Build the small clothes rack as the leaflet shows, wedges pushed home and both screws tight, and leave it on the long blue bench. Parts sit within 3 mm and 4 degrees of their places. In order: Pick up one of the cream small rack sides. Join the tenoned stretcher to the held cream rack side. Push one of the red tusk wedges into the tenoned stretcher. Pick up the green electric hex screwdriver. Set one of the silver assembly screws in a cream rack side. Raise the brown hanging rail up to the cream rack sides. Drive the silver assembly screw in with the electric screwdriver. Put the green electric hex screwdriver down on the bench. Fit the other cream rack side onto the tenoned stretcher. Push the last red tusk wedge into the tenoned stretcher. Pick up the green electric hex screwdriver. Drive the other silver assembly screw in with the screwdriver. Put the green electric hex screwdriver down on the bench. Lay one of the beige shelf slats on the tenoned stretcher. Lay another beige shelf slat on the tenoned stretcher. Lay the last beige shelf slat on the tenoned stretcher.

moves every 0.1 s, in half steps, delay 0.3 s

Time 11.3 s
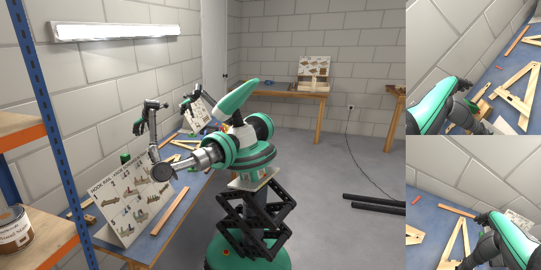C523 R468635663500600499427500568096t515488623i521606624m504606625r487607622l472604602e544644665 L418627555500600500573500432096t515512623i521394624m504394625r487393622l472396602e446647490

hold
R502496499 L502496499
R502488499e500492496 L502488499e504488498
R501476497e499482489 L504478498e506478495
R503464496501500502500e504470485 L503466496501500502500e510466493
R504458496e508462485 L503460496e510460493
R504452498e507454483 L504452498e511450495
R502448499e504450482 L502446499e507448501
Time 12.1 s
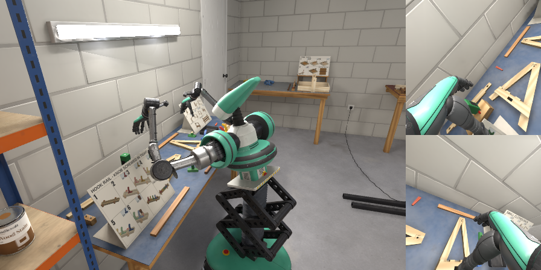C523 R469630662499600500427500568096t515488623i521606624m504606625r487607622l472604602e544641663 L418623555500600500573500432096t515512623i521394624m504394625r487393622l472396602e447643490

R500446500e504448480 L500446500e504450504
R500450500e505450484 L500450500e507452501
R500456500e508454485 L500454500e508454498
R500458500e508454485 L501456502e508456498
R500456500e508452485 L501456502e509456496
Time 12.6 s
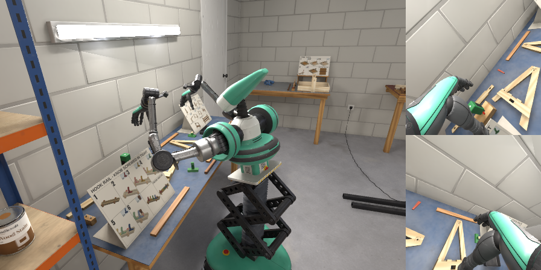C523 R469618662499600500427500568096t515488623i521606624m504606625r487607622l472604602e545630659 L418611554500600500573500432096t515512623i521394624m504394625r487393622l472396602e448633490

R500454500e506452486 L500456500501500502500e509454496
R500458500e507456487 L500458500e507458496
R500462500e507460487 L500464500e507462496
R500462500e507458487 L500460500e508458498
R500456500e506454486 L500454500e506454499
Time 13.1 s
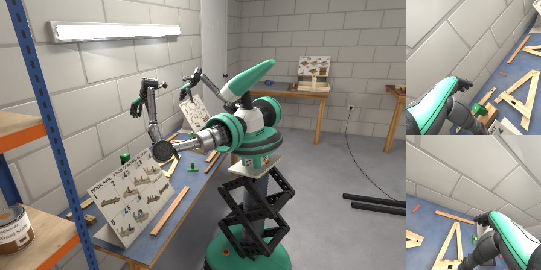C523 R469605662499600500427500568096t515488623i521606624m504606625r487607622l472604602e547615655 L418598554499600501573501432096t515512623i521394624m504394625r487393622l472396602e450618489

R502456499e505454488 L501456502e506452499
R500460500e505458488 L501460502e506458499
R500460500e504456489 L500458500e505458502
R498458501e504456489 L500458500e504456500
R500466500e504462489 L500464500e505460497
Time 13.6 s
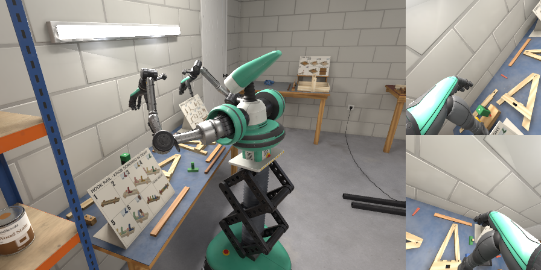C523 R469595662499600500427500568096t515488623i521606624m504606625r487607622l472604602e549604652 L418588554499600501573501432096t515512623i521394624m504394625r487393622l472396602e452607489

R500464500e504460489 L500462500500500500500e506460499
R500454500e504452489 L500456500e505454502
R500454500e502452490 L500456500e504452500
R500460500e502458490 L500458500e503456501
R500460500e500458491 L499458503499500498500e504458503
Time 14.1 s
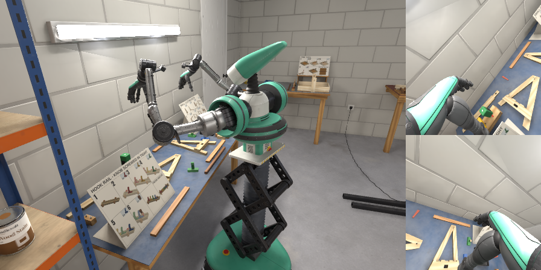C523 R469584662499600500427499568096t515488623i521606624m504606625r487607622l472604602e550592649 L418577554500600501573501432096t515512623i521394624m504394625r487393622l472396602e453596489

R500458500e500456491 L499458503e504456503
R501460502e500456491 L500458500e504456500
R501458502e499456489 L500458500e504458498
R500460500499500498500e499456489 L500458500e505456497
R499466498e500462491 L500466500e505460493
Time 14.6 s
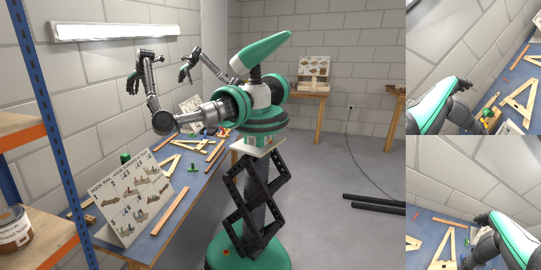C523 R469574662499600500427500568096t515488623i521606624m504606625r487607622l472604602e550581646 L418566555501600500573500432096t515512623i521394624m504394625r487393622l472396602e454585490

R498476501e499474494 L498476501e504470496
R498484501e497488495 L498484501e503484501
Re497498495
hold
hold
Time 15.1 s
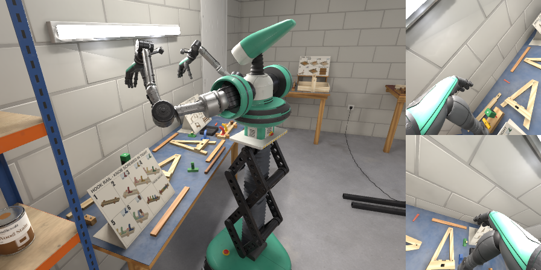C523 R469566662500600499427500568096t515488623i521606624m504606625r487607622l472604602e550573644 L418559555500600500573500432096t515512623i521394624m504394625r487393622l472396602e455576489

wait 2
E501500
E516499
E545497
E578494
E603492
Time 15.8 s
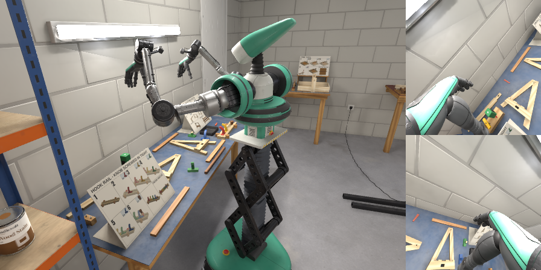C523 R468566663500600499427500568096t515488623i521606624m504606625r487607622l472604602e549573644 L418558555500600500573500432096t515512623i521394624m504394625r487393622l472396602e455576489

E610491
E596492
E564495
hold
hold
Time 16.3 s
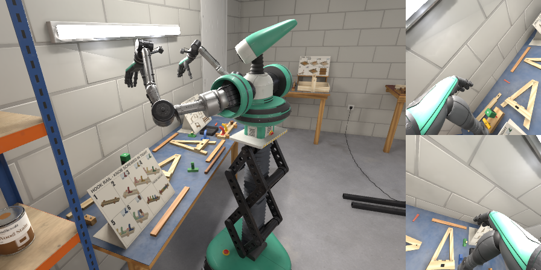C523 R468566663500600499427500568096t515488623i521606624m504606625r487607622l472604602e549573644 L418558555500600500573500432096t515512623i521394624m504394625r487393622l472396602e455576489

hold
hold
hold
hold
E499500
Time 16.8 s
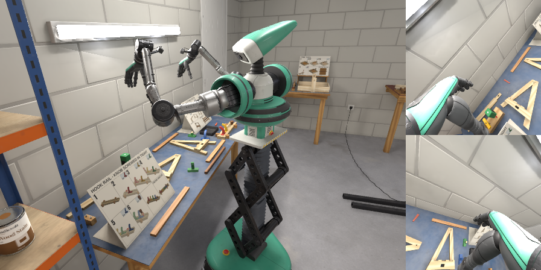C523 R468566663500600499427500568096t515488623i521606624m504606625r487607622l472604602e549573644 L418558555500600500573500432096t515512623i521394624m504394625r487393622l472396602e455576489

E489500
E467500
E437500
E406500
E377500
E355500
E338500
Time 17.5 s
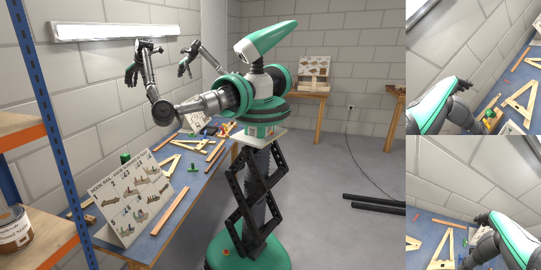C523 R468566663500600499427500568096t515488623i521606624m504606625r487607622l472604602e549573644 L418558555500600500573500432096t515512623i521394624m504394625r487393622l472396602e455576489

E330500
E329500
E337500
E353500
E376500
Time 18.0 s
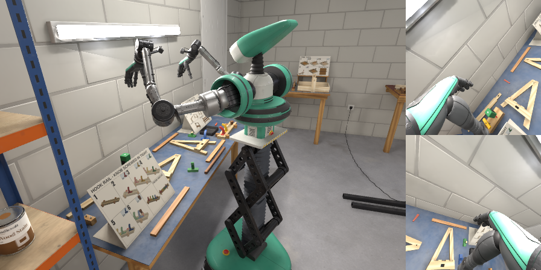C523 R468566663500600499427500568096t515488623i521606624m504606625r487607622l472604602e549573644 L418558555500600500573500432096t515512623i521394624m504394625r487393622l472396602e455576489

E404500
E437500
hold
hold
hold
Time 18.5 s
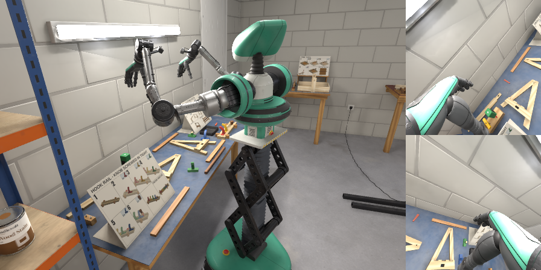C523 R468566663500600499427500568096t515488623i521606624m504606625r487607622l472604602e549573644 L418558555500600500573500432096t515512623i521394624m504394625r487393622l472396602e455576489

hold
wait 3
B501501505
B505502518
R500500500 B510505536
B513507552
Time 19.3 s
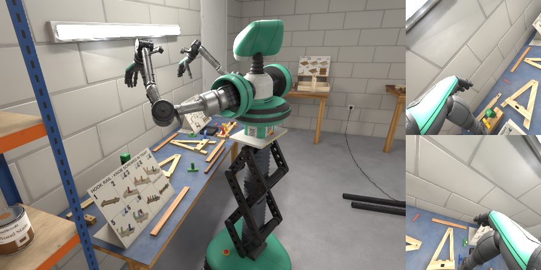C523 R468566663500600499427500568096t515488623i521606624m504606625r487607622l472604602e549573644 L418558555500600500573500432096t515512623i521394624m504394625r487393622l472396602e455576489

L492504500 B516509563
B518510568
B518511568
B515509562
B512507550
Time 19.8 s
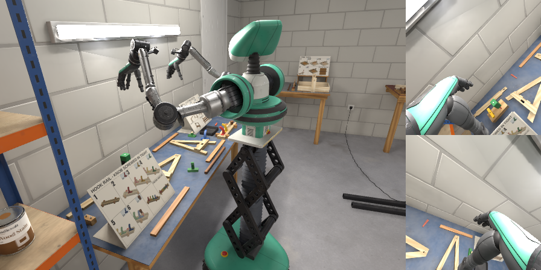C523 R445566647500600499417500556096t515488623i521606624m504606625r487607622l472604602e524573641 L412558533500600500583500445096t515512623i521394624m504394625r487393622l472396602e460576472

B509505534
B504502516
hold
hold
hold
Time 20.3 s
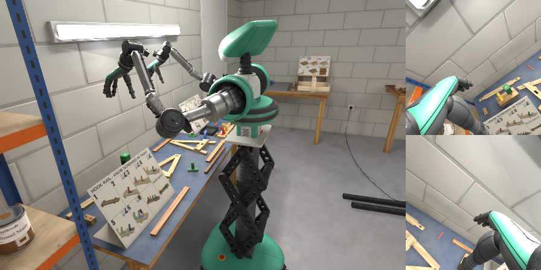C523 R422566625500600499408500540096t515488623i521606624m504606625r487607622l472604602e504573635 L410559507500600501592500460096t515512623i521394624m504394625r487393622l472396602e467576458

hold
R497500497
hold
hold
hold
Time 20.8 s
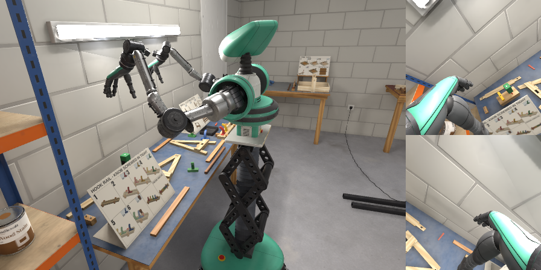C523 R422566626500600499408500540096t515488623i521606624m504606625r487607622l472604602e505573635 L410558507500600500592500460096t515512623i521394624m504394625r487393622l472396602e467576458

E503500
E518500
E548500
E583500
E613500
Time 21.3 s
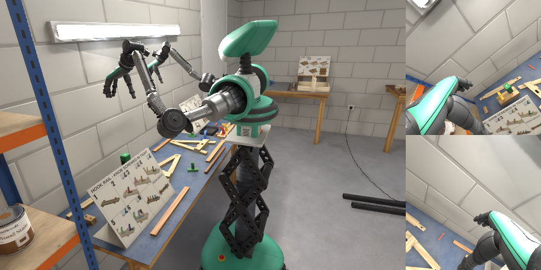C523 R422566626500600499408500540096t515488623i521606624m504606625r487607622l472604602e505573635 L410558507500600500592500460096t515512623i521394624m504394625r487393622l472396602e467576458

E628500
E627500
E607500
E573500
hold
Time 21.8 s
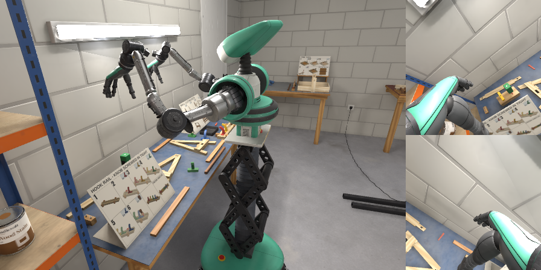C523 R422566626500600499408500540096t515488623i521606624m504606625r487607622l472604602e505573635 L410558507500600500592500460096t515512623i521394624m504394625r487393622l472396602e467576458

hold
hold
hold
hold
hold
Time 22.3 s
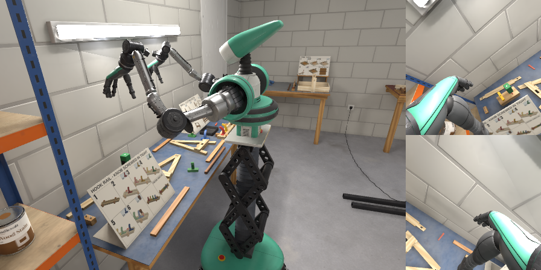C523 R422566626500600499408500540096t515488623i521606624m504606625r487607622l472604602e505573635 L410558507500600500592500460096t515512623i521394624m504394625r487393622l472396602e467576458

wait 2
Ri501500500r500487501l500497502
Ri502500500m501500500r500460494l502476507
Ri502500500m502500500r502440468l506444494
Rm502500500r503451451l507440465
Rr503477455l504464454
Rl501492468
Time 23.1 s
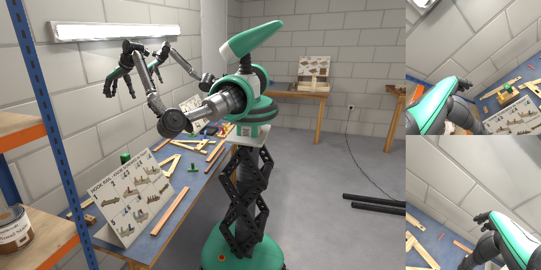C523 R422566626500600499408500540096t515488623i523605624m505606625r487563613l474574609e505573635 L410558507500600500592500460096t515512623i521394624m504394625r487393622l472396602e467576458

Rl500501486
R500500500t500501500i500497501m500499500r500500497
R505530491500498500500t500506501i500490501m500493500e512518517
R512572477500496500500t500511501i500486501m500488500e527542534
R516604468500494500500t500514501i501488500m500488500e535562537
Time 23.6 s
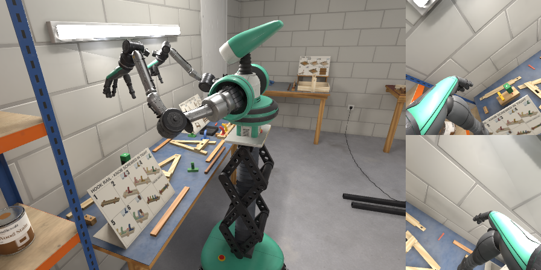C523 R422566626500600499408500540096t515488623i523605624m506606625r490540567l478539561e505573635 L410558507500600500592500460096t515512623i521394624m504394625r487393622l472396602e467576458

R519610465500492500500t500513500i501489500m500488500e533570524
R519610465500492500500t500512500i500489500m500488500e529572511
R516610464497494499500t500506500i500496500m500489500e531570506
R516610464497494499500t500506500i500496500m500495500
R518608463500494500500t500501500i500499500m501500500
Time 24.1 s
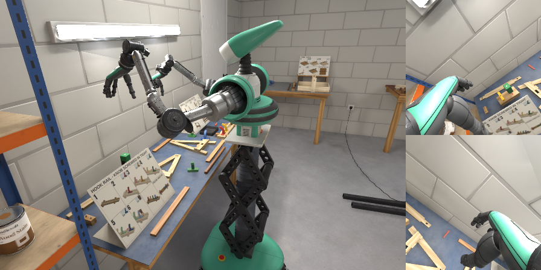C523 R426590618500600500406500535064t515507624i524584626m506588625r490540566l478539560e512588642 L410558507500600500592500460096t515512623i521394624m504394625r487393622l472396602e467576458

R519608465500492500500t500508500i500495500m500497500r500501499l500501498
R517608466500492500500t500502500i500499500m500498500l500500499
R517608466500494500500t500505500i500497500m500496500
R519610465500494500500t500499500i500501500m500499500e536556483
R519610465500494500500r500500501e536552483
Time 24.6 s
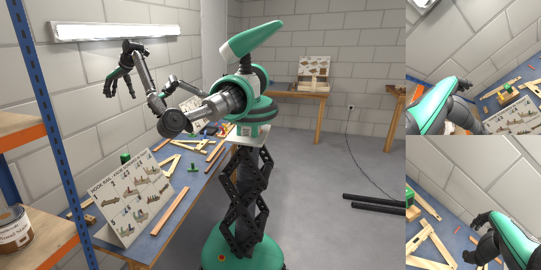C523 R430618609500600500404500530050t515514624i524579626m506581625r490541566l478539559e520604642 L410558507500600500592500460096t515512623i521394624m504394625r487393622l472396602e467576458

R516608464500492500500m500501500
R517608466500492500500
R517608466500494500500
R519610465500494500500
R518608463501494502500
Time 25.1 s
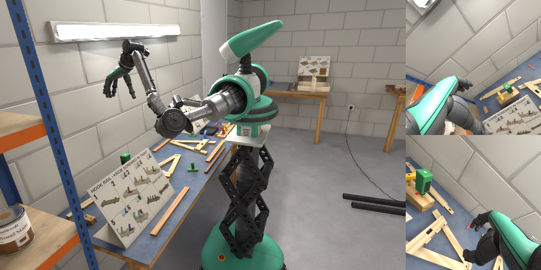C523 R435646600500600500403500524051t515514624i524580626m506580625r490541566l478539559e529616638 L410558507500600500592500460096t515512623i521394624m504394625r487393622l472396602e467576458

R518608463501492502500
R516608464498492501500e518524476
R517608466498494501500e512522474
R517606466501494502500e511520471
R514576474
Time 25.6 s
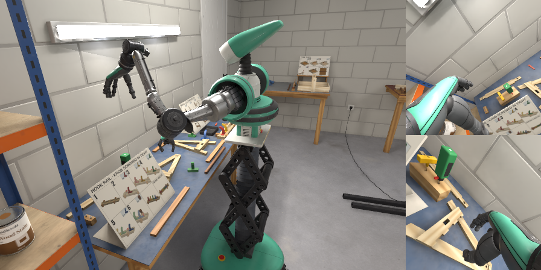C523 R440675591501600500402501518052t515514624i524580626m506580625r490541566l478539559e535624632 L410558507500600500592500460096t515512623i521394624m504394625r487393622l472396602e467576458

R508534488500498500500
hold
hold
hold
hold
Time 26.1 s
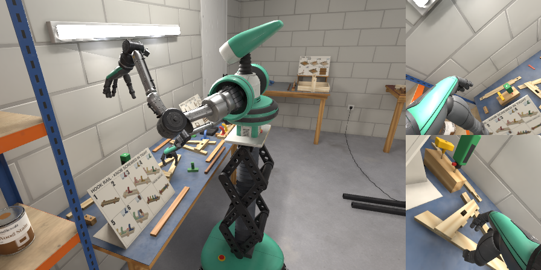C523 R443690586500600500401500515052t515514624i524580626m506580625r490541566l478539559e537627627 L410558507500600500592500460096t515512623i521394624m504394625r487393622l472396602e467576458

hold
R498498501
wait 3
R499520503
R497542503
R499552503498500501500
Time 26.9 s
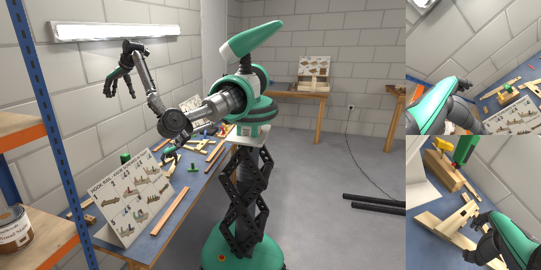C523 R442690586500600500401500515052t515514624i524580626m506580625r490541566l478539559e537627627 L410558507500600500592500460096t515512623i521394624m504394625r487393622l472396602e467576458

R499546503
R501538502
R500532500
R500528500
R500524500
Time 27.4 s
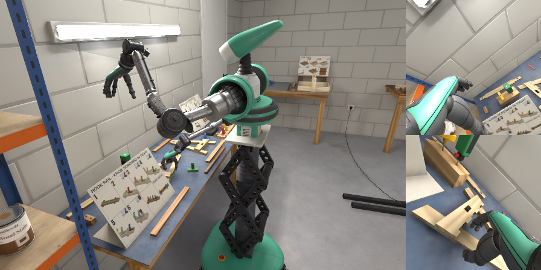C523 R442701587500600499401500515052t515514624i524580626m506580625r490541566l478539559e536628623 L410558507500600500592500460096t515512623i521394624m504394625r487393622l472396602e467576458

R502514499
hold
R503506501
hold
hold
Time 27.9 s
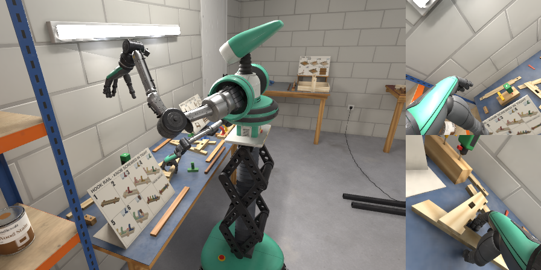C523 R442705586500600499401500515052t515513624i524580626m506580625r490541566l478539559e536628621 L410558507500600500592500460096t515512623i521394624m504394625r487393622l472396602e467576458

R501502502
R501498502
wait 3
Rt500503500i500497500m500497500
Rt500505500i500495500m500495500
Rt500505500i500495500m500495500
Rt500504500i500494500m500495500
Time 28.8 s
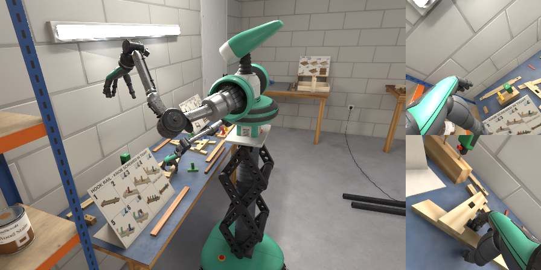C523 R442705587500600499401500515052t515514624i524580626m506580625r490541566l478539559e536629621 L410558507500600500592500460096t515512623i521394624m504394625r487393622l472396602e467576458

Rt500504500i500494500m500495500
Rt500504500i500494500m500495500
Rt500504500i500494500m500495500
Rt500504500i500494500m500495500
Rt500505500i500494500m500495500
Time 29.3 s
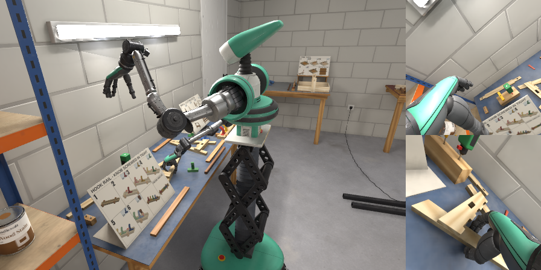C523 R442705587500600499401500515035t515521624i524570626m506571625r490541566l478539559e536629621 L410558507500600500592500460096t515512623i521394624m504394625r487393622l472396602e467576458

Rt500501500i500498500m500499500
Rt501512497i499493498m500495498r500500498l501501499
Rt502524493i498487496m499490496r500500497l501501498
R502498499t503532489i498483494m499486494l501501497
R502486499r500500497
R500474500t503531489i497482494m500485494r500500497l500500498
R500468500l500500498
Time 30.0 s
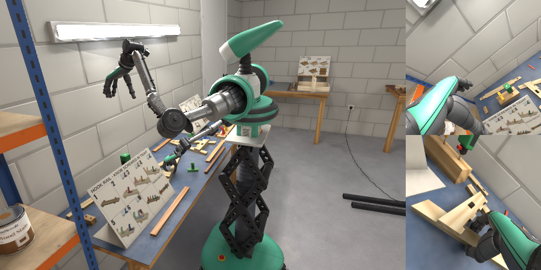C523 R442705587500600499401500515027t515524624i524567626m506567625r490541564l479540558e536629621 L410558507500600500592500460096t515512623i521394624m504394625r487393622l472396602e467576458

R498468501r500500497l500500498
R500476500
Ri498481494m499484493r499500497l500501498
hold
hold
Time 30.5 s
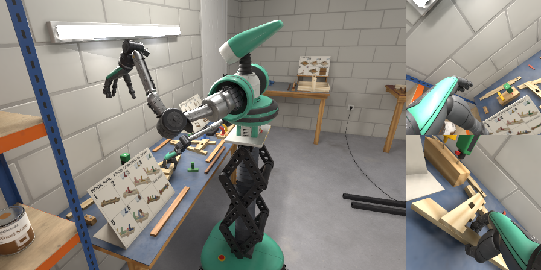C523 R442700587500600499401501515027t515525624i523567626m507567626r491541560l479540554e537628624 L410558507500600500592500460096t515512623i521394624m504394625r487393622l472396602e467576458

Rr500501498l500501498
hold
Lr500502500
Rr500502499 Li501500500m501500500r500520501l501508504
Li502500500r501551487l503537506
Li502500500m502500500r502562457l507561486
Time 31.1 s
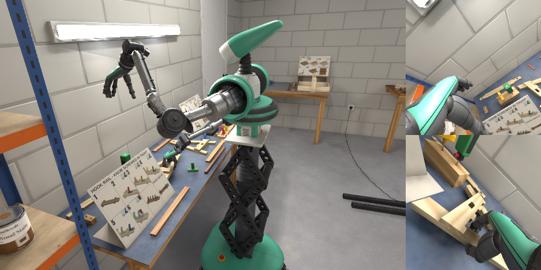C523 R442699587501600499401501515027t515525624i524567626m507567626r490541556l478542551e537628624 L410558507500600500592500460096t515512623i521394624m504394625r487394622l472396602e467576458

Lr502541448l506552460
Ll504525456
hold
hold
R513464529487498500500e518490549 L511508524511496495500t500498501i500506501m500503500r500500497l500499495e505498491
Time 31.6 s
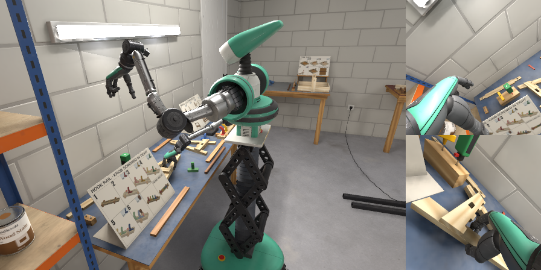C523 R442699587501600499401501515027t515525624i524567626m507567626r490543556l478542551e537628624 L410558507500600500592500460096t515512623i523394624m506394625r490460572l479462571e467576458

R527432558472494495500 L520516548522492490500t500492501i500511501m500508500e513494481
R533412577463492495500 L527518563525490488500t500489501i501514501m500512500e512496483
R537414576460492494500t505530489m499483492 L527518564527490487500t500488501i501510500m500512500e507506492
R536412574462492493500 L527520563527490487500t500495500i500504500m500505500
R534414570461492492500 L523524560529490487500t500495500i500502500m500505500
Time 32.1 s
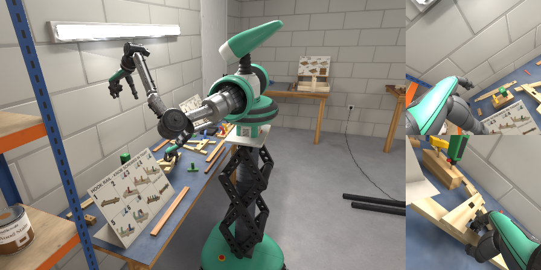C523 R446688595504599484401506511027t515525624i524567626m507568626r490543556l478542551e543624638 L413561515505599512593500464086t515505624i523406626m506402625r490460567l478461560e469575455

R528418562463494491500 L521526556529490487500t500499500m500501500
R526422556465498490500 L521530556528490489500t500492501i500504500m500504500r500499498l501500499
R522426547467500486500 L522532558528490489500t500498500i500501500m500502500r500499500l501500500
R520432539468504484500 L523536560528492489500t500495500i500501500m500503500r500500499
R514438526471506480500 L522540558528492489500t500490499i500505500m500506499r500500497l500500498
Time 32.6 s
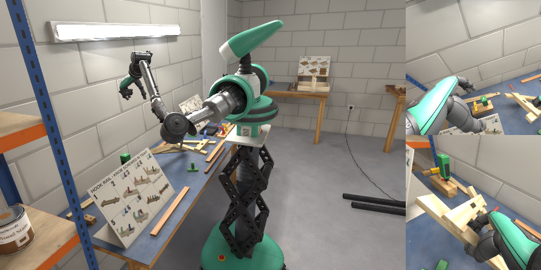C523 R453669609511589456401515504027t517525624i524567626m507567625r490543556l478542551e552616654 L418566530513593534596497472072t515497625i524411626m506409625r490460566l478461560e470580456

R510442517474508477500t501530490i497480493m498484493 L520544557528492489500t500501500i500499500m501500500r500500501l500501500
R503448507478512475500 L519546555530490488500m500498500r500500501
R500456500479514472500 L519548555530492488500e522540496
R499458494480516472500 L521550554528492489500
R498460492480516470500 L521550554528492489500
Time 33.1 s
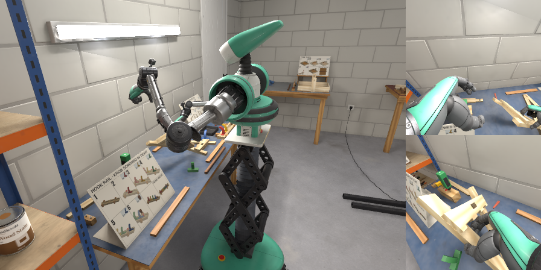C523 R458652616523571433406534504027t518525624i523567626m506566625r490543556l478542551e553609659 L424578549517579559598494479064t515492625i524413626m507413625r490460566l479461559e474591455

R498460490481516469500 L521548554528490489500
R499460489481516469500t500530489m500485494 L520546553528490489500
R500460491482516471500 L520546548528490489500
R500462491482516471500 L519546546528490489500
R499460489482514471500 L520544544528490489500
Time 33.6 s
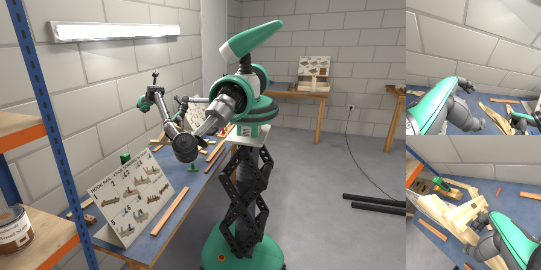C523 R458641614529550419420560508027t517525624i523567626m506566625r490543556l478542551e547607659 L428590564518560578598490485068t515494625i524412626m506411625r490460566l479461559e480603457

R499460489481514469500 L520544539528490489500
R500462491480516470500t500530489 L518542536527488487500
R502462490480516470500 L518542536527488487500
R501462488481516469500 L519540533527488487500
R501460488481516469500 L520540528525488488500
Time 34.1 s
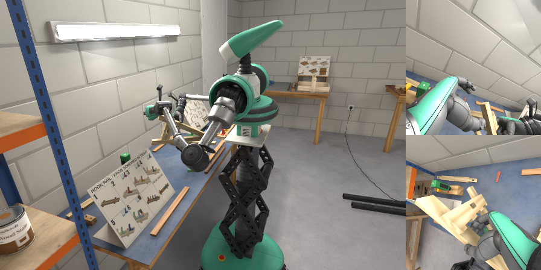C523 R457631611528527408441580506027t516525624i523567626m506566625r490543556l478542551e543606658 L432601575515537592598483490068t515494625i524412626m506411625r490460566l479461559e490617462

R502462490482516471500 L521538526525488488500
R502462490482516471500 L521538526525488488500
R499462494483516468500 L519538527527488487500
R497462497485516467500e491488504 L519538527527488487500
R495466503487514466500e489486505 L519540527527488487500
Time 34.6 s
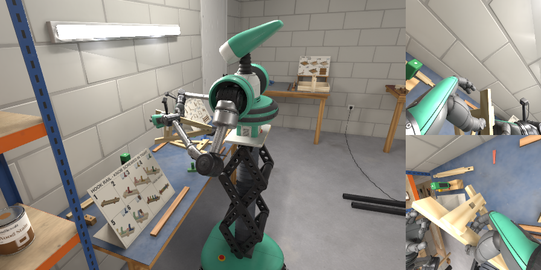C523 R457620608518505402466594499027t514525624i523567626m507567626r490543556l478542551e542605658 L437610584508513599597475495068t515494625i524412626m506411625r490460566l479461559e505630471

R492468506489514467500 L521540526525488488500
R488468512491516467500 L520538528525488488500
R485468516493516466500 L520536528525490488500
R486468517494516463500t505530490i498482494m499483493 L520538528527490487500
R487470515495514465500 L518536525525488488500
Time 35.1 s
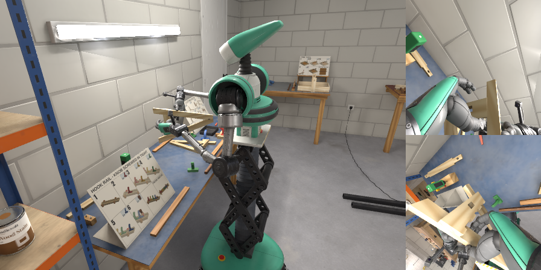C523 R455612608505492400491599492027t513525624i524566626m507567626r490543556l478542551e540603659 L441619590499491600594467498068t515494625i524412626m506411625r490460566l479461559e520636480

R491480509496508478500 L514524516516492492500
hold
hold
L500498500
Rt507530490
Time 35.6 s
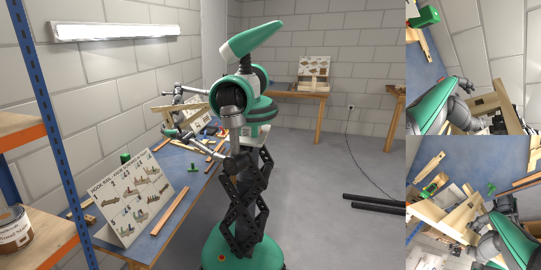C523 R452606612492489401516598487027t513525624i525566626m507567626r490543556l478542551e535599658 L445626596490472596591460498068t515494625i524412626m506411625r490460566l479461559e533639491

hold
R503498501499500498500
hold
R502498499
hold
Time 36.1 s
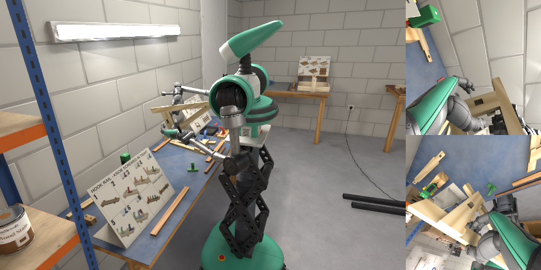C523 R452606612492488401516598487027t514525624i525566626m507567625r490543556l478542551e535599658 L445626597490472596591460498068t515494625i524412626m506411625r490460566l479461559e533639491

hold
hold
L494504511498508501500
L488510523498516501500
L487510528497516503500
L488508526497512503500
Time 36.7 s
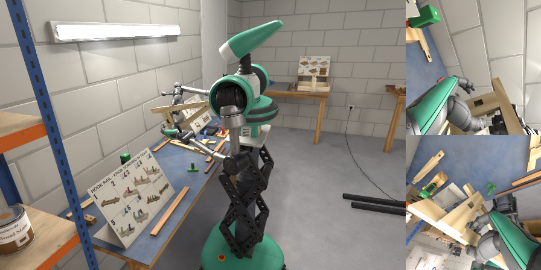C523 R452606612492488401516598487027t514525624i525566626m507567625r490543556l478542551e535599659 L445626597492473596591460496068t515494625i524412626m506411625r490460566l479461559e530639490

Rt507531490m498483493 L494500525498508501500
L500496524
L502494523
R502498499 L501494522
L500494515
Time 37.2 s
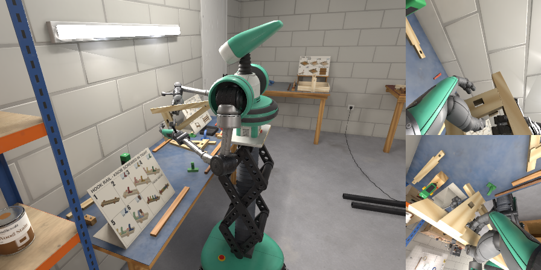C523 R452606612492488401517598487027t515525625i524566626m506567625r490543556l478542551e535599659 L442627604501474597591461488068t515494625i524412626m506411625r490460566l479461559e518638489

hold
hold
L501500497
Lt500499500i500502500m500503501
Lt500497500i500504500m500505501
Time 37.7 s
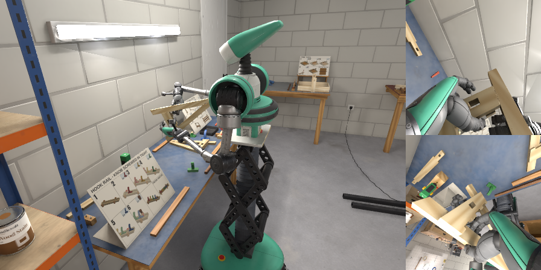C523 R452606612492488401517598487027t516524625i524566626m506566625r490543556l478542551e536599659 L442626607501474597591461488068t515494625i524412626m506411625r490460566l479461559e518639493

Rt504531489m499485494 Li500504500m500505500
Lt500497500i500504500m500505500
Lt500497500i500504500m500505500
Lt500497500i500505500m500505500
Lt500497500i500505500m500506500
Lt500497500i500505500m500506500
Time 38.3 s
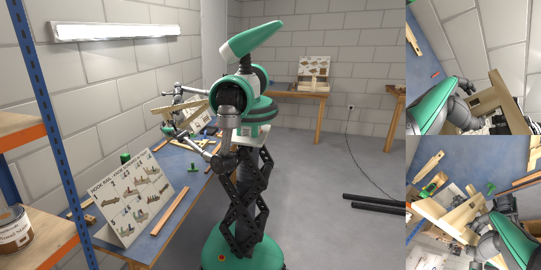C523 R452606612492488401516598487027t516524625i524566626m505566625r490543556l478542551e535599658 L442627607501474597591461488059t515491625i524417626m506418626r490460566l479461559e518639493

Lt500501500i500505500m500506500
Li500506500m500506500
Li500506500m500501500
Li500506500
Lt500494499i500503499m500504498
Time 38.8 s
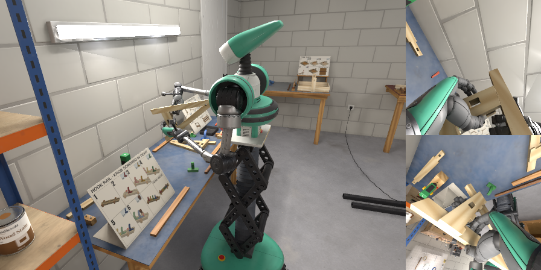C523 R452606612492488401516598487027t515525625i524566626m505566625r490543556l478542551e536599658 L442627607501474597591461488049t516490625i524425626m506426626r490460566l479461559e518639493

Lt501481498i499508498m500510497r500499498l500499498
Lt501469494i498513496m500515495r500500497l501500497
Lt502467493i498515496m500516495r500500497l501499497
Lt502466493i498517496m499517495r500500497l501499497
Lr500500497
Lm499517494r500500497l500500498
Lr500500497l500500498
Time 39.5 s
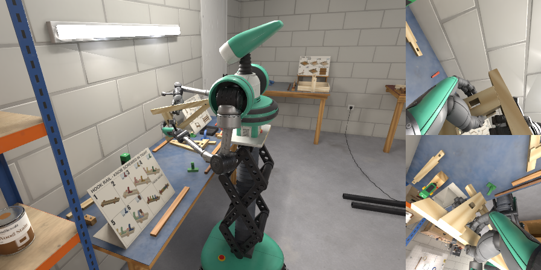C523 R452606612492488401517598487027t515525625i524566626m505566625r490543556l478542551e536599659 L442627607501475597591461488044t515488624i523429625m506429625r490460563l479461556e518639493

hold
Lr500499497l500499498
hold
R500500500t503524493i498486496m500489496
Rt501508499i499495499m500496499 Lr500499499l500499499
Rt500499500i500501500m500501500
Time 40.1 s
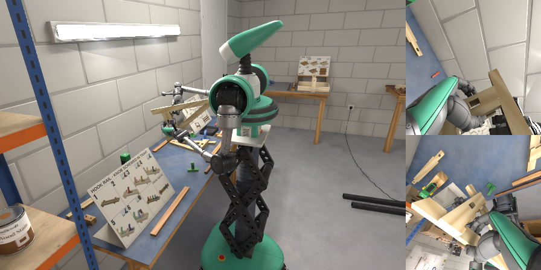C523 R452606612492488401517598487027t516524625i524566626m505566625r490543556l478542551e536599659 L442627607501475597591461488044t515488625i523429625m505430626r490459558l478459552e518639493

Rt500499500i500501500
Rt500499500i500502500m500501500 Lm500517494r499499499
Rt500498500i500502500m500501500
Rt500495499i500506499m500505499r500499501l500499501
Rt500492499i500511499m500511499r500499502
Rt500494500i499508499m501510499r500498506l501498505
Rt500497500m501508499r500499504l501499504 Lt508466492r500499500
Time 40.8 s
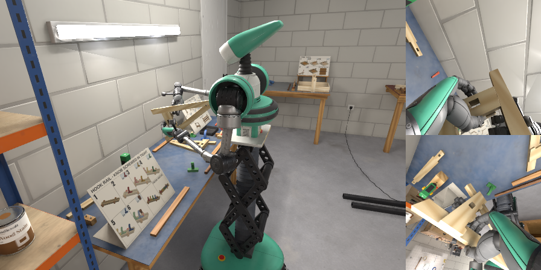C523 R452606612492488401517598487034t515522625i524571626m506571626r490543556l478542551e535599658 L442627607501474597591461488044t513488624i523429625m506429626r490458556l478458551e518639493

R501500502m501500500
R503500512i500499500m500497501r500498503l500500502 L501498493498502492500t512467493m499519493
R504502527m500496501r500498503 L500502487496502482500
R506504546r500499503l500500502 L500504485496502478500e502498490
R507508563501500502500l500500502 L498502486496502478500e500498491
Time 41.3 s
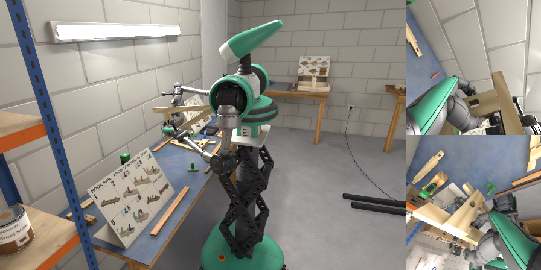C523 R452606612492488401517598487050t515515624i523579625m507581625r490541561l479540555e536599659 L442627607501475597591461488044t510488624i524430625m506428626r490457556l478458551e518639492

R508514575509498505500r500501501 L498502486496504478500t510466492e501498493
R509522582519496507500r500501501 L500502485496504478500e505500496
R510528579528496509500r500501501l501500501 L500504485496502478500e502500495
R511532572534494511500 L500504485496502478500
R511534567536492512500r500500501 L500502485494502478500
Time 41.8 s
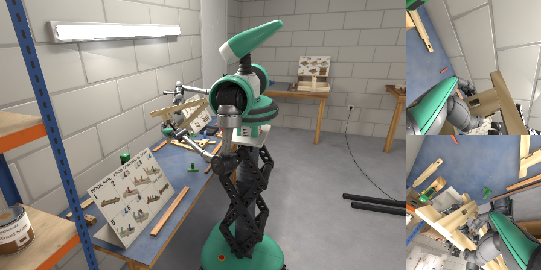C523 R453609627493492401515599491048t515515624i523578625m506578625r490540565l478540558e536595661 L442628603500478598582444488044t513488624i523429626m506429626r490457556l478458551e519638490

R511534567536492512500 L500502485494504478500
R511534567538494511500 L500502487496504478500
R511534567538494511500 L498502486496502478500
R511534567537494514500 L498502486496502478500
R511534567537494514500 L500504487496502478500
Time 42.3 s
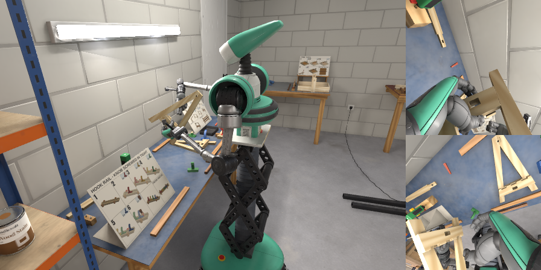C523 R456618646498521402504598521048t515515624i523578625m506578625r490540566l479540559e537590664 L442630599498482598570429489044t516488624i523429626m506429626r490457556l478458551e518638488

R510534566536494512500 L500504485496502478500
R510534566536494512500 L500502485494504478500t504467493i498518495
R512534565536494512500 L498502486494504478500
R512536565536492512500 L498502486496502478500
R512536565537492514500e533494514 L500504487497502479500
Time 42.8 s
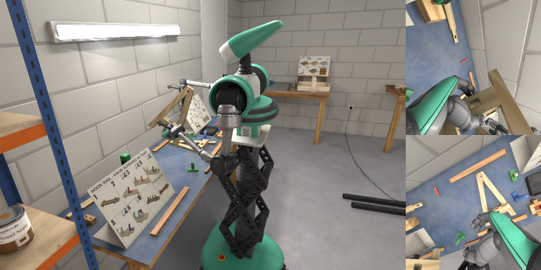C523 R458629664499551414491586551048t515515624i523578625m506578625r490540566l479540559e542588667 L442631596496486599554417490044t517487624i523428626m505429626r490457556l478458551e517638487

R512536565537494514500 L500502487497504479500
R512536565537494514500 L498502486494504478500
R512538565536494512500 L498502486494502478500
R514538564536494512500 L500504485496502478500
R514536564536494512500 L500504485497502479500t502467493i499518495
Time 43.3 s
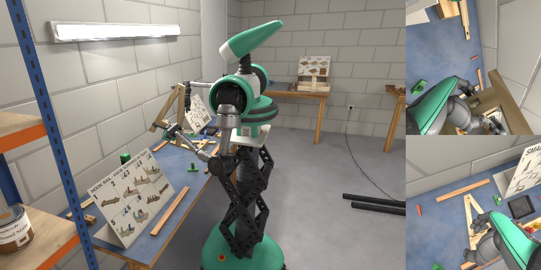C523 R461639681496575434478564574048t515515624i523578625m506578625r490540566l479540559e550588670 L441632592497490599538408492044t517488624i523428626m505429626r490457556l478458551e514637486

R513536562537494514500 L498504486495504480500
R514538564537494514500 L499504487494504478500
R513540562537494514500 L500502485496502478500
R511540563537494514500 L500502485496502478500
R513540562537494514500 L500504485497502479500
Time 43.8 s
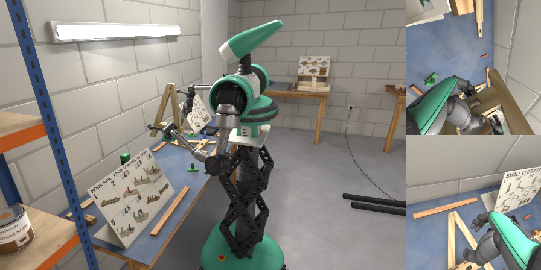C523 R463649699490592461467534588048t515515624i523578625m506578625r490540566l479540559e558589671 L441634588498495600519402495044t516488625i524428626m505429626r490457556l478458551e510636486

R514538560534494513500 L499504487496504482500
R509524540521496508500 L498502492497502488500
R503510516
Lt501467492
hold
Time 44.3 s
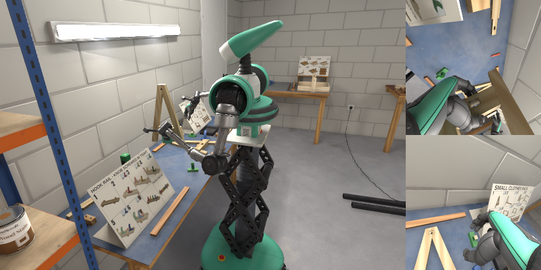C523 R466659716481598490460502592048t515515624i523578625m506578625r490540566l479540559e563592671 L441635584499498600501400498044t517488625i524428626m505429626r490457556l478458551e507636486

hold
hold
L502496499
hold
Lt500467493
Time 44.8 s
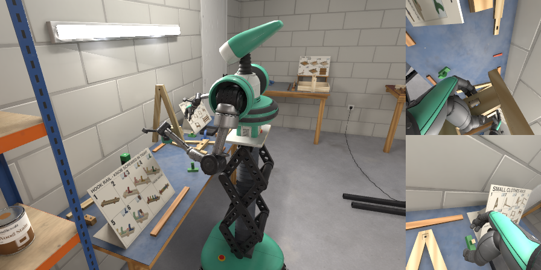C523 R466660717481598491460501592048t515515624i523578625m506578625r490540566l479540559e563592671 L440635584499499600500400499044t517488624i524428626m505429626r490457556l478458551e507636486

hold
hold
R502504499 L487488475493508510500
R502512499 L473478451486516522500
R500516500 L465472437482520528500
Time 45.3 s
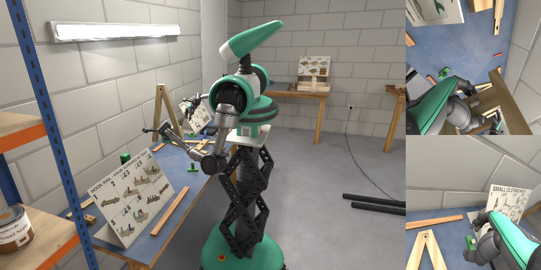C523 R466660717481598491460501592048t515515624i523578625m506578625r490540566l479540559e563592671 L441635584499499600500400499044t515488624i524429626m505429626r490457556l478458551e507635486

R499514498501502502500 L465474437482522528500
R501514497 L467474438481522526500
R502514499 L467472438482520528500
R503516501 L467472438482520528500
R503516501e494498501 L465474439482520528500t504467493m500518493
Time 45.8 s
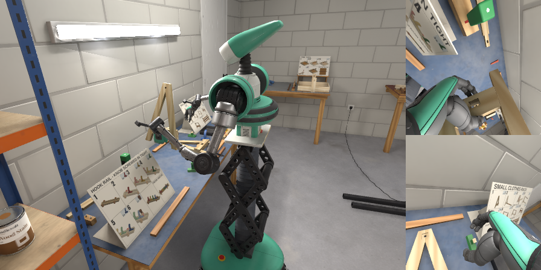C523 R466663717480598491461500592048t515515624i523578625m506578625r490540566l479540559e562593670 L433630570514515598523403512044t514488624i524429626m506429626r490457556l478458551e497629477

R502516499e494498501 L465474439482520528500
R500514500502502499500e494506496 L468474440481520526500
R499514498e494508496 L468472440483520525500t506467493
R500514500 L468472440483520525500
R502514499 L468472440482520528500
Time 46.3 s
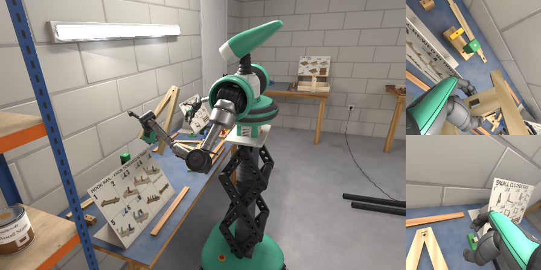C523 R466668717480598491461500592048t515515624i523578625m506578625r490540566l479540559e561594670 L425624553524536590549415521044t513488624i524429625m506429626r490457556l478458551e490621468

R502514499 L468472440482520528500
R502514499 L468474440481520526500
R502516499500502500500 L468474440481520526500t506466493
R500516500 L468472440484520527500
R500514500 L471474445485520525500
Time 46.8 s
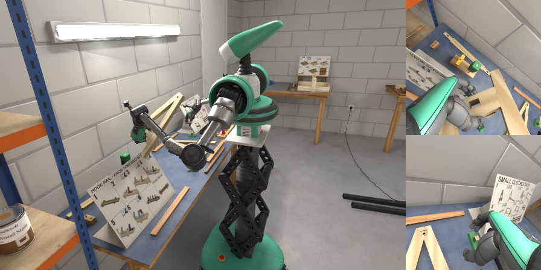C523 R466672717480598492462500592048t515515624i523578625m506578625r490540566l479540559e560596669 L417618537528556578571433522044t514488624i524429625m506429626r490457556l478458551e486612460

R503508501 L482484464489512514500
R503504501 L493492485
L502498499500500500500t507466492
hold
hold
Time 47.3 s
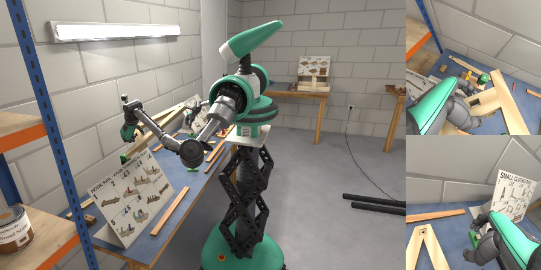C523 R466675717480598492462500593048t515515624i523578625m506578625r490540566l479540559e559597668 L411614526527569567584449519044t514488625i524429625m506429626r490457556l478458551e485606455

hold
hold
hold
L502500499
hold
hold
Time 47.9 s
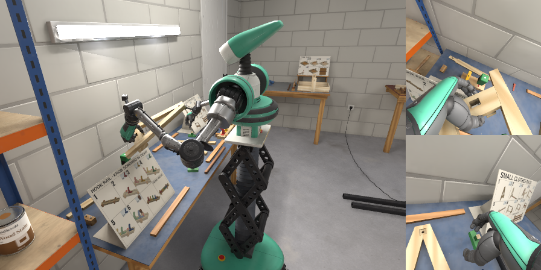C523 R466675717480598492462500593048t515515624i523578625m506578625r490540566l479540559e559597668 L412614526527569567584449519044t516488625i524429625m506429625r490457556l478458551e485606455

hold
B500501503
B500505512
B499509524
L498498495501500497500 B498514537
B498519549
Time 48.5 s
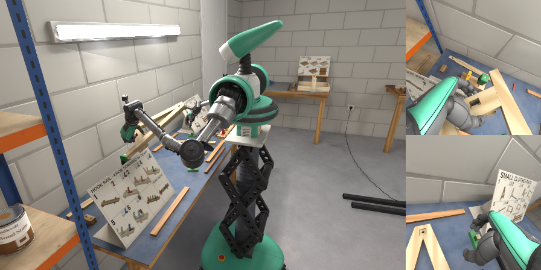C523 R465675716480598492462500592048t515515624i523578625m506578625r490540566l479540559e557597668 L412615525526569567584449520044t516488625i524429625m506429625r490457556l478458551e486606453

B497524559
B497526568
B496528574
B496530579
B495531581
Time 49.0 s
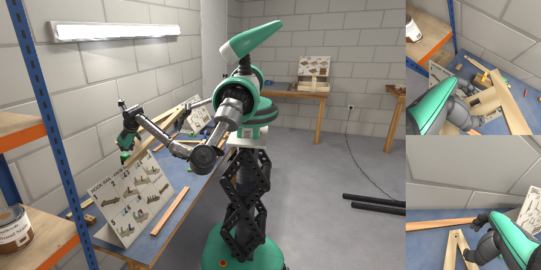C523 R437675691482598488447500585048t515515624i523578625m506578625r490540566l479540559e533597657 L415615494515569571579449533044t516488625i524429625m506429625r490457556l478458551e502606434

B495531581
B495530577
B496528572
B497525565
B498521556
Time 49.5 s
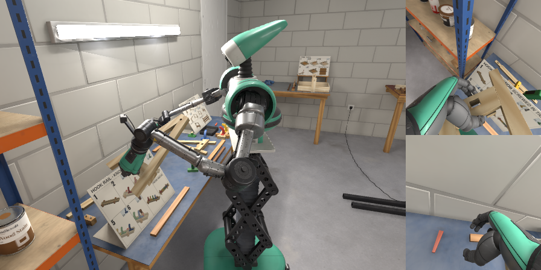C523 R399675639486598484426500567048t515515624i523578625m506578625r490540566l479540559e501597632 L433615443495569572567449554044t516488625i524429625m506429625r490457556l478458551e534606409

B498517545
B499512532
B499508519
hold
hold
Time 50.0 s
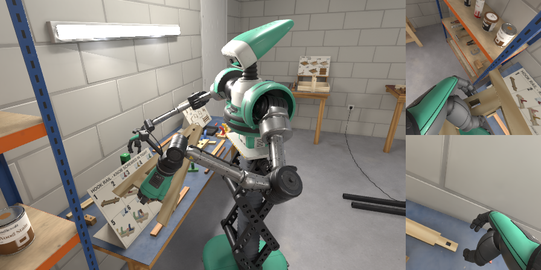C523 R383675598489598482414500552048t515515624i523578625m506578625r490540566l479540559e486597614 L454615412481569570556448565044t516488625i524429625m506429625r490457556l478458551e555606400

hold
hold
hold
hold
L502498499
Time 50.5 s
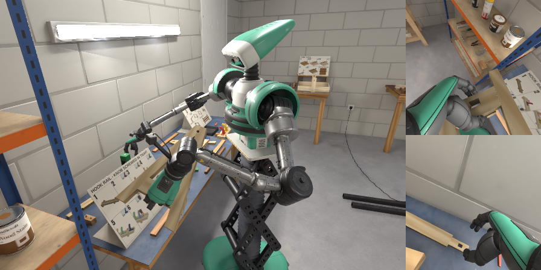C523 R381675591489598481413500549048t515515624i523578625m506578625r490540566l479540559e483597610 L458614407479569569553449567044t516488625i524429625m506429625r490457556l478458551e559606398

hold
hold
hold
hold
R500508498e505520497 L500506498e498508500
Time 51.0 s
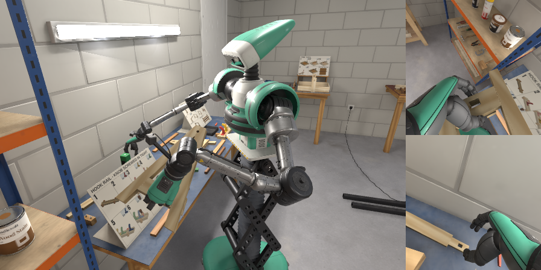C523 R381675590489598481413500549048t515515624i523578625m506578625r490540566l479540559e483597610 L458615407479569569553449567044t516488625i524429625m506429625r490457556l478458551e559606398

R502524499e512550495 L500522500e498526501
R504546499e515574491 L502540500e498544501
R502556500e513582489 L500550500e500552502
R500554500e511580488 L500550500e498552501
R500546502500500500500e511572490 L500544500e498548500
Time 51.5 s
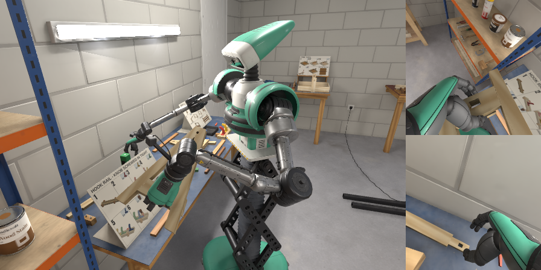C523 R381678590489598481413500549048t515515624i523578625m506578625r490540566l479540559e485606609 L458618407479569569553449567044t516488625i524429625m506429625r490457556l478458551e559611398

R500540500e510568492 L502538500e496546499
R502532500e510568492 L502530500e495544497
R500520500e512562495 L502518500e491536496
R500504502e510538494 L500502500
L500494500
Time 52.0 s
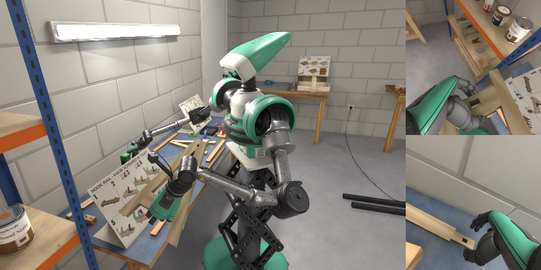C523 R381691590490598481413500548048t515515624i523578625m506578625r490540566l479540559e488625607 L458631407479569569553449567044t516488625i524429625m506429625r490457556l478458551e559624399

hold
hold
hold
E492499
E471495
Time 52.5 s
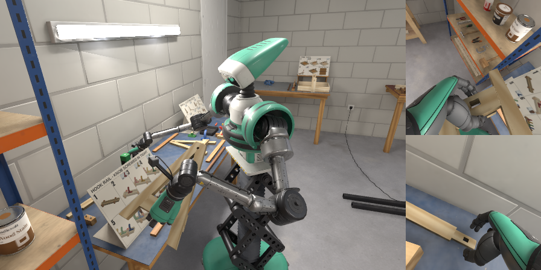C523 R381692591489598481413500548048t515515624i523578625m506578625r490540566l479540559e489630606 L458632407479569569553449567044t516488625i524429625m506429625r490457556l478458551e558626398

E446491
E432488
E441490
hold
hold
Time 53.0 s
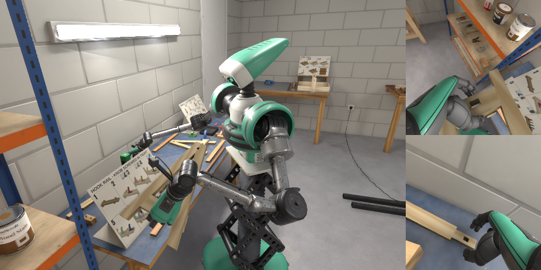C523 R381692591489598482413500548048t515515624i523578625m506578625r490540566l479540559e489630606 L458632407479569569553449567044t516488625i524429625m506429625r490457556l478458551e558626398

hold
hold
hold
hold
hold
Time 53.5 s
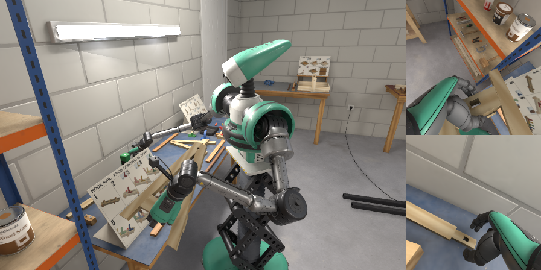C523 R381692591489598481413500548048t515515624i523578625m506578625r490540566l479540559e489630606 L458632407479569569553449567044t516488625i524429625m506429625r490457556l478458551e558626398

R494518496t500503500i500499500m500498500
R486534493500498498500t500507499i500497500m500496499r500500498l500500498
R483540489t500502500i500499500m500499500r499500500l500499500
R486532493t500498500m500501500
R494530494r500500501l500500501
R498526494
R500522494
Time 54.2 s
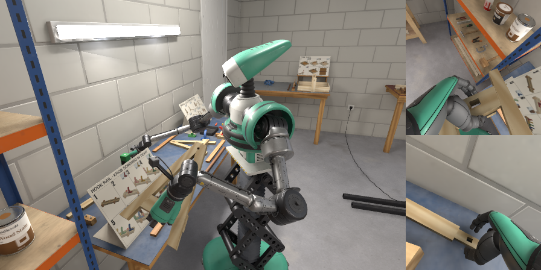C523 R378699589491598481412501548042t515519624i523577625m506576625r490540565l479539559e486631600 L458632407479569569553449567044t516488625i524429625m506429625r490457556l478458551e558626398

R498520496
R500514498
R502512498
hold
Rm500502502
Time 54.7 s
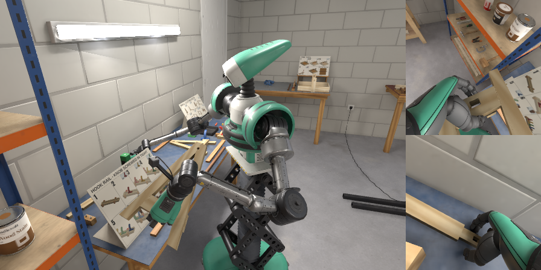C523 R377704588490598482412500548045t515516624i523577625m506575624r490540566l479539559e484632596 L458632407479569569553449567044t516488625i524429625m506429625r490457556l478458551e558626398

Rt500503500i500498500m500500502
Rt500505500i500496500m500497501
Ri500496500m500497501
Rt500504500i500496500m500497501
Rt500504500i500496500m500497501
Ri500496500m500497501
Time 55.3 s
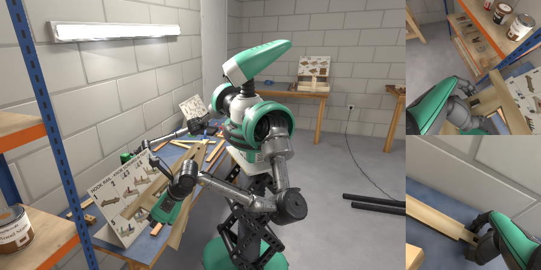C523 R377704588489598482412499548040t515519624i523574625m506575624r490540566l479539559e484632596 L458632407479569569553449567044t516488625i524429625m506429625r490457556l478458551e558626398

Rt500503500i500496500m500497501
Rt500503500i500496500m500497501
Rt500503500i500496500m500500501
Rt500503500i500496500m500501501
Rt500503500i500496500
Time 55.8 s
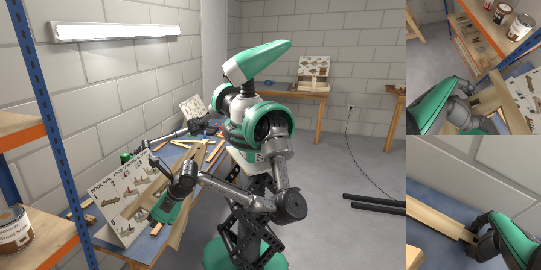C523 R377704588489598482412499548031t515524624i523568625m506573624r490540566l479539559e484632596 L458632407479569569553449567044t516488625i524429625m506429625r490457556l478458551e558626398

Rt500499500i501500500 Lt504466492i498516495
Rt500507499i500497499m500497500r500500499l500500499
Rt501514496i499493498m500493499r500500497l501500497
Rt502519494i498491497m500491498
R504508498i498490497r500500497l501501497
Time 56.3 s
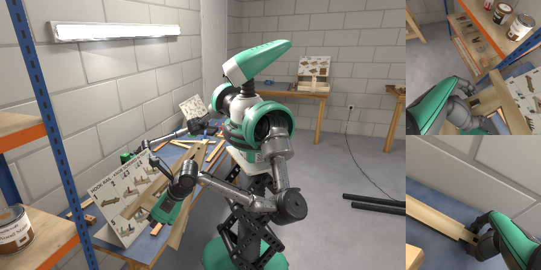C523 R377704588489598482412499548028t515526624i524565626m506574624r490540566l479539559e484632596 L458632407479569569553449567044t516488625i524429625m506429625r490457556l478458551e558626398

R504504500t502517495i498487496m500496500r500500497
Rt502516495i499486496m500498500r500500497l500500498
Rr500500497l500500498
Rr500500497l500500498
hold
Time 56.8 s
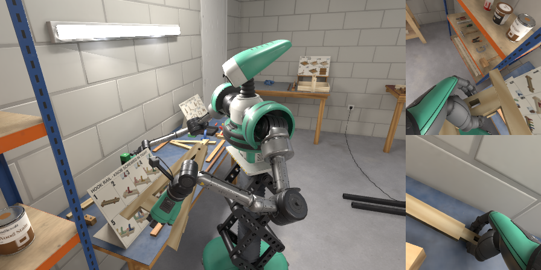C523 R377704588489598482412500548021t515530623i523566625m506567623r490540561l479540555e484632596 L458632407479569569553449567044t515488625i524429625m506429625r490457556l478458551e558626398

R506504504r500501498l500501498
R519504517
R536504534498502498500
R546504544498504498500m499498500r499501499l500501499
R548504546498506500500
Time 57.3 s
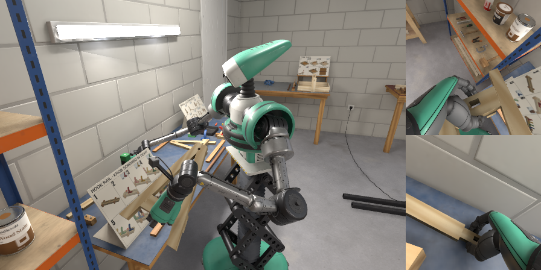C523 R377704588490598481412500548021t516530623i524566625m507567623r490540558l479541552e485632597 L458632407479569569553449567044t515488625i524429625m506429625r490457556l478458551e558626398

R548504546500506500500
R548506546500506498500r500502499
R548506546
R548506548500504498500
R548504548500506498500e536478542
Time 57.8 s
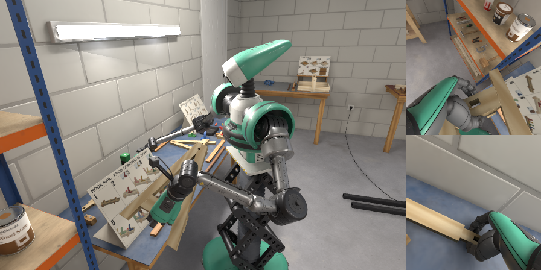C523 R387704597488598481414499551021t515530623i524565625m506567623r490541557l478542551e494632607 L458632407479569569553449567044t515488625i524429625m506429625r490457556l478458551e558626398

R548504546
R548504546498504498500
R548504546498506498500
R548504546500506498500t504516495
R548504546500506498500
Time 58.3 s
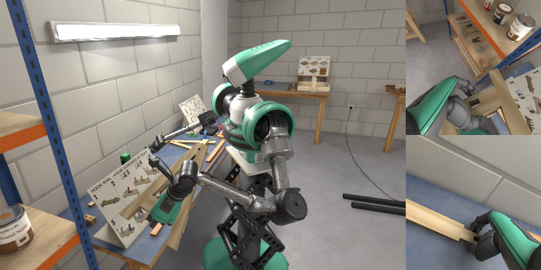C523 R399704609488598482416499554021t514530623i524565625m506567623r490543556l478542551e505627620 L458632407479569569553449567044t515488625i524429625m506429625r490457556l478458551e558626398

R548504546
R548504546498504498500
R548504546500506498500i497486496m500498501
R548502546500506498500
R548502546500506498500
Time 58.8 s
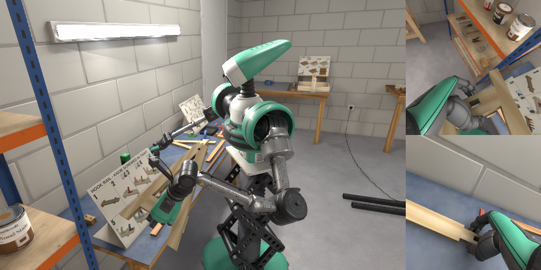C523 R410704620487598482418500557021t515530623i525565625m506567623r490543556l478542551e513620627 L458632407479569569553449567044t515488625i524429625m506429625r490457556l478458551e558626398

R546504544
R529504529e509472514
R515504511498502498500 Lt506466492i498516496
R504504502
hold
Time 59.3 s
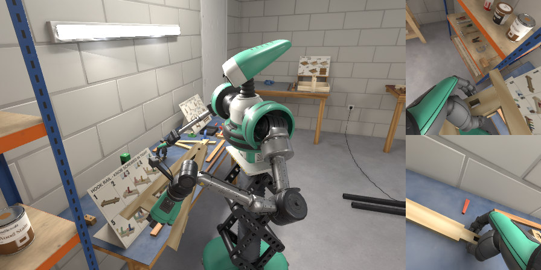C523 R420703631487598483420500560021t515530623i524565626m506567624r490543556l478542551e518612633 L458632407479569569553449567044t515488625i524429625m506429625r490457556l478458551e558626398

Rt504512497i498489497m500499500
Rt501504499i499496499
Rt500499500i500501500m500501500
Rt500499500m500502500
Rt500499500i500502500m500503501
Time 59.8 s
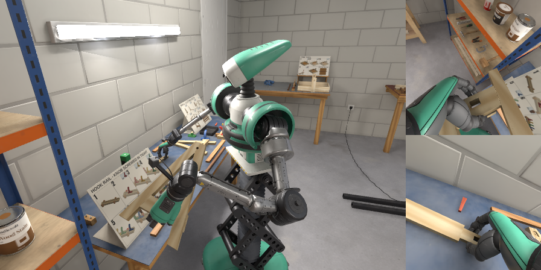C523 R421703631487598482421500561021t515530624i523565626m507567624r490543556l478542551e518611633 L458632407479569569553449567044t517488625i524429625m506429625r490457556l478458551e558626398

Rt500498500i500503500m500504501
Rt500494500i500507500m500508501r500499501l500499501
Rt500488501i500512500m500516502r500499502
Rt501486501i500512500m499522502r500498506l501498505
Rm499521501r500499504l501499503
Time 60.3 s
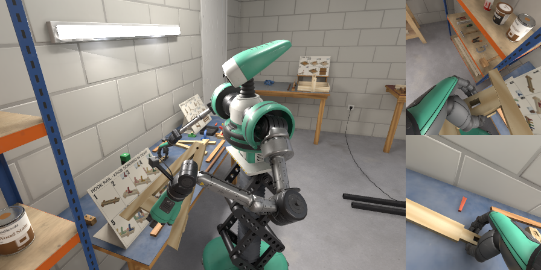C523 R421704631487598482421501561029t514526624i523570626m507569623r490543556l478542551e518611633 L458632407479569569553449567044t517488625i524429625m506429625r490457556l478458551e558626398

Rm499518501l501499506
Rm499513501r500500502 Lt503466492
R502502502m500508502l500499504
R504492506m500505502r500500502
R504480508m500502502r500500502
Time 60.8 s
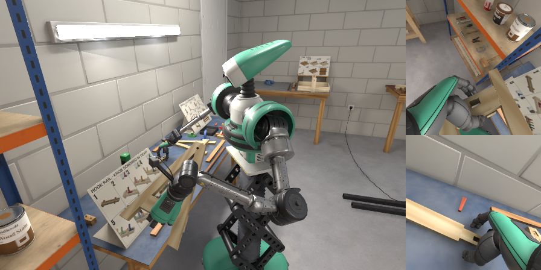C523 R421703631487598483421500561060t515512625i524582626m506591624r490541562l479539558e518611633 L458632407479569569553449567044t516488625i524429625m506429625r490457556l478458551e558626398

R504462510500500500500m500495501r500500502
R500448508502500502500m500489500r500500502
R473454489504502508500m500489499e488476505
R442468467507502512500e482518491
R429482447506500506500e477562475
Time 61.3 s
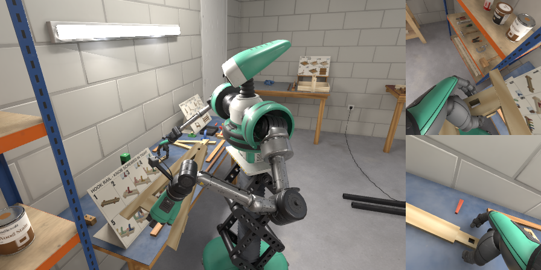C523 R421697633487598483421500561059t515511625i524582626m506590626r490541565l478539560e518603636 L458632407479569569553449567044t515488625i524429625m506429625r490457556l478458551e558626398

R433496431504498496500m500499500e470576465
R440500415500496492500
R447498406498494494500
R451494404496494498500 Lt506466492
R453494404496494498500
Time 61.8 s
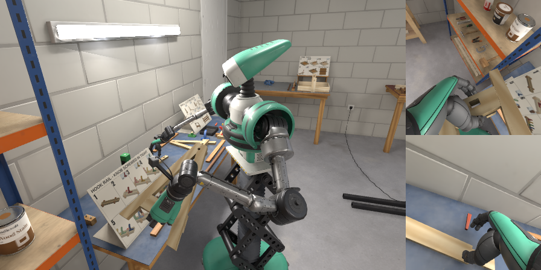C523 R407693619485598487421496561056t515511625i523582626m506583625r490541566l478539560e511616629 L458632407479569569553449567044t515488625i524429625m506429625r490457556l478458551e558626398

R453496404496494498500
R456496408498494498500
R469496435498496500500
R487498473
hold
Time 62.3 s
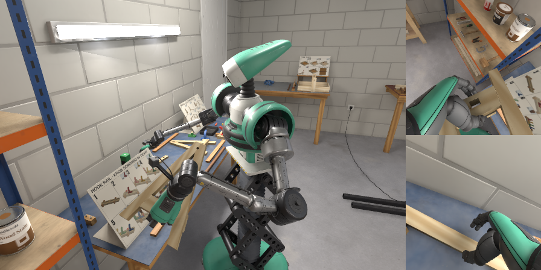C523 R395692595489598483418500557056t515512625i523582626m506583625r490541566l478539560e501628616 L458632407479569569553449567044t516488625i524429625m506429625r490457556l478458551e558626398

hold
hold
hold
R500518502t500498500i500502500m500502500
R500536504
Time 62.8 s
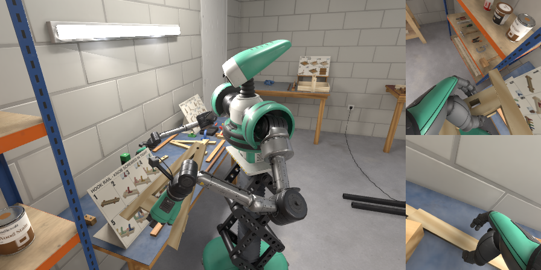C523 R394692592488598483417500556056t515512625i523582626m506583625r490541566l478539560e499630614 L458632407479569569553449567044t516488625i524429625m506429625r490457556l478458551e558626398

R500542502
R498534500
R498526498
R498524496
R498522496
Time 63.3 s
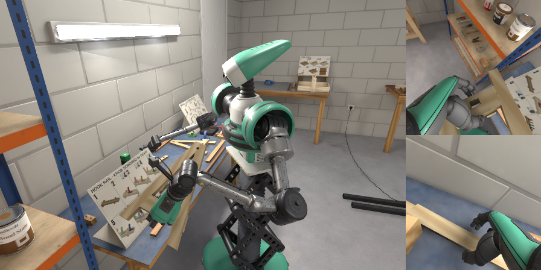C523 R393699592488598483418500557059t515510625i524584626m506584625r490541566l478539560e499632611 L458632407479569569553449567044t516488625i524429625m506429625r490457556l478458551e558626398

R498520494 Lt503466492
R500512498
hold
Rm501501501
hold
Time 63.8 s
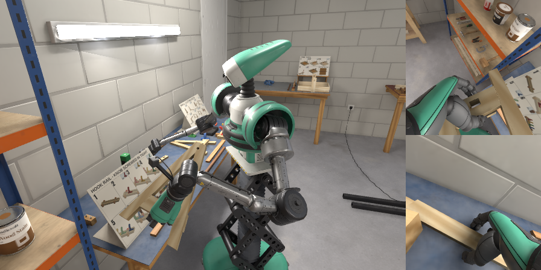C523 R393703592488598483418499557059t515510625i524584626m506584625r490541566l478539560e498634608 L458632407479569569553449567044t515488625i524429625m506429625r490457556l478458551e558626398

hold
R502502498
R502498498
R500498500
R500498500m500501501 Lt506466492
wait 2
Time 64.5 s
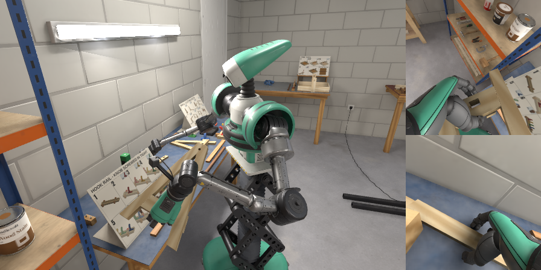C523 R393703591488598483418500557059t515510625i524584626m507585625r490541566l478539560e498634609 L458632407479569569553449567044t515488625i524429625m506429625r490457556l478458551e558626398

Rt500501500i500498500m500497500
Rt500504500i500496500m500495500
Ri500496500m500494500
Ri500495500m500494500
Rt500503499i500495499m500494499
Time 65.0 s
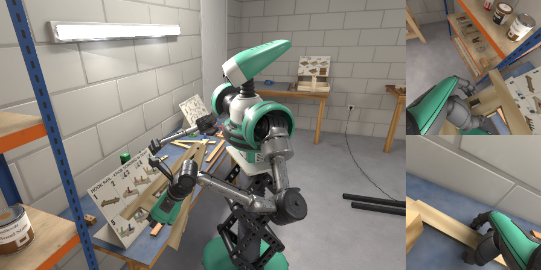C523 R393703591488598483418500557056t515511625i524582626m507583626r490541566l478539560e498634609 L458632407479569569553449567044t516488625i524429625m506429625r490457556l478458551e558626398

Rt500504499i500495499m500494499
Rt500504500i500495500m500494500
Rt500504500i500496500m500495500
Rt500504500i500496500m499500500
Rt500499500i500495500m500501500
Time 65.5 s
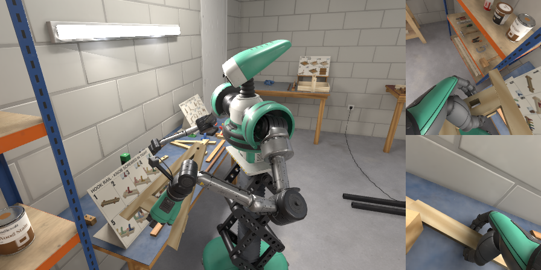C523 R393703591488598483418500557043t515517624i524574625m507574625r490541566l478539560e498634609 L458632407479569569553449567044t516488625i524429625m506429625r490457556l478458551e558626398

Rt500505500i500498500m500496499
Rt501514498i499494499m500492498r500500498l501501498
Rt501523495i499491498m500489497r500500497
Rt502523494i499490497m500489496l501500497
R500498502t502524494i499488497m499487496r500500497l501500497
R500488502r500500497
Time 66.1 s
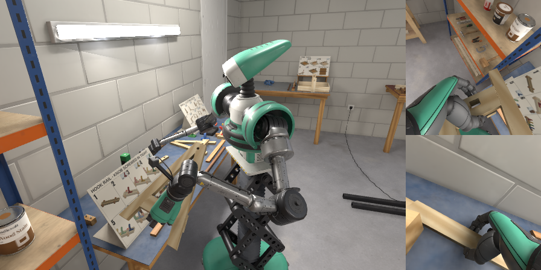C523 R393703591488598483418500557037t515519624i523571625m506571625r490541564l479539558e498634609 L458632407479569569553449567044t516488625i524429625m506429625r490457556l478458551e558626398

R500474502r500500497l500500498
R500466500r500500497l500500498
R500468500e499484514
R500480500r500501497l500501498
hold
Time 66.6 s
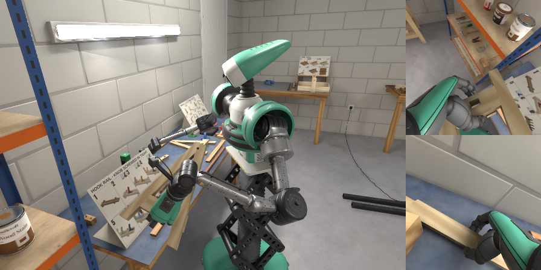C523 R393699592488598483418500557036t515519624i524571625m506571625r490541560l479539554e499633610 L458632407479569569553449567044t516488625i524429625m506429625r490457556l478458551e558626398

hold
Rt501524494r499501499l500501499 Lt504466492
R502496500 L500500502502498498500
R500482502 L493514516512492495500
R500468502 L486532533522486493500
R500460502 L482542543528484493500
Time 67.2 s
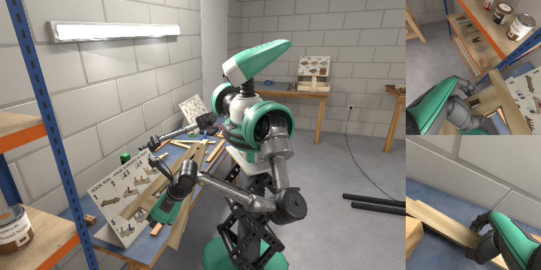C523 R393697591488598483418500557036t515519624i524571625m506571625r490542557l478541552e498631612 L458632407479569569553449567044t516488625i524429625m506429625r490457556l478458551e558626398

R500460502 L480544543530482491500
R500460500 L480544543530482491500
R500458500 L480544543530482491500
R502460500 L480544543528482491500
R500460502 L480544543528482491500
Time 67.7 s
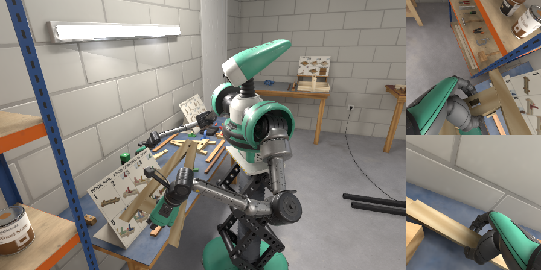C523 R393689592488598483418500557036t515519624i524571625m506571625r490542556l478541552e499628615 L453641416473556579541433562044t515488625i524429625m506429625r490457556l478458551e555633404

R500460502 L482544545528482491500
R500462500 L484540541526482493500
R500474500 L489524527518488495500
hold
hold
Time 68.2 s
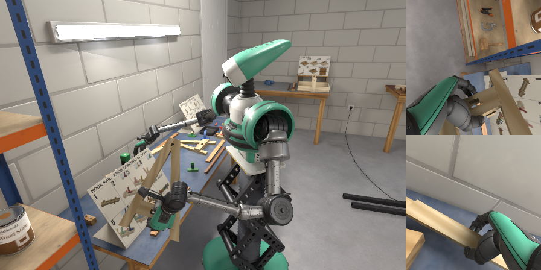C523 R393679592488598483418500557036t515519624i524571625m506571625r490542556l478541552e499625617 L447652428464538585527417548044t516488625i524429625m506429625r490457556l478458551e553641412

hold
hold
hold
B499499500
B497495499
B493490497
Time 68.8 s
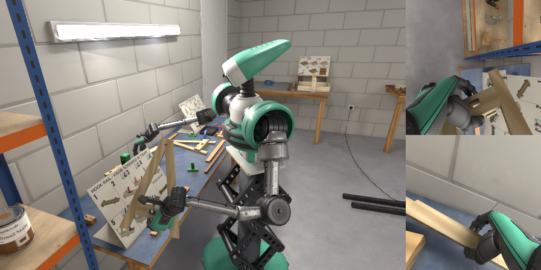C523 R393677592488598483417500556036t515519624i524571625m506571625r490542556l478541552e498625617 L446654430461534586524414545044t516488625i524429625m506429625r490457556l478458551e553641413

B489485496
B486479495
B483474493
B479470492
B476467491
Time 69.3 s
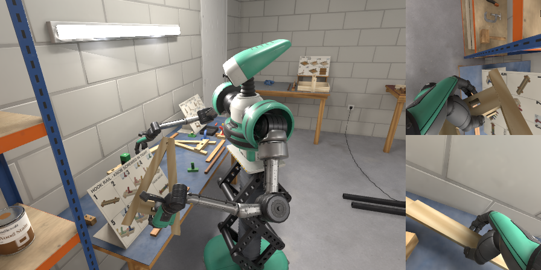C523 R395677598488598483418500557036t515519624i524571625m506571625r490542556l478541552e501625622 L447654436462534586525414545044t516488625i524429625m506429625r490457556l478458551e554641417

B474463491
B472460489
B471457489
B470456488
B469456489
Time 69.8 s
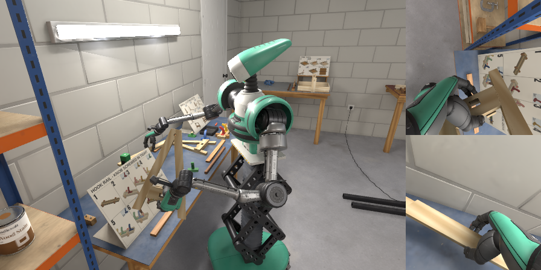C523 R406677625488598483420500560036t515519624i524571625m506571625r490542556l478541552e513625647 L452654461465534587526414544044t516488625i524429625m506429625r490457556l478458551e559641440

R502498500 B469456488
B470456489
B471458489
B472460490
B474463490
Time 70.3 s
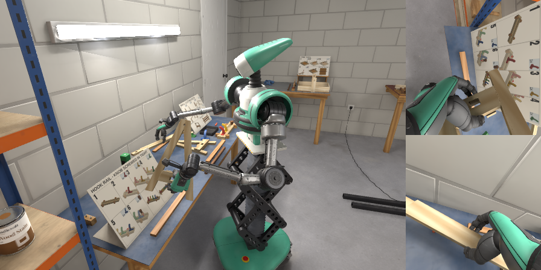C523 R421677657487598484422500563036t515519624i524571625m506571625r490542556l478541552e528625674 L460654492469534589528414543044t516488625i524429625m506429625r490457556l478458551e565641466

B477466491
B479470492
B482474493
B486479495
B490484496
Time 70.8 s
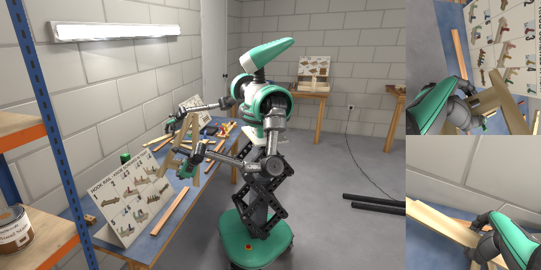C523 R433677683486598484425500566036t515519624i524571625m506571625r490542556l478541552e541625696 L467654516472534590530414542044t516488625i524429625m506429625r490457556l478458551e571641486

B493490497
hold
hold
hold
hold
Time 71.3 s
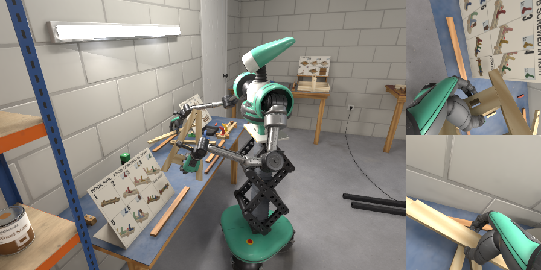C523 R439677693486598484426500567036t515519624i524571625m506571625r490542556l478541552e547625704 L470654526473534590530414542044t516488625i524429625m506429625r490457556l478458551e574641494

hold
hold
E506500
E526501
E551501
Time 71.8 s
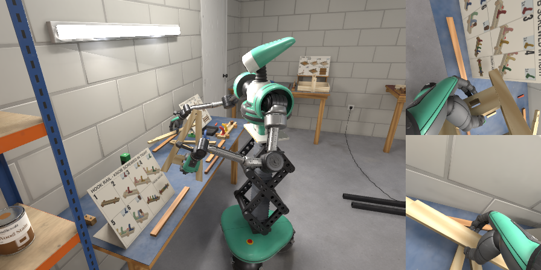C523 R438677692486598484426500567036t515519624i524571625m506571625r490542556l478541552e546625704 L470654525473534590530414542044t516488625i524429625m506429625r490457556l478458551e574641494

E567502
E561502
hold
Lt503467492i499516496m499518493
hold
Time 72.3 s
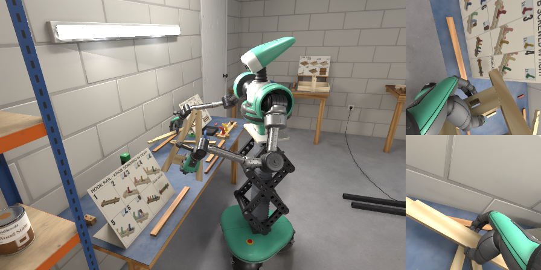C523 R438677692486598484426500567036t515519624i524571625m506571625r490542556l478541552e546625704 L470654525473534590530414541044t516488625i524429625m506429625r490457556l478458551e574641494

hold
hold
hold
hold
R506502460500484500500 L522514521513498493500
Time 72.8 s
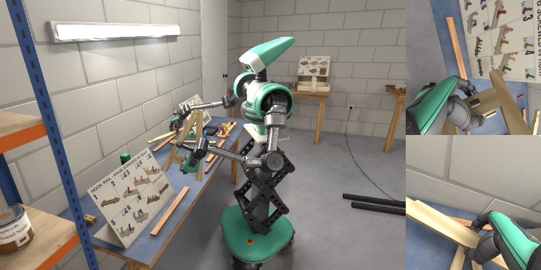C523 R438677692486598484426500567036t515519624i524571625m506571625r490542556l478541552e546625704 L470654525473534590530414541044t515488624i525429625m506429625r490457556l478458551e574641494

R513506419500468500500 L544528541525496489500
R518508397500460500500 L554538552534494486500
R517508399500458500500 L548536552534494488500
R515508399498458500500 L526540559531494489500
R515508399498458500500 L501544564527494491500
R515510399498460500500 L476550566525492491500
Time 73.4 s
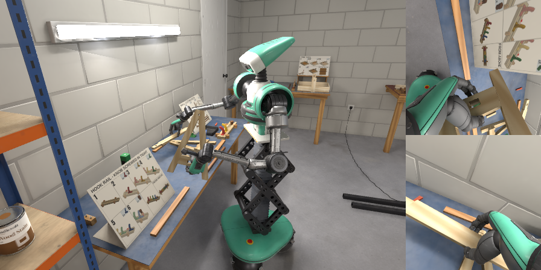C523 R442679674491598482411500546036t515519624i523571625m506571625r490542556l478541552e547626703 L479661535472517594522405524044t515488624i525429625m506429625r490457556l478458551e583647500

R515508399500460500500 L459556556521488490500t505467492
R516508397500460498500 L447564540517482488500
R515506399500458498500e476510479 L441570526516478486500
R515508399498458500500e474510477 L438572517514476483500
R515508405498462500500e475510473 L440568513514476485500
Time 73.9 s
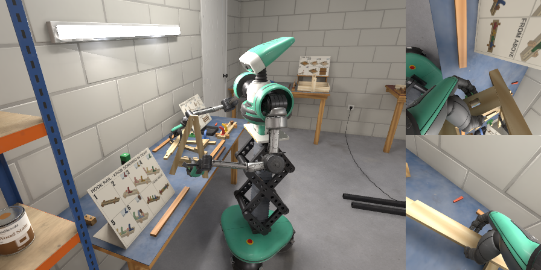C523 R446682648499598480401501511036t515519624i523571625m506571625r490542556l478541552e544630698 L471674549464500593513401505044t517488624i525429625m506429625r490457556l478458551e579652512

R509504439498476500500 L463542510507484491500
L486516502
R502498500 Lt500467493
L502496498
R502496500
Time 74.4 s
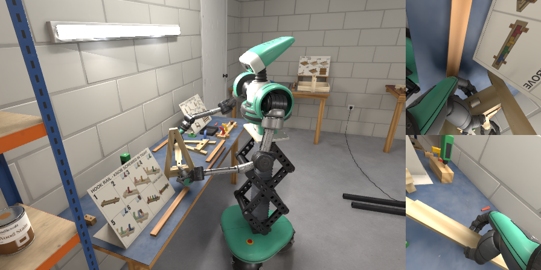C523 R449684629505598480401502486036t515519624i523571625m506571625r490542556l478541552e540632693 L459687552450496586503400497044t519487624i525428626m506429625r490457556l478458551e570653520

R503492494502500498500
R503488488504500496500
R504484482504500496500 L500498500
R506484483504500496500 Lt500467492
R506484483505500494500
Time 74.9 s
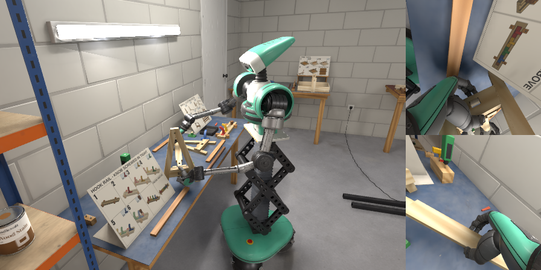C523 R450683629506598481401503486036t515519624i523571625m506571625r490542556l478541552e539632693 L459687552450496586503400497044t518488625i525428626m506429625r490457556l478458551e570653519

R506486485505500494500
R505492491
R502496496
hold
hold
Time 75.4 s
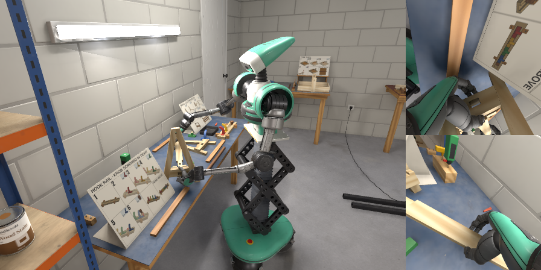C523 R451680625509598485401507486036t515519624i523571625m506571625r490542556l478541552e536633691 L459687552450496586503400497044t516488624i525428626m506429626r490457556l478458551e570653519

hold
R500502498500500502500
R500508496500502502500
R503512494500502504500
R503510494498502504500
R502508496
R502506496500502502500
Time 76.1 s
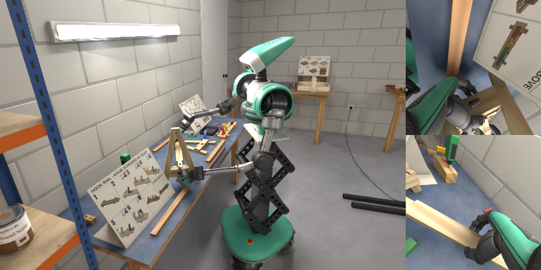C523 R451681624508598484401506487036t515519624i523571625m506571625r490542556l478541552e537633690 L459687552450496586503400497044t516488624i525428626m506429626r490457556l478458551e570653519

hold
R504498496500500502500
R502494496
R502492496t502524494m501488497r500501499l500501499
R498494496
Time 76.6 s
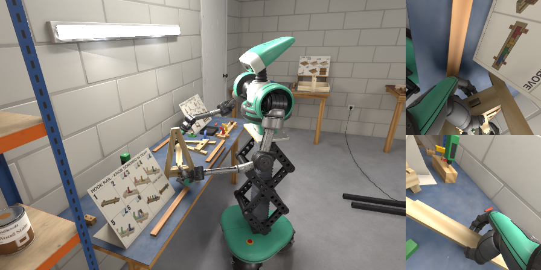C523 R452683623506598483401504488036t515519624i523571625m506571625r490542556l478541552e538634689 L459687552450496586503400497044t516488624i525428626m506429626r490457556l478458551e570653519

R498496496
R498498496
R498500496
hold
R502502498
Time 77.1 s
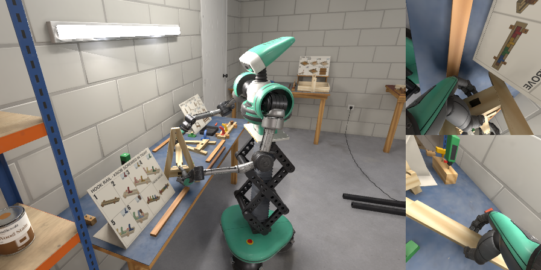C523 R452682622505598483401503488036t516519624i524571625m507571626r490543556l478542551e537635689 L459687552450496586503400497044t516488624i525428626m506429626r490457556l478458551e570653519

Lt500468493
R504500498
hold
R502496500
hold
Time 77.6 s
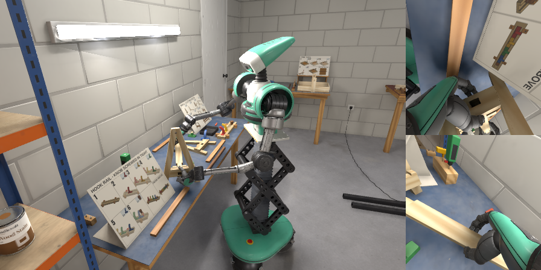C523 R452683621505598483401503488036t516519624i524571625m507571626r490543556l478542551e537635688 L459687552450496586503400497044t516488624i525428626m506429626r490457556l478458551e570653519

hold
hold
R501498488
R504498478
R505500470
R505500470498500502500
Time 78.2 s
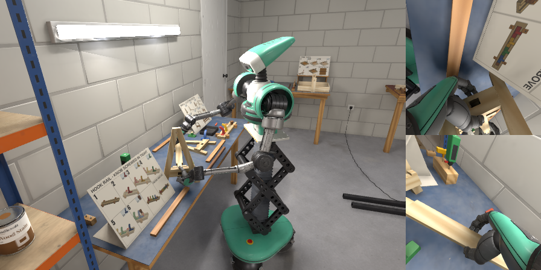C523 R452683621505598483401503488036t516519624i524571625m507571626r490543556l478542551e537635688 L459687552450496586503400497044t515487624i525428626m506429626r490457556l478458551e570653519

R505500470
R505500472
R503498472 Lt502468493i497517495
R505498472
R505500472
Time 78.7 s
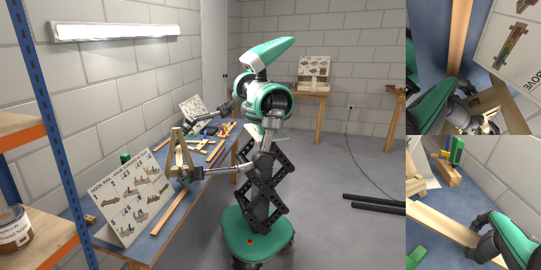C523 R453683614505598483401503488036t516519624i524571625m507571626r490543556l478542551e536637684 L459687552450496586503400497044t515487624i525428626m506429626r490457556l478458551e570653519

R505500470498500502500
R503500472
R505498474
R502498484
hold
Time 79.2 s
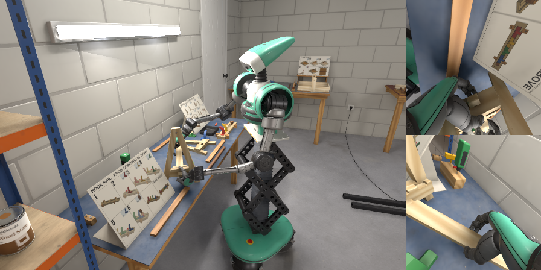C523 R454683608504598482401502488036t516519624i524571625m507571626r490543556l478542551e535639680 L459687552450496586503400497044t515488624i524428625m506429626r490457556l478458551e570653519

hold
hold
R502508500494498501500 L499498506496500502500
R502520504488498501500 L499500508492498501500
R499528506486498498500t503524494m499488496 L499500510488498501500
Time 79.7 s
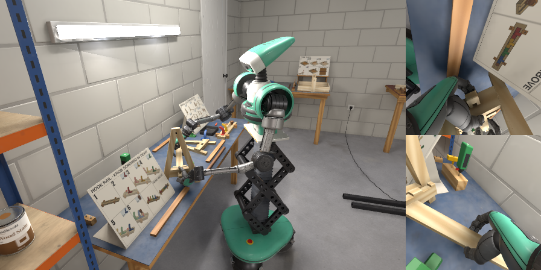C523 R454684604504598482401502488036t515519624i524571625m507571626r490543556l478542551e535640678 L459687551450496586503400497044t516488624i524428625m506429625r490457556l478458551e570653519

R499526508486498498500 L499500510488500499500
R499526508486498500500 L499500510488500499500
R499526508486498500500 L499502510488500501500
R499526506486498498500 L501502510488500501500
R499522506486500498500 L499500510490500501500
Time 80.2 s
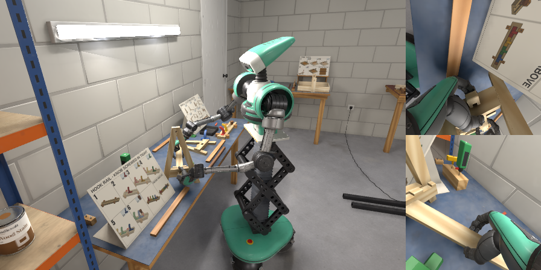C523 R453689606505596473401501487036t516519624i524571625m507571626r490543556l478542551e538641680 L459688552449504586503400506044t516488624i524428625m506429625r490457556l478458551e571653519

R502516504
L500498504498498500500
R500498500
L502498502500500500500
Rt501519496i499492498m499491497 Lt500475496i499513497m500514495
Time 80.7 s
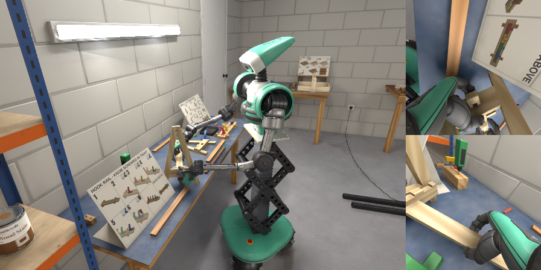C523 R453695607506593464401501486036t516519624i524571625m507571625r490543556l478542551e540641681 L459689554449511585503401514044t516488624i524428625m506429625r490457556l478458551e571653519

Rt500506499i500497499m500497499 Lt500491499i500504499m500505498
Rt500499500i500501500m500501500 Lt500501500i500499500m500499500
Rt500499500i500501500 Lt500501500i500499500m500499500
Rt500499500i500502500m500502500 Lt500502500i500499500m500499500
Rt501498500i500502500m500502500 Lt500502500i500498500m500498500
Rt501495500i500505500m500507500r500499501l500499501 L500500500t500504500i500493500m500493500r500501501l500501501
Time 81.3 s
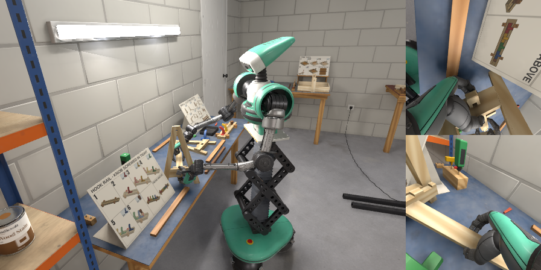C523 R453694607506593464401501486040t515517624i524572625m507572626r490543556l478542551e540641681 L459689554449511585503401514048t516490624i524426625m506427626r490457556l478458551e571653519

Rt500492500i500509500m500510500r500499502l501497503 Lt500507500i500488500m500486500r500500503l500500503
Rt499495500r500498506l501497504 Lt499505500i500489500r500502506l501502505
Rt499498500r500499504l501499505 Lt499501500m500494500r500501503l500501503
Rl500500503 Lt500498500r500503504l501502505
R500500500m499500500r500500502 Lt500498500r500502503
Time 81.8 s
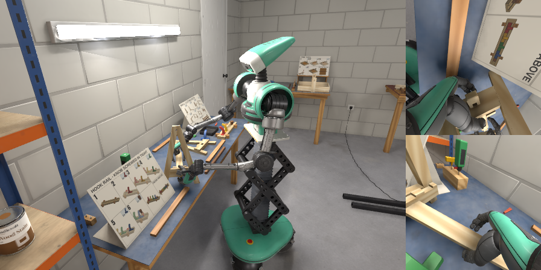C523 R453694607506593464401501486054t516511625i524580625m507581626r490542557l478540553e540641681 L459689554449511585503401514064t516495625i524416626m506416626r490458558l478459553e571653519

Rl500500502 Lr500501503
R500490504r500500502 L505498491r500500502
R499480508r500500502 L512496479l500500501
R499472512r500500502l501500502e496488520 L520494466r500499502
R498466514r500500502e496484522 L527494455
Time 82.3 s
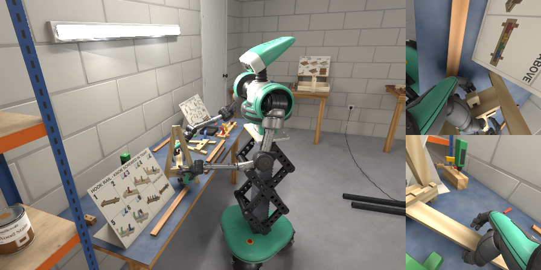C523 R453694607506593464401501486057t515510625i524582625m506583626r490541563l478539558e540641681 L459689554449511585503401514066t515494624i524413626m506413626r490460564l479461559e571653519

R498448520r500500502 L537492438
R495436524 L542490428
R498454518 L530494451
L512496481
hold
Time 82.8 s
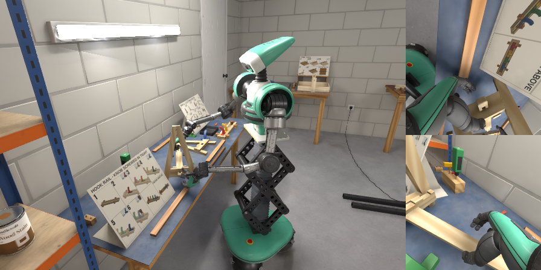C523 R452685611505593464401500486057t515510625i524583625m506583626r490541565l479539560e539638685 L466687543448511585503401514066t515494624i524413626m506413626r490460566l478461560e577653514

hold
R500500500
hold
R495488511500496502500 L497488488494504503500
R482470534502492502500 L492470465483512506500
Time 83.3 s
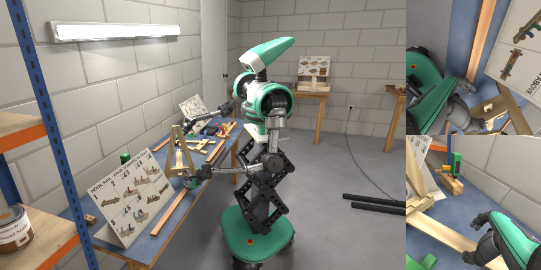C523 R452681612506593464401501486057t515510625i524583625m506583626r490541566l479539560e538636688 L469687538449511585503401514066t515494624i524413626m506413626r490460566l478461560e580652511

R472456553506488503500 L486454448475518511500
R471452559506484503500 L484448442472520513500
R471450559504484504500 L484448442472522513500
R471450557504484504500 L486448442473522511500
R471450557506484503500 L486448444472520513500
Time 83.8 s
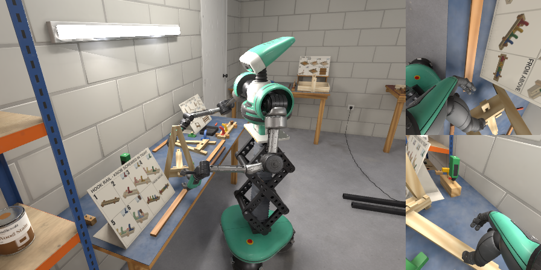C523 R448673621507594467402499478057t515510625i524583625m506583626r490541566l479539560e536631693 L467679529457521588511405528066t515494624i524413626m506413626r490460566l478461560e577649504

R471450557506484503500 L486448444472520513500
R471450557504486502500 L486448444472520513500
R471452557504486502500 L486448444472520513500
R471450557504484504500 L486448444472520513500
R473452557506484505500 L486448444472520513500
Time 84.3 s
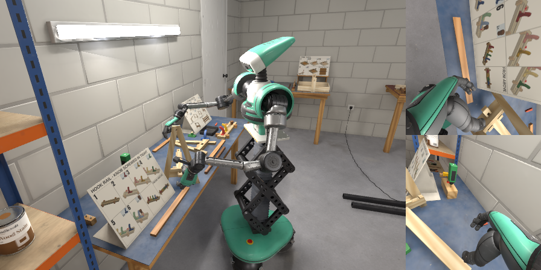C523 R440661636508596472406497465057t515510625i524583625m506583626r490541566l479539560e533623697 L464667514470539587528416547066t515494624i524413626m506413626r490460566l478461560e571641494

R473452557506486503500 L486448446473520511500
R471452557506486503500 L486448446473520511500
R472450555504484502500 L486448444472520513500
R472450555504484502500 L488448444472520513500
R474450555506484503500 L488448446472520513500
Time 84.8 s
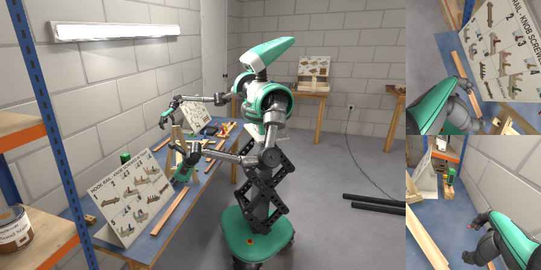C523 R433648651508597477412496453057t515510625i524583625m506583626r490541566l479539560e528616698 L461654500480557579546434559066t515494624i524413626m506413626r490460566l478461560e566632487

R474450555506484505500 L488448446472520513500
R479462544504488502500 L491460459477516509500
R489480523 L494480479
L499496494
hold
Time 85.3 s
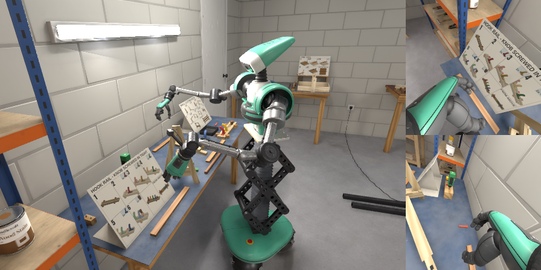C523 R426636665508598481419495441057t515510625i524583625m506583626r490541566l479539560e520609694 L459642486486573567562454563066t515494624i524413626m506413626r490460566l478461560e562624482

L502498500500500502500
hold
hold
B502503499
B506512496
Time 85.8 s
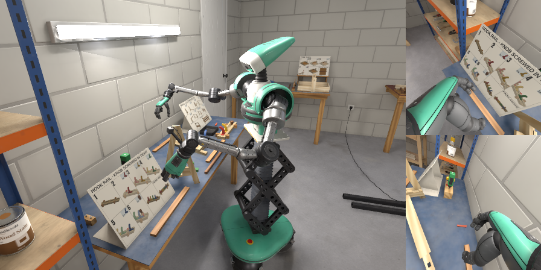C523 R425636665508598482420495441057t515510625i524583625m506583626r490541566l479539560e520609694 L459641485486574566563456564066t515494624i524413626m506413626r490460566l478461560e562623481

B513525492
R497498492502500500500 B520537488
B526547486
B529553484
B531555483
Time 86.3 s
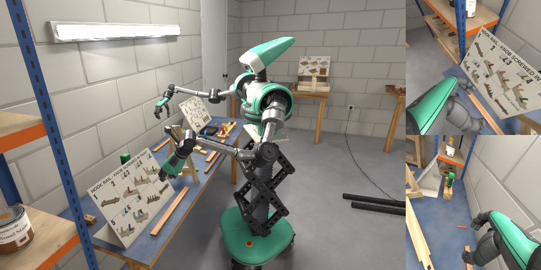C523 R424636661507598481418495442057t515510625i524583625m506583626r490541566l479539560e518609686 L454640479487574566565456563066t515494624i524413626m506413626r490460566l478461560e556623472

B529552483
B526546485
B520537488
B514526492
B507513496
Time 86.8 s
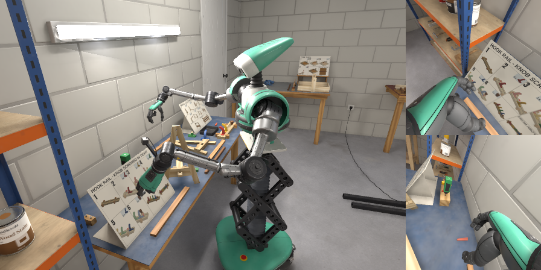C523 R415636640507598482415496447057t515510625i524583625m506583626r490541566l479539560e512609661 L435642457491574567568455558066t515494624i524413626m506413626r490460566l478461560e538623446

hold
hold
hold
hold
hold
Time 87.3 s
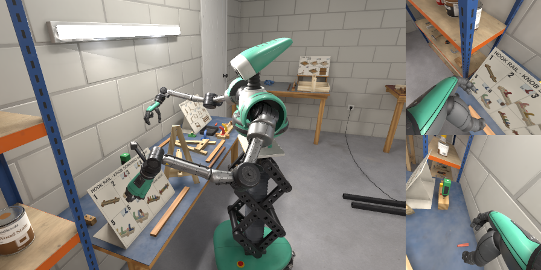C523 R414636636506598481414496448057t515510625i524583625m506583626r490541566l479539560e510609655 L430641453492574567569456557066t515494624i524413626m506413626r490460566l478461560e533623440

R498500496
hold
hold
hold
hold
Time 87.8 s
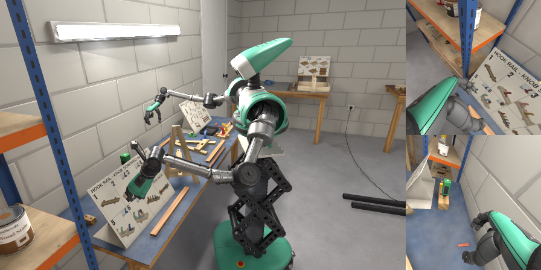C523 R413636635506598481415496448057t515510625i524583625m506583626r490541566l479539560e510609655 L430642453492574567569456557066t515494624i524413626m506413626r490460566l478461560e533623440

R500502498 L500502498
R500510498e498514498 L500510498e498512502
R500522500e496530496 L500522500e498526502
R500534500e494546496 L500534502e496540502
R500542500e496554498 L500542502e496548502
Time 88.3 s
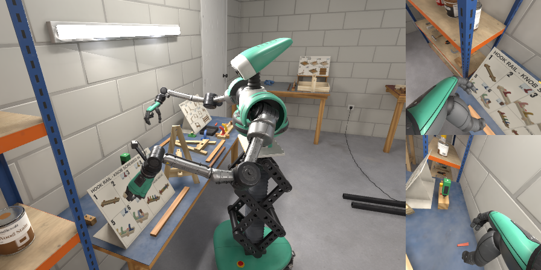C523 R413636636506598481414495448057t515510625i524583625m506583626r490541566l479539560e510610655 L430642453492574567569456558066t515494624i524413626m506413626r490460566l478461560e533624440

R500552500500500498500e496558498 L500550500e498552502
R500554500e496558498 L500554500500500498500e498552502
R500548500e496554500 L500546498e496550500
R500544500e498552504 L500542500e496548498
R500542500e496552504 L500542500e498550498
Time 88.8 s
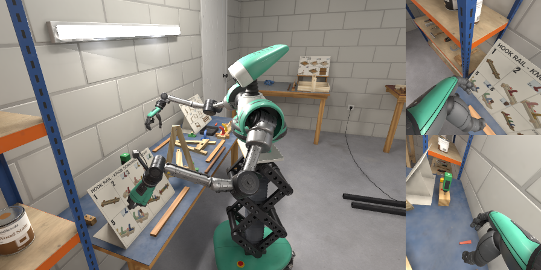C523 R413648636507598481414496448057t515510625i524583625m506583626r490541566l479539560e509623654 L430654453492574567569455557066t515494624i524413626m506413626r490460566l478461560e533636441

R500544500e496554504 L500544500e498550498
R500540500e496552504 L500542500e498550496
R500542500e496552506 L500542500e498550496
R500544500e496554504 L500544500e498550496
R500544502e496554504 L500542500e498550496
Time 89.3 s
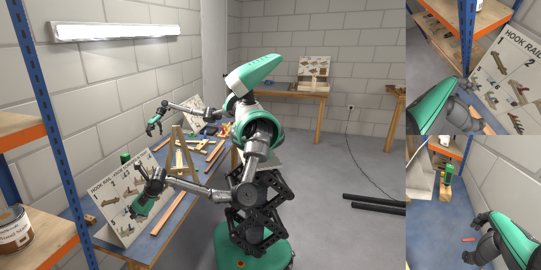C523 R413660636507598482414496448057t515510625i524583625m506583626r490541566l479539560e509637655 L430666453492574567568455558066t515494624i524413626m506413626r490460566l478461560e532649440

R500542500e496552506 L500542500e498550496
R500544500e496552506 L500544500e496552496
R500544500e496554506 L500542498e496552496
R500542500e496554506 L500540500e496552496
R502540500e496554506 L500540500e496552496
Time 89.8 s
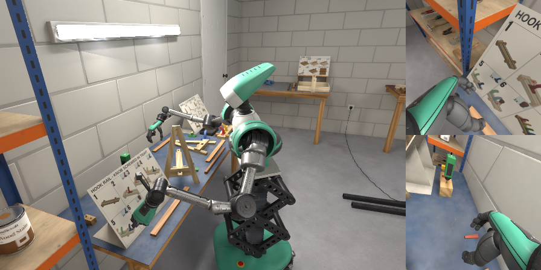C523 R413672636507598482414496448057t515510625i524583625m506583626r490541566l479539560e508651657 L430677453492574567568455558066t515494624i524413626m506413626r490460566l478461560e531662439

R502542500e496554506 L502540500e498550496
R500538502e496552506 L502538500e498550494
R500538502e494554506 L500540500e496550494
R500536500e494554508 L500538500e494552494
R502528500498500500500e494554508 L500528500e492552494
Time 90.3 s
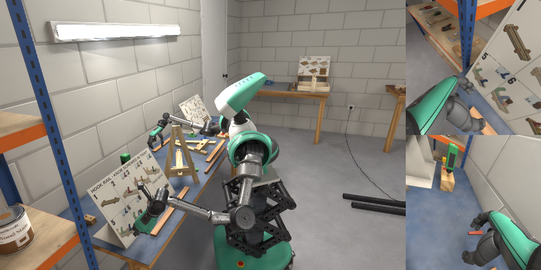C523 R413682636507598482415496448057t515510625i524583625m506583626r490541566l479539560e507662658 L430687453492574567568455557066t515494624i524413626m506413626r490460566l478461560e531673438

R502514500e494540506 L502514500500500502500e494538496
R502502502500500502500e496520502 Le498518498
L502496498
R502500500
hold
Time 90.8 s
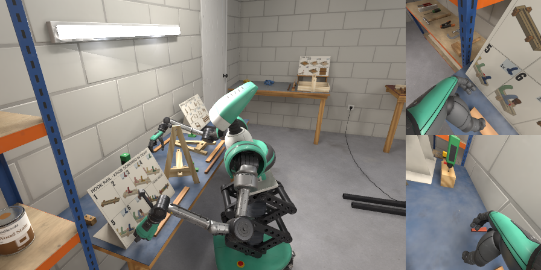C523 R413688636506598481415495448057t515510625i524583625m506583626r490541566l479539560e506676660 L430694453492574567569456558066t515494624i524413626m506413626r490460566l478461560e529686437

hold
R482510496504486502500t500502500i500498501m500498500
R464512491510474504500t500507500i500492501m500492500
R454514487512466506500t500512500i500488500m500488500
R456514489512466506500t500503500i500497500m500496500
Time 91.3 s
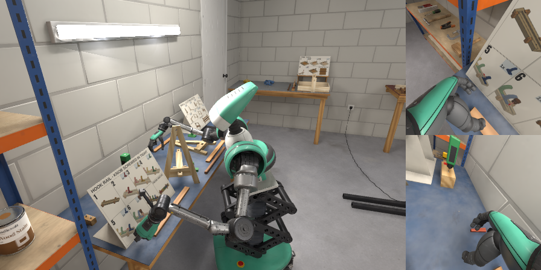C523 R413688636506598482415495448057t515510625i524583625m506583626r490541566l479539560e506676660 L430694453492574567569456557066t515494624i524413626m506413626r490460566l478461560e529685437

R456514489512466508500t500507499i500497499m500496499l500500499
R456514489512466508500t500501500i500497500m500497500l500499500
R456514489512466508500t500504500m500496500
R460512489512468506500t500504500i500498500m500498500l501500500 L500500500
R476506494508480504500t501513498i499494499m500494498r500500498l501501498
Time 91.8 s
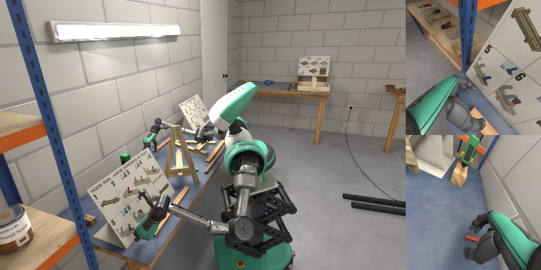C523 R401692633504600494436497423036t515521624i524572625m506572625r490541566l479539559e490670649 L430694453492574567569456558066t515494624i524413626m506413626r490460566l478461560e529685437

R492502498504492502500t500501500i500499500m500499500r500499500l500501500
Ri500501500m500501500l500500501
Rr500500501
R500504500
R498518498500500502500
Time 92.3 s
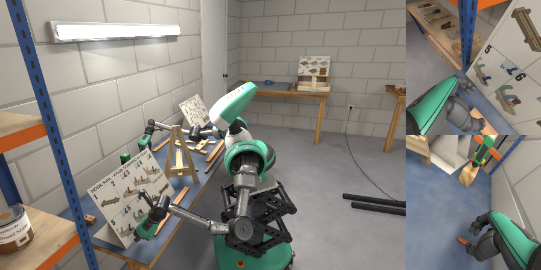C523 R395694632501600500449500414026t516527624i523568625m506568625r490540565l479539559e483665644 L430694453492574567569456557066t515494624i524413626m506413626r490460566l478461560e529685437

R498534498502500504500
R500538498
R500530500500500502500
R500526500
R500524500
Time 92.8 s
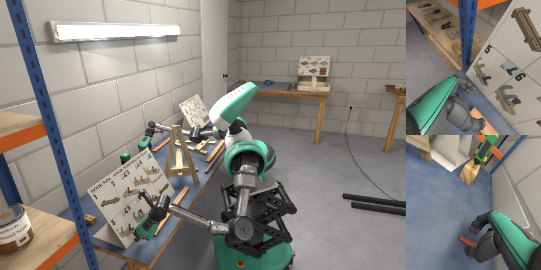C523 R395699632499600501449500414031t515524624i523570625m506570625r490540566l479539560e484668644 L430694453492574567569456557066t515494624i524413626m506413626r490460566l478461560e529685437

R500522500
R500520500
R502514500
hold
hold
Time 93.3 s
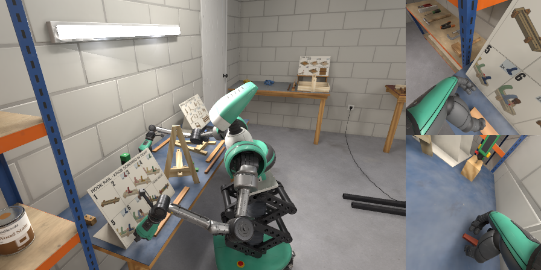C523 R394704632498600500449499414032t515523624i523570625m506570625r490540566l479539560e485670643 L430694453492574567569456557066t515494624i524413626m506413626r490460566l478461560e529685437

Ri501501500
hold
R500506500
R500500500
Ri500501501
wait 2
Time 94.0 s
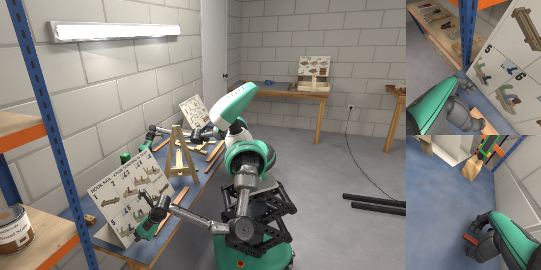C523 R395704632499600501449500414032t515523624i524570625m506570625r490540566l479539560e485670643 L430694453492574567569456557066t515494624i524413626m506413626r490460566l478461560e529685437

hold
Rt500503500i500497500m500498500
Rt500505500i500494500m500496500
Rm500496500
Rt500504500i500493499m500496500
Rt500504500i500493499m500496500
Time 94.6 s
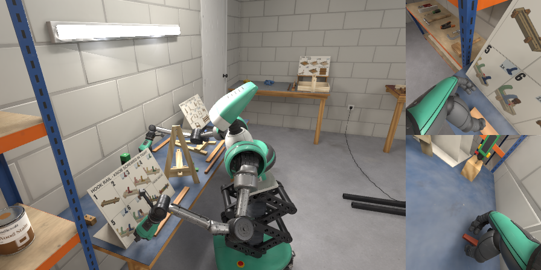C523 R395704632499600500449499414027t515526624i524568626m506568625r490540566l479539560e485670643 L430694453492574567569456557066t515494624i524413626m506413626r490460566l478461560e529685437

Rt500504500i500494500m500496500
R500500500t500504500i500496500m500496500
R500500500t500505500i500495500m500496500
Rt500505500i500495500m500496500
Rt500505500i500495500m500496500
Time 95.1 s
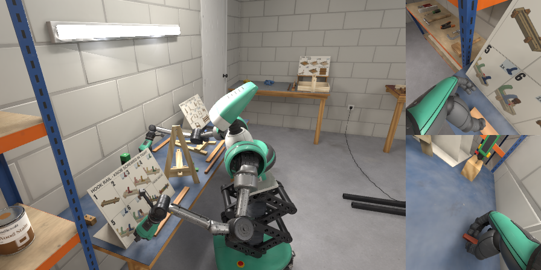C523 R395704632499600500449500414014t515531625i524559625m506562625r490540566l479539560e485670643 L430694453492574567569456557066t515494624i524413626m506413626r490460566l478461560e529685437

Rt500501500i499500500m500495500
Rt500505498i499498499m500499499
Rt501510497i499495498m500498498r500500499l500500498
Rt501515495i499493497m500496497r500500497
R500498500t501515495i499493497l501500497
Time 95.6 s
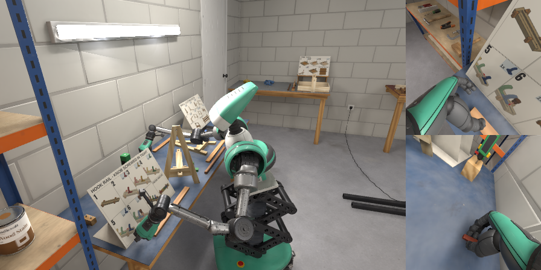C523 R395704632499600500449500414009t515533625i524556626m506558626r490540566l479539560e485670643 L430694453492574567569456557066t515494624i524413626m506413626r490460566l478461560e529685437

R500488500m500494498r500500497
R500476500i498493498r500500497l501501497
R500468500t501513496r500500497
R500470500
R500482500i498492497m499494497r500501497l500500498
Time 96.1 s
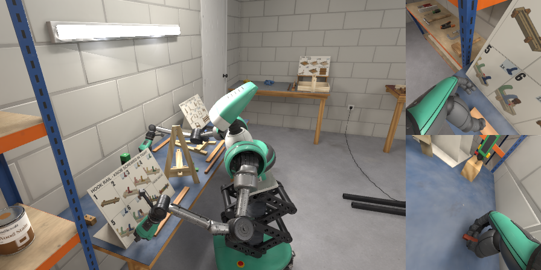C523 R395702632499600500449500414007t515535624i524556625m507559625r490540562l479539556e485669644 L430694453492574567569456557066t515494624i524413626m506413626r490460566l478461560e529685437

R500492502
hold
Rt502513496r500501498l500501498
R504498498502502500500
R516492496508512504500
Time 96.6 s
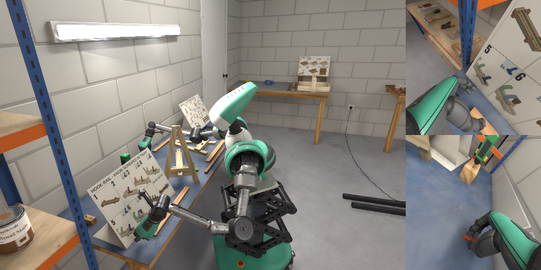C523 R395698632499600500449500414007t515535624i524555626m506558625r490541558l479540553e484668644 L430694453492574567569456557066t515494624i524413626m506413626r490460566l478461560e529685437

R530486493514522508500r499501499l500501499
R542482491516528510500
R546482491512528510500
R556486499504528510500e571516551
R566492509496528510500
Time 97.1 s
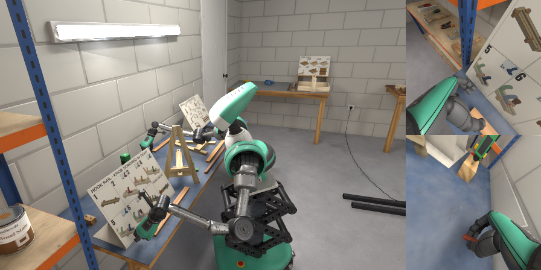C523 R400696631495599509438504421007t515535624i524555626m506558625r490542556l478542551e492673650 L430694453492574567569456557066t515494624i524413626m506413626r490460566l478461560e529685437

R574496517486526510500
R572504515478526510500
R548520501476524508500
R520532484478522506500
R502526484486514504500
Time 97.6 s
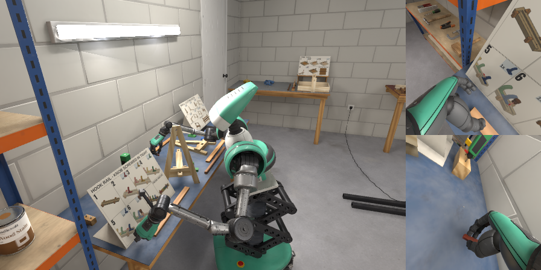C523 R416694633488599505421493439007t515535624i524555626m506558625r490542556l478542551e515676664 L430694453492574567569456557066t515494624i524413626m506413626r490460566l478461560e529685437

R500512494494506502500
hold
hold
R500498500
R500490500 L500492500
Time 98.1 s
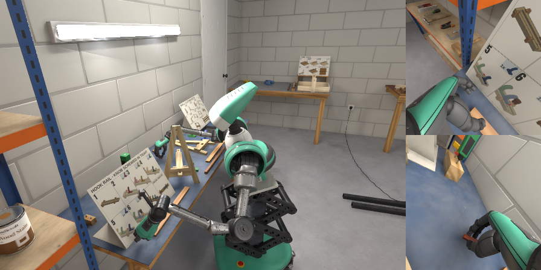C523 R418698630484599496416485449007t515535624i524555626m506558625r490542556l478542551e522680665 L430694453492574567569456557066t515494624i524413626m506413626r490460566l478461560e529685437

R500480500e500480500 L500480500500500502500e502482502
R502466500e504464498 L502466500e504466506
R502452500500500502500e506450494 L504454500e506452508
R504450498e504450494 L504450502e504448508
R500444498e502448494 L500444502e500444506
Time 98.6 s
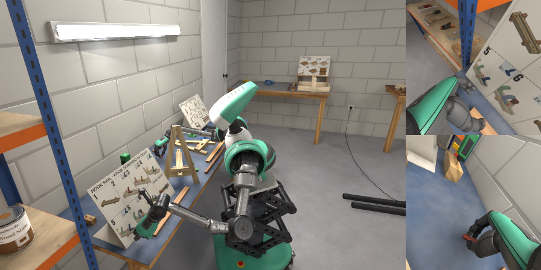C523 R418694630484599496416485448007t515535624i524555626m506558625r490542556l478542551e522676665 L430690453491574567569456557066t515494624i524413626m506413626r490460566l478461560e529682437

R498448500e500448494 L498448500e500446506
R500450500e502450494 L500452500500500500500e502448506
R502454500e502452494 L500454500e504450506
R502458498e504454492 L502458500e504452506
R500458500e502454492 L500458500e504452508
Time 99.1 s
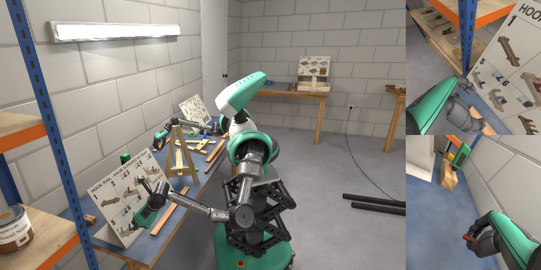C523 R418680630484599496416484449007t515535624i524555626m506558625r490542556l478542551e523663663 L430676453491574567569456557066t515494624i524413626m506413626r490460566l478461560e530668438

R500456498e502454492 L500456500e504452508
R500454500e502452494 L500454500e502452506
R500460500e502456494 L500460500e502454506
R500462500e502458492 L500462500e504456506
R500460500e502456492 L500462500e502454506
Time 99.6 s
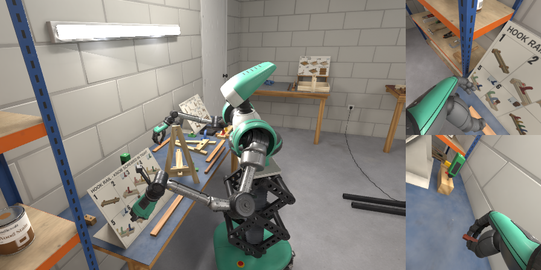C523 R419670630484599496416484449007t515535624i524555626m506558625r490542556l478542551e523653661 L430666453491574567569456557066t515494624i524413626m506413626r490460566l478461560e530658440

R500458500e502454494 L500460500e502454506
R500460500e502456494 L500460500e502454506
R500460498e500456494 L500458500e500456506
R500458500502500500500e500456494 L500458500e500456508
R500458500e500456492 L500460500e500456508
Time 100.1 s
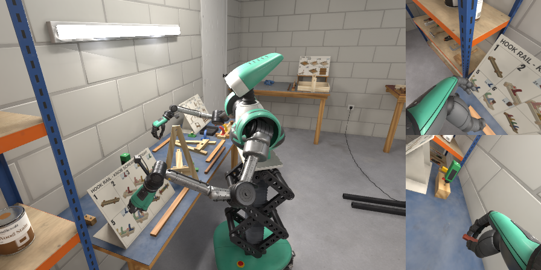C523 R418659630484599496416484449007t515535624i524555626m506558625r490542556l478542551e524639659 L430654453491574567569456557066t515494624i524413626m506413626r490460566l478461560e531644442

R500460498e500456492 L500460500500500498500e500454508
R500464498e502456494 L500464500e500456508
R500470500e502460494 L500470502e504460508
R500480500e502470494 L500482500e504470506
Le502486506
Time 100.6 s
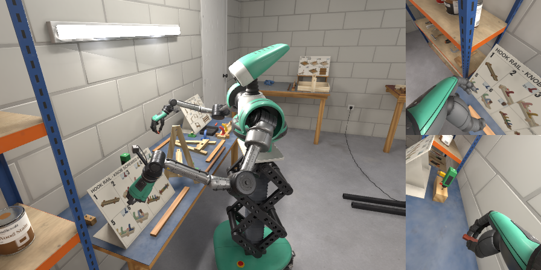C523 R418648630484599497416485449007t515535624i524555626m506558625r490542556l478542551e524628658 L430644453492574567569456557066t515494624i524413626m506413626r490460566l478461560e530632444

R500500500500500498500
hold
R500496500 L500496500
hold
hold
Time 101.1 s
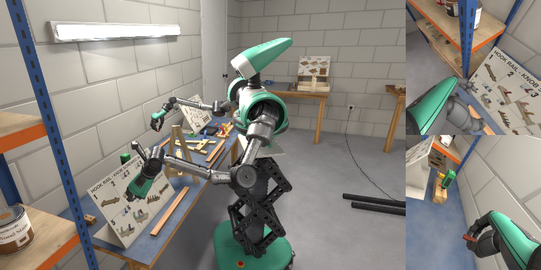C523 R418646630485599497415485449007t515535624i524555626m506558625r490542556l478542551e524624657 L430642453492574567569456557066t515494624i524413626m506413626r490460566l478461560e531628445

B497495504
B491486512
B486477521
B484472524
B485474522
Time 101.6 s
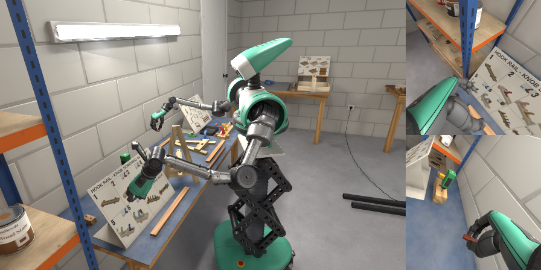C523 R418646629485599497416486447007t515535624i524555626m506558625r490542556l478542551e524624659 L432643452491574567568455558066t515494624i524413626m506413626r490460566l478461560e534628447

B489482515
hold
hold
hold
hold
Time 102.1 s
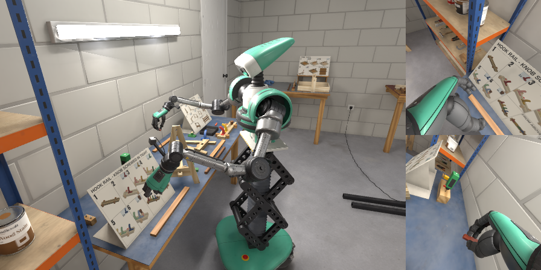C523 R420646633485599495420485443007t515535624i524555626m506558625r490542556l478542551e523624667 L445641457486574566565456563066t515494624i524413626m506413626r490460566l478461560e546628456

hold
hold
hold
hold
R506486460501488506500 L506482519514506503500t500499500i500501500m500502500
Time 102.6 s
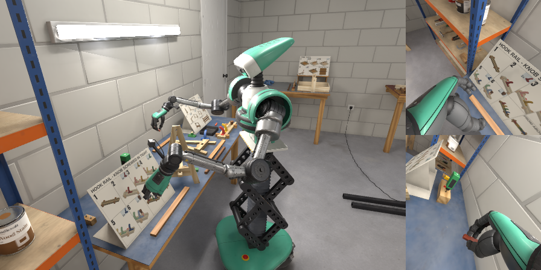C523 R420646632485599495420485443007t515535624i524555626m506558625r490542556l478542551e523624666 L445641456487574566565456562066t515494624i524413626m506413626r490460566l478461560e546628456

R515470427501476510500 L516460544525514506500t500493500i500507500m500507500
R522462412501470514500 L519448558531516509500t500488500i500512500m500512500
R523462412501470514500 L515450558532516505500t500489500i500512500m500512500
R521464410501470514500 L504454565530512501500t500490500i500512500m500512500
R519464409501470514500 L491456571527508495500t500491500i500506500m500506500
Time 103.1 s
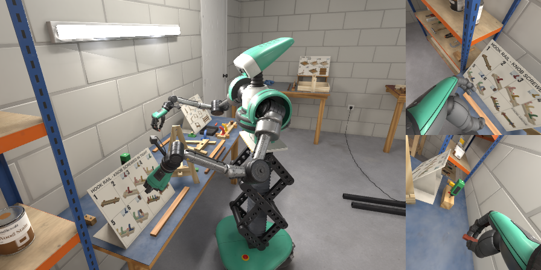C523 R422641620480598494429481432007t515535624i524555626m506558625r490542556l478542551e522625665 L447635463489563576570451551053t515488625i524419626m506420626r490460566l478461560e546630457

R519466411501470514500 L478458580521502488500t500497500i500505500m500504500
R519464411501470514500 L470460587516498483500t500496500
R519464411501470512500 L463462593514498479500t500498499i500503499m500503499r500500499
R521464412501470512500 L461462593514498479500t500493498i499504499m500504498r500500497l501499498
R521464410501470514500 L461462593512496479500t500499500i500499500m501500500r500501500l501500500
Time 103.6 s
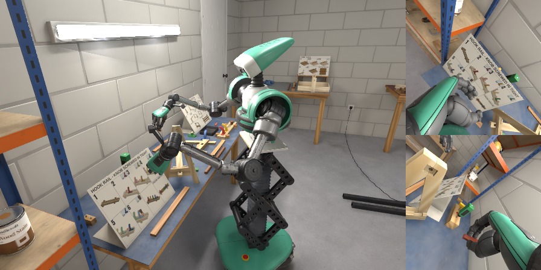C523 R427633599471595489450475417007t515535624i524555626m506558625r490542556l478542551e519626661 L445624481495547588570439536031t515477625i524431626m506431626r490460566l478461560e540630461

R521464410501470514500 L463464595510496479500i500498501r500500501
R519464409501470514500 L465466597508498479500m500498501
R519464411501470514500 L466470599506498480500
R521464412501470514500 L470474602502498482500
R521464412501470514500 L472476604500500484500
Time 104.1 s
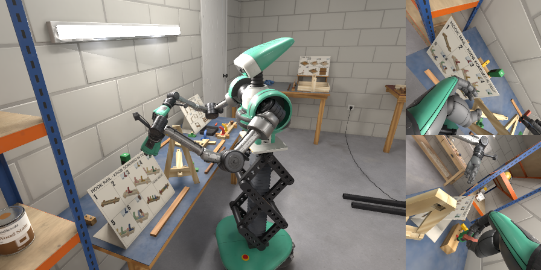C523 R432624573463591481479472406007t515535624i524555626m506558625r490542556l478542551e510626650 L434614507502537593555422530028t515475624i524431626m507432625r490460566l479461560e520622474

R521464412501470514500 L472476604500502484500e455452552
R518466417501472512500 L475478598498502484500e460440536
R513478447499482508500t501512496r500501500 L484486563e476458518
hold
hold
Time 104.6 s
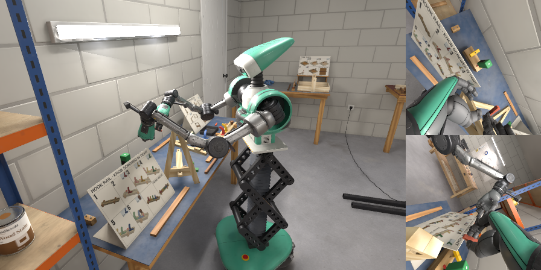C523 R437615550459586471508472404007t515535624i524555626m506558625r490542556l478542551e501622637 L426608533508536593542414530028t515475624i524431626m506432625r490460566l479461560e508611486

L502498498
hold
hold
hold
R498500502
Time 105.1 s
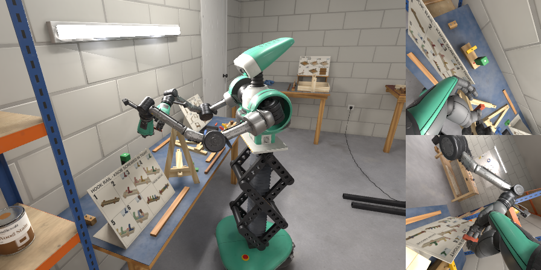C523 R438614548458586469511471405007t515534624i523555626m506558625r490543556l478542551e500622636 L426607536508536593541414530028t515475624i524431626m506432625r490460566l479461560e507609487

hold
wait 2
L509500507496494504500
L517500514491490507500
R502498500 L516504522493492507500
L508506523
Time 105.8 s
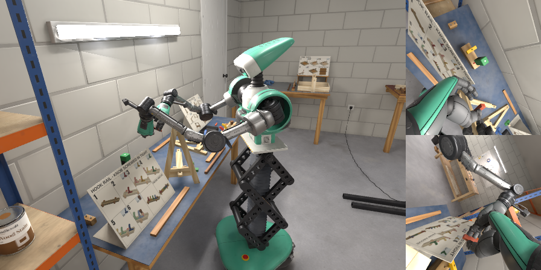C523 R437614548458586469511471405007t515534624i523555626m506558625r490543556l478542551e500622636 L426607536508537593541414530028t515475624i524431626m506432625r490460566l479461560e508610487

L502510524
L500510524e500500502
L500506516e500498496
hold
hold
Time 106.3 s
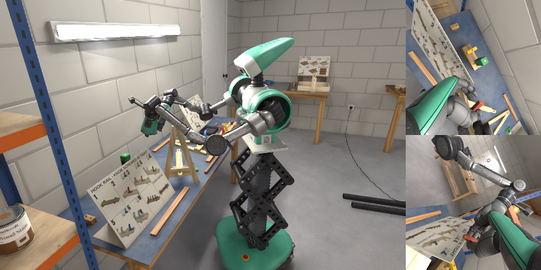C523 R438614548458586469511471405007t515534624i523555626m506558625r490543556l478542551e500622636 L428609542502541591543417536028t515475624i524431626m506432625r490460566l479461560e509613487

hold
Lt500497500i500504500m500503500
Lt500495500i500507500m500505500
Lt500495500i500507500m500505500
Lt500495500i500507500m500506500
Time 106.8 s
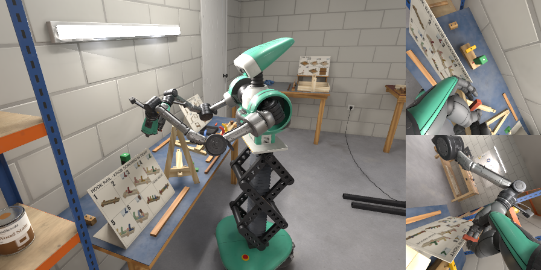C523 R438614548458586469511471405007t515534624i523555626m506558625r490543556l478542551e500622636 L428610543502540591543417536027t515474624i524432626m506433626r490460566l479461560e509613487

Lt500496500i500507500m500505500
Lt500496500i500507500m500506500
Lt500496500i500508499m500506500
Lt500496500i500504499m500506500
Lt500497499i499503499m500501499
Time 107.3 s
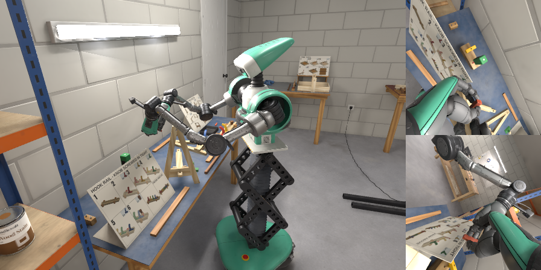C523 R438614548458586469511471405007t515534624i523555626m506558625r490543556l478542551e500622636 L428610543502540591543417536009t515467624i524443626m506441626r490460566l479461560e509613487

Lt500492497i498505498m500502498r500500499l500500499
Lt501487496i498507498m500505497r500500497l500500497
Lt501486496i498508497m500506497
Li498509497m499507497r500500497l501500497
Lr500500497l501499497
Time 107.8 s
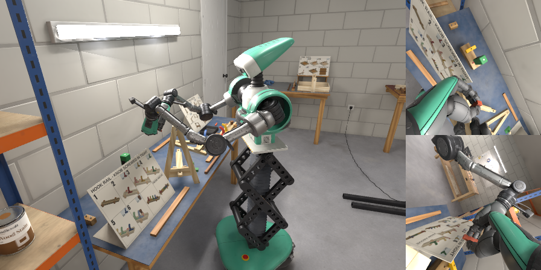C523 R438614548458586469511471405007t515534624i523555626m506558624r490543556l478542551e500622636 L428610543502540591543417536006t515466624i524445626m506444625r490460565l479461559e509613487

hold
Lm500506497r500500497l500500498
Ll500500498
Lr500499497l500500498
hold
Rt501509498i499495498m500496499 Lr500499498l500499499
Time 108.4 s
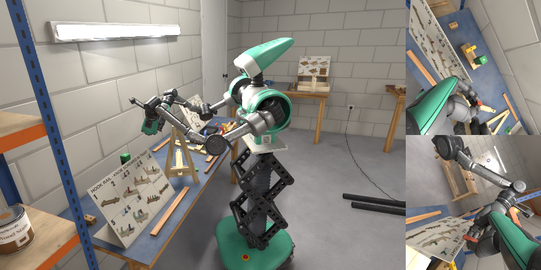C523 R438614548458586469511471405007t515534624i523555626m506558624r490543556l478542551e500622636 L428610543502540591543417536005t515465624i524446626m506444625r490460560l479460554e509613487

Rt500503499i500498499m500499499
Rt500499500i500501500m500501500
Rt500499500i500501500m500501500 Lt502486495r499499499l500499499
Rt500498500i500502500m500502500
Rt500498500i500502500m500503500
Rt500495500i500507500m500506500r500499501l500499501 Lr500499499
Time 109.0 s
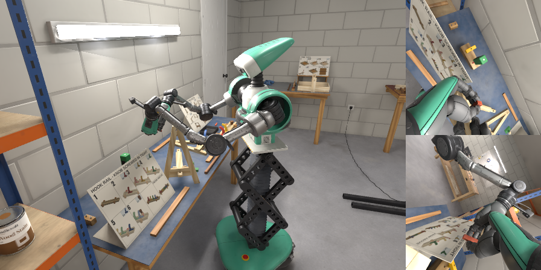C523 R438614548458586469511471405010t515533625i524556626m506559625r490543556l478542551e500622636 L428610543502540591543417536005t515466625i524446626m506444625r490459557l478459552e509613487

Rt500494500i500511500m500508501r500500503
Ri500509500r500499504l501498505
Rr500499503l501499503
Rr500497504l501499505
Rr500498504l500499504
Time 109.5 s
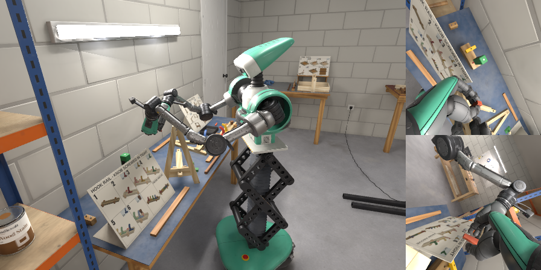C523 R437614548458586469511471405026t515526625i524567626m506567625r490542559l478540553e500622636 L428610543502540591543417536005t515465624i524446626m506444625r490457556l478458551e509613487

R502498500r500498503l500499504
R506492503r500500502
R509482507r500500502
R511474509
R515466513r500501501
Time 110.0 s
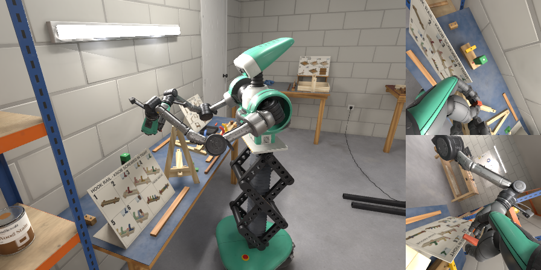C523 R438613548458586469511471405028t515525625i524568626m506568626r490539564l478539559e500622636 L428610543502540591543417536005t515465624i524446626m506444625r490457556l478458551e509613487

R522452518
R528442521
R523458514
R510482505
hold
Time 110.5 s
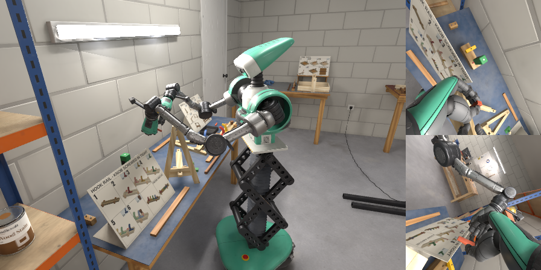C523 R443603552458585469511471405028t515525625i524568626m506568626r490540566l478539559e499619639 L428610543502540591543417536005t515465624i524446626m506444625r490457556l478458551e509613487

hold
hold
hold
R484536519493506489500 L513520489501504514500
R469574535486514479500 L526542480501508528500
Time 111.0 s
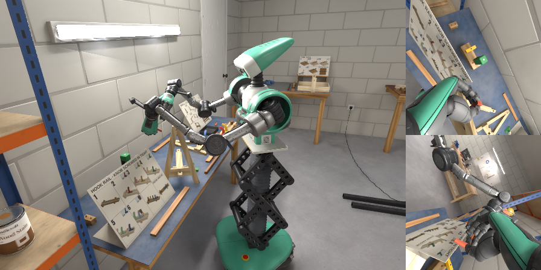C523 R444601553458586469511471405028t515525625i524568626m506568626r490540566l478539559e499618639 L428610543502540591543417536005t515465624i524446626m506444625r490457556l478458551e509613487

R460596544483518472500 L535556473501508534500
R462596543483518472500 L538554478501510536500
R466598541483518472500 L542558480501510536500
R470600539483518472500 L546562486501510536500
R474600538483518472500 L553568493501510536500
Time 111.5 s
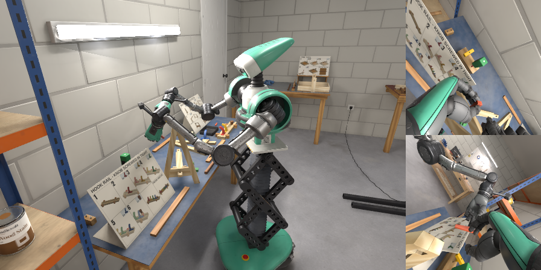C523 R437618560470588464495461408028t515525625i524568626m506568626r490540566l478539559e506627643 L434620539499541591562429533005t515465624i524446626m506444625r490457556l478458551e520627479

R478600536483518470500 L560574498501512536500
R480602536485518472500 L564580500499512534500
R482602536485520472500 L564580502499510534500
R482602536485520472500 L562580508501510536500
R482602538485520472500 L555576515501510536500
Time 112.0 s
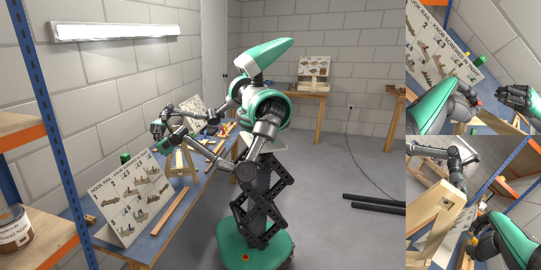C523 R431644570486588454470452418028t515525625i524568626m506568626r490540566l478539559e515636644 L447638538495541591584453526005t515465624i524446626m506444625r490457556l478458551e545642471

R484602541485520472500 L539568530499510534500
R486602543485520472500 L524560542499510534500
R486600543484520474500 L511556555501510536500
R486594541484520476500 L503550557501508534500
R492562523490512483500 L500530538500504522500
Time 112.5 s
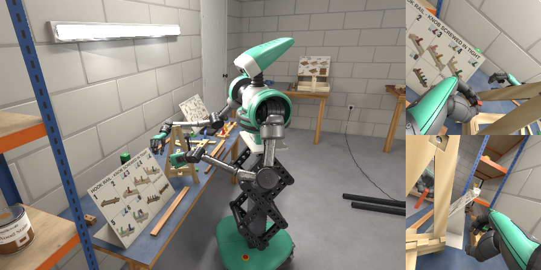C523 R427670580499582443444452432028t515525625i524568626m506568626r490540566l478539559e519641640 L459657544491540591597482518005t515465624i524446626m506444625r490457556l478458551e565648471

R497522508
R500498500502502500500
R502498500
hold
L500500502
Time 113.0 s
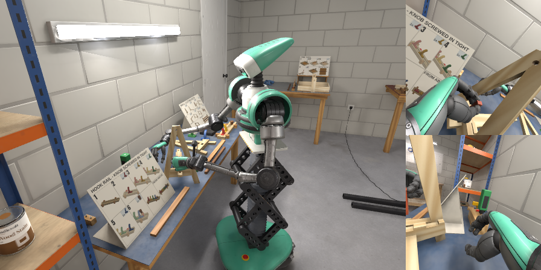C523 R425683585503577436432455442028t515525625i524568626m506568626r490540566l478539559e518641636 L459664551488538592599498514005t515465624i524446626m506444625r490457556l478458551e567650475

Lt503486496i499508497r500499500
L500504500
L500508500502502498500
L500514500504502496500
L498516500
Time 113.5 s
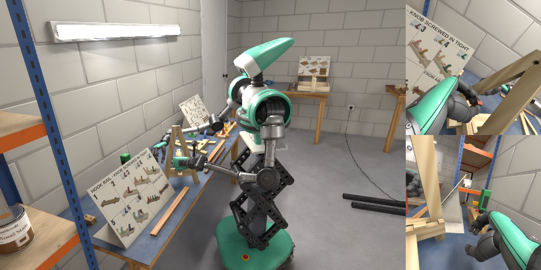C523 R425683585502578437432455442028t515525625i524568626m506568626r490540566l478539559e519642637 L459664551488538592599498514005t516466624i525446626m506444625r490457556l478458551e566650475

L498514502504500498500
L498514502504500498500
L500514502504500496500
L500514500
L500512500502500498500
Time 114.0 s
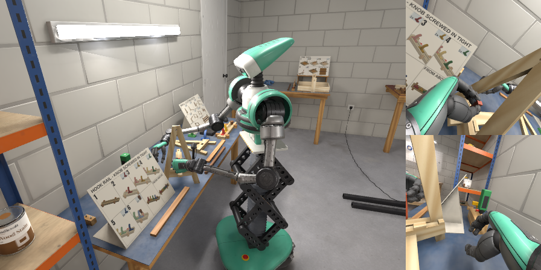C523 R425683585502578437432455442028t515525625i524568626m506568626r490540566l478539559e519642637 L459668552489535593599495513005t516466625i525446626m506444625r490457556l478458551e565650474

hold
hold
hold
hold
hold
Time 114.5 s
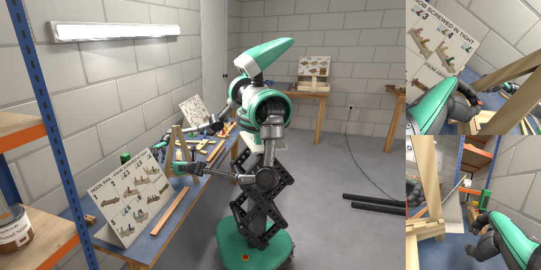C523 R425683585502578437432455442028t515525625i524568626m506568626r490540566l478539559e519642637 L459670552490534594599494513005t516466625i525446626m506444625r490457556l478458551e565650474

L500502500500502498500
L500502500498502498500m499505498
L498502500496502498500
L498502500496504500500
L500502502496504500500
L500502500496502498500
L500502500496502498500
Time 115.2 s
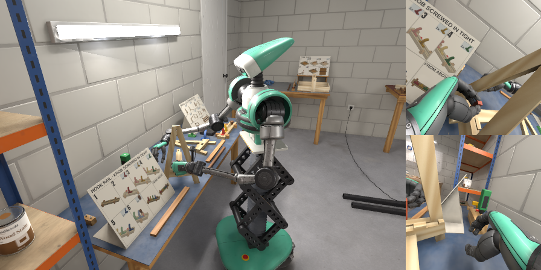C523 R425683585502578437432455442028t515525625i524568626m506568626r490540566l478539559e519642637 L458670552492535593599492511005t516466624i525446626m506444625r490457556l478458551e564649474

L498504500
L500506500498502500500
L500506500
L500506498
L500508498
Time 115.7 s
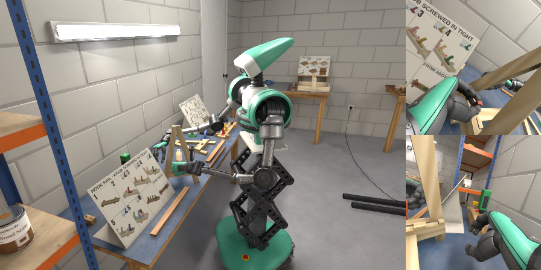C523 R425683585502578437432455442028t515525625i524568626m506568626r490540566l478539559e519642637 L458672552494538592599492510005t516465624i525446626m506444626r490457556l478458551e563649474

L500508498
L502510500
L502510500
hold
hold
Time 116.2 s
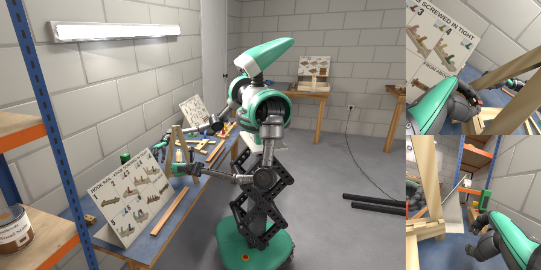C523 R425683585502578437432455442028t515525625i524568626m506568626r490540566l478539559e519642637 L458673551494538592599492509005t517465625i525446626m506444625r490457556l478458551e563649474

hold
hold
hold
hold
L500498502
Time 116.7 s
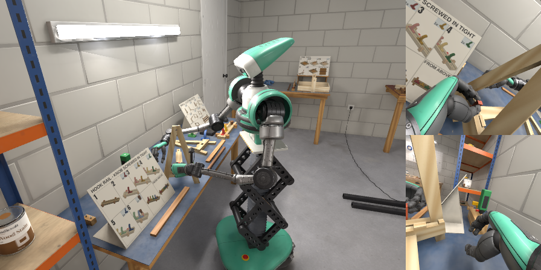C523 R425683585502578437432455442028t515525625i524568626m506568626r490540566l478539559e519642637 L458674551494538592599492509005t516466625i525446626m506444625r490457556l478458551e563649474

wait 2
L500506500
L500514498500502500500
L500520498t501486495i497509496m500504498
L500522496500502500500
L500520498
L500518498
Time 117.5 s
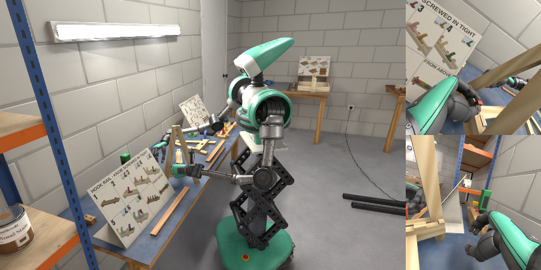C523 R425683585502578437432455442028t515525625i524568626m506568626r490540566l478539559e519642637 L458675551495538592599492509005t517466625i525446626m506444625r490457556l478458551e563649474

L500514500
L500514500
L500512500
L500510500
L500510500
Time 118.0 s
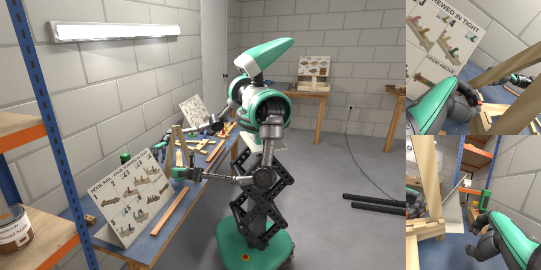C523 R425683585502578437432455442028t515525625i524568626m506568626r490540566l478539559e519642637 L458680550495538592599492508005t516466624i525447626m506445625r490457556l478458551e562649475

L500508500
L500506502
hold
hold
L500502502
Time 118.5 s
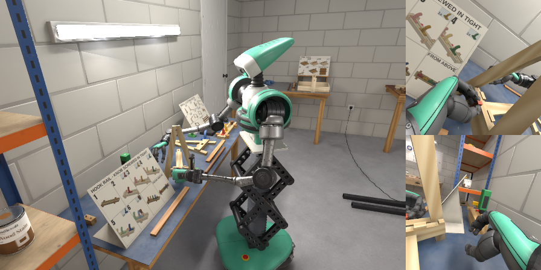C523 R425683585502578437432455442028t515525625i524568626m506568626r490540566l478539559e519642637 L458682550495538592599492508005t516466624i525447625m506445625r490457556l478458551e562650475

Lt500489496i498506498m500502499
Lt500496499i499502500m500501500
Lt500501500i500499500m500499500
Lt500501500m500499500
Lt500502500i500498500m500498500
Lt500502500i500497500m500497500
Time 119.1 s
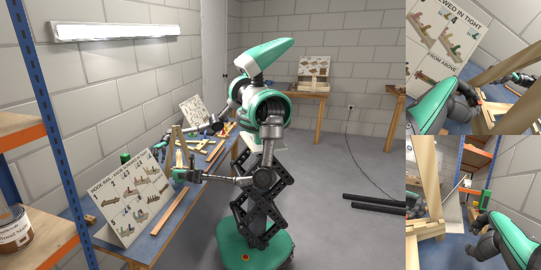C523 R425683585502578437432455442028t515525625i524568626m506568626r490540566l478539559e519642637 L458682550496538592599492508007t516467625i525446626m506444625r490457556l478458551e562650475

Lt500504500i500493500m500494500r500501501l500501501
Lt500503500i501491499m500494500r500500503
Lt499500500i500490500r500501504l501502505
Li499493500r500503505l501501504
L500498498i499499500r500502506l501502504
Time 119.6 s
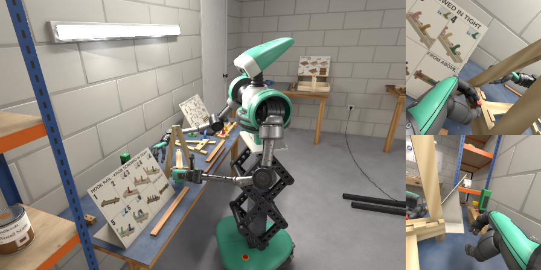C523 R425683585502578437432455442028t515525625i524568626m506568626r490540566l478539559e519642637 L458682550496538592599492508017t516472625i525440625m506438625r490457557l478459552e562650475

L501496490t500499500l501501503
L502492480i500502500r500499503
L501490472r500500502l500500502
L501486466i500501500
L501478450
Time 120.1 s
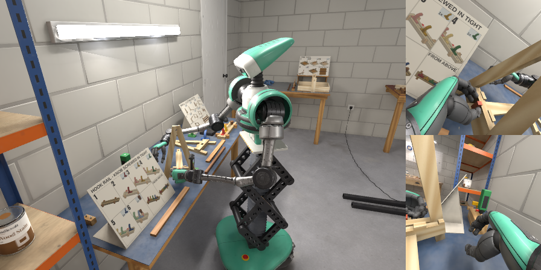C523 R425683585502578437432455442028t515525625i524568626m506568626r490540566l478539559e519642637 L459682548496538592599492508019t515470625i524435625m506436625r490459565l479462558e563649474

L502474438l500499501
L502480454500502500500
L502492482
hold
hold
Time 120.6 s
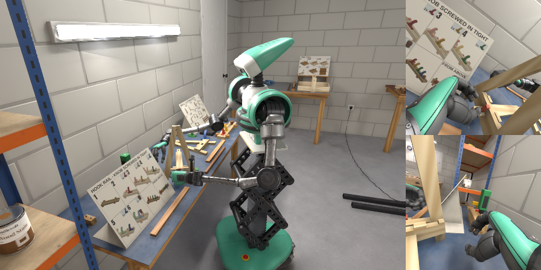C523 R425683585502578437432455442028t515525625i524568626m506568626r490540566l478539559e519642637 L459677537495538592599492508018t515470625i524436625m506436625r490460566l479461559e565647469

L500490474
L501478446
L503472430
L502474436
L502484460
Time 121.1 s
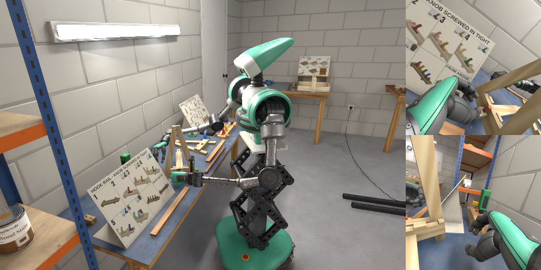C523 R425683585502578437432455442028t515525625i524568626m506568626r490540566l478539559e519642637 L459675531496538592599492508018t515470625i524436625m506436625r490460566l479461560e567645466

hold
hold
hold
hold
Lt500504501i500494502m501498501r500500501
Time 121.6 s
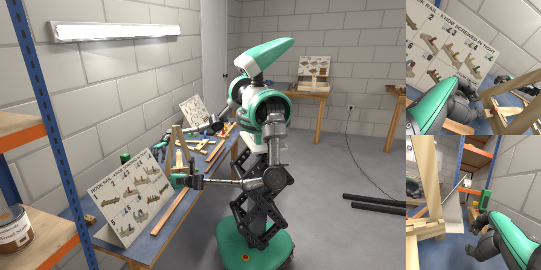C523 R425683585502578437432455442028t515525625i524568626m506568626r490540566l478539559e519642637 L460671522496538592599492508018t515470625i524436625m506436625r490460566l479461560e569642462

Lt500517502i500481503m500487502r500503512l501502505
Lt500531501i499467501m499478503r498488541l501500525
Lt500534498i497467497m498466500r497461553l497476545
Lt500526496i497479496m498474499r497435539l492441538
Li498490498m499482498r500453515l492439515
Lm499491498r501476500l496464497
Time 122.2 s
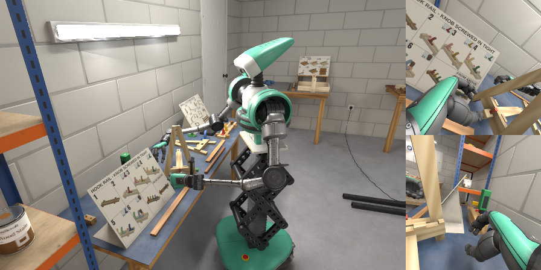C523 R425683585502578437432455442028t515525625i524568626m506568626r490540566l478539559e519642637 L460671522496538592599492508064t515493627i524409628m506419628r489458596l480463578e569642462

Lr500488498l500486494
R502498500 L500496496498500500500m500498499l501494497
R514496501504502498500 L500482480484500496500
R528494501508504499500 L499464464471498493500l500498499
R538494500510504497500 L500454454463498490500
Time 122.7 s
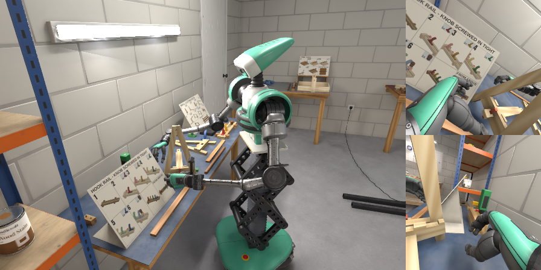C523 R425683585502578437432455442028t515525625i524568626m506568626r490540566l478539559e519642637 L460671522496538592599492508096t515512623i521395624m504394625r488398623l471399604e569642462

R540492498510504497500 L502454454463498490500
R538492498508506497500 L500456454463500490500
R538492500508506497500 L498456454463500490500
R538492500508506497500 L498456454463500490500
R538492498510504497500 L500456456463498490500
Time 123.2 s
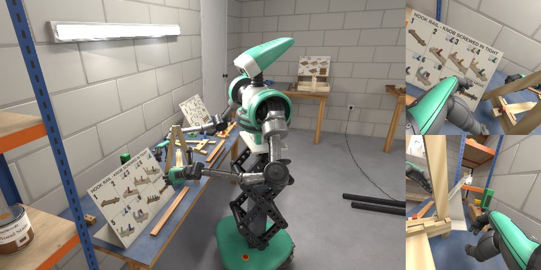C523 R433681585502582443430461441028t515525625i524568626m506568626r490540566l478539559e529645644 L460663512498561579598487512096t515512623i521395625m504394625r487393622l472396602e566627448

R538492498510504497500 L500456456463498490500
R538492500510504497500e529492533 L500456456461500490500
R538492500508504497500e527490531 L498458456461500488500
R538492500508506497500 L498458456463498490500
R538494498508506497500 L498460456463498490500
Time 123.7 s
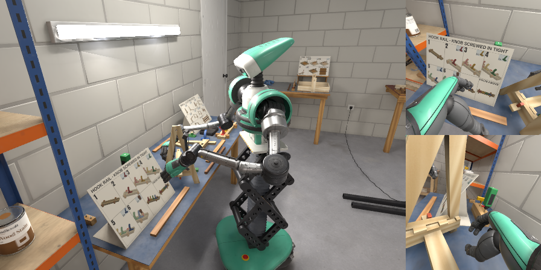C523 R442679585501587450426468441028t515525625i524568626m506568626r490540566l478539559e537645652 L461653499504584555597483519096t515512623i521395625m504394625r487393622l472396602e560617443

R538494498510504497500 L498460456461500490500
R536492497510504497500 L498460456461500488500
R534492499508504497500 L498462460465500491500
R522494500506504499500 L500474474476500494500
L501490490490500497500
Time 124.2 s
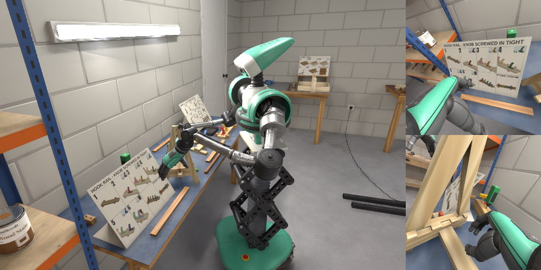C523 R453678585502591458423475442028t515525625i524568626m506568626r490540566l478539559e544643658 L461642486512596524595481526096t515512623i521395625m504394625r487393622l472396602e552612443

R502500500
hold
hold
hold
hold
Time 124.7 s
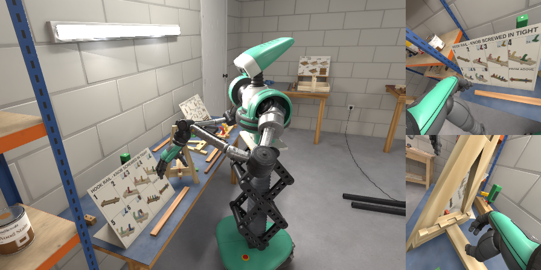C523 R456677585501592461421477443028t515525625i524568626m506568626r490540566l478539559e546642660 L461638481516598511594481529096t515512623i521395625m504394625r487393622l472396602e549611443

hold
R500496500 L500496500
R500482500e495478508 L500482500e499496506
R500464500e493454513 L500464500e501486512
R500450500e493438511 L500450500e501476514
R502452500e493440509 L502452500e500474516
R502458500e495444508 L502460500e501478514
R500472500e495454506 L500472500e503484514
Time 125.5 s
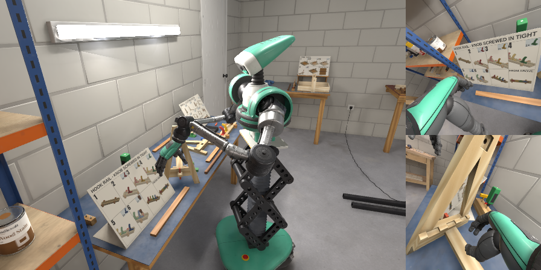C523 R456671585501592461421477443028t515525625i524568626m506568626r490540566l478539559e545635662 L461632481516598511594481529096t515512623i521395625m504394625r487393622l472396602e548608445

Re496474504 Le501500512
hold
L500504500
hold
hold
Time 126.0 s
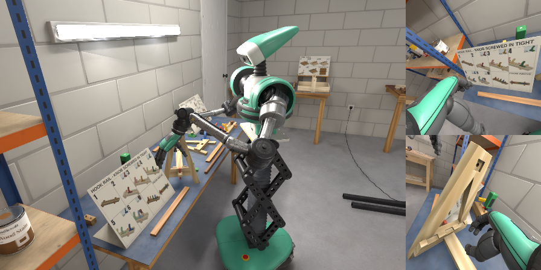C523 R457665585502592461421477443028t515525625i524568626m506568626r490540566l478539559e544625663 L461626481516598511594481529096t515512623i521395625m504394625r487393622l472396602e548606449

hold
L500498500
hold
B500500497
B501502488
B502504477
B504505466
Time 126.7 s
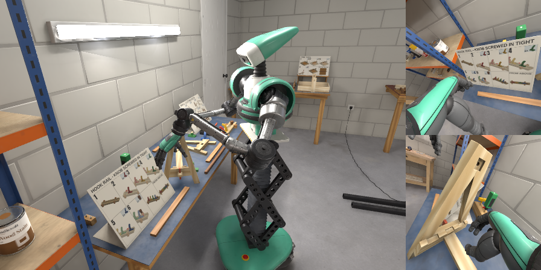C523 R456665585501592461421477443028t515525625i524568626m506568626r490540566l478539559e544626663 L461626481516598511594481529096t515512623i521395625m504394625r487393622l472396602e548606449

B505507457
B506509447
B507510438
B508511430
B509512425
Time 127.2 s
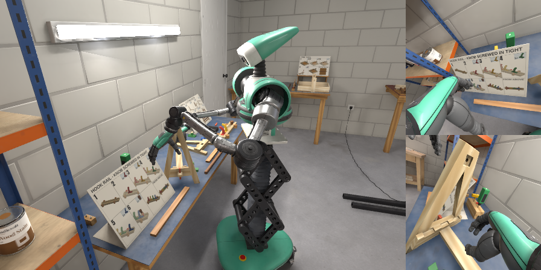C523 R459665596496592461414477454028t515525625i524568626m506568626r490540566l478539559e556626663 L450626493518598509597481516096t515512623i521395625m504394625r487393622l472396602e532606449

B510513420
B510513417
B510513416
B510513416
B510513417
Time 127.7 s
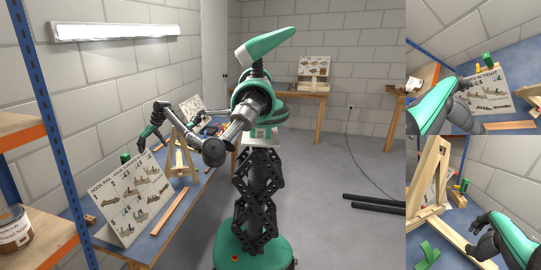C523 R467665619486592464405477478028t515525625i524568626m506568626r490540566l478539559e579626658 L431626522519598504598481490096t515512623i521395625m504394625r487393622l472396602e498606458

B509512421
B509512426
B508511432
B507510439
B506508449
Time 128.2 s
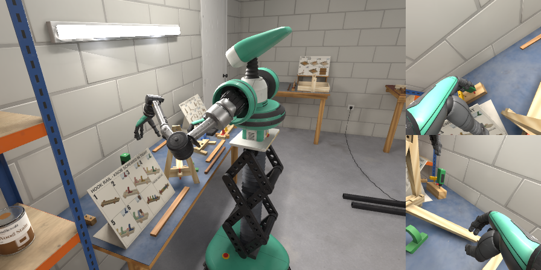C523 R483665640476592469403477506028t515525625i524568626m506568626r490540566l478539559e601626645 L421626558520598498591481462096t515512623i521395625m504394625r487393622l472396602e467606477

B505507458
B503505468
B502503479
B501502491
hold
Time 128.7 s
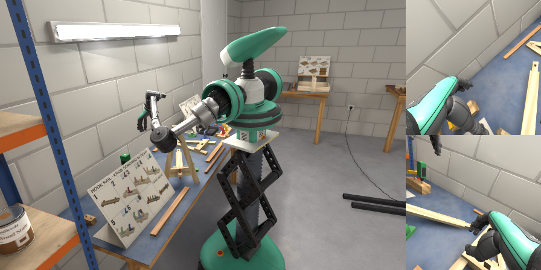C523 R495665650471592474405477523028t515525625i524568626m506568626r490540566l478539559e612626635 L419626580519598494583481447096t515512623i521395625m504394625r487393622l472396602e451606493

hold
hold
hold
hold
hold
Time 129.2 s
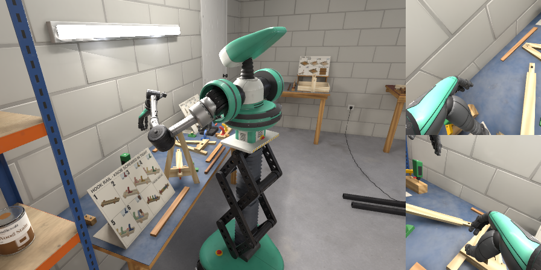C523 R497665651471592474406477525028t515525625i524568626m506568626r490540566l478539559e613626634 L419626582519598494582481446096t515512623i521395625m504394625r487393622l472396602e450606494

hold
E503500
E519499
E547499
E575498
E587498
E576498
hold
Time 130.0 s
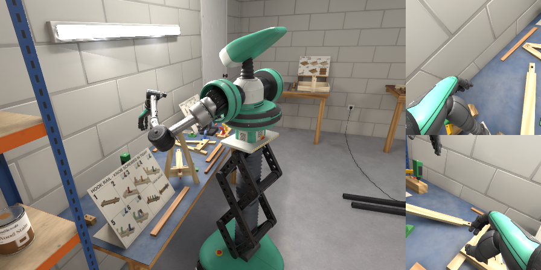C523 R496665651471592474406477525028t515525625i524568626m506568626r490540566l478539559e613626634 L419626582519598494582481446096t515512623i521395625m504394625r487393622l472396602e450606494

hold
hold
hold
hold
hold
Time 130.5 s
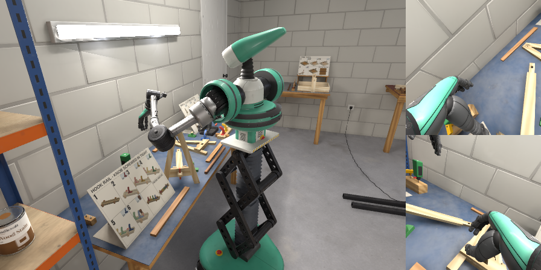C523 R496665651471592474406477525028t515525625i524568626m506568626r490540566l478539559e613626634 L419626582519598494582481446096t515512623i521395625m504394625r487393622l472396602e450606494

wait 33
Le493482492
L501500502e484460483
Le480446478
Le483446479
L502498499500502500500e486448482
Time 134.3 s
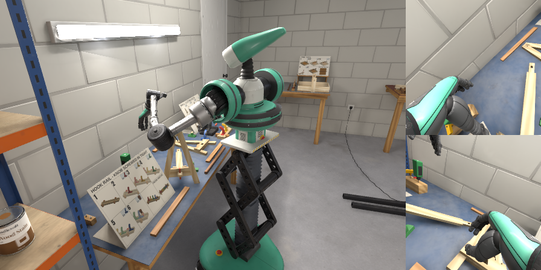C523 R496665651471592474406477525028t515525625i524568626m506568626r490540566l478539559e613626634 L419626582519598494582481446096t515512623i521395625m504394625r487393622l472396602e449605493

Le490450485
Le491454488
L500500500e493460492
Le496476495
hold
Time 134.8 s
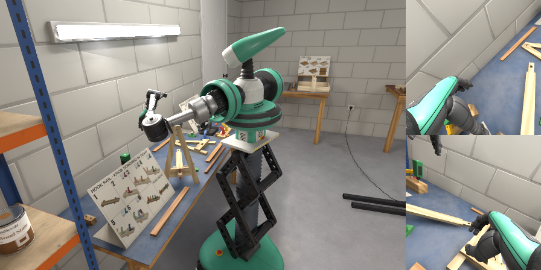C523 R496664651471592474406477525028t515525625i524568626m506568626r490540566l478539559e613626634 L420626582519598494582481446096t515512623i521395625m504394625r487393622l472396602e445591489

hold
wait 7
L497502499498500501500t500497501i500501500m500501500r500501500
L479520491488498509500t500489502i500506501m500507501r500506500l500504502
L459540484477498518500t500484501i500511500m500512500r500512500l500509505
L447550480470496523500t500487500m500512500r500511500
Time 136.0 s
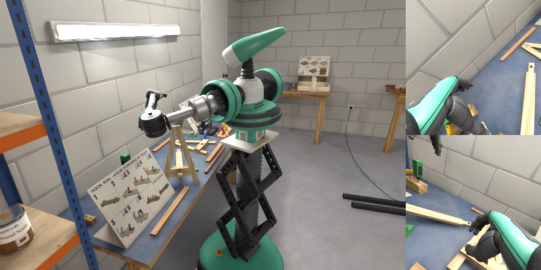C523 R496665651471592474406477525028t515525625i524568626m506568626r490540566l478539559e613626634 L419626582519598494582481446096t515512623i521395625m504394625r487393622l472396602e444586488

L447552480468496523500t500491500i500505499m500511500r500511500l500506503
L451550479469498525500t500496500i500502499m500505500r500509500l501508503
L454548477469498525500i500505500m500505500r500504500l500504501
L458546476469498525500t500499500m500504500r500503500l500504501
L463546476468500523500t500497500i500501500m500501500
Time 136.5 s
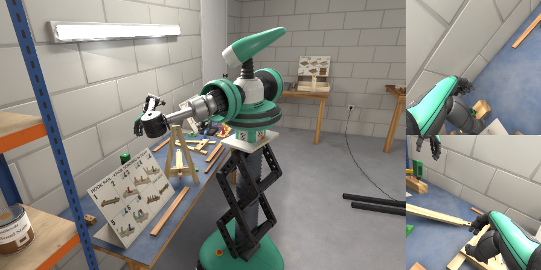C523 R496665651471592474406477525028t515525625i524568626m506568626r490540566l478539559e613626634 L408637576504596473586482452071t515494624i521408626m504409625r487409622l472405607e443590494

L464544475468500523500t500492500i500502500m500501500
L466544475469498525500t500499500i500501500m500501500
L470544473469500525500t500503500m500501500
L474544472468500523500t500504500
L480542471468500523500
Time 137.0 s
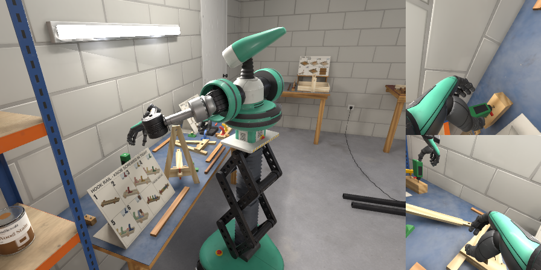C523 R496665651471592474406477525028t515525625i524568626m506568626r490540566l478539559e613626634 L397648569487584447590487458061t515489625i521413625m504413625r487413622l472411609e443594502

L484542470468500523500e504516526
L488542470468502523500
L489538472472502522500
L493524483482500514500
hold
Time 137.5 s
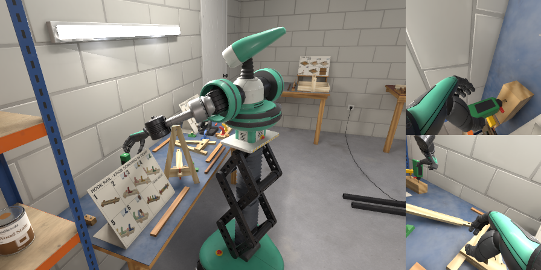C523 R496665651471592474406477525028t515525625i524568626m506568626r490540566l478539559e613626634 L390658560472561426592494461064t515492625i521413625m504414625r487413622l472411609e444599509

hold
hold
hold
hold
hold
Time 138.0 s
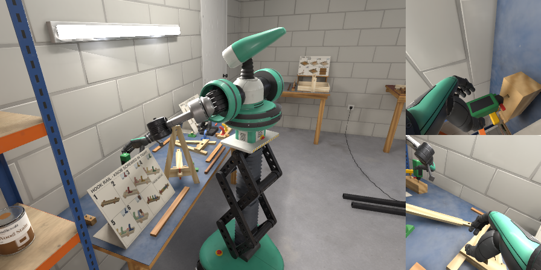C523 R496665651471592474406477525028t515525625i524568626m506568626r490540566l478539559e613626634 L389661557468550419592497461064t515492625i521413625m504414625r487413622l472411609e445601511

hold
L491508484501506502500
L485516467501510502500
L485518463500508500500
L488516470
L489514477
L489514478
L493508488
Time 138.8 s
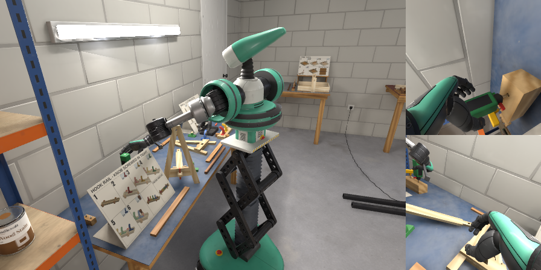C523 R496665651471592474406477525028t515525625i524568626m506568626r490540566l478539559e613626634 L386664551463550421590497457064t515492625i521413625m504414625r487413622l472411609e445601505

hold
hold
hold
Lt500496500i500505500m500505500r500504500l500507500
hold
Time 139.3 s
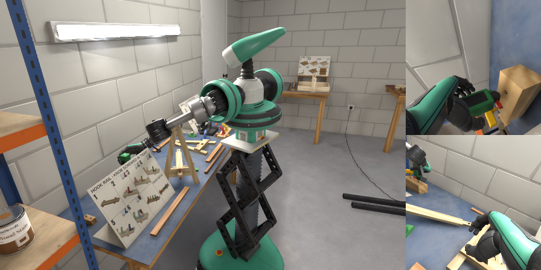C523 R496665651471592474406477525028t515525625i524568626m506568626r490540566l478539559e613626634 L385667548464550421590497457064t515492625i521413625m504414625r487413622l472411609e446601503

Lt500496500i500505500m500505500r500505500l500506500
Lt500496500i500505500m500505500r500505500l500506500
Lt500496500i500505500m500505500r500505500l500506500
Lt500496500i500505500m500505500r500505500l500506500
Lt500496500i500505500m500505500r500505500l500506500
Lt500496500i500505500m500505500r500506500l500506500
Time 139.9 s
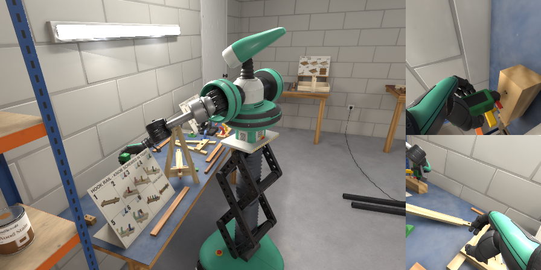C523 R496665651471592474406477525028t515525625i524568626m506568626r490540566l478539559e613626634 L385667548464550421590497457050t515486625i521421625m504422625r487421622l472422609e446601503

Lt500496500i500505500m500505500r500506500l500506500
Lt500495500i500505500m500505500r500506500l500505500
Lt500500499i501500500m500506500r500506500l500505500
Lt500495499i500502499m500501499l501501500
Lt500488498i500504499m500501499r500502499
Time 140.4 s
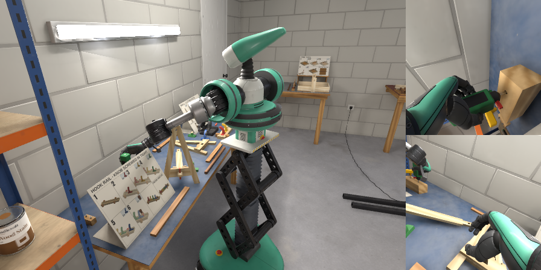C523 R496665651471592474406477525028t515525625i524568626m506568626r490540566l478539559e613626634 L385667548464550421590497457039t515483625i521428626m504429626r487429622l472431609e446601503

Lt501481497i500508499m500501499r500503499
L500494500t501481497m500503499r500503499
L500484500i500509499m500504499r500503499
L500476500t500482497i499509498
L500472500l499500500
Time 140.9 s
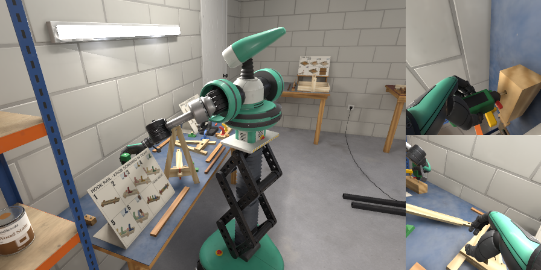C523 R496665651471592474406477525028t515525625i524568626m506568626r490540566l478539559e613626634 L385666548464550421590497457037t516482624i521429626m504429625r487431622l473431609e446601503

L499470498
L500470500
L498476501
hold
hold
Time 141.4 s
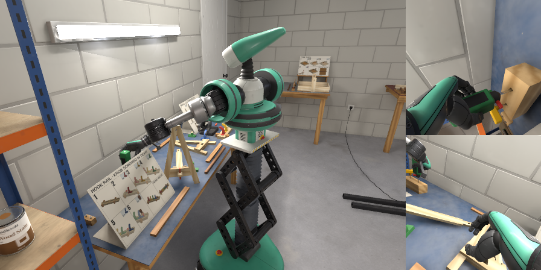C523 R496665651471592474406477525028t515525625i524568626m506568626r490540566l478539559e613626634 L385660548464550421590497457037t516481625i521429626m504430625r487431622l472431609e445598501

hold
L503486501t499483497l501501500
L502474499
L500468500
L500470500e494484496
L501468502
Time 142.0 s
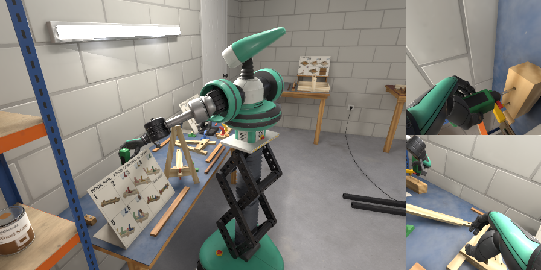C523 R496665651471592474406477525028t515525625i524568626m506568626r490540566l478539559e613626634 L385658548464550421590497457037t516482625i521429625m504430625r487431622l472431609e444597500

L500466500
L500460500
L500458500
L500470500
hold
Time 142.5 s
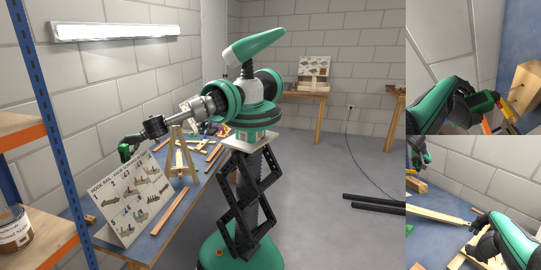C523 R496665651471592474406477525028t515525625i524568626m506568626r490540566l478539559e613626634 L385650548464550421590497457037t516482625i521429626m504430625r487431622l473432609e443593498

hold
hold
L499470503t499474493i500513496m500506498r501503499l500501500
L497440503499500503500t500468490i500517495m500508497r501504499
L493424503t500467490
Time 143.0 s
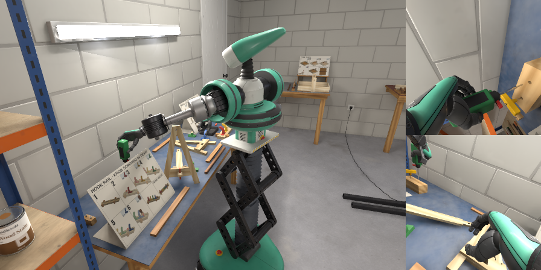C523 R496665651471592474406477525028t515525625i524568626m506568626r490540566l478539559e613626634 L385645548464550421590497457037t516481625i521429626m504430625r487431622l473432609e443592497

L493428503i500518495m500509497l500502500
L493430503t500467490
L493436505e495474498
L494458502
hold
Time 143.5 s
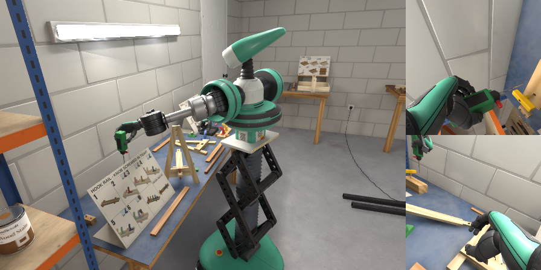C523 R496665651471592474406477525028t515525625i524568626m506568626r490540566l478539559e613626634 L383631548463549421590498457036t516481625i521429625m504430625r488431622l472432609e443589496

hold
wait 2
L482496460500488500500
L463492418499478498500
L453492392499472498500
L453494392500472500500t499467489l501502500
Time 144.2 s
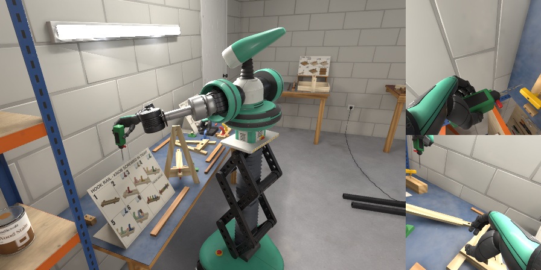C523 R496665651471592474406477525028t515525625i524568626m506568626r490540566l478539559e613626634 L382624549464550421590498457036t516481625i521429625m504430625r488431622l472432609e442585494

L453492394498470501500
L454492396498470501500
L456494399499472498500
L456498399499472498500
L458506405500474500500e502492493
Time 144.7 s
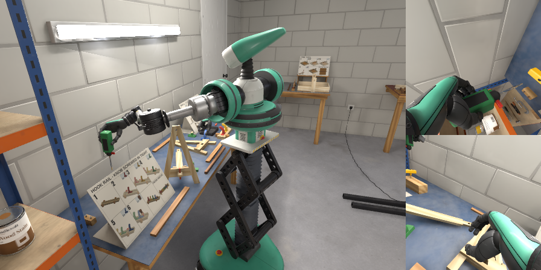C523 R496665651471592474406477525028t515525625i524568626m506568626r490540566l478539559e613626634 L372623521485549414598497481036t516480624i521429625m504430625r488431622l473432609e444583485

L463520412498476501500
L469534422498480501500
L476548430500482500500
L481560436500484500500
L483568442500486500500
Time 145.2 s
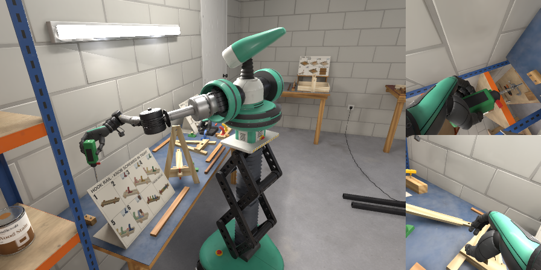C523 R496664651471592474406477525028t515525625i524568626m506568626r490540566l478539559e613626634 L362626496507549413600496505036t516480624i521429625m504430625r488431622l473432609e445582484

L486570449500488500500
L489566457500490500500t498467490i499519495m501509498
L493556471500494500500
L496548484
L500540496500500500500
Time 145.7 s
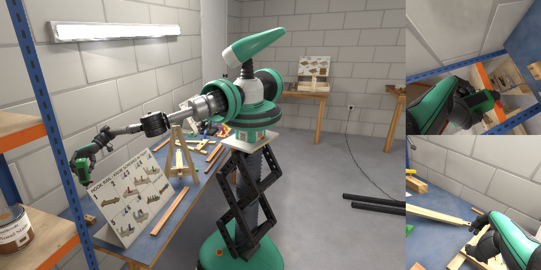C523 R496665651471592474406477525028t515525625i524568626m506568626r490540566l478539559e613626634 L358642480519549415598495519036t516480624i521429625m504430625r488431622l473432609e444589489

L502534499
L501520502
L501506502
hold
hold
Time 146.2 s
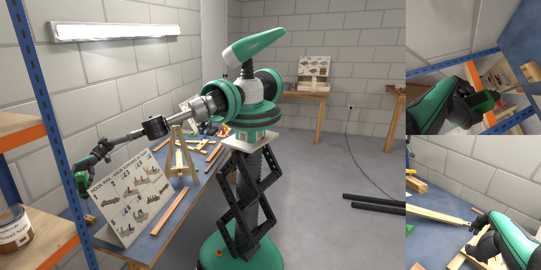C523 R496665651471592474406477525028t515525625i524568626m506568626r490540566l478539559e613626634 L358653477521549415598495521036t516481625i521429625m504430626r488431622l473432609e444594495

hold
L499504503
L496510506
L493516509
L492514507498500501500
L495508504
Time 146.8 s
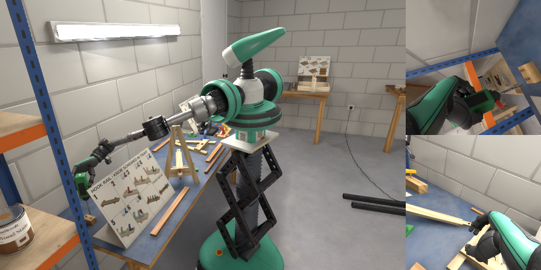C523 R496665651471592474406477525028t515525625i524568626m506568626r490540566l478539559e613626634 L357654477521549415598495521036t516481625i521429625m504430626r488431622l473432609e444595496

hold
hold
hold
hold
L503500501
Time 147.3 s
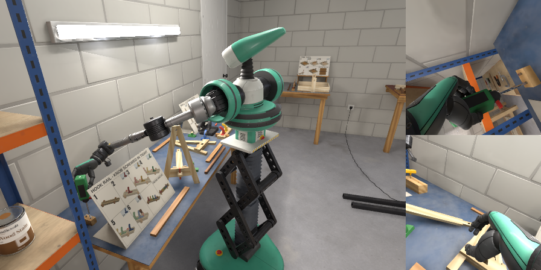C523 R496665651471592474406477525028t515525625i524568626m506568626r490540566l478539559e613626634 L356657478521548415598495521036t516481625i521429625m504430626r488431622l473432609e444597501

L503504501
L500506500
L500504500
L501506502502500499500
L500508500
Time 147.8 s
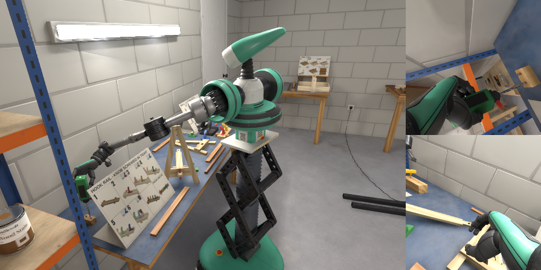C523 R496665651471592474406477525028t515525625i524568626m506568626r490540566l478539559e613626634 L356658478521548415598496521036t515481625i521429625m504430626r488431622l473432609e444597502

hold
hold
hold
hold
hold
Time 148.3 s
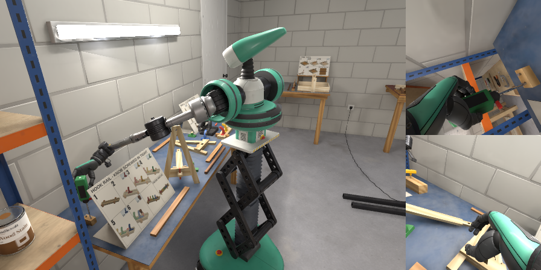C523 R497665651471592474406477525028t515525625i524568626m506568626r490540566l478539559e613626634 L356658478521549415598496521036t514481625i521429625m504430626r488431622l472432609e444598503

hold
hold
hold
hold
hold
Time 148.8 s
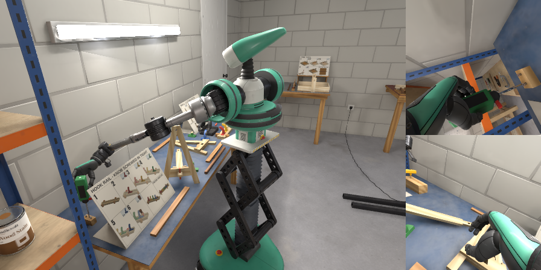C523 R497665651471592474406477525028t515525625i524568626m506568626r490540566l478539559e613626634 L356658478520549415598496521036t515481625i521429625m504430626r488431622l472433609e444598503

hold
hold
hold
hold
L502506499
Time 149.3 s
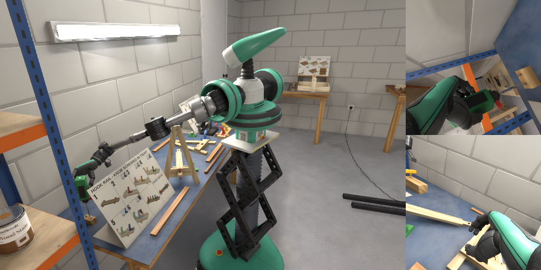C523 R497665651471592474406477525028t515525625i524568626m506568626r490540566l478539559e613626634 L356658478520549415598496521036t514481625i521429625m504430626r488431622l472432610e444598503

hold
hold
hold
hold
hold
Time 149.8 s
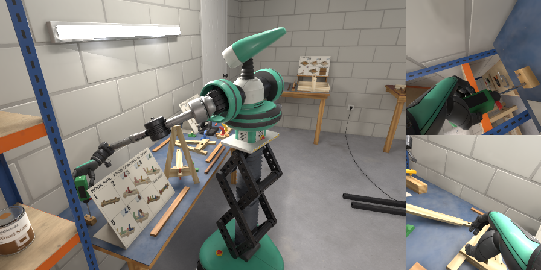C523 R496665651471592474406477525028t515525625i524568626m506568626r490540566l478539559e613626634 L356659478521549415598496521036t514481625i521430625m504430626r488431622l472432610e444598503

Lt501466489i500518495r500503499
hold
hold
L500496500
L500492500
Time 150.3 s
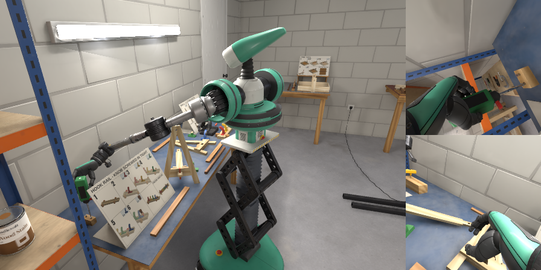C523 R497665651471592474406477525028t515525625i524568626m506568626r490540566l478539559e613626634 L356659478521549415598495521036t514481625i521430625m504430626r487431622l472432610e444598503

L500490500
L501488502499500498500
hold
hold
L502496499
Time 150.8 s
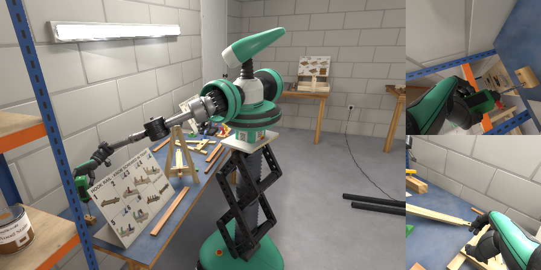C523 R496665651471592474406477525028t515525625i524568626m506568626r490540566l478539559e613626634 L356657478521549415598495521036t515481625i522430625m504430626r487431622l473432610e444597501

hold
hold
hold
L502500499
L502502499501500502500
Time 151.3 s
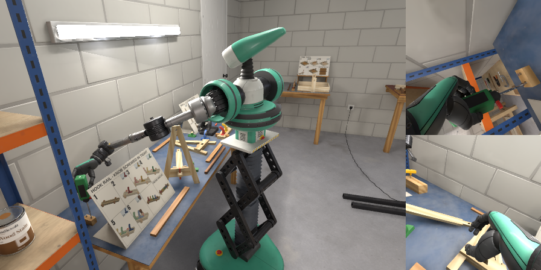C523 R496665651471592474406477525028t515525625i524568626m506568626r490540566l478539559e613626634 L356657478521549415598494521036t515481625i522430625m504430626r487431622l473432610e444597501

L502506499
L502506499
L503506501
L503504501
L503504501t501467490r500503500
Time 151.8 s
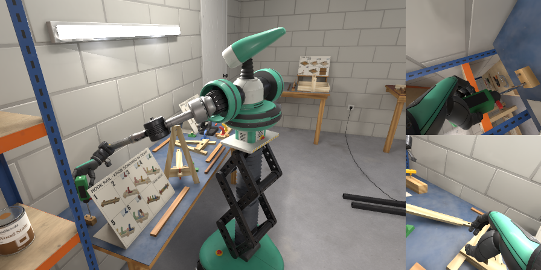C523 R496665651471592474406477525028t515525625i524568626m506568626r490540566l478539559e613626634 L356658478521549415598495521036t515481625i522430625m504430626r487431622l473432610e444597501

L502504499
L499504498
L497504499
L496504501
hold
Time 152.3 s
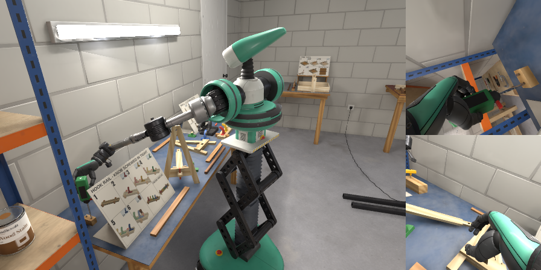C523 R497665651471592474406477525028t515525625i524568626m506568626r490540566l478539559e613626634 L357659478521549415598496521036t515481625i521430625m504430626r487431622l473432610e444598501

L499506503
L500506504
L501506504
hold
L502506499
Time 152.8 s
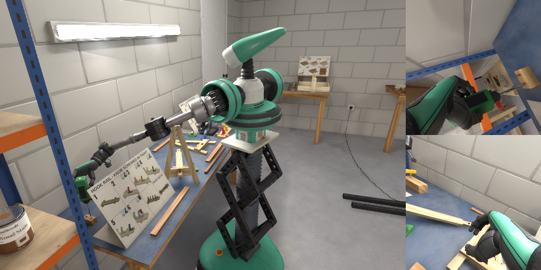C523 R497665651471592474406477525028t515525625i524568626m506568626r490540566l478539559e613626634 L356659478521549415598496521036t515481625i521430625m504430626r487431622l473432610e444598503

hold
L502506499
hold
L499502498
L500496500t503467490i499518495r500504499
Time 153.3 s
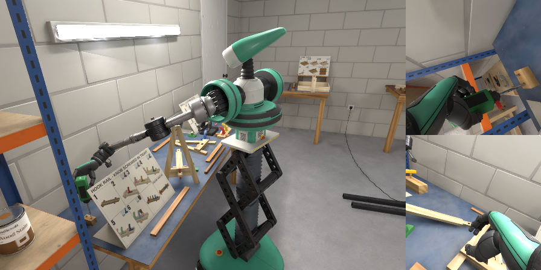C523 R497665651471592474406477525028t515525625i524568626m506568626r490540566l478539559e613626634 L356659478521549415598496521036t515481625i521430625m504430626r487431622l473432610e444598502

L500486500
L500476500
L499466498
L500466500
L500466500e496478484
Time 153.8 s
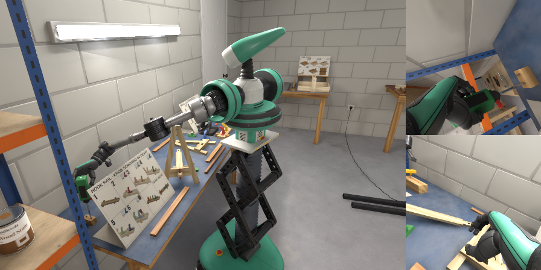C523 R496665651471592474406477525028t515525625i524568626m506568626r490540566l478539559e613626634 L356657478521549415598495521036t517481625i521429625m504430626r487432622l473433609e444597501

L501468502t500466490l500502499
L500468500
L500470500
L502478499
Lt499467490
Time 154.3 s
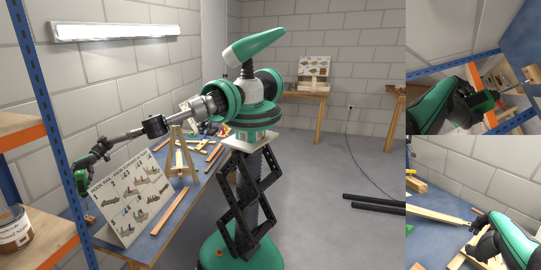C523 R496665651471592474406477525028t515525625i524568626m506568626r490540566l478539559e613626634 L356649478521549415598495521036t517481625i521429625m504431626r487432622l473434609e444592495

hold
hold
hold
R508506499500502500500 L500462511
R514512497499504498500 L502424521t498467490
R519514494499506498500 L504404526
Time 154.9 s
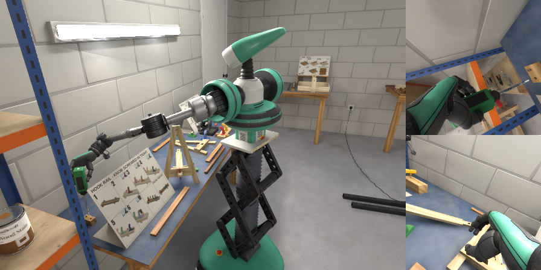C523 R496665651471592474406477525028t515525625i524568626m506568626r490540566l478539559e613626634 L356647478521549415598495521036t517481625i521429625m504431626r487432622l473433609e444591494

R520514496501506497500 L508404525
R518516497501506497500 L506406526
R516514496501506497500 L504406526498498501500
R516516496499508498500 L505408528
R517516495501508497500 L508406531e497468503
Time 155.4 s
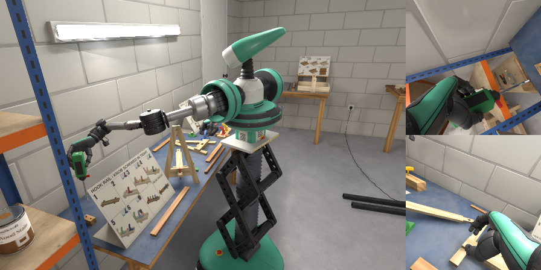C523 R500668650472593476407479529028t515525625i524568626m506568626r490540566l478539559e617626632 L357626484521549416598495521036t516481625i521429625m504430626r487432622l473433609e443583489

R517516495501506497500 L514404535
R517514495499506498500 L516402541t497467490r501503500
R518514497499506498500 L518402546
R517516495499506498500 L520402550
R516516496501506497500 L523406553500500500500r500505499l500501500
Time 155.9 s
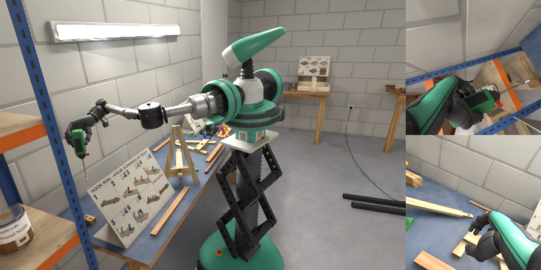C523 R504672649472593478408481534028t515525625i524568626m506568626r490540566l478539559e620626629 L359602492521549416598495521036t516481625i521429625m504430626r487432622l473433609e442576490

R517516495500506496500 L524416555502502499500
R517514495501506497500 L524434561508504499500
R517514495499506498500 L526456565514506497500
R516514496499506498500 L526484571522508496500
R516514496501506497500 L527508578528510495500e497494519
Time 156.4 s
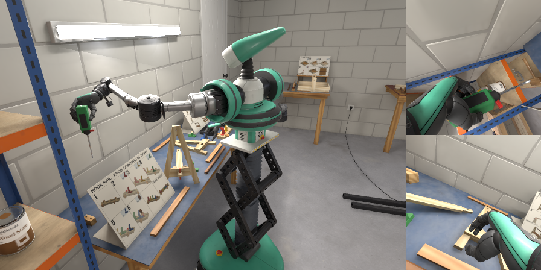C523 R509676648473594479410483539028t515525625i524568626m506568626r490540566l478539559e624626625 L365581506520552417598494520036t515481625i521429625m504430626r487432622l473433609e440570497

R517516495501506497500 L528526581532512494500e499496509
R517516493499506498500 L532534582533512491500
R517514495499506498500 L540538579536510488500
R517514495501506497500 L547540576535510486500
R517516495501506497500 L553538574535508484500
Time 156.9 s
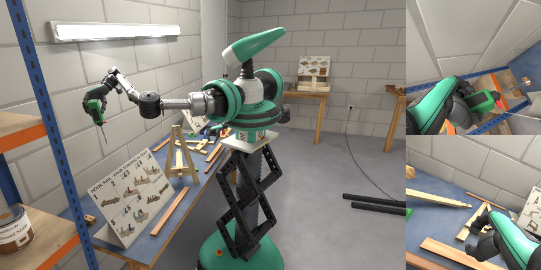C523 R513680647474594481412484544028t515525625i524568626m506568626r490540566l478539559e627626622 L371584527515569430599486508036t515481625i521429625m504430626r487432622l473432609e440569501

R515516494499506498500 L560540571534506482500e502518495
R517514495499506496500 L564540569536506482500e502514488
R517514495501506497500 L565540567535506480500e503522490
R517516493501506497500 L567542566534506478500e503530492
R516514496501506497500 L569540565534506478500e503526492
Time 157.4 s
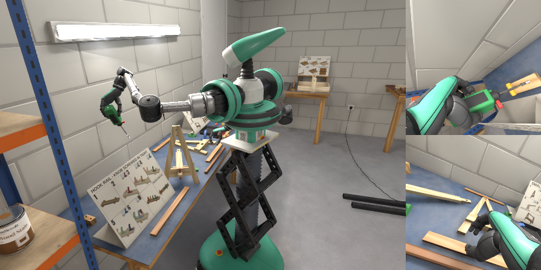C523 R517684646475595482414486549028t515525625i524568626m506568626r490540566l478539559e629627618 L385595547521586453596473494036t515481625i521429625m504430626r487432622l473432609e440574500

R517516495500506496500 L571540564534504478500e504522488
R517516495499506498500 L574538561532502477500
R517514493499506498500 L579534559532502477500
R517514495501506497500 L582532556533502476500
R517514495501506497500 L583530553533502474500
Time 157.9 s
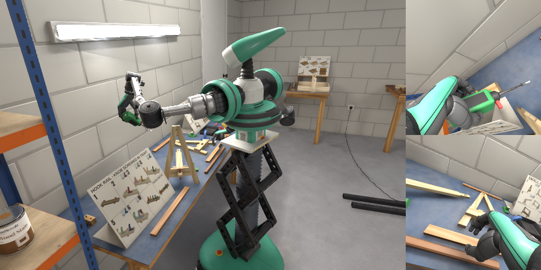C523 R521688645476596483416488553028t515525625i524568626m506568626r490540566l478539559e631628613 L403606566535591477590460480036t515481625i521429625m504430626r487432623l473432609e441581498

R517516495501506497500 L585530550530502473500
R515516494499508498500 L587530551530502473500
R513514495499506498500 L582528549529502476500
R509508496499504498500 L553518531519500484500
L520506512
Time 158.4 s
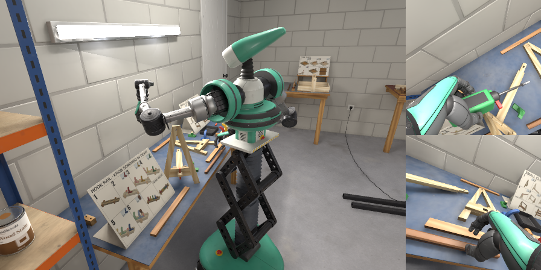C523 R525692644477596485419490558028t515525625i524568626m506568626r490540566l478539559e632628607 L425614581553585501579450465036t515481625i521429625m504430626r487432623l473432609e443588494

L501498502504498499500
hold
hold
hold
hold
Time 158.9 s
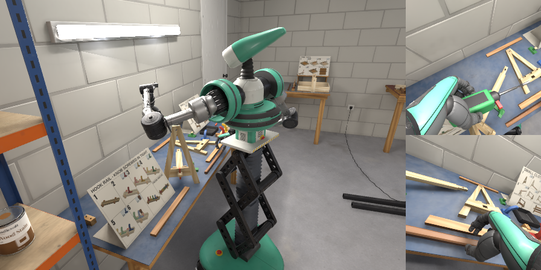C523 R526693643477596485420490560028t515525625i524568626m506568626r490540566l478539559e633629606 L431617586559580508576448461036t515481625i521429625m504430626r487431623l473432609e444591493

R501494502 L500492500
R501480502e501480504 L500478500e504492505
R500464500e501462504 L500460500e506484509
R500450500e501450502 L500448500t500467490r501506498l499502500e508474510
R502450499e501450502 L499448498e507474512
R502450499e503452503 L500450500e507476512
R501460497e501456502 L500460500e508478510
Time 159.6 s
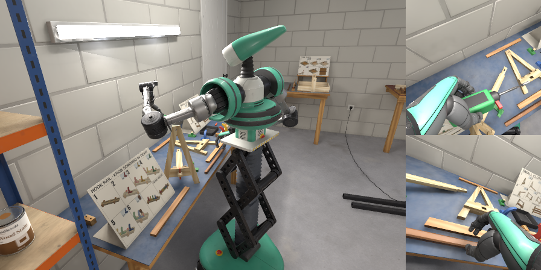C523 R526688644477596485420490560028t515525625i524568626m506568626r490540566l478539559e633623606 L431611586559580508576448460036t515481625i521429625m504430626r487431623l472432609e445588494

R502478499e498466501 L500478500e509488507
Re498482501 L500490500r500505499l500503500e506498504
Le503504503
hold
R500498500
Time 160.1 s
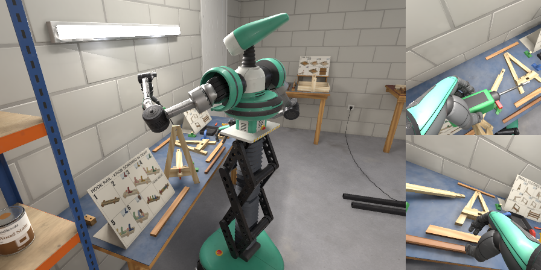C523 R527678643478596485420491560028t515525625i524568626m506568626r490540566l478539559e633613607 L431602586559580508576448460036t515481625i521429625m504430626r487432622l472432609e447583497

hold
B500500503
B499498512
B497496525
B495494539
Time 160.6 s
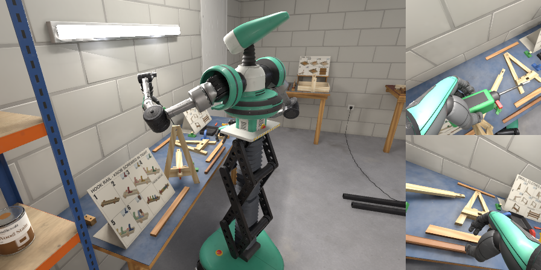C523 R527679643477596485420491560028t515525625i524568626m506568626r490540566l478539559e633613607 L431602586559580508576448460036t515481625i521429625m504430626r487431622l472433609e447584496

B494492552
B493490563
Ll501503499 B492489571
B492488576
B492487579
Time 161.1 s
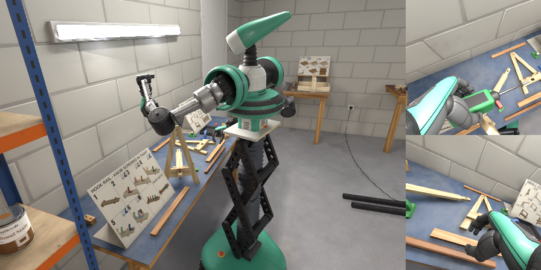C523 R518678640480596482413491549028t515525625i524568626m506568626r490540566l478539559e627613619 L431602570558580515580448470036t515481625i521429625m504430626r487431622l472433609e460584482

B492487579
B492488576
B492489571
B493491563
B494492552
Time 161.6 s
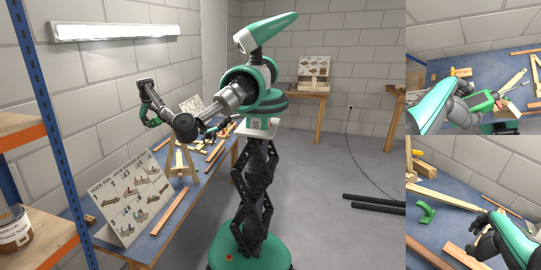C523 R502678629485596477403491524028t515525625i524568626m506568626r490540566l478539559e612613639 L437602539551580531585448493036t515481625i521429625m504430626r487432622l472433609e488584461

B496494540
B497496527
B499498513
hold
hold
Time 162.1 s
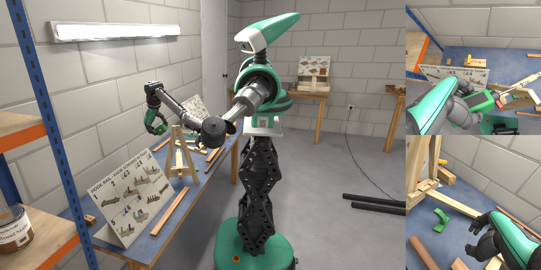C523 R492678619490596475401490505028t515525625i524568626m506568626r490540566l478539559e600613648 L446602518544580540585448510036t515481625i521429625m504430626r487432622l472433609e509584452

hold
hold
hold
E494501
E473502
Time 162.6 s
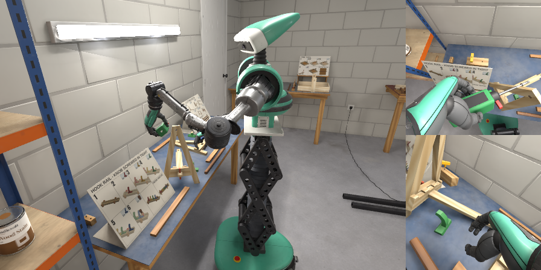C523 R491678618490596475401491504028t515525625i524568626m506568626r490540566l478539559e600613649 L446602516544580540585448511036t515481625i521429625m504430626r487432622l472433609e509584452

E441504
E405505
E378507
E364507
E366507
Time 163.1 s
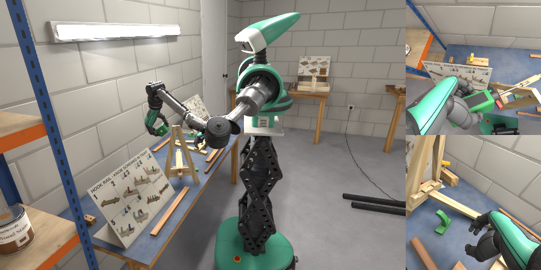C523 R492678618490596475401491504028t515525625i524568626m506568626r490540566l478539559e600613649 L446602516544580540585448511036t515481625i521429625m504430626r487432622l472433609e509584452

E384506
E416505
hold
hold
hold
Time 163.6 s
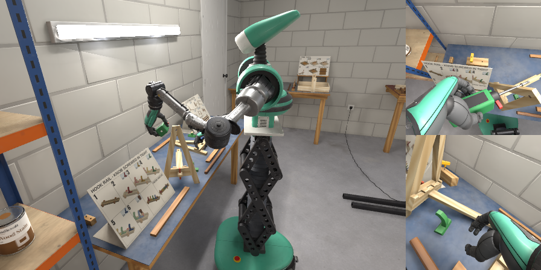C523 R492678618490596475401490504028t515525625i524568626m506568626r490540566l478539559e600613649 L446602516544580540585448511036t515481625i521429625m504430626r487432622l472433609e509584452

hold
hold
hold
hold
R536518510503514495500t500496500i500504500m500504500
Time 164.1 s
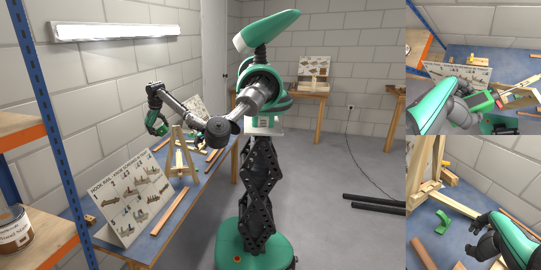C523 R492678618490596475401490504028t515525625i524568626m506568626r490540566l478539559e600613649 L446602516544580540585448511036t515481625i521429625m504430626r487432622l472433609e509584452

R571536518508526491500
R591544522510534490500
R590544523510534490500
R590544523508534488500
R583542521508532488500
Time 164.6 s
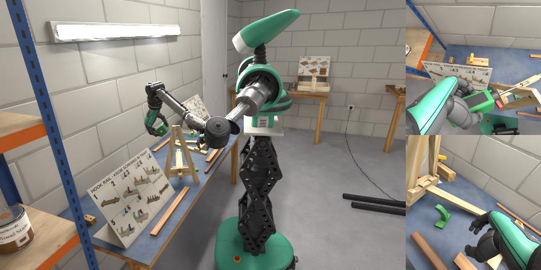C523 R500683621491597479401494515035t514522625i524572626m506572626r490540566l478539559e611613639 L446602516544580540585448511036t515481625i521429625m504430626r487432622l472433609e509584452

R554528513507522492500
R522512505
hold
hold
hold
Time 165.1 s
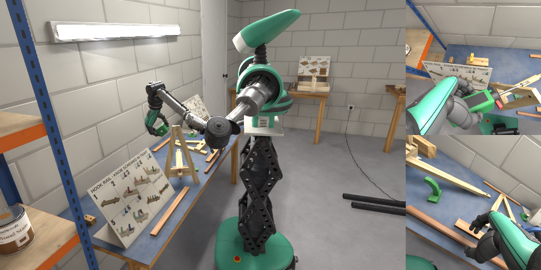C523 R518692626494599487408499538036t514521625i524572626m506572626r490540566l478539559e621611622 L446602516544580540585448511036t515481625i521429625m504430626r487432622l472433609e509584452

hold
hold
R499500498
hold
hold
hold
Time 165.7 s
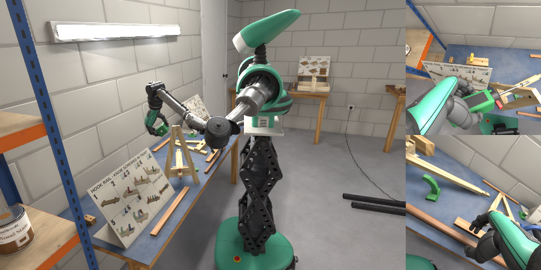C523 R518692626494599487408500538036t514521625i524572626m506572626r490540566l478539559e621611621 L446602516544580540585448511036t515481625i521429625m504430626r487432622l472433609e509584452

R499516496
R497532493
R497534493
R498528494
R499524496
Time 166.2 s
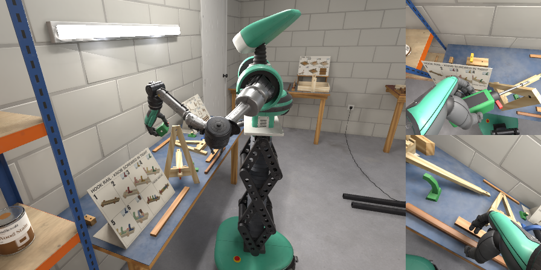C523 R518695626494599487408500538036t514521625i524572626m506572626r490540566l478539559e621612621 L446602516544580540585448511036t515481625i521429625m504430626r487432622l472433609e509584452

R500522497
R500520497
R499520496502498499500 Lt500467490r501506498l501502500
R499512498
R500508500500500500500
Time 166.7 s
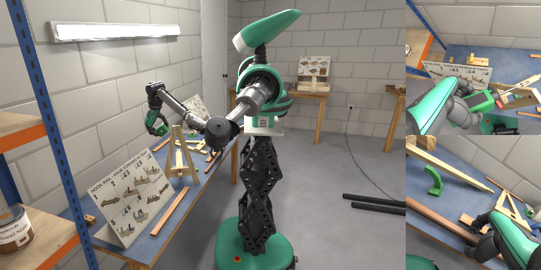C523 R518702625494599487408500539036t514521625i524572626m506572626r490540566l478539559e617615618 L446602516544580540585448511036t515481625i521429625m504430626r487432622l472433609e509584452

Rm501504501
hold
R502504499m501506502
R502500499
R500498500m500507502
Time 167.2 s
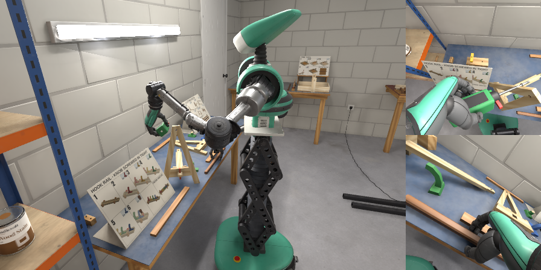C523 R517703625493599488408498538034t514521625i524572626m506569624r490540566l478539559e617616617 L446602516544580540585448511036t515481625i521429625m504430626r487432622l473433609e509584452

R498496501
hold
Rm500501500
Rm500499500
Rt501504500i500496500m500496500
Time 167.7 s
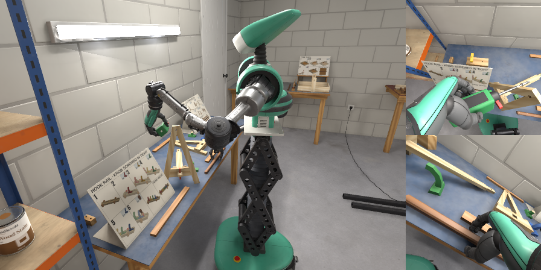C523 R517703624494599488408499538037t514521625i524572626m507575626r490540566l478539559e617615618 L446602516544580540585448511036t515481625i521429625m504430626r487432622l473433609e509584452

R500500500t501506500i500494500m500494499
Ri500494500m500493499
Rt500505500i500494500m500494500
Rt500504500i500499500m500495500
Rt500504500m500495500
Rt500504500m500494500
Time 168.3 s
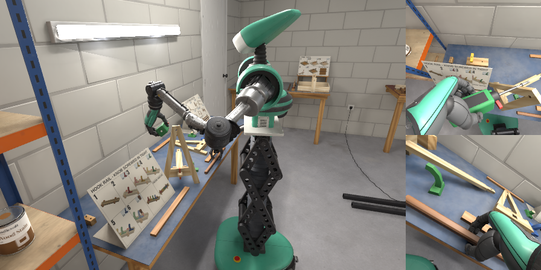C523 R517703624494599488408499538026t515527625i524567626m507569625r490540566l478539559e617615618 L446602516544580540585448511036t515481625i521429625m504430626r487432622l473433609e509584452

Rt500505500m500499500
Rt500501499i500498499m500499499
Rt501511496i499493498m499494497r500500499l501501499
Rt502521492i498488497m499488495r500500497l501500497
Rt503527489i498486496m499485494l501500497
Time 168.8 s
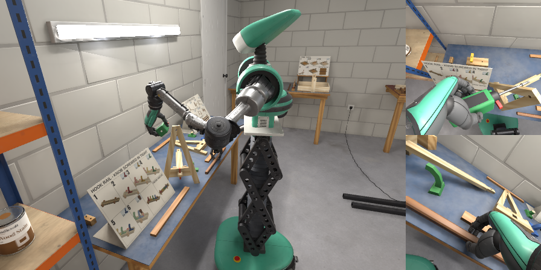C523 R517703624494599488408500538018t515531625i524566626m507564626r490540566l478539559e617615618 L446602516544580540585448511036t515481625i521429625m504430626r487432622l473433609e509584452

R500496500r500500497l501500497
R500486500r500500497l501500497
R501476502
R501470502r500500497l500500498 Lt501467490m500509497r501505499l500502500
R503470500
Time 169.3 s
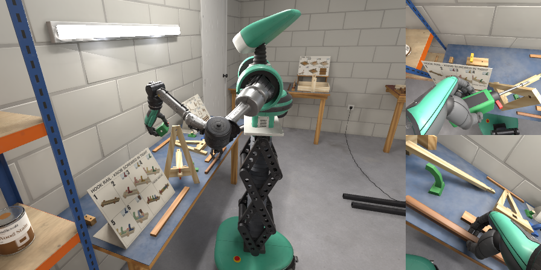C523 R517702624494599488408500538014t516533624i523563625m506562625r490540562l479539556e617615618 L446602516544580540585448511036t515481625i521429625m504430626r487432622l473433609e509584452

R500480500t502526490r500501497l500501498
hold
hold
Rr499501499l500501499
E502500
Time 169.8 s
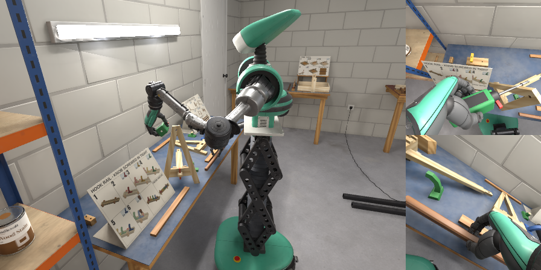C523 R517696624494599488408499538014t515533624i523563625m506562625r490541558l479540552e619613619 L446602516544580540585448511036t515481625i521429625m504430626r488432622l472433609e509584452

E519498
Rr500501499l500501499 E548495
E579492
E597490
E594490
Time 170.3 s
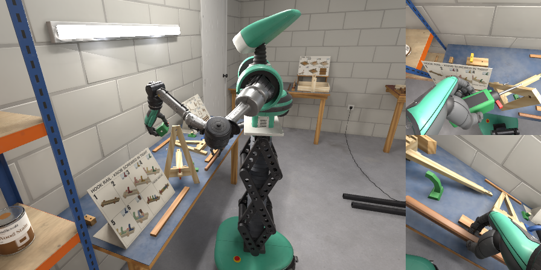C523 R517696624494599488408500538014t515533624i523563625m506562625r490542557l478541551e619614619 L446602516544580540585448511036t515481625i521429625m504430626r488432622l472433609e509584452

E569493
hold
hold
hold
hold
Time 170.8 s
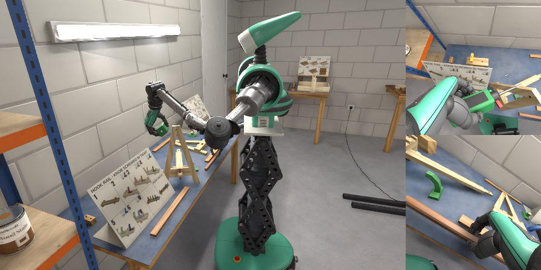C523 R517697624494599488408500538014t515533624i523563625m506562625r490542556l478542551e619614619 L446602516544580540585448511036t515481625i521429625m504430626r488432622l472433609e509584452

hold
hold
R475462498502490498500 L505496485502498500500
R449424497505480493500 L511494470502494502500
R432404496505474493500 L513494461502492502500
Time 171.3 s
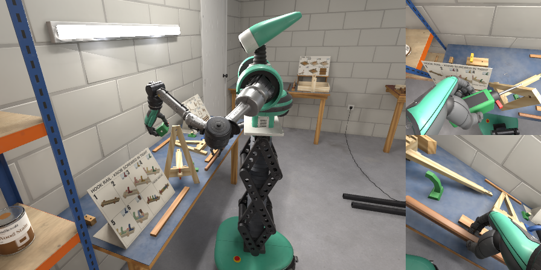C523 R517697624494599488408500538014t515533624i523563625m506562625r490542556l478542551e619614619 L446602516544580540585448511036t515481625i521429625m504430626r488432622l472433609e509584452

R430408496503476493500 L512496463504494501500
R425414501499480496500 L515496469504494501500
R418420505495484497500 L518496476
R412426510494486499500 L525498491502496502500
R409430512492488499500 L529504505503498504500
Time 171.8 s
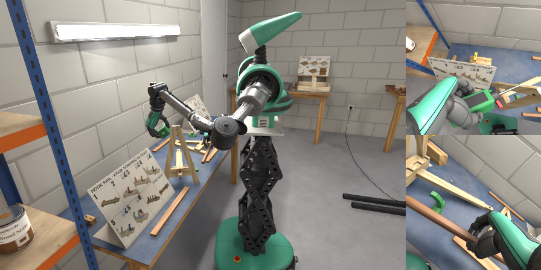C523 R502676623502600490402503520014t515533624i523563625m506562625r490542556l478542551e608617634 L449601508541580545585449514036t515481625i521429625m504430626r488432622l472433609e517582445

R409432514492490501500t501525489i498487495r500501500 L530512509503500504500
R409432512490490502500 L528516507
R410430510490488502500 L523522506498502502500
R412428508488486502500 L521526504496502501500
R414426505487484504500 L521530504496502501500
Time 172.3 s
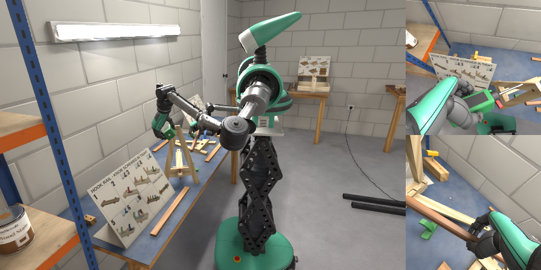C523 R479658625504599484401505509014t515533624i523563625m506563625r490543556l478542551e584621643 L456604509538580547586451514036t515481625i521429625m504430626r488432622l472433609e524580439

R417424501485480509500 L521530504498502500500
R420420496482476511500 L521528504498502500500t499467490r500505499l501502500
R426424493481476509500 L521526504496502501500
R452450494487484506500 L514516501
L506504501500502500500
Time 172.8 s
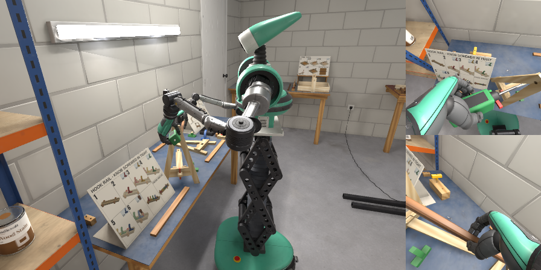C523 R457639625503596473400501493014t515533624i523562625m506563625r490543556l478542551e560617647 L461612510538581544587452514036t515481625i521429625m504430626r488432622l472433609e528579437

R500498500
R502498502
hold
hold
R500500502 L500498498
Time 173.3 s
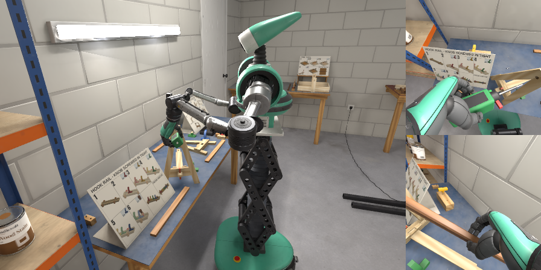C523 R451633624503594467401498485014t514533624i523562625m506563625r490543556l478542551e552615647 L463614510538582543587452513036t515481625i521429625m504430626r487432622l473433610e529578436

L502498498
R502500502
hold
hold
hold
R535530500502508500500 L486470499
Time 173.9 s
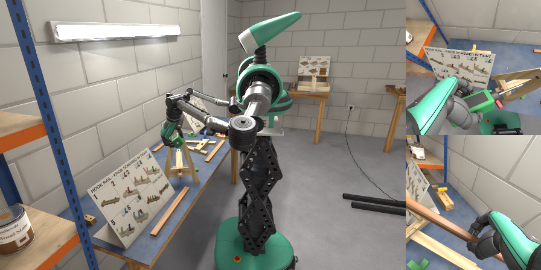C523 R451633625503595467401498486014t514533624i523562625m506563625r490543556l478542551e553615647 L463614510538582543587452513036t515481625i521429625m504430626r487432622l473433610e530578436

R567560500506516499500 L473442497502500502500
R587576500506520499500t503525490m499486493 L467426498
R587574500506520499500 L469428497502502502500
R587576500506518499500 L469428497502502502500
R586576501506518499500 L470430493505502503500
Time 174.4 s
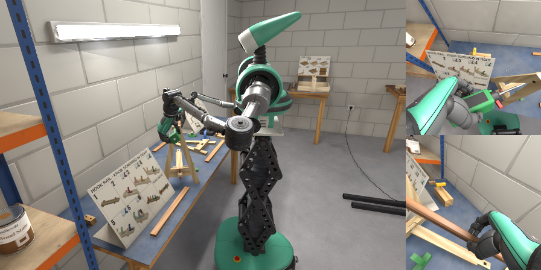C523 R459641625501595470400498493014t514533624i523562625m506563625r490543556l478542551e561618647 L459607509538582543587453513036t515481625i521429625m504430626r487431622l473433610e527579438

R583576499508518499500e599504462 L483440483507502503500
R583574499508520499500 L501454471510502500500
R587574496508520497500 L523470457514502499500
R587574497506518497500 L537486449514502499500
R579568496506516499500 L538508454e574438450
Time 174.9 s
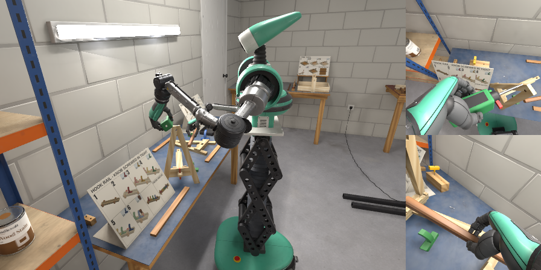C523 R483662626496597476401498511014t515533624i523562625m505562625r490543556l478542551e593621639 L454589506538580547588453509036t515481625i521429625m504430626r487431622l473433610e520578441

R573564499506516499500 L532524466500500500500e561444465
R571564501506516499500 L526540475494498499500e547478479
R575570501506516499500 L523554480489498498500
R581574498508518499500 L522566478485496497500
R585574497508518497500e543478445 L524566477483496497500
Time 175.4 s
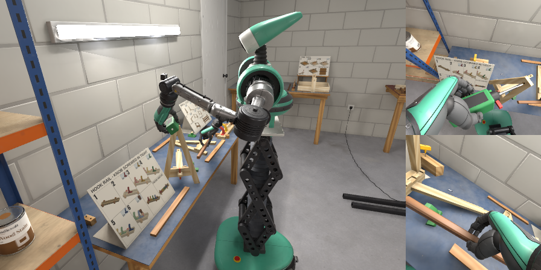C523 R503680626493598482404498526014t515533624i523562625m505562625r490543556l478542551e612617627 L462592497537578550588453506036t515481625i521429625m504430626r487431622l472433610e536567431

R568558496506514499500e531480470 L521552480485496497500
R534530498502508500500e515490491 L510526490
Re504498497
R498498502 L498498502
hold
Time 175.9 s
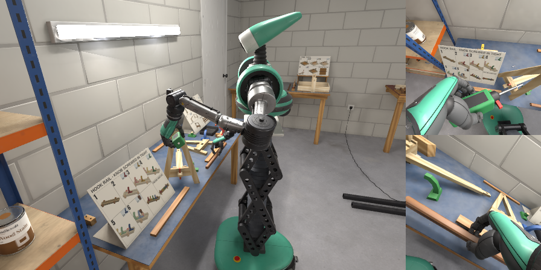C523 R520696626492599487408498538014t515533624i523562625m505562625r490543556l478542551e622612617 L467607492538582543587452514036t515481625i521429625m504430626r487431622l472433610e541576432

R500504498
R497516494500498500500
R495524493498496500500
R493526495498496498500
R493524497
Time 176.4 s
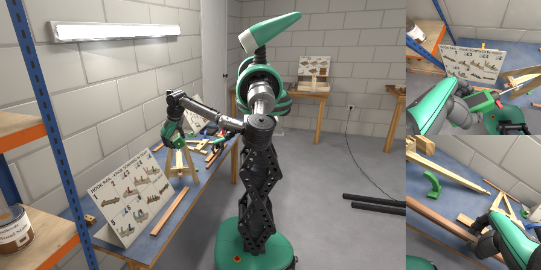C523 R519697626492599487408498538014t515533624i523562625m505562625r490543556l478542551e621613617 L467607492538582542587452514036t515481625i521429625m504430626r487431622l472433610e541576432

R498520498t501525490
R500514498
R502512498
R500508500
R500508500498500500500
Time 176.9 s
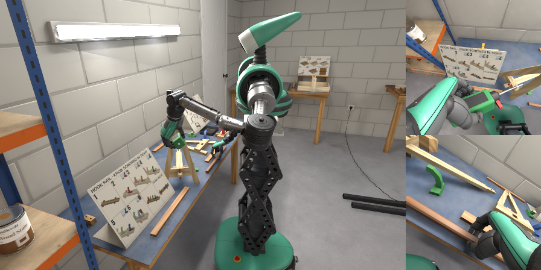C523 R518703625494599486407499537014t515533624i523562625m505562625r490543556l478542551e618615618 L467607492538582542587452514036t515481625i521429625m504430626r487431622l472433610e541576432

hold
Rm501488495
hold
Rt501513496i500494498m500494498
Rt499500500i499500500m499500500
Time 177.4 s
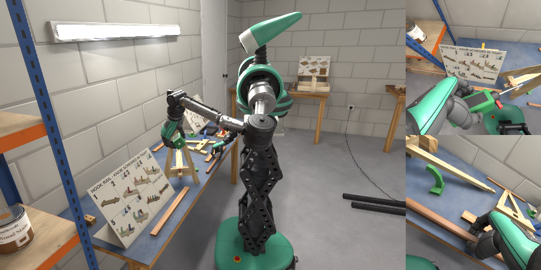C523 R518703625493599485407499537014t514533624i523562624m506561624r490543556l478542551e618615618 L467607492538582542587452514036t515481625i521429625m504430626r487431622l472433610e541576432

Rt500499500i500501500m499501500
Rt500499500i500502500m499502500
Rt500499500i500502500m499502500
Rt500498500i500503500m499503500
Rt501494500i500505501m500507501r500498503l500499503 Lt500467490i500518495l500502499
Rm501508501r500499503
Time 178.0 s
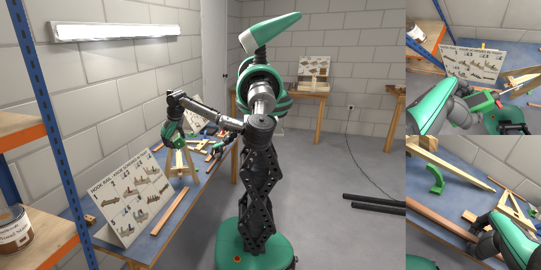C523 R518704625493599485407499537019t514530624i523564625m505563624r490543556l478542551e617615618 L467607492538582542587452514036t515481625i521429625m504430626r487431622l472433610e541576432

Ri501503500m501508501r500498506l501498506
Ri501501500m502507501r500500504l500499504
R500494502r500500504l500500503
R503484504r500500502l500500502
R503468506m500499501r500500502
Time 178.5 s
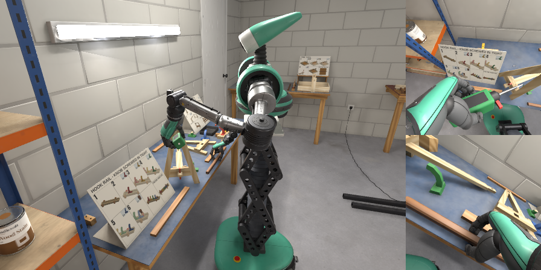C523 R518704625493599485407499537030t515524624i523569625m506570624r490541561l479540556e617615618 L467607492538582542587452514036t515481625i521429625m504430626r487432622l472433609e541576432

R503452508m499496500
R500436510r500500502l501500501
R490420512r500499501
R476410513r500499501
R461408509l500499501
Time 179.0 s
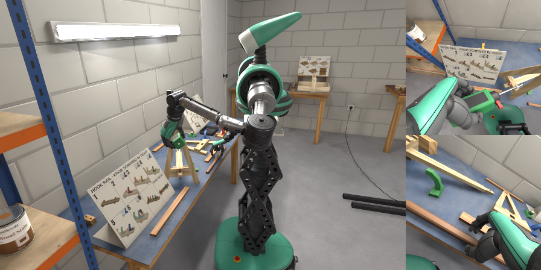C523 R519696626493599485407499537032t515524624i524569625m506571625r490541565l478540558e621612620 L467607492538582542587452514036t515481625i521429625m504430626r487431622l472433609e541576432

R450410507
R446410504
R446410504
R448410505e454524529
R448410505e447526532
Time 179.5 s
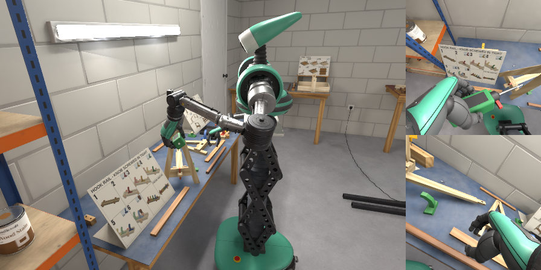C523 R510674628493599485407499537031t515524624i524569625m506570625r490540566l479539560e619613625 L467607492538582542587452514036t515481625i521429625m504430626r487432622l472433609e541576432

R448410503e436528530
R446410504e426528530
R446410504
R458430504
R480464502
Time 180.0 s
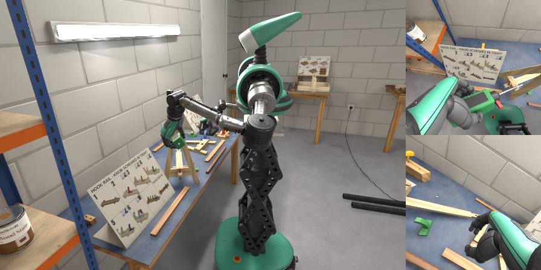C523 R497651628493599485407499537031t515524624i524569625m506570625r490540566l479539560e604620632 L467607492538582542587452514036t515481625i521429625m504430626r487432622l472433609e541576432

hold
hold
hold
Rt500499501i500502501m500499500
Rt500492502i499511502m499492496
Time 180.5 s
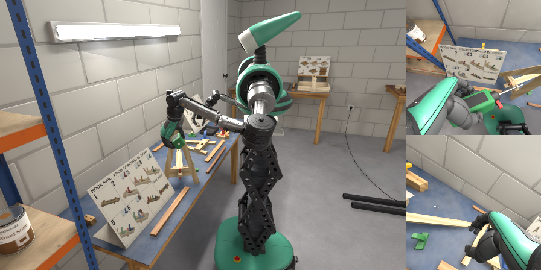C523 R490639628493599485407499536031t515524624i524569625m506570625r490540566l479539560e595622635 L467607492539582542587452514036t515481625i521429625m504430626r487431622l472433609e541576432

Rt500479502i497522502m499481479
Rt500471499i495529499m500475460
Rt501473496i495524496m501484459
Ri494513496m501496476
Rt500493498m501498491
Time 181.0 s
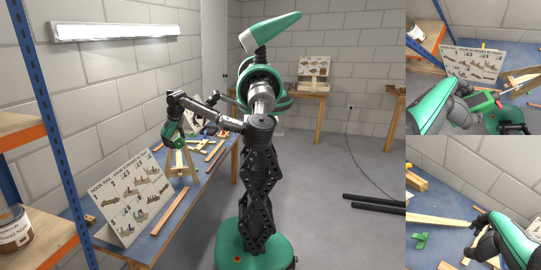C523 R490639628493599485407499536046t515509627i522587628m505554611r490540566l479539560e595622635 L467607492538582542587452514036t515481625i521429625m504430626r487431622l472433609e541576432

Rm500500495
hold
hold
hold
R500502500 L500502500
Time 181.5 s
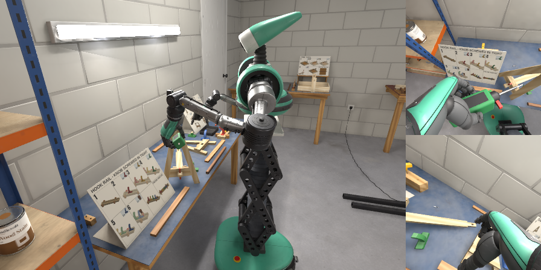C523 R490639628493599485407499536070t515488623i515603625m506543575r490540566l479539560e595622635 L467607492538582542587452514036t515481625i521429625m504430626r487431622l472433609e541576432

R500514500e499516496 L500512500e499528504
R500530500e499534492 L500526500e497552507
R500546500e499548492 L500544500e497570509
R500552500e501550492 L500552500e499570508
R500552500e501548494 L500550500e499566506
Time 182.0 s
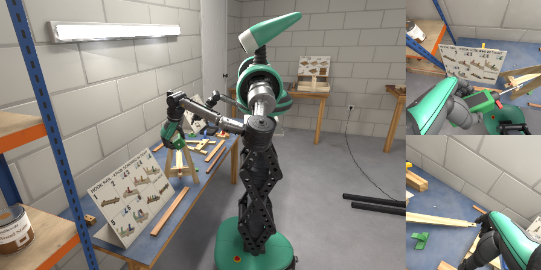C523 R490642628493599485407499536071t515488623i515603625m506544574r490540566l479539560e595625634 L467610492538582542587452514036t515481625i521429625m504430626r487431622l472433609e541581432

R500548500e501548496 L500546500e499562506
R500542502500500500500e497546496 L500540500e497558505
R500542502e499546496 L500540500e497556505
R500542500e499546496 L500540500e497556505
R500542500e499546496 L500542500e497558507
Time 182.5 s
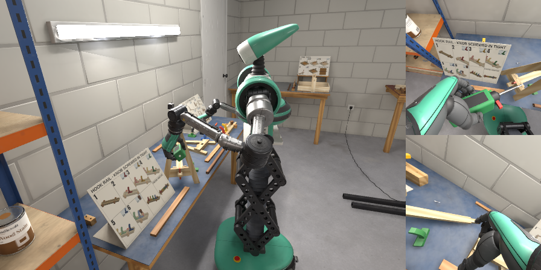C523 R490656628494599485407499536071t515488623i515603625m506544574r490540566l479539560e596637632 L467623492539582542587452514036t515481625i521429625m504430626r487431622l472433609e541598434

R500540500e499544496 L500538500e495556507
R500536500e497544496 L500534500m501509497r500506498e495556507
R502526502e493546497 L502524500e493552505
R502512502e495530497 Le495536505
R500502500
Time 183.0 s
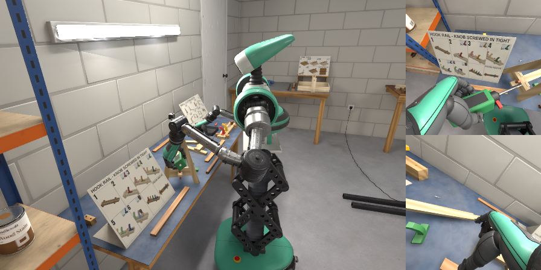C523 R490667628494599485407499536071t515488623i515603624m506544574r490540566l479539560e595649631 L467634492539582542587452514036t515481625i521429625m504430626r487432622l472433609e540613436

hold
hold
hold
hold
hold
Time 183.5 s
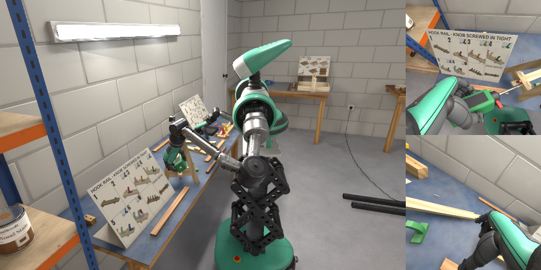C523 R490668628493599485407499536071t515488623i515604624m506544574r490540566l479539560e594652631 L467635492539582542587452514036t515481625i521429625m504430626r487432622l472433609e539617436

hold
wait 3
R459512485502492502500t500508502i500498501
R417524468502484502500t500513502i500492501
R395530458502478502500t500515500i500488501
R395532456502478500500t500512495i500488496
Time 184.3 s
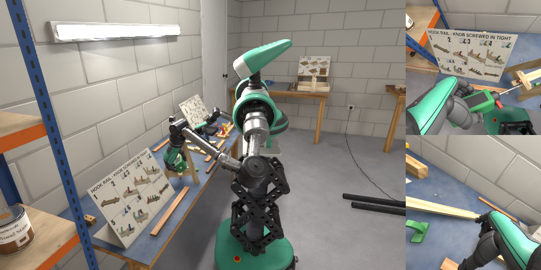C523 R487669627493599485406499535069t515489623i515603625m506544574r490540566l479539560e592653631 L467635492539582542587452514036t515481625i521429625m504430626r487432622l472433609e539617436

R398532455502476500500t500510490i500489491
R400530453502476502500t501511484i500489484
R402530451502476502500t501510487i501489486
R402532451502474500500t501512492i501490492
R401534449500474500500t501510497i501490498
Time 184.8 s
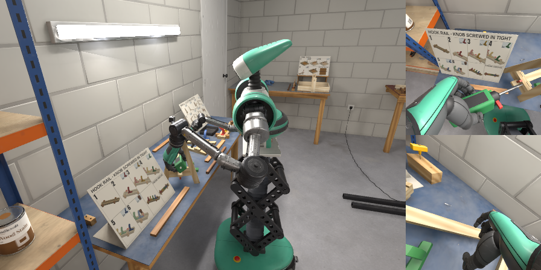C523 R461677616497599487401499516036t516511615i515582616m506544574r490540566l479539560e566656632 L467636492539582542587452514036t515481625i521429625m504430626r487432622l472433609e539617436

R403536448500476500500t501511499i501489500e409476490
R409542445500482502500t500500499i500499499e413470493
R415550444500488502500t500504498i501495497m500500498r500500498l500501498e416462499
R420556441498492502500t500497500i500497500m500500501r500500501l500501500e418456495
R430554448t500502501m500500501r500500501e423454490
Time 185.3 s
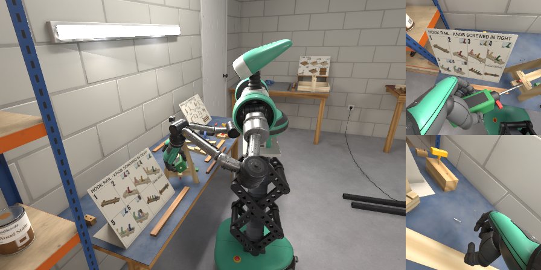C523 R437687603501599487400501495014t517526606i517567608m506544574r490540566l479539560e542651628 L467636492539582542587452514036t515481625i521429625m504430626r487432622l472433609e539617436

R455534467t501502501i500499501r500500501e452468490
R483512487501500504500t501504500
Rt501503498i501495498m500500499r500500499l501500499
R502500502t500501500i500499500m500499500r500500499l501499500
R500502502t500502499i500498499m500500499
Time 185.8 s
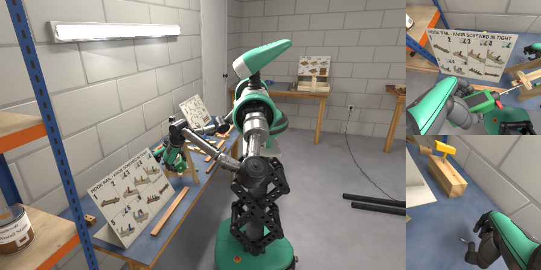C523 R423697593501599487400500492011t517528607i518565608m506544574r490540566l478540560e527642626 L467636492539582542587452514036t515481625i521429625m504430626r487432622l472433609e539617436

R498514498498500500500t500500501i500502501m500500501r500500501
R499524494
R499530494498498500500
R501530496
R499528496
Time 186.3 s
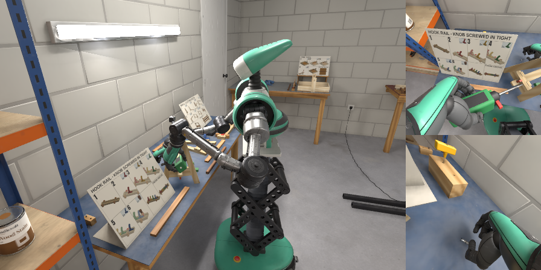C523 R423700592500599486400499492008t518530606i518564608m506543574r490540566l479539560e527642625 L467636492539582542587452514036t515481625i521429625m504430626r487432622l472433609e539617436

R499526496
R500522498500498502500
R502518498
R502514498
R500512500
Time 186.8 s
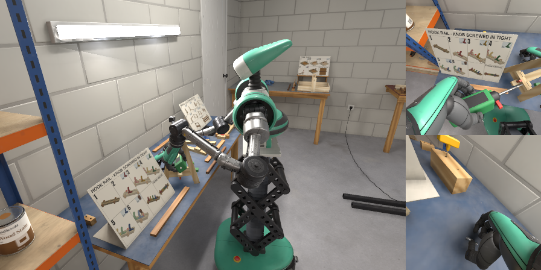C523 R422707591500599486400499490009t518530606i518564608m506543575r490540566l479539560e526642623 L467636492539582542587452514036t515481625i521429625m504430626r487432622l472433609e539617436

R500510500
R500510500
hold
hold
Rt500499501i499501500
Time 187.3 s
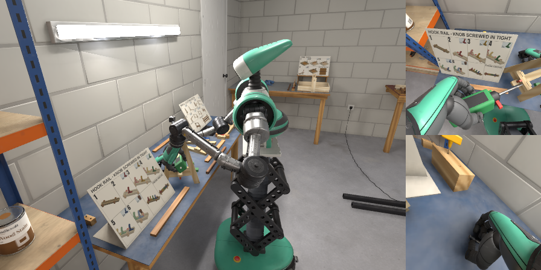C523 R422710591500599486401498490009t518530606i518564608m506543575r490540566l479539560e525642622 L467636492539582542587452514036t515481625i521429625m504430626r487432622l472433609e539617436

hold
Rt500502501i500497500
Rt500504501i501495500
hold
Rt500504500i500495500
Ri500495500
Ri500495500
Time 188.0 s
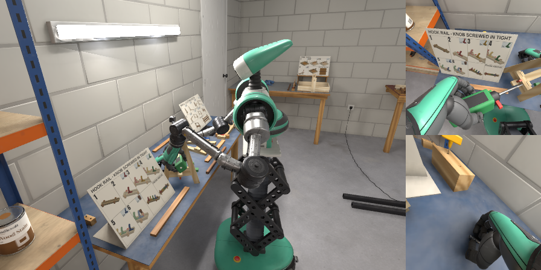C523 R422710591500599486401498490005t517532606i518560608m506543575r490540566l479539560e525642622 L467636492539582542587452514036t515481625i521429625m504430626r487432622l472433609e539617436

R502506502t500502501i501495501
Rt500503501i501496501
Rt500503501i500496500
R502508502500500498500t500500499i500499499r500500499
R502508502t500502498i500497497m500500497r500500497l500501498
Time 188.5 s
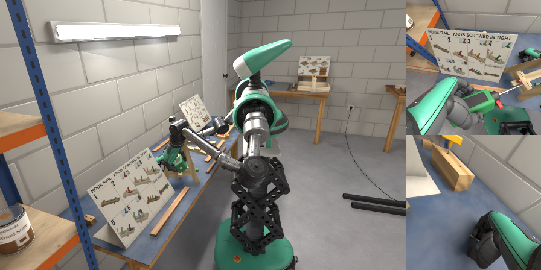C523 R422710591499599486401498490000t517535606i519554608m506543574r490540566l479539560e525642621 L467636492539582542587452514036t515481625i521429625m504430626r487432622l472433609e539617436

Ri501497498l500500497
R502504502t500503499m500500497r500500497
R502498502m500500497r500500497l500500497
R502492502m500500497r500500497
R500486502
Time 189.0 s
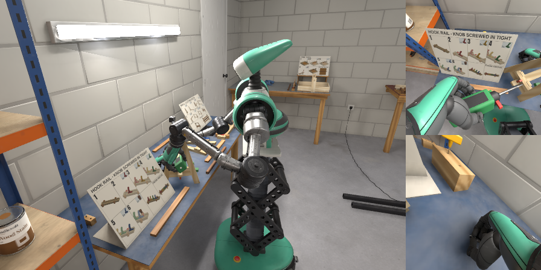C523 R422710591500599485401498490000t517536605i519553607m506543572r490540564l479539557e525642621 L467636492539582542587452514036t515481625i521429625m504430626r487432622l472433609e539617436

R500482502t501503499i500497499m500500497r500500497l501501498
R500482500
R502482500m500500497r500501498l500501498
R500482500
R500484502
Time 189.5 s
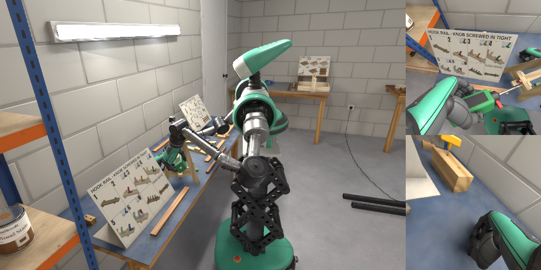C523 R422707591500599485401499490000t517536605i519552608m506544567r491540559l479540554e526642623 L467636492539582542587452514036t515481625i521429625m504430626r487432622l472433609e539617436

R500482502i501496498m500501499r499501499l500501499
R502484500
R500490500
hold
R500498500
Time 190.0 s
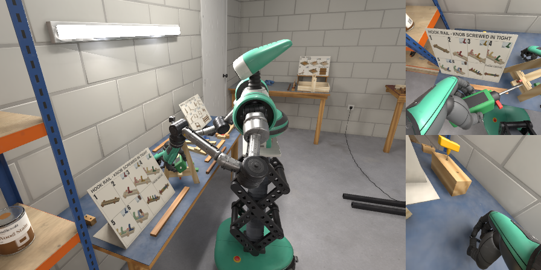C523 R423703591500599486401499490000t518536605i519552608m506544565r490541558l478541552e526642624 L467636492539582542587452514036t515481625i521429625m504430626r487432622l472433609e539617436

hold
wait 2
R519480517494498503500 L517488540510496488500
R536460532491494504500 L537480581518492476500
R546452542487492504500 L549474603521492470500
R546450542487490504500 L549476603521492470500
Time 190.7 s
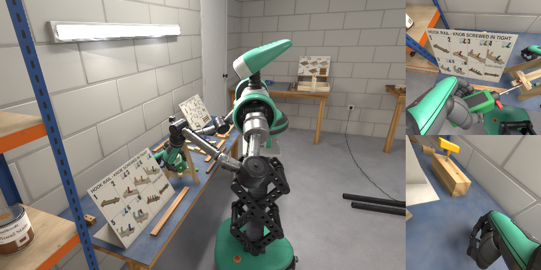C523 R423701592500599484401498489000t518536605i520552608m506544565r490541557l478541552e528643626 L468635495540580545585449513036t515481625i521429625m504430626r487432622l472433609e538617437

R546454542487490504500 L545482602517492472500
R546456540489492504500 L541490602514494477500i500519494r501505498l501501500e455526533
R550464540491492504500 L538496607509496482500e447538546
R553470543491494504500 L536502611504498487500e441542555
R555478545492494503500 L536510611501498492500e440542564
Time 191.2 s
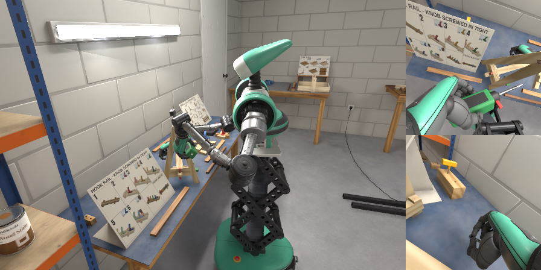C523 R435689602497597475402492483000t518536605i520552608m506544565r490541557l478541552e541645641 L479630521554560559570429509036t515481625i521429625m504430626r487432622l472432609e528619441

R557484547494494501500 L534516610499498494500r500504499e446542571
R559490546496496501500 L533522604499496494500
R561496546496496501500 L534532598499494494500
R563502545 L534546589501492494500
R563500545498496502500 L535556583501490494500
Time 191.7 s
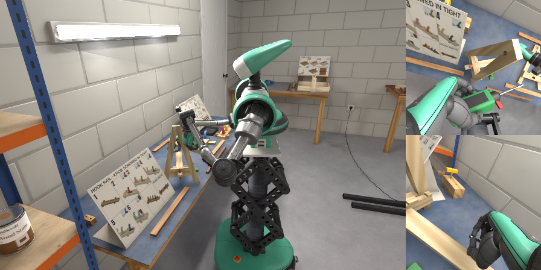C523 R447683612495595470403488478000t518536605i520552608m506544565r490541557l478541552e553644651 L487633547557556560564424510036t515481625i522430625m504430626r487431622l473432609e516627453

R563502547498496502500 L536568577503486493500
R563502547499496504500 L538576572503484493500
R563506545499496506500 L537582569503482495500
R565510545498494511500 L535584569503482495500
R565514545499494516500 L536584567503482495500
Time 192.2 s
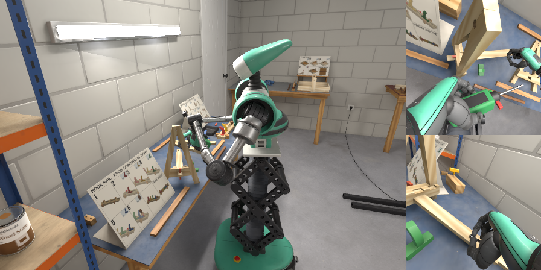C523 R465683625494595468404485475000t518536605i520552608m506544565r490541557l478541552e573637663 L496650571555552566557420516036t515481625i522430625m504430626r487431622l473432609e513639470

R565516545500494520500 L536584567503482493500
R565518543500492520500 L536584567503482493500
R560518540500492520500 L534580563501482496500
R540512527499496514500 L522552541502488498500
L509520515
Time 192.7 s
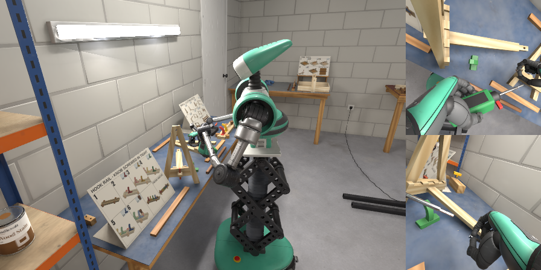C523 R480686636482593467409471470000t518536605i520552608m506544565r490541557l478541552e591629666 L505672589547548575550416522036t515481625i522430625m504430626r487431622l473432609e522649481

Lt501467490l500501500
hold
hold
R502500500
Rt501506498i501494496r500501500
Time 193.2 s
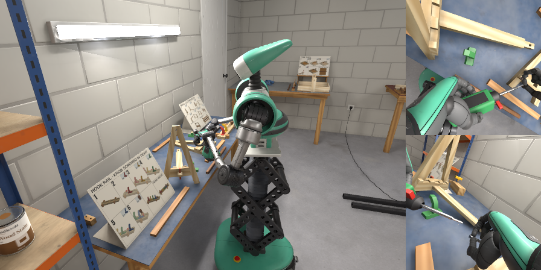C523 R485688640476591466412465469000t518536605i520552608m506544565r490541557l478541552e597631662 L508678595543547577548416524036t515481625i522430625m504430626r487431622l473432609e526652484

Rt501509497i501492495
Rm500500499r500501499
Rt501507497l500500499
R500500500t501504498i499494496m500501498r500501498
Rt501503499i498495497r500501499
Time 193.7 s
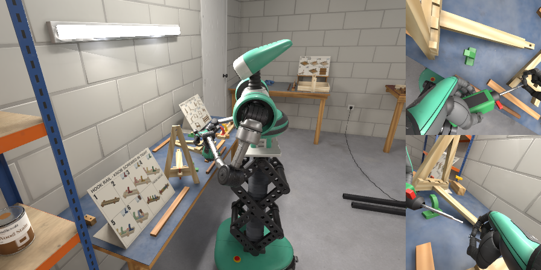C523 R485688640476591466412465469000t518537606i522552608m506544564r490542557l478541552e597631662 L508678595543547577549416524036t515481625i522430625m504430626r487431622l473432609e526652484

hold
Ri499496497m500500501 L498502502
Rt501504498 L495506507498500498500t502467490l499501500
L492510512496500499500
L490510512496502499500
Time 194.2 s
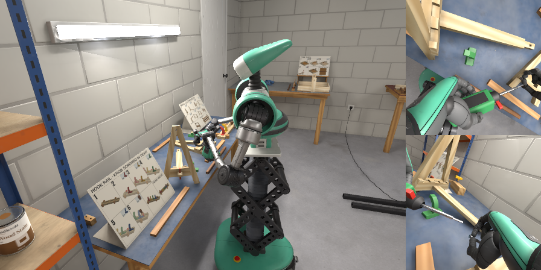C523 R485688640476591466412465469000t518536606i519552608m506545563r490543556l478542551e597631662 L507679595543547577549416524036t515481625i522430625m504430626r487431622l473432609e526652484

L490512512496502499500
L492512512495502497500i499519494l500502500
L492512512
L492512512496500499500
L494508509
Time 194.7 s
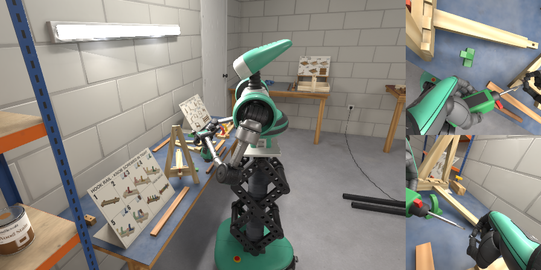C523 R485688640476591466412465469000t518537606i519552608m506545563r490543556l478542551e597631662 L505682598545549575547416527036t515481625i522430625m504430626r487431622l472432609e524652489

hold
hold
hold
hold
hold
L491496497498506498500
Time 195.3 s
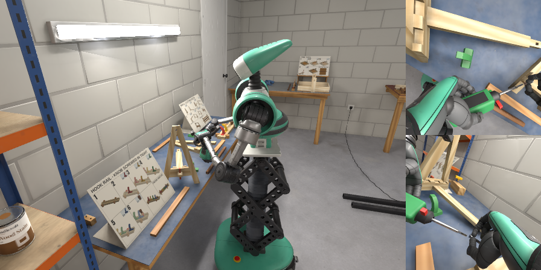C523 R485688640476591466412465469000t518537606i519552608m506545563r490543556l478542551e597631662 L504684600545550574547416528036t515481625i521430625m504430626r487431622l472432609e523652492

L483494497497510496500
L479490498497512496500
L481492497497512496500
L481492497498512498500
L482492499498512498500r501504499l501502500
L489492498
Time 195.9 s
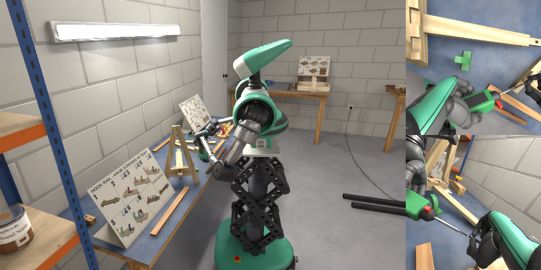C523 R485688640476591466412465469000t518537606i519552608m506545563r490543556l478542551e597631662 L501683599552550569547416527036t515481625i521430625m504430626r487431622l472432609e519650494

L496496499
hold
hold
hold
L498498502500502500500
L496498503
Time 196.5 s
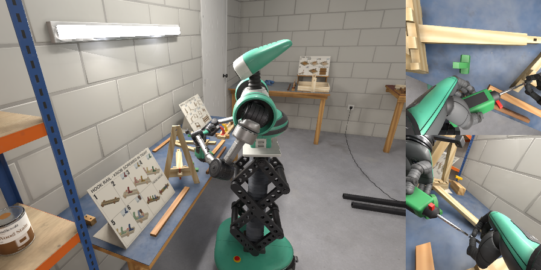C523 R485688640476591466412465469000t518537606i519552608m506545563r490543556l478542551e597631662 L498682599556551566547416525036t516481625i521430625m504430626r488431622l473432609e516649495

L496498503
L498498502
L498498502
L498498502
L499498504
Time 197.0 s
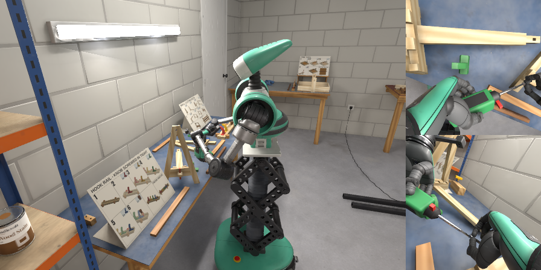C523 R485688640476591466412465469000t518537606i519552608m506545563r490543556l478542551e597631662 L498682599556551565548416525036t516481625i521430625m504430626r488431622l473432609e516649496

L499498504
Rt500505498i501495497 L499500504
Rt500506497i501494496
Rt501507497i502493496m500500499
Rt502508496i502492495
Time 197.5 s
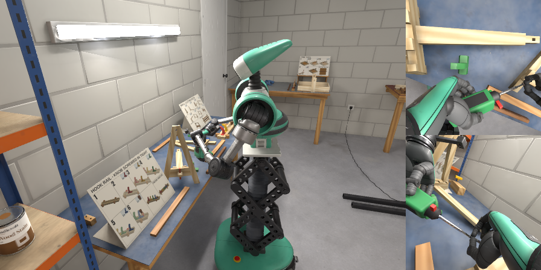C523 R485688640476591466412465469000t518537606i519552608m506545563r490543556l478542551e597631662 L497682600557551565547416525036t515481625i521430625m504430626r488431622l473432609e516649497

Rt502509495i502491494
Ri499491494
hold
Rt503507497i502492495
Rt503508496
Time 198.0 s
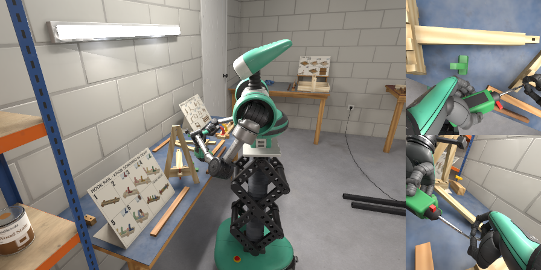C523 R485688640476591466412465469000t517537606i519552608m506545563r490543556l478542551e597631662 L497682600557551565548416525036t515481625i521430625m504430626r488431622l473432609e516649497

Ri502491494
hold
L500496500
L501496496
L499494496
Rt502507497i502492495 L497494496
Rt502504498i501495497
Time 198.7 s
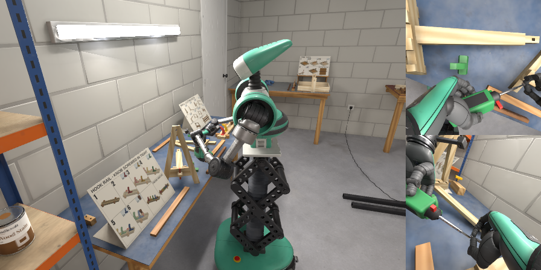C523 R485688640476591466412465469000t517537606i519552608m506545563r490543556l478542551e597631662 L498682600556551565548416525036t515481625i521430625m504430626r488431622l473432609e516649496

Rt501503499i501496498
Ri501496497m500500501
hold
hold
L500496498
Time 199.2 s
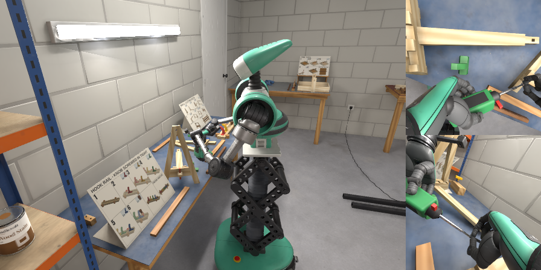C523 R485688640476591466412465469000t518537606i519552608m506545563r490543556l478542551e597631662 L497682600556551565548416525036t516481625i521430625m504430626r488431622l473432609e515649496

hold
L498496498
hold
L498498502
hold
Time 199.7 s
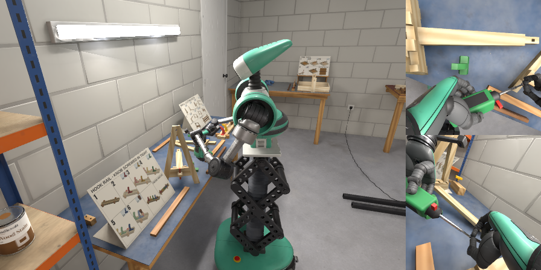C523 R485688640476591466412465469000t518537606i519552608m506545563r490543556l478542551e597631662 L497681599556551565548416525036t516481625i521430625m504430626r488431622l473433609e515648496

L498498502
hold
L498496502
L500496502
L502498502
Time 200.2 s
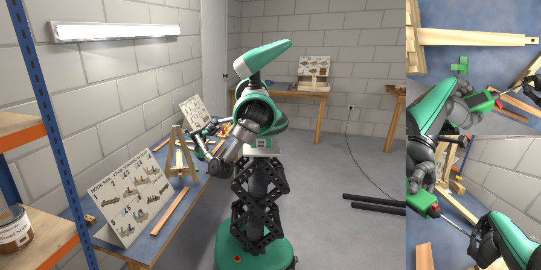C523 R485688640476591466412465469000t518537606i519552608m506545563r490543556l478542551e597631662 L497681600557551565548416525036t516481625i521430625m504430626r488431622l473433609e515648497

hold
Lt502467490r500503500l499502499
L498498500
L498498502
L498498502
hold
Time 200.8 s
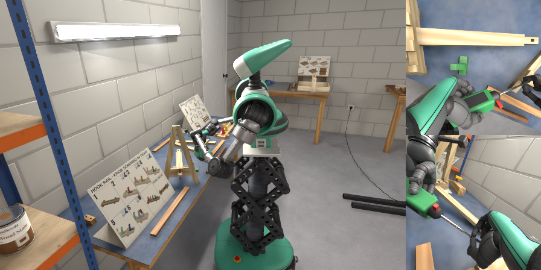C523 R485688640476591466412465469000t518537606i519552608m506545563r490543556l478542551e597631662 L497681600556551565548416525036t516481625i521430625m504430626r488431622l473433609e515648497

Rt501505498i501495497
Rt501506497i501494496
Rt501507497i501493496
Rt501506497i501494496m500500499
Rt502507497i502493496
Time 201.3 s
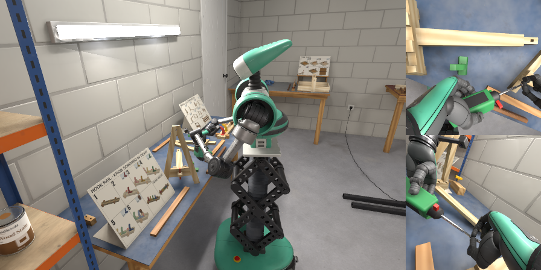C523 R485688640476591466412465469000t517537606i519552608m506545563r490543556l478542551e597631662 L497681600557551565548416525036t516481625i521430625m504430625r488431622l472433609e515648497

Rt502507496i502492495
Rt502508496i502491494 Lr500504499l501502500
Rt500507497i498492494
Rt500502499i499497498
Rt501500500i501501501
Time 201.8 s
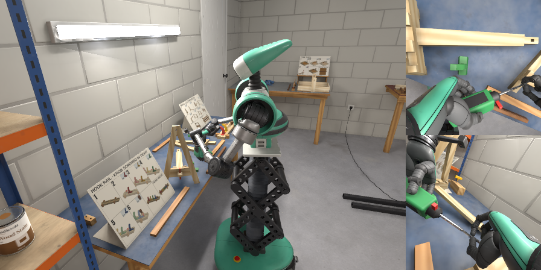C523 R485688640476591466412465469000t519537606i522552608m506545562r490543556l478542551e597631662 L497681600557551565547416525036t515481625i521430625m504430625r488431622l472432609e515648497

Rt501499500i500502501
Rt500498500i500503500
Rt500498500i500503500
Rt500495500i500507499m500499502r500499501l500499501
Rt500492501i499511499m500499506r500500503
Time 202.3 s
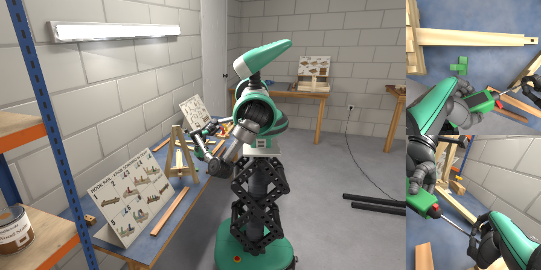C523 R485688640476591466412465469000t518535607i521555609m506545562r490543556l478542551e597631662 L497681600557551565548416525036t516481625i521430625m504430625r487432622l473433609e515648497

Rt500495501i498508499r500498506l501498505
Rt500499500m500500506r500499503l501499504
Ri498500500m500500506r500497504l501498504
Rr500498504l500500504
Ri499500500m500500503 Lt500467490l500501500
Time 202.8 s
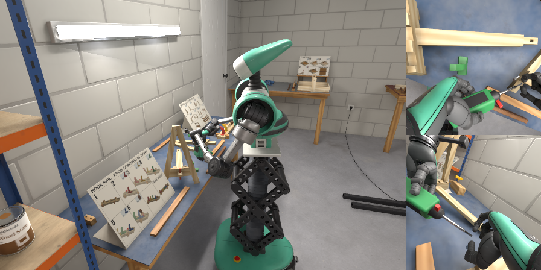C523 R485688640476591466412465469011t518528607i519565608m506544569r490541561l478539555e597631662 L497681601556551565548416525036t516481625i521430625m504431625r487432622l473433609e515648497

Rl500500502
R500498502r500501501
R501492504r500501501 L500498500
R503486506
R507480507
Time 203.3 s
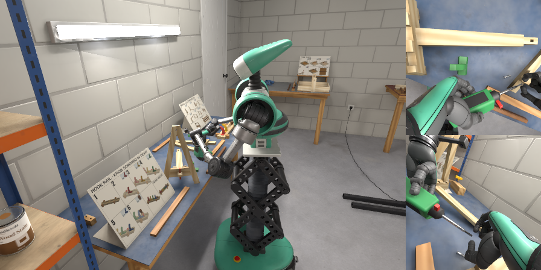C523 R485688640476591466412465469010t518529607i518565608m506544574r490540565l478539559e597631662 L497681601556551565548416525036t516481625i521430625m504430625r487432622l473433609e515648497

R510474508
R513456516
R514444522
R511460514
R505484505
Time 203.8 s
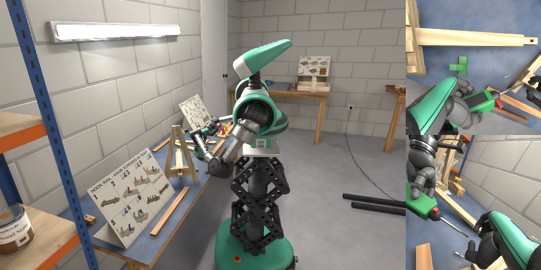C523 R487682642476591466412465468010t518529607i518565608m506544574r490540566l478539559e600627664 L497681601556551565548416525036t516481625i521430625m504430625r487432622l473433609e515648497

R500498500
hold
hold
hold
R500508498508504497500 L506472466499510504500e487490472
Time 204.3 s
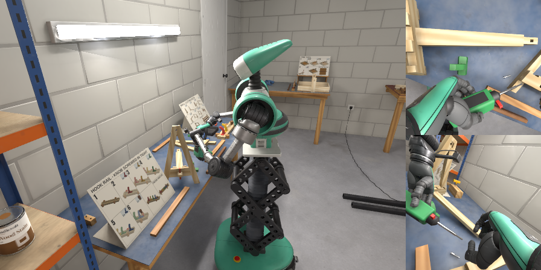C523 R488676644477591466412465468010t518529607i518565608m506544574r490540566l478539559e601625665 L497681601556551565548416525036t516481625i521430625m504430625r487432622l473433609e515648497

R497516496513506496500 L511446435497522509500
R497518492515506495500 L513432416496528511500
R499518492515506495500e490472522 L513432416496528509500
R499518492515506495500 L509432417496526509500
R499518492515506495500 L505434418497524509500
R497518492515506495500e489496508 L497438417498520511500t499467490
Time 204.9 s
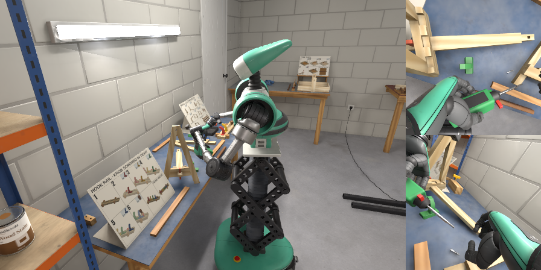C523 R487680643478594474410471469010t518529607i518565608m506544574r490540566l478539559e600621668 L499671588562556555555419519036t516481625i521430625m504430625r487432622l473433609e512644486

R497518492516506497500e492506499 L487440417499516508500
R497520492516506497500e498522488 L477442417501512508500
R497518492515508495500e500534480 L469444416501508508500
R498520490515508495500 L462448413503502508500
R497518492515506495500 L456450414503500506500
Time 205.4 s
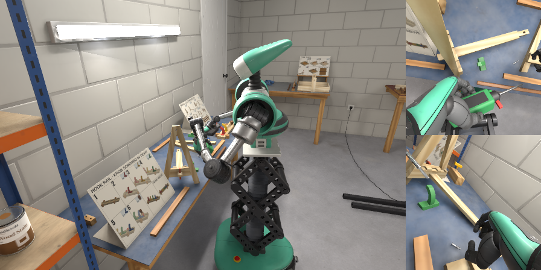C523 R487685642481597489407478470010t518529607i518565608m506544574r490540566l478539559e597620670 L499655567566562544564424511036t515481625i521430625m504430625r487431622l473433609e510637471

R497520492515506495500 L452450415503500506500
R497518492515506495500 L452450417503500506500
R496520491515506495500 L452450417505500505500
R496520491515506495500 L452450417505498507500
R497520492515506495500 L452452417503498508500
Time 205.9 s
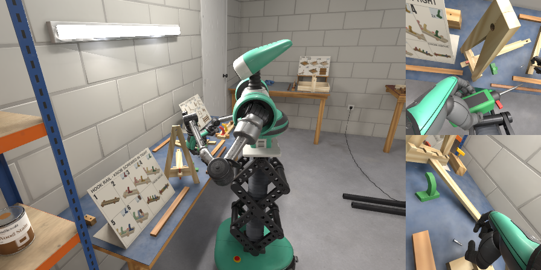C523 R486690641484599503405486474010t518529607i518565608m506544574r490540566l478539559e597631662 L489642545562564545569428508036t515481625i521430625m504430625r487431622l473432609e514626454

R497518492515506495500 L454452417503498508500
R496520491517506495500 L454458415502500510500
R496520491518506497500 L456468412499500514500
R497520492516506497500 L459482410493498519500
R499520492515506495500 L461492406489496526500
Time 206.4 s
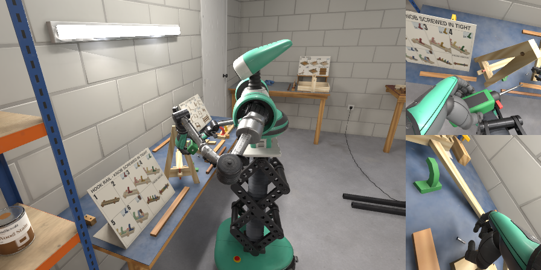C523 R485696640489598517403493478010t518529607i518565608m506544574r490540566l478539559e595639654 L477630523557566548574433506036t515481625i521430625m504430625r487431622l473432609e521615442

R497520492515506495500 L461500406485496531500
R497518492513506496500 L466502411485498531500
R499512494509504496500 L477502441491498520500
hold
R500500500
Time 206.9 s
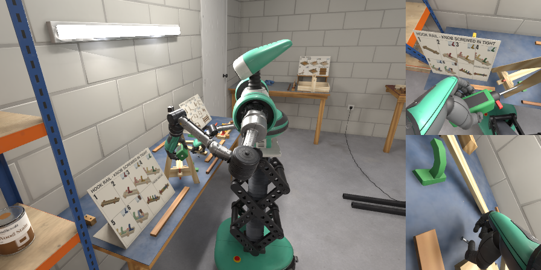C523 R485701638494595531402499483010t518529607i518565608m506544574r490540566l478539559e593646647 L466627500540581543586451512036t515481625i521430625m504430625r487431622l473432609e535606433

hold
hold
hold
hold
R500498500
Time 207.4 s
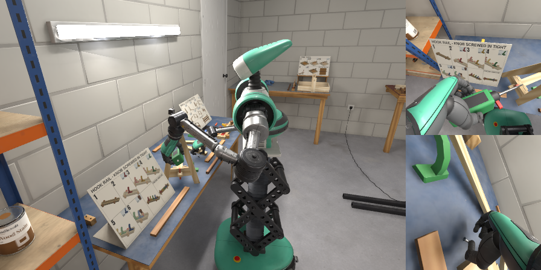C523 R485702638495594534401501484010t518529607i518565608m506544574r490540566l478539559e592647646 L464628495535584542589456513036t515481625i521430625m504430625r487431622l473432609e536608433

R500498500
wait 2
R503512506500500502500
R504522511500498502500
R504526511
R504520509
R503516504
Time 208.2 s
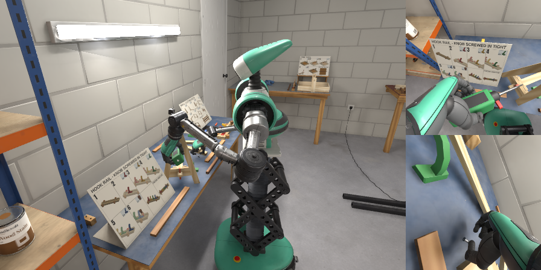C523 R485703639495594534401500484010t518529607i518565608m506544574r490540566l478539559e593647646 L464628494535584542589456513036t515481625i521430625m504430625r487431622l473432609e536608433

R500512502
R500510500
R500508500
R500506500 Lt501467490
hold
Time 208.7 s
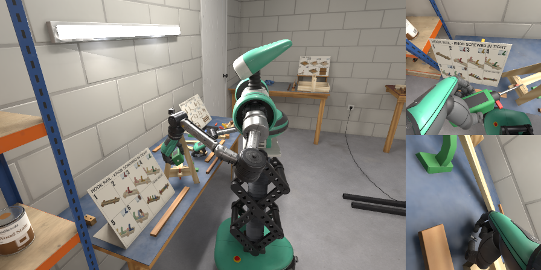C523 R485708640494594534401500483010t518529607i518565608m506544574r490540566l478539559e593647645 L464628495535584542589456513036t515481625i521430625m504430625r487431622l473432609e536608433

L500498500
Ri499500501
Rt500503500i500498501
Rt500505500i500496501
Ri500496501
Ri501495500
Rt500502500i501495500
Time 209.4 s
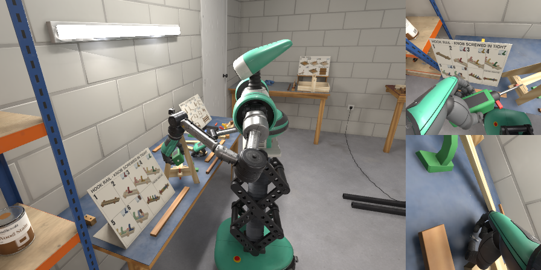C523 R485708640494594534401500483008t518530606i518564607m507544574r490540566l478539559e592647645 L464628494535584542589456513036t515481625i521430625m504430625r487431622l473432609e536608433

hold
Rt500502500i500496501
Rt500502500i500496501
Rt500502500i500496501
Rt500503500i500496500
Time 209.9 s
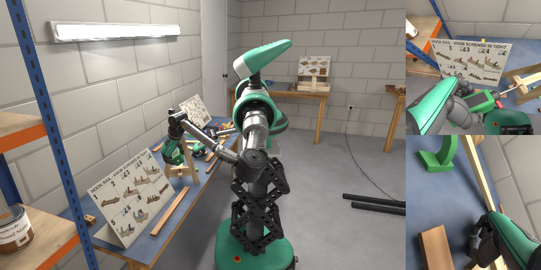C523 R485708640494594534401499483001t517535606i519558607m507544574r490540566l478539559e592647645 L464628494535584542589456513036t515481625i521430625m504430625r487431622l473432609e536608433

R504506501t500499499i500499499
Rt501502498i501497498m500500498r500500498l501501499
Rm500500497r500500497l501501497
R504498499t500503499m500500497r500500497
R504492499m500500497r500500497l500500498
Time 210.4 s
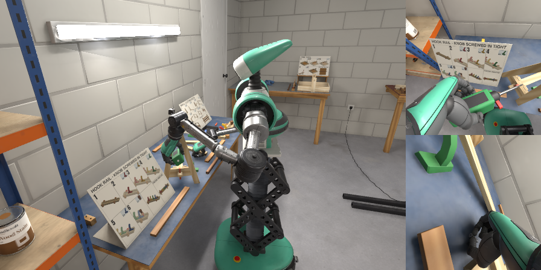C523 R485708640494594534401500483000t517536606i519555607m507544574r490540566l478539559e592647645 L464628494535584542589456513036t515481625i521430625m504430625r487431622l473432609e536608433

R502486502m500500497r500500497l500500498
R500482502t500502499i500498499m500500497l500500498
R500482500i500498500m500500497r500501498l500501498
R500482500m500500499l500501499
R500482500t500501499r500501500
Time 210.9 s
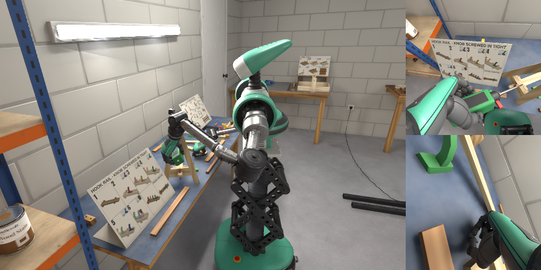C523 R485707640494594534401500483000t518537606i519554607m507544569r490540561l479540555e593646646 L464628494535584542589456513036t515481625i521430625m504430625r487431622l473432609e536608433

R500484502t500502500l500500501
R500484502
R500484502
R500488500t500502499i500497499m500500501
hold
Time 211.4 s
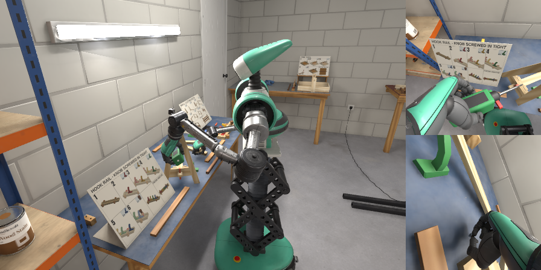C523 R485702640494594534401500483000t518537606i519554608m507544567r490541560l478540554e593646647 L464628494535584542589456513036t515481625i521430625m504430625r487431622l473432609e536608433

hold
hold
hold
R500488500t501503499i501497498
R500478500t501504498m500500499
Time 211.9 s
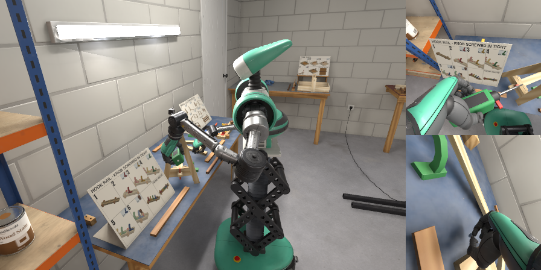C523 R485700640494594534401500483000t517537607i519554608m507544568r490541560l478540555e593645647 L464628494535584542589456513036t515481625i521430625m504430625r487431622l473432609e536608433

R500482500i501496497r500500499l501500499
hold
Rm500500499
hold
R500498502
R500488502e502488502 L502488500e498494502
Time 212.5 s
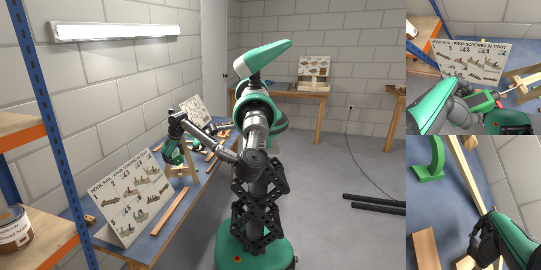C523 R485698640494594534401500483000t518537607i519554608m507544567r490541559l479540554e593645648 L464628494535584542589456513036t515481625i521430625m504430625r487431622l473432609e536608433

R500474500e502476500 L502472500e499482504
R500456500e504462497 L500454500e499466504
R500448500e503456495 L502446500t502467490r501505499e496456503
R500442500e504454497 L502440500e496452503
R500448500e504454497 L500446500e498454502
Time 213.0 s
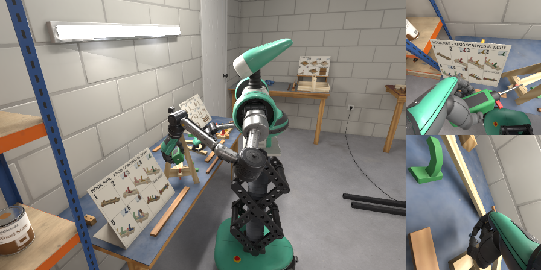C523 R485694640494594534401500483000t518537607i519554608m507544566r490541559l479540554e593641648 L464624494535584542589456513036t515481625i521430625m504430625r487431622l473432609e536605434

R500456500498500500500e504454497 L498454500e500456502
R500458500e503454495 L498456500e500456502
R502458500e501456496 L500454500e500456502
R502462500e501458496 L502460500e500460502
R502476500e501464494 L500474500e503470504
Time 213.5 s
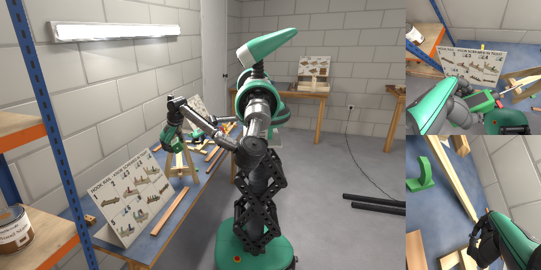C523 R485680640494594534401500483000t518537607i519554608m507544566r490541559l479540554e594629647 L464611494535584542589456513036t516481625i521430625m504430625r488432622l473433609e535593435

Re501480494 Le503488504
R500498500 L500498500
hold
hold
hold
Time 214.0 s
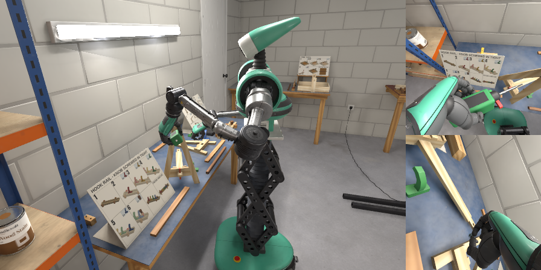C523 R485674640494594534401500483000t518537607i519554608m507544566r490541559l479540554e594622646 L464604494535584542589456513036t516481625i521430625m504431625r488432622l473433609e536587435

R504472497486492502500
R505444495473486507500
R505430493465482508500
R505430493465482506500t500505498i501495498m500500499r499501499l500501499
R505430493465482506500t500506497i501495497m500501498r499501498l500501498
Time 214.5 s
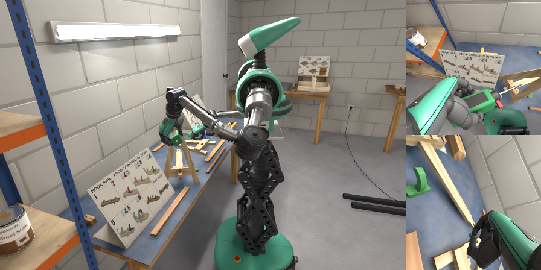C523 R485671639492596528402497480000t518537607i519554608m507544566r490541559l479540554e595618651 L464604494535584542589456513036t516481625i521430625m504431625r488432622l473433609e536587435

R504430491465484508500i501494496m500501498
R504430491463484509500t501507497i501493496m500501498r500501498e511450539
R503430491463482507500t501508496i501493495l500500499e507460529
R500432490465482506500m500500499
R499432484469484506500
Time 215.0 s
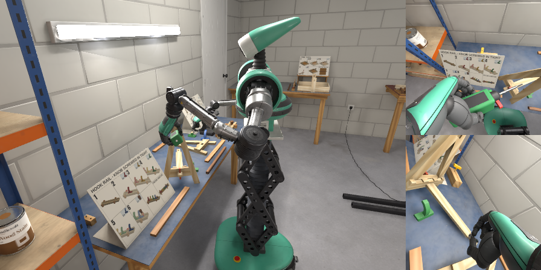C523 R486653635484599496407483468000t517537607i519554608m507545564r490542557l478541552e599604664 L464604494535584542589456513036t516481625i521430625m504431625r488432622l473433609e536587435

R496432476472488503500
R492430467475490498500
R486430458483494495500t501507497i501493496
R483430450488496490500t501504498i501495497
R477428441494500487500i501496498m500500501e442462541
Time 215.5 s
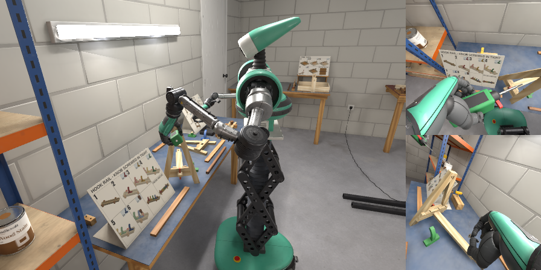C523 R486636630483593467412470462000t517537607i519554608m507545563r490543556l478541551e597601667 L464604494535584542589456513036t516481625i521430625m504431625r488432622l473433609e536587435

R473426432497502484500m500499502r500500501l501500501
R473432430501504484500e414470530
R473436432505506483500t501505498i501495497e405514501
R472436426507508482500t501506497m500501499e385550472
R471430416509508480500i501494496r500500499l500500499e358546459
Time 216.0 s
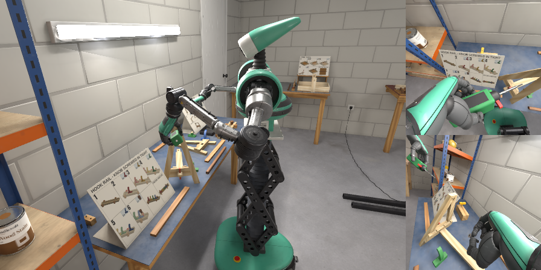C523 R482618614494592461410478462000t518537607i519554608m507544565r490543557l478541552e580593676 L464604494535584542589456513036t516481625i521430625m504431625r488432622l473433609e536587435

R467426410508506478500t501507497i501493496m500501498
R466424413508506478500t501508496i501492495
R468424414510508478500r500501499e349466442
R470426414511508480500e360450436
R471434418511508484500t501507496i501493496
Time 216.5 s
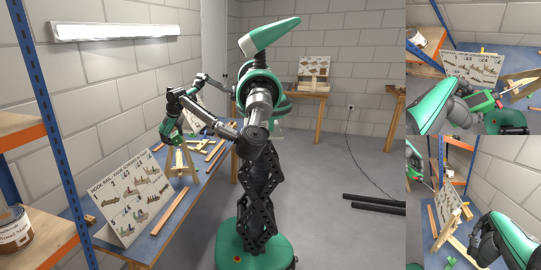C523 R475602595509594467405497468000t518537607i519554608m507545563r490543557l478541551e545600665 L464604494535584541589456513036t516481625i521430625m504431625r488432622l473433609e536587435

R474448423512508486500t501505497i501495497
R477466431515510491500t501504498i501496498m500499501r500499501 Lt500467490l501502500
R479484439518510497500m500499502l500500501e443452443
R480504447521510504500t500504498r500499502e458450459
R482520455522510510500m500500502l501500501e470458469
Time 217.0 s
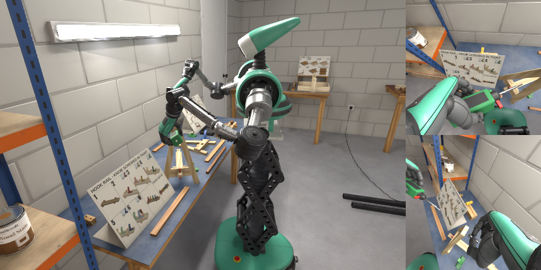C523 R468586574522594475404516476000t518536607i519553608m507545563r490543556l478541551e516587647 L464604494535584542589456513036t516481625i521430625m504431625r488432622l473433609e536587435

R485540460525512514500t500505497e479478471
R488554466528512519500t501506497i501495496m500500499r500501499
R490566469529510523500i501494496l500500499
R491570471529510523500t501507497i501493496m500501498r499501498
R491572473528510521500t501506497i501494497
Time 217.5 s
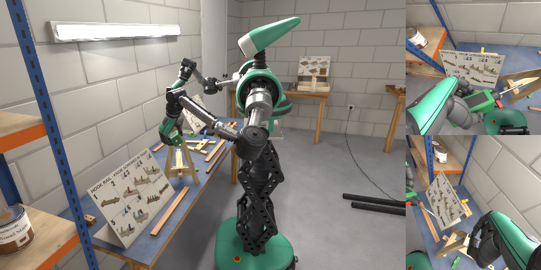C523 R463591562515599493402514489000t518537607i519554608m507544565r490542558l479541552e509579637 L464604494535584542589456513036t516481625i521430625m504431625r488432622l473433609e536587435

R492570477526508520500t501507496i501493496
R493568481519506517500i501494496m500500499r500500499
R496564489512504510500t501506497i501495497
R499558496505502505500t501504498i501497498m500499500
R500550500m500499502r500499501l500500501
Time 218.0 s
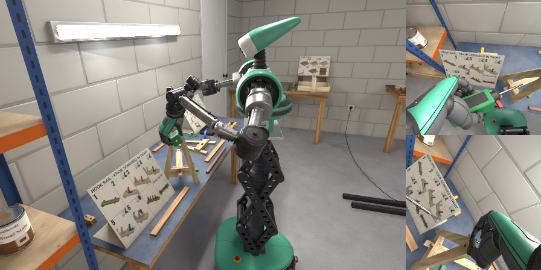C523 R460610556497599516400497498000t518536607i519553608m507545563r490543556l478541551e506582629 L464604494535584542589456513036t516481625i521430625m504431625r488432622l473433609e536587435

R500538502500500502500t500504498r500499502
R500524502m500500502e503504504
R500512502
R501504504
hold
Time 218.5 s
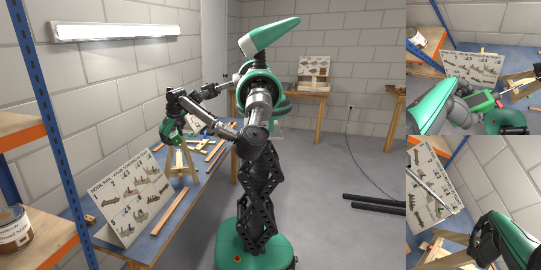C523 R459623555494598520400493499000t518536607i519553608m507544564r490542557l478541552e508586628 L464604494535584542589456513036t516481625i521430625m504431625r488432622l473433609e536587435

hold
hold
R501500504496500499500m500500501r500500501l501499501
R499502508494500499500
R500504512492500499500
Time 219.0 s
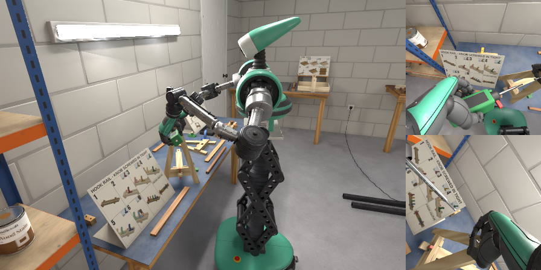C523 R459624556493598520400493499000t518537607i519553608m507544565r490542558l478541552e508586628 L464604494535584542589456513036t516481625i521430625m504431625r488432622l473433609e536587435

R500506512492500499500
R500506512490500500500
R500506512490500500500
R500504512492500499500
R500504510492500499500
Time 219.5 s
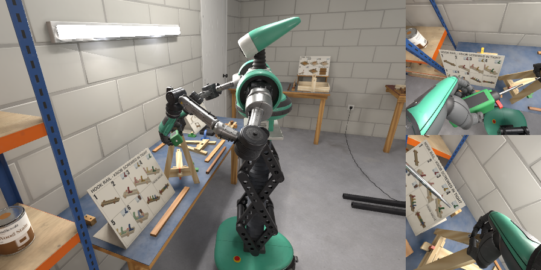C523 R459625558494599513400494500000t518537607i519553608m507544566r490542559l479540553e510588633 L464604494535584542589456513036t516481625i521430625m504431625r488432622l473433609e536587435

R501502508
hold
hold
R500500500
hold
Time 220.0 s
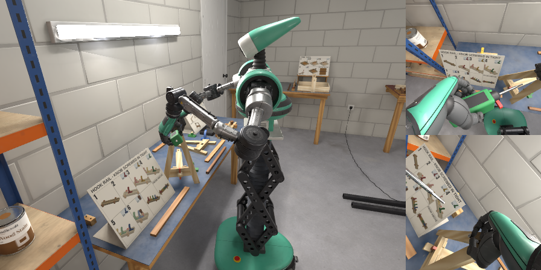C523 R459626560494600508400494500000t518537607i519553608m507544566r490542559l479540553e512589637 L464604494535584542589456513036t516481625i521430625m504431625r488432622l473433609e536587435

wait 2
R500500502
R499500504
R499500506
R499500506
R499500506
R499500506
R501500506
R501502506
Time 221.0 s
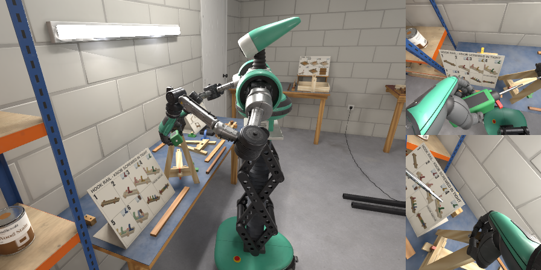C523 R459626561494600508400494500000t518537607i519553608m507544566r490542559l479540553e512589638 L464604494535584542589456513036t516481625i521430625m504431625r488432622l473433609e536587435

R499502506
R499500506
R501500508t501505498i501496498
R501500508t501505497i501495497m500500499r500500499l500501499
R499502508t501506497m500500498r500501498
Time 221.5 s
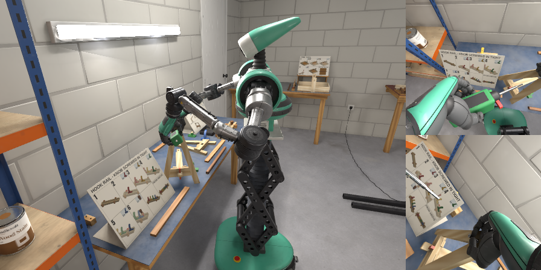C523 R458627563494600508400494500000t518537607i519553608m507544566r490542559l479540553e513589639 L464604494535584542589456513036t516481625i521430625m504431625r488432622l473433609e536587435

R499502508t501507497i501494496m500500497l500501498
Rt501507496i501493495r500501498
Rt500508496
hold
R500500502498500500500
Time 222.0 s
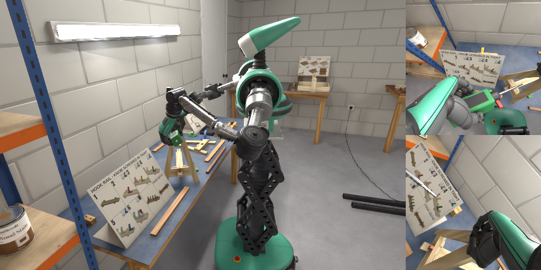C523 R458627564494599508400494500000t519537607i520553608m507545564r490543557l478541552e514589640 L464604494535584542589456513036t516481625i521430625m504431625r488432622l473433609e536587435

hold
hold
R502498500
R502498498
R502500498498498500500t500507496i499494496
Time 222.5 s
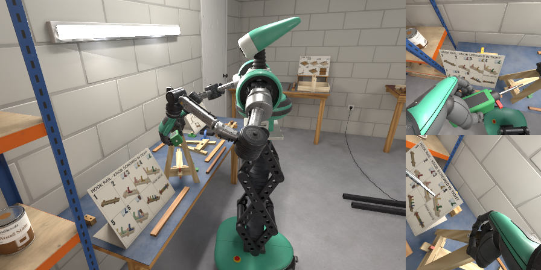C523 R458627564494600508400494500000t519537607i521553608m507545563r490543556l478541551e514590640 L464604494535584542589456513036t516481625i521430625m504431625r488432622l473433609e536587435

R502502500494498501500t500506497i499495497m500501499
R502502500494498499500t501505497i500496498
R502504502494498499500
R501504504t501506496i501495497 Li499518495m500508498l499502500
R501506506t501507496i501494497
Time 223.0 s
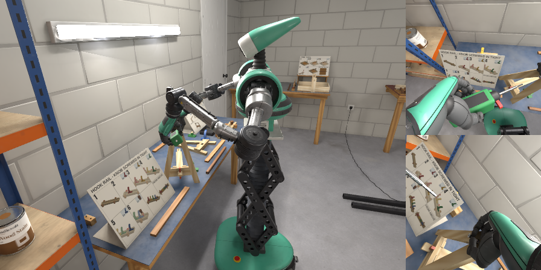C523 R458627564494600505400494499000t518537607i519553608m507545563r490543556l478541551e514590641 L464604494535584542589456513036t516481625i521430625m504431625r488432622l473433609e536587435

R501506506t501508496
R501506506i501493496 Ll501503499
R501506508i500493496
R500506510
R500506510
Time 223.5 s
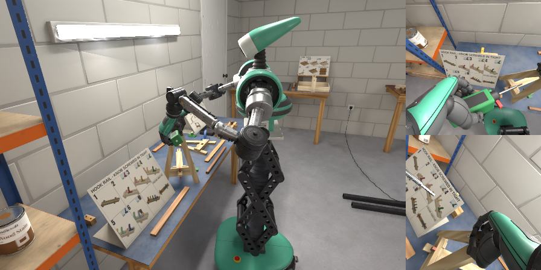C523 R458627564494600504400494498000t518537607i520553608m507546562r490543556l478541551e515590642 L464604494535584542589456513036t516481625i521429625m504430626r488432622l472433609e536587435

R500506510
hold
hold
hold
R500504502 L499508527
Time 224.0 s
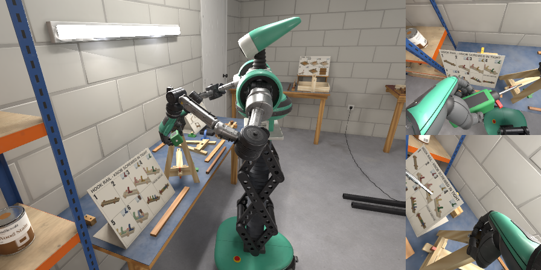C523 R458627565494600504400494498000t518537607i519553608m507546562r490543556l478541551e516590643 L465604494535584542589456513036t516481625i521429625m504430626r488432622l473433609e536587435

R500502500 L497520551498502500500
R502500498 L495526564
R501498496 L497526562
R503496493 L498522557500500500500
R503496491498502500500t501507496i501494497 L499520551
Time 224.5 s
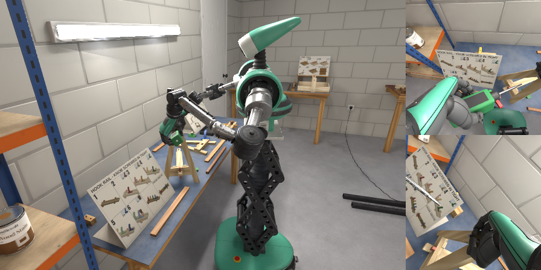C523 R458627565494600504400494498000t518537607i519553608m507546562r490543556l478541551e516590643 L464607500536584540589456513036t516481625i521429625m504430626r488432622l473433609e534587436

R503498491t501506496i501495497 L497514539
R503500491t501505497i501496498 L497508531
R503502493i501497498m500499501r500500501 L498504525500502500500
R501504496i500496498m500499502l501500501 L498502523
Rt500506496i500495497m500500501 L499500514t499467490m501509497r500504499l500501500
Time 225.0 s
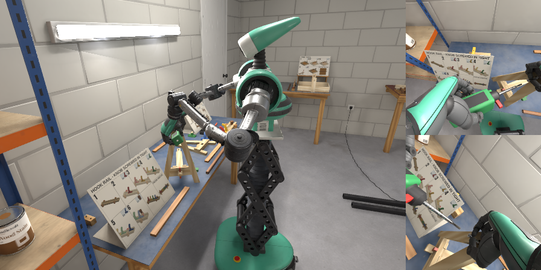C523 R459627563494600503400494499000t518537607i519553608m507546562r490543556l478541551e515591641 L463613514536584540589456513036t516481625i521429625m504430626r488432622l473433609e526593442

Rt501507496r499500500
Rt501508496i501494497m500500499l500500499
Rt501508495i501493496r500500499
hold
hold
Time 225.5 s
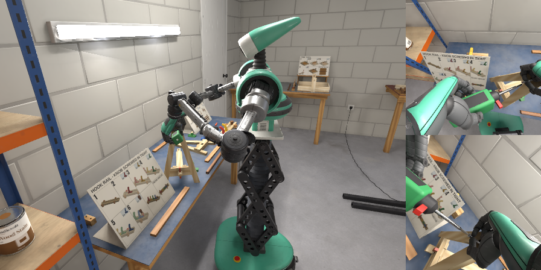C523 R459627562494600503400494500000t518537607i519553608m507545563r490543557l478541552e515591641 L463614517536584539589456513036t515481625i521429625m505430626r488432622l472433609e523594444

hold
R502502500496494499500e504496511
R502500500492486499500
R500500500488484500500
R500498500488484502500
R500500502
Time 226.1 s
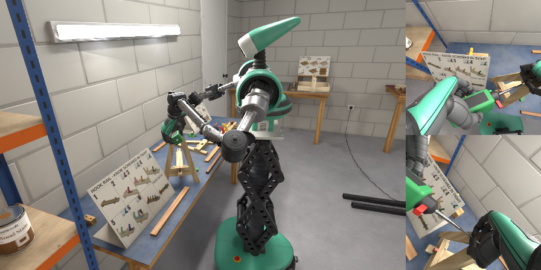C523 R459626562494600502400494497000t518537607i519553608m507545563r490543556l478541551e515590642 L463614517536584540589456513036t515481625i521429625m505430626r488432622l472433609e524594444

R501502504
R499502504i501494497
R499502504i502493496
R501502504500498498500
R501502506i501493496
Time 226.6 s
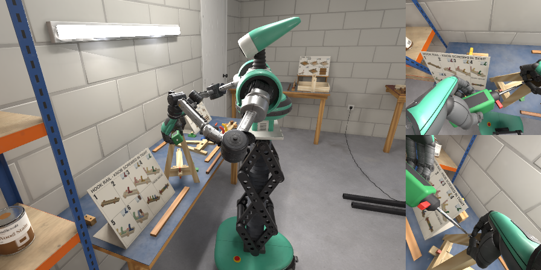C523 R459626562493600495401492489000t518537607i519553608m507545563r490543556l478541551e518590646 L463614517536584540589456513036t515481625i521429625m505430626r488432622l472433609e524594444

R499502506
R499502506
R499502506
R499504506
R499504508
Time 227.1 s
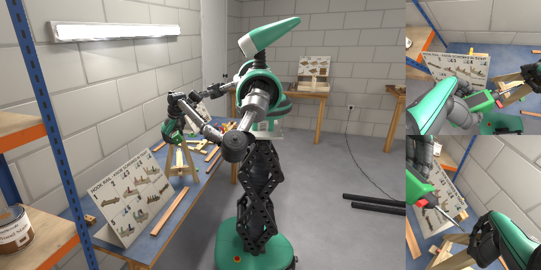C523 R459626563493600495401493488000t518537606i519553608m507545563r490543556l478541551e518590647 L462614517536584540589456513036t515481625i521429625m505430626r488432622l472433609e524594444

R499504508
R499504508
Lt499467490l501502500
hold
hold
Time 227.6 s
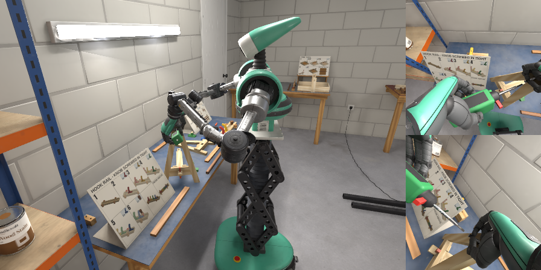C523 R459626564493600495401493488000t518537606i519553608m507545563r490543556l478541551e519590648 L463614517536584540589456513036t515481625i521429625m505430626r488432622l472433609e524594444

hold
R500502500 L500498498
R501500496 L501498494502500500500
R501498492 L500498490504500501500
R502496489496502501500 L500498490504500501500
R502494487490502500500t500506497 L500498490
R504496487481504497500t500505498i501495497 L501496494502500500500
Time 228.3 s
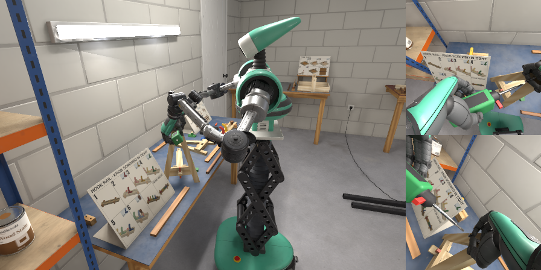C523 R459626564493600495401493488000t518537606i519553608m507545563r490543556l478541551e518590647 L463614516536584540589456512036t515481625i521430625m505430626r488432622l473433609e525594443

R502498489475504498500 L499496496
R503500493475504498500t500504498 L500498500
R503500495t500505498
R502500498494502499500i501494496
hold
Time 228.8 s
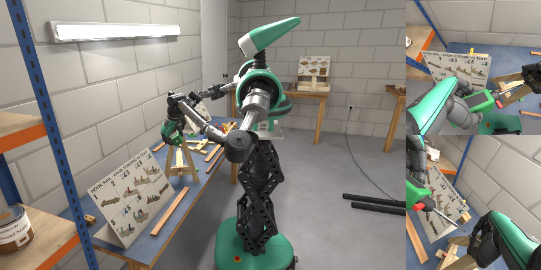C523 R459625560494598482401492492000t518537606i519553608m507545563r490543556l478541551e521593648 L462614514536583542589456511036t515481625i521430625m505430626r488432622l473433609e526593442

hold
hold
hold
L501498504
L499502508
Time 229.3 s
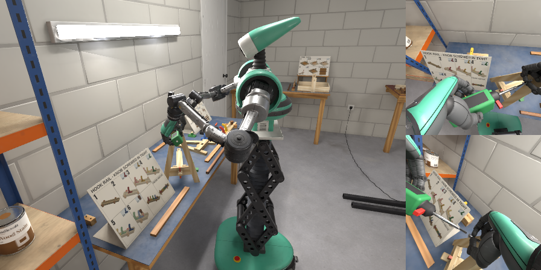C523 R459625559495597478400493493000t518537606i519553608m507545563r490543556l478541551e521594649 L462614514536583542589456511036t515481625i521430625m505430626r488432622l473433609e526593442

L499504508
L499502506
L501500504
hold
L500498502
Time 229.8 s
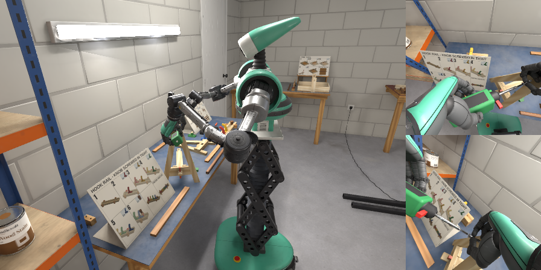C523 R459625559495597478400493493000t518537606i519553608m507545563r490543556l478541551e521594649 L462615516536583542589456511036t515481625i521430625m505430626r488432622l473433609e526594443

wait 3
L500498500
L500500500
L500502502
L501502504
L499498504
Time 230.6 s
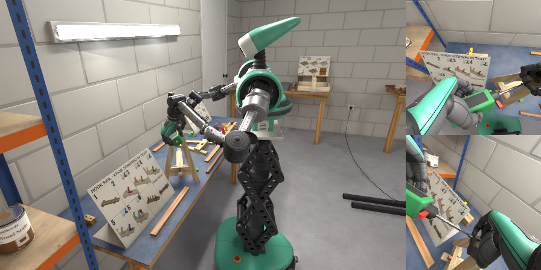C523 R459625559495597478400493493000t518537606i519553608m507545563r490543556l478541551e521594649 L462615516536583542589456511036t515481625i521430625m505430626r488432622l473433609e526594443

L499496504
hold
L501496504
L502496502
L502498502
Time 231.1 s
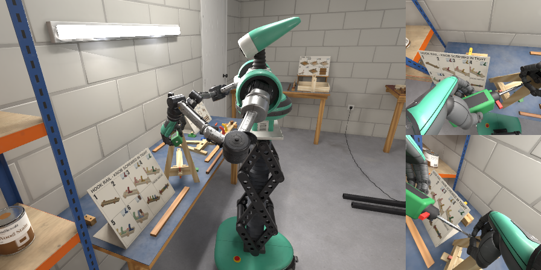C523 R459625559495597478400493493000t518537607i519553608m507545563r490543556l478541551e521594649 L462615517536583542589456511036t515481625i521430625m505430626r488431622l473433609e525595444

hold
hold
L498498502
L499498504t501467490
L499498506
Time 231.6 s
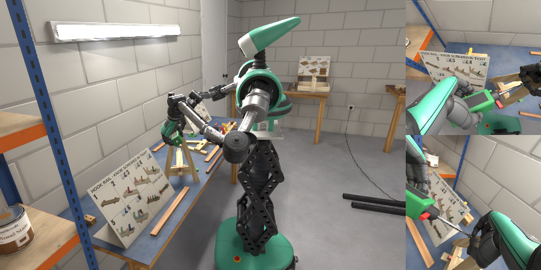C523 R459625559494597478400493493000t518537607i519553608m507545563r490543556l478541551e521594649 L462615517536583542589456511036t515481625i521430625m505430626r488431622l473433609e525595444

L501500506
L501500508
L501500508
Ri502493495
Rt502506497
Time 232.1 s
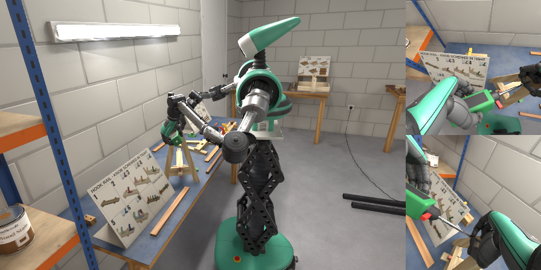C523 R459625560494597478400493493000t517537607i519553608m507545563r490543556l478541551e521594649 L462616518536583542589456511036t515481625i521430625m505430626r488431622l473433609e524595444

Rt502507497i502492494
hold
hold
hold
hold
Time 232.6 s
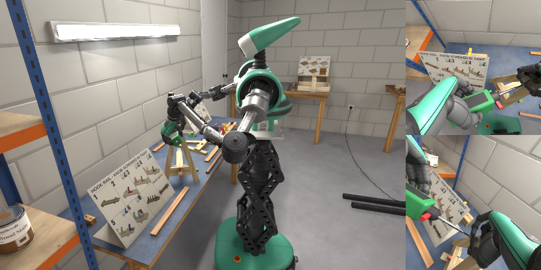C523 R459625560494597478400493494000t517537607i524553608m507545563r490543556l478541551e521594649 L462616518536583542589456511036t514481625i521430625m505430626r488431622l473432609e524595444

Rt504503499i495495496
Rt504501500i495497498m500500501r500500501l500500501 L500496498
Rt504502499i497496497 L501496496
Ri500497498 L501496494
Rm500500502r500500501l501500501 L501496494
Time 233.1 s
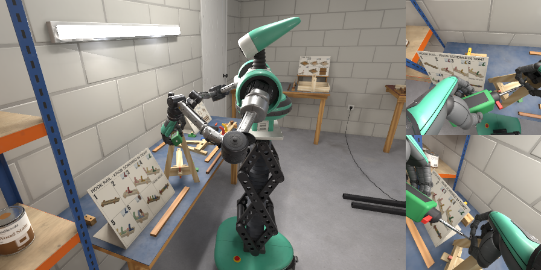C523 R459625559495597478400493493000t516538606i521553608m507545563r490543556l478541551e521594649 L462616519536583542589456511036t515481625i521430625m505430626r488431622l473432609e524596445

Rt501503499 L501496494
Rr500499501l501499501
Ri500496498
Rt500504498
Rt500505498i501495497m500500499r499501499l500501499 Lt502467490m500508497l499502499
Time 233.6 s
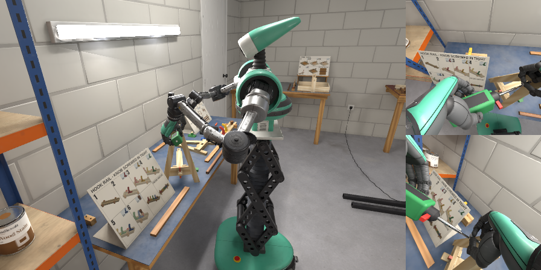C523 R459625559495597478400493493000t519537606i519553608m507545565r490542558l479541552e521594649 L462615517536583542589456511036t515481625i521430625m505430626r488431622l473433609e525595444

Rm500500498
Rr500501498
Rt501503499i501496498r500500499
Rm500500501r500500501l500500501
R502492498t500503499m500500502
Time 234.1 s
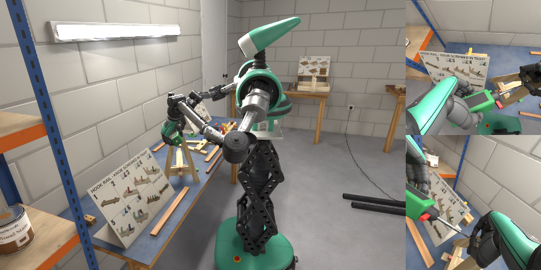C523 R459625559495597478400493493000t518538606i519553608m507545564r490543557l478541552e521594649 L462615517536583542589456511036t515481625i521430625m504430625r488432622l472433609e525595444

R503480493r500499501e489486498 L501496496
R503454491 L501496492
R501426494 L502496489
R500418510502498502500 L502496489
R500436535507496503500 L502496489
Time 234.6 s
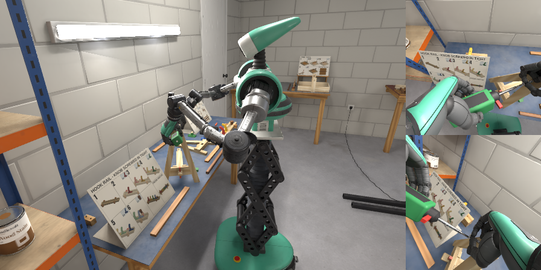C523 R460621559495597478400493493000t518537607i519553608m507545565r490542558l478541553e520592648 L462615516536583542589456511036t516481625i521430625m504430625r488432622l472433609e525595443

R500468565511496504500r500500501l501499501 L503496491
R498498592515494505500 L503494491
R498520604519494505500e553484566 L502494489
R500532602521494504500e556484561 L502494487
R504544591523494504500 L502492487
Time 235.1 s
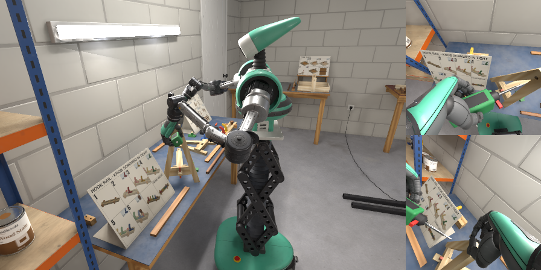C523 R459609570492598484401490490000t518537607i519553608m507545565r490542559l478541553e522585655 L462615514536583542589456511036t516481625i521430625m504430625r488432622l472433609e527593442

R506558578525494504500 L501490486
R510574565527496501500 L501492484
R512586553527498501500 L501490482
R512596547529500501500 L501488482
R516602542528500499500 L503488481
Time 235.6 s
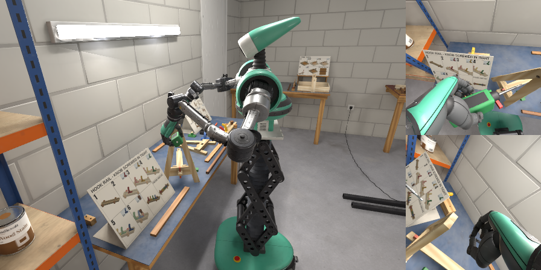C523 R460622593489599504402489482000t518537607i519553608m507545565r490542559l479540553e534584667 L463613510536583542589456511036t516481625i521430625m504430625r488432622l472433609e529591440

R519604539526500499500e514524498 L502488479
R522602541524500500500e516522499 L502488479
R524600542523498502500e518524499 L502488479
R528600544520498500500e522526500 L503486481
R530600543518498501500e524526500 L502488479t501467490i500518495l501502500
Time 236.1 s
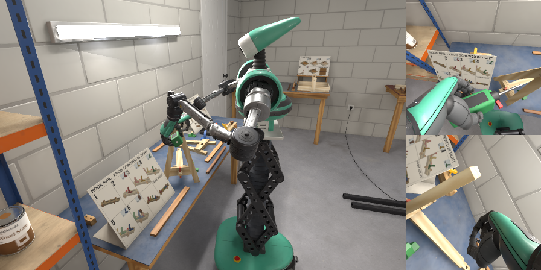C523 R463648605489596527402494480000t518537607i519553608m507545565r490542559l479540553e539590667 L463611505536583542589456511036t516481625i521430625m504430625r488432622l472433609e532588437

R531598545516498501500e524524498 L502486479
R533598547516498501500e522524496 L502488479
R533598547516498501500e519526494 L502488479
R533598545514498501500e517528491 L502488479
R533598545514498501500i500496497r500500499l500500499e514530485 L502486479
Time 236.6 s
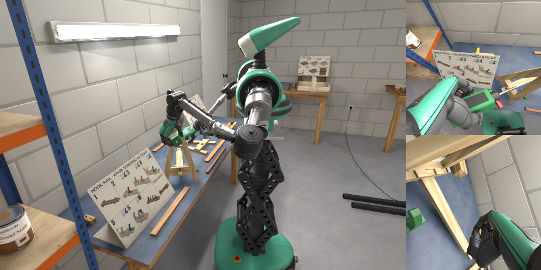C523 R471673618488590543403497478000t518537607i519553608m507545565r490542559l479540553e545597667 L464608500536583542589456511036t516481625i521430625m504431625r488432622l473433609e535586435

R533598547516498501500t501504498i501495496m500500499r500501498l500501499 L502486479
R533598547516498501500t500505498i501494496l500501498 L502488479
R525576536512498500500t500506497m500500498r500501498 L503490483
R513538518i501493496
R503508504t501507497i502493495
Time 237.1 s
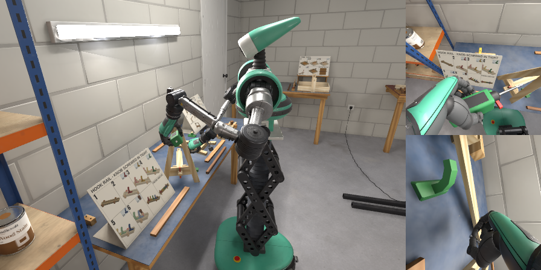C523 R479699630486583555403500476000t518537607i519553608m507545565r490542557l478541552e549605663 L465605495536583542589456511036t516481625i521430625m504431625r488432622l473433609e537586434

Rt500505498i501495496
Rt500503499i501496497
R500504502t500502499i500497498m500500501r500500501l501500501 L500498500
R499514504m500500503r500499502l501499502
R499520504i500497498r500499503
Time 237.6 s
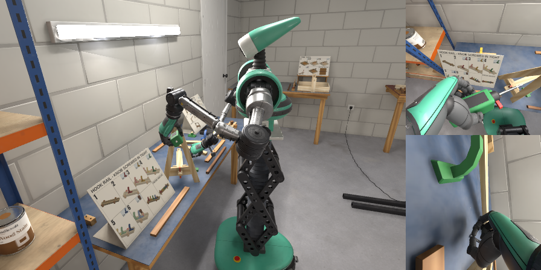C523 R480704633486581557403501475000t518538607i519553608m507545563r490543556l478541551e549607662 L465605494536583542589456511036t516481625i521430625m504431625r488432622l473433609e537586434

R498518502m500499503l500499502
R500512502
R502508502
R502508500
R502508500500502500500
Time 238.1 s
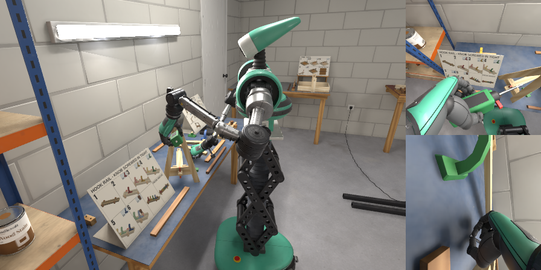C523 R480708633486581557403501476000t518537606i519553608m507544567r490542559l478540554e549609660 L465605494536583542589456511036t516481625i521430625m504430625r488432622l473433609e537586434

R502510500
R502512500500500500500i501496498
hold
Rt502503500m500501499
Ri501495498m500501498r500500499l500501499
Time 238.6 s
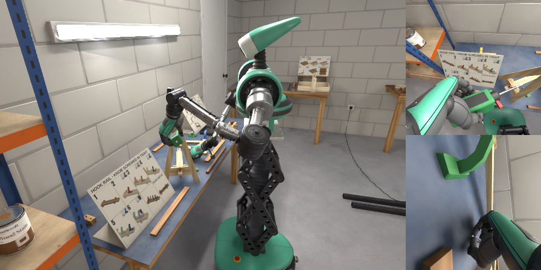C523 R480708633486581557403500476000t517537606i519553608m507543567r490542560l478540554e549610659 L465605494536583542589456511036t516481625i521430625m504430625r488432622l473433609e537586434

Rr500501498
Rl500501498
Rm500500499
hold
Rt501502500i500498499
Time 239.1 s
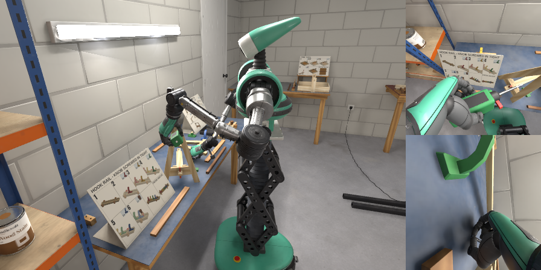C523 R479708633486581557403500476000t517537606i519553608m507545565r490543558l478541552e549610659 L465605494536583542589456511036t516481625i521430625m504431625r488432622l473433609e537586434

Rt500500499i500499500m500500501l500500501
Rt500499500i500501500 Ll499501500
Rt500498500i500502500
Rt500497501i500503500
R504508499t501497502i500504501
Rt501492502i499511502m500499503r500500502l500500502
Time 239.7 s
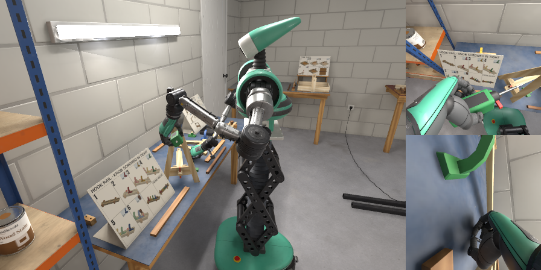C523 R480709634486581557403500476000t516536605i519554607m507544566r490543558l478541553e549610659 L465605494536583542589456511036t515481625i521430625m504430625r488432622l472433609e537586434

Rt501492501i498513502m500499505
Rt502491502i498513502m499500506r500497504l501498503
Rt502493501i498510502m499500505r500499504l501499502 Lt500467490m500508498l501502500
R502504502t502499501i499504502m500500504r500498506l501498505
R502502502t502501500i500499501m500500501r500500504l501499503
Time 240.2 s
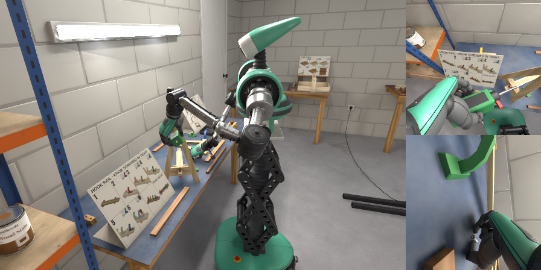C523 R480709633486581557403500476011t516528606i518564606m507544571r490542560l478541555e549610659 L465605494536583542589456511036t515481625i521430625m504430625r488432622l472433609e537586434

R502498502t501504500i500495500m500500497r500500499l501500500
R502494502t501504499i501495499l501500497
R500490502m500500497r500500497
R500486500i500498500m500500497r500500497l500500498e495490507
R500486500t500499501i499501501m500500504r500500503l500500503
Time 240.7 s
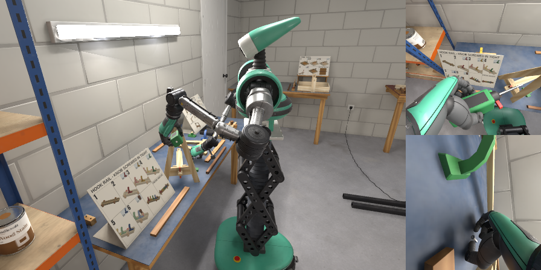C523 R480709633486581557403500476009t517530606i518564607m506544571r490541563l479539557e549609659 L465605494536583542589456511036t515481625i521430625m504430626r488432622l473433609e537586434

Rm500499504
Ri500502501l500500503
Rm500501502
Rm500501501
hold
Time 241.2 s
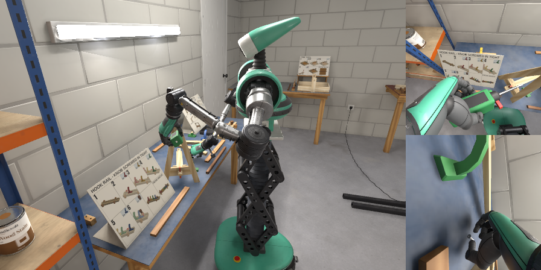C523 R480706633486581557403500476009t517530606i518565608m506543574r490540566l479539559e548608660 L465605494536583542589456511036t515481625i521430625m504430626r488432622l473433609e537586434

hold
R500500502498494500500
R501502504498488498500
R499502506498486498500
R499502506496486499500
R499502508496486499500
R499502506496486499500
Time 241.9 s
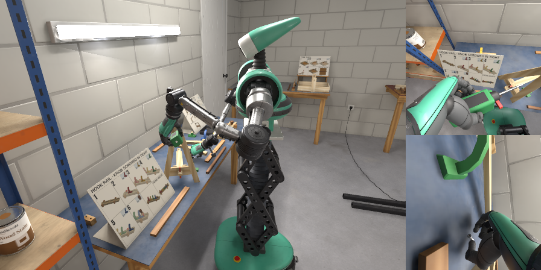C523 R480707634483582555405501470009t517530606i518565608m506543574r490540566l479539559e549607662 L465605494536583542589456511036t515481625i521430625m504430626r488432622l473433609e537586434

R499502504496488499500
R499504504498490498500
R498506502
R500508500
R500508500498498500500
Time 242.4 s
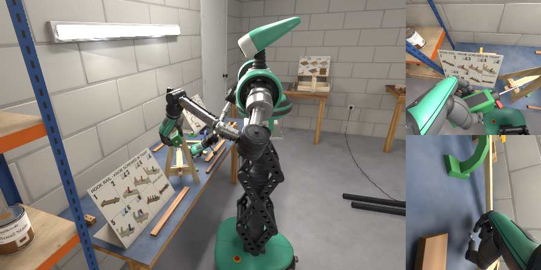C523 R479707635478584550409501459009t517530606i518565608m506543574r490541566l479539559e550604664 L465605494536583542589456511036t515481625i521430625m504430626r488432622l473433609e537586434

R500508502
R502506502
hold
Ri499500501
hold
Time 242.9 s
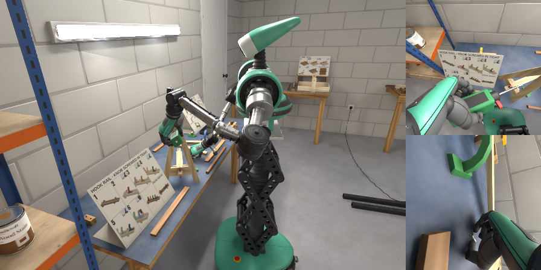C523 R479709635477584549409500458009t517530606i518564607m506543574r490541566l479539559e550605664 L465605494536583542589456511036t515481625i521430625m504430626r488432622l473433609e537586434

Rt501502501i500498501
Rt500504501i500496501
R502504502
Rt501503500i501495500
Rt501502500i501495500 Lt501467490r500505498l499502500
Ri501495500
Rt500502500i500496501
Rt500502500i500496501
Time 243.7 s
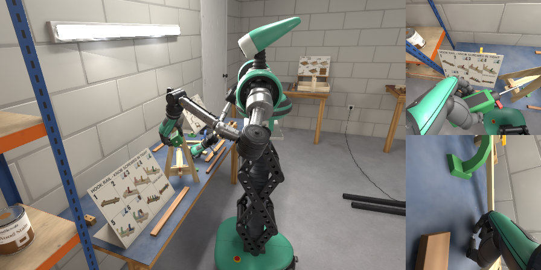C523 R479709635477584549409500458003t517534606i518561607m506543574r490540566l479539559e550605664 L465605494536583542589456511036t515481625i521430625m504430626r488432622l473433609e537586434

Rt500503500i500496501
Ri500495500 Lr500504499l500503500
Rt500503500
Rt500500499i500499499
Rt501502498i501497498m500500497r500500498l500500498
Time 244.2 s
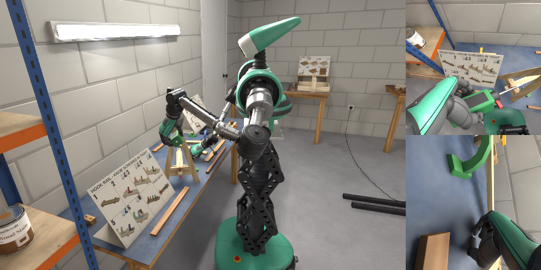C523 R478709635477584549409500458000t517537606i519555608m506543574r490540566l479539559e550605664 L465605494536583542589456511036t515481625i521430625m504430626r487432622l472433609e537586434

Rr500500497
Rt501503498i501496499m500500497l501500497 Ll501501499
R504498501m500500497r500500497
R504492501m500500497r500500497l501501498
R502486502m500500497l500500498
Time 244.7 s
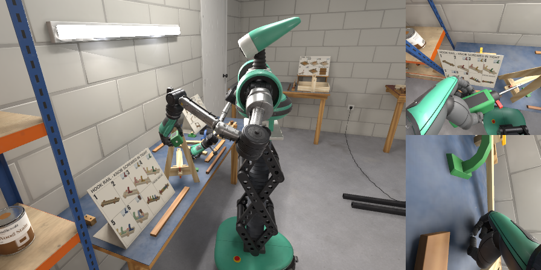C523 R479709635477584549409500458000t517537606i519555607m506544571r490541563l479539558e550605664 L465605494536583542589456511036t515481625i521430625m504431626r487432622l472433610e537586434

R500484500t501502499i500498499m500500497r499501497l500500498
R500482500r499501498l500501499
R500482502m500501500r500501500
R500482500t500501500m500500501
R500484500i500499500r500500501
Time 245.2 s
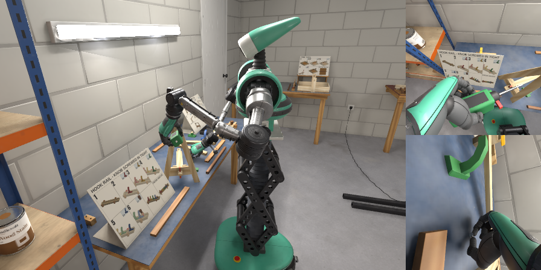C523 R479706635477584549409500458000t518537606i519554607m506544567r490541559l479539554e551603665 L465605494536583542589456511036t515481625i521430625m504430626r487432622l473433609e537586434

R500484500t500503501i500498501m500499507r500499506l500499506
R500484502m500500507r500499506
R500490500t500504501l500499504
Rt500501499
Rt500502498i501497498m500500498r500500499l500500498
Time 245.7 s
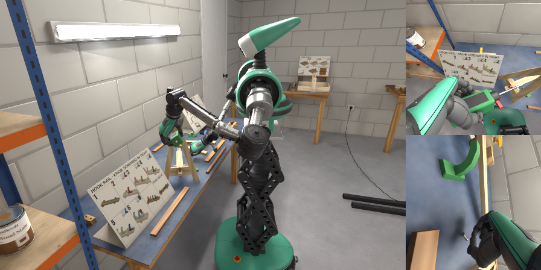C523 R479702635477584549409500458000t518539606i519552608m506543571r490541563l479540557e552601667 L465605494536583542589456511036t515481625i521430625m504430626r487432622l473433609e537586434

Rm500500497r500500497
Ri500497498r500500498
R500504500493498497500t500500499i499500499
R500512500486498492500t500494500i499507500m500500502r500500501l501500501
R500516502482498491500t500490501i499512500r500500502l500500502
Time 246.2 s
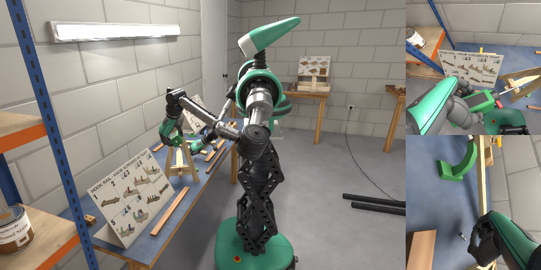C523 R479701635477584549409500458000t518540606i520551608m506544571r490540563l478539558e552601668 L465605494536583542589456511036t515481625i521430625m504430626r487432622l473433609e537586434

R502516502482498491500t500491502i499511500m500500502
R501514504484496491500t500494501i499507500m500500502r500500502l500500501
R500514502486496492500t500498500
R500514502489498496500
R502512500491500497500
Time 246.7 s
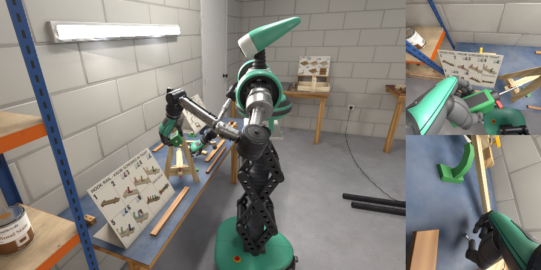C523 R479705635483591537410501456008t518530607i518564607m507544574r490540566l478539560e552600668 L465605494536583542589456511036t515481625i521430625m504430626r487432622l473433609e537586434

R502512500
R500510500 Lt500467490l499501500
R500510498
R500510500
hold
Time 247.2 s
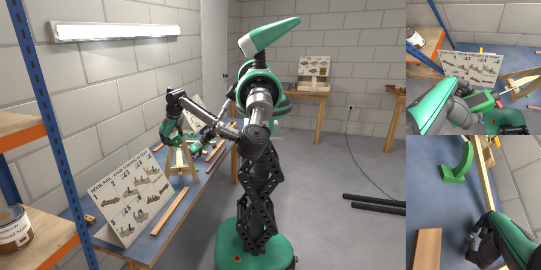C523 R479708635485594531411501455010t518529607i518565607m507544575r490540566l479539560e552601667 L465605494536583542589456511036t515481625i521430625m504430626r487432622l473433609e537586434

R502506500
Ri500500501
hold
Ri500501502 Lm501509497l501502500
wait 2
Rt500505500i500496501
hold
Ri500496501
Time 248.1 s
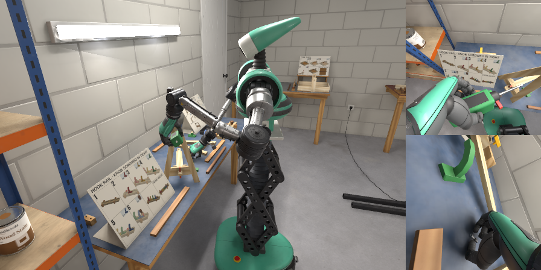C523 R479709635484594531411500455009t517530606i518564607m507544575r490540566l479539560e552601667 L465605494536583542589456511036t515481625i521430625m505430626r487432622l473433609e537586434

Ri500496501
Rt500501500i500496501
Rt500501500i500496501
Rt500502500i500496501
Rt500503500i500496501
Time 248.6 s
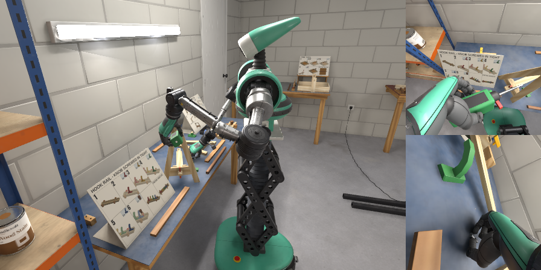C523 R479709634484594531411500455001t517535606i518559607m507544575r490540566l479539560e551601667 L465605494536583542589456511036t515481625i521430625m505430626r487432622l473433609e537586434

Ri500496501
Rt500503500i500496500
Rt500499500i500499500
Rt501501498i501498498m500500498r500500498l500500498
R507504503t501502498i501497498m500500497r500500497
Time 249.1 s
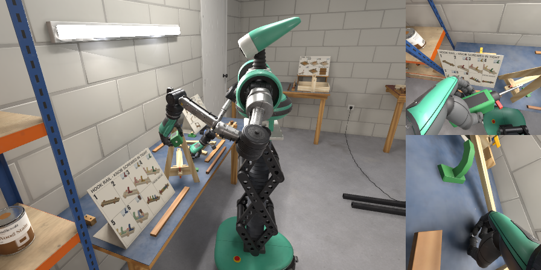C523 R479709634484594531411500455000t517537607i519555608m507544575r490540566l479539560e551601667 L465605494536583542589456511036t515481625i521430625m505430626r487432622l473433609e537586434

R507498503m500500497l501500497
R504490501t500503499i500497500m500500497r500500497
R500484502t500502499m500500497r500500497l501501498
R500482500i500499500m500500497l500500498
R500482500m500500497r499501498l500501498
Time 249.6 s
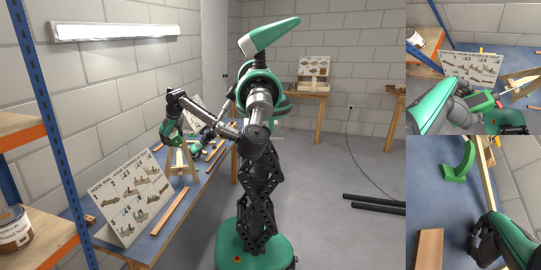C523 R480708635485594531411501455000t518537606i519555607m507544571r491540563l479539557e552601668 L465605494536583542589456511036t515481625i521430625m505430626r487432622l473433609e537586434

R500482500t500502499
R500484502i500498499
R500484502
R500484502
R500486500
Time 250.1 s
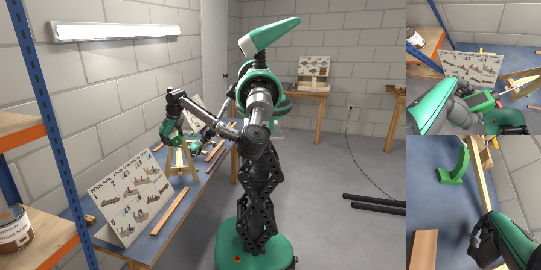C523 R479704635485594531411500455000t517537606i519555608m507544567r490541560l479540554e552599669 L465605494536583542589456511036t515481625i521430625m505430626r487432622l473433609e537586434

hold
hold
hold
hold
hold
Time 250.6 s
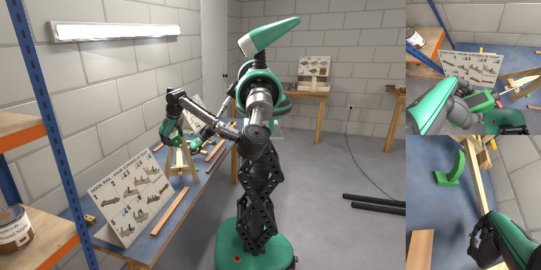C523 R479702635485594532411501455000t517537606i519555608m507544567r490541560l479541554e553597671 L465605494536583542589456511036t515481625i521430625m505430626r487432622l473433609e537586434

R477462488495500493500
R453424476489502486500e453446511
R435402469487502482500
R437406469486502480500
R439406468486502480500t501502499m500500501
R441406468488504480500t501503499i501497499
R447404465491506481500m500500499r500501499
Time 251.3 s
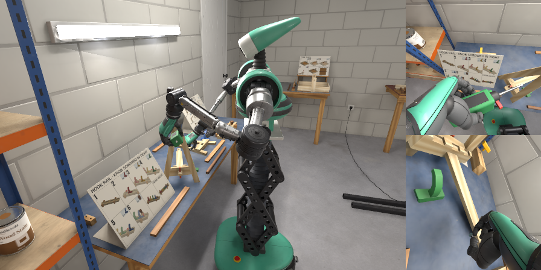C523 R469685628495597523411506456000t517537606i519555607m507544567r490541560l479541554e543585672 L465605494536583542589456511036t515481625i521430625m505430626r487432622l473433609e537586434

R452402460491508483500i501496498m500501498r500501498l500500499
R460402456495510483500i500497498
R467404453497510484500t501502499i500498499e457460477
R475402450501512486500m500500501r500500501l501500501e457460473
R481402449506514487500e456458469
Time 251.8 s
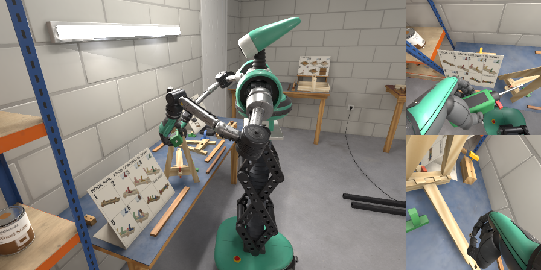C523 R457661618512598515410517460000t517537606i519554608m507544566r490542559l478541553e532573669 L465605494536583542589456511036t515481625i521430625m505430626r487432622l473433609e537586434

R484402446508516488500m500499502e457458467
R488402443510518490500e456458461
R490400443510518490500t500503499e455456455
R490400443510518488500i500497499m500500499e457456451 Lt501467490m500509497r501503499l499502500
R490404443510516488500t500504498i500497498r500500499l500500499e457456443
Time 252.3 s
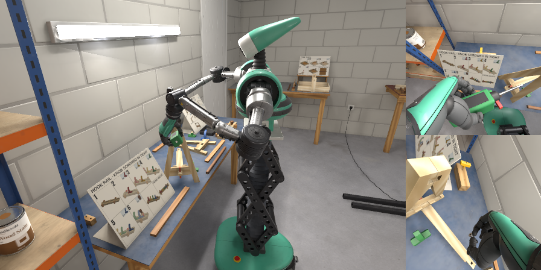C523 R452636605525595517408529472000t518537606i519554608m507544568r490542560l479541554e521563661 L465605494536583542589456511036t515481625i521430625m505430626r487432622l473433609e537586434

R489402441510516488500i501496497m500501498e458450434
R495416438510514490500i501496498
R502434433509512492500t500503499i500497499
R514462422507506495500m500500501r500500501l500500501 Ll500503499
R523484413508502497500
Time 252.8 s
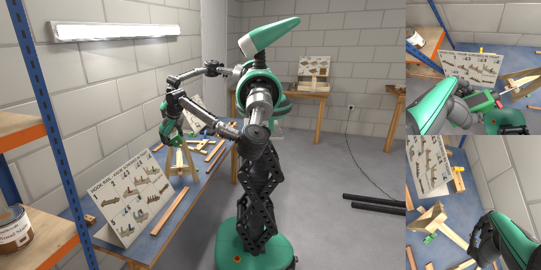C523 R450612590537591521409539489000t517537606i519554608m507544566r490542559l478541553e511551646 L465605494536583542589456511036t515481625i521430625m504430626r488431622l472433609e537586434

R530508407506498499500t501503499m500499502
R534524408504496501500e479502439
R530538421504494501500e484506448
R524542441
R514548467500498502500 Lr500503500l501502500
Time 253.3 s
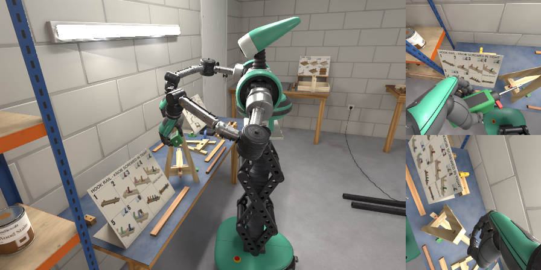C523 R457609568539588526410542492000t517537607i519554608m507544568r490542560l478541554e505549629 L465605494536583542589456511036t515481625i521430625m504431626r488431622l472433609e537586434

R508554486
R504552497
R500542502
R499528508 Lr501504499l500502500
R500512510
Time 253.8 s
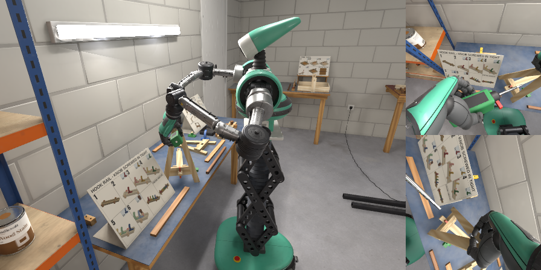C523 R460621559538588528410542491000t517537607i519554608m507543568r490542560l478541554e502554623 L465605494536583542589456511036t515481625i521430625m504431626r488431622l473433609e537586434

hold
hold
hold
hold
hold
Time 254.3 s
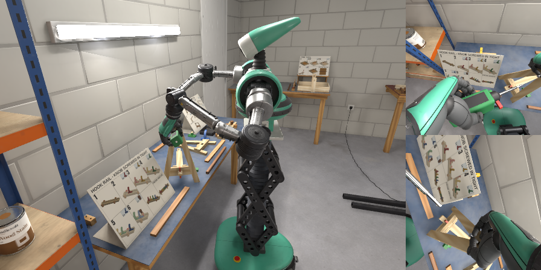C523 R460625561538588528409542491000t517537607i519554608m507543568r490542560l478541554e502556624 L465605494536583542589456511036t515481625i521430625m504431626r488431622l473433609e537586434

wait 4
R501502506496496499500
R500504510490494500500
R500506512487494498500
R502504510490494500500
R501502506494496499500
hold
hold
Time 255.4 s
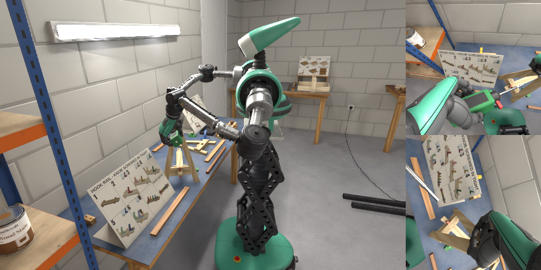C523 R460626562537590523410541484000t517537607i519554608m507543568r490542560l478541554e504557629 L465605494536583542589456511036t515481625i521430625m504431626r488431622l473433609e537586434

hold
hold
Lt502467490r500504499l501502499
hold
hold
R500500502494502499500
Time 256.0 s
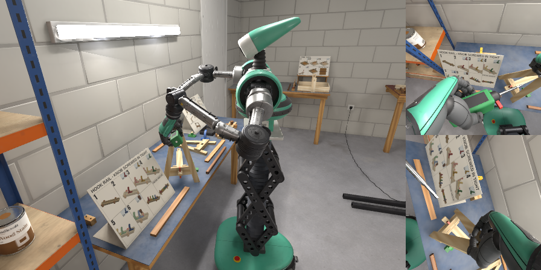C523 R460626563538590522411541483000t517537607i519554608m507543568r490542560l478541554e504558630 L465605494536583542589456511036t515481625i521430625m504431626r488431622l473433609e537586434

R501500504488504500500
R501502506 Li499519494l501501500
R501502508
R501502506
R501502506
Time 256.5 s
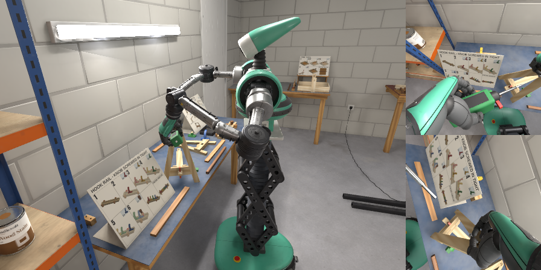C523 R460626563538591517410541483000t517537607i519554608m507543568r490542560l478541554e505559633 L465605494536583542589456511036t516481625i521430625m504431626r488432622l473433609e537586434

R501502506i501497498
R501500508i501496497m500501500
R502500510t500504498m500501499r500500499l501500499
R500500510i501495497m500501498 Lt501467490l500501500
R499500508r500501498e503496508
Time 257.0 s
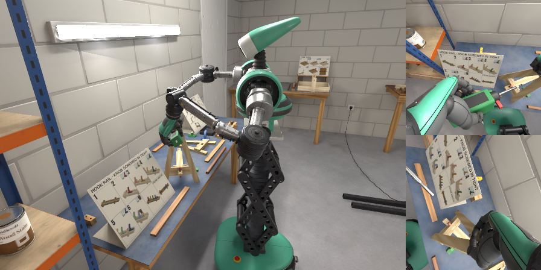C523 R460627564538591517410540483000t518537607i519554608m507543568r490542560l478541554e505559633 L465605494536583542589456511036t516481625i521430625m504431626r488432622l474433609e537586434

R499502506i501496498m500500498l500500499e503492506
R501502506
R501502508
R502502510i500495497
hold
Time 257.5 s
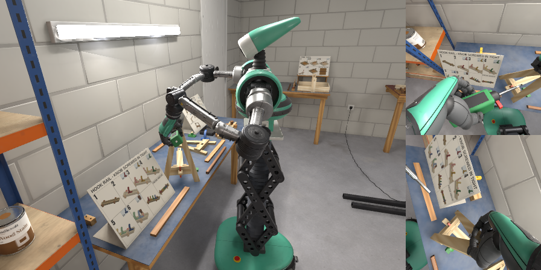C523 R459627565538591517410540483000t517537607i519554608m507545565r490542558l479541553e505558634 L465605494536583542589456511036t516481625i521430625m504431626r488432622l473433609e537586434

R501502506
hold
hold
hold
hold
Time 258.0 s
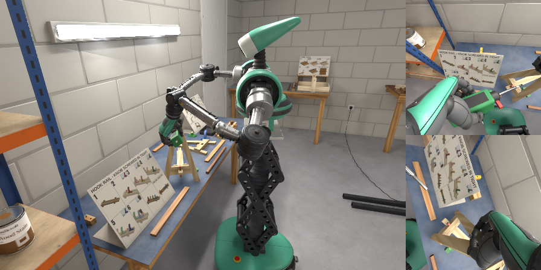C523 R459627567538591517410540483000t517537607i519554608m507544565r490543557l478541553e505558635 L465605494536583542589456511036t516481625i521430625m504431626r488432622l473433609e537586434

R502500500
R503500495
R503498491
R503498491498502502500i501496497l500501500
R503496495496504513500t501503499i501497498m500500501r500499501
R504496501496504525500m500500502r500499502l501500501
R507496503496506531500l501499502
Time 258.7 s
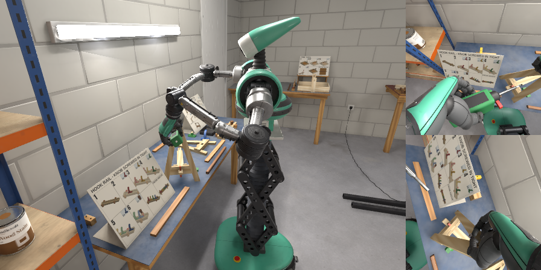C523 R460627566538591517410541483000t517537607i519554608m507544565r490543557l478541553e505558634 L465605494536583542589456511036t516481625i521430625m504431626r488432622l473433609e537586434

R507496503496506533500m500500502
R507496503496506533500
R507498503495506531500
R504498501496504521500
hold
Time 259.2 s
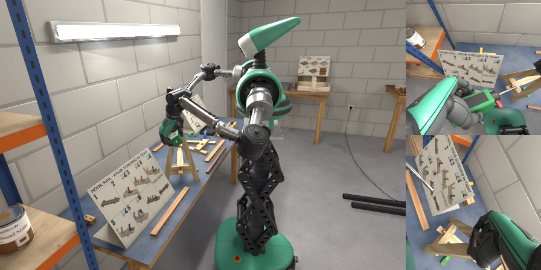C523 R460627565517598512403518486000t518537607i519554608m507544567r490542560l479540554e508556641 L465605494536583542589456511036t516481625i521430625m504431626r488432622l473433609e537586434

hold
hold
hold
hold
R500500502 Lt500467490l499501500
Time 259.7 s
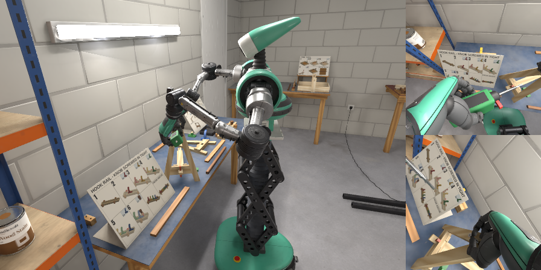C523 R460626566505599510401506489000t518537607i519554608m507544568r490542560l479540554e509557642 L465605494536583542589456511036t516481625i521430625m504431626r488432622l473433609e537586434

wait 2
R501500504502500500500
R499500504
R499500504502500500500
R499500506
R501500506
R501502506 Ll501502500
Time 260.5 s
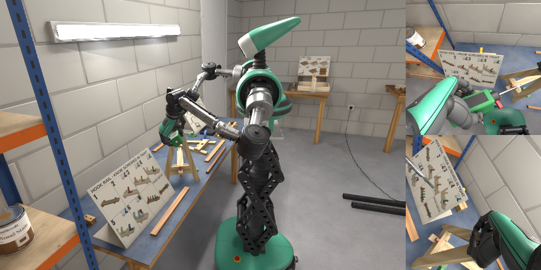C523 R460626566505599511401506489000t518537607i519554608m507544568r490542560l479540554e509556642 L465605494536583542589456511036t515481625i521430625m504431626r488432622l472432609e537586434

R501502504
R501502506
R501502506t500504498m500500499
R501502506i500496498r500500499l500500499
R501502506t500505498m500500498e500496498
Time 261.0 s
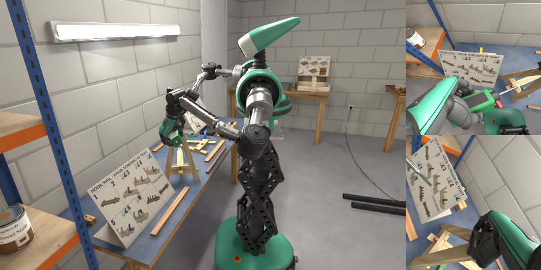C523 R460627567505599511401506489000t518537607i519554608m507544568r490542560l479540554e509556643 L465605494536583542589456511036t515481625i521430625m504431626r488432622l473433609e537586434

R501502506r500501498l500501498e500494500 Le502496498
Rm500500498
Rt501504498
Rm499500500
Rl500500501
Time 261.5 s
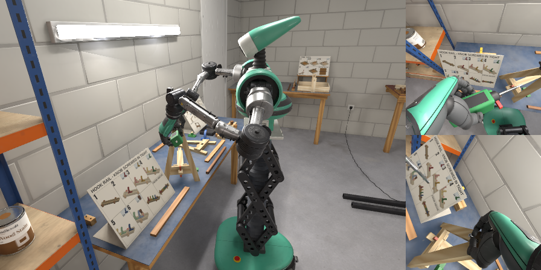C523 R459627568505599511401506489000t518537607i519554608m507544566r490542558l478541553e509556644 L465605494536583542589456511036t515481625i521430625m504431626r488432622l473433609e538586434

Rm500500501
hold
Rm500500499l500500499
hold
Rt500505497
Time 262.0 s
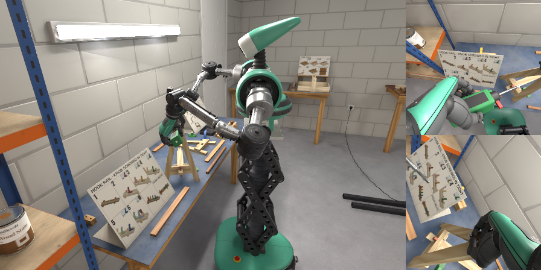C523 R459627568505599511401506489000t518537607i519554608m506544565r490543558l478541553e509556644 L465605494536583542589456511036t515481625i521430625m504431626r488432622l473433609e538585434

R501502504502502500500
R501502506504502499500
R501502508504502501500
R501502506506500501500
R501502506506500501500
R501502506506500501500
hold
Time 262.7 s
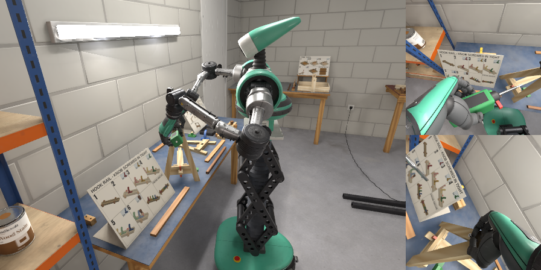C523 R460627569505599514401506490000t517537607i519554608m506544564r490542558l478541552e509555643 L465605494536583542589456511036t515481625i521430625m504431626r488432622l473433609e538585434

R501500504502500500500
hold
hold
hold
L500508533
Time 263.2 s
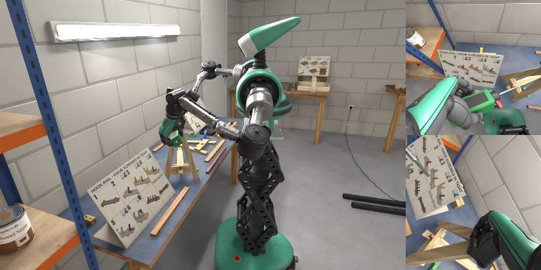C523 R460627570504598518401506489000t517537607i519554608m506544564r490542558l478541552e509555642 L465605494536583542589456511036t515481625i521430625m504431626r488432622l473433609e538585434

L498518565e469500510
Rt501504498 L497524582
Rt501503499i501497498m500500501l501500501 L495522582
Rm500500502r500499501 L496522580
Rt500504498i501496497 L497520576
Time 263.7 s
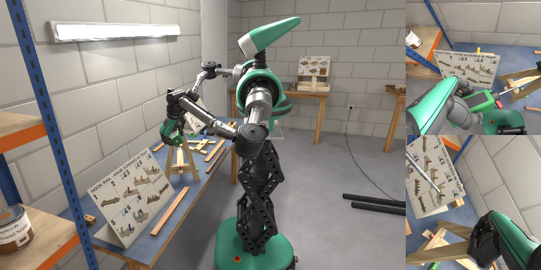C523 R460627570504598518401506489000t517537607i519554608m506544564r490542558l478541552e509555642 L464608504536583542589456511036t515481625i521430625m504431626r488432622l473433609e532586436

Rm500500501r499500500 L498518565502498502500
Rt500505498m500500499 L497512553
Rl500500499 L499508539
L499504529
Rt500503498i500497498 L498502521
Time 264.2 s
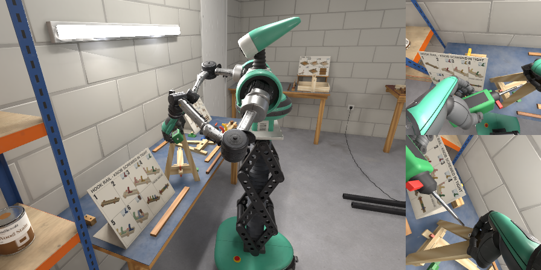C523 R460627570504598518401506489000t518537607i519554608m506544565r490542558l479541553e509555642 L463614521536583543589456512036t515481625i521430625m504431626r488432622l473433609e522595445

Ri500496498m500500501l500500501 L499500518
Ri501497498r500500501 L500500510
Rm500500502l501499501
hold
R500500500
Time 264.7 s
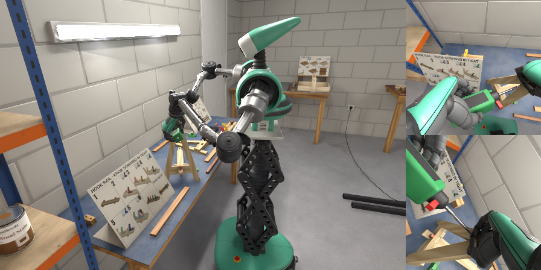C523 R460627570504598518401506489000t518537607i519554608m506544565r490542558l478541553e509555642 L462615527535583543589456512036t515481625i521430625m504431626r488432622l473433609e519597449

Ri500498499
Rt500501500i500499500
Rt500499500i500501500m500500499l500501500
Rt500498500
Rt500497500i500502500
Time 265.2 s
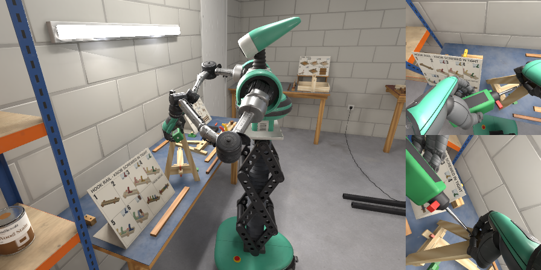C523 R460627570504598518401506490000t518537607i519554608m506544567r490542559l479540553e509555642 L462615527535583543589456512036t515481625i521430625m504431626r488432622l473433609e519597449

Rt500497500i500503500
Rt500495501i499507500m500500502r500500501l500499501
Rt500493501i499509500m500501504r500500502l501498503
Rt500495501i499507500m500501505r500500504l501499504
Rt500498499i499504500m500501506r500500505l501499504 Lt502466490i500518495r499503499
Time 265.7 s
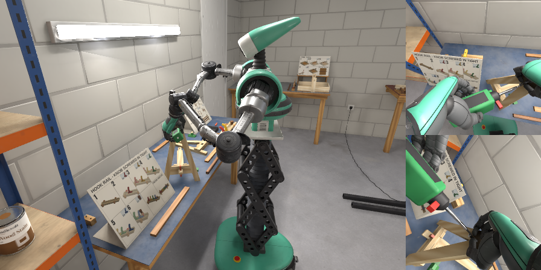C523 R459627570504598518401506490003t518533607i519558608m506544566r490542559l478541554e509555642 L462615527535583543589456512036t515481625i521430625m504431626r488432622l473433609e519597449

Rm500500505r500500503
R500496500m500500505l500500502
R500492500m500499505r500499502l500500501
R500484502m500499504r500499501
R501478504r500499501
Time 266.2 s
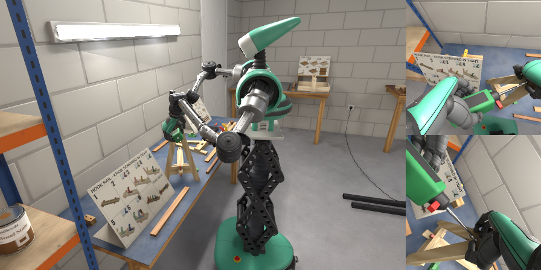C523 R460627570504598518401506489011t518528607i518566608m506545574r490542564l479539559e509555642 L462615527535583543589456512036t515481625i521430625m504431626r487431622l473433609e519597449

R499472508m500499501
R501464514m500500498
R499442531m500500497
R498428543m500500497e529462535
R498446533
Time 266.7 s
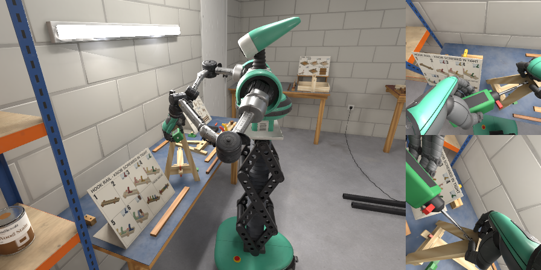C523 R459621572504598518401506490011t518529606i518566608m506543578r490541566l479539559e510552644 L462615527535583543589456512036t515481625i521430625m504431626r487431622l473433609e519597449

Rm500500499
hold
R498500498
hold
L502496498
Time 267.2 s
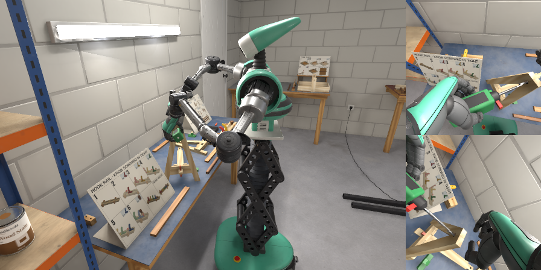C523 R459611578504598518401506489011t518529606i518566608m506543574r490541566l479539559e514547649 L462615527535583543589456512036t515481625i521430625m504431626r487431622l473433609e519597449

L501496496
L501500496496500499500
L499504496494502499500
L498504500496502499500
L498504502
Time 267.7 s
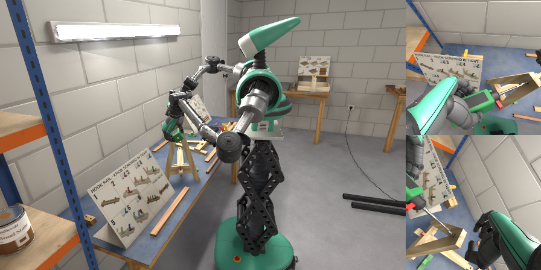C523 R459611578504598518401506489011t518529606i518566608m506543574r490541566l479539559e514547649 L462615526536584542589456512036t515481625i521430625m504431626r487431622l473433609e519597448

hold
hold
hold
hold
hold
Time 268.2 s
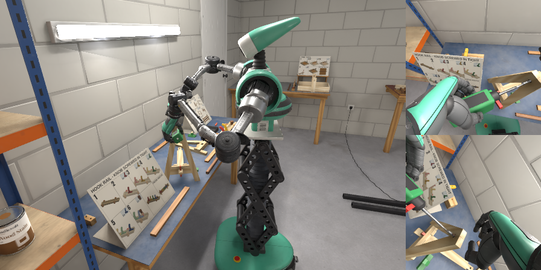C523 R459611578504598518401506489011t518529606i518566608m506543574r490541566l479539559e514547649 L462617526536584540589456512036t515481625i521430625m504431626r487431622l473433609e519597449

L498496500
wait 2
L500498502
L501498504t500467490r501503500
L501498504
L501498504
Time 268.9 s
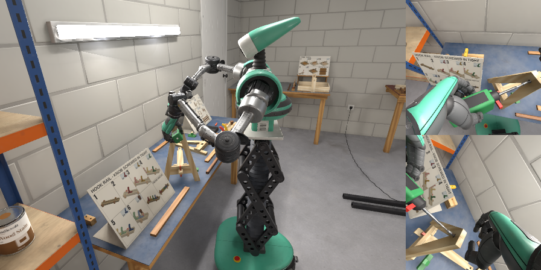C523 R459611577504598518401506489011t518529606i518566608m506543574r490541566l479539559e514547649 L462616526537584540589456512036t515481625i521430625m504431626r487431622l473433609e518597450

Lr500505499
L499496504
L499496504
L499496504
L501498504
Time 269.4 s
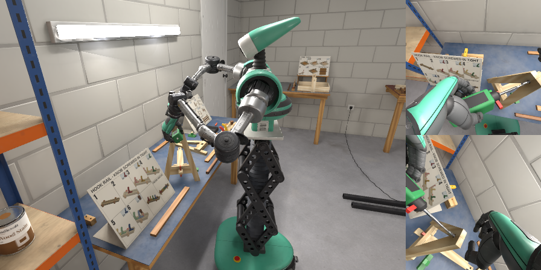C523 R459611577504598518401506489011t518529606i518566608m506543574r490541566l479539559e514547649 L462616527537584540589456512036t515481625i521430625m504431626r487431622l473433609e518598450

hold
hold
L500496500
hold
hold
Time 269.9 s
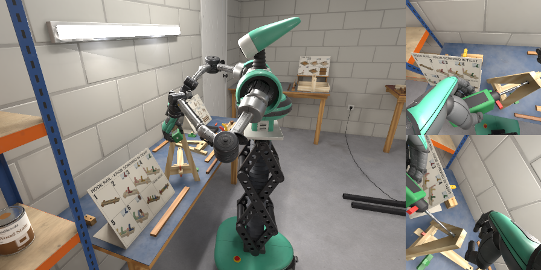C523 R459611577504598518401506489011t518529606i518566608m506543574r490541566l479539559e514547649 L462616528537584540589456512036t515481625i521430625m504431626r487432622l473433609e517598451

hold
R498500543
R497506582500502500500
R507524594498504500500
R522544577498504498500
R535566559498506498500e538524542
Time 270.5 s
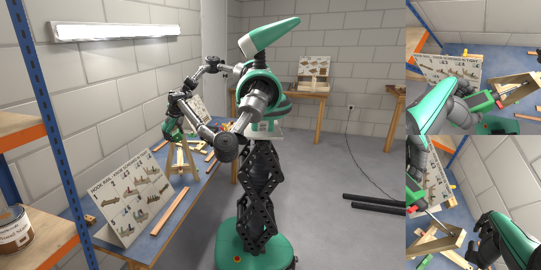C523 R458611580504598518401506489011t518529606i518566608m506543574r490541566l479539559e515548651 L461616528537584540589456512036t515481625i521430625m504431626r487432622l473433609e517598451

R543580545496510499500
R550586538496510501500
R551584537494512501500
R554582541492514501500
R558582540490516502500e544538529
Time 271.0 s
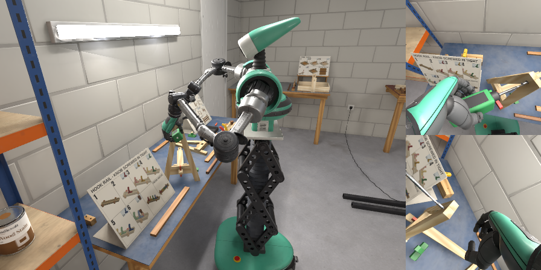C523 R464624598506599515400506494011t518529606i518566608m506543574r490541566l479539559e526554665 L462616528537584540589456512036t515481625i521430625m504431626r487432622l473433609e517598451

R562580540491520504500e545536526
R564576539489522504500e551536525
R566576537487524504500e555538525
R568576537485524507500
R570576536485524507500 Lt502467490m500508497
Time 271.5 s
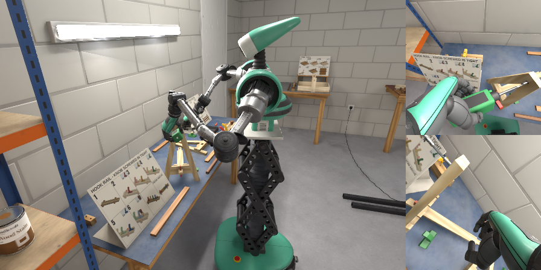C523 R479647609505600507401505510011t518529606i518566608m506543574r490541566l479539559e540566674 L461616528536584540589456512036t515481625i521430625m504431626r487432622l473433609e517598451

R573574535487522506500
R575570531487518504500
R576570529489514504500
R578568527491510506500
R582568524493508505500e558524506
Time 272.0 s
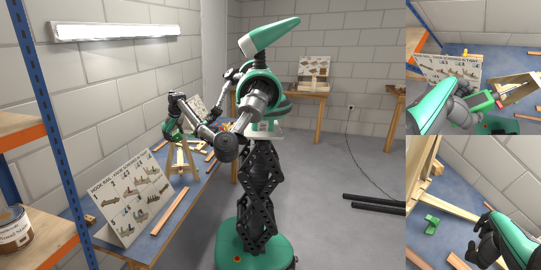C523 R497667618500600494405502530011t518529606i518566608m506543574r490541566l479539559e555575679 L461616528537584540589456512036t516481625i521430625m504430625r487432622l473433609e517598451

R582566524494506503500
R577560523494504503500
R549538513
hold
R500500500
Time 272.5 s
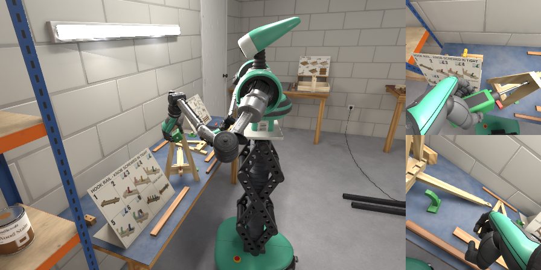C523 R517684625496599487407501537011t518529606i518566608m506543574r490541566l479539559e567580680 L462616528536584540589456512036t516481625i521430625m504431625r487432622l473433609e517598451

R498498500500502500500
hold
hold
hold
Rt500497504i499504506m500500504 Lt501467490r501506498
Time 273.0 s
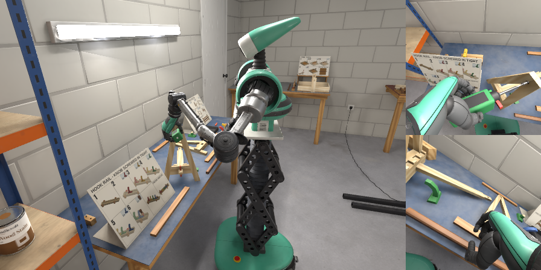C523 R521687626495599486408501538011t518529606i518566608m506543574r490541566l479539559e568581680 L461616528537584540589456512036t516481625i521430625m504431625r487432622l473433609e517598451

R500500500t500487514i499516515m499505523
Rt500474517i502530516m498528543
Rt499467512i505531509m499552543 Lr500504499
Rt500474503i505521501m500551525
Rt498486499i505508499m502535507
Rt498494498i503503499m502517500
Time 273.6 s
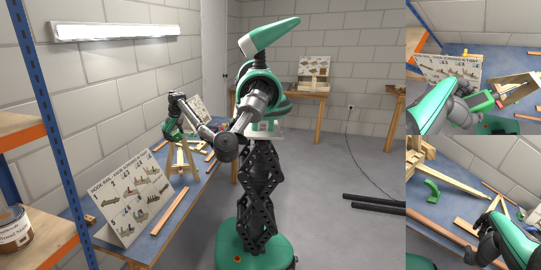C523 R521687626495599486408501539050t518509623i518591625m504558611r490541566l479539559e568581680 L461616528536584540589456512036t516481625i521430625m504431625r488432622l473433609e517598451

hold
hold
hold
R500506500t500510502i500496501m500496500
R500510498t500516502i500491501m500490500
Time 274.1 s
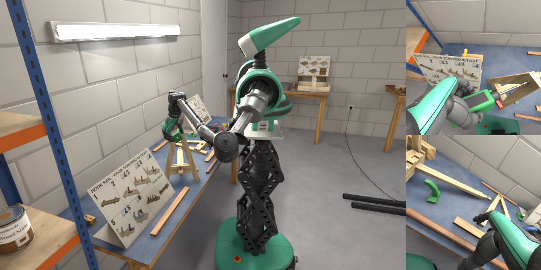C523 R521687626495599486408501539096t515488623i524604625m506606625r490541566l479539559e568581680 L462616528536584540589456512036t516481625i521430625m504431625r487432622l473433609e517598451

R500514498t500517501i500490500m500488500
R500514498t500512500m500488500
R500514498t500511500m500488500
R499512496t500513500i500495499m500488500
R499512496t500507500i500490500m500488500
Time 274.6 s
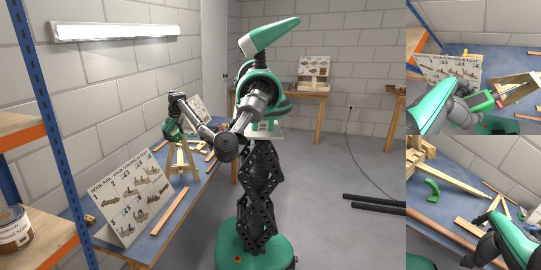C523 R521690626495599486408501539074t515505624i523592627m506595625r490541566l479539559e566583680 L462616528536584540589456512036t516481625i521430625m504431625r487432622l473433609e517598451

R500514498t500504500i500489500m500488500
R500514498t500502500i500489500m500495500
R500512498i500490500m500495500
R500508500t500503500i500495500
Rt499500500m500499500
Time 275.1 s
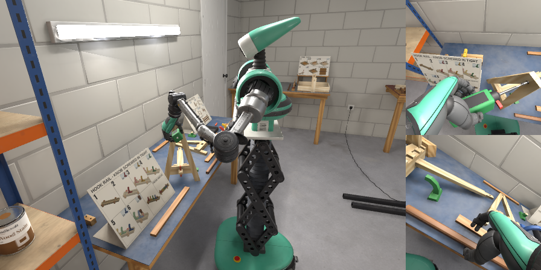C523 R520693626495599486408501539049t515516624i523582626m506578625r490541566l479539559e565585679 L462616528536584540589456512036t516481625i521430625m504431625r487432622l473433609e517598451

Rt500506499i500497499m500497499r500500499l500500499
Rt500502500i500499500m500499500r500499500l501500500
R500502498t500503500i500498500m500498500
R497516496t500499500i500501500m500501500r500500501l500500501
R493532493502500500500
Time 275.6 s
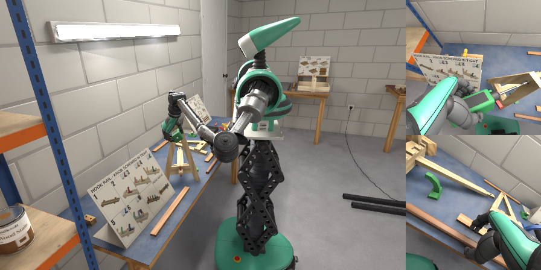C523 R520695625495599486408501539036t515521624i523572625m506572625r490541565l478539559e564586678 L462616528536584540589456512036t516481625i521430625m504431625r487432622l473433609e517598451

R493536493t500499500m500501500e471526485
R497530494
R499526496
R499524496
R500516498
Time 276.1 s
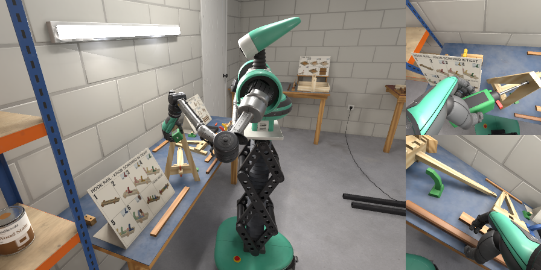C523 R519701624495599487408501539037t515521624i523573625m506573625r490540566l478539560e559591675 L462616528536584540589456512036t516481625i521430625m504431625r487432622l473433609e517598451

hold
Lt500466490i499519494m500508498r501505499
Rm500501501
Rt500503500i500498500m500499501
Rt500505500i500496500m500496501
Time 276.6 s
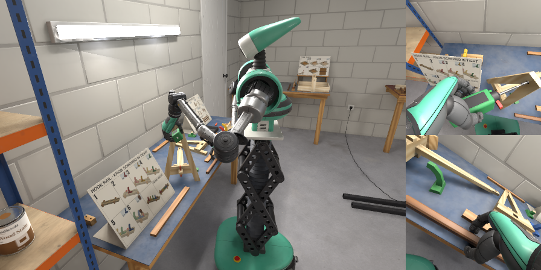C523 R519705624495599487408501539037t515521624i523573625m506572625r490540566l478539560e558593674 L462616528536584540589456512036t515481625i521430625m504430626r488432622l473433609e517598451

Ri500496500
Rt500504500i500496500m500495500
Rt500504500i500496500m500495500
Ri500496500m500495500
Rt500504500i500496500m500496500
Rt500504500i500496500m500496500
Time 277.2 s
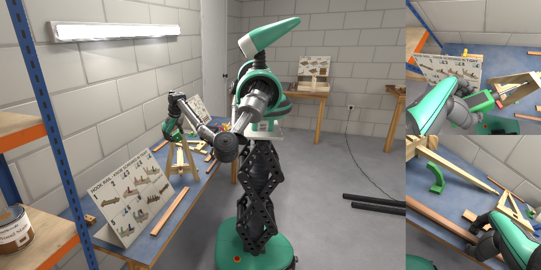C523 R519705624495599487408500539025t515527624i523567625m506568625r490540566l478539560e558594674 L461616528537584540589456512036t515481625i521430625m504430626r488432622l473433609e517598451

Ri500496500m500496500
Rt500499500i500495500m500496500
Rt500501500i500499500m500500501
Rt501512497i499496499m500497499r500500498l501500499
Rt502523492i499492497m499493497r500500497l501500497
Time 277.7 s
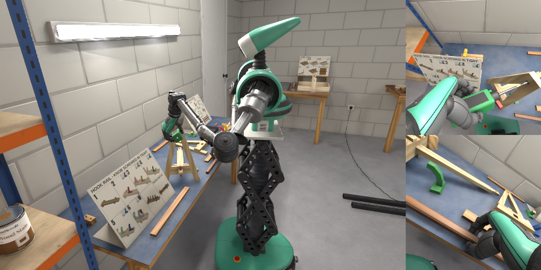C523 R519705624495599487408500539018t515530625i524562626m506563625r490540566l478539560e558593674 L462616528536584540589456512036t515481625i521430625m504430626r488432622l473433609e517598451

Rt503529489i498487495m499488495r500500497
R502500502t503526489r500500497l501500497
R502488502t503526489i498485494m499487494r500500497
R502474502r500500497l501501498
R500458500500500502500r500500497l500500498
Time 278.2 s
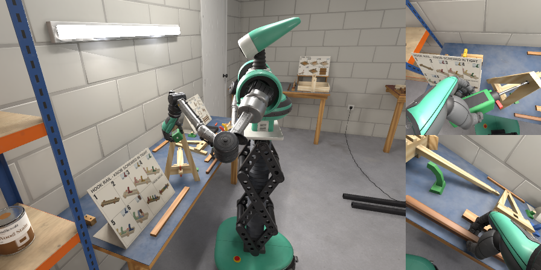C523 R519705624495599487408501539014t515533624i523562625m506562625r490540563l479539557e558593674 L461616528536584540589456512036t515481625i521430625m504430626r488432622l473433609e517598451

R496444499501500504500
R487424498501498508500r500501497l500500498e522460518
R475410498502496512500
R452412505499492508500
R427422513496488501500t502526490r500501498l500501499
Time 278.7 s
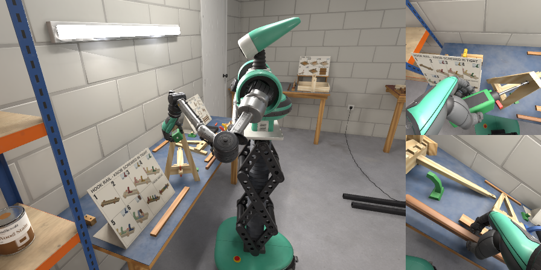C523 R518693623493599487408498538014t515533624i524562625m505562625r490540559l479539554e562587678 L462616528536584540589456512036t515481625i521430625m504430626r488432622l473433609e517598451

R412430520495484495500
R407430523495484495500
R404430521495484495500i498486495r499502499l500501499
R404432521495484495500
R406432521495484495500e472468501
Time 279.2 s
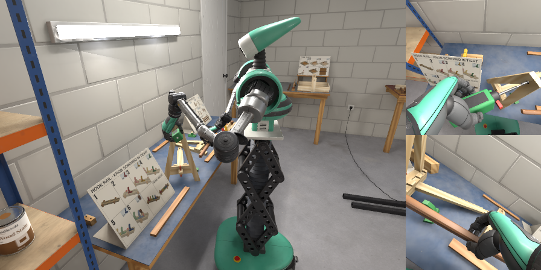C523 R500673626493598484404498528014t515533624i524562625m505562625r490542556l478541552e567575682 L462616528536584540589456512036t515481625i521430625m504430626r488432622l473433609e517598451

R408432521495484493500e465472498
R407430523495484493500e459474495
R408432521495484493500e452474492
R409430516495482497500
R414426509492480499500
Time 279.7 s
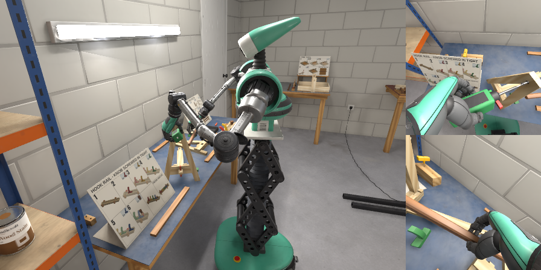C523 R476656631501598479401504514014t515533624i524562625m505562625r490543556l478542551e560568681 L462616528536584540589456512036t515481625i521430625m504430626r488432622l473433609e517598451

R423424502488474502500
R435426491485472507500
R462450491489480506500
R487480496494492503500
hold
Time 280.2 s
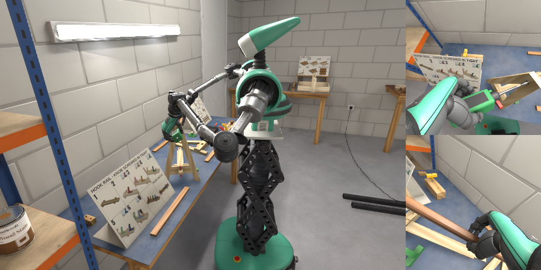C523 R454637632506596471400504493014t515533624i524562625m505562625r490543556l478542551e549562679 L461616528536584540589456512036t515481625i521430625m504430626r488432622l473433609e517598451

hold
Rt504527489
hold
R502500498
hold
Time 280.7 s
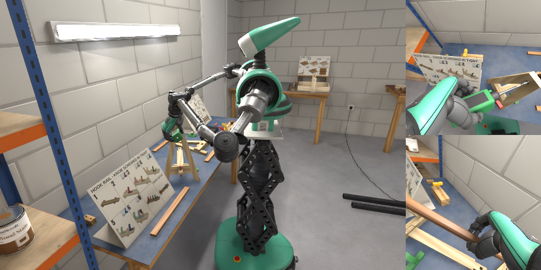C523 R453635631505595469401502490014t515533624i524562625m505562625r490543556l478542551e548562678 L462616528536584540589456512036t515481625i521430625m504430626r488432622l473433609e517598451

R502500500
R502500500
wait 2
R503496493
R503496485
R505494481500502502500
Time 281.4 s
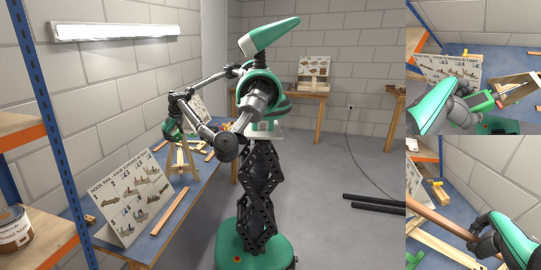C523 R453635631505595469401502490014t515533624i524562625m505562624r490543556l478542551e548562678 L461616528536584540589456512036t515481625i521430625m504430626r488432622l473433609e517598451

R504496479
R504496479498500502500 Lt499467490l500502500
R505496481
R504496487
hold
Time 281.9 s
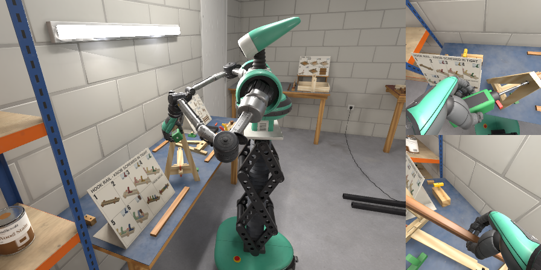C523 R454634627504595469400501491014t515533624i524562625m505562624r490543556l478542551e548562678 L461616528536584540589456512036t515481625i521430625m504430626r488432622l473433609e517598451

hold
R500498500500502500500i497485494
hold
hold
hold
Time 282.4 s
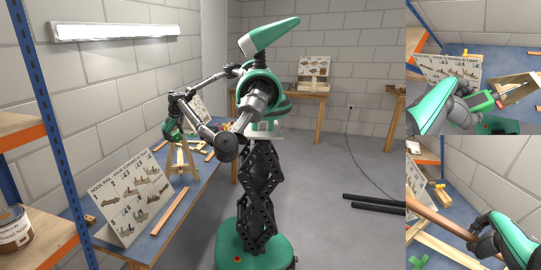C523 R454634625504595468400501490014t515533624i524562625m505562624r490543556l478542551e548562678 L461616528536584540589456512036t515481625i521430625m504430626r488432622l472433609e517598451

R501498496
R501498492
R503498491
R503498493
R503498495
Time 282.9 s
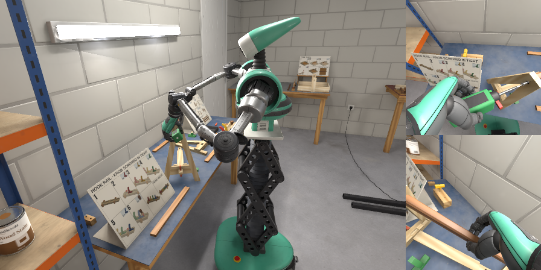C523 R454634624504595468400501491014t515533624i523562625m505562624r490543556l478542551e548562678 L461616528537584540589456512036t515481625i521430625m504430626r488432622l472433609e517598451

hold
R502496498
R501494496e496492499
R499496496
R497496496
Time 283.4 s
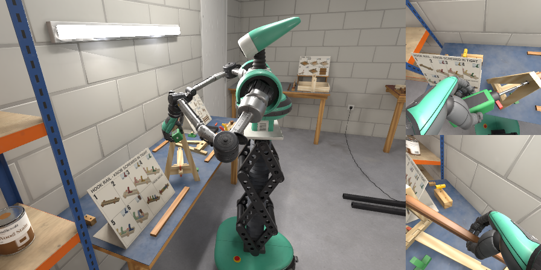C523 R454634623504595468400501491014t515533624i523562625m505562624r490543556l478542551e547562678 L461616528536584540589456512036t515481625i521430625m504430626r488432622l472433609e517598451

R498500498
hold
R502500500
hold
hold
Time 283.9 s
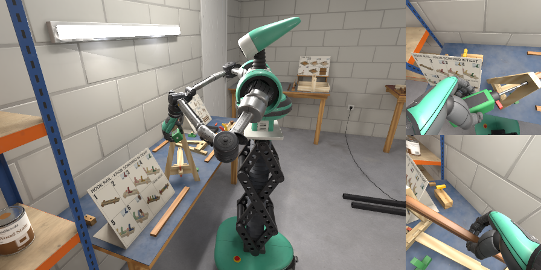C523 R454633622504595468400501491014t515533624i523562625m505562624r490543556l478542551e547561678 L461616528537584540589456512036t515481625i521430625m504430626r488432622l472433609e517598451

hold
R501500504
R501500506
R501500508
R503500506
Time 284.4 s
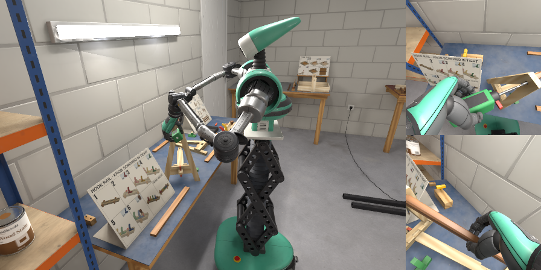C523 R454633622504595468400501491014t515533624i523562625m505562624r490543556l478542551e547561678 L461616528536584540589456512036t515481625i521430625m504430626r488432622l472433609e517598451

R505500505
R509498503
R509498503 Lt501467490m501508497r500506498l501503499
R506498501
R504500501
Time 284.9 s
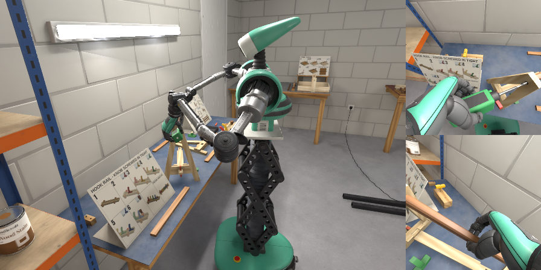C523 R455634624504595468400501491014t515533624i523562625m505562624r490543556l478542551e548561678 L461616528537584540589456512036t515481625i521430625m504430626r488432622l472433609e517598451

hold
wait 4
R500496500
hold
hold
hold
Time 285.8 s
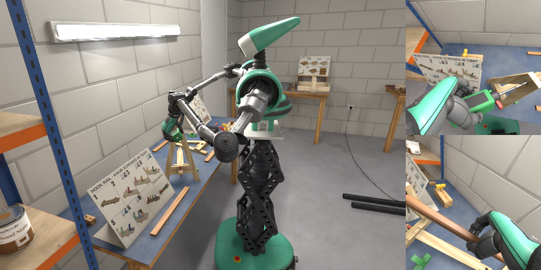C523 R456634624504595468400501491014t515533624i523562625m505562624r490543556l478542551e549561679 L461616528537584540589456512036t515481625i521430625m504431625r487432622l473433609e517598451

R500496500 L502498498
R500494498
L501498496
R501498496 L499496496i499518495m500507498r500504499l501501500
R501498496 L499496496
R501498496
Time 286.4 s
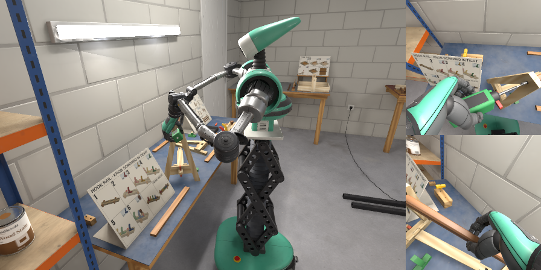C523 R455633624504595468400501491014t515533624i523562625m505562624r490543556l478542551e549561679 L462616528537584540589456512036t515481625i521430625m504431625r487432622l473433609e517598450

Rt502527489i499485495 L502498498
R501498496
hold
R501498496
R501498496
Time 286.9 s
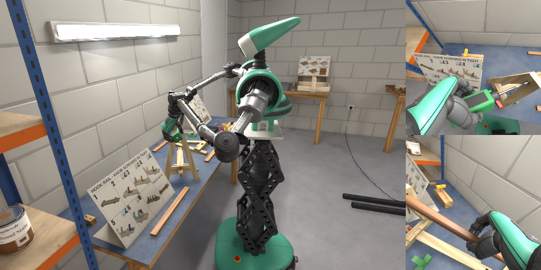C523 R455633623504595468400501491014t514533624i523562625m505562624r490543556l478542551e548561678 L461616527536584540589456512036t515481625i520430625m504430625r487432622l473433609e518598450

hold
R502498498
R502498498 Lm501508498l500501500
hold
hold
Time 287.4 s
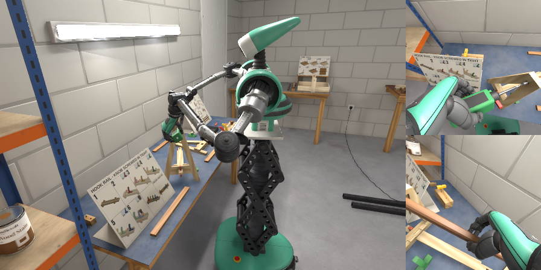C523 R456633622504595468400501491014t514533624i524561625m505562624r490543556l478542551e548561678 L462616527536584540589456512036t515481625i520430625m504430625r487432622l473433609e518598450

R500498500
Rt504527489
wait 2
R500498500
R498498498
R496498499 L502496498
R496500499
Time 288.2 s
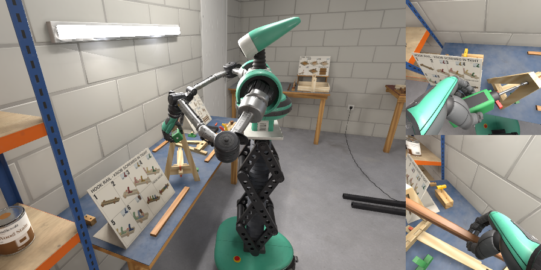C523 R455632622504595468400501491014t514533624i524561625m505562624r490543556l478542551e548561678 L462616527536584540589456512036t515481625i520430625m505430626r487432622l472433609e518598450

R496500499
R496498499 L500496498
hold
R498498500 L502496498
R498498500
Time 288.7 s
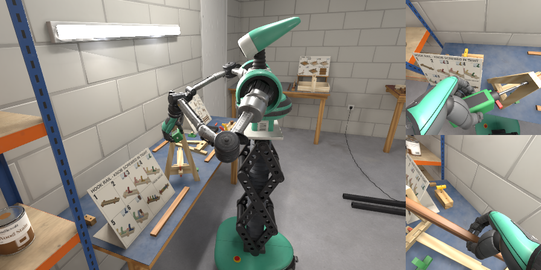C523 R454633621504595468400501491014t515533624i524561625m505562624r490543556l478542551e547561678 L462616527537584540589456512036t515481625i520430625m505430626r487432622l472433609e518597450

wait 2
Rt504527489i497485494m500488495
hold
R502498498
hold
R501498496
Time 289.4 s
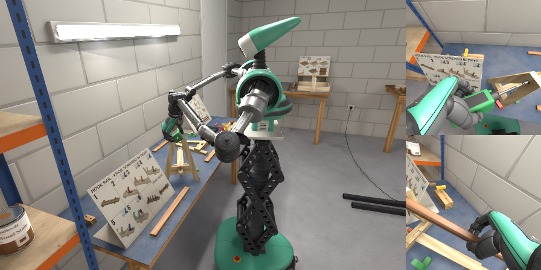C523 R454632621504595468400501491014t515533624i523561625m506562625r490543556l478542551e546561678 L462616527536584540589456512036t515481625i520430625m505430626r487432622l472433609e518597450

hold
hold
hold
hold
L500498502
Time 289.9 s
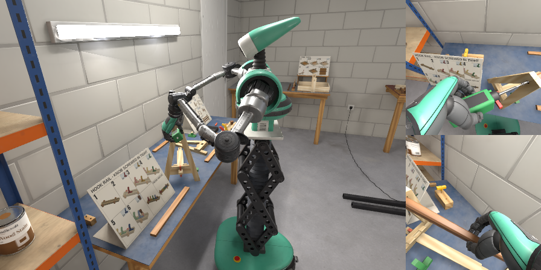C523 R454632621504595468400501491014t515533624i523561625m506562625r490543556l478542551e546561678 L462616527536584540589456512036t515481625i520430625m505430626r487432622l472433609e518597450

hold
L499498504
L499498504
L501498504
R502498498 L501498504t499467490i501519494l500502500
L501498504
R501498496 L501498504
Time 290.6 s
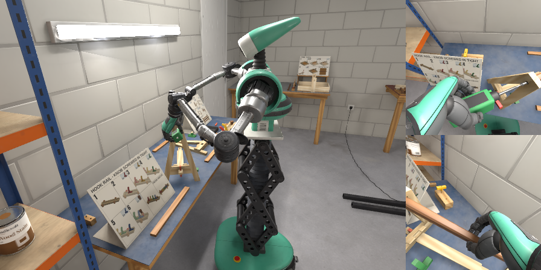C523 R454632621504595468400501491014t515533624i523561625m506562625r490543556l478542551e546561678 L462616528537584540589456512036t515481625i520430625m505430626r487432622l472433609e517598450

L501498504
R501498494 Lt500467490i499518495m500508497
R501496494 L501498504
R501496492 L501498504
R503496491
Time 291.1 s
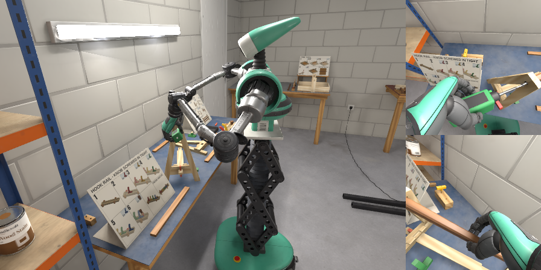C523 R454632621504595468400501491014t514533624i523561625m506562625r490543556l478542551e546561678 L461616528536584540589456512036t514481625i522430625m505430626r487431622l472432609e517598451

L501498506
R502496489t507527489
hold
R502496487 Lt502467491m500508498
L503500506
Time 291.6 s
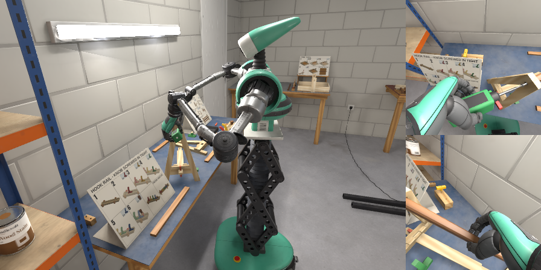C523 R454632620504595469400501491014t513532624i523561625m506562624r490543556l478542551e546561678 L461616528537584540589456513036t514481625i521430625m504430625r487431622l472432609e517598451

R504496487
hold
R504496487 L501500506500500502500
R502496487 L501500508
hold
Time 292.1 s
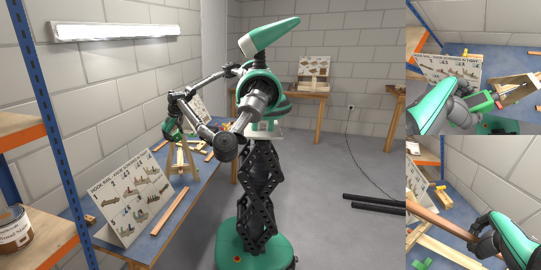C523 R454632620504595469400501492014t513532624i522561625m506562624r490543556l478542551e546561677 L461616528537584540588455513036t514481625i521430625m504430626r487431622l471432609e517598451

R502496487
hold
hold
R502496487
hold
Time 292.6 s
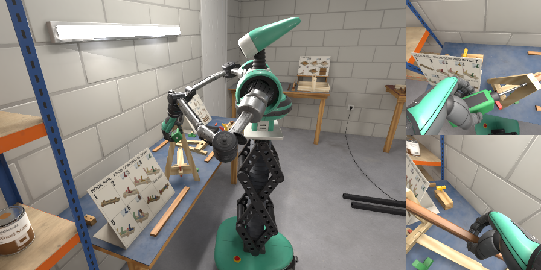C523 R454632620504595469400501492014t513532624i522561625m506562624r490543556l478542551e546561677 L461616529537584540588455513036t514481625i521430625m504430626r487431622l471432609e516598452

R502498487t508528489m500488495
Lt503467490l502503499
hold
hold
hold
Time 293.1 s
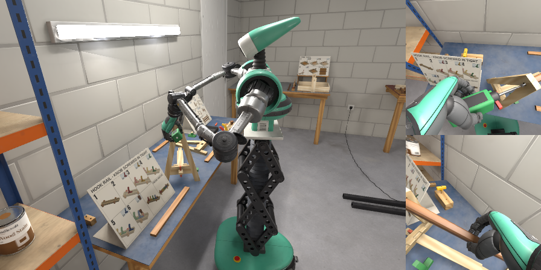C523 R454632619504595469400501492014t513532624i522561625m506562624r490543556l478542551e546561677 L461616529537584540588455513036t514481625i521429625m504430626r487431622l472432609e516598452

hold
R502496489t509528488i498486495
hold
hold
hold
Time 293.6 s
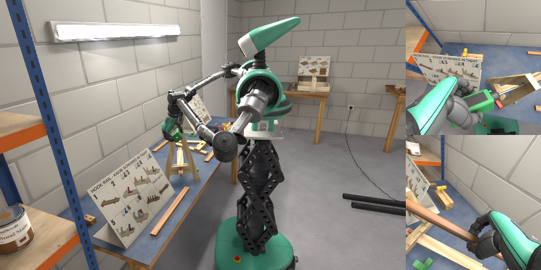C523 R454632619504595469400501492014t513532624i522561625m506562624r490543556l478542551e546561677 L461616529537584540588455513036t515481624i521429626m504430626r487431622l472432609e516598452

hold
hold
hold
Lt501468491i500520494m501509497r501506498l501502500
hold
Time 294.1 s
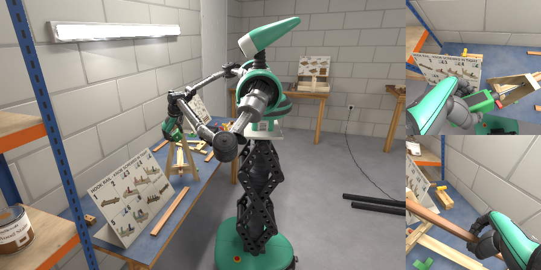C523 R454632619504595469400501491014t514532624i522561625m506562624r490543556l478542551e546561677 L461616529537584540588455512036t515480624i521429626m504430626r487431622l472432609e516598452

hold
hold
hold
hold
R502498489 L501500506
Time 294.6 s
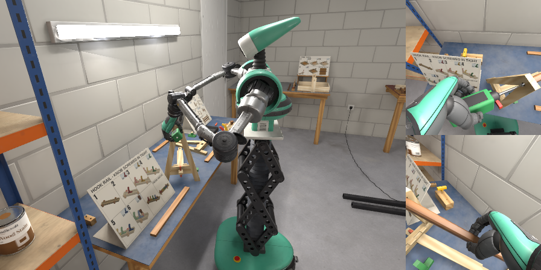C523 R454632619504595469400501491014t514532624i522561625m506562624r490543556l478542551e546561677 L461616529537584540588455513036t516480624i521429626m504430626r487431622l472432609e516598452

R502498487
L501500506
R501496486 L501500508
Rt510529488i500487495
hold
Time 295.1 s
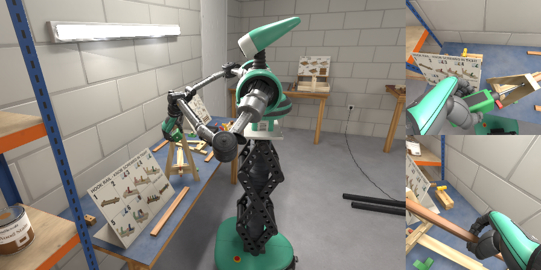C523 R454632619504595469400501491014t514532624i521561625m506562624r490543556l478542551e546561677 L461616529537584540588455513036t516480624i521429626m504430626r487431622l472432609e516598452

Lt500468491r501505499l502502499
hold
hold
R501496486
L501500508
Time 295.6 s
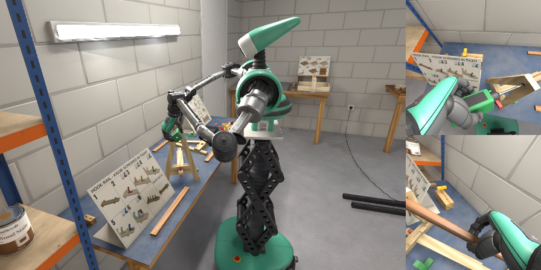C523 R454632618504595469400501492014t514532624i523561625m506562624r490543556l478542551e545561677 L461616529537584540588454513036t515480624i521429626m504430626r487431622l473432609e516598452

R503496485
hold
hold
L504498509
hold
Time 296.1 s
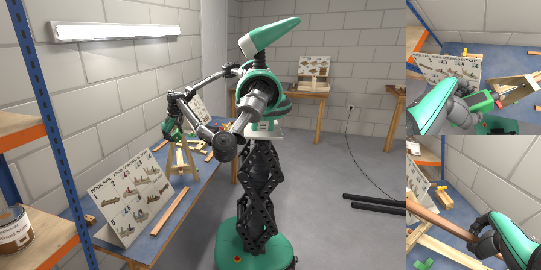C523 R454632618504595469400501492014t514532624i523561625m506562624r490543556l478542551e545561677 L461616529537584540588454513036t515480624i521429626m504430626r487431622l473432609e516598452

R501496486
Rt511529488i498486495
hold
Lr501506498l501501500
R503496485
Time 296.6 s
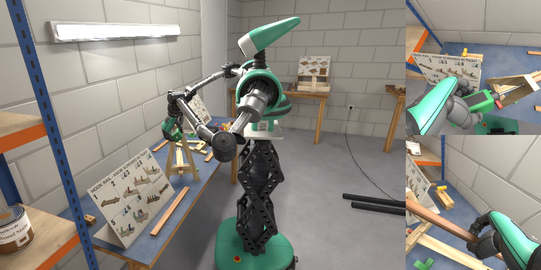C523 R454632618504595469400501492014t514532624i523561625m506562624r490543556l478542551e545561677 L461616530537584540588454513036t515480624i521429626m504430626r487431622l473432609e516598452

L502500510
hold
hold
hold
R503494485
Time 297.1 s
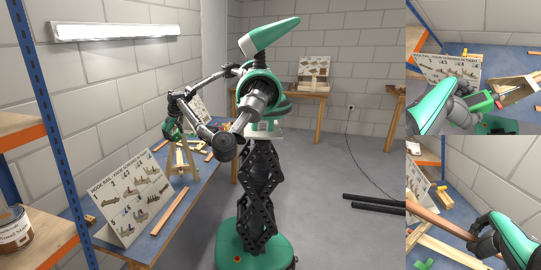C523 R454632618504595469400501492014t514532624i523561625m506562624r490543556l478542551e545561677 L461616530537584540588454513036t514480624i521429626m504430626r487431622l473431609e515599453

hold
hold
R501496486
L504498509
Lt502469491m501510496
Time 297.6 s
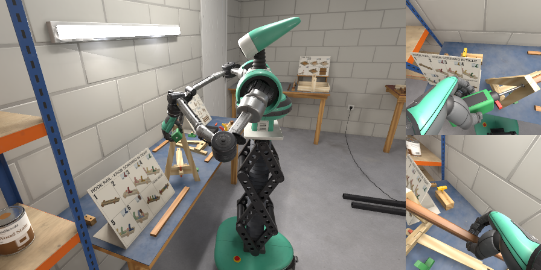C523 R454632618504595469400501492014t515532624i523561625m506562624r490543556l478542551e545561677 L461616530538584540588454513036t514480624i521429626m504430626r488431622l473431609e515599453

R503496485 L504500509
L502500510
hold
hold
hold
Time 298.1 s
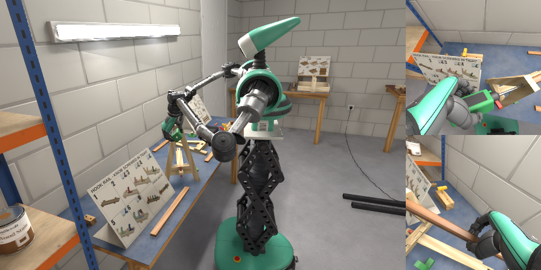C523 R454632618504595469400501492014t515532624i523561625m506562624r490543556l478542551e545561677 L461616530537584540588454513036t514480624i521429626m504430626r488431622l473431609e515599453

R501496484
L504498509
R503496485
hold
R503496485 L502500510
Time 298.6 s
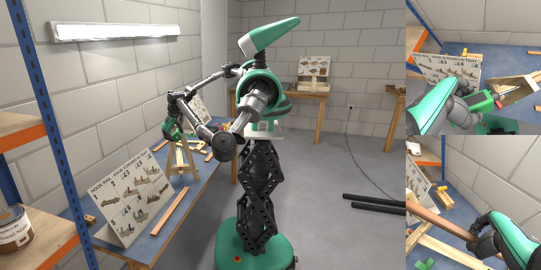C523 R454631617504595469400501492014t515532624i523561625m506562624r490543556l478542551e545561677 L461616530538584540588454513036t515480624i521429626m504430626r488431622l473431609e515599453

hold
Lt503468491r500505498l500501500
L501498508
hold
hold
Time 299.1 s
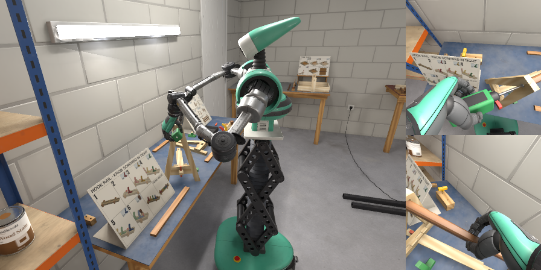C523 R454631617504595469400501491014t516532624i523561625m506562624r490543556l478542551e545561677 L461616530537584540588454513036t515480624i521429626m504430626r488431622l473431609e515599453

hold
Ri498487496 Ll500502500
hold
hold
hold
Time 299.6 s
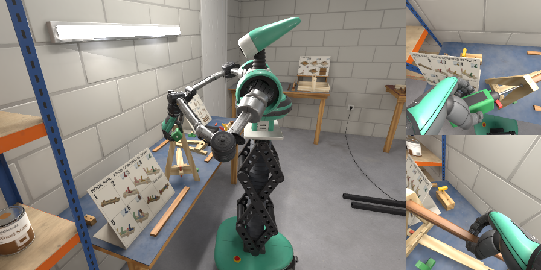C523 R454631617504595469400501491014t516532624i523561625m506562624r490543556l478542551e545561677 L461616531538584540588454513036t516480624i521428626m504430626r487432622l472432609e515599453

Lt500469491i499522493r501504499l501502500
hold
R502496489
R502496487 L501500508
hold
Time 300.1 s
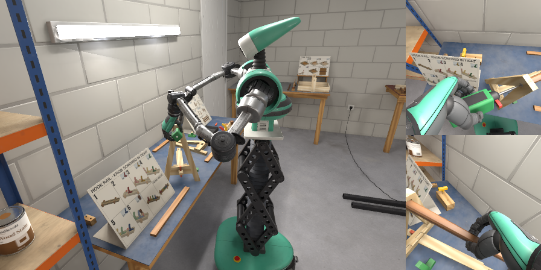C523 R454631616504595469400501491014t516532624i522561625m506562624r490543556l478542551e545561677 L461616531538584540588454513036t516480624i520428626m504430626r487432622l472432609e515599453

R503496485
L499500508t498470492m501511496
R503498483 Lt494470492i502523493r500504499
Rt508529487 L497500509
Lt493471492l502502499
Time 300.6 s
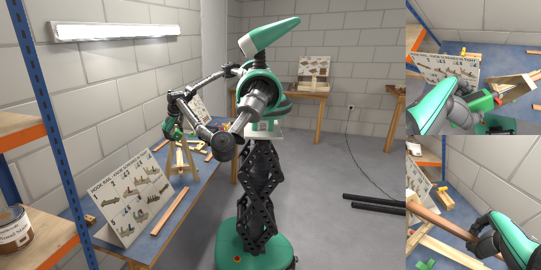C523 R455631616504595469400501491014t516532624i522561625m506562624r490543556l478542551e545560677 L462616531539583540587452512037t519480624i519426626m504429626r488432622l472432609e515599454

R501498486 L499500508
hold
L499500508
R503496485 Lt492470492i501526492m501512495l502501500
L499502508
Li501525492
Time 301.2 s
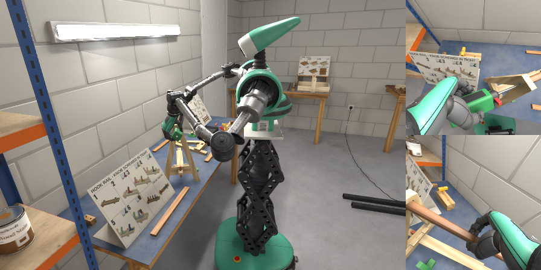C523 R454631616504595469400501491014t515532624i522561625m506562624r490543556l478542551e545561677 L461616531539582541587452513037t519480624i519425626m504429626r487432622l472432609e514599454

R501498486 L502500510
hold
hold
hold
R502498489 L499500504499500506500
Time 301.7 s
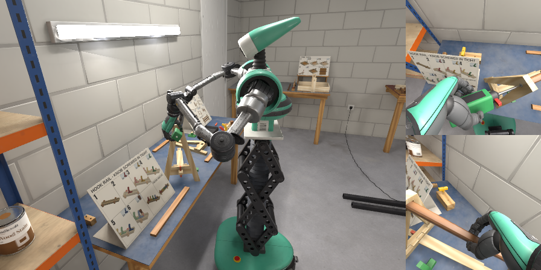C523 R455631616504595469400501492014t514532624i522561625m506562624r490543556l478542551e545561677 L461616532540582541587452513038t518480624i519425626m504429626r487432622l472431609e514599454

R501498496 L500500500500500502500
R502500500 L502500498502500498500
R500500500 L501498494500500498500
R500500500t507528488i499487495 L501498492500500498500
R502500502 L500496490499502496500
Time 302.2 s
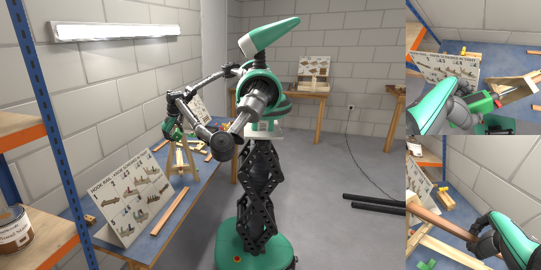C523 R455631616504595469400501491014t515532624i522561625m506562624r490543556l478542551e545561677 L461616531541581541586450513038t515482624i520427625m504430626r487432622l473432609e514599455

R503500504e498490500 L499496486501502496500
Re498492498 L501494484501500496500t494467490i501522494m500510496l499500500
R500498502 L502494479
L504494475t501465490i500517495m500508497r501503499
L505494469t504465490
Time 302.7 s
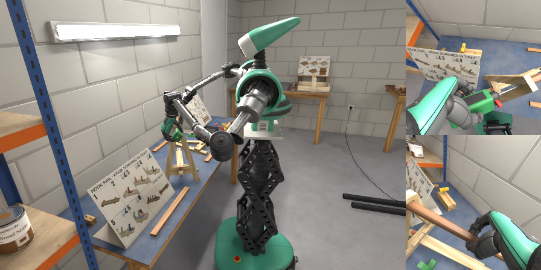C523 R455631616504595468400501491014t517532624i523561625m507562625r490543556l478542551e545560677 L461616529545579542583446514037t512483625i521430625m504431625r487432622l474431609e514599454

R500498502 L504492465
Rt505528489 L503492463498502500500t506464490r500503499l498503500
R500498502 L503492463
L502494475
hold
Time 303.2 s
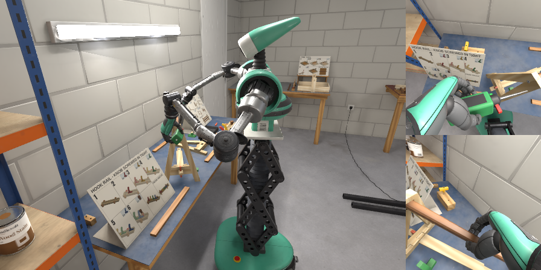C523 R455631616504595468400501490014t517532624i523561625m507562625r490543556l478542551e545560677 L462615522545579542583445514037t510483625i522431625m504431625r488431622l473429609e518596449

Lt506464490l499503500
hold
hold
hold
Rt502515496i499493498m499494498 Lt505464489r500502500l499503500
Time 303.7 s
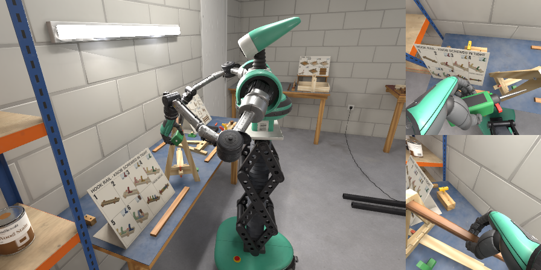C523 R455631616504595468400501491014t516532624i523561625m507562625r490543556l478542551e545560677 L463614518545579541583446513037t512483625i522430625m504431625r488431621l472431609e520595447

Rt500499500i500499500m500499500 L502496500
Ri500501500m500501500
Rt501499500i500502500m500502500 Lt505465490i498519495l499504499
Rt501499500i500502500m500502500
Rt500498500i500503500m500503500
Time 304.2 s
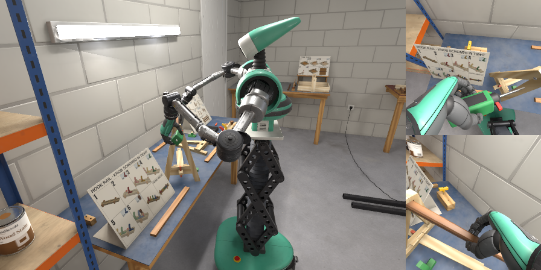C523 R454631616504595468400501491017t516530625i523562626m506563625r490543556l478542551e545560677 L463614518545579541583445513037t514482625i522429625m504431625r488431622l472432609e520595447

Rt500492500i500508500m500508500r500498504l500500502 Lt502465490i500521494r500502500l500501500
Rt499492500m500507500r500499504l500499503
Rt499495500i501505500r500498507l501497504
Rr500500504l501498505 L500498500
Rr500501503l500500503
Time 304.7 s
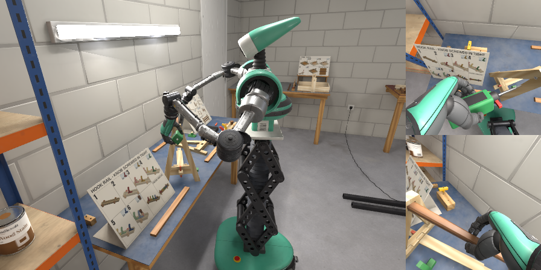C523 R454631616504595468400501491029t516525625i523569626m506569625r490542558l478541552e545560677 L463614518545579541583446513037t516482625i521428625m504431625r488432622l472434609e520595447

Rr500500502l500501503
R500494502r500500502l501500502
R501486504l501500501
R499476508r500499501l501500501
R500468510r500499501l500500501 Lt501466490r500503500
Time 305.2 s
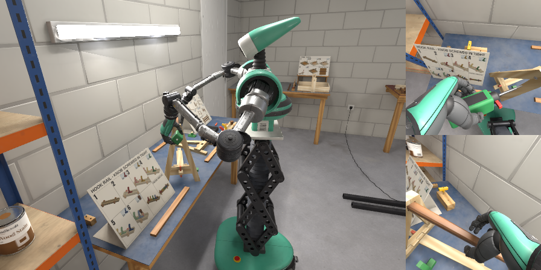C523 R455631616504595468400501491035t515522625i524572626m507572625r490541564l478540558e545560677 L463614518545579541583446513037t516482625i521428625m504431625r488432622l473433609e520595447

R499454514
R497436519
R499442518
R502468510
hold
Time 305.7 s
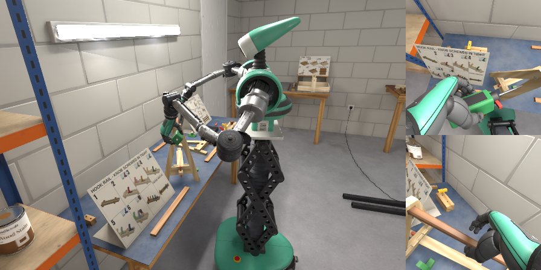C523 R454623619504595468400501491035t515522625i524572626m507572625r490540566l478539560e548558678 L463614518545579541583445513037t516482625i521429625m504431625r488433622l473433609e520595447

R500500500
hold
hold
L513484483512502508500t500466490r500504499l500502500
L525470469522504518500
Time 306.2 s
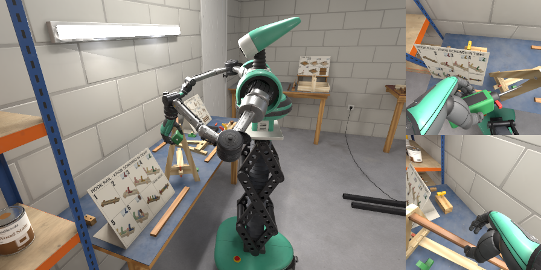C523 R454617621504595468400501491035t515522625i524572626m507572625r490540566l478539560e549557679 L463614518545579541583445513037t516482625i521429625m504431625r488433622l473433609e520595447

L534462461527508524500
L534462463527508524500e590494459
L530460466526508520500e580540492
L525458469524504518500
L513446483516500511500
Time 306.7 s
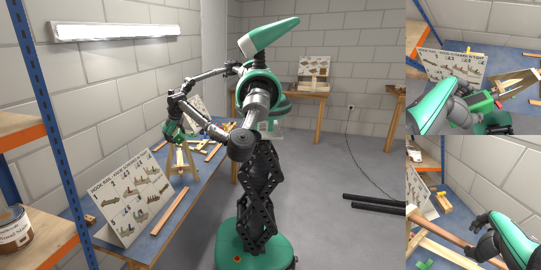C523 R454617621504595468400501491035t515522625i524572626m507572625r490540566l478539560e549557679 L467609513537578551589455503037t515482625i521429625m504431625r487433622l473433609e536590436

L502436502509496504500
L489422520503492495500
L479420532496492489500
L473440531492492487500
L469464522492492489500e446426495
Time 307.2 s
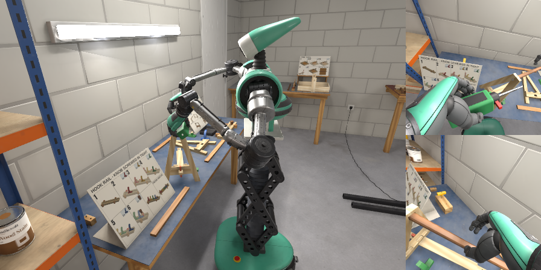C523 R454617621504595468400501491035t515522625i524572626m507572625r490540566l478539560e549557679 L471595510529573562594466496037t515482625i521429625m504431625r487433622l473433609e540594437

L469478518492494491500e439486523
L457486520488498488500e415520548
L435502524481500485500e395520570
L418518529474502482500e388512587
L410526532470504481500e396492590
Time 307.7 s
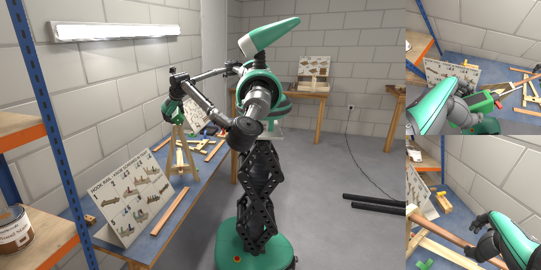C523 R454617621504595468400501491035t515522625i524572626m507572625r490540566l478539560e549557679 L465584515532574560590458505037t515482625i521429625m504431625r487433622l473433609e528579436

L430522527475504484500e427476568
L466512512
hold
hold
hold
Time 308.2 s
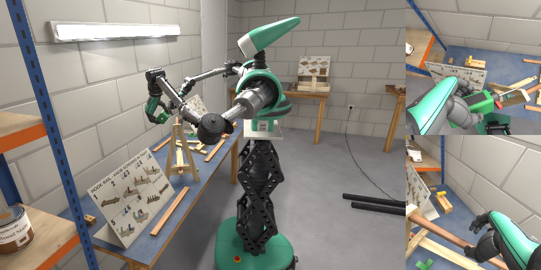C523 R453617621504595468400501491035t515522625i524572626m507572625r490540566l478539560e549557679 L445589521546578542582445513037t515482625i521429625m504431625r487433622l473433609e501579456

hold
L496498503
L496500503
L498498502
Lm501508498
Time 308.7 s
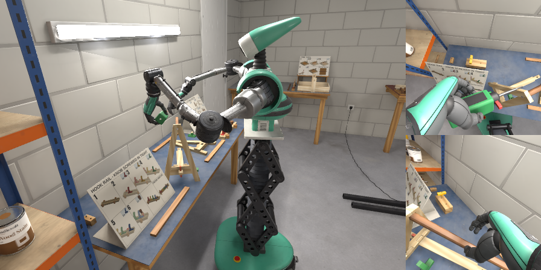C523 R454617621504595468400501491035t515522625i524572626m507572625r490540566l478539560e549557679 L446589521545579542583445513037t515482625i521429625m504431625r487433622l473433609e502579455

hold
hold
hold
B500496499
B500490497
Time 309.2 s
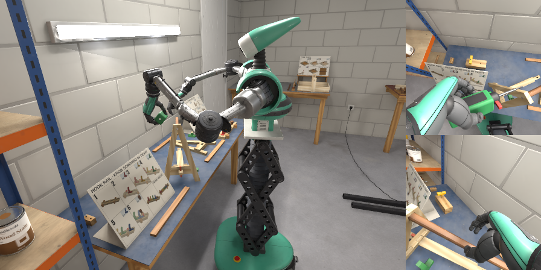C523 R454617621504595468400501491035t515522625i524572626m507572625r490540566l478539560e549557679 L445589521545579542583446513037t515482625i521429625m505431625r487433622l473433609e501579456

B500483494
L504496509498500500500 B500476492
B500469490
L502496508 B500462488
B500457486
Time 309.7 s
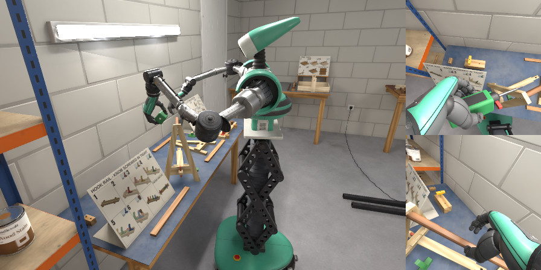C523 R455617626504595469400501492035t515522625i524572626m507572625r490540566l478539560e552557685 L445589526546579542583445512037t515482625i521429625m505431625r487433622l473433609e501579463

B500451485
B499447483
B499443482
B499441481
B500439480
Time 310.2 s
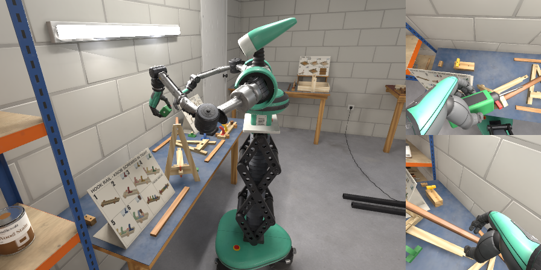C523 R462617653502595468400501497035t515522625i524572626m507572625r490540566l478539560e563557708 L448589554547579539583446509037t515482625i521429625m505431625r487433622l473433609e500579489

B500438479
B500438480
B499439481
B499440481
B499443481
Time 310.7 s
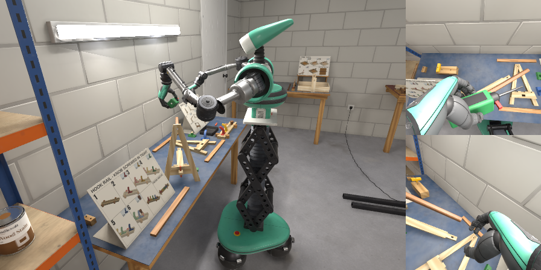C523 R476617691500595468400501504035t515522625i524572626m507572625r490540566l478539560e579557739 L454589593550579536584446503037t515482625i521429625m505431625r487433622l473433609e502579525

B500447483
B500451484
B500456486
B500462488
B500468490
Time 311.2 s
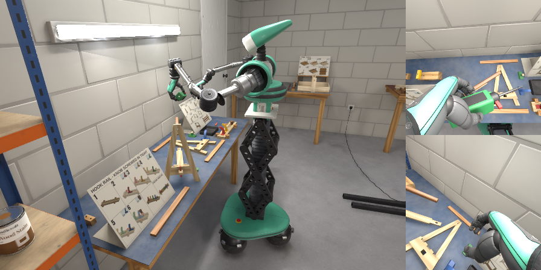C523 R491617726498595468401501510035t515522625i524572626m507572625r490540566l478539560e596557766 L463589630552579532584446498037t515482625i521429625m505431625r487433622l473433609e505579557

B500474492
B500482494
B500490496
hold
hold
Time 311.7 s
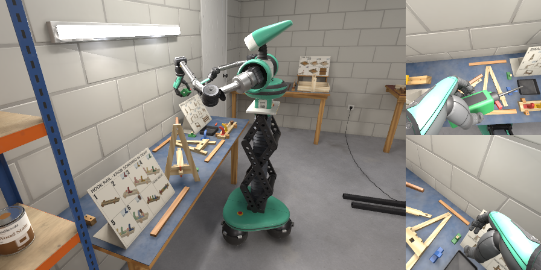C523 R500617746496595468401501514035t515522625i524572626m507572625r490540566l478539560e606557780 L468589651553579530584446494037t515482625i521429625m505431625r487433622l473433609e508579574

hold
hold
hold
Lt502465490i499520494m500507498
hold
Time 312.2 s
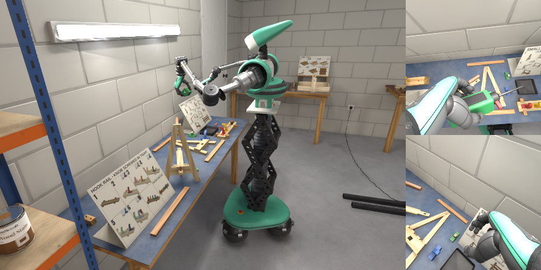C523 R501617746496595468401501514035t515522625i524572626m507572625r490540566l478539560e607557781 L469589652554579530584446494037t515482625i521429625m505431625r487433622l473433609e508579575

hold
hold
E505501
E523504
E546509
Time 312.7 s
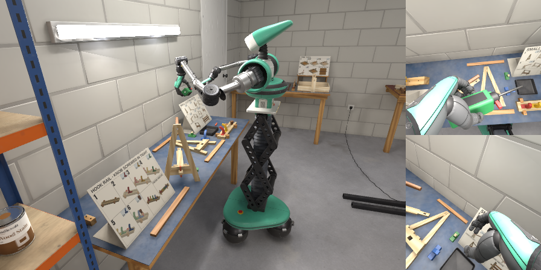C523 R501617747496595468401501514035t515522625i524572626m507572625r490540566l478539560e607557781 L469589652554579530584446494037t515482625i521429625m505431626r487433622l473433609e508579575

E560512
E552511
hold
hold
hold
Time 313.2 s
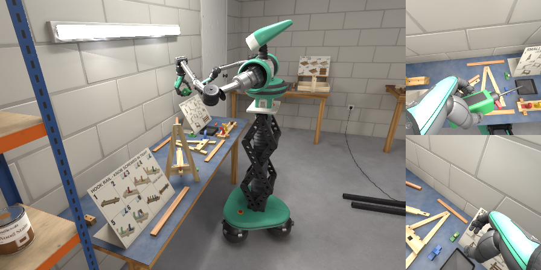C523 R501617747496595468401501514035t515522625i524572626m507572625r490540566l478539560e607557781 L469589652554579530584446494037t515482625i521429625m505431626r487433622l473433609e508579575

hold
hold
hold
L500502502502500502500
L504518510513496506500
L507538517526492512500
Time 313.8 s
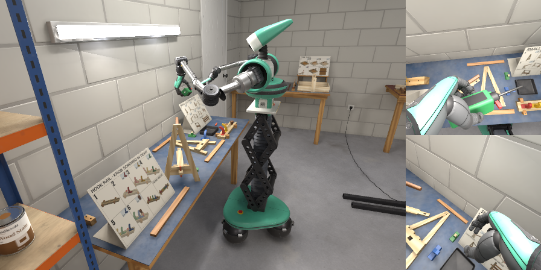C523 R501617747496595468401501514035t515522625i524572626m507572625r490540566l478539560e607557781 L469589652554579530584446494037t515482625i521429625m505431626r487433622l473433609e508579575

L510550521533490517500
L510552521534490519500
L510558512531486517500
L511568504529484517500
L511578490526480520500
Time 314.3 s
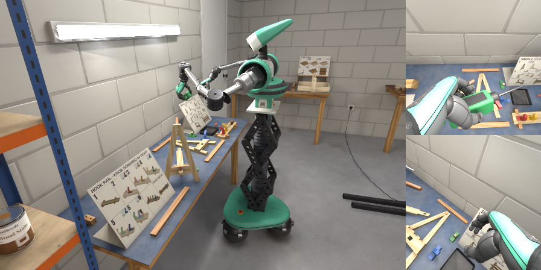C523 R501617747496595468401501514035t515522625i524572626m507572625r490540566l478539560e607557781 L469599657542576549590457489037t515482625i521429625m505431626r487433622l473433609e516585566

L513588480522476521500e565478428
L515594469520474521500
L518600463517474519500
L519600458515472520500
L523596458511472518500
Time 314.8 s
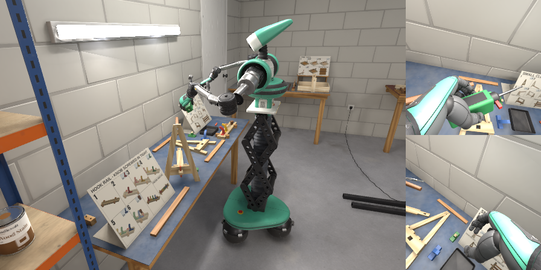C523 R501617747496595468401501514035t515522625i524572626m507572625r490540566l478539560e607557781 L470617656521570568596474498037t515482625i521429625m505431626r487433622l473433609e529586552

L527590453505472515500
L530586446500470512500
L533580440494468511500
L536576433489466510500e583554496
L539570431483466507500e579544501
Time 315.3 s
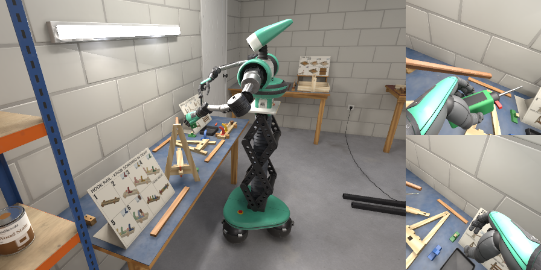C523 R501617747496595468401501514035t515522625i524572626m507572625r490540566l478539560e607557781 L475645644490565575597490522037t515482625i521429625m505431626r487433622l473433609e546588543

L541568428480466503500e574538506
L543568428478466502500e572534508
L542570426478464502500e569536513
L542568426478464504500e566534517
L545568428478466504500e562532522
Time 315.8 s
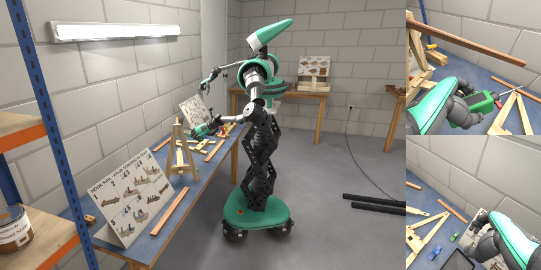C523 R501617747496595468401501514035t515522625i524572626m507572625r490540566l478539560e607557781 L485664627468574559587499549037t515482625i521429625m505431625r487433622l473433609e566599543

L545568428478466502500e559532527
L543568430478466502500e552534532
L538566439480470501500e542532532
L532560450484476501500e532530531
L521554468490484502500t501465489m500507498r501504499l501502499e519528529
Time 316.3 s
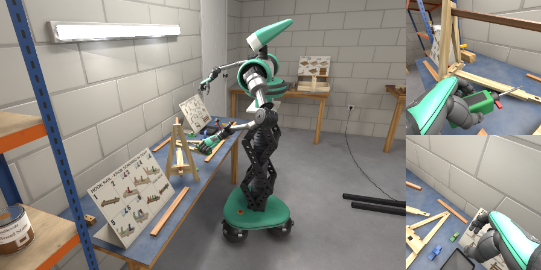C523 R501617747496595468401501514035t515522625i524572626m507572625r490540566l478539560e607557781 L496682608452582533569512571037t515482625i521429625m505431625r487433622l473433609e581607549

L512548484494492501500e506524525
L503540495
L502532498
L502522500l500501500
L502516500
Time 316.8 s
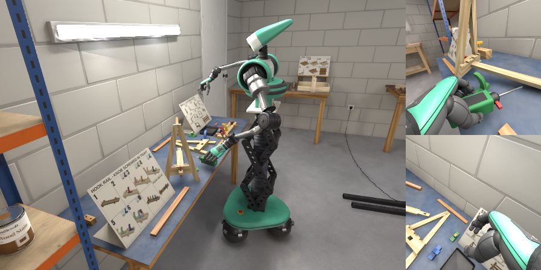C523 R501617747496595468401501514035t515522625i524572626m507572625r490540566l478539560e607557781 L500696600448583520560519578037t515482625i521429625m504431625r488433622l473433609e585613556

L500512500
L500510500
L502506500
hold
hold
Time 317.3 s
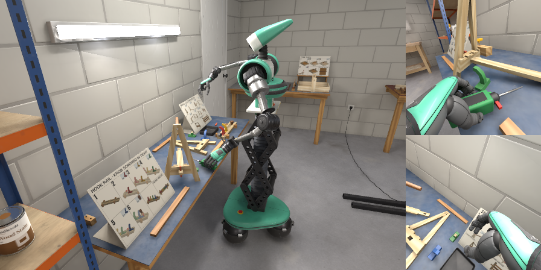C523 R501617747496595468401501514035t515522625i524572626m507572625r490540566l478539560e607557781 L500701600448583520560519578037t515482625i521429625m504431625r488433622l473433609e585615559

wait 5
L502500498
L502502500
L502502500
hold
L500500500
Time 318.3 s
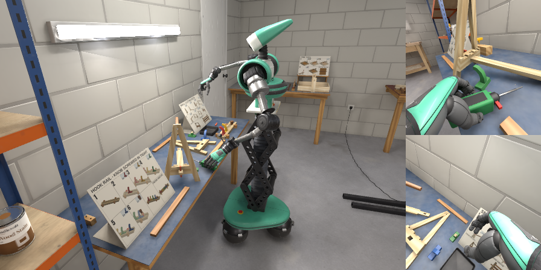C523 R501617747496595468401501514035t515522625i524572626m507572625r490540566l478539560e607557781 L501702599448583519560519578037t515482625i521429625m504431625r488433622l473433609e585616559

hold
Lt501473494i500515497m500505499r500503499l499501500
Lt500491499i500505499m500502500r500501500l500501500
Lt500501500i500499500m500499500r500499500l500499500
Lt500501500i500499500m500499500r500499500l500498500
Lt500501500i500498500m500498500r500498500l500497500
L500500500t500501500i500497500m500497500r500497500l500497500
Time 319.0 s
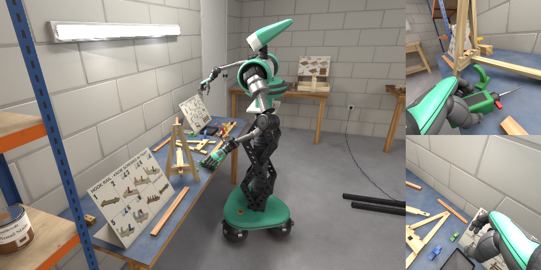C523 R501617747496595468401501514035t515522625i524572626m507572625r490540566l478539560e607557781 L501702599448583519560519578040t515484625i521428625m504430626r488432622l473433609e585616559

Lt500504499i500494500m500493500r500493500l500493500
Lt500507499i500489500m500489500r500486500l500488500
Lt500508499i500487500m500487499r500485500l500486501
Lt500505500i500492500r500489499
Lt500502500m500495500
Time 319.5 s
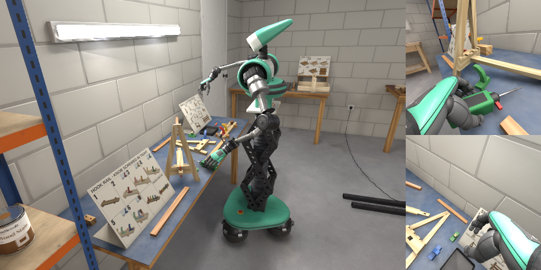C523 R501617747496595468401501514035t515522625i524572626m507572625r490540566l478539560e607557781 L501702600448583520560519578052t515489625i521421625m504423626r488424622l473424609e585616559

Ll500497499
Lt500499500
L506492497
L512482496
L515474493
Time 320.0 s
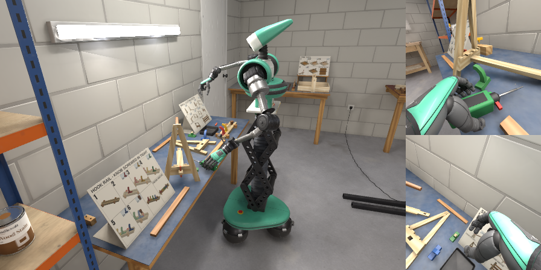C523 R501617747496595468401501514035t515522625i524572626m507572625r490540566l478539560e607557781 L501702600448583520560519578066t515494624i521413625m504413626r488413621l473412609e585616559

L517468491
L526454488e511464468
L534444486e512456464
L525458492e510468474
Le505488491
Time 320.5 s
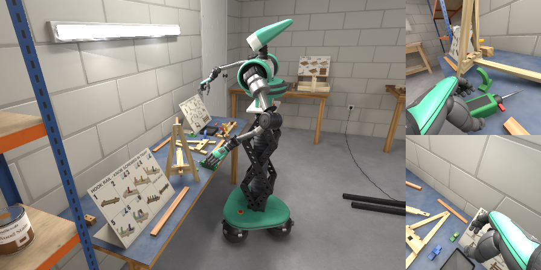C523 R501617747496595468401501514035t515522625i524572626m507572625r490540566l478539560e607557781 L505695598448583520560519578065t515493624i521413625m504413626r488413621l473411609e588610554

L500498500
hold
hold
hold
Li500499500
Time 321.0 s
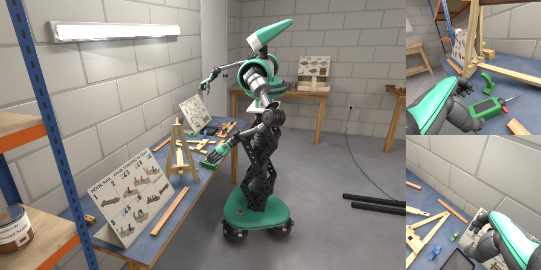C523 R501617747496595468401501514035t515522625i524572626m507572625r490540566l478539560e607557781 L508689597448583520560519578065t515493624i521413625m504413626r488413621l473411609e589606551

Lt500504501i500495501m500497500r500507499l500501501
Lt500511501i501489501m501491501r500524491l502518501
Lt501516499i502484499m502485500r501542469l506543488
Lt501514498i502490499m502485500r502538455l506546465
Li501493498m501490499r502519458l503528455
Lr501505480l500507467
Ll500498486
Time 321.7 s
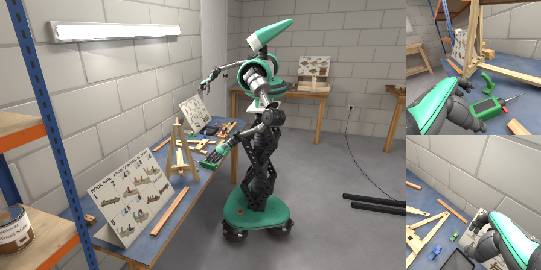C523 R501617747496595468401501514035t515522625i524572626m507572625r490540566l478539560e607557781 L509690597448583520560519578092t515507625i523398625m506401626r489450600l477445604e589606551

Lr500500498l501500496
L489496520497498494500t499490502i501506501m500505500r500499496l501500496
L469488558494498487500t499485502i501511501m500511500l500500497
L452482589493498481500t500485501i500510500m500512500e470562552
L446480600492498479500t500490500m500512500e459570568
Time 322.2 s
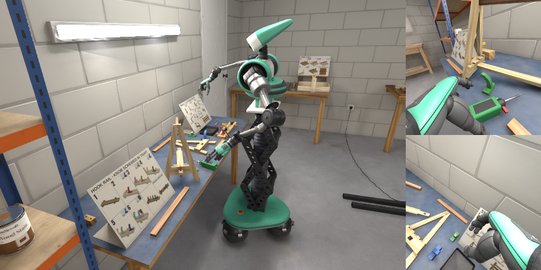C523 R501617747496595468401501514035t515522625i524572626m507572625r490540566l478539560e607557781 L508690597449584519560519578096t516512623i523396625m506394625r490460569l479462562e589607551

L446486600492496477500t500492499i500507499m500512500e453572581
L447494598492496477500t500496500i500510500m500512500e449570594
L448498600492498477500t500495500i500510500m500505500e442562601
L448500600492498477500t500496500i500504500m500504500e437550608
L448504602494498477500i500503500e432538613
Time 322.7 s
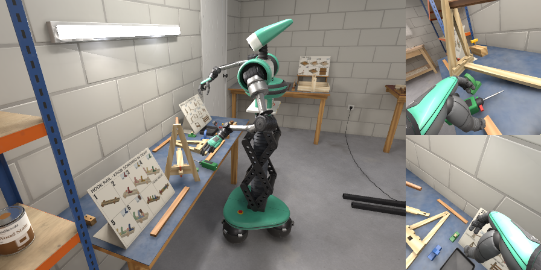C523 R501617747496595468401501514035t515522625i524572626m507572625r490540566l478539560e607557781 L496686619463592512561514578065t515492624i524412626m506413625r490460566l479461560e579624570

L448508602494498477500t500500499i500501500
L448510602492500477500t500494499i500505499m500504499r500500498l500500499e417508611
L448512602492500479500t500499500i500501500m500501500r500500499l501500500e409492608
L448514600492498479500i500499500r500500501e414478616
L450516600494498477500r500500501e422462627
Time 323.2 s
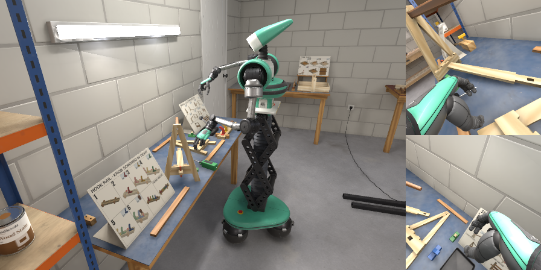C523 R501617747496595468401501514035t515522625i524572626m507572625r490540566l478539560e607557781 L483688645483598506561506579054t515488624i523420626m506419625r490460566l478461560e560633599

L461512580495498483500e440460603
L480506540e470476554
L497502507500500498500
hold
L501500496
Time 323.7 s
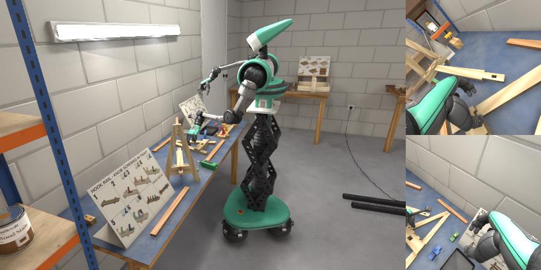C523 R501617747496595468401501514035t515522625i524572626m507572625r490540566l478539560e607557781 L471691667500600499560501580052t515487624i523420625m506420625r490460566l479461560e542626624

hold
hold
hold
hold
L498518498
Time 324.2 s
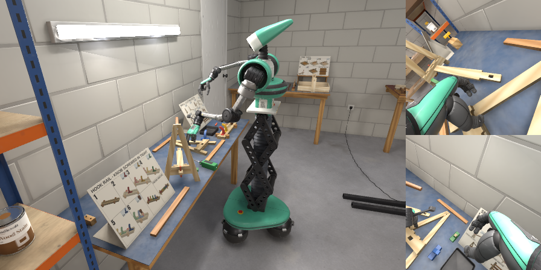C523 R501617747496595468401501514035t515522625i524572626m507572625r490540566l478539560e607557781 L471691667500600500560500580052t515487624i523420625m506420625r490460566l479461560e542626624

L496536499
L496540501500502500500e488490510
L498534502e485490505
L498528502e487492506
L500524500e493494509
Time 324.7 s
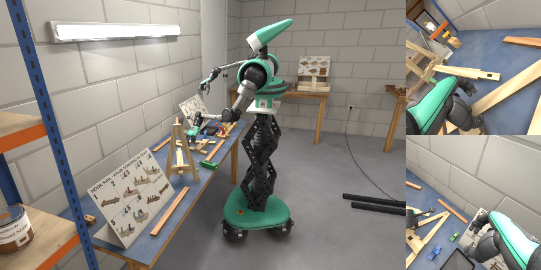C523 R501617747496595468401501514035t515522625i524572626m507572625r490540566l478539560e607557781 L471696667500600499560500580052t515487624i523420625m506420625r490460566l479461560e541625626

L500520502e493494509
L502520502e493494507
L502514500e495496505
hold
hold
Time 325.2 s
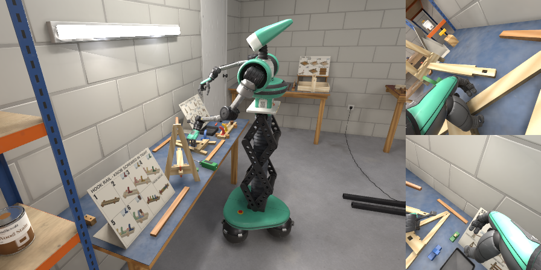C523 R501617747496595468401501514035t515522625i524572626m507572625r490540566l478539560e607557781 L470702667500600499561501579052t515487624i523420625m506420625r490460566l479461560e538623628

L500500500
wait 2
Rt500498500i500502500m500502500 Lt500497500i500503500m500503500
Rt500493500i500508500m500507500 Lt500495500i500505500m500505500
Rt500487500i500513500m500513500 Lt500495500i500505500m500505500
Rt500486500i500514500m500514500 Lt500495500i500505500m500505500
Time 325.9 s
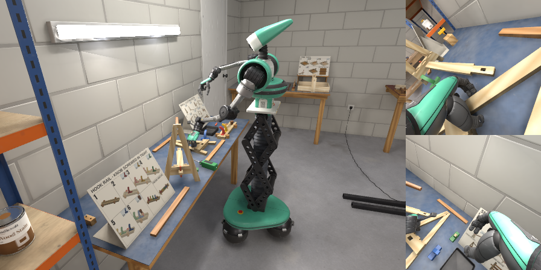C523 R501617747496595468401501514035t515522625i524572626m507572625r490540566l478539560e607557781 L470704667500600499561500579052t515487624i523420625m506420625r490460566l479461560e538622628

Lt500496500i500505500m500505500
Lt500496500i500505500m500505500
Lt500496500i500505500m500505500
Lt500496500i500501500m500500499
Lt500496500i500499500
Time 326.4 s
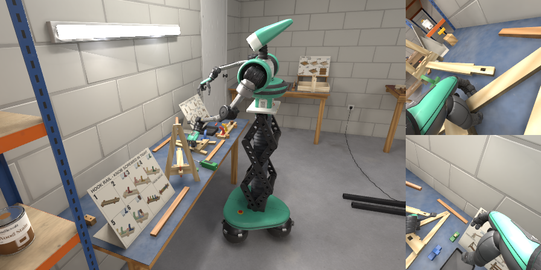C523 R501617747496595468401501514065t515507625i524588626m507587625r490540566l478539560e607557781 L470704667500600499561500579038t515480624i523427625m506427625r490460566l479461560e538622628

Lt500496500m500498500
Lt500495500
Lt500495499i500504499m500502500
Lt501484496i499510498m500508498r500500497l500500498
Lt503474490i499515496m500513495l500500497
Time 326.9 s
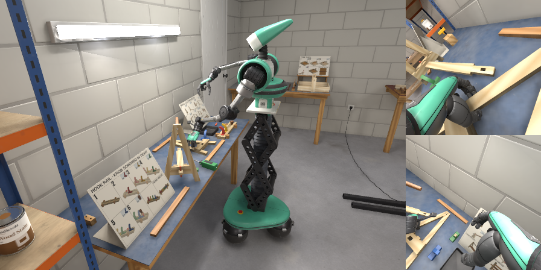C523 R501617747496595468401501514068t515505625i524588626m507588625r490540566l478539560e607557781 L470704667500600499561500579031t515474625i524428626m506428625r490460566l479461560e538622628

R499500496498502498500 L500496498t503471489i498516496m500514495r500500497
R495508481492506491500 L500486500t503470489i498516496m499514495r500500497l501499497
R490518465485512484500 L500472500500500502500r500500497
R489522455481516481500 L498456498503502504500r500500497l501499498
R488524453481516481500 L495442497507504505500t503469488r500500497l500500498
R488522453481516481500 L497420494515508508500
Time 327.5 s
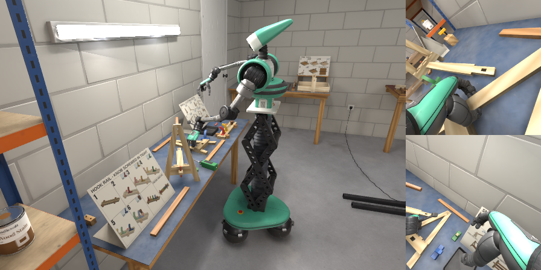C523 R500619743500593463402508518068t515505625i524588626m507588625r490540566l478539560e603557780 L471701667500600499561501579027t515473624i523431625m506431625r490460561l479460555e539623626

R490522453479516481500 L499402492524514512500m500512496r500499497l500500498
R490522453479516481500 L496390490529516515500e517518408
R490524453481516481500 L496386490529518517500e512510415
R490524453480516479500 L497386492531518517500r500499499l500499499e512504423
R489524455480516479500 L496392490531518517500e513500429
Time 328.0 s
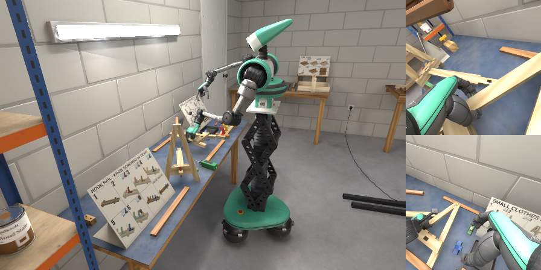C523 R498624732509585448408527528068t515505625i524588626m507588625r490540566l478539560e595558778 L470684667493599511567497574027t515473624i523431625m506431624r490460558l479460553e542628614

R489524455479516481500e463506484 L496402488530516519500e513496433
R490524455479516481500 L498412486530516519500r499499499l500499499
R492524455481516481500 L499426484530516521500
R492524453480516479500 L501436480530516521500
R490524453479516481500 L500450476528514524500t507469488r500499500
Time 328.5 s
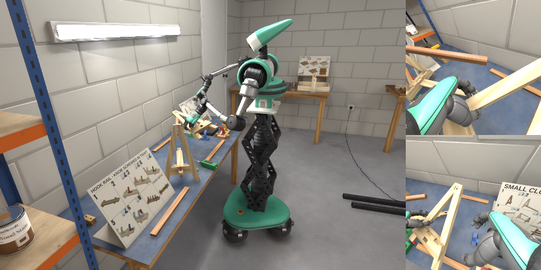C523 R495631718516570430421551533068t515505625i524588626m507588625r490540566l478539560e583560774 L469655665479589540580492560027t513473624i523432625m506431624r490458556l478459551e547628591

R490524453479518481500 L502460473528514524500
R490526455481518481500 L504470473529512526500e540478426
R490524453481516481500 L503474471529512526500t509469488m499514496
R492524453481516481500 L503478471529512526500
R492524453478516479500 L503478471529512526500
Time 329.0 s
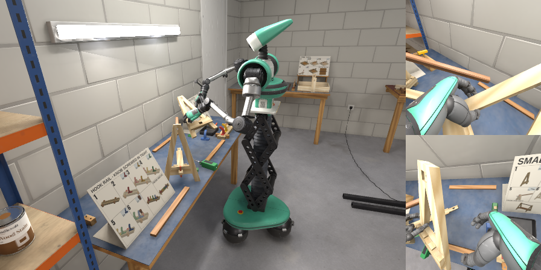C523 R493636706516553417437570533068t515505625i524588626m507588625r490540566l478539560e575566769 L469643660469571563588497547027t511473624i524432625m506430624r490457556l478458551e556624573

R492526455478516479500 L504480473529512526500t510469488
R492526453479516481500e476526476 L504482475529512526500
R492524453481516481500 L503486481527510526500
R494524452481516481500 L504490485527508528500t511469488
R494526452480516479500 L505494491527506528500
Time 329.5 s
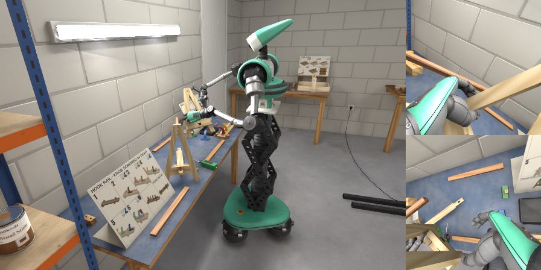C523 R490642693512534407456586526068t515505625i524588626m507588625r490540566l478539560e569574763 L469637654463545581592508538027t511473624i524432625m506430625r490457556l478458551e569620563

R492526453478516479500 L506498497527506528500t512469487
R492524453479516481500 L505500505527504528500
R494524452481518481500 L504502510527504528500
R494524452481518481500 L506502511527504528500
R492524455481516481500 L506502511525504526500
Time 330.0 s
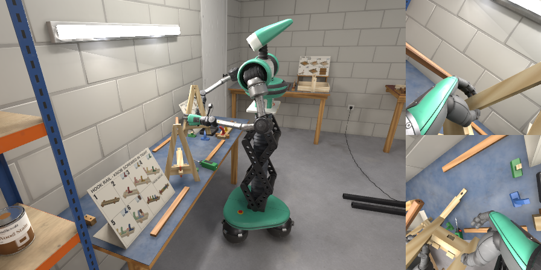C523 R488648681503515401475596514068t515505625i524588626m507588625r490540566l478539560e565583756 L470634653460515591590524536027t512473624i524432625m506430625r490457556l478458551e586628580

R495516470488510488500 L503500508517502517500
Lt512469488i498515495m499515495
R500498500
L502498500502500498500
hold
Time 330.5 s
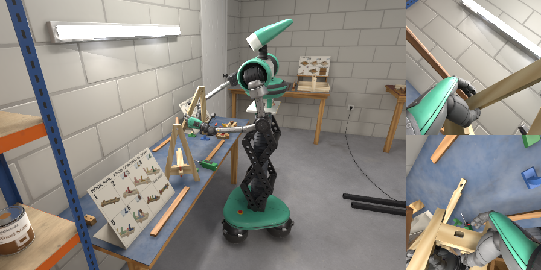C523 R486652672493503400489599504068t515505625i524589626m507588625r490540566l478539560e563590750 L470634655462492592586535538027t513472624i524431625m506430625r490457556l478458551e588632597

hold
hold
hold
hold
R492498491496498503500
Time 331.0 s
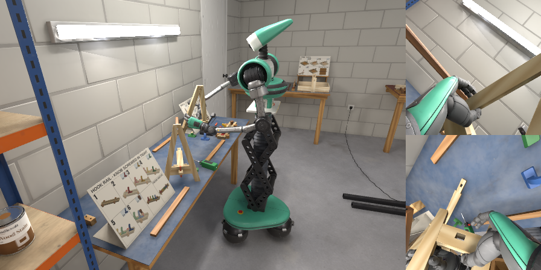C523 R486652672493503400489599504068t515505625i524589626m507588625r490540566l478539560e563590751 L471634655462492592586534539027t515473624i524431625m506430625r490457556l478458551e588632597

R485498480495496505500
R483498472495496507500
R485498472495498507500e486506478
R491498473
R496500476
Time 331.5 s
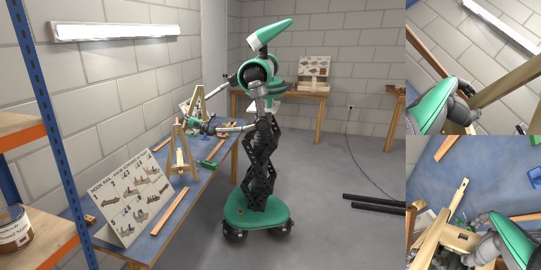C523 R484652670495501400487599501068t515505625i524589626m507588625r490540566l478539560e562591748 L471634655462492592586534538027t515473624i524431625m506430625r490457556l478458551e588632597

R498498476
R498500478
R501500484
hold
hold
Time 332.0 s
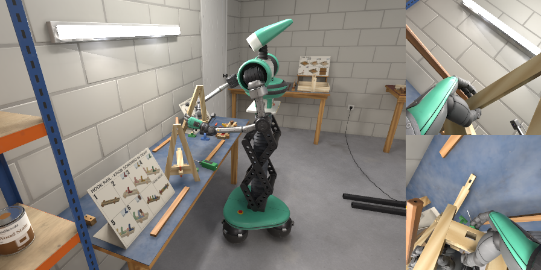C523 R482652663495499400484599499068t515505625i524588626m507588625r490540566l478539560e559592743 L471634655462492592586534538027t515473624i524431625m506430625r490457556l478458551e588632597

Rr500500501
Rt500501500i500499500m500497500
Rt500503500i500497500m500495500
Rm500495500
Rt500503500i500497500m500495500
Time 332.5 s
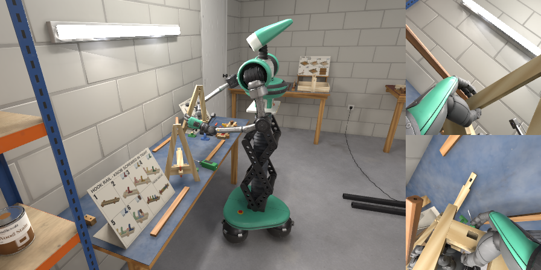C523 R483652662495499400484599499068t515505625i524588626m507588625r490540566l478539560e559592743 L471634655462492592586534538027t515473624i523431625m506430625r490457556l478458551e588632596

Rt500503500i500496500m500495500
Rt500503500m500495500
Rt500503500i500496500m500495500
Rt500503500i500496500m500495500
Rt500503500i500496500m500495500
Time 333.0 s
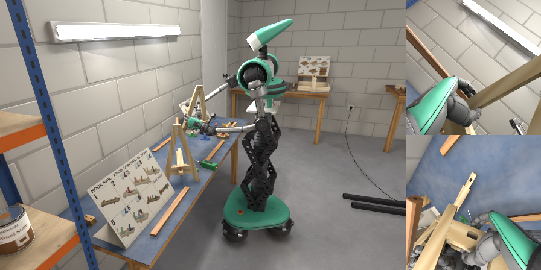C523 R483652662495499400484599499056t515510625i524583626m507579625r490540566l478539560e559592743 L471634655462492592586534538027t515473624i523431625m506430625r490457556l478458551e588632596

Rt500504500i500495500m500495500
Rt500499500i500495500m499500500
R500498500i500494500m500501500
Ri500494500
Rt500507499i500496499m500496499r500500499
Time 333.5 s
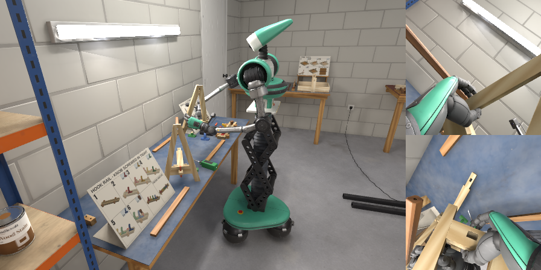C523 R483652662495499400484599499048t515512625i524576626m506575626r490540566l478539560e559592743 L471634655462492592586534538027t515473624i523431625m506430625r490457556l478458551e588632596

Rt501519497i499491498m500490497r500500497l501500498
Rt502530494i498486497m499486496
Rt502532493i498484496m499486496r500500497l501500497
Rt502533492i498482495m500484495r500500497
Rm500484495r500500497l501500498
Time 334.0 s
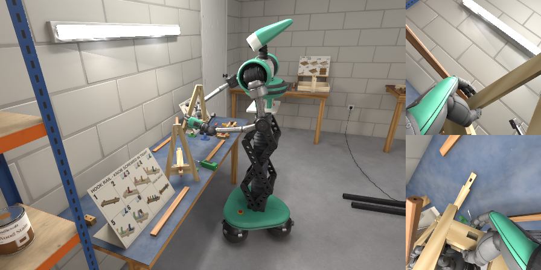C523 R483652662495499400484599500045t515514624i524574626m506573625r490540564l479539558e559592743 L471634655462492592586534538027t515473624i524431625m506430625r490457556l478458551e588632596

Rr500500497l500500498
Rl500500498
Rr500501497l500500498
hold
Rr500501497l500501498 Lt507477492i498512497m500511496
Lt502492498i499504499m500504499
Lt500501500i500499500m500499500
Rr500501499l500501499 Lt500501500i500499500
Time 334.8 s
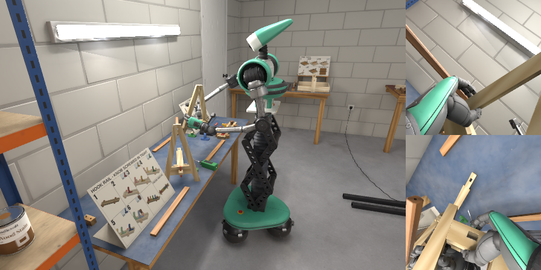C523 R483652662495499400484599499044t515514624i523573625m506573625r490541558l479540553e559592743 L471634655462492592586534538027t515473624i523431625m506430625r490457556l478458551e588632596

Lt501501500i500498500m500498500
Lt501501500i500498500m500498500
Lt501506500i500494500m500495500r500501501l500501501
Lt500512500i500492500m500492500r500503503
Lt500509500i500494500m500495500r500502506l501502505
Lt500504500i500498500l501501504
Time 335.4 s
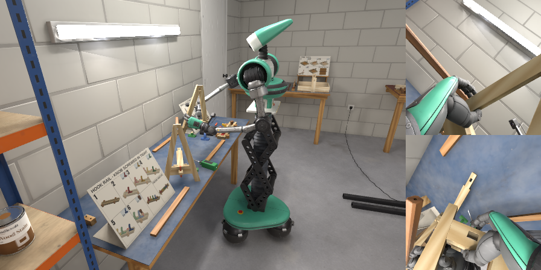C523 R482652662495499400484599499044t514514624i523573625m506573625r490542557l478541551e559592743 L471634655462492592586534539034t515476624i523428625m506427625r490457556l478458551e589632597

L502500498r500500503l501502504
L505502491t500499500r500500502l500501504
L509502480r500500502l500500504
L512500474r500500502
Rt505533492i499482496r499501499 L514502465r500500502
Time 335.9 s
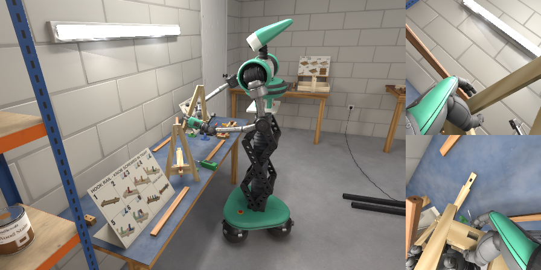C523 R483652662495499400484599499044t514514624i523573625m506573625r490542556l478541551e559592743 L471634654462492592586534539049t515485624i523421625m506421625r490460562l479461556e589632596

L522502450r500500502e517486457
L526504439e521480442
L519502456
hold
R500498500500498500500 L502498498
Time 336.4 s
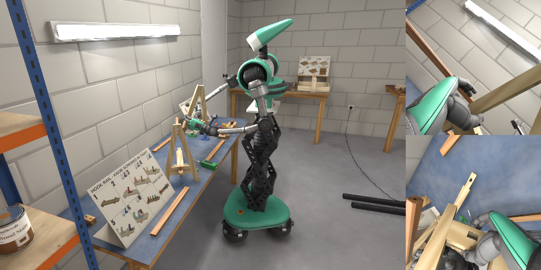C523 R482652662495499400484599499044t515514624i524573626m506573625r490543556l478541551e559592743 L475635645462492592586534539048t515485624i523422625m506421625r490460565l478461560e593629587

hold
hold
R514490538500512498500 L500500500
R529482576499524496500
R537478601499530494500
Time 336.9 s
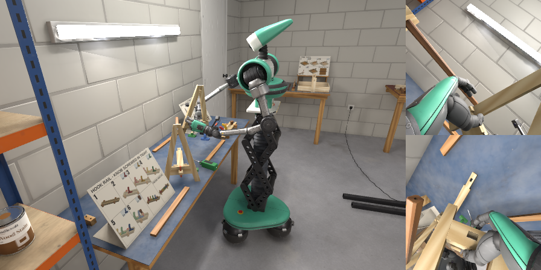C523 R482652662496499400484599499044t515514624i524573626m506573625r489543556l478541551e559593743 L476635641462492592586534539048t515485624i523422625m506421625r490460566l478461560e594628586

R539476599497528494500e569466584 L503498504498500500500
R538474595497528494500e569464574
R535474591497528496500e572466565
R535476591499528496500e574468557
R533480586499526494500e568472545
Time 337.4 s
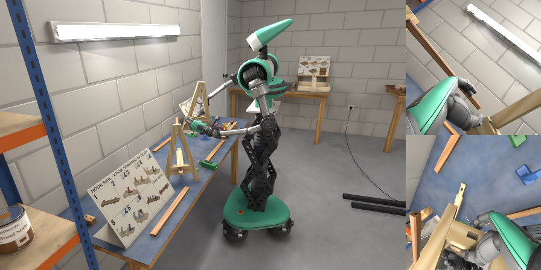C523 R489647682475499403488599502044t515514624i524573626m507573625r489543556l478541551e574585764 L476635641462493592586534538048t515485624i523422625m506421625r490460566l478461560e594628585

R521484555497516496500e545482527
R510494521
hold
hold
hold
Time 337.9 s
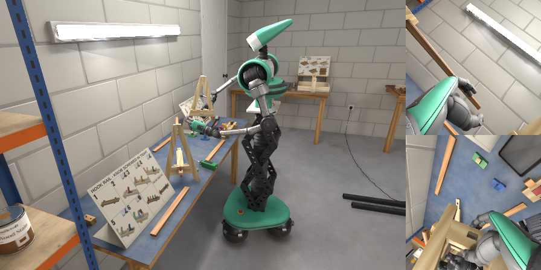C523 R495643701456499410492600502044t516514624i524573626m506573625r489543556l478541551e587580773 L477635641462493592586534538048t515485624i523422625m506421625r490460566l478461560e594628585

hold
B500500503
B499500513
R500498500 B498500528
B497500543
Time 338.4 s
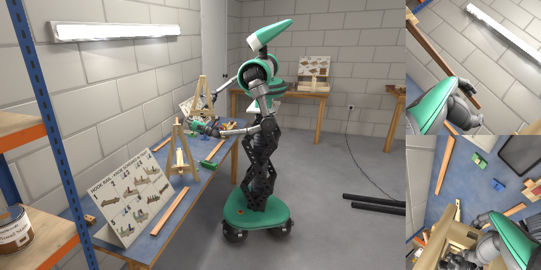C523 R495643701456499410492600502044t516514624i524573626m506573625r489543556l478541551e587580773 L476635641462493592586534538048t515485624i523422625m506421625r490460566l478461560e594628585

B497500556
B496500566
B496500573
B495500576
B496501576
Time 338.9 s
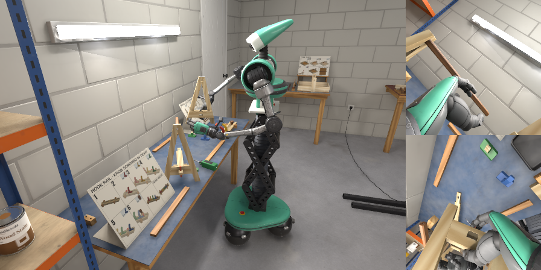C523 R491643686469499405492600501044t516514624i524573626m506573625r489543556l478541551e570580770 L481635624449493586580534550048t515485624i523422625m506421625r490460566l478461560e607628585

B496501572
B496500565
B496500555
B497500543
B498500528
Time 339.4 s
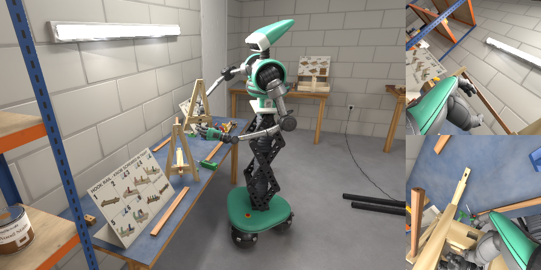C523 R489643657495499400492600499044t516514624i524573626m506573625r489543556l478541551e543580758 L495635594429493570564534569048t515485624i523422625m506421625r490460566l478461560e627628589

B499500513
hold
hold
hold
hold
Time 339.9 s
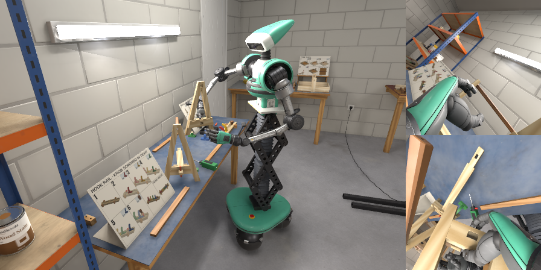C523 R490643645506499400492600498044t516514624i524573626m506573625r489543556l478541551e535580753 L504635583421493561556534576048t515485624i523422625m506421625r490460566l478461560e633628592

hold
R502502501m499483494e504512501 L502502501e501502492
R501514498e513540505 L500514500e504510478
R501532498e519570507 L500534500e504524465
R500548500e521588506 L500548500e502536465
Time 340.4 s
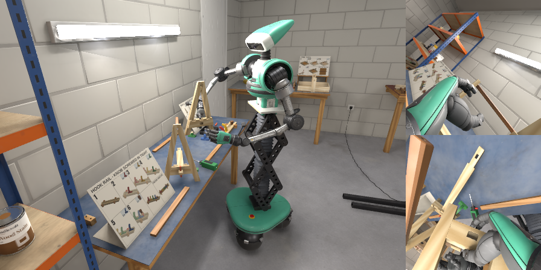C523 R490643645506499400492600498044t516514624i524573626m506573625r489543556l478541551e536581753 L503635583421493561556534576048t515485624i523422625m506421625r490460566l478461560e633628592

R500556500e520592503 L500556500e499540468
R500548500e516580502 L500548500e499538474
R501538498498500499500e512568502 L500540500e501536479
R501534498e509564503 L501536503e502536482
R503540499e512570502 L502542501e500538481
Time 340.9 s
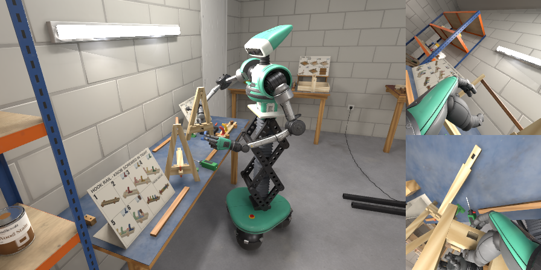C523 R490654645506499400492600499044t516514624i524573626m506573625r489543556l478541551e540597754 L503646583421493561556534576048t515485624i523422625m506421625r490460566l478461560e634634585

R500540500e515574501 L500540500e499536478
R500530500e516572502 L500530500e501532475
Re516556502 L500514500e503520475
R501500498500502500500 L500502500e501508485
Le498498495
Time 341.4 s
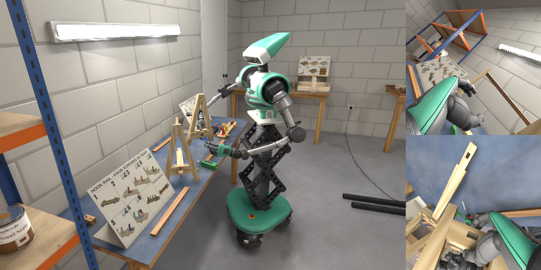C523 R490665645506499400492600498044t516514624i524573626m506573625r489543556l478541551e544619754 L503657583421493561556534576048t515485624i523422625m506421625r490460566l478461560e634645578

hold
hold
R497500526 L480478525489508494500t500499500i500501500m500501500
R493498555 L461452550477516487500
R491498571 L450436563469522485500t500492499i500504499m500504499r500500499l501500499
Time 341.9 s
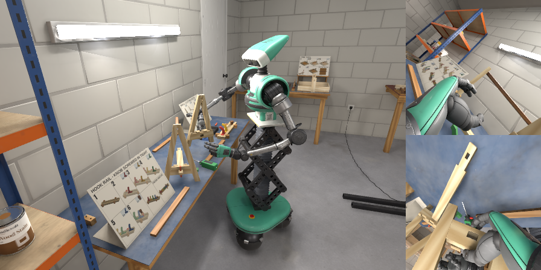C523 R490665645506499400492600498044t516514624i524573626m506573625r489543556l478541551e545622754 L503657583421493561556534576048t515485624i523422625m506421625r490460566l478461560e634646576

R494498570 L452438563467522484500t500498500i501502500m500502500r500500501l501500500
R492498569498500499500 L452438561467520484500t500495500i500502500m500503500r500500501
R491498567 L451440559467518484500t501488498i500506499m500507498r500500498l500500498
R490498564 L451444559468516482500t500499500i500501500m500501500r500500499l500501500
R488498564500502500500 L451446559466514481500t499504501r500500501l500500501
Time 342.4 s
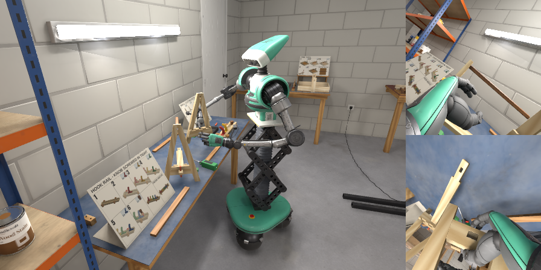C523 R488665661506499400492600498044t516514624i524573626m506573625r489543556l478541551e551619762 L492644598433519572572541556041t515480624i524424625m506424625r490460566l479461559e624643562

R485500560500504500500 L454450558466512481500r500500501
R478504554500506500500 L454452556464510483500r500500501
R471506545500508500500 L455454554464506483500t500501500
R464510540501510498500 L454456551464506481500
R458512534501512498500 L454458551464506481500
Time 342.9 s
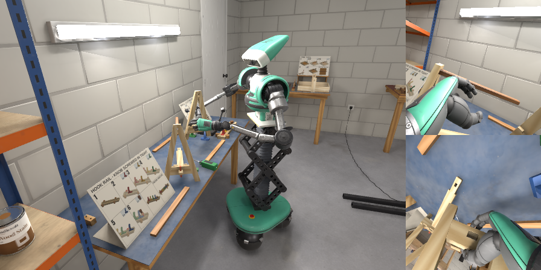C523 R484665676503498400492600498044t516514624i524573626m506573625r489543556l478541551e555616766 L480633612447549569584542534039t515480625i524426625m506426625r490460566l479461560e599635546

R452512527501516498500 L454460551464506481500
R446516519503518497500 L456464550464506481500
R443518516503520497500 L458472546465504479500
R442518513503520497500 L459480543465502479500
R442520513503520499500 L460488541465500479500
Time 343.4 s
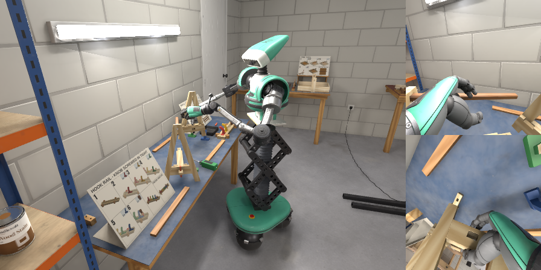C523 R472668684491499400494600500044t516514624i524573626m506573625r489543556l478541551e553618764 L469624624461576552592534518040t515481625i524426625m506426625r490460566l479461560e569627549

R445522506501518498500 L463496538466500477500
R450528497501516496500 L464502534468498478500
R456536486501514496500 L465508532468496478500
R461540479501512496500 L466512530468496478500
R465544474501510498500 L468512529468496478500
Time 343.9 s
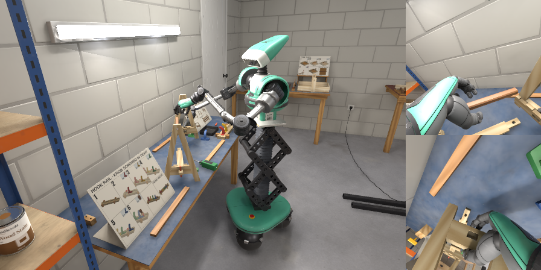C523 R457675686476501403496600502044t516514624i524573626m506573625r489543556l478541551e547622756 L459622633480594526598518509040t515481625i524426625m506426625r490460566l479461560e545618565

R467544473501510498500 L471512528470496478500
R481528482 L481508518479496486500
R492508493
hold
hold
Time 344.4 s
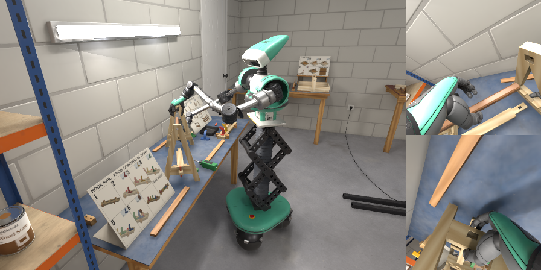C523 R448685681468502405499600502044t516514624i524574626m506573625r489543556l478541551e541627744 L451625639498600501599502510040t515481625i524426625m506426625r490460566l479461560e533607583

hold
hold
hold
hold
L503498499
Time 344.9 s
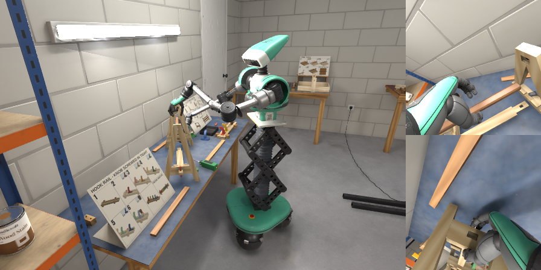C523 R447685681467502405499600503044t516514624i524574626m506573625r489543556l478541551e540627744 L451625638498600500599502511040t515481625i524426625m506426625r490460566l479461560e533606583

R503496497 L503498497
hold
R501498498
hold
hold
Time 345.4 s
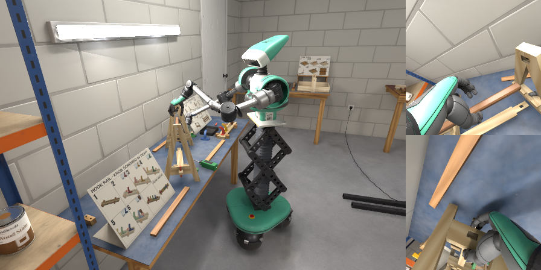C523 R448685681467502406499600502044t516514624i524574626m506573625r489543556l478541551e541627744 L452625638498600500599502511040t515481625i524426625m506426625r490460566l479461560e533607582

L499516496498500499500
L498532493496498499500
L498536493
L499528497
L500526500
L502522501
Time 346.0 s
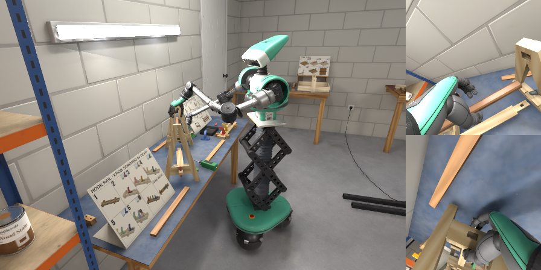C523 R448685681467502405499600502044t516514624i524574626m506573625r489543556l478541551e540627744 L451629637499600499599501512040t515481625i524426625m506426625r490460566l479461560e534608582

L502514501
hold
hold
Rt502532492i497481495m500483493
Lt500497500i500502500m500503500
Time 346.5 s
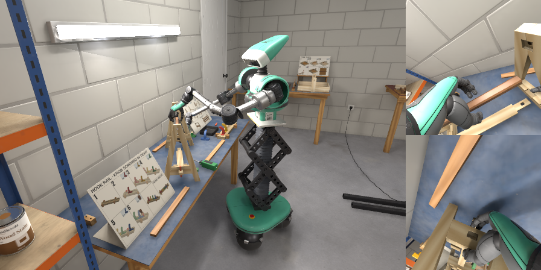C523 R448685681467502405499600502044t516514624i524574626m506573625r489543556l478541551e540627744 L451635637499600499599501512040t515481625i524426625m506426625r490460566l479461560e535611582

Lt500495500i500504500m500505500
Lt500495500i500504500
Lt500495500i500504500m500505500
Lt500496500i500504500m500505500
Lt500496500i500504500m500505500
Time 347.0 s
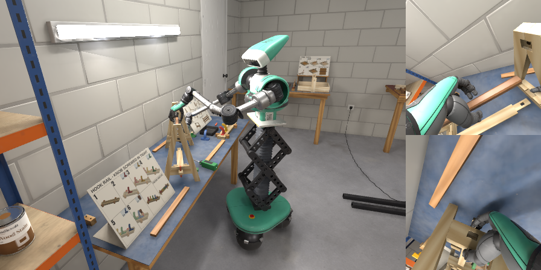C523 R448685681467502405499600502044t516514624i524573625m507573625r489543556l478541551e540627744 L451635637499600499599501512032t515476625i524429625m506430625r490460566l479461560e535611582

Lt500495500i500504500m501505500
Lt500495500i500504500m501505500
Lt500495500i500504500m501500500
Lt500498500i500504500m500499500
Lt500500499i500502500
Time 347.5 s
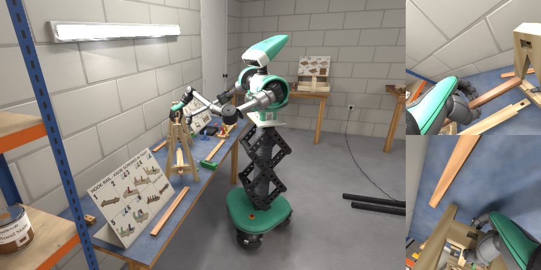C523 R448685681467502405499600502044t516514624i524573625m507573625r489543556l478541551e540627744 L451635637499600499599501512019t515470625i524435625m507436626r490460566l479461560e535611582

Lt501489497i499504499m499507498r500500499l500500499
Lt502478493i498509497m499512496r500500497l500500497
Rt501533492i498482496 Lt503471489i498514495m499515494
L501496496r500500497l501500497
L501488485504500501500i498514495m499515493r500500497l501499498
L503480475508500501500r500500497l501499498
L503476469508500501500r500500497l500500498
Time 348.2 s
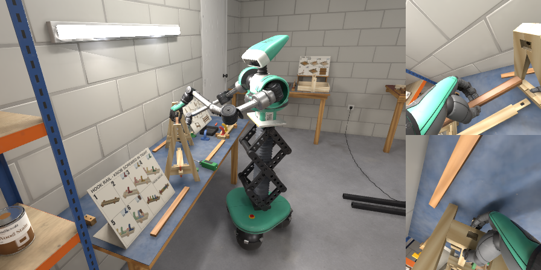C523 R448685681467502405499600502044t516514624i524573626m507573625r489543556l478541551e540627744 L451635637499600499599502512014t515467624i524437625m506437626r490460564l479461557e535611582

L504474465508500501500
L502474465508500501500r500499497l500500498e508494467
L502474465511500500500
L504476465511500500500r500499498l500499498
L504476465510500502500
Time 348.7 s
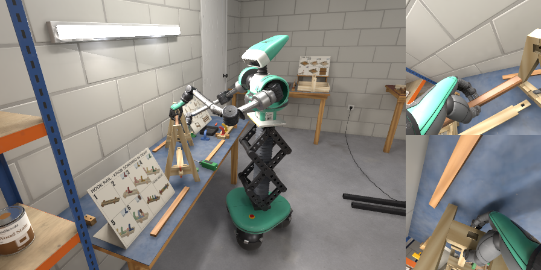C523 R448685681467502405499600502044t515514624i524573626m507573625r489543556l478541551e541627744 L452630631498600505599502511014t515467624i523438625m506438625r490460560l479460554e537610575

L504478465508500501500m499514494r499499499
L504478465508500501500
L504480465509498499500t502473489r500499499l500499499
L503480467509498499500
L502488477
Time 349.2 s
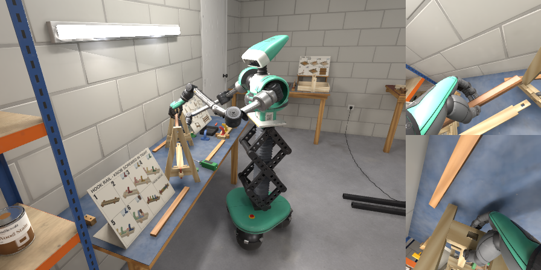C523 R448685681467502405499600502044t515514624i524573626m507573625r489543556l478541551e541628744 L452623623497599514599502511014t515467624i523437625m506438625r490459557l478459552e540610568

L502496490502500501500
hold
hold
R499498491e494494498
R496500482502500501500
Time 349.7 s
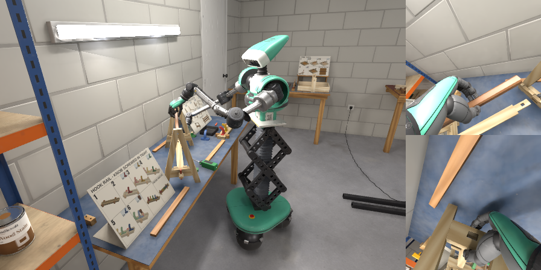C523 R448685681467502405499600502044t515514624i524573626m507573625r489543556l478541551e541628744 L453620618496598519599502512014t515467624i523438625m506438625r490458556l478458551e541610565

R494500476t504532492
R495500479502502501500
R496498488501502503500
hold
hold
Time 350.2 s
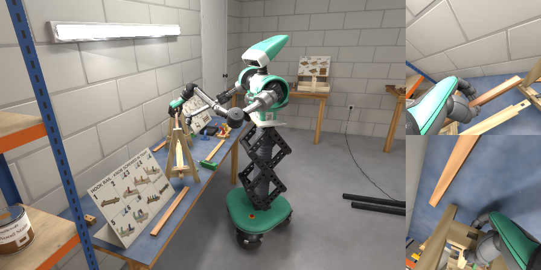C523 R447686677467502405499600503044t515514624i524573626m507573625r489543556l478541551e539627742 L453620618496598519599502512014t515467624i523438625m506438625r490458556l478458551e541610565

hold
hold
R499502496
R498506493501498503500
R499506491501498504500
R501502492501498504500
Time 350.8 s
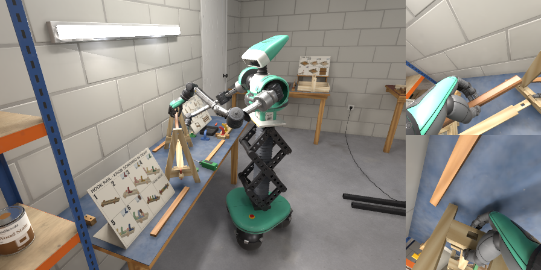C523 R446686676467503406498600504044t516514624i524574626m507573625r489543556l478541551e539627742 L453620619496598519599502512014t515467624i523438625m506438625r490458556l478458551e541610566

R502500494
R504496495
R504496495
R501494496
R498494495t501532492i499482496m498483494
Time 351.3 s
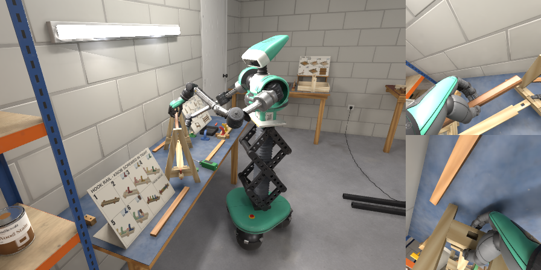C523 R446687675468502405495600504044t516514624i524574626m507573625r489543556l478541551e539628740 L453620618496598519599502512014t515467624i523438625m506438625r490458556l478458551e541610566

R498494495
R498498495 Lt501473489r499499499
R498500495
hold
R501500496
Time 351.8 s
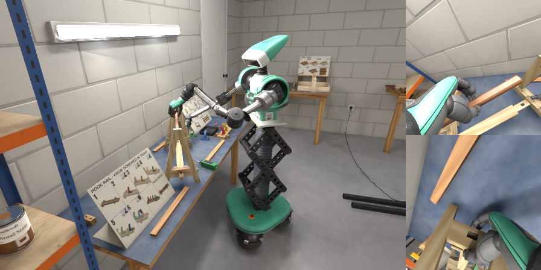C523 R446687674468502405495600504044t515515624i524574626m506573625r489543556l478541551e538628740 L453620618496598519599502512014t515467624i523438625m506438625r490458556l478458551e541610565

R503500499
R504500499 L503498499
hold
R503496499
hold
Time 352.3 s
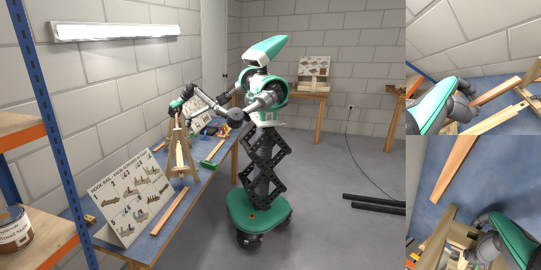C523 R446687673468502405495600504044t515514624i524574626m506573625r489543556l478541551e538628739 L453620618496598519599502512014t515467624i523438625m506438625r490457556l478458551e541610565

R500496500
hold
hold
R502498490
R503498480
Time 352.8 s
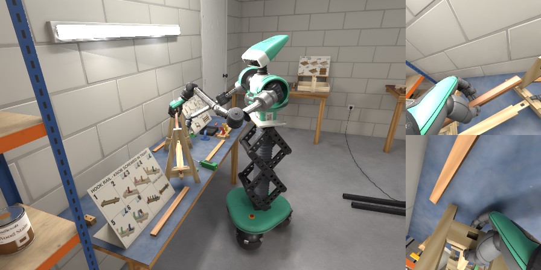C523 R446687673468502405495600504044t515514624i524574626m506573625r489543556l478541551e538628740 L453620618496598519599502512014t515467624i523438625m506438625r490457556l478458551e541610565

R504498472
R504496472
R505498474498500499500
R504498476t504532492
R504500476
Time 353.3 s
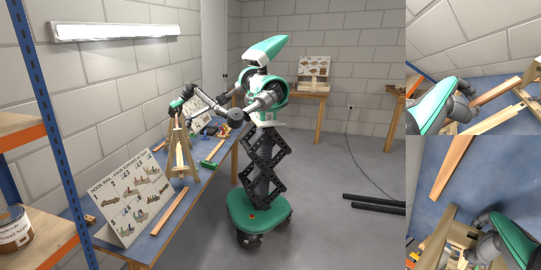C523 R447687668468502405495600504044t515515624i524574626m506573625r489543556l478541551e538629738 L453620618496598519599501512014t515467624i523438625m506438625r490457556l478458551e541610565

R503498475
R503498475501502498500
R503496475
R504496476
R504498478
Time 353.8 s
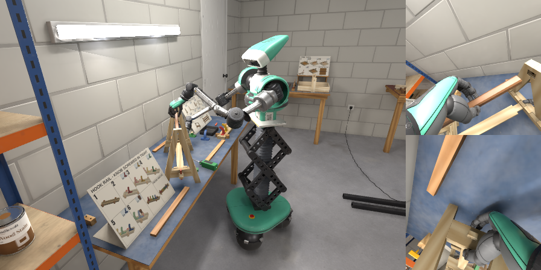C523 R447688662467502405496600503044t516514624i524574626m506573625r489543556l478541551e537629736 L453620618496598519599501512014t515467624i523438625m506438625r490457556l478458551e541610565

R503498486
R502498494498500499500
hold
hold
R501496498
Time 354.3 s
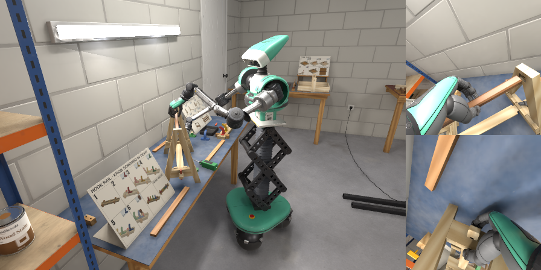C523 R448688658467502406497600503044t516515624i524574626m506573625r489543556l478541551e537630734 L453620618496598519599501512014t515467624i523438625m506438625r490457556l478458551e541610565

R501492496
R502490494
R502492494t502532492i497481495
R501494496
hold
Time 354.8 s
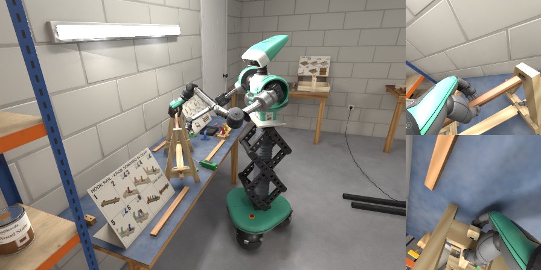C523 R448687657467502406497600503044t516515624i524574626m506573625r489543556l478541551e537630735 L453620618496598519599501512014t514467624i523438625m506438625r490457556l478458551e541610565

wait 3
L502500501
R501496498 L502502501
R501496496502500501500 L499500502
L496498499
R501498496t501532492i499481495 L496496499
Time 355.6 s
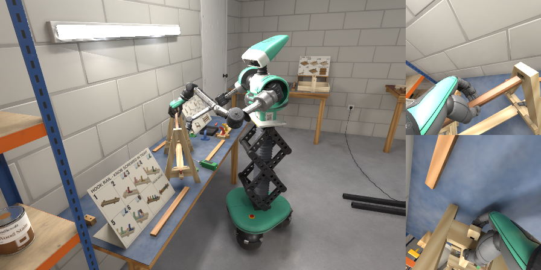C523 R448686657467502406497600503044t515515624i523574626m505573625r489543556l478541551e536629735 L453621618496598519599502512014t515467624i523438625m506438625r490457556l478458551e541610565

R501498496 L500494500
R501498496 L504494501
R501496496 L506494502
R501496496 L508496503
R501496496502500501500 L508500503
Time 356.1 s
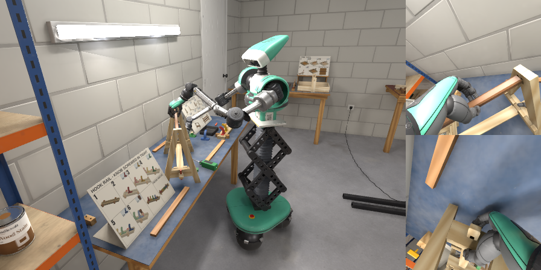C523 R448686656467502406497600504044t515515624i523574626m505573625r489543556l478541551e536629734 L452620618496598519599501512014t514467624i523438625m506438625r490457556l478458551e541610566

R501498496 L504502501
L500502500
R502498494e494494500
R502496494 L500498500
L500496500
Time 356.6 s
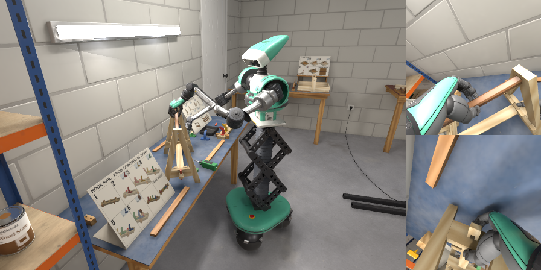C523 R448687655467503406497600504044t515515624i523574626m505573625r489543556l478541551e536629734 L453620619496598519599502512014t514467624i523438625m506438625r490457556l478458551e541610566

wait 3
L503498503
R499496496502500501500
L501498503
hold
L501496503
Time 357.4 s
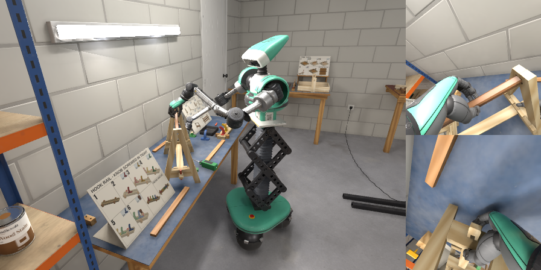C523 R448687655467503406497600505044t515515624i523574626m505573625r489543556l478541551e535628734 L453620618496598518599501512014t514467624i523438625m506438625r490457556l478458551e541610566

R499496496501500503500
L503494503
Lt502474489i498515494
L505496504
hold
L503498503
R499496496
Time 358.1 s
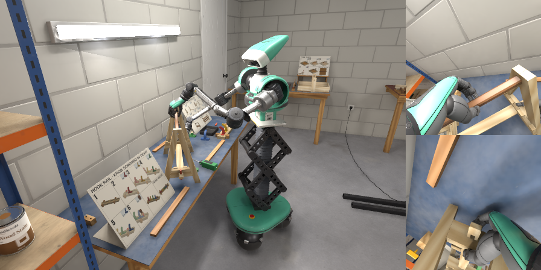C523 R448687655467503406496600505044t515515624i523574626m505573625r489543556l478541551e535628734 L453620618496598518599501512014t514467624i523438625m505438625r490457556l478458551e541610566

R499496496502500501500 L501498503
L499498502
hold
R499496497t500531492 L503496503
hold
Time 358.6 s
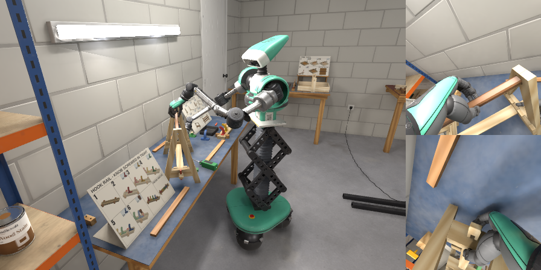C523 R448687655467504406496600505044t515515624i523574626m505573625r489543556l478541551e535628734 L452620618496598518599501512014t514467624i523438625m505438625r490457556l478458551e541610566

hold
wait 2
R501494496506500502500
R499494496508500503500
R499494497508500503500
R501494498508500501500 L503496503
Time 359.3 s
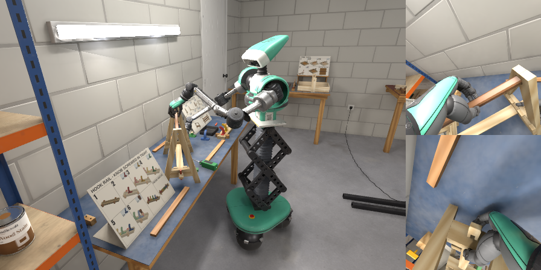C523 R448687655467504406496600505044t515515624i523574626m505573625r489543556l478541551e535628734 L453620618496598518599501512014t514467624i523438625m505438625r490457556l478458551e541610566

R501494498510500502500
R499494497510500502500 L505498504
hold
Rt498530493m501482493 L503496503
L503498503
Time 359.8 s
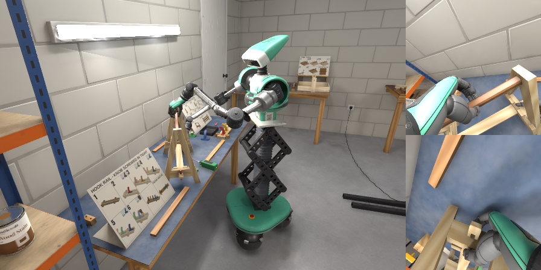C523 R448686655467509406495599511044t516515624i523575626m505574625r489543556l478541551e534626735 L453620618496598518599501512014t514467624i523438625m505438625r490457556l478458551e541610566

hold
R500496500
L504496501
hold
L504498501
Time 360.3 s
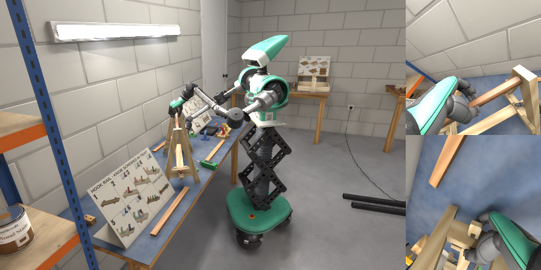C523 R448686654467511406495599513043t514515624i524574626m507573625r489543556l478541551e533625735 L453620618496598518599501512014t514467624i523438625m505438625r490457556l478458551e541610566

hold
Rt501531493 L502496501
L502498501
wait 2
L501496503
hold
L502498501
L502498501
hold
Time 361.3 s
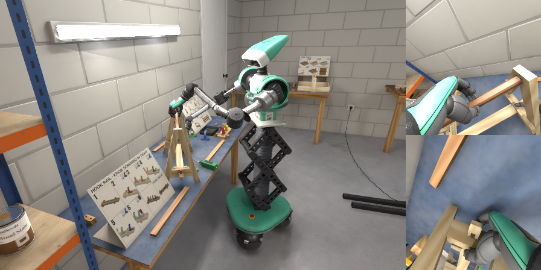C523 R448686655467511406495599514043t514515624i524574626m507573625r489543556l478541551e533625735 L453620619496598519599501512014t514467624i523438625m505438625r490457556l478458551e541610566

Rt502531492
Lm500515493
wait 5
Rt503531492 L502496501
hold
L502498501
hold
L504496501
hold
L502498501
L502498501
L502496501
hold
L502498501
hold
Rt504531492 L504496501
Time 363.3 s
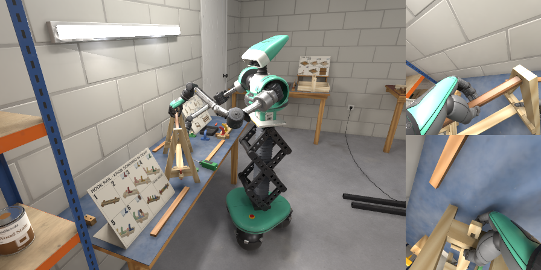C523 R448686654467511406494599514043t515515624i524574626m507573625r489543556l478541551e533625735 L453620618496598519599502512014t514467624i523438625m506438625r490457556l478458551e541610566

L504496501
L502498501
L502498501
L504496501t503473490
L504496501
L502498501
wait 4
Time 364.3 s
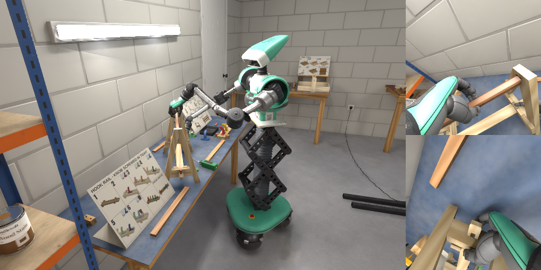C523 R448686654467511406494599514043t515516624i524574626m507573625r489543556l478541551e533625735 L453620619496598519599501512014t514467625i523438625m506438625r490457556l478458551e541610566

hold
L502496501
hold
hold
R500498500501500498500 L504496501
hold
hold
R502498501
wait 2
L502496501
hold
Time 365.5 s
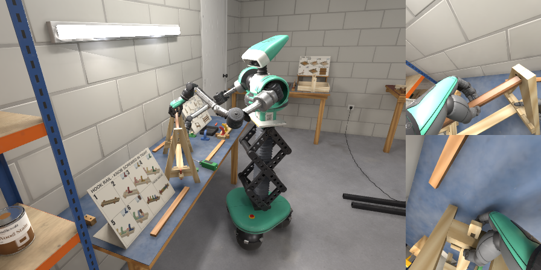C523 R448686655468512406495599514043t515516624i524574626m507573625r489543556l478541551e533625735 L453620619496598519599501512014t514467625i523438625m506438625r490457556l478458551e541610566

hold
L504496501
hold
Rt505531492m498482493
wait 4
L502496501
hold
hold
R502496501500502500500
hold
R500496500502500501500
hold
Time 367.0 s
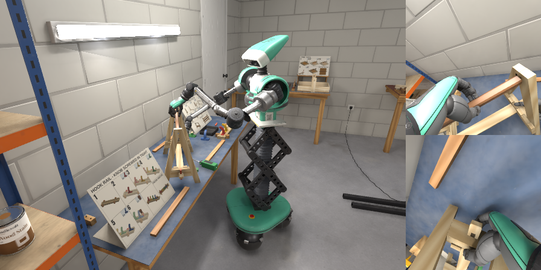C523 R448687655468512406495599514043t515516624i524574626m506573625r489543556l478541551e533625735 L453620619496598519599501512014t514467625i523438625m506438625r490457556l478458551e541610566

Rt504530492 L502498501
hold
L502496501
R502496501502502501500
hold
Rt503530493 L504496501t503473489i499514495
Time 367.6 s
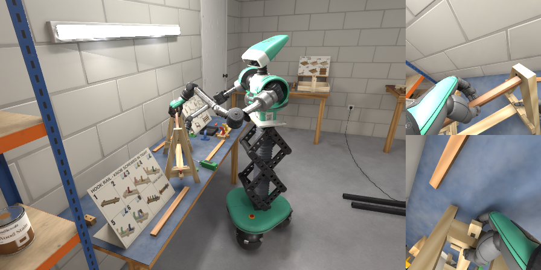C523 R448686655467513406495599515043t516516624i524574626m505573625r489543556l478541551e533625735 L453620619496598519599501512014t514467625i523438625m506438625r490457556l478458551e541610566

R500498500500500500500
hold
R500496500502500501500 L502498501
R502496501
hold
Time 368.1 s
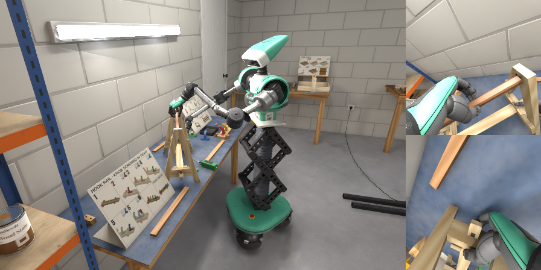C523 R448686655467514407495598517043t516516624i524574626m505573625r489543556l478541551e533624735 L453620619496598519599501512014t515467625i524438625m506438625r490457556l478458551e541610566

L502496501
hold
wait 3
R501496498502500501500 L502496501
Rt502530493
R503496499 L500496500
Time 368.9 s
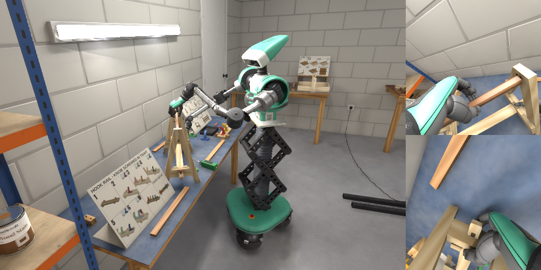C523 R448686655467515407494598518042t516516624i524574626m505573625r489543556l478541551e533624735 L453620619496598519599501512014t515467625i524438625m506438625r490457556l478458551e541610566

R503498499
R503498499501502503500
R501496496 L501496503
hold
R501496496500500500500
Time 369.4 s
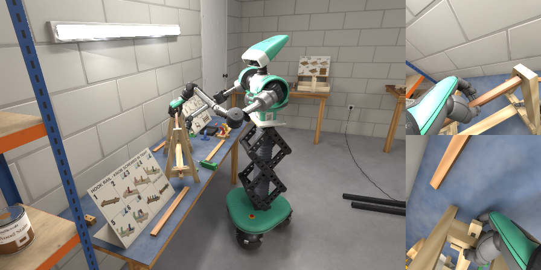C523 R448687654467516407494598519042t516516624i524574626m505573625r489543556l478541551e532624735 L453620618496598519599501512014t515467625i524438625m506438625r490457556l478458551e541610566

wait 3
Rt501529493
hold
hold
R503500499497500501500 L503498503
R503502499494500500500 L502498505
R503504499492500499500 L502500505
R501502498492502499500 L502500505498500499500
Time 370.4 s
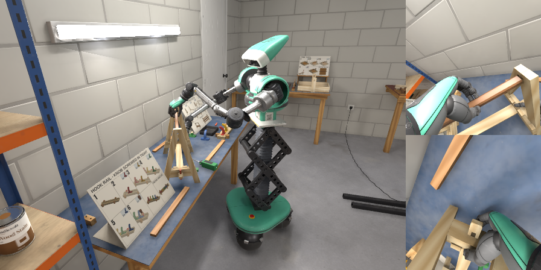C523 R448686654467517407494598520042t515516624i523574626m505572625r489543556l478541551e532623736 L453620618496598519599501512014t515467625i524438625m506438625r490457556l478458551e541610566

R501502498492502499500 L502500507
R501502498492500499500
R503504499492500499500 L502498505499502502500
R503504499490500498500 L502500505497502501500
R503504499490500498500 L502500505
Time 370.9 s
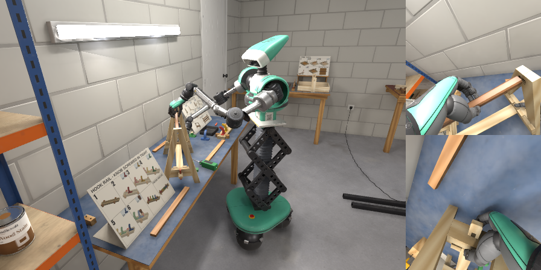C523 R448688655467512406495599515042t514516624i524574625m505572625r489543556l478541551e534626734 L453621620497598518599501512014t515467625i524438625m506438625r490457556l478458551e541610567

R503504497489500500500 L501498504
Rt502531493m500484495 L501498504
R505502498
hold
hold
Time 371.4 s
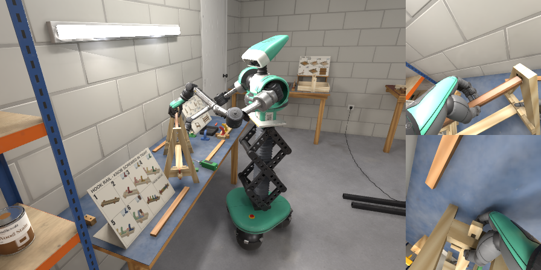C523 R447689655468507406496599509042t514515624i524573625m505572624r489543555l478541551e534628732 L452622620497599517599501511014t515467625i524438625m506438625r490457556l478458551e540610567

Rt501517498i499491499m500492498
Rt500501500i500500501m500499500
Rt500499500i500501500m500501500
Rt500499500i500501500m500501500
Rt500499500i500502500m500502500
R503500497498502499500t500498500i500502500m500502500
Rt500494499i500509499m500509500r500498504l500499502
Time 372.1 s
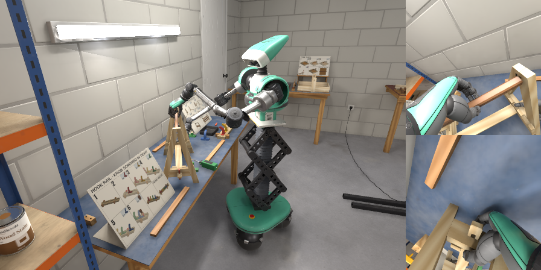C523 R447689655468506406495600508047t514513625i524575626m506574624r489543555l478541551e535628733 L452622621497599516599501511014t515467625i524438625m506438625r490457556l478458551e540610567

Ri500510499m500511500r501498505l501498505 Lt504473489i497514495
Rt501497500i500507500m500508501r501498509l500499504 L502496501
Rr500499509l501500502
Rr500500507l500500502
Rt500501500r500501507
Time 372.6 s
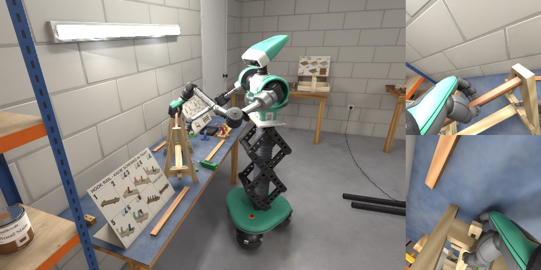C523 R447689655467506406495600508062t514507624i524585625m506584625r490540559l478540555e535628733 L452622621497599516599501511014t515467625i523438625m506438625r490457556l478458551e540610567

R506502502
R510502514r500502504l500500502
R517500536r500501503
R521496559r499500500
R525486571r500499496l501499501
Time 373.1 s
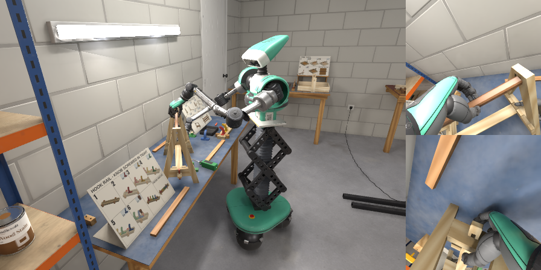C523 R448689655467506406496600508063t515508624i524586626m506586626r490540570l478540557e535629734 L452622621497599517599501511014t515467625i523438625m506438625r490457556l478458551e540610567

R522470576496500501500r500500495e527480565 L501496503
R513444564492500499500r500500498
R500416542490500498500r500500498
R490396522488500498500r500500499
R488390510486500497500
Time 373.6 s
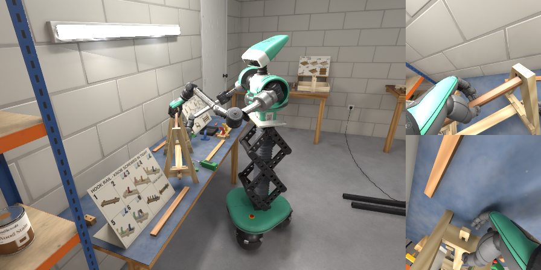C523 R453685671466505406496600506063t515508624i524586626m506586626r490540567l479539559e542625749 L452622621497599517599501511014t515467624i523438625m506438625r490457556l478458551e540610568

R488388504484500498500 L500498500
R487388502484500498500
R486388497485500499500
R487388495485500499500e490468511
R488388493485500499500e488468509
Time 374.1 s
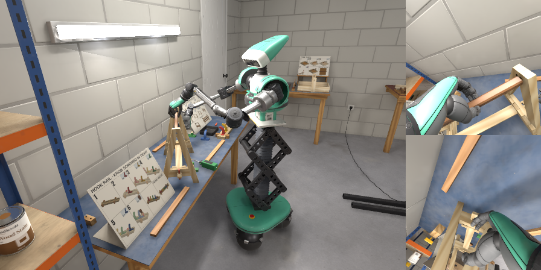C523 R450660675466496406498600496063t515508624i524586626m506586626r490540566l479539559e543618755 L452622621497599517599501511014t515467624i523438625m506438625r490457556l478458551e540610568

R487388495486500497500e490470505
R488396491486500497500e487476500
R492412487488500498500 L500496500
R496440475492500499500
R500466464496500501500
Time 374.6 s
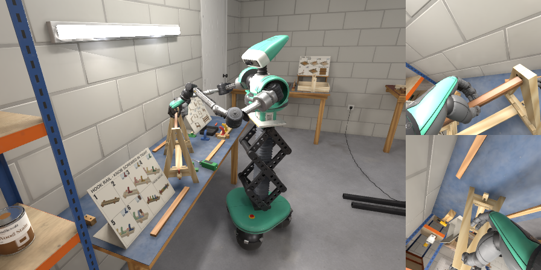C523 R446629674465484408500598483063t515508624i524586626m506586626r490540566l479539559e540609758 L452622621497599517599501511014t515467624i523438625m506438625r490457556l478458551e540610568

R501488467497500501500
R502498482
hold
hold
hold
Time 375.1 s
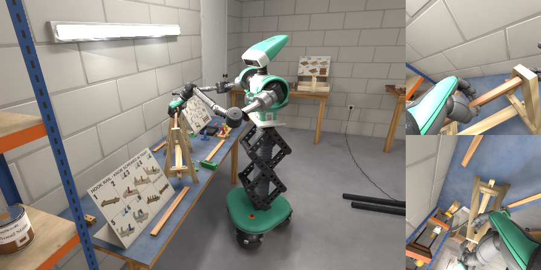C523 R446618667465479409501597477063t515508624i524586626m506586626r490540566l479539559e537608756 L452621620497599517599501511014t515467624i523438625m506438625r490457556l478458551e540610568

hold
R501498496
R503498492 L499498502
R504498489
R503498491
R502498490m500501500
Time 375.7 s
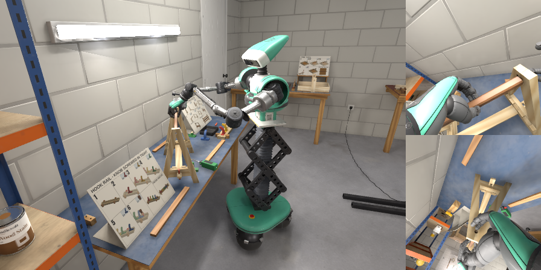C523 R446618666465479409501597477063t515508624i524586626m506586626r490540566l479539559e537608755 L452621620497599517599501511014t515467624i523438625m506438625r490457556l478458551e540610568

R502498490
R502498490
R502496490m500503501
Rm499503501 L501498503
Rm499504501 L501498503500500500500
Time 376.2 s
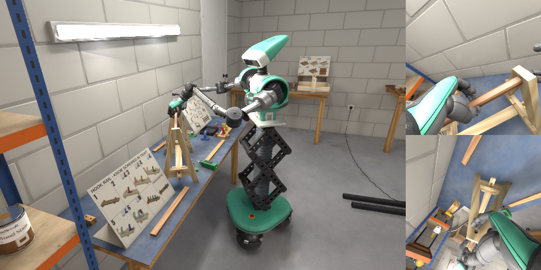C523 R446618665465480409501598478062t515508624i524586626m507584624r490540566l479539559e537608755 L451622620497599516599501511014t514467624i523438625m506438625r490457556l478458551e540610568

hold
Rm499504502
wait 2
Rm498505502
R503498491
R502498488
hold
R503498486m499506501 L502498505
hold
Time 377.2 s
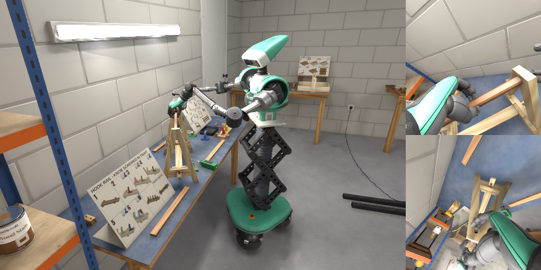C523 R446618665465480409501598478062t515508624i524586626m506585625r490540566l479539559e536608755 L451622620497599516599501512014t514467624i523438625m506438625r490457556l478458551e540610568

R503498486
Rm498507502 L504498508
R503496486
Rm498508502 L504500508
L502500507
R505498487m499509501
R502498488 L500498506
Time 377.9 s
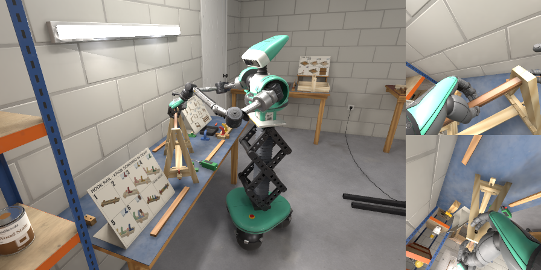C523 R446618664465480409501598479062t515508624i524586626m506584625r490540566l479539559e536608755 L451622620497599516599501512014t513467624i523438625m506438625r490457556l478458551e540610568

L501496509t506473489
hold
hold
hold
Rm499506502
L503498510
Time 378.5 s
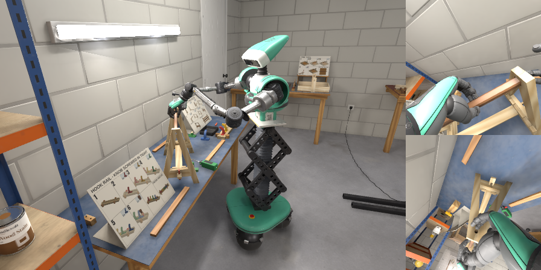C523 R446618664465480409501598479063t515508624i524586626m506586625r490540566l479539559e536608755 L451622620497599516599501512014t513467624i523438625m506438625r490457556l478458551e540610568

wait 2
Lt504486496i499507498m500508497
Lt501500500i500501500m500501500
Lt500501500i500499500m500499500
Lt500501500i500498500m500499500
L502500501t500501500i500498500m500498500
Lt500502500i500498500m500498500
Rm499504500 Lt501509500i500492500m500492499r500501504l501502502
Li501491500m500492499r500501503l500501503
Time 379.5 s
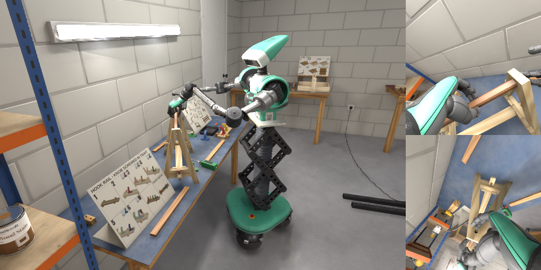C523 R446618664465479409501597478064t515508624i524586626m506587626r490540566l479539559e536608754 L451621622497599516599502511019t513470625i522435625m506435626r490457556l478458551e539610569

Lt502506500i501495500m500495500r500502507l501502506
Rm500501500 Lm500499500r500501504l500500504
Ll500500502
Rm500500499 Lr500500502l500500502
Rm500500499 L501496498
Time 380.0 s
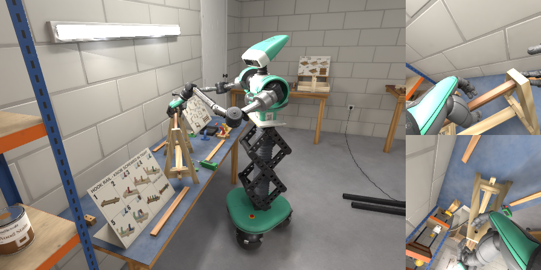C523 R446618663465479409501597478064t515508624i524586626m506589626r490540566l479539559e536608754 L451621621497599516599501511035t515478625i523427625m506428625r490459562l478460556e540610568

R501498503 L501490496r500500502
R500498506m500499500 L501486496r500500502l501500501
R499500508 L501484496e498486495
R498500510m500498500 L501482498
R499500515 L501480498l500501501
R498494523 L501476496
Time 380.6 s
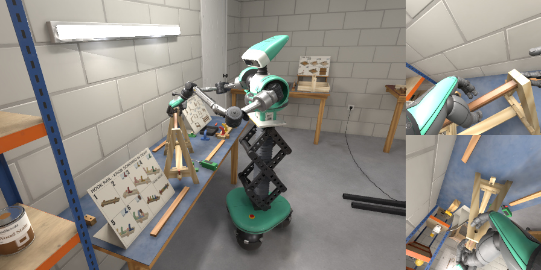C523 R446618664465479409501597477064t515508624i524586626m506588625r490540566l479539559e536608754 L452619621497599516599501512035t515478625i524428625m506428625r490459565l479460559e539609568

R497484533 L500466494
R496466545 L501458492
R495446560 L503452492
R496448554 L502460494
R498468529 L501478498
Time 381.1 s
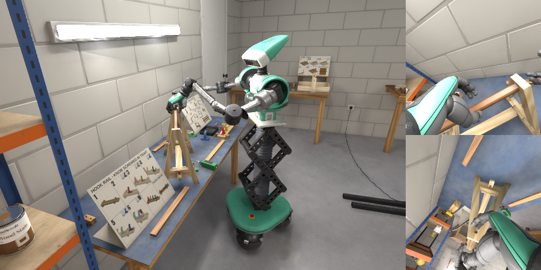C523 R445615671465479409501597477063t515508624i524586626m506587625r490540566l479539559e538607757 L452612619497599516599501512035t515478625i524428625m506428625r490460566l478461560e538605568

hold
hold
hold
hold
hold
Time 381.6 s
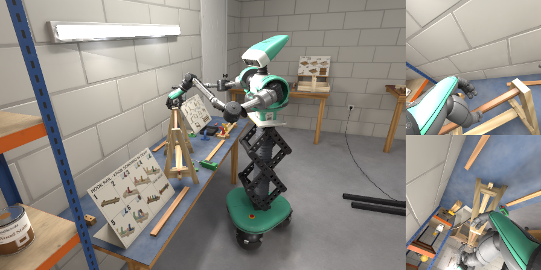C523 R445608678465479409501597477063t515508624i524586626m506587625r490540566l479539559e539604759 L452607619497599516599501512035t515478625i524428625m506428625r490460566l478461560e537602568

R519506507499498515500
R536512511497494531500
R546516514496494539500
R546514514494492540500e549516530 L502498501
R546516514495492538500
R545516512495492538500
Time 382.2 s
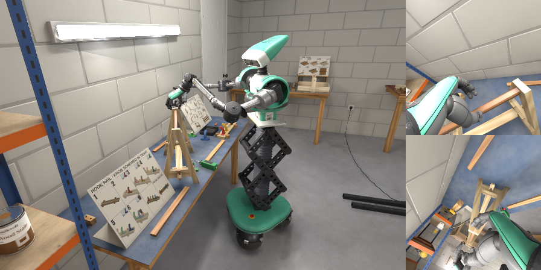C523 R449609679470474408488596476063t515508624i524586626m506586625r490540566l479539559e545607764 L452607619497599517599501512035t515478625i524428625m506428625r490460566l478461560e537602568

R545516512496494539500
R544514514497494539500
R541510515499492538500
R538508518502492537500
R533504520505492534500
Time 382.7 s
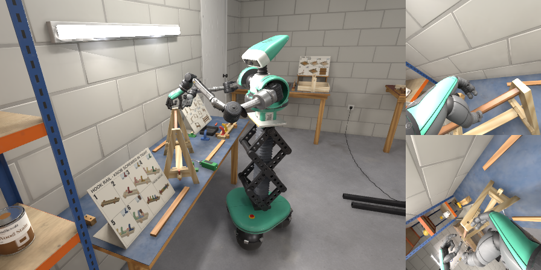C523 R462613682487463408457586471063t515508624i524586626m506586625r490540566l479539559e557612769 L452607619497599517599501512035t515478625i524428625m506428625r490460566l478461560e537602568

R526500522510492531500
R520492526515492529500
R514486531520492526500
R509482533523492523500
R504478536529492521500
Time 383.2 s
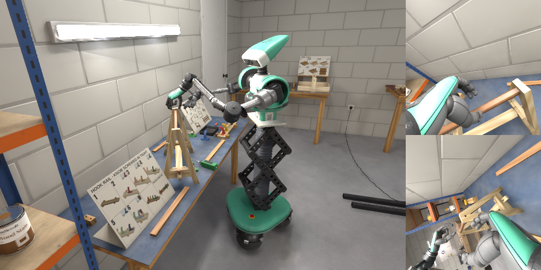C523 R471614687505466406436571471063t515508624i524586626m506586625r490540566l479539559e564613772 L452607619497599517599501512035t515478625i524428625m506428625r490460566l478461560e537602568

R500474536531494520500
R496470539534494519500
R497470539534494519500
R497470537536496519500
R498470535536496519500
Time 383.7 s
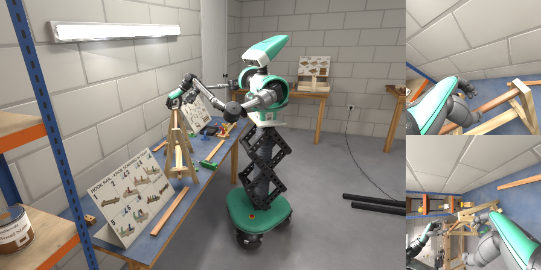C523 R473610696515491402424562482063t515508624i524586626m506586625r490540566l479539559e564604776 L452607619497599516599501512035t515478625i524428625m506428625r490460566l478461560e537602568

R500472534534494519500
R499476533534494519500
R498482529534496519500
R497486525536496519500
R500492519536496517500
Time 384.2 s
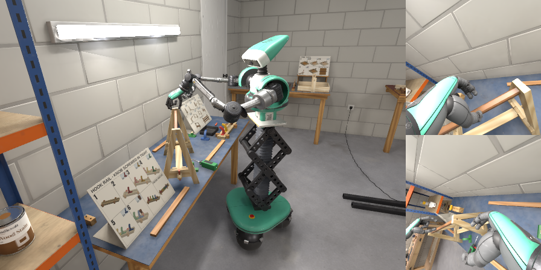C523 R472604706519524405414551496063t515508624i524586626m506586625r490540566l479539559e564597777 L452607619497599516599501512035t515478625i524428625m506428625r490460566l478461560e537602568

R498496516536496517500
R498502512534496517500
R497506508534496517500
R496512505536498517500
R497514503536498517500
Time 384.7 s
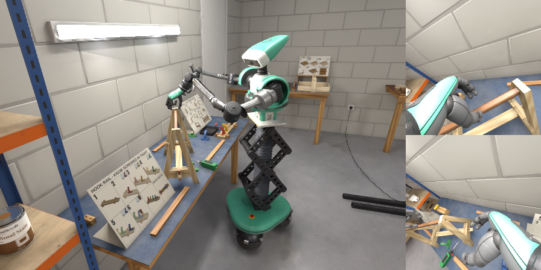C523 R471603712515555418407536507063t515508624i524586626m506586625r490540566l479539559e563594777 L452607619497599516599501512035t515478625i524428625m506428625r490460566l478461560e537602568

R497514503536498517500
R497514501536496519500
R499516502536496517500
R499518504536498517500
R497516503534498517500
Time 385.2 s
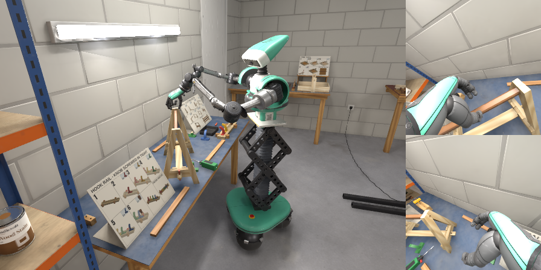C523 R470607714506580440402517513063t515508624i524586626m506586625r490540566l479539559e562594777 L452607619497599516599501512035t515478625i524428625m506428625r490460566l478461560e537602568

R497518501534498517500
R497516501533498516500
R500510500521498512500
hold
R502500501502500501500
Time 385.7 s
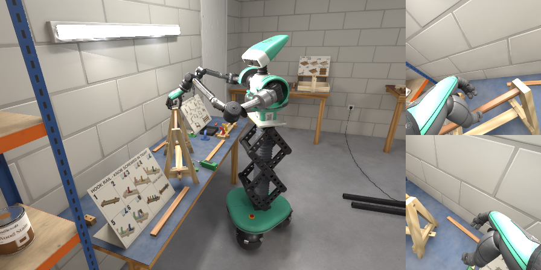C523 R469613716494594467401498513063t515508624i524586626m506586625r490540566l479539559e562594777 L452607619497599516599501512035t515478625i524428625m506428625r490460566l478461560e537602568

hold
hold
hold
B499496497
B496488491
B492479484
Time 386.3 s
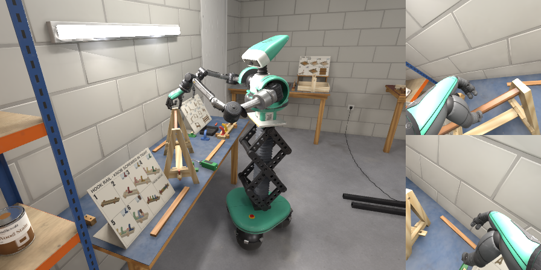C523 R469614716490596473401493512063t515508624i524586626m506586625r490540566l479539559e562594777 L452607619497599516599501512035t515478625i524428625m506428625r490460566l478461560e537602568

B489471477
B487465471
B485460467
B483456464
B483454463
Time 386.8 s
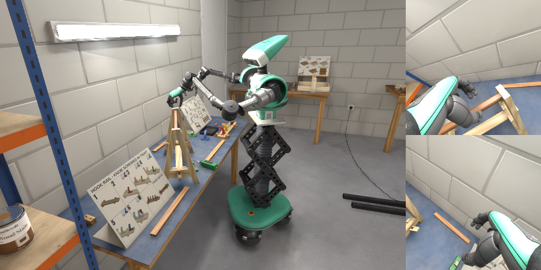C523 R476613736489596474402493518063t515508624i524586626m506586625r490540566l479539559e573594791 L453607640498599517600501505035t515478625i524428625m506428625r490460566l478461560e535602584

B483455463
B483457464
B484460467
R501498496 B487465471
B490472477
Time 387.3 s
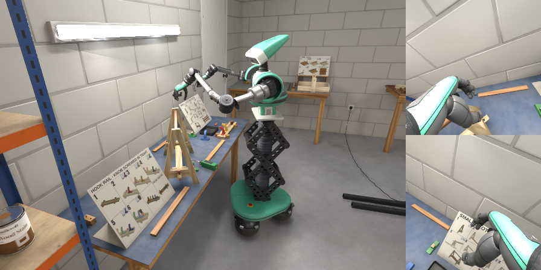C523 R494614776485596475405493531063t515508624i524586626m506586625r490540566l479539559e597594816 L459607683500599517600501492035t515478625i524428625m506428625r490460566l478461560e533602617

B493480484
B496489491
B499494495
B499490493
B499481487
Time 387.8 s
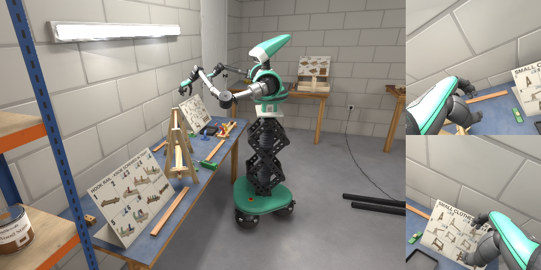C523 R507614797483596476408493538063t515508624i524586626m506586625r490540566l479539559e613594830 L465607707501599516599502485035t515478625i524428625m506428625r490460566l478461560e534602635

B497471480
B497463474
B496456470
B495452466
B494449464
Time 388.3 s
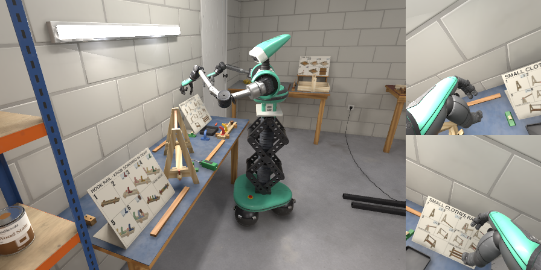C523 R515613812482596478410493543063t515508624i524586626m506586625r490540566l479539559e623594841 L468607725502599517598501479035t515478625i524428625m506428625r490460566l478461560e533602651

B495449464
B496451466
B496455468
B496461472
B497469478
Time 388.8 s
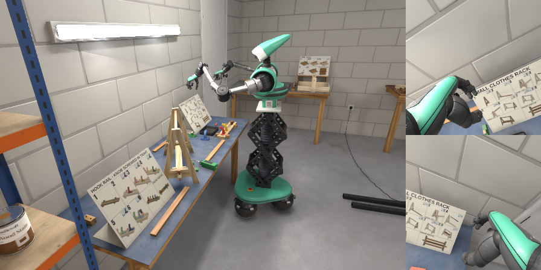C523 R537614849480596480416493553063t515508624i524586626m506586625r490540566l479539559e647594863 L480607768504599516595501468035t515478625i524428625m506428625r490460566l478461560e535602686

B498478485
B499489492
hold
hold
hold
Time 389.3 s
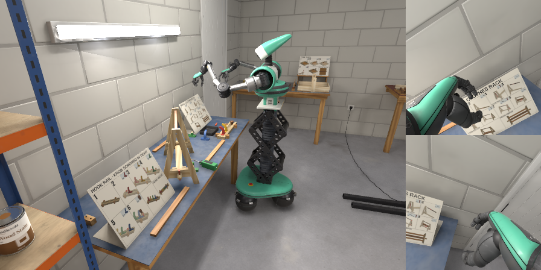C523 R551614869478596481420493559063t515508624i524586626m506586625r490540566l479539559e662594875 L489607792505599515592501461035t515478625i524428625m506428625r490460566l478461560e537602706

hold
hold
L522538508498498500500t500498500
L540580511496498501500t500494499i500503500m500502500r500500499l501499499
L549604514494498501500t500499500i500502500r500500501l501500500
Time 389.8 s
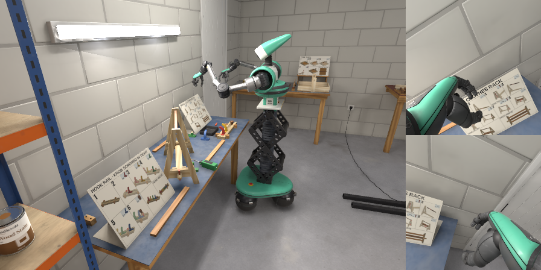C523 R551614868478596482420493559063t515508624i524586626m506586625r490540566l479539559e662594875 L488607792505599516592501461035t515478625i524428625m506428625r490460566l478461560e537602706

L549602514494498503500
L552602518494498503500r500500501
L554602517494498501500t500501500
L552600518494496501500e520538499
L549600516494496501500e520536501
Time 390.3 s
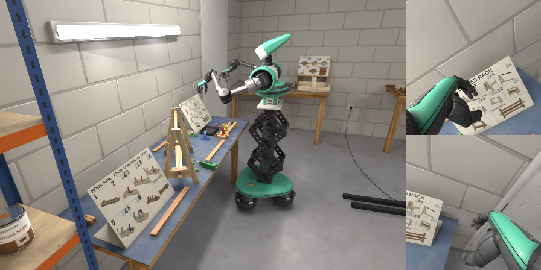C523 R551614868478596482420493559063t515508624i524586626m506586625r490540566l479539559e662594875 L499631795503599511593501463032t515476625i524430625m506430625r490460566l479461560e542615703

L549600516494498501500e523538504
L551602516494498501500e526542508
L551600516494498501500e526538512
L552600518494498501500e527538514
L549600516494496503500e529536517
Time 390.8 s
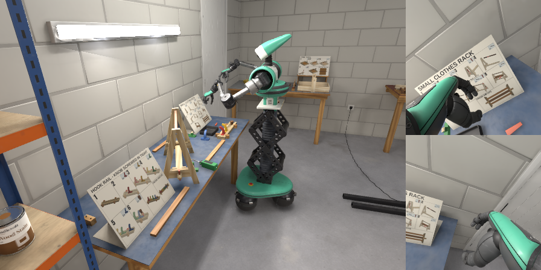C523 R551614868478596482420493559063t515508624i524586626m506586625r490540566l479539559e662594875 L512657799502600506594500465032t515477625i524430625m506430625r490460566l479461560e547625704

L549602516e532536521
L549600516496498501500e534532523
L549596516494498501500e533530525
L532560511
L513522504
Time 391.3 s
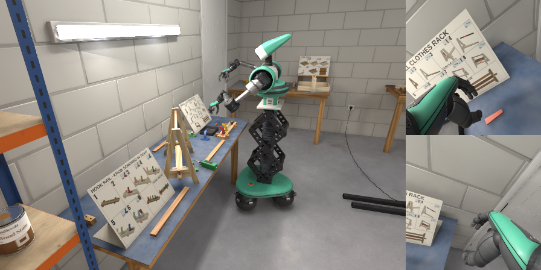C523 R551613868478596482420493559063t515508624i524586626m506586625r490540566l479539559e662594875 L524683804500600501595500468032t515477625i524430625m506430625r490460566l479461560e555634709

hold
hold
hold
hold
hold
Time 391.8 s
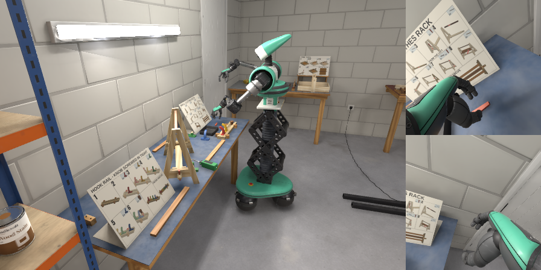C523 R551614868478596482420493559063t515508624i524586626m506586625r490540566l479539559e662594875 L528691805500600499595500468032t515477625i524430625m506430625r490460566l479461560e558637712

hold
hold
L498500500
hold
L500500502
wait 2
L498518498
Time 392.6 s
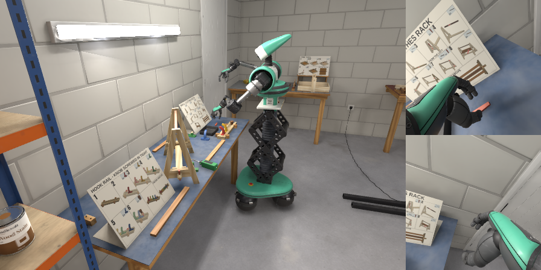C523 R551614868478596482420493559063t515508624i524586626m506586625r490540566l479539559e662594875 L528691805500600499595500468032t515477625i524430625m506430625r490460566l479461560e558637712

L495536497502502500500
L495542497
L495536497
L498530498
L500526500
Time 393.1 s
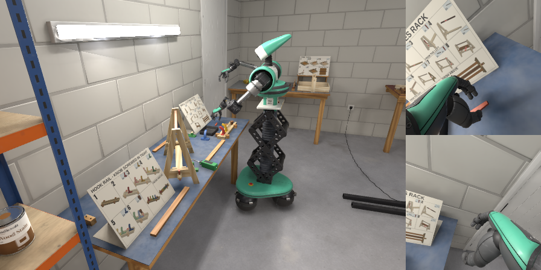C523 R551614868478596482420493559063t515508624i524586626m506586625r490540566l479539559e662594875 L527697805500600500595500467032t515477625i524430625m506430625r490460566l479461560e559638711

L500524500
L502520500
L500514500
hold
L500500500
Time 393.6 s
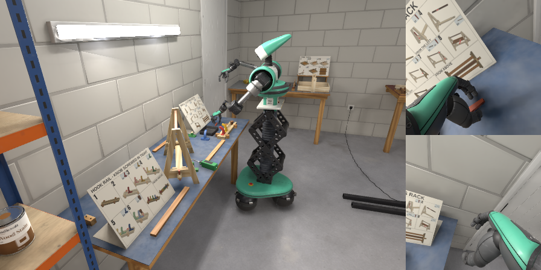C523 R551614868478596482420493559063t515508624i524586626m506586625r490540566l479539559e662594875 L527704804500600500595500467032t515477625i524430625m506430625r490460566l479461560e561640712

hold
Lt500497500i500503500m500503500
Lt500494500i500505500m500505500
Li500505500m500505500
Lt500495500i500505500m500505500
Lt500495500i500505500m500505500
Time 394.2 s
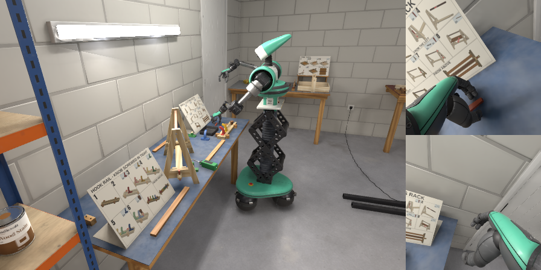C523 R551614868478596482420493559063t515508624i524586626m506586625r490540566l479539559e662594875 L527705805500600500595500467027t515474625i524432625m506432625r490460566l479461560e561640713

Li500505500m500505500
Lt500495500i500505500m500505500
Lt500495500i500505500m500505500
Lt500495500i500506500m500505500
Lt500498499i500501499m500501499
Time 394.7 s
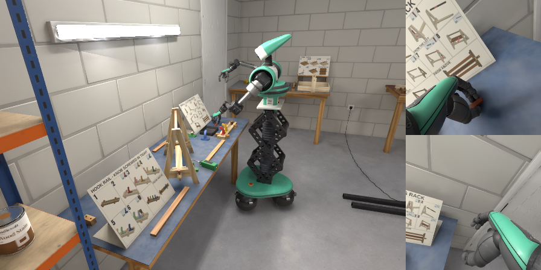C523 R551614868478596482420493559063t515508624i524586626m506586625r490540566l479539559e662594875 L527705804500600500595500467012t515467625i524440626m506440625r490460566l479461560e561640713

Lt500493497i499503498m500503498r500500499l500500499
Lt501488496i499504498m499504497r500500497l500500498
L500498500t501486495i499506498m499506497l501500497
L500488500t501487496r500500497
L500476500r500500497l501500497
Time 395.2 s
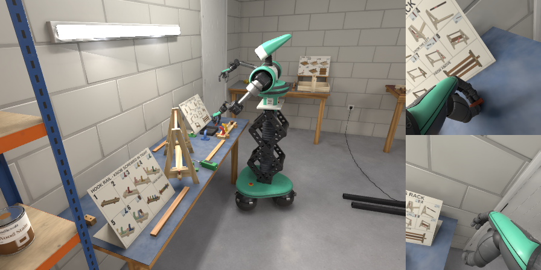C523 R551614868478596482420493559063t515508624i524586626m506586625r490540566l479539559e662594875 L527705804500600500595500467008t515465624i524442625m506442625r490460565l479461559e561640713

L500468500r500500497
L500470498r500500497l500500498
L500480500r500499497l500500498
hold
Lr500499497l500499498
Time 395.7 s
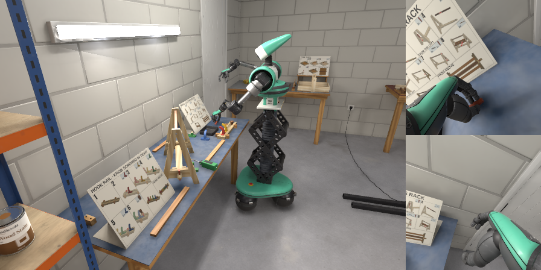C523 R551614868478596482420493559063t515508624i524586626m506586625r490540566l479539559e662594875 L527699804500600500595500467007t515464624i524442625m506442625r490460560l479461555e560639711

hold
Le490490500
Lr500499499l500499499e474474502
L502500502500502500500e461458507
Le455448510
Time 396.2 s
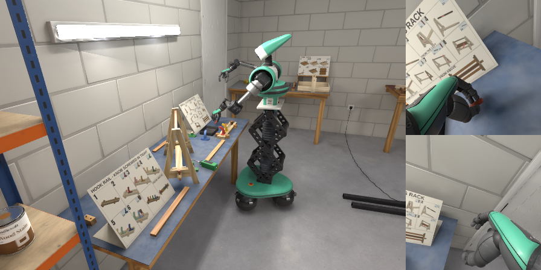C523 R551614868478596482420493559063t515508624i524586626m506586625r490540566l479539559e662594875 L527699805500600500595500467007t515464624i524442625m506442625r490459557l479460552e560639711

L502500500r499499499l500499499e458444513
L502500500500500498500e460442517
L504500499e465442522
Le470440525
L502500500498502498500e474438529
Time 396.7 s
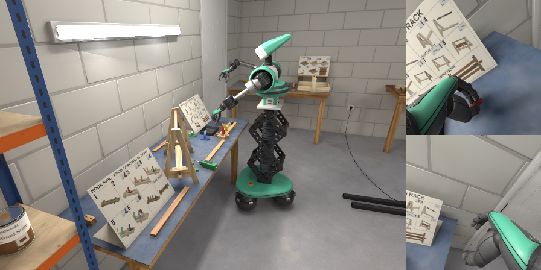C523 R551614868478596482420493559063t515508624i524586626m506586625r490540566l479539559e662594875 L527699805499600500594501467007t515464624i524442625m506442625r490457556l478459551e549626714

Le482450525
hold
hold
hold
hold
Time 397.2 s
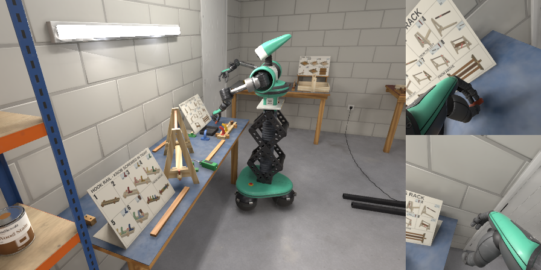C523 R551614868478596482420493559063t515508624i524586626m506586625r490540566l479539559e662594875 L527699804500600500594500467007t515464624i524442625m506442625r490457556l478458551e543613720

R482522479506498511500t500504500i500497500m500496500 L484484478504504487500
R464544457512496522500t500510500i500492500m500491500 L471470458509508472500
R456556443515494526500t500512500i500489500m500488500 L460460446512508465500e471460412
R457554440515492528500t500511500i500489500m500488500 L463460448510508466500
R463550437513492528500t500502500i500496500m501496500 L462454456505504471500
R471546438513492528500t501507499i500496499m500497499r500500499l500500499 L468452465500498476500
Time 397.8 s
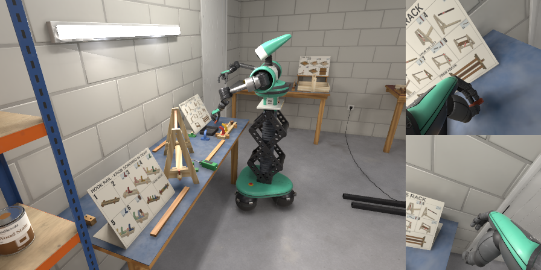C523 R547618865472595485420485558055t515512624i524582626m506582625r490540566l479539559e662596874 L525696801509600502593493464007t515464624i524442625m506442625r490457556l478458551e541611713

R479536435511492529500t500499500i500497500m500498500r500500499l500501500 L471446474493488481500
R486528429511492531500t500503500i500495500m500496500r500499500 L472444478485480484500
R491524424511492531500t500503500i500498500m500499500r500500501l500500501 L473440484480476487500
R491522424511492529500t501516496i499493498m500494498r500500498l500500499 L473440486476474490500
R491522426511490529500t500499500i500499500m500501500r500501500l500499500 L474438490474472492500e494460536
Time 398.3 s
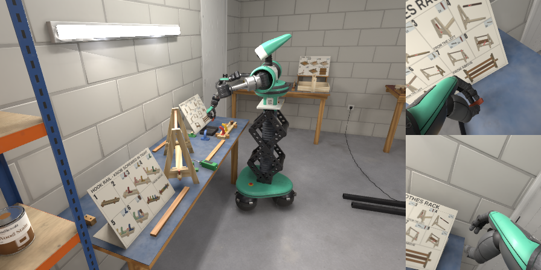C523 R537630847448585493423458548034t515522624i524571625m506571625r490540566l479539559e659608872 L517682790533594506590471467007t515464624i524442625m506442625r490457556l478458551e537601699

R493522424511490529500t500506499i500496500m500496500r500500499l501500499e495564468 L476438490474472492500
R495522422509490529500t499494502i501503501m500501502r500500501l501500501e496566462 L476438490474472492500
R495520422509490531500t500503500i500499500m500499500r500500499l501500500e496568454 L478440490475472494500
R494522420509488529500t500496501i500503500m500501500r500500501l500500501 L482446491477472498500
R494520418509488529500m500501500 L488452490480472501500
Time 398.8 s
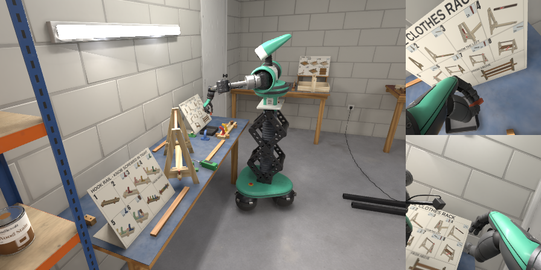C523 R535636827429570494434435537022t515530623i523566625m506567624r490540565l479539559e658624864 L511667786541591497591458496007t515464624i524442625m506442625r490457556l478458551e536592707

R494520418509486529500 L494460491481472505500
R496520416509486529500 L500466490483472509500
R498520415509486527500e493546444 L509472490484472515500
R497518413509486527500e484536454 L514480489487472518500
R497518411509484527500e474528464 L519484493487472520500i498507498m500505498
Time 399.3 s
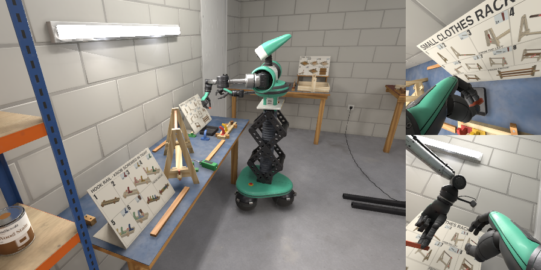C523 R533640807414550490449418526027t515526624i524569625m506568625r490540566l479539560e658641849 L508654783543590492588460526007t515464624i524442625m506442625r490457556l478458551e536586714

R497518411509484529500 L521488492488472522500
R497518411507484529500 L523488492488474522500
R498516417506484525500 L521488492490476522500i500504498m500505498
R499508445505488515500 L513492496494484513500
Lt500506502i501498501m500498502r500502510l501503509
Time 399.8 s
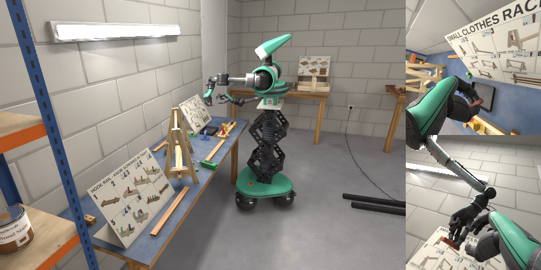C523 R532645784406529482468406514027t515526624i524569625m506568625r490540566l479539560e651649839 L512650781529595491583479552000t516457622i522447624m506446624r490457556l478458551e537583717

Lt500503503i501500502m500501503
R500500502 Li501501501
L500500500498500500500t500498501i500504500m500504500
R500500500 Lt500497499i499503499
L500500500500500500500t500492497i499504499m500504498r500500499l500499499
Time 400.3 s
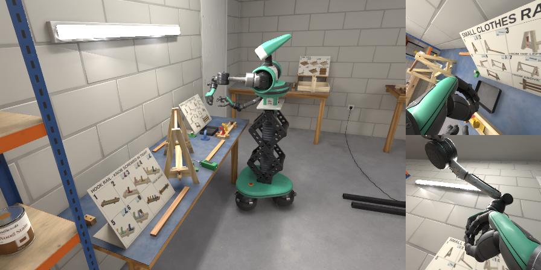C523 R532646775405521476476403511027t515526624i524569625m506568625r490540566l479539560e647649837 L514648780522597490579488560000t515460624i524445626m506447626r490460565l479462559e537583718

Lt501487495i499506498m500506497r500500497l501500497
L500500500500500500500t500494498i499503499m500504498l501499497
Lt500497499i499502499m500502499r500500497
Lr500500497l500500498
R500500500 L500498500500502500500t500497499l500500498
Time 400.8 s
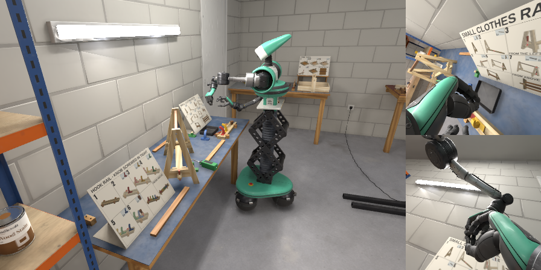C523 R532646775405521476476403511027t515526624i524569625m506568625r490540566l479539560e647649837 L514648780522597489579488560000t515457624i524449625m506450625r490459564l479461558e537583719

R498506500497498494500 L497500494503512495500t500502500i501497501m500496500r500500499l500500499
R496512503494496489500 L490502488509526490500t500513501i500491501m501485501r500500502l500500502
R494516503492496487500 L487506484512534488500t500521500i502477501m500480501r500502503l500500502
R494516503492496487500 L487506484512534488500t500519500i500483500m499484500r500501503
R494516503492496487500 L487506484512534488500i500487499m499489499r500500502l500500502
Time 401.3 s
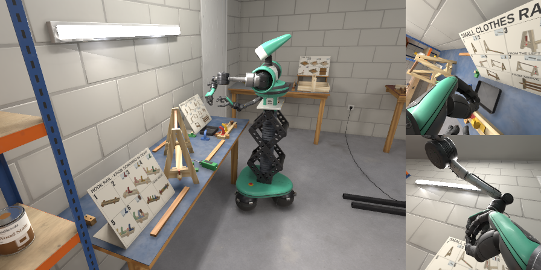C523 R532647775406523475474404512027t515526624i524569625m506568625r490540566l479539560e647649837 L513649780524597489582486556000t515459624i524447625m507447625r490459561l479461555e536583715

R494516503491494485500 L485504486512534488500t500505500r500500502
R494518503491494485500 L487504486512536488500r500500502
R494518503493496485500 L487504486512536490500r500499502l501500501
R494518503494496487500 L489506482514534489500r500499501l501500501e500502451
R494516503492496487500 L491508481514534487500e502502451
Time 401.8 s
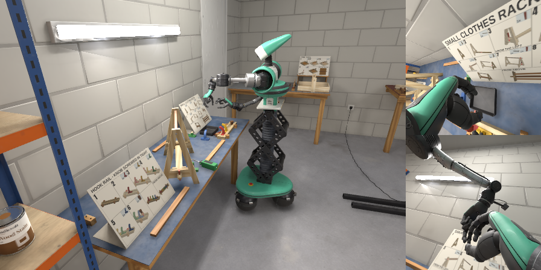C523 R530652776411532469462409517027t515526624i524569625m506568625r490540566l479539560e648649838 L510650776531595491592472526039t515480624i524426625m506426625r490461565l478461558e535584703

R495516505491496485500 L492510477512534488500
R494516503491496485500 L496512476512534488500
R494516503491496485500 L497512472514534487500
R494518503492496487500 L499514470514534487500
R494518503494494487500 L502516465514534489500
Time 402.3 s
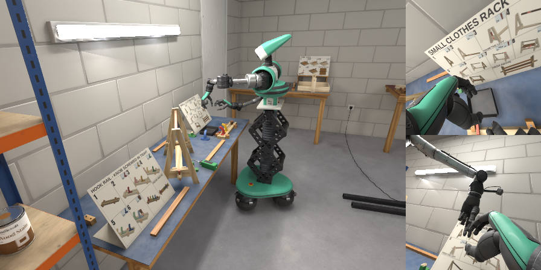C523 R529657776416540463450416522027t515526624i524569625m506568625r490540566l479539560e648649838 L508652771538592491592461492040t515481624i524426625m506425625r490460566l479461559e536585691

R492516503493494485500 L506518464514534489500
R494516503491496485500 L508518462514532487500
R494516503492496487500 L507520460514532487500
R495518505492496487500 L507520460514534487500
R493516505491494485500 L507520460514534489500
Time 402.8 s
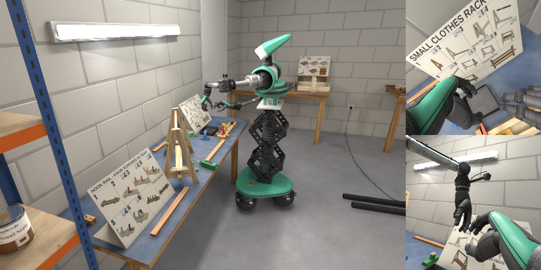C523 R528662777424548456439425525027t515526624i524569625m506568625r490540566l479539560e648649838 L509656762544589490580456460040t515481624i524426625m506425625r490460566l479461559e539590678

R494516503491494485500 L508522462514534489500
R494516503494496487500 L506520464516534489500
R494518503494496487500 L505518469516534489500
R494518503491496485500 L507518468516532489500e508510486
R494518503491494485500 L507518470518532489500
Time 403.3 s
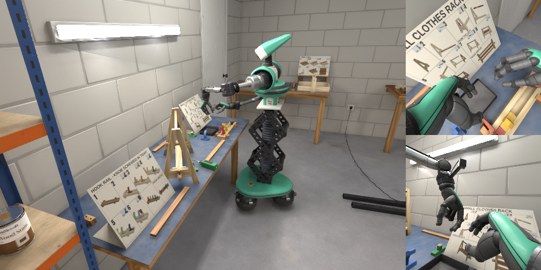C523 R526666777431552450430434527027t515526624i524569625m506568625r490540566l479539560e646648840 L511661753549586487562455436040t515481624i524426625m506425625r490460566l479461559e542593671

R494518503491494485500 L505518473519532491500
R493518505494496487500 L506518477519532491500
R492518503492496487500 L505516481519532491500
R492518503492494487500 L505516483521532492500
R494518503491494485500 L505516483521532492500
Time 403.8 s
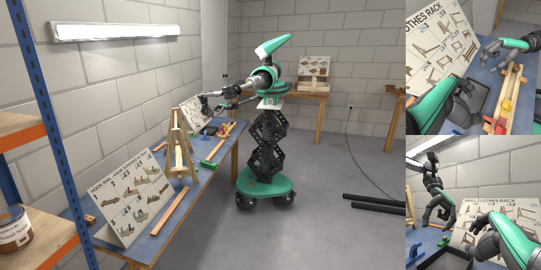C523 R525671778441557443420446528027t515526624i524569625m506568625r490540566l479539560e641645844 L513666745552584486533464413040t515481624i524426625m506425625r490460566l479461559e545598667

R494516503493496485500 L505516481521532492500
R495518505493496485500 L505516481521532490500
R493518505494494487500 L505516483521532490500
R492518503492494487500 L505516483521532492500
R494518503491496485500 L505514483521532492500
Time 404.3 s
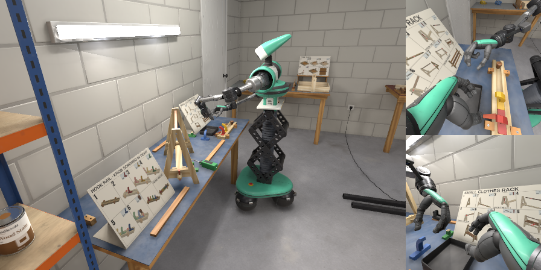C523 R524676778451559436413459528027t515526624i524569625m506568625r490540566l479539560e636641847 L514670740554583486505481402040t515481624i524426625m506425625r490460566l479461559e545604670

R494518503493496485500 L505514483521530492500
R496510503496496490500 L502510489513520494500
L501504496
hold
hold
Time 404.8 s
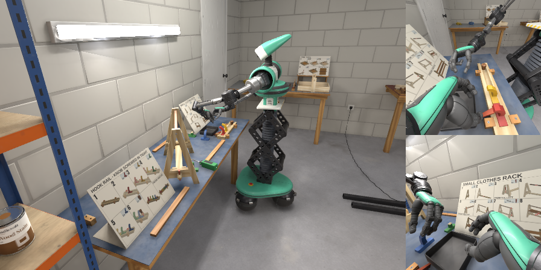C523 R522680779460560431408470527027t515526624i524569625m506568625r490540566l479539560e631637850 L516674736555582487479498402040t515481624i524426625m506425625r490460566l479461559e544608674

hold
R500500500 Lt500503500i499496501m500503499
Lt500511501i497486502m499516489
Lt500522501i494477501m499529470
Lt500526499i494478499m500525459
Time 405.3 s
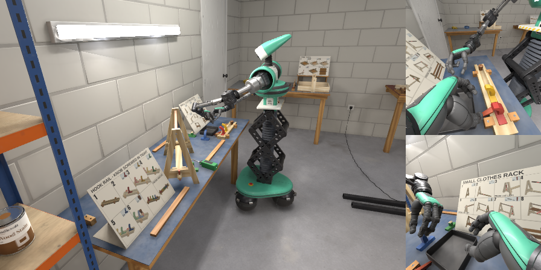C523 R522681779462560430408472526027t515526624i524569625m506568625r490540566l479539560e630636850 L516674736556582486475500403040t515481624i524425625m506426625r490460566l479461559e544609676

Lt500520497i494484496m501513465
Lm501502484
Lm501501494
Lm500500496
hold
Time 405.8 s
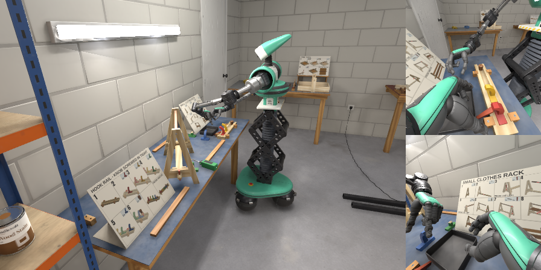C523 R522681779462560430408472526027t515526624i524569625m506568625r490540566l479539560e630636850 L516674736556582486475500403067t515510624i516399625m506457579r490460566l479461559e544609676

hold
hold
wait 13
L504502499500502502500t500490502i500505501
L506506499503502504500t500484502i500510501
L508508499t500484501i500511500
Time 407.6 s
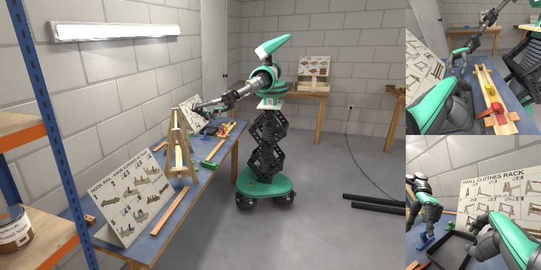C523 R522681779462560430408472526027t515526624i524569625m506568625r490540566l479539560e630636850 L516675736556582486475500403070t515512623i515397625m506456574r490460566l479461559e544609676

L508508497503502504500t500489500
L508508497t500490500i500507499e501494492
L508508499501502504500t500487500i500511500
L508506501501502504500t500488500i500512500
L508506501t500490500i500512500
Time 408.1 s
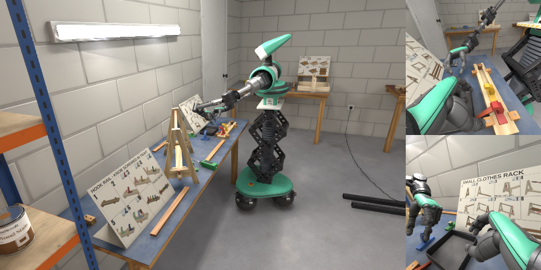C523 R522681779462560430408472526027t515526624i524569625m506568625r490540566l479539560e630636850 L517677735553584486474501404043t515492625i515412625m506456574r490460566l479461559e545609674

L508508499503500504500t500492500i500512500
L508508497503502504500t500501500i500503500
L508508497503502504500t501495499i501507499m500500498r500500498l500500499
L508508499t500497500i500503500m500499500r500500499l500500501
L508508499502502502500t500497499i500504499m501500500l500501500
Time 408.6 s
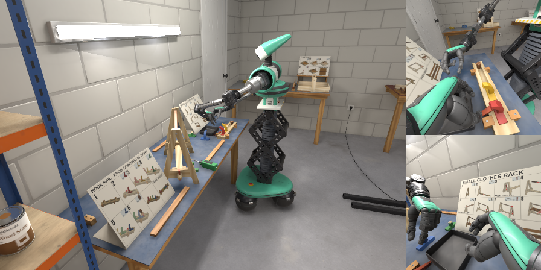C523 R522681779462560430408472526027t515526624i524569625m506568625r490540566l479539560e630636850 L519679735550585487472501404020t515478625i515429626m506457574r490460566l479461559e545609672

L510508498t500493499i500507499m500500499r500500499l500500499
L510510498500500502500t500499500i500501500m500500501r500500501l501500500
L510512498500500502500t500496500i500503500m499500500r500499500l500500499
L510514496t499503501i499496501m500500501r500500501l500500501
L510516496t500502500
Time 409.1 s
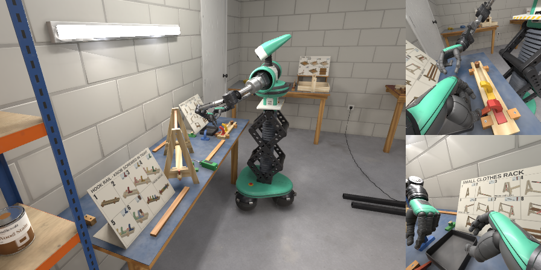C523 R522681779462560430408472526027t515526624i524569625m506568625r490540566l479539560e630636850 L521681735549586487471502404011t515472624i516435625m506456573r490460565l479461559e546610670

L508516499
L508514499t500501500
L506508499
hold
hold
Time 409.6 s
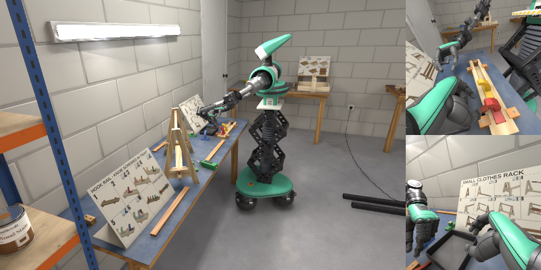C523 R522681779462560430408472526027t515526624i524569625m506568625r490540566l479539560e630636850 L523685734548587487471502404015t515474624i515432626m506456574r490460566l478461560e547611670

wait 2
L506510499
L514522498498498500500
L517528495
L515526495498498502500
L513524496
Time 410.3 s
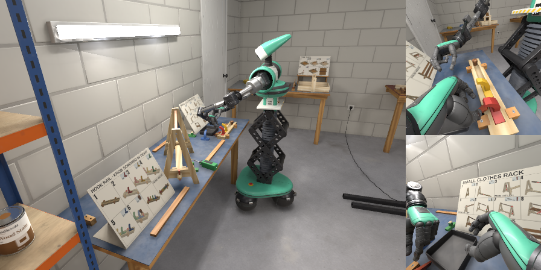C523 R522681779462560430408472526027t515526624i524569625m506568625r490540566l479539560e630636850 L525688734548587487471502404016t515475624i515432626m506456574r490460566l478461560e548612670

L512522498500498500500
L512520498
L512516498
L510514496
L508514497
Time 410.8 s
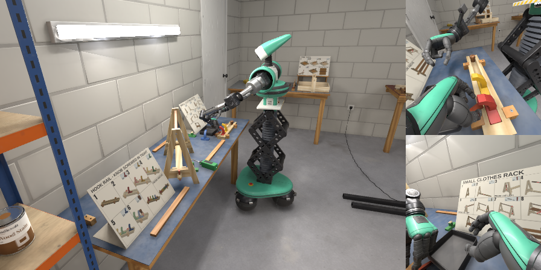C523 R522681779462560430408472526027t515526624i524569625m506568625r490540566l479539560e630636850 L528694733548587487473501404016t515475624i515432626m506456574r490460566l478461560e549614669

L506510499
hold
hold
hold
Lt499499500
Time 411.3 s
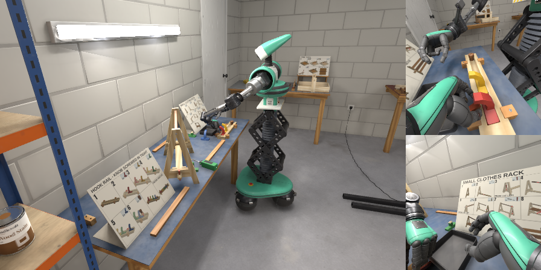C523 R522681779462560430408472526027t515526624i524569625m506568625r490540566l479539560e630636850 L530696733548587487473500404016t516475624i515432626m506456574r490460566l478461560e550615669

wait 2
L502502500t499495500i500506500
hold
Lt499495500i500506500
L500500500t499494500i501506500
Li501506500
Lt499494500i501506500
L502502500t499497499i500503499
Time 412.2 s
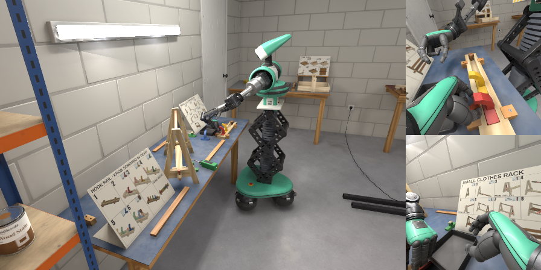C523 R522681779462560430408472526027t515526624i524569625m506568625r490540566l479539560e630636850 L530696733548587487473500404010t516472625i515438626m506456574r490460566l478461560e550615669

Lt499491497i501508497m500500499r500500499l501500499
Lt500486495i502513495m500500497r500500497l501500497
Lt500484495i502514495
L500500500t501486496i502512496m500500497r500500497l501500497
Lt501486496i503513495m500500497r500500497l501500497
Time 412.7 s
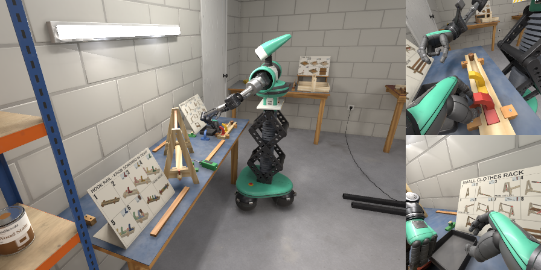C523 R522681779462560430408472526027t515526624i524569625m506568625r490540566l479539560e630636850 L530696733548587487473501404005t516469625i516442626m506456573r490460565l479461559e550615669

Lt500493498i501507497m500500497
Lt500492497i501508496m500500497r500500497l500500498
L503500504t500491497i501509496m500500497l500500498
L503502508m500500497r500499497l500499498
L504502510m500500497
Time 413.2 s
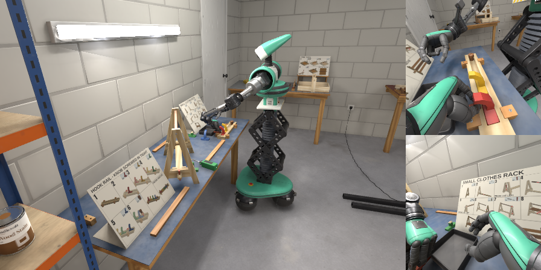C523 R522681779462560430408472526027t515526624i524569625m506568625r490540566l479539560e630636850 L530696733548587487473501404000t517463623i517448624m506456568r490460561l479461555e550615669

L504502510e497494505
L506502509m500499498r499499499l500499499
L506502509
L506502509
L506502509m500500499r500499499l500499499
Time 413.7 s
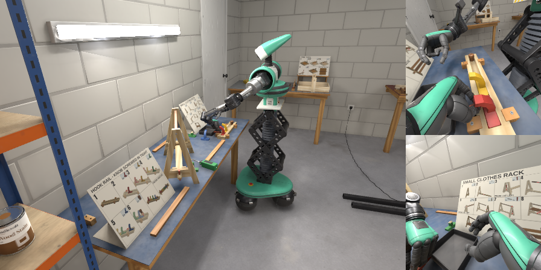C523 R522681779462560430408472526027t515526624i524569625m506568625r490540566l479539560e630636850 L530696735548587487473500404000t517463623i517448624m507456564r490459557l479460552e549614670

L503502508
hold
hold
hold
hold
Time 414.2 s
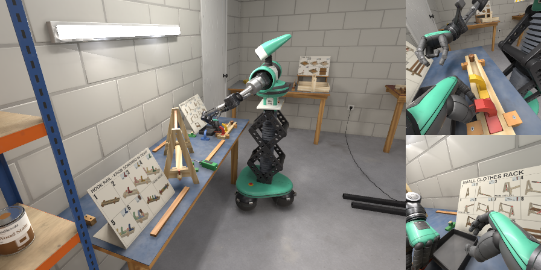C523 R522681779462560430408472526027t515526624i524569625m506568625r490540566l479539560e630636850 L531697736548587487473500404000t517463623i517448624m507455563r490458556l478458551e549615670

L501500504t499492497i501506497m500500501r500499500l500500501
L501498506t498500499i500498500m500500502r500500503
L499496508t498508501i499488502m500500506r500502508l501502504
L495492507t498511502i498485502m500501506l501503507
L493488505t499512502i499487502r500501503
L490486504i499494500m500500502r500500502
L490486504t500502500m500500502r500500502l500500502
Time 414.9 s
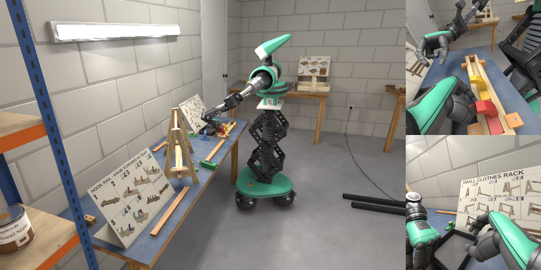C523 R522681779462560430408472526027t515526624i524569625m506568625r490540566l479539560e630636850 L531696738548587487473501404003t516467623i516441625m507455567r490459561l478460554e548615671

L489488504
L489488504m499500502
L490488502m499500502r500500501
L494492501m500500502
Lm500500502
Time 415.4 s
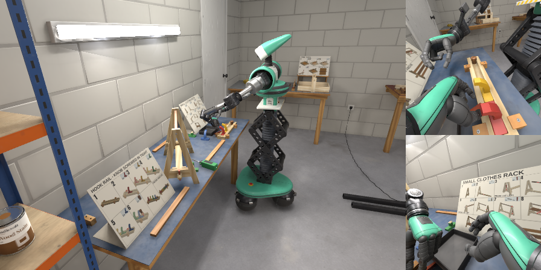C523 R522681779462560430408472526027t515526624i524569625m506568625r490540566l479539560e630636850 L528693739548587487473501404016t515475625i515432625m507456571r490460565l478461559e548614672

hold
Lm500500501
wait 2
L496500501504500511500t500497500i500502500
L494500501506502523500t501492499i501506499m500500499r500500499l501500499
L492502499509504529500t500497500i500501500m500500501r500499500l501500500
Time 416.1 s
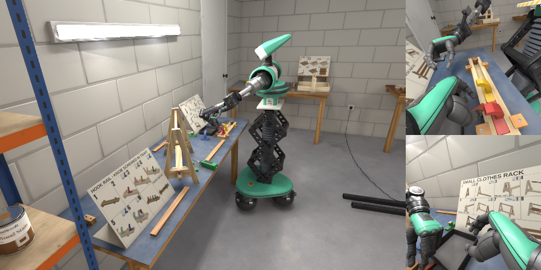C523 R522681779462560430408472526027t515526624i524569625m506568625r490540566l479539560e630636850 L527692739548587487473501404016t515475625i515432625m506456574r490460566l478461560e547614672

L492502501509504531500t500501500r500500501
L494504501509502527500m500500501r500500501
L496504501508502523500
L500510500505502515500
L504514499
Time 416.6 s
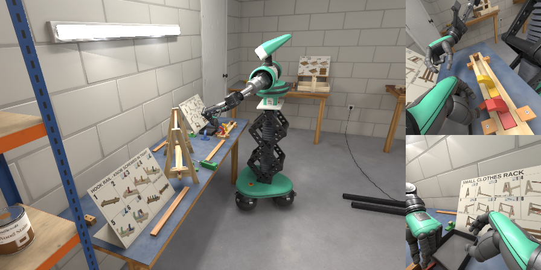C523 R522681779462560430408472526027t515526624i524569625m506568625r490540566l479539560e630636850 L525693739526596492470500405012t515472624i515433625m506456575r490460566l479461559e550611665

L506516497
L504516497
L504516497
L506516499
L506516499e498500502
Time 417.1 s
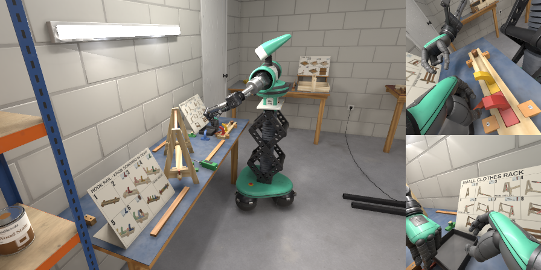C523 R522681779462560430408472526027t515526624i524569625m506568625r490540566l479539560e630636850 L525696739520598493469499405013t515473624i515433625m506456575r490460566l479461560e551611663

L506516499
L504510499
L502504500
hold
hold
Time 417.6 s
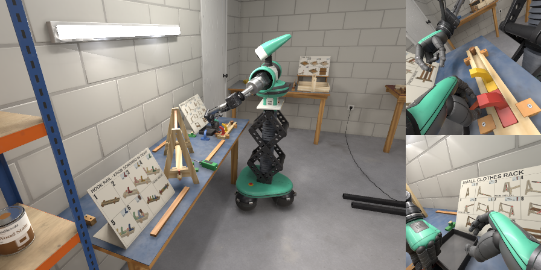C523 R522681779462560430408472526027t515526624i524569625m506568625r490540566l479539560e630636850 L526700738520598493470499405013t515473624i515433625m506456575r490460566l479461560e551612664

hold
L500500500t500494500i500504500
L500502500
Li500505500
Lt500495500i500505500
Lt500496500i501505500
Lt500495500i501505500
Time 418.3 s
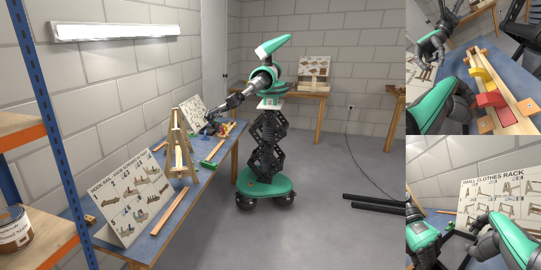C523 R522681779462560430408472526027t515526624i524569625m506568625r490540566l479539560e630636850 L526701738520598493469499405005t515467624i515437625m506456575r490460566l479461560e551613664

L500496500t500496498i501504498m500500499r500500499
L500494500t500491497i501509497m500500497r500500497l500500498
L500492500t501487495i502512495l500500497
L500490500m500500497r500500497
L500488500i502512496m500500497r500500497l501500497
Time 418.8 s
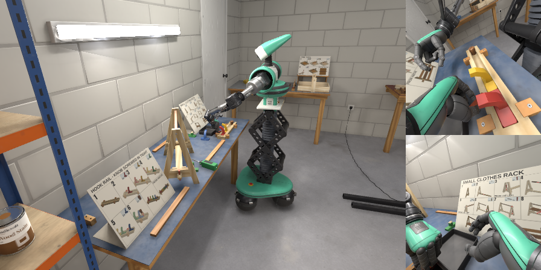C523 R522681779462560430408472526027t515526624i524569625m506568625r490540566l479539560e630636850 L526700738520598493470499405002t515465624i516440625m506456574r490460565l479461559e551613664

L500488500t502488496m500500497r500500497
Lm500500497r500500497l501499498
Lm500500497r500500497l500500498
hold
Lm500500497r500499497l500500498
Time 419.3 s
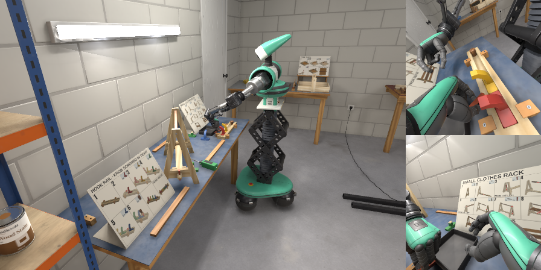C523 R522681779462560430408472526027t515526624i524569625m506568625r490540566l479539560e630636850 L526698739520598493470499405001t515464624i516441625m507456569r490460561l480461555e551612663

hold
Lm500500497l500499499
hold
Lm500499498r499499499l500499499
L498496500
L494486503
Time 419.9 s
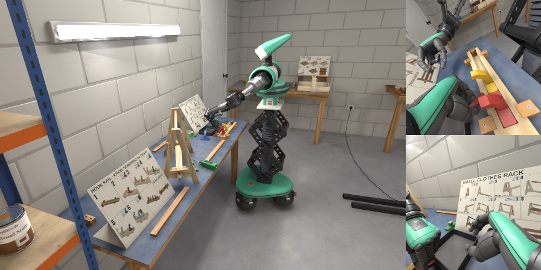C523 R522681779462560430408472526027t515526624i524569625m506568625r490540566l479539560e630636850 L526698738520598493469499405001t515464624i516441625m507456564r491459557l479460552e551612663

L491474508t502488496r500498499l500499500
L487466508
L486462511
L482456511
L476448514
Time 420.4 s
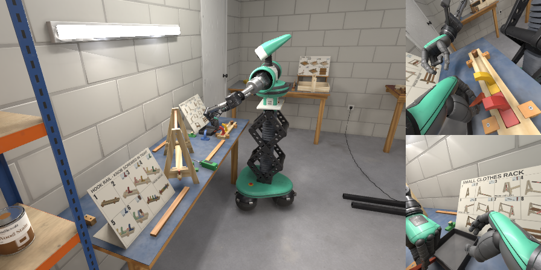C523 R522681779462560430408472526027t515526624i524569625m506568625r490540566l479539560e630636850 L524694740520598493469499405001t515464624i516441625m507455563r490457556l478459551e551610663

L472446515502498502500
L470452517504494501500
L473466521509484503500e497486496
L474480527513478504500
L476494528515472507500
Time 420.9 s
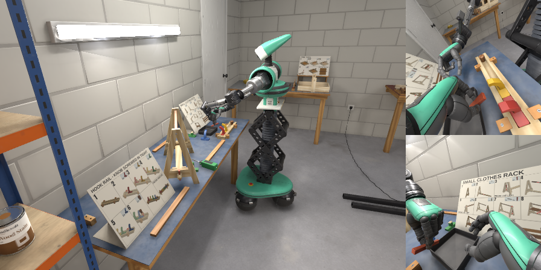C523 R522681779462560430408472526027t515526624i524569625m506568625r490540566l479539560e630636850 L518681743519598495471501404001t515464624i516441625m507455563r490457556l478458551e549607664

L479502530517468507500
L479504530520466509500
L479504530522464508500
L479504532522464508500
L479506532519466507500
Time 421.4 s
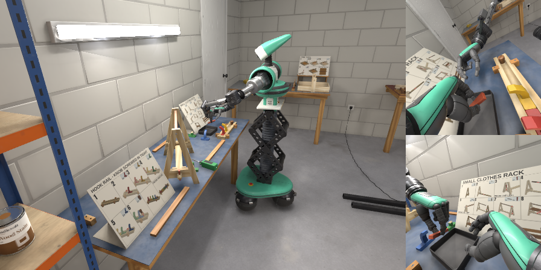C523 R522681779462560430408472526027t515526624i524569625m506568625r490540566l479539560e630636850 L511679751513598512495513401001t515464624i516441625m507455563r490457556l478458551e551607661

L479506532520466509500
L479504532520466509500
L479504532520466509500
L479502534521468506500
L481494534521472506500
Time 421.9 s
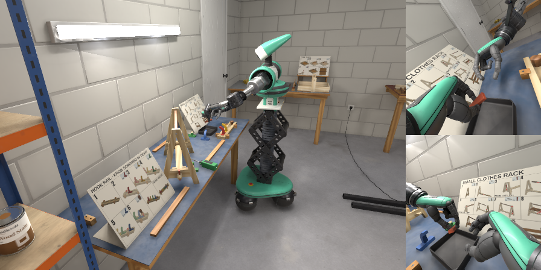C523 R522681779462560430408472526027t515526624i524569625m506568625r490540566l479539560e630636850 L505681760499595531523530408001t515464624i516441625m507455563r490457556l478458551e553610659

L481482534521478505500t503488496
L481464534523488502500
L481450534524498500500
L481432532526510498500e521546515
L481418532526518496500
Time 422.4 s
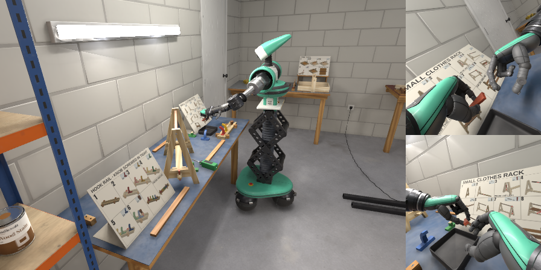C523 R522681779462560430408472526027t515526624i524569625m506568625r490540566l479539560e630636850 L499677769487587547540548422001t516464624i516441625m507455563r490457556l478458551e555616661

L481408534527524493500
L484406535527526493500
L484404535529528493500
L486404535527528493500
L491414530525528492500e473498553
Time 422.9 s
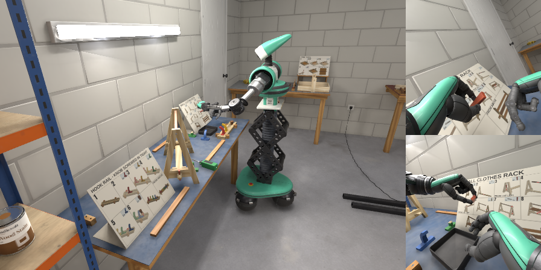C523 R522681779462560430408472526027t515526624i524569625m506568625r490540566l479539560e630636850 L495656779499575567530564429001t517464624i516441625m507455563r490457556l478458551e556625668

L498426523523528492500e477498553
L510446510519530491500e484504549
L524464498513534492500
L540488483507536491500
L550504471503536491500
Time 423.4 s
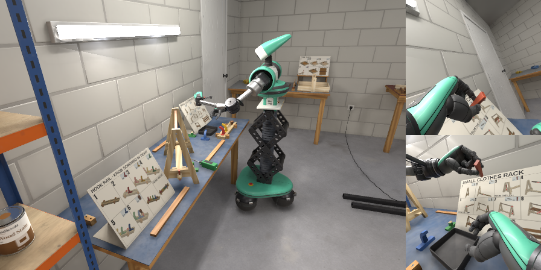C523 R522681779462560430408472526027t515526624i524569625m506568625r490540566l479539560e630636850 L495634786522558578517577438001t517464624i516441625m507455563r490457556l478458551e551626681

L560518461498538490500e509514505
L566528456496538490500e510514500
L570532456496540490500
L570532456496540490500
L570532456494540491500t500488496
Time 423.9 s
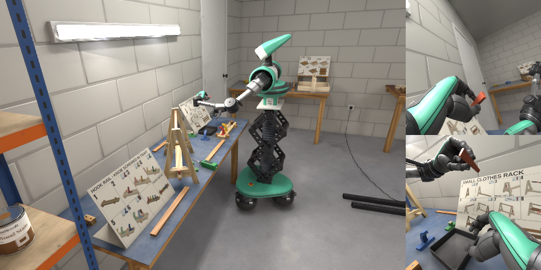C523 R522681779462560430408472526027t515526624i524569625m506568625r490540566l479539560e630636850 L509636778551553568503577437001t517464624i516441625m507455563r490457556l478458551e551628684

L566530458494538491500
L544520472497524494500
L518508489497510496500
hold
hold
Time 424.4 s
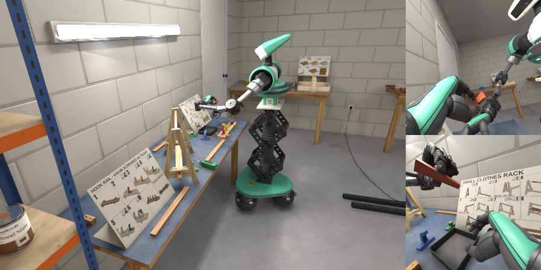C523 R522681779462560430408472526027t515526624i524569625m506568625r490540566l479539560e630636850 L526643768572550548489576436001t516464624i516440625m507455563r490457556l478458551e553630683

hold
R495462521509492505500 L497510505496500501500
R491426540518484509500 L493520507492498499500
R490406548522480510500 L491524510487496498500
R497408539522478508500 L492524512487494498500
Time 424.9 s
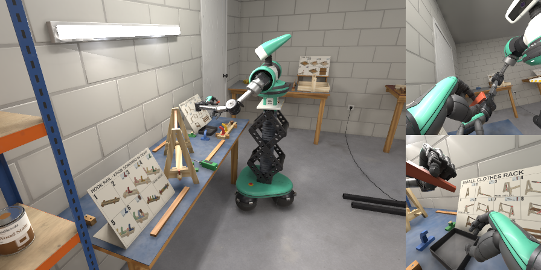C523 R522679779462561430407471524028t515526624i524569625m506568625r490540566l479539560e629634852 L526643767573551546489575435001t516464624i516440625m507455563r490457556l478458551e553630684

R510406525522478510500 L491522510490494500500
R524406508524478510500 L491524508490496500500
R535410490526478510500e490382534 L491524508487496498500
R537418477526476510500e485384521 L491524510487496498500e493492507
R526450451525476506500e463406498 L491524510488496500500
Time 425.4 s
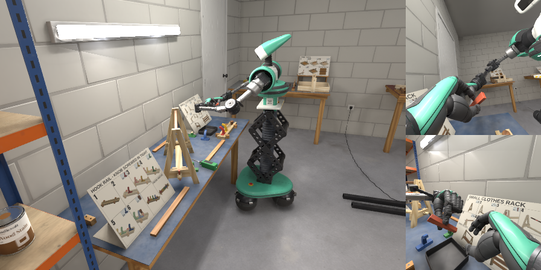C523 R523655788468571437409459501028t515526624i524569625m506568625r490540566l479539560e624607867 L524650770572554544493568427001t516464624i516440625m507455563r490457556l478458551e552630686

R509482432523480502500e439428478 L491520510490496500500
R501500447516486499500 L495514505494496499500
R499502480 L496506501
hold
hold
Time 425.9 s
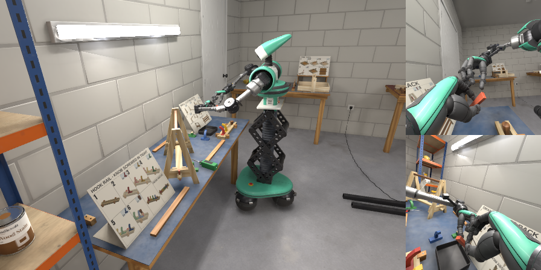C523 R529645777474580446413456478028t515526624i524569625m506568625r490540566l479539560e617588867 L522655772572557541496562421001t516464624i516440625m507455563r490457556l478458551e551628688

R502498500
hold
hold
hold
R502504489496500501500t500501500i500498500m500498500
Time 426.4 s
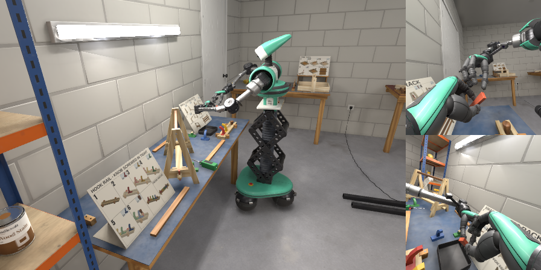C523 R529645776475581447413457476028t515526624i524569625m506568625r490540566l479539560e614586865 L521656772571557541497561421001t516464624i516440625m507455563r490457556l478458551e551629688

R505508479492500501500t500503500i500499500m500499500r500500499
R504512475492500501500t500508498i500497499m500497499r500500498l500500498
R502514477494500501500t500501500i500500501m500499500r499500500l500500499
R499516482t500503499i500498500m500498499r500500499
R496518487t500496501i500500501m500501501r500500501l500500501
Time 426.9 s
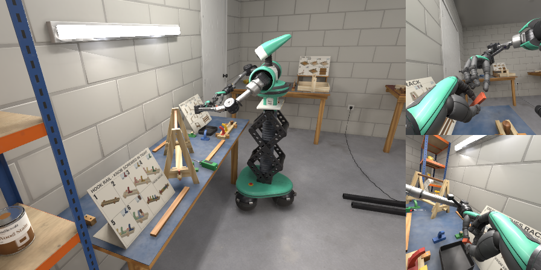C523 R529646773475579444413456477023t515529624i524567625m506567625r490540565l479539559e614591865 L521656772571557541497561421001t516464624i516440625m507455563r490457556l478458551e551629688

R493518493
R491518497m500501501
R492516499
R492514501
R494512503
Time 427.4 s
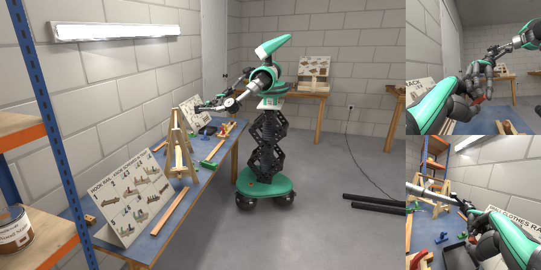C523 R528651770474578443413455478024t515527624i524567626m506567625r490540566l478539559e612596863 L521656772571557541497561421001t516464624i516441625m507455563r490457556l478458551e551629688

R496508503
hold
Rm499500500
hold
hold
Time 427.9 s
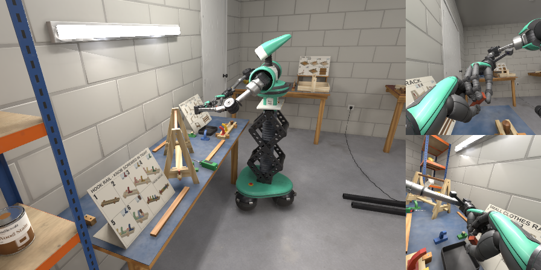C523 R527652770473578443414454478024t515527624i524567626m507566625r490540566l478539560e612598863 L521656772572556541498561421001t516464624i516441625m507455563r490457556l478458551e551629689

R496508503499500494500t500501500i500497499m499499500
R495510505499502492500t500506499i500495499m499497499r500500499l501500499
R493512505t500502500i500497500m499498500r500500501l501500500
R493514505501502492500t500503500i500499500m499499500r500501500
Rt501508498i499496499m499496499r500501498l500500498
R495512505t500501500i500499500m499500500r500500499l500500501 L504490501
R495512505499502494500t499498501i500501501m499500501r500499501l500500501
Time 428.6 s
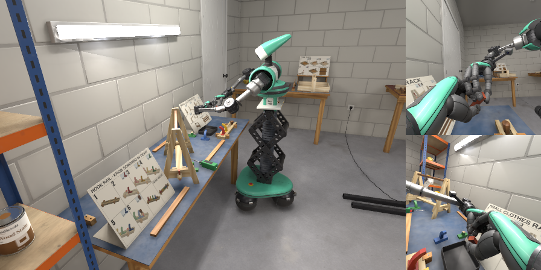C523 R527653770475578443413456478018t515530624i524563625m507564625r490540566l479539559e611598862 L521657772572556541498561421001t516464624i516441625m507455563r490457556l478458551e551629689

Rt499496501
Rt499497501i500502500m499501501r500500501
Rt500499500
Rm498500501
Rt500501500
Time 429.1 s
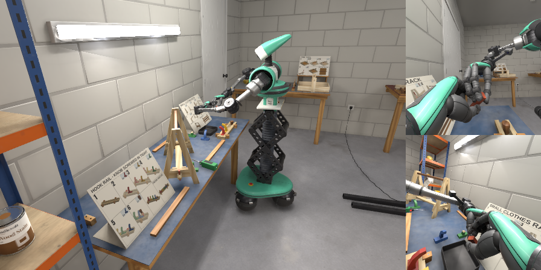C523 R527653770475578443413456478018t515530624i523563626m508563625r490540566l479539560e611597862 L521657772572556541499561421001t516464624i516441625m507455563r490457556l478458551e551629689

hold
R499510504500500498500m497500500 L502490502500504500500
R499510504498496502500 L502492502501508496500
R501510504499494504500 L501494504501510494500
R501510504499494504500m498499499 L501496504501508492500
R503506504499496506500m498498499 L498496502501508492500
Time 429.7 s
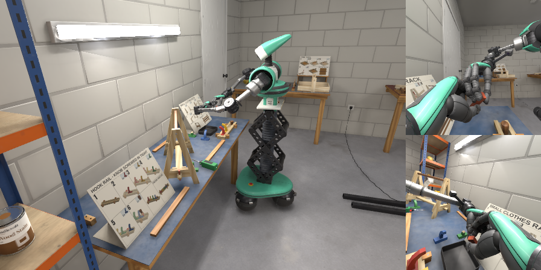C523 R527653770474578443414454477019t515530625i523564625m507565626r490540566l479539560e612599863 L521656772575553539499560420001t516464624i516441625m507455563r490457556l478458551e550629691

R502504502499496506500 L500498500501508492500
R502502502499496504500 L500498500499506494500
Rm499498499
Rm500498499
Lt501490497i501511496
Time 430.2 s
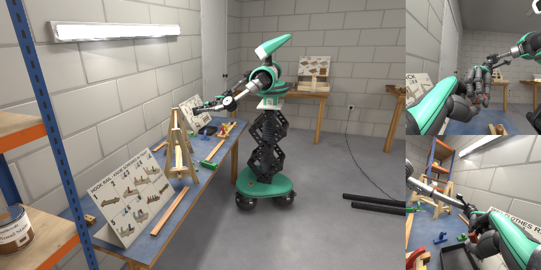C523 R527654770472576442418449473018t515530625i523564625m504564625r490540566l479539560e615605863 L521656772582547534498561421001t516464624i516441625m507455563r490457556l478458551e548627699

Rm501498500 Lt502489497i502512496
R502500500 Lt501490497i501511496
Rt500504500i500497500m501498500 Lt501495499i501505499
R502498500t500506500i500495500m501496500 Lm500500501r500501501
R500496500t500506500i500495500 Lm500501502r500501502l501500501
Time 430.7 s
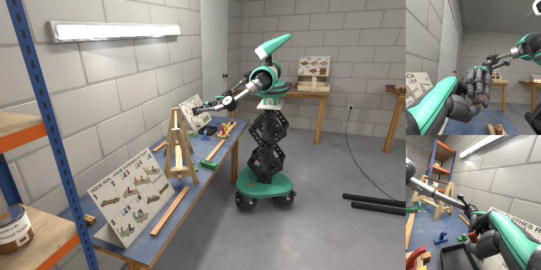C523 R527654771472576441418449473018t515530625i523564625m505562625r490540566l479539560e615605863 L521656772582547534498560420002t516465624i516441625m507455563r490457556l478458551e548627699

Rt500506500i500494500m501496501 Li501506498m500501503l501501502
Rt500506500i500494500m500496501
Rt500501499i500499499m500495500
Ri500500499
Rt501510497i499495498m500497498r500500499l500500499
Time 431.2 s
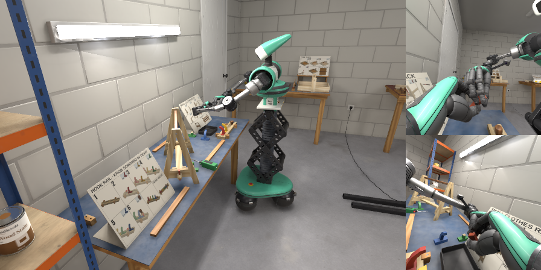C523 R527654771472576441418449473006t515536626i524558626m506558626r490540566l479539560e615605863 L521656772581547534498560420002t516465625i516440625m507456565r490458558l479459553e548627699

Rt501516496i499492498m500496497r500500497l500500497
Rt501519495i499491498m499494497l501500497
Rt500516495m499493497r500500497
R500498502t499508497i499497499m500494497l501500499 Lt498493498i501509497m500500499
Rt500499500i499499499m500499499r500500501l499500500 Lt498492497i501511496r500500499l500499499
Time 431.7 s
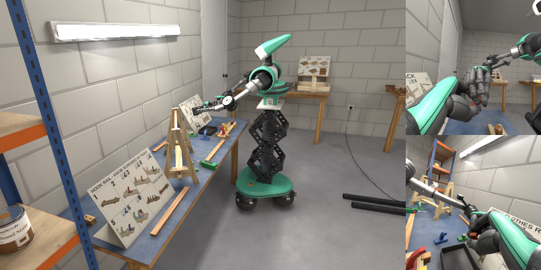C523 R527653770472576441418449473000t517543624i524553625m506556625r490540564l479539557e615605863 L521656772581547534498560420002t517465625i516439626m507456566r490458558l479459553e548627699

Rt500495501i500501500m500501500l499500501 Lt498491497i502512496m500499498r500499499
R500500502t500495501i500502500m500502500 Lt498490497i502514496r500499498l500499499
Rt500496500i500503500m500503500 Lt499489496i503515495m500499498l500500499
Rt500497500i500503500m500503500 Lt499491497i502513496l500500499
Rt499493500i500506500m500506500 Lt500493498i502510497
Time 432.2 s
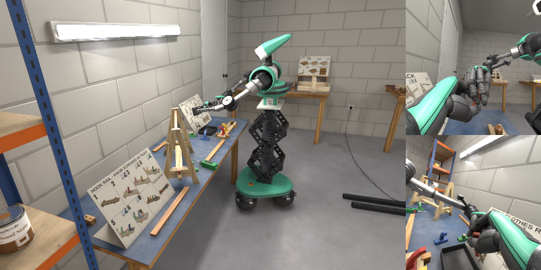C523 R527653770472576441418449473001t517540624i524555625m506557625r490540564l478539558e615605863 L521656772582547534498560420002t516464624i515440625m507455564r490457557l478458552e548627699

Rt499492500i500506500m500504500r500500501l501500501
Rt499495500i500506500m500501500 Lt501492498
Ri500502500r500500502l501500501 Li501509497
Ri500499500l500500501 Lt502490497
R501496504
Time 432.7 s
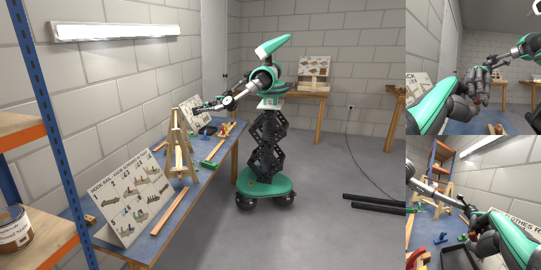C523 R527653771472576441418449473016t516531624i524563625m506563625r490540565l479539558e615605863 L521656772581547534498560420002t515465624i516441625m507455563r490457556l478458551e548627699

R501494508 Li501509497
hold
Lt502489497i501510497
Lt503489497
hold
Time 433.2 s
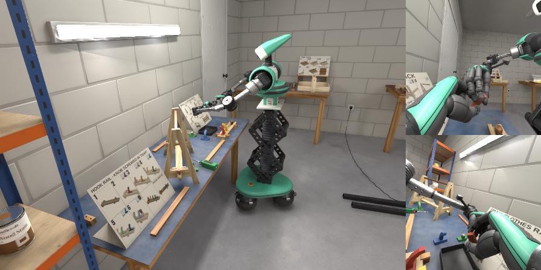C523 R527653772472576441418449473016t515531624i524562625m506562625r490540566l479539559e616604864 L521656772581547534498560420002t515465624i516441625m507455563r490457556l478458551e548627699

hold
Rt500505500i500496500m500495500
R498500502
Rt500505500i500496500m500495500
Ri499500500m500494500
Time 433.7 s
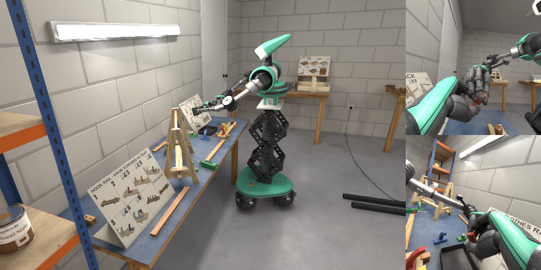C523 R527653772472576441418449473014t515532624i524561625m506561625r490540566l479539559e616604864 L521656772582547534498560420002t515465624i516441625m507455563r490457556l478458551e548627699

Rt499500500m500494500
R500498500t499503499i500498500m500499499
Rt500509497i500495499m499497497r500500499l500500499
Rt501514495i499493498m499495496r500500497l501500497
Rt501515495m499494497
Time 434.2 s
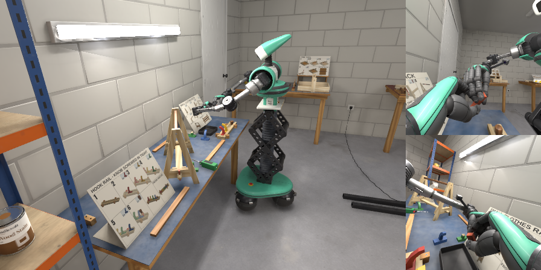C523 R527653772472576441418449473008t516534625i523560626m507555627r490540566l479539559e616604864 L521656772581547534498560420002t515465624i516441625m507455563r490457556l478458551e548627699

Rt501513496r500500497l501501497
Rr500500497l501500498 Lt501492498i501508497
Rr500500497l500500498 Lt500497499i500503499
Rr500500497l500500498 Lt500501500i500499500
R500500500 Li500499500
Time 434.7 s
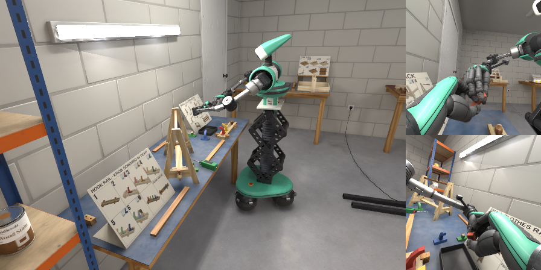C523 R527653772472576441418449473006t516536624i523559626m506556625r490540562l479540555e616604864 L521656772582547534498560420002t516465624i516441625m507455563r490457556l478458551e548627699

Rr500501497l500501498 Lt500502500i500498500
Lt500503500i500498500
Lt500506500i499495500m500500502r500501501l500501501
Ri499493498r499501499l500501499 Li499494500r500501502
Lt500504500i500496500m500501507r500502506l501502505
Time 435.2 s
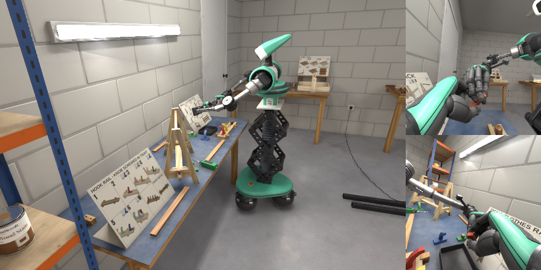C523 R527653772472576441418449473005t516536624i523559625m506556625r491541558l479540552e616604864 L521656772582547534498560420006t515467625i515438626m507455563r490457556l478458551e548627699

Li500499500m500503506r500501504l501501504
Rr500501499l500501499 L498498500i500501500m499501506l501502503
L489496498m499500505r500502503l501501503
L481494495r500502503
Rt499511496i500497499m500492497r500501499 L475494494r500501503
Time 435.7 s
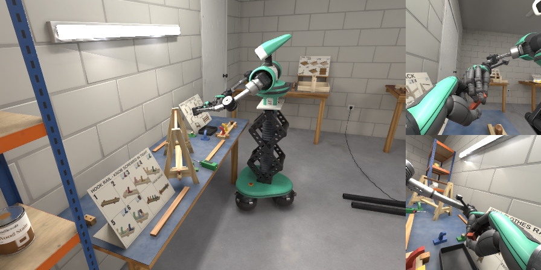C523 R527653772472576441418449473005t516536624i523558626m506556625r490542557l478542551e616604864 L521656772582547534498560420013t515473624i515433626m507457570r490459561l479461556e548627699

Rt497508497 L469492495m500500501l500500501
L462492494r500499501l500500501
L471492497r500499501e484440596
L489494498r500499501l500499501e492456570
Rt495508497i499499499m500491495 Le499482529
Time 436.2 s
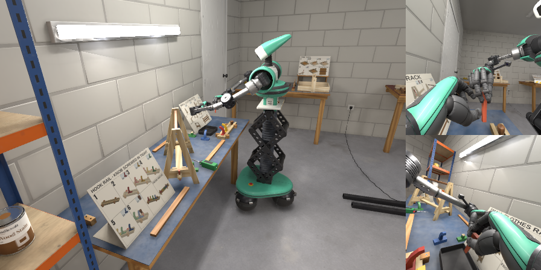C523 R527653772472576441418449473000t518540623i523553624m506556626r490543556l478542551e616604864 L514654770581547534499561421013t515473625i515433626m506457574r490460565l479462559e545621709

hold
hold
Rm499493497
L498500498
L497496482e499524447
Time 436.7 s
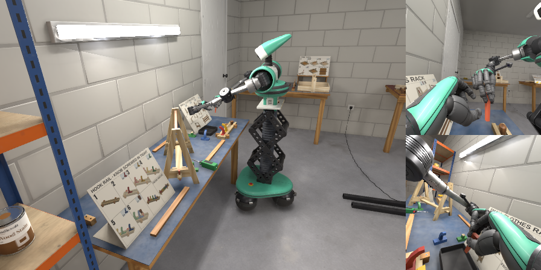C523 R527653772472576441418449473000t518540624i522553623m507556626r490543556l478542551e616604863 L512653770581547534498561421013t515473625i515433626m506457574r490460566l479461560e544615718

Rt495508497i500499500m500491495 L496492462e500534419
L493490448
L491490449500498500500
Rt495508497m499492496 L491492447494494503500
L492496441489488504500
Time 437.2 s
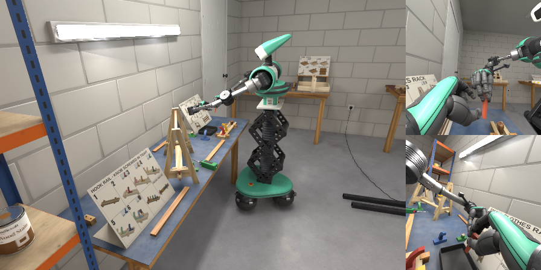C523 R527653772472576441418449473000t517539624i523553624m507556626r490543556l478542551e616604864 L512652764581547534498560420013t515473625i515433626m506457574r490460566l479461560e544620706

L492498442483480507500
L492500451479476508500
Rm499491495 L493502457475474508500
L493504459475474508500
L493504461475474508500
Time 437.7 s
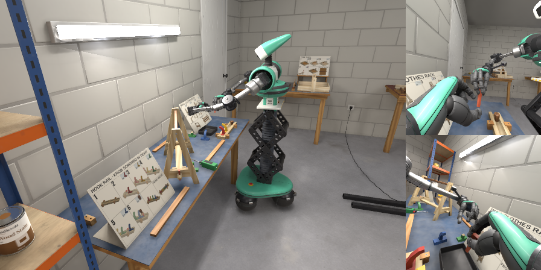C523 R527653772472576441418449473000t516539624i523553624m506557626r490543556l478542551e616604864 L509652750575555538506551414013t515473625i515433626m506457574r490460566l479461560e548623683

L491504461475474510500
L493504461475474510500
L493504459477474510500e525464431
L493504459477474508500
L493504461475474508500
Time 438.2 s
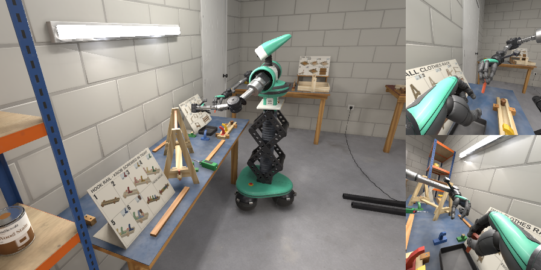C523 R527653772472576441418449473000t516539624i523553624m506556625r490543556l478542551e616604864 L507654740561569539523532408013t515473625i515433626m506457574r490460566l479461560e555619663

L494502463475474510500
L494502463475474510500
L493504461475474510500
L493504461475474508500
L494504463475476508500
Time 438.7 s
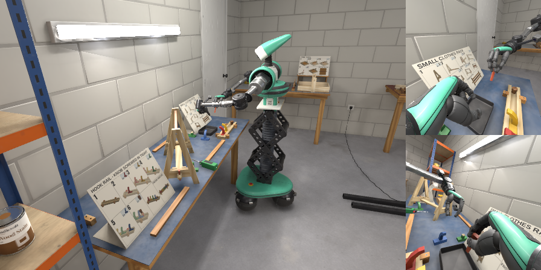C523 R527653772472576441418449473000t516539624i523553624m506556625r490543556l478542551e616604864 L505655729546581535543514411013t515473625i515433626m506457574r490460566l479461560e562608649

L492504465477476510500
L494504475483482507500
hold
hold
L500498500
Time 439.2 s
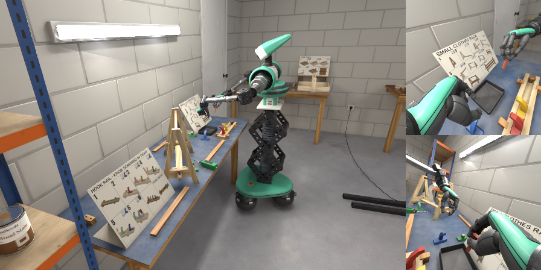C523 R527653772472576441418449473000t516539624i523553624m506556625r490543556l478542551e616604864 L503657720534590526561500421013t515473625i515433626m506457574r490460566l479461560e568598641

hold
B501505505
B502516516
B503530529
B504541541
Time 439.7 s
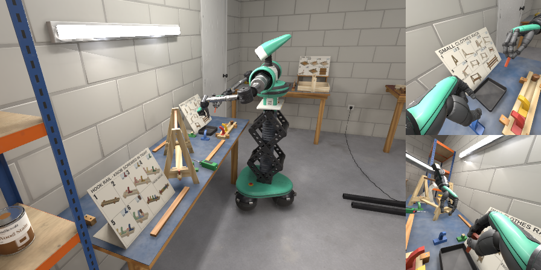C523 R527653771472576441418449473000t516539624i523553624m506556625r490543556l478542551e615604863 L503657719533591526562500421013t515473625i515433626m506457574r490460566l479461560e568597640

B505549549
B505554554
B505554554
B504550550
B504543543
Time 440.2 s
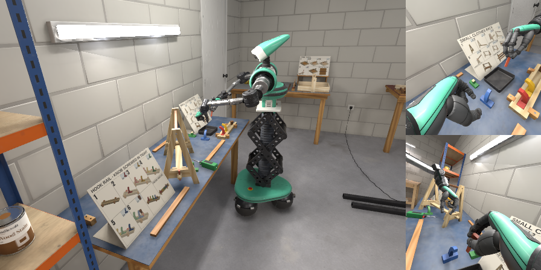C523 R515653736481576438423449461000t516539624i523553624m506556625r490543556l478542551e589604840 L499657680529590531572500431013t515473625i515433626m506457574r490460566l479461560e575597613

B503533533
B502520520
hold
B502503503
B502503504
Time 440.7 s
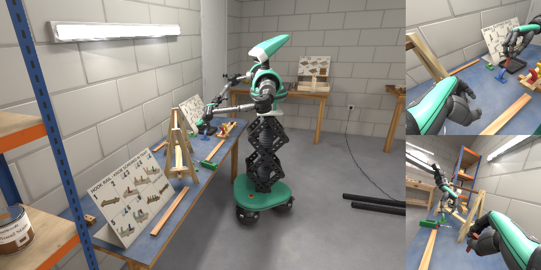C523 R509653702489576436429449451000t516539624i523553624m506556625r490543556l478542551e570604818 L501657645525590535581500441013t515473625i515433626m506457574r490460566l479461560e584597590

B503506506
B503508508
B504509509
B504509509
B504508508
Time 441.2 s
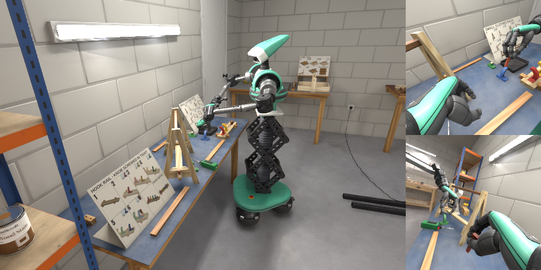C523 R508653699490576435430449450000t516539624i523553624m506556625r490543556l478542551e566604813 L501657642524591534582500443013t515473625i515433626m506457574r490460566l479461560e586597586

B503506507
B502504505
hold
hold
Ri500498499m500490495
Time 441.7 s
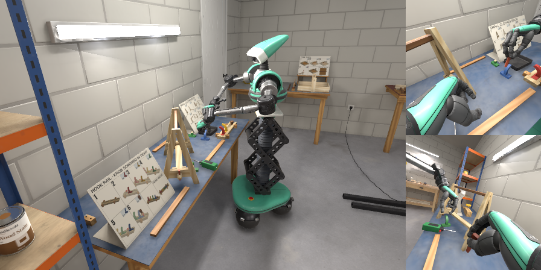C523 R506653691493576435431449448000t516539624i523553624m506556625r490543556l478542551e560604807 L500657634523591535584500445013t515473625i515433626m506457574r490460566l479461560e587597581

hold
hold
Ri500499500m499492496
hold
Rm499491496
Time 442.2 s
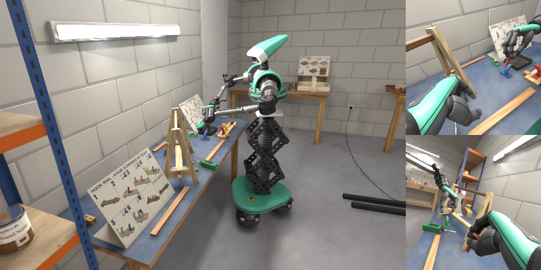C523 R506653691493576435432449448000t516539624i523552623m507556625r490543556l478542551e560604807 L501657634523591535584500445013t515473625i515433626m506457574r490460566l479461560e587597581

hold
hold
hold
hold
hold
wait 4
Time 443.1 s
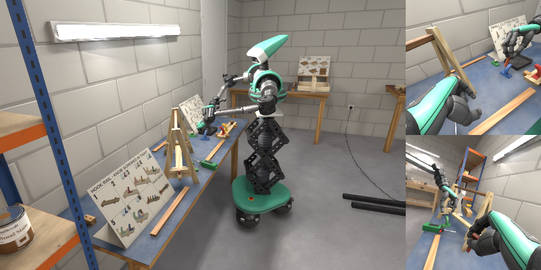C523 R506653691493576435432449448000t516539624i523552623m506556626r490543556l478542551e560604807 L501657634523591535584500445013t515473625i515433626m506457574r490460566l479461560e587597581

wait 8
B500502502
B502511509
B505524520
B508538531
B510548539
B511556544
B511558547
B510556546
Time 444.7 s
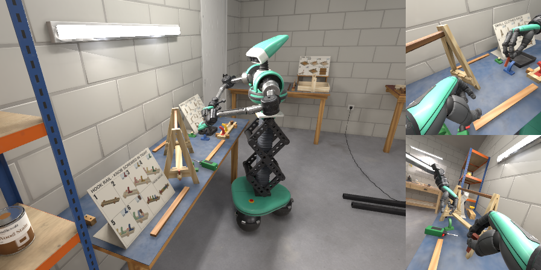C523 R505652674497575434435448444000t516539624i523552623m506556626r490543556l478542551e549604788 L503656616521591536587500451013t515473625i515433626m506457574r490460566l479461560e594597565

B509548540
B507538531
B505525521
hold
Rt496507498i499500500m500490495
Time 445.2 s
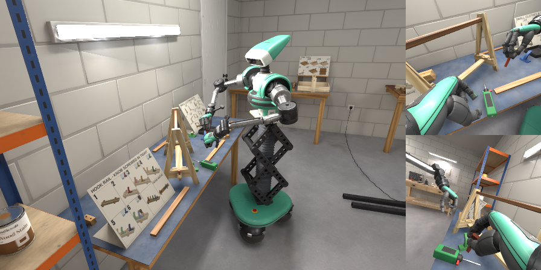C523 R505653628507576435444449434000t516539624i523552623m506556626r490543556l478542551e531604752 L512657571515590540594500465013t515473625i515433626m506457574r490460566l479461560e609597537

hold
hold
Rt496509497
hold
hold
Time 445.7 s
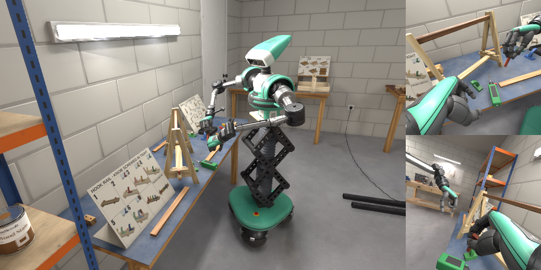C523 R505653623508576435446449433001t516538624i522552624m506556625r490543556l478542551e530604748 L514657566514591540594500467013t515473625i515433626m506457574r490460566l479461560e611597535

hold
R498498510 L498498506
R488496543501502498500 L479504517505498509500
R477496579502502494500 L461510529508494517500
R470494600503502493500 L451514538511492520500
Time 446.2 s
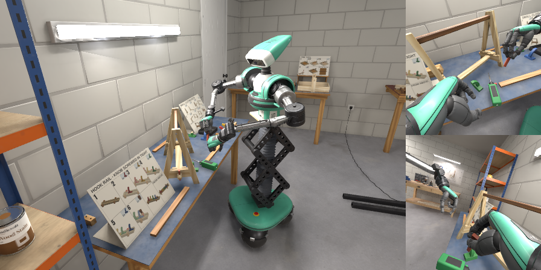C523 R505653622508576435446449433001t515538624i522552624m506556625r490543556l478542551e530604748 L514657565514591540594500467013t515473625i515433626m506457574r490460566l479461560e611597535

R468494604503502493500 L448512541510492522500
R465496600503504493500 L448512541512492523500
R461500594503504493500 L448512539512492523500
R452502586504506491500 L451514538512492523500
R443504578504508491500 L449514537510492522500
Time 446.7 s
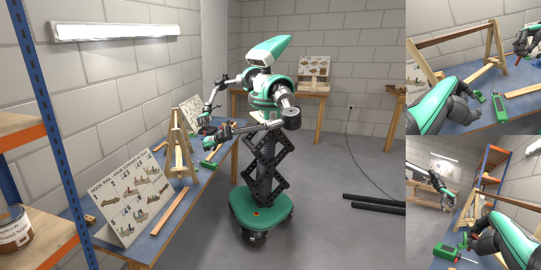C523 R499651643510577437442453433001t515538624i522552624m506556625r490543556l478542551e539598763 L502659573498588547595516472013t515473625i515433626m506457574r490460566l479461560e606606537

R431508568506510492500 L448514539510492522500
R422514560507512490500 L448514539510492522500
R414516552507514490500 L448514539511492520500
R408518545507516490500e474500474 L449514537511492520500
R406520542507516490500e472502468 L448514539512492523500
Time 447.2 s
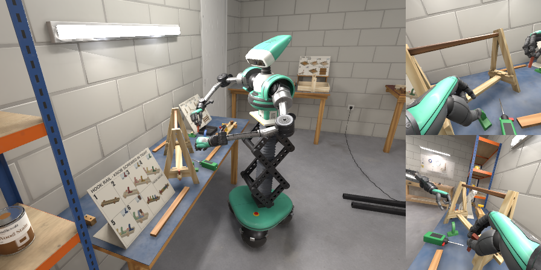C523 R484653663512578439435459436001t515538624i522552624m506556625r490543556l478542551e541594767 L488663583479581554591537481013t515473625i515433626m506457574r490460566l479461560e600619543

R406518540507516490500e468502462 L448516539512492523500
R412520532508516491500e466502457 L448516539510492522500
R422524514508514492500 L449514537510490522500
R441528481506512496500 L449516537510490522500
R460534450505508498500 L447516536511492520500
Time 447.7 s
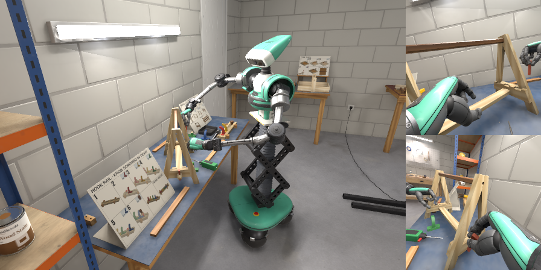C523 R461658675512580441423470444001t515538624i522552624m506556625r490543556l478542551e534594758 L473666593461570560583555490013t515473625i515433626m506457574r490460566l479461560e593635556

R477540422506506501500 L447516538511492520500
R484540415506504502500 L452514536511492520500
R493528440 L469510526507494514500
R500512476 L489502510
hold
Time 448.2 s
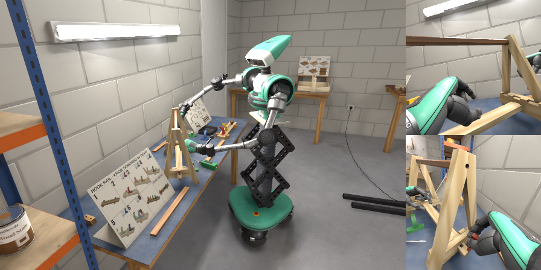C523 R448667665510583445418476448001t515538624i522552624m506556625r490543556l478542551e526599742 L459670603445555563572570501013t515473625i515433626m506457574r490460566l479461560e583646578

hold
R502498501502500501500
hold
hold
L500500500
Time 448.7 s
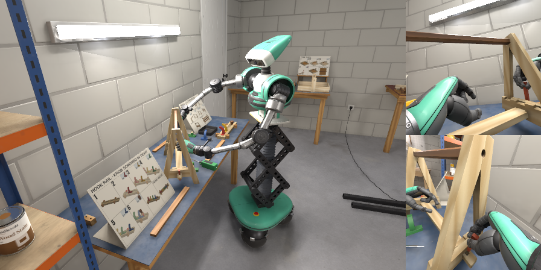C523 R448669660509583445418475449001t515538624i522552624m506556625r490543556l478542551e525600740 L456670605442551563569573504013t515473625i515433626m506457574r490460566l479461560e581646581

hold
R501502498503504499500
R502506496503506499500
R503508493505508498500
R502510494505508498500
R501508494505510498500
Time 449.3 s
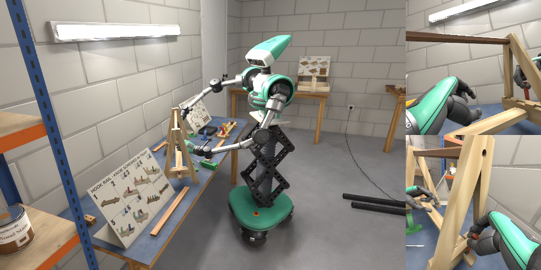C523 R448670660509584447417477450001t515538624i522552624m506556625r490543556l478542551e525599739 L456670605442552563569573504013t515473625i515433626m506457574r490460566l479461560e581646581

R502508494505508498500
R502504496504506500500
Rt497509497i500499499m500491496
hold
hold
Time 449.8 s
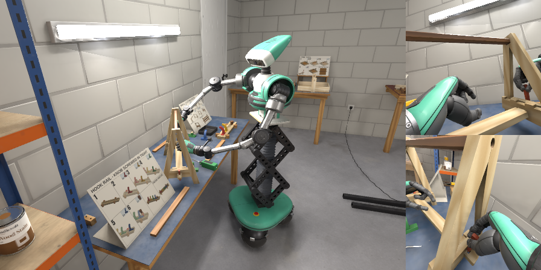C523 R449672658507586450413480455001t515538624i522552624m506556625r490543556l478542551e524595738 L456670605442551563569573504013t515473625i515433626m506457574r490460566l479461560e581646581

hold
R503500499500502500500
R505502498
R503504497500502500500
R501504498
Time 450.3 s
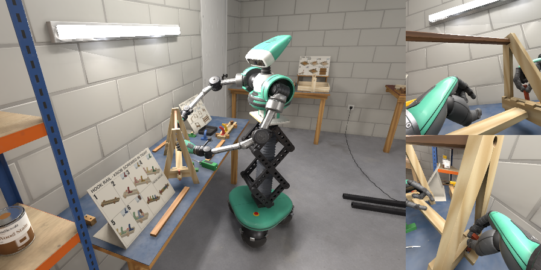C523 R448673658506587450413480455001t515538624i522552623m507556626r490543556l478542551e524595738 L456670605442552563569573504013t515473625i515433626m506457574r490460566l479461560e581646581

R501504498
hold
R500504500
R500504500
R500506500
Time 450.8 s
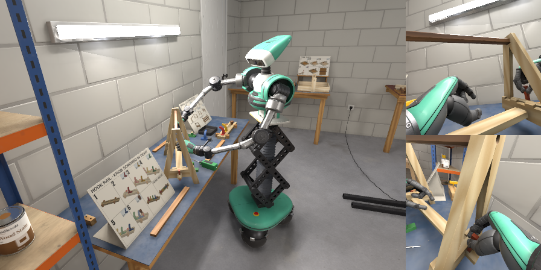C523 R449674658505587450412480456001t515538624i522552623m507556626r490543556l478542551e524595737 L456670605442552563569573504013t515473625i515433626m506457574r490460566l479461560e581646581

R500504500
hold
hold
hold
R502504501
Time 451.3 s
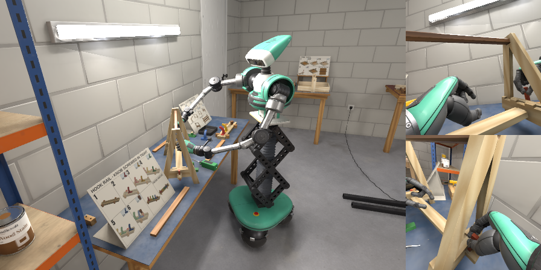C523 R449675658505587450412480456001t515538624i522552623m507556626r490543556l478542551e524597737 L456670605442552563569573504013t515473625i515433626m506457574r490460566l479461560e581646581

R502510501
R500514500
R501512498
R501512498
R500512500
R500514500
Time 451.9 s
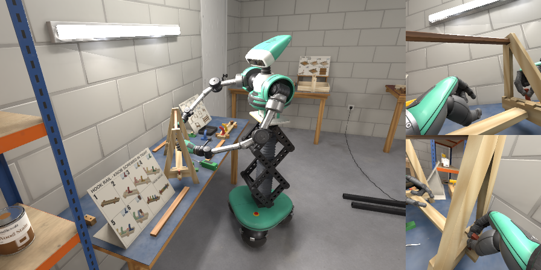C523 R449677658505587450412480456001t515538624i522552623m507556626r490543556l478542551e524599737 L456670605442552563569573504013t515473625i515433626m506457574r490460566l479461560e581646581

R502516501
hold
hold
hold
hold
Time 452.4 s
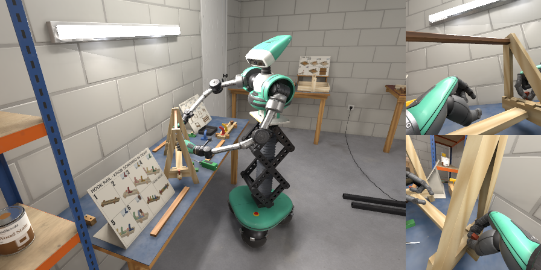C523 R449679658505586450412480457001t516538624i522552623m507556625r490543556l478542551e524601736 L456670605442551563569573504013t515473625i515433626m506457574r490460566l479461560e581646581

hold
Rt498505498i501500500m499495498
Rt500499500i500499500m500499500
R501506498i500501500m500501500
Rt500498500i500502500m500502500
Rt499497500i500503500m500503500
Rt499496500i500503500m500503500
Rt499494501i500504500m501505500
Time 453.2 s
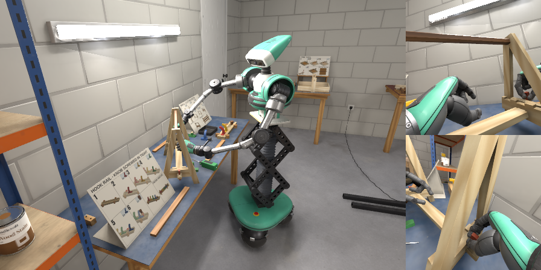C523 R449679658505587450412480457003t517538624i523554623m507558625r490543556l478542551e524601736 L456670605442551563569573504013t515473625i515433626m506457574r490460566l479461560e581646581

Rt498493501
Rt498492501i500501500m501504500
Rt498491501i500498500m500503501
R503498499m500501501
R503486499t498492502
R501474498t499497501
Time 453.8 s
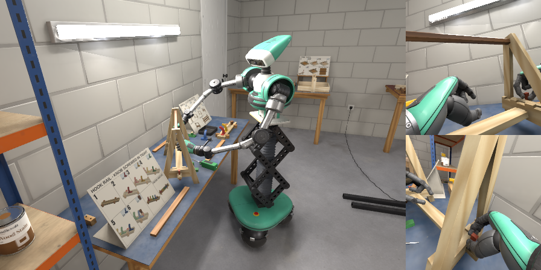C523 R449679658505586450412480457010t517535623i523558623m508563625r490543556l478542551e524601736 L456670605442551563569573504013t515473625i515433626m506457574r490460566l479461560e581646581

R499468502t500502500i500501500r500499502l500499501
R501470503499500497500t501504500m499500500
R503474503498498495500
R505482504495496491500i500503501r500500502l500500503
R507492505492496488500t500501500i501504502r500499506l500499503
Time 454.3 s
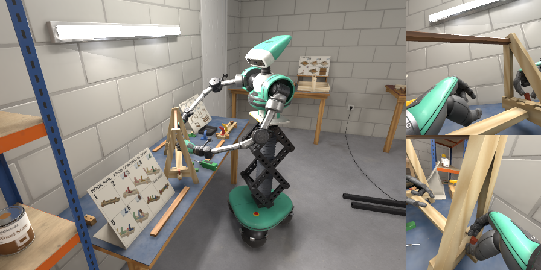C523 R449675658505586450412480457016t515529625i523556623m508563626r490542557l478542551e524596738 L456670605442551563569573504013t515473625i515433626m506457574r490460566l479461560e581646581

R508496506489494484500i501504502
R510498507488492482500m500499500r500500504l501498504
R508498506491494485500i500501500m500499499r500500502
Rt499500500i500501500r500500502l501499504
hold
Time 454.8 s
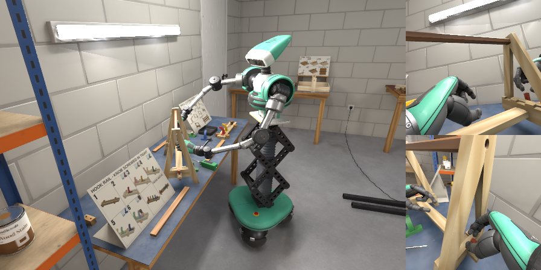C523 R451671659516582445412486454016t516531625i524561625m507563626r490541563l478540555e524596738 L456670605442552563569573504013t515473625i515433626m506457574r490460566l479461560e581646581

Rr500500502
hold
hold
R501506503
R502512505
R502514505
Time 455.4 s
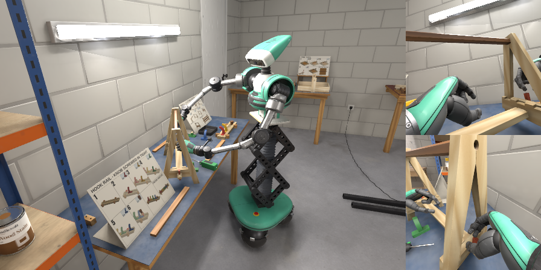C523 R452671659521580443412489453016t515531625i524562625m507562625r490541566l479539559e524596738 L456670605442552563569573504013t515473625i515433626m506457574r490460566l479461560e581646581

R501512503
R500510500
R501510498
R501512498m499501501
R500512500
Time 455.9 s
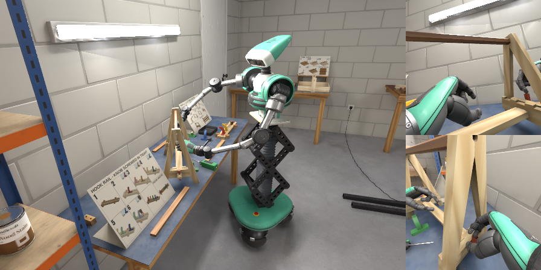C523 R452674660521580443412489453016t515531625i524562625m507562625r490541566l479539559e524599738 L456670605442551563569573504013t515473625i515433626m506457574r490460566l479461560e581646581

R500512500
R500510500m500501501
R502512501
R500510500
R500508500
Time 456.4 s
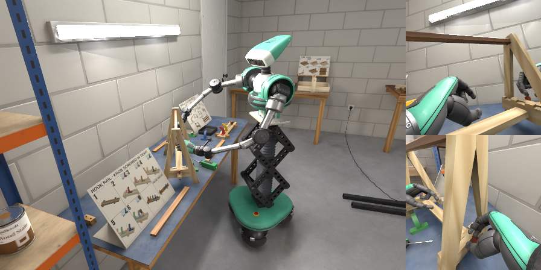C523 R452676660521580443412489453016t515531625i524562625m506562625r490541566l479539559e525601737 L456670605442552563569573504013t515473625i515433626m506457574r490460566l479461560e581646581

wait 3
Rm500502501
hold
hold
R500490504 L508498497
R503476512500498500500 L516498494e519502482
R510468533498490504500 L523496492e524502480
R524470556498480506500m500499499 L525496491
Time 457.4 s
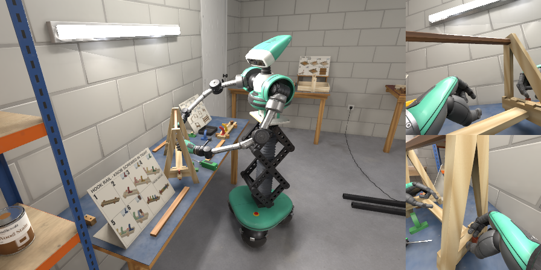C523 R452677660521580443413489453016t515531625i524562625m506562625r490541566l479539559e525601737 L456670605442551563569573504013t515473625i515433626m506457574r490460566l479461560e582647581

R535476580498472510500 L525494493
R542480594496466514500 L523496492
R546482600494464513500 L520496493
R547480599494462513500 L521498492
R544480591495462511500 L521496492
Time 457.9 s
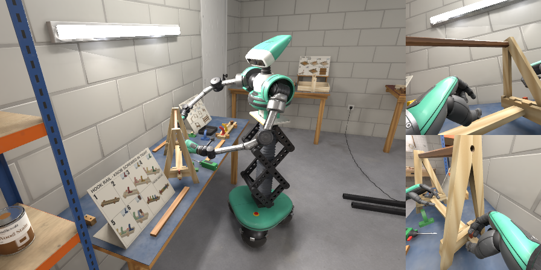C523 R457670673524580446421483441016t515531625i524562625m506563625r490541566l479539559e529598750 L462670603442552563569573504013t515473625i515433626m506457574r490460566l479461560e588647577

R541484581497462512500 L523496492
R539486565500460511500 L523498492
R539488552500460511500 L522498490
R532490536500460511500 L521496492
R530494522502462510500 L521496492
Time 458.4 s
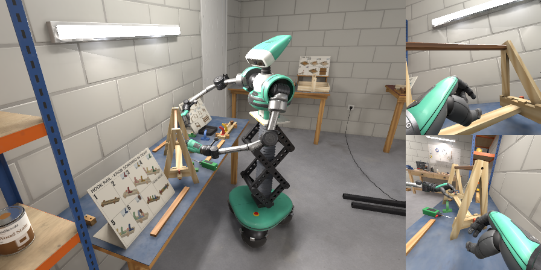C523 R468666697530582451447472420016t515531625i524562625m506562625r490541566l479539559e535598759 L468669602442552563569573504013t515473625i515433626m506457574r490460566l479461560e594648574

R526496505505462509500 L523498492
R527500494507460509500 L523498492
R525500487507460509500 L523498492
R524500484507462509500 L521496492
R522500484507462509500 L521496492
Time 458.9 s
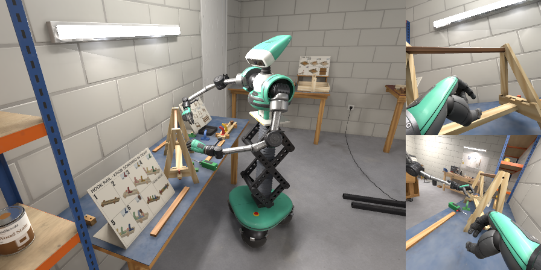C523 R476664703536586464479470407016t515531625i524562625m506562625r490541566l479539559e533597756 L473668600442552563569573504013t515473625i515433626m506457574r490460566l479461560e600649572

R522502484506462511500 L523496492e522496485
R522500484506462511500 L523496492
R525500482507462509500 L523496492
R527500483507462509500 L521496492
R524500484507462509500 L521498492
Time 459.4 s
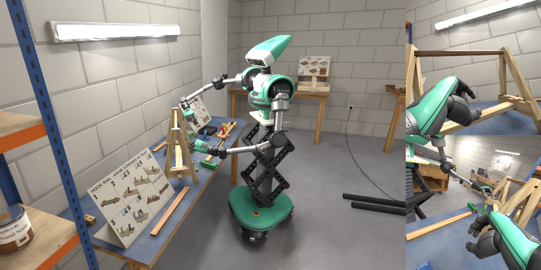C523 R482665700537591482515475404016t515531625i524562625m506562625r490541566l479539559e530596751 L479668598442552563569572504013t515473625i515433626m506457574r490460566l479461560e606648569

R524500484507462509500 L523496492
R524500484507462509500 L523496492
R526500485505462509500 L523498492
R526500485504462511500 L521498492
R526502485506462511500e491480485 L522498494
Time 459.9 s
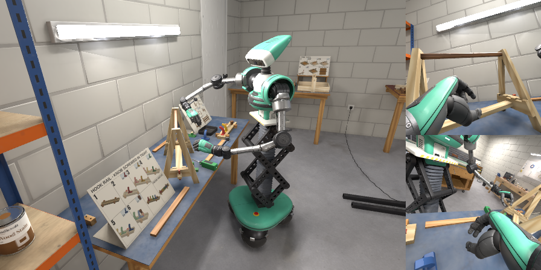C523 R489666697531595499548483414016t515531625i524562625m506562625r490541566l479539559e527593747 L485667596442552563569572504013t515473625i515433626m506457574r490460566l479461560e612647568

R526500485507462509500 L523496492
R524500484507462509500 L523496492
R527502483507462509500 L521496492
R526502485507464509500 L521496492
R526500485506464511500 L523496492
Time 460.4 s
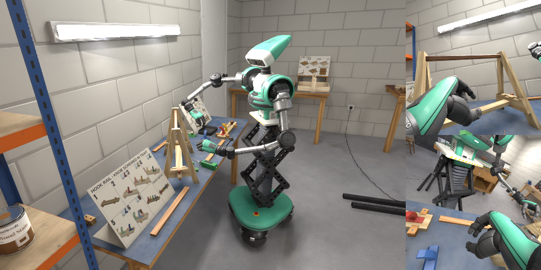C523 R495666694520597512575493435016t515531625i524562625m506562625r490541566l479539559e525589743 L491666594442551563569573504013t515473625i515433626m506457574r490460566l479461560e617646567

R526500485506462511500 L523498492498500499500
R528502486507462509500 L521496492e519490491
R526502485507462509500 L521498492e519492491
R526502485507462509500 L521496492e519494495
R525502487507462509500 L523498492e520494498
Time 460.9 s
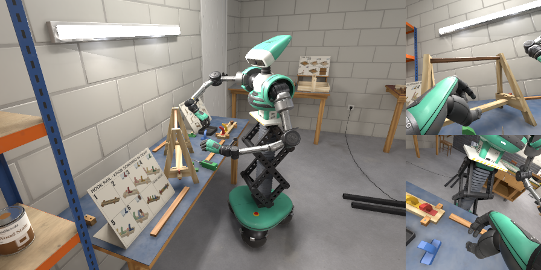C523 R501667690505597522593504463016t515531625i524562625m506562625r490541566l479539559e524585740 L496665592442552563569572504013t515473625i515433626m506457574r490460566l479461560e623645566

R522504490508464508500 L523496492e520494498
R519508491508464508500 L522498494e520494500
R517508492508462506500 L522496494e520494500
R512508492509462504500 L523496492e520496504
R511512496510462502500 L523498492e521500507
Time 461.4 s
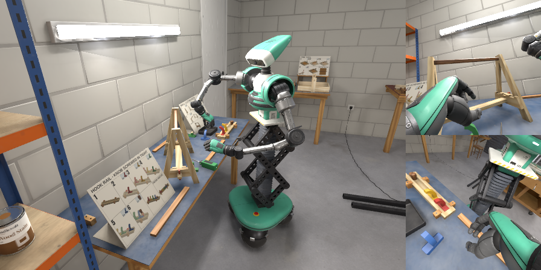C523 R507668687488596527599513496016t515531625i524562625m506562625r490541566l479539559e522582735 L502665590442552563569572504013t515473625i515433626m506457574r490460566l479461560e628643565

R508514497510462502500 L521498492e519502511
R503514497511462500500 L521496492
R503516499513464501500 L521496492
R502518501513464501500 L523498492
R500516500513462501500 L523498492
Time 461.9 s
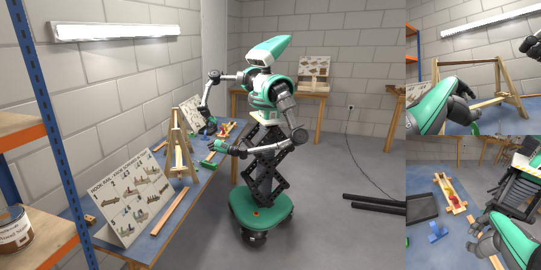C523 R509671686475593527594516531016t515531625i524562625m506562625r490541566l479539559e521582727 L508664588442552563569572504013t515473625i515433626m506457574r490460566l479461560e634643567

R500516500513462499500 L522496494
R501516498513462499500 L522496494
R502518501513464501500 L521496492
R502518501513464501500 L521498492
R502518501513462499500e500512476 L523496492
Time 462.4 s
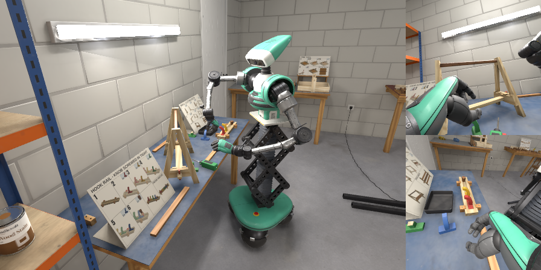C523 R509675686466590528578510562016t515531625i524562625m506562625r490541566l479539559e520583718 L513663586442552563569572504013t515473625i515433626m506457574r490460566l479461560e639641568

R502516501513462499500e500528489 L523496492
R502516501513466501500e501538503 L520498493
R502510501508478501500e501526503 L512498497
R500504500
hold
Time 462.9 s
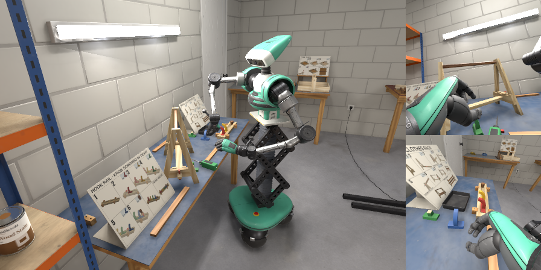C523 R509680686458587525556503583016t515531625i524562625m506562625r490541566l479539559e520586714 L519663585442552563569572504013t515473625i515433626m506457574r490460566l479461560e643640569

hold
hold
Rt500495501i500507502m500503501r500499501
Rt500483502i500521503m500514503r500497512l501499504
Rt500468501i499532501m499526503r498509538l501501526
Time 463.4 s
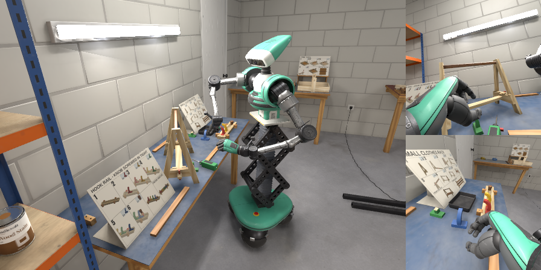C523 R509681686455586524547500588016t515531625i524562625m506562625r490541566l479539559e520590714 L520663584442552563569572504013t515473625i515433626m506457574r490460566l479461560e644639569

Rt500464498i497531498m498530501r496547553l497524546
Rt500474496i497521496m498528498r496564539l491558539
Ri498512497r499554514l491559516
Rm499510497l497535497
Rr501509498l501513495
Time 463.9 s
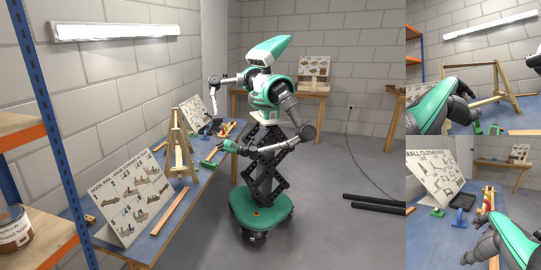C523 R509681686455586524547500588090t515493625i521600626m505596628r486580622l475563608e520590714 L520663584442552563569572504013t515473625i515433626m506457574r490460566l479461560e644639569

Rl501506497
Rm500501500l500505498 B500501500
Rr500501500l500503498 B501504500
B502511498
B503519496
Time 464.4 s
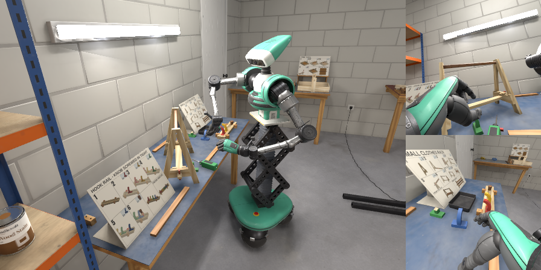C523 R509681686455586524547500588096t515488623i521606624m504606625r487606621l472602604e520589714 L520663584442552563569572504013t515473625i515433626m506457574r490460566l479461560e644639569

B504527495
Rl500499501 B505534494
B506541492
Rl500500501 B507547491
B508552490
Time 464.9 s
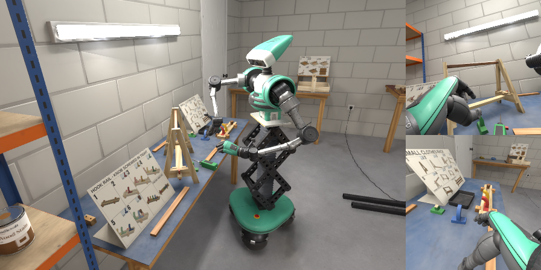C523 R509681677455586524548501587096t515488623i521606624m504607625r487607621l472605602e521589704 L519663575443552564569572503013t515473625i515433626m506457574r490460566l479461560e643639557

B509557489
B510561489
B510563488
B510564488
B510565488
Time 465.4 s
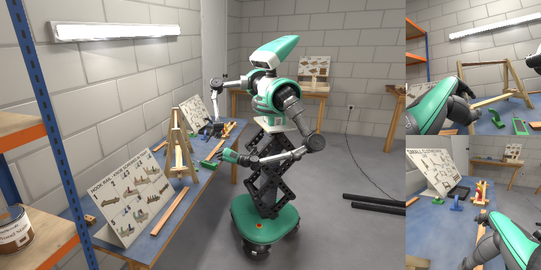C523 R510681653456586526552501586096t515488623i521606624m504607625r487607621l472603603e523589680 L517663550445552566569572500013t515473625i515433626m506457574r490460566l479461560e639639529

B510565488
B510563488
B510560489
B509556490
B508551490
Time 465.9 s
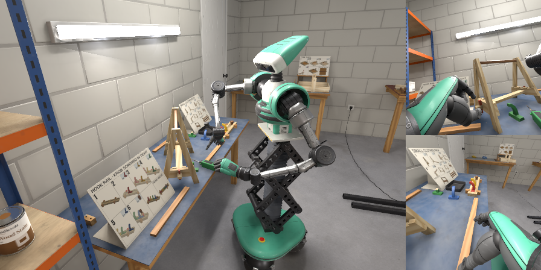C523 R510681623457586528555500583096t515488623i521606624m504607625r487607621l472603603e524589650 L512663521448552568569572497013t515473625i515433626m506457574r490460566l479461560e634639494

B507546491
B506540492
B505533494
B504525495
B503517497
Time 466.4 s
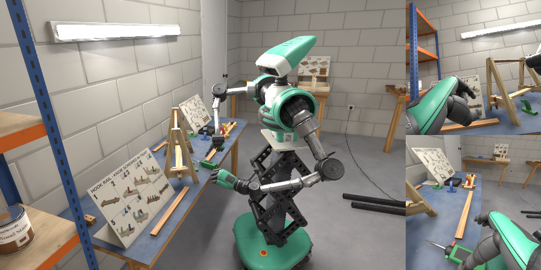C523 R509681601458586530558500581096t515488623i521606624m504607625r487607621l472603603e524590627 L508663498451552570569572495013t515473625i515433626m506457574r490460566l479461560e628639467

B501509498
hold
hold
hold
hold
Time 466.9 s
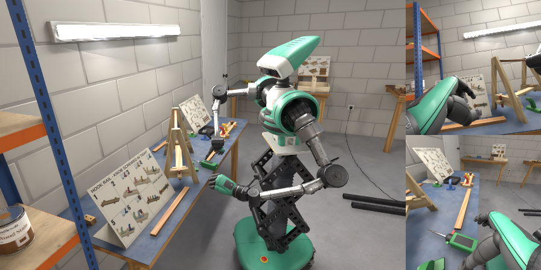C523 R509681594459586530559500581096t515488623i521606624m504607625r487607621l472603603e524590620 L506663491451552570569572494013t515473625i515433626m506457574r490460566l479461560e627639459

hold
E497500
E480500
E454500
E430500
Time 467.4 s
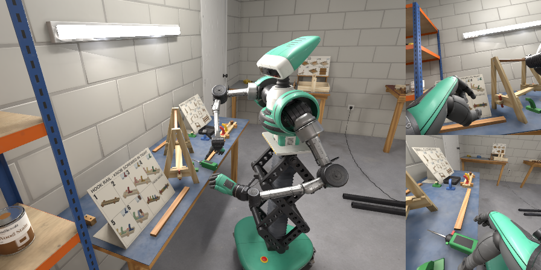C523 R509681594459586530559500581096t515488623i521606624m504607625r487607621l472603603e524590620 L506663491451552570569572494013t515473625i515433626m506457574r490460566l479461560e627639459

E425500
E443500
hold
hold
hold
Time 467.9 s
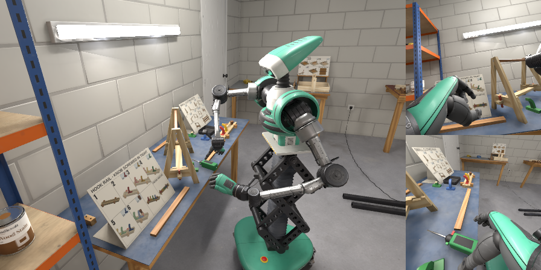C523 R509681594459586530559500581096t515488623i521606624m504607625r487607621l472603603e524589620 L506663491451552570569572494013t515473625i515433626m506457574r490460566l479461560e627639459

hold
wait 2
Rt500501500i500495501m500498500r500498500l500498501
Rt500506501i500489501m500492500r500492500l500494503
Rt500512501i500485501m500487500r500487500l500490505
Rt500515501i500488500m500487500r500488500l500490504
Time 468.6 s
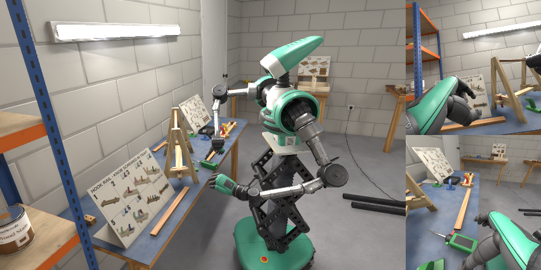C523 R509681594459586530559500581096t515489623i521604624m504606625r487607621l472602604e524589620 L506663491451552570569572494013t515473625i515433626m506457574r490460566l479461560e627639459

Rt500513500i500495500m500488500r500488500l500495502
Rt500505500i500496500m500495500r500494500l500497501
Ri500499500m500500501r500496500
Rt500505500i500496500m500499500
Rt500501500i500499500
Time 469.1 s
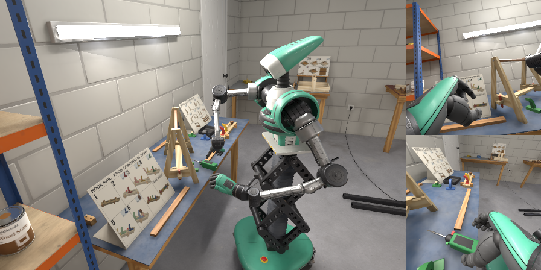C523 R509681594459586530559500581067t515506624i521588625m504589625r487589621l472590609e524589620 L506663491451552570569572494013t515473625i515433626m506457574r490460566l479461560e627639459

Rt500502500i500498500m500499500r500499500
R500502500t500499500i500501500m500498500
R500522506
R503548512500500498500
R501562516498500496500
R495560516e509550509
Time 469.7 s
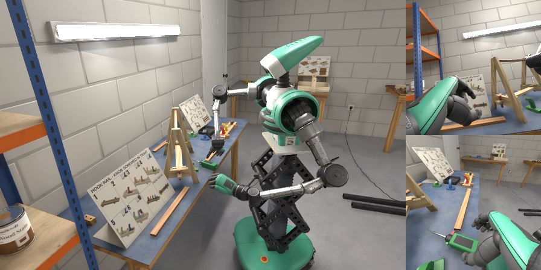C523 R509681594459586530559500581064t515508624i521586625m504587625r487587621l472589609e524590620 L506663491451552570569572494013t515473625i515433626m506457574r490460566l479461560e627639459

R487554517e511550511
R485546517
R483536513500498500500
R487528509
R488526507
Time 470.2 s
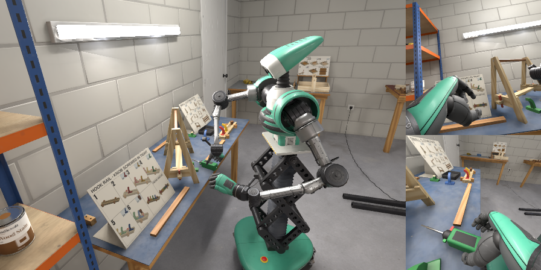C523 R507696598460587529559500581064t515507624i521587625m504586625r487587621l472589609e525601621 L506663491451552570569572494013t515473625i515433626m506457574r490460566l479461560e627639459

R489524509e506522502
R492516507e504518506
hold
hold
hold
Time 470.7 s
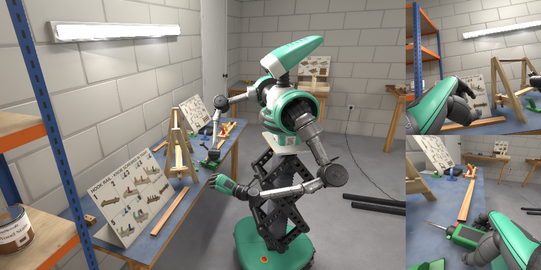C523 R504703601460587530559499581064t515507624i521587625m504586625r488587621l472589609e527606620 L506663491451552570569572494013t515473625i515433626m506457574r490460566l479461560e627639459

R500502500r499501501
R500500500
Rr499501502
R500500500
hold
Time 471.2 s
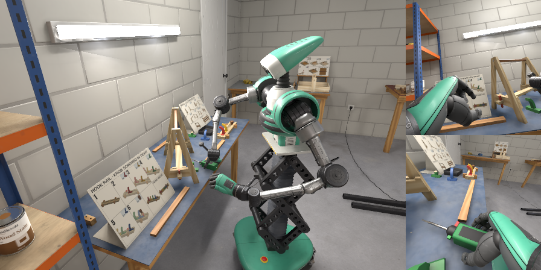C523 R504703601461587530559499581064t515507624i521587625m504586625r488587621l472589609e526606620 L506663491451552570569572494013t515473625i515433626m506457574r490460566l479461560e627639459

R500502502r499501500
Rt500502500i500497500m500497500r499499500l500498500
Rt500505500i500495500m500495500r499496499l500496500
Ri500495500m500495500l500496500
Rt500504500i500495500m500495500r500495500l500496500
Rt500504500i500495500m500495500r500495500l500496500
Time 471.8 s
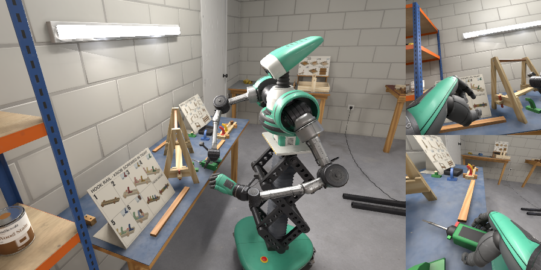C523 R504703601461587529559499581060t515509624i521584625m504584625r488586622l472586609e526606620 L506663491451552570569572494013t515473625i515433626m506457574r490460566l479461560e627639459

Rt500504500i500495500m500495500r500495500l500496500
Rt500504500i500495500m500495500r500495500l500496500
Rt500504500i500495500m500495500r500495500l500496500
Rt500504500i500495500m500495500l500496500
Rt500504500i500495500m500495500r499495500l500496500
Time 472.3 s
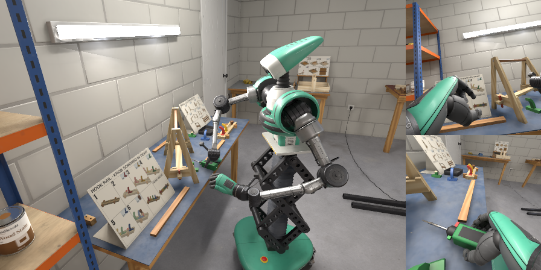C523 R504703601460587529559499581045t515516624i521576625m504576625r488582621l472580609e526606620 L506663491451552570569572494013t515473625i515433626m506457574r490460566l479461560e627639459

Rt500504500i501500500m501500500r499495500l500496500
Rt501510498i500495499m500498499r499491500l500494500
Rt502522495i500489497m500494498r500491500
Rt503531491i499483496m500490497
R500498500t502530491r500498500
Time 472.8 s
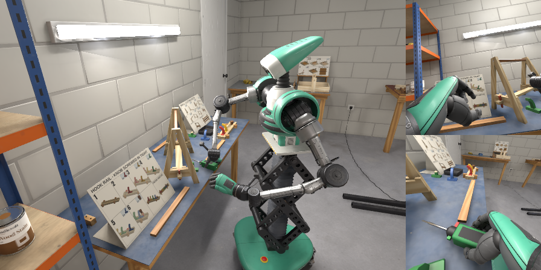C523 R504703601460587529558499581039t515519625i521573625m504573625r488576621l472573609e526606620 L506663492451552570569572494013t515473625i515433626m506457574r490460566l479461560e627639459

R500490500t502531490i500481495m500489497l501498500
R500478500
R500468500
R504464498
R512460497
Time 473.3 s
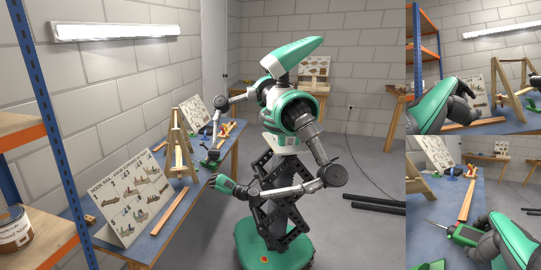C523 R504701601460587529558500581036t516521624i521572625m504572625r488572622l472571610e526605621 L506663492451552570569572494013t515473625i515433626m506457574r490460566l479461560e627639459

R518454497
R526450496
R534446494
R538442493
R538444493
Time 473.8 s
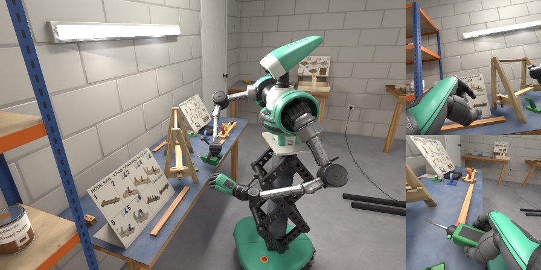C523 R507692600460587529558500581036t516521624i521572625m504572625r488572622l472571610e525600624 L506663491451552570569572494013t515473625i515433626m506457574r490460566l479461560e627639459

R524464496
R510486499
hold
Rt500530490i499481495r500498499
hold
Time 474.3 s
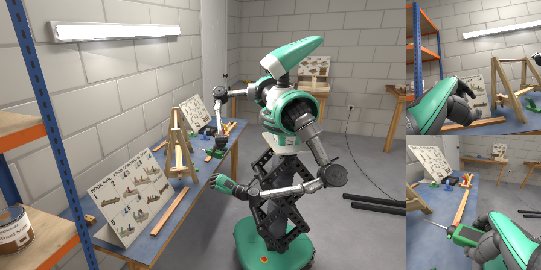C523 R514680599460587529558500581036t516521624i521572625m504572625r488572622l472571610e525593629 L506663492451552570569572494013t515473625i515433626m506457574r490460566l479461560e627639459

hold
hold
L500498500
R500486500e504492502 L500488500e503516540
R500470500e508480505 L500472498e501524576
R500452500e511466507 L502454498e496514588
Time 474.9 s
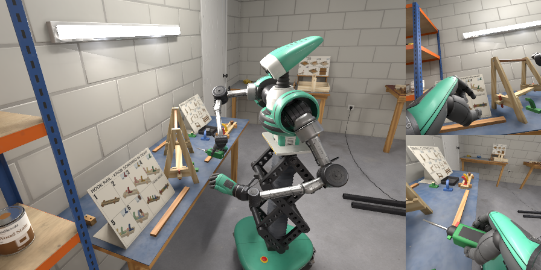C523 R514681599460587529558500581036t515521624i521572625m503572625r488572621l472571610e525593629 L506663492451552570569572494013t515473625i515433626m506457574r490460566l479461560e627639459

R502446500e511462509 L502448500e491498577
R502448500e511462507 L502450500e488486563
R502454500e510464505 L500458498e488480555
R502464498e508470501 L500468498e485476549
R502480498e508484499 L500482500e485482543
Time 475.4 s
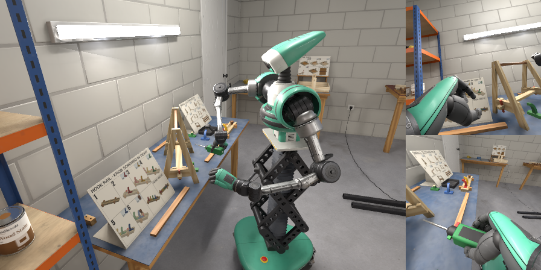C523 R514671599460587529558500581036t515521624i521572625m503572625r488572621l472571610e528585631 L506653492451551571568573494013t515473625i515433626m506457574r490460566l479461560e625641478

Re504498500 L500496500500500498500e490494527
L500502500
hold
hold
R489476511488512503500
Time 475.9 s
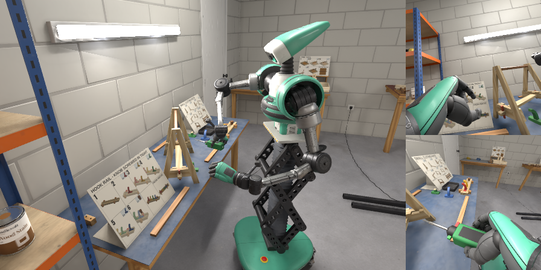C523 R514665599460587529558500581036t515521624i521572625m503572625r488572621l472571610e529582631 L506647492451552571569572494013t515473625i515433626m506457574r490460566l479461560e622638486

R475458522478524505500
R468446528473530510500
R470448526473530510500
R470448526473528510500
R472448524475528510500
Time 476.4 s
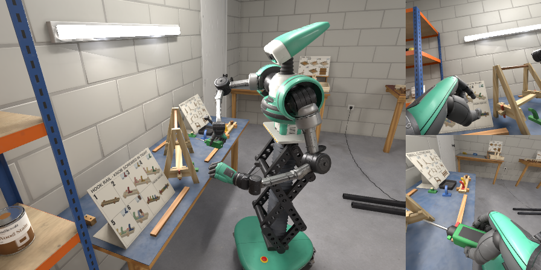C523 R511660601461589525567509574036t515521624i521572625m503572625r488572621l472571610e531577640 L506647491452552571569572494013t515473625i515433626m506457574r490460566l479461560e622638486

R472448524474528508500
R472448526472528508500
R474450530473528510500
R476448532473528510500
R478448532473528510500
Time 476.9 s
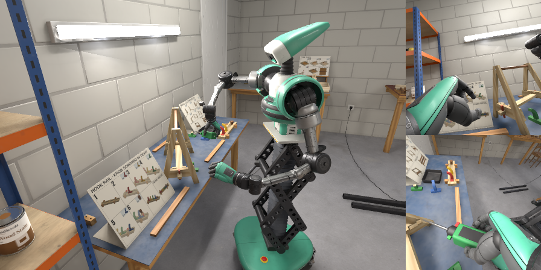C523 R503647607458590514581530550036t515521624i521572625m503572625r488572621l472571610e539571655 L506647492452552571569572494013t515473625i515433626m506457574r490460566l479461560e622638486

R480448533473528510500m501490497r501499500l499499500
R482448535473528510500
R483446537473528510500l500498499
R485448539473528510500
R487448541472528508500
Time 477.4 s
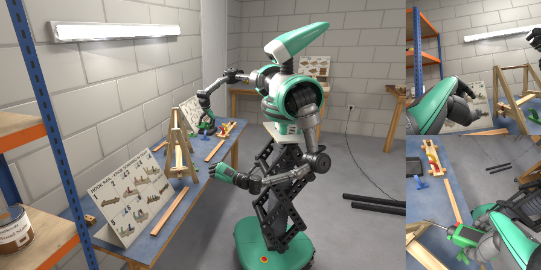C523 R497635615453588503587546519036t515521624i521572625m504572625r488572621l472571610e551568668 L506647492452552571569572494013t515473625i515433626m506457574r490460566l479461560e622638486

R487448541472528508500
R487446541473528510500
R489446541473528510500
R489448541473526510500
R489448539473526510500
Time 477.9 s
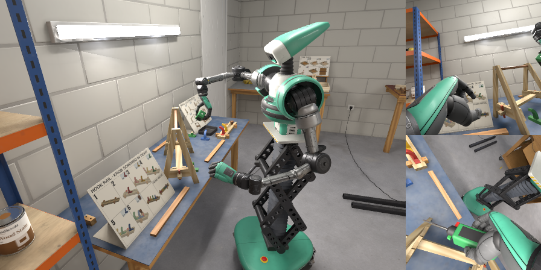C523 R492622625446584494584552484036t515521624i521572625m504572625r488573621l472571609e564567676 L506647492452552571569572494013t515473625i515433626m506457574r490460566l479461560e622638486

R487448539473528510500
R487448541473528510500
R487448543473528510500
R487448545473526510500
R487448545473526510500
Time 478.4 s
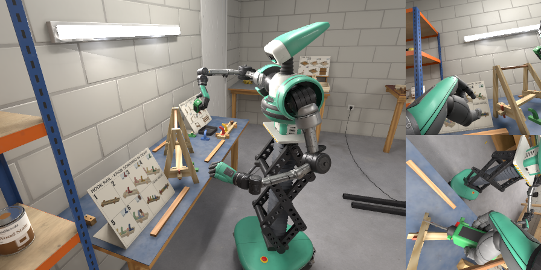C523 R489608635437577489571551452036t515521624i521572625m504572625r488573621l472571609e575566681 L506647492452552571569572494013t515473625i515433626m506457574r490460566l479461560e622638486

R487448545473528510500
R487448545473528510500
R487448547473526510500
R485448547473526510500
R485448549473528510500
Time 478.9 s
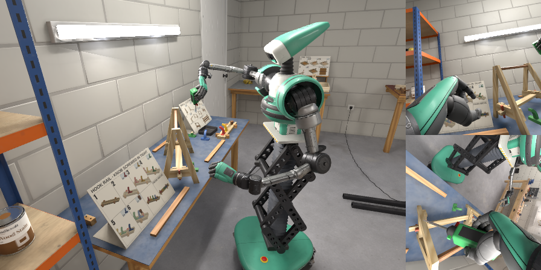C523 R484595646428569487552540425036t516521624i521572625m504572625r488572621l472571609e583567684 L506647492452552571569572494013t515473625i515433626m506457574r490460566l479461560e622638486

R485448549471528510500
R485448549471526510500
R485448549473526510500t499530491l501498500
R485448549473528510500
R487450545475526510500
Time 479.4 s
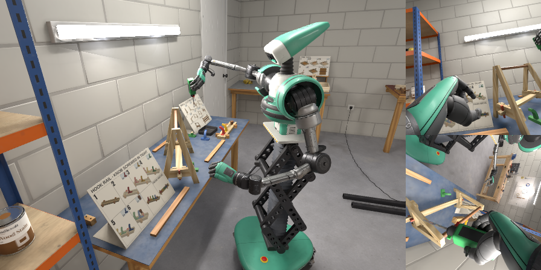C523 R480582659420559489529522407036t516521624i521572625m504572625r488572621l472571609e587567685 L506647492452552571569572494013t515473625i515433626m506457574r490460566l479461560e622638486

R492468529482516507500
R497486510
hold
hold
hold
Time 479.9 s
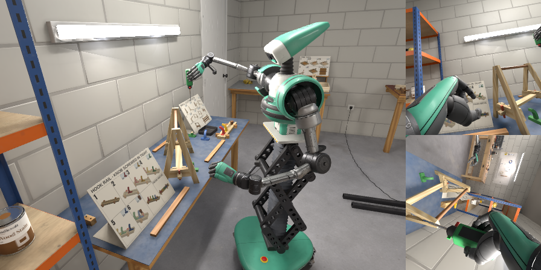C523 R476571670415552493510503401036t515521624i521572625m504572625r488572621l473571609e589567685 L506647492452552571569572494013t515473625i515433626m506457574r490460566l479461560e622638486

hold
hold
R502498498
hold
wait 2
B501501500
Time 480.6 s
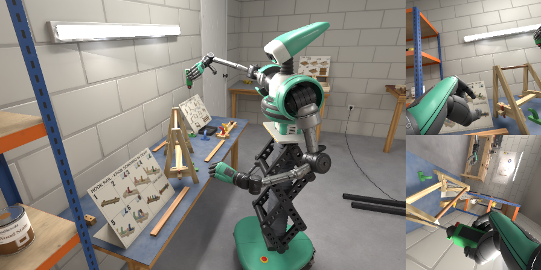C523 R476571669415552493510503401036t515521624i521572625m504572625r488572621l473571609e589567685 L506647492452552571569572494013t515473625i515433626m506457574r490460566l479461560e622638486

B504503502
B508507505
B513511508
B517515510
B522519512
B526523515
B529526517
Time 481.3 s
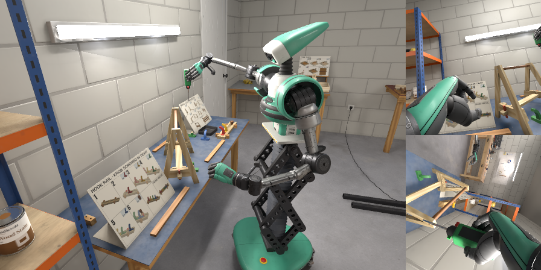C523 R471571664415552492512503401036t515521624i521572625m504572625r488572621l473571609e582567680 L504647487450552570569572495013t515473625i515433626m506457574r490460566l479461560e619638482

B532529519
B536532521
B540535523
B542537524
B544539525
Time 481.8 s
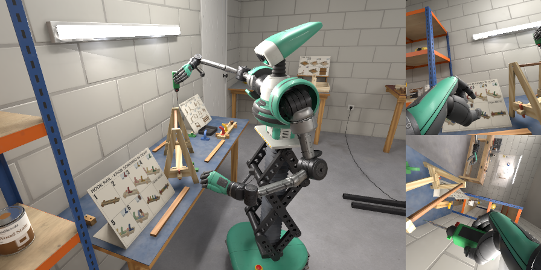C523 R451571642416552487517503402036t515521624i521572625m504572625r488572621l473571609e560567664 L494647468446552567569572499013t515473625i515433626m506457574r490460566l479461560e609638469

B546541527
B548543528
B549544529
B549544529
B550545529
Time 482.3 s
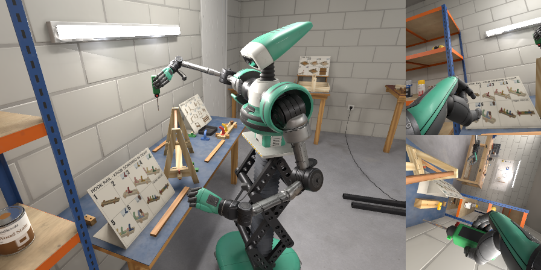C523 R422571607417552479526503404036t515521624i521572625m504572625r488572621l473571609e528567638 L481647437441552562569572506013t515473625i515433626m506457574r490460566l479461560e595638448

B550545529
B549544529
B548543528
B547542527
B546541527
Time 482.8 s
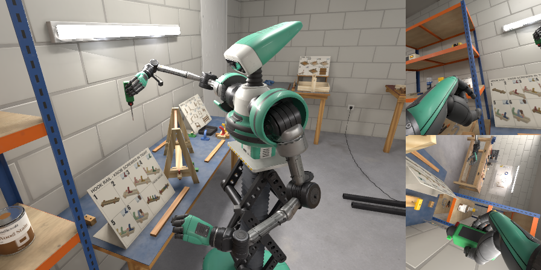C523 R397571568419552472535503406036t515521624i521572625m504572625r488572621l473571609e502567612 L471647404435552556568572512013t515473625i515433626m506457574r490460566l479461560e585638428

B544539526
B541537524
B538534522
B535531520
B532528518
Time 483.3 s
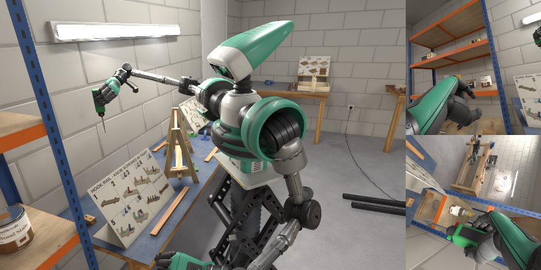C523 R372571520423552463545504411036t515521624i521572625m504572625r488572621l473571609e470567573 L463647365430552549566572519013t515473625i515433626m506457574r490460566l479461560e573638400

B528525516
B524521514
B520517512
B516514509
B512510507
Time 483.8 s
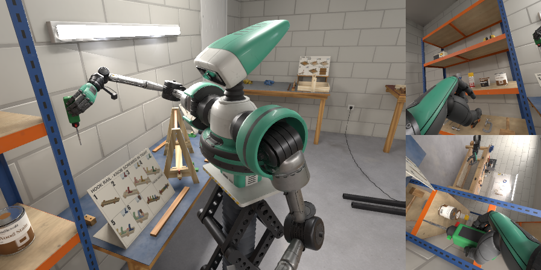C523 R360571491425552459550504414036t515521624i521572625m504572625r488572621l473571609e457567553 L461647342427552544565572523013t515473625i515433626m506457574r490460566l479461560e569638386

B507506504
hold
hold
hold
hold
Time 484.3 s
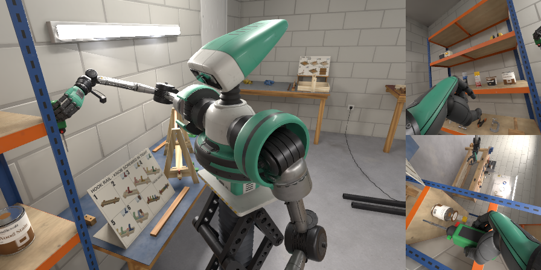C523 R355571477427552456553504415036t515521624i521572625m504572625r488572621l473571609e450567541 L460647331425552542564572525013t515473625i515433626m506457574r490460566l479461560e567638378

hold
hold
hold
hold
hold
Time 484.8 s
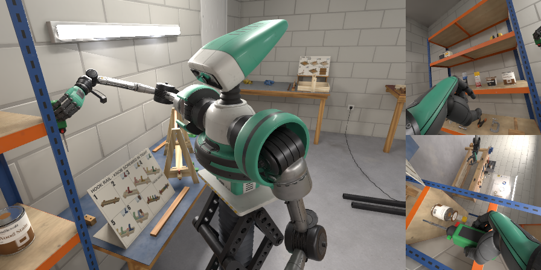C523 R355571477427552456553503415036t515521624i521572625m504572625r488572621l473571609e450567541 L460647331425552542564572525013t515473625i515433626m506457574r490460566l479461560e567638378

E496499
E478496
E451492
E429489
E428489
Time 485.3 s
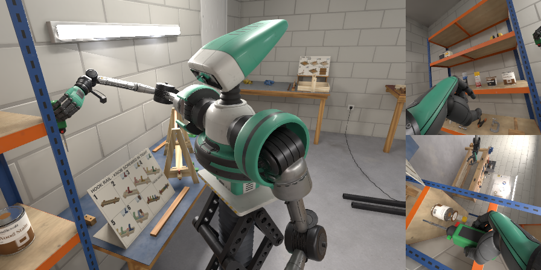C523 R355571478427552456553503415036t515521624i521572625m504572625r488572621l473571609e450567542 L460647331425552542564572525013t515473625i515433626m506457574r490460566l479461560e567638378

E448492
Rm501489496r500498499l499499500
hold
hold
hold
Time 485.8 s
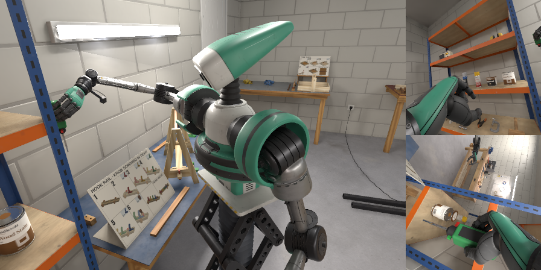C523 R355571477427552456553503415036t515521624i521572625m504572625r488572621l473571609e450567542 L460647331425552542564572525013t515473625i515433626m506457574r490460566l479461560e567638378

hold
Ri499482495r500499500l500498500
R502502500 L496502504
R500520502 L470512528e506496492
R498542506500498500500 L443524557e509496485
R496554508498496500500 L428532572e494502492
R496556508 L423534574e480506495
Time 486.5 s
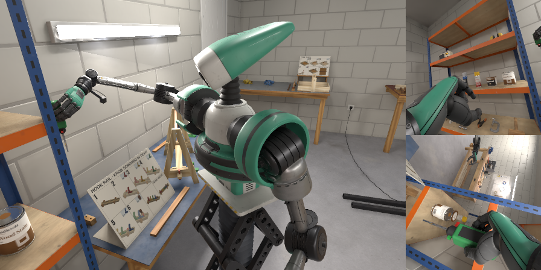C523 R355572477427552456553503415036t515520624i520571625m505571625r488572621l472571609e450567542 L459648332425552542564572525013t515473625i515433626m506457574r490460566l479461560e567638377

R498554508498498500500 L423532574e470510502
R498554508500496500500 L425534574e466510498
R498554508 L423534574500500502500e462510494
R498552506500498502500 L423532574e459508486
R498554506500498500500 L423532574e455506485
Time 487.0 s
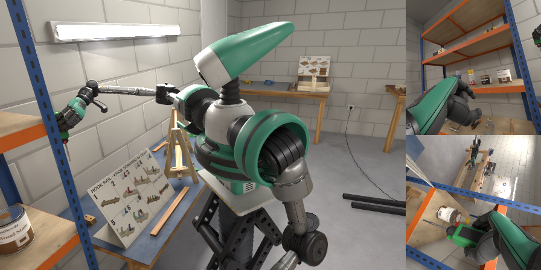C523 R354586479428552454555502416036t515520624i520571625m505571625r488572621l472571609e451568543 L440656350426552542565572525013t515473625i515433626m506457574r490460566l479461560e562639376

R498554506498496500500 L425534574e446508499
R498554506 L425534574500498500500e434510524
R498556508500498500500 L425534574
R498554508500496500500 L425534574
R498554508m500490497l501498500 L425534574e421498541
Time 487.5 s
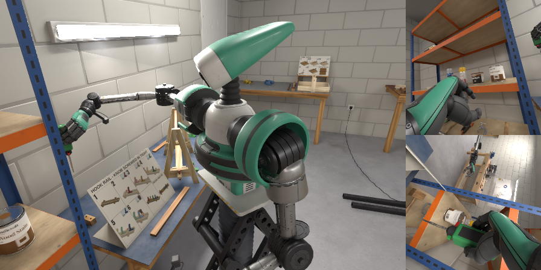C523 R353598480429551452557502418036t515520624i520571625m505571625r488572621l472571609e451569542 L423664366426552542564572525013t515473625i515433626m506457574r490460566l479461560e553641374

R498554506 L425534576e420492527
R498550506500498502500 L430532570e423488519
R500530504 L455520543
R502510502500498500500 L485506517
hold
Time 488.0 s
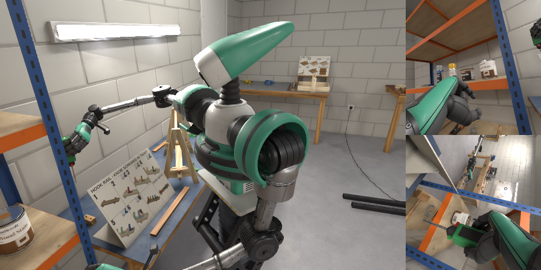C523 R352615482430551450559501419036t515520624i520571625m505571625r488572621l473570609e448571540 L401674387425551542564573525013t515473625i515433626m506457574r490460566l479461560e528641385

hold
R502496498
hold
hold
hold
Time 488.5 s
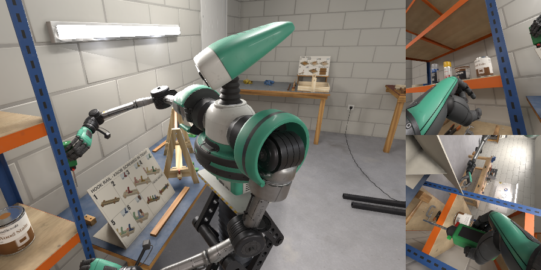C523 R352617483430550449560501420036t515520624i520571625m505571625r488572621l473570609e447571540 L397676391425552541564573525013t515473625i515433626m506457574r490460566l479461560e526640386

hold
hold
L502498498
R502496500
hold
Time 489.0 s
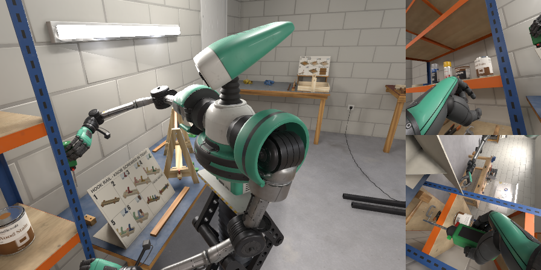C523 R352617483430550449560501420036t515520624i520571625m505571625r488572621l473570609e447571540 L397676391425552541564572525013t515473625i515433626m506457574r490460566l479461560e526640386

hold
R502534496
R502572494498502500500
R504596494
R502592496
R504588494
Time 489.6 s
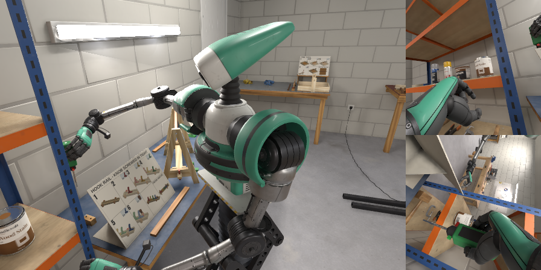C523 R352622482430550449560501420036t515520624i520571625m504571625r488572621l473570609e446572539 L397676391425552541564573525013t515473625i515433626m506457574r490460566l479461560e526640386

R504582494500502500500
R504570496
R504556498
R502544498
R502536500
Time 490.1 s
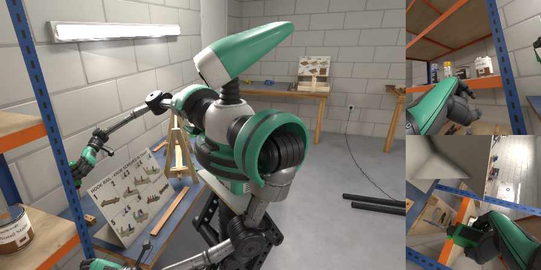C523 R352645481429550450558500419036t515520624i520571625m504571625r488572621l473570609e440578533 L397676391425552541564572525013t515473625i515433626m506457574r490460566l479461560e526640386

R502530498
R502526500e489508487
R502516500
hold
hold
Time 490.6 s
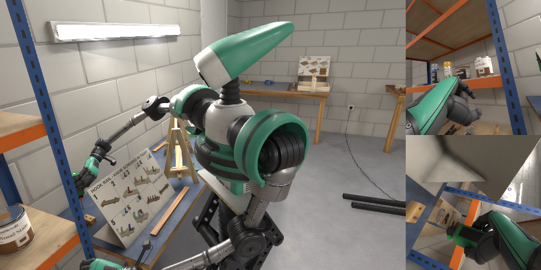C523 R352656481429550450558500419036t515520624i520571625m504571625r488572621l473570609e437583529 L397676391425552541564572525013t515473625i515433626m506457574r490460566l479461560e526640386

hold
hold
R498500502504500500500
R496502504506500498500
R496504502506500498500
R500506500
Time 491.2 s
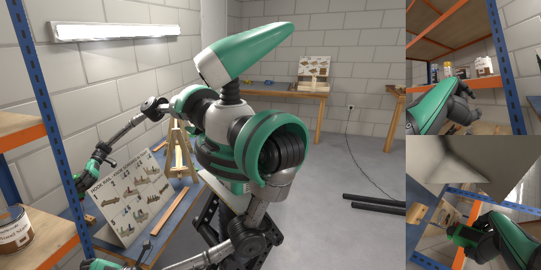C523 R352658481429550450558501418036t515520624i520571625m504571625r488572621l473570609e437583529 L397676391425552541564572525013t515473625i515433626m506457574r490460566l479461560e526641386

R502508500
R502508500
R504508500500500500500
L500500500
R502508502
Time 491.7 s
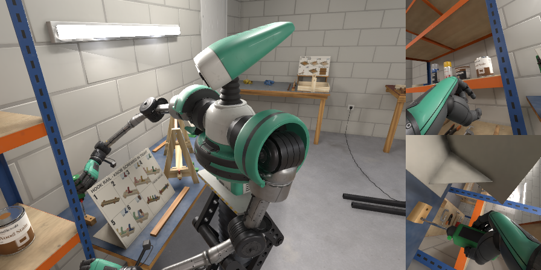C523 R351659481429552452558503418036t515520624i520571625m504571625r488572621l472571609e436583528 L397676391425552541564572525013t515473625i515433626m506457574r490460566l479461560e526641386

R500508500
hold
R498508500
hold
R498508502
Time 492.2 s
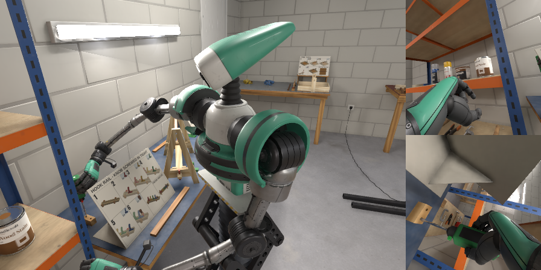C523 R352659481429551451558502418036t513520624i520571625m504571625r488572621l472571609e436583528 L397676391425552541564573525013t515473625i515433626m506457574r490460566l479461560e526641386

R500508504t502531491m500490497l501499500
R502510506
hold
R502508504
hold
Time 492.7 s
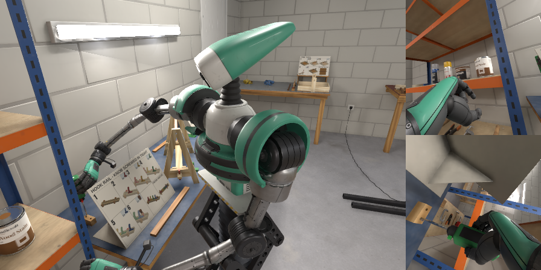C523 R351659481429551451558502418036t514520624i520571625m503571625r488572621l472571609e436584527 L397676391425552541564573525013t515473625i515433626m506457574r490460566l479461560e526641386

R500510500
hold
hold
hold
hold
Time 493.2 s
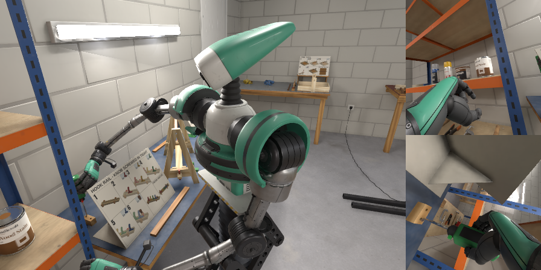C523 R352659481429551451558502418036t514520624i520571625m503571625r488572621l472571609e436584527 L397676391425552541564573525013t515473625i515433626m506457574r490460566l479461560e526641386

Rt503531490i501482495l499499500
hold
hold
hold
Rl500498500
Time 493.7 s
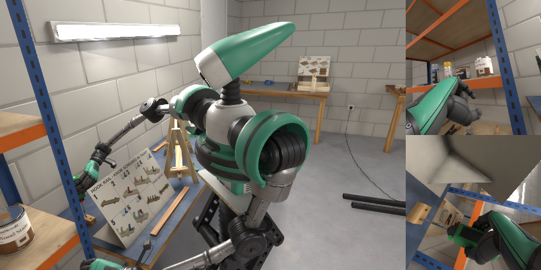C523 R352659481429551451558502418036t514520624i520571625m503571625r488572621l472570609e436584527 L397676391425552541564573525013t515473625i515433626m506457574r490460566l479461560e526641386

hold
hold
R500510502
hold
hold
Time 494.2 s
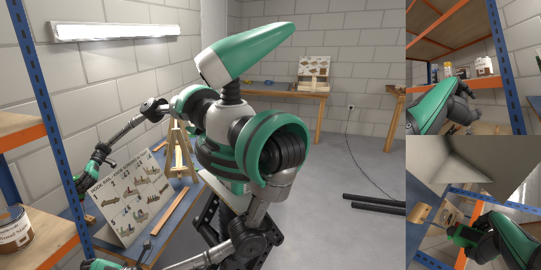C523 R352660481429551451558502418036t514520624i520571625m503571625r488572621l472570609e436584527 L397676391425552542564573525013t515473625i515433626m506457574r490460566l479461560e526641386

hold
hold
hold
hold
hold
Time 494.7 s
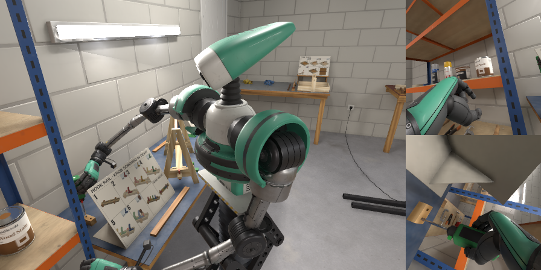C523 R352660481429551451558502418036t514520624i520571625m503571625r488572621l472570609e436584527 L397676391425552541564573525013t515473625i515433626m506457574r490460566l479461560e526641386

hold
hold
hold
R502500502
R502494502
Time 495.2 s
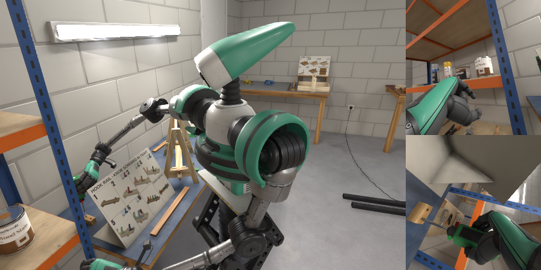C523 R351660481429551451558502418036t514520624i521571625m503571625r488572621l472570609e436584527 L397676391425552541564573525013t515473625i515433626m506457574r490460566l479461560e526641386

R500486502
R500478500
R500472500
R502472498
R500472498
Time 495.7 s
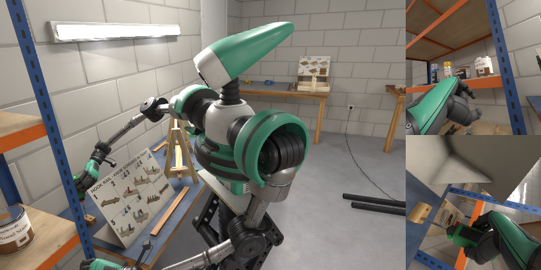C523 R351658482430552452558503418036t516520624i521571625m504571625r488572621l472570609e437582529 L397676391425552541564572525013t515473625i515433626m506457574r490460566l479461560e526641386

R500474500
R500472500
R500468502
R502466500
R502466500
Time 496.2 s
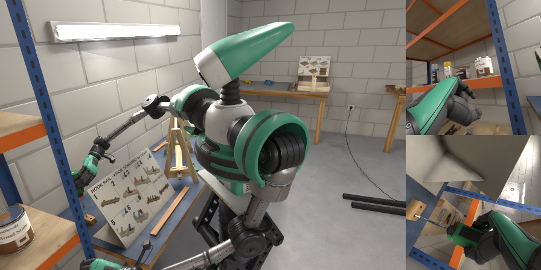C523 R352652481430552452558503419036t516520624i521571625m504571625r488572621l472570609e438580531 L397676391425552541564572525013t515473625i515433626m506457574r490460566l479461560e526641386

R502478500
hold
hold
hold
hold
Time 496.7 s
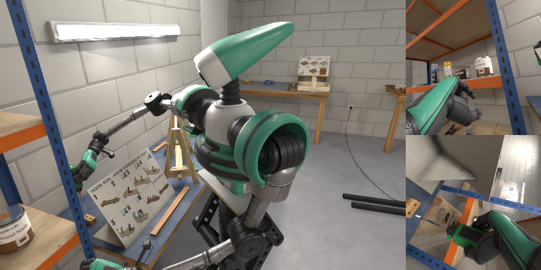C523 R352645482430552452558503419036t516520624i521571625m504571625r488572621l472570609e440577534 L397676391425552541564572525013t515473625i515433626m506457574r490460566l479461560e526641386

R502470500 L530480468494498500500e542508460
R502444500 L560460437488496497500e584510429
R502426500 L579450425486494497500e601504416
R504428498t499531490l500498500 L579450427486494497500e593494425
R500430498 L576452428486496497500e587484427
R498432500 L573452426486494497500e583474425
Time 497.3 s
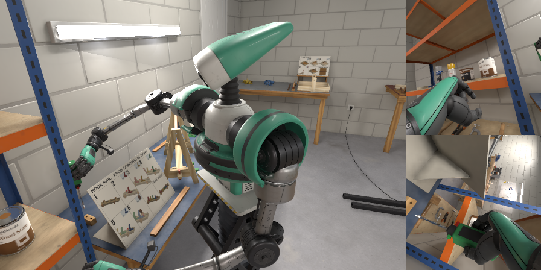C523 R351637482430552451558503419036t516520624i521571625m504571625r488572621l472570609e443574536 L407670381425556536565573522013t515473625i515433626m506457574r490460566l479461560e540642374

R498434500 L571452426484494499500e579464425
R500434502 L573452426484494499500e576456430
R502430500 L575452426486496497500e576450438
R502430500 L575454426486496497500e573446448
R500430498 L575454424484494497500
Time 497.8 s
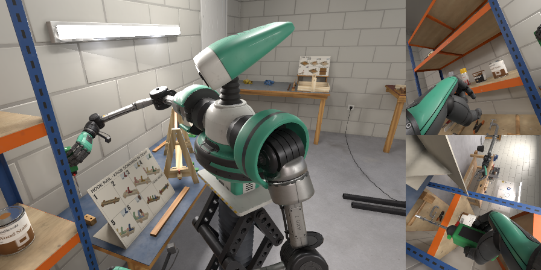C523 R351620482430552451558503419036t516520624i521571625m504571625r488572621l473570610e447571539 L426658362425562524566573516013t515473625i515433626m506457574r490460566l479461560e562634355

R500432500 L573454424484494497500
R500434500 L573454426484494497500
R500432500498502500500 L573456426484494497500
R500430500 L575456424484494497500
R502430500 L575456422484494497500
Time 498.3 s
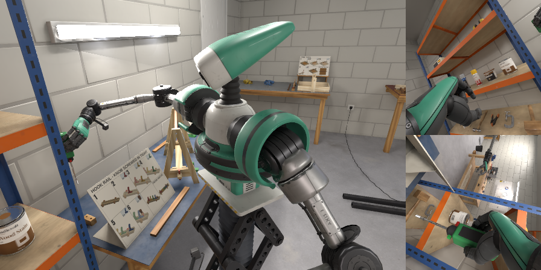C523 R352603482430552451558503419036t516520624i521571625m504571625r488572621l473570610e449569541 L446646343427567512568573510013t515473625i515433626m506457574r490460566l479461560e581619345

R502432500 L577456422484494497500e557448515
R500436498 L570458428486492497500e551452517
R500458498 L545474453490494497500e531472514
L519490477
hold
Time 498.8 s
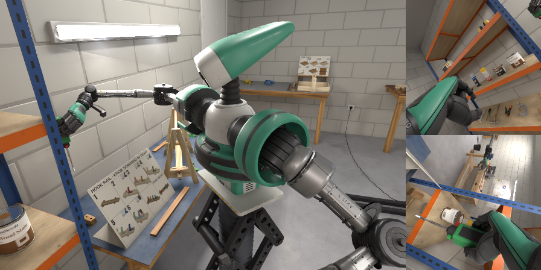C523 R352586482430552452558502418036t516520624i521571625m504571625r488572621l473570610e449568541 L465635325428569499569572504013t515473625i515433626m506457574r490460566l479461560e596606348

L500500496500500500500
R500498500
hold
R502496500 Lt500504501i500495501m500500505
Lt499516502i501483502m499495522
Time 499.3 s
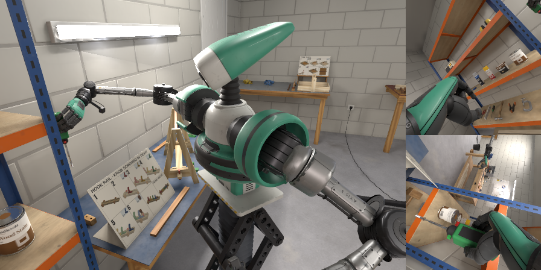C523 R351584481430552451558502418036t516520624i521571625m504571625r488572621l473570610e448568540 L467634322428570497570572503013t515473625i515433626m506457574r490460566l479461560e597604349

Lt500528501i504471501m498473543
Lt500532498i507470498m499449544
Rt498531490 Lt501524496i506480496m501449526
Li505490497m502464507
L502500500m502482500
hold
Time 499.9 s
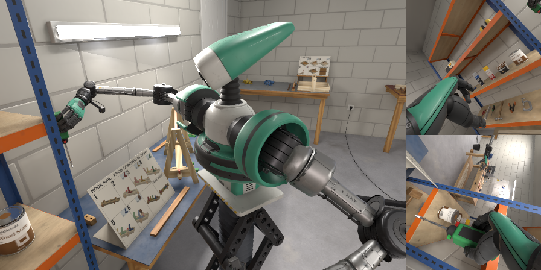C523 R351584482430552451558502418036t516520624i521571625m504571625r488572621l473570610e448568540 L467634322428570497570572503079t515504625i520400626m504420624r490460566l479461560e597605349

hold
hold
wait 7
B498498499
B494494498
B490490496
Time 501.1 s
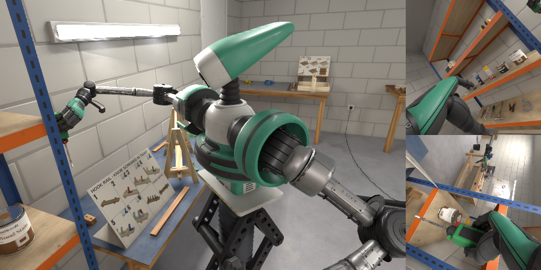C523 R352584482430552451558502418036t515520624i521571625m504571625r488572621l473570610e448568540 L467634322428570497570572503096t516512623i523398625m507394626r490460566l479461560e597605349

B487486494
B483483493
B480480492
B477477490
B474474489
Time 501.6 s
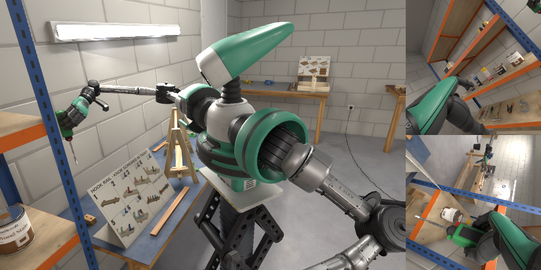C523 R354584491429552453556502418036t515520624i521571625m504571625r488572621l473570610e452568549 L467634330428570498570572502096t516512623i523398625m507394626r490460566l479461560e598605355

B471471488
B469469487
B467467486
B466465486
B464464485
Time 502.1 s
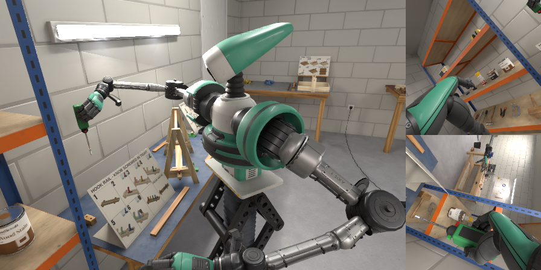C523 R363584516427552456553502415036t515520624i521571625m504571625r488572621l473570610e463568570 L469634351428570501570572499096t516512623i523398625m507394626r490460566l479461560e601605371

B463463484
B463463484
B463463484
Rt499531491l499497499 B463463485
B463463485
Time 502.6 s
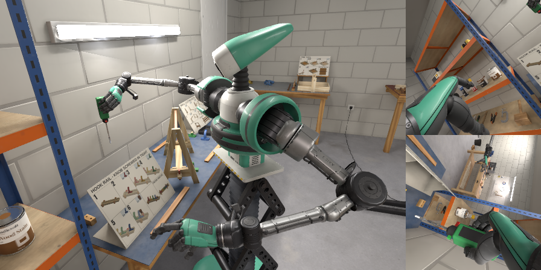C523 R375584550425552460548502413036t515520624i521571625m504571625r488572621l473570610e478568598 L472634379429570505570572496096t516512623i524397625m507394626r490460566l479461560e605605391

B465464485
B466466485
B468468487
B470470488
B472472488
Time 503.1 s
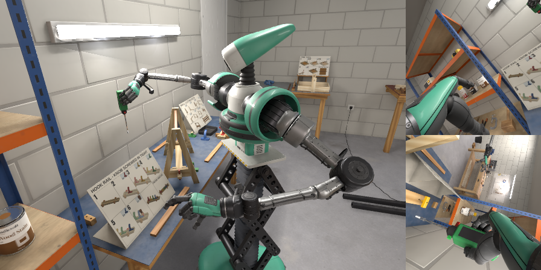C523 R390584583423552464544502410036t515520624i521571625m504571625r488572621l472569609e495568625 L477633407429570509569572492096t516512623i524397625m507394626r490460566l479461560e610605412

B475474489
B478478491
B481481492
B484484493
B488487495
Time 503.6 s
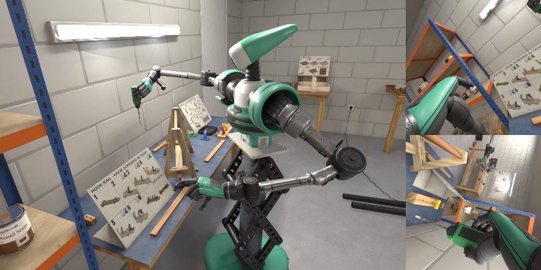C523 R402584607421552467540502408036t515520624i521571625m504571625r488572621l472569609e508568644 L482633427429570512569572489096t516512623i524397625m507394626r490460566l479461560e615605427

B492492497
B495495498
hold
B498496499
B496493497
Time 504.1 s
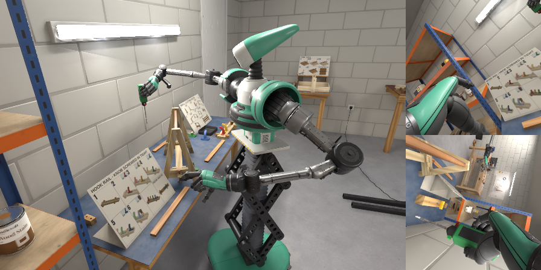C523 R407584617421552468539502408036t515520624i521571625m504571625r488572621l472569609e514568652 L485633436430570513569572488096t516512623i524397625m507394626r490460566l479461560e617605433

B493488496
B490485495
B488481493
B486477492
B484473491
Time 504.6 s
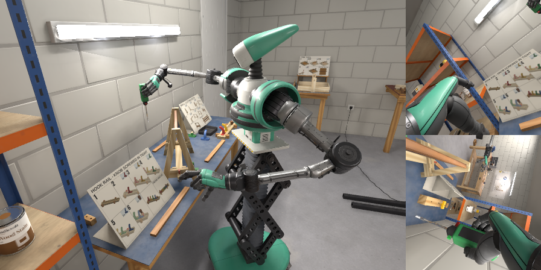C523 R409584622420552469538502407036t515520624i521571625m504571625r488572621l472569609e517568658 L485634441430570514569572487096t516512623i524397625m507394626r490460566l479461560e618605438

B481470490
B480467488
B478464487
B476462487
B475460486
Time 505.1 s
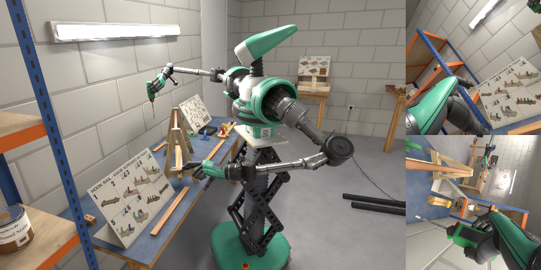C523 R417584643419552472534502406036t515520624i521571625m504571625r488572621l472569609e526568675 L486634459430570516568572485096t516512623i524397625m507394626r490460566l479461560e619605451

B475459486
B474458485
B473457485
B473456485
B473457485
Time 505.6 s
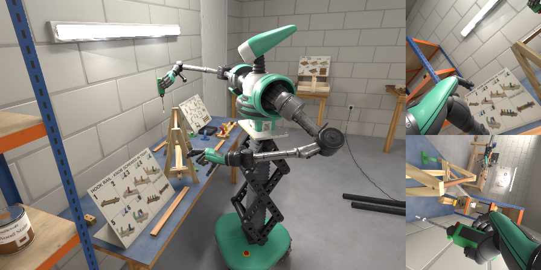C523 R430584674418552476530502404036t515520624i521571625m504571625r488572621l472569609e540568700 L490634487431570520567572481096t516512623i524396625m507394626r490460566l479461560e622605472

B473457485
B474458485
B475460486
B476462487
B478464488
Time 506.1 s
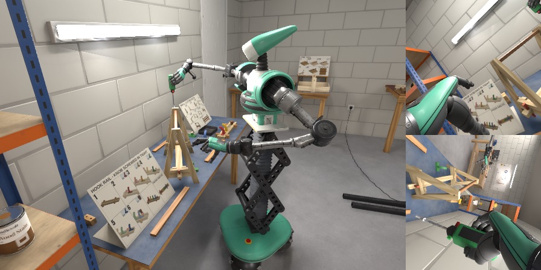C523 R445584706417552480524502403036t515520624i521571625m504571625r488572621l472569609e557568726 L495634516432570523566572478096t516512623i524396625m507394626r490460566l479461560e626605493

B480466488
B481469489
B483472491
B485476492
B487479493
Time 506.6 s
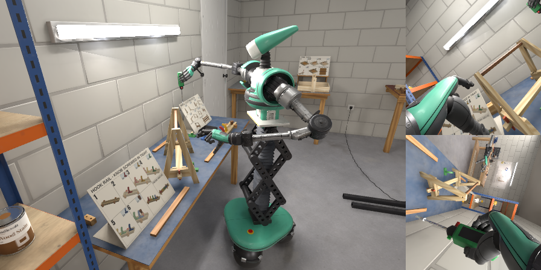C523 R459584732416552484520502402036t515520624i521571625m504571625r488572621l472569609e571568746 L501634539433570526565572475096t516512623i524396625m507394626r490460566l479461560e631605511

B489483494
B492487495
B495492497
B498496499
hold
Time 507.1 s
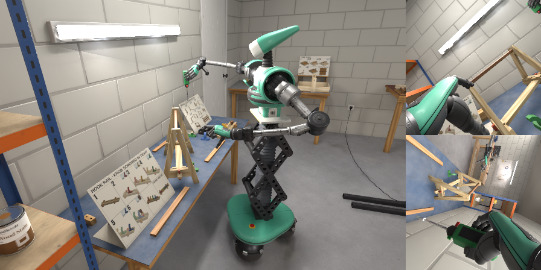C523 R468584745416552486518502402036t515520624i521571625m504571625r488572621l472569609e580568757 L504633552434570528564572473096t516512623i524396625m507394626r490460566l479461560e633605521

hold
Rt499532490m501490497r500500501l500498500
hold
hold
Rr500498500
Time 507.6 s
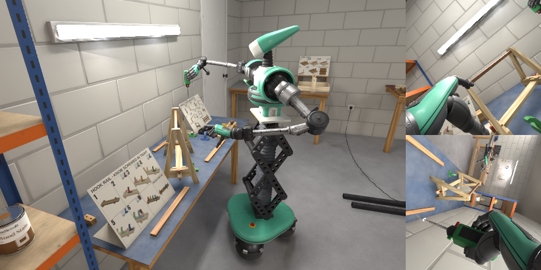C523 R468584746416552486518502402036t515520624i521571625m504571625r488572621l472570609e581568758 L504634553434570528565572473096t516512623i524396625m507394626r490460566l479461560e634605522

hold
hold
hold
hold
hold
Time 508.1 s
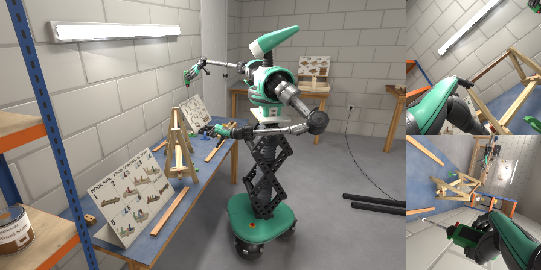C523 R468584746416552486518502402036t515520624i521571625m504571625r488572622l473570609e581568758 L504634553434570528564572473096t516512623i524396625m507394626r490460566l479461560e634605522

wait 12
L501502504502502499500
L503506512506502498500
L502512521510504494500e495516509
L502518532514508492500e493526514
L502524542518510491500e489532515
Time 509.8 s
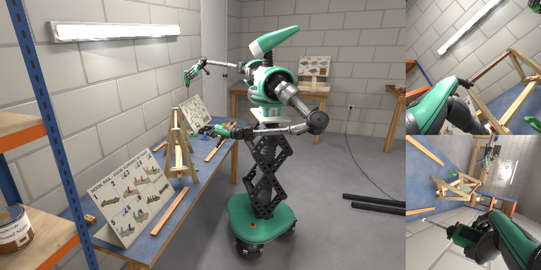C523 R468584746416552486517502402036t515520624i521571625m504571625r488572622l473570609e581568758 L505634553435570529565572473096t516512623i524396625m507394626r490460566l479461560e634605522

Rm500491497r500497499l500498500 L504528554521512487500e486534519
L505530567523516482500e480540521
L506532579525518477500e476544525
L505536593526520474500e468548528
L506536605527522470500e461550533
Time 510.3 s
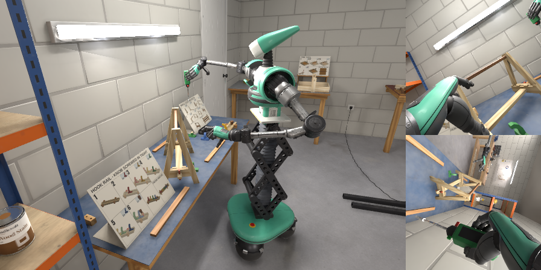C523 R468584746416552486517502402036t515520624i521571625m504571625r488571622l473570609e581568758 L505640565444570544569569478096t516512623i524396625m507394626r490460566l479461560e630613526

L508538617525526466500e454552536
L511536629521528461500e445552539
L513534635515528457500e437550541
L513530641510526455500e429546543
L516528642503526454500e422542546
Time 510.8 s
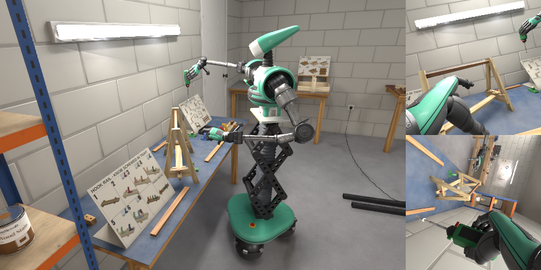C523 R468584746416552486517502402036t515520624i521571625m504571625r488571622l473570609e581568758 L508650593473567569581555478096t516512623i524396625m507394626r490460566l479461560e619627535

L517524640494522453500
L517520633484518455500
L514518626475510460500e404518551
L509514615467504466500e402508550
L502512603462494474500e402498550
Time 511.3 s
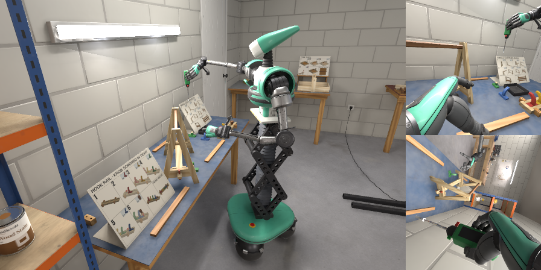C523 R468584746416552486517502402036t515520624i521571625m504571625r488571622l473570609e581568758 L513658629517567572589520460096t516512623i524396625m507394626r490460566l479461560e599637547

L494508588459486484500e404492551
L484506573457476496500e408484550
L472502559456470509500e410476549
L460498544460466523500e415470547
L451498528464464534500e426466541
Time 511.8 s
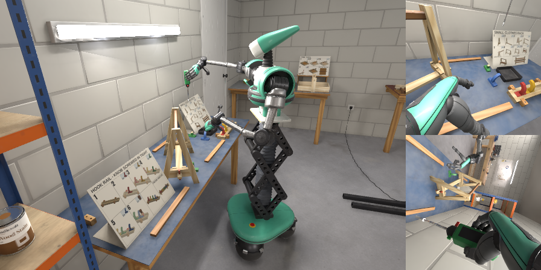C523 R468584746416552486517502402036t515520624i521571625m504571625r488571622l473570609e581568758 L513662655534580550592485463096t516512623i524396625m507394626r490460566l479461560e574636559

Rt500532490r500498499l499498500 L444496516471466540500e439466535
L443488508477472544500e448466532
L446480504480476547500e455468527
L450472505486480546500e460470525
L455466505492484544500e466472522
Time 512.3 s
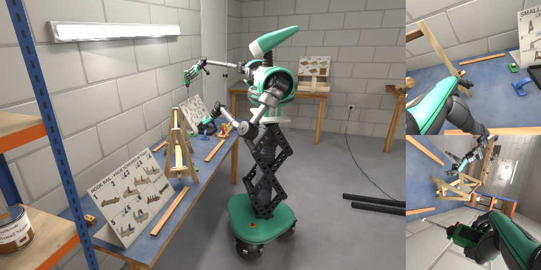C523 R468584746416552486517502402036t515520624i521571625m504571625r488571621l473570609e581568758 L501663662504596529600498493096t516512623i524396625m507393626r490460566l479461560e558630568

L463464504495488541500e473476517
L472468505497490536500e478480515
L480472504499494529500e483484511
L486478503499496520500e488488507
L492486501501498513500e493492505
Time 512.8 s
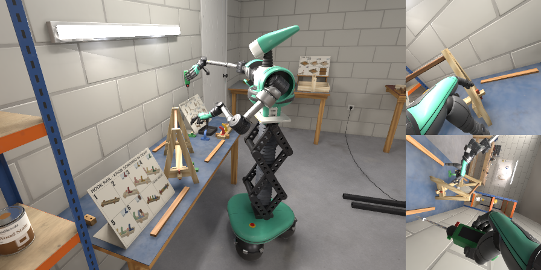C523 R468584746416552486517502402036t515520624i521571625m504571625r488571621l472570609e581568758 L486655662459590514591540508096t516512623i524396625m507393626r490460566l479461560e547621574

hold
hold
hold
hold
hold
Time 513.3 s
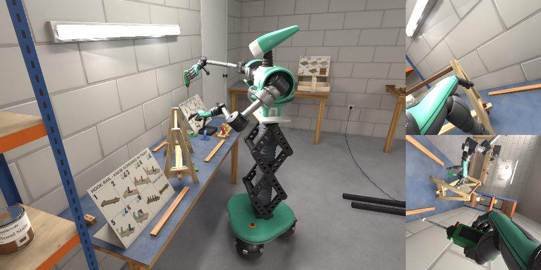C523 R468584746416552486517502402036t515520624i521571625m504571625r488571621l472570609e581568758 L482651663447584512585552510096t516512623i524396625m507393626r490460566l479461560e545619575

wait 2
R477494464493510509500 Lt499489502i500505501m500505500
R451488427483520517500 Lt499484502i500511501m500511500
R439486406478524522500 Lt500484501i500510500m500511500
R439484406478526522500 Lt500489500i500506499m500511500
R441486407478526522500 Lt500490500i500507499m500512500
R441486407479526523500 Lt500487500i500510500m500512500
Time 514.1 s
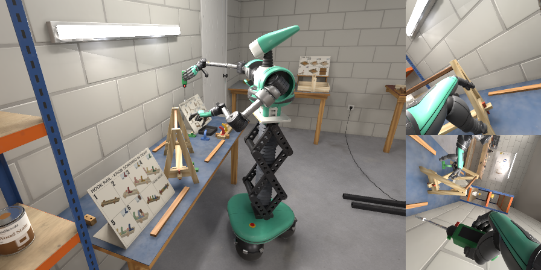C523 R460582735410543491507494400036t515520624i521571625m504571625r488571621l472570609e581568758 L483651663448584512585552510078t515498625i523407626m507403626r490460566l479461560e545619575

R442486409479524523500 Lt500493500i500511500m500512500
R445486412480524521500 Li500511500m500511500
R453488420480526514500 Lt500498500i500504500m500505500
R463490429478528511500 Li500505500m500504500
R479492442479528506500e462524485 Lt500497500
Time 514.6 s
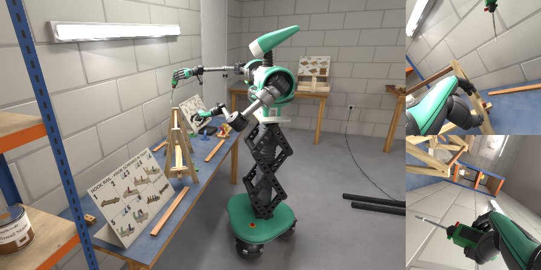C523 R444579713404526506487475404036t515520624i521571625m504571625r488571621l472570609e572570756 L483651663448584512585552510048t515485625i523421626m507422626r490460566l479461560e545619575

R492492454480526499500e469520487 Lm500503499
R504492468480526493500e477502490 Lt500493499i500504499m500504499r500500498l500500498
R515496479480526489500 Lt500499500i500501500m499500500r500500501l500501500
R521496487481526484500 Ll500500501
R524502490479524480500 Li500498500m500498500
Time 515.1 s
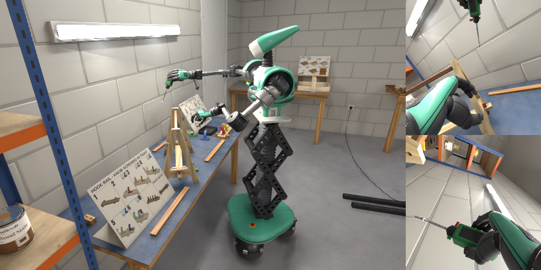C523 R439578700407528525465459416036t515520624i521571625m504571625r488571621l472570609e563574753 L482651663448584512585551510039t515481624i523426625m507427625r490460565l479461559e545619575

R522502491480524478500 Lt500501500i500499500
R518502491480522478500
R511504489481522475500
R507504491481520473500
R502506488483518473500
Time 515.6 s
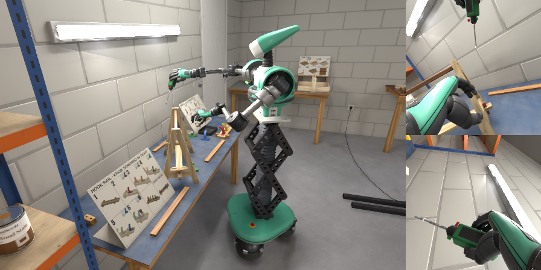C523 R445580698421549537441454434036t515520624i521571625m504571625r488571621l472570609e561572752 L483651663448584512585552510040t515481624i524425626m506426625r490460567l479461560e545619575

R500508489483516473500
R497510488482516471500
R493508488481516469500
R493510488481514469500
R493510488482514471500
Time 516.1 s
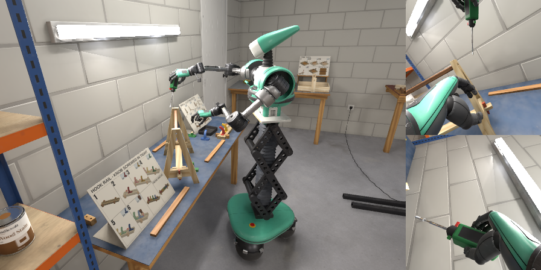C523 R446583696440570539422461450036t515520624i521571625m504571625r488571621l472570609e554570748 L483651663448584512585551510040t515481624i524425626m506426625r490460567l479461560e545619575

R494510490482516471500
R493510488480516471500e467486472
R494512490480516471500
R494510490483514473500
R497508493491508482500
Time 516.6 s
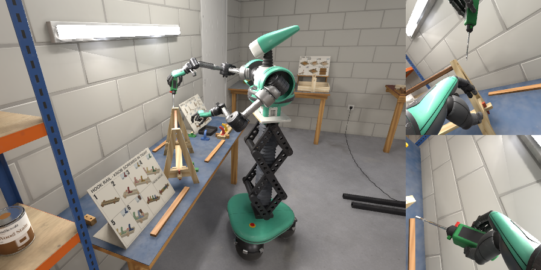C523 R445588693470591530407480468036t515520624i521571625m504571625r488571621l472570609e543568740 L482651663448584512585551510040t515481624i524425626m506426625r490460567l479461560e545619575

hold
hold
R503494501500500500500
hold
hold
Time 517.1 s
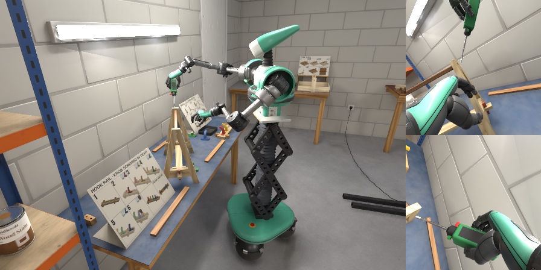C523 R444590691485596524403491476036t515520624i521571625m504571625r488571621l472570609e539566736 L482651663448584512585551510040t515481624i524425626m506426625r490460567l479461560e546619575

R501498497
hold
hold
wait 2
R503498501
hold
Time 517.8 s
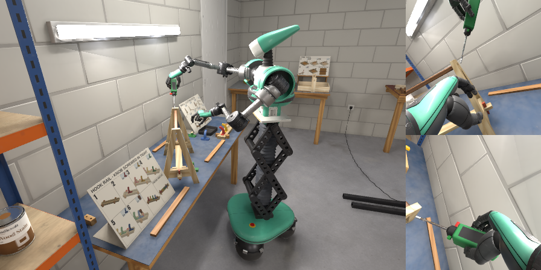C523 R444590691485596524403491476036t515520624i521571625m504571625r488571621l472570609e539566736 L482651663448584512585551510040t515481624i524425626m506426625r490460567l479461560e545619575

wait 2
R499514518484500498500
R497530536471500497500
R497542546464500495500 L501500502
R500544543462500496500
R500548539462500496500
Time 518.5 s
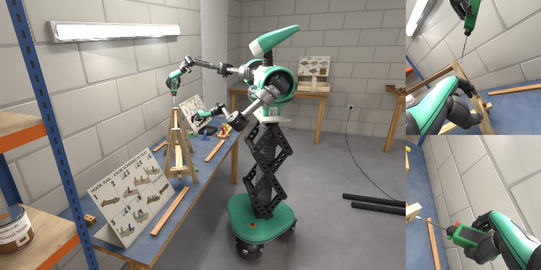C523 R444591692485597521403490476036t515520624i521571625m504571625r488571621l472570609e540567737 L482651663448584512585551510040t515481624i524425626m506426625r490460567l479461560e546619575

R498548533464498497500
R499550529464498497500
R500552526464500495500
R501554523464500495500
R502556521464500495500
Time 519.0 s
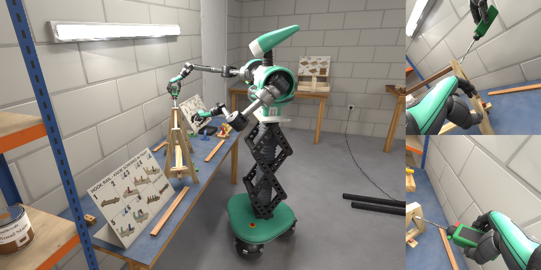C523 R443605702490598486403487479036t515520624i521571625m504571625r488571621l472570609e549575744 L483651663448584512585551510040t515481624i524425626m506426625r490460567l479461560e546619575

R501556519464500495500e510526503
R501554514466500496500e504526499
R501534508478500498500
hold
L502498499
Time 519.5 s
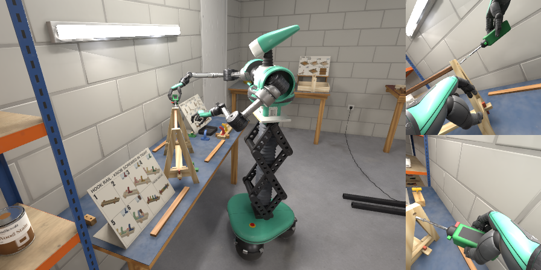C523 R443619706494589455403485483036t515520624i521571625m504571625r488571621l472570609e552582745 L483651663448584512585551510040t515481624i524425626m506426625r490460567l479461560e545620575

hold
hold
hold
R500498496498502501500
R501498491496502501500
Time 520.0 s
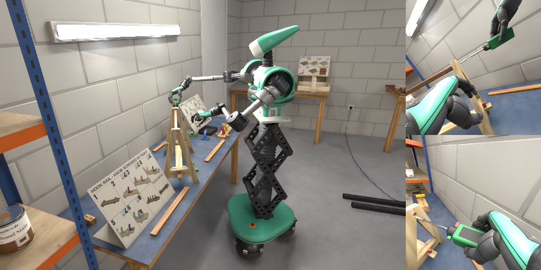C523 R443622707495586449402485484036t515520624i521571625m504571625r488571621l472570609e552583745 L483651663448584512585552510040t515481624i524425626m506426625r490460567l479461560e545619575

R502498488496502501500
R502496488496502501500
R501498491t502532490i499483496m501492498r500499500l500498500
R501500493498502501500
R501500493
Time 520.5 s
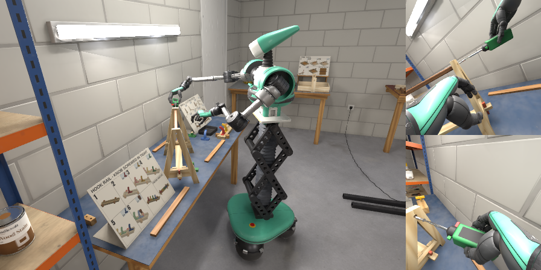C523 R443622705493585447402484486036t515520624i521571625m504571625r488571621l472570609e553584745 L482651663448584512585551510040t515481624i524425626m506426625r490460567l479461560e545619575

R501500493
R501500493
R501500491
R501500491
R503500490
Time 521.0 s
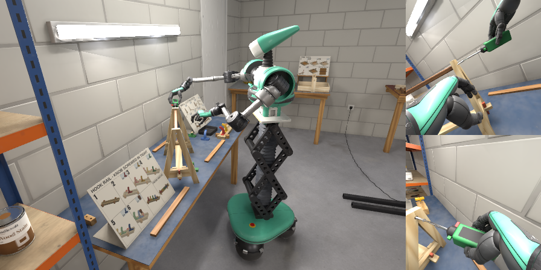C523 R443623703492584447402483487036t515520624i520571625m504571625r488572621l472570609e553584745 L482651663448584512585551510040t515481624i524425626m506426625r490460567l479461560e545619575

hold
hold
hold
hold
hold
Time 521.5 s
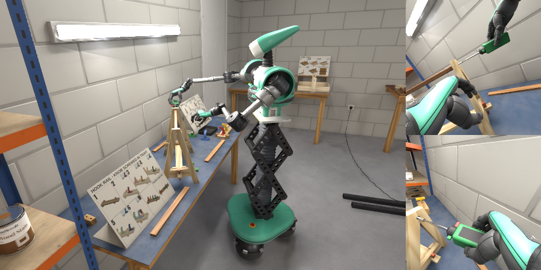C523 R444623701493584447402483487036t515520624i520571625m504571625r488572621l472570609e553584745 L482651663448584512585551510040t515481624i524425626m506426625r490460567l479461560e545619575

L490466470500498494500
L478432440497498488500
L469414422499498486500
L466416421498498484500e478464440
L464418422500498483500e479460442
L461422423500500483500e482460445
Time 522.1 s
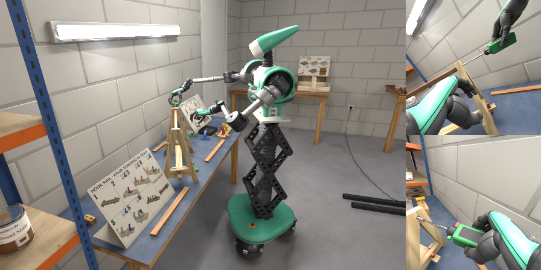C523 R444623702492584447402483487036t515520624i520571625m504571625r488572621l472570609e553584745 L480642656452587511588547511040t515481624i524425626m506426625r490460567l479461560e543616567

L456426423501500482500e488462449
L451430421501500482500e490460452
L449438417503500480500e493460455
L448452413502500478500e496464458
L445468410501502476500e498466462
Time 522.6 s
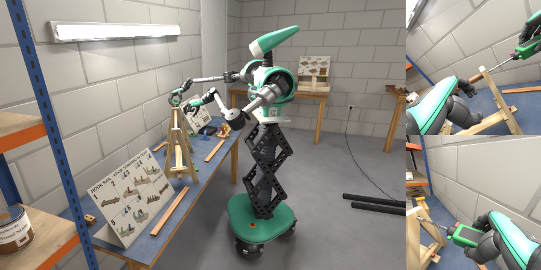C523 R444623701493584447402483487036t515520624i520571625m504571625r488572621l472570609e553585745 L471622635466593512594532512040t515481624i524425626m506426625r490460567l479461560e539606553

L441484407500502474500
L437496402500502472500
L441500407500502474500
L464502441500500483500
L487500477
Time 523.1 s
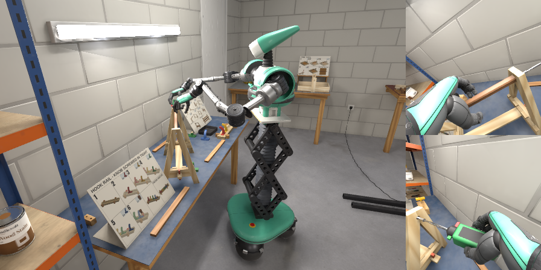C523 R444623701493584447402483487036t515520624i520571625m504571625r488572621l472570609e553585745 L458613612487598514599511511040t515481624i524425626m506426625r490460567l479461560e539598544

hold
L503498501
hold
hold
hold
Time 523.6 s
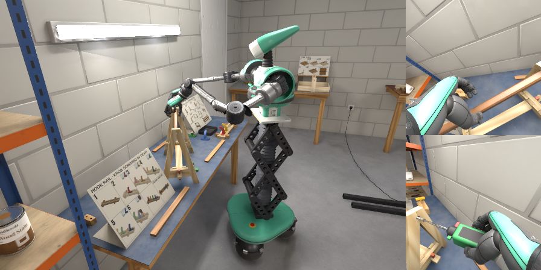C523 R444623701493584447402483487036t515520624i520571625m504571625r488572621l472570609e553585745 L452614602498599514599501511040t515481624i524425626m506426625r490460567l479461560e538595544

L505514507503500501500
L510526513
Rt503532490m500491498r501498499 L509530512503500501500
L505526507
L501524504
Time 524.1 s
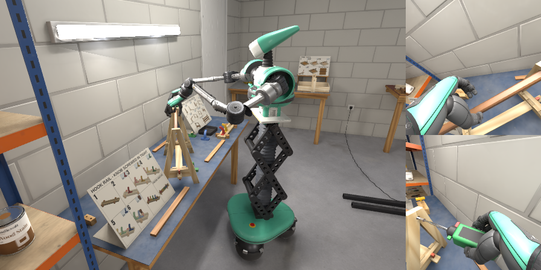C523 R443623701493584447402483487036t515520624i520571625m504571625r488572621l472570609e553585745 L452616603497599515599501511040t515481624i524425626m506426625r490460567l479461560e539597544

L501522504
L501512502
hold
hold
Lt500497500i500503500m500502500
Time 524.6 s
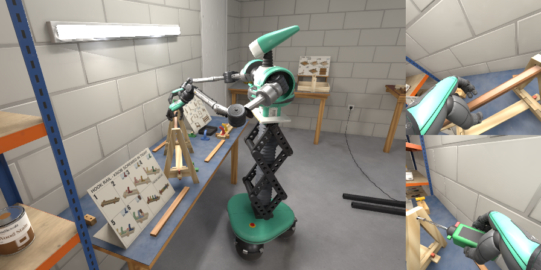C523 R444623701493584447402483487036t516520624i520571625m504571626r489571621l472570609e553585745 L453622605497599516599501511040t515481624i524425626m506426625r490460567l479461560e540599544

Lt500494500i500506500m500504500
hold
Lt500495500i500506500m500504501
Lt500496500i500506500m500504501
Lt500496500i500506500m500505500
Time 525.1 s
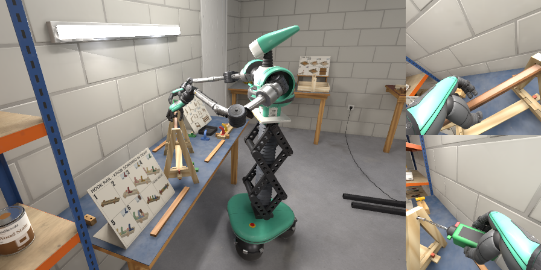C523 R444623701493584447402483487036t516520624i520571625m504571626r489571621l472570609e553585745 L453622605497599516599502511033t515477624i524430626m506428625r490460567l479461560e540600544

Lt500496500i500506500m500506500
Lt500495500i500501500m500506500
Lt500496500m500506500
Lt500495500i500500499m500501499
Lt500495498i499506498m500504498r500500499l500500499
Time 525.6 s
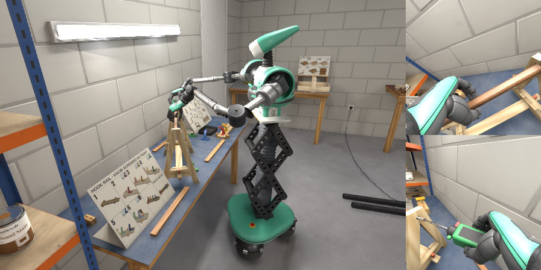C523 R443623701493584447402483487036t516520624i520571625m504571626r489571621l472570609e553585745 L453622605497599516599502511020t515471625i524436626m506435626r490460567l479461560e540600544

Lt501485495i499511497m499509496r500500497l500500497
Lt502476490i498516495m499515494l501500497
Lt503474489i498516495m499516493r500500497
Lt503474489m499514493r500500497l501499497
Rt501532490r499499500
Lr499500497l500500498
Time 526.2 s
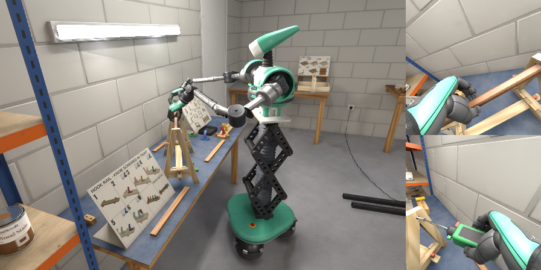C523 R443623701493584447402483487036t516520624i520571625m504571626r489571621l472570609e553585745 L453622605497599516599502511014t515467624i524438625m506438625r491460564l479461557e540600544

Lm500514494r499500497l500500498
hold
Lr500499497l500499498
R504496499
R505498496
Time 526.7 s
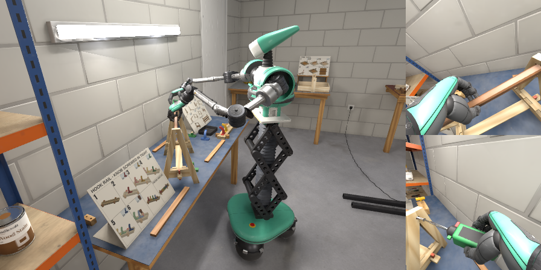C523 R443623701493584447402483487036t515520624i520571625m504571626r488572621l472570609e553585745 L453622605497599516599502511014t515467624i524438626m506438625r490460559l479460554e540600544

R505498496 L503498501r500499499l500499499
R504498494 L501498502
R504496494 L501498504
R502498495 L502498506r500499499l500500499
R500498496 L500498506
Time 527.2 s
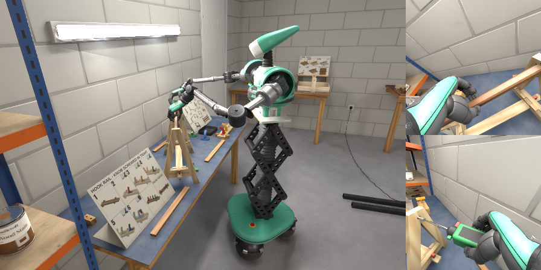C523 R444623700493584447402483487036t515520624i520571625m504571626r488572621l472570609e553585746 L453622605497599516599502511014t515467624i525438626m507438625r490458557l478458552e540600544

R502498495 L501498508500500500500
R502496495
R503496492
hold
R503498492
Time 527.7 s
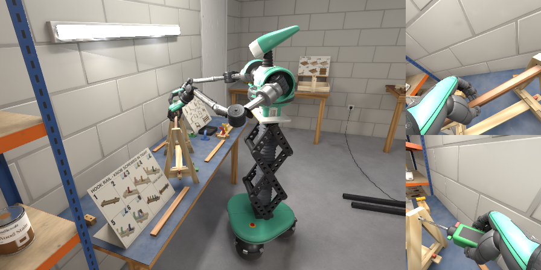C523 R444623700492585447402483487036t515520624i520571625m504571626r488572621l472570609e553584746 L453622605496599515599502512014t515468624i524439625m507438625r490457556l478458551e540600545

R501498491500498500500
Lt505473489i497514495
R503498490
hold
hold
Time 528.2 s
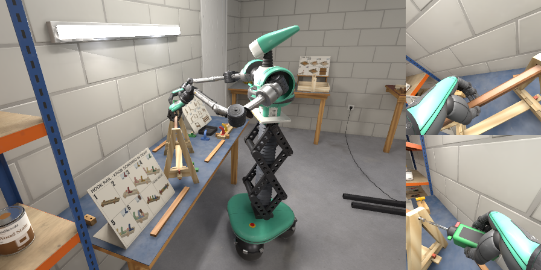C523 R444623699492585447402483487036t514520624i520571625m504571626r488572621l472570609e553584745 L453622605497599515599502512014t515468624i524439625m507438625r490457556l478458551e540600545

R503498490
R503498490 L501498508
R503498490
R504498490
Rt505532490m500491497
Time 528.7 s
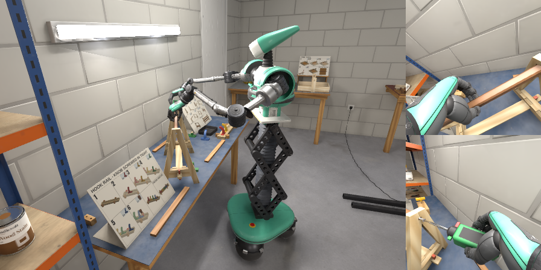C523 R444623699492585447402482487036t513520624i520571625m504571626r488572621l472570609e553584746 L453622605497599515599502512014t514468624i523439625m507438625r490457556l478458551e540600545

R503500490
R502500488
hold
R504498488
hold
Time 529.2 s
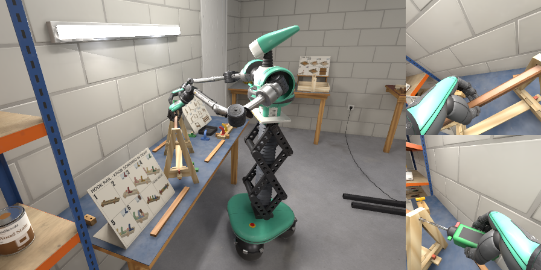C523 R444623699491585447402482487036t513520624i520571625m503571625r488572621l472570609e553585746 L453622605497599515599502512014t514468624i523439625m507438625r490457556l478458551e540600545

hold
R504498488
Lt507473489
hold
R503500486
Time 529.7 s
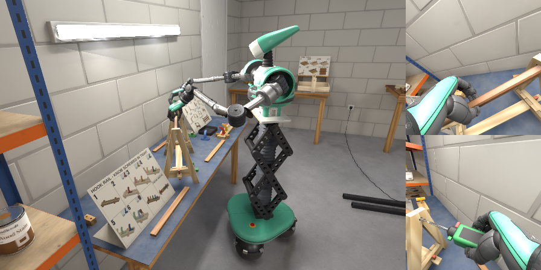C523 R444623698491585447402482487036t513520624i520571625m503571625r488572621l472570609e553584746 L453622605497599515599502512014t514468624i523439625m507438625r490457556l478458551e540600545

hold
Rt507532490l500498500 L501498508
R503498486
hold
R503498486
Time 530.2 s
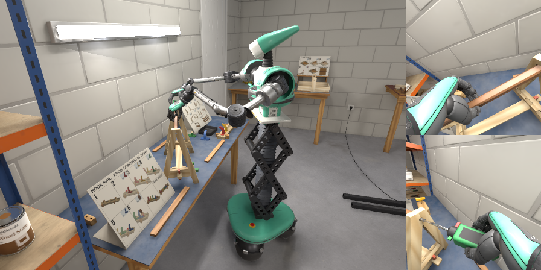C523 R444623698491585448402482488036t513520624i520571625m503571625r488572621l471570609e553584746 L453622605497599515599502512014t514468624i523439625m507438625r490457556l478458551e540600545

hold
R502500484
hold
hold
R504498483
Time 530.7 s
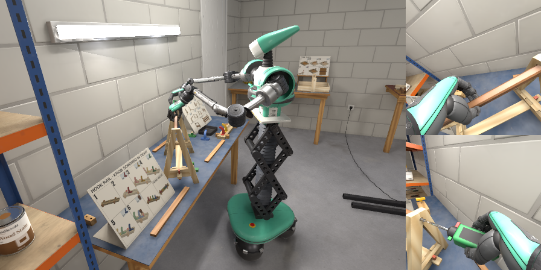C523 R444623698491585448402482488036t513520624i520570625m503571625r488572621l471570609e553584746 L453622605497599515599502512014t514468624i523439625m507438625r490457556l478458551e540600545

hold
hold
Rt509533490i501484496m501492498r500499500l500497500
R504498483
Lt508472488
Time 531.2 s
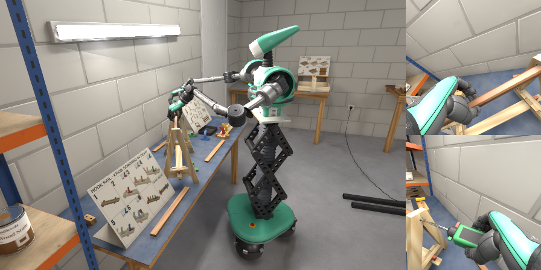C523 R444623697491585448402482488036t513519624i520570625m503571625r488572621l471570609e553584746 L453622605497599515599502512014t514468624i523439625m507438625r490457556l478458551e540600545

R504498483
hold
R503500481 L500500511
hold
hold
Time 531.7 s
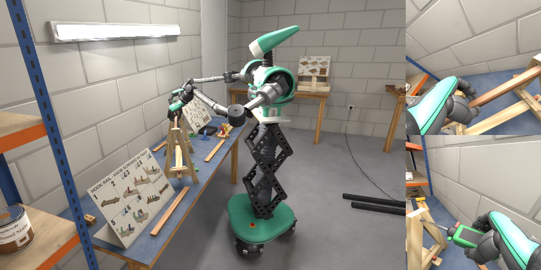C523 R444623697491585448402482488036t513519625i520570625m503571625r488572621l471570610e553584746 L453622605497599515599502512014t514468624i523439625m507438625r490457556l478458551e540600545

R503498481
hold
R505498481t510534489i500485496
hold
hold
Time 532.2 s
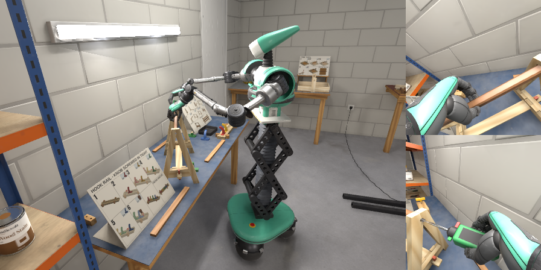C523 R444623697490585448403481488036t513519625i521570625m503571625r488572621l471570610e553584746 L453622605497599515599502512014t514468624i523439625m507438625r490457556l478458551e540600545

hold
hold
R502500484
hold
Rt511534489i500486497m500494499l501497499
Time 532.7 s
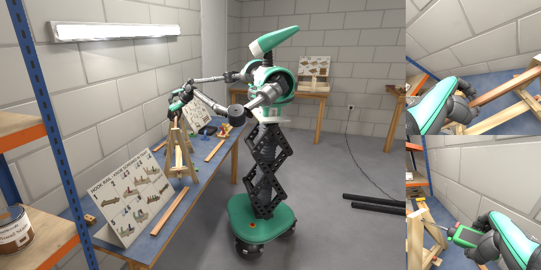C523 R444623696490585448403481488036t513519625i520569625m503570625r488572621l471570610e553584746 L453622605497599515599502512014t514468624i523439625m507438625r490457556l478458551e540600545

hold
hold
Rt511534489l500498500
hold
hold
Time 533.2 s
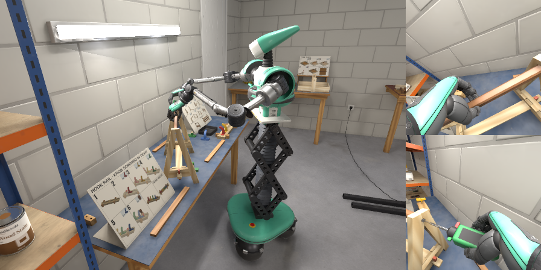C523 R444623696490585448403481487036t513518625i521569625m503570625r488572621l472569609e553585746 L452622605497599515599502512014t514468624i523439625m507438625r490457556l478458551e539600545

Lt509472488
R504500488
hold
Rt512534488
hold
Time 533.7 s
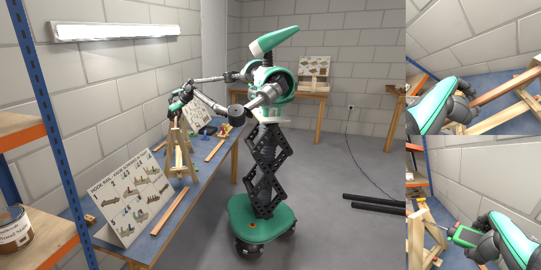C523 R444623696490585448403481487036t513518625i521569625m503571625r488572621l472570609e553585746 L452622605497599515599502512014t515468624i523439625m507438625r490457556l478458551e539600545

hold
hold
hold
hold
hold
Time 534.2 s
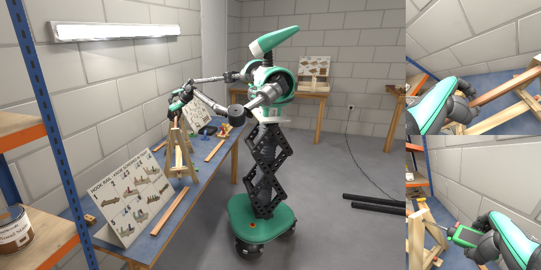C523 R444623695490585448403481487036t514518624i521569625m503571625r488572621l472570609e553585746 L452622605497599515599502512014t515468624i523439625m507438625r490457556l478458551e539600545

hold
hold
L502498510
R502500488
L501500513
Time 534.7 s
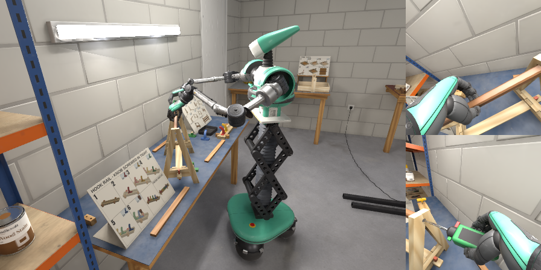C523 R444623695490585447403481487036t514518624i521570625m503571625r488572621l472570609e553585746 L452622605497599515599502512014t515468624i523439625m507438625r490457556l478458551e539600545

R504500488
hold
Rt513535489i499487497m500495500l499498500
L501498513
L501498514
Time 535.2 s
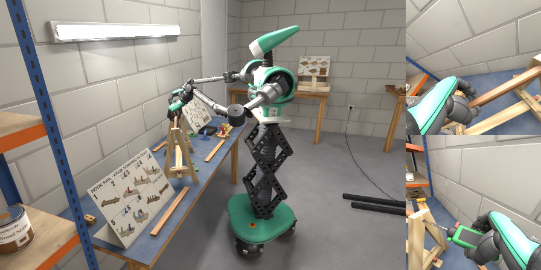C523 R444623695489585448403480487037t513517624i521569625m503570624r488572621l472570609e553585746 L452622605497599515599502512014t515468624i523439625m507438625r490457556l478458551e539600545

R504500488
hold
Rt514536488i500488497
R506502487
hold
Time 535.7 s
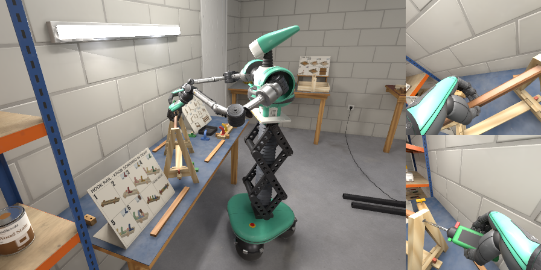C523 R444623695489584448403479487038t513517625i520568624m503571624r488572621l472570609e553585746 L452622606497599515599501512014t515468624i523439625m507438625r490457556l478458551e539600546

hold
hold
Lt510472488
hold
Rt515537488i499489498
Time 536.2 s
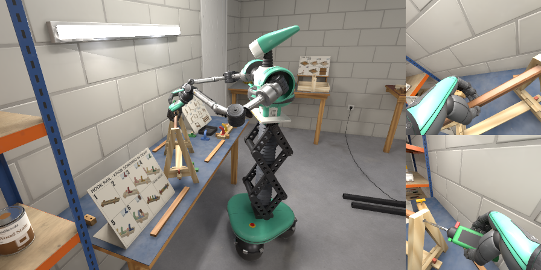C523 R444623695488584448403479488038t513517625i520569624m503571625r488573621l472570609e554585746 L452622606497599515599502512014t515468624i523439625m507438625r490457556l478458551e539599546

hold
hold
R505502491500498494500 L504500509
R505502496499498496500 L504500505
R504502499497498499500 L503500503
R503502503497500499500 L503498501
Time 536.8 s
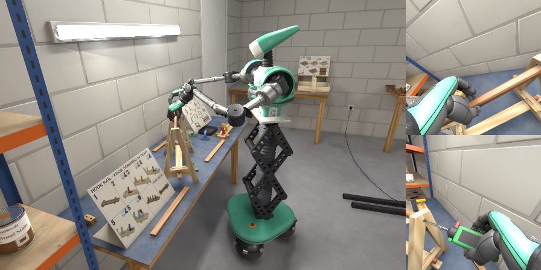C523 R444623695488584448403478487039t514516625i520569624m503572625r488573621l471571609e554585746 L452622606497599515599502512014t515468624i523439625m507438625r490457556l478458551e539600545

R502502506500500500500
R503500507500500500500 L501498502
R503500512500500500500
R502500516497502499500t510535488i500487497m500492498 L502500499
R498498522499502498500 L501500497t506472488i498514495
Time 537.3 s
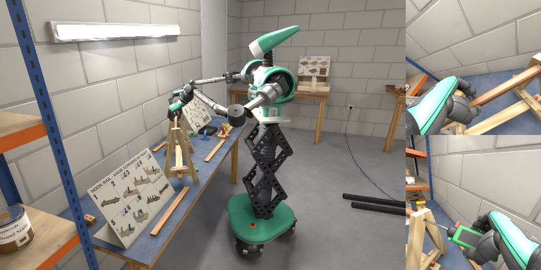C523 R444623696483583447405472486038t517517625i520570625m503572626r488573621l472570609e556586747 L453622605497599516599502511014t517468624i524439626m507438625r490457556l478458551e540600545

R499498529t507535489i500485497
R496498538
R496498549t504534489l500498500e499492503 L499498492t501472488i498513495m498513494
R496498555e499492503 L498498490
R497498557500504496500t500533489i498483495m501490497e501494502 Lt495473488
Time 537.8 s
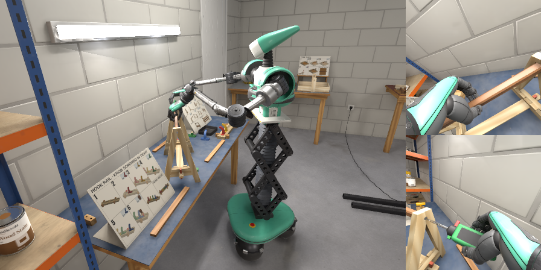C523 R445623698481582446406469486038t521519625i521571625m503572626r488573621l472570609e557587747 L453622606497599516599502511014t520468624i524439626m507439625r490457556l478458551e540600545

R498498544
Rt498533489i498482495r500498499l501498500 Lt494473489m500512495
R500496500
Rt496531490i499481495r500498500l502498500 Lt494473489
Lt497480493i498510497m499509496
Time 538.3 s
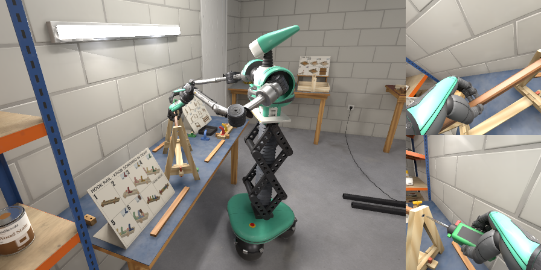C523 R444624709482582446405470487036t523521624i521573626m503572626r488572621l472569609e557586748 L453622606496599516599502511014t523468624i525438625m505439625r490457556l478458551e540600545

Rt495531490l502499499 Lt498493498i499503499m500503499
Lt500501500i500499500m500499500
Lt500501500i500499500m500499500
Rt495531490r501497499l501500500 Lt500501500i500498500m500498500
Lt500501500i500498500m500498500
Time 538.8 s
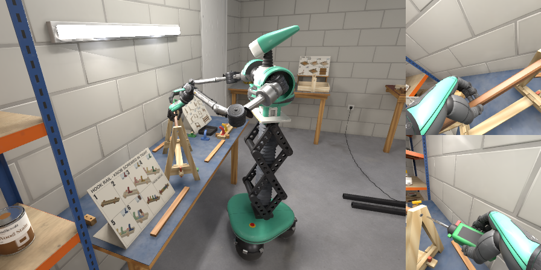C523 R443624709482582446405471487036t521521624i520572626m503572626r488572621l473569609e557586748 L453622606496599516599502511015t523469624i525438626m506439625r490457556l478458551e540600545

Lt498505500i500495500m500494500r500501502l500501501
Lt494509500i499492500m500492500r500503503
Rt495531490m501489497r501497499l501499500 Lt494507500i499494500r500502506l500501504
Lt495503500l501501503
Lr500500503l501501506
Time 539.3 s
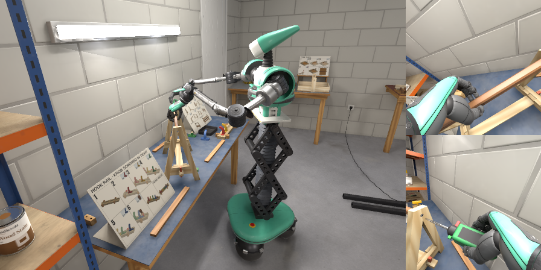C523 R443623708482582446405471487037t518520624i520572626m503573626r488573621l473571609e557586748 L453622605497599516599502512025t522473624i525433626m506433626r490458557l478459551e540600544

Ri500483496r500498499l501499500 Lt498500500r500500502
L502498499r500500502l501501504
L501488497r500500502l500500502
L502478495r500500502
L501468493r500500502
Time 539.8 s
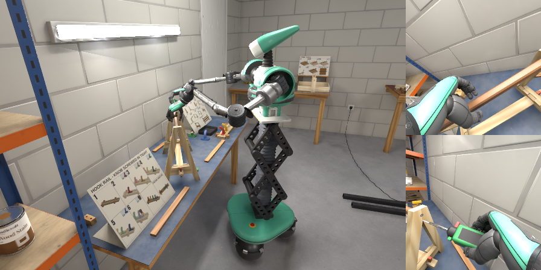C523 R443623708482582446405471487037t516520624i520571626m503573626r488574621l473573609e557586748 L453622605497599516599502512035t516478624i524428626m506428626r490460563l478461558e540600545

L501462493
L503446490
L502434488e489468494
L503450490
L502480495
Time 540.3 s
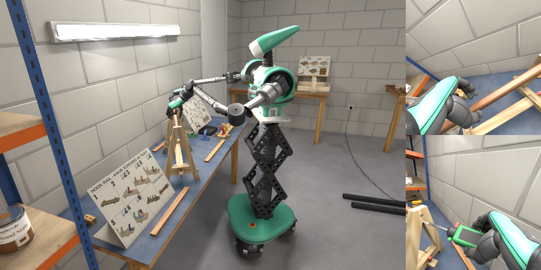C523 R443623708482582446405471487037t515520624i520571626m503573626r488574621l473573609e557586748 L453615604496599516599502512035t516478624i524428626m506428626r490460566l478461559e539597544

hold
hold
R534518510510500492500 L520474479503498497500t499503500i500497500m500497500
R568540518517500483500 L541448458506496493500t499507500i500493500m500493500
R581554509514502477500t497532490m501488496r500498500l500499500 L556432445509496494500
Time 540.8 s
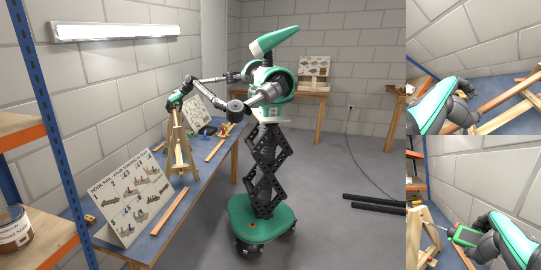C523 R443623708482582446405471487037t515520624i520571626m503573626r488574621l473573609e557586748 L453607602497599516599502512035t516478624i524428626m506428626r490460566l478461559e538593543

R573556488508506477500 L559436444509498494500t500504500
R558562462501512476500 L557446438510502498500
R547566445496518474500 L558458434510506503500
R542568432494518474500 L559470427511510511500
R542568432494520474500 L562478423511512517500e593502415
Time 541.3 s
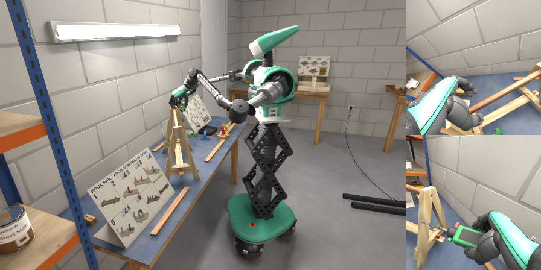C523 R459636709495589455401488488037t513520624i520571626m503573626r488575621l472574609e566582753 L465595592500598522599497514048t515485624i524422626m506422626r490460566l478461559e544591532

R543568431495520476500t500532490i500485496 L566484422510512520500
R547568434494522479500 L565490425508512520500
R548570438494522481500 L559502433506510519500
R546570443497522486500e492522490 L550514443500506517500
R538560455499520492500 L536522462497504514500e608428457
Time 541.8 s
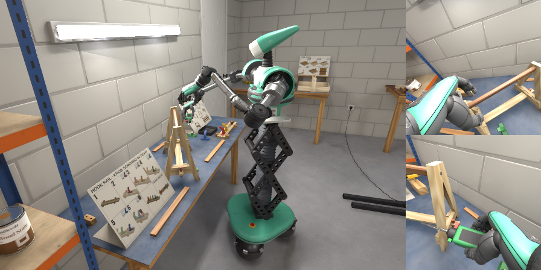C523 R471654692506587450401510505037t513520624i520571626m503573626r488575621l472574609e564586751 L480588574489594531599510505048t515485624i524421626m506421626r490460566l478461559e569591512

R532548466499516498500 L523526476494500511500e585408470
R528542474500514500500 L516528485493500509500e571372483
R529546471500516500500t501532490l499498500 L517536489491498510500e558346500
R540560465503520501500 L519556488486494512500e539382510
R548572457503524503500 L518576486480490514500
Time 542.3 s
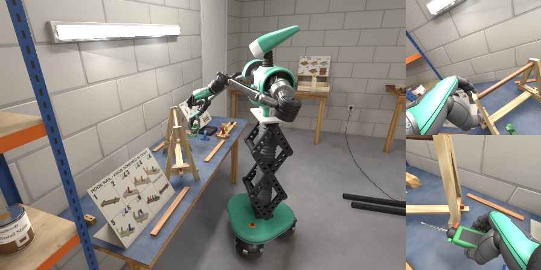C523 R481670680505585447404519521037t513520624i520571626m503573626r488575621l472574609e563593749 L489592563477593530597524502048t515485624i524421626m506421626r490460566l478461559e595570502

R544574459504524505500 L516586487476488516500
R533570465502518506500 L513588488474486517500
R519564482501510504500t501532490i500484496l500497500 L512590491475486519500
R508550493 L510578494479488517500
R503526501 L507544497487492510500
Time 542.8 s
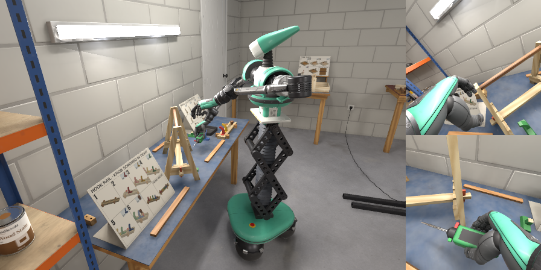C523 R491687671494586450409516539037t514520624i520571626m503573626r488575621l472574609e566607743 L493610559465593512593535504048t515485624i524421626m506421626r490460566l478461559e599560503

L502514499
R501498502
hold
hold
hold
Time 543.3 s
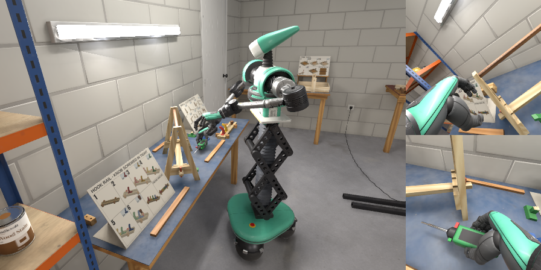C523 R493696670491586450410515541037t514520624i520571626m503573626r488575621l472574609e567611740 L494623557456590497590544506048t515485624i524421626m506421626r490460566l478461559e597568502

hold
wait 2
R499506503497500499500t502532490m502487495
R497514503496500500500
R497518503496500500500
R499514503496500500500
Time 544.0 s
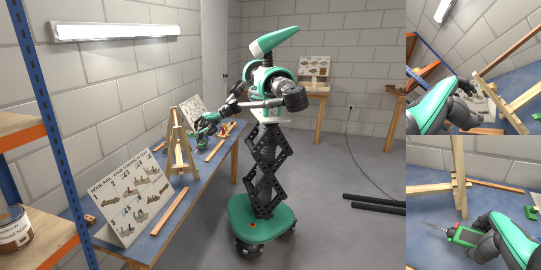C523 R492697670492586450410516541037t514520624i520571626m504573626r488575621l472574609e567611740 L494623557457590497590543505048t515485624i524421626m506421626r490460566l478461559e597568502

R501510502
R501508502
R500504500e495500498
R500504500e495498498
hold
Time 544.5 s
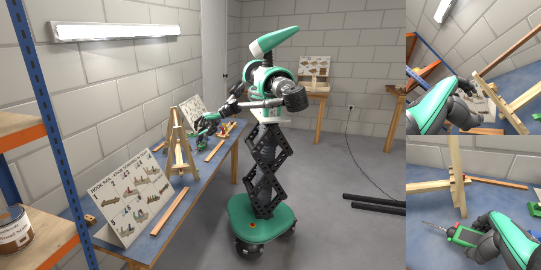C523 R492701670492584447410517541037t515520624i521571626m504573626r488575621l472574609e567613739 L494623557457590497590543505048t515485624i524421626m506421626r490460566l478461559e597568502

hold
Rm500488496l500497500
hold
R500502500t500525494i500488497m500491497r500499500l500498500
Rt500509499i500496499m501497499l500499500
Rt500499500i500501500m501500500r500501500l500501500
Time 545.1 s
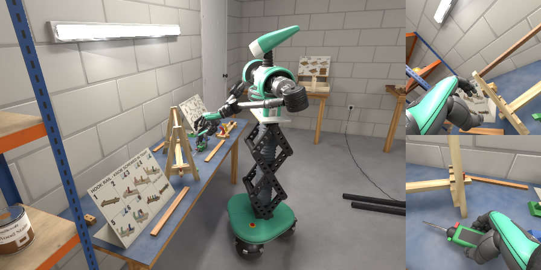C523 R492701670492585447410517541038t516519625i521571626m504573626r488574621l472573609e566613739 L494623557457590497590544505048t515485624i524421626m506421626r490460566l478461559e597568502

Rt500499500i500501500m501501500r500502500l500502500
Rt500499500i500502500m500502500r500503500l499503500
Rt500499500i500502500m500503500r500504500l499503500
Rt499496500i500506500m500505500r500508501l500506500
Rt499492500i500510500m500510500r499514500l501509500
Rt499491499i500511499m500510499r499518501l501511500
Rm499506499r499517501
Rt500497500r498517500
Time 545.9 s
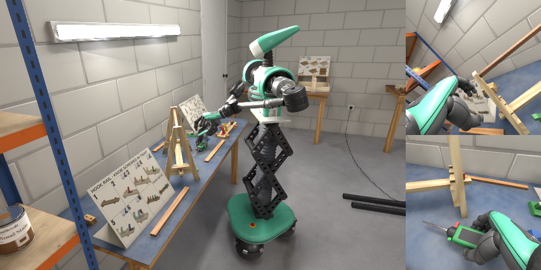C523 R492701670492585447410517541051t515513625i521579626m505580626r489579621l472581610e566613739 L494623557457590497590544505048t515485624i524421626m506421626r490460566l478461559e597568502

Ri500501500r497515499
R500504504r497513499
R502496510t500501500l500501500
R503482518r497507500
R502462527l499500500
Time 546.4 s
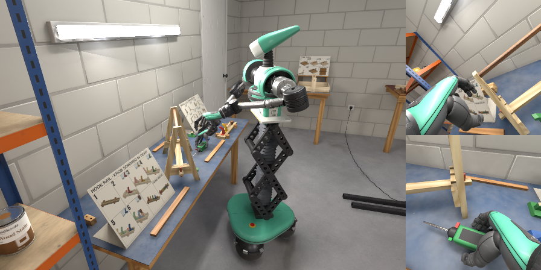C523 R492701670492585447410516541064t515507624i521586625m504586625r489594621l473589609e566613739 L494623557457590497590544505048t515485624i524421626m506421626r490460566l478461559e597568502

R505442535500500500500r500493501
R513426544508498503500r501489501
R520414550517496506500r502488501l500501499
R523408551529494508500
R523406551533494508500
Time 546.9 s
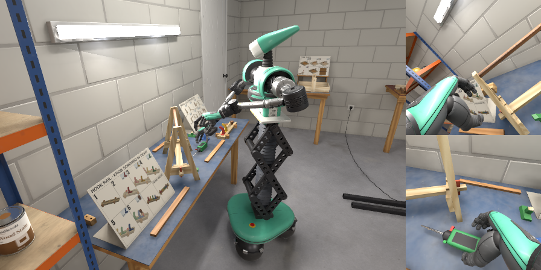C523 R493690678491586449410515541063t515508624i521586625m504586625r486594621l472587610e569604746 L494623557457590497590543505048t515485624i524421626m506421626r490460566l478461559e597568502

R517408553536494509500l500502499
R512410556538492509500l500502499
R506416552539492506500l500502499
R502422547538494504500l499502500
R499428541538494502500l499502500
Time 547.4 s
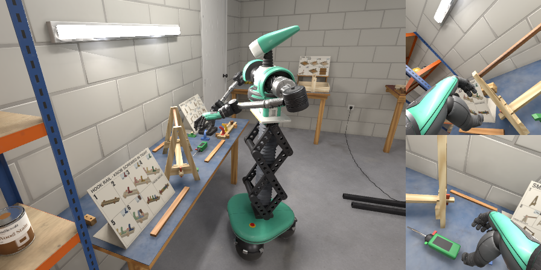C523 R498667692486596475408496538063t515508624i521586625m504586625r488587622l474584610e576587755 L494623557457590497590544505048t515485624i524421626m506421626r490460566l478461559e597568502

R500438537535494501500l499502499
R500460522524496501500l499504499
Rl499504499
hold
Rl499502499
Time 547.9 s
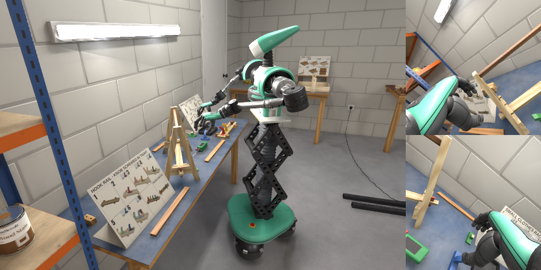C523 R499650703483599504406483530063t515508624i521586625m504586625r488587622l474585610e579578757 L494623557457590497590544505048t515485624i524421626m506421626r490460566l478461559e597568502

hold
Rl500501500
R498500501l500502499
hold
hold
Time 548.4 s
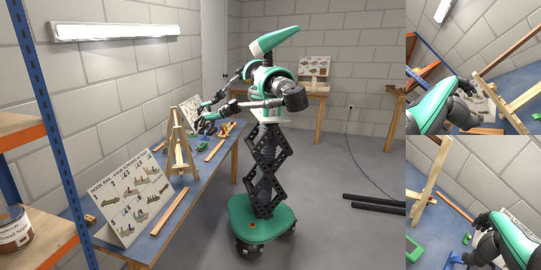C523 R498650703483598504406483530063t515508624i521586625m504586625r488587622l473587610e579579757 L494623557457590497590543505048t515485624i524421626m506421626r490460566l478461559e597568502

hold
Rt500499500i500501500
Rt500495501i501506501m501503501r500493499l500498501
Rt500488500i502513501m501510501r500472489l502482501
Rt500484499i502513500m502516500r501456466l506457488
Rt500486498i502512498m502516499r502464451l506454465
Rr502484459l503473453
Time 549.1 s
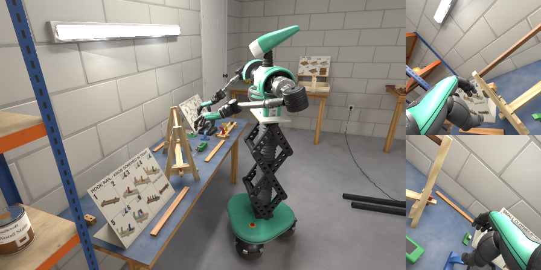C523 R498650703483598504406483530070t515504625i521591626m504588626r488582621l473587610e579579757 L494623557457590497590544505048t515485624i524421626m506421626r490460566l478461559e597568502

Rr501497479l500494468
Rl500501487
Rr500500498l500501496
Rl500501497
Rl501500498
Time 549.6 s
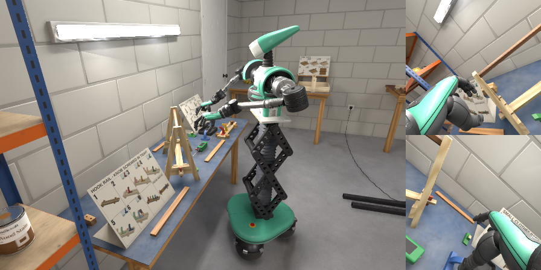C523 R498650703483598504406483530096t515488623i524606624m506606625r490540567l478539564e579579757 L494623557457590497590543505048t515485624i524421626m506421626r490460566l478461559e597568502

Rl501500498 B500500502
B501500512
B502501528
B503502546
B503502559
B504502567
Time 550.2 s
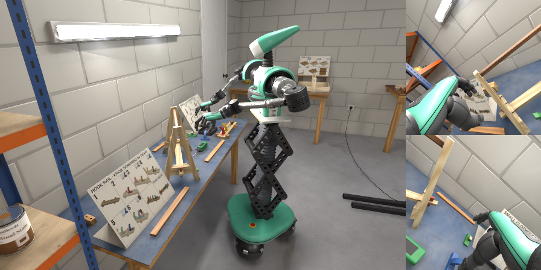C523 R495650699483598504405483526096t515488623i524606624m506606625r490540566l479539560e574579756 L496623553457590495590544509048t515485624i524421626m506421626r490460566l478461559e601568502

B504503569
B504503565
B503502556
B502501542
B501501525
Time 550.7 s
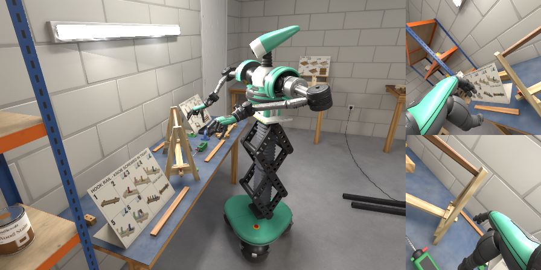C523 R481650672483599500402483504096t515488623i524606624m506606625r490540566l479539560e545579746 L515623530459590486585543529048t515485624i524421626m506421626r490460566l478461559e628568504

hold
hold
hold
hold
hold
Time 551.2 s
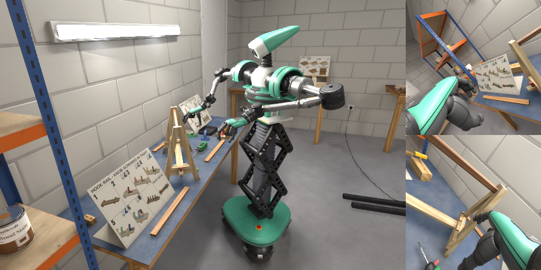C523 R477650662483598498402483496096t515488623i524606624m506606625r490540566l479539560e535579741 L523623523460590483583544536048t515485624i524421626m506421626r490460566l478461559e638568507

hold
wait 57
R504496542t500509501i500493501m500494500
R501496584500504498500t500515501i500487501m500489500
R480504599500512496500t500515501i500486501m500487501
R451514588500518494500t500512500i500489500m500487500
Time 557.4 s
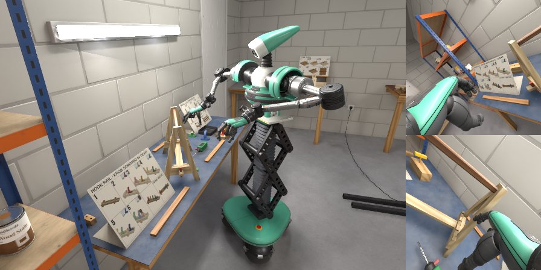C523 R477650665483598498402483496096t515490624i524604625m506605625r490540566l479539560e536576742 L523623523460590483583543536048t515485624i524421626m506421626r490460566l478461559e638568507

R429522579500522494500t500513500i500489500m500488500
R419524577500524494500t500507500i500490500m500488500
R417526575500524492500t500505500i500496500m500495500
R419526575500524492500t500503500i500496500m500495500
R421524575500526494500t500503500i500498500m500499500
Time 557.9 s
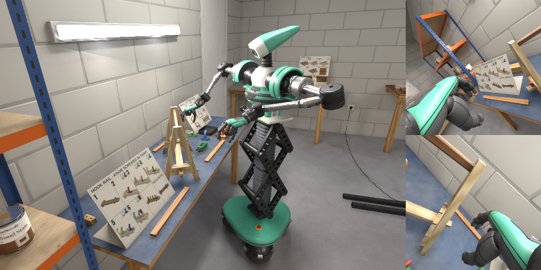C523 R465654687487599500401487511056t515512624i524583626m506584625r490540566l479539560e540569744 L523623523460590483583544535048t515485624i524421626m506421626r490460566l478461559e638568507

R423524575500526494500t501511499i500494499m500494499r500500498l500500498
R421524575500524494500t500501500i500499500m500499500r500501500l500499500
R424524569500522494500m500499500r500500501l500500501
R452516544502516496500i500501500r500500501l500500501
hold
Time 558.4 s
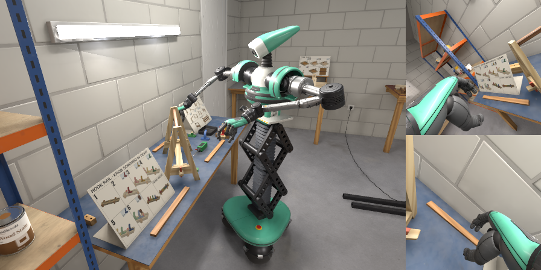C523 R444660706494600501406494533042t515520624i524577625m506577625r490540565l479539559e534579740 L523623523460590483583544535048t515485624i524421626m506421626r490460566l478461559e638568507

hold
hold
hold
hold
R498506502 L498504500
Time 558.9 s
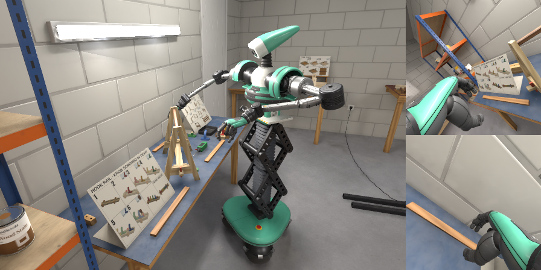C523 R438662712496600502408496539047t515515624i524578625m506578625r490540566l478539560e532582738 L523623523460590483583544535048t515485624i524421626m506421626r490460566l478461559e638568507

R500518502e500520500 L500518500e498516500
R502536500e502542502 L500536500e498530498
R504554500500500498500e502560502 L500552500e496544498
R500556500e502562500 L500556500e496546498
R498552500e502554500 L500550500e496540498
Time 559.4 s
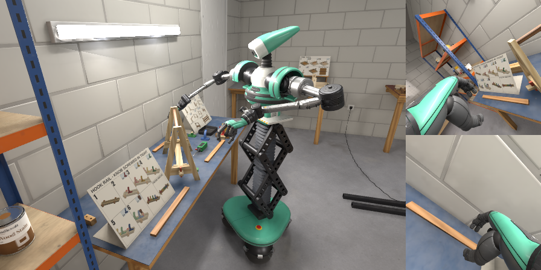C523 R438666712496600502408496539048t515515624i524578625m506578625r490540566l478539560e532586738 L523627523460590483583543536048t515485624i524421626m506421626r490460566l478461559e638572506

R500542500e502546502 L500540500e496532498
R500536502e502542504 L500538500e496530498
R500528502e502538506 L500530500e498526500
Re502524504
hold
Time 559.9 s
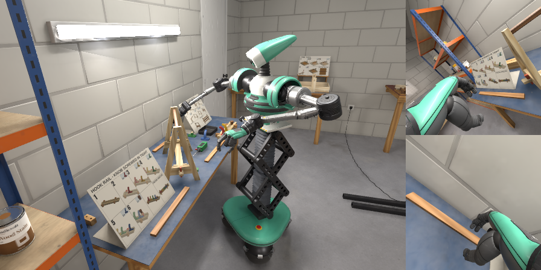C523 R438679712497600503408496539048t515515624i524578625m506578625r490540566l478539560e532600738 L523640523460590483583544535048t515485624i524421626m506421626r490460566l478461559e636582506

hold
hold
L502502500
R498504500
R472522491
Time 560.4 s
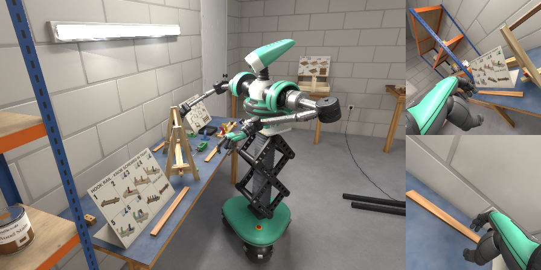C523 R437680712497600502408496539048t515515624i524578625m506578625r490540566l478539560e532603739 L523641523460590483583544535048t515485624i524421626m506421626r490460566l478461559e636583506

R437546478498500502500
R415560467
R411562467
R437542474
R474518487502500502500
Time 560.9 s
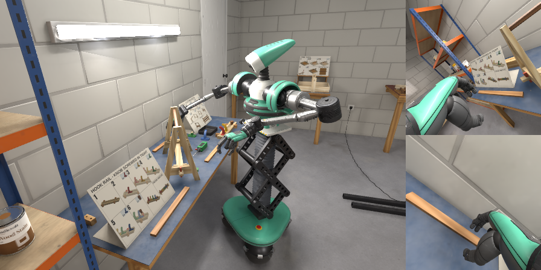C523 R427688709496600501408496539048t515515624i524578625m506578625r490540566l478539560e527617730 L523641523460590483583544536048t515485624i524421626m506421626r490460566l478461559e636583506

R496502498
hold
hold
hold
hold
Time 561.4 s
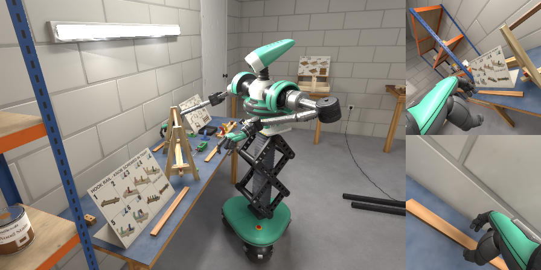C523 R419693706496600502408496539048t515515624i524578625m506578625r490540566l478539560e522623720 L523641523460590483583544536048t515485624i524421626m506421626r490460566l478461559e636583506

hold
R498516504
R496532506
R496538504500498500500
R496532502
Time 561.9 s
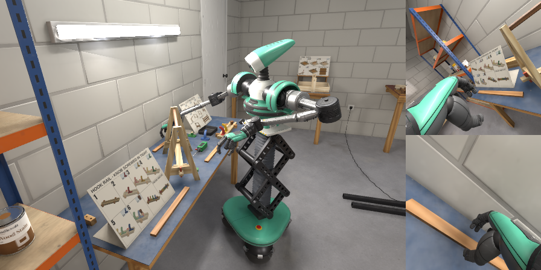C523 R419694706496600502408495540048t515515624i524578625m506578625r490540566l478539560e521624720 L523641523460590483583544536048t515485624i524421626m506421626r490460566l478461559e636583506

R498526502
R500522500
R500522500
R500520500
R500514502
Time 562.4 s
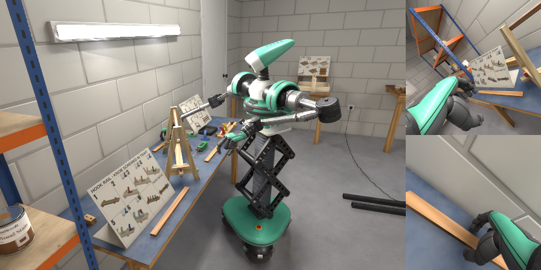C523 R418703707496600502408495539048t515515624i524578625m506578625r490540566l478539560e520627716 L523641523460590483583544536048t515485624i524421626m506421626r490460566l478461559e636583506

hold
hold
Rt501501500
hold
R500506502
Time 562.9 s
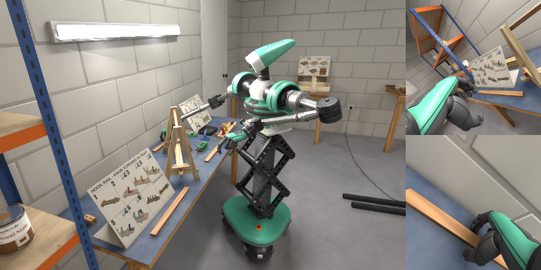C523 R418704707496600501408496539048t514515624i524578625m506578625r490540566l478539560e520628714 L523641523460590483583544536048t515485624i524421626m506421626r490460566l478461559e636583506

R500498502
R500496502t501501501
hold
hold
hold
Rt499500499
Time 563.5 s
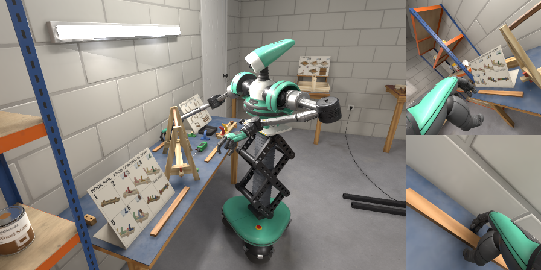C523 R418704707496600502408496539047t515516625i524578625m506578625r490540566l478539560e520627715 L522641523460590483583543536048t515485624i524421626m506421626r490460566l478461559e636583506

hold
Rt500505499i500495500m500495500
R500500500t500505500
Ri500495500m500495500
Rt500503500i500496500m500495500
Rt500503500i500496500m500495500
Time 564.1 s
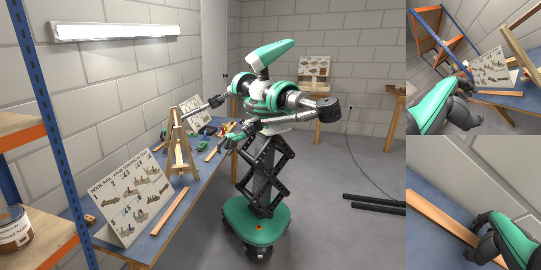C523 R418703707496600502408495539042t515518624i524575625m506576625r490540566l478539560e520627715 L523641523460590483583544536048t515485624i524421626m506421626r490460566l478461559e636583506

Rt500503500i500496500m500495500
Rt500503500i500496500m500495500
Rt500504500i500496500m500495500
Rt500504500i500496500m500501500
Rt499500500i500501500m500499500
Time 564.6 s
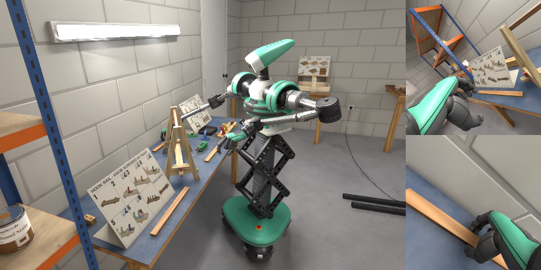C523 R418703707496600502408495539030t515523624i524569625m506568625r490540566l478539560e520627715 L523641523460590483583544536048t515485624i524421626m506421626r490460566l478461559e636583506

Rt500508498i499496499m500495498r500500499l500500499
Rt501518495i499492497m500490496r500500497l501500497
Rt502524492i499488496m499488495
Rt502523493i499489497r500500497l501501497
R500490500m499488496r500500497l501501497
R500476500i498489497r500500497
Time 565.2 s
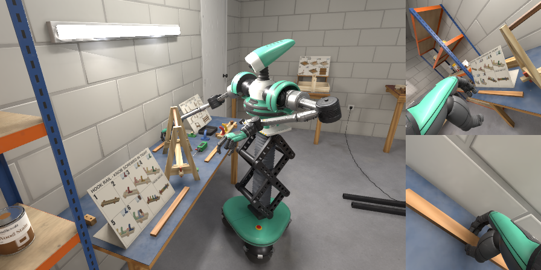C523 R418704707496600502408495539025t515526624i524566625m506566625r490540564l479539557e520627715 L523641523460590483583544536048t515485624i524421626m506421626r490460566l478461559e636583506

R500466502r500500497l500500498
R500462500
R500470500r500501497l500500498
R500484500
hold
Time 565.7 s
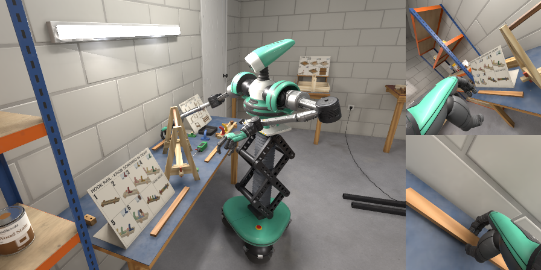C523 R418698707495600502408495539024t515526624i523566625m506565625r490540560l479540554e521625718 L523641523460590483583544536048t515485624i524421626m506421626r490460566l478461559e636583506

Rt502523493r499501499l500501499
hold
hold
R508454496494502498500r500501499l500501499
R516410491490506498500
R518382489488506498500
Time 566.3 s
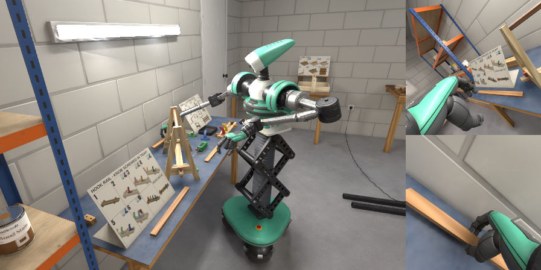C523 R418696707496600502408495539024t515526624i523566625m506565625r490542557l478541552e521625719 L523641523460590483583544536048t515485624i524421626m506421626r490460566l478461559e636583506

R520384487486506497500e512446544
R520384487486506497500e509444538
R520386487486506497500
R518384487486504497500
R518384487486504497500
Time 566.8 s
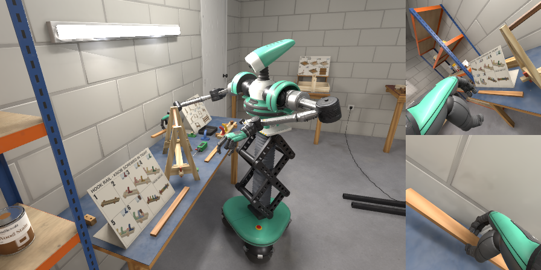C523 R422670704497600492410501543024t515526624i523566625m506565625r490542556l478542551e524613729 L523641523460590483583544536048t515485624i524421626m506421626r490460566l478461559e636583506

R518384487486506497500
R520384487486506497500
R520384487486504497500
R520384487488504496500
R519384485488506496500
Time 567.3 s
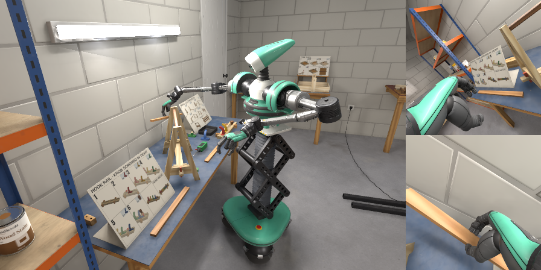C523 R427641700498598481412508547024t515526624i523566625m506565625r490542556l478542551e526603734 L523641523460590483583544536048t515485624i524421626m506421626r490460566l478461559e636583506

R519386483486504497500
R521396479488502496500
R525408473490500496500
R533424463490498496500
R538440455492494494500
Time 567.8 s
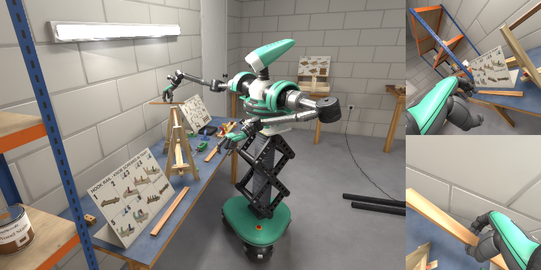C523 R432613696500595470414515549024t515526624i523566625m506565625r490542556l478542551e523599733 L523641523460590483583544536048t515485624i524421626m506421626r490460566l478461559e636583506

R542458444494490494500
R546474434494486494500e490500490
R551492424496484494500e494500494
R557506418498480492500
R561516412498478492500
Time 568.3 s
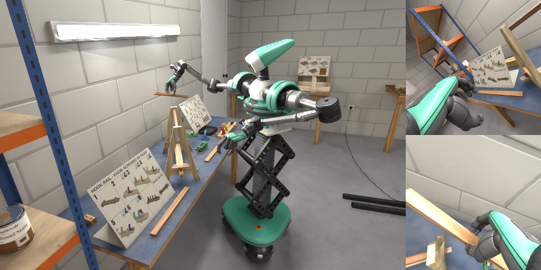C523 R443600684506593464412522543024t515526624i523566625m506565625r490542556l478542551e519598730 L523641523460590483583544536048t515485624i524421626m506421626r490460566l478461559e636583506

R563518408498478492500e490508488
R563520406498478492500e488502488
R563520408498476494500e485504485
R563522408498476494500e481502479
R563520406498478494500e477504473
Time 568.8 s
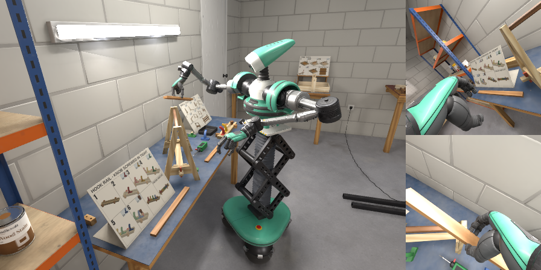C523 R459603661518592465408528526024t515526624i523566625m506565625r490542556l478542551e517600727 L523641523460590483583544536048t515485624i524421626m506421626r490460566l478461559e636583506

R561524408498478494500
R559526412500478496500e475512467
R553534420500480500500e481506473
R547540428498482506500e487510478
R542552440498486512500e495520486
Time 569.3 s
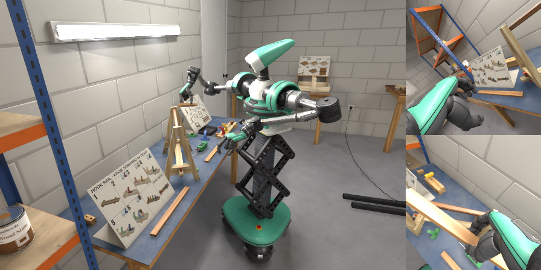C523 R476610638529591470406532507024t515526624i523566625m506565625r490542556l478542551e511602719 L523641523460590483583544536048t515485624i524421626m506421626r490460566l478461559e636583506

R534560451499488516500
R527570463499492522500
R521580471499494528500
R515588479499496534500
R509594486497496538500
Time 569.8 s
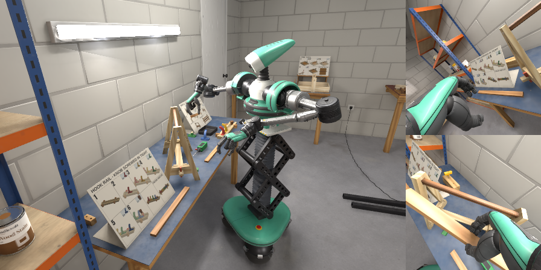C523 R485624624522594472402521495024t515526624i523566625m506565625r490542556l478542551e510607716 L523641523460590483583544536048t515485624i524421626m506421626r490460566l478461559e636583506

R508598490497496540500
R510598490498498542500
R510598492500498542500
R510594492499498538500
R506562494499500526500
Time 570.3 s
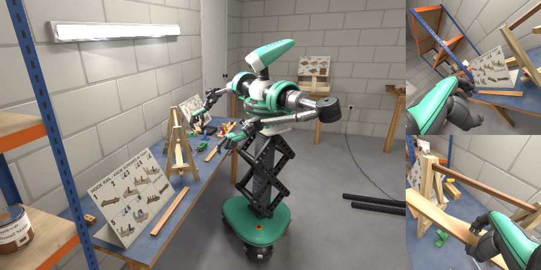C523 R487648620491595471401488491024t515526624i523566625m506565625r490542556l478542551e517616720 L523641523460590483583544536048t515485624i524421626m506421626r490460566l478461559e636583506

hold
Rt501523493r500501499
hold
hold
R488502496502500498500
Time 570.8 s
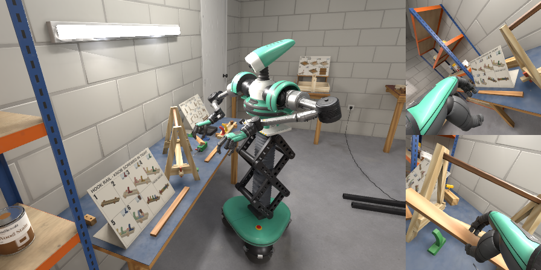C523 R488661618474592470405470491024t515526624i523566625m506565625r490542556l478542551e521623720 L523641523460590483583544536048t515485624i524421626m506421626r490460566l478461559e636583506

R474502493
R462502489502502500500
R456500490502502500500
R448500490
R442500492
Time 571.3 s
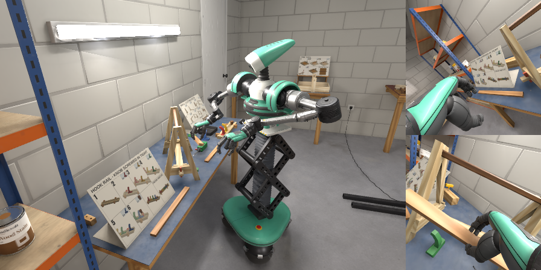C523 R483662617475592471405471491024t515526624i523565625m506565625r490543556l478542551e520624718 L523641523460590483583544536048t515485624i524421626m506421626r490460566l478461559e636583506

R436498492
R436498492
R438498492500500500500e483494483
R436498492e481492481
R436498490
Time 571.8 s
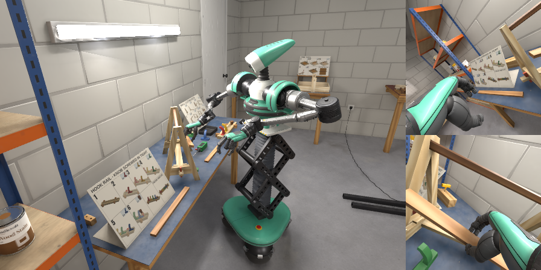C523 R468662614475593472405472491024t514526624i523565625m506565625r490543556l478542551e517624714 L523641523460590483583544536048t515485624i524421626m506421626r490460566l478461559e636583506

R438498490
R438500492
R438500492
R442500492502500502500
R450502492504500502500
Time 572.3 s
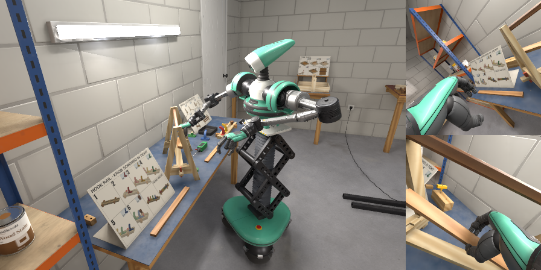C523 R451662612475593472404472491024t514526624i523565625m506565625r490543556l478542551e513623708 L523641523460590483583544536048t515485624i524421626m506421626r490460566l478461559e636583506

R462506493504500502500
R474510495506500502500
R488506496
R496502500
hold
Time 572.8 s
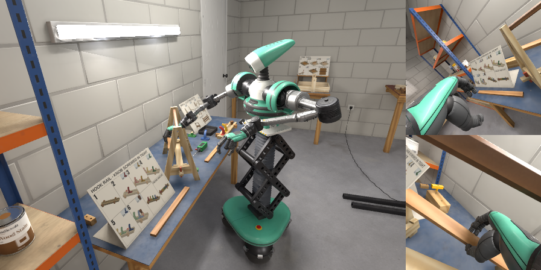C523 R439664610474593475405471490024t514526624i523565625m506565625r490543556l478542551e510624702 L523641523460590483583544536048t515485624i524421626m506421626r490460566l478461559e636583506

hold
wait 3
R502508500504502500500
R502518502508504502500e496500490
R504526500510504502500
R502524502510502502500
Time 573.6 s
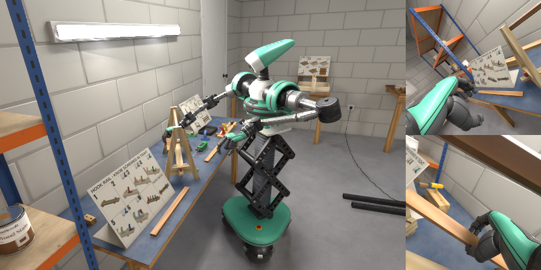C523 R439665610474593476405471490024t514526624i523565625m506565625r490543556l478542551e510624701 L523641523460590483583544536048t515485624i524421626m506421626r490460566l478461559e636583506

R502522500510502502500
R502518500510502502500
R504518498510500502500
R502518498510500502500
R500516496510500502500
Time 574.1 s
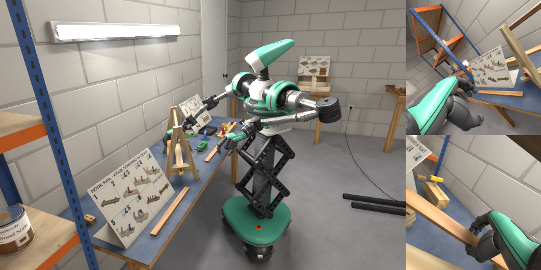C523 R439670610472595484405471490024t514526624i523565625m506565625r490543556l478542551e510625699 L523641523460590483583544536048t515485624i524421626m506421626r490460566l478461559e636583506

R500516496510500502500
R502516496510500502500
R504514496510500502500
R504508498
R506504498504500498500
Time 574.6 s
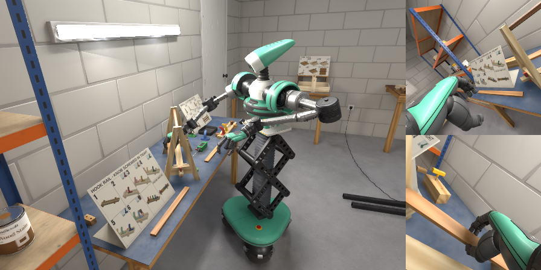C523 R439676610471595493405470488024t514526624i523565625m506565625r490543556l478542551e509627694 L523641523460590483583544536048t515485624i524421626m506421626r490460566l478461559e636583506

R508502500
R506500500502500496500
R504502500502500490500
R498502498501500486500
R496502498501500484500t504523493
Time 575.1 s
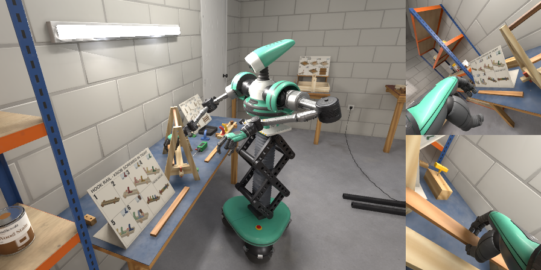C523 R440678610471596498405471486024t514526624i523565625m506566626r490543556l478542551e509627693 L523641523460590483583544536048t515485624i524421626m506421626r490460566l478461559e636583506

R496504498501500484500
R494504498503500484500
R494504498503500486500
R496504498502500492500
hold
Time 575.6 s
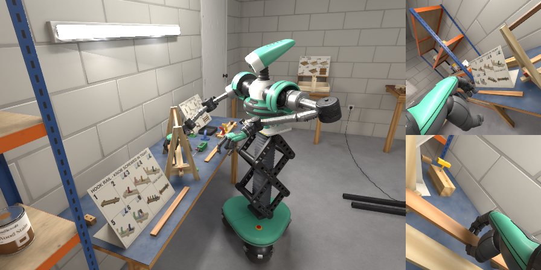C523 R440678610483599499402483486024t514526624i523565625m506566626r490543556l478542551e508626690 L523641523460590483583544535048t515485624i524421626m506421626r490460566l478461559e636583506

hold
R498500500498502506500
R498496500496504512500
R498494500497504516500e504502510
R498494500497504518500
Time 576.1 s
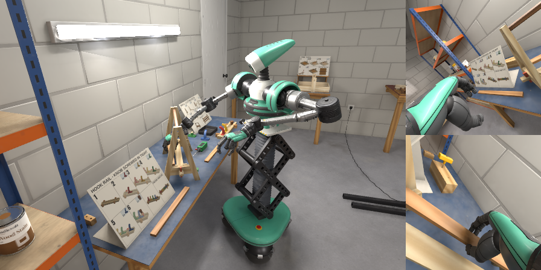C523 R440678610488599500402488486024t514526624i523565625m506566626r490543556l478542551e507625689 L523641523460590483583544536048t515485624i524421626m506421626r490460566l478461559e636583506

R500498500499504516500
R504506500502502512500
R504506500504500508500
R506504500
R508502500502500498500
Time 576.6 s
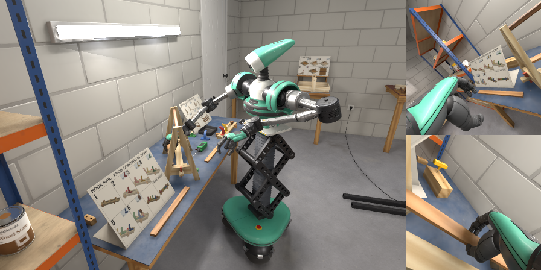C523 R439678610475597498404475489024t514526624i523565625m506566626r490543556l478542551e509627691 L523641523460590483583544536048t515485624i524421626m506421626r490460566l478461559e636583506

R508502502502502494500t505523493
R504502500502502490500
R500502500502500488500
R498504500501500486500
R496504500501500484500
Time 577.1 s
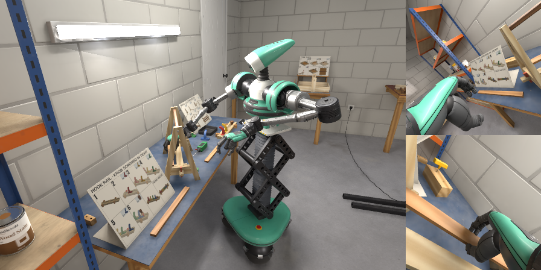C523 R440679610475597501404476489024t514527624i523566625m506566626r490543556l478542551e508627690 L522641523460590483583544536048t515485624i524421626m506421626r490460566l478461559e636583506

R496504500503500484500
R496504500503500484500
hold
hold
R500502500
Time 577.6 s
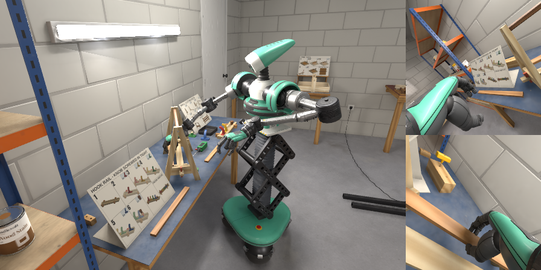C523 R440679610487599502402487488024t514527624i523566625m506566626r490543556l478542551e507626688 L523641523460590483583544536048t515485624i524421626m506421626r490460566l478461559e636583506

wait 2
Rt502512497i500494498m500493497
Rt500501500i500499500m500499500
Rt500499500i500501500m500501500
Rt500499500i500502500m500502500
R500502500t500498500i500502500m500502500
Rt500498500i500503500m500502500
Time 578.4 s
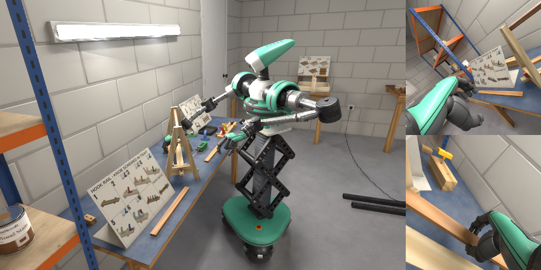C523 R440680610491600503401491488027t514525624i524567625m506567626r490543556l478542551e507625687 L523641523460590483583544536048t515485624i524421626m506421626r490460566l478461559e636583506

Rt500496500m500503500
Rt501498500m500503500r500499502l500499501
Ri500501500m500502499r500498506l501497503
Ri500501500r500499504l501498505
R500494500i500501500r500497504
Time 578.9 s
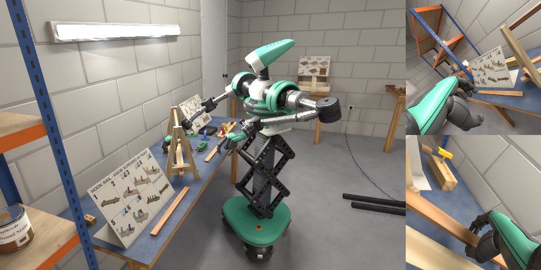C523 R440680610491600503401491488034t514522624i524570625m506571626r490543556l478542551e507625687 L523641523460590483583544536048t515485624i524421626m506421626r490460566l478461559e636583506

R500486500r500499505l500500502
R502476500498500506500l500500503
R508470502497500516500r500501504e499492520
R528470505497500516500
R558474510l500500502
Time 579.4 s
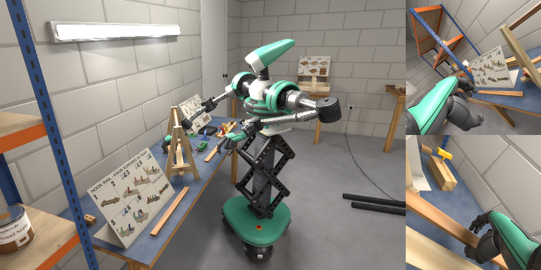C523 R440678610490600503401491488035t515521624i524572625m506572625r490540563l479539556e507625687 L523641523460590483583544536048t515485624i524421626m506421626r490460566l478461559e636583506

R586482511502500496500
R601486514502500490500
R603488516502500488500e511500536
R599492524502500488500e511496538
R584500545502496488500
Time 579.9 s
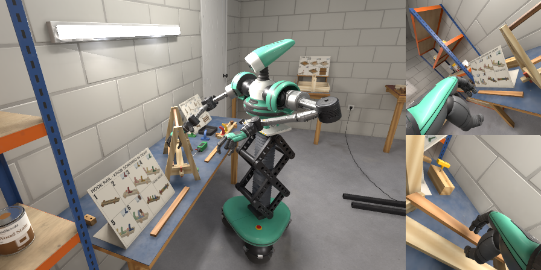C523 R453672611484599502402484488035t515521624i524572625m506572625r490540566l478539559e509625696 L523641523460590483583544536048t515485624i524421626m506421626r490460566l478461559e636583506

R559512574500490488500
R538522597498488490500
R532526607496486490500
R525518585496488492500
R514508544
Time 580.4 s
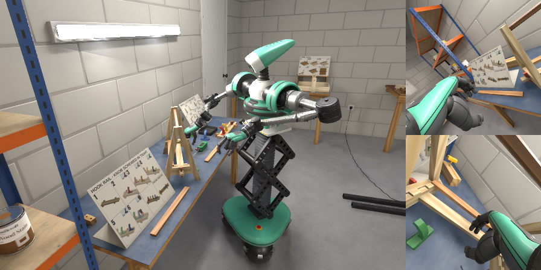C523 R473672624492600501402493484035t515521624i524572625m506572625r490541566l478539560e516621714 L523642523460590483583544536048t515485624i524421626m506421626r490460566l478461559e636583506

hold
hold
hold
hold
R500500502
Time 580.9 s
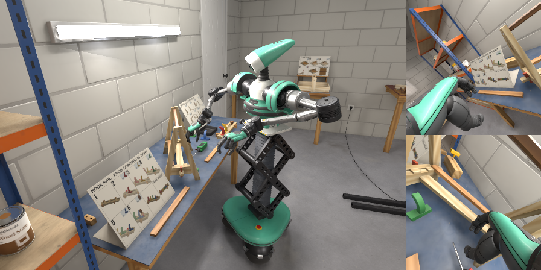C523 R478675637496600498403496478035t515521624i524572625m506572625r490541566l478539560e521615726 L523641523460590483583544536048t515485624i524421626m506421626r490460566l478461559e636583506

B499504494
B498510482
B497518468
B497524456
B496531445
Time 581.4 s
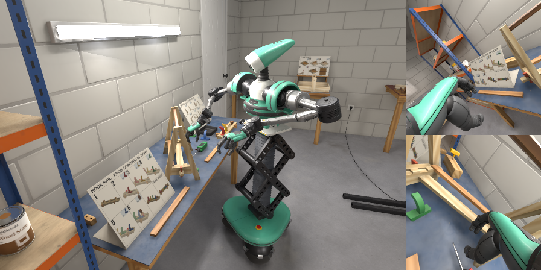C523 R478675638497600499402496479035t515521624i524572625m506572625r490541566l478539560e525615726 L522641524460590483583544534048t515485624i524421626m506421626r490460566l478461559e635583504

B496536436
B495541428
B495543423
B495544420
B496544420
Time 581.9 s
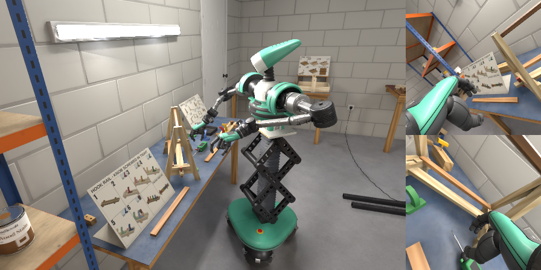C523 R489675646496600499400496497035t515521624i524572625m506572625r490541566l478539560e553615724 L511641526457590491588544519048t515485624i524421626m506421626r490460566l478461559e616583484

B496544422
B495541427
B495536435
B496531445
B497525456
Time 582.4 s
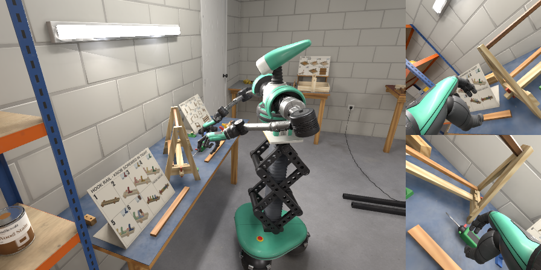C523 R507675655496600500403496525035t515521624i524572625m506572625r490541566l478539560e590615712 L495641533457590503590544494048t515485624i524421626m506421626r490460566l478461559e585583464

B497518468
B498510481
L501498504
hold
hold
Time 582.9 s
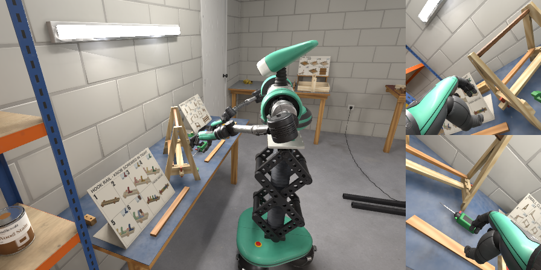C523 R519675657496600501409496541035t515521624i524572625m506572625r490541566l478539560e608615702 L487642539458590510588543479048t515485624i524421626m506421626r490460566l478461559e567583457

hold
hold
E502500
E517500
E544500
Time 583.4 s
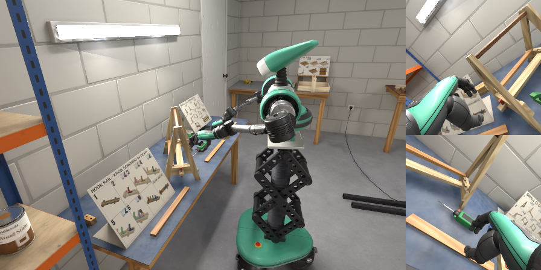C523 R520675658496600501409496541035t515521624i524572625m506572625r490541566l478539560e608615702 L487641540458590510587544478048t515485624i524421626m506421626r490460566l478461559e567583457

E572500
E587500
E580500
E553500
hold
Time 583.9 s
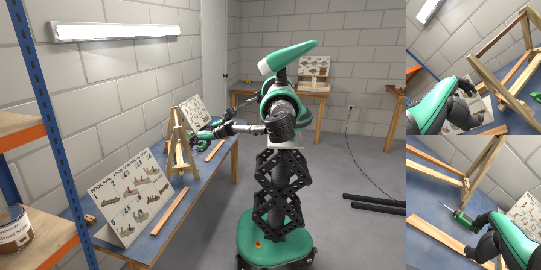C523 R520675658496600501409496541035t515521624i524572625m506572625r490541566l478539560e608615702 L487641540458590510587544478048t515485624i524421626m506421626r490460566l478461559e567583457

hold
hold
hold
hold
hold
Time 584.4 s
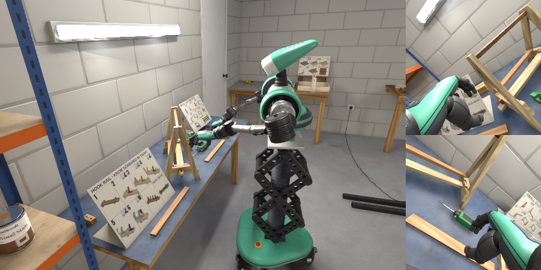C523 R520675658496600501409496541035t515521624i524572625m506572625r490541566l478539560e608615702 L487641540458590510587544478048t515485624i524421626m506421626r490460566l478461559e567583457

R502536506t500496500i500504500m500504500
R501570510500498500500t500494500i500507500m500506500
R501590512
R501582512501498502500i500503500
R503554510
hold
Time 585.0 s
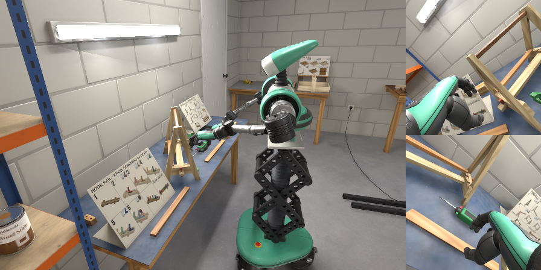C523 R520684659497600501409496540044t515517624i524577625m506577625r490541566l478539560e609617701 L487641540458590510587544478048t515485624i524421626m506421626r490460566l478461559e567583457

hold
hold
R500500500
hold
hold
hold
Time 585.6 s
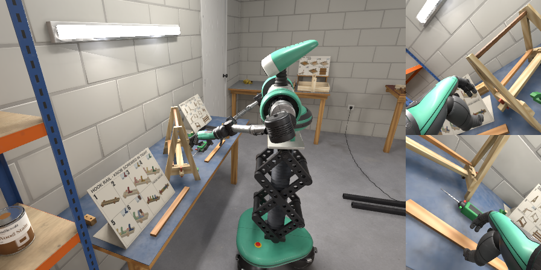C523 R520693661496600501408496540047t515516624i524578625m506578625r490541566l478539560e609620700 L487641540458590510587544478048t515485624i524421626m506421626r490460566l478461559e567583457

R498520501
R496540501
R496544501
R498534501
R500528500
R500526500
R500516500
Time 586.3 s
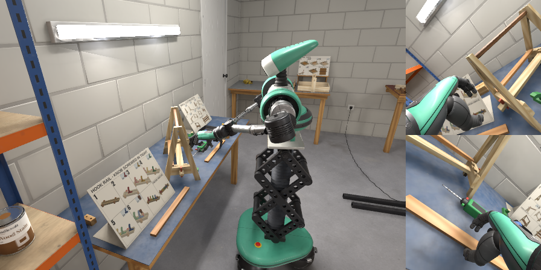C523 R519699661496600501408496540048t515516624i524578625m506578625r490540566l478539560e608623698 L487641540458590510587544478048t515485624i524421626m506421626r490460566l478461559e567583457

hold
R500502500
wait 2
R500500500
R500498500
Re495494504
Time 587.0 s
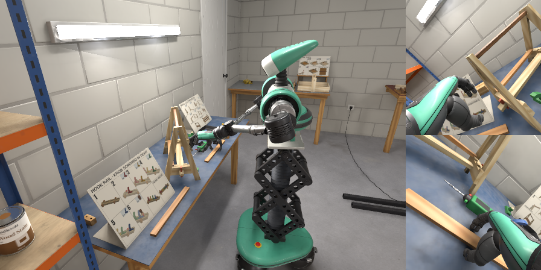C523 R519704661496600501408496540048t515515624i524578625m506578625r490540566l478539560e608626697 L487641540458590510587544478048t515485624i524421626m506421626r490460566l478461559e567583457

hold
hold
R500498500
hold
hold
R501498502
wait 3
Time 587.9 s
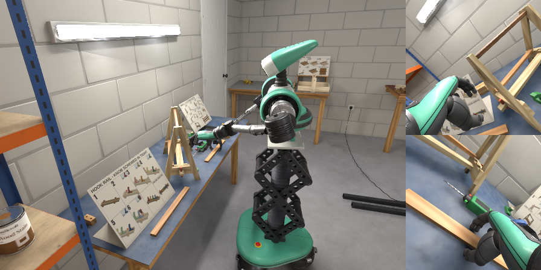C523 R519704661496600501409496540048t515515624i524578625m506578625r490541566l478539560e607625697 L487641540458590510587544478048t515485624i524421626m506421626r490460566l478461559e567583457

Rt500505500i500495500m500495500
hold
Rt500505500i500495500m500495500
Rt500504500i500495500m500495500
Rt500504500i500495500m500495500
Ri500495500m500495500
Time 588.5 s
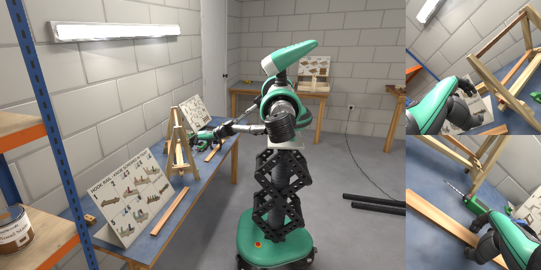C523 R519704661496600501409496540038t515520624i524573625m506573625r490540566l478539560e607625697 L487641540458590510587544478048t515485624i524421626m506421626r490460566l478461559e567583457

Rt500504500i500495500m500495500
Rt500504500i500495500m500495500
Rt500499500i500495500m501500500
Rt501508498i500497499m500497498r500500499l501500499
Rt502518496i499493498m500493497r500500497l501500497
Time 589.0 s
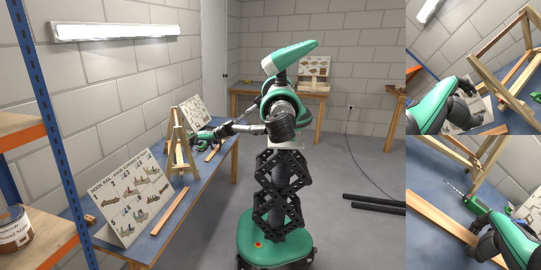C523 R519704661496600501409496540027t515524625i524566626m506566626r490540566l478539560e607625697 L487641540458590510587544478048t515485624i524421626m506421626r490460566l478461559e567583457

Rt502525492i498490496m499489496
R500492500t502523493r500500497l501500497
R500482500t502524493i498488496m499488496r500500497l501500498
R500472500t502523493r500500497l500500498
R500470500r500500497l500500498
R500470500
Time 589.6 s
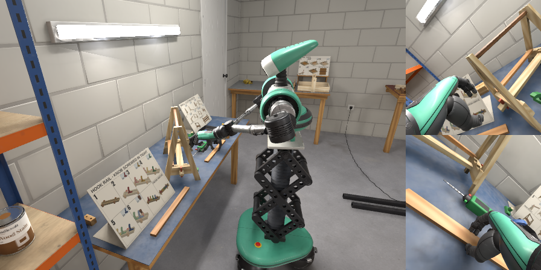C523 R519704661496600501408496540024t515526624i523566625m506566625r490540563l479539556e607625697 L487641540458590510587544478048t515485624i524421626m506421626r490460566l478461559e567583457

R500470500r500500497l500501498
R500476500
hold
R500496500r499501499l500501499
hold
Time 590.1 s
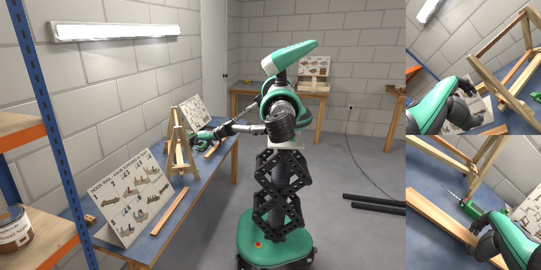C523 R519696661496600501409496540024t515526624i523566625m506565625r491540559l479540553e608621699 L487641540458590510587544478048t515485624i524421626m506421626r490460566l478461559e567583457

hold
Rt501523493r500501499l500501499
hold
hold
R482476472497490505500i499488497r500502499
R462454446494480510500
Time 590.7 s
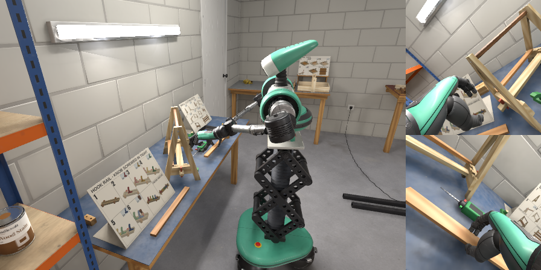C523 R519695661496600501408496540024t515526624i523566625m506565625r490542557l478542551e608621699 L487641540458590510587544478048t515485624i524421626m506421626r490460566l478461559e567583457

R452442430491476513500
R452444430491476513500
R452444430491476513500
R452444432491474513500e467498493
R452444432490474515500e464496491
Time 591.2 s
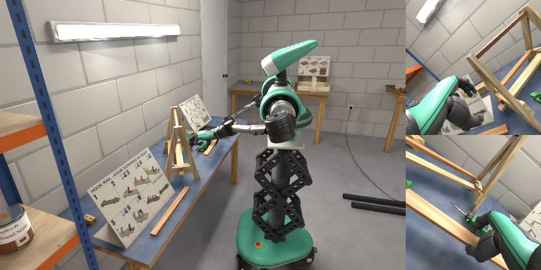C523 R510685649488599495404490526024t515526624i523566625m506565625r490543556l478542551e604622698 L487641540458590510587544478048t515485624i524421626m506421626r490460566l478461559e567583457

R453444434490476515500
R454446432489476513500
R452444432491474513500
R452444432491474513500
R456448437491478513500
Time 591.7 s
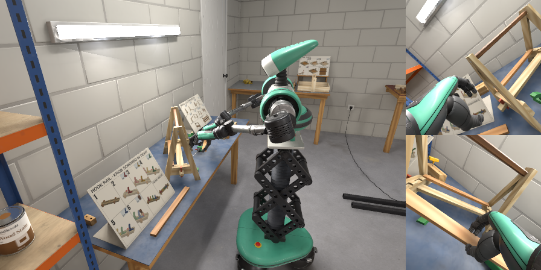C523 R498671630479596483402480506024t514526624i523565625m506565625r490543556l478542551e594623695 L487641540458590510587544478048t515485624i524421626m506421626r490460566l478461559e567583457

R472466460494486510500
R489486484
hold
hold
hold
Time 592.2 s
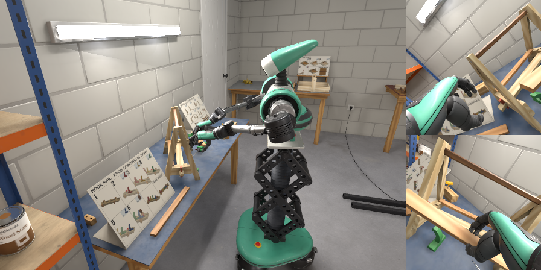C523 R489661618475593474404472492024t514526624i523565625m506565625r490543556l478542551e586623691 L487641540458590510587544478048t515485624i524421626m506421626r490460566l478461559e567583457

hold
R487498499496500499500
R472498497494502500500
R459498495
R450500493498502501500e463498479
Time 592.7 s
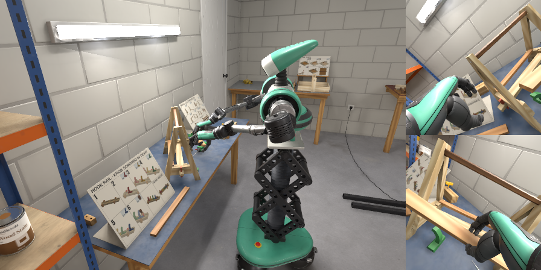C523 R488661618475593473404472492024t514526624i523565625m506565625r490543556l478542551e586623690 L487641540458590510587544478048t515485624i524421626m506421626r490460566l478461559e567583457

R442498491
R437498490
R435498491
R435498491
R435498491
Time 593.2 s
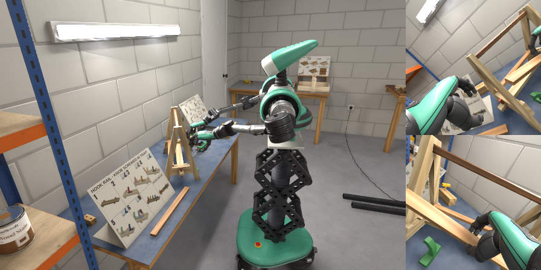C523 R475662616475592471404472494024t514526624i523565625m506565625r490543556l478542551e577623684 L487641540458590510587544478048t515485624i524421626m506421626r490460566l478461559e567583457

R437500490
R448504492502500501500
R459508493504500501500
R474512495509500502500
R484516496511500501500
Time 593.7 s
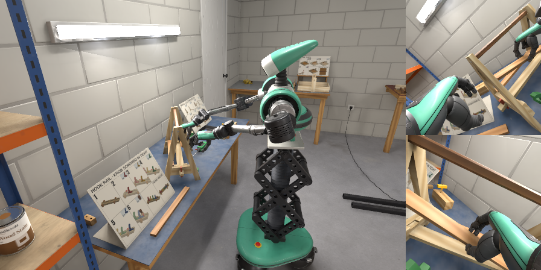C523 R459662613475592471404472494024t514526624i523565625m506565625r490543556l478542551e565622674 L487641540458590510587544478048t515485624i524421626m506421626r490460566l478461559e567583457

R493522496511502503500
R497522497511502503500
R501516498509500502500
hold
hold
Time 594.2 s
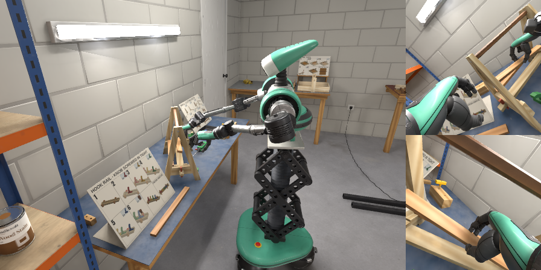C523 R454667612473594479405471492024t514526624i523565625m506565625r490543556l478542551e562622669 L487641540458590510587544478048t515485624i524421626m506421626r490460566l478461559e567583457

hold
hold
R500508500e498498501
R498518501502500501500e497502497
R498522501505500503500e498506492
R499522498507500502500
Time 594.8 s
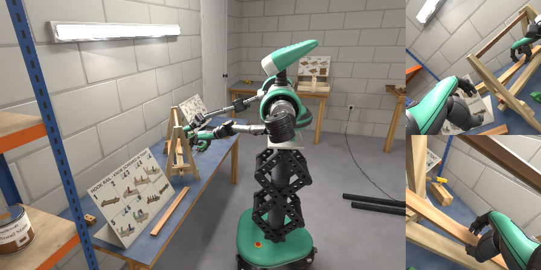C523 R455668612473594481405471491024t514526624i523565625m506565625r490543556l478542551e562622668 L487641540458590510587544478048t515485624i524421626m506421626r490460566l478461559e567583457

R500522500511500501500
R500522500513500503500
R501518498513500503500
R501516498511502503500
R503514497509502502500
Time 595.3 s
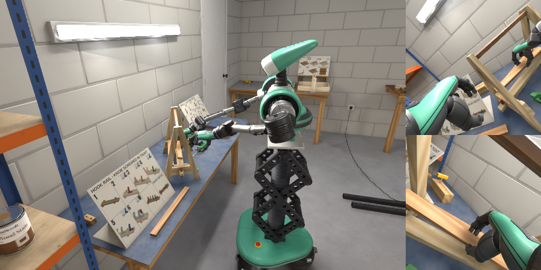C523 R454674612472595487405470489024t514526624i523565625m506565625r490543556l478542551e562624666 L487641540458590510587544478048t515485624i524421626m506421626r490460566l478461559e567583457

R506510498506500498500
R508504498
R506500500501500498500
R504502501502500491500
R502502501503500487500
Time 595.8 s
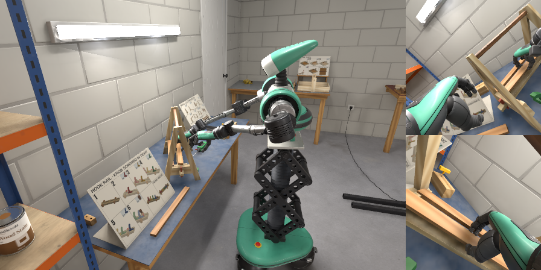C523 R455678612471595494405470488024t514526624i523565625m506566625r490543556l478542551e562626664 L487641540458590510587544478048t515485624i524421626m506421626r490460566l478461559e567583457

R500502500504500484500
R498504501503500482500
R496504501503500482500
R496504501502500483500
R498502501501500489500
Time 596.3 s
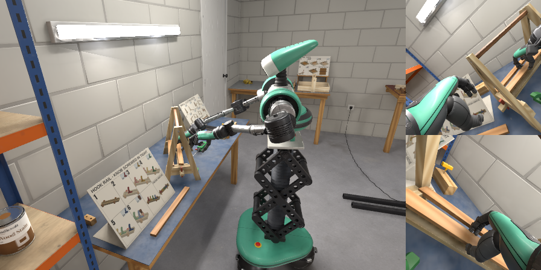C523 R455678612479598497403479487024t514526624i523566626m506566625r490543556l478542551e558622662 L487641540458590510587544478048t515485624i524421626m506421626r490460566l478461559e567583457

hold
Ri498487496m500488495
hold
hold
Rt501512497i500493498m500494498
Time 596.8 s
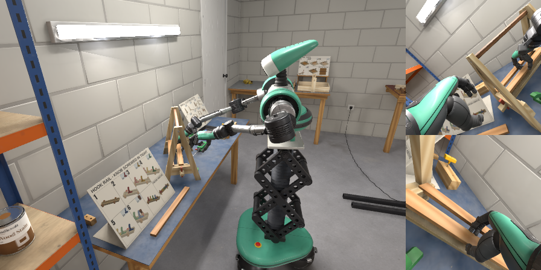C523 R454679612489599498402488486024t514526624i523566626m506566625r490543556l478542551e556620659 L487642540458590510587543478048t515485624i524421626m506421626r490460566l478461559e567583457

Rt500499500i501500500m499500500
Ri500501500m500501500
Rt500499500i499502500m500501500
Rt500499500i499502500m500502500
Rt500498500i500502500m500502500
Rt500496500i500503500m500504500
Rt500498500i500503500r500498502l500499502
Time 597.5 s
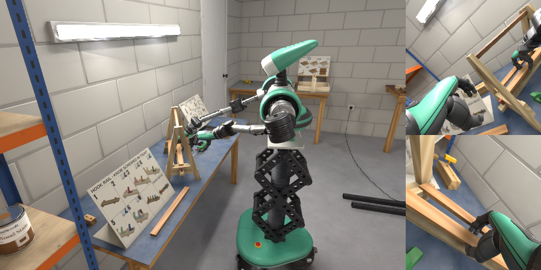C523 R455679612488599498402488486029t514524624i523568626m506568626r490543556l478542551e556620659 L487641540458590510587544478048t515485624i524421626m506421626r490460566l478461559e567583457

Rt501499500i500502500r500499504
Ri501501500r500498507l501498505
R500496500l500499503 L496504495
R500488500r500500504l501498503 L490514488499500496500
R502476499498500507500r500500502l501498503 L485522481498502494500
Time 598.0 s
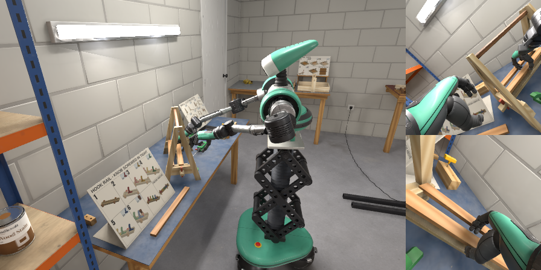C523 R455679612488599498402488486035t514521624i523572626m506572626r490542559l478541553e556620659 L487641540458590510587544478048t515485624i524421626m506421626r490460566l478461559e567583457

R506468500498500515500r500500502l501499503e515498533 L484524480498502494500
R528468505497500513500e524500549 L483524478498502494500
R558470509499500502500r500499501e533498559 L484524480496502495500
R577476510501500496500r500499501l500501501 L484522480496502495500
R579480507499500496500 L484522480
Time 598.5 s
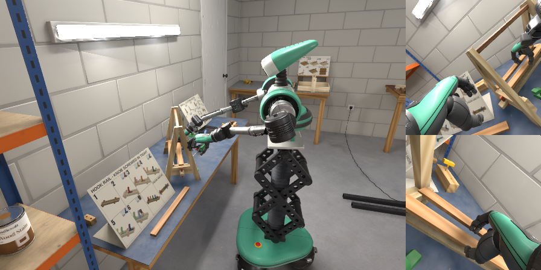C523 R455674612482598497403482487036t515521624i524572626m506572626r490541565l479538558e559620665 L484646536461592510589540477048t515485624i524421626m506421626r490460566l478461559e567583457

R565488501495502505500l500500501 L483524478499500496500
R542492495493504519500 L482524480498502494500
R528494488490504530500 L482522478498502494500
R521496486489504534500 L482524478498502494500
R520496484487504537500 L484524480498500494500
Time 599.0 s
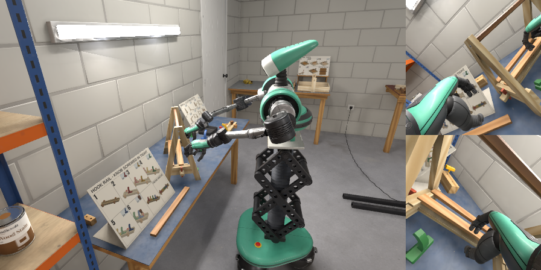C523 R472668614479598495403478488036t515521624i524572626m506572626r490540566l479539560e569623677 L480652530465593509590536476048t515485624i524421626m506421626r490460566l478461559e567584457

R519496485488504539500 L484522480499500496500
R519496486488504539500 L484522480499502496500
R520496490489504536500e549546491 L482524478496502495500
R520494499489502534500 L482524478496502495500
R520490513490500530500 L482524478498500494500
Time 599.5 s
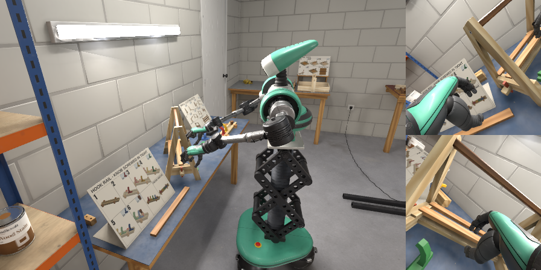C523 R476666610449585487414449495036t515521624i524572626m506572626r490540566l479539560e582635678 L476658525470595508591531474048t515485624i524421626m506421626r490460566l478461559e566587458

R524484533492500525500 L484522480498500494500
R525478551493498519500 L484522480499502496500
R527472569494496514500 L482522480497502497500
R528468586496492509500e557464555 L482524478496502495500
R528464596498492507500e558452561 L482522480
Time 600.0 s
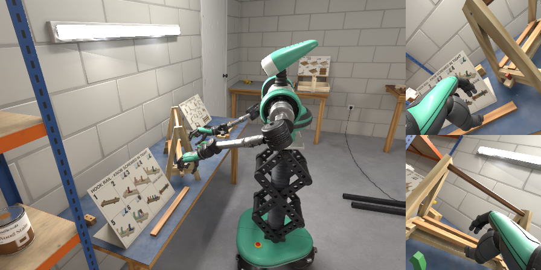C523 R481662613429568481430428502036t515521624i524572626m506572626r490540566l479539560e595640681 L471665519475597507592526472048t515485624i524421626m506421626r490460566l478461559e565592458

R528460602497492505500e563448555 L482522480498500494500
R530460602495490505500e566452544 L483524478498500494500
R530458602495490505500e569458533 L483524478498502494500
R527464590497492503500e564478515 L484522480
R521472569499494502500e553502498 L488514487499500498500
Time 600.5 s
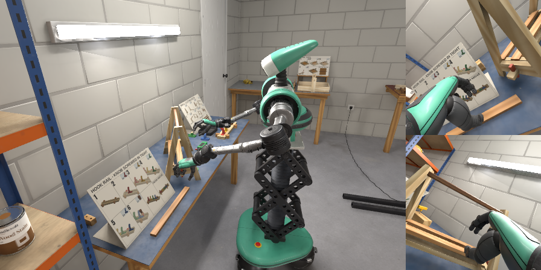C523 R488653636426562474436423500036t515521624i524572626m506572626r490540566l479539560e611629695 L467671514480598506593521471048t515485624i524421626m506421626r490460566l478461559e564598459

R513478548497494503500e546540471 L490510488498500499500
R510482545e543580436 L491510490497500497500
R515486556e539586423 L491512488
R526482572500496500500e534558441 L488518485499502496500
R531480581503494497500e524520473 L485522481499502496500
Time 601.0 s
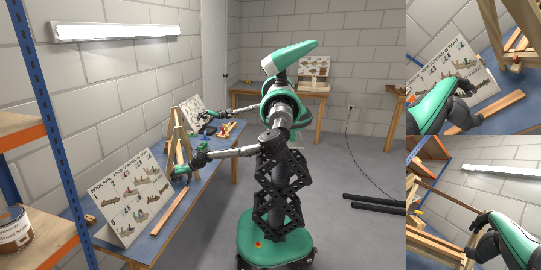C523 R493644653427559467438421497036t515521624i524572626m506572626r490540566l479539560e624634691 L464675509482598504593518469048t515485624i524421626m506421626r490460566l478461559e563602460

R532488578506494492500 L482522480498502494500
R533502568509496487500 L482524478
R536518554511496480500 L482524478498502494500
R537528544516496475500 L483524478496502495500
R537538536519498470500 L482522478496500495500
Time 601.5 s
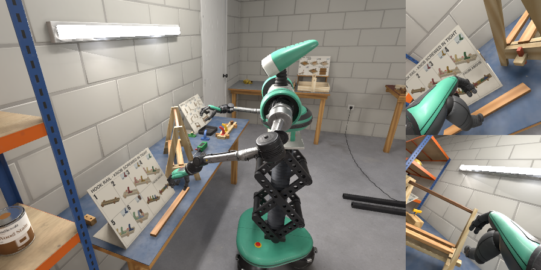C523 R500641672430563466436424492036t515521624i524572626m506572626r490540566l479539560e632638686 L461680505487599504594514468048t515485624i524421626m506421626r490460566l478461559e561606462

R538546531520500467500 L484526480498500494500
R537548529522500467500e513428540 L482524480499502496500
R537548529522498467500e505432534 L483524478497502497500
R537548529522498467500 L482524478496500495500
R532542526519498470500 L484520480
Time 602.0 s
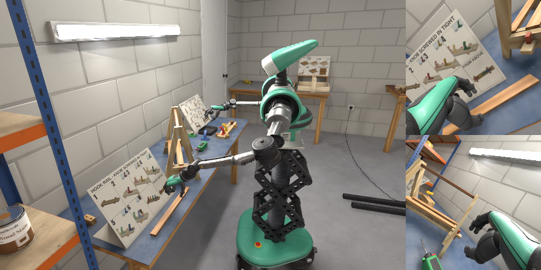C523 R510651682448582476420444480036t515521624i524572626m506572626r490540566l479539560e637621696 L456687499492600503594509467048t515485624i524421626m506421626r490460566l478461559e558612466

R521526515512500482500 L490512488499500498500
hold
R502500499
hold
hold
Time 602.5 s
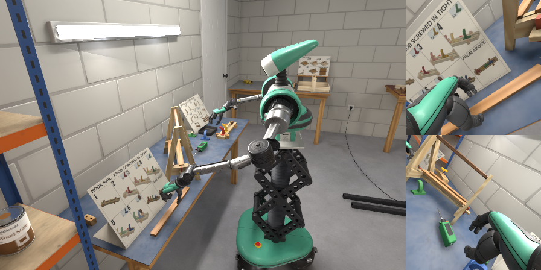C523 R518661688468594489410466473036t515521624i524572626m506572626r490540566l479539560e637610701 L453691495495600501594505466048t515485624i524421626m506421626r490460566l478461559e555616469

hold
hold
hold
L498500501
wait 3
L499516504500502500500
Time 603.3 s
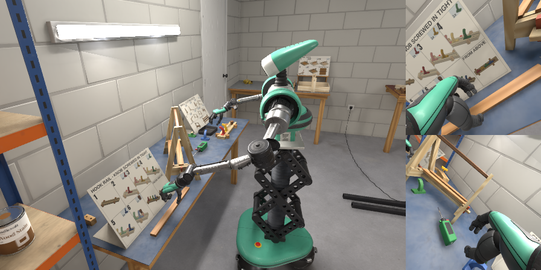C523 R518661688468594489410466472036t515521624i524572626m506572626r490540566l479539560e637610701 L453691495495600501594505466048t515485624i524421626m506421626r490460566l478461559e555616469

L498532509
L498538509
L497530505
L499526502
L499524502
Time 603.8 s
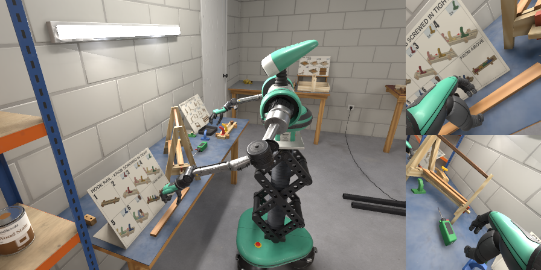C523 R518661688468594489410466472036t515521624i524572626m506572626r490540566l479539560e637610701 L453696496495600501593505465048t515485624i524421626m506421626r490460566l478461559e554619471

L500522500
L500520500
L500514500
hold
L500500500
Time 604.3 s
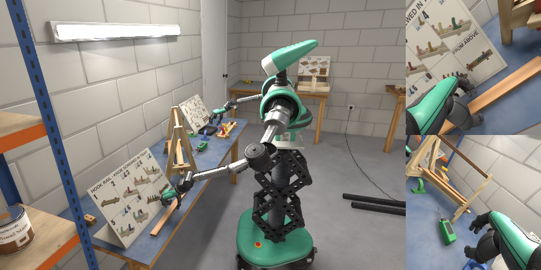C523 R518661688468594489410466472036t515521624i524572626m506572626r490540566l479539560e637610701 L452702497495600501593505465048t515485624i524421626m506421626r490460566l478461559e553623474

hold
Lt500496500i500504500m500503500
Lt500494500i500506500m500506500
Li500506500
Lt500496500i500506500m500506500
Lt500496500i500506500m500506500
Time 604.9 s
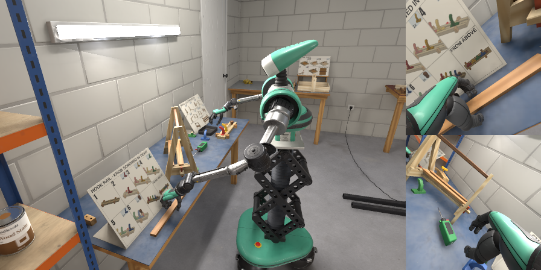C523 R518661688468594489410466472036t515521624i524572626m506572626r490540566l479539560e637610701 L452703497495600501593505465042t515482624i524425626m506424626r490460566l478461559e553623474

Lt500496500i500506500m500506500
Lt500496500i500507500m500506500
Lt500496500i500507500m500506500
Lt500499500i500502499m500501499
Lt501490498i499505498m500504498r500500499l501500499
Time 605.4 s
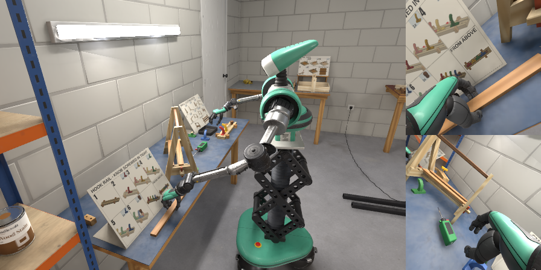C523 R518661688468594489410466472036t515521624i524572626m506572626r490540566l479539560e637610701 L452703497495600501593505465028t515477624i524434626m506433626r490460566l478461559e553623474

Lt502481495i498509497m500507496r500500497l501500497
Lt502474492i498512496m500511495
L500496500r500500497l501500497
L500488500i498513496m499511496r500500497l500500498
L500476500r500500497l500500498
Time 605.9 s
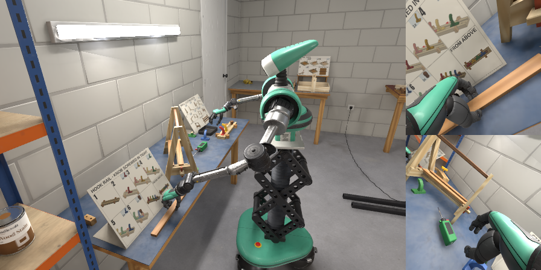C523 R518661688468594489410466472036t515521624i524572626m506572626r490540566l479539560e637610701 L452704497495600501593505465025t515475624i524435625m506435625r490460563l479461557e553623474

L500470500r500500497l500500498
L500468500
L498468501r500499497l500499498
L498470499
L500482500
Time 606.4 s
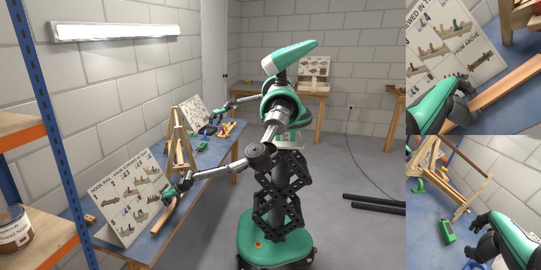C523 R518661688468594489410466472036t515521624i524572626m506572626r490540566l479539560e637610701 L452698497495600501593505465024t515475624i524435625m506435625r491460559l479460554e553620472

Lr499499499l500499499
hold
L500498500
Lm500511496r500499499l500499499
hold
hold
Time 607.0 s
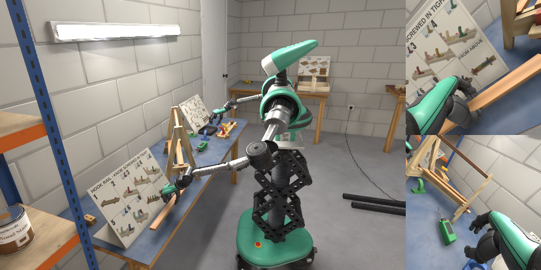C523 R518661688468594489410466472036t515521624i524572626m506572626r490540566l479539560e637610701 L452695497495600501593505465024t515475624i524435625m506435625r490459557l478459552e554619471

L530472519493510498500
L561448539484520496500
L578436549478524496500
L579442553479520493500
L575454560486514494500
L571468568492508494500
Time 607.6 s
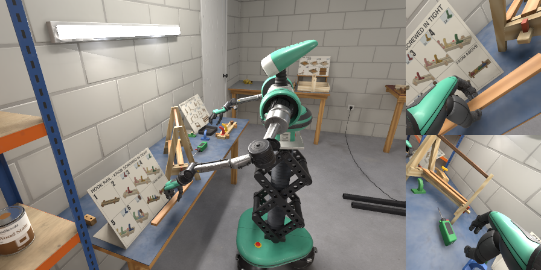C523 R518661688468594489410466472036t515521624i524572626m506572626r490540566l479539560e637610701 L459688501496600495590501457024t515475624i524436625m506435625r490458556l478458551e558610465

L569484576498502494500
L568494581503496495500
L567502585507492496500
L566502588507490496500
L566504588507490496500
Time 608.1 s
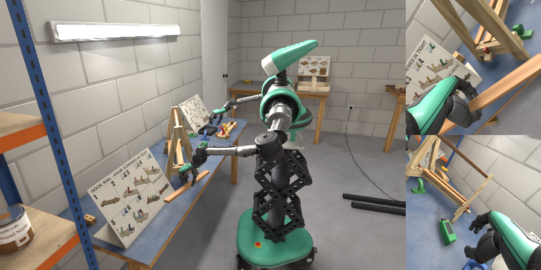C523 R518661688468594489410466472036t515521624i524572626m506572626r490540566l479539560e637610701 L478680518500599486586493450024t515475624i524436625m506435625r490458556l478458551e561605462

L563502586507490496500
L563502586508490498500
L561502587508490498500
L553500587508488498500e488558532
L542494586508486500500
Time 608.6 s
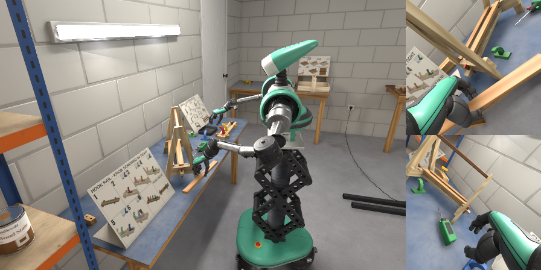C523 R518661688468594489410466472036t515521624i524572626m506572626r490540566l479539560e637610701 L494681541503600492590493457024t515475624i524436625m506435625r490458556l478458551e560614465

L530488585509484504500
L520484586512482505500
L507478587512480507500
L495474586513478511500
L483470588514476513500
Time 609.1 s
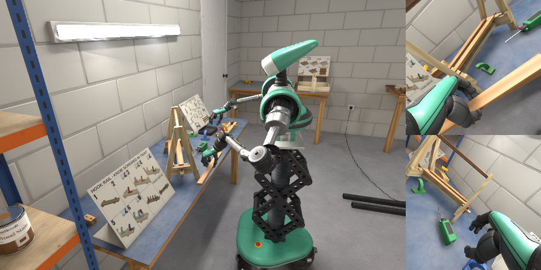C523 R518661688468594489410466472036t515521624i524572626m506572626r490540566l479539560e637610701 L504681562503600499594496467024t515475624i524436625m506435625r490458556l478458551e557627474

L472466587514474515500
L464462589515472517500
L460460588515470517500e474528603
L460460590515470517500e473518607
L460460590514472519500
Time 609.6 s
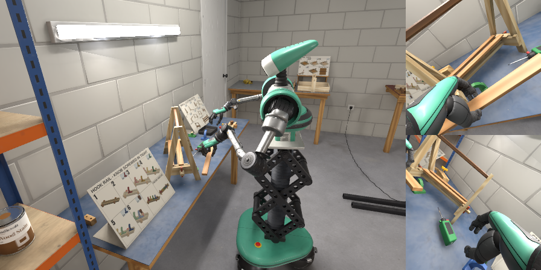C523 R518661688468594489410466472036t515521624i524572626m506572626r490540566l479539560e637610701 L500673587491599511599510489024t515475624i524436625m506435625r490458556l478458551e552645500

L460460590514472519500
L463462583515472517500
L477476552509482510500
L491490519504494505500
R499498498
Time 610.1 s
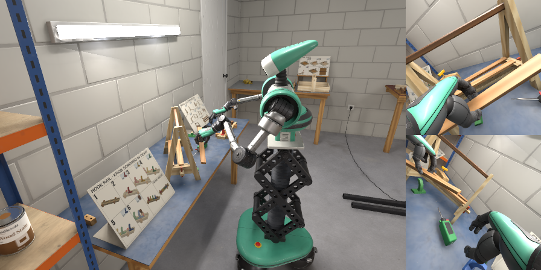C523 R518661688468594489410466472036t515521624i524572626m506572626r490540566l479539560e637610701 L489663610471594518595526516024t515475624i524436625m506435625r490458556l478458551e546647528

hold
hold
hold
hold
L491504498
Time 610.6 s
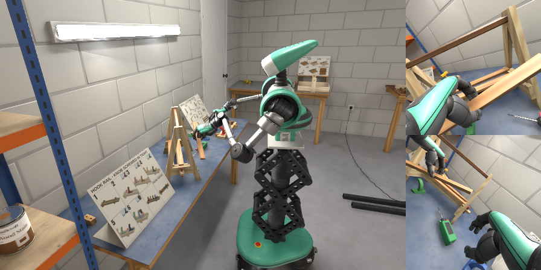C523 R518661688468594489410466472036t515521624i524572626m506572626r490540566l479539560e637610701 L486661615467592519593529522024t515475624i524436625m506435625r490458556l478458551e546647531

L478508496498500501500
L465508493
L457504493498500499500
L450502493e481484499
L446500494
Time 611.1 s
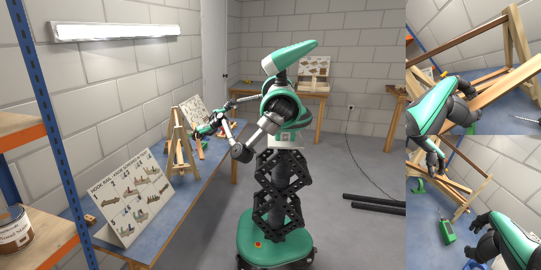C523 R518661688468594489410466472036t515521624i524572626m506572626r490540566l479539560e637610701 L483662614467593518593529522024t515475624i524436625m506435625r490458556l478458551e545646531

L450502493499500502500
L459506495498500501500
L470508496496500499500
L479508498496500499500
L489506499496500501500
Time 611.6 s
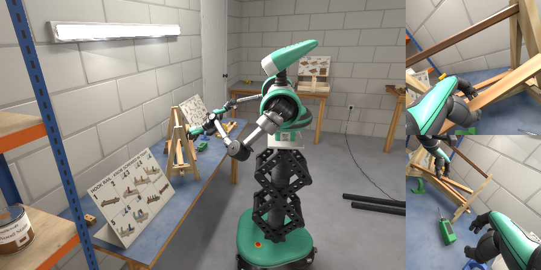C523 R518661688468594489410466472036t515521624i524572626m506572626r490540566l479539560e637610701 L472663613468593517593529522024t515475624i524436625m506435625r490458556l478458551e542643531

L496502499
hold
hold
hold
L500510500496500499500
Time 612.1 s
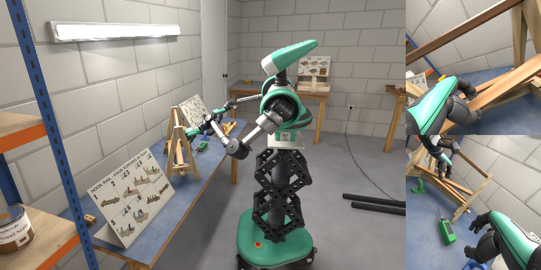C523 R518661688468594489410466472036t515521624i524572626m506572626r490540566l479539560e637610701 L467665612468594514593529521024t515475624i524436625m506435625r490458556l478458551e540642532

L500522500492500500500
L501526502490502501500
L501526502488502501500
L501526502487500499500
L501524502487500497500
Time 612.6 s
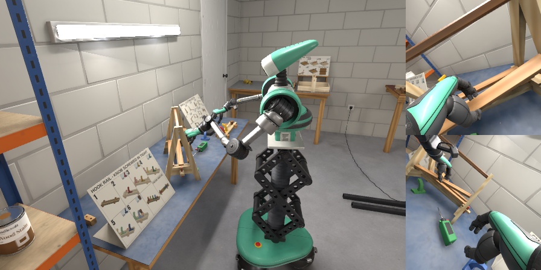C523 R518661688468594489410466472036t515521624i524572626m506572626r490540566l479539560e637610701 L466669612468594510593530519024t515475624i524436625m506435625r490458556l478458551e541642533

L501522502487500497500
L501522502487500499500
L501520502487500499500
L501518502489500499500
L502512501493500498500
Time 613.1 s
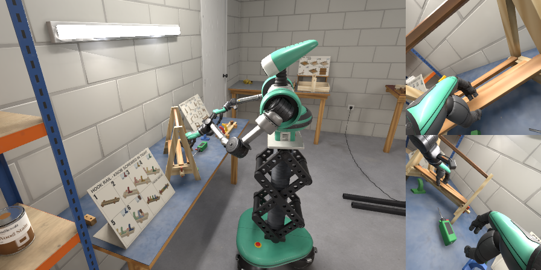C523 R518661688468594489410466473036t515521624i524572626m506572626r490540566l479539560e637610701 L466675612469595499594531515024t515475624i524436625m506435625r490458556l478458551e541642538

L507508502495500497500
L508504500
L508502500501500496500t503475492r500499500
L506502500502500491500e494496500
L502502501503500487500
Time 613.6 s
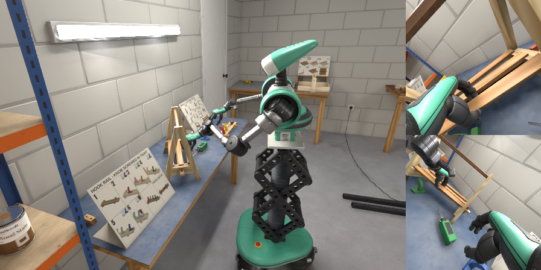C523 R518661688468594489410466472036t515521624i524572626m506572626r490540566l479539560e637610701 L467678612470595493594530514024t515475624i524435626m506435625r490458556l478458551e541641540

L500502500502500485500
L498504501502500483500
L498504499502500483500
L498504499502500483500
hold
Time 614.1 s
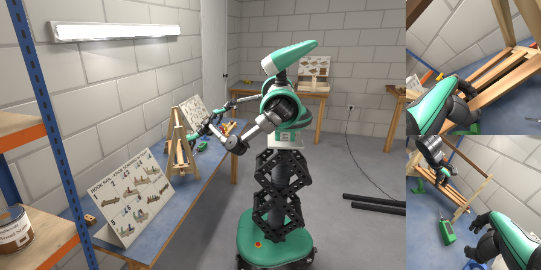C523 R518661688468594489410466472036t515521624i524572626m506572626r490540566l479539560e637610701 L467679612481598495597520514024t515474624i524435626m506435626r490457556l478458551e539640541

L500502500501500496500
hold
hold
L502502499t501488497i499507498m500506498
Lt501500500i500501500m500501500
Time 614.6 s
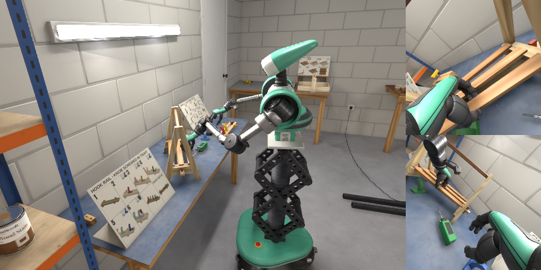C523 R518661688468594489410466472036t515521624i524572626m506572626r490540566l479539560e637610701 L467679612488599496598512515024t515474624i524435626m506435626r490457556l478458551e539639542

Lt500501500i500499500m500499500
Lt500502500i500499500m500499500
Lt500502500i500499500m500499500
Lt500503500i500498500m500498500
Lt500503500i500497499m500497499
Lt500501500
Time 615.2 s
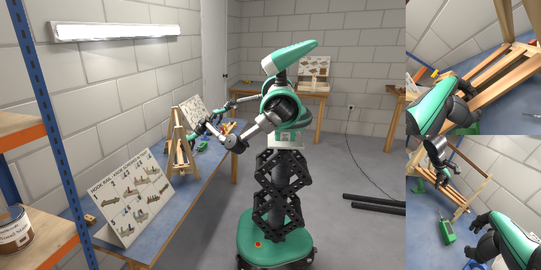C523 R518661688468594489410466472036t515521624i524572626m506572626r490540566l479539560e637610701 L467680612489599496598512515028t515476624i524432626m506432626r490457556l478458551e539639542

Li500497500m500497500r500502502l500501501
Lm500499500r500502506l501502505
L500494500i500499500r500500505l500501503
L500488500501500502500r500500503l501502505
L502478499500500506500i500501500r500500502l500501504
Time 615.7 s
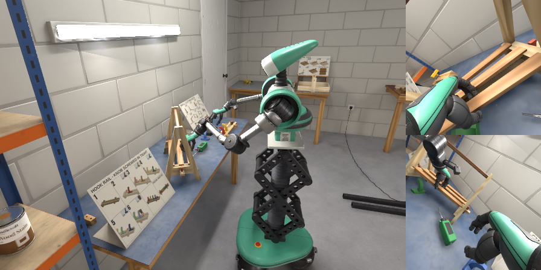C523 R518661688468594489410466472036t515521624i524572626m506572626r490540566l479539560e637610701 L467680612488599496598512514035t515478624i524428626m506428625r490459557l478458552e539639542

L504470499498500515500r500500502
L511464501r500500502l500500502
L519462501499500498500r500500502
L538460494501500487500r500500502l501500501
L562460485501500489500
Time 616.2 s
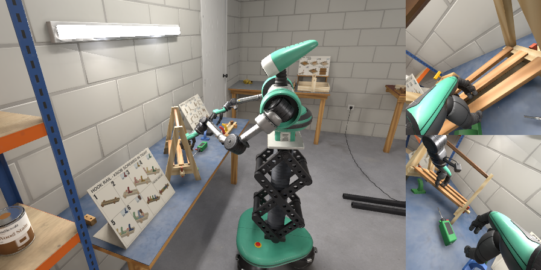C523 R518661688468594489410466472036t515521624i524572626m506572626r490540566l479539560e637610701 L468675612482598495597519514035t515478624i524429626m506429625r490459563l478461558e539639541

L582462475500500494500r500501501e509518466
L591462471r500501501e513518463
L595462468499500498500e516518469
L597462467e518518474
L576470475
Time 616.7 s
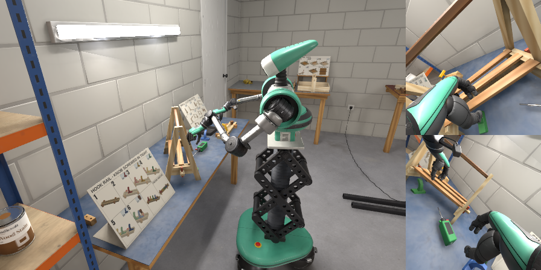C523 R518661688468594489410466472036t515521624i524572626m506572626r490540566l479539560e637610701 L482665609487599496598513514034t515478624i524429626m506429625r490459565l479461559e540642535

L538484487
hold
L500502500
hold
hold
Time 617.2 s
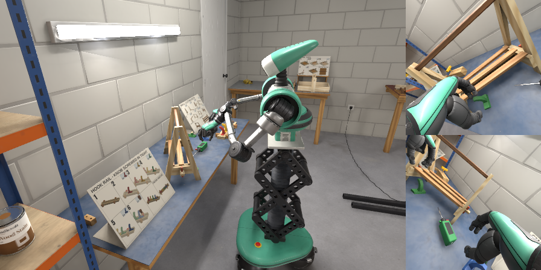C523 R518661688468594489410466472036t515521624i524572626m506572626r490540566l479539560e637610701 L499658604487599496598513514034t515478624i524429626m506429625r490460566l479461559e543645531

hold
hold
hold
hold
hold
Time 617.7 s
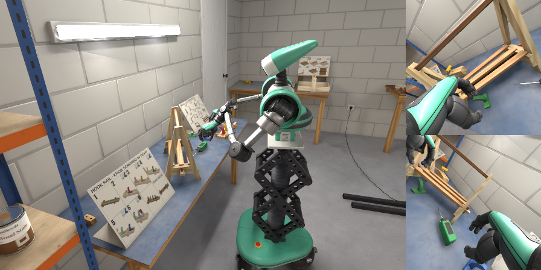C523 R518661688468594489410466472036t515521624i524572626m506572626r490540566l479539560e637610701 L500658604488599496598512514034t515478624i524429626m506429625r490460566l479461559e543645531

hold
hold
hold
hold
hold
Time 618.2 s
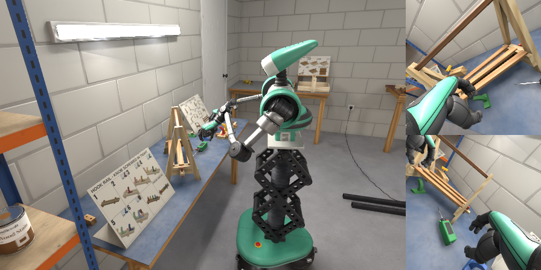C523 R518661688468594489410466472036t515521624i524572626m506572626r490540566l479539560e637610701 L499658604488599496598512514034t515478624i524429626m506429625r490460566l479461559e543645531

done
